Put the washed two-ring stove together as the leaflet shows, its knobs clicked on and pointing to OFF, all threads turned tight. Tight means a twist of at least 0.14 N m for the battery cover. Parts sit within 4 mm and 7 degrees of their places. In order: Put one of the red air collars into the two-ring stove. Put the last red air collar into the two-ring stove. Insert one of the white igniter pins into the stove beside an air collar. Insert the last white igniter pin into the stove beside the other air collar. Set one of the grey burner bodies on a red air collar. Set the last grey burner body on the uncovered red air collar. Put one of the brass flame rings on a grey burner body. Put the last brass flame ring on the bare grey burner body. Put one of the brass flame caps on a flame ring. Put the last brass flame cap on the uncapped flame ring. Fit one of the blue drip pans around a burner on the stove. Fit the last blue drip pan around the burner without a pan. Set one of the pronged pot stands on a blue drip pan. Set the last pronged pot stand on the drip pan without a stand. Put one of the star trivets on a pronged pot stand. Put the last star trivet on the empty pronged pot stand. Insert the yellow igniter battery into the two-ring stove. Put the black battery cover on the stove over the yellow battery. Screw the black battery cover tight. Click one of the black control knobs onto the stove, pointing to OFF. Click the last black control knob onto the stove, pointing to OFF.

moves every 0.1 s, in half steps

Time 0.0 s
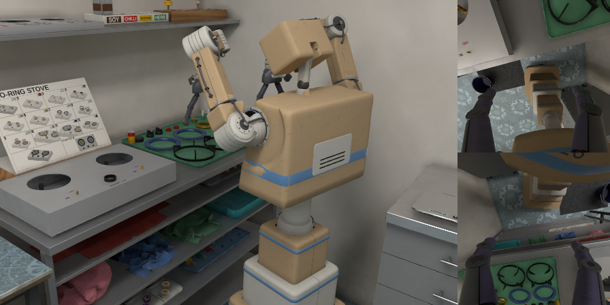C521 R544608658500600500425500434126t500426646i500574647e599536676 L481617648500600500575500566126t500575646i500426647e483544590

R500498497 L500498497
L500496497
Re496498505 L500492497e502494503
R503500498e494492509 L502484496e501488502
Re492488513 L503478498e501480502
Re491486514 L503472498e502476503
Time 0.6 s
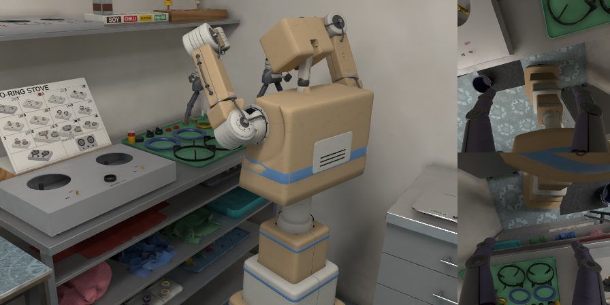C521 R544608658500600500425500434126t500426646i500574647e598534677 L481615648500600500575500566126t500575646i500426647e483542590

Re487482517 L500466497e504470502
Re486480518 L500462497e504466502
Re484478519 L500460497e504462502
Re484476519 L500456497e504460502
Re483476517 L502454496e504458502
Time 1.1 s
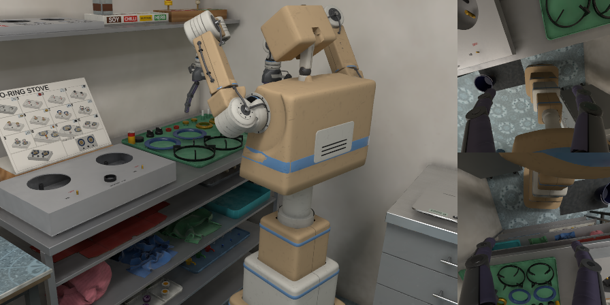C521 R544608658500600500425500434126t500426646i500574647e595529681 L481605648500600500575500566126t500575646i500426647e484532589

Re483476517 L503454498e504458502
Re482476516 L503454498e502458503
Re481476514 L500456497e502458503
Re482476513 L500458497e501460502
Re484480512 L500464497e502464503
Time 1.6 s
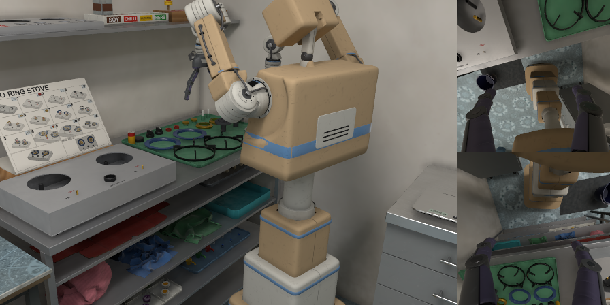C521 R544608658500600500425500434126t500426646i500574647e591522685 L481594648500600500575500566126t500575646i500426647e485520589

Re485484511 L500468497e502470503
R500496497e487486507 L502470496e502474503
Re491490504 L502478496e502482503
L500484497e502488503
R502496499 L500490497
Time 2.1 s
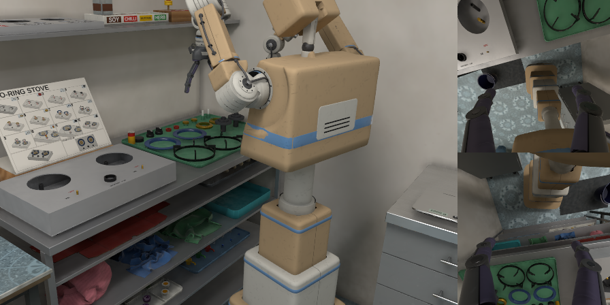C521 R544608658500600500425500434126t500426646i500574647e588519687 L481588648500600500575500566126t500575646i500426647e485514589

hold
hold
hold
R500516497t500508500i500492500
R500540497t500512500i500488500
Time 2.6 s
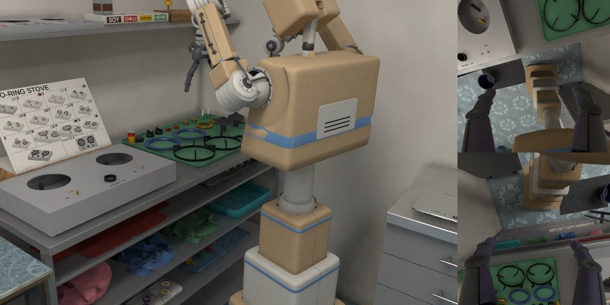C521 R544611658500600500425500434123t500430647i500569647e588519687 L481588648500600500575500566126t500575646i500426647e485514589

R502570496t500511500i500489500
R503590498t500509499i500490499
R503602498t500506500i500489500
R502606496t500505500i500489500e445568513
R500606497t500506500i500488500e447572509
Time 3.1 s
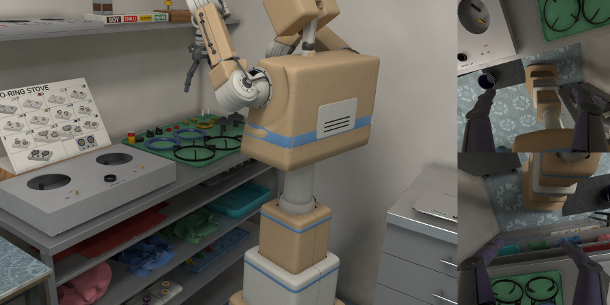C521 R544636658501600500425500434092t500443646i500552647e575533691 L481588648500600500575500566126t500575646i500426647e485514589

R502608499t500507500i500489500e451580508
R503608498t500507500i500489500
R503606498t500508500i500488500
R502602499t500508500i500488500
R502598499t500508500i500488500
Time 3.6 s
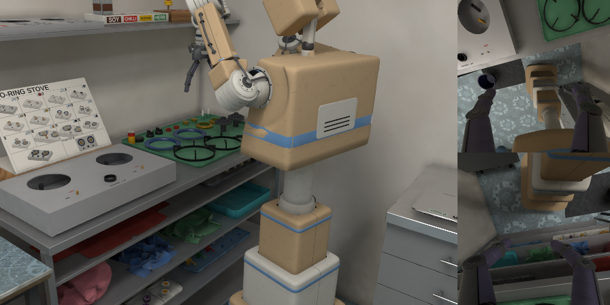C521 R544664658501600500425500434063t500455646i500535647e565556693 L481588648500600500575500566126t500575646i500426647e485513589

R502574499t500508500i500495500
R502550499t500509500i500495500
R502524499t500512500i500496500
Rt500505500i500498500
Rt500512497i500479494
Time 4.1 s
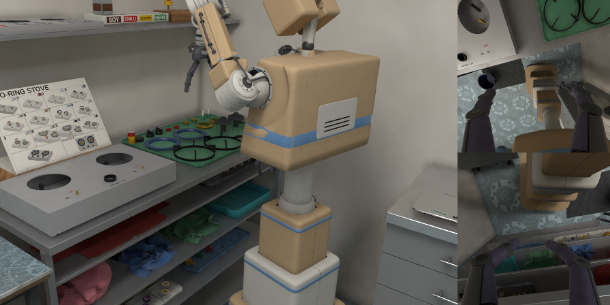C521 R544674658500600500425500434044t500468646i500528647e563566693 L481588648500600500575500566126t500575646i500426647e485513589

Rt500505500i500499500
Rt500516496i500480493
R502498499t500499501i500509502
hold
R502496496
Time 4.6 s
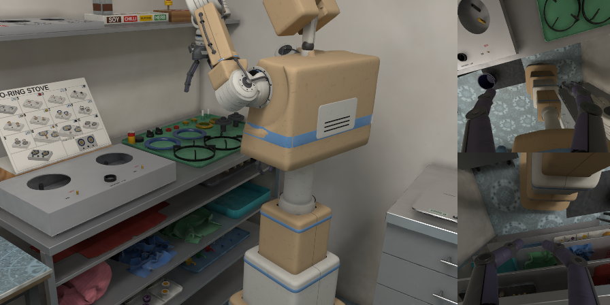C521 R544674658500600500425500434033t500474645i500524646e563566693 L481588648500600500575500566126t500575646i500426647e485513589

hold
hold
hold
B501500501
B505499507
B514498517
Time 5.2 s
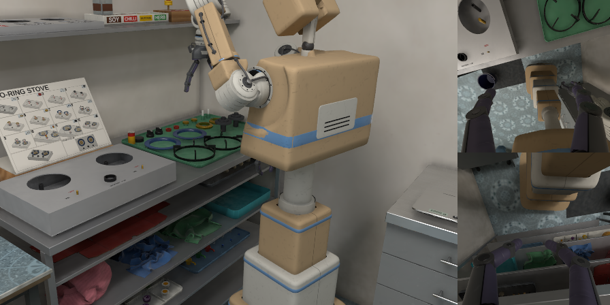C521 R543673658500600500426500433038t500473646i500527646e562566693 L480587648500600500574500567126t500575646i500426647e485513589

B523497529
B531497540
B535496546
B538496548
B535496545
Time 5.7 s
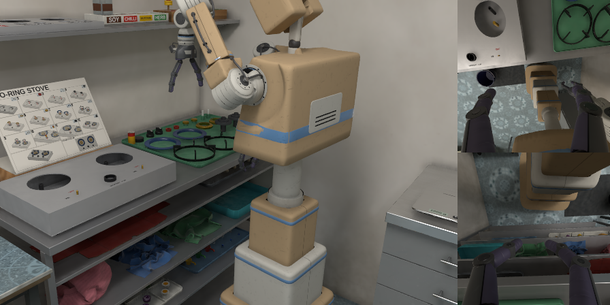C521 R524673668500600500435500424038t500473646i500527646e538566704 L463588648500600500565500576126t500575646i500426647e476514591

B530497538
B522497528
R505496496 B512498516
B504499507
B500499507
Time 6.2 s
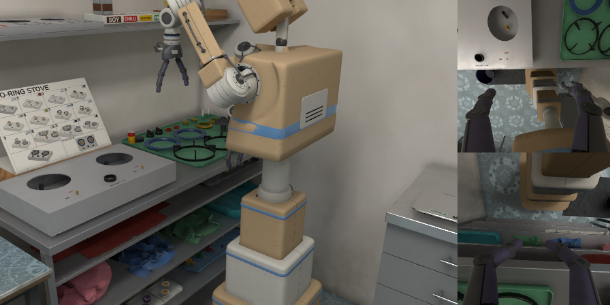C521 R512673671500600500442500418038t500473646i500527646e523566709 L453588647500600500558500582126t500575646i500426647e471513590

B499499513
B498498521
B498497529
B497495536
B497495542
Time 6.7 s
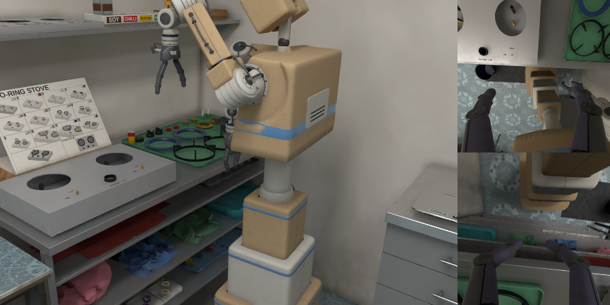C521 R509673669500600500449500414038t500473646i500527646e517566707 L452588639500600500551500586126t500575646i500426647e475513585

B497494548
B497493555
B496493561
B496493565
B496492569
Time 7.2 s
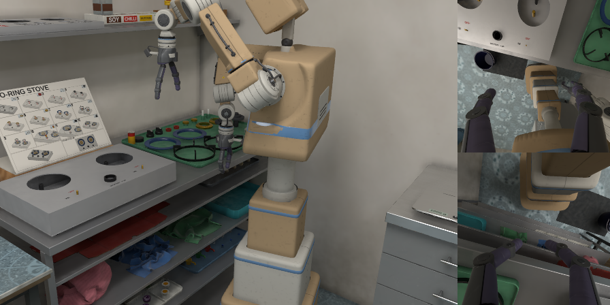C521 R502673662500600500467500405038t500473646i500527646e501566701 L452588621500600500533500595126t500575646i500426647e485513572

B496490576
B495490579
B495490581
B495490586
B495490585
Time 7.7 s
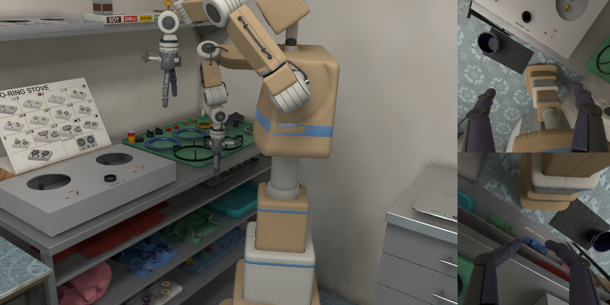C521 R494673649500600500495500400038t500473646i500527646e483566687 L458587596500600500505500600126t500575646i500426647e503513558

B495489589
B495489589
B495489590
B495490587
B495489589
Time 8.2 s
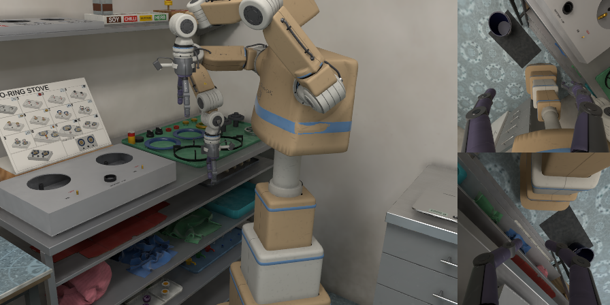C521 R490673633500600500527500404038t500473646i500527646e467566665 L472588572500600500473500596126t500575646i500426647e527513550

B495489586
B495490582
B495490581
B496491579
B496491575
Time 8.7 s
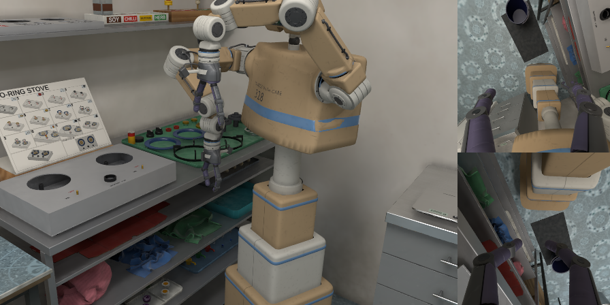C521 R491673618500600500554500416038t500473646i500527646e460566642 L492587554500600500446500584126t500575646i500426647e551513549

B496491570
B496492565
B496493559
B497494553
B497494547
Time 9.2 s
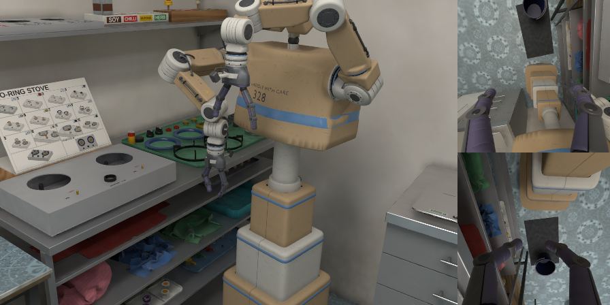C521 R495673607500600500572500430038t500473646i500527646e459566623 L510587544500600500428500570126t500575646i500426647e568513553

B498495541
B498496533
B498497527
B498498520
L502498503 B499499513
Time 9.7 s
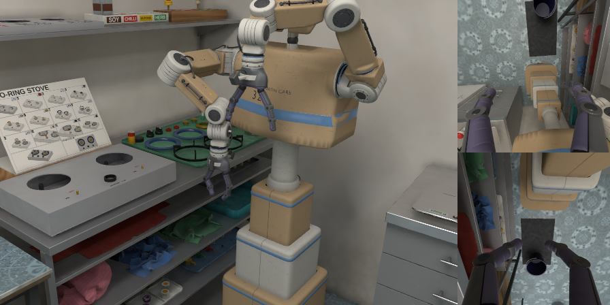C521 R497673601500600500579500439038t500473646i500527646e460566614 L520588541500600500421500561126t500575646i500426647e577513557

hold
B493498498
B480497491
B465496486
B453495481
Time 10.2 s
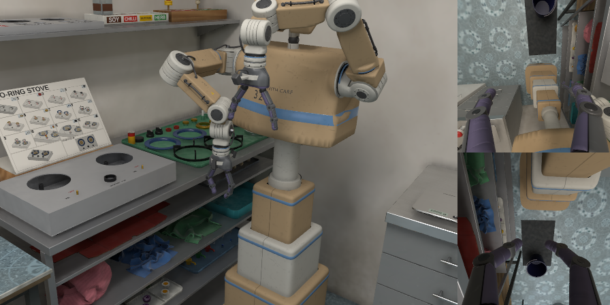C521 R500674608500600500579500438038t500473646i500527646e464566621 L521588547500600500421500562126t500575646i500426647e580513563

B444494478
B438493476
B438493476
B440493476
B446494479
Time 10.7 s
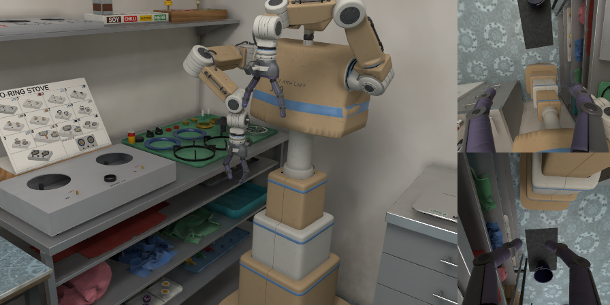C521 R515673640500600500573500432038t500473646i500527646e478566655 L531587578500600500427500568126t500575646i500426647e589513588

B455495483
B469497488
B485498494
hold
hold
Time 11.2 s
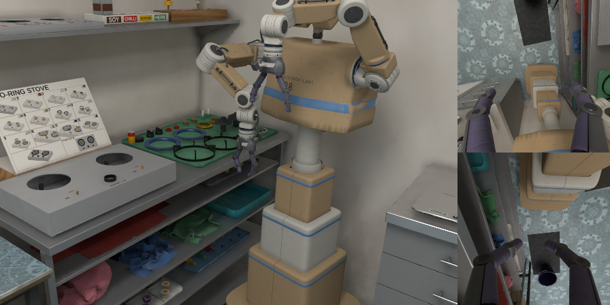C521 R522673653500600500571500429038t500473646i500527646e486566670 L536588591500600500429500571126t500575646i500426647e594514599

hold
hold
hold
hold
hold
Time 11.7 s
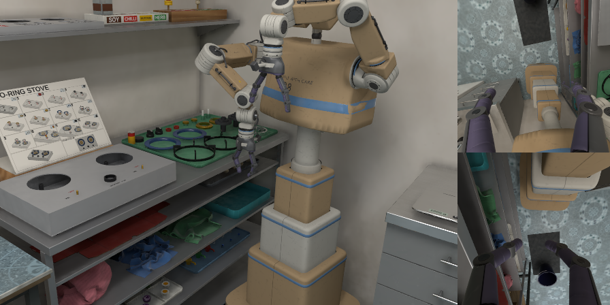C521 R522673653500600500571500429038t500473646i500527646e486566670 L536587591500600500429500571126t500575646i500426647e595513598

hold
hold
hold
R485498513502496499500e478510518
R464498526503490498500e456510542
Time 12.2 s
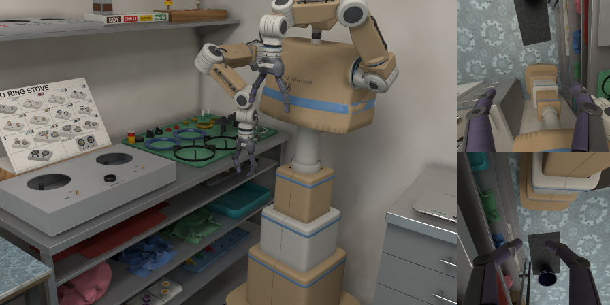C521 R521673654500600500571500430038t500473646i500527646e485567671 L536588590500600500429500571126t500575646i500426647e595513598

R440498543505484496500e436514568
R424498555505478496500e431508582
R415496567506476495500e431508596 Le495504504
R417492573506476495500e439506606
R421482575506478495500e450504605
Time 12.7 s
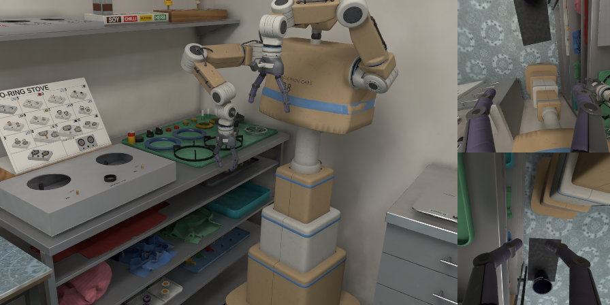C521 R502673668504600505583500444038t500473646i500527646e469569693 L536587591500600500429500571126t500575646i500426647e595513599

R422474576508476497500e461492603
R428460574508478497500e472468594
R434450572508480497500
R435456574506480498500e490474589
R434468580507478500500e494494591
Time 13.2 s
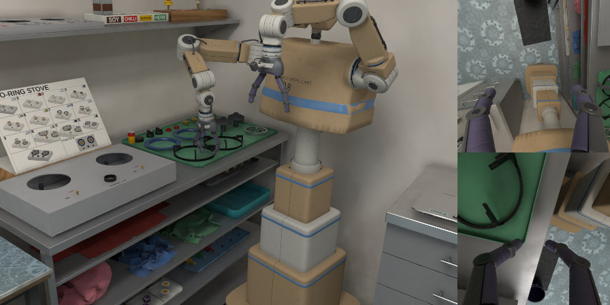C521 R482664687506599511592499461038t500473646i500527646e462563719 L536587591500600500429500571126t500575646i500426647e595513598

R435482584509480499500e498496586
R434490587509480499500
R437494590507480500500
R441496592507480500500
R442496594508480501500
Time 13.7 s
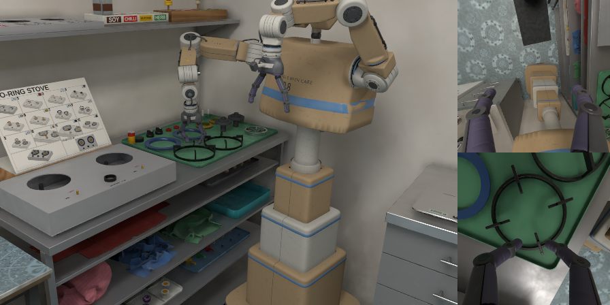C521 R465661711505598518597499477038t500473646i500527646e463563742 L536588591500600500429500571126t500575646i500426647e595513598

R443496595508480501500
R449496596508480501500
R451498600507482500500
R453500598506482501500
R455502602507482503500
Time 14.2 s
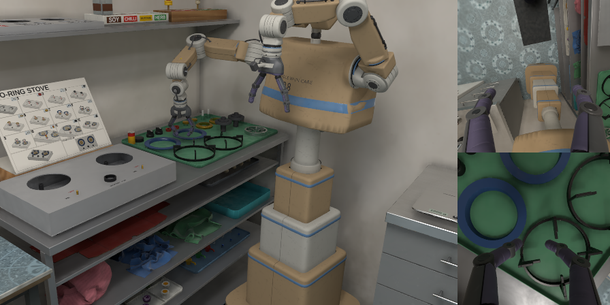C521 R451662736503597524600499494038t500473646i500527646e470566759 L536588591500600500429500571126t500575646i500426647e595513598

R459502601507482503500
R465500602507484503500
R466492606507484503500
R470484605507484503500
R474478608507484503500
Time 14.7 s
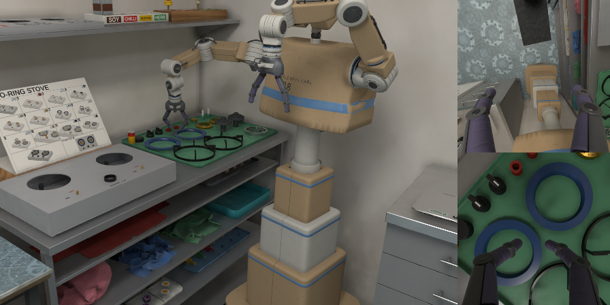C521 R441662763499596529600499508038t500472646i500527646e479572773 L536588591500600500429500571126t500575646i500426647e595513598

R477472605508484504500e534504537 Le495502506
R480466606508484504500e529492533
R485462605507484503500e529484531
R487468605505486504500e528482524 Le495502504
R491474607507486503500e524480522
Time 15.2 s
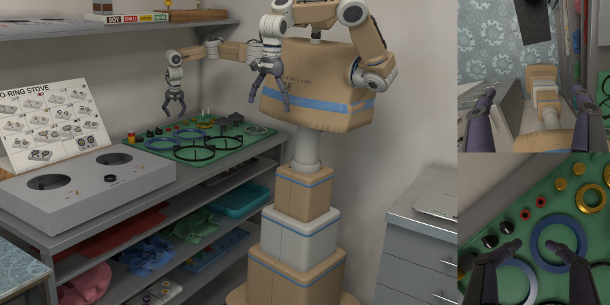C521 R437655791494595532598500521038t500472646i500527646e488570782 L536588591500600500429500571126t500575646i500426647e595513598

R495484605507486503500e521482515 Le494502502
R497490598505486504500
R500494582505488504500
R501494553505492504500
R502496526
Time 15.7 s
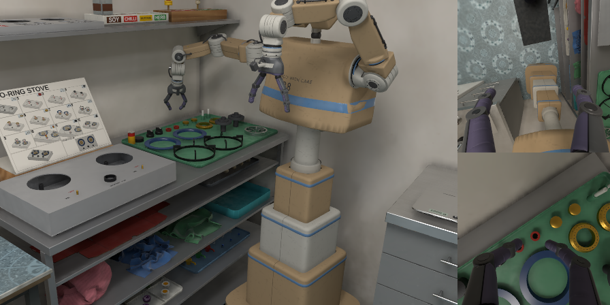C521 R435653814489593535595500530038t500472646i500527646e493567785 L536588591500600500429500571126t500575646i500426647e595513598

R503496508501498502500
hold
hold
hold
R503498500
R503506500
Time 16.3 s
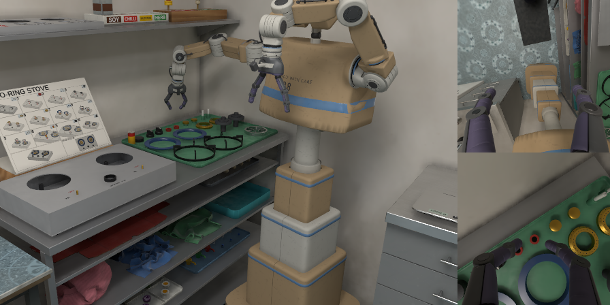C521 R435653815488593535595500531038t500472646i500527646e493567785 L536588591500600500429500571126t500575646i500426647e595513598

R506520501
R506540501
R505562504
R505576504
R504578502
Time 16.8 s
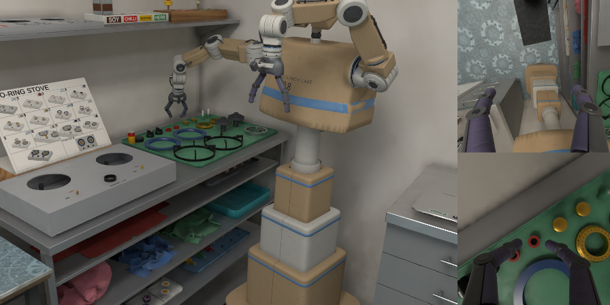C521 R436666816488593535595500531038t500472646i500527646e489570782 L536588591500600500429500571126t500575646i500426647e595513598

R504562502
R504544499
R506528498500500500500
hold
hold
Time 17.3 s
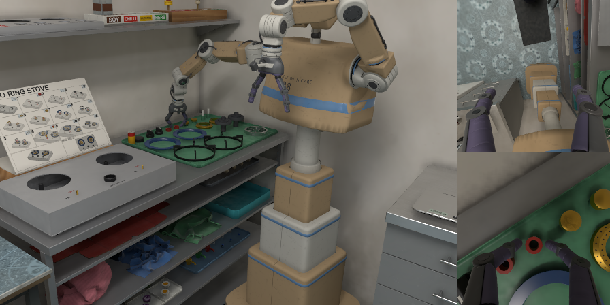C521 R436678816489593536595500531038t500472646i500527646e482574776 L536588591500600500429500571126t500575646i500426647e595513598

hold
hold
hold
R505494496
hold
R504494499
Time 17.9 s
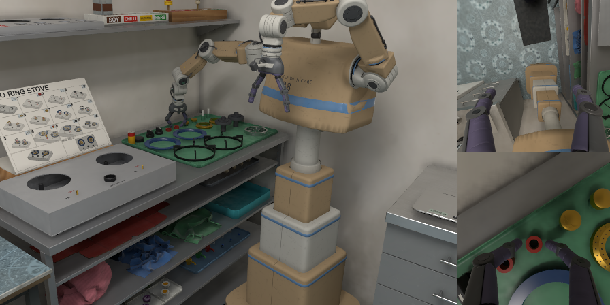C521 R436677816488593536595500531038t500472646i500527646e483574777 L536588591500600500429500571126t500575646i500426647e595513598

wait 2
Rt500504500i500495500
hold
Rt500504500
Rt500504500i500495500
Rt500504500i500496500
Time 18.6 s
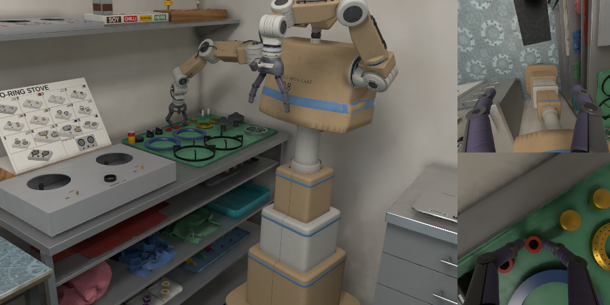C521 R436677816489593536595500531028t500477646i500522646e483574777 L536588591500600500429500571126t500575646i500426647e595513598

Rt500504500i500495500
Rt500502499i500496499
Rt500508497i500487495
Rt500514494i500479491
Rt500516494i500477490
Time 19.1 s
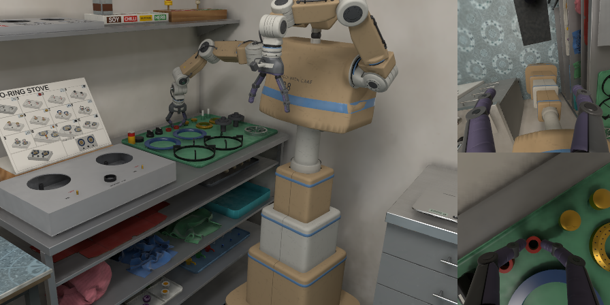C521 R436677816489593536595500531022t500480645i500519646e483574777 L536588591500600500429500571126t500575646i500426647e595513598

hold
Rt500510497i500485495
Rt500507498
Rt500508497i500486494
hold
R503498498t500510496i500484493
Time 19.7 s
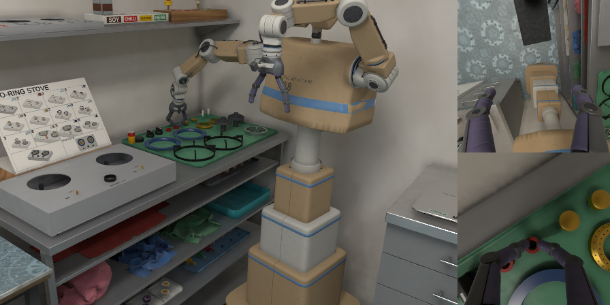C521 R436676816488593536595500531012t500485644i500514644e483574777 L536588591500600500429500571126t500575646i500426647e594513598

R503480498
R503458498
R504426499
R505406496
R503400488500496500500
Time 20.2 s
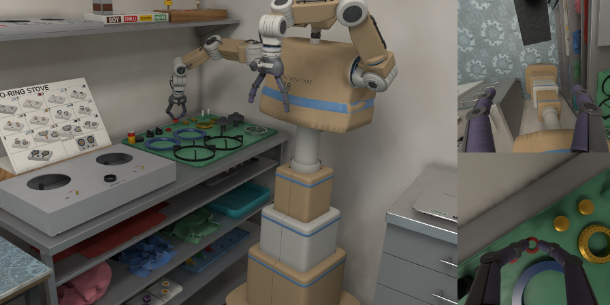C521 R436664815488593536595500531012t500484644i500513644e490569783 L536588591500600500429500571126t500575646i500426647e595513598

R502410472500490500500
R495440445500478500500
R491472423500468500500
R490490411500464500500
R490494408500462500500
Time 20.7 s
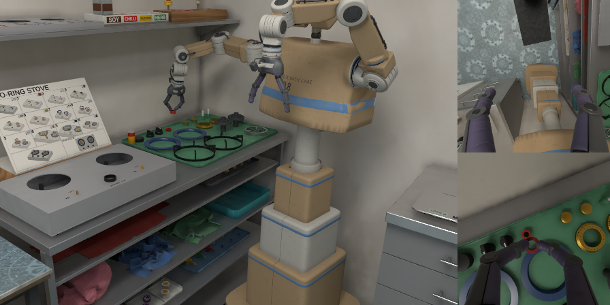C521 R434651800481593533586500550012t500484644i500513644e496565787 L536588591500600500429500571126t500575646i500426647e595513598

R489496407499462498500
R488496405499462498500
R488496405500462500500
R489496407500462500500
R489496407497462500500
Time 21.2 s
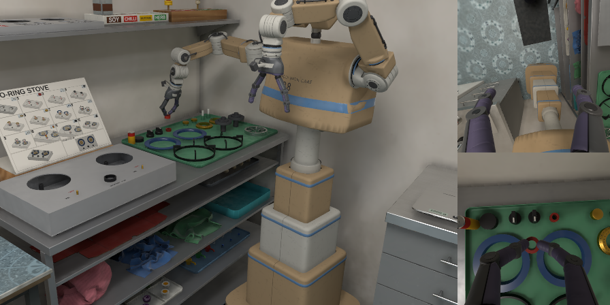C521 R430651776471593525565500576012t500484644i500513644e492565784 L536588591500600500429500571126t500575646i500426647e595513598

R488494408497462500500
R488494408500462500500
R489496407500462500500
R489496407498462501500
R488494408498462501500
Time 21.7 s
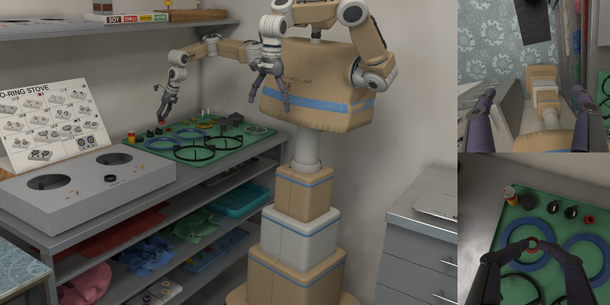C521 R426651752465593513536500593012t500484644i500513644e485567779 L536588591500600500429500571126t500575646i500426647e595513598

R488494408500462500500
R489494409500462500500
R490494411498462501500
R490496418498466501500
R492496437498474501500
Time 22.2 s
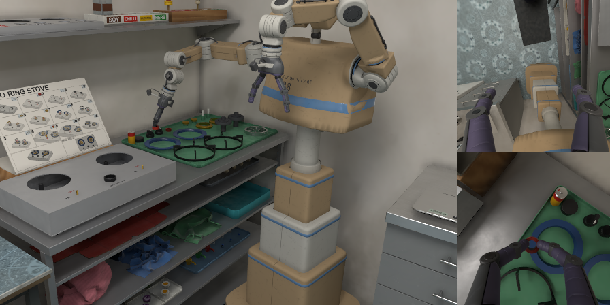C521 R422650729462593501503500600012t500484644i500513644e477570770 L536588591500600500429500571126t500575646i500426647e595513598

R494496455500482500500
R500494476500490500500
hold
hold
hold
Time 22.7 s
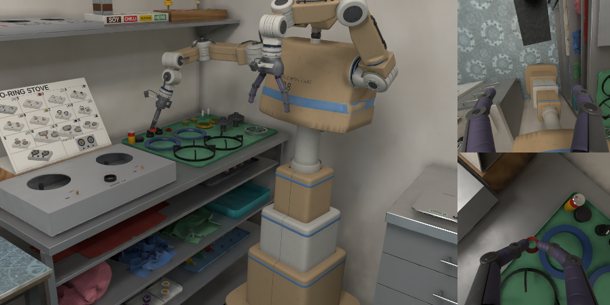C521 R421650722462593498494500600012t500484644i500513644e475571767 L536588591500600500429500571126t500575646i500426647e595513598

hold
hold
R503498500
hold
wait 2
B502501501
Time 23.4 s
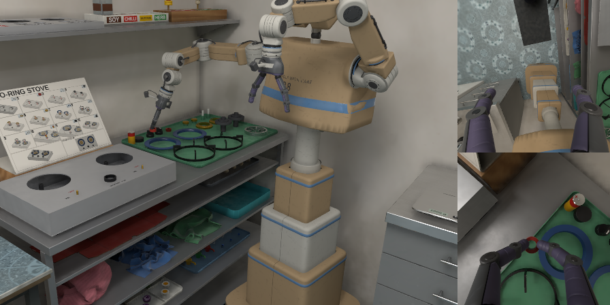C521 R421650723462593498494500600012t500484644i500513644e475571767 L536588591500600500429500571126t500575646i500426647e595513598

B507502503
B514505506
B522508509
B529511512
R503496498 B535513514
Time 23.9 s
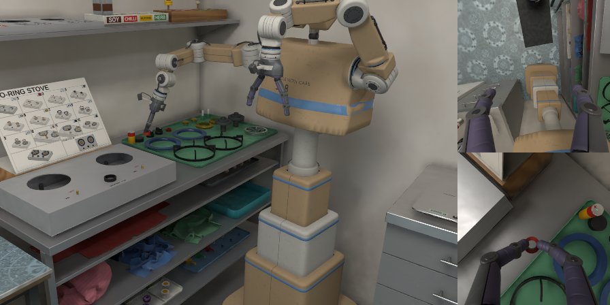C521 R415650708462593497491500600012t500484644i500513644e469571756 L534588579500600500427500569126t500575646i500426647e593513590

B540516517
B542517518
B544517519
B545517519
B544517519
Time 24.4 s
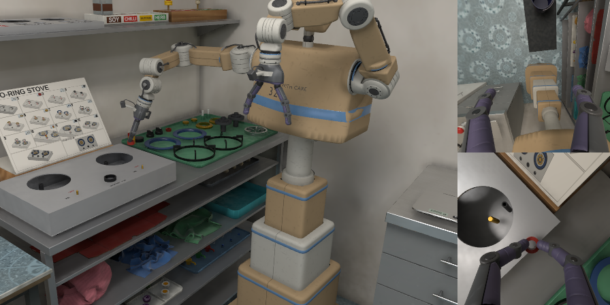C521 R404650675463593494485500599012t500484644i500513644e455571727 L531588554500600500423500564126t500575646i500426647e590513569

B541516517
B537514516
B531512513
B525509511
B518506507
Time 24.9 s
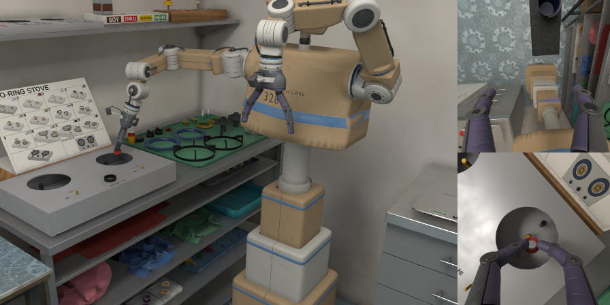C521 R398650649463593493480500598012t500484644i500513644e446571703 L530588535500600500420500560126t500575646i500426647e588513552

B510504504
hold
hold
hold
hold
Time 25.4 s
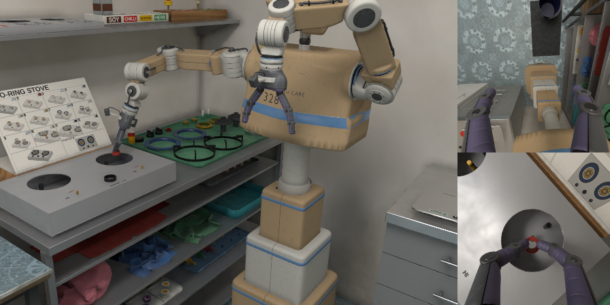C521 R397650648463593492480500598012t500484644i500513644e444571700 L531587534500600500420500560126t500575646i500426647e588513550

hold
hold
hold
hold
R500516503
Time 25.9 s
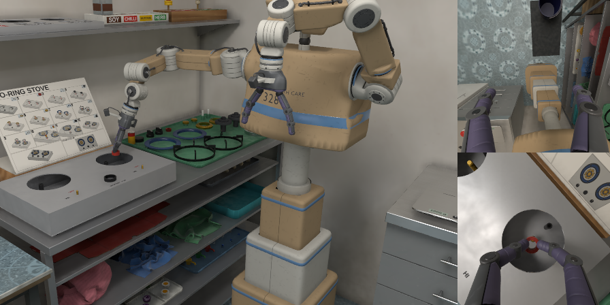C521 R397650647463593492480500598012t500484644i500513644e444571700 L531588534500600500420500560126t500575646i500426647e588513550

R497536502
R495552504
R497554502
R501550502
R504542502
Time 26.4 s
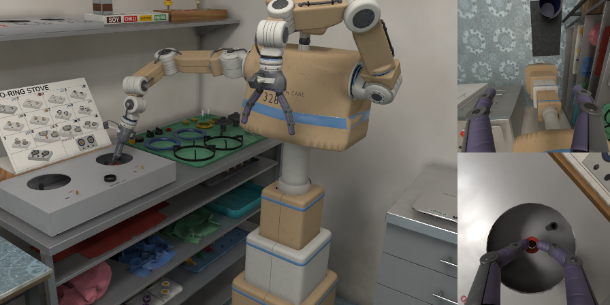C521 R396664648463593493480500598012t500484644i500513644e443574697 L530588534500600500420500560126t500575646i500426647e588513550

R504540502
R503542500
R503544500
R505542504
R505528504
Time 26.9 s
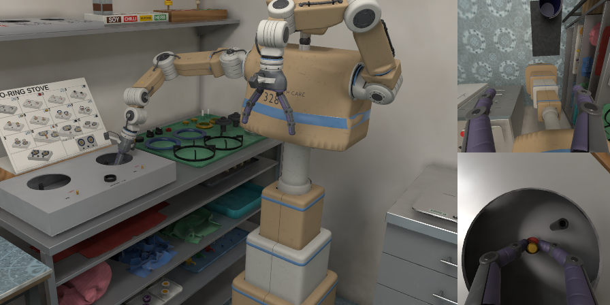C521 R395673647462592492480500598012t500485644i500514644e442578694 L531587534500600500420500560126t500575646i500426647e588513550

hold
hold
hold
R504502505
R505492506
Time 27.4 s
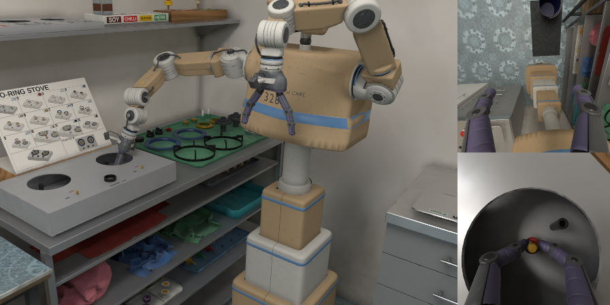C521 R395673647463593492480500598012t500484644i500513644e443578694 L530588534500600500420500560126t500575646i500426647e587513550

R505480504
R505470504
R507462503t500514495i500484494
R507462503t500514494
R507462503t500515494
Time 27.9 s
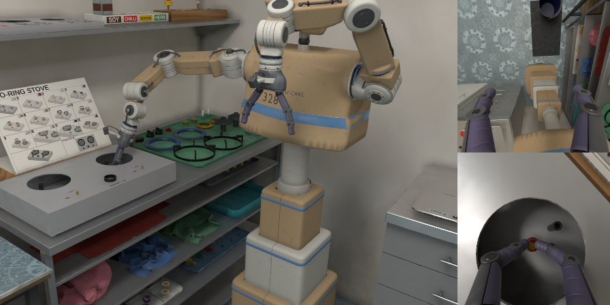C521 R395667648463593492480500598001t500489643i500507643e443576696 L530587534500600500420500560126t500575646i500426647e588513550

R507466503t500515494i500486494
R504480502t500508498i500489495
Rt500508498i500488495
Rt500496504i500504505
Rt500498503i500503504
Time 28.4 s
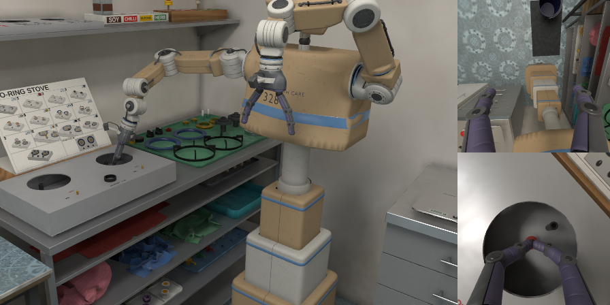C521 R395664648463593492480500598000t500491644i500506645e443575697 L530588534500600500420500560126t500575646i500426647e588513550

R504494499t500500502i500501503
Rt500503501i500497501
Rt500504500
Rt500501500i500497499
R506496498t500507497i500489495
R509498496t500504498i500493497
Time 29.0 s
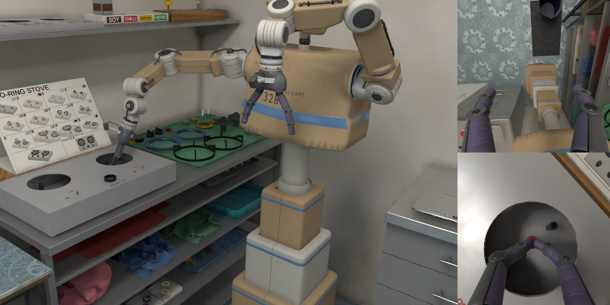C521 R396664648463593492480500598000t500492646i500506647e443575697 L530588534500600500420500560126t500575646i500426647e588513550

R509504496i500494498
R507514500
R506526501
R504538499t500503499i500495498
R506550498i500497499
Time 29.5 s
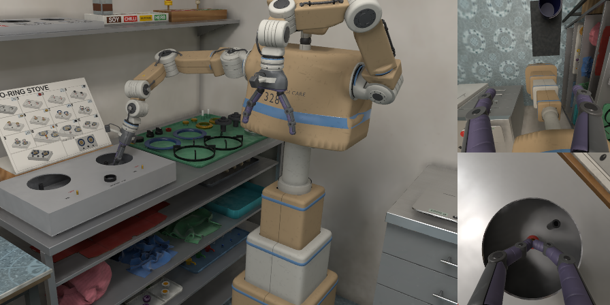C521 R396666648461592492481500598000t500491646i500504644e443576696 L531587534500600500420500560126t500575646i500426647e587513550

R506560498t500507497i500493499
R496502501500500500500t500507497i500491499
Rt500507498i500489500
R491502501t500509497i500489498
Rt500511495i500489496
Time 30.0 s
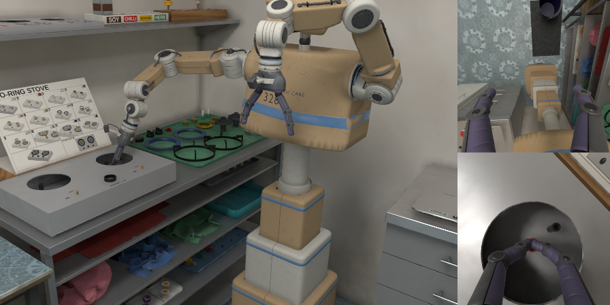C521 R395666647461592492481500598000t500491646i500502644e443576697 L530588534500600500420500560126t500575646i500426647e587514550

Rt500512495i500488496
R506502501t500512494i500487494
R506500501t500513494
R506498501t500513493i500486493
R506496501i500485492
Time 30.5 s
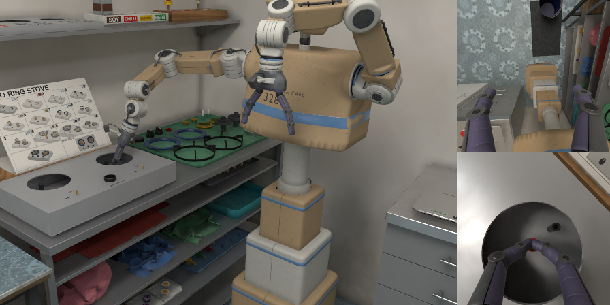C521 R395666647461592492481500598000t500491646i500502644e443576697 L530588534500600500420500560126t500575646i500426647e587513550

R506494501t500511494i500489494
R504488502t500503497i500498499
R503480500t500501498i500501500
R503482500t500501499i500501500
hold
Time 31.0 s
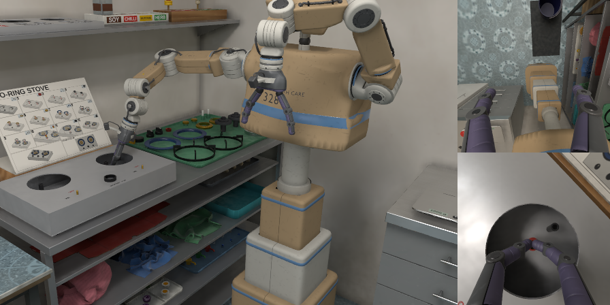C521 R395664647461592492481500598000t500490645i500504645e443575698 L530587534500600500420500560126t500575646i500426647e588513550

hold
Rt500500501i500503502
hold
R506496498500500497500t500501500
R508498497t500502500i500500501
R508504497500500497500t500504498i500495497
R506514498t500510495i500485492
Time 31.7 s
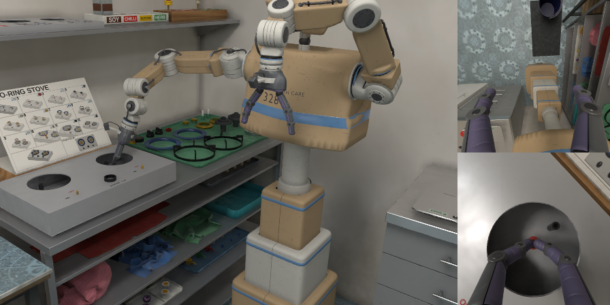C521 R396664647462592492481500598000t500492646i500507646e443575697 L530588534500600500420500560126t500575646i500426647e588513550

R504528499502500499500t500514492i500478487
R504538499t500508495i500487493
R507548500t500501499i500498500
R509558499t500505498i500494500
R497502500500500500500t500511496i500486497
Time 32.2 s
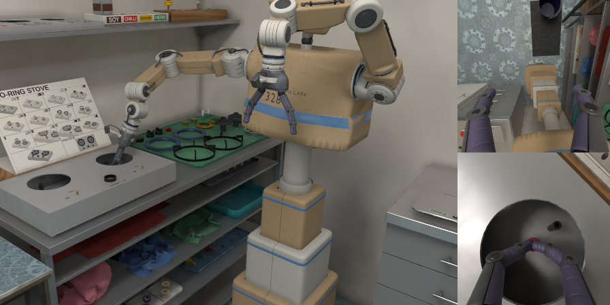C521 R395667647460591492482500598000t500493643i500504640e443577695 L532587534500600500420500560126t500575646i500426647e587513550

Rt500513495i500482496
Rt500514494i500482493
Rt500515493
hold
R508500504t500516493i500483492
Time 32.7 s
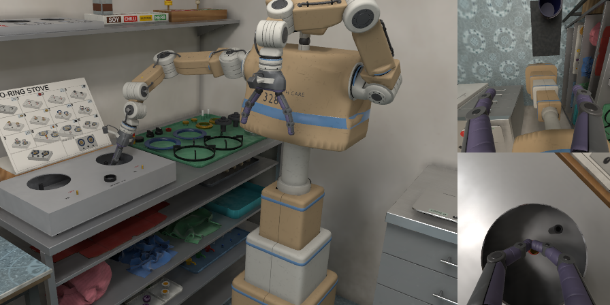C521 R394667646460591492482501598000t500491645i500502643e443577696 L530588534500600500420500560126t500575646i500426647e588513550

R505498504t500515492
Ri500484491
R504496502t500514492i500485491
R505492504t500507496i500495497
R504486502t500500499i500503501
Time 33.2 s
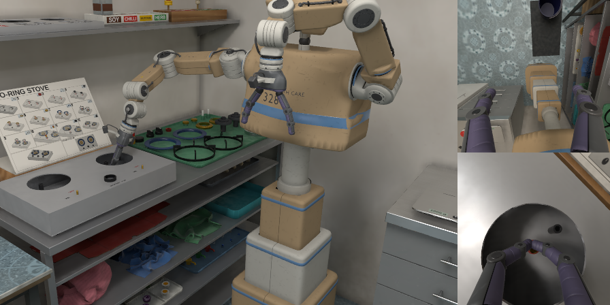C521 R394667647461592493482500598000t500491645i500503644e443577696 L530588534500600500420500560126t500575646i500426647e588513550

R504480502i500503501
R503478500t500500499
R503482500
Rt500507497i500492496
Rt500513494i500484491
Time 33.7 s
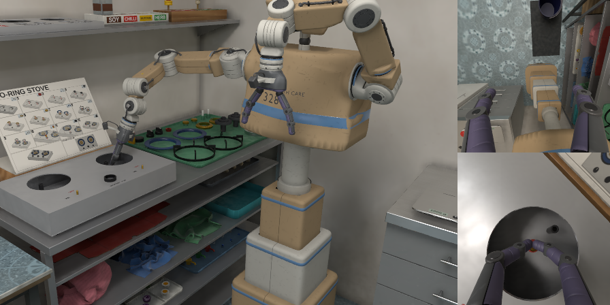C521 R394663647461592492482500598000t500492644i500504644e443575697 L531588534500600500420500560126t500575646i500426647e588513550

Rt500513493i500482490
Rt500505497i500492496
R506496498t500498501i500502502
R509496496500500497500t500498501
R509500496502500496500i500502501
R506510498t500503498i500497498
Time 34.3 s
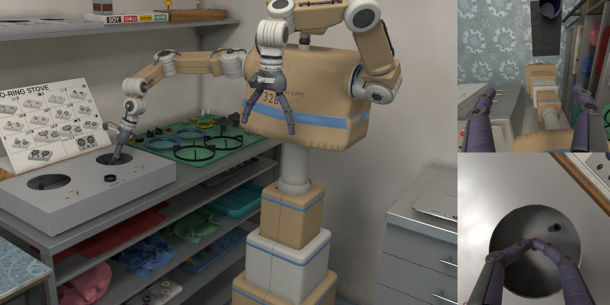C521 R395664646462592493482500598000t500490645i500506645e443576696 L531588534500600500420500560126t500575646i500426647e588513550

R506524501t500510495i500487493
R504536502t500514493i500481489
R504540502t500509496i500488494
R506552498t500502499i500499501
R508554497i500499504
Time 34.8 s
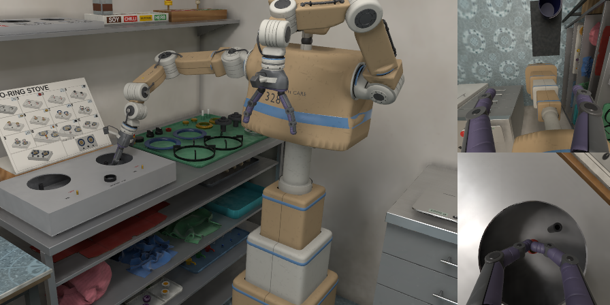C521 R394668647460591493483500599000t500491643i500502637e442578695 L532587534500600500420500560126t500575646i500426647e587513550

R497500500500500500500t500503500i500500506
R497500500t500504500
Rt500506499i500500505
R504504502t500507498i500498501
Rt500508497i500496500
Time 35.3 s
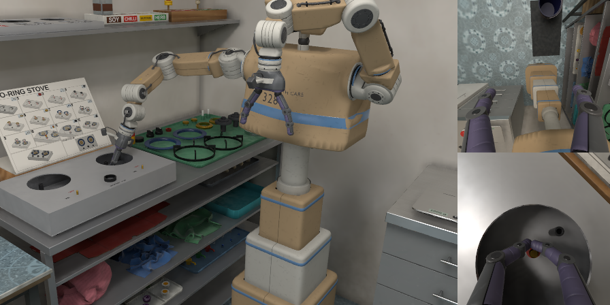C521 R393669646461592493483500599000t500490646i500502643e442578695 L530588534500600500420500560126t500575646i500426647e587513550

Rt500509497i500494499
R507488503t500509496i500494498
R507480503t500503498i500501501
R507472503t500503498i500502501
R504470499
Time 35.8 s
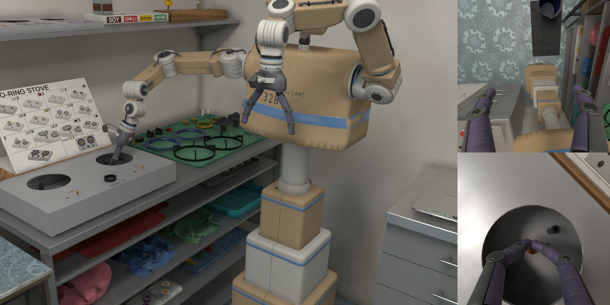C521 R394665647460592493483500599000t500490646i500503644e443576696 L531587534500600500420500560126t500575646i500426647e588513550

R502478499
hold
Rt500498500i500505502
Rt500502500i500502502
hold
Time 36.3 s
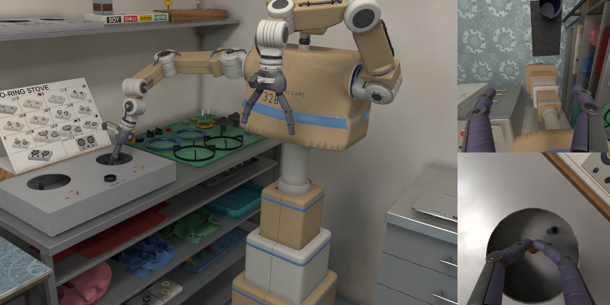C521 R393664647460592493483500599000t500490646i500507646e443576696 L530588534500600500420500560126t500575646i500426647e588513550

R507496503i500499501
R511496502t500503500
R516496501500500497500t500503498i500495497
R517498500t500509495i500485492
R513504501t500513493i500479488
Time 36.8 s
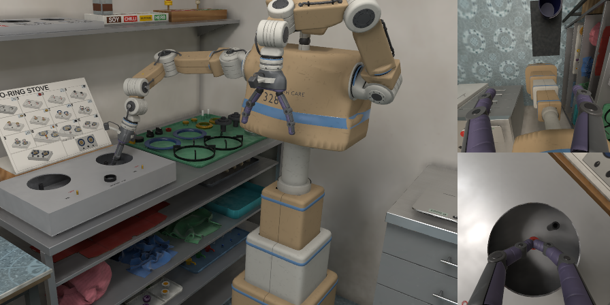C521 R396664647462592493483500599000t500493645i500505646e443576697 L530588534500600500420500560126t500575646i500426647e588513550

R508512501t500506497i500489495
R506524501t500501500i500497499
R504536499i500498499
R504546499t500501499
R506558498t500503499i500498501
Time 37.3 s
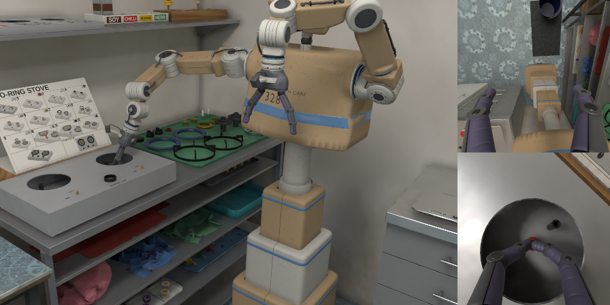C521 R396667647459591493484501599000t500491645i500503640e443577696 L532587534500600500420500560126t500575646i500426647e587513550

R508558497t500509496i500490499
R493504500500500500500t500515493i500483495
Rt500516493i500482495
hold
hold
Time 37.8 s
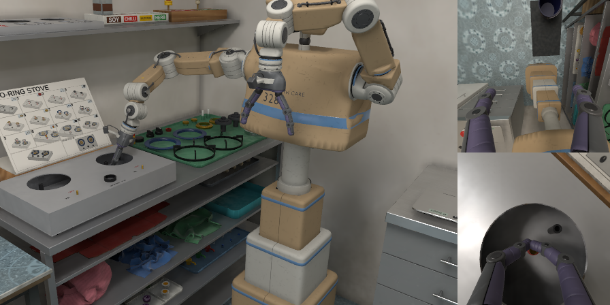C521 R394667647459591493484501599000t500490646i500500642e443577696 L530588534500600500420500560126t500575646i500426647e587514550

Rt500518492i500483492
R510500503t500517491i500484492
R508498504i500485492
R507498503t500516491
R504496502i500486491
R504494502t500511494i500492495
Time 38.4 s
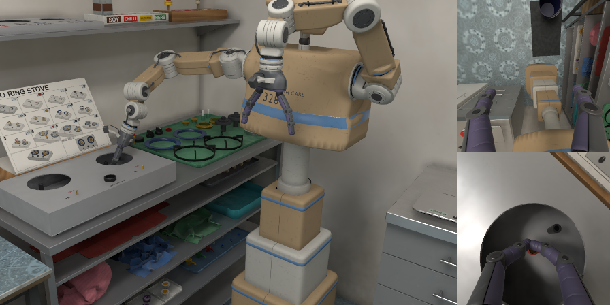C521 R394667647459591493484501599000t500490646i500500642e443577696 L530588534500600500420500560126t500575646i500426647e588513550

R504488502t500503498i500502501
R504482502t500501499i500505502
R503478500t500500499
R502480499t500501499
Rt500502499i500500501
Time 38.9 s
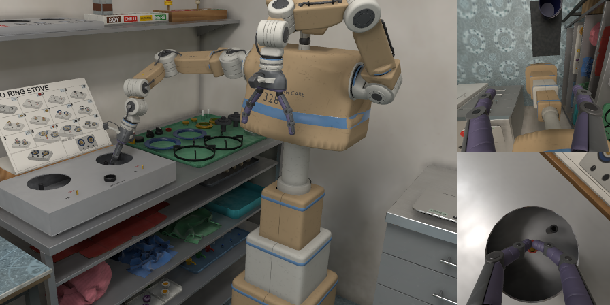C521 R394663647459591493484501599000t500490645i500505644e443576697 L531588534500600500420500560126t500575646i500426647e588513550

Rt500508496i500491495
Rt500513493i500483490
Ri500483490
R506496501t500505498i500493497
R508496501500500497500t500498501i500502502
R512496503502500496500t500498501i500503502
R514496502502500496500t500498500i500502501
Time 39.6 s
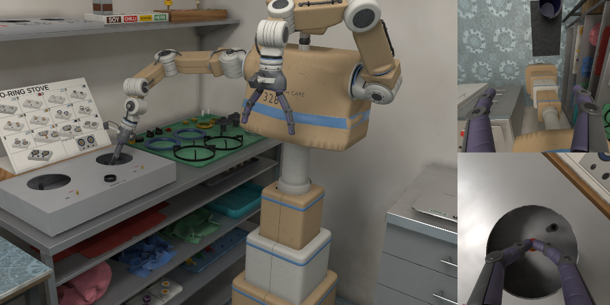C521 R395663647461592493484500599000t500490645i500505645e443576697 L530588534500600500420500560126t500575646i500426647e588513550

R514500502t500500499i500500499
R510508503502500499500t500508497i500490495
R507518503502500499500t500514494i500481490
R503532500
R503540500t500505498i500492497
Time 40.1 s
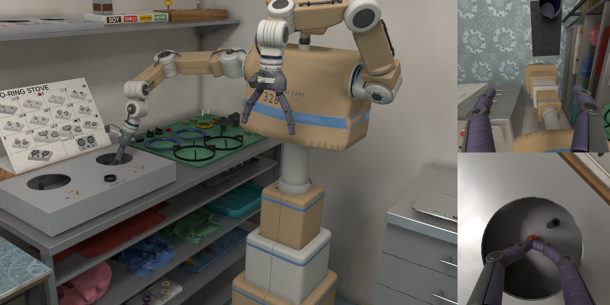C521 R396666647462592494484500599000t500492644i500503643e443577696 L531587534500600500420500560126t500575646i500426647e588513550

R505550504t500502500i500498501
R504558502t500504500i500497502
R496502501500500500500t500505500i500495502
R494504502t500506500i500493502
Rt500508498i500492499
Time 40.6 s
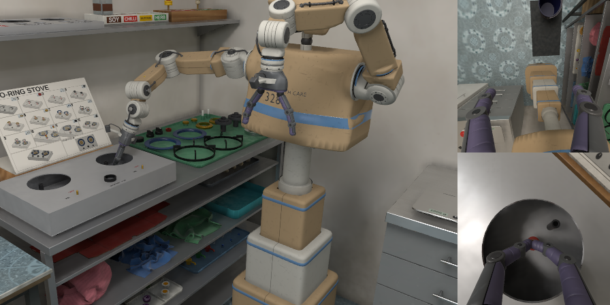C521 R395667647460591493485501599000t500490645i500502642e443577696 L530588534500600500420500560126t500575646i500426647e587514550

Rt500510496i500491498
Rt500511495i500491497
Rt500512495i500489497
R504506502i500488496
R504502502t500513494i500488495
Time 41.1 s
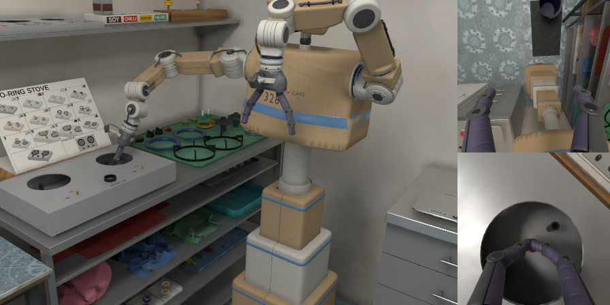C521 R395666647460591493485501599000t500490646i500501643e443577696 L531588534500600500420500560126t500575646i500426647e587513550

Rt500513493i500487494
R504500502t500514493i500487493
R504498502t500514492i500486492
R504496502t500515492i500484491
R504490502t500516492
R504480502
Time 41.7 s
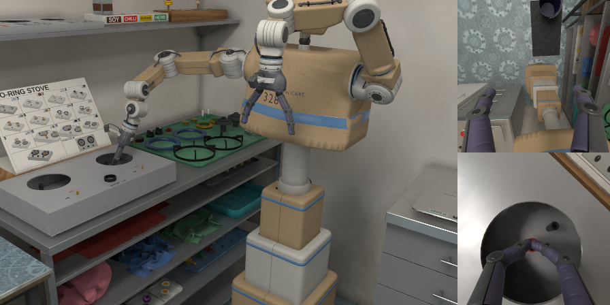C521 R395666647460591493485501599000t500491645i500501643e443576697 L530588534500600500420500560126t500575646i500426647e588513550

R504478502i500483491
R504486499
Rt500516493i500482491
hold
R503496500t500516492
Rt500517492i500481490
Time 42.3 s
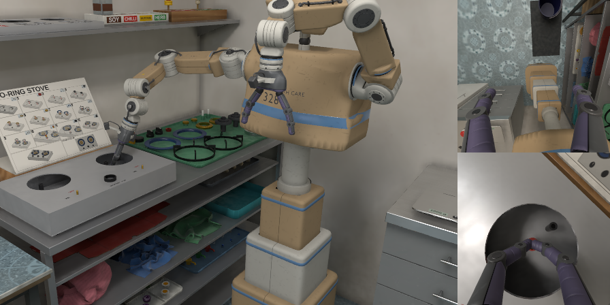C521 R395664647460591493485501599000t500491646i500502644e443576697 L530588534500600500420500560126t500575646i500426647e588513550

R506496498500500497500t500510496i500490496
R508502497t500502499i500500501
hold
Rt500502498i500500499
Ri500500499
R503494500
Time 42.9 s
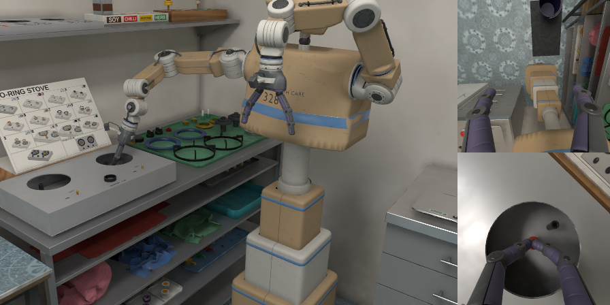C521 R396664647461592494485500599000t500490646i500504645e443576697 L530588534500600500420500560126t500575646i500426647e588513550

R503490500i500499500
R503488500
R503490500
hold
hold
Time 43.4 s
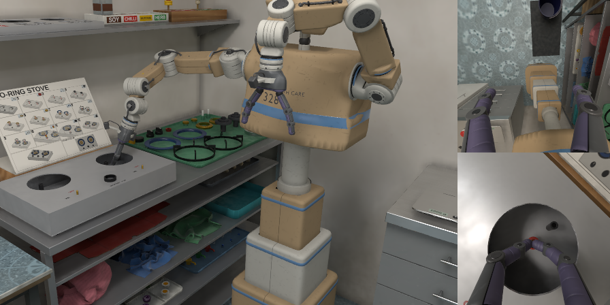C521 R396663647461592494485501599000t500490645i500504645e443576697 L530588534500600500420500560126t500575646i500426647e588513550

R506498498502500499500
R509502496
R508510497t500503499
R506522501
R503532500
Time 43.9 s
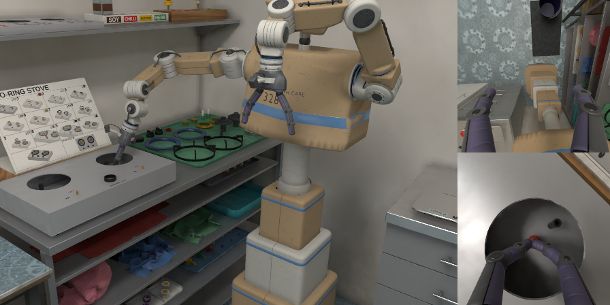C521 R396666647462592495486500599000t500490646i500503644e443577696 L531588534500600500420500560126t500575646i500426647e588513550

R503538500
R503548498
R505558496t500506498i500497502
R506556495501498494500
R494502499500500500500
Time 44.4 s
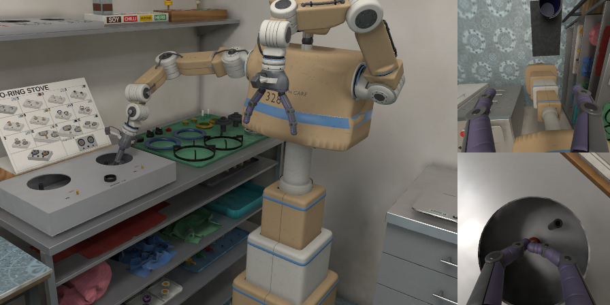C521 R396669647460591494486501599000t500487647i500497635e443578695 L532588534500600500420500560126t500575646i500426647e587513550

Rt500510496i500501508
Rt500512496i500500506
R505504504t500512495i500498502
Rt500514495i500496501
Rt500515494i500496500
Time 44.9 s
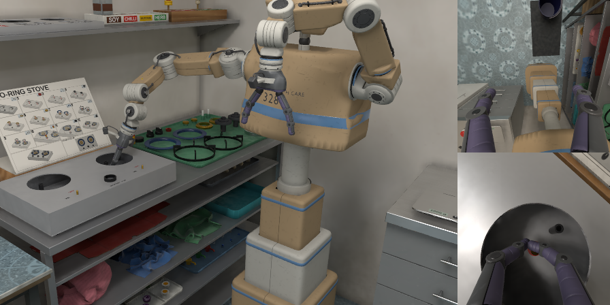C521 R394668646459591493486501599000t500487648i500496641e443578695 L530588534500600500420500560126t500575646i500426647e588513550

R508498504t500515493i500495498
R507498503t500516492
R504498502i500494497
R504496502t500516492i500493496
R504494502t500514493i500496498
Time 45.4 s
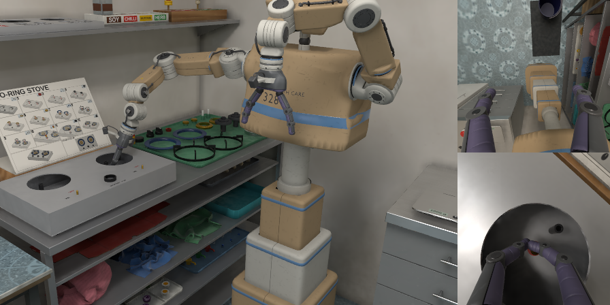C521 R394668646459591494486501599000t500487647i500497641e443578695 L531587534500600500420500560126t500575646i500426647e588513550

R503488500t500506497i500505503
R503480500t500505498i500507504
R503476500500500500500t500504498
R503476500
R503484500
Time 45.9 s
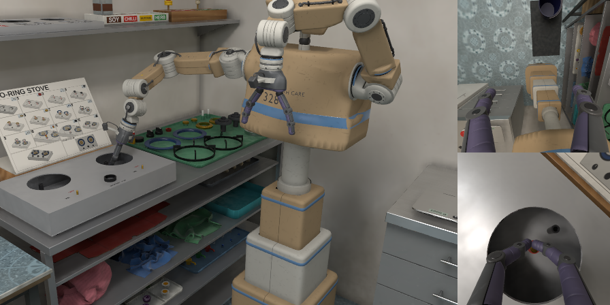C521 R394664646460591494486501599000t500490646i500504644e443577696 L531588534500600500420500560126t500575646i500426647e588513550

R503490500
Rt500504498i500497498
Rt500510495i500488494
Rt500513494i500484491
R503486500t500505496i500493495
R503472500t500490500i500512501
R503458500t500479501i500526503
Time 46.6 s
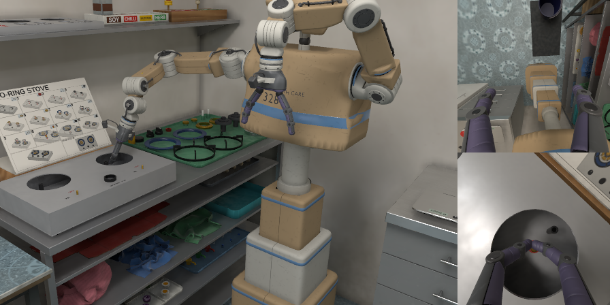C521 R394661646460591494486501599000t500490644i500504643e443576696 L530588534500600500420500560126t500575646i500426647e588513550

R504450499t500479502i500527504
R504454499t500487501i500519502
R503470500503500500500i500508500
R503484500t500500501i500502500
R503492500t500501500
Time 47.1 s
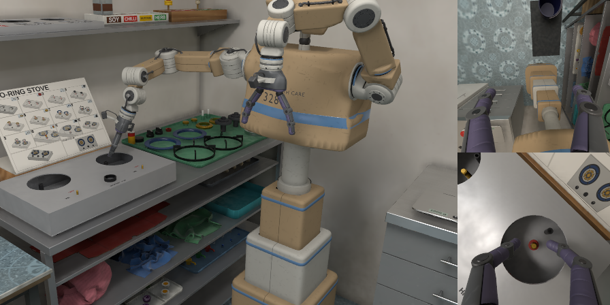C521 R394653646459591494486500599043t500470646i500529646e443574697 L531588534500600500420500560126t500575646i500426647e588513550

Ri500499500
hold
Rt500501500
Ri500499500 B495499498
B486496496
Rt500501500i500498501 B474493493
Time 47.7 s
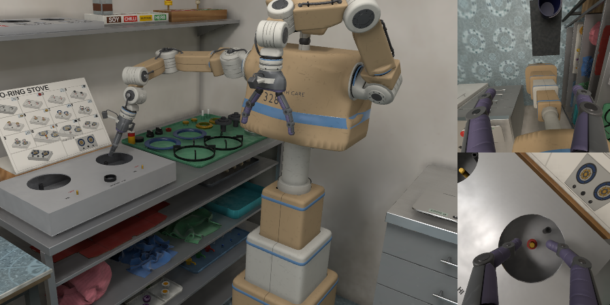C521 R394653648460591495487499599040t500472646i500528646e444573700 L530588535500600500420500560126t500575646i500426647e588513552

B463490491
Ri500499500 B452488488
B445486485
B438484483
B434483483
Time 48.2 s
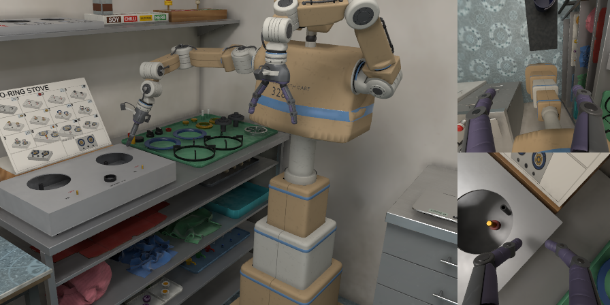C521 R406653681459591497491500600038t500472646i500527646e458573729 L537587562500600500423500564126t500575646i500426647e595513574

B432482483
B433483482
B435483482
B439484484
B446486486
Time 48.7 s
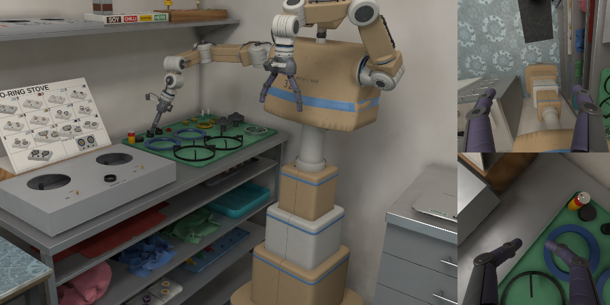C521 R423652723459591499497500600038t500472646i500527646e477574767 L546587596500600500427500568126t500575646i500426647e605513605

B453488488
B464491490
B474493493
B486496496
hold
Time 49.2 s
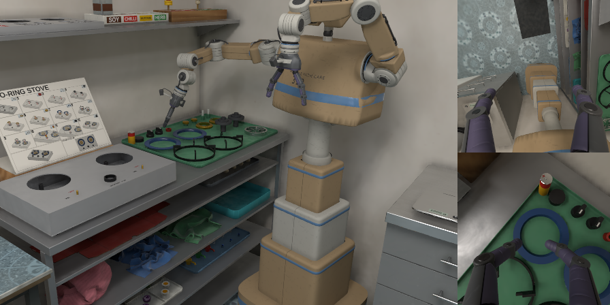C521 R433652744459591500500500600038t500472646i500527646e488574786 L552587613500600500429500570126t500575646i500426647e610513620

hold
hold
hold
hold
hold
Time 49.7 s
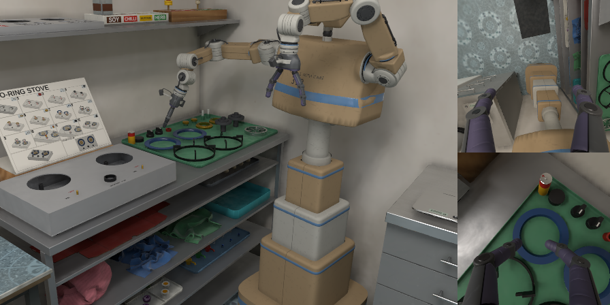C521 R432653744459591500501500600038t500472646i500527646e489574787 L552588613500600500429500571126t500575646i500426647e611513620

hold
hold
R502500516500508500500
R501504539500520500500
R498510566500532500500
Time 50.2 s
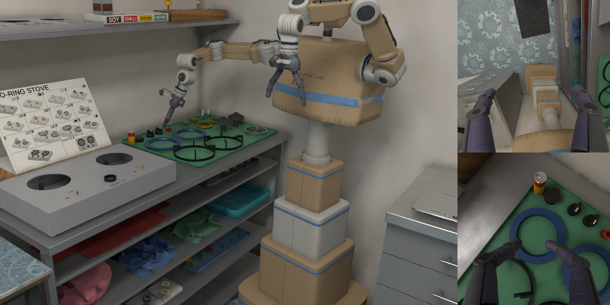C521 R432653747459591503507500600038t500472646i500527646e489573788 L552588613500600500429500571126t500575646i500426647e611513620

R494516584499542498500
R492518595499548498500
R492520602500552500500
R494520601500552500500
R492520602499552498500
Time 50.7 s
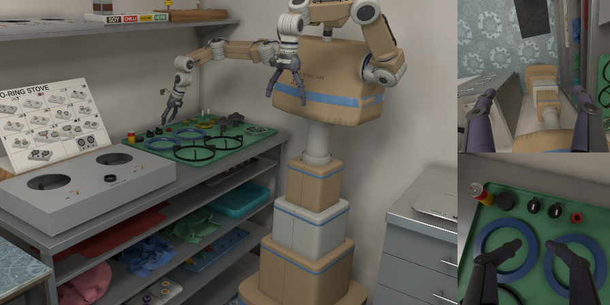C521 R430659771465592518547500588038t500472646i500527646e492572791 L552588613500600500429500570126t500575646i500426647e611513620

R493518599499552498500
R494518601500552500500
R493518596500550500500
R494516591500546500500
R496512572500536500500
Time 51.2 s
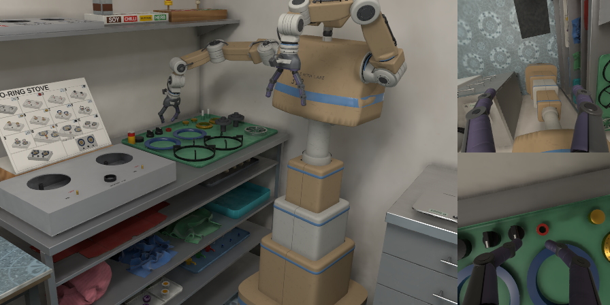C521 R427665797477593530580500559038t500472646i500527646e490575789 L552588613500600500429500570126t500575646i500426647e611513620

R499506550502524499500
R502500526502512499500
R503498508501504502500
hold
R504496499
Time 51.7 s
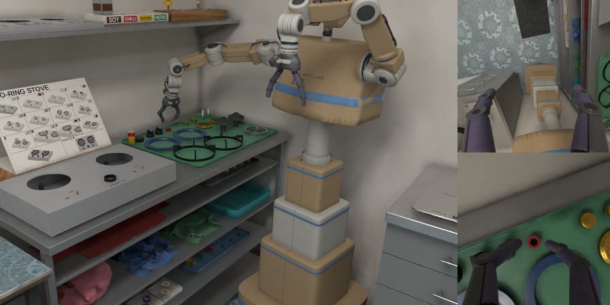C521 R427666804481593533587500550038t500472646i500527646e489578786 L552588613500600500429500570126t500575646i500426647e611513620

R504498499
R504510499
R504524499
R503538498
R505546496
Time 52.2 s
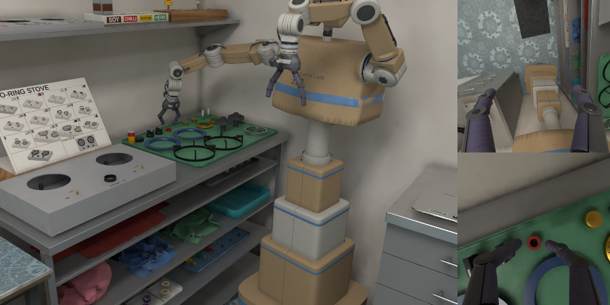C521 R427671804481593533587500550038t500472646i500527646e488580784 L552588613500600500429500570126t500575646i500426647e611513620

R506540498
R506528501
R504512499
R504502499
hold
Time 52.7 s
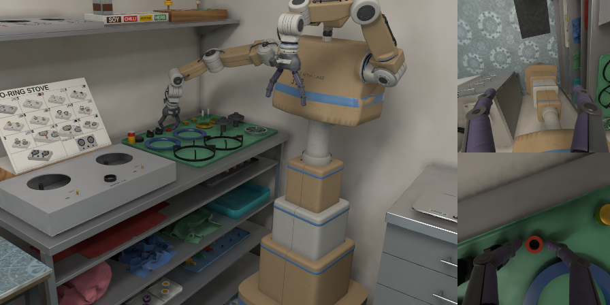C521 R427678803481593533587500550038t500472646i500527646e487585781 L552588613500600500429500570126t500575646i500426647e611513620

hold
Rt500505500i500495500
hold
Rt500505500
Rt500505500i500495500
Rt500505500
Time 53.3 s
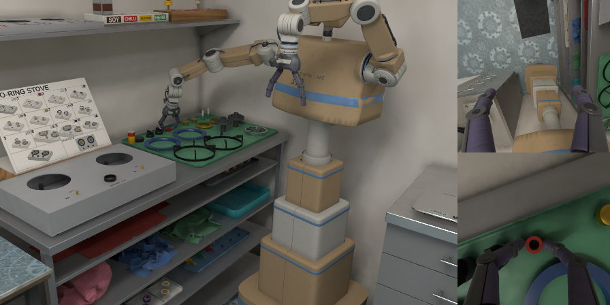C521 R427678803481593533587500550028t500477646i500522646e487585781 L552588613500600500429500570126t500575646i500426647e611513620

Rt500505500i500495500
Rt500503499i500497499
Rt500509497i500487496
Rt500515494i500479491
Ri500478491
Rt500516493i500477490
Rt500514494i500480492
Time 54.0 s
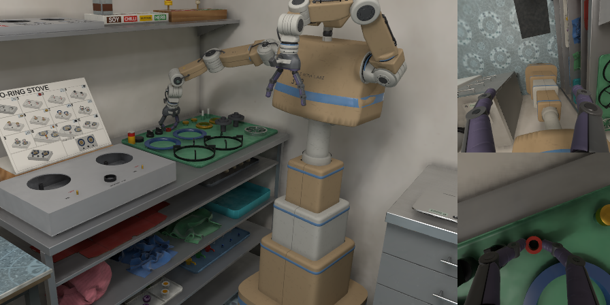C521 R427679803481593533587500550022t500481646i500519646e487585781 L552588613500600500429500570126t500575646i500426647e611513620

Rt500512495i500482493
Rt500507498i500489497
Rt500506498i500490497
hold
R504494499
R504476499
R503454498
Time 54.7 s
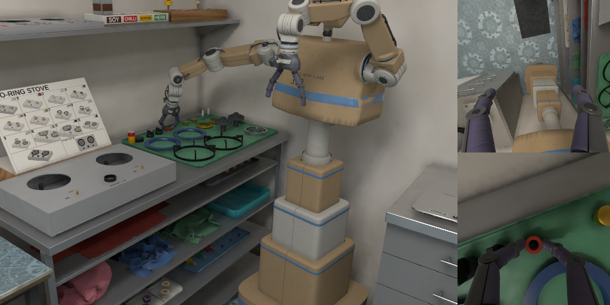C521 R427676803481593533587500550023t500480646i500520646e487584782 L552588613500600500429500570126t500575646i500426647e611513620

R504426492
R504412478500498500500
R500426446500490500500t500508497i500489496
R496454412499482498500t500509497i500486495
R493474391500480497500t500511496i500484494
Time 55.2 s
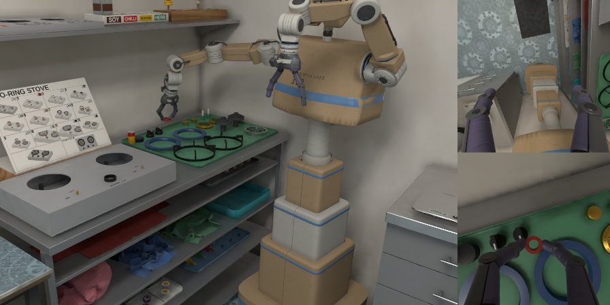C521 R426660790478593531582500557023t500480646i500519646e488576786 L552588613500600500429500570126t500575646i500426647e611513620

R494480389500480500500t500513496i500482493
R495482390500480500500t500511496i500484494
R495482390500480500500t500506498i500490497
R495482390500480500500
R495482390500480500500e474504433
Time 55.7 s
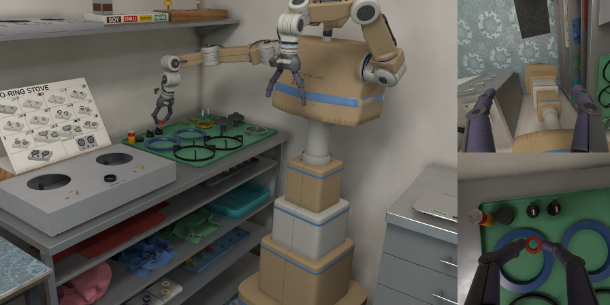C521 R423657761473593527570500571023t500480646i500519646e483578775 L552588613500600500429500570126t500575646i500426647e611513620

R493482391500480500500t500507498e474494427
R493482391500480500500e477486423
R494482393500480500500e479476419
R496482402500480500500e484476423
R497482424498484501500e489480437
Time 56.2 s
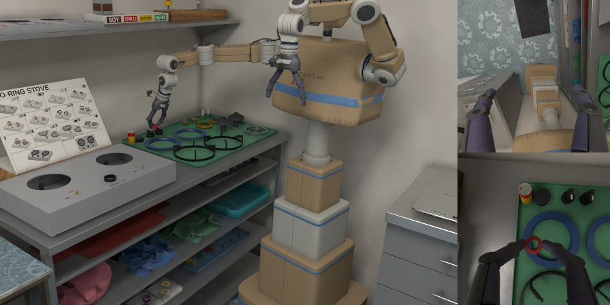C521 R420653734469593522557500582023t500480646i500519646e477574757 L552588613500600500429500570126t500575646i500426647e611513620

R497488445498490501500e494484450
R501492474
R503494490500498500500
hold
hold
hold
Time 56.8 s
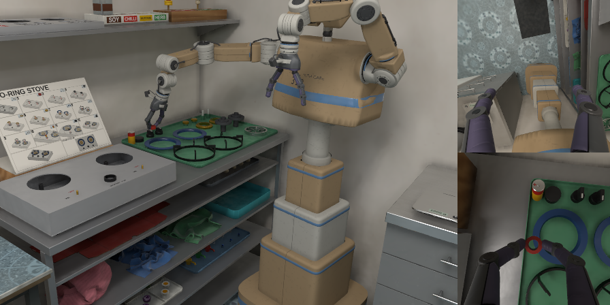C521 R419652729468593521554500584023t500480646i500519646e477572751 L552588613500600500429500570126t500575646i500426647e611513620

hold
hold
B503501500
B507501501
B511502502
B514503503
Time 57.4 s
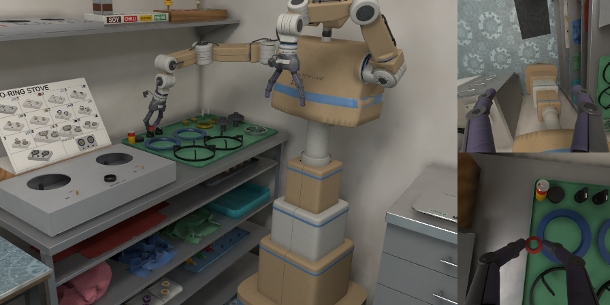C521 R418652726468593520554500584023t500480646i500519646e475572748 L550588610500600500429500570126t500575646i500426647e609513618

B518504503
B521504504
B525505504
B527506505
B531506505
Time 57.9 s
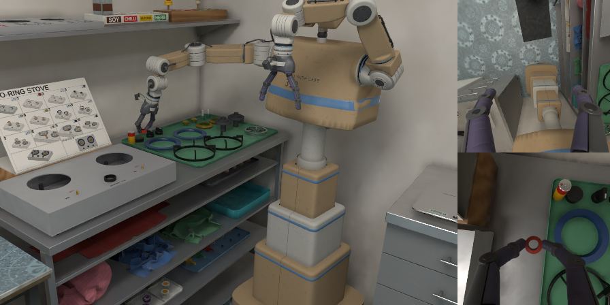C521 R411652713468593520552500585023t500480646i500519646e468572737 L545588599500600500428500569126t500575646i500426647e604513609

B534507506
B537508507
B538508507
B541508507
B543509508
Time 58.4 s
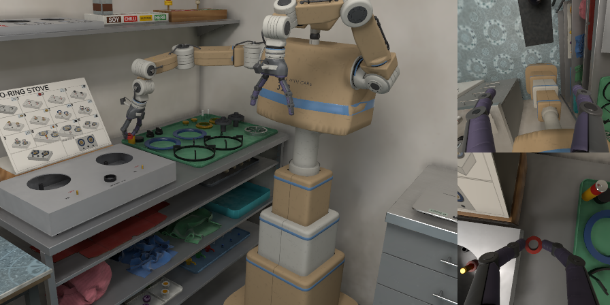C521 R399652691468593519550500586023t500480646i500519646e457572717 L536588580500600500426500567126t500575646i500426647e596513592

B543509508
B545509508
B546510508
B547510508
B547510509
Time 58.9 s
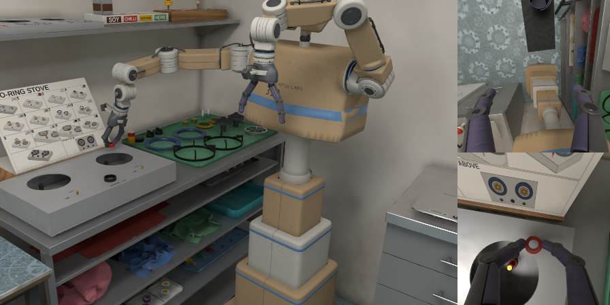C521 R387652664467593518548500588023t500480646i500519646e444572693 L527588558500600500424500565126t500575646i500426647e586513572

B548510509
B547510509
B547510508
B547510508
B545509508
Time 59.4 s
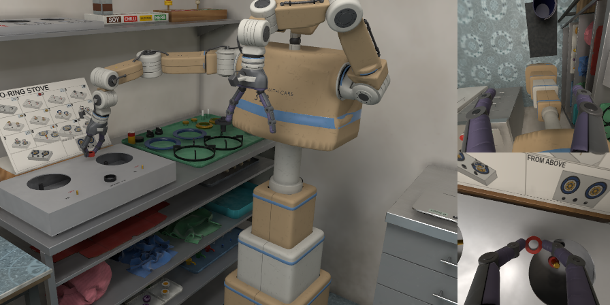C521 R375652637467593517545500589023t500480646i500519646e431572667 L518588535500600500422500563126t500575646i500426647e577513551

B545509508
B542508508
B541509507
B538508507
B536508506
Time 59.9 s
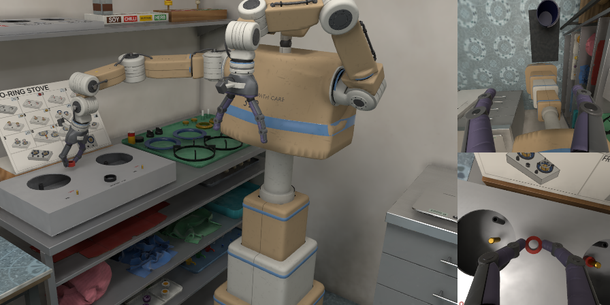C521 R365652612466593516543500590023t500480646i500519646e419572644 L511588514500600500421500561126t500575646i500426647e569513531

B533507506
B530506505
B528505505
L504498502 B525505505
B522505504
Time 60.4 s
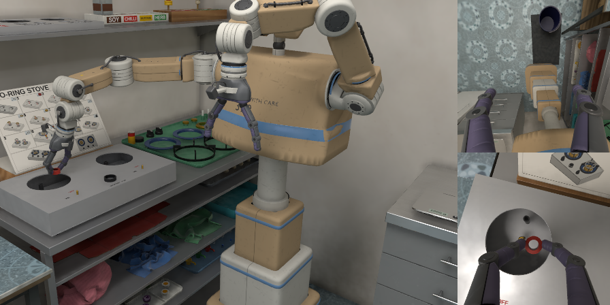C521 R358652596466593516541500591023t500480646i500519646e412572627 L506587500500600500419500559126t500575646i500426647e564513518

B518504503
B514503503
B510502502
B507501501
hold
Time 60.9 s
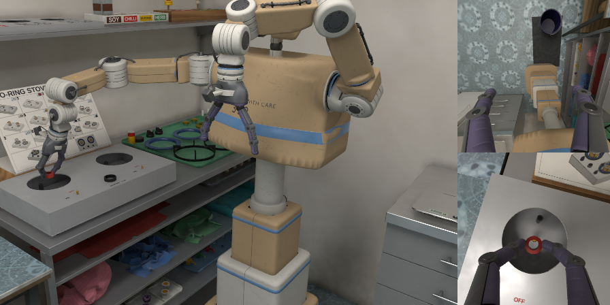C521 R356652589466593515540500592023t500480646i500519646e409572620 L504587494500600500419500559126t500575646i500426647e562513511

hold
hold
R502512506
R499532508
R499546508
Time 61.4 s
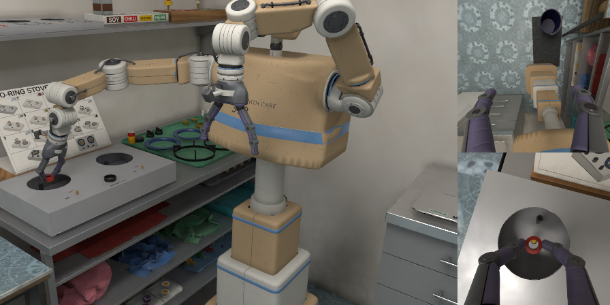C521 R355657590466593516540499591023t500480646i500519646e409573619 L504587494500600500419500559126t500575646i500426647e562513511

R499548506
R501544504
R502538503
R506536501
R506542501
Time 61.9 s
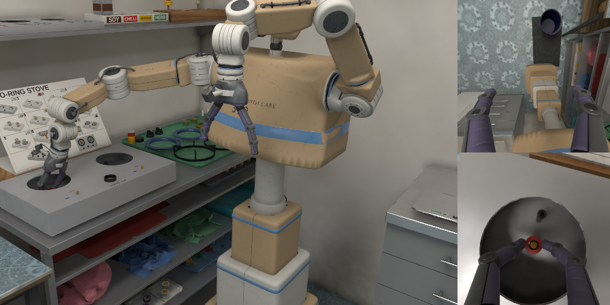C521 R355669590466593516540500591023t500480646i500519646e410580617 L504587494500600500419500559126t500575646i500426647e562513511

R504540502
R503534500
R504520502
hold
hold
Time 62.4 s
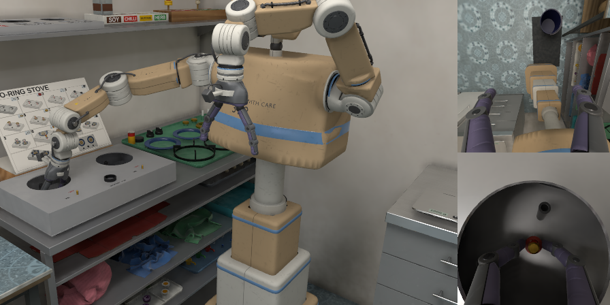C521 R355675591466593515540500591023t500480646i500519646e411584615 L504587494500600500419500559126t500575646i500426647e562513511

Rt500506498i500491497
Rt500502499i500497499
Rt500499500i500501500
Rt500497500i500503500
Rt500495500i500504500
Rt500496500
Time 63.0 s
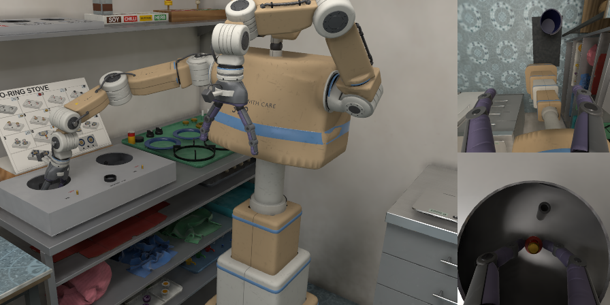C521 R354675591466593515540500591028t500477646i500522646e411584615 L504587494500600500419500559126t500575646i500426647e561513511

hold
Rt500498500
Ri500501500
hold
R503492500
R503478500t500501500
R506458501i500501500
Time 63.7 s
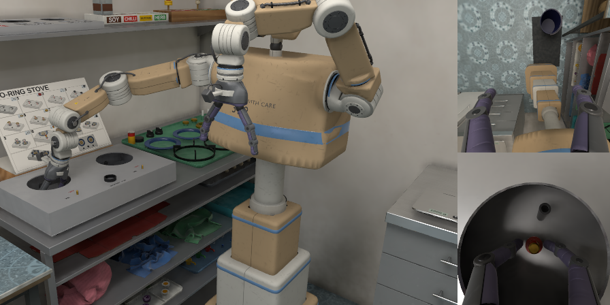C521 R354674590466593515540500592034t500474646i500524646e411583615 L504587494500600500419500559126t500575646i500426647e562513511

R506432501t500500501
R504414502
R504406502t500499500
R504408502
R504428502
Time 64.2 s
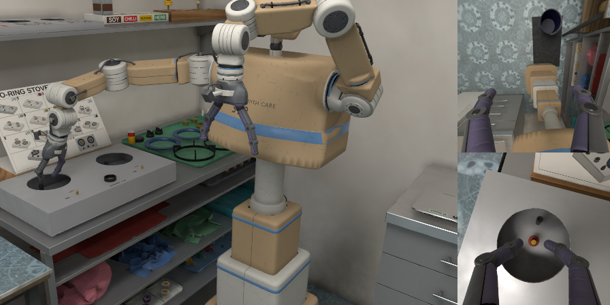C521 R354654590465593515540500592035t500474646i500525646e409573621 L504587494500600500419500559126t500575646i500426647e562513511

R504450502e499470496
R506472501e500480490
Re500490490
hold
hold
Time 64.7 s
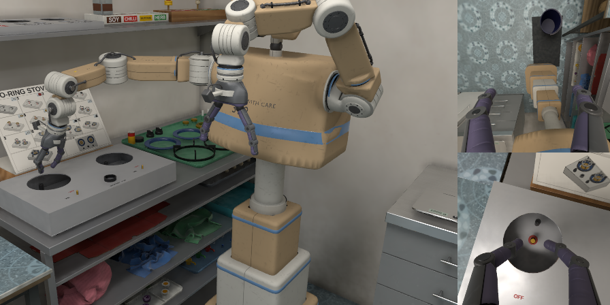C521 R355648591466593515540500592035t500474646i500525646e409568621 L504588494500600500419500559126t500575646i500426647e561513511

hold
hold
B498500499
B492498497
R504496502 B483496493
B474494489
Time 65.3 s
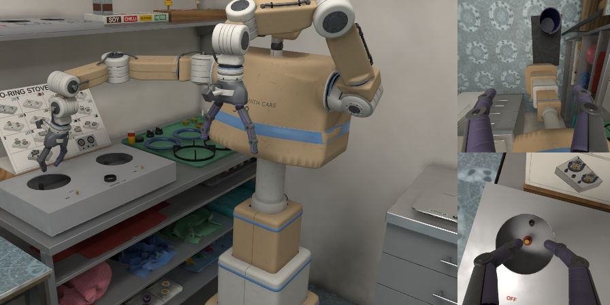C521 R356648597466593516542499591035t500474646i500525646e410568625 L505588499500600500420500560126t500575646i500426647e562513514

B465492485
B456490482
B448489479
B442488477
B438487475
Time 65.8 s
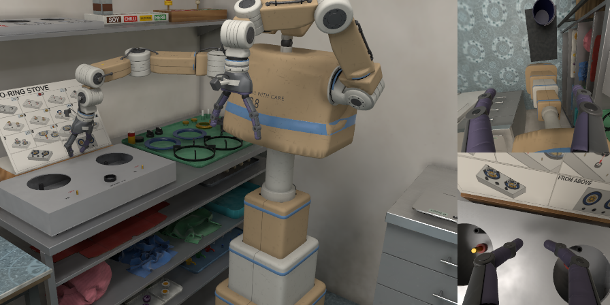C521 R368648634467593518548500588035t500474646i500525646e423568656 L509587526500600500424500565126t500575646i500426647e567513535

B434486473
B431486471
B428485470
B428485470
B427485470
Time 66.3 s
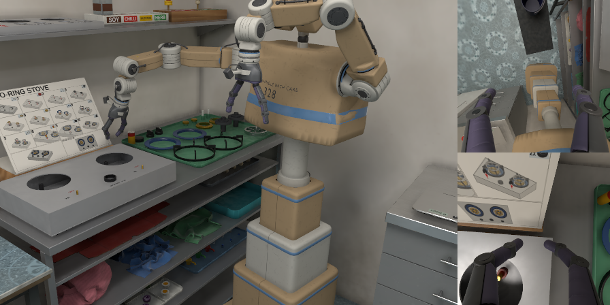C521 R389648685469593522557500582035t500474646i500525646e446568700 L519587563500600500431500573126t500575646i500426647e577513565

B431486472
B433486473
B439487475
B445489477
B453490480
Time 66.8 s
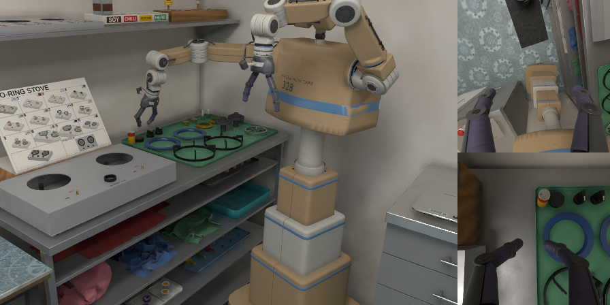C521 R413648728471593524564500577035t500474646i500525646e471569738 L530587594500600500438500579126t500575646i500426647e589513592

B459491483
B468493487
B476495490
B486497494
hold
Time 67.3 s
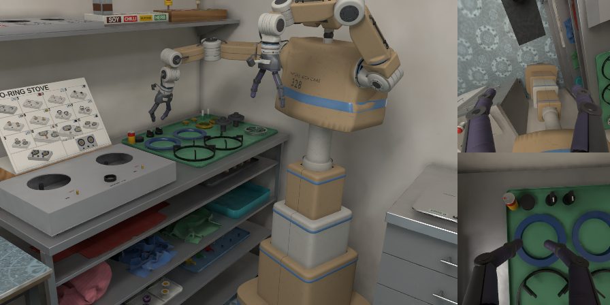C521 R424648745472593525567500574035t500474646i500525646e484569755 L536587607500600500441500581126t500575646i500426647e595513604

hold
hold
hold
hold
hold
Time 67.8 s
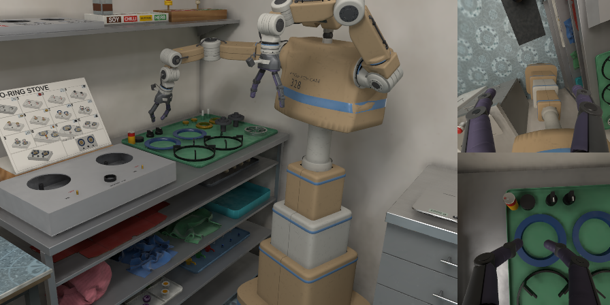C521 R423648745472593525567500574035t500474646i500525646e484569756 L536587607500600500441500581126t500575646i500426647e595513605

hold
hold
hold
hold
R513496518501504502500
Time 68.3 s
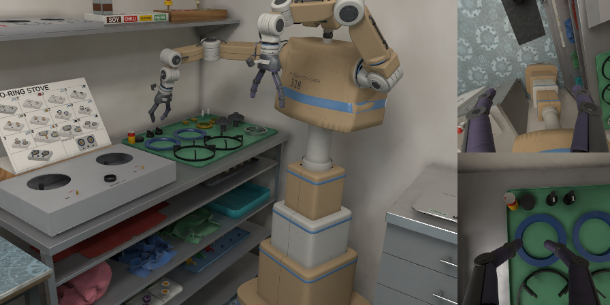C521 R423648745472593525567500574035t500474646i500525646e484569756 L536588606500600500441500581126t500575646i500426647e595513604

R522498541502506503500
R532502568504510505500
R539502585504514505500
R546504598506518505500
R547504599506518505500
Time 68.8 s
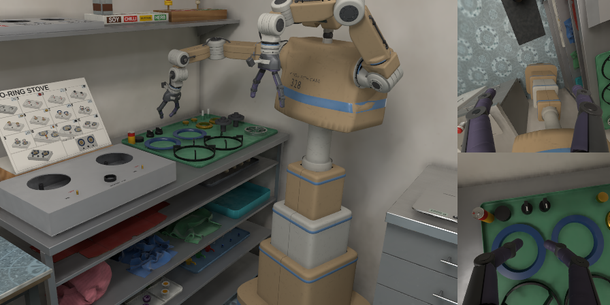C521 R432649765471590532575500566035t500474646i500525646e490569772 L536587607500600500441500581126t500575646i500426647e595513604

R547504599506518505500
R545502600506518505500
R548502604508518504500
R545502600508516504500
R547504602508518504500
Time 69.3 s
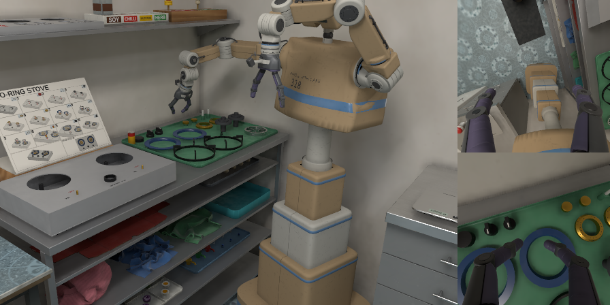C521 R443651792473587542584500554035t500474646i500525646e501571788 L536587606500600500441500581126t500575646i500426647e595513604

R547504602508518504500
R545504600505518504500
R544502599508516504500
R547502602508518504500
R547504602508518504500e544504530
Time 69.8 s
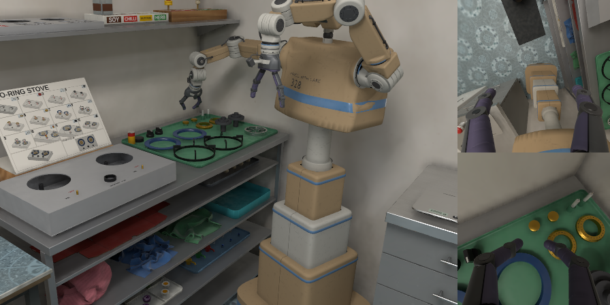C521 R454653818478583551592500539035t500474646i500525646e513570799 L536587606500600500441500581126t500575646i500426647e595513604

R545504600508518504500e540508525
R544504599508516504500
R544502599508516501500
R545502600508518501500
R545502603510518503500
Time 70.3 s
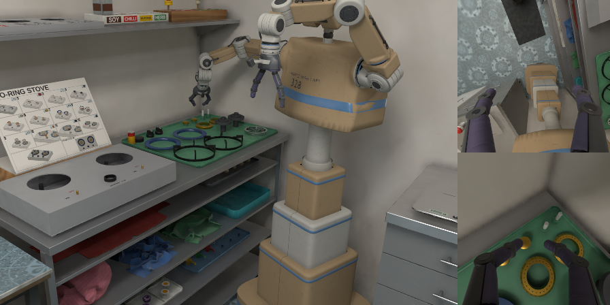C521 R465654845485579560597500524035t500474646i500525646e522571804 L536587606500600500441500581126t500575646i500426647e595513604

R544502602508516504500e514502505
R544502599510516503500e504506502
R541502591508516501500e494508499
R533500570506512501500
R522498548504508502500
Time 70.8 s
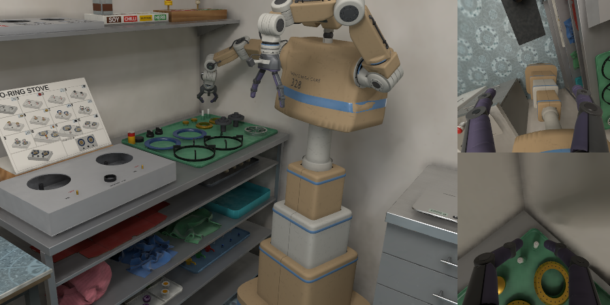C521 R475656868493575566599500511035t500474646i500525646e523572805 L536587607500600500441500581126t500575646i500426647e595513604

R514498522
R506496505
hold
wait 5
R505496496
hold
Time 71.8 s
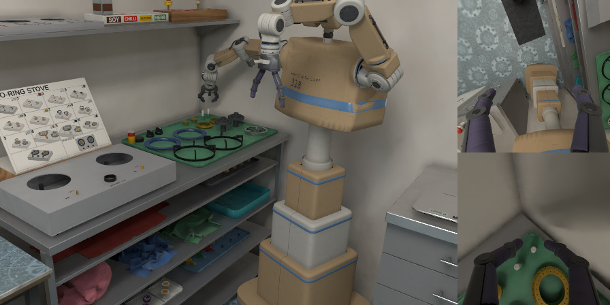C521 R476656870493575566599500511035t500474646i500525646e523572805 L536587606500600500441500581126t500575646i500426647e595513604

hold
hold
R503500498t500504500i500496500
R503506498
R503510498t500504500i500496500
R504512499500502500500t500504500i500496500
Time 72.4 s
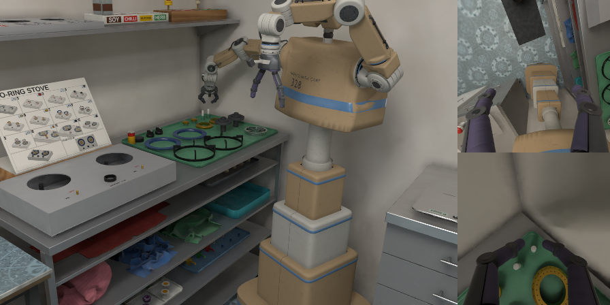C521 R476658870493574566599500511028t500477646i500522646e522573804 L536587606500600500441500581126t500575646i500426647e595513604

R503512498t500511497i500484495
R503510498t500503500i500498500
R504510499t500516494i500477490
R504510499t500496502i500506503
R505514496t500495502i500507503
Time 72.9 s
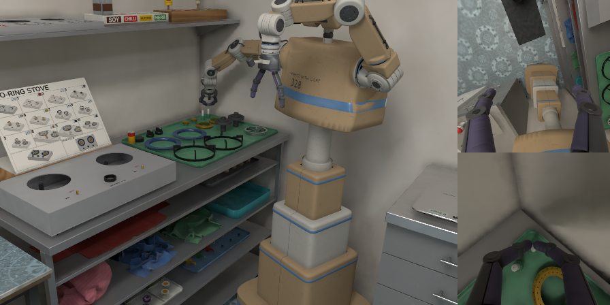C521 R476662870493574566600500510000t500490643i500506642e518574802 L536587606500600500441500581126t500575646i500426647e595513604

R503518498
R504522499
R506524498
R506516495500500500500
hold
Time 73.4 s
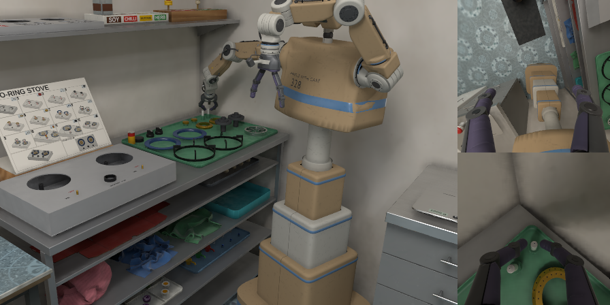C521 R476668870493574567599500510021t500481646i500518647e510576796 L536588606500600500441500581126t500575646i500426647e595513604

hold
hold
hold
hold
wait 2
R503492498
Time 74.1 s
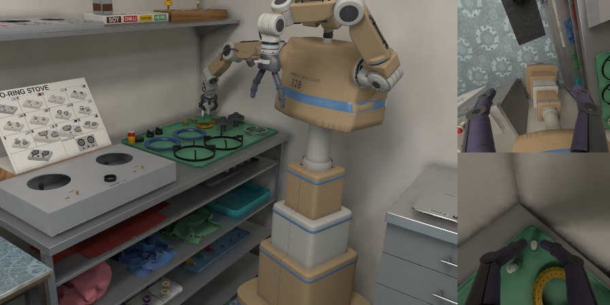C521 R476669870493574567599500510021t500481646i500518647e510576796 L536588606500600500441500581126t500575646i500426647e595513604

hold
hold
hold
Rt500505500i500495500
hold
Rt500505500i500494500
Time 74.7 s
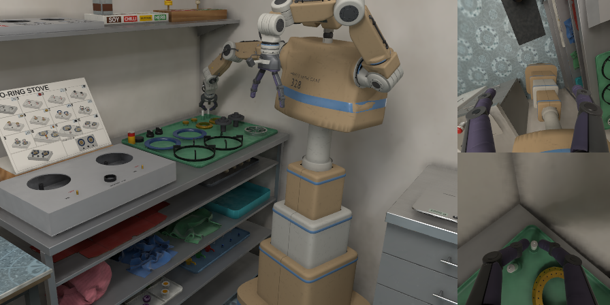C521 R476668870493574567600500510013t500485646i500515647e510576796 L536587606500600500441500581126t500575646i500426647e595513604

Rt500505500i500494500
Rt500505500i500494500
Rt500501499i500498499
Rt500505497i500492496
Rt500509496i500486493
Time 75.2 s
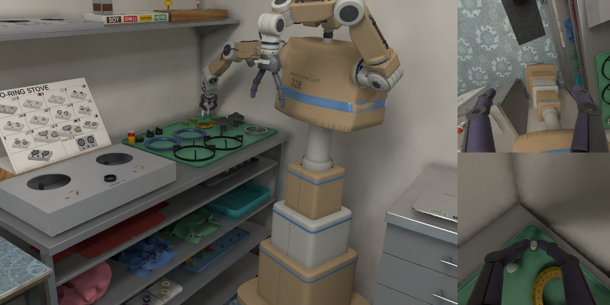C521 R476668869493574567600500510008t500487646i500512647e510576796 L536587606500600500441500581126t500575646i500426647e595513604

Rt500511495i500483492
Ri500484493
hold
hold
R504482499
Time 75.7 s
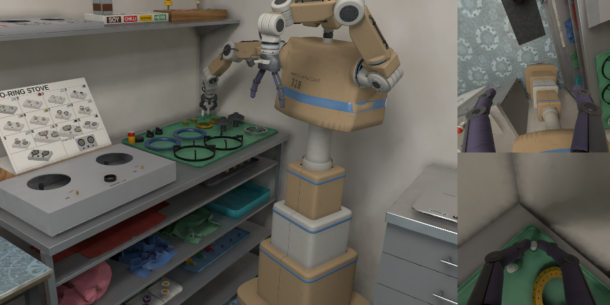C521 R476668870493574567599500510007t500488645i500511646e510576796 L536588606500600500441500581126t500575646i500426647e595513604

R506470498
R505462496
R505460496e523480518
R503458498
R503452498
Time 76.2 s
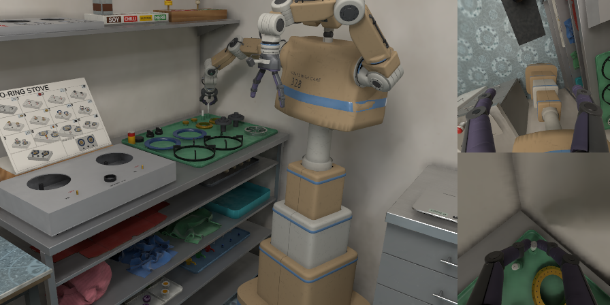C521 R476659869493574567599500510007t500488645i500511646e517571801 L536587606500600500441500581126t500575646i500426647e595513604

R500438493
R497426482500498500500
R485442452500494500500
R470468421500488500500
R462498404500486500500
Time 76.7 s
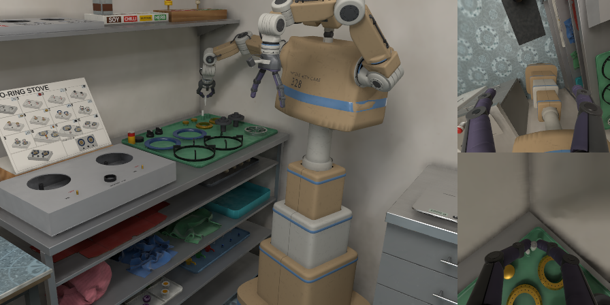C521 R471647858489574566599500516007t500488645i500511646e525566806 L536587606500600500441500581126t500575646i500426647e595513604

R460516400500486500500
R464534405500488500500
R464544410500488500500
R465538407500488500500
R462524404500488500500
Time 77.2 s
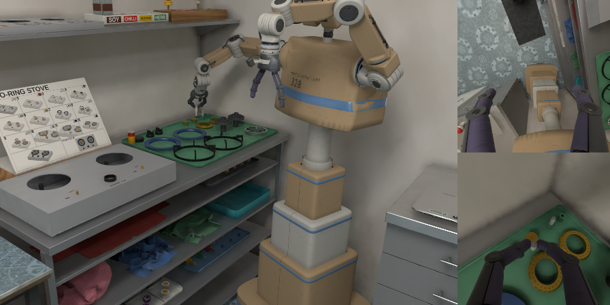C521 R460656833482574565596500527006t500488645i500511646e515569800 L536588607500600500441500581126t500575646i500426647e595513604

R461514402500488500500
R460512400500486500500
R461512402500486500500
R463512401499486498500
R461506402500488500500
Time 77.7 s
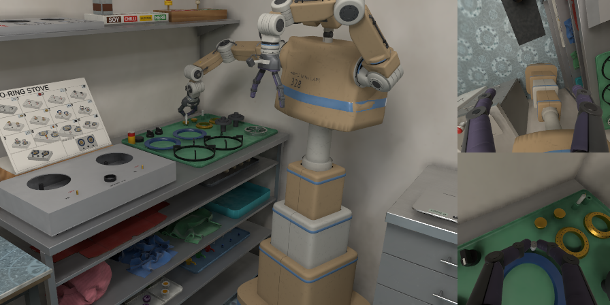C521 R449660808474574562592500539006t500488645i500511646e503574790 L536587606500600500441500581126t500575646i500426647e595513604

R461498402500488500500
R462490399500486500500
R461482402500486500500
R462466407500488500500e460494438
R465452407500488500500e459474433
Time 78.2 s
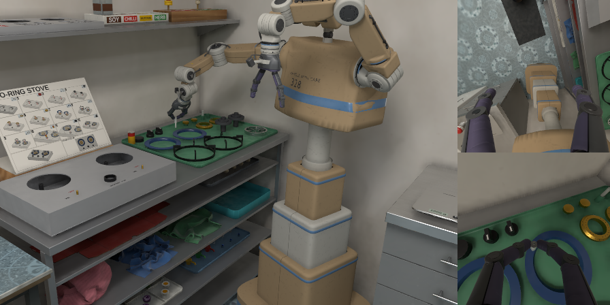C521 R438656783467574558587500549006t500488645i500511646e492577775 L536588606500600500441500581126t500575646i500426647e595513604

R467440413500488500500e462452431
R469436419500488500500e467442430
R468440422500490500500e473446426
R471450422500490500500e479458426
R476462436501492502500
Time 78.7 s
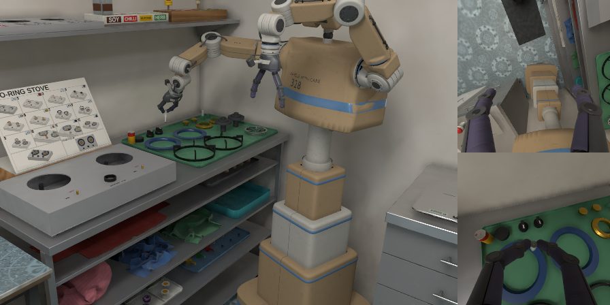C521 R429643762462574555582500558006t500488645i500511646e485564758 L536588606500600500441500581126t500575646i500426647e595513604

R483474453501494502500
R494488477
hold
hold
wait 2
R504498499
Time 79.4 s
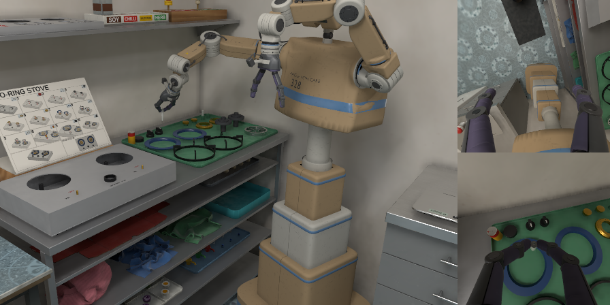C521 R427641757460574554581500559006t500488645i500511646e484562753 L536587607500600500441500581126t500575646i500426647e595513605

R506498501
hold
hold
hold
B501500501
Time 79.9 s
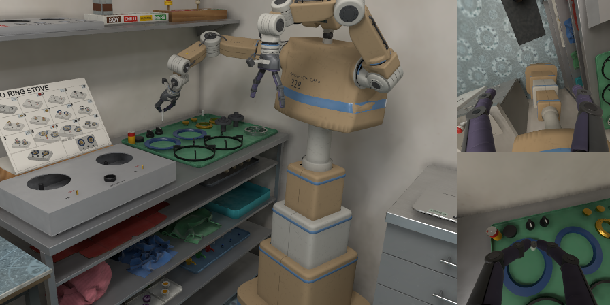C521 R427641758460574554581500559006t500488645i500511646e484562753 L536587606500600500441500581126t500575646i500426647e595513605

B506502505
B513504511
B520507517
R501498494 B526509522
B532511527
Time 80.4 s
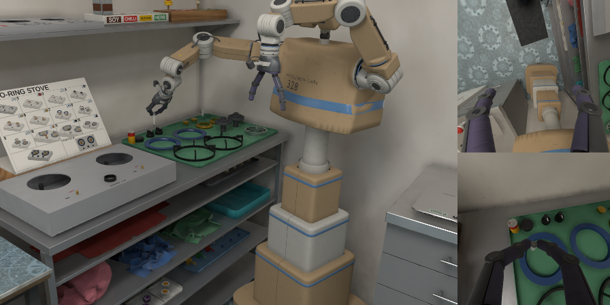C521 R418641740458574552577500563006t500488645i500511646e476563741 L534588595500600500437500578126t500575646i500426647e594514598

B536512531
B540513534
B542514536
B543515537
B542515536
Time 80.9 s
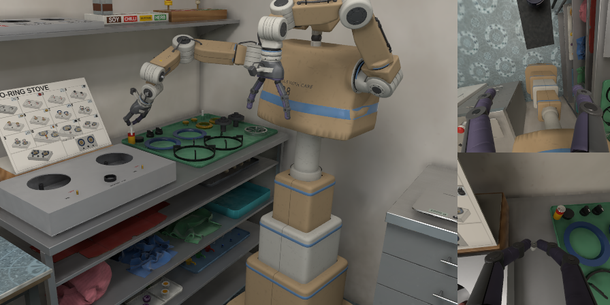C521 R400641698451574547569500572006t500488645i500511646e459562708 L534588569500600500428500569126t500575646i500426647e593513580

B541515535
B538513533
B534512530
B530510526
B524508520
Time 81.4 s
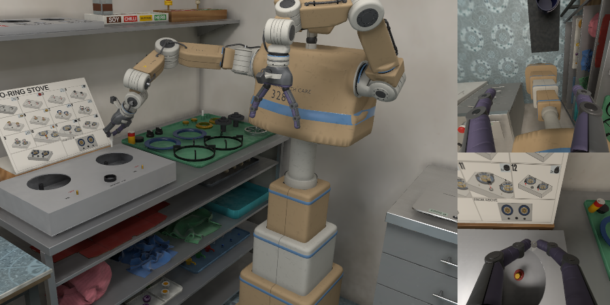C521 R389641661447574541561500579006t500488645i500511646e446562676 L537587547500600500421500561126t500575646i500426647e594513563

B518506515
B511503509
hold
hold
hold
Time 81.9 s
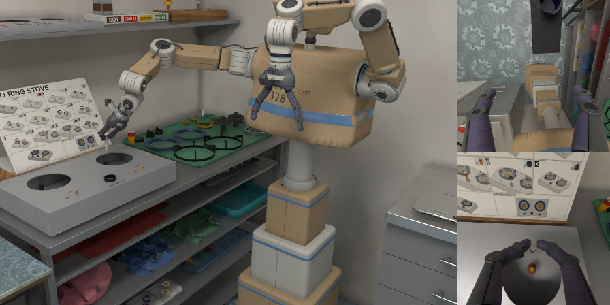C521 R388641653446574540559500581006t500488645i500511646e443562667 L537587543500600500419500559126t500575646i500426647e595513559

hold
hold
hold
hold
hold
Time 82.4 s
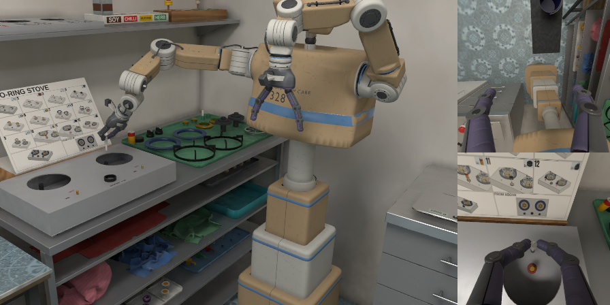C521 R388641653446574540559500581006t500488645i500511646e443562666 L537588542500600500419500559126t500575646i500426647e595513558

hold
hold
R496514505
R491534509
R493546510
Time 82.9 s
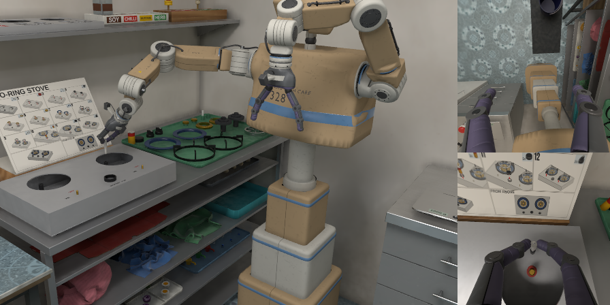C521 R386646654446574540559500581006t500488645i500511646e443565666 L537587542500600500419500559126t500575646i500426647e595513559

R497546507499500498500
R501540504
R503530500
R504514499
R504502499
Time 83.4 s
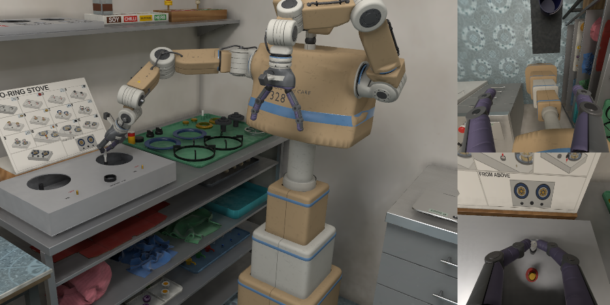C521 R385655654446575540559499581006t500488645i500511646e443570664 L537587542500600500419500559126t500575646i500426647e595513559

hold
hold
R504506502
R504516502
R503520500
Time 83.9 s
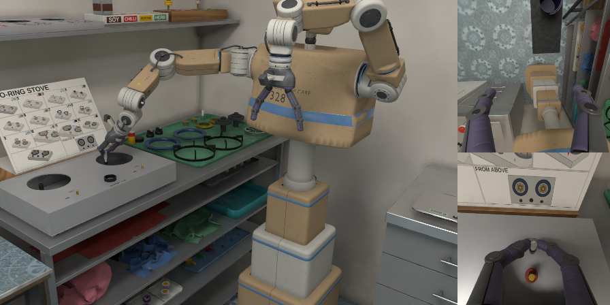C521 R385658655446575540559500581006t500488645i500511646e443571663 L537587542500600500419500559126t500575646i500426647e595513559

R504518499
hold
R503500500
R503496500
hold
Rt500507497i500487494
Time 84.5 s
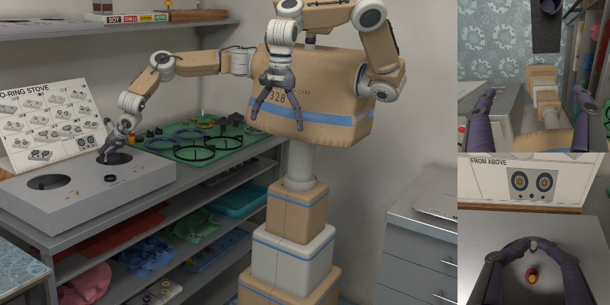C521 R385660655446575540559500581006t500488645i500511646e444573662 L537587542500600500419500559126t500575646i500426647e595513559

Rt500502499i500496498
Rt500499500i500501500
Rt500497500i500503500
Rt500497500i500503500
hold
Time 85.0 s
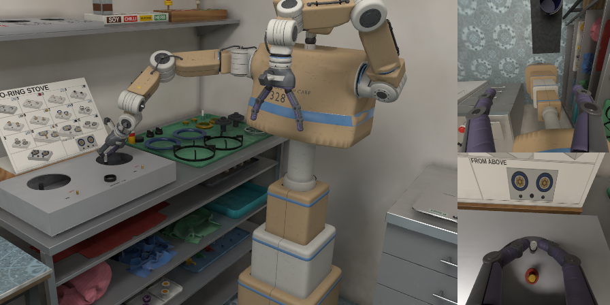C521 R385660655446575540559500581012t500485646i500514646e443573662 L537587542500600500419500559126t500575646i500426647e595513559

Ri500502500
Rt500499500
hold
Ri500501500
R504492502
R504476502t500499500
R505460504
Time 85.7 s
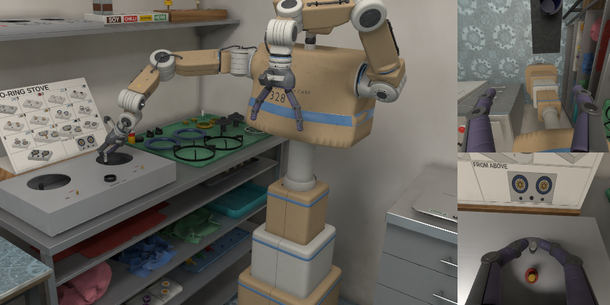C521 R385657655446575539559500581017t500483646i500516646e443572663 L537587542500600500419500559126t500575646i500426647e595513559

R513450525501502502500
R525452551501504502500
R535470579500506500500
R541488594500508500500
R539500602500510500500
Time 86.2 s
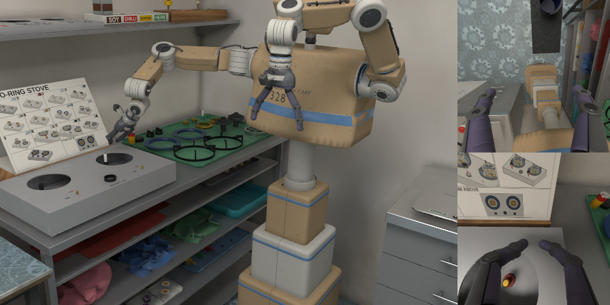C521 R392650671448574542562500578017t500483646i500516646e443567679 L537587542500600500419500559126t500575646i500426647e595513559

R538502603500510500500
R532502603500510500500
R529502602500510500500
R525502603500510500500
R523504604502510499500
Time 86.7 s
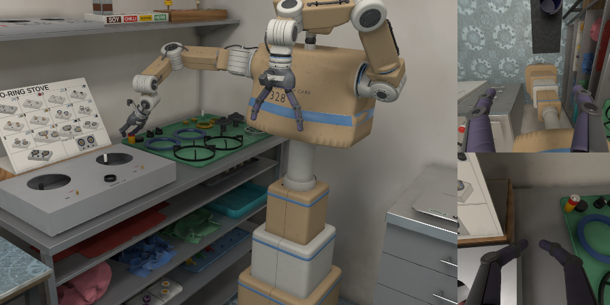C521 R399652698452575545569501573017t500483646i500516646e449570704 L537587542500600500419500559126t500575646i500426647e594513558

R519504605502510499500
R513502607501510502500
R507502606501508502500e550508572
R504502608501508502500e552502561
R500502609501508502500
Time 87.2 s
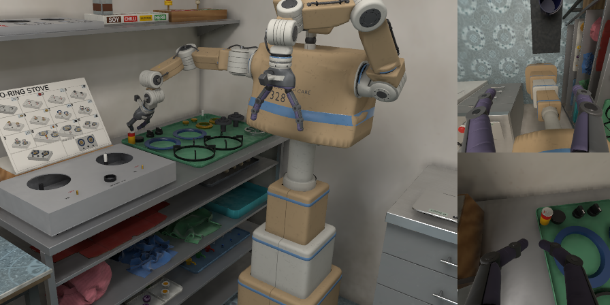C521 R401654726456574550575500566017t500483646i500516646e462573724 L537587542500600500419500559126t500575646i500426647e594513558

R497502606498508501500
R495502605500508500500
R491502603501508502500
R485502599501508502500
R484502593500508503500e505502504
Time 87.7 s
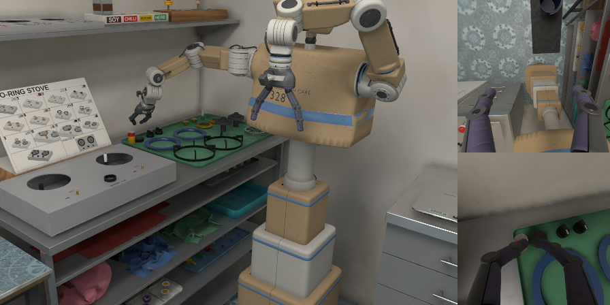C521 R398655753460574554580499560017t500483646i500516646e470572732 L537587542500600500419500559126t500575646i500426647e594513558

R487502571e501504502
R494500549500502500500e498508497
R499498526500502500500e495504496
R502496506
hold
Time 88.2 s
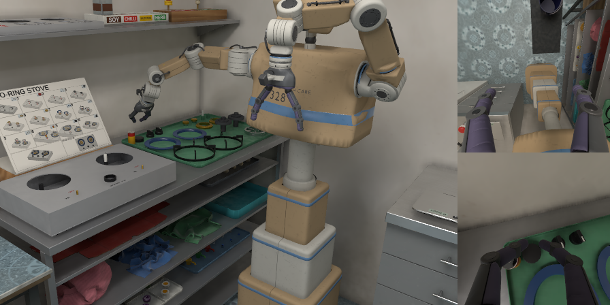C521 R396656762461574554581500558017t500483646i500516646e470573732 L537587542500600500419500559126t500575646i500426647e594513558

hold
hold
hold
B497499498
B488496490
B476493479
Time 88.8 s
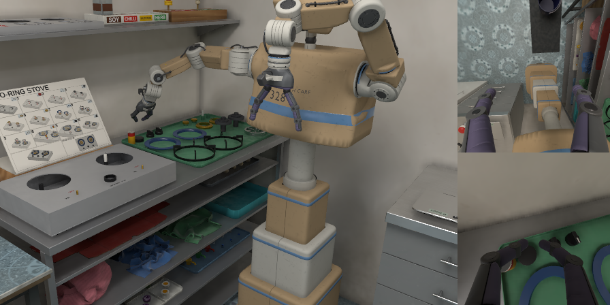C521 R399656768462574555582500557017t500483646i500516646e472573735 L536588545500600500421500561126t500575646i500426647e594513560

B463489469
B453486461
B444484453
B439484449
B439484448
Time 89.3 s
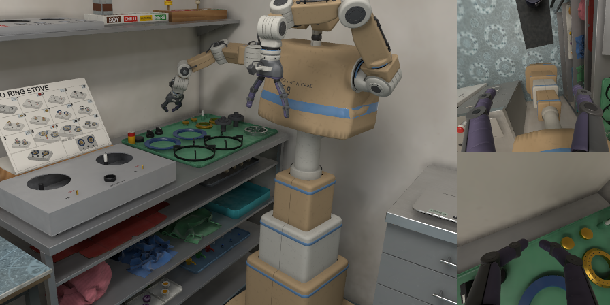C521 R433656820471575560590500544017t500483646i500516646e497573772 L534587579500600500431500572126t500575646i500426647e593513581

B442484451
B448485456
B457487463
B468490472
B481494484
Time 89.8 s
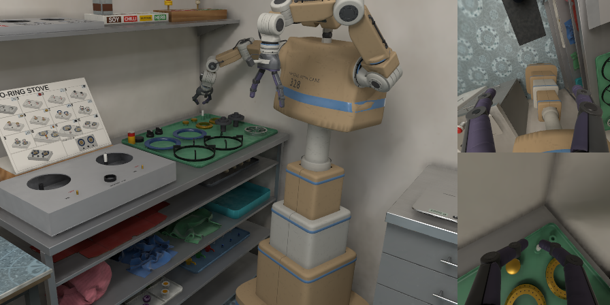C521 R468656859479575563595500531017t500483646i500516646e527573806 L535587607500600500441500581126t500575646i500426647e594513603

hold
hold
hold
hold
hold
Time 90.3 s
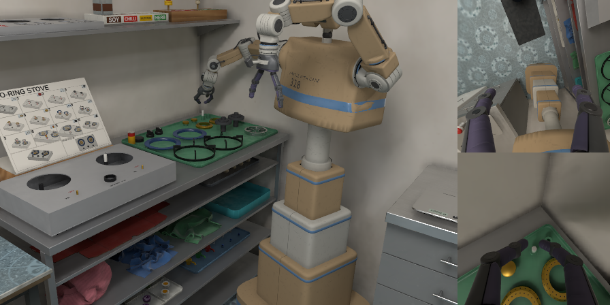C521 R468656859479574564595500531017t500483646i500516646e530573808 L535588607500600500442500581126t500575646i500426647e594513605

hold
hold
hold
hold
hold
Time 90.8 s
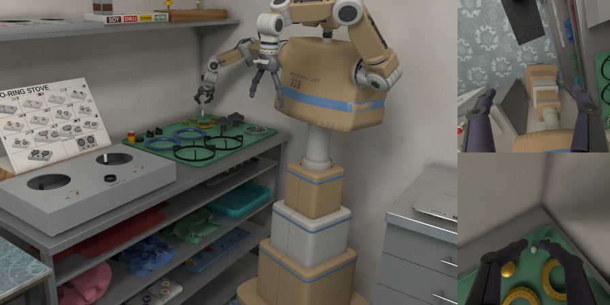C521 R468656860479574564595500531017t500483646i500516646e530573808 L535588607500600500442500581126t500575646i500426647e594513605

R504510499t500498500i500502500
R506526498
R505542496
R502548496
R503542498
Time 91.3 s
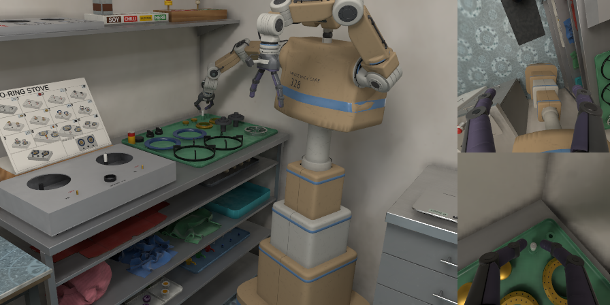C521 R468666859479574564595500531021t500481646i500518647e525575806 L535588607500600500442500581126t500575646i500426647e594513605

R502526499
R504510499
hold
hold
hold
hold
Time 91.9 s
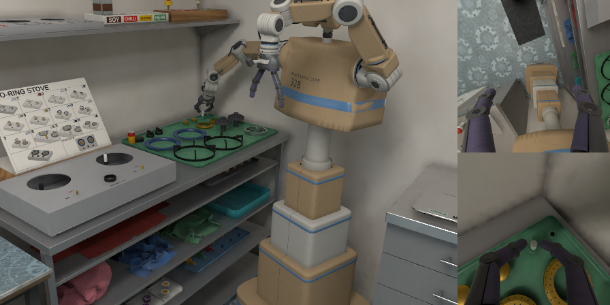C521 R469669860479574564595500531021t500481646i500518647e522576805 L535587607500600500442500581126t500575646i500426647e594513605

R503494498
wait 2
Rt500504500i500495500
hold
Rt500504500i500495500
Rt500504500i500495500
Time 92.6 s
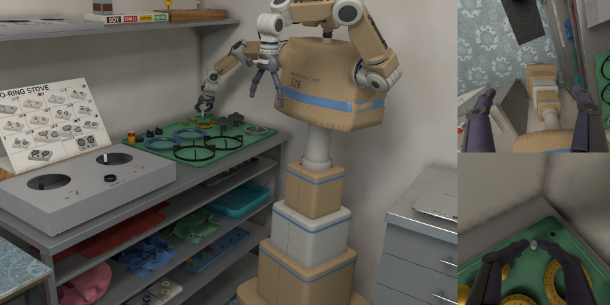C521 R469668859479574564595500531013t500485646i500514647e522576805 L535587607500600500442500581126t500575646i500426647e594513605

Rt500504500i500495500
Rt500504500i500495500
Rt500502499i500496498
Rt500505497i500490495
Rt500509495i500484492
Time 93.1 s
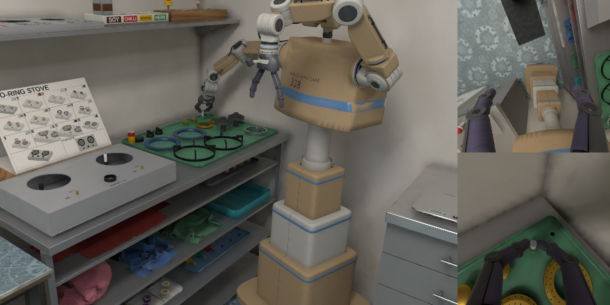C521 R469668859479574564595500531008t500486646i500511647e522576805 L535587607500600500442500581126t500575646i500426647e594513605

Rt500510496
Rt500510496
hold
hold
R503482498
R503470498
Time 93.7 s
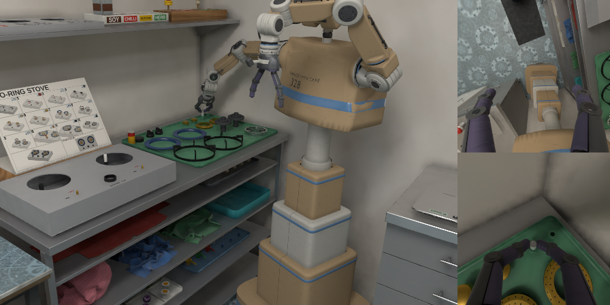C521 R468668859479574564595500531007t500487645i500511646e522576805 L535588607500600500442500581126t500575646i500426647e594513605

R504462499e523498511
R504460499
R503456498
R501456492
R486470463500498500500
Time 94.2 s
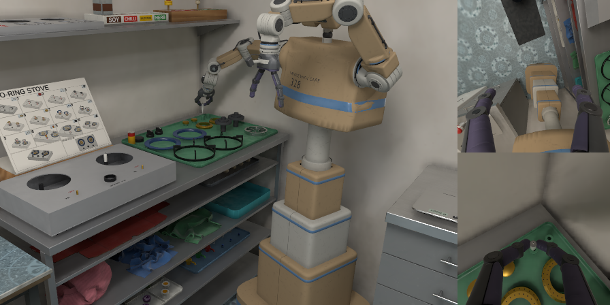C521 R468658859479574563595500531007t500487645i500511646e529573808 L535587607500600500442500581126t500575646i500426647e594513605

R471488432500494500500
R460498410500492500500
R457502403501492502500e454506477
R455500400500492500500e445506471
R455498400500492500500
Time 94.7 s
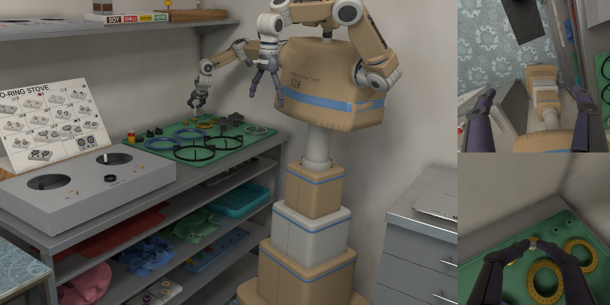C521 R458658837475574562593501537007t500487645i500511646e520574804 L535588607500600500442500581126t500575646i500426647e594513605

R456494398500492500500
R457498400500492500500
R459506402499492498500
R457510403499492498500
R457498403500492500500
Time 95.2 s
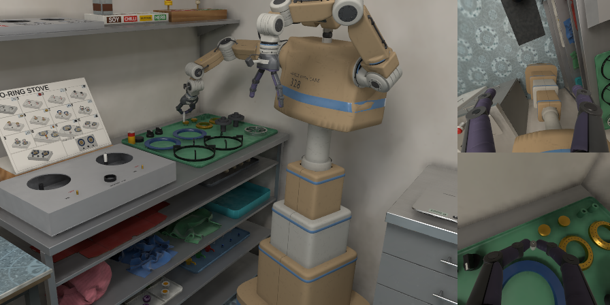C521 R445659811470574560590500544007t500487645i500511646e502572791 L535587607500600500442500581126t500575646i500426647e594513605

R458478404500492500500
R460458408500492500500
R462444414500494500500
R466436419500494500500
R465432417500494500500
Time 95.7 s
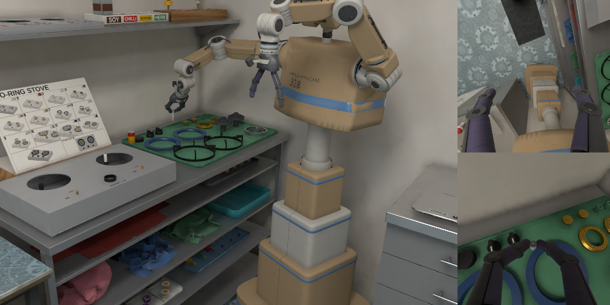C521 R434649788466574558587500550007t500487645i500511646e492569777 L535587607500600500442500581126t500575646i500426647e594513605

R465432417500492500500e465464431
R464434420500494500500e467452420
R464432420500494500500e475446417
R467434420500494500500e479456416
R466440419500494500500e485466415
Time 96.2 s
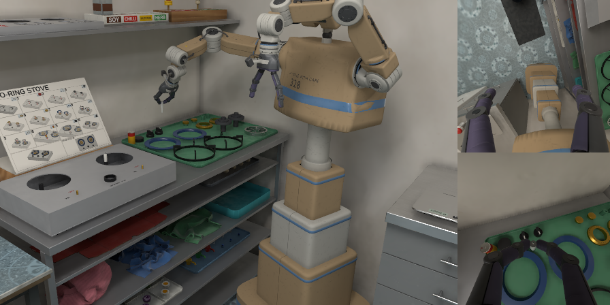C521 R424633767463574556583500555007t500487645i500511646e485557758 L535588607500600500442500581126t500575646i500426647e594513605

R467450423500494500500e488478415
R473464436501494502500
R483476456501494502500
R494488477
hold
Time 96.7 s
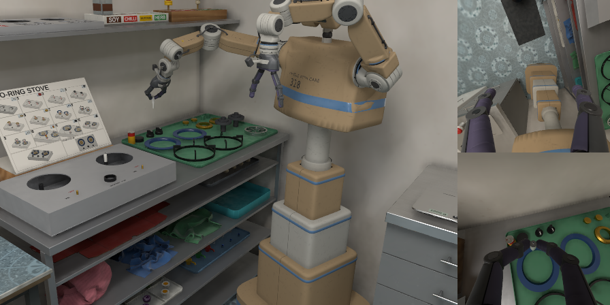C521 R417625753460574554581500559007t500487645i500510646e483554744 L535588607500600500442500581126t500575646i500426647e594513605

hold
hold
R504496499
hold
B501500500
B503501501
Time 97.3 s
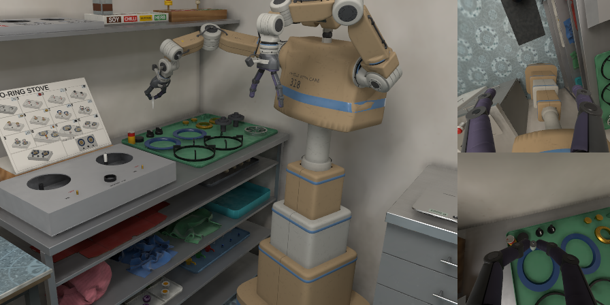C521 R417625752460574554581500559007t500487645i500511646e483554744 L535587607500600500442500581126t500575646i500426647e594513605

B507502503
B511503505
B516504506
B520505508
B523505509
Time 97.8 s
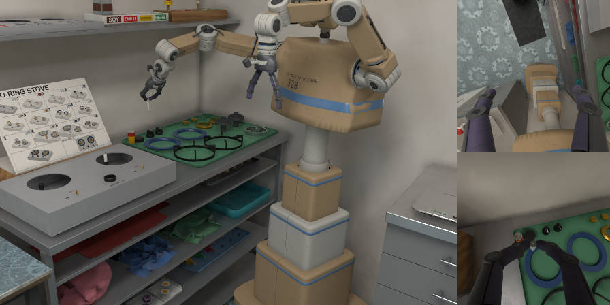C521 R412625744459574553580500560007t500487645i500511646e478554736 L532588601500600500440500580126t500575646i500426647e591513600

B526506510
B529508512
B533509513
B536509514
B538510515
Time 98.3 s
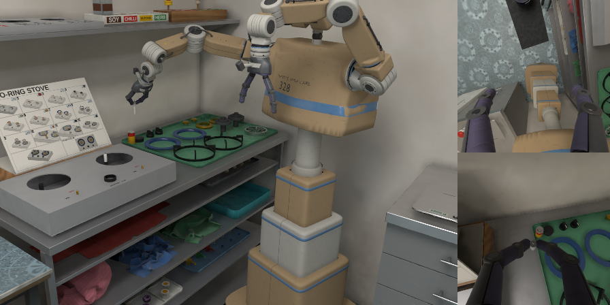C521 R399625724457574552577500564007t500487645i500511646e466554719 L526587586500600500437500577126t500575646i500426647e585513587

B539510517
B542511517
B544511518
B545512518
B546512519
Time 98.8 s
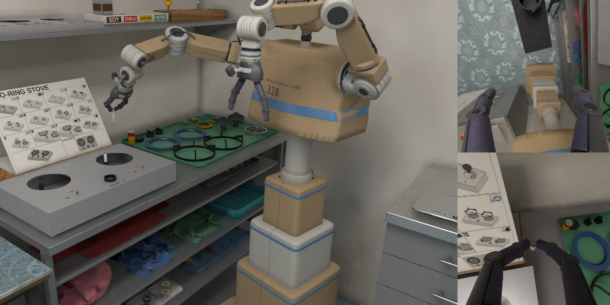C521 R383625694454574549573500568007t500487645i500511646e450554693 L518587564500600500432500573126t500575646i500426647e577513569

B546512518
B547512519
B546512518
B546512518
B545512518
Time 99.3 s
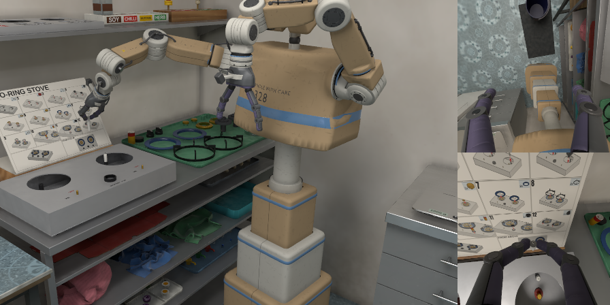C521 R368625660451574546568500573007t500487645i500511646e435554664 L511588539500600500427500569126t500575646i500426647e570513548

B544512518
B542511518
B541511517
B538510515
B536510514
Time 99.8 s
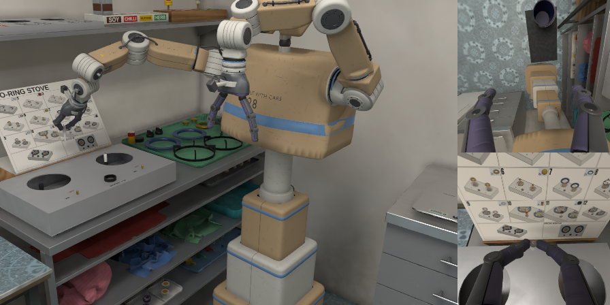C521 R356625628448574543564500577007t500487645i500511646e422554637 L506587517500600500423500564126t500575646i500426647e565513529

B533509514
B530508512
B528507511
B524506509
B520505508
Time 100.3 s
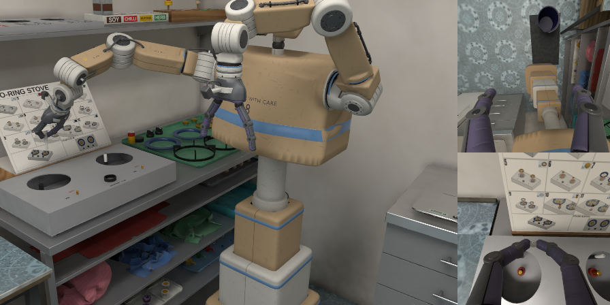C521 R349625605446574540560500580007t500487645i500510646e415554617 L503588500500600500421500561126t500575646i500426647e561513516

B516504507
B512503505
B508502503
hold
hold
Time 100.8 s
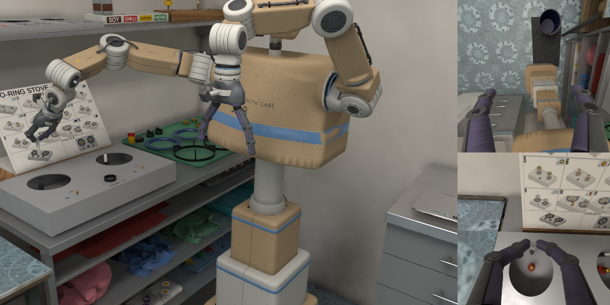C521 R346625597446574540559500581007t500487645i500511646e412554610 L503587495500600500420500560126t500575646i500426647e560513511

hold
R504514502t500510496i500486495
R501534502
R497560502
R495576504
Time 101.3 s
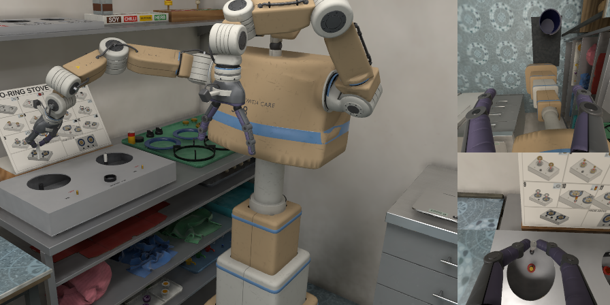C521 R346632597446574540559500581007t500488645i500511647e412558608 L503587495500600500420500560126t500575646i500426647e560513511

R495584506
R496578505
R501562504
R504546502
R506532501
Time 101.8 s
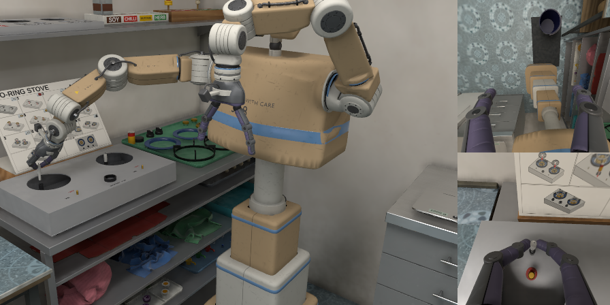C521 R344651598446574540559500580007t500488645i500511647e412570605 L503587495500600500420500560126t500575646i500426647e560513511

R506526501
R503512500
hold
hold
hold
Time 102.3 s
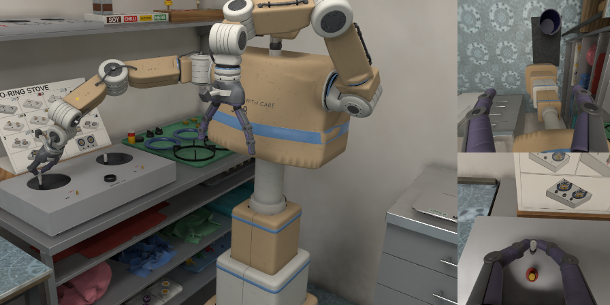C521 R344655598446574540559500581007t500488645i500511647e413573603 L503587495500600500420500560126t500575646i500426647e560513511

R506506501e503518498
R506516501e505526496
R505520504i500485493e505532489
R504518502
hold
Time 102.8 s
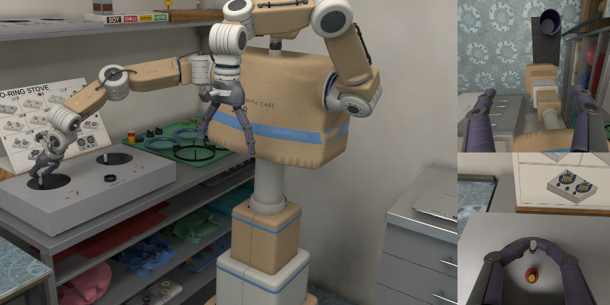C521 R344660598446574540559500581007t500488645i500511647e413578603 L503588495500600500420500560126t500575646i500426647e560513511

hold
hold
hold
Rt500505498i500492497
Rt500500501i500499500
Rt500498500i500502500
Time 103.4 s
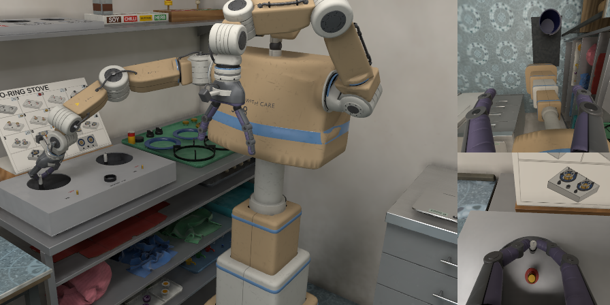C521 R344660598446574540559500581008t500487646i500511647e413578603 L503587495500600500420500560126t500575646i500426647e560513511

Rt500497500i500504500
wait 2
Ri500502500
Ri500502500
hold
Rt500499500
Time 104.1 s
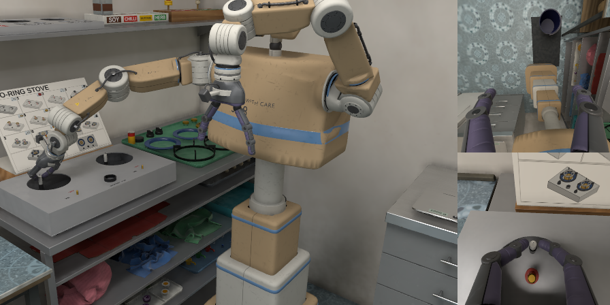C521 R344660598446574540559500581016t500484646i500516647e413578603 L503587495500600500420500560126t500575646i500426647e560513511

R504484502
R506464501
R506450501
R506448501
R504458502
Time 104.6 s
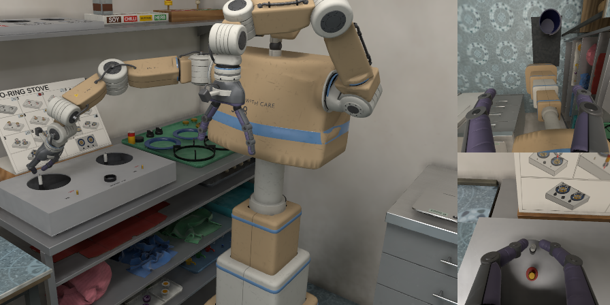C521 R344652598446574539559501581017t500483646i500517647e412572606 L503587495500600500420500560126t500575646i500426647e560513511

hold
R504492502
hold
hold
R519492499499496498500t500488501i500512500
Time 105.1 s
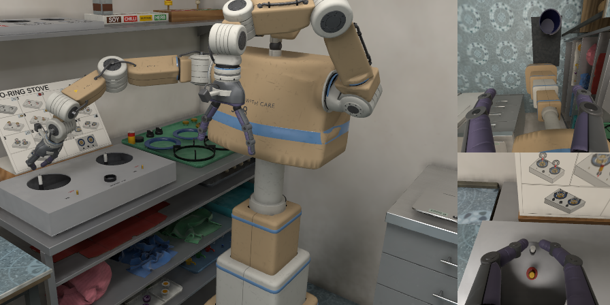C521 R344650598446574539559500581018t500483646i500517647e411571606 L503587495500600500420500560126t500575646i500426647e560513511

R533488498498490497500t500476500i500524499
R553482499495484494500t500467500i500534500
R568480498495478489500t500470500i500532500
R574478496495476489500
R569480497495478489500t500491499
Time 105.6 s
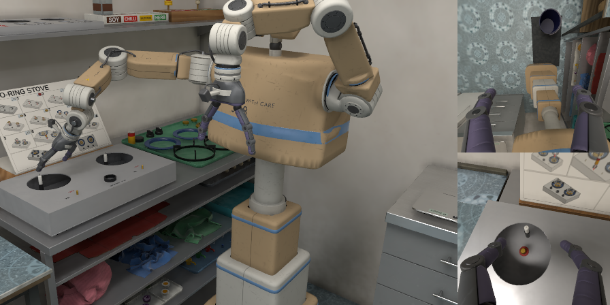C521 R359646597445579527544500590096t500443647i500556647e409564620 L503587495500600500420500560126t500575646i500426647e560513511

R555484497496482491500e499476530
R540488498497488492500
R523492498499494496500
hold
hold
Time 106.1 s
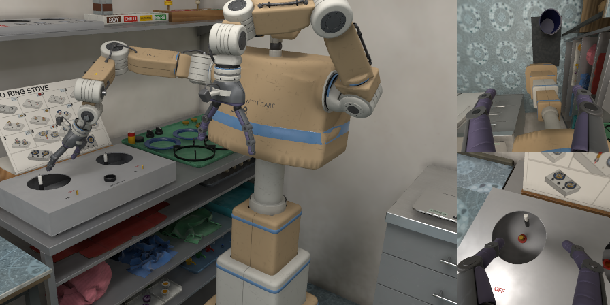C521 R365645596447582521537500593099t500442646i500557647e409561626 L503587495500600500420500560126t500575646i500426647e560513511

hold
hold
R506496501 B499500498
B496498490
B492496478
B487495466
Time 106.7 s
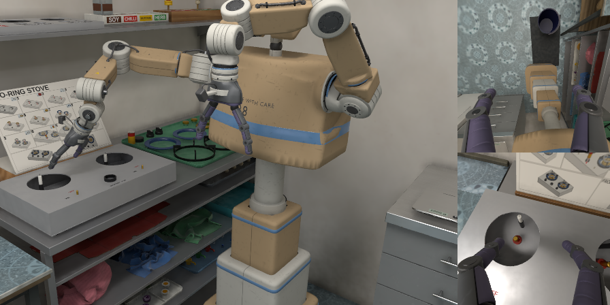C521 R366645603447582523540500592099t500442646i500557647e410561632 L500588497500600500421500562126t500575646i500426647e558513512

B482494455
B477492443
B474491435
B470490428
B469489424
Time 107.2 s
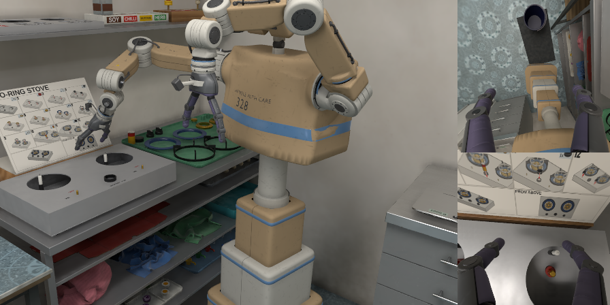C521 R377645650453582533558500581099t500442646i500557647e426561669 L487587520500600500436500577126t500575646i500426647e547513522

B467489419
B466489416
B467489418
B468489420
B469490425
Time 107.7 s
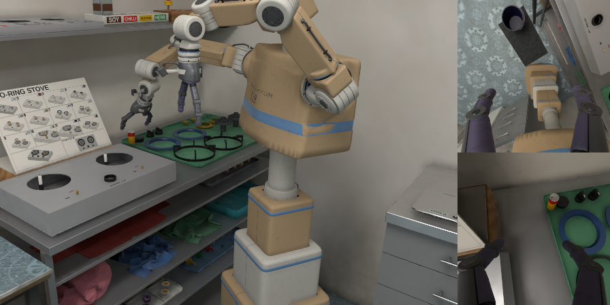C521 R408645712465582545579500561099t500442646i500557647e460561715 L476587555500600500460500592126t500575646i500426647e533513539

B471490429
B474491437
B478492446
B483494457
B488495468
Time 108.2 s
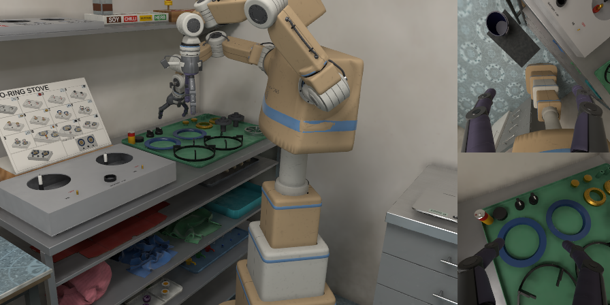C521 R442645750475582551590500543099t500442646i500557647e493561742 L475587582500600500481500598126t500575646i500426647e527513555

B492497480
B496498490
B498497487
B496492472
B493487454
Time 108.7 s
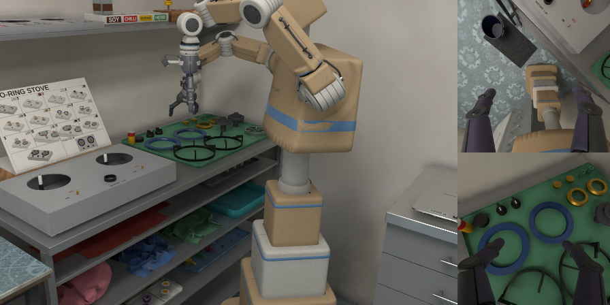C521 R453644760479582554593500536099t500442646i500557647e504561749 L473588590500600500488500599126t500575646i500426647e525513561

B490484443
B489484439
B490484442
B493487453
B495491469
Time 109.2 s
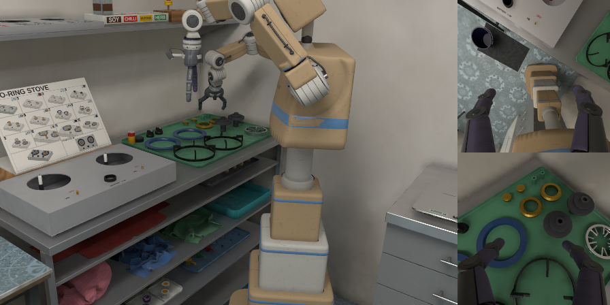C521 R486645790490582556598500517099t500442646i500557647e534561768 L473587619500600500508500600126t500575646i500426647e516513579

hold
hold
hold
hold
hold
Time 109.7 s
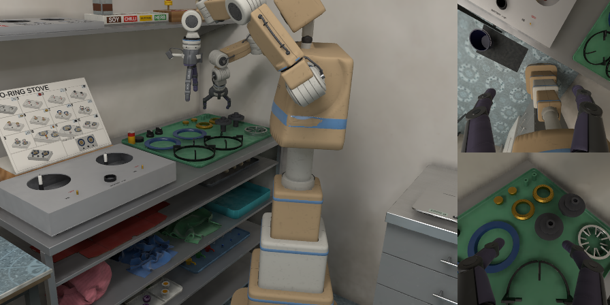C521 R489645792491582557599500515099t500442646i500557647e537561770 L472588621500600500510500599126t500575646i500426647e516513581

hold
hold
hold
R507502507500498500500
R516510523497494500500 L503498498
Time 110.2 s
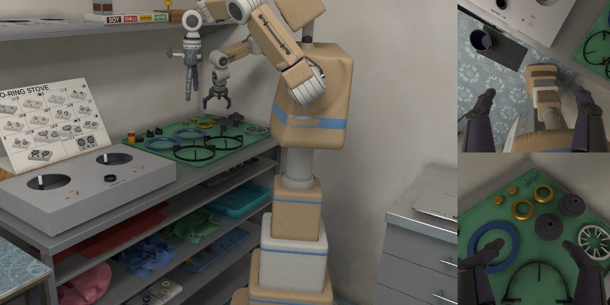C521 R490645792491582557599500516099t500442646i500557647e538561770 L473587622500600500510500599126t500575646i500426647e516513581

R526520543494488499500
R530524552492486499500
R533528555492484499500
R531526554492486499500
R526520543494488499500
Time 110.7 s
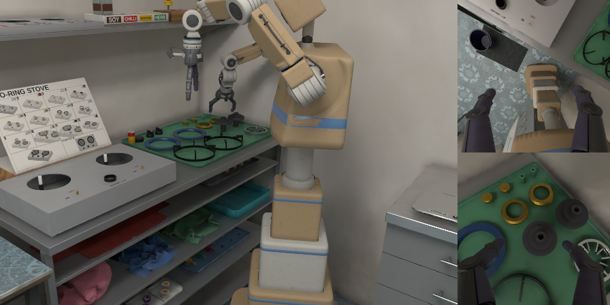C521 R496652806487586550596500527099t500442646i500557647e552565777 L473587622500600500510500599126t500575646i500426647e516513581

R518512529497492500500
R511504512
hold
hold
hold
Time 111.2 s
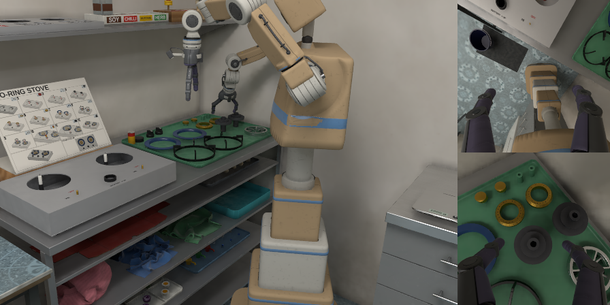C521 R499655810485586548595500530099t500442646i500557647e556566778 L473587622500600500510500599126t500575646i500426647e516513581

R500512497
R500528497e492522496
R502544496500498500500
R503550498
R500544497
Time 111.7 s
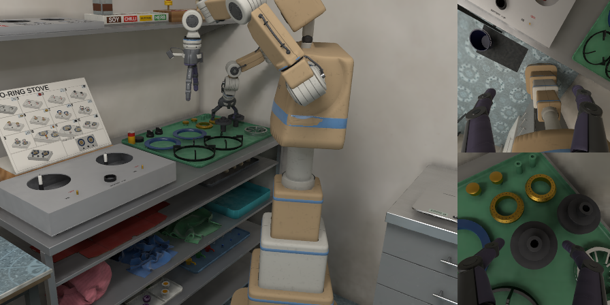C521 R498665810485587548595499531099t500442646i500557647e554571778 L473587622500600500510500599126t500575646i500426647e516513581

R502532496
R503514498
hold
hold
hold
Rt500508500i500496499
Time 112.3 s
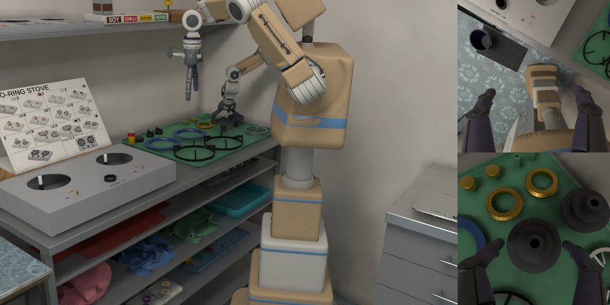C521 R499668810485587548595500531099t500442646i500557647e553573777 L473587622500600500510500599126t500575646i500426647e516513581

hold
Rt500506500i500496499
Rt500501500i500495500
Rt500495500i500494500
Rt500500501i500492501
Rt500511501i500479500
Rt500522500i500467497
Rt500523498i500465495
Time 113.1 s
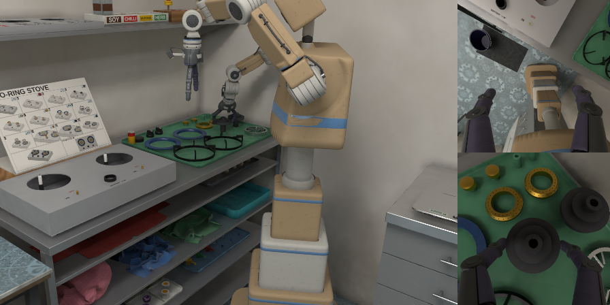C521 R499668810485587548595500531085t500448647i500549647e553573777 L473587622500600500510500599126t500575646i500426647e516513581

Rt500525497i500463493
hold
hold
Rt500524498i500463494
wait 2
R502480496
R502462496
R500448497
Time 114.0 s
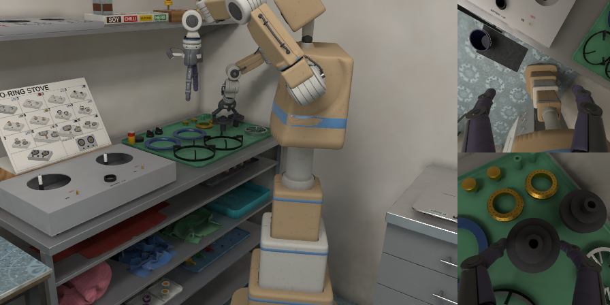C521 R499665810485587548595500531084t500449646i500549647e554572778 L473587622500600500510500599126t500575646i500426647e516513581

R502442496
R501434494
R496424488
R473434466500498500500
R447450440
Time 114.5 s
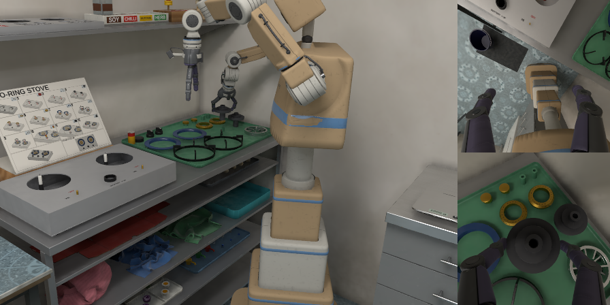C521 R496650807484587547595500532084t500449646i500549647e556567778 L473587622500600500510500599126t500575646i500426647e516513581

R431466424500496500500
R430472420500494500500
R433476420500494500500
R433476420500496500500e418482451
R431476422500496500500e417480444
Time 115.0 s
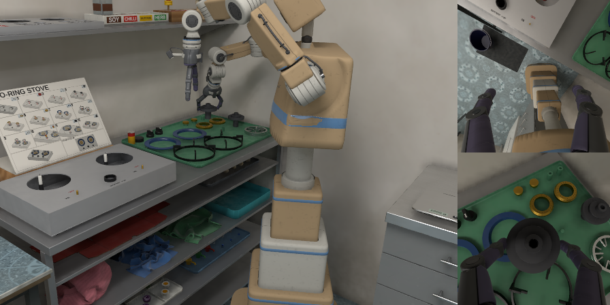C521 R478645787482587546593500536084t500449646i500549647e537563769 L473587622500600500510500599126t500575646i500426647e516513581

R431474422501494502500e424476439
R429476418501494502500e426480432
R431476422500494500500e430484427
R436476425500494500500e435486424
R440476430e445488424
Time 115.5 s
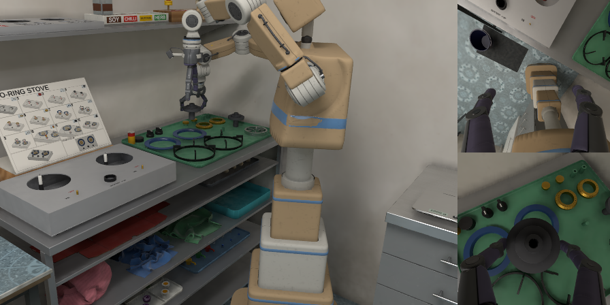C521 R459640768480587546592500540084t500449646i500549647e519558753 L473587622500600500510500599126t500575646i500426647e516513581

R455480444501496502500
R469484461
R488488479
R499492491
hold
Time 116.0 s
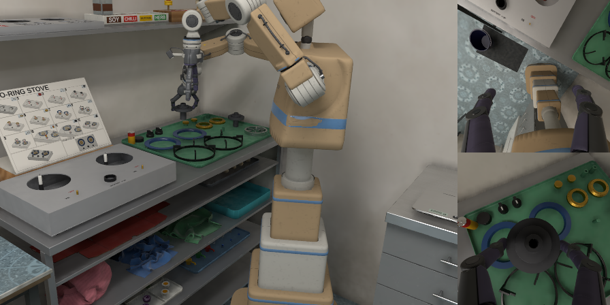C521 R451638760479586546591500542084t500449646i500549647e513558743 L473587622500600500510500599126t500575646i500426647e516513581

hold
hold
hold
R504494499
hold
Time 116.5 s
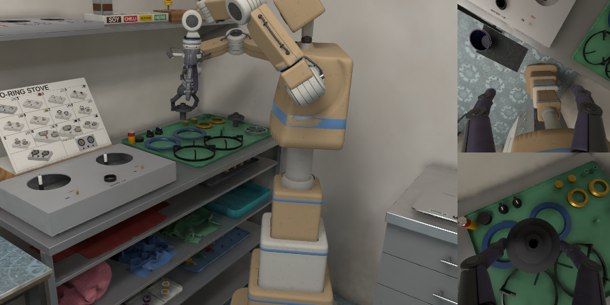C521 R451638760479586546591500542084t500449646i500549647e513558743 L473587622500600500510500599126t500575646i500426647e516513581

hold
hold
hold
B502504508
B504511521
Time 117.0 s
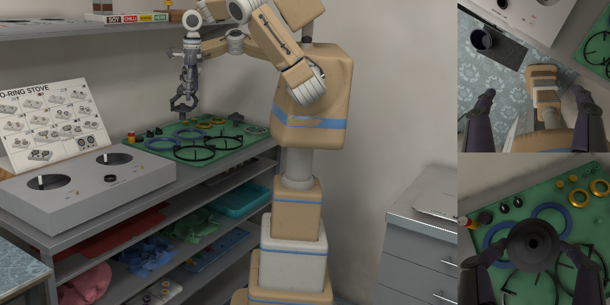C521 R449639758478587545590500543084t500449646i500549647e512558743 L473587620500600500509500600126t500575646i500426647e516513580

B508518537
B510525550
B513532562
B514536569
B515539576
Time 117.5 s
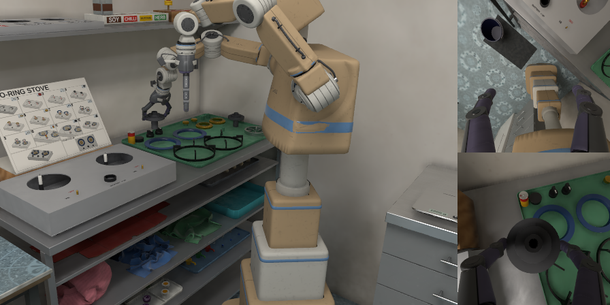C521 R420639715470586540580500560084t500449646i500549647e487558716 L471588585500600500488500599126t500575646i500426647e521513557

B514539577
B514538575
B513535570
B512530559
B510525548
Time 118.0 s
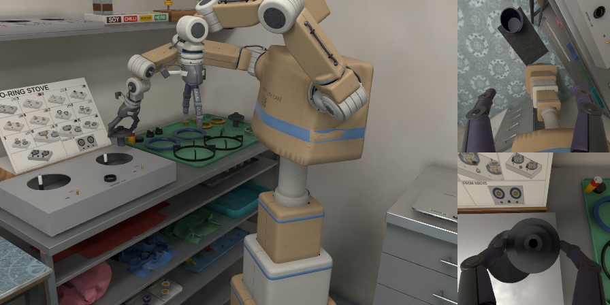C521 R399638658461586532563500578084t500449646i500549647e463558674 L480587544500600500465500593126t500575646i500426647e536513529

B507517534
B504509518
hold
hold
hold
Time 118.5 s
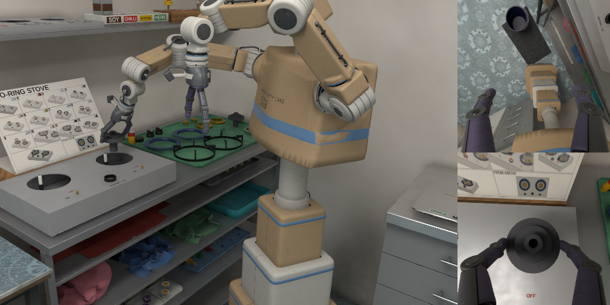C521 R396638647459586530559500581084t500449646i500549647e458558662 L483587537500600500460500592126t500575646i500426647e541513522

hold
hold
R506492495
hold
hold
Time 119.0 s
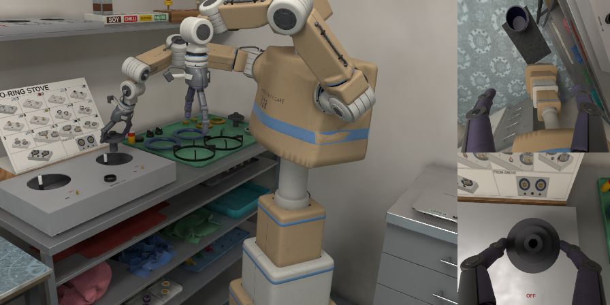C521 R397639647459586530559500581084t500449646i500549647e458558662 L483587537500600500460500592126t500575646i500426647e540513522

hold
hold
R506510498
R506528498
R506546498
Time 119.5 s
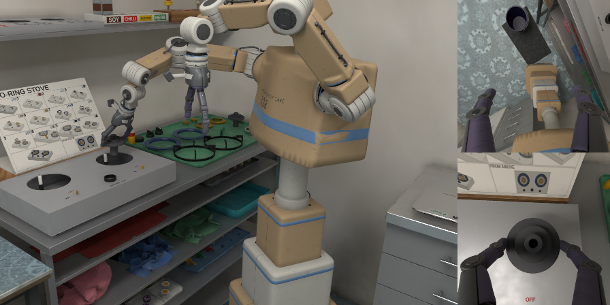C521 R397643647459586530559500581084t500449646i500549647e458560662 L483587537500600500460500592126t500575646i500426647e540513522

R504550499
R504546499
R504536499
R506532498
R506530498
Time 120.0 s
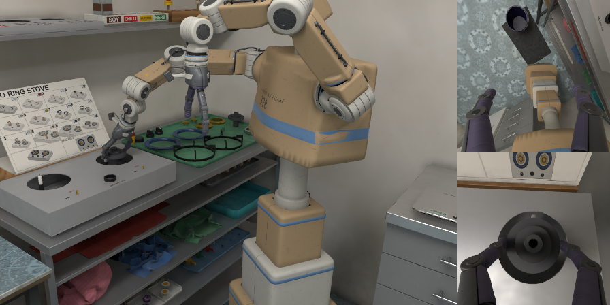C521 R397656647460586530559500581084t500449646i500549647e457568660 L482587537500600500460500592126t500575646i500426647e540513522

R504530499
R504526499
R504514499
hold
hold
hold
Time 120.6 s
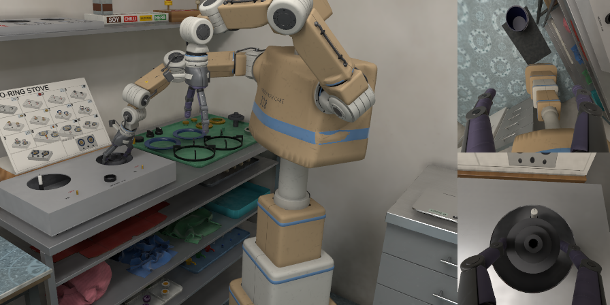C521 R397661647459586530559500581084t500449646i500549647e458572659 L482587537500600500460500592126t500575646i500426647e540513522

hold
R503494500t500519499i500472496
Rt500506500i500490500
Rt500499500i500501500
Rt500497500i500503500
Rt500495500i500505500
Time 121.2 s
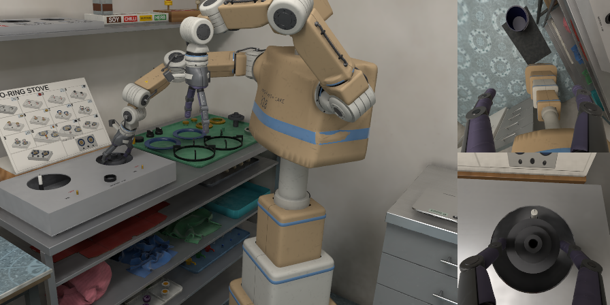C521 R396661647459586530559500581088t500446646i500551647e457572659 L483587537500600500460500592126t500575646i500426647e540513522

Ri500505500
Rt500498500i500503500
Rt500501500
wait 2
R504494499
R504478499
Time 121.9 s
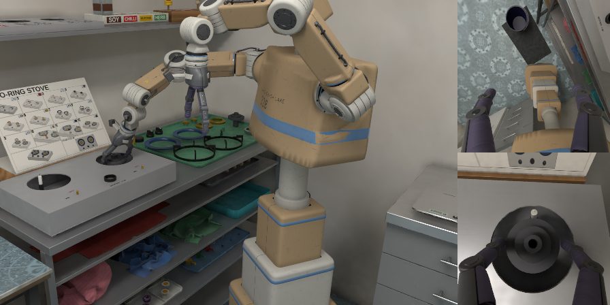C521 R397661647459586530559500581094t500444646i500555647e457572659 L483587537500600500460500592126t500575646i500426647e540513522

R504458499
R504434502
R504420512
R501426539500502500500
R498442568
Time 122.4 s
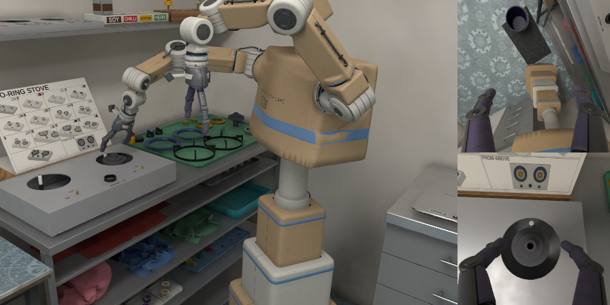C521 R396646650459586529559501581094t500444646i500555647e458562665 L483587537500600500460500592126t500575646i500426647e540513522

R496466590502504499500
R495478600502504499500
R495484600500504500500
R497484598500504500500
R496484594500504500500
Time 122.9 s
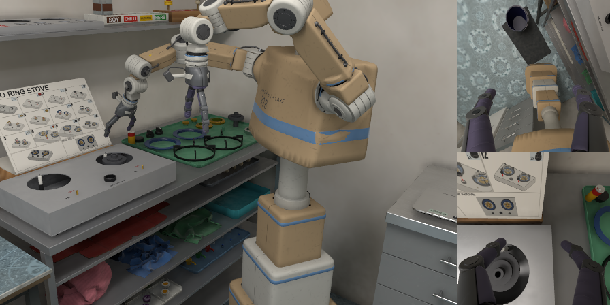C521 R394641675461587531562500579094t500444646i500555647e461559683 L482587537500600500460500592126t500575646i500426647e540513522

R496486587
R496488567501502502500
R500490547
R502492523500502500500
hold
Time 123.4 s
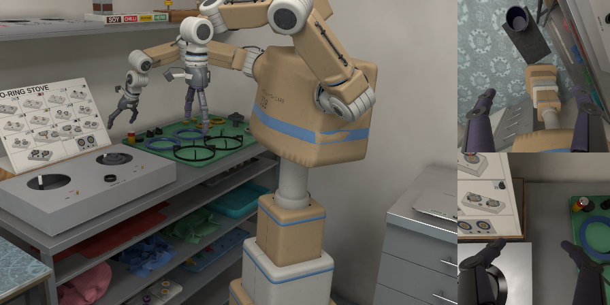C521 R393639691461587531563500577094t500444646i500555647e465559692 L483587537500600500460500592126t500575646i500426647e540513522

hold
hold
hold
hold
B500499497
B499495490
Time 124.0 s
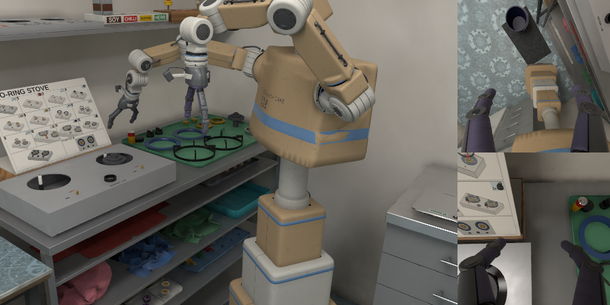C521 R394639692462587532564500577094t500444646i500555647e465559692 L482587537500600500461500592126t500575646i500426647e540513522

B498490478
B496484466
B495479453
B493474444
B492471435
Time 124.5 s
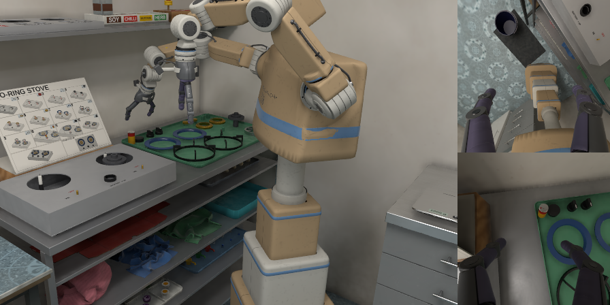C521 R408639727467587537575500566094t500444646i500555647e477559714 L472587561500600500475500597126t500575646i500426647e529513535

B491467428
B491465422
B490464421
B490463417
B490463417
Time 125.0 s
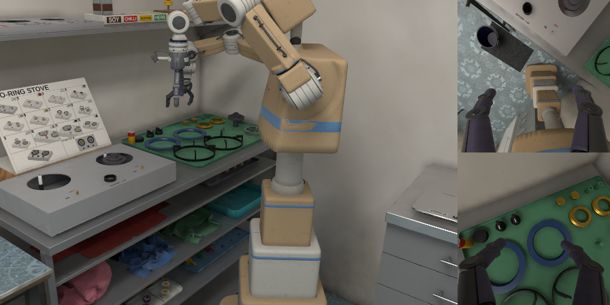C521 R448639784479587545590500543094t500444646i500555647e510559751 L464587607500600500503500600126t500575646i500426647e511513565

B490465420
B490466424
B491469431
B493472439
B494476448
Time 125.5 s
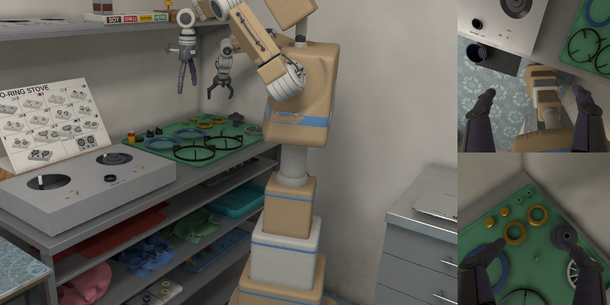C521 R497639823490587549598500519094t500444646i500555647e549559777 L467587648500600500528500596126t500575646i500426647e502513597

B495481459
B497487471
B499492483
hold
hold
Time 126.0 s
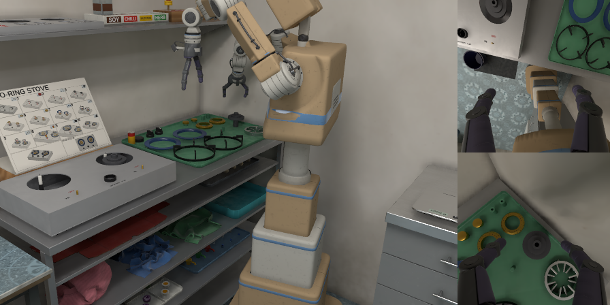C521 R512639833494587549599500512094t500444646i500555647e565559784 L470587660500600500535500594126t500575646i500426647e501513609

hold
hold
hold
hold
hold
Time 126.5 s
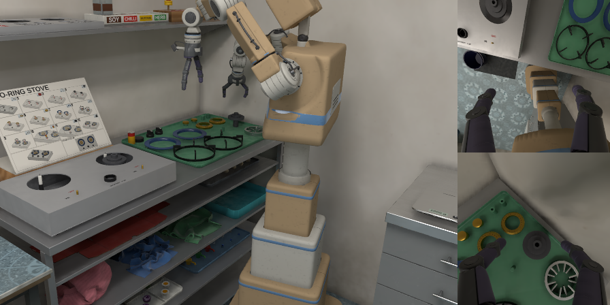C521 R513639833494587549599500511094t500444646i500555647e565559784 L470587660500600500535500594126t500575646i500426647e501513609

hold
R505514496t500498500i500503500
R510536497
R518564497500502500500t500498500 L503498498
R518582497
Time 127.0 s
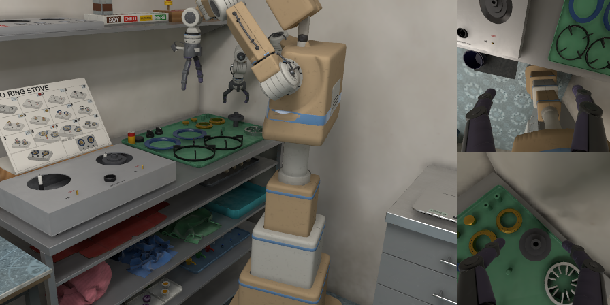C521 R514649833495587549599500511098t500442646i500557647e565563784 L470587660500600500535500594126t500575646i500426647e501513609

R513590498501502502500e492558499
R508588497
R505570496
R502546496
R502522496
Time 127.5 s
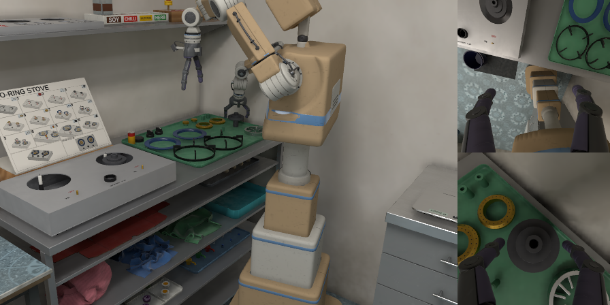C521 R516668833495587550600500510099t500442646i500557647e562575783 L470587660500600500535500594126t500575646i500426647e502513609

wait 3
Rt500506500i500496500
hold
Ri500496500
Ri500495500
hold
Rt500496500i500495500
Rt500498500i500499500
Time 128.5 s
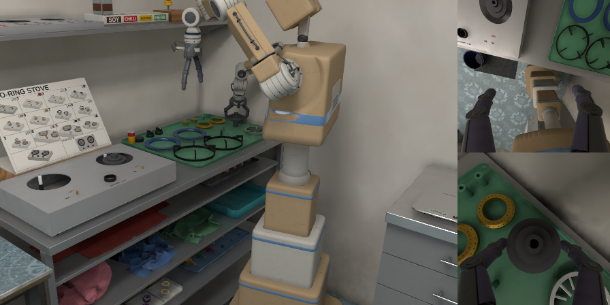C521 R516668833495587550599501510089t500446646i500551647e562575783 L470587660500600500535500594126t500575646i500426647e502514609

Rt500508500i500486500
Rt500519500i500473498
Rt500524498i500464495
hold
Rt500525497i500463493
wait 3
R503480498
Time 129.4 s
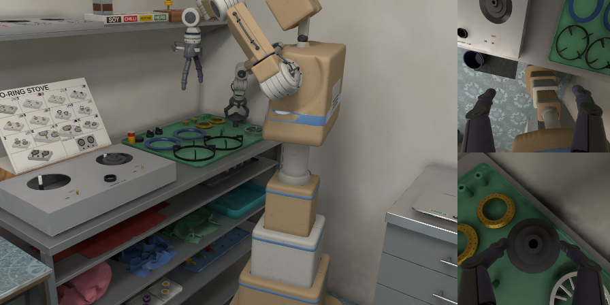C521 R516668833495587550599501510083t500449646i500549647e562575783 L470587660500600500535500594126t500575646i500426647e502513609

R502464496
R500450497
R501440494
R502432496
R504426495
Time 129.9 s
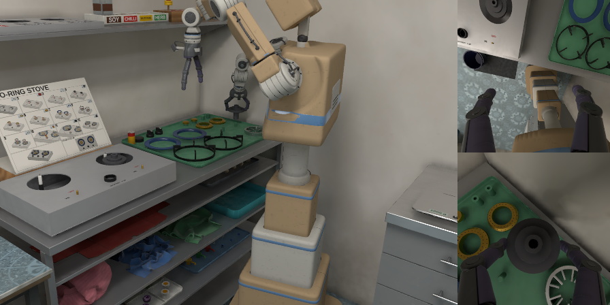C521 R516655833494587550599501510083t500449646i500549647e565569785 L470587660500600500535500594126t500575646i500426647e502513609

R515422484
R528416467502504499500
R545428453
R550440446500506500500
R546456454499506498500e528480504
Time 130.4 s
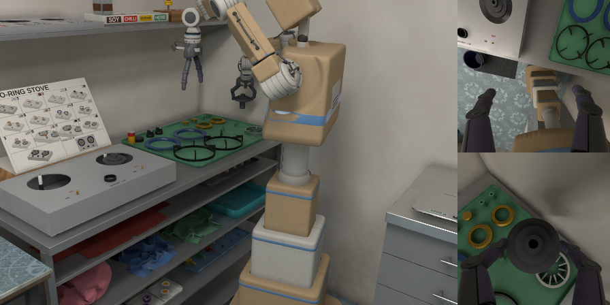C521 R525639824495586550600501507083t500449646i500549647e576561788 L470587660500600500535500594126t500575646i500426647e501513609

R531470468e510480500
R516482481e502486499
Re496492498
R504494495
hold
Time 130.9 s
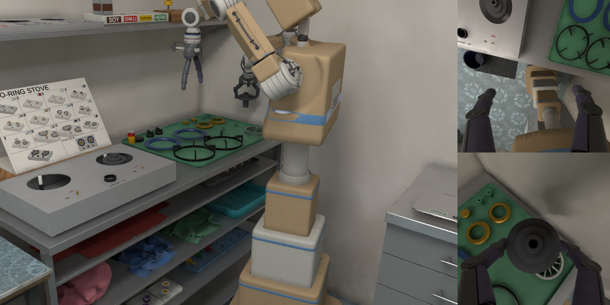C521 R527637821497587550600500506083t500449646i500549647e579558788 L470587660500600500535500594126t500575646i500426647e501513609

B500501501
B499507510
B496518527
B493530545
B491539557
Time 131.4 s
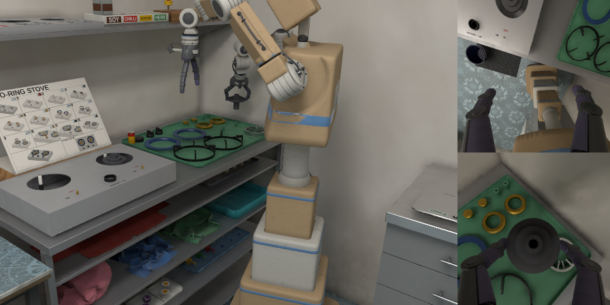C521 R511637808492587549599500515083t500449646i500549647e568558781 L468587642500600499526501596126t500575646i500426647e503513596

B490542561
B491538556
B493530545
B497517525
B499507512
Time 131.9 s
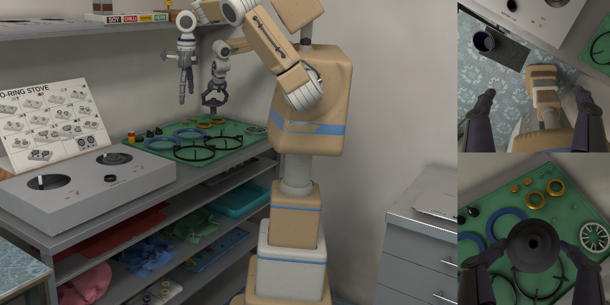C521 R486636780485586548595500530083t500449646i500548647e544558761 L469587610500600500511500599126t500575646i500426647e512513570

R502500506 B502501509
B504501517
B506503527
B508505537
B510506545
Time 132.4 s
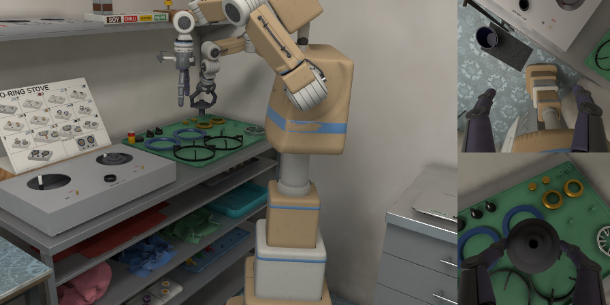C521 R469637772481587546592500539083t500449646i500549647e531558758 L468587600500600500503500600126t500575646i500426647e513513563

B512506554
B514507562
B516508569
B517510574
B517510577
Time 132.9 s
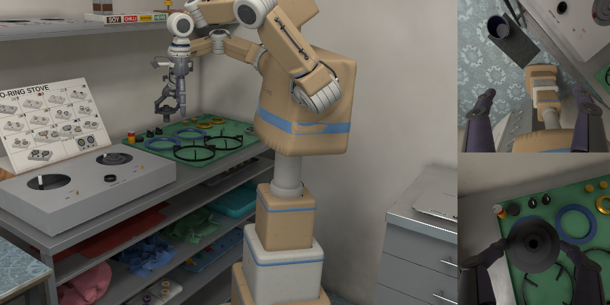C521 R429637740471587540581500559083t500449646i500548647e494558742 L468587573500600500479500598126t500575646i500426647e521513549

B517510581
B518511585
B519511585
B519511586
B519511585
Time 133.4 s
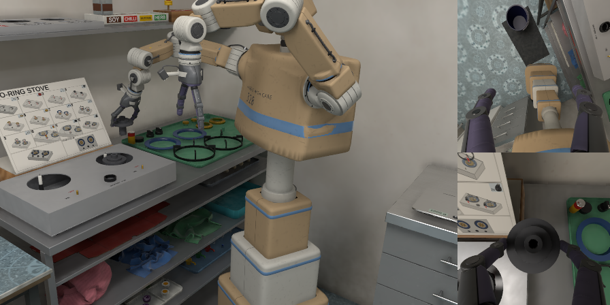C521 R392637687460587529559500581083t500449646i500548647e454558709 L479587540500600500450500587126t500575646i500426647e537513532

B518511582
B517510578
B516509574
B515509569
B514508562
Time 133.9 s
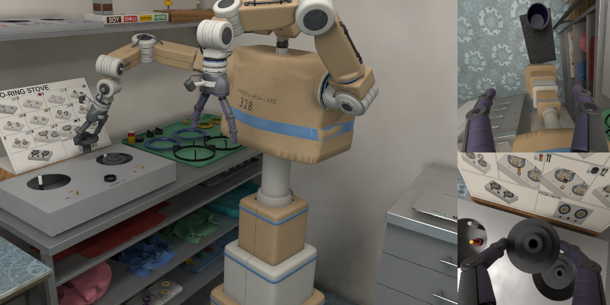C521 R373637632453587518535500594083t500449646i500548647e426558669 L497587514500600500429500570126t500575646i500426647e555513522

B512507556
B511505549
B509504540
B507504531
B504503521
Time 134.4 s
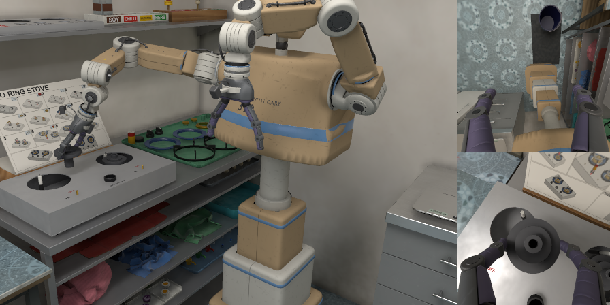C521 R369637601451587511521500598083t500449646i500548647e415558642 L509587502500600500419500559126t500575646i500426647e566513519

B502501510
hold
hold
hold
hold
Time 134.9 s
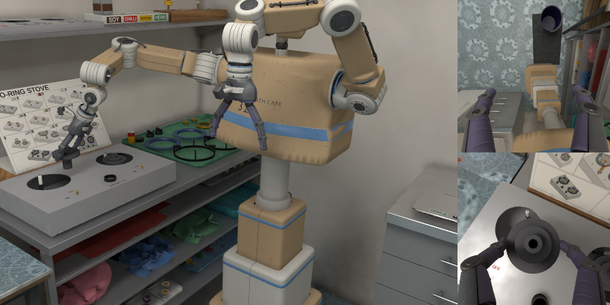C521 R369637599451587510520500598083t500449646i500548647e414558639 L510587502500600500419500558126t500575646i500426647e567513518

R503492498
R491496491
R475502483
R457508474
R448512469500502500500
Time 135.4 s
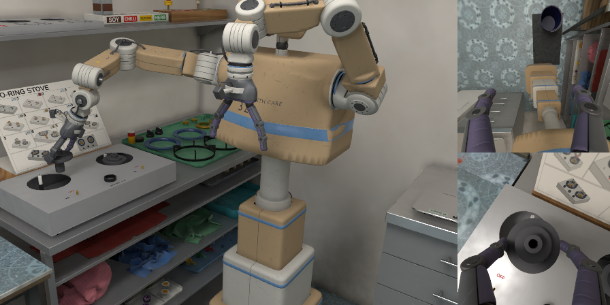C521 R362639595452587510520500598083t500449646i500548647e414559635 L510587501500600500419500558126t500575646i500426647e567513518

R453510472
R466504477
R485498489500500503500
hold
hold
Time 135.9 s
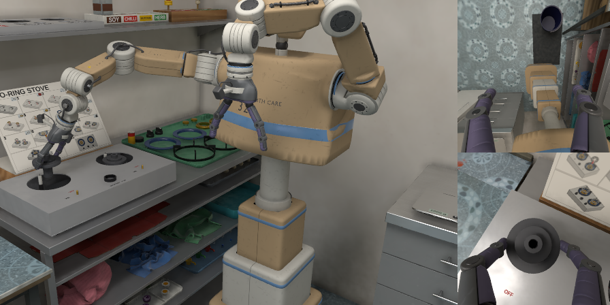C521 R355642591451587511521500598083t500449646i500548647e414560626 L510587501500600500419500558126t500575646i500426647e567513518

hold
hold
hold
hold
R506492498
hold
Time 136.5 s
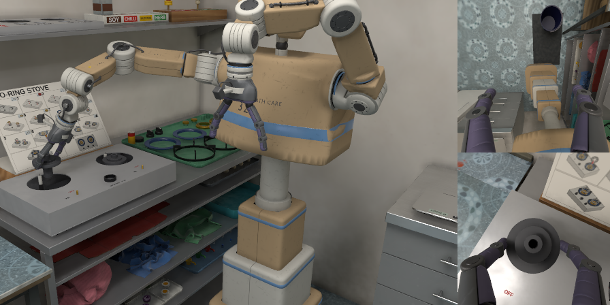C521 R355642591451587511521500598083t500449646i500548647e414560626 L510587501500600500419500558126t500575646i500426647e567513518

hold
hold
R504514502
R504536502497500500500
R504546502
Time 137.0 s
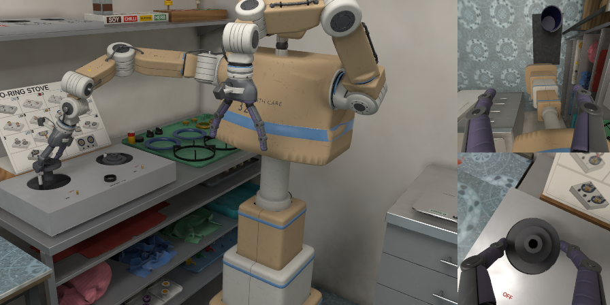C521 R355646590451587510521500598083t500449646i500548647e414563626 L510587501500600500419500558126t500575646i500426647e567513518

R504546502 L504498502
R506540501
R506536501
R504534499
R506532501
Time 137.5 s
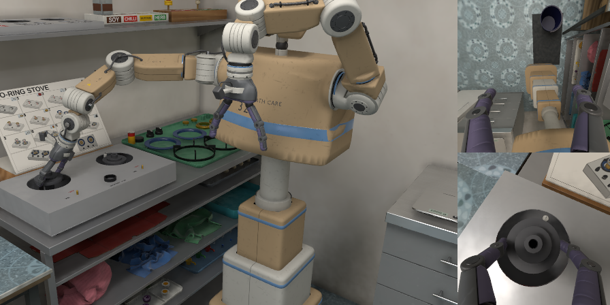C521 R355658590451587510521501598083t500449646i500548647e414569624 L510587501500600500419500558126t500575646i500426647e567513518

R506520501
hold
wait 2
R504496502t500519499i500472497
Rt500506500i500490500
R504494502t500499500i500501500
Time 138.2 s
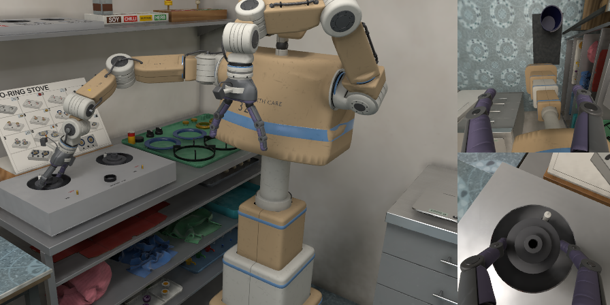C521 R355661590451587510521501598084t500448646i500549647e414571623 L510587501500600500419500558126t500575646i500426647e567513518

Rt500497500i500503500
Rt500496500i500505500
Rt500496500i500506500
Ri500504500
Rt500499500
Rt500501500
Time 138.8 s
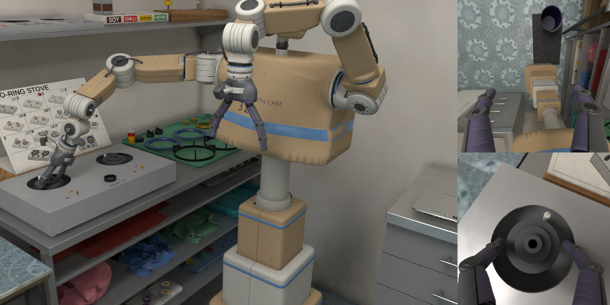C521 R355661591451587510521501598095t500444646i500555647e414571623 L510587501500600500419500558126t500575646i500426647e567513518

hold
R503494500
R503482500
R503466500
R504448502
R506440501
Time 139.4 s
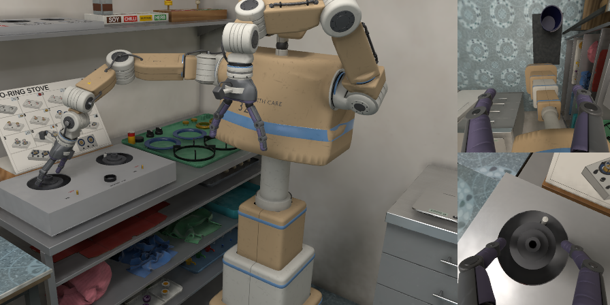C521 R355654591451587509521501598094t500444646i500555647e414568624 L510587501500600500419500558126t500575646i500426647e567513518

R504448499
R503464500503500500500
R503478500
hold
hold
hold
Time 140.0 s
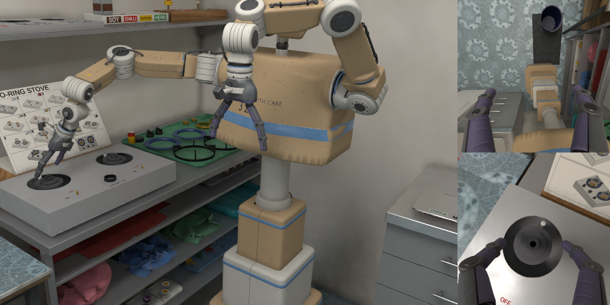C521 R355648590451587511521500598094t500444646i500555647e414564625 L510587501500600500419500558126t500575646i500426647e567513518

B498500499
B492498497
B483496494
B474494490
B465492486
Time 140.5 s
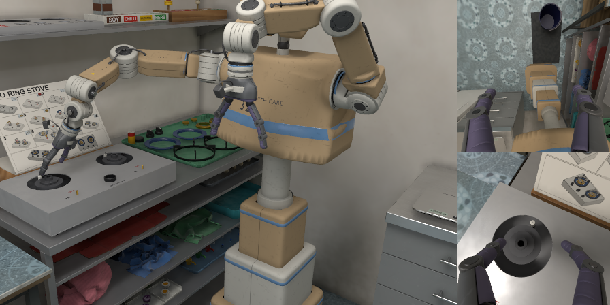C521 R357648599451587512523500597094t500444646i500555647e417564634 L510587507500600500420500559126t500575646i500426647e569513524

B457490482
B449489479
B443488477
R506496501 B439487476
B434486474
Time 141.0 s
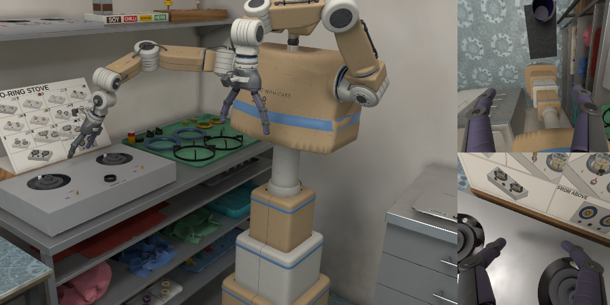C521 R369648639452587515530500595094t500444646i500555647e431564668 L515587536500600500424500565126t500575646i500426647e574513547

B431485472
B428485470
B428485471
B427485471
B431485472
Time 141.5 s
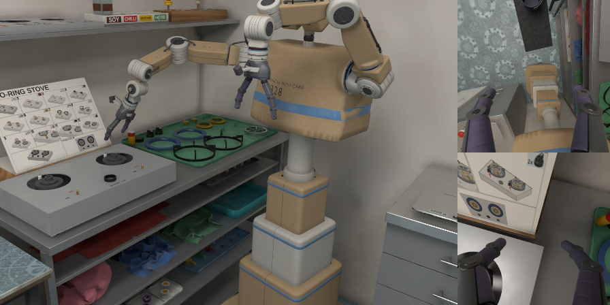C521 R390648690454587520539500592094t500444646i500555647e455564713 L525587573500600500431500573126t500575646i500426647e585513578

B433486473
B439487475
B444488477
B451489480
B457490483
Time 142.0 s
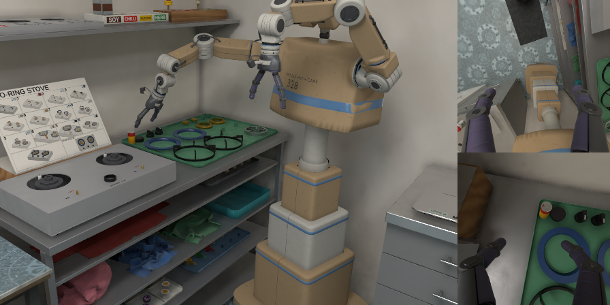C521 R412648733456587524547500588094t500444646i500555647e479564749 L536587604500600500438500578126t500575646i500426647e596513604

B465492486
B473494489
B484497493
B492498497
hold
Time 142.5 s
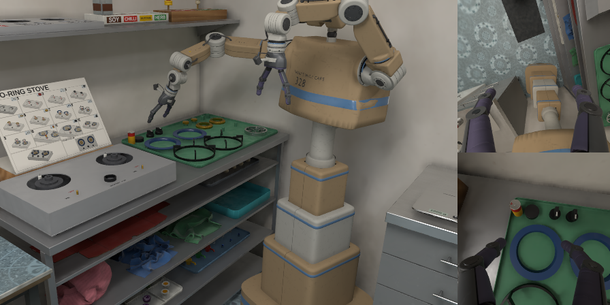C521 R422648749457587525550500586094t500444646i500555647e489564762 L542587616500600500441500581126t500575646i500426647e601514614

hold
hold
hold
R516498518501506502500
R526504533501514502500
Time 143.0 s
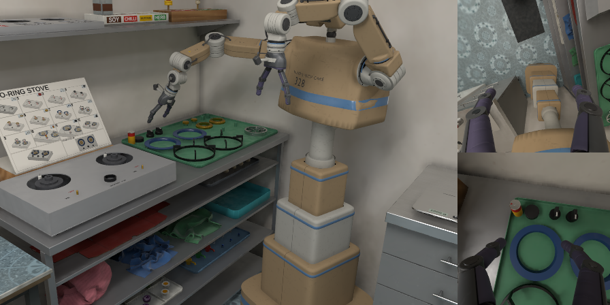C521 R423648749457586526551500586094t500444646i500555647e489564764 L541587616500600500441500581126t500575646i500426647e601513614

R539510553502524503500
R548512569502530503500
R557516582504534505500
R559516585504536505500
R559516585505538504500
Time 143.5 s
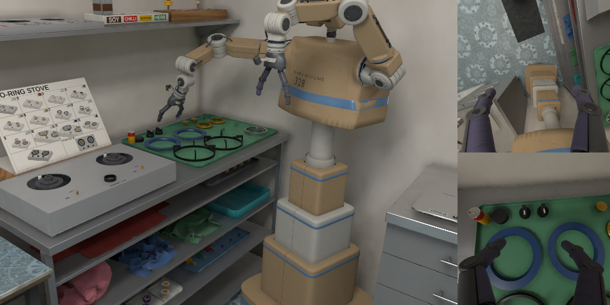C521 R434653768462584538572501570094t500444646i500555647e492567775 L541587616500600500441500581126t500575646i500426647e601513614

R557516585504538502500
R558518587504538502500
R558518587507538503500
R558516587507538503500
R559516585506538501500
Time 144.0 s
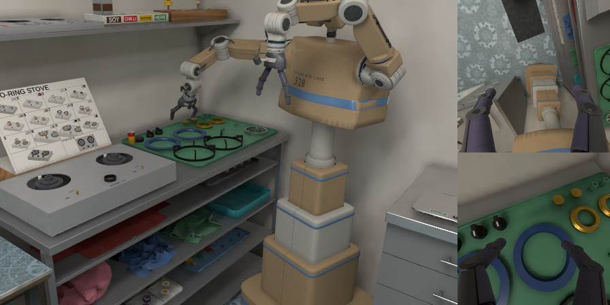C521 R449658790476582552591500542094t500444646i500555647e496570784 L541587616500600500441500581126t500575646i500426647e601513614

R558516587506538501500
R559516588506538501500
R557516585506536501500
R555516583506536501500
R554514582506534501500e509508513
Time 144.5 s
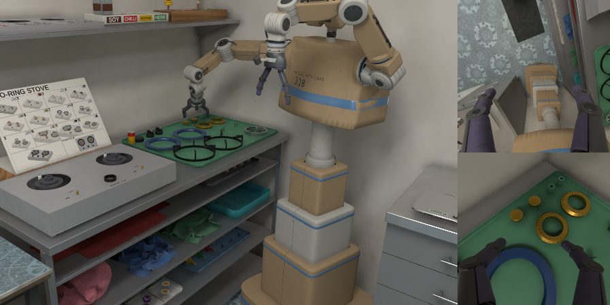C521 R463663813494579561600500510094t500444646i500555647e501574791 L541587616500600500441500581126t500575646i500426647e601513614

R551514577506532501500e506506508
R541510560506526501500
R530504542503518500500
R517498520502510499500
R506498505
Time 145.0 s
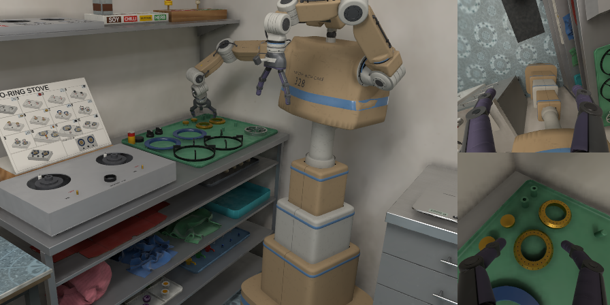C521 R472666827507577564599500489094t500444646i500555647e503575794 L541587616500600500441500581126t500575646i500426647e601513614

R502496499500500500500
R504496499
R504496499
R504498499t500496500i500504500
R503510498
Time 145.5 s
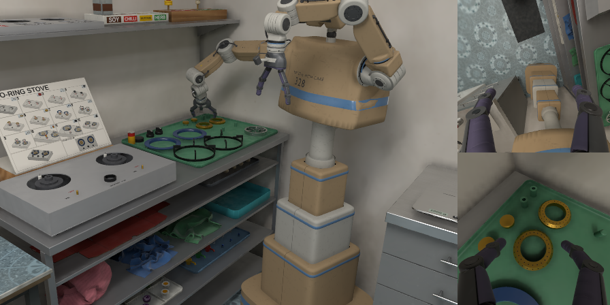C521 R472666827507577564599500489096t500444646i500556647e503575793 L541587616500600500441500581126t500575646i500426647e601513614

R503526498t500496500
R502540499
R502548499
R503540498
R504530499e497528485
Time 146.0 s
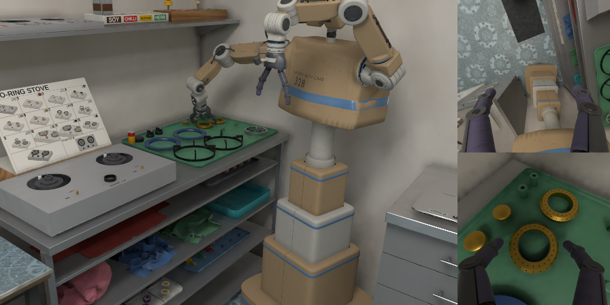C521 R472677827507577564599500489103t500440646i500559647e499580788 L541587616500600500441500581126t500575646i500426647e601513614

R504514499
R504502499
hold
hold
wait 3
R504494502
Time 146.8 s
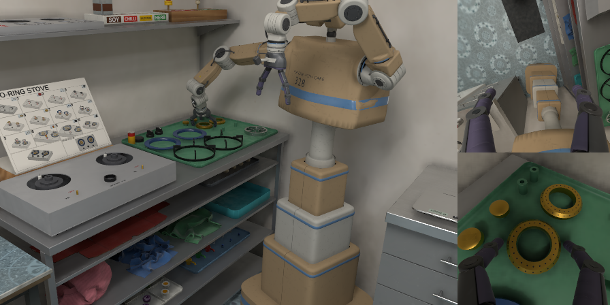C521 R472679827507577564599500489103t500440646i500559647e500582787 L541587616500600500441500581126t500575646i500426647e601513614

hold
hold
hold
Rt500506500i500496500
hold
Ri500495500
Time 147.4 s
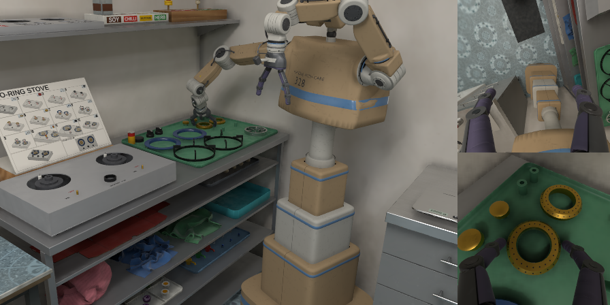C521 R472679827507577564599500489094t500445646i500556647e500582788 L541587616500600500441500581126t500575646i500426647e601513614

Ri500495500
Rt500501500i500495500
Rt500496500i500495500
Rt500501500i500494500
Rt500512501i500481500
Rt500522499i500469497
Rt500524499i500466496
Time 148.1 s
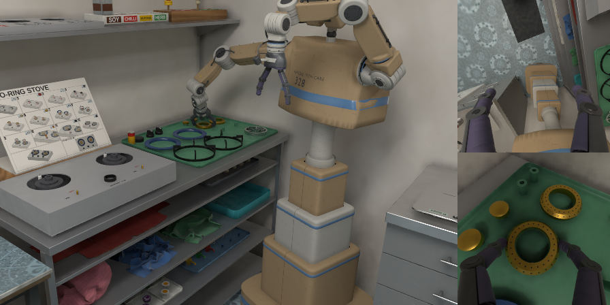C521 R472679827507577564599500489086t500447646i500549647e500582788 L541587616500600500441500581126t500575646i500426647e601513614

Rt500526498i500463494
Rt500526498
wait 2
R503478500
R502454499
R496426495
R489408485500498500500
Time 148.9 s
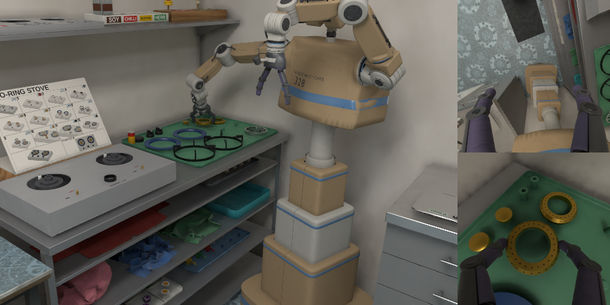C521 R472671827507577564599500490086t500447646i500549647e502578791 L541587616500600500441500581126t500575646i500426647e601513614

R468414466500490500500
R445432448503480500500
R433450435503476500500e467484457
R430456427500476500500e461476447
R432456423500476500500e462474441
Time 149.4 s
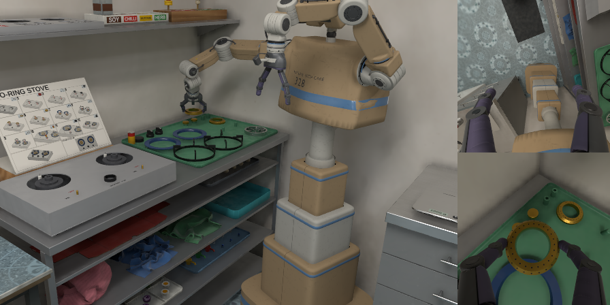C521 R457655813496577564600500506086t500447646i500549647e498571787 L541587615500600500441500581126t500575646i500426647e601513614

R439458423501474502500e467476440
R443458418501474502500e469474436
R448458414500474500500e472476437
R453456411500474500500e476474436
R456456408501474502500
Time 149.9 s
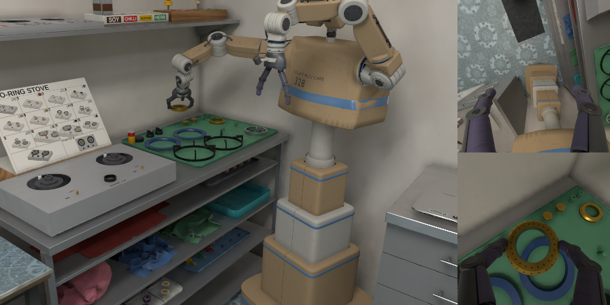C521 R442645792482577562596500528086t500447646i500549647e491564773 L541587616500600500441500581126t500575646i500426647e601513614

R462456407501474502500
R468458405500474500500
R473458401500476500500
R479458402500476500500
R484460403498476501500
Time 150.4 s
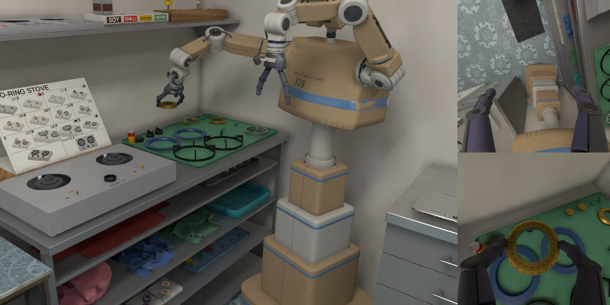C521 R432635767469576556587500549086t500447646i500549647e489558758 L541587616500600500441500581126t500575646i500426647e601514614

R490464411500478500500
R494470430500484500500
R496478451500488500500
R500488476
hold
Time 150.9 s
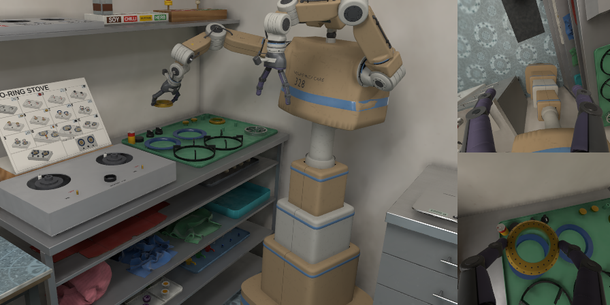C521 R429630751461576552580500560086t500447646i500549647e489554749 L541587616500600500441500581126t500575646i500426647e601514614

hold
R506494501
hold
B501500500
B505501501
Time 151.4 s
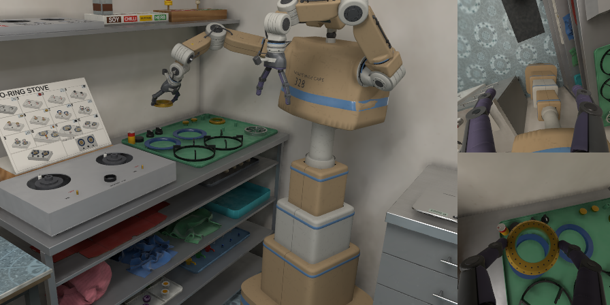C521 R429630751461577551580500560086t500447646i500549647e489554749 L541587615500600500441500581126t500575646i500426647e601514614

B509502503
B512503504
B516504506
B519505507
B523506508
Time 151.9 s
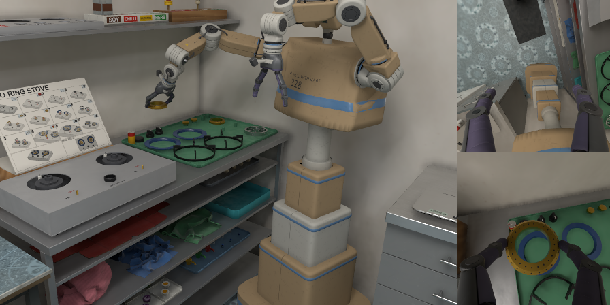C521 R423630741460577551579500562086t500447646i500549647e483554741 L538587608500600500439500579126t500575646i500426647e598514609

B526506508
B529507509
B531508511
B534509512
B537509512
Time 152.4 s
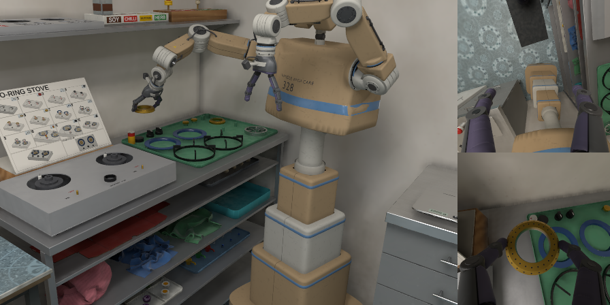C521 R411630722459577549577500564086t500447646i500549647e472554725 L531587593500600500436500577126t500575646i500426647e591514596

B540510513
B541510514
B543510515
B543511515
B545512515
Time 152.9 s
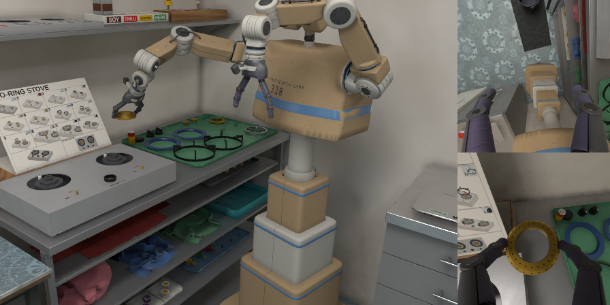C521 R396630694456577547573500568086t500447646i500549647e457554701 L522587572500600500432500574126t500575646i500426647e582514579

B546512516
B546511516
B548512516
B548512516
B547512516
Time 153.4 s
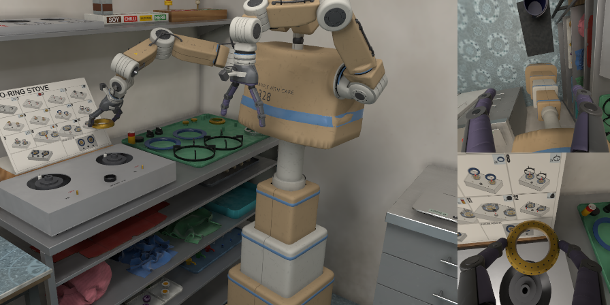C521 R380630663454577544569500572086t500447646i500549647e441554673 L513587547500600500428500570126t500575646i500426647e573514558

B545511515
B545511515
B544511515
B543511515
B541510514
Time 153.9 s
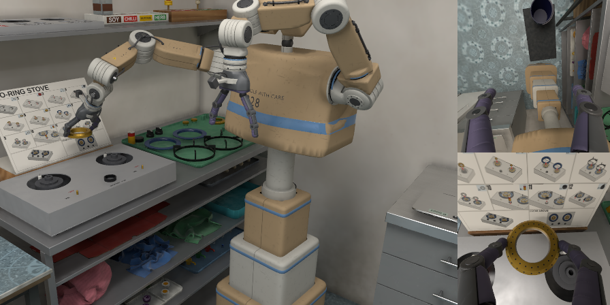C521 R368630632451577542565500576086t500447646i500549647e428554646 L507587524500600500425500566126t500575646i500426647e566513538

B539510513
B536509512
B534509511
B531508511
B528507510
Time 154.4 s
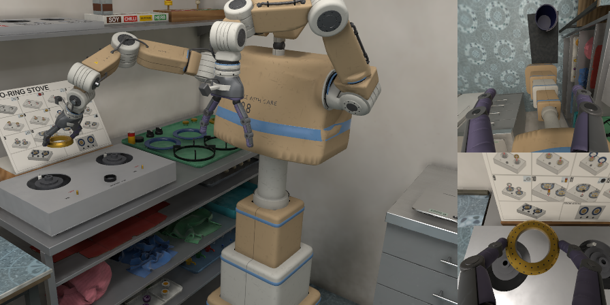C521 R359630608449577540562500579086t500447646i500549647e418553623 L502587506500600500422500562126t500575646i500426647e561513522

B525506509
B523505507
B519504506
B516504505
B512503504
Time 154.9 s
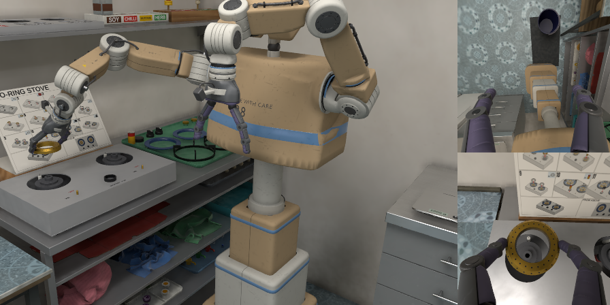C521 R354630594449577539560500580086t500447646i500549647e412554610 L500587496500600500421500561126t500575646i500426647e558513512

B508502503
B504501502
hold
hold
hold
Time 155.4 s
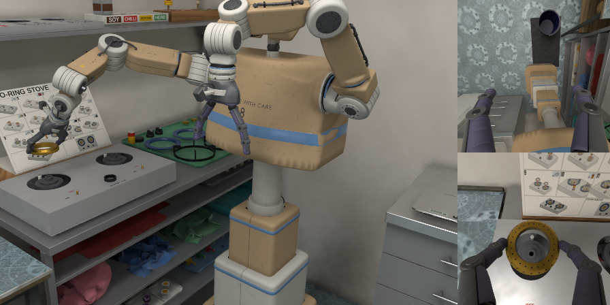C521 R354630592448577538560500580086t500447646i500549647e411553607 L500587494500600500420500560126t500575646i500426647e558513510

hold
R506512498
R508532497
R509558496
R511574495
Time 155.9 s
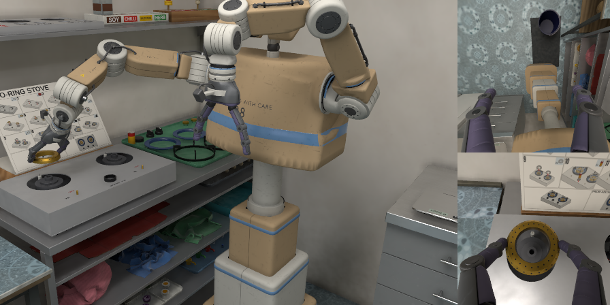C521 R354639591448576539560500580086t500447646i500549647e411558605 L500587494500600500420500560126t500575646i500426647e558514510

R509576496
R509568496
R506550498
R504538499
R504528502
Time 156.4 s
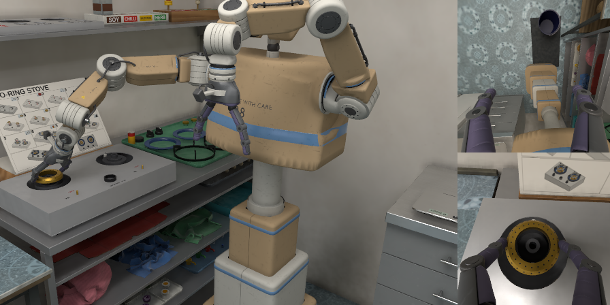C521 R355655590448576539560500580086t500447646i500549647e412568601 L500587494500600500420500560126t500575646i500426647e558513510

R506520501
R506508501
hold
hold
hold
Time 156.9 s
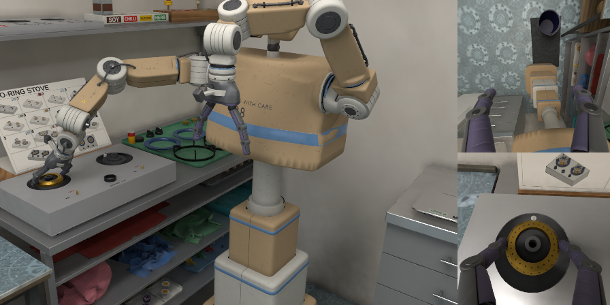C521 R355658590448577538560500580086t500447646i500549647e412571600 L500587494500600500420500560126t500575646i500426647e557514510

Rt500519499i500472497
R504494502t500507500i500490500
Rt500499500i500501500
Rt500497500i500503500
Rt500495500i500505500
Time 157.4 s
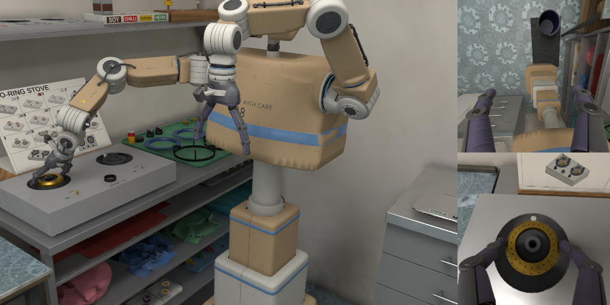C521 R355657590448577538560500580092t500444646i500552647e412571600 L500587494500600500420500560126t500575646i500426647e558514510

Rt500493500i500509500
Rt500495500
Rt500498500i500504500
Rt500501500
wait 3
R504494499
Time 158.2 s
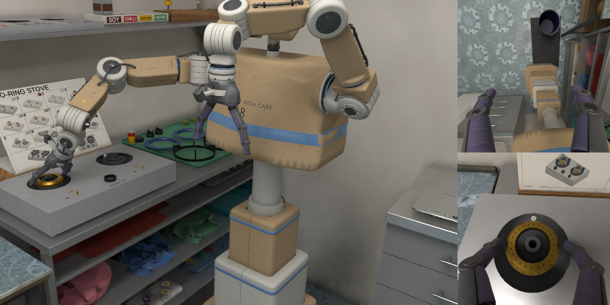C521 R355657590448577538560500580103t500440646i500559647e412571600 L500587494500600500420500560126t500575646i500426647e557514510

R504484499
R504472502
R504458502
R504450502
R504456502
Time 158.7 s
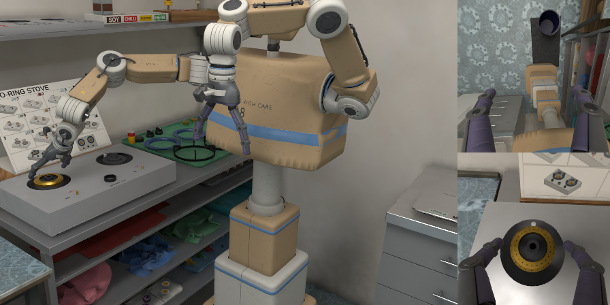C521 R355649590448577538559500580103t500440646i500559647e411566602 L500587494500600500420500560126t500575646i500426647e558514510

R504466502
R506480501
hold
hold
hold
B498500499
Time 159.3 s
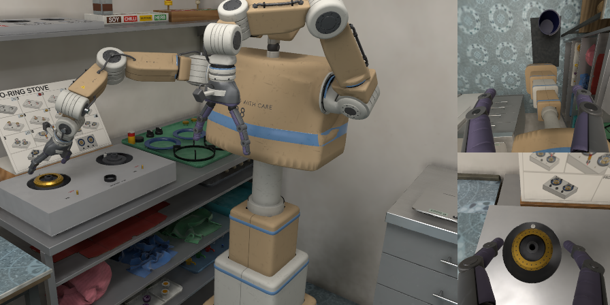C521 R355646590448577538560500580103t500440646i500559647e411564603 L500587494500600500420500560126t500575646i500426647e557514510

B493498497
R504496502 B485496495
B476494492
B467493489
B459491486
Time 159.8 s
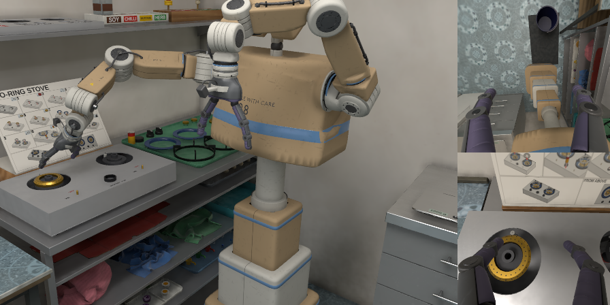C521 R360646606449577540562500579103t500440646i500559647e415563615 L502587506500600500422500562126t500575646i500426647e560513518

B452490483
B445488481
B439487479
B437487478
B432486476
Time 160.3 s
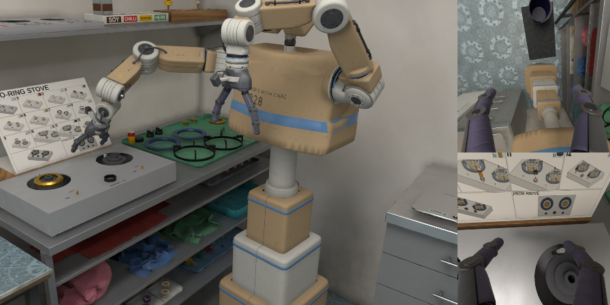C521 R376646647452577543567500574103t500440646i500559647e430563650 L510587536500600500427500568126t500575646i500426647e568513543

B430485475
B427485474
B428485475
B427485475
B429485475
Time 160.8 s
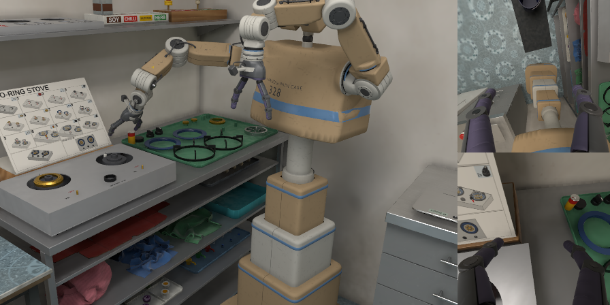C521 R398647695457577548574500568103t500440646i500559647e453564692 L522587573500600500433500574126t500575646i500426647e580514574

B431486476
B437486478
B440487479
B447489481
B453490483
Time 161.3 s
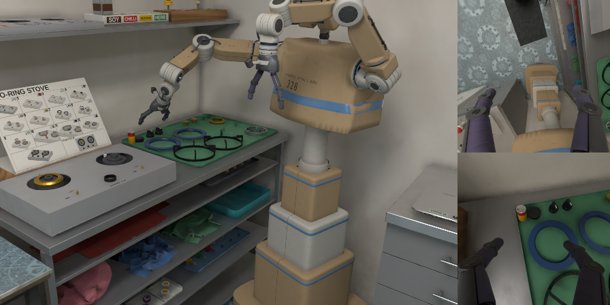C521 R421646734460577551579500562103t500440646i500559647e476564728 L535587603500600500439500579126t500575646i500426647e593514601

B461491486
B469493489
B476495492
B484496495
hold
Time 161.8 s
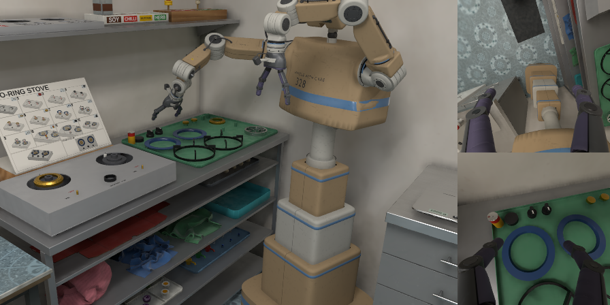C521 R432646750462577552581500559103t500440646i500559647e488564744 L541587615500600500442500581126t500575646i500426647e600514613

hold
hold
hold
hold
hold
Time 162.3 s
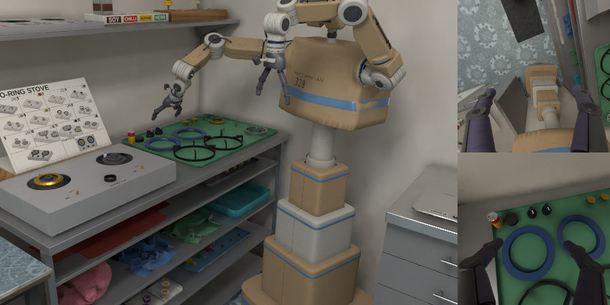C521 R431646750462577552581500559103t500440646i500559647e488564745 L541587615500600500442500581126t500575646i500426647e601514613

hold
hold
hold
hold
hold
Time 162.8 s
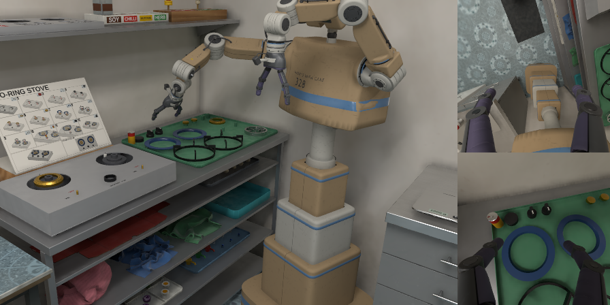C521 R431646750462577552581500559103t500440646i500559647e488564745 L541587615500600500442500581126t500575646i500426647e601514613

R515498517500502500500
R523500535500506500500
R536506560500510500500
R547508575500512500500
R555510586500516500500
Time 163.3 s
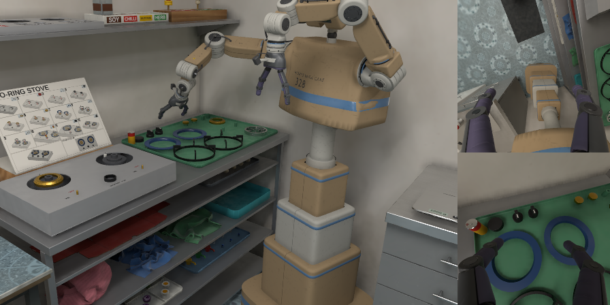C521 R439648763466577554585500553103t500440646i500559647e489563755 L541587615500600500442500581126t500575646i500426647e601514614

R557510589500516500500
R558512591500518500500
R560512590500518500500
R560512587502518499500
R559512585502518499500e523504555
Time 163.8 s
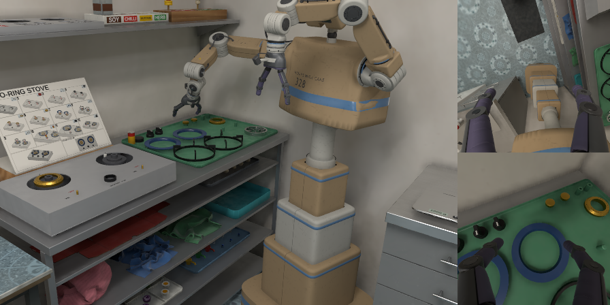C521 R453653786474577559592500540103t500440646i500559647e494565776 L541587615500600500441500581126t500575646i500426647e601514613

R559514585500520500500
R562514586500520500500
R560514587500520500500
R558516587500520500500
R556516588500522500500
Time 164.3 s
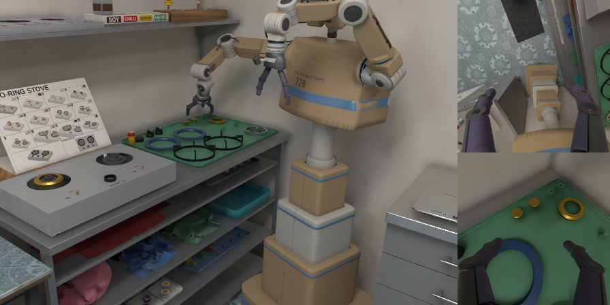C521 R468657809485577562597500523103t500440646i500559647e503569793 L541587615500600500441500581126t500575646i500426647e601514613

R555516586500522500500
R556516591500522500500
R552516593503522500500
R548516594503522500500
R544514592500522500500e533504528
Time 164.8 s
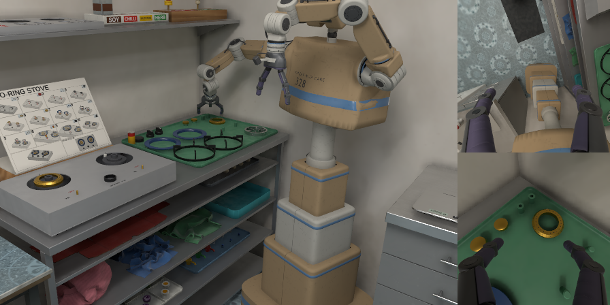C521 R481663833499577564600500502103t500440646i500559647e516574805 L541587615500600500441500581126t500575646i500426647e600514613

R544514592500520500500e526494518 Le494502502
R540512582501516502500
R531508567501514502500
R521504546500510503500
R512500523
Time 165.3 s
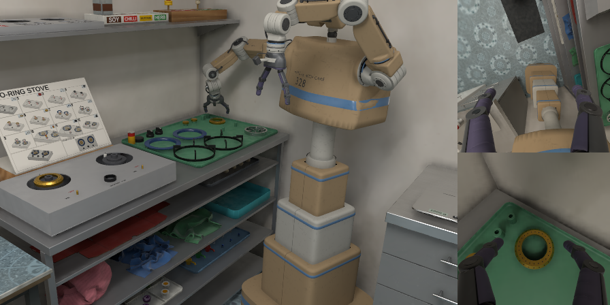C521 R489666850507577564599500490103t500440646i500559647e521573809 L541587615500600500442500581126t500575646i500426647e600514613

R507498507
R504496499500500500500
hold
R503498498
R503510498
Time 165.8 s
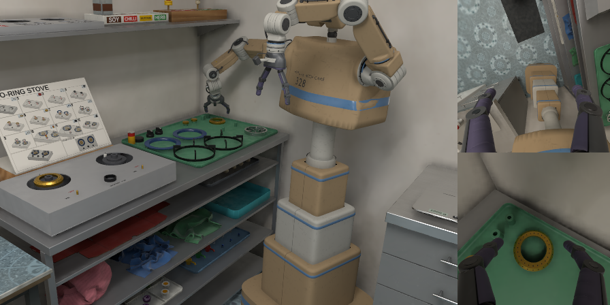C521 R489667850507577564599500489103t500440646i500559647e522573809 L541587615500600500442500581126t500575646i500426647e600514613

R504526499
R503540500
R503546498500500500500e457518464
R503538498e468524469
R503528498e481522477
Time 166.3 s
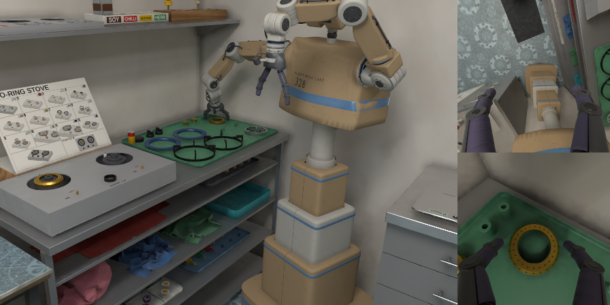C521 R489677850507576564599500489103t500440646i500559647e514576803 L541588615500600500442500581126t500575646i500426647e600514613

R504514499
hold
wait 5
R503496498
hold
R502496499
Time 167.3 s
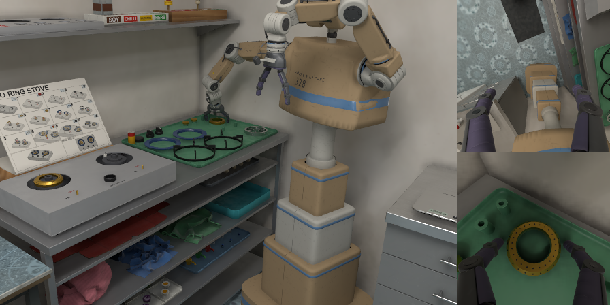C521 R489679850507577564599500489103t500440646i500559647e513578802 L541587615500600500442500581126t500575646i500426647e600514613

R502496499
hold
Rt500505500i500496500
hold
Ri500496500
Rt500502500i500495500
Rt500502500
Rt500497500i500495500
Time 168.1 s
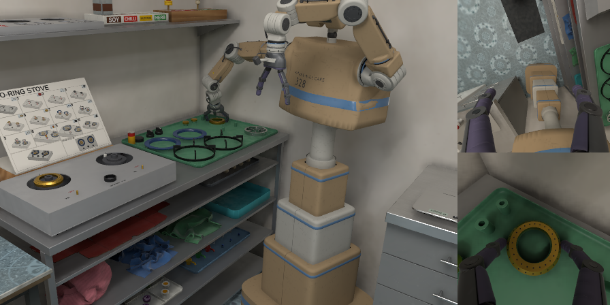C521 R489679850507577564599500489092t500445646i500554647e512578802 L541587615500600500442500581126t500575646i500426647e600514613

Rt500500501i500497500
Rt500508501i500486501
Rt500518500i500474499
Rt500524499i500465496
hold
Rt500525498i500463494
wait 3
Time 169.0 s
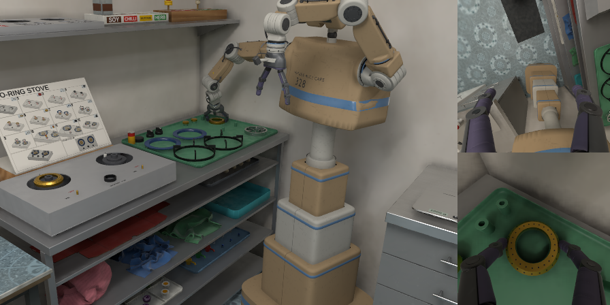C521 R489679850507577564599500489086t500447647i500550647e512578802 L541587615500600500442500581126t500575646i500426647e600514613

R503476498
R501454494500498500500
R494432477500490500500
R480426452500478500500
R467440427501464502500
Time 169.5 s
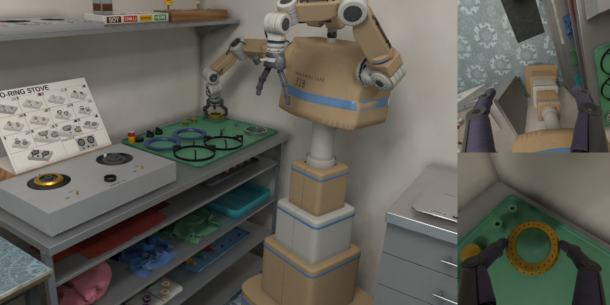C521 R487668845502577564600500497086t500447647i500550647e520572808 L541587615500600500441500581126t500575646i500426647e600514613

R456458408501454502500
R451472402502452499500
R451476402502452499500
R453476401500450500500
R454476402498452501500
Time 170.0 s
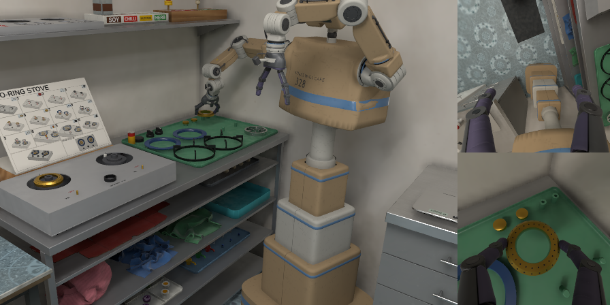C521 R473660821475577560592500538086t500447647i500550647e520571808 L541587615500600500442500581126t500575646i500426647e600514613

R453474401500452500500
R452474404500452500500
R451474402500450500500
R452476404498450501500
R452474404498452501500
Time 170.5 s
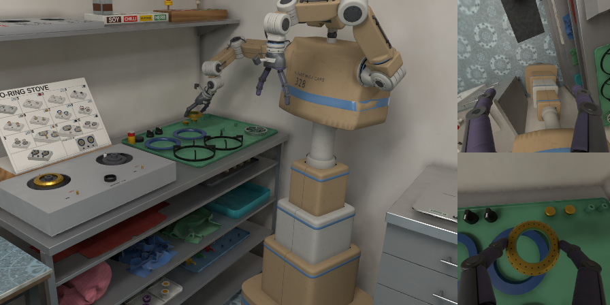C521 R460655796453577543567500574086t500447647i500550647e515572805 L541587615500600500442500581126t500575646i500426647e600514613

R452474404498452501500
R450472400500450500500
R451474402500450500500
R455474407498452501500
R457476413498454501500
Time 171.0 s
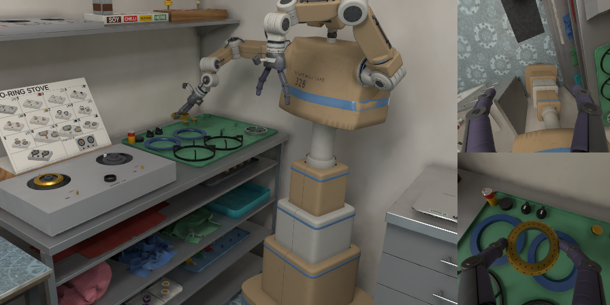C521 R446649770439577520530499595086t500447647i500550647e512572801 L541587615500600500442500581126t500575646i500426647e600514613

R465478431498464501500
R478484452498476501500
R490490475498488501500
R499492491
hold
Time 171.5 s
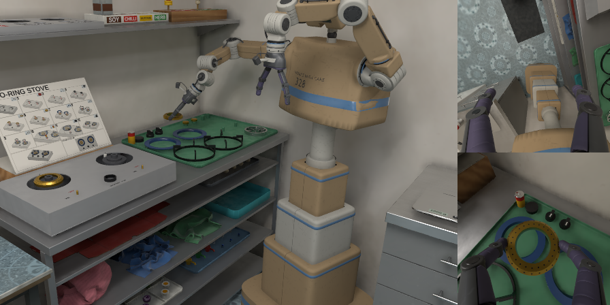C521 R440647759436577507511500599086t500447647i500550647e510572800 L541587615500600500442500581126t500575646i500426647e600514613

hold
hold
hold
B501500501
B506502504
B513504509
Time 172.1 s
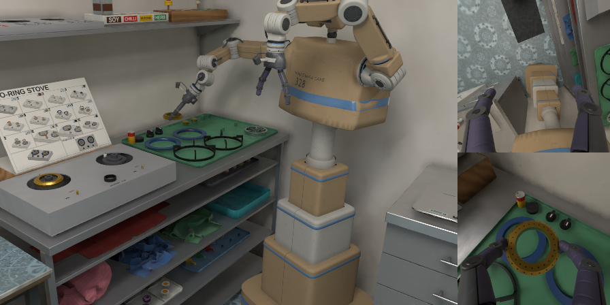C521 R439647758436577506510500599086t500447647i500550647e509572799 L541587615500600500441500581126t500575646i500426647e600514612

B520506514
B525508518
B531510522
B536511526
B541512529
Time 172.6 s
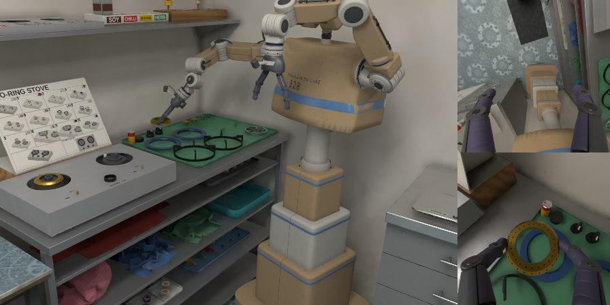C521 R427647734436577502504500600086t500447647i500550647e493572780 L538587598500600500436500577126t500575646i500426647e597514600

B544514531
B545515533
B546515533
B546515533
B545514532
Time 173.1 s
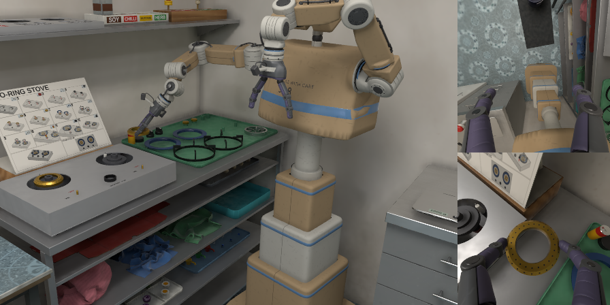C521 R409647693436577495492500600086t500447647i500550647e470572746 L535587571500600500427500569126t500575646i500426647e594514580

B543514531
B540513528
B536511526
B531509522
B525508518
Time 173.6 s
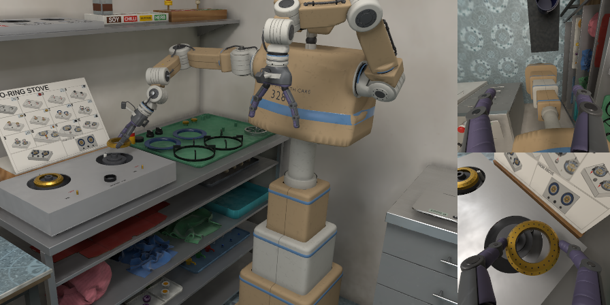C521 R398647657437577489482500598086t500447647i500550647e454572716 L536587547500600500421500561126t500575646i500426647e594514563

B518506513
B511503509
B505501504
hold
hold
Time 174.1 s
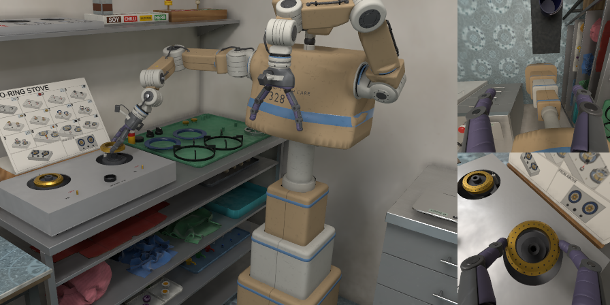C521 R396647647437577487480500598086t500447647i500550647e450572708 L537587542500600500419500559126t500575646i500426647e594513558

hold
hold
R504510499
R507526503
R508536504
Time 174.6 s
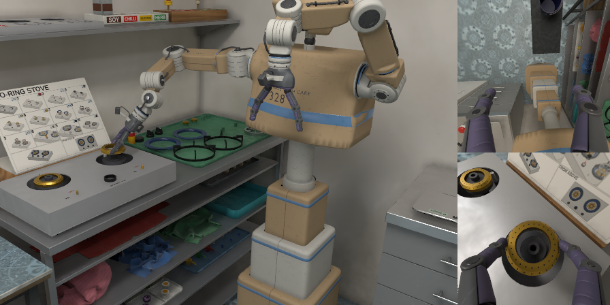C521 R396650647437577487480500598086t500447647i500550647e450573707 L537587541500600500419500559126t500575646i500426647e594514558

R507534503
R504528502
R504520502
R504508499
R504500499
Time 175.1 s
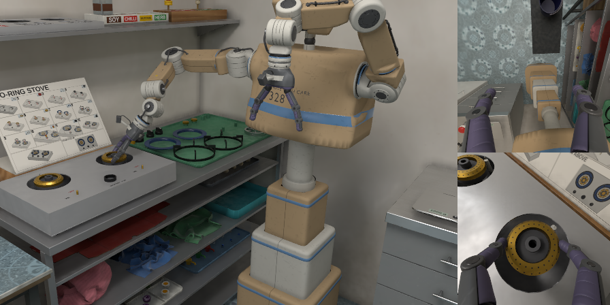C521 R396657647437577487480500598086t500447647i500550647e449574706 L537587541500600500419500559126t500575646i500426647e594514558

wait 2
Rt500519499i500472497
Rt500506500i500490500
Rt500499500i500501500
Rt500497500i500503500
Rt500496500i500505500
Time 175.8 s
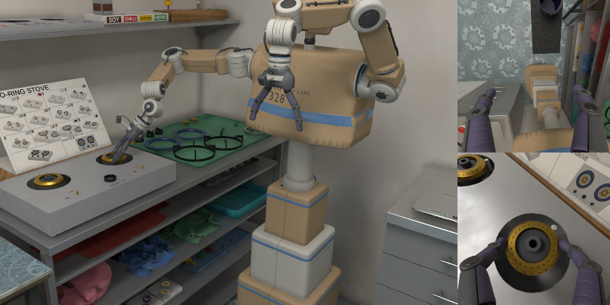C521 R396657647437577487480500598091t500445646i500552647e449575706 L537587542500600500419500559126t500575646i500426647e594514558

Rt500494500i500507500
Rt500497500i500505500
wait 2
Rt500501500
R503494500
R503478500
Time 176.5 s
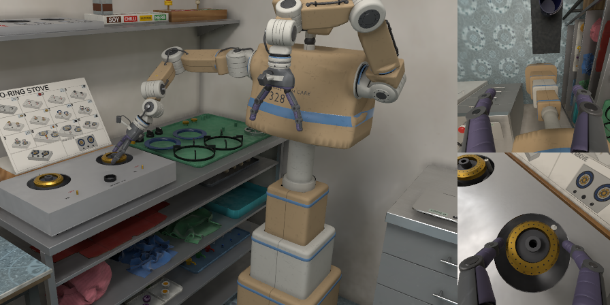C521 R396657647437577487480500598100t500441646i500558647e449574706 L537587542500600500419500559126t500575646i500426647e594514558

R503460500
R503452500
R501454502
R503470500
R503488500
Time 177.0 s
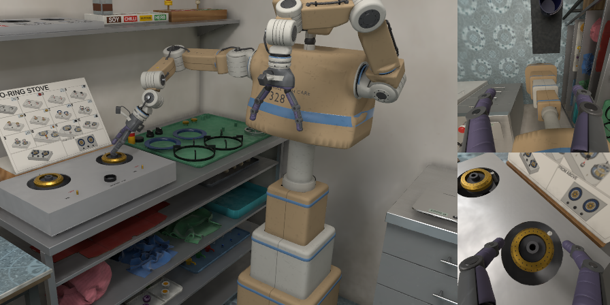C521 R396648647437577486480500598099t500442646i500558647e450572708 L537587542500600500419500559126t500575646i500426647e594514558

hold
R503496500
R505496504t500506500i500495500
R515494517502504499500t500512500i500489500
R525496534502510499500
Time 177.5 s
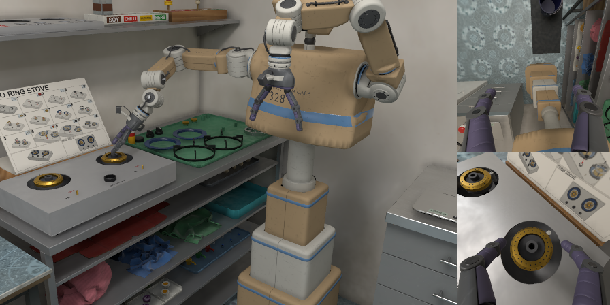C521 R397648649437577488481500598090t500447646i500553647e450572708 L537587541500600500419500559126t500575646i500426647e594514558

R537494557500518497500t500507500i500489500
R546496578500524497500t500504500i500489500
R550496592501528494500t500504500i500489500
R546498598501530494500t500505500i500489500
R535500600501530494500t500507500i500490500
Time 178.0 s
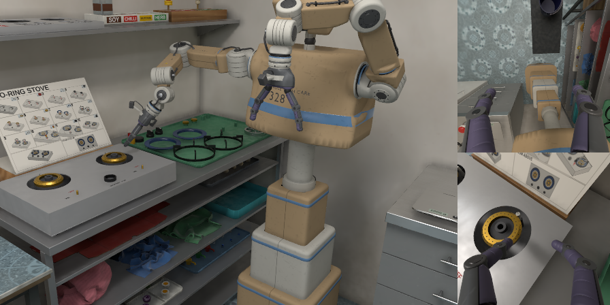C521 R407648669439579500501500600064t500457646i500537647e456569718 L537587542500600500419500559126t500575646i500426647e594514558

R526504604501532494500t500510500i500495500e536488543
R516508607500534493500t500507500i500499500e540492542
R505510605500534493500t500513498i500480495e536492536
R491510607498534494500t500505500i500498500e536490533
R481510603499532496500t500516496i500478493e525496524
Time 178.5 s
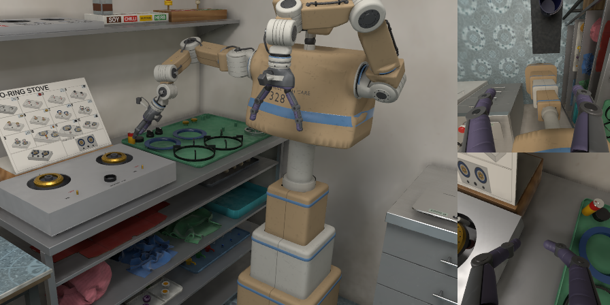C521 R410651696446582517530500595035t500471646i500522645e467566729 L537587542500600500419500559126t500575646i500426647e594514558

R468512599499532496500t500498500i500508501
R458514595498532494500
R450516591496530495500
R443516585498528497500t500497501
R439514579499528498500i500502501
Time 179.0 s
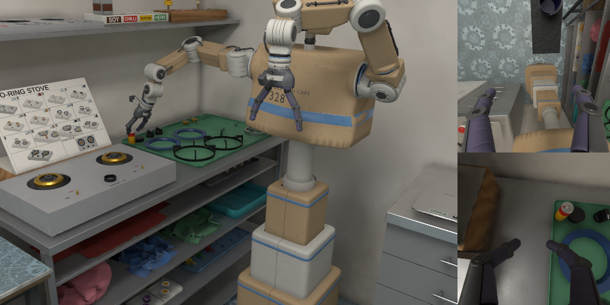C521 R398656721457585529555500584043t500470646i500529646e467566729 L537587542500600500419500559126t500575646i500426647e594514558

R438512572499526498500
R450508554499518498500
R465504537499512498500
R483500517
hold
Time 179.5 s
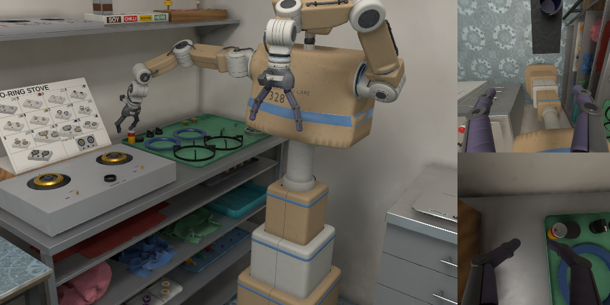C521 R387659734463587533567500574044t500469646i500530647e459569721 L537587542500600500419500559126t500575646i500426647e594514558

R504496499501500502500
hold
hold
hold
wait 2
R504498499
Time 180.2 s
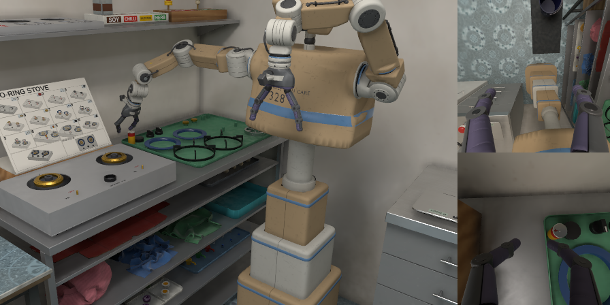C521 R387659734463586534567500574044t500469646i500530647e459569721 L537587542500600500419500559126t500575646i500426647e594514558

hold
hold
hold
B497499498
B489497492
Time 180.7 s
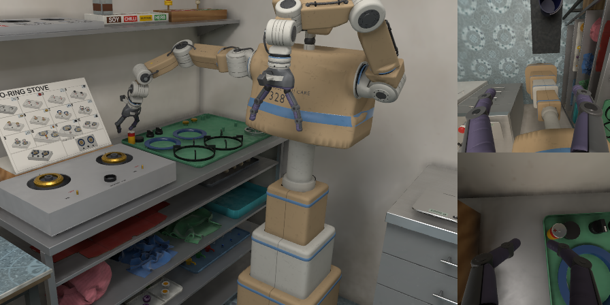C521 R387659735463586534567500574044t500469646i500530647e459569721 L536588542500600500419500559126t500575646i500426647e594514558

B477493483
B464490474
B453487466
B444485460
B439484456
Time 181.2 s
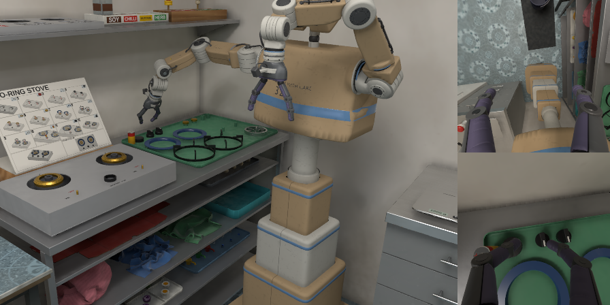C521 R408659778467586538575500566044t500469646i500530647e476569751 L535587569500600500427500568126t500575646i500426647e594513575

B436483454
B437483455
B439484456
B444486460
B454488466
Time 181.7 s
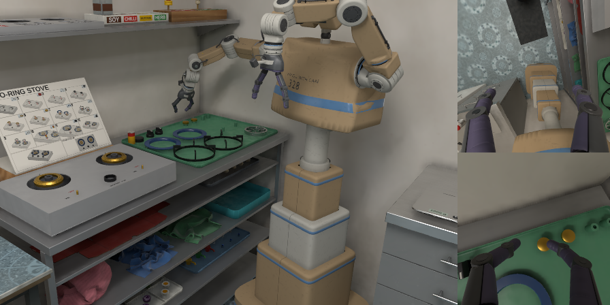C521 R445659830473586542584500554044t500469646i500530647e508569795 L538587605500600500438500578126t500575646i500426647e597514603

B464490474
B475493482
B489497492
R499496496
L498500494
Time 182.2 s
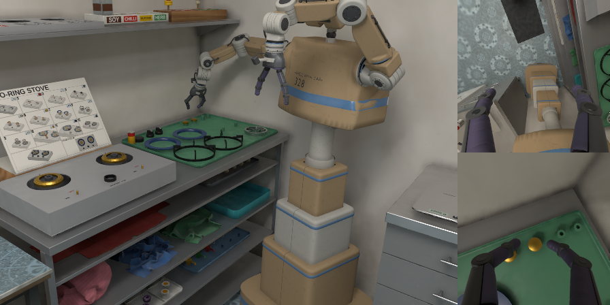C521 R456659844475586544586500550044t500469646i500530647e521569809 L540587614500600500441500581126t500575646i500426647e599514612

hold
hold
hold
hold
hold
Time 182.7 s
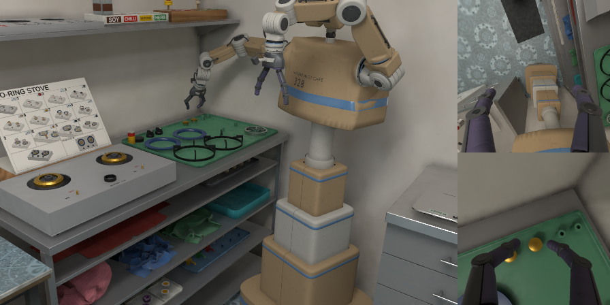C521 R456659844475586544587500550044t500469646i500530647e521569809 L540587615500600500441500581126t500575646i500426647e599514612

hold
hold
hold
R507514503
R510536503
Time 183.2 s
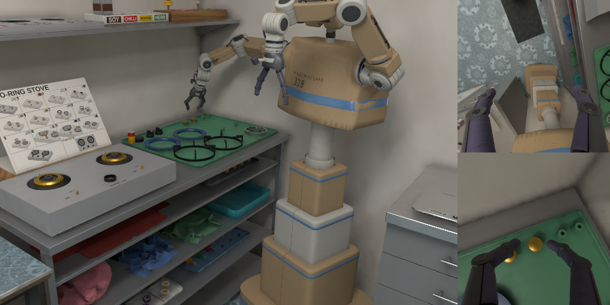C521 R457661844475586544587500550044t500469646i500530647e520569809 L540587614500600500441500581126t500575646i500426647e599514612

R510560503
R510570503
R507564500
R504546499
R504522499
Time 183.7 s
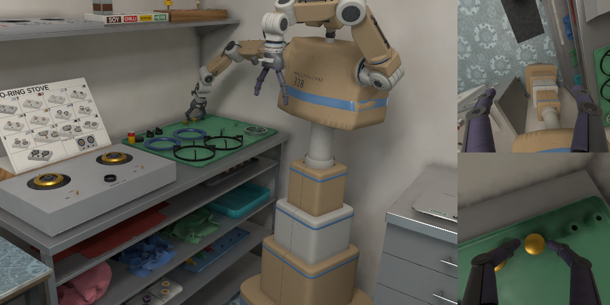C521 R457677844475586544586499550044t500469646i500530647e513575803 L539587614500600500441500581126t500575646i500426647e599514612

hold
hold
hold
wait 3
R503494500
hold
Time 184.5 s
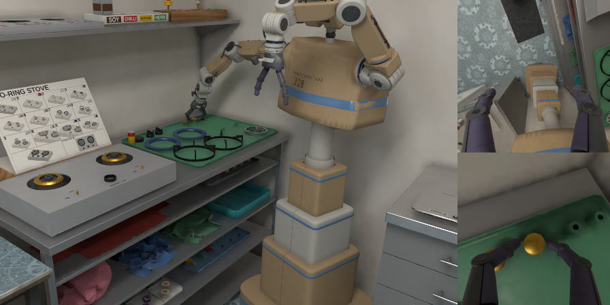C521 R457677844475586544586500550044t500469646i500530647e513576803 L540587614500600500441500581126t500575646i500426647e599514612

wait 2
Rt500505500i500495500
hold
Rt500505500i500495500
Rt500505500i500495500
Rt500505500i500494500
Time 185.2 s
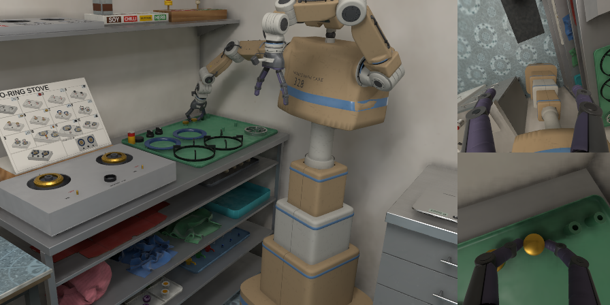C521 R457677845475586544586500550034t500475646i500525647e513576803 L540587614500600500441500581126t500575646i500426647e599514612

Rt500502499i500496499
Rt500508497i500486495
Rt500514495i500478492
Rt500517494i500476490
Rt500517494i500476491
hold
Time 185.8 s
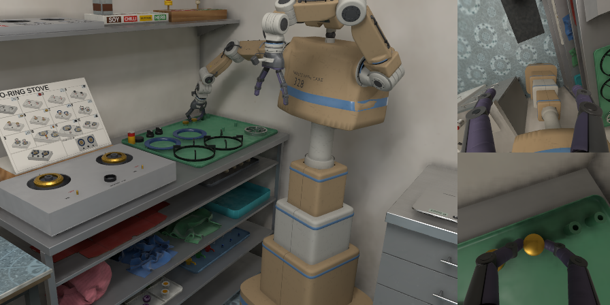C521 R457677845475586544586500550030t500477646i500523646e513576803 L540587614500600500441500581126t500575646i500426647e599514612

hold
R504478499
R503462498
R503448488498498501500
R502446472500492500500
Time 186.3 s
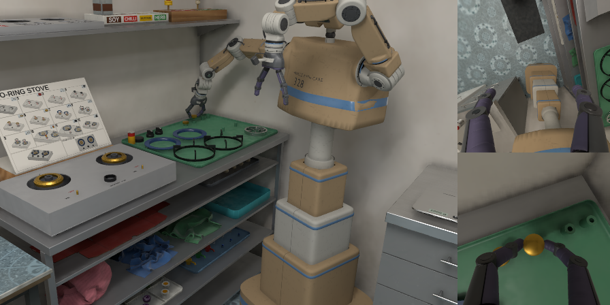C521 R457670843474586543586500551030t500477646i500523646e516572806 L540587614500600500441500581126t500575646i500426647e599514612

R502460442500480500500
R500478411500470500500
R498494395500466500500
R497502396500466500500
R497492396500466500500
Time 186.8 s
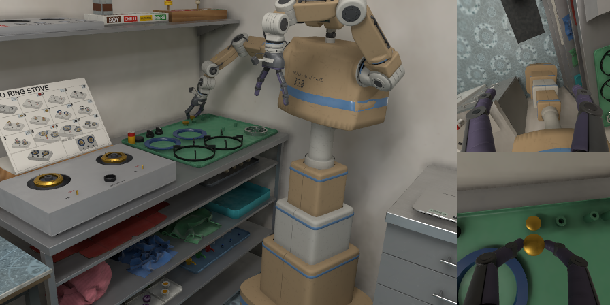C521 R456667820464586535569500572030t500477646i500523646e521569809 L540587614500600500441500581126t500575646i500426647e599514612

R499476402499468498500e505502504
R499456407497468500500
R500444411498470501500
R500436414500472500500
R498436415500472500500
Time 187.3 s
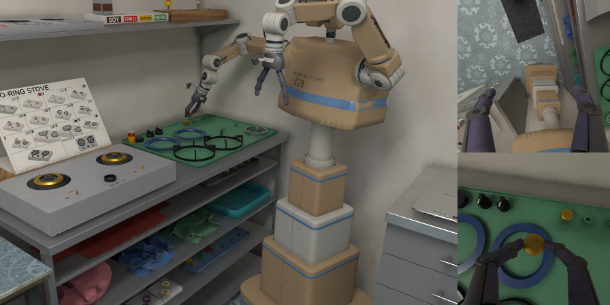C521 R455655796455586524547500588030t500477646i500523646e523568810 L540587614500600500441500581126t500575646i500426647e599514612

R496442416499472498500
R497448421499474498500
R499466434500478500500
R501482450500484500500
R503492473500492500500
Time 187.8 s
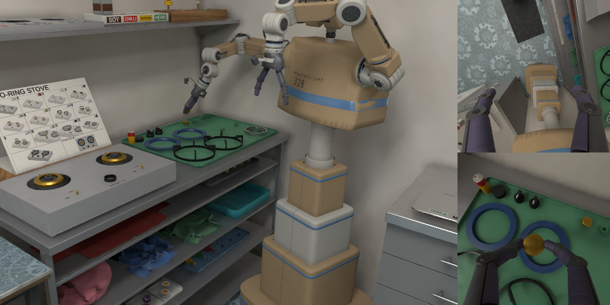C521 R454646779452586515529500596030t500477646i500523646e520568808 L540587614500600500441500581126t500575646i500426647e599514612

hold
hold
hold
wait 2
B503501502
B509503505
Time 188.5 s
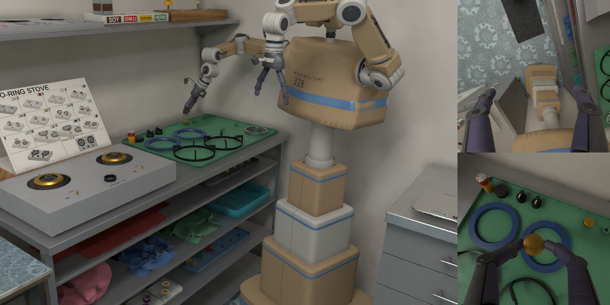C521 R453646778452586514529500596030t500477646i500523646e519568807 L540587614500600500441500581126t500575646i500426647e599514612

B516505510
B522506514
B528508517
B533510520
B537512523
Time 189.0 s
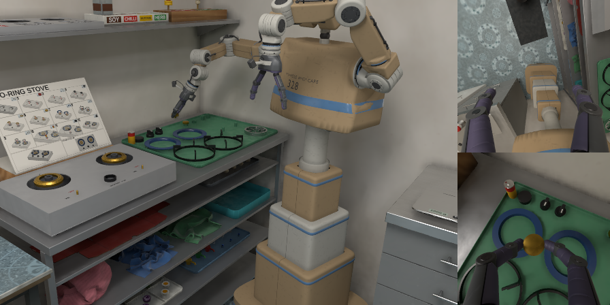C521 R440646757451587512523500597030t500477646i500523646e505568792 L535587598500600500437500577126t500575646i500426647e595514601

B541513526
B545514528
B547515529
B547515529
B548515530
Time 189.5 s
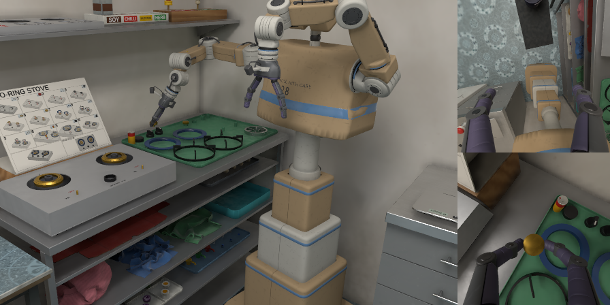C521 R420646720450587507513500599030t500477646i500523646e482568763 L531588572500600500429500570126t500575646i500426647e591514581

B548515530
R504496502 B547515529
B543514526
B539512525
B536511523
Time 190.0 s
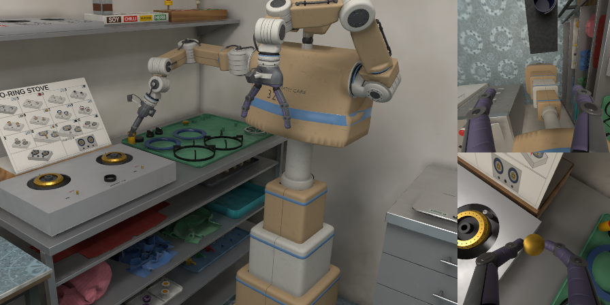C521 R405646682450587502503500600030t500477646i500523646e462568731 L530587546500600500422500563126t500575646i500426647e588514561

B530509519
B525508515
B519506511
B513504508
hold
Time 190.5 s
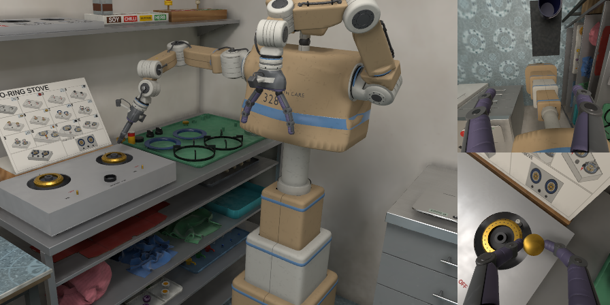C521 R399646664450587500499500600030t500477646i500523646e453568713 L530587534500600500420500560126t500575646i500426647e588513550

hold
hold
R503480500
R503466493
R508458477500494500500
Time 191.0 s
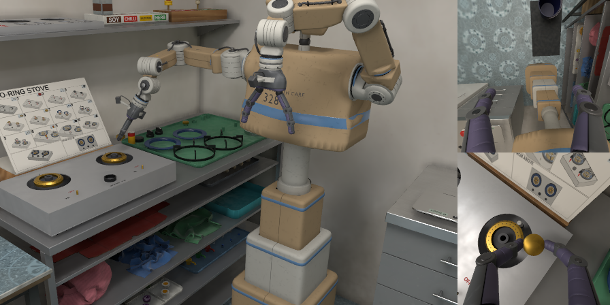C521 R399642664450587499499500600030t500477646i500523646e453568713 L530587534500600500420500560126t500575646i500426647e587514550

R515462459500486500500
R522476445500480500500
R523488436500476500500
R519496447500480500500
R515496462500486500500
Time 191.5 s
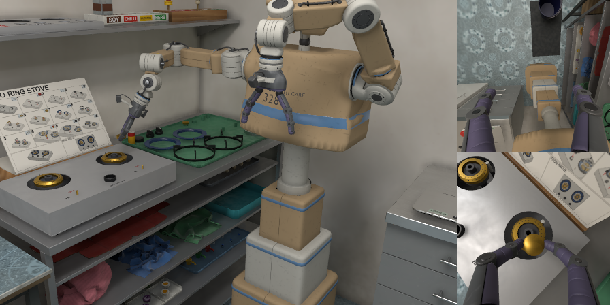C521 R403639651451587491482500598030t500477646i500523646e449568708 L530587534500600500420500560126t500575646i500426647e587514550

R510496480
hold
hold
hold
R488508497
R471522494
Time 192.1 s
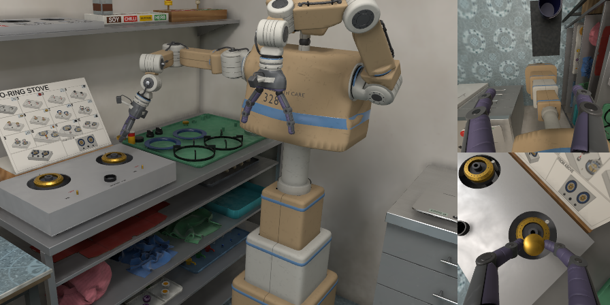C521 R403639649451587490480500598030t500477646i500523646e448569706 L530587534500600500420500560126t500575646i500426647e588514550

R465534493
R470542492
R482542496
R497536500
R504528502
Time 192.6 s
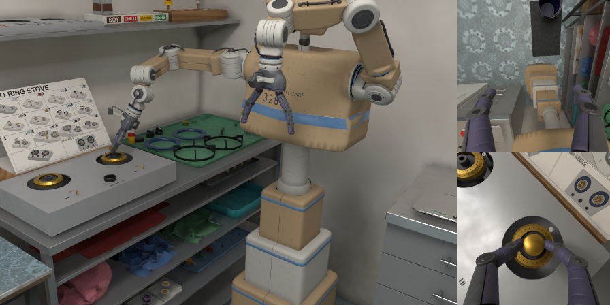C521 R396650647451587490480500598030t500477646i500523646e446571703 L530587534500600500420500560126t500575646i500426647e588514550

R506522501
R503510500
R503502500
hold
hold
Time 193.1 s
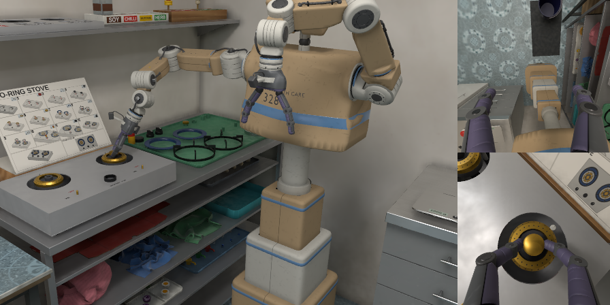C521 R396654647451587490480500598030t500477646i500523646e446572703 L530587534500600500420500560126t500575646i500426647e588514550

hold
hold
R503496498
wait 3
Rt500509497i500488496
Rt500499500i500499500
Rt500498500i500502500
Rt500496500i500504500
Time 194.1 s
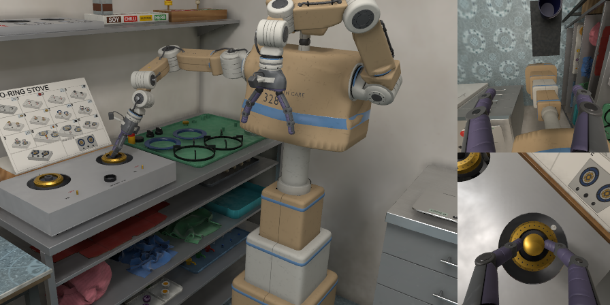C521 R396654647451587490480500598033t500475646i500525647e446572702 L530587534500600500420500560126t500575646i500426647e588514550

Rt500495500i500505500
Ri500505500
Ri500503500
hold
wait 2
R503486500
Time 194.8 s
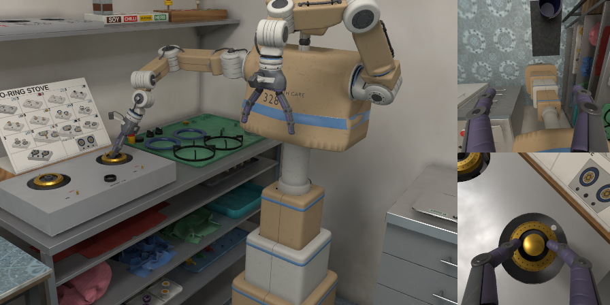C521 R396654647451587490480500598043t500470646i500530647e446572702 L530587534500600500420500560126t500575646i500426647e587514550

R504468499
R504456499
R503454500
R503464500
hold
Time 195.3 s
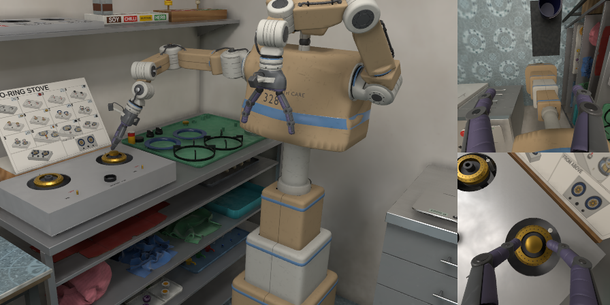C521 R396645647451587490480500598043t500470646i500530647e446570703 L530587534500600500420500560126t500575646i500426647e588514550

R503492500
hold
hold
B498499498
B489497492
B477494483
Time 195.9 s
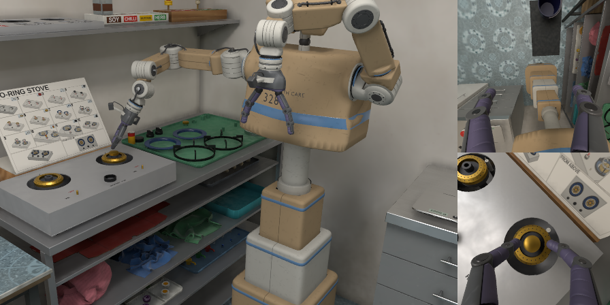C521 R397645649451587491481500598043t500470646i500530647e447570706 L530588535500600500420500560126t500575646i500426647e587514551

B463491474
B452488467
B444486461
B439485456
B436484454
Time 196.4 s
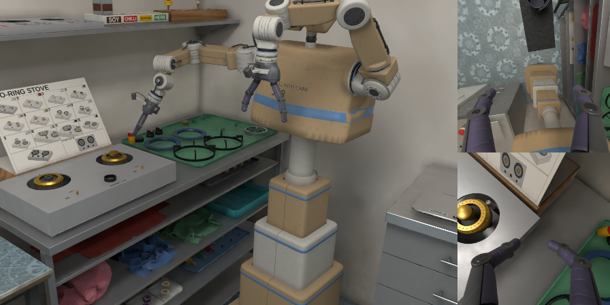C521 R411645694450587496493500600043t500470646i500530647e468570743 L530587565500600500428500569126t500575646i500426647e589513573

B434484453
B437485456
B443486460
B452488465
B463491473
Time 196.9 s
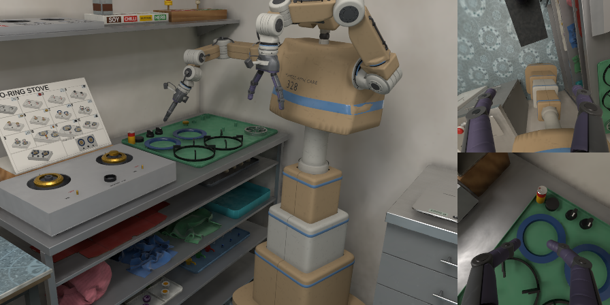C521 R436645746450587504508500600043t500470646i500530647e499570785 L534587600500600500439500579126t500575646i500426647e593514598

B475493482
B488497491
hold
hold
hold
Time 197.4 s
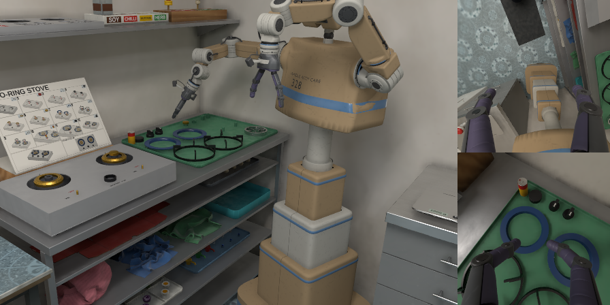C521 R442645755450587506511500599043t500470646i500530647e507570793 L535588606500600500442500582126t500575646i500426647e594514604

hold
hold
hold
hold
hold
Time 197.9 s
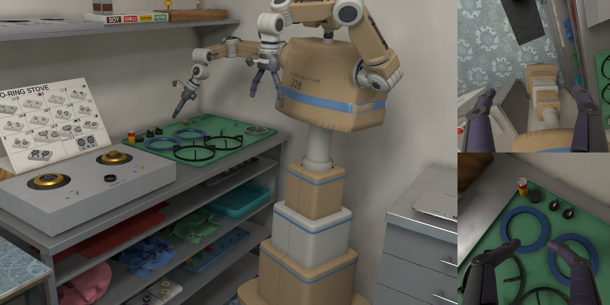C521 R443645756450587506511500599043t500470646i500530647e508570794 L535587607500600500442500582126t500575646i500426647e594514604

hold
hold
R504500519500506500500
R506508543500512500500
R508516569500520500500
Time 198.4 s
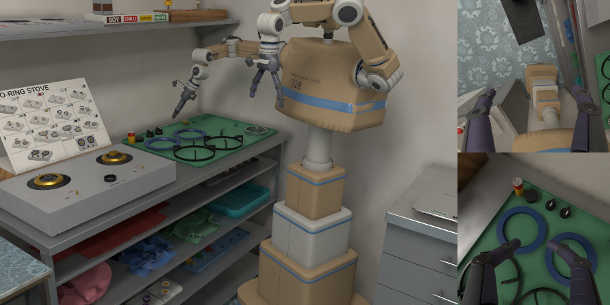C521 R443646760451587508515500599043t500470646i500530647e509570795 L535587607500600500442500582126t500575646i500426647e594514604

R509520587500524500500
R509522602500528500500
R510524606501530502500
R512524605501530502500
R511524608501530502500
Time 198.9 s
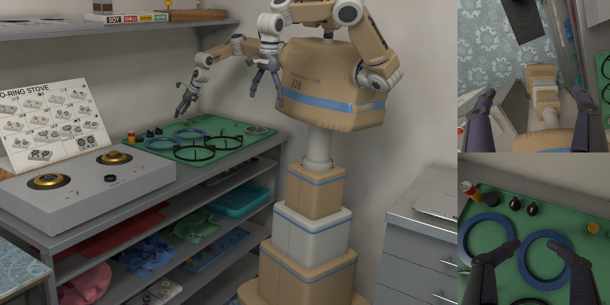C521 R444653785454587519539500592043t500470646i500530647e516567800 L535587607500600500442500582126t500575646i500426647e594514604

R510524606500530500500
R510524606500530500500
R509522605501530502500
R509522605501530502500
R509524602501530502500
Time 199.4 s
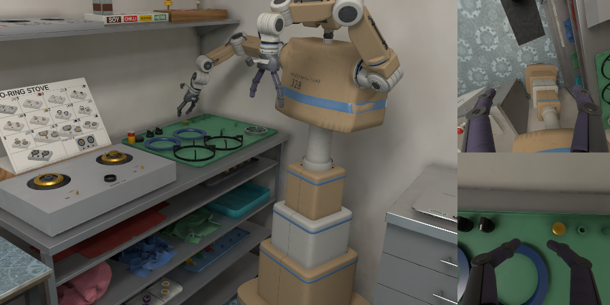C521 R446660813461587531562500578044t500470646i500530647e518567801 L535587607500600500442500581126t500575646i500426647e594514604

R508520593501528502500
R508516576500522500500
R506508550500514500500
R506502528
hold
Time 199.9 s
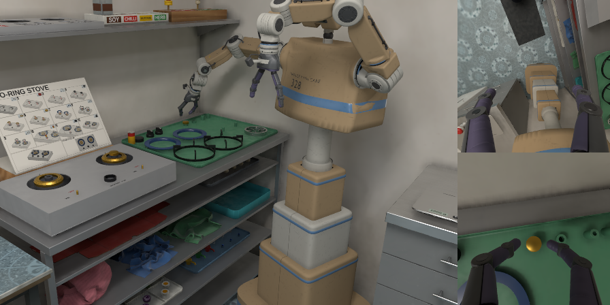C521 R447665831467587537574500567044t500470646i500530647e515569800 L535587607500600500442500582126t500575646i500426647e594514604

hold
R503496498
hold
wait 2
R504498499500502500500
hold
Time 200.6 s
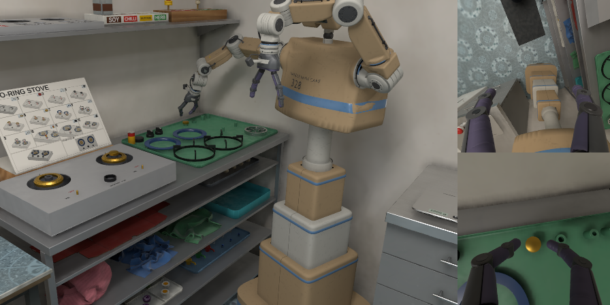C521 R447665831467587537575500567044t500470646i500530647e515569799 L535587607500600500442500582126t500575646i500426647e594514604

hold
hold
R503510500
R503524498
R503540498
R502546496
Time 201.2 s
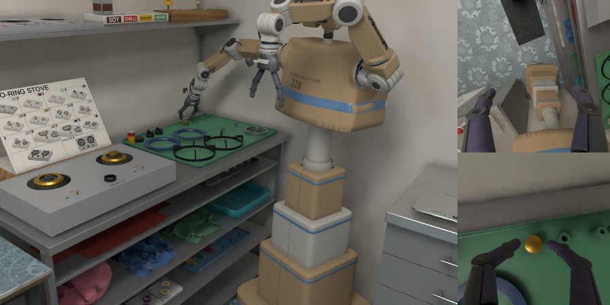C521 R447671831467587537575500566044t500470646i500530647e512572798 L535587607500600500442500582126t500575646i500426647e594514604

R503542498
R502528499
R503512500
hold
hold
hold
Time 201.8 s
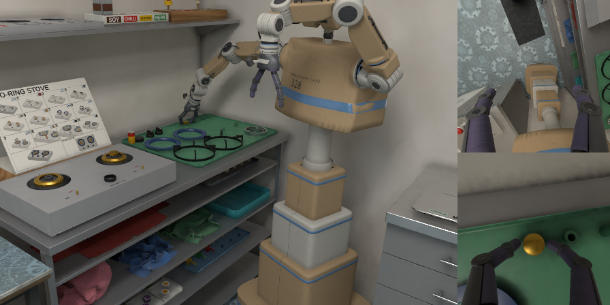C521 R447677831467587537575500567044t500470646i500530647e509576795 L535587607500600500442500582126t500575646i500426647e594514604

hold
hold
hold
R502494499
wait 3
R504496499t500504500i500495500
hold
Rt500504500i500495500
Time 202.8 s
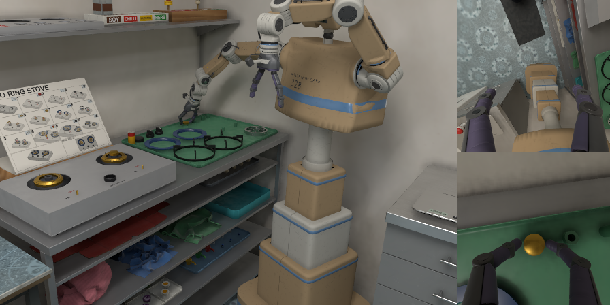C521 R447677831467587537575500567038t500473646i500527647e509576795 L535587607500600500442500582126t500575646i500426647e594514604

Rt500504500i500495500
Rt500504500i500495500
Rt500499500i500499500
Rt500505498i500491497
Rt500512496i500482493
Rt500517494i500476490
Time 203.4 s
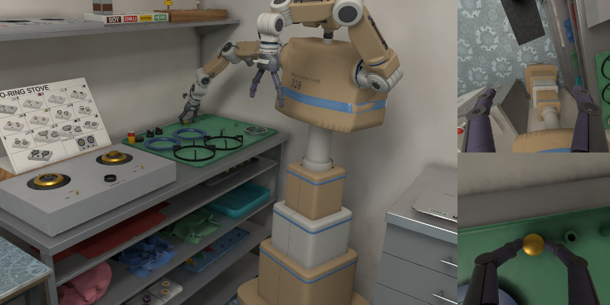C521 R447677831467587537575500567031t500476645i500523646e509576795 L535587607500600500442500582126t500575646i500426647e594514604

Ri500477492
Rt500516495
hold
hold
hold
R503478500
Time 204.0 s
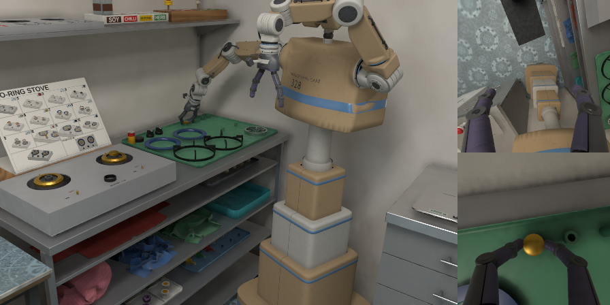C521 R447677831467587537575500567030t500476645i500523646e509576795 L535587607500600500442500582126t500575646i500426647e594514604

R502462496
R498456480501496502500
R491462457500494500500
R483476428500490500500
R476490406500486500500
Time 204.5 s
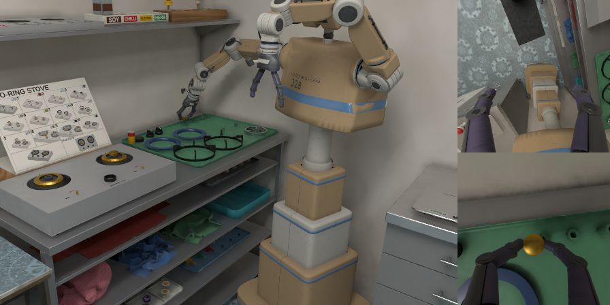C521 R445669823465587536572500569030t500476645i500523646e512572797 L535587607500600500442500581126t500575646i500426647e594514604

R473498394500484500500
R471498392500484500500
R473498391500484500500
R472496389498482501500
R473494391498484501500e460512462
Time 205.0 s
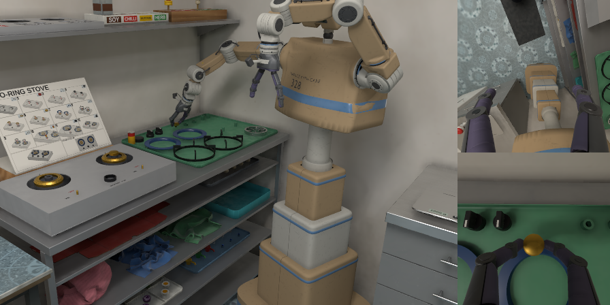C521 R437670795460586531561500579030t500476645i500523646e506575792 L535587607500600500442500582126t500575646i500426647e594514604

R473490391500484500500e460514455
R471474395500484500500e462510454
R476464399500484500500e466506456
R476446406500486500500
R477438410500486500500
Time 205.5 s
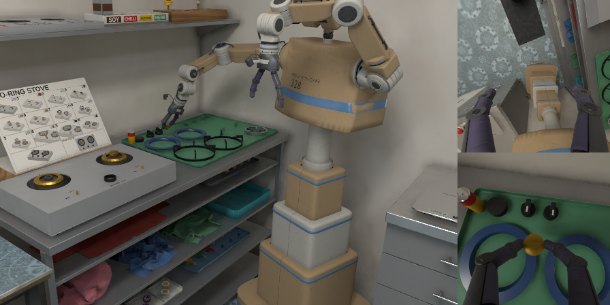C521 R429663769456586525549500587030t500476645i500523646e497576782 L535587607500600500442500582126t500575646i500426647e594514604

R477432410500486500500
R477430410500488500500
R477430410500488500500
R478434412500488500500
R478438412500488500500
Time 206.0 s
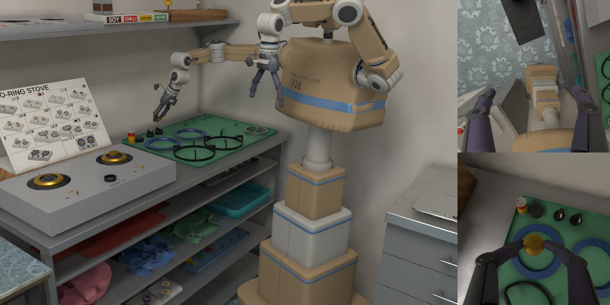C521 R422647745454587519539500592030t500476645i500523646e490573770 L535587607500600500442500582126t500575646i500426647e594514604

R479446416500488500500
R484462433500490500500
R490478453501492502500
R497488472
hold
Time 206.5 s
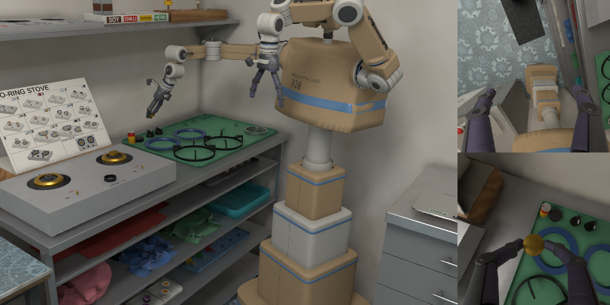C521 R418639730452586516531500595030t500476645i500523646e485570758 L535587607500600500442500582126t500575646i500426647e594513604

hold
hold
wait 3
R506496501
hold
hold
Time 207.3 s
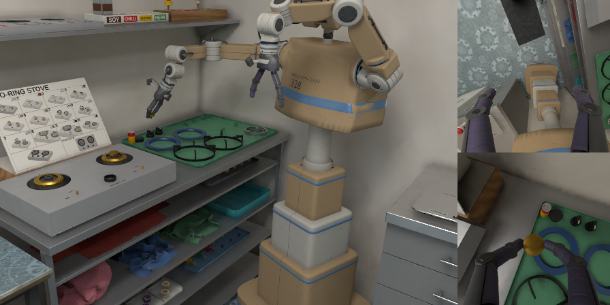C521 R418639730452586516531500595030t500476645i500523646e485570758 L535587607500600500442500582126t500575646i500426647e595513604

R504496499
hold
B502501501
B506501503
B511502505
B516504508
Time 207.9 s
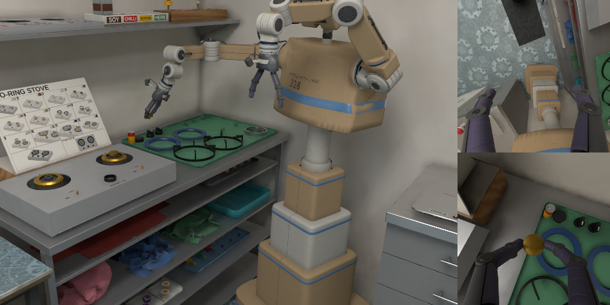C521 R415639726452586515531500595030t500476645i500523646e483570755 L534587604500600500441500581126t500575646i500426647e593514602

B520505510
B524506512
B528507514
B533508516
B536509517
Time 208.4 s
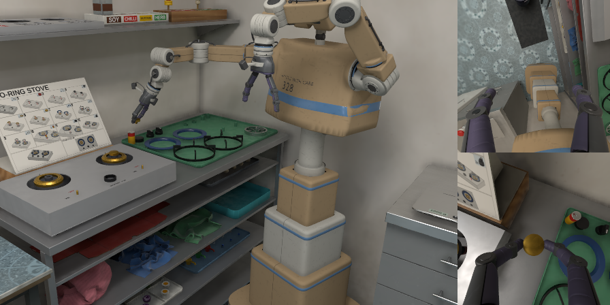C521 R404639705451586513526500597030t500476645i500523646e471570739 L529587589500600500437500578126t500575646i500426647e589514592

B538510519
B540510520
B543511522
B544511522
B545512522
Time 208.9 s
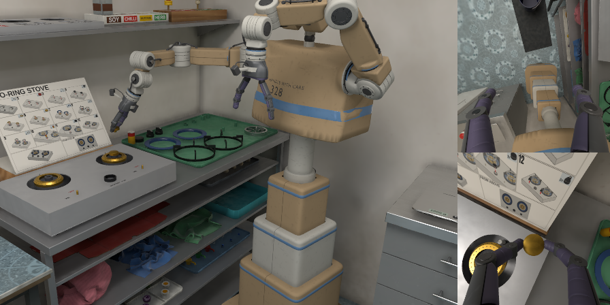C521 R389639673451586510519500598030t500476645i500523646e454570713 L522587567500600500432500573126t500575646i500426647e582514574

B547512523
B547512523
B546512523
B545512523
B545511522
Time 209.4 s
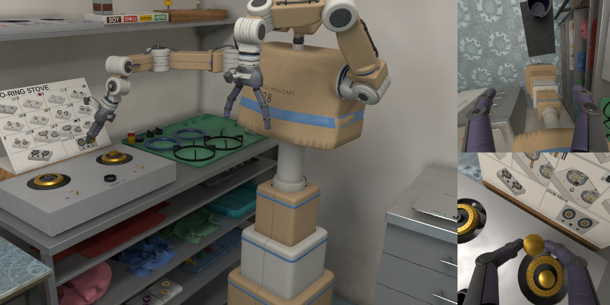C521 R376639637450586505510500599030t500476645i500523646e437570682 L516587542500600500426500567126t500575646i500426647e576513554

B542510521
B539510519
B537510518
B534509516
B530508515
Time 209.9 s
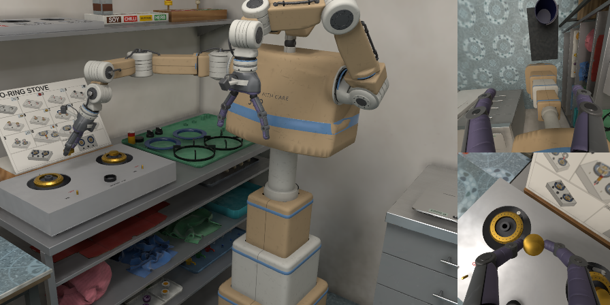C521 R367639607450586502504500600030t500476645i500523646e424570655 L513587521500600500422500562126t500575646i500426647e572513536

B526506513
B523505512
B518504509
B513504507
B509502504
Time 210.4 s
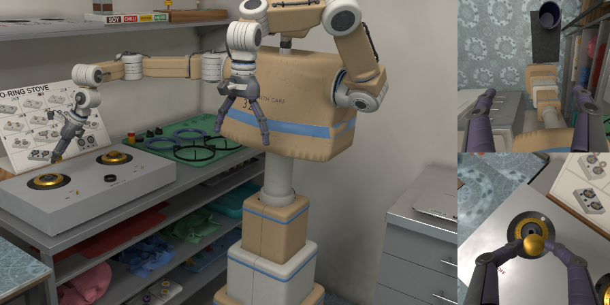C521 R363639591450586500500500600030t500476645i500523646e418570640 L512587510500600500420500559126t500575646i500426647e570513527

hold
hold
hold
hold
hold
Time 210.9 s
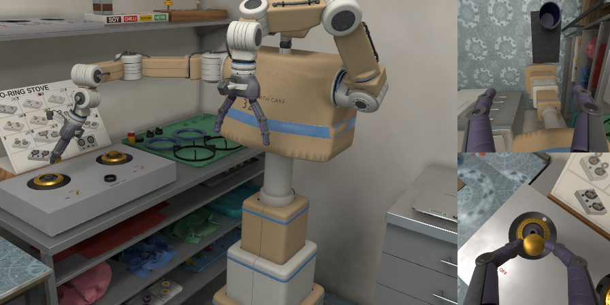C521 R362639591450586500500500600030t500476645i500523646e418570639 L512587510500600500420500559126t500575646i500426647e570513526

R489508498
R473522500
R468536501
R473542500
R486542501
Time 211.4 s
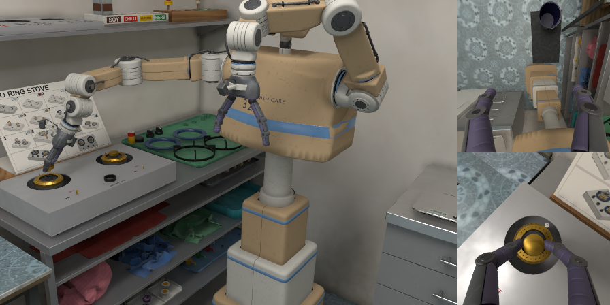C521 R355648590450587501500500600030t500476645i500523646e418573635 L512587510500600500420500559126t500575646i500426647e569513526

R498536501
R504528502
R504520502
R504510502
hold
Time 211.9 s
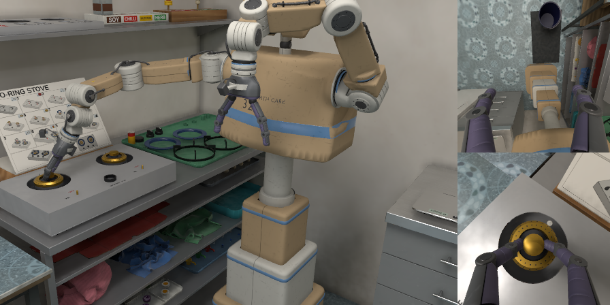C521 R355654591450586500500500600030t500476645i500523646e419577634 L512587510500600500420500559126t500575646i500426647e570513526

hold
Rt500512496i500482494
Rt500504499i500494499
Rt500499500i500501500
Rt500497500i500503500
Rt500495500i500505500
Rt500483500i500518500
Rt500477500i500524500
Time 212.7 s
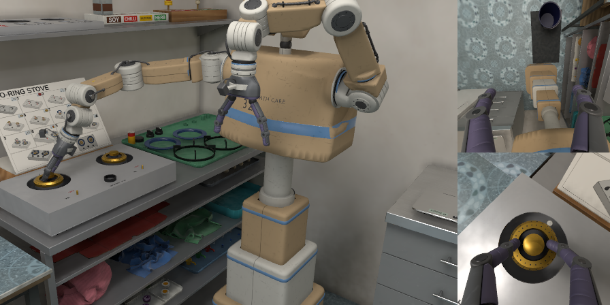C521 R355654590450586500500500600052t500464646i500533647e419577634 L512587510500600500420500559126t500575646i500426647e569513526

R504496499t500482500i500520500
Ri500515499
Ri500507499
Ri500502500
R504496502i500499500
R504492502
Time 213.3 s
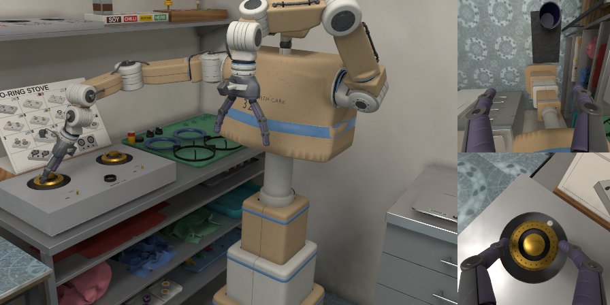C521 R355654590450586500500500600083t500451646i500550646e419577634 L512587510500600500420500559126t500575646i500426647e569513526

R504476502i500498500
R504454499
R509426499
R516414495
R547436483499500506500
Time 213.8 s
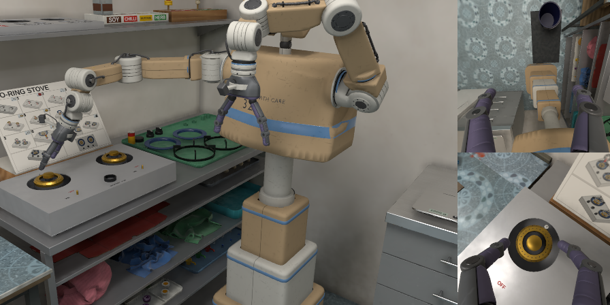C521 R357640590449586500500500600082t500451646i500549646e418571636 L512587510500600500420500559126t500575646i500426647e570513526

R575468471500500510500e501484494
R573492472501500509500e500484483
R554498479502500506500e501488477
R532500489e500494483
R513498498
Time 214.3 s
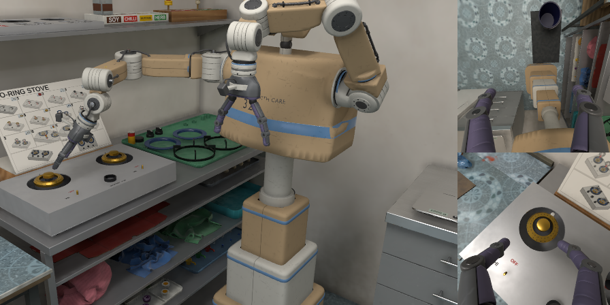C521 R370638584444583500500500600082t500451646i500549646e418568634 L512587510500600500420500559126t500575646i500426647e569513526

hold
hold
hold
B499500499
B497500498
hold
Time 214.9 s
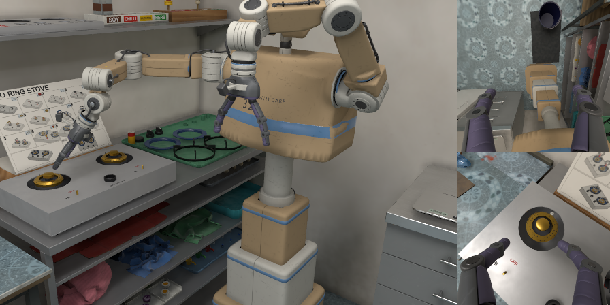C521 R370638585444583500500500600082t500451646i500549646e419568635 L512587510500600500420500560126t500575646i500426647e570513527

B498500495
B499499488
B498498478
B496497468
B495497459
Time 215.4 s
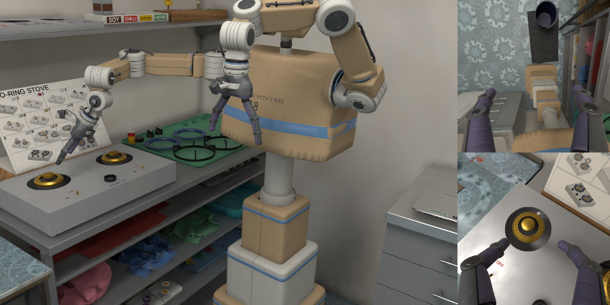C521 R369638596444583504506500600082t500451646i500549646e421568644 L507587514500600500423500564126t500575646i500426647e565513527

B494496450
B493496443
B492495435
B492494428
B491494423
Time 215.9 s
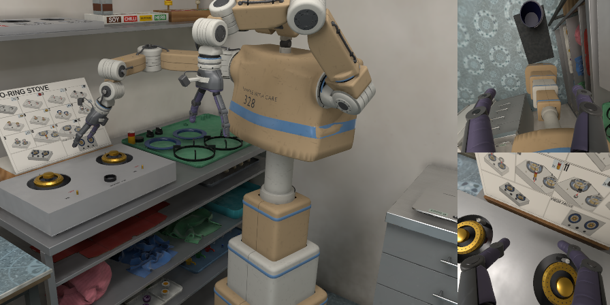C521 R372638640446583515527500596082t500451646i500549646e432568675 L489587530500600500439500579126t500575646i500426647e548513530

B491494421
B490493416
B490493416
B489493413
B490494415
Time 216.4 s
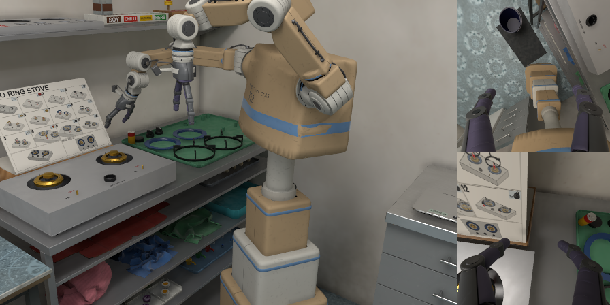C521 R391638697453583530554500584082t500451646i500549646e459568713 L470587557500600500464500593126t500575646i500426647e527513540

B490494416
B490494418
B491494424
B492494430
B492494434
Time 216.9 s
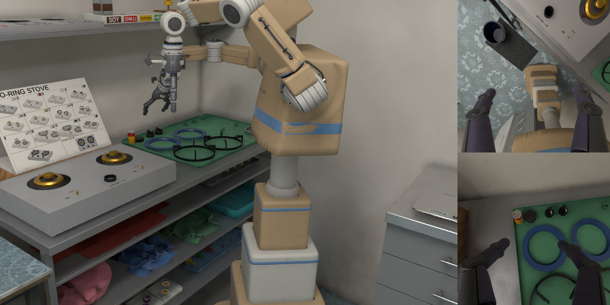C521 R424638744463583542575500566082t500451646i500549646e493568740 L461587588500600500492500600126t500575646i500426647e511513555

B493495442
B494496451
B495497457
B496497467
B497498477
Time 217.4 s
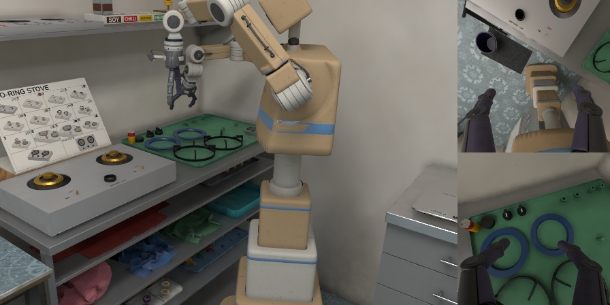C521 R450638767471583548586500552082t500451646i500549646e517568751 L460587607500600500509500600126t500575646i500426647e503513566

B499499488
hold
hold
hold
hold
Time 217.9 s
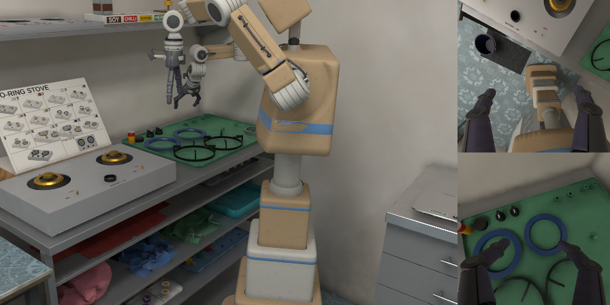C521 R453638769472583549587500550082t500451646i500549646e520568752 L459587609500600500511500599126t500575646i500426647e502513568

hold
R505508506
R506524515e501502502
R510544527501500502500
R511556536
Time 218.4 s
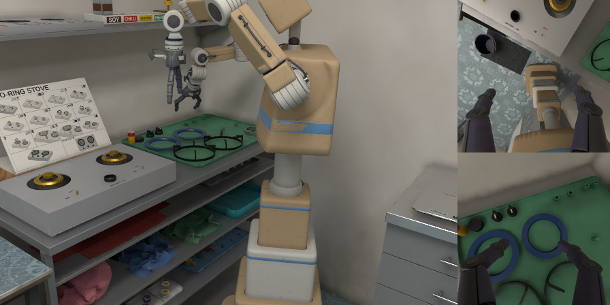C521 R453643773472583549587500550082t500451646i500549646e521568753 L459587609500600500511500599126t500575646i500426647e502513568

R513570545
R512572548
R514572547501500502500
R512562541
R509546530
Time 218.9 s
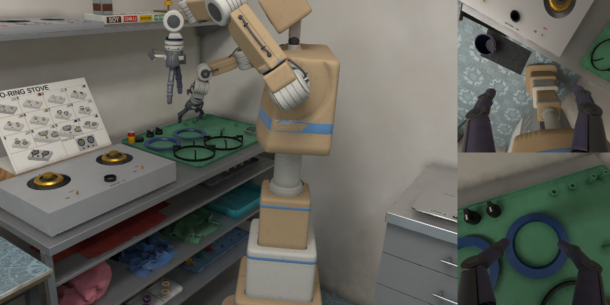C521 R456662785472582549587500549082t500451646i500549646e524577754 L460587609500600500511500599126t500575646i500426647e502513567

R508530519501498502500
R506514508
hold
hold
hold
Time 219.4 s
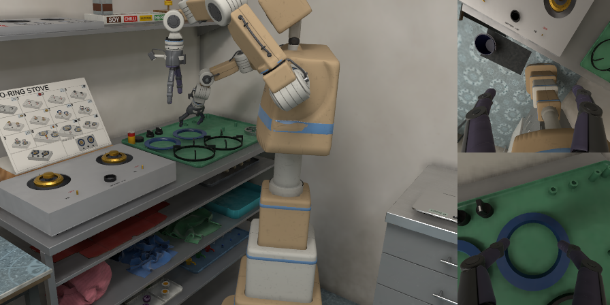C521 R456667788471582549587500550082t500451646i500549646e524580754 L460587609500600500511500599126t500575646i500426647e502513567

R502510496
R502526496
R502540496
R502546496
R502540496
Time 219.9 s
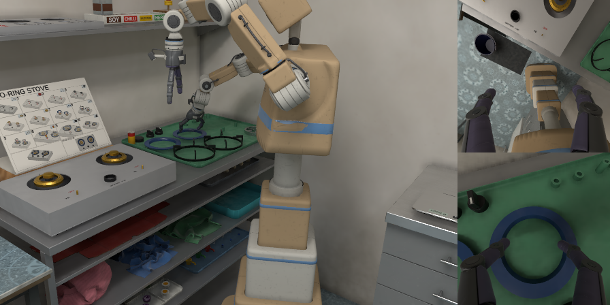C521 R456675788472582549587500550082t500451646i500549646e522584752 L460587609500600500511500599126t500575646i500426647e502513567

R503528498
R503512498
hold
R502498496
hold
Rt500489500i500510500
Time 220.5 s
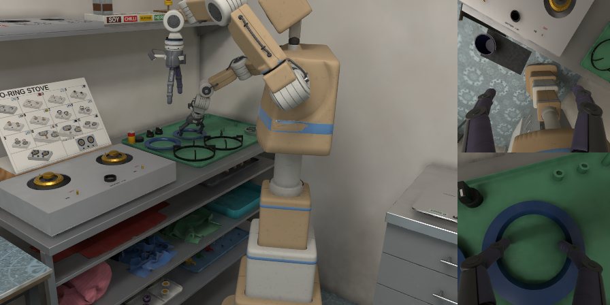C521 R456679788472582550587500550082t500451646i500549646e521587750 L460587609500600500511500599126t500575646i500426647e502513568

Rt500486500i500522499
Rt500483499i500531496
Rt500483498i500535492
Rt500478496i500540487
Rt500472492i500542483
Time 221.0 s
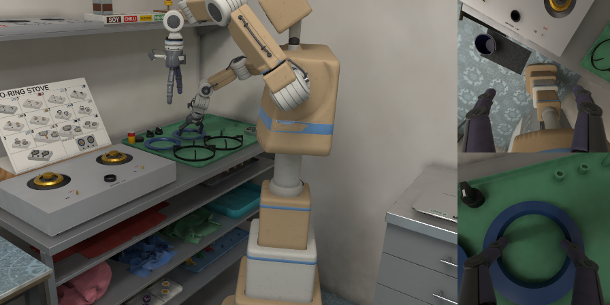C521 R456678787472582550587500550092t500447648i500555650e521587750 L460587609500600500511500599126t500575646i500426647e502513568

Rt500465488i500538484
Rt500464486i500533486
Rt500465487i500530487
Rt500468488i500529488
Rt500472490
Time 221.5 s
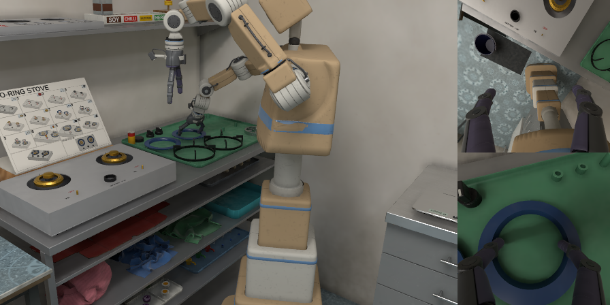C521 R457679788472582550587499550092t500440645i500549647e521587750 L460587609500600500511500599126t500575646i500426647e502513568

Ri500538490
hold
R503494498
R503478498
R503456498
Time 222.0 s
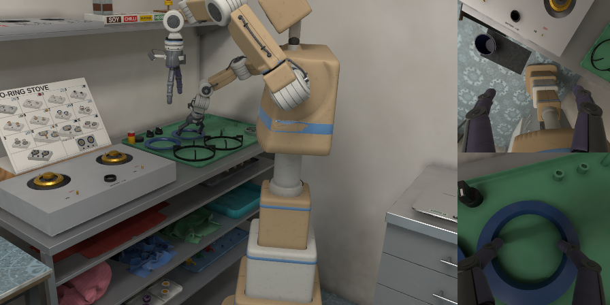C521 R456678788472582550586499550092t500440644i500548647e521586751 L459587609500600500511500599126t500575646i500426647e502513568

R506426491
R509408479
R519412452500496500500
R529424427500490500500
R536436413500488500500
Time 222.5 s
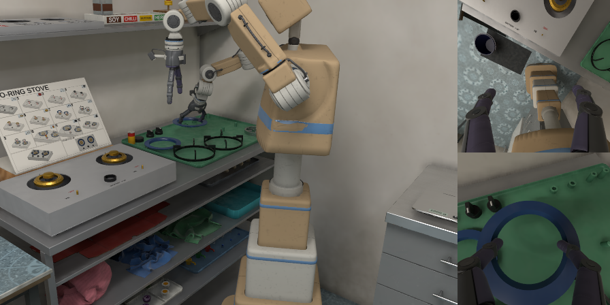C521 R460659779469582548585500553092t500440644i500548647e529576757 L460587609500600500511500599126t500575646i500426647e502513567

R536440407500490500500
R535444408502490499500
R531448416502490499500e481468494
R526458434499492498500e479462491
R519468452499496498500e480468490 Le497504507
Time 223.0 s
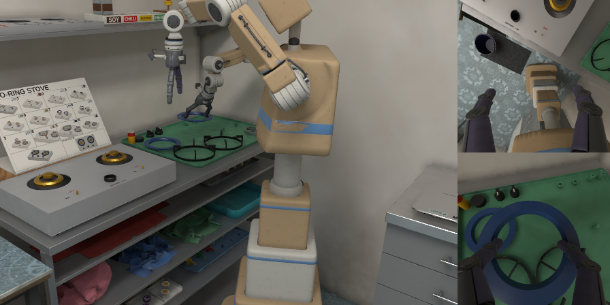C521 R467646758464582545579501561092t500440644i500548647e529568758 L459587609500600500511500599126t500575646i500426647e502514568

R513482473500498497500e484486492
R505490489e491494494
Re493500497
hold
hold
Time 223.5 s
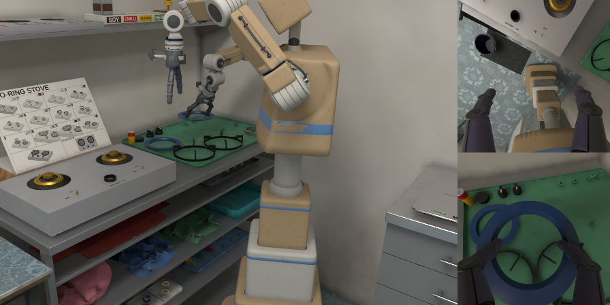C521 R468645755465582545579500561092t500440644i500548647e527566757 L459587609500600500511500599126t500575646i500426647e502514568

hold
B498501500
B496502499
B496502500
B499502504
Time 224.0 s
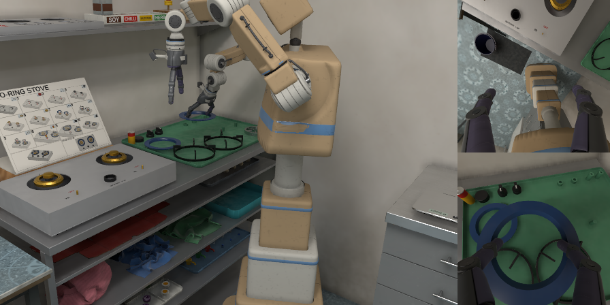C521 R470645754465582545579500562092t500440644i500548647e528566756 L461587608500600500511500599126t500575646i500426647e503514567

B502503513
B504505523
B506507535
B508509545
B509511553
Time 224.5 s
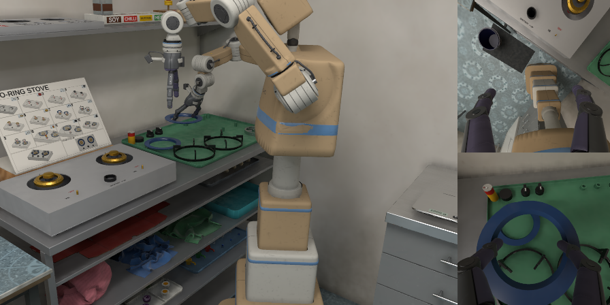C521 R452645740460582541571500570092t500440644i500548647e513566750 L460587594500600500500500600126t500575646i500426647e506514559

B510513563
B511515569
B513516576
B513517579
B514518582
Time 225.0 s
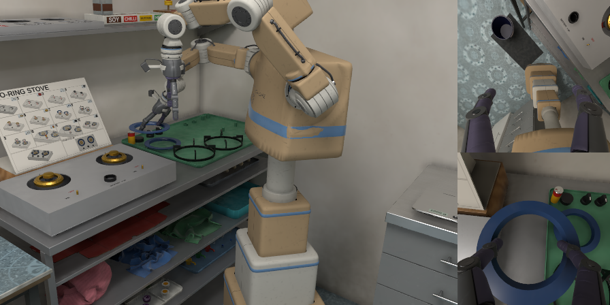C521 R419645700451582529551500586092t500440644i500548647e477566726 L464587561500600500474500597126t500575646i500426647e517514540

B514519585
B514518585
B513518582
B513517580
B512516574
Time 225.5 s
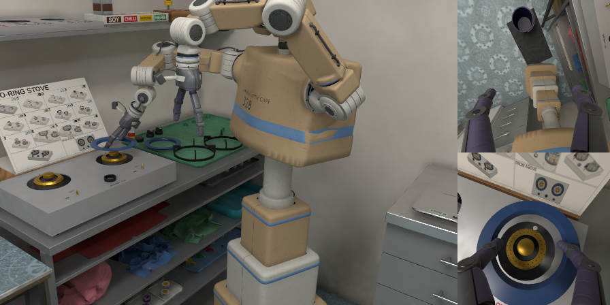C521 R395645646444582514523500597092t500440644i500548647e442566687 L479587526500600500447500585126t500575646i500426647e537514521

B511514567
B510513560
B509512553
B507510543
B505507532
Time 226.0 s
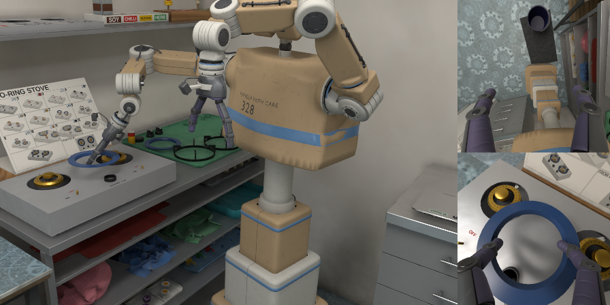C521 R389645608443582503505500600092t500440644i500548647e427566656 L494587506500600500432500573126t500575646i500426647e553514512

R504496502498500501500 B504504522
B502502510
hold
hold
hold
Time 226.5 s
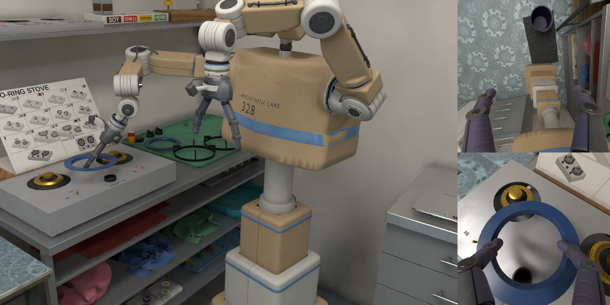C521 R389645603443582501502500600092t500440644i500548647e424567650 L497587504500600500430500571126t500575646i500426647e556514511

hold
R490494493
R472494488e498486487
R449494480
R431492476500498500500
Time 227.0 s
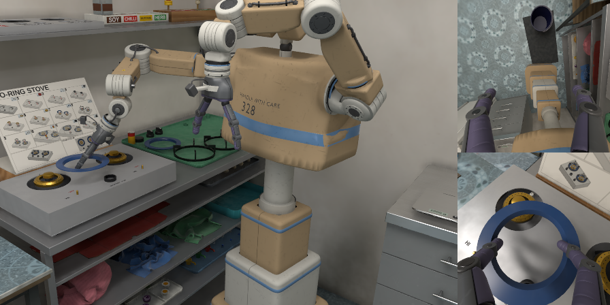C521 R381645600443582501502500600092t500440644i500548647e424565647 L497587504500600500430500571126t500575646i500426647e556514511

R420494471
R415494468
R421494469
R427494471500498503500
R443494479
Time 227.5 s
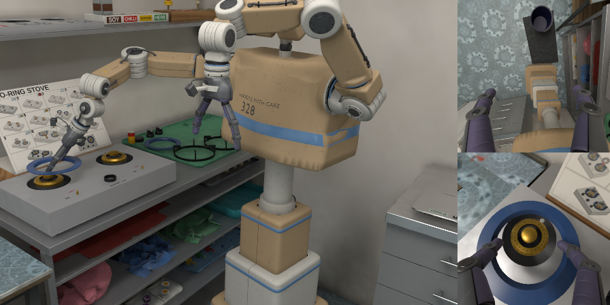C521 R359645592443582501501499600092t500440644i500548647e423566637 L497587504500600500430500571126t500575646i500426647e556514511

R461494487
R483494493
hold
hold
hold
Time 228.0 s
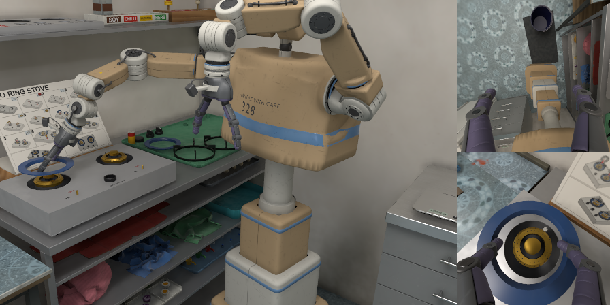C521 R355644591442582500500500600092t500440644i500548647e423567633 L497587504500600500430500571126t500575646i500426647e556514511

R504510502
R504526505501500502500
R503538508503500500500
R505540506
R505540504
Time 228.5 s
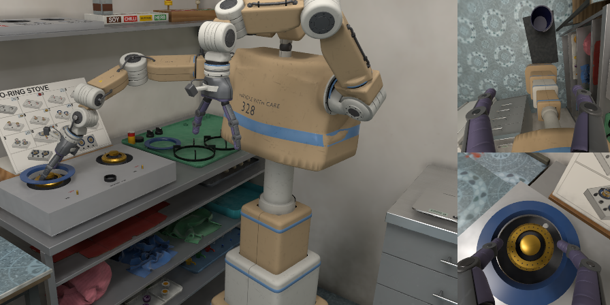C521 R355653592443582502500498600092t500440644i500548647e423571632 L497587504500600500430500571126t500575646i500426647e556514511

R504532502
R504524502
R506518501
hold
R504500502
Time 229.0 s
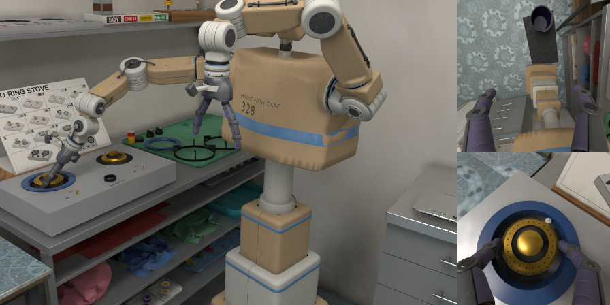C521 R355659592442582501500498600092t500440644i500548647e424575631 L497587504500600500430500571126t500575646i500426647e556514511

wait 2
Rt500501501i500503500
R503494500
R503488500
R504482502
R504478502i500503500
R506478501i500503500
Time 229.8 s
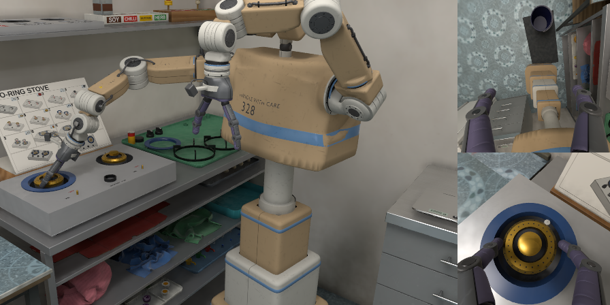C521 R355657592442582501500499600095t500440645i500551647e424574632 L497587504500600500430500571126t500575646i500426647e556514511

R504484499i500503500
Ri500503500
Ri500503500
Rt500501501i500503500
Ri500503500
Ri500503500
R506494501i500502499
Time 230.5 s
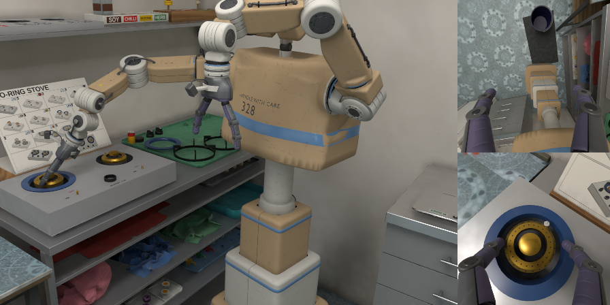C521 R355655592442582501500499600099t500441646i500557647e424573632 L497587504500600500430500571126t500575646i500426647e556514511

R504490502
R503480500
R503464500
R507444507
R510424517
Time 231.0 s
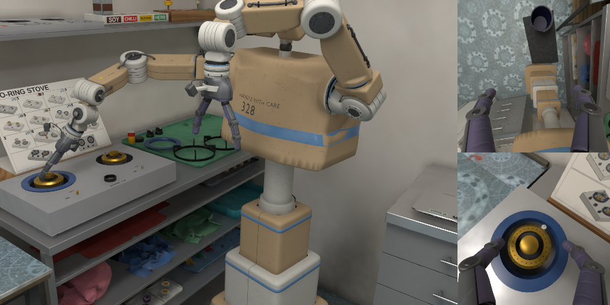C521 R356647593442582501500499600100t500441646i500558646e423569634 L497587504500600500430500571126t500575646i500426647e556514511

R519424540
R532448571497500500500
R538470591 L504498502
R539478595
R536482580
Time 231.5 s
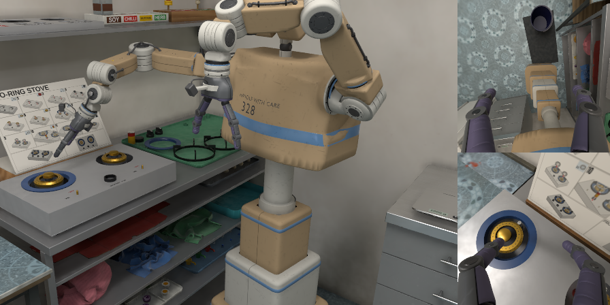C521 R363637612442582500500500600100t500441646i500558646e426564656 L497587504500600500430500571126t500575646i500426647e556514511

R528484559
R516488533
R511494515
hold
hold
R503496500
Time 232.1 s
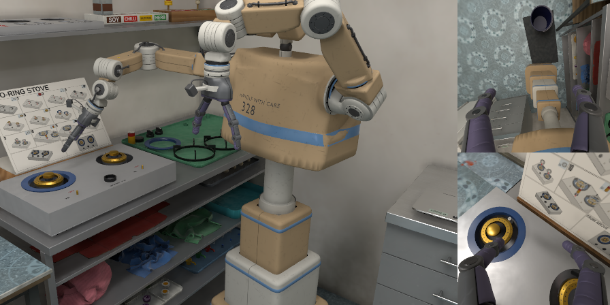C521 R366635618442582500500500600100t500441646i500558646e429564665 L497587504500600500430500571126t500575646i500426647e556514511

B499499497
B497497488
B493495475
B489492461
B485489448
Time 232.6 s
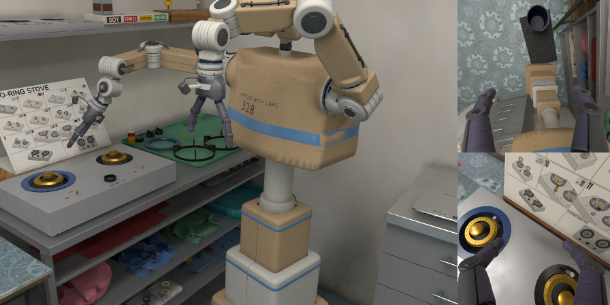C521 R368635633443582504507500600100t500441646i500558646e434564676 L492587510500600500435500576126t500575646i500426647e551514514

B482487438
B480485429
B479484425
B478484422
B477484421
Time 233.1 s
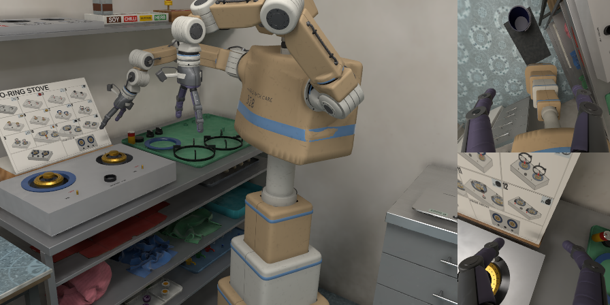C521 R387635689445582518531500595100t500441646i500558646e461564714 L476587540500600500455500589126t500575646i500426647e535514528

B478484423
B480485429
B482487436
B484489445
B488491457
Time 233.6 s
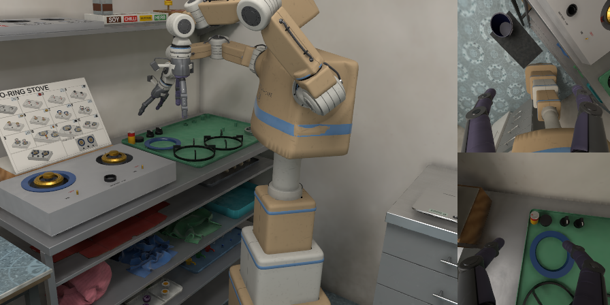C521 R418635737451582530553500585100t500441646i500558646e496564743 L469587571500600500478500598126t500575646i500426647e522514545

B492493470
B496497486
hold
hold
hold
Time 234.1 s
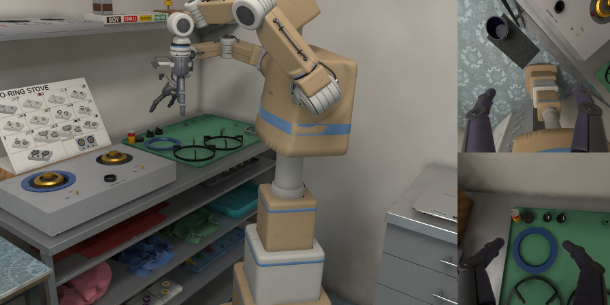C521 R427635747453582533558500582100t500441646i500558646e505564749 L468587578500600500484500599126t500575646i500426647e520514550

hold
R507518503t500503500i500497500
R507540503t500506500i500494500 L504498499
R505570504500502500500t500505500
R506590505i500494500
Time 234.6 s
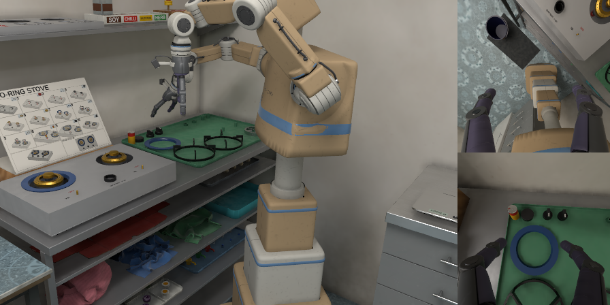C521 R427644748454582533558500581091t500446646i500553646e504567749 L468587578500600500484500599126t500575646i500426647e520514550

R507604507t500501500
R508606504t500501500
R506606501t500503500
R504596499t500499500i500498500
R503580498t500509500i500484500
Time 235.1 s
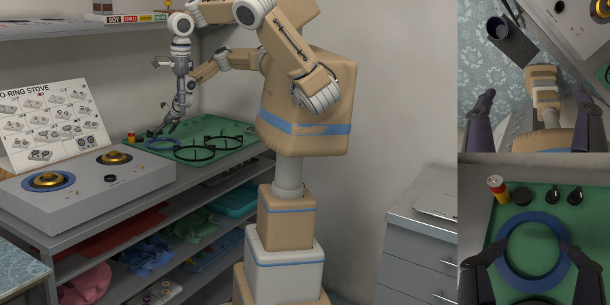C521 R428671749454582534559499581085t500448646i500549646e500578745 L468587578500600500484500599126t500575646i500426647e520514550

R502554496498500501500t500502500i500499500
R503526498
hold
Ri500506500
Ri500506501
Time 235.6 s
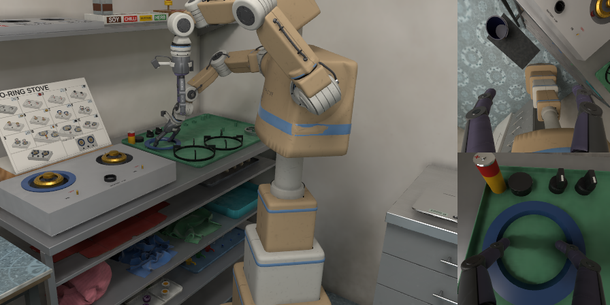C521 R428679749454582534559500581078t500450646i500545646e498582742 L468587578500600500484500599126t500575646i500426647e520514550

Rt500490500i500510500
Rt500488500i500525499
Ri500536495
Rt500488498i500537490
R504500499t500479496i500542486
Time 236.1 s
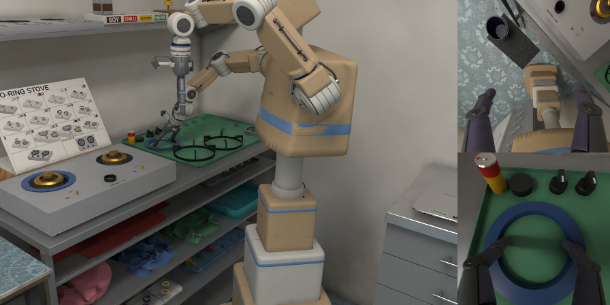C521 R427678748453582534559500581092t500449647i500558648e498582742 L468587578500600500484500599126t500575646i500426647e520514550

Rt500472493i500540483
Rt500467490i500536485
R506502501500500500500t500464487i500531486
R504502499t500465488i500526488
Rt500469489i500525489
Rt500472491
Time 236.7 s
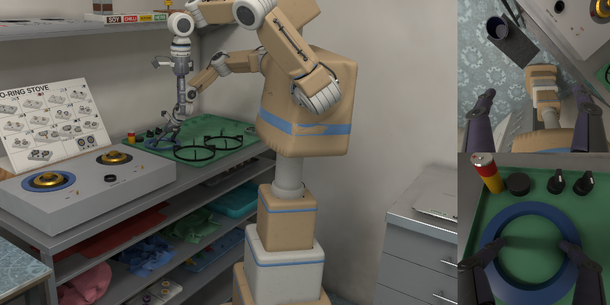C521 R428679749454582535559499581092t500441645i500550646e498582742 L468587578500600500484500599126t500575646i500426647e520514550

hold
hold
R503476498e500486503
R503452498
R503420493
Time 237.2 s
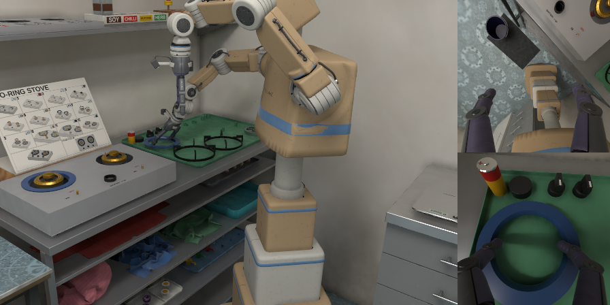C521 R428675749454582534559500581093t500439644i500548645e498579743 L468587578500600500484500599126t500575646i500426647e520514550

R503402483
R503408453500492500500
R503428422500482500500
R501448398500478500500
R496464389500476500500
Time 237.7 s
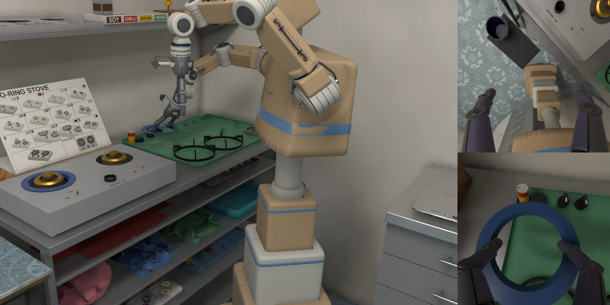C521 R428656735450582529550501586093t500439644i500548645e500571746 L468587578500600500484500599126t500575646i500426647e520514550

R494474386502474499500
R490476387500474500500e454488460
R486474389500476500500e450486452
R484474388500476500500e450488448
R479476389500474500500e455490444
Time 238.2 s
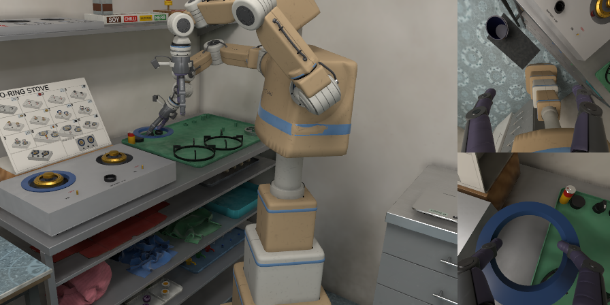C521 R424651706445582517530500595093t500439644i500548645e489568735 L468587578500600500484500599126t500575646i500426647e520514550

R474476393500474500500
R468476390498474501500
R465476394498474501500
R461478395500474500500
R457480396500474500500
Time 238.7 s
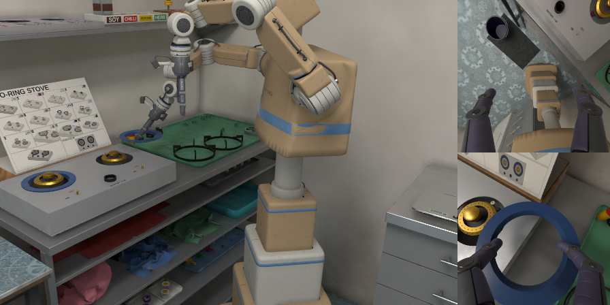C521 R415646678443582504507500600093t500439644i500548645e479566719 L468587578500600500484500599126t500575646i500426647e520514550

R451484398498474501500
R450490403498474501500
R446492405498476501500
R448496414500478500500
R457498430500482500500
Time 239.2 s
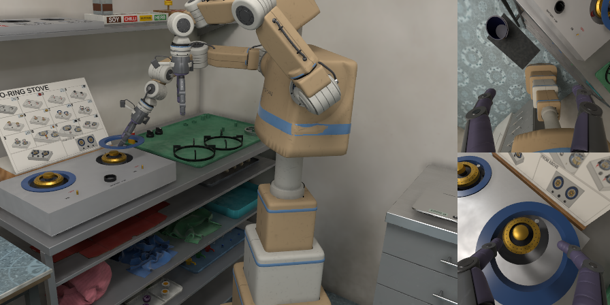C521 R401644653444582492485500599093t500439644i500548645e472567699 L468587578500600500484500599126t500575646i500426647e520514550

R470498452500486503500
R486496478
hold
R503496500
hold
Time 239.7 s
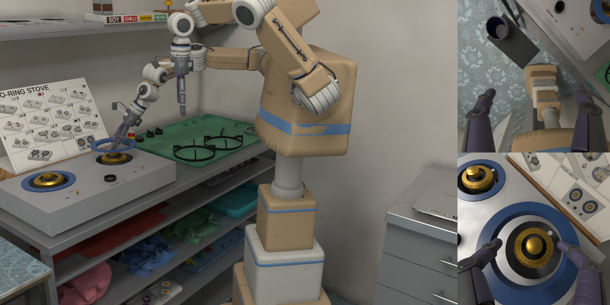C521 R396645647444582488479500598093t500439644i500548645e472569693 L468587578500600500484500599126t500575646i500426647e520514550

hold
hold
hold
R504496502
R505496504
hold
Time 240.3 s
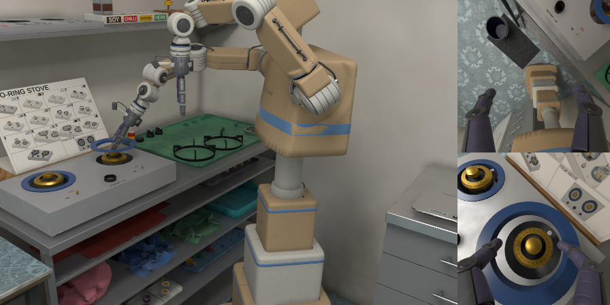C521 R396645647444582488479500598093t500439644i500548645e472569693 L468587578500600500484500599126t500575646i500426647e520514550

hold
hold
R502510503
R502526506501500502500
R501538509502500503500
R502540506502500503500
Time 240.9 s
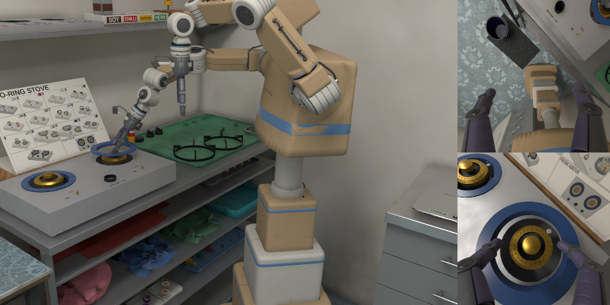C521 R396650648443581489480499598093t500439644i500548645e472572694 L468587578500600500484500599126t500575646i500426647e520514550

R502538503
R503532500
R503526500
R503518498
R504510499
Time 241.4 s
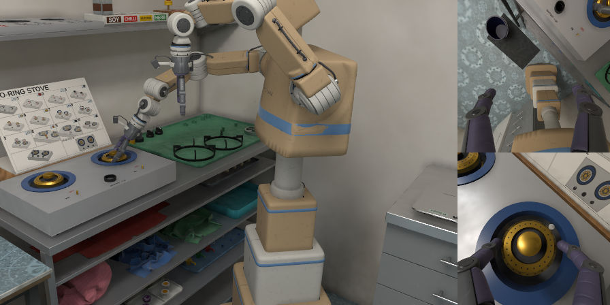C521 R396659649442581489480499598093t500439644i500548645e472577692 L468587578500600500484500599126t500575646i500426647e520514550

R504500499
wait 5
R504494499
hold
hold
hold
Rt500501501i500503500
R502492499
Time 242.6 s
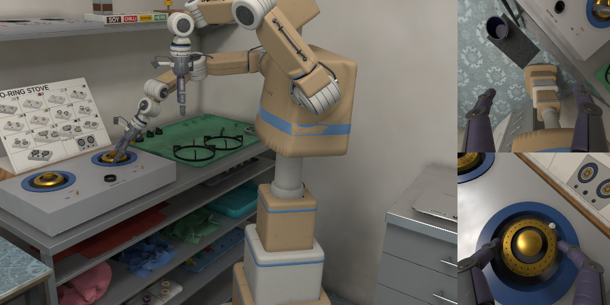C521 R396659649442581489480499598093t500439644i500548645e472577692 L468587578500600500484500599126t500575646i500426647e520514550

R503488498
R504482499i500503500
R504480499i500502500
R503480500t500501500
R503484500
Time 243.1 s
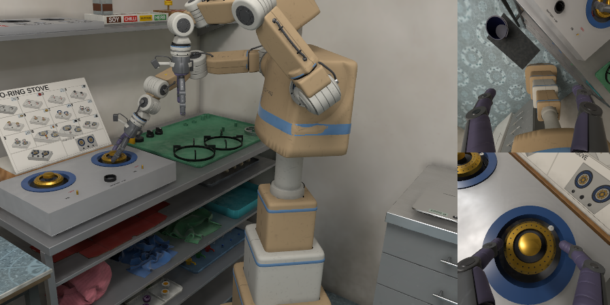C521 R396656649442581489480499598095t500440645i500552645e472575692 L468587578500600500484500599126t500575646i500426647e520514550

hold
R504496499
Rt500501500
Rt500501501i500506501
R503494500t500489501i500518501
R503488500t500487501i500519501
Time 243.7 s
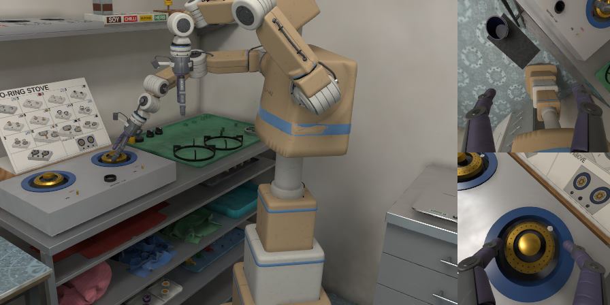C521 R396655649442581489480499598112t500435646i500563647e472575693 L468587578500600500484500599126t500575646i500426647e520514550

R504472499
R510456503500504500500t500496500
R525450521500520497500
R544456540500540493500
R562470559497558490500
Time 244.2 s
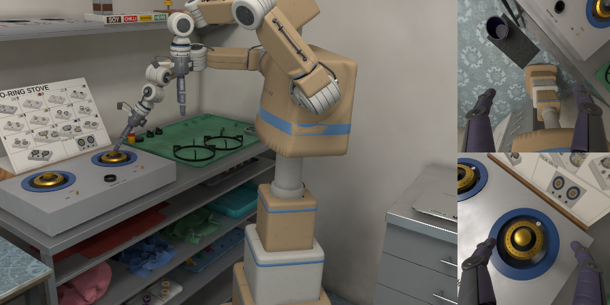C521 R401645655443582499498500600126t500428646i500572646e472569696 L468587578500600500484500599126t500575646i500426647e520514550

R575486569497568490500
R579500576499574488500e500488493 Le497504507
R578508577498574487500e502478486
R578512577496574488500e500476490
R579516579495574489500e501474494
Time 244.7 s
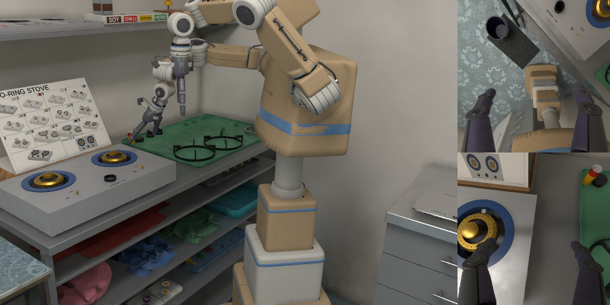C521 R421647675460588526557502582126t500428646i500572646e472564698 L468587578500600500484500599126t500575646i500426647e520514550

R580520580495574489500e504474505
R580522580495574489500e505480514
R578522577491574491500e506480523
R576524578490574493500e509484533
R577522580491572494500e512494548
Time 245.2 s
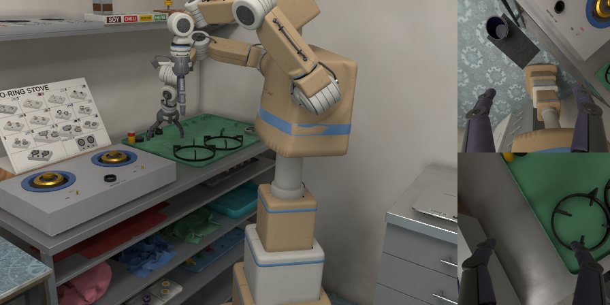C521 R441653695487592536595501531126t500428646i500572646e474558704 L468587578500600500484500599126t500575646i500426647e520514550

R579522581489572495500e518508566
R577522580490572497500e524514574
R576524578489572498500
R574524575490568500500
R570524570491564501500
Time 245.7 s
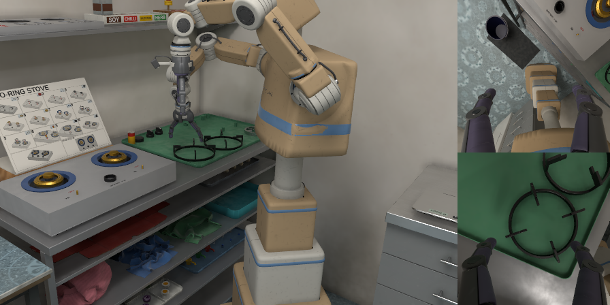C521 R460660716508596528595501469126t500428646i500572646e482561725 L468587578500600500484500599126t500575646i500426647e520514550

R556518553494550502500
R540512538494534502500
R520504518497516500500
R508500504500506500500
hold
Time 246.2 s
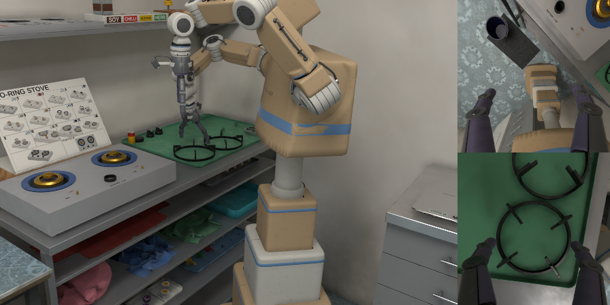C521 R467663722513597522586500449126t500428646i500572646e489564735 L468587578500600500484500599126t500575646i500426647e520514550

hold
hold
hold
R503512498
R503532498
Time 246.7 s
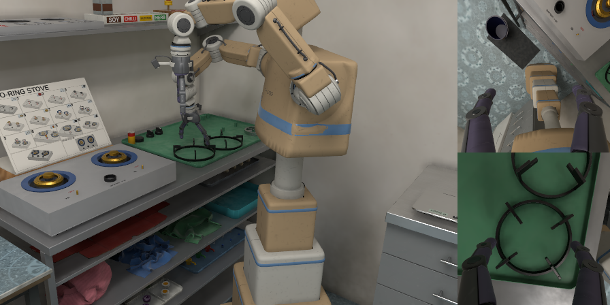C521 R467665722513597522586500449126t500428646i500572646e489565735 L468587578500600500484500599126t500575646i500426647e520514550

R502554499
R500566497500498500500
R503560498
R503540498e498536494
R502518499e502520499
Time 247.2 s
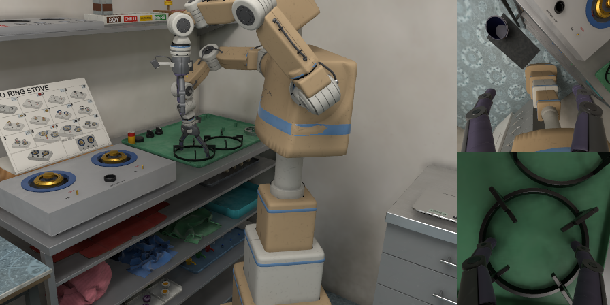C521 R467679722513596523587500450126t500427646i500572646e487574732 L468587578500600500484500599126t500575646i500426647e520514550

hold
hold
hold
Rt500492497i500507498
Rt500480490i500520491
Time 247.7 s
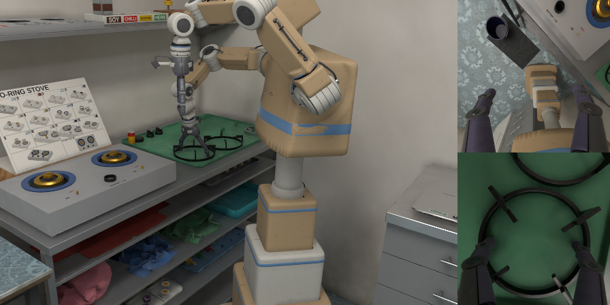C521 R467680722513597522587500450126t500423644i500576645e487575732 L468587578500600500484500599126t500575646i500426647e520514550

Rt500479488i500532480
Rt500483488i500530478
Rt500483487i500530476
Ri500531476
Rt500481488
Rt500478488i500527478
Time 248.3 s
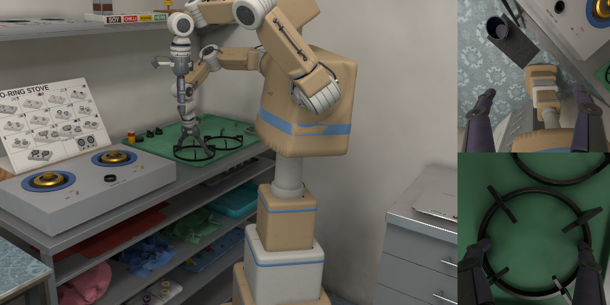C521 R467680722513597523587500450126t500421641i500582644e487575732 L468587578500600500484500599126t500575646i500426647e520514550

Ri500525481
Ri500523482
hold
hold
hold
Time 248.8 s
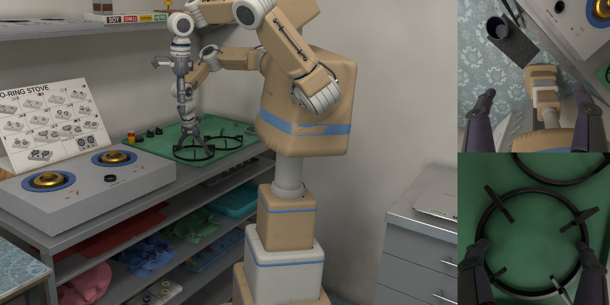C521 R467680722514597522587499450126t500418641i500579643e487575732 L468587578500600500484500599126t500575646i500426647e520514550

hold
hold
R502494496
hold
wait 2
R503474498
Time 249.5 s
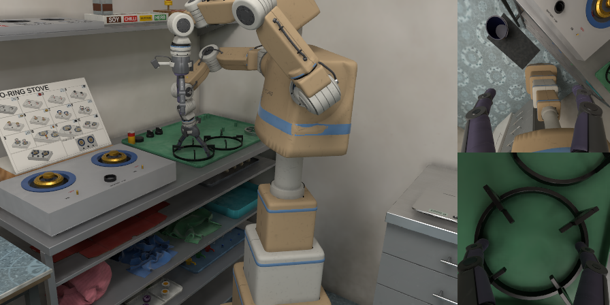C521 R467680722514597522587499450126t500417640i500579644e486575732 L468587578500600500484500599126t500575646i500426647e520514550

R503450498
R502418499
R500398497500502500500
R488394497500510500500e506440505
R474408494500518500500e492440481
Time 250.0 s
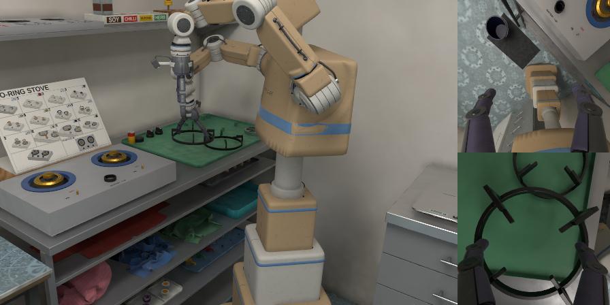C521 R465659722514597521585500447126t500417640i500579644e490564736 L468587578500600500484500599126t500575646i500426647e520514550

R454430491502528499500e475448459
R441448491502536499500e467466447
R436456490500538500500
R441462491500536500500
R455470493501528502500
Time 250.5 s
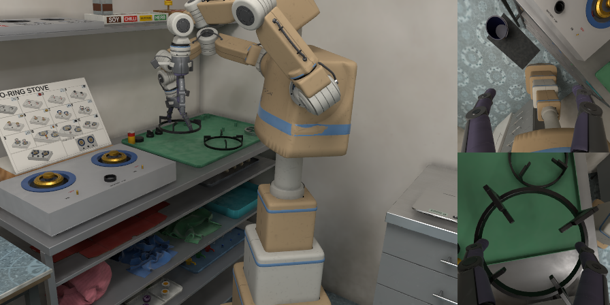C521 R450647720521597516564499423126t500417640i500579644e483556724 L468587578500600500484500599126t500575646i500426647e520514550

R471478494501520502500e478492456
R488486497501510502500e486492471
R496490498e493496483
R502494499e496500491
hold
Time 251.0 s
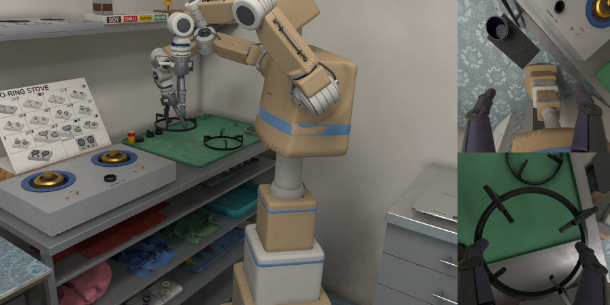C521 R447646720521597515559500419126t500417640i500579644e480555719 L468587578500600500484500599126t500575646i500426647e521514550

hold
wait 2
R506494498
R506496498
R506496498
hold
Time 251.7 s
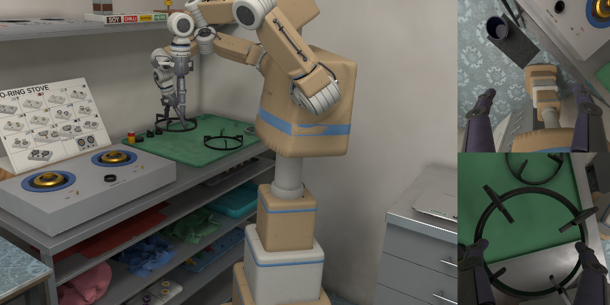C521 R447646720521597515559500419126t500417640i500579644e481555720 L468587578500600500484500599126t500575646i500426647e521514550

hold
hold
B501500503
B505501514
B511503530
B516504545
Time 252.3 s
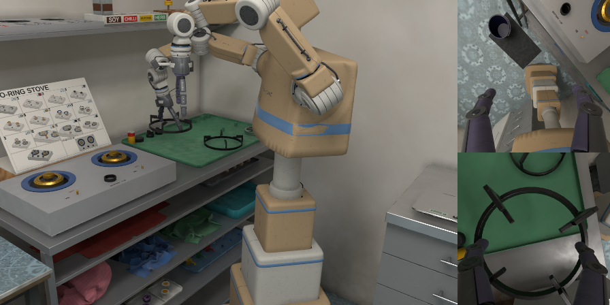C521 R440646712520597516564500423126t500417640i500579644e474555715 L468587572500600500478500598126t500575646i500426647e521514547

B520505558
B524506567
B526507574
B526508575
B525507572
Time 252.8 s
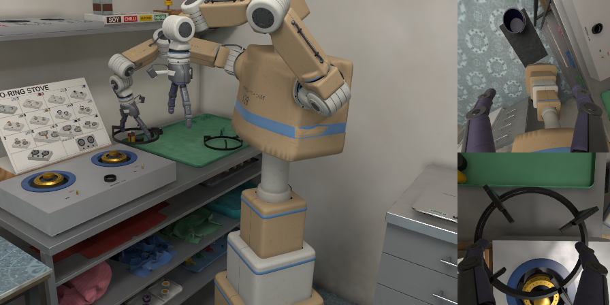C521 R409646673515597521581500441126t500417640i500579644e443555686 L471587544500600500455500589126t500575646i500426647e529514534

B523506564
B520505555
B514504540
B508502523
hold
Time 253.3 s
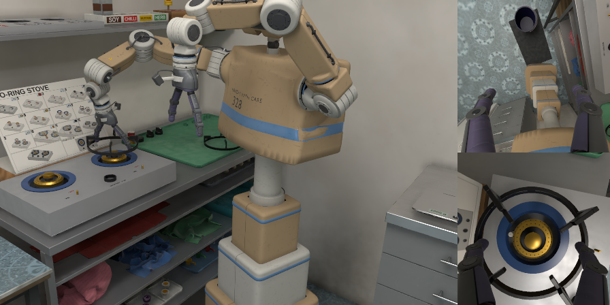C521 R396646646512597523589500454126t500417640i500579644e426555662 L476587528500600500442500581126t500575646i500426647e536514526

hold
hold
hold
hold
hold
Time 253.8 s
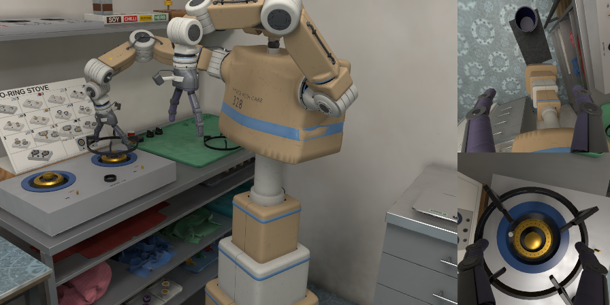C521 R396646646512597523589500454126t500417640i500579644e426555661 L476587528500600500442500582126t500575646i500426647e536514526

hold
hold
R506508501
R508524501499502498500
R508534501
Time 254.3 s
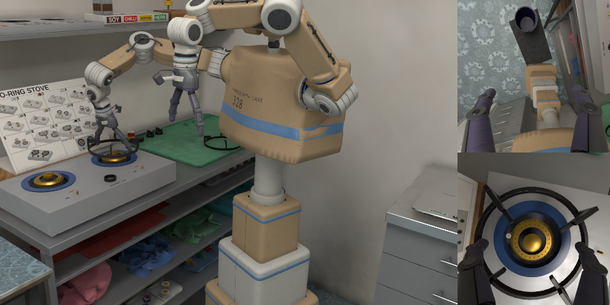C521 R396650647513597522588499453126t500417640i500579644e425557661 L476587528500600500442500582126t500575646i500426647e536514526

R507536503
R506532501
R504526499
R504512499
hold
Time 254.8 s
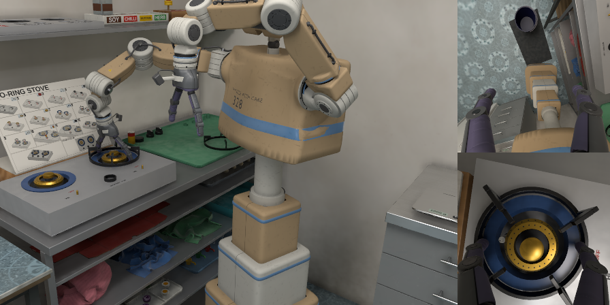C521 R396657647513597522588499453126t500417640i500579644e424562660 L476587528500600500442500582126t500575646i500426647e536514526

hold
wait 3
R503492498
R502492496
hold
hold
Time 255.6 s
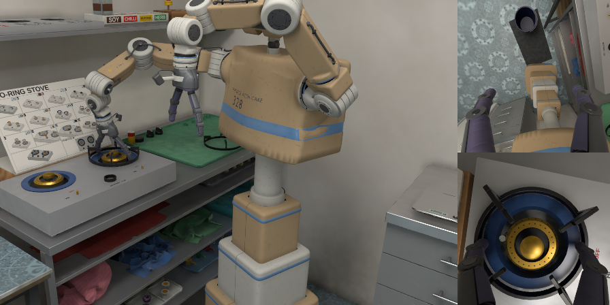C521 R396657647513597522588499453126t500417640i500579644e424562660 L476587528500600500442500582126t500575646i500426647e536514526

hold
R506496501t500491495i500507497
Rt500501500i500500499
Ri500499500
Ri500501500
hold
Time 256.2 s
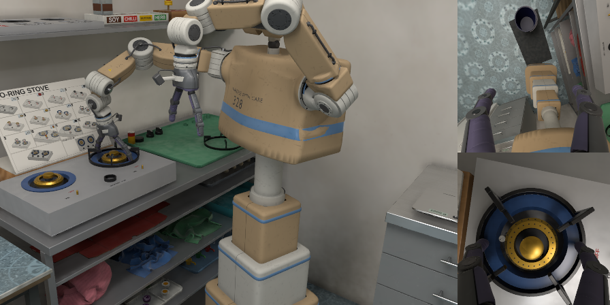C521 R396657647513597522588499453126t500418640i500578644e424562660 L476587528500600500442500582126t500575646i500426647e536514526

R503494500
R503490500
R504488499i500500499
R506490501t500504503i500497501
Rt500506504i500496502
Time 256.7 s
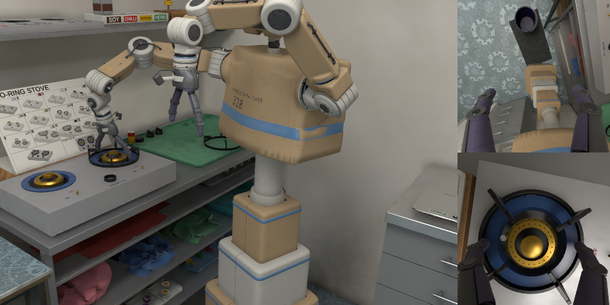C521 R396656647513597522588499453126t500420642i500577644e425561660 L476587528500600500442500582126t500575646i500426647e536514526

Rt500507504i500496502
Rt500505503i500496502
R504496499t500503502
R504488499t500502501
R504480499
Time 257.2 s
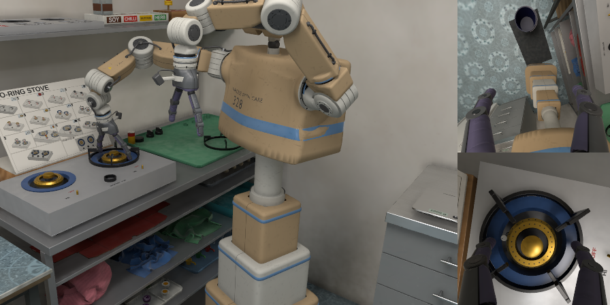C521 R396655647513597522588499453126t500427646i500573646e425561660 L476587528500600500442500582126t500575646i500426647e536514526

R504468499
R506458501
R510442503500496500500
R513434508500486500500
R527452520501466502500
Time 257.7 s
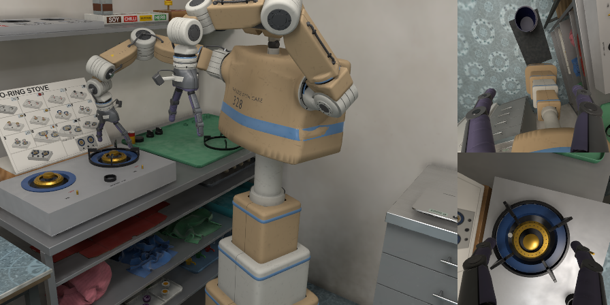C521 R397642648511597523591499459126t500427646i500572647e426554664 L476587528500600500442500582126t500575646i500426647e536514526

R539478531503446500500
R545494534503438500500e513480552
R541496532500442500500e514484549
R535498524500454500500
R525498517500470500500
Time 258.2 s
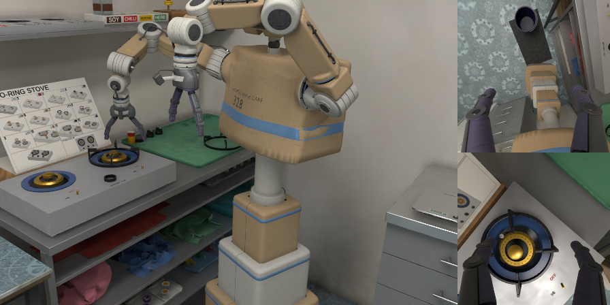C521 R406641655498597526600501505126t500427646i500572647e429549678 L476587528500600500442500582126t500575646i500426647e535514526

R514498509502484499500
hold
hold
B500500499
B497499492
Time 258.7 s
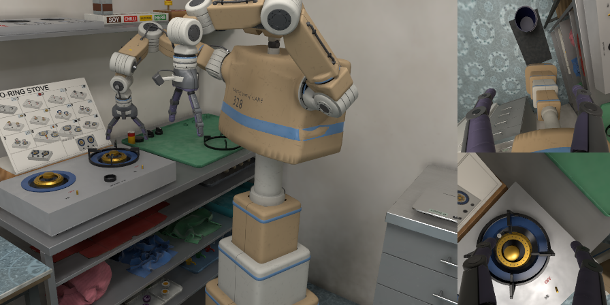C521 R407642657498597526600500509126t500427646i500572647e430549680 L476587528500600500442500582126t500575646i500426647e535514526

B492498479
B486497462
B481497448
B477496437
B474495429
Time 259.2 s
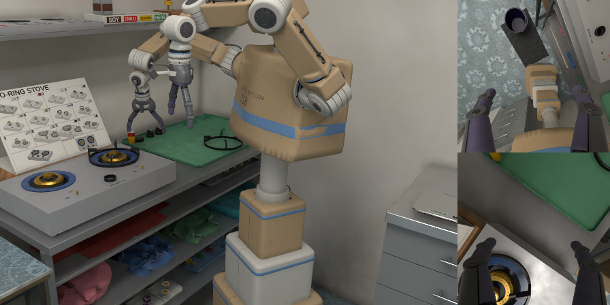C521 R424641685502597526600500492126t500427646i500572647e447549701 L470587547500600500457500590126t500575646i500426647e530514533

B474495427
B474495427
B474495429
B477496437
B482497450
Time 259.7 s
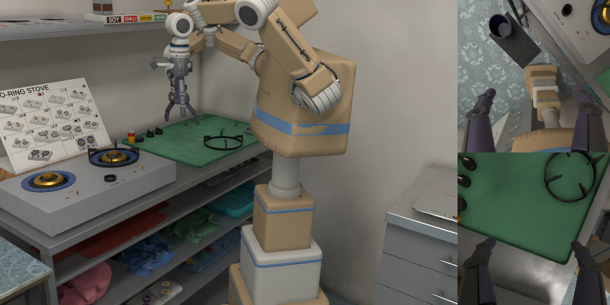C521 R456642720508597525595500468126t500427646i500572647e483549730 L468587575500600500480500598126t500575646i500426647e521514547

B487497464
B492498480
B497498488
B497495481
B495490465
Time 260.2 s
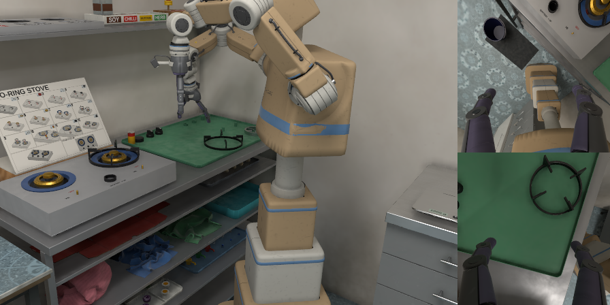C521 R467641730511596524592500460126t500427646i500572647e497549738 L466588584500600500488500599126t500575646i500426647e518514554

B492486449
B490484440
B490483438
B491484444
B493488457
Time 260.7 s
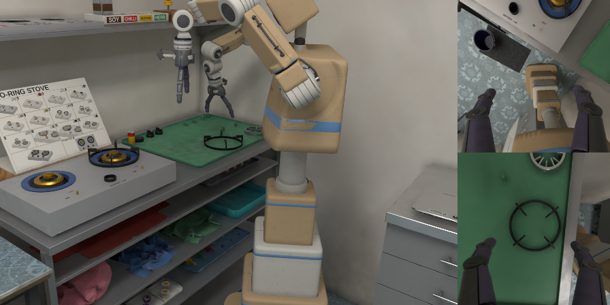C521 R496642757515597521582500443126t500427646i500572647e526549758 L466587614500600500509500600126t500575646i500426647e510514572

B496494476
hold
hold
hold
hold
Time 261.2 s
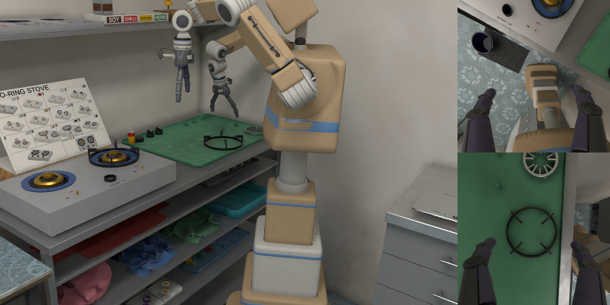C521 R500641758516596521580500441126t500427646i500572647e532549760 L466587617500600500511500599126t500575646i500426647e509514576

hold
hold
hold
R502498496
R502514499
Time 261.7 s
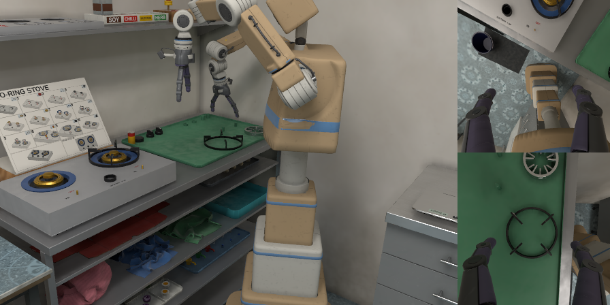C521 R500642759516597521580500441126t500427646i500572647e532549761 L466587617500600500511500599126t500575646i500426647e509514576

R501534502
R500560503 L504498499
R497578502
R498592501e476562498
R500596500e478572496
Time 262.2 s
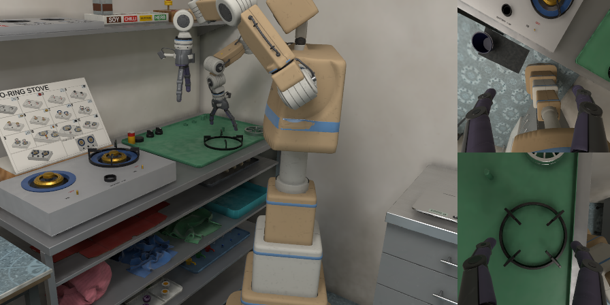C521 R499661760516596521580499441126t500427646i500572647e527558760 L466587617500600500511500599126t500575646i500426647e509514576

R502596499e483580497
R502586499e489574495 Le501504509
R503566498e494562495
R503542498e500544497
R503522498
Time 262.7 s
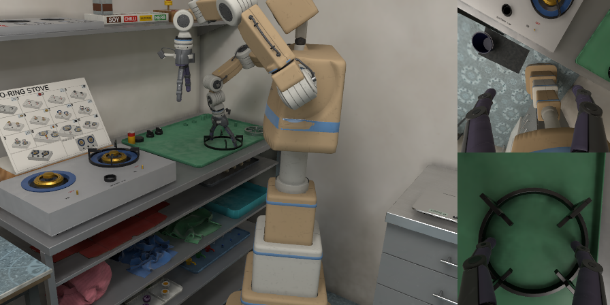C521 R499679760516596521580500440126t500426646i500573647e525575759 L466587617500600500511500599126t500575646i500426647e509514576

hold
hold
Rt500502501
Rt500492497i500506497
Rt500481490i500519490
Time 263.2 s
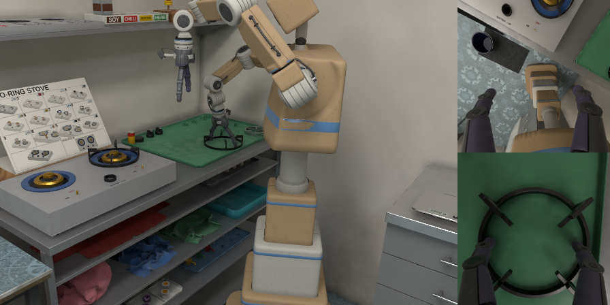C521 R499680760516596521580500441126t500423644i500576645e525576759 L466587617500600500511500599126t500575646i500426647e509514576

Rt500477486i500531481
Rt500481485i500529480
Rt500481484i500530478
Rt500483486i500531476
Rt500480486i500532474
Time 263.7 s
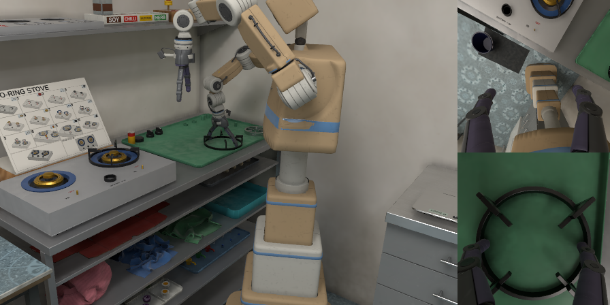C521 R499680760516597521580500441126t500421639i500582643e525576759 L466587617500600500511500599126t500575646i500426647e509514576

R502494496
Rt500478488i500531475
Ri500527479
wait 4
R502494499
hold
hold
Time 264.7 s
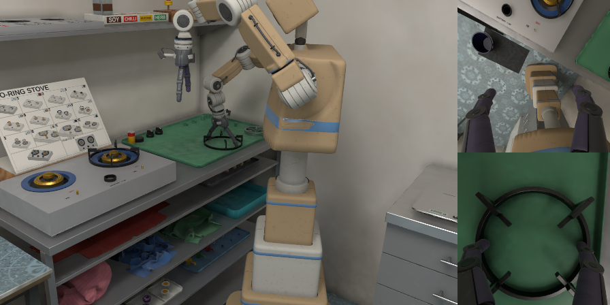C521 R499680760516597521580500441126t500419639i500581644e525576759 L466587617500600500511500599126t500575646i500426647e509514576

hold
R502476499
R502454499
R499426498
R496406501500496500500
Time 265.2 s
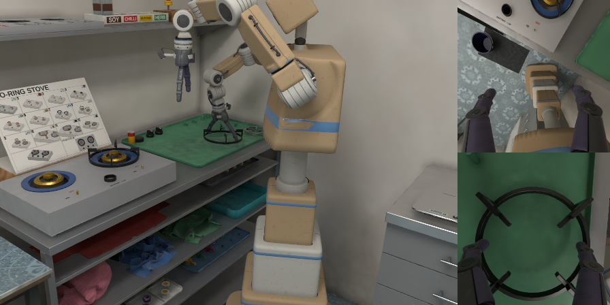C521 R499670760515597521581500441126t500419639i500580644e527572761 L466587617500600500511500599126t500575646i500426647e509514576

R483396510500488500500
R472400520500480500500e499442496
R467404526500478500500e493432487
R467410526500478500500e494434485
R475430520502484499500e495456486
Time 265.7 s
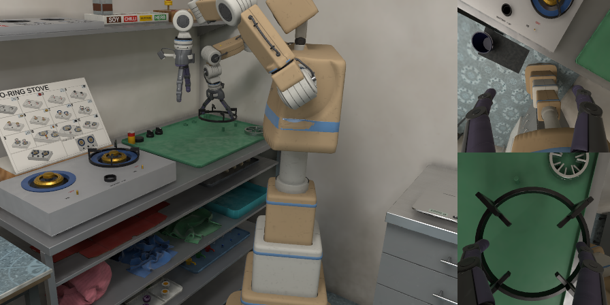C521 R491647766511597523590500456126t500419639i500580644e529556761 L466587617500600500511500599126t500575646i500426647e509514576

R484450512502490499500e492478489
R492470506500494500500e491488491
R497486500
hold
hold
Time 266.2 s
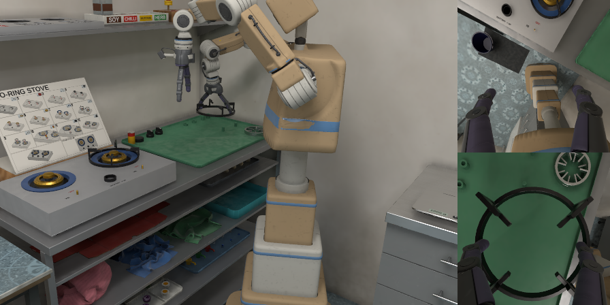C521 R489642768511597523591500459126t500419639i500580644e529553760 L466587617500600500511500599126t500575646i500426647e509514576

hold
hold
hold
R503496498
hold
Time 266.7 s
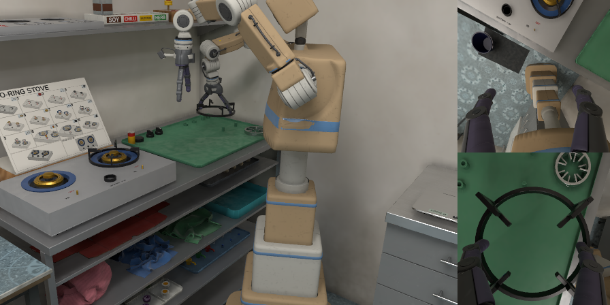C521 R489643768511597523591500459126t500419639i500580644e529553760 L466587617500600500511500599126t500575646i500426647e509514576

hold
R502494496
hold
B501501503
B502502513
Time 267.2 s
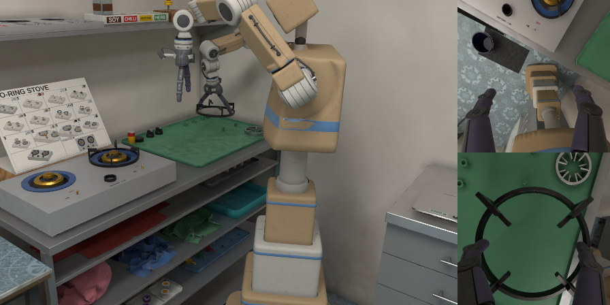C521 R488643767510597523591500459126t500419639i500580644e529553760 L466587617500600500511500599126t500575646i500426647e509514575

B505505528
B507508543
B510510556
B511511565
B513513572
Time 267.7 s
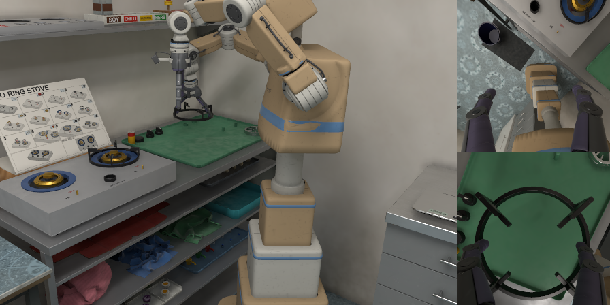C521 R460643746506597525597500477126t500419639i500580644e504553748 L465587594500600500492500600126t500575646i500426647e514514563

B513515577
B513514576
B513513573
B512512566
B510511556
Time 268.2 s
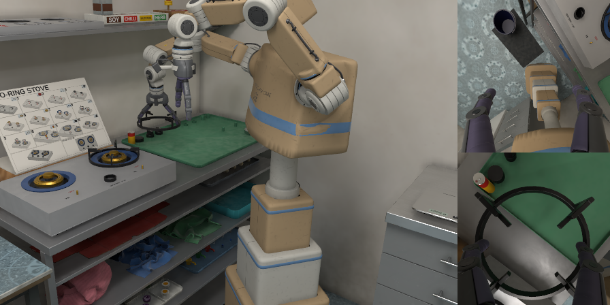C521 R427643708500597526600500502126t500419639i500580644e469553721 L472587562500600500467500594126t500575646i500426647e527513545

B507508544
B505505529
B503503515
B503501510
B507500517
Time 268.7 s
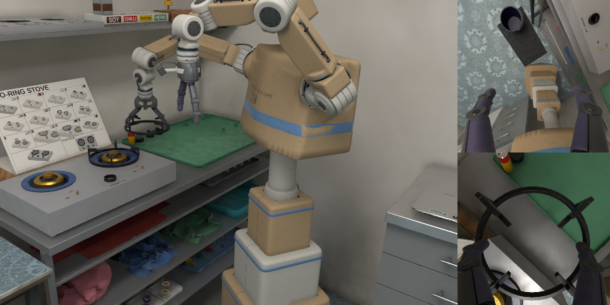C521 R419643695497597525599500511126t500419639i500580644e458553709 L476587553500600500459500591126t500575646i500426647e533513539

B515499532
B521500546
B527501559
B531501568
B533501574
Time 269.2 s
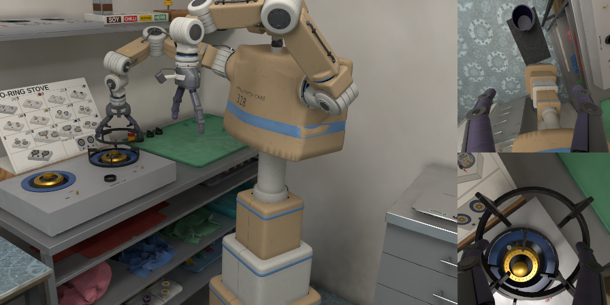C521 R395643660493597524595500530126t500419639i500580644e433553685 L477588532500600500442500582126t500575646i500426647e536514531

B535501578
R507494503501500502500 B535501576
B533501572
B528501562
B524501553
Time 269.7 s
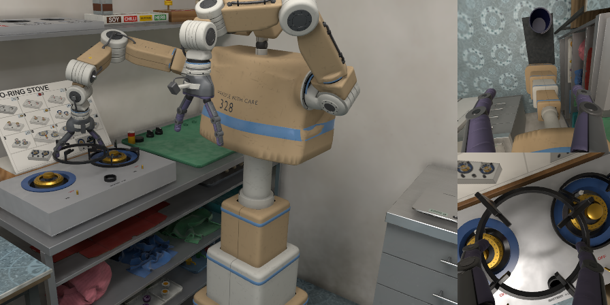C521 R374643611486596522585500553126t500419639i500580644e405553643 L487587508500600500424500565126t500575646i500426647e545513521

B517500539
B511500525
hold
hold
hold
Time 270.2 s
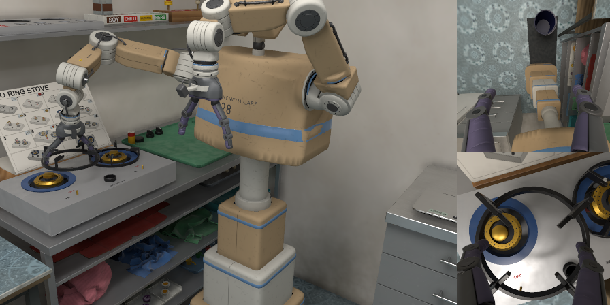C521 R372643599485597521582500558126t500419639i500580644e399553630 L490587503500600500420500560126t500575646i500426647e548513518

hold
hold
hold
hold
hold
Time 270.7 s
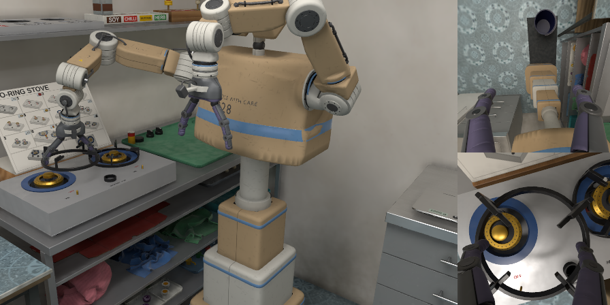C521 R372643599485597521582500558126t500419639i500580644e399553629 L490587502500600500420500560126t500575646i500426647e547514518

R493496497500494500500
R480498490500488500500
R464502481500478500500
R454504474498472501500
R448506473498470501500
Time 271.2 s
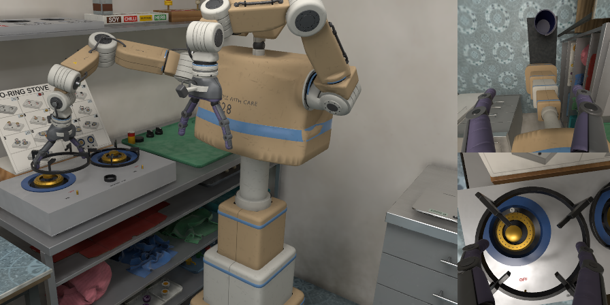C521 R363645595482597518571500571126t500419639i500580644e399554625 L490587502500600500420500560126t500575646i500426647e547514518

R450504475498472501500
R462500481500476503500
R475498486500484503500
R488496494500492503500
hold
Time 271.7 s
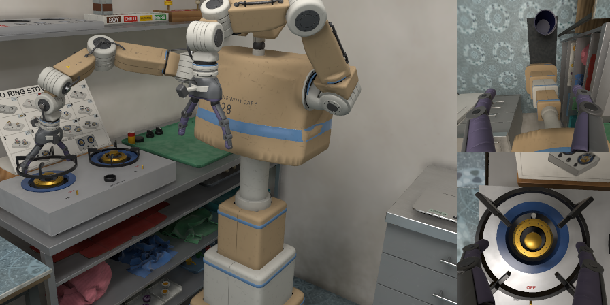C521 R355646591479597515559500581126t500419639i500580644e400556619 L490587503500600500420500560126t500575646i500426647e548513518

hold
hold
R504508499500502500500
R503524500502502499500
R503536500
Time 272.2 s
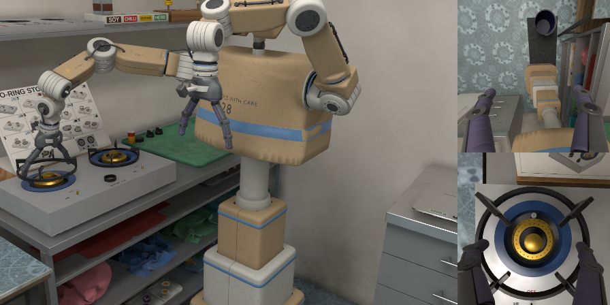C521 R354650591479597516560499580126t500419639i500580644e400558618 L490587503500600500420500560126t500575646i500426647e548514518

R503540500
R504534502501500502500e499536488
R504524502e499532491
R507512503
R506500501
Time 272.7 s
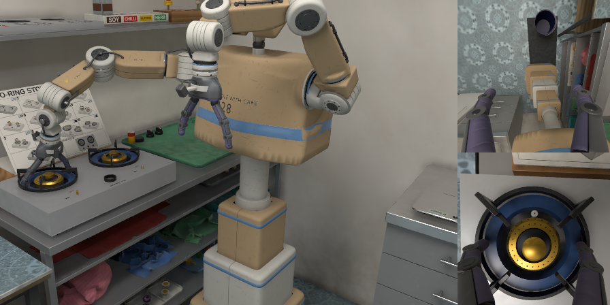C521 R354658591479596517560499580126t500419639i500580644e399565616 L490587503500600500420500560126t500575646i500426647e548513518

hold
hold
R504496502t500500503i500492503
Rt500509508i500491503
Rt500512508i500490503
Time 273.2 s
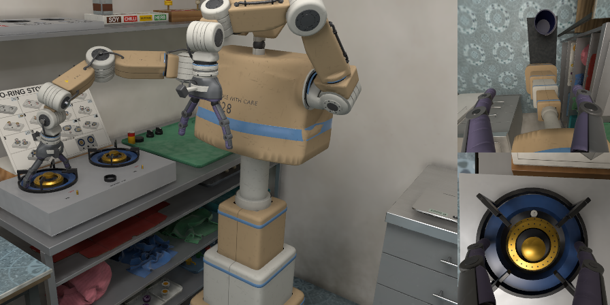C521 R354657591479596517560499580126t500421643i500576645e399565616 L490587503500600500420500560126t500575646i500426647e548513518

R504494499t500516507i500485505
R504496502t500523506i500471507
R505496504t500532506i500457506
R506494508t500529506i500461506
R507494510t500523505i500473504
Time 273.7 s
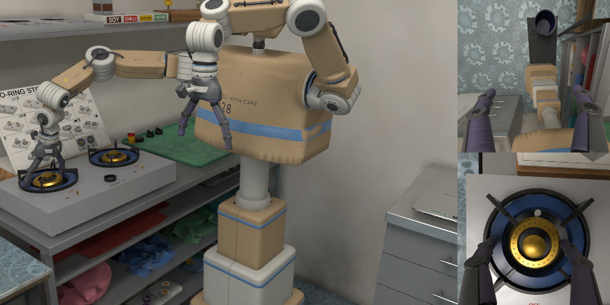C521 R354656589479596517560499580107t500428647i500552652e399564616 L490587502500600500420500560126t500575646i500426647e548513518

R507496513t500498499i500522493
R508498511i500527492
Ri500529490
Ri500516494
Ri500518494
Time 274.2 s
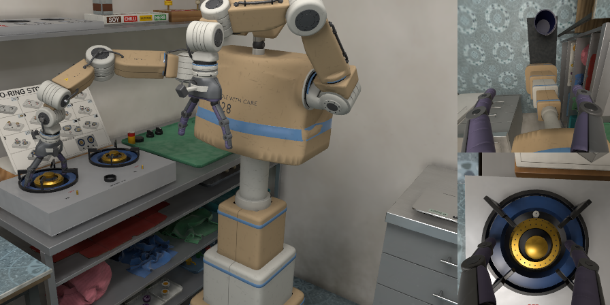C521 R354656590479596516560500580119t500427646i500563649e399564617 L490587503500600500420500560126t500575646i500426647e548513518

Ri500519493
R507494507t500507501i500507496
R507488507t500515500i500497497
R507478507t500514500i500495498
R507464503t500510499i500490499
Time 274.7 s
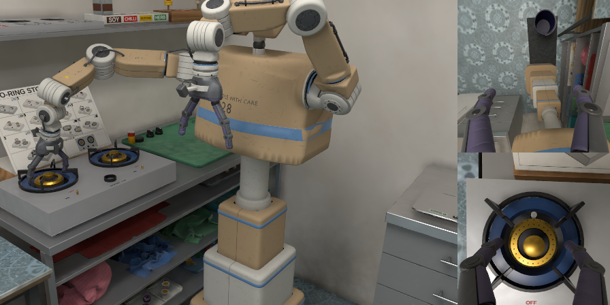C521 R354654591479596516560500580103t500441646i500560647e399563618 L490587503500600500420500560126t500575646i500426647e548513518

R506454501t500506500i500488500
R501440502500496500500t500505500i500488500
R499434506501490502500t500505500i500488500
R497454510502480506500t500506500i500488500
R494480512504474509500t500507500i500489500
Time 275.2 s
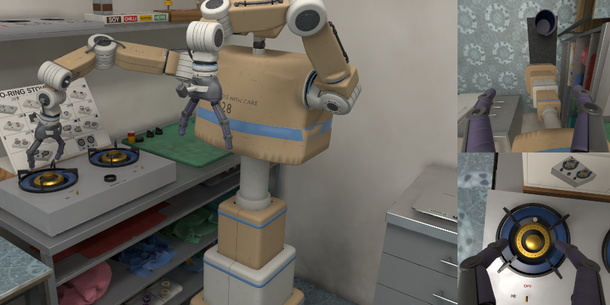C521 R353642592475596515551500586077t500450646i500543647e399556622 L490587503500600500420500560126t500575646i500426647e547513518

R492496513505476506500t500508500i500495500
R495498511504482505500t500508500i500496500
Rt500508500
Rt500501500i500492499
Rt500518497i500469492
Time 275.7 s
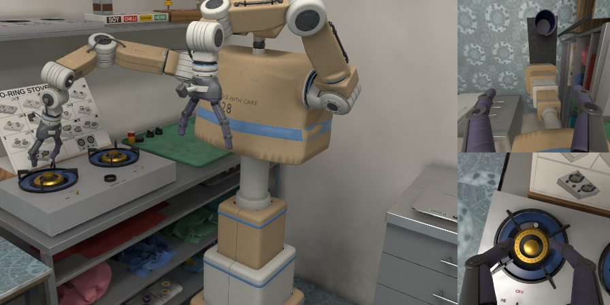C521 R352642593470594514542500591059t500459646i500534646e399555626 L490587503500600500420500560126t500575646i500426647e547513518

Rt500507499i500490499
Rt500501500i500508501
B498500494
B495501484
B491501472
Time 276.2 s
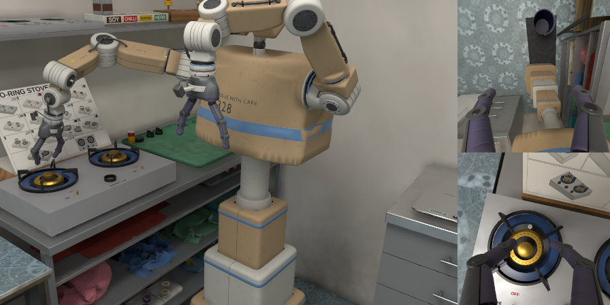C521 R352642599471594515545500589056t500463646i500536646e400555629 L488587504500600500422500562126t500575646i500426647e547513518

B487502461
B483502450
B480503440
B478504433
B476504426
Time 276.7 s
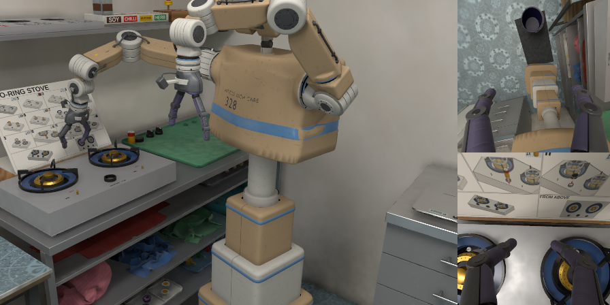C521 R364642641474595520562500579057t500463646i500537646e415555658 L478587521500600500436500577126t500575646i500426647e539513522

B475504422
B473505418
B473505417
B473505417
B474505422
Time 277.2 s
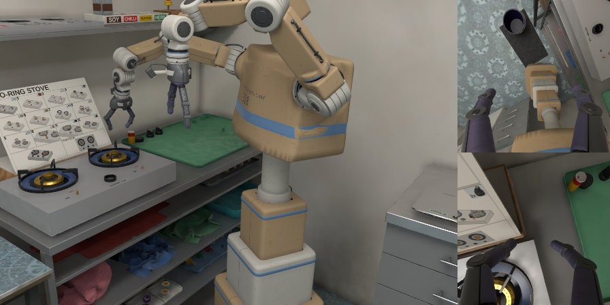C521 R395642696481595527582500557057t500463646i500537646e448555697 L469587548500600500461500592126t500575646i500426647e527513531

B475504425
B478504431
B480503437
B482503446
B486502457
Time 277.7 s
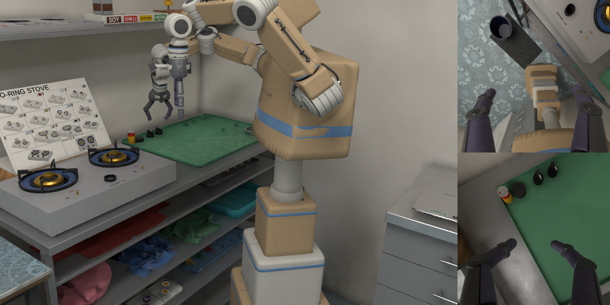C521 R428642730488595530593500538057t500463646i500537646e482555721 L468587570500600500482500598126t500575646i500426647e520513541

B490502470
B494501480
B497500490
B501499492
B504499484
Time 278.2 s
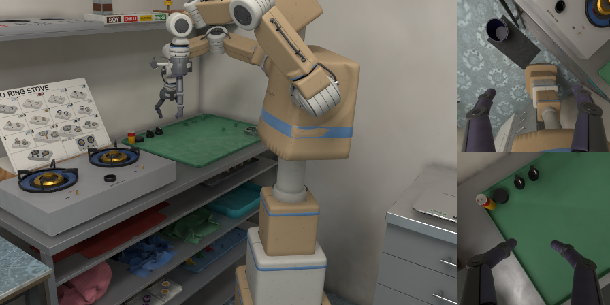C521 R437642738489594531595500532057t500463646i500537646e493555726 L467587575500600500488500599126t500575646i500426647e518513544

B506498471
B508497460
B510495449
B512494439
B513494432
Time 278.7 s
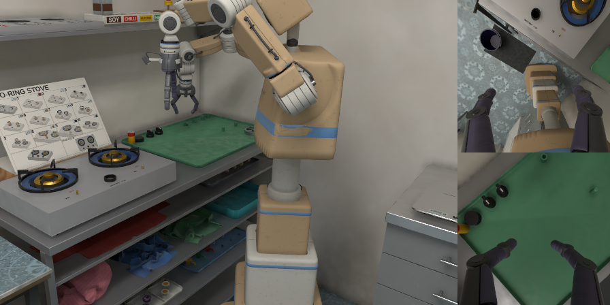C521 R456642760495594532599500515057t500463646i500537646e506555737 L457587594500600500506500600126t500575646i500426647e504513554

B515493424
B516492420
B516492417
B515492418
B515492419
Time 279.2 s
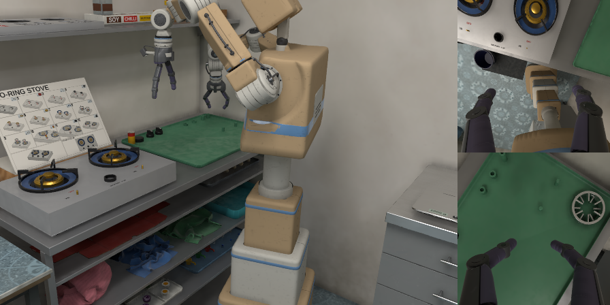C521 R494642787504595532599500486057t500463646i500537646e536555751 L448587629500600500534500594126t500575646i500426647e482513576

B515493422
B515493426
B513494434
B511495442
B509496450
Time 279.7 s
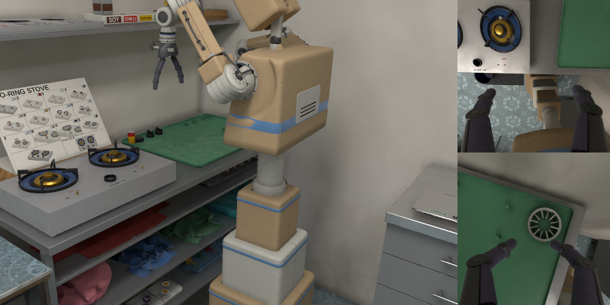C521 R531642801512595530593500463057t500463646i500537646e565555756 L449587658500600500556500583126t500575646i500426647e468513600

B508496461
B506497473
B503499485
hold
hold
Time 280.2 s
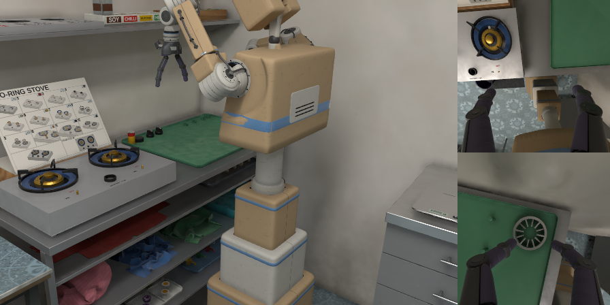C521 R543642804514595529590500456057t500463646i500537646e575555756 L450587667500600500561500579126t500575646i500426647e465513609

hold
hold
hold
hold
hold
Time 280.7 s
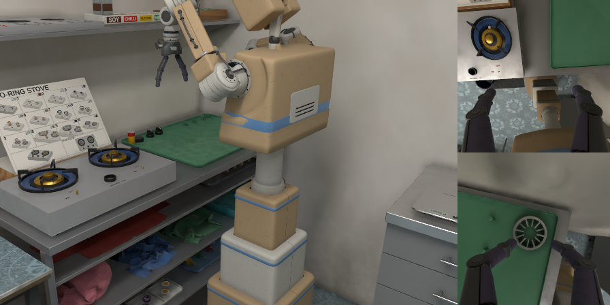C521 R543642804514595529590500456057t500463646i500537646e574555756 L450587667500600500561500579126t500575646i500426647e465513609

hold
R500510497502494499500
R501528502504486499500
R499550506506476498500e505536506
R499562508508470497500e510550507
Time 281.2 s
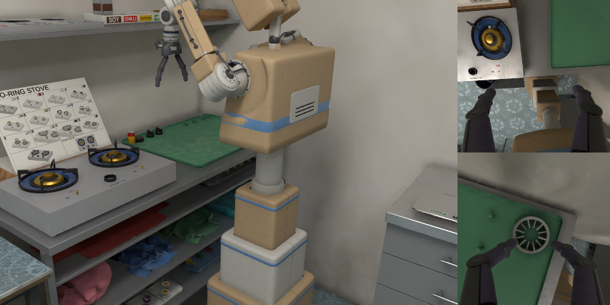C521 R542649805512593534595500468057t500463646i500537646e575558757 L450587667500600500561500579126t500575646i500426647e465513609

R499570508510468497500e513560508
R499568508512470499500e516554505
R499554506510474500500e513542501
R500534503506482501500
R502516499503490500500
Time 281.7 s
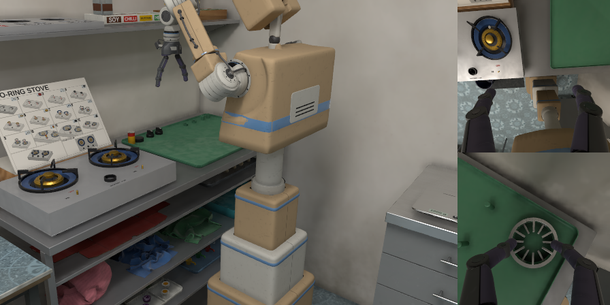C521 R542664808505591542599500489057t500463646i500537646e579570758 L450587667500600500561500579126t500575646i500426647e465513609

hold
hold
hold
R499510496
R499526496
R502540496
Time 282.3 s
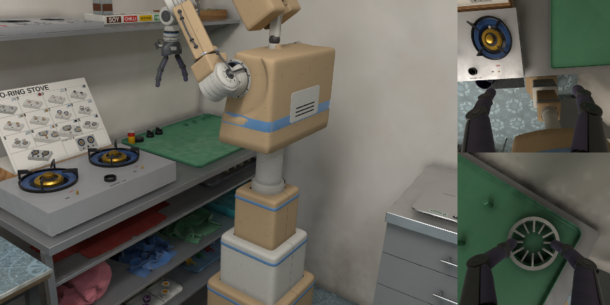C521 R542667808505591542599500489057t500463646i500537646e578572758 L450587667500600500561500579126t500575646i500426647e465513609

R502546496
R502540496
R499530496
hold
R500500497
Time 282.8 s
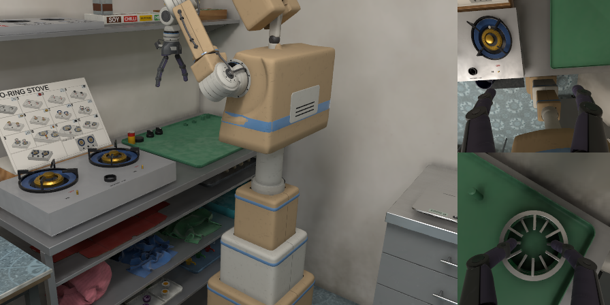C521 R542676807505591542599500490058t500463646i500537646e575577757 L450587667500600500561500579126t500575646i500426647e465513609

Ri500500501
hold
Rt500490500i500510500
Rt500485500i500526498
Ri500539494
R502498496t500489500i500541491
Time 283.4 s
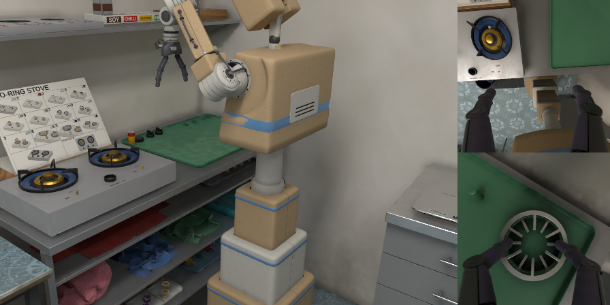C521 R541676808505591542599500490072t500457646i500545646e575577757 L450587667500600500561500579126t500575646i500426647e465513609

Rt500481499i500542490
Rt500469496i500542489
Rt500460493i500541488
Rt500459492i500542488
hold
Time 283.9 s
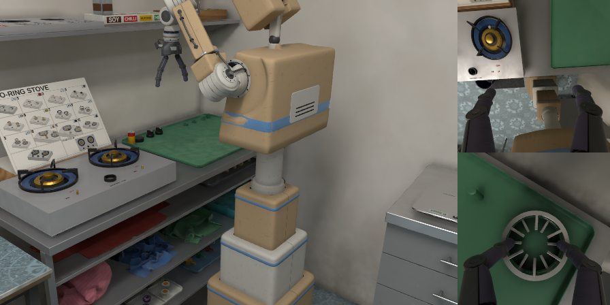C521 R542676807505590542599499489072t500458645i500547647e575577757 L450587666500600500561500579126t500575646i500426647e465513609

R500500497t500460492i500546487
hold
hold
R500482497
R500460497
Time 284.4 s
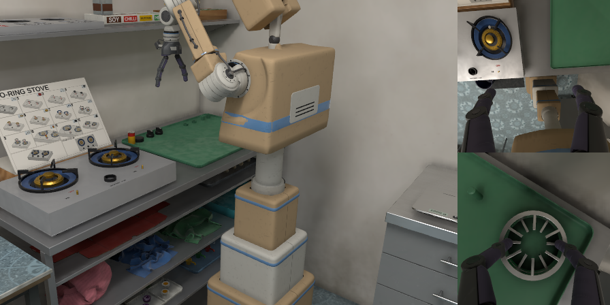C521 R542676807506591542599498490072t500455645i500544648e575577757 L450587667500600500561500579126t500575646i500426647e465513609

R499428498
R501406494
R501390494
R499388496
R498384497
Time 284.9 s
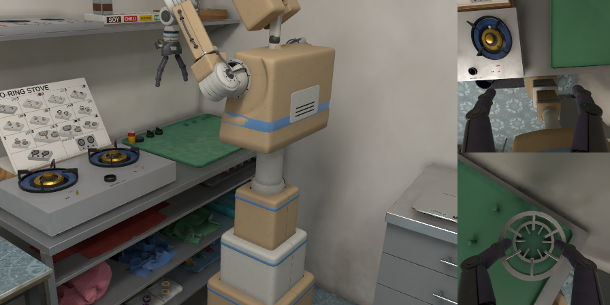C521 R542654807504590542599500490072t500454645i500543649e583565758 L450587666500600500561500579126t500575646i500426647e465513609

R500386497
R500392497
R502400496
R501420494e493462493
R499442496e488468494
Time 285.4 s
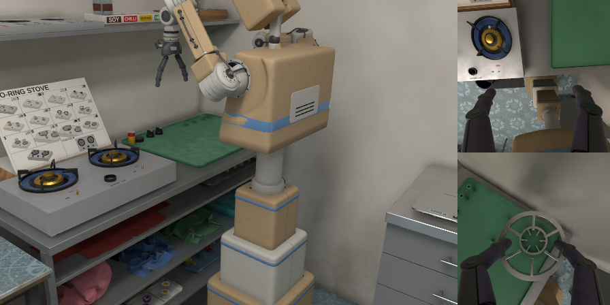C521 R542629807504591542599501490072t500454645i500543649e586554756 L450587667500600500561500579126t500575646i500426647e465513609

R500466497e489478495
hold
hold
hold
B500500502
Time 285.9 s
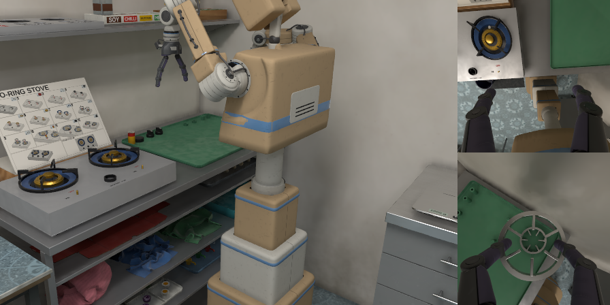C521 R542625808504591542599500490072t500454645i500543649e585552756 L450587667500600500561500579126t500575646i500426647e465513609

B500502508
B501502512
B501502509
B499501509
B497501516
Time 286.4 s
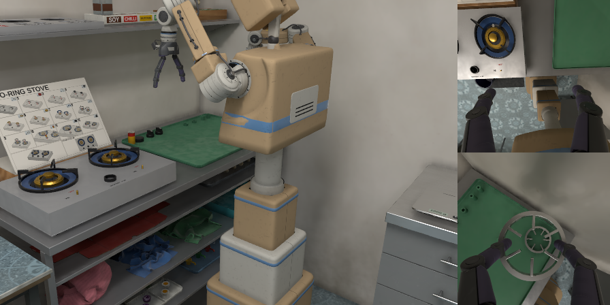C521 R535625807503591542600500492072t500454645i500543649e581552756 L448587663500600500559500581126t500575646i500426647e465513606

B494502528
B492503540
B490504549
B488504559
B487504567
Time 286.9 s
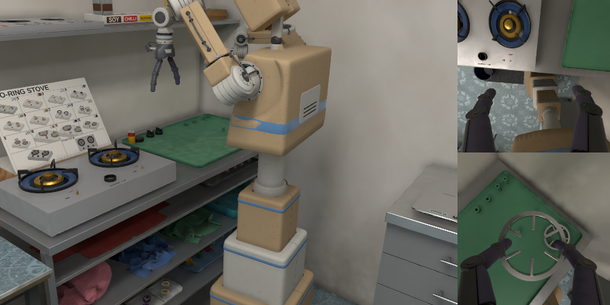C521 R511625800497591542600500507072t500454645i500543649e563552757 L446587645500600500546500589126t500575646i500426647e471513590

B486505574
B484505579
B483505583
B484505582
B484506582
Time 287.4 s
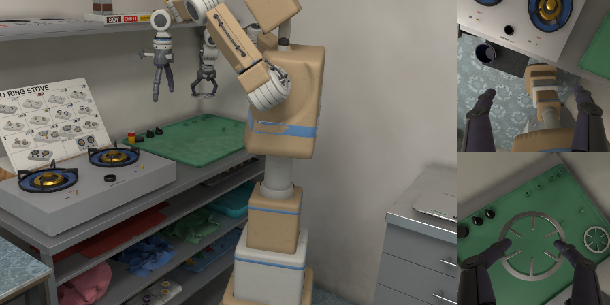C521 R470625778485591540594500535072t500454645i500543649e532552751 L451587611500600500520500598126t500575646i500426647e489513565

B484506580
B485505575
B487504567
B488504561
B490504552
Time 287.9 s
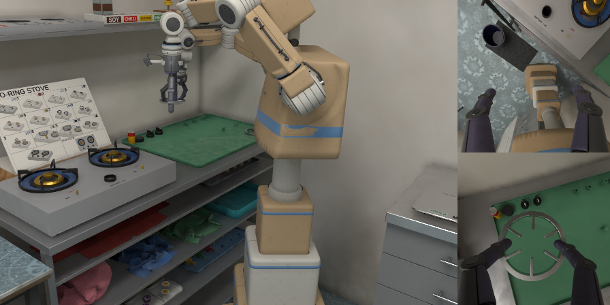C521 R438625748476591535582500558072t500454645i500543649e505552738 L462587582500600500494500600126t500575646i500426647e511513548

B492503540
B494502529
B496501518
B499501508
B502501509
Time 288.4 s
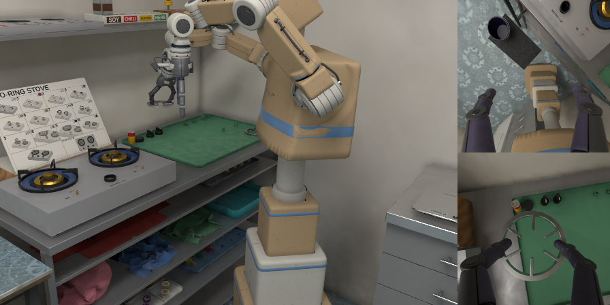C521 R428625735472591532576500565072t500454645i500543649e496552731 L469587572500600500484500599126t500575646i500426647e520513543

B504501519
B506501532
B509502543
B511503553
B513503563
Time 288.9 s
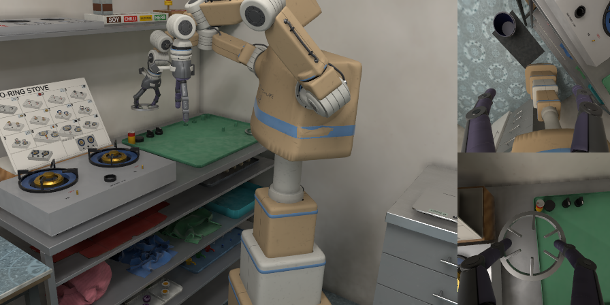C521 R411625716469591528567500574072t500454645i500543649e478552720 L471587559500600500472500596126t500575646i500426647e526513536

B514504570
B515504575
B515505579
B516505581
B516505582
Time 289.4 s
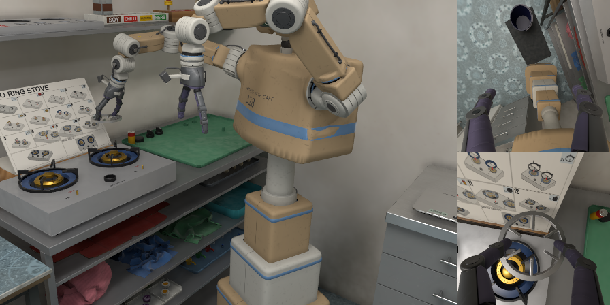C521 R381625667462591519545500590072t500454645i500543649e445552690 L482587532500600500447500585126t500575646i500426647e541513525

B516505579
B515505578
B514504571
B512503564
B511503555
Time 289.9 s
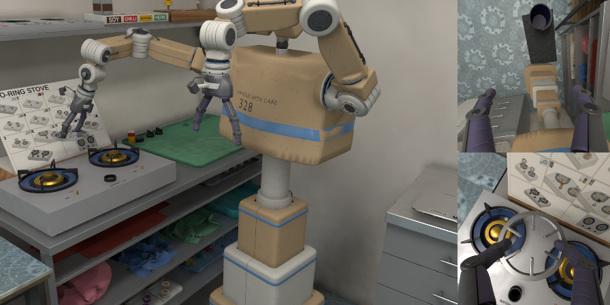C521 R367625614459591509520500598072t500454645i500543649e422552653 L498587510500600500427500568126t500575646i500426647e558513519

B509503546
B507502535
B504501522
hold
hold
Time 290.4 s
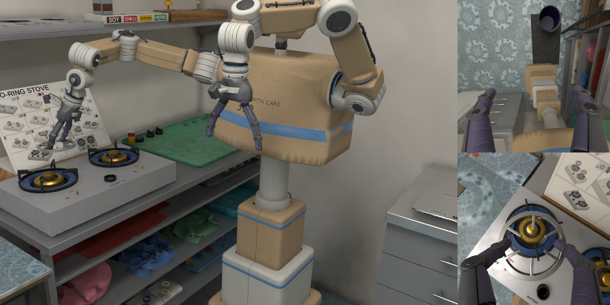C521 R365625591458591504509500600072t500454645i500543649e416552636 L507587502500600500420500560126t500575646i500426647e565513518

hold
hold
hold
R494506499
R483520500
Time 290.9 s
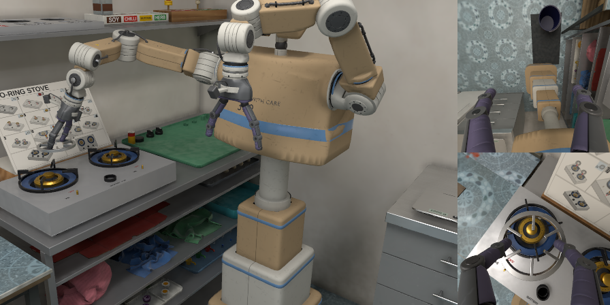C521 R364626591458591504509500600072t500454645i500543649e416552635 L507587502500600500420500560126t500575646i500426647e565513518

R473536500500502500500
R466544497
R469540498
R478526496500502503500
R492510499
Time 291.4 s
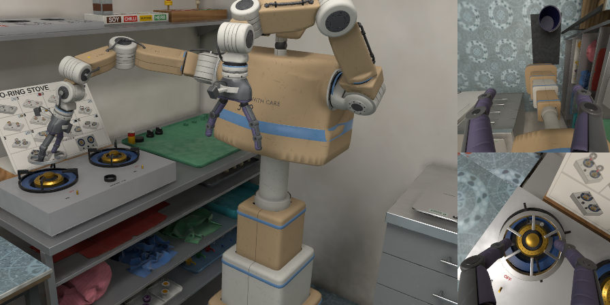C521 R356637591458591505510500599072t500454645i500543649e415557630 L507587502500600500420500560126t500575646i500426647e565513518

R500498500
hold
hold
L504498502
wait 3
R506494501
hold
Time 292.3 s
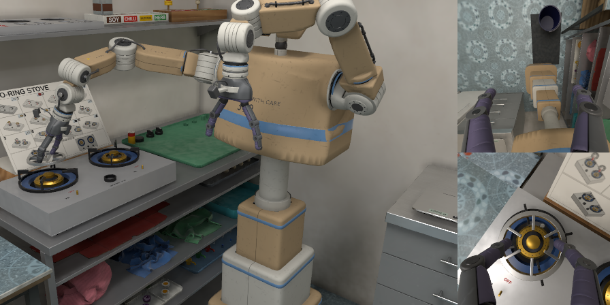C521 R355637591457590505511500599072t500454645i500543649e415558630 L507587503500600500420500560126t500575646i500426647e565513518

hold
R506510501502500503500
R506524501505500504500
R504532502505500504500
R503532500
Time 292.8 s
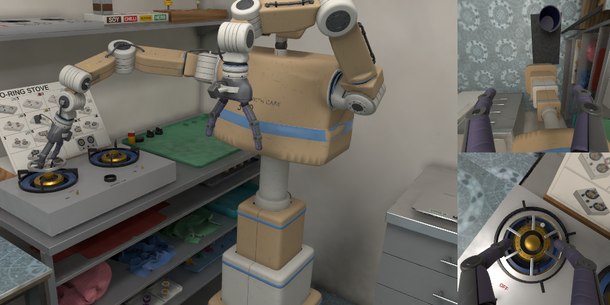C521 R355643591456589507511497599072t500454645i500543649e414560628 L507587503500600500420500560126t500575646i500426647e565513518

R504528499
R506522501
hold
R504498502
hold
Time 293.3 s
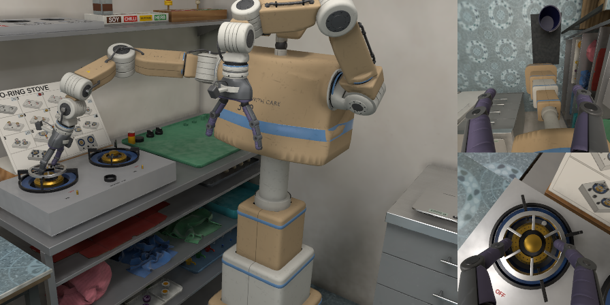C521 R355647591456589507511497599072t500454645i500543649e414563627 L507587503500600500420500560126t500575646i500426647e565513518

hold
Rt500506501i500494498
hold
Rt500507501i500499498
Rt500506500i500496499
Rt500500499
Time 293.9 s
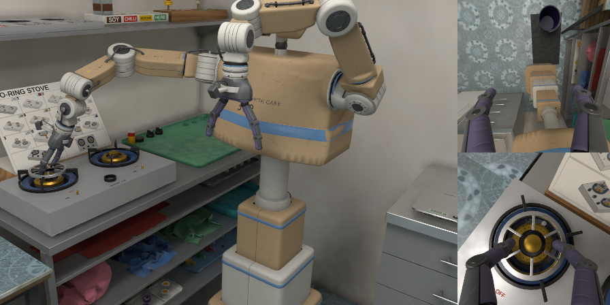C521 R355647591456589507511497599062t500461646i500540647e414563627 L507587503500600500420500560126t500575646i500426647e565513518

R503492500t500518497i500469493
R503482500t500502500i500497500
R506474501t500499501i500504501
R511470502500496500500
R517470503500490500500
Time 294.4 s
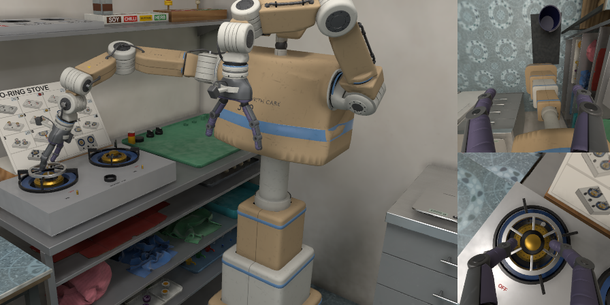C521 R356643591455589506508498600056t500463646i500536647e414561628 L507587503500600500420500560126t500575646i500426647e565513518

R534478505496472498500
R552488507495456496500
R565494508498446497500
R565496505500446497500
R552498504500456497500
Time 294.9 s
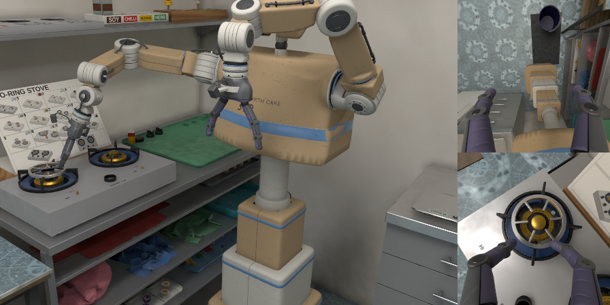C521 R369641592459590487469499595057t500463646i500537647e415560647 L507587503500600500420500560126t500575646i500426647e565513518

R536498501500470497500
R518496502499484498500
hold
R504496502
hold
hold
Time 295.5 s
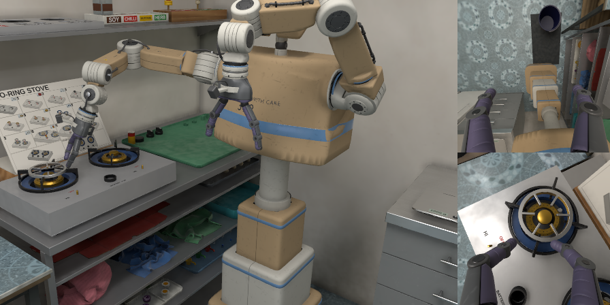C521 R372641592461590483460500591057t500463646i500537647e416561652 L507587503500600500420500560126t500575646i500426647e565513518

B499500496
B498499487
B497499476
B495498467
B494498458
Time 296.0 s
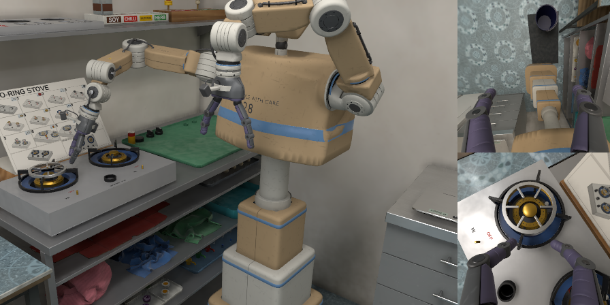C521 R372641603460590485465500594057t500463646i500537647e420561662 L502587506500600500424500565126t500575646i500426647e560513519

B492497449
B491497440
B490496433
B490496427
B488496422
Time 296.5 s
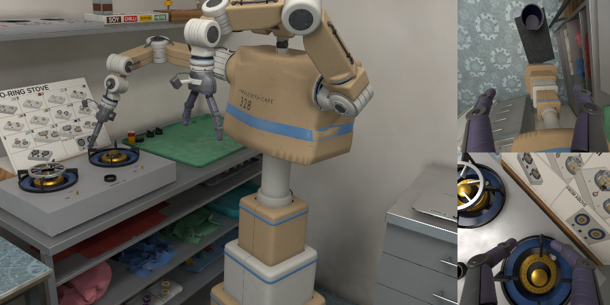C521 R379641645458590494486500599057t500463646i500537647e439561692 L485587523500600500439500579126t500575646i500426647e545513522

B487496417
B487496415
B488496416
B488496416
B487496415
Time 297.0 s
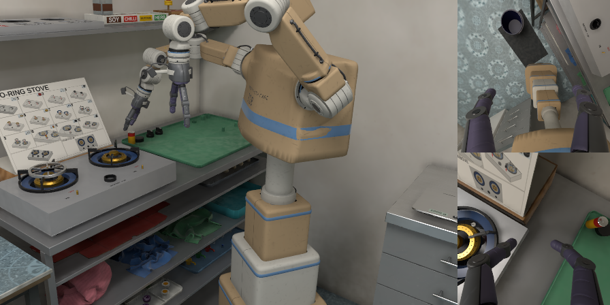C521 R404641699458590507516500599057t500463646i500537647e474561725 L469587550500600500466500594126t500575646i500426647e525513532

B487496418
R504496499 B488496422
B489496426
B490497431
B491497438
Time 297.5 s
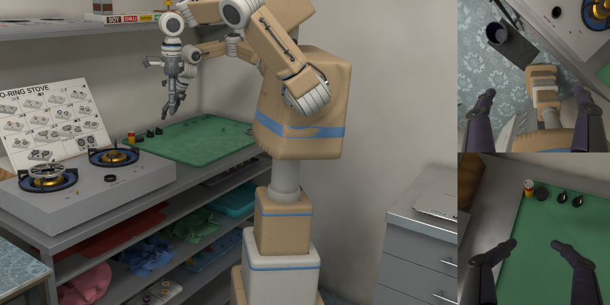C521 R440641739461590518543500590057t500463646i500537647e514561746 L461587579500600500492500600126t500575646i500426647e511513546

B492497446
B494497456
B495498465
B496499474
B497499484
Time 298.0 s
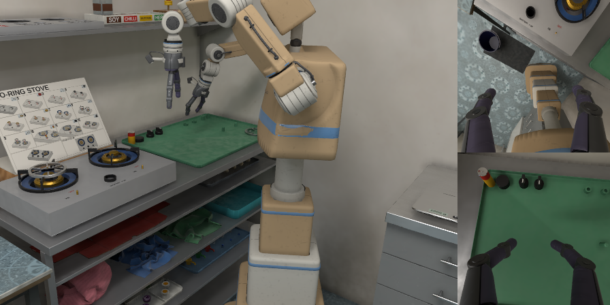C521 R464641757465590524556500583057t500463646i500537647e538561752 L460587595500600500508500600126t500575646i500426647e504513555

B499499492
B502498490
B506496479
B510493464
B513490450
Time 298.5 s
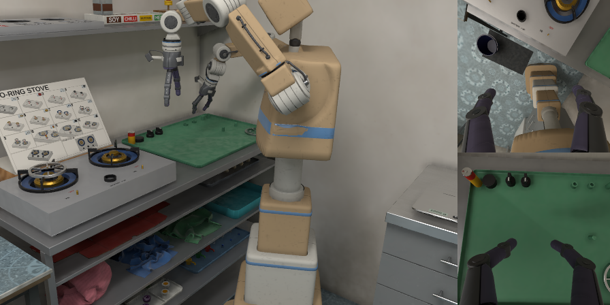C521 R472641765466590526561500579057t500463646i500537647e546561755 L458587604500600500515500599126t500575646i500426647e499513561

B515487438
B517485430
B518484424
B518483423
B518483424
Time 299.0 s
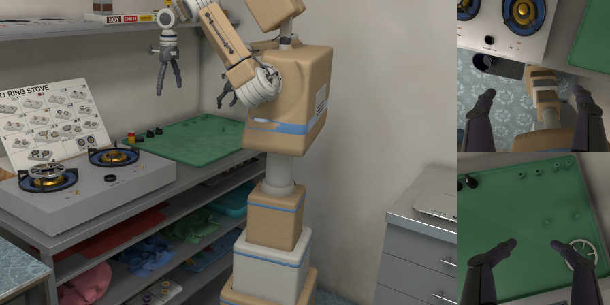C521 R505641791474590534579500561057t500463646i500537647e575561763 L452587639500600500538500592126t500575646i500426647e481513587

B517485429
B515487438
B512489449
B509492463
B505496478
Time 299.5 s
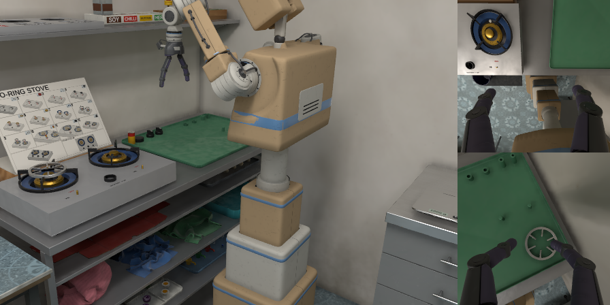C521 R536641806481590538590500544057t500463646i500537647e599561765 L453587668500600500556500583126t500575646i500426647e471513610

hold
hold
hold
hold
hold
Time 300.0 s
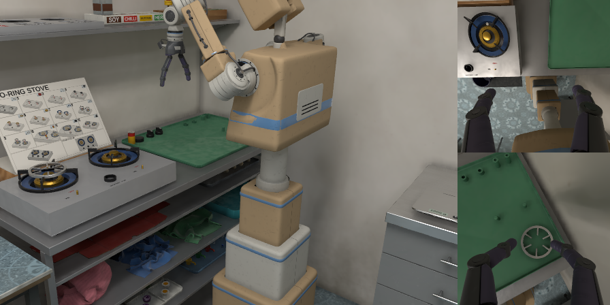C521 R539641807482590539590500543057t500463646i500537647e601561764 L453587669500600500558500582126t500575646i500426647e470513612

R504514499
R508534497500502500500
R512558496
R513578498500502500500
R514590499500502500500
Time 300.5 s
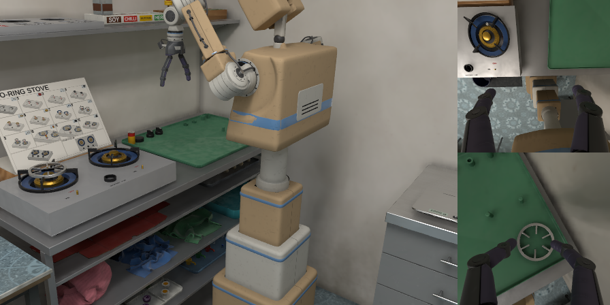C521 R541653807483591538591500541057t500463646i500537647e600565765 L453587669500600500558500582126t500575646i500426647e470513612

R512596499
R508594497501502502500
R502588496 L501498494
R500566497e476544500
R500542497e489536498
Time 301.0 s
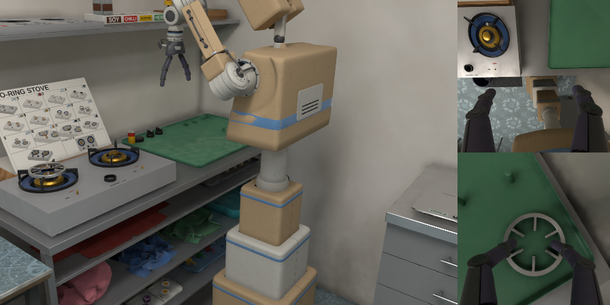C521 R542676808483591539592500540057t500463646i500537647e593575766 L453587669500600500558500582126t500575646i500426647e470513612

R502520496
hold
hold
hold
Rt500479500i500519500
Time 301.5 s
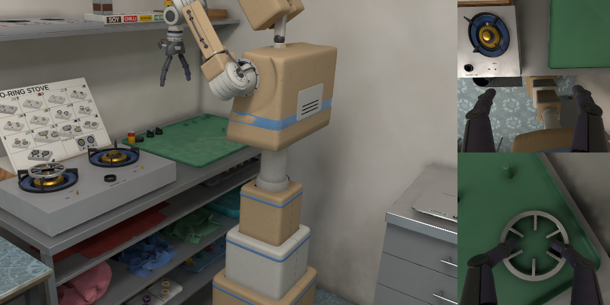C521 R542678807483590539592500540058t500463646i500537647e593577766 L453587669500600500558500582126t500575646i500426647e470513612

Rt500464496i500532497
Rt500459491i500544492
R502502496t500464490i500547489
Ri500551488
hold
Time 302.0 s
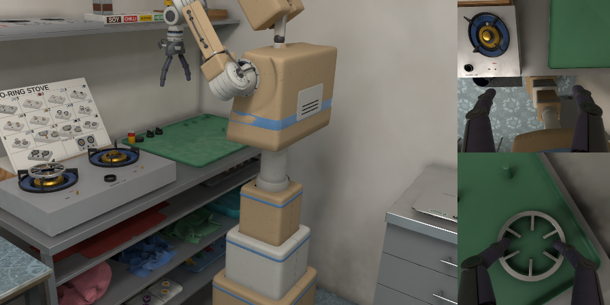C521 R542678808484590540592499540072t500452646i500541647e593577766 L453587669500600500558500582126t500575646i500426647e471513612

hold
hold
hold
R502484496
R500460497
R492430496
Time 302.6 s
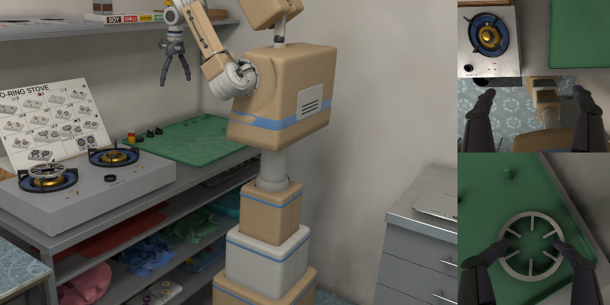C521 R542676808484591539592499540073t500452646i500541649e594576766 L453587670500600500558500582126t500575646i500426647e471513613

R479406491
R456402487500504500500
R435412485500508500500
R416422482500510500500
R410428481500510500500
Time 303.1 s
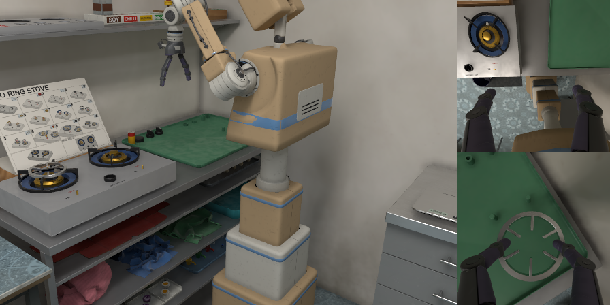C521 R530655805484591539593500536073t500452646i500541649e589568766 L453587669500600500558500582126t500575646i500426647e470513612

R409430480500510500500
R409430480500510500500
R410432478500510500500
R413434479500510500500
R413434479500510500500
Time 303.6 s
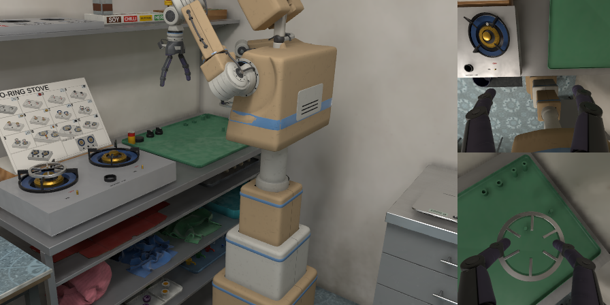C521 R506639801488591540596500528073t500452646i500541649e565561763 L453587669500600500558500582126t500575646i500426647e470513612

R422440480502508499500
R437450484503506500500
R459466488501504502500e443480469
R480480492e466486480
Re483494490
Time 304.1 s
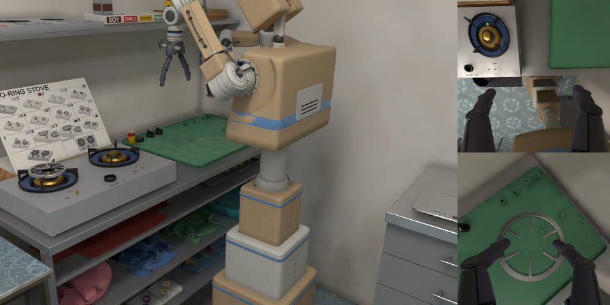C521 R492629798490591541597500523073t500452646i500541649e549555756 L453587669500600500558500582126t500575646i500426647e471513612

hold
hold
hold
hold
R505496496
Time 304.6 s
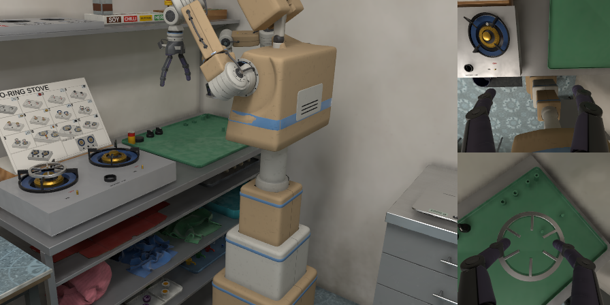C521 R492629798490591541597500523073t500452646i500541649e549555756 L453587669500600500558500582126t500575646i500426647e471513612

hold
R505496496
hold
hold
hold
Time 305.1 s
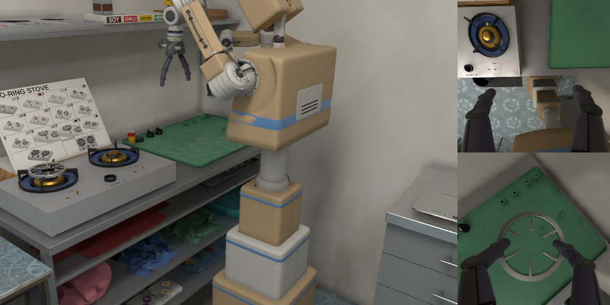C521 R492629798490591541597501523073t500452646i500541649e550555756 L453587669500600500558500582126t500575646i500426647e471513612

B499501507
B496504521
B493507537
B490510550
B488512562
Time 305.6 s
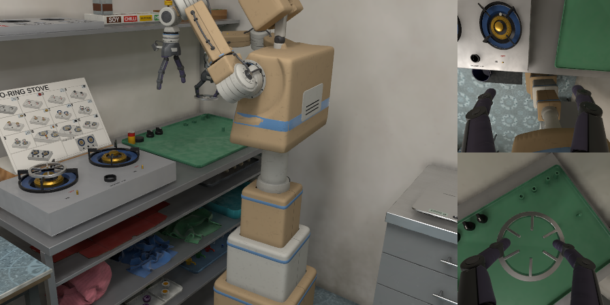C521 R475629786485591539594501534073t500452646i500541649e539555752 L450587654500600500548500588126t500575646i500426647e473513601

B487513570
B485514576
B485514577
B486514572
B487513567
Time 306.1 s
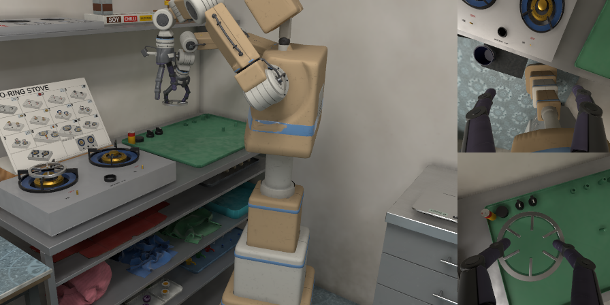C521 R440629752475591534582500557073t500452646i500541649e511555736 L451587617500600500523500597126t500575646i500426647e487513573

B488511559
B491509546
B494506532
B497503517
B499500509
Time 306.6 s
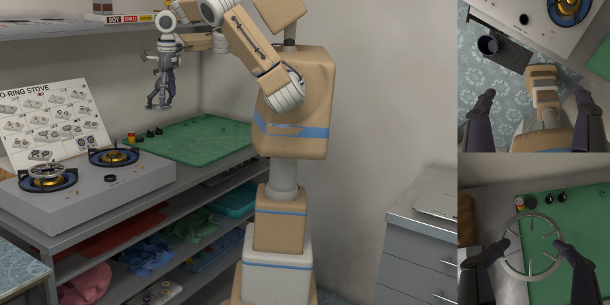C521 R427629732471591531574500567073t500452646i500541649e497555723 L455587600500600500511500599126t500575646i500426647e497513559

B500499513
B499497524
B497495537
B496493549
B496492560
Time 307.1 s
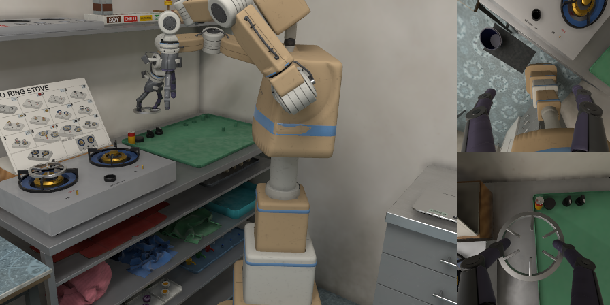C521 R415629718468591527565501576073t500452646i500541649e488555719 L459587591500600500499500600126t500575646i500426647e505513555

B496492566
B496491574
B495490579
B495489581
B494489583
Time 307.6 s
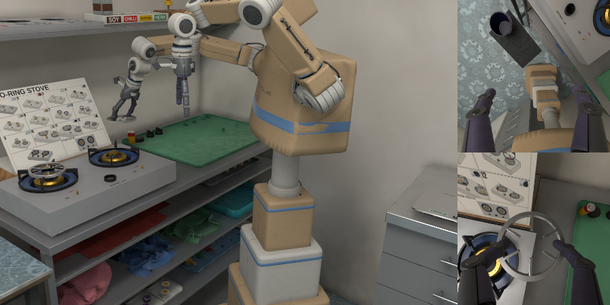C521 R395629681462591517542500591073t500452646i500541649e466555702 L471587570500600500472500596126t500575646i500426647e525513549

B495489582
B495490578
B496491570
B496492564
B496493555
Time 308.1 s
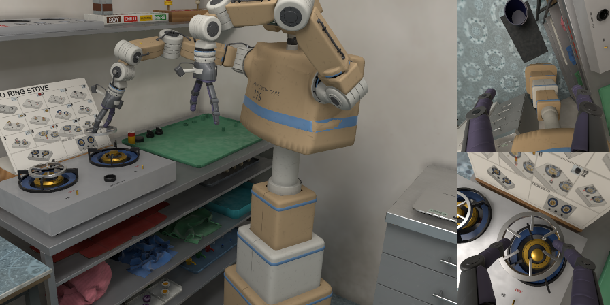C521 R386629643459591507518500598073t500452646i500541649e448555680 L488587555500600500448500586126t500575646i500426647e546513548

B497494545
B498496534
B499497520
B498498509
B489496502
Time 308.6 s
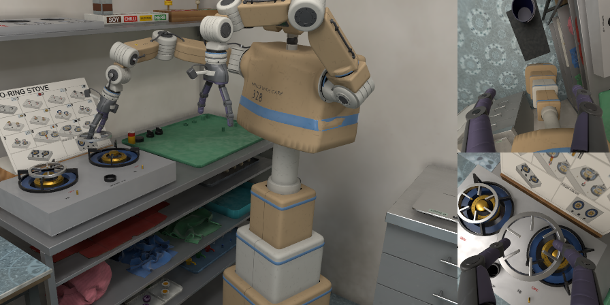C521 R385629629458591504509500600073t500452646i500541649e443555670 L495587551500600500441500581126t500575646i500426647e554513549

B475493500
B462488500
B458487500
B463488500
B477493500
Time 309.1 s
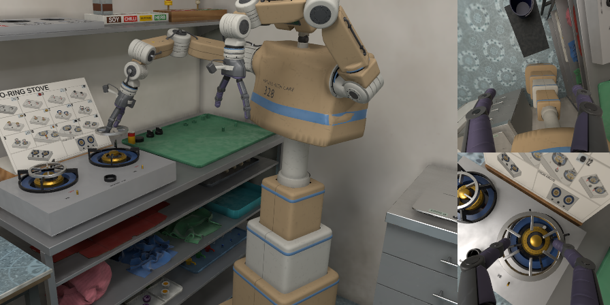C521 R397628646458591503509501600073t500452646i500541649e454554685 L508586568500600499441500581126t500575646i500426647e565513563

hold
hold
hold
hold
hold
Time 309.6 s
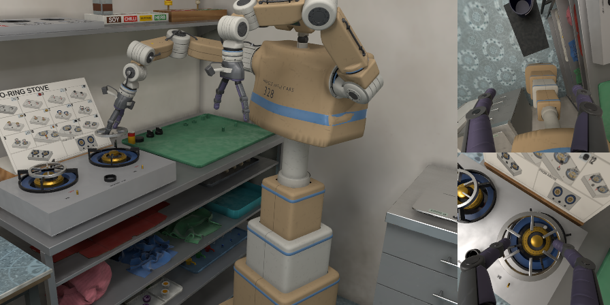C521 R396629645458591504509500600073t500452646i500541649e455555686 L506587566500600500441500581126t500575646i500426647e566513565

hold
hold
hold
hold
hold
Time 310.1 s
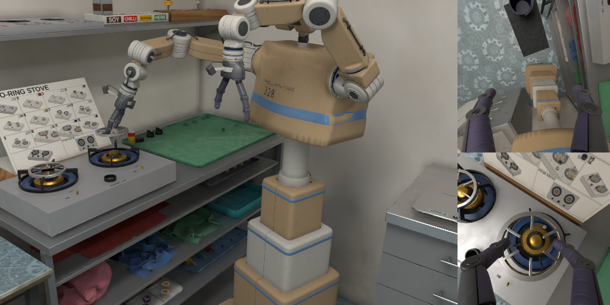C521 R396629645458591503509500600073t500452646i500541649e455555686 L506587567500600500441500581126t500575646i500426647e566513565

R505510506502502503500
R505530511504502505500
R504550512506502505500
R502558513506504505500
R505552506504502505500
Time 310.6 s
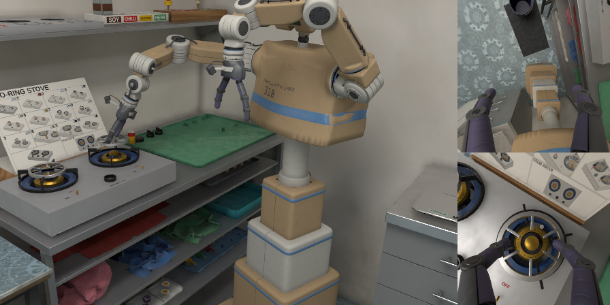C521 R396640648455589508511497599073t500452646i500541649e454560685 L507587567500600500441500581126t500575646i500426647e566513565

R505540504
R506528501
R506522501
R504510499
hold
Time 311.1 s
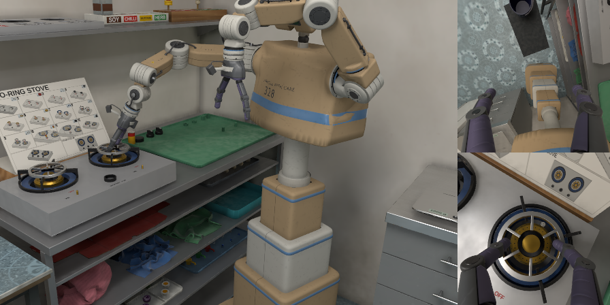C521 R396647648454589508511497599073t500452646i500541649e454565685 L507587567500600500441500581126t500575646i500426647e566513565

hold
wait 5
Rt500508501i500490498
hold
Rt500508500
Rt500508500i500494499
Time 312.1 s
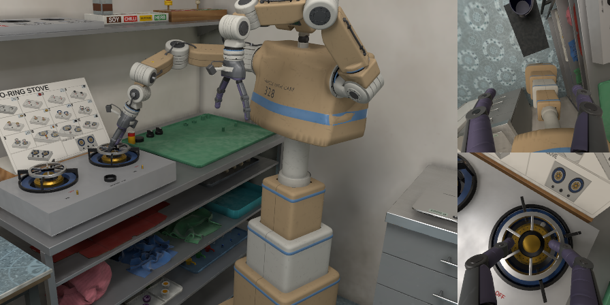C521 R396647648454589508511497599057t500459646i500533647e454565685 L507587567500600500441500581126t500575646i500426647e566513565

Rt500511500i500496500
Rt500509499i500486497
Rt500528492i500458482
Rt500507499i500491498
Rt500497501i500512503
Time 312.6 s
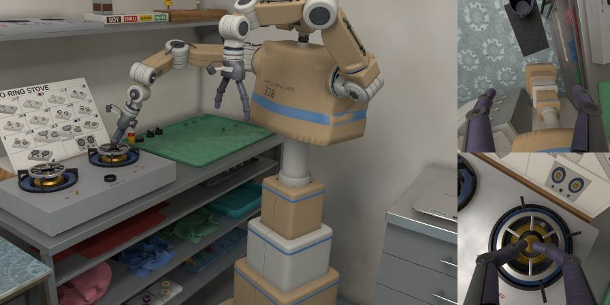C521 R396647648454589508511497599012t500480643i500508640e454565685 L507587567500600500441500581126t500575646i500426647e566513565

hold
R503494500
R503492500t500498501
R506486501
R506478501
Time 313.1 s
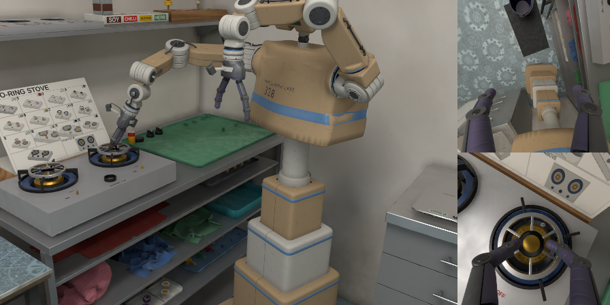C521 R396646648454589508511497599042t500470646i500528646e454564685 L507587567500600500441500581126t500575646i500426647e566513565

R505472506500502500500
R509470516501502502500
R515474538500506503500
R522484571497510507500
R526494594496514508500
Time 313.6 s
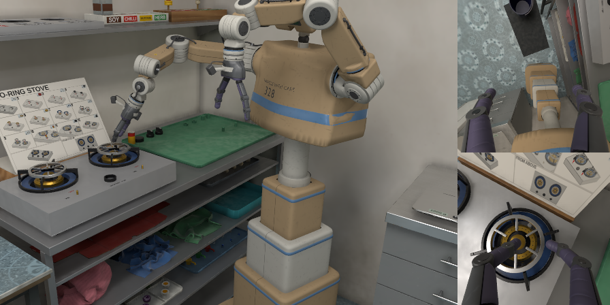C521 R399641658452587509516498599042t500470646i500529646e453561694 L507587567500600500441500581126t500575646i500426647e566513565

R526496604497514510500
R525498606501516509500e507490579
R520500606503516508500e512490571
R515504603503516508500e514498567
R511510608503516508500
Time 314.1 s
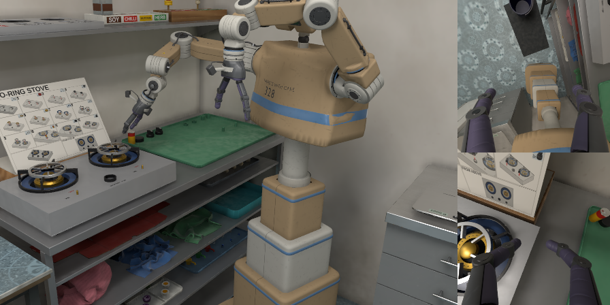C521 R403641685447583516530500595042t500470646i500529646e455560717 L507587567500600500441500581126t500575646i500426647e566513565

R506512607504516509500
R501516608504516509500
R498518603504516509500
R493518603504516509500
R488518603506514508500
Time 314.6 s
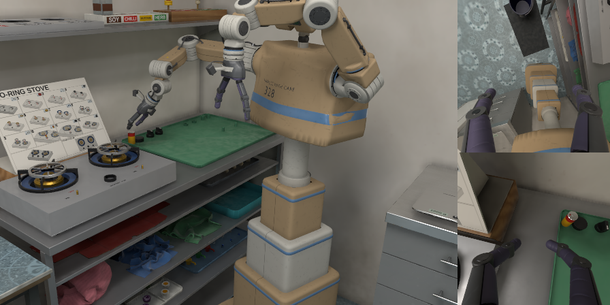C521 R402647713444578527543500590042t500470646i500529646e462565735 L507587567500600500441500581126t500575646i500426647e566513565

R484518601505514506500
R479518601503516508500
R475518599504516509500
R473518596504514509500
R471518593506512508500
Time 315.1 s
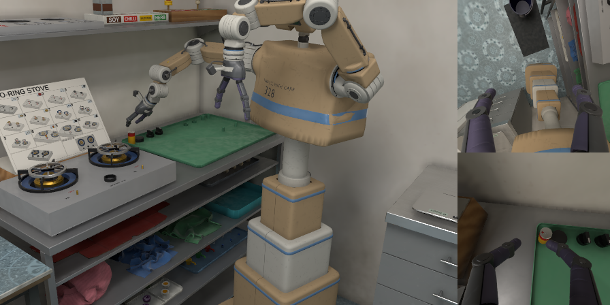C521 R395652740443573537555500584042t500470646i500529646e469570745 L507587567500600500441500581126t500575646i500426647e566513565

R475514578505510506500
R481508556502508506500
R489502533501506504500
hold
R501496502501500502500
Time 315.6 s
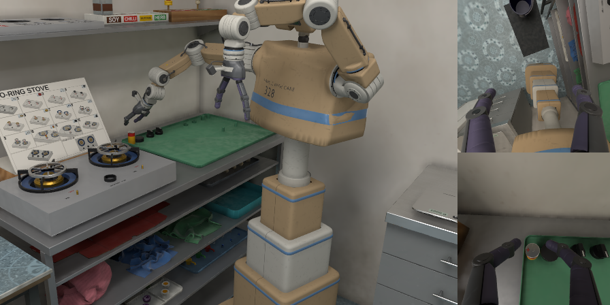C521 R391655750443571542559500581042t500470646i500529646e469571746 L507587567500600500441500581126t500575646i500426647e566513565

R503496498
hold
R503504498
R504516499
R504532499
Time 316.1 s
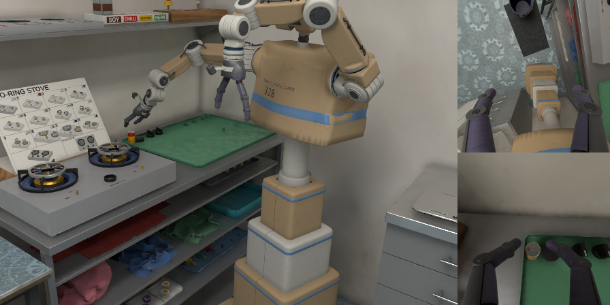C521 R391658750443571542559500581042t500470646i500529646e469572745 L507587567500600500441500581126t500575646i500426647e566513565

R503544500e485520479
R503544498e488528479
R504536499
R504520499
R504506499
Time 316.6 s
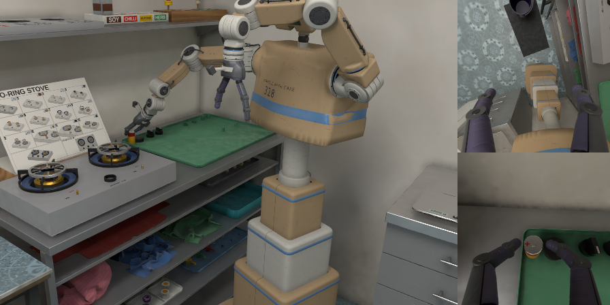C521 R391667750443571542559500581042t500470646i500529646e466577741 L507587567500600500441500581126t500575646i500426647e566513565

hold
hold
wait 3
R502496499
hold
R502496499
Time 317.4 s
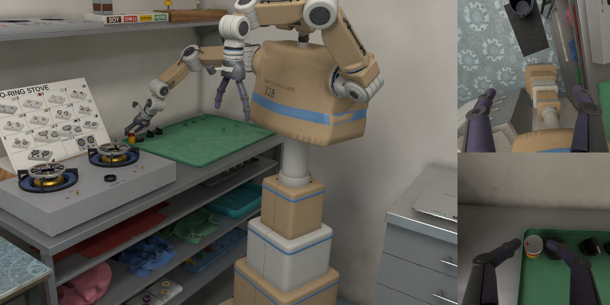C521 R391667750443571542559500581042t500470646i500529646e466577741 L507587567500600500441500581126t500575646i500426647e566513565

hold
hold
Rt500505500i500496500
hold
Rt500506500i500496500
Rt500506500i500496500
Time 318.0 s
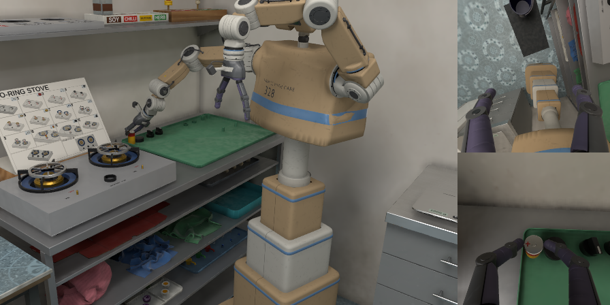C521 R390667750443571542559500581033t500476646i500525646e466577741 L507587567500600500441500581126t500575646i500426647e566513565

Rt500506500i500496501
Rt500501500i500496501
Rt500507497i500489497
Rt500515494i500477491
Rt500523490i500469485
hold
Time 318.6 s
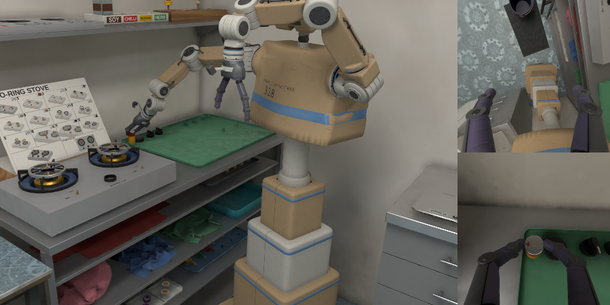C521 R390667750443571542559500581026t500479646i500522646e466577741 L507587567500600500441500581126t500575646i500426647e566513565

Rt500523491i500469486
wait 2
R503474498
R505452496
R505428486
R509412471500498500500
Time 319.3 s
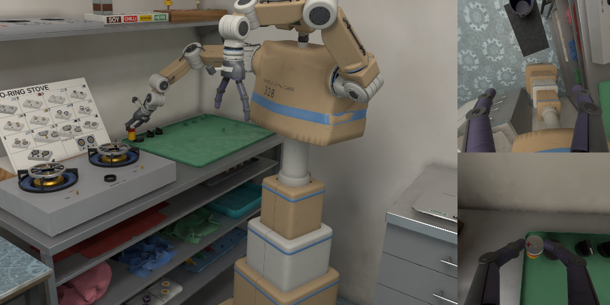C521 R391660749443571542559500581026t500480646i500522646e468574744 L507587567500600500441500581126t500575646i500426647e566513565

R513418446500490500500
R517432424500482500500
R519450407500478500500
R521458399500478500500
R521466396500478500500
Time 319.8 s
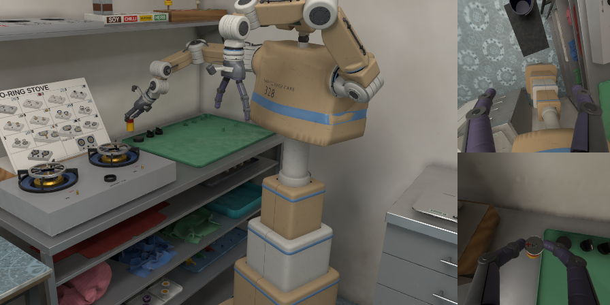C521 R394644729437571532546500589026t500480646i500522646e469570746 L507587567500600500441500581126t500575646i500426647e566513565

R521468396502480499500
R521468396502480499500
R521466396500480500500
R522466398500478500500e470478448
R523466395500478500500e465472439
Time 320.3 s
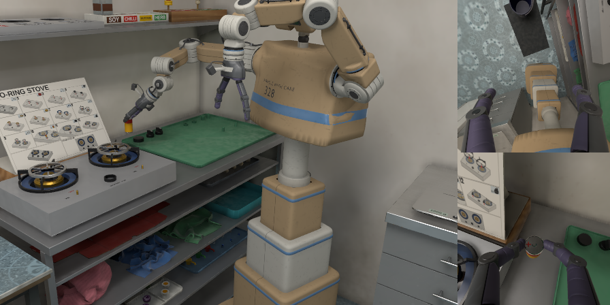C521 R399637702432571520529500596026t500480646i500522646e462567735 L507587567500600500441500581126t500575646i500426647e566513565

R521468396500480500500e471464432
R521470396499480498500e474452427
R523470395500478500500e478452422
R523474395500478500500e484458423
R522482398500478500500e488468425
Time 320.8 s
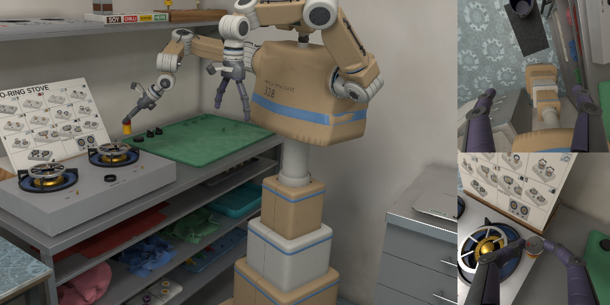C521 R403630675429570507510500599026t500480646i500522646e456556717 L507587567500600500441500581126t500575646i500426647e566513565

R523488395500478500500e491478425
R523492395499478498500
R523494395499478498500
R521494393500478500500
R523496392500478500500
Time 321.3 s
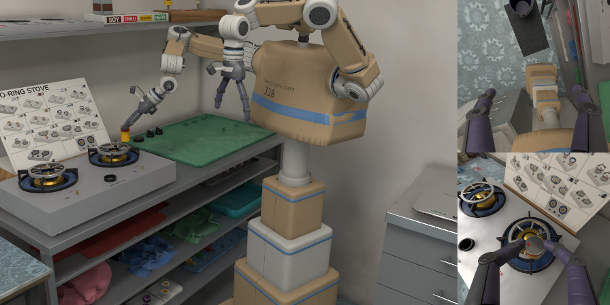C521 R408629648430571494491500600026t500480646i500522646e454553698 L507587567500600500441500581126t500575646i500426647e566513565

R521496393498478501500
R523496395498476501500
R521498396500476500500
R521500393500478500500
R521500399498478501500
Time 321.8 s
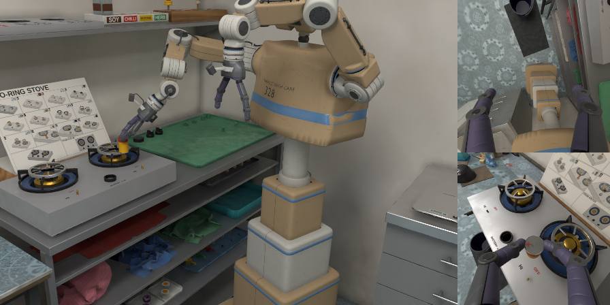C521 R412629619432571480471499596026t500480646i500522646e456555681 L507587567500600500441500581126t500575646i500426647e566513565

R522500408498480501500
R518500425500484500500
R512498449500488500500
R507498475
R504496495
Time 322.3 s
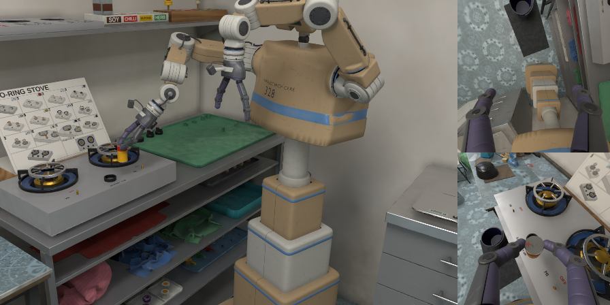C521 R415630602435571472460499592026t500480646i500522646e459557671 L507587567500600500441500581126t500575646i500426647e566513565

hold
R504496502498500501500
hold
hold
hold
hold
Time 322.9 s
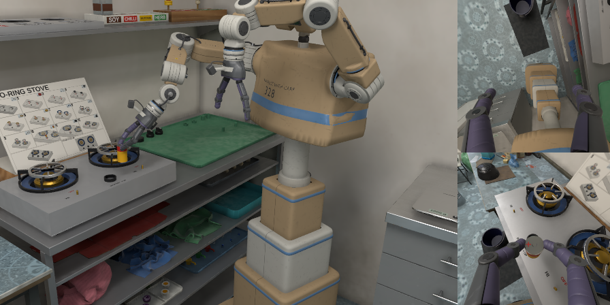C521 R415630602435571471460500591026t500480646i500522646e459557671 L507587567500600500441500581126t500575646i500426647e566513565

hold
R504498502
hold
Rt500521491i500468485
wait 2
R488502494
R473512487
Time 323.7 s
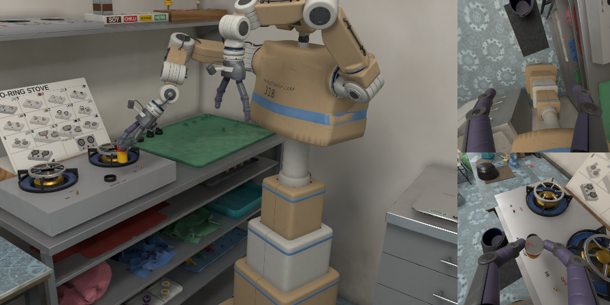C521 R414631602435571472460500592026t500479646i500522646e459557671 L507587567500600500441500581126t500575646i500426647e566513565

R458524479
R452532475
R467536482
R487536492
R500532500
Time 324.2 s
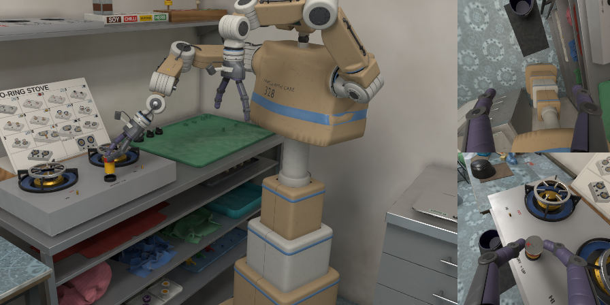C521 R405640597435571472460500592026t500479646i500522646e461565666 L507587567500600500441500581126t500575646i500426647e566513565

R504526502
R506514501
hold
hold
R504496502
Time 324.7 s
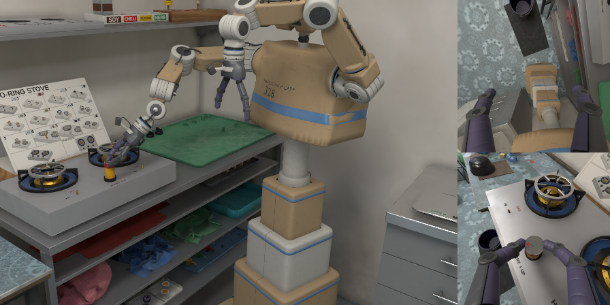C521 R405644597435571472460500591026t500479646i500522646e461568665 L507587567500600500441500581126t500575646i500426647e566513565

R504498502
R503510500
R503522500
R504530502
R504532502
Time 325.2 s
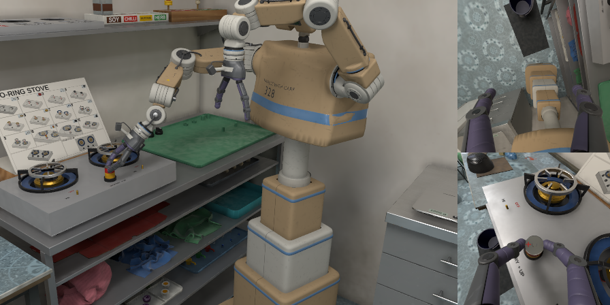C521 R405650597435571472460500592026t500479646i500522646e461571665 L507587567500600500441500581126t500575646i500426647e566513565

R504532502
R504526502
R504514502
hold
hold
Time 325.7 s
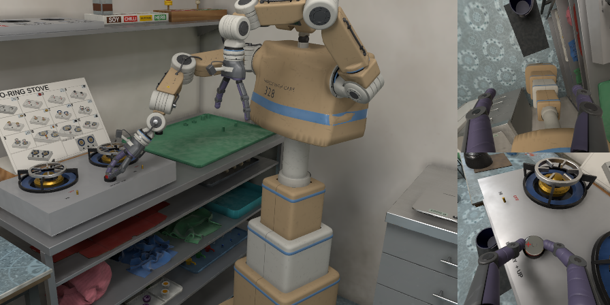C521 R405655597435571472460500591026t500479646i500522646e462575664 L507587567500600500441500581126t500575646i500426647e566513565

hold
Rt500511497i500483494
Rt500501500i500499500
Rt500498500i500502500
Rt500496499i500504500
Rt500489499i500509499
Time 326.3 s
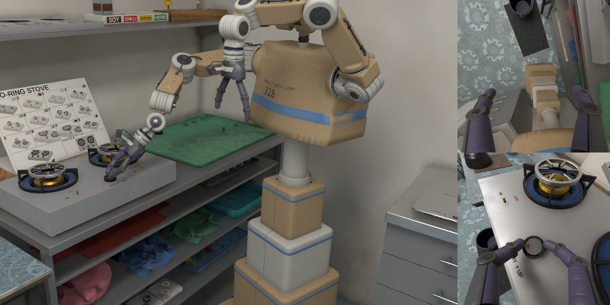C521 R405655597435571471460500592033t500476646i500525647e462575664 L507587567500600500441500581126t500575646i500426647e566513565

Rt500484500i500514500
R503496500
Rt500493500
Rt500498500
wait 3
R504484502
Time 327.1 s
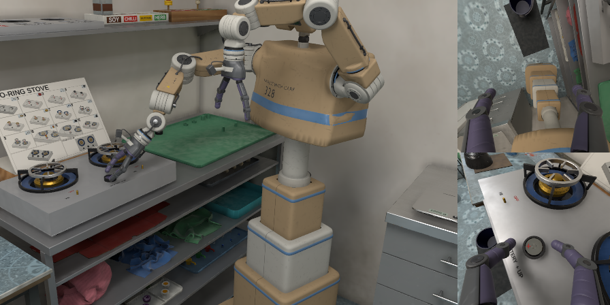C521 R405655597435571471460500592060t500461646i500538647e462575664 L507587567500600500441500581126t500575646i500426647e566513565

R504464505
R502446523500504500500
R500434552500508497500
R497442578502514496500
R497462598503520493500
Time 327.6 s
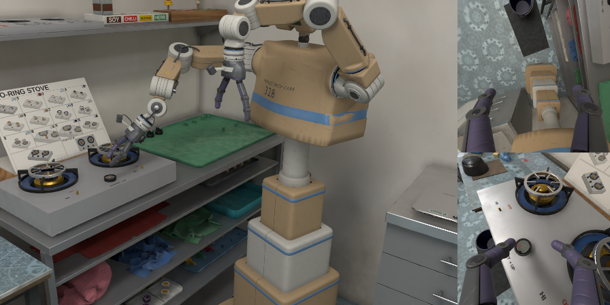C521 R405643606435571475464500593060t500461646i500538647e458565672 L507587567500600500441500581126t500575646i500426647e566513565

R496480611504522492500
R496490614504522492500
R494492615503522493500
R496494617503522493500
R497496616503522493500
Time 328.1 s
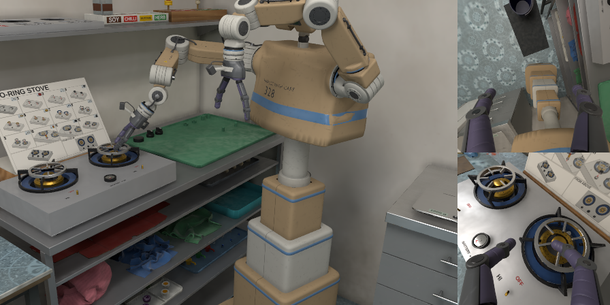C521 R403640636436576488482500598060t500461646i500538647e453561692 L507587567500600500441500581126t500575646i500426647e566513565

R496496617501524492500
R496496617501524492500
R496496614501522492500
R496498611503520493500e509496567
R496500614503522493500e515496568
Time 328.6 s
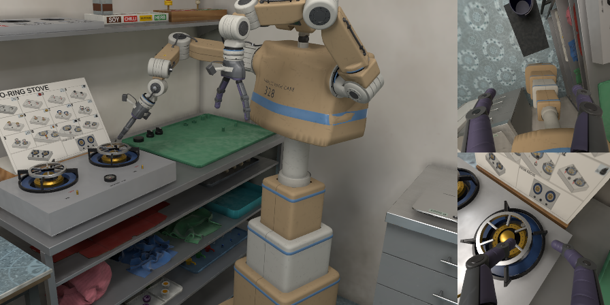C521 R401640666440580501502500600060t500461646i500538647e454560712 L507587567500600500441500581126t500575646i500426647e566513565

R496504611500522493500
R496510614500522493500
R496516611500520493500
R496522611500520493500
R497524608498520494500
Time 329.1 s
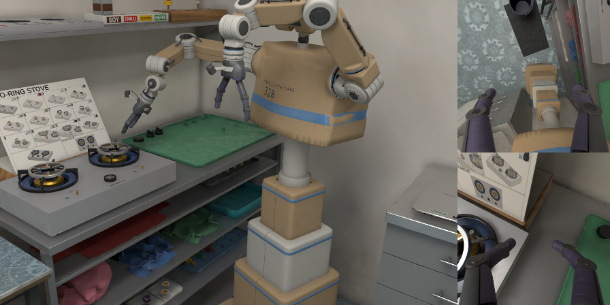C521 R400644695447584511520500598060t500461646i500538647e460563731 L507587567500600500441500581126t500575646i500426647e566514565

R497526608499522496500
R495528610499522496500
R496530611500520493500
R497530608498520494500
R497532608498520494500
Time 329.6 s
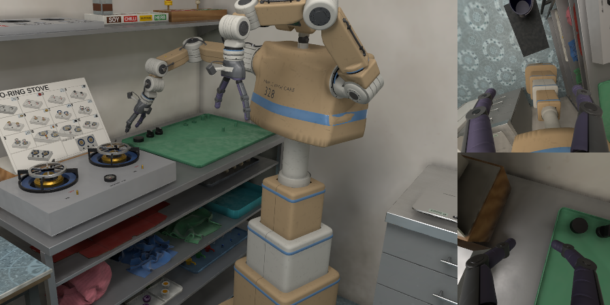C521 R398653724455587518538500593060t500461646i500538647e467568743 L507587567500600500441500581126t500575646i500426647e566514565

R495532610498520494500
R497532608496520495500
R497532606498520497500
R497532601498520497500
R498526586498516497500
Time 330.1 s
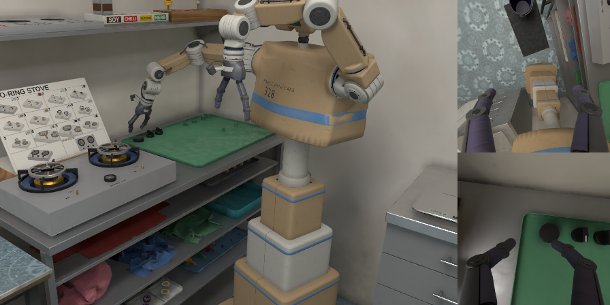C521 R397663752463590524554500584060t500461646i500538647e469572746 L507587567500600500441500581126t500575646i500426647e566514565

R500518564499512498500
R501510539499508498500
R502502516
hold
hold
hold
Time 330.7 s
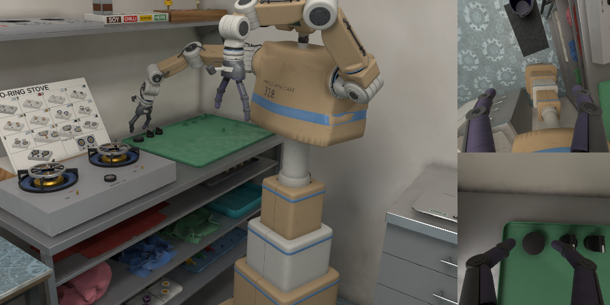C521 R396666761466591525559500581060t500461646i500538647e468574744 L507587567500600500441500581126t500575646i500426647e566514565

hold
hold
R505496496
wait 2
R504494499
hold
R504502499
R504516499
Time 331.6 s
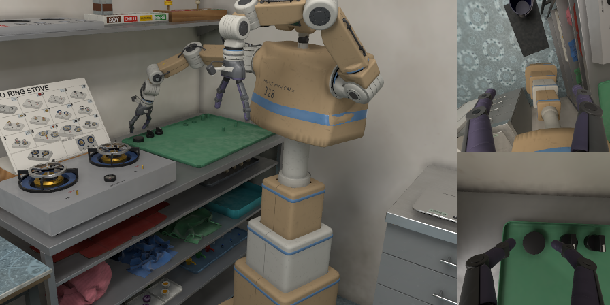C521 R396667761466591525559500581060t500461646i500538647e468574744 L507587567500600500441500581126t500575646i500426647e566514565

R504532499
R504544499
R504544499
R506534498
R506520498
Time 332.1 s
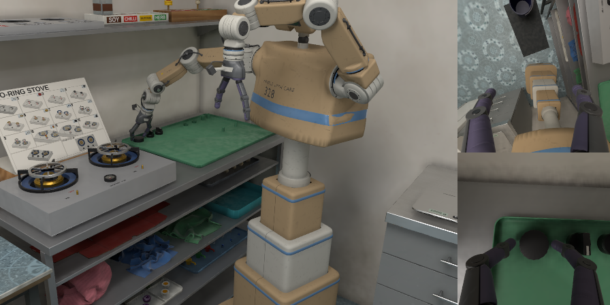C521 R396677761466591525559500581060t500461646i500538647e465579739 L507587567500600500441500581126t500575646i500426647e566514565

R504506499
hold
hold
hold
Rt500505500i500495500
hold
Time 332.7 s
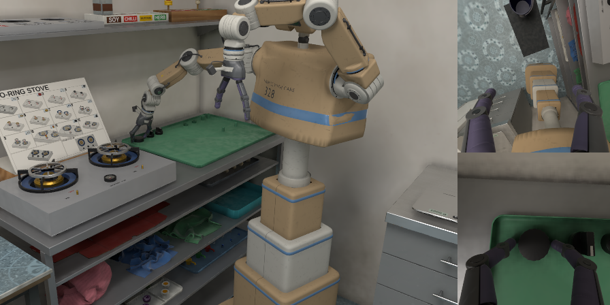C521 R396678761466591525559500581059t500462646i500538646e465580738 L507587567500600500441500581126t500575646i500426647e566514565

Rt500505500
Rt500505500i500495500
Rt500505500i500495500
Rt500505500
Rt500504499i500493499
Rt500512497i500480495
Rt500520494i500468490
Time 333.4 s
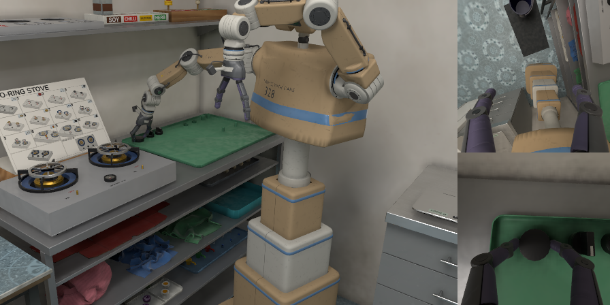C521 R396678761466591525559500581048t500469646i500533646e465580738 L507587567500600500441500581126t500575646i500426647e566514565

Rt500521493i500467489
Rt500523493i500467489
hold
hold
R504474499
R504450499
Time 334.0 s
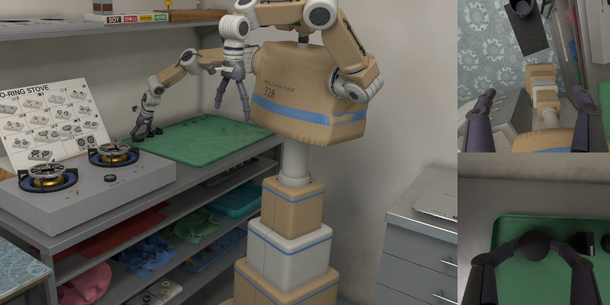C521 R396677761466591525559500581045t500470646i500532646e465579739 L507587567500600500441500581126t500575646i500426647e566514565

R506422495
R509406486500498500500
R518418460500484500500
R525442435502470499500
R532460418502464499500
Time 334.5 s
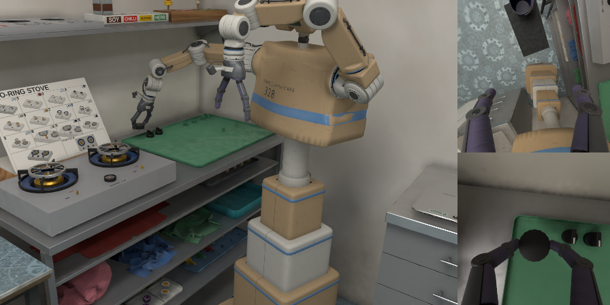C521 R399659753463591521550500587045t500470646i500532646e473571750 L507587567500600500441500581126t500575646i500426647e566514565

R535468408500462500500
R535472401500460500500
R536474403500460500500
R534474404499460498500
R536474403499460498500
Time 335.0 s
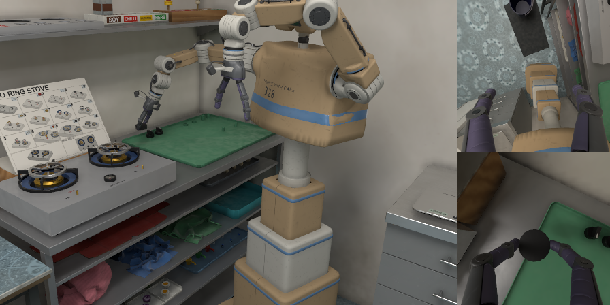C521 R407652729458590508518499598045t500470646i500532646e478571754 L507587567500600500441500581126t500575646i500426647e566514565

R534474404499462498500
R535474405499462498500
R535474405499460498500
R534474404499460498500
R535474405500460500500
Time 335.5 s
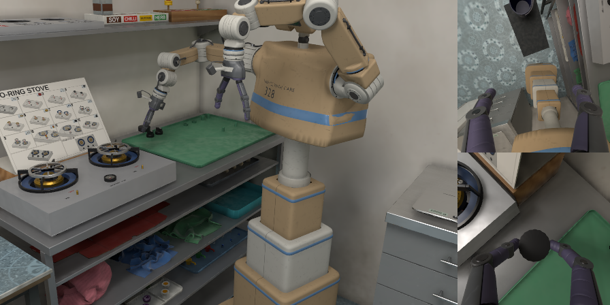C521 R415646704458591493483499598045t500470646i500532646e474570751 L507587567500600500441500581126t500575646i500426647e566514565

R534474407500462500500e473484470
R534474407499462498500e474482467
R530476415499464498500e473484466
R527480431497472500500e479486471
R519486454498482501500e485488479
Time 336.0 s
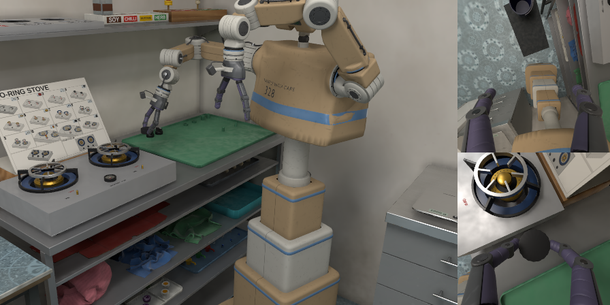C521 R422641682463591481453499588045t500470646i500532646e468566744 L507587567500600500441500581126t500575646i500426647e566513565

R510490476500490500500e491494487
hold
R504496499499498498500
hold
hold
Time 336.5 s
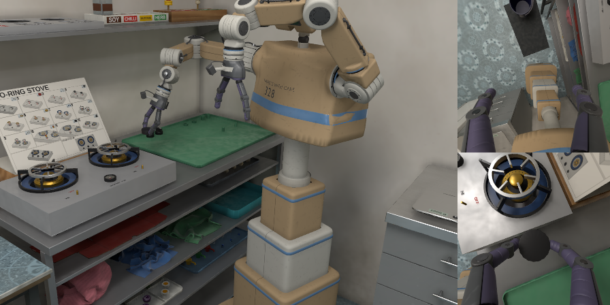C521 R423640678464591478449500586045t500470646i500532646e467565742 L507587567500600500441500581126t500575646i500426647e566513565

hold
B505502506
B513506517
B522510530
B530514541
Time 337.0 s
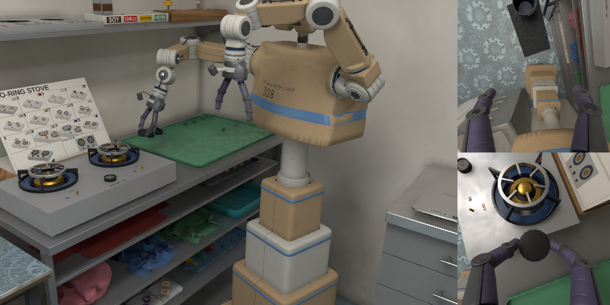C521 R420640668465591476445500583045t500470646i500532646e460565733 L508587560500600500437500578126t500575646i500426647e567514560

B536517548
B539519552
B539519553
B538518551
B533515544
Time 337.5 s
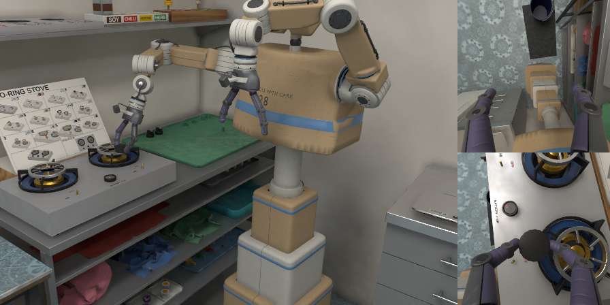C521 R409640620470591471431500572045t500470646i500532646e437565693 L515587530500600500425500566126t500575646i500426647e573513542

B528513537
B519509526
B509504513
hold
hold
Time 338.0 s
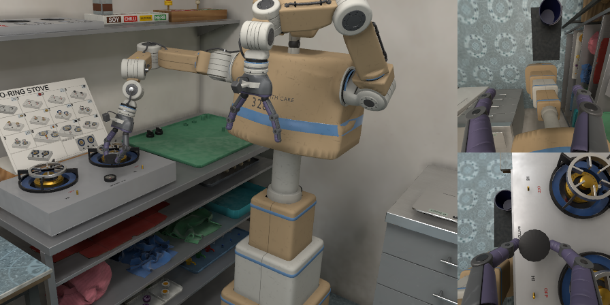C521 R407640599472591469425500566045t500470646i500532646e430565674 L520587518500600500419500559126t500575646i500426647e578513534

hold
hold
hold
hold
hold
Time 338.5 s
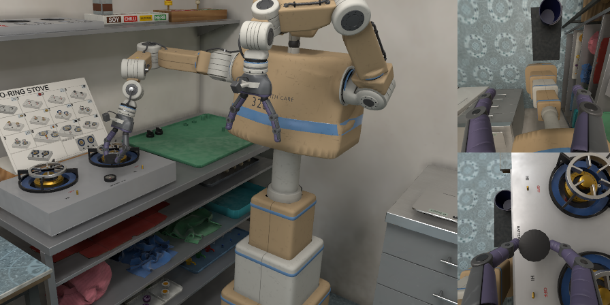C521 R407640600472591469425500567045t500470646i500532646e429565674 L520587518500600500419500559126t500575646i500426647e577514534

hold
hold
hold
R499510496
R496524491
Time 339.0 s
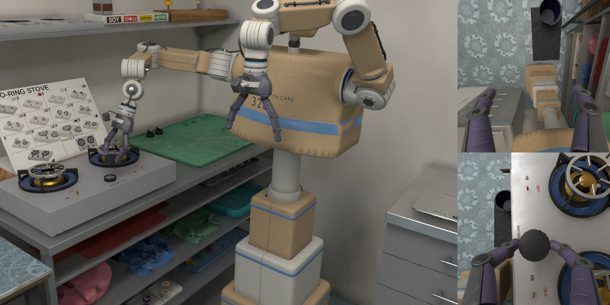C521 R407641600472591469425500567045t500470646i500532646e429565674 L520587518500600500420500559126t500575646i500426647e577513534

R492538489
R493544490
R496542495
R500534497
R503526500
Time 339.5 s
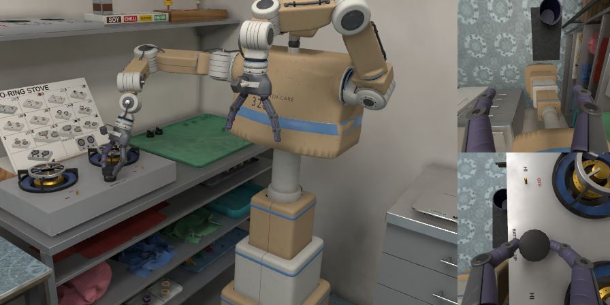C521 R405652597472591469425500567045t500470646i500532646e428568670 L520587518500600500420500559126t500575646i500426647e577513534

R504520502
R504510502
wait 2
Rt500517495i500475493
Rt500506499i500491499
Rt500499500i500501500
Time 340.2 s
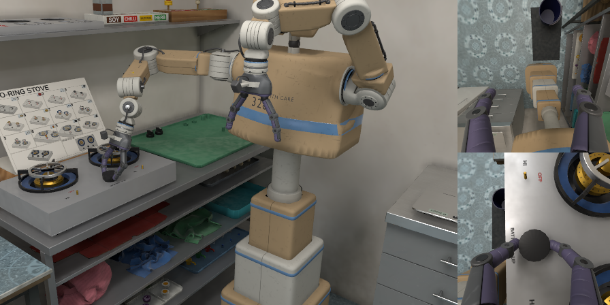C521 R405655597472591469425500567047t500469646i500532646e428569670 L520587518500600500420500559126t500575646i500426647e577513534

Rt500497500i500503500
R503498500t500496500i500504500
hold
Ri500501500
Rt500499500
R504496499502500499500t500499500
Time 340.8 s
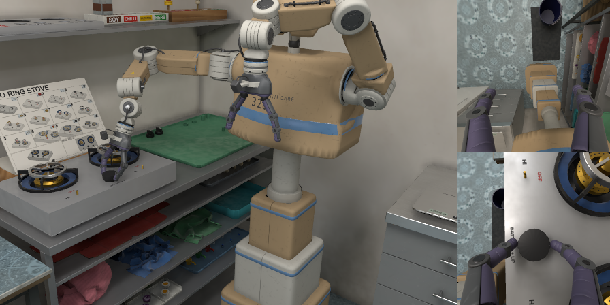C521 R405655598472591469425500567055t500465646i500536646e428569669 L520587518500600500420500559126t500575646i500426647e577513534

R502494499513500491500
R499492496523500481500
R498492494528500474500
R499494496530500473500
R499496498531500475500
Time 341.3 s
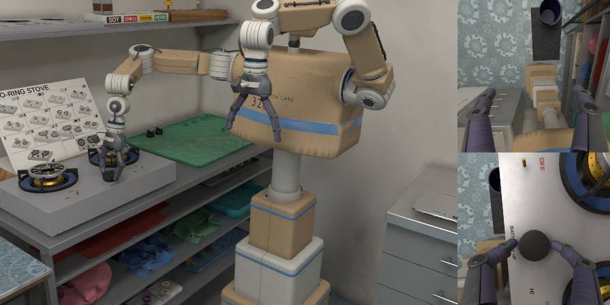C521 R404655597488598486425500566055t500464646i500536646e425566655 L520587518500600500420500559126t500575646i500426647e577513534

R500496497530500476500
R502494499520496483500
R504494499508494494500
R504496502502494499500
hold
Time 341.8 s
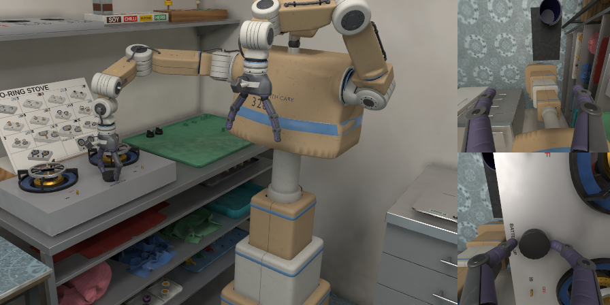C521 R404655597500600500423500564055t500464646i500536646e426565642 L520587518500600500420500559126t500575646i500426647e577513534

hold
hold
hold
hold
R502496503t500505500i500495500
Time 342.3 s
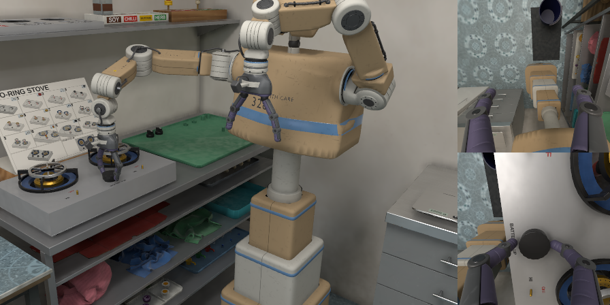C521 R404655597501600500423500564055t500464646i500536646e426565642 L520587518500600500420500559126t500575646i500426647e577513534

hold
Rt500505500i500495500
Rt500499500i500499500
Rt500507498i500490498
Rt500515496i500480495
Rt500521494i500472491
R504496502500508503500
R504496502500546503500i500472491
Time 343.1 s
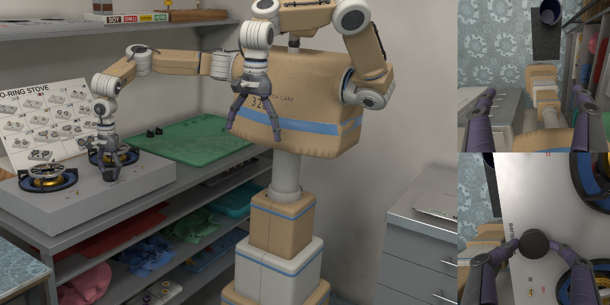C521 R404655597500600500424500565046t500469645i500531646e426565642 L520587518500600500420500559126t500575646i500426647e577513534

R504496502500586500500e501504494
R503496500500610500500e502496489
R503496500500612500500t500520495
R504496502500614500500e501500494
R504496502500614500500
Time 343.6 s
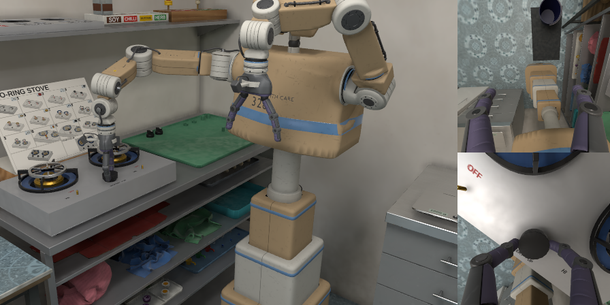C521 R404655597500600500502500600046t500469646i500531646e426565642 L520587518500600500420500559126t500575646i500426647e577513534

R506496501501616502500e501500492
R504496499500614500500
R504496499500614500500e500500493
R504496499500614500500e500498493
R504496499500614500500
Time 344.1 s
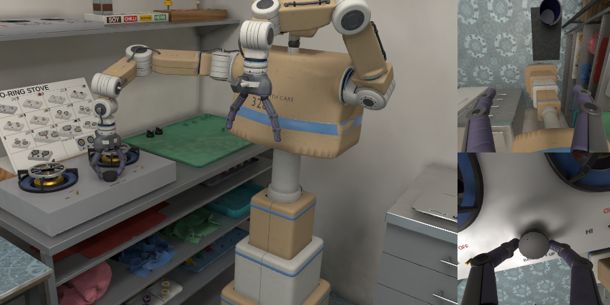C521 R404655597500600500586500551045t500469646i500531646e426565642 L520587518500600500420500559126t500575646i500426647e577513534

R504496499500614500500e503500490
R503496500500614500500
R504496499500614500500e503498490
R503496500500614500500
R502496499500614500500e500504493
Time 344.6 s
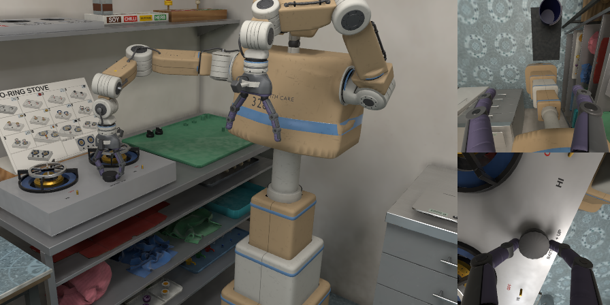C521 R404655597500600500589500454045t500469646i500531646e426565642 L520587518500600500420500559126t500575646i500426647e577513534

R502496499500614500500e500500493
R502496499500614500500
R502496499500616500500e500498493
R502496499498614501500
R502496499498612501500e502498496
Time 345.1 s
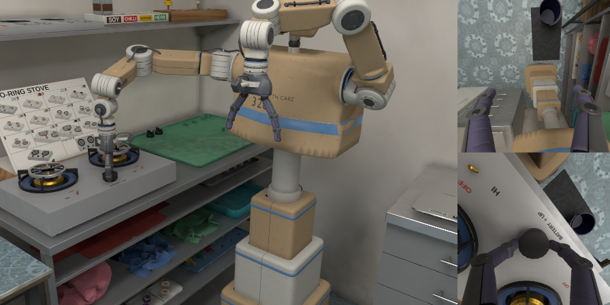C521 R404655597500600500508500400046t500469646i500531646e426565642 L520587518500600500420500559126t500575646i500426647e577513534

R503496500500612500500
R503496500500614500500e501502494
R502496499500614500500e501498492
R501496502500616503500
R501496502500608503500
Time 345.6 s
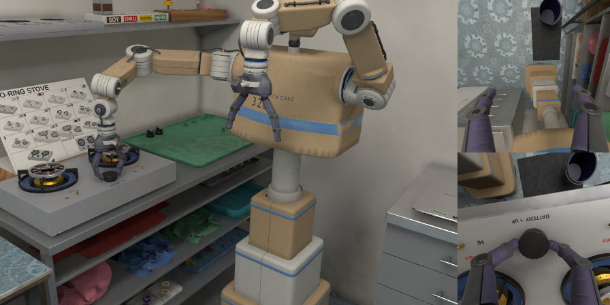C521 R404655597500600500420500440045t500469646i500531646e426565642 L520587518500600500420500559126t500575646i500426647e577513534

R501496502500568500500
R501496502500528500500
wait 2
Rt500515496i500479494
Rt500505499i500493499
Rt500499500i500501500
Rt500497500i500503500
Rt500497500i500504500
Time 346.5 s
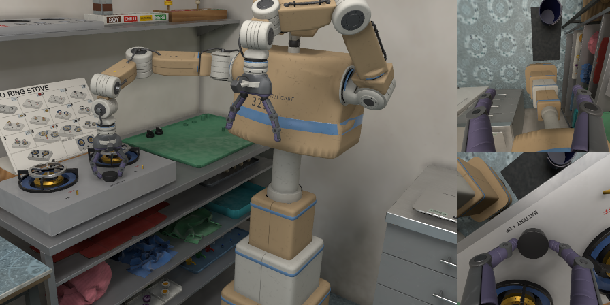C521 R404655597500600500406500467051t500465646i500533646e426567642 L520587518500600500420500559126t500575646i500426647e577513534

hold
hold
hold
R506496501500494500500i500501500
R506496501500456500500
R504496502500414500500i500501500e503488490
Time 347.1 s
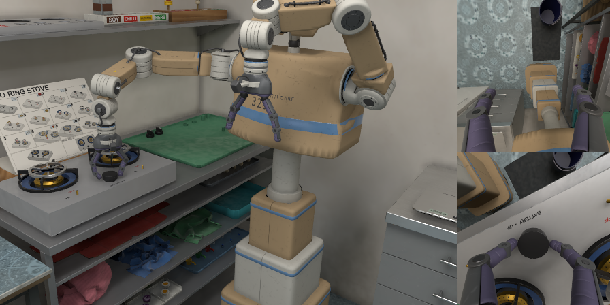C521 R404655597500600500414500448055t500464646i500535646e426567642 L520587518500600500420500559126t500575646i500426647e577513534

R503496500500392500500
R503496500500390500500
R504496499500386500500
R504496499500388500500e501486492
R504496502500388500500
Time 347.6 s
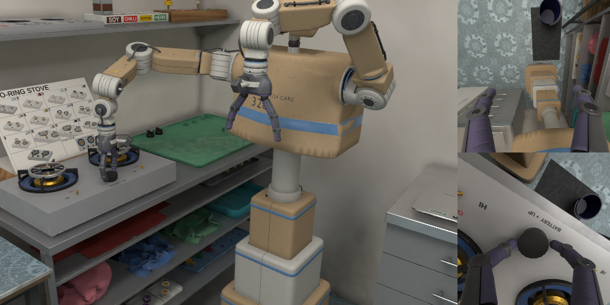C521 R404655597500600500496500400055t500464646i500535646e426563641 L520587518500600500420500559126t500575646i500426647e577513534

R504496502500388500500
R503496500500388500500
R503496500500386500500
R503496500500388500500e501504492
R504496502500384500500
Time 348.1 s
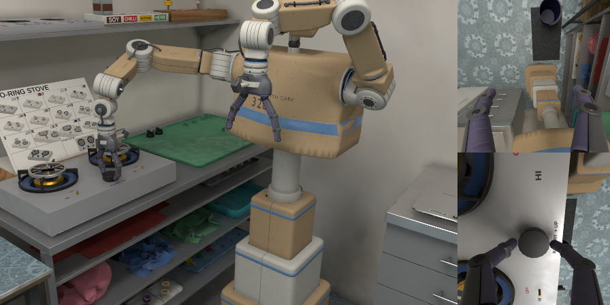C521 R404655597500600500582500443055t500464646i500535646e426561641 L520587518500600500420500559126t500575646i500426647e577513534

R504498502500388500500e499506498
R503496500500386500500
R504498502500388500500e499504496
R504496499500388500500
R503496500500388500500e501504492
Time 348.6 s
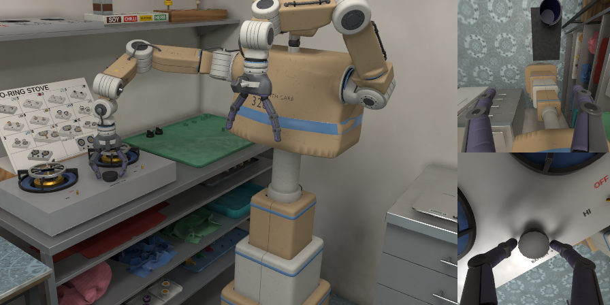C521 R404655597500600500592500539055t500464646i500535646e426561641 L520587518500600500420500559126t500575646i500426647e577513534

R503496500500386500500
R504496502498388501500e500504497
R506496501498386501500
R504496502500388500500e499508496
R503496500500386500500
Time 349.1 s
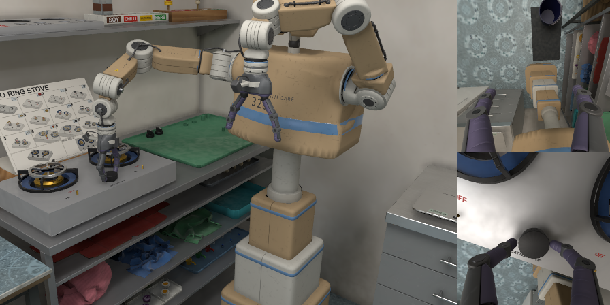C521 R404655597500600500518500598055t500464646i500535646e426561641 L520587518500600500420500559126t500575646i500426647e577513534

R503498500500388500500
R504496502500386500500e501500492
R503496500500386500500
R504496502500394500500e501502494
R503496500498432501500
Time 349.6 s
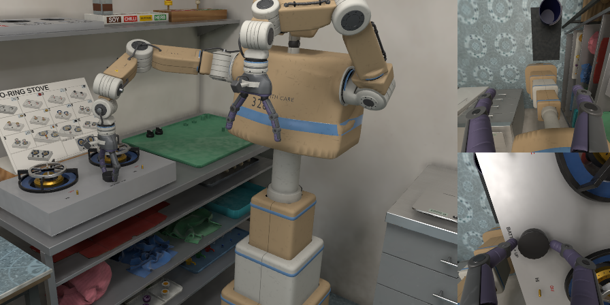C521 R404655597500600500430500571055t500464646i500535646e426561641 L520587518500600500420500559126t500575646i500426647e577514534

hold
R503496500
hold
R504496499500500500500t500505500i500495500
hold
R506496501t500505500
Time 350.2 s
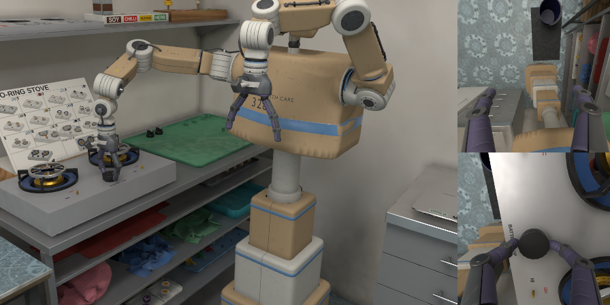C521 R404655597500600500426500567049t500467646i500533647e426561641 L520587518500600500420500559126t500575646i500426647e577514535

Rt500501500i500499500
R504496502t500507498i500489498
Rt500514496i500478494
Rt500519494i500471491
hold
Rt500520495i500472491
Rt500519495
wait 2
R504496502501508502500
R504496502501544502500
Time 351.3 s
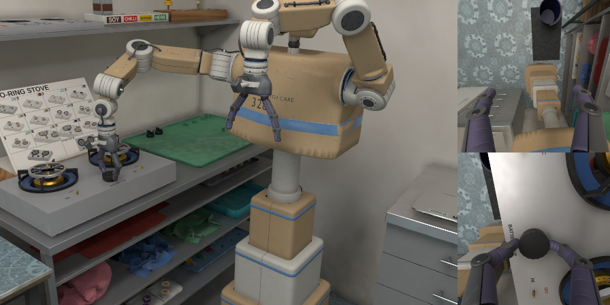C521 R404655597500600500427500569045t500469646i500531646e426561641 L520587518500600500420500559126t500575646i500426647e577514535

R504496502500584500500
R504496502500606500500
R504496502500610500500
R504496502500612500500
R506496501500612500500
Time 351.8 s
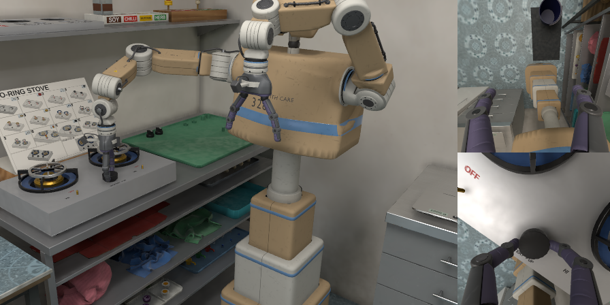C521 R404656597500600500505500600045t500469646i500531646e426565642 L520587518500600500420500559126t500575646i500426647e577514535

R506496501501612502500e500506493
R506496501500612500500
R506494501500610500500e501498492
R506494501500612500500 Le492504503
R504496499500612500500e503502490
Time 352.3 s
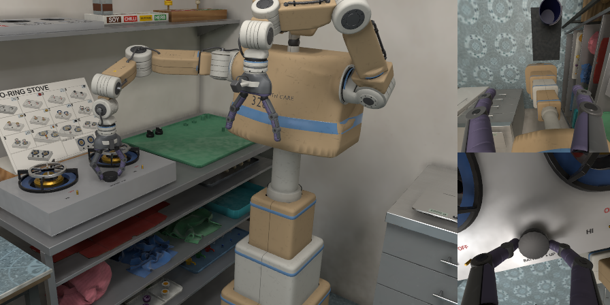C521 R404656597500600500586500551045t500469646i500531646e426566643 L520587518500600500419500559126t500575646i500426647e577513534

R504496499500612500500e502496489
R504494499500612500500
R504494499500610500500e500498493
R504496499500610500500
R504494499500612500500e500500493
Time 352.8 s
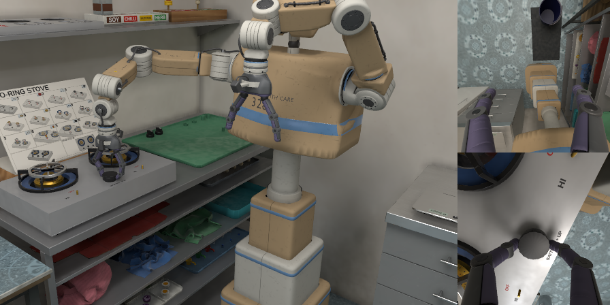C521 R404656597499600500590501456045t500469646i500531646e426566642 L520587518500600500420500559126t500575646i500426647e577514535

R504494499500612500500e500498493
R504496499500612500500
R504494499500612500500e500498493
R503494500498612501500
R503496500498612501500e500498497
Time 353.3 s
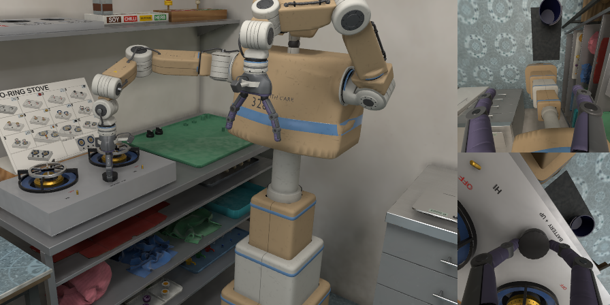C521 R405656597500600501513501401045t500469646i500531646e426565642 L520587518500600500420500559126t500575646i500426647e577513534

R503496500498612501500
R503494500500612500500e500500493
R503494500500614500500e500498493
R503496500498610501500
R503494500498604501500
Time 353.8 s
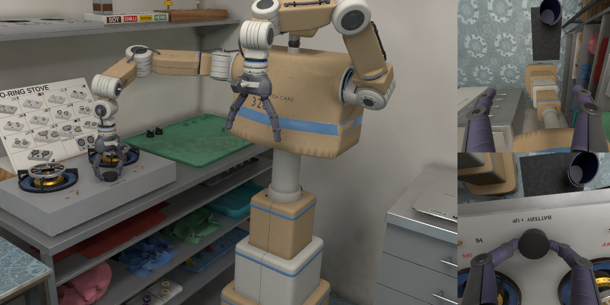C521 R405656597500600500424500435045t500469646i500531646e426566642 L520587518500600500420500559126t500575646i500426647e577513534

R503494500498566501500
R503494500500526500500
hold
hold
Rt500515496i500479494
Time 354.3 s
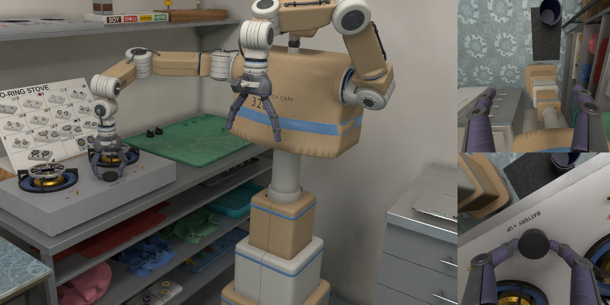C521 R404656597500600500408500461046t500469646i500531646e426567642 L520587518500600500420500559126t500575646i500426647e577513534

Rt500505499i500493499
Rt500499500i500501500
Rt500497500i500503500
Rt500497500i500504500
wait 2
Rt500499500
R504498502500494500500t500499500
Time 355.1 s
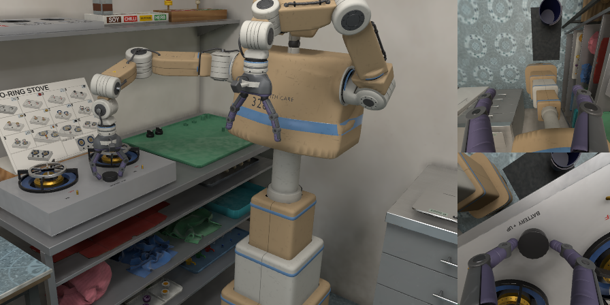C521 R404656597500600500408500461054t500465646i500535647e426567642 L520587518500600500420500559126t500575646i500426647e577513534

R504498502500456500500t500499500e501490492
R504496502500416500500
R503494500500394500500
R506496501500388500500
R504496499500388500500
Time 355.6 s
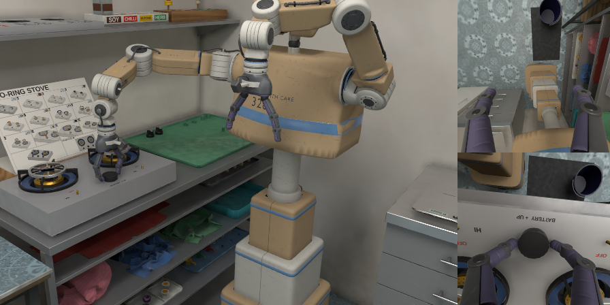C521 R404656597500600500454500411055t500464646i500535647e426564642 L520587518500600500420500559126t500575646i500426647e577513534

R503496500500390500500e501486492
R503496500500388500500
R504496502500388500500
R504496502500388500500
R504496502500390500500
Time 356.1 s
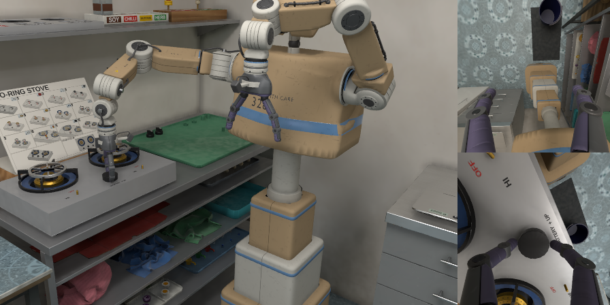C521 R404656597500600500548500412055t500464646i500535647e426561641 L520587518500600500420500559126t500575646i500426647e577513534

R503496500500388500500e499506496
R503496500500388500500
R504498502500388500500
R506498501500388500500e501502494
R504496499500390500500
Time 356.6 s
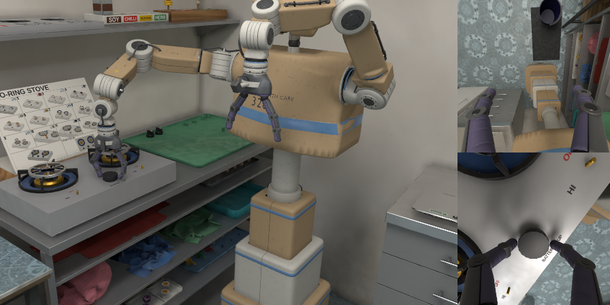C521 R405656597500600500600500493055t500464646i500535647e426561641 L520587518500600500420500559126t500575646i500426647e577513534

R503496500500388500500
R503494500498388501500e501502494
R504496502500386500500
R502498503500388500500e499510496
R503496500500390500500
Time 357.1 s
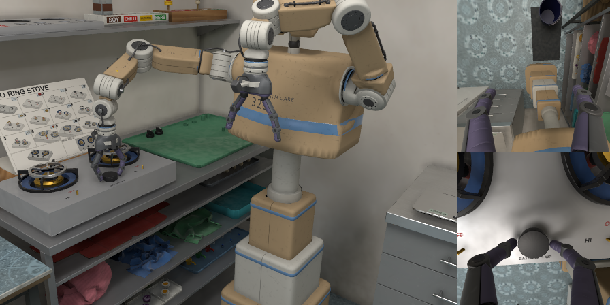C521 R404656597500600500561500579055t500464646i500535647e426561641 L520587518500600500420500559126t500575646i500426647e577513534

R504496502500388500500e499506498
R504496499500386500500
R503496500500390500500
R503496500500388500500e501498494
R504496502498390501500e500506497
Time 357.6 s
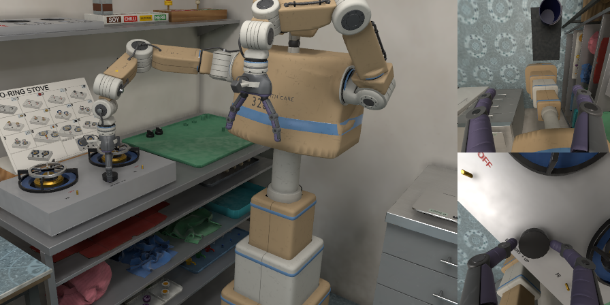C521 R404656597500600500466500594055t500464646i500535647e426561640 L520587518500600500420500559126t500575646i500426647e577513534

R504498502500396500500
R503496500500434500500
R503496500500474500500
hold
hold
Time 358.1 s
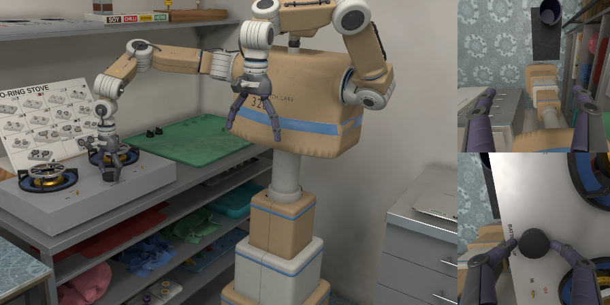C521 R404656597500600500425500567055t500464646i500535647e426561641 L520587518500600500420500559126t500575646i500426647e577513534

Rt500505500i500495500
hold
Rt500505500i500495500
Rt500501500i500499500
Rt500508498i500488497
Rt500515496i500478494
Rt500520494i500471491
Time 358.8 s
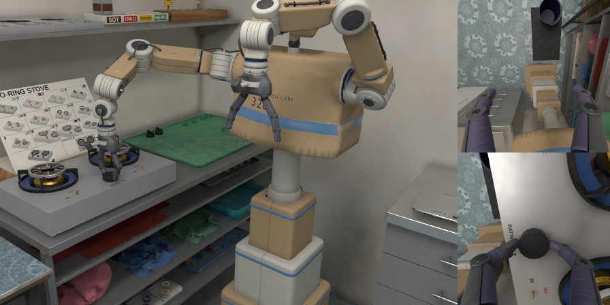C521 R404656597500600500426500567046t500468646i500531646e426561641 L520587518500600500420500559126t500575646i500426647e577513534

Rt500519495
R504496502500508500500t500520494i500472491
R504496502500544500500
R504494502500584500500t500519495
R504494502501606502500
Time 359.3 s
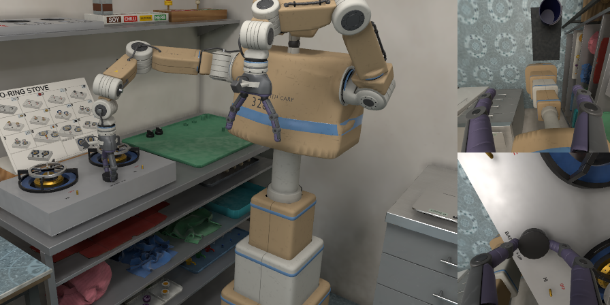C521 R404656597500600500457500590046t500469646i500531646e426562641 L520587518500600500420500559126t500575646i500426647e577513534

R504496502501610502500
R504496502500612500500
R504496502500610500500
R504496502501612502500
R506496501501612502500e500502493
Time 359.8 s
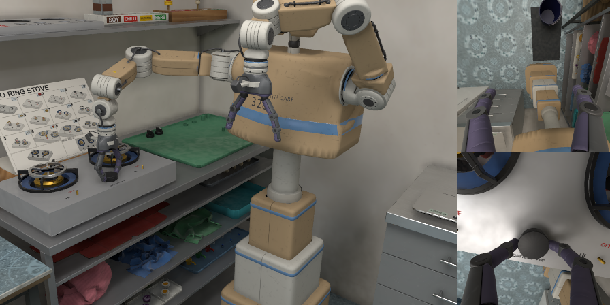C521 R404656597500600500551500586046t500469646i500531646e426566642 L520587518500600500420500559126t500575646i500426647e577513534

R503496500500610500500
R503494500500612500500e500500493
R504496502500610500500
R504494499500614500500e501494492
R503496500500614500500
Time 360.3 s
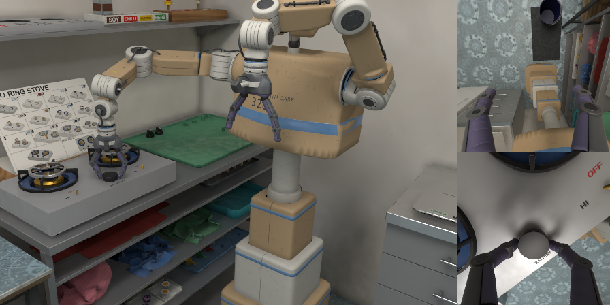C521 R404656597500600500600500504046t500469646i500531646e426566643 L520587518500600500420500559126t500575646i500426647e577513534

R503494500500612500500e501496492
R504496502500610500500
R504496499500610500500e500500493
R503496500500610500500
R503494500500610500500e504502492
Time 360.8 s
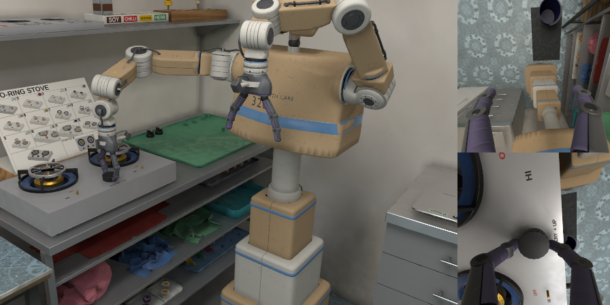C521 R404656597500600500558500419045t500469646i500531646e426566642 L520587518500600500420500559126t500575646i500426647e577513534

R504494502500614500500e501496494
R503494500500612500500
R503494500500610500500e501500492
R503496500500612500500
R503496500500612500500e500498493
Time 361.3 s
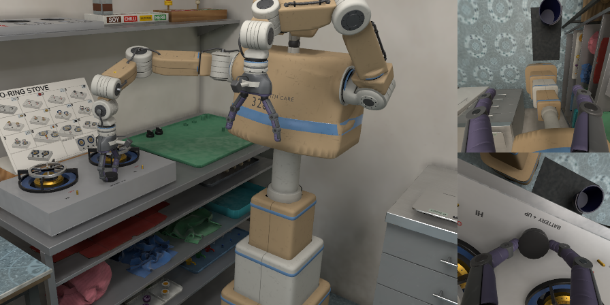C521 R404656597500600500464500407045t500469646i500531646e426566642 L520587518500600500420500559126t500575646i500426647e577513534

R504496502498610501500
R503494500498612501500e502502499
R503496500500606500500
R503494500500566500500
R504494502500528500500
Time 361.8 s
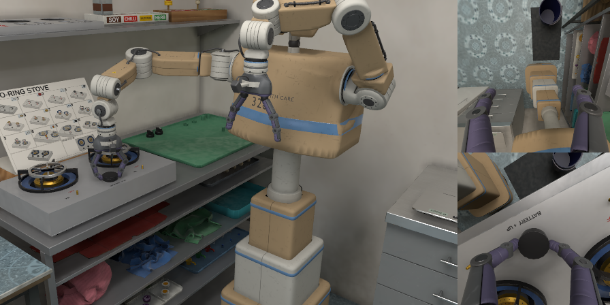C521 R404656597500600500408500460045t500469646i500531646e426567642 L520587518500600500420500559126t500575646i500426647e577513534

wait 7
Rt500510498i500485497
Rt500499500i500499500
Rt500498500i500502500
Rt500496500i500504500
hold
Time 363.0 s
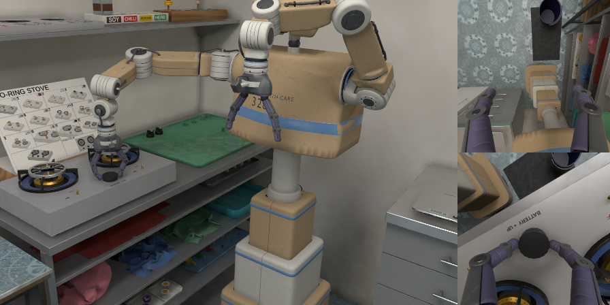C521 R404656597501600500408500461051t500466646i500534647e426567643 L520587518500600500420500559126t500575646i500426647e577513534

hold
R503496500
Rt500499500
R503496500501476502500
R504496502500434503500
R504496502498402501500e502486496
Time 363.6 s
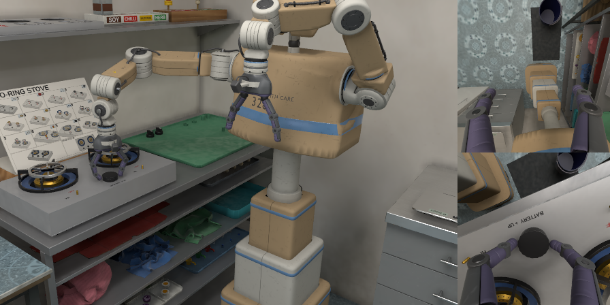C521 R404656597500600500418500443055t500464646i500535647e426567643 L520587518500600500420500559126t500575646i500426647e577513534

R504496502500390500500
R503496500500390500500
R504496499500386500500
R504496499500388500500
R504496499500390500500e502484489
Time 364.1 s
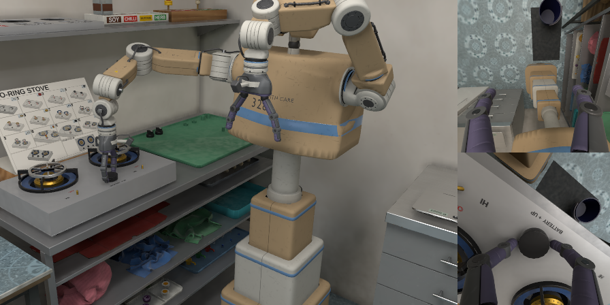C521 R404656597500600500502500400055t500464646i500535647e426563642 L520587518500600500419500559126t500575646i500426647e577514535

R504496502500390500500
R504496502500390500500
R503496500500390500500e499506496
R503496500501388502500
R502498503501390502500
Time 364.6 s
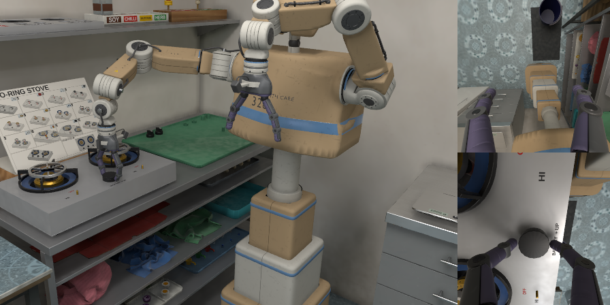C521 R404656597500600500585500447055t500464646i500535647e426562641 L520587518500600500420500559126t500575646i500426647e577513534

R504496502500390500500e501502494
R504494499500390500500
R504496502500390500500e501506492
R503496500500386500500
R504498502500386500500e499506498
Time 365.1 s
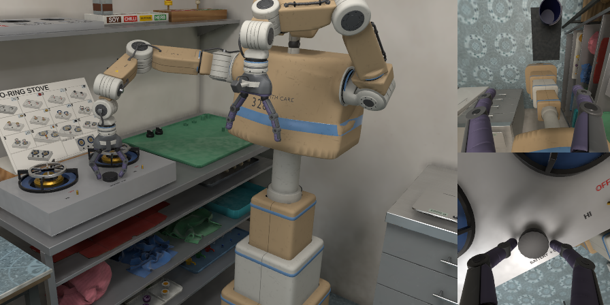C521 R404656598500600500591500542055t500464646i500535647e426561641 L520587518500600500419500559126t500575646i500426647e577514535

R503496500500390500500
R503496500500390500500e499506496
R503496500500388500500
R504498502500390500500e499502498
R504496502500388500500
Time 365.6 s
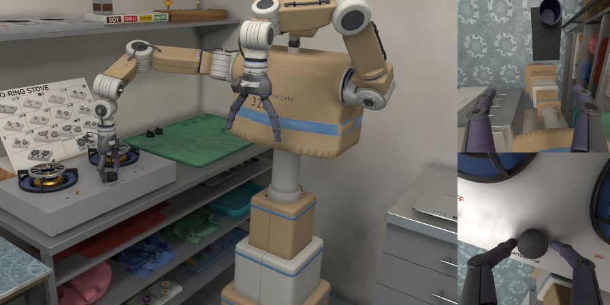C521 R404656598500600500515500599055t500464646i500535647e426562641 L520587518500600500420500559126t500575646i500426647e577513534

R504496499500388500500e499504498
R504496499500390500500
R503496500500390500500
R503496500500412500500e499502498
R504496502500456500500
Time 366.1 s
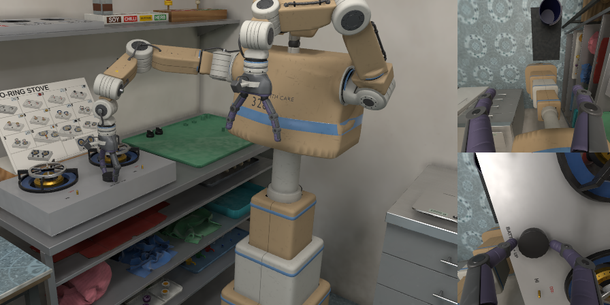C521 R404656597500600500429500571055t500464646i500535647e426561641 L520587518500600500420500559126t500575646i500426647e577513534

R504498502500488500500
hold
hold
R504496502
Rt500505500i500495500
hold
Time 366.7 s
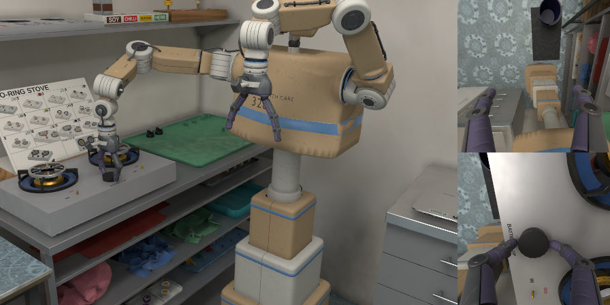C521 R404656597500600500426500567051t500466646i500534647e426562641 L520587518500600500420500559126t500575646i500426647e577513534

Rt500505500i500495500
Rt500501500i500499500
Rt500507499i500489498
Rt500514496i500479494
Rt500520494i500471490
R503496500i500473491
R503496500500508500500t500520495i500472491
R503496500500544500500
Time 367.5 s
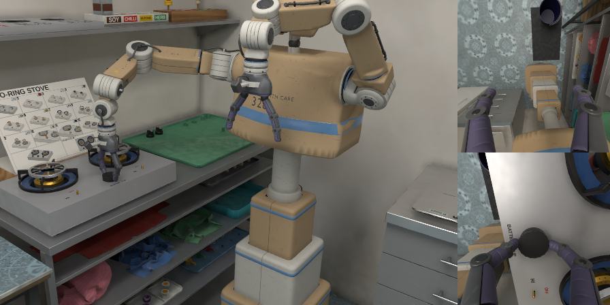C521 R404656597500600500429500571045t500469646i500530646e426562641 L520587518500600500420500559126t500575646i500426647e577513534

R503496500500584500500
R503496500498606501500
R503496500498612501500
R503496500500610500500
R503496500500612500500
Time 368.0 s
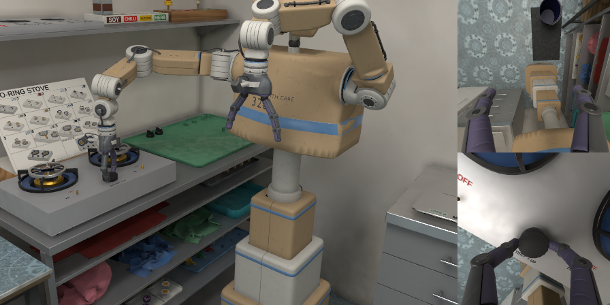C521 R404656597500600500516500599045t500469646i500530646e426566643 L520587518500600500420500559126t500575646i500426647e577513534

R503496500501612502500e501500492
R503496500501612502500
R503496500500610500500e501498492
R501496502500612500500
R502496503500610500500e501500494
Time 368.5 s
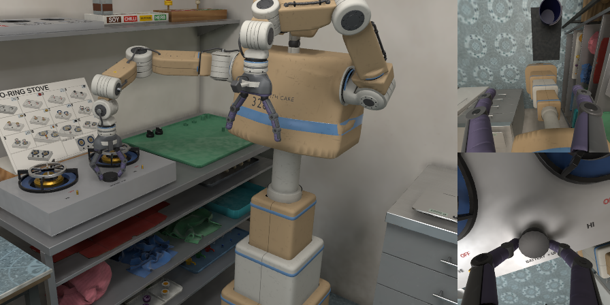C521 R404656597500600500591500541045t500469646i500531646e426566642 L520587518500600500420500559126t500575646i500426647e577513534

R504496502500612500500e501496494
R504496502500614500500
R504496502500612500500e501500494
R504496502500612500500
R504496502500610500500e501496492
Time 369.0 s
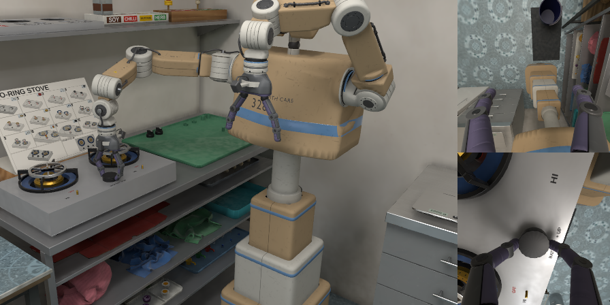C521 R404656597500600500584500446045t500469646i500531646e426566643 L520587518500600500419500559126t500575646i500426647e577514535

R504496502500612500500
R504496502500614500500
R504496502500614500500e501502492 Le493508500
R504498502500612500500
R503498500500614500500e503496490
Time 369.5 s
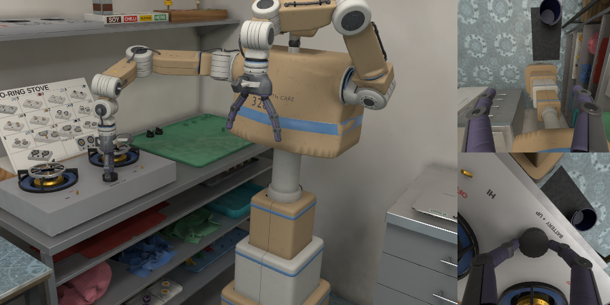C521 R404656597500600500501500400045t500469646i500531646e426566643 L520587518500600500419500559126t500575646i500426647e577513534

R503500500500614500500
R503500500500614500500e500500493
R504500502500606500500
R504500499500570500500
R503500500500532500500
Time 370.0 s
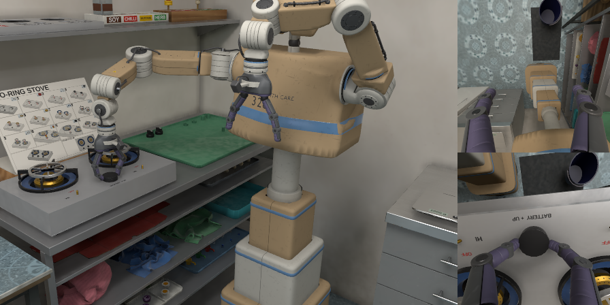C521 R404656598500600500429500430045t500469646i500530646e426566642 L520587518500600500420500559126t500575646i500426647e577513534

R506500498
hold
R508500497500504500500
R508500497500520500500
R506500498500534500500
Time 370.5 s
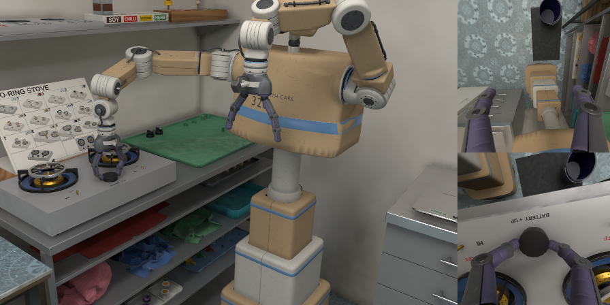C521 R404656597500600500423500437045t500469646i500530646e426566642 L520587518500600500420500559126t500575646i500426647e577513534

R504500499500530500500
hold
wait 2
Rt500515496i500478494
Rt500505499i500492499
Rt500499500i500501500
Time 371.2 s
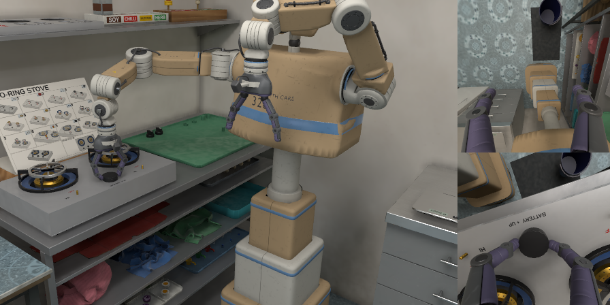C521 R404656597500600500417500444046t500468646i500531646e426567642 L520587518500600500419500559126t500575646i500426647e577513534

Rt500497500i500503500
Rt500495500i500505500
Rt500495500i500505500
hold
Ri500502500
hold
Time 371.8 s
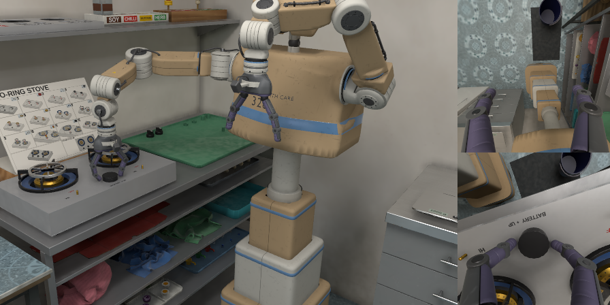C521 R404656597500600500417500444058t500462646i500537646e426567642 L520587518500600500420500559126t500575646i500426647e577513534

R503494500
R503492500e500488493
R506478501e500478497
R506462501e502470499
R506456501
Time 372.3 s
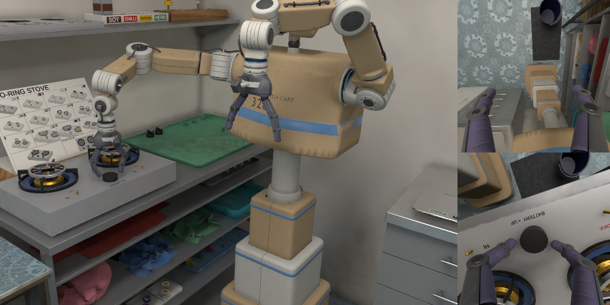C521 R404651597500600500417500444059t500462646i500537646e426563643 L520587518500600500420500559126t500575646i500426647e577514534

R504460502
R504474502
hold
hold
hold
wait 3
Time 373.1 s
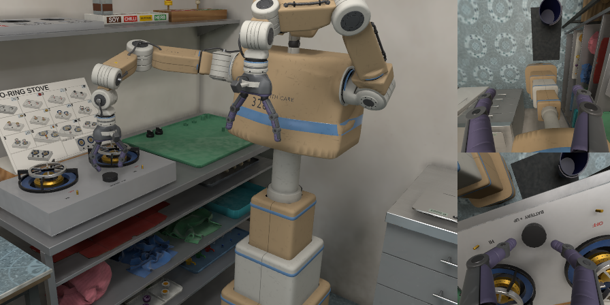C521 R404648597500600500417500444059t500462646i500537646e426561643 L520587518500600500420500559126t500575646i500426647e577514534

R504498499
hold
hold
hold
R504482502t500512500i500488500e502486496
R504468499e504476495
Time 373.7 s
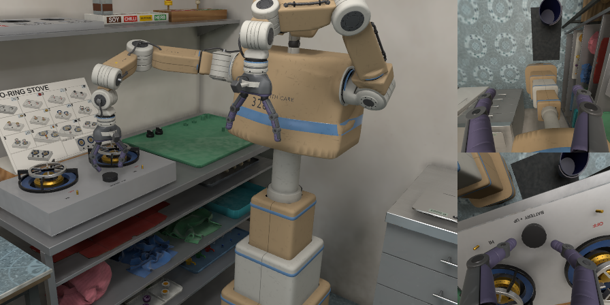C521 R405647597500600500417500444055t500464646i500535646e426560643 L520587518500600500420500559126t500575646i500426647e577514534

R504462499t500512500i500488500e505470494
R506466501t500504500i500496500
R503478500t500513496i500482494
R503490500t500505500i500496500
Ri500497501
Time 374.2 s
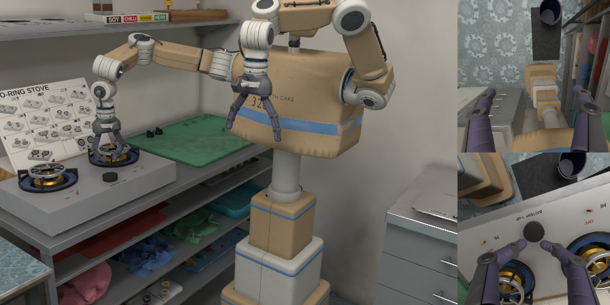C521 R405641597500600500417500444018t500482644i500517644e427555643 L520587518500600500420500559126t500575646i500426647e577514534

Rt500513496i500482494
Rt500502500i500497500
Rt500497501i500504501 B495499499
Ri500511504 B487497497
R506496505498500501500 B476494495
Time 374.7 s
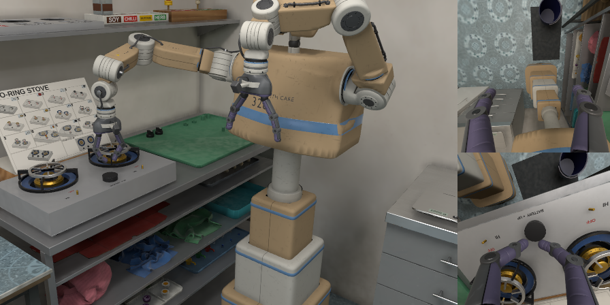C521 R405641599500600501417501445019t500482646i500517646e428555646 L520588520500600500420500560126t500575646i500426647e578514536

B466492493
B458491491
B450489489
R503496498 B442487487
B438486487
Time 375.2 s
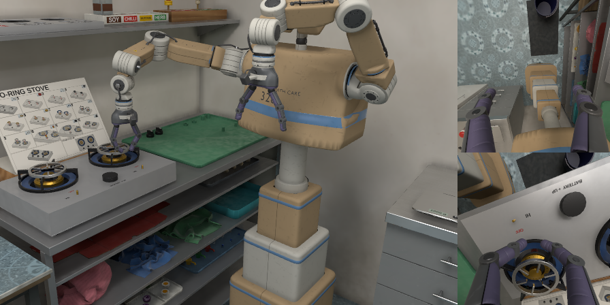C521 R415641626500600500415500447022t500480646i500519646e438555672 L527587543500600500422500562126t500575646i500426647e585513557

B432485485
B430484485
B430485485
B431485485
B431485485
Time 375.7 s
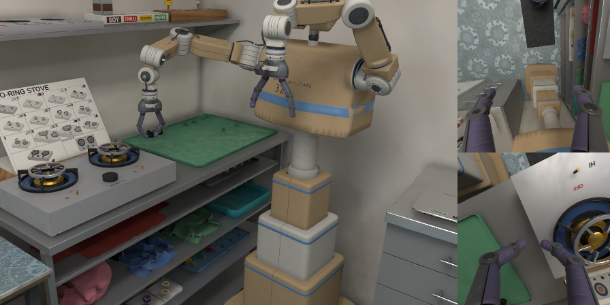C521 R431641667500600500412500452022t500480646i500519646e457555711 L538587578500600500425500566126t500575646i500426647e597514588

B435485486
B441487487
B449489489
B455490490
B464491492
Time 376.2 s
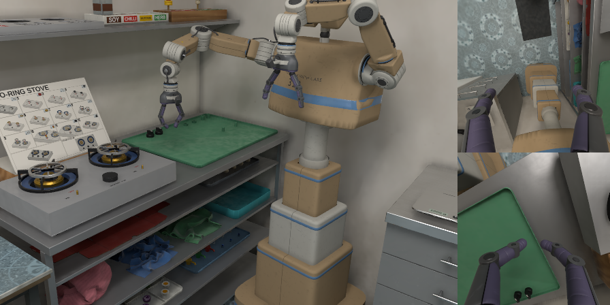C521 R446641700500600500410500456022t500480646i500519646e474555742 L549587606500600500428500570126t500575646i500426647e607514614

B474494494
B484496497
hold
hold
hold
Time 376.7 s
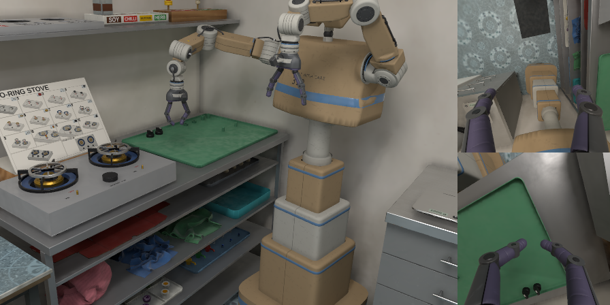C521 R449641708500600500410500457022t500480646i500519646e478555750 L552587613500600500429500570126t500575646i500426647e610514621

hold
hold
hold
hold
hold
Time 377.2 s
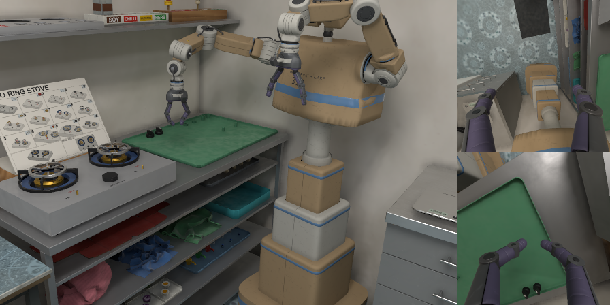C521 R449641708500600500410500457022t500480646i500519646e478555751 L552587613500600500429500570126t500575646i500426647e611514620

hold
hold
R504496502500498500500
R499498513499486498500
R493502525499470498500
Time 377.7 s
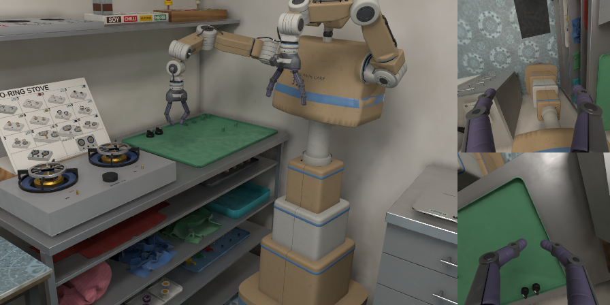C521 R449641709500600500411500454022t500480646i500519646e478555751 L552587613500600500429500570126t500575646i500426647e611514620

R486508542496450498500
R483510555495434496500
R480512561495426494500
R478512562495420494500
R477512564495420494500
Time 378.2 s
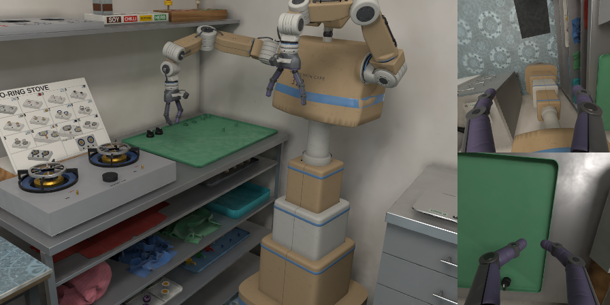C521 R444644722506600497450500413022t500480646i500519646e479557758 L552587613500600500429500570126t500575646i500426647e611514620

R477512564498420494500
R478512562500418493500
R478512562500418493500
R478512562501420494500e493524463
R478512562502420496500e495534459
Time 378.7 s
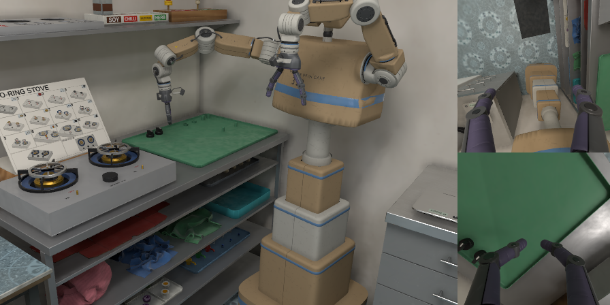C521 R437648739513599502519500402022t500480646i500519646e478559753 L552587613500600500429500570126t500575646i500426647e611514620

R480512561504420495500e494536455
R481512563505418494500e493546449
R480512561506418495500e497560448
R482514560505418496500e500562463
R483512562506420498500e501548484
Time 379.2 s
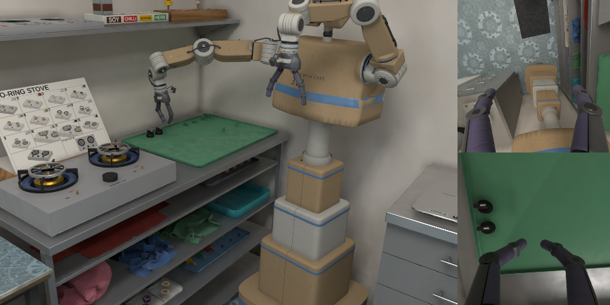C521 R431653755512598515579500438022t500480646i500519646e477571743 L552587613500600500429500570126t500575646i500426647e611514620

R482512565508420497500e502530503
R484512566509420499500e498510528
R484512563509420499500e501486556
R485512561508420501500e502478578
R483512559508420501500e509488577
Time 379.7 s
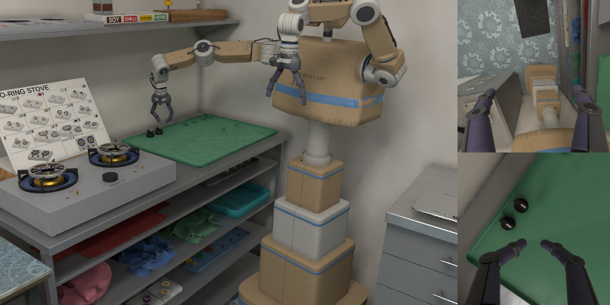C521 R425657771499597526600500505022t500480646i500519646e477572754 L552587613500600500429500570126t500575646i500426647e611513620

R481510563507420503500e515498583
R482512565508420504500e522504588
R483510562506422505500
R483506559505428506500
R488508548504440505500
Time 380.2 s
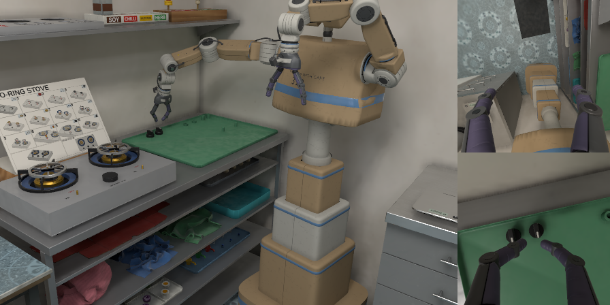C521 R418661787478595524574500567022t500480646i500519646e483571776 L552587613500600500429500570126t500575646i500426647e611514620

R493504532502458503500
R499500516501478502500
hold
hold
hold
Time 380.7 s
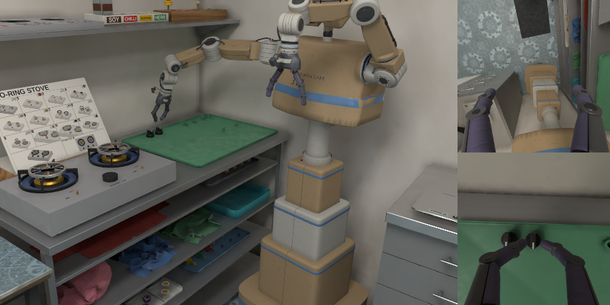C521 R417662792473594520560500580022t500480646i500519646e485571781 L552587613500600500429500570126t500575646i500426647e611514620

R504510499
R504526499500498500500
R504540499
R504546499501498502500
R506542498
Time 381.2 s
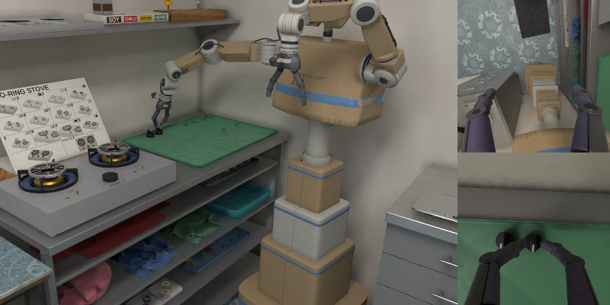C521 R417670791473594520559500581022t500480646i500519646e484575778 L552587613500600500429500570126t500575646i500426647e611514620

R504528499
R504512499
hold
hold
hold
hold
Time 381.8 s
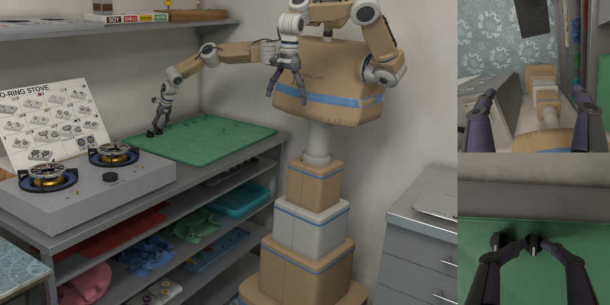C521 R417675791472594520558500581022t500480646i500519646e484578776 L552587613500600500429500570126t500575646i500426647e611514620

hold
R504494499
hold
hold
R506494501
hold
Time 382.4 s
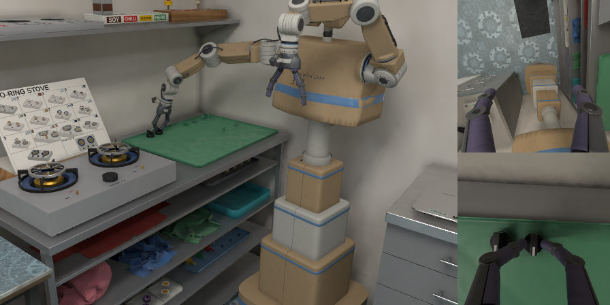C521 R417674791472594520559500581022t500480646i500519646e484578776 L552587613500600500429500570126t500575646i500426647e611514620

Rt500505500i500495500
hold
Rt500505500i500495500
Rt500505500i500495500
Rt500505500i500495500
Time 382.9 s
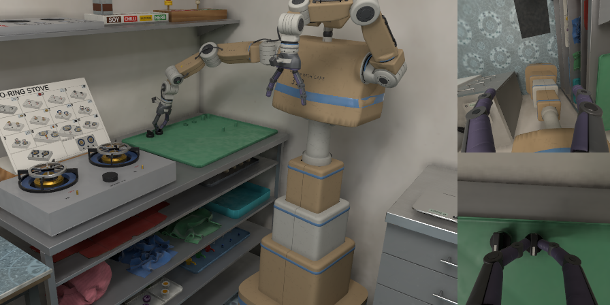C521 R417674791472594520559500581010t500487646i500514647e484578776 L552587613500600500429500570126t500575646i500426647e611514620

Rt500505500i500495500
Rt500503498i500494497
Rt500509496i500485493
Rt500514492i500477488
Rt500515492
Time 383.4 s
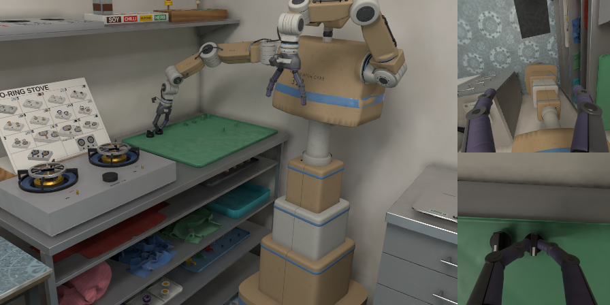C521 R417674791472594520559500581006t500489645i500512646e484578776 L552587613500600500429500570126t500575646i500426647e611514620

Rt500516493i500477489
Rt500515493
hold
hold
R504476499
R506452498
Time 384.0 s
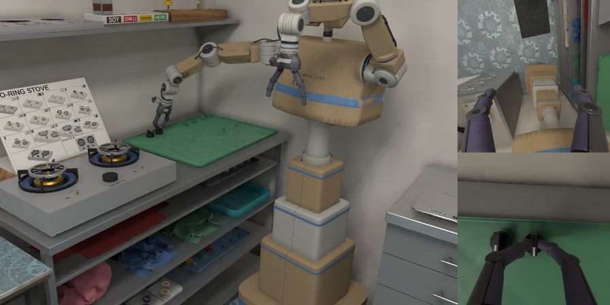C521 R417673792472594521559500581006t500489645i500512646e484577777 L552587613500600500429500570126t500575646i500426647e611514620

R511424492
R518410484499506498500
R531424468499530498500
R544446448500558500500
R554464434502576499500
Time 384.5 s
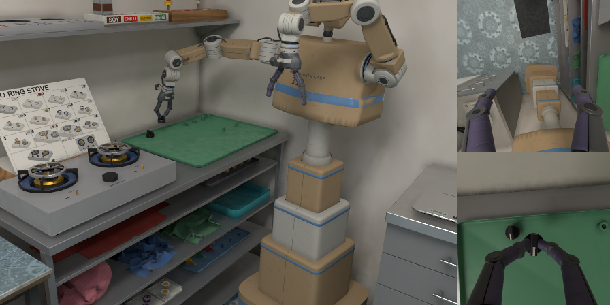C521 R422656785476594524573501568006t500489645i500512646e486569783 L552587613500600500429500570126t500575646i500426647e611514620

R559474425502580499500
R560480422502580499500
R557482422500578497500e471482415
R556482420499580498500e474468406
R553478420500582500500e479462402
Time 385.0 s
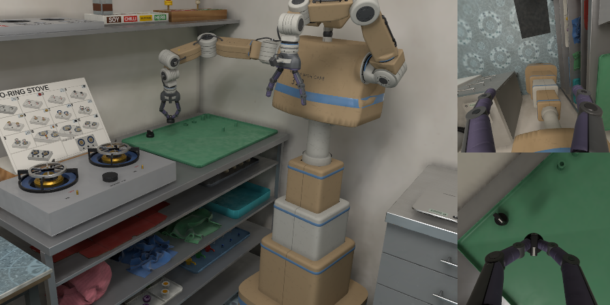C521 R436651766498594534600501506006t500489645i500512646e480565766 L552587613500600500429500570126t500575646i500426647e611514620

R551476421502582499500e484474403
R546478420500580497500e490484411
R543480420499580498500e495490417
R541480416500580500500e499492427
R539478417500578500500e501498433
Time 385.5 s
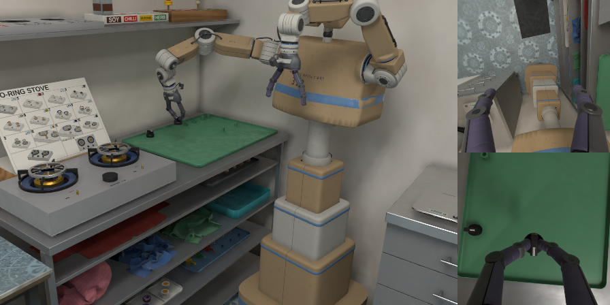C521 R447647745520594527580501439006t500489645i500512646e478559747 L552587613500600500429500570126t500575646i500426647e611514620

R538480416499578498500e503496443
R535480415499578498500e503502453
R533480417499578498500e504500468
R530480415500578500500e502498482
R528480413500578500500e500496497
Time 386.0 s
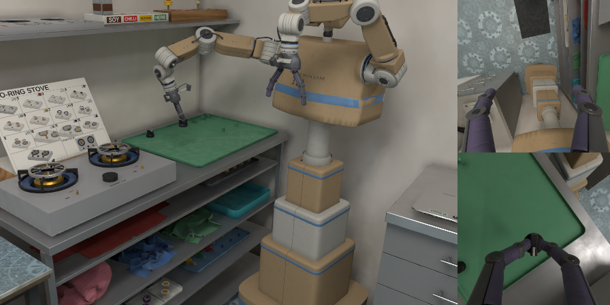C521 R454642723533594508523501403006t500489645i500512646e478557739 L552587613500600500429500570126t500575646i500426647e611514620

R526480412500578500500e500492507
R523480412497580500500e500492517
R520480412497578500500e500496520
R516482419498570501500
R513484436498556501500
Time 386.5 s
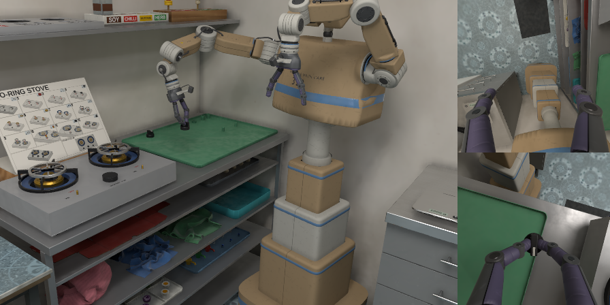C521 R459638700531594486458501409006t500489645i500512646e478556743 L552587613500600500429500570126t500575646i500426647e611514620

R509488454498540501500
R505492476500520500500
R504496492500508500500
R504496499
hold
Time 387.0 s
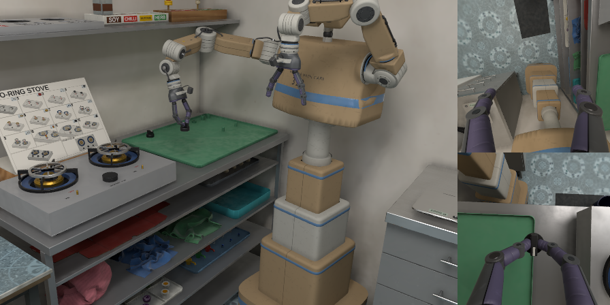C521 R459637693528594480441500419006t500489645i500512646e478557745 L552587613500600500429500570126t500575646i500426647e611514621

hold
hold
R506498501
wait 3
B501500500
B505501500
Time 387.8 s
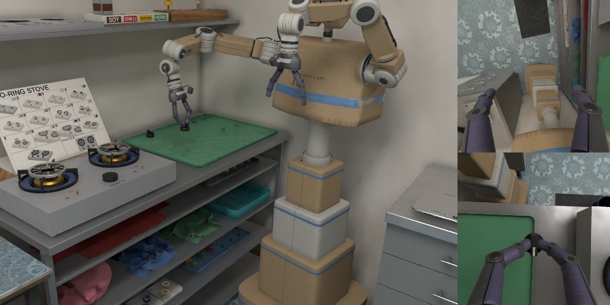C521 R459637693527594480441500419006t500489645i500512646e478557745 L552587613500600500429500570126t500575646i500426647e611514620

B510503500
B516505500
B521506500
B527508501
R503498500 B531509501
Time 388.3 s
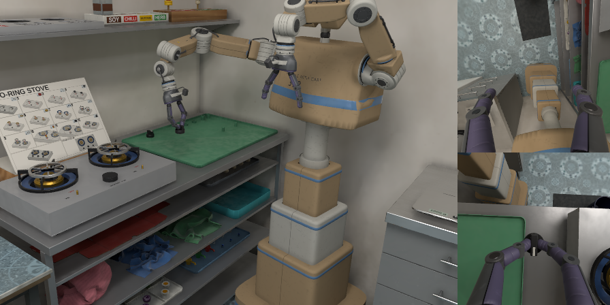C521 R454637683528594480441500419006t500489645i500512646e473557736 L547587604500600500429500570126t500575646i500426647e606514612

B536510501
B538510500
B541511501
B542512501
B545513501
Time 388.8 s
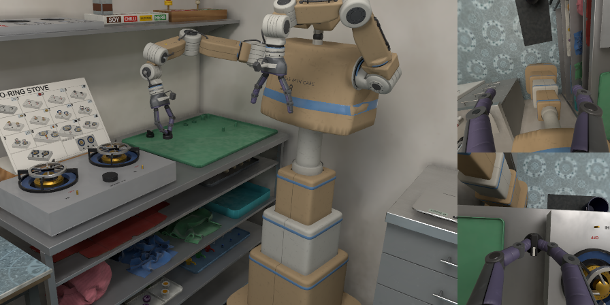C521 R444637664528594480441500419006t500489645i500512646e463557718 L536587585500600500429500570126t500575646i500426647e596514594

B544513500
B545513501
B545513501
B541511501
B540511500
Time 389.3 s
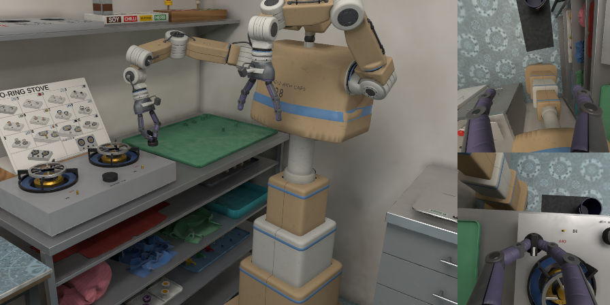C521 R432637643528594480442500419006t500489645i500512646e452557698 L526587564500600500429500570126t500575646i500426647e586514574

B536510501
B532509501
B528508501
B524507500
B517505500
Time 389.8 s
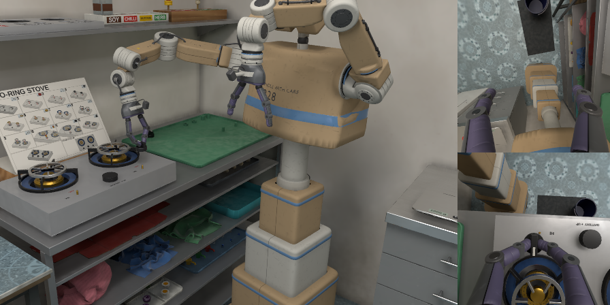C521 R425637629528594480442500419006t500489645i500512646e444557683 L518587550500600500428500570126t500575646i500426647e578514559

B512503500
B507502500
hold
hold
hold
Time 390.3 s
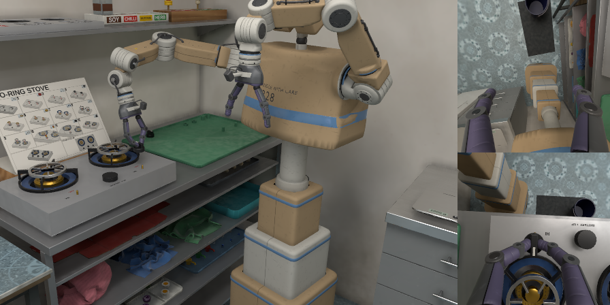C521 R424637627528594480442500419006t500489645i500512646e442557680 L517587548500600500428500570126t500575646i500426647e576514556

hold
hold
R510508493
R516520488498500501500
R521532488497500502500
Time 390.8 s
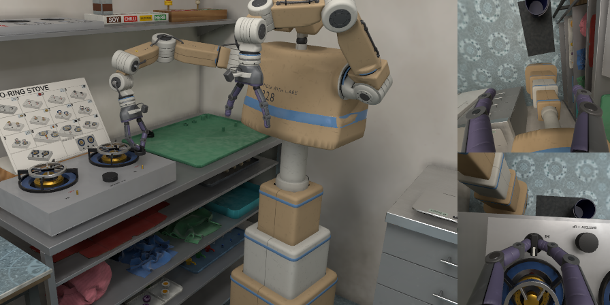C521 R426640626527594480442500419006t500489645i500512646e442558680 L517587548500600500428500570126t500575646i500426647e576514556

R519538489
R513536493
R508534497
R504526499
R504520499
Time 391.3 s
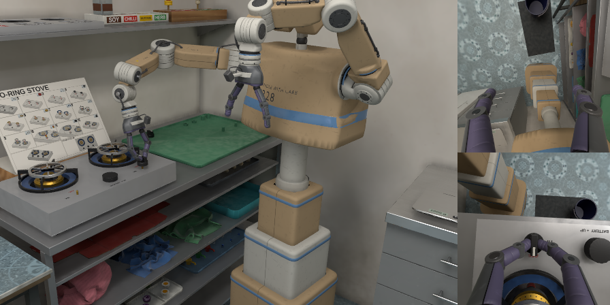C521 R427649624527594479442499419006t500489645i500512646e441564680 L517587548500600500428500570126t500575646i500426647e576514556

R504510502
hold
hold
Rt500514494i500476488
R504498499t500518491i500471484
R504506499t500529482i500457468
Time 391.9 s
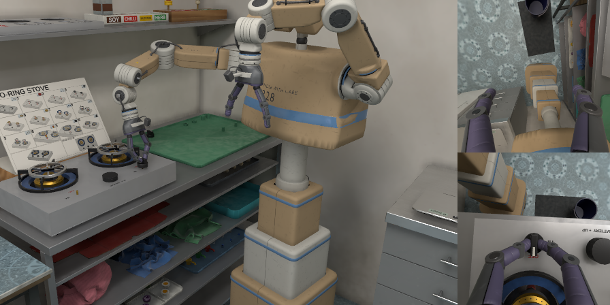C521 R427651624527594479442499419006t500489645i500511646e441565680 L517587548500600500428500570126t500575646i500426647e576514556

R504516502t500536475i500451457
R504518502t500536474
R504516502i500451457
R504522502t500535475
R503526500i500451458
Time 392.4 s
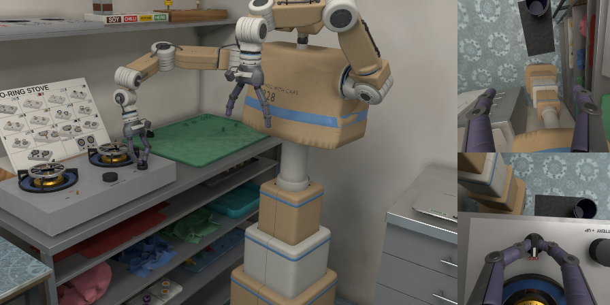C521 R427653624527594478442498419004t500490644i500511645e441567679 L518587548500600500428500570126t500575646i500426647e576514556

hold
hold
R504516502t500533478i500453462
R504508502t500529483i500458470
R504502502t500524487i500464478
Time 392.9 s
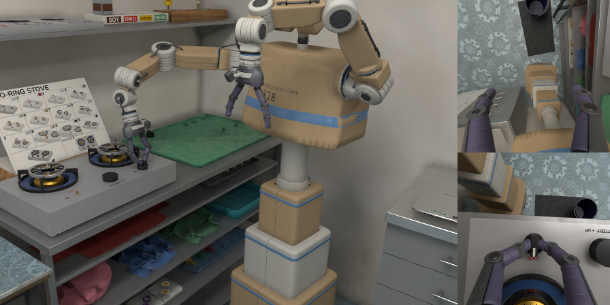C521 R427653624527594479442498419004t500490644i500511645e441567678 L517587548500600500428500570126t500575646i500426647e575514556

R504498502t500518492i500472485
Rt500513495i500480491
R504498502t500508497i500488495
R507496503t500507498i500491497
R506494501t500505498i500493497
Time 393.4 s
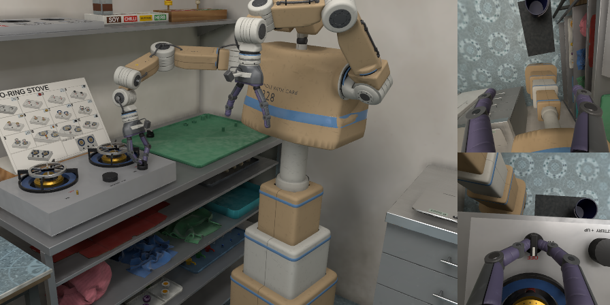C521 R427653624527594479442498419007t500488645i500512646e441566679 L517587548500600500428500570126t500575646i500426647e576514556

R506494501t500505499i500493498
R506492501t500504499i500494498
Rt500503499
Ri500494498
Ri500495498
hold
Rt500502499i500496499
Rt500501500i500498500
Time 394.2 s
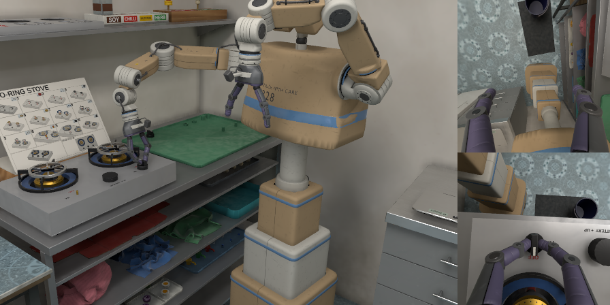C521 R427652624527594479442499419010t500488646i500514647e441566680 L517587548500600500428500570126t500575646i500426647e576514556

Rt500499500i500501500
Rt500497500i500503500
Rt500494500i500505500
Rt500493500i500506499
Ri500504499
hold
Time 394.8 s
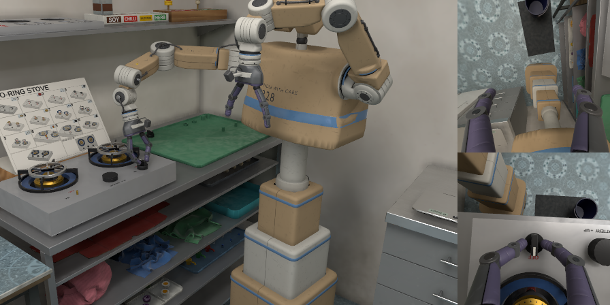C521 R427652624527594479442499419023t500480646i500520646e441566680 L517587548500600500428500570126t500575646i500426647e576514556

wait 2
R503494500
R503484500i500499500
R503470500
R506456501
R506448501
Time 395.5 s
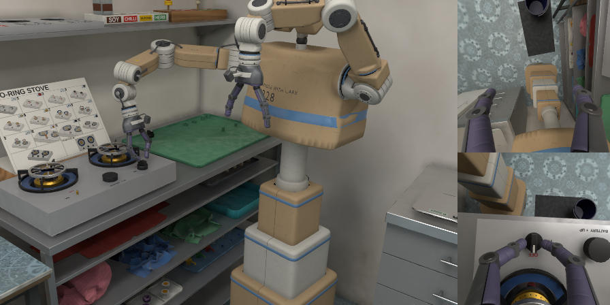C521 R427647624527594479442498419023t500480646i500519646e441564680 L517587548500600500428500570126t500575646i500426647e576514556

R506456501502500499500
R504474499
R503486498502500499500
hold
hold
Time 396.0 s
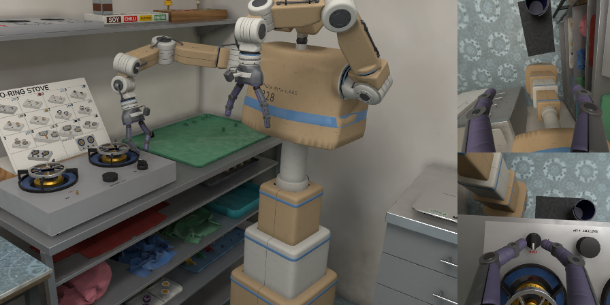C521 R427641624527594480442500419023t500480646i500519646e442561680 L517587548500600500428500570126t500575646i500426647e576514556

hold
B497499495
B487495481
B473491462
B463489449
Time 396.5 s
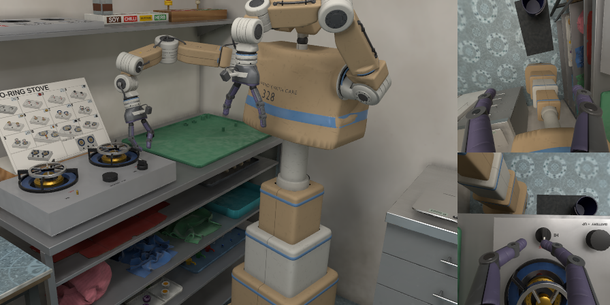C521 R429642635527594479437500422023t500480646i500519646e446561692 L514588554500600501432500573126t500575646i500426647e574514561

B461489447
B468490456
B481493472
hold
hold
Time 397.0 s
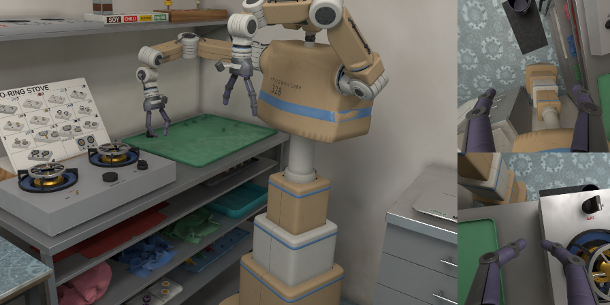C521 R437641667523594475428499431023t500480646i500519646e461561717 L512587576500600500442500582126t500575646i500426647e570514572

hold
hold
hold
hold
hold
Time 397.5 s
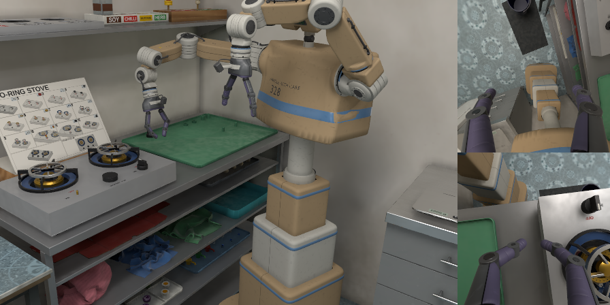C521 R437641667523594475428499431023t500480646i500519646e461561718 L512587576500600500442500582126t500575646i500426647e571514573

hold
hold
hold
R504500519500486500500
R504502539500470500500e499488488
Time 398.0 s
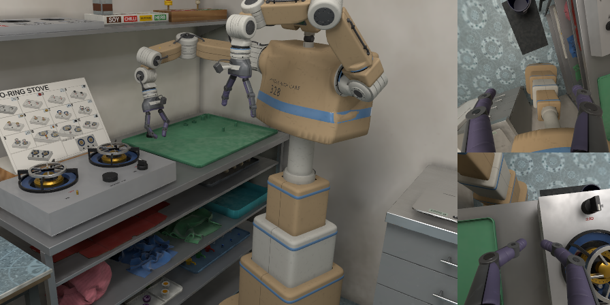C521 R437642667524594476430500428023t500480646i500519646e461560718 L512587575500600500442500582126t500575646i500426647e571514572

R505508561500450500500e500480480
R503510579500434500500
R501512590500426500500
R501512593501422502500
R500514596501420502500 L504498499
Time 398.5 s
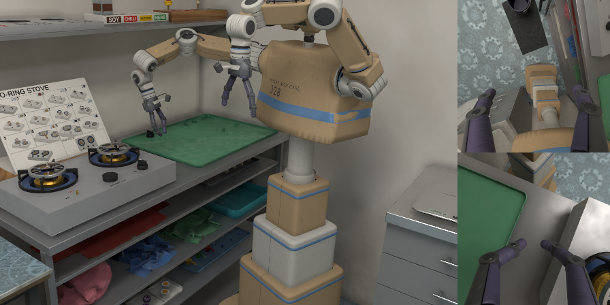C521 R436645688533594492480499402023t500480646i500519646e461557714 L512587575500600500442500582126t500575646i500426647e571514573

R499514594501420502500
R495514595501420502500
R492514595503420500500
R491514593503420500500
R488514593502420499500
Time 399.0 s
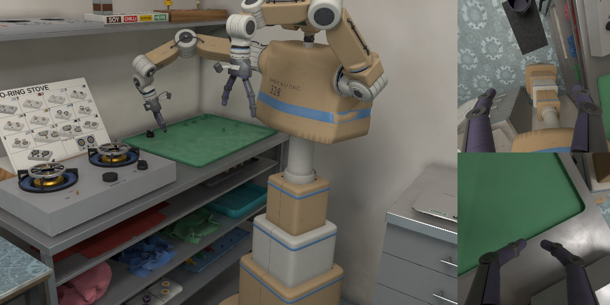C521 R433649713530594516547500412023t500480646i500519646e461558715 L512587575500600500442500582126t500575646i500426647e571514573

R486514594500418500500
R484514593501418502500
R480512588501422502500
R477514591501420502500
R474514588501420502500
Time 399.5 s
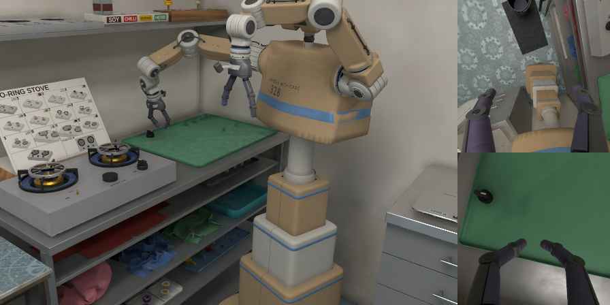C521 R427654737513594531593499464023t500480646i500519646e463560729 L512587575500600500442500582126t500575646i500426647e571514572

R472514587501420502500e524522571
R469512587501422502500e529532575
R467514588500422503500e535538576
R463514589500420503500e539536571
R460512588500420503500e537536557 Le494506509
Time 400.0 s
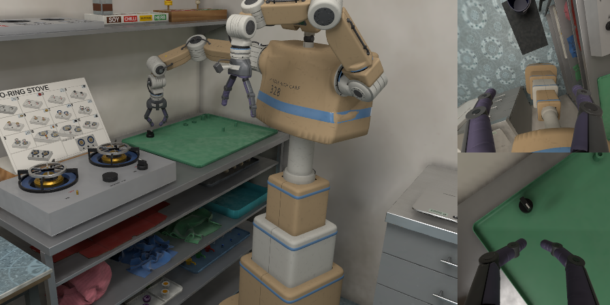C521 R418659760490594532594499533023t500480646i500519646e472567748 L512587575500600500442500582126t500575646i500426647e571514572

R458510585500422503500e531530539
R460510581500428503500e520526520
R467508563500442503500
R476504545500458503500
R488498521500476503500
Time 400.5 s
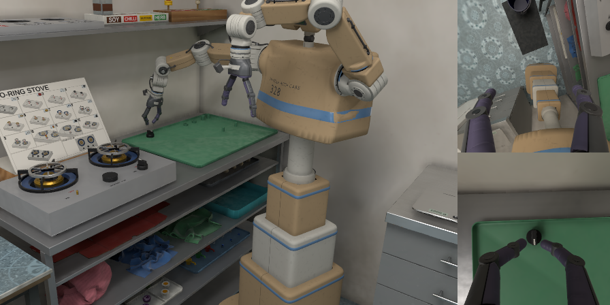C521 R408662778474594521563500578023t500480646i500519646e476573753 L512587575500600500442500581126t500575646i500426647e571514572

hold
hold
R503496498
hold
hold
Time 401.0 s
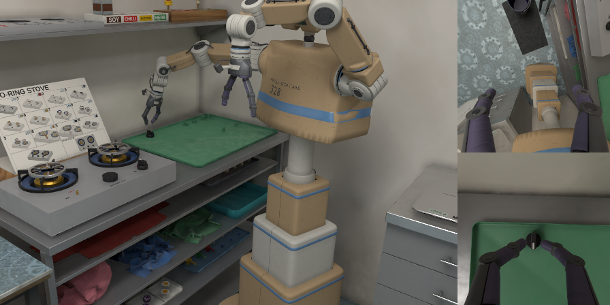C521 R407662779473594520560500580023t500480646i500519646e476573753 L512587575500600500442500582126t500575646i500426647e571514572

hold
hold
R505494496
R505492496
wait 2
R504496499
hold
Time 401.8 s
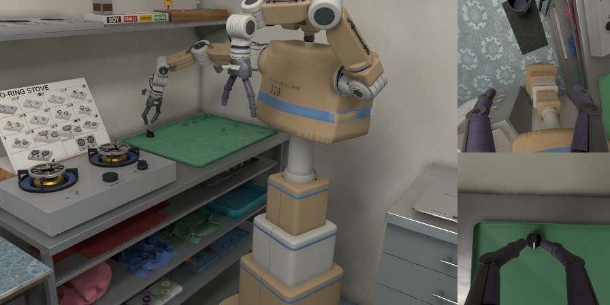C521 R407662779473594520560500580023t500480646i500519646e476573753 L512587575500600500442500582126t500575646i500426647e571514572

R506504498
R506516498501498502500
R506530498
R506544498
R506544498
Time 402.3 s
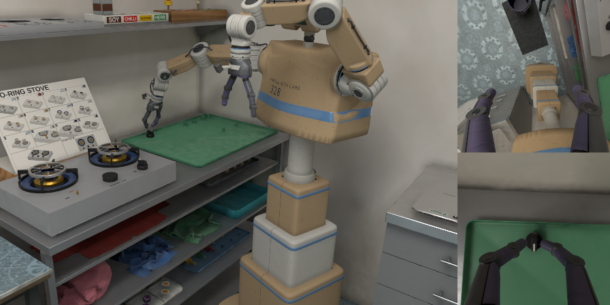C521 R407669779472594520559500580023t500480646i500519646e475576752 L512587575500600500442500582126t500575646i500426647e571514572

R506534498
R504518499500500500500
R504506499
R504498499
hold
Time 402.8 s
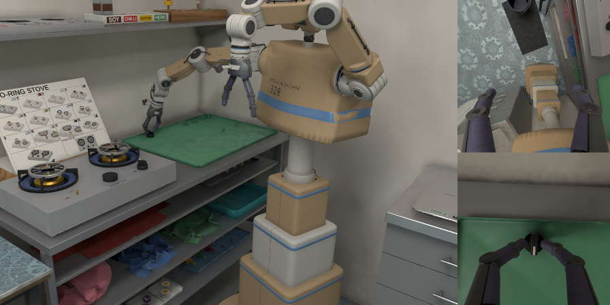C521 R407674779473594520559500580023t500480646i500519646e474579749 L512587575500600500442500582126t500575646i500426647e571514572

hold
Rt500505500i500496500
hold
Rt500505500i500495500
Rt500505500i500495500
Rt500505500i500495500
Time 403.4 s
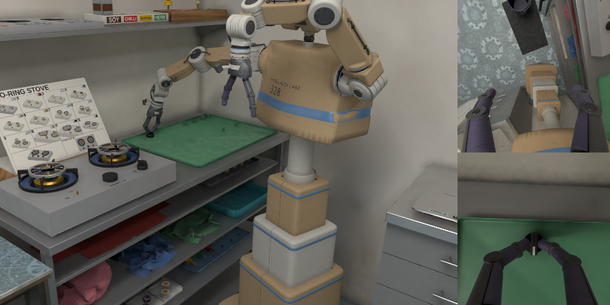C521 R407674778473594520559500581011t500487646i500514647e473579749 L512587575500600500442500582126t500575646i500426647e571514572

Rt500505500i500495500
Rt500503498i500495498
Rt500508496i500486494
Rt500514493i500478489
Rt500516492i500477488
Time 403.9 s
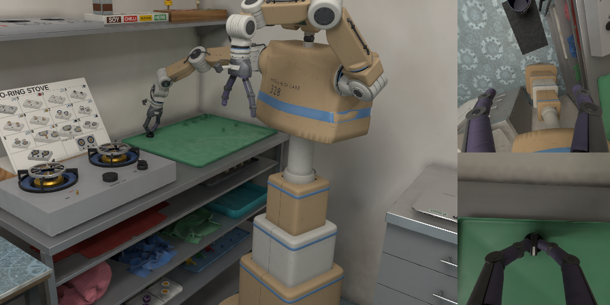C521 R407674779473594520559500580007t500488646i500512646e473579749 L512587575500600500442500582126t500575646i500426647e571514572

hold
hold
R506474498
R508454497500502500500
R518434487500510500500
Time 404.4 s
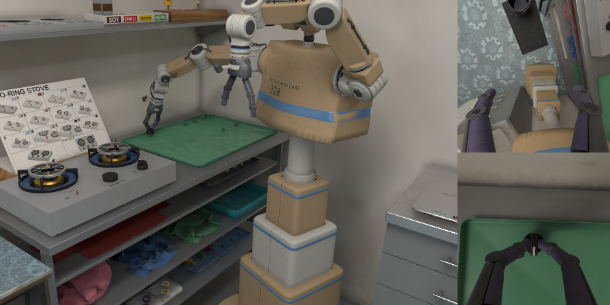C521 R408669778473594521560500580006t500489645i500512646e475576752 L512587575500600500442500582126t500575646i500426647e571514572

R529430472500520500500
R543440454500542500500
R554458441499564498500
R558472433500576500500
R557476429502578499500
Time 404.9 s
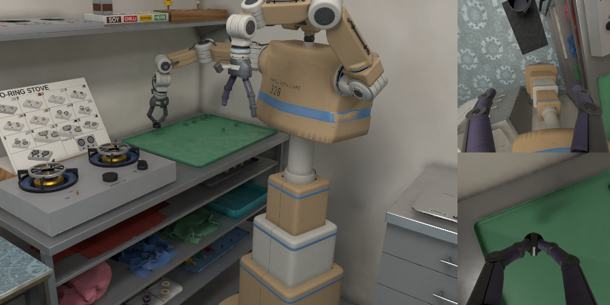C521 R419658765484594531590501544006t500489645i500512646e479571757 L512587575500600500442500582126t500575646i500426647e571514572

R555476426502580499500
R551478424499578498500e459486446 Le494502505
R550480419499580498500e455470434 Le492502506
R545478423499580498500e457458427
R539474425500580497500e459460423
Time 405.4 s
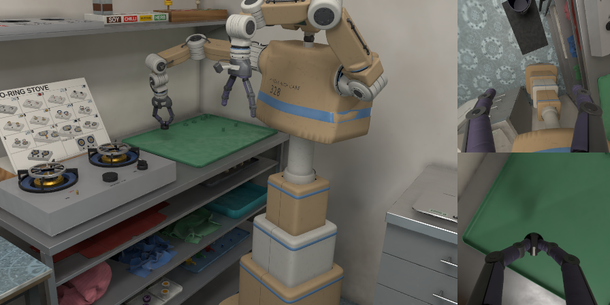C521 R431653746507594533598501478006t500489645i500512646e470565745 L512587575500600500442500582126t500575646i500426647e571514572

R535474425500580497500e465468424
R529476420499580498500e470476428
R524478421500580500500e476482433
R520478422500578500500e480488438
R516478419499580498500e483492443
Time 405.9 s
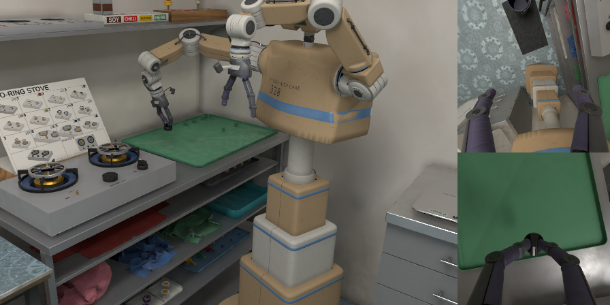C521 R437648726526594521560501420006t500489645i500512646e464558730 L512587575500600500442500582126t500575646i500426647e571514572

R513478419499578498500e486498451
R507478421499576498500e491498460
R501478420500576500500e493500466
R497476418500578500500e494498472
R493478419500576500500e495500476
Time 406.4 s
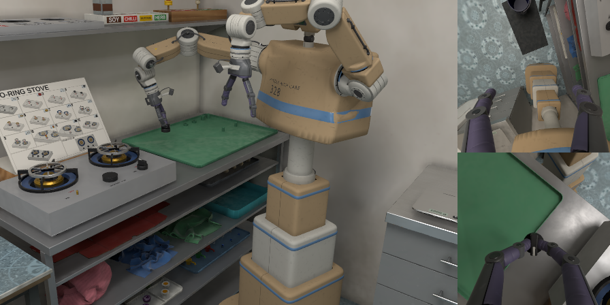C521 R437643705534594499496501400006t500489645i500512646e462557721 L512587575500600500442500582126t500575646i500426647e571514572

R490478418498576501500e498494484
R485478415498578501500e499498488
R481476415498578501500e499504491
R477478418498574501500e498506494
R477480423498570501500e499500496
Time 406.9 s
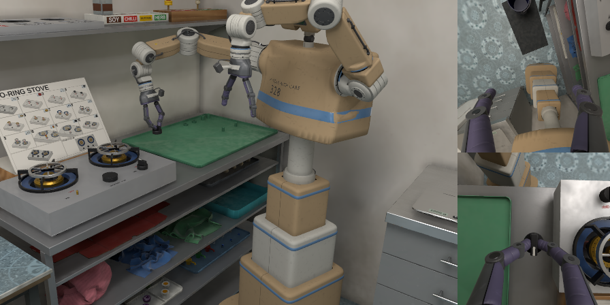C521 R431638683526594479435500424006t500489645i500512646e461556719 L512587575500600500442500582126t500575646i500426647e571514572

R482484437497556500500e498504494
R487486455498540501500
R495492476498522501500
hold
hold
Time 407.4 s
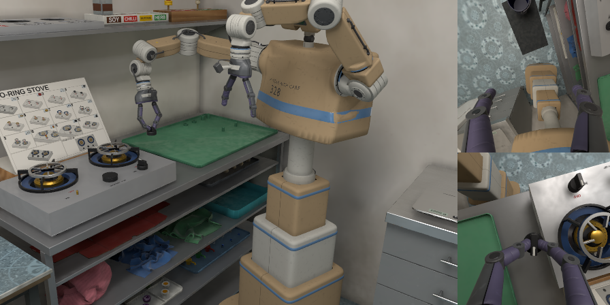C521 R427636674520594472418500442006t500489645i500512646e461557720 L512587575500600500442500582126t500575646i500426647e571514572

hold
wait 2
R506496501
R507498503
hold
hold
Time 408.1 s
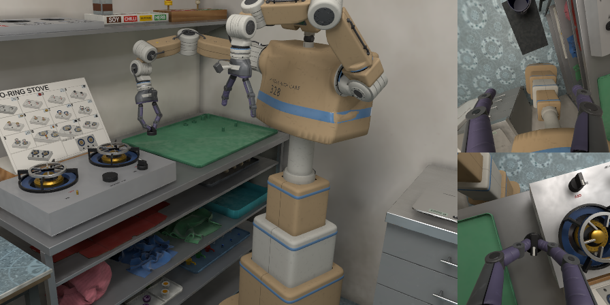C521 R428636675519594472418500442006t500489645i500512646e462557721 L512587575500600500442500582126t500575646i500426647e571514572

hold
B501500501
B505500503
B510501506
B516502509
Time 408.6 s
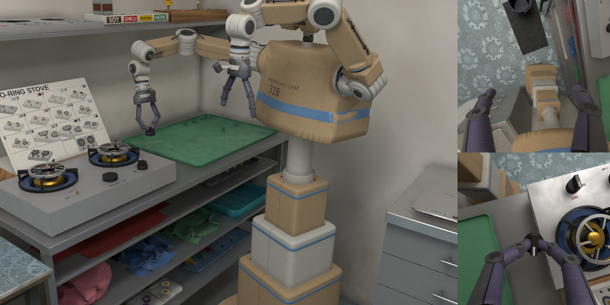C521 R426636672520594472419499441006t500489645i500512646e459557718 L511587573500600500441500581126t500575646i500426647e570514571

B521503513
B526503516
B530503518
B535504521
B537504523
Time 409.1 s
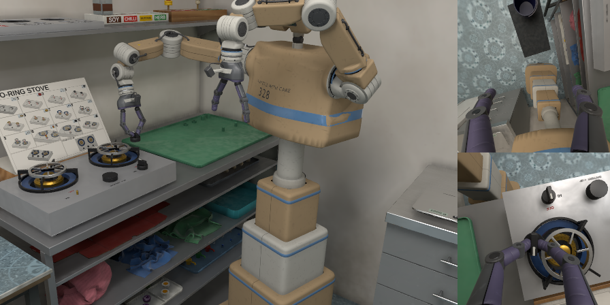C521 R414637652522594473423500436006t500489645i500512646e446557702 L505587559500600500436500577126t500575646i500426647e564514561

B541505525
B543505526
B545506527
B545506528
B545506527
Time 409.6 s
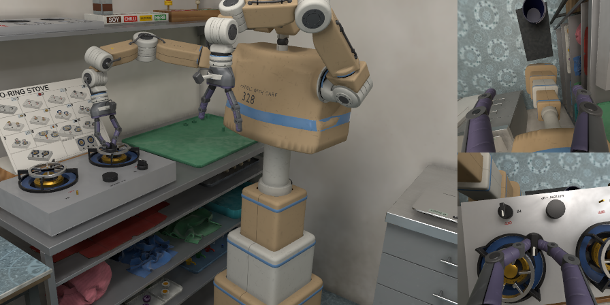C521 R398637620524594476430500429006t500489645i500512646e426557674 L498587536500600500429500571126t500575646i500426647e557514545

B544505527
B544505526
B542505525
Rt500515494i500477488 B539505523
B535504522
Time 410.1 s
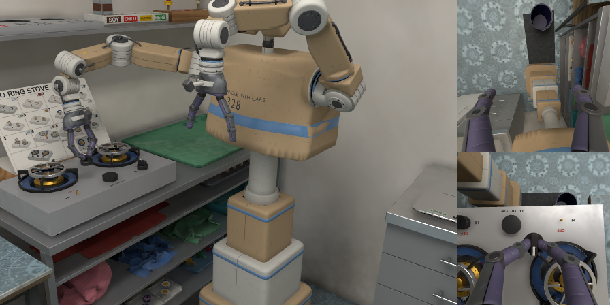C521 R386637589526594478436500423006t500489646i500511646e409557645 L493587514500600500423500564126t500575646i500426647e551514529

B531504519
B527503516
B522502513
R504496502 B517502511
B512501508
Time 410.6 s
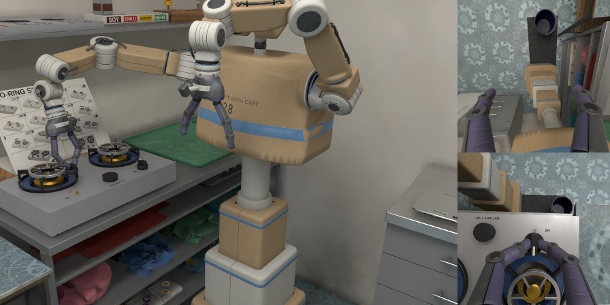C521 R381637572527594479440500420006t500489646i500512646e400557627 L491587503500600500420500560126t500575646i500426647e549514519

hold
hold
hold
hold
hold
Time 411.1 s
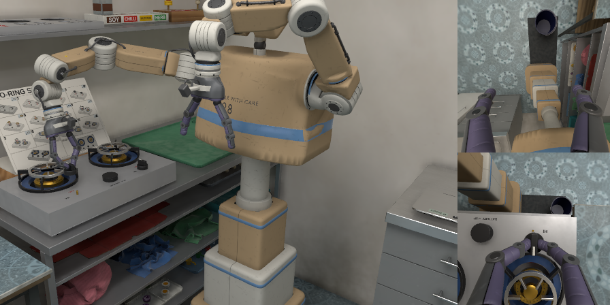C521 R380636571527594479440499420006t500489646i500512646e399557625 L491587502500600500420500560126t500575646i500426647e548514517

R505500496
R512508496
R523518494
R529530492
R530540491
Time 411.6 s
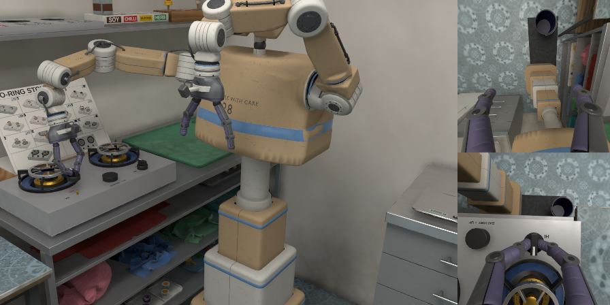C521 R384642569527594479441500420006t500489646i500512646e398560625 L491587502500600500420500560126t500575646i500426647e548514518

R520540493
R510534497
R503526500
R504522502
hold
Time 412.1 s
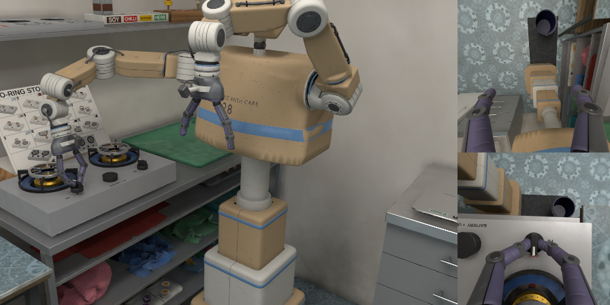C521 R386650568527594479440500420006t500489646i500512646e398565625 L491587502500600500420500560126t500575646i500426647e548514518

R504502502
hold
hold
hold
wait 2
R503496500
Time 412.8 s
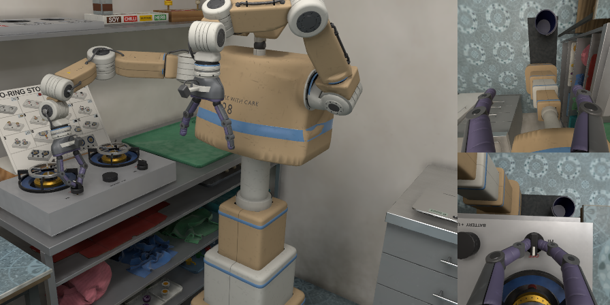C521 R385651568527594479440499420006t500489646i500512646e398565625 L491587502500600500420500560126t500575646i500426647e548514518

hold
hold
hold
R506506501t500525486i500464477
R506516501t500536475i500452459
R503518500t500536474i500451457
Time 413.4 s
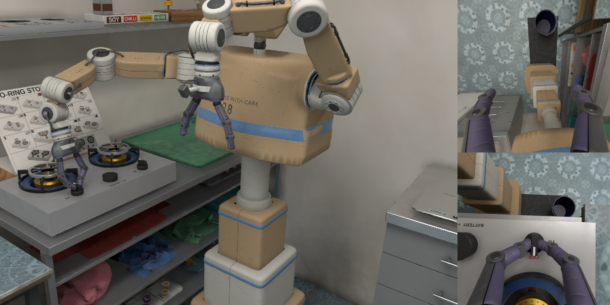C521 R386653568528594479440500420005t500490645i500511646e398566625 L491587502500600500420500560126t500575646i500426647e548514518

R503516500t500536474i500450456
R503520500i500450457
R501524502i500450458
R501524502
R501524502
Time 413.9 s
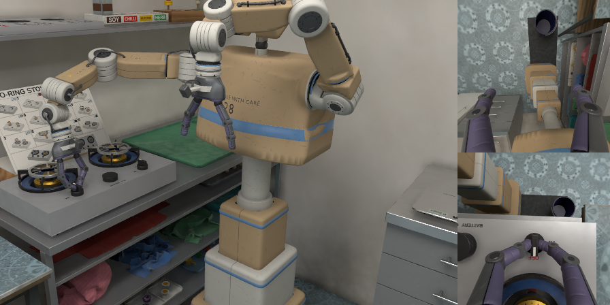C521 R386653568528594479440499420004t500490644i500511645e398567623 L492587502500600500420500560126t500575646i500426647e548514518

hold
hold
R501514502t500532479i500455466
R501506502t500527484i500461474
R501502502t500522489i500467481 L501496502
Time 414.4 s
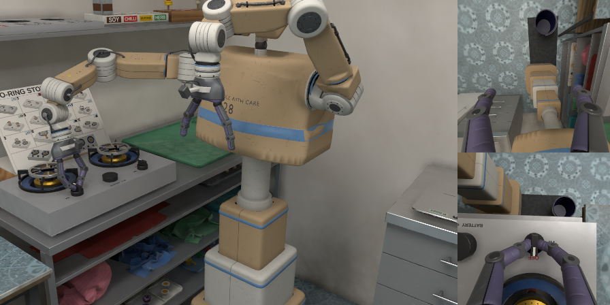C521 R386653568528594479440500420005t500490645i500511645e398567623 L491587502500600500420500560126t500575646i500426647e547514518

R502498503t500516493i500475488
R504496502t500511496i500484494
R504496502t500508497i500489496
R504496502t500506498i500491497
R504494502t500506498i500493497
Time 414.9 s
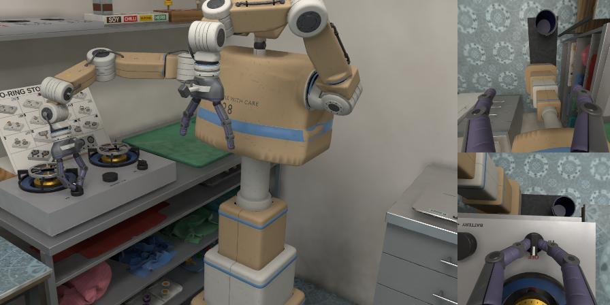C521 R385653568527594479440500420007t500488646i500512646e398567624 L491587502500600500420500560126t500575646i500426647e548514518

R504492502t500505498i500494498
R504492502i500494498
Rt500504498i500494498
Rt500504499i500495498
hold
Rt500503499
Rt500502499i500496499
Rt500501500i500499500
Rt500499500i500501500
Rt500497500i500503500
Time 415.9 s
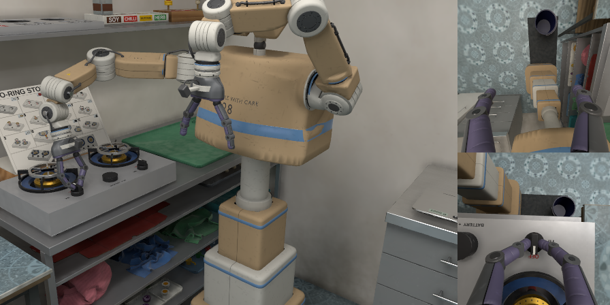C521 R385652568527594479440499420011t500487647i500514647e398566625 L491587502500600500420500560126t500575646i500426647e548514518

Rt500495499i500505499
Rt500484499i500515499
Rt500474500i500526500
Rt500475500i500524500
hold
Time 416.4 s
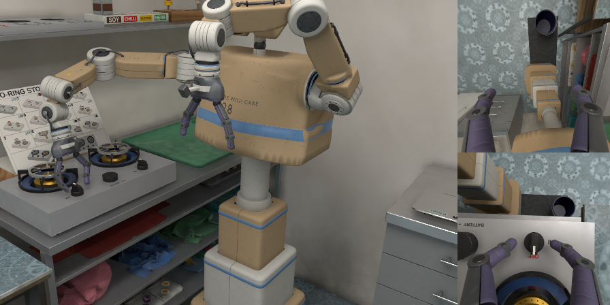C521 R385652568527594479440500420062t500460646i500539647e398566625 L491587502500600500420500560126t500575646i500426647e548514518

hold
hold
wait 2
R503494500
R503492500
R506474501
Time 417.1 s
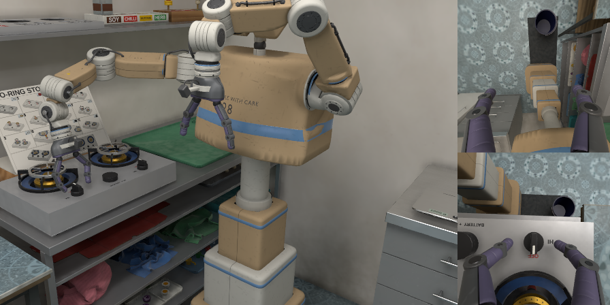C521 R385651568527594479440500420070t500456646i500543647e398566625 L491587502500600500420500560126t500575646i500426647e548514518

R506452501
R507424500
R510402497e508444497
R520396490e512434489
R529398482e515434484
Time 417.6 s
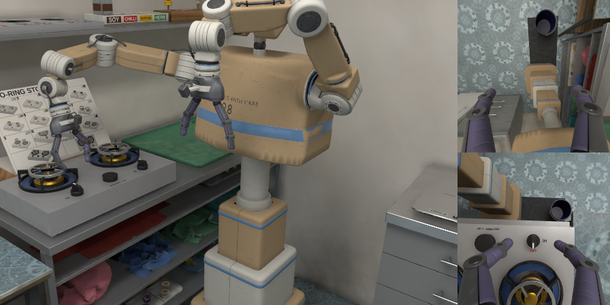C521 R387630567527594479440499420070t500456646i500543647e399555627 L491587502500600500420500560126t500575646i500426647e548514518

R530420483502500499500e516444481
R523446488
R514470495
hold
hold
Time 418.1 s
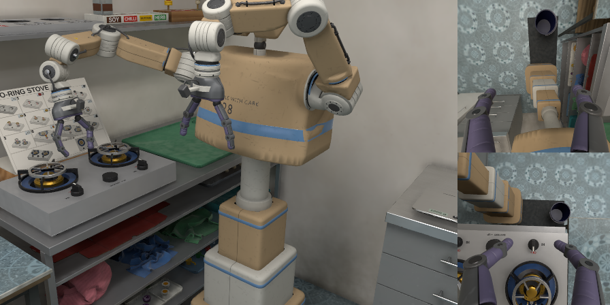C521 R391621564527594479440500420070t500456646i500543647e401547625 L491587502500600500420500560126t500575646i500426647e548514518

hold
hold
hold
hold
hold
hold
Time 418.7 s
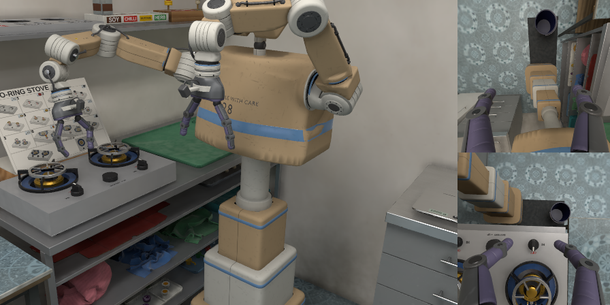C521 R391621564528594479440500420070t500456646i500543647e401547625 L491587502500600500420500560126t500575646i500426647e548514518

hold
hold
hold
hold
hold
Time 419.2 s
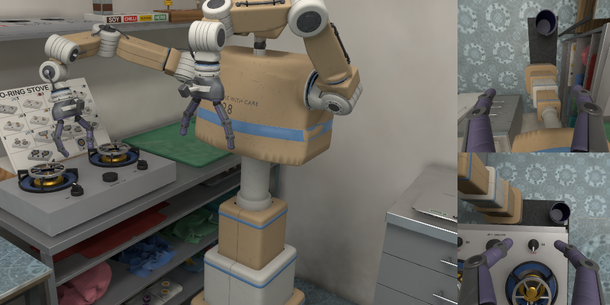C521 R391621564528594479440500420070t500456646i500543647e401547625 L491587502500600500420500560126t500575646i500426647e548514518

done
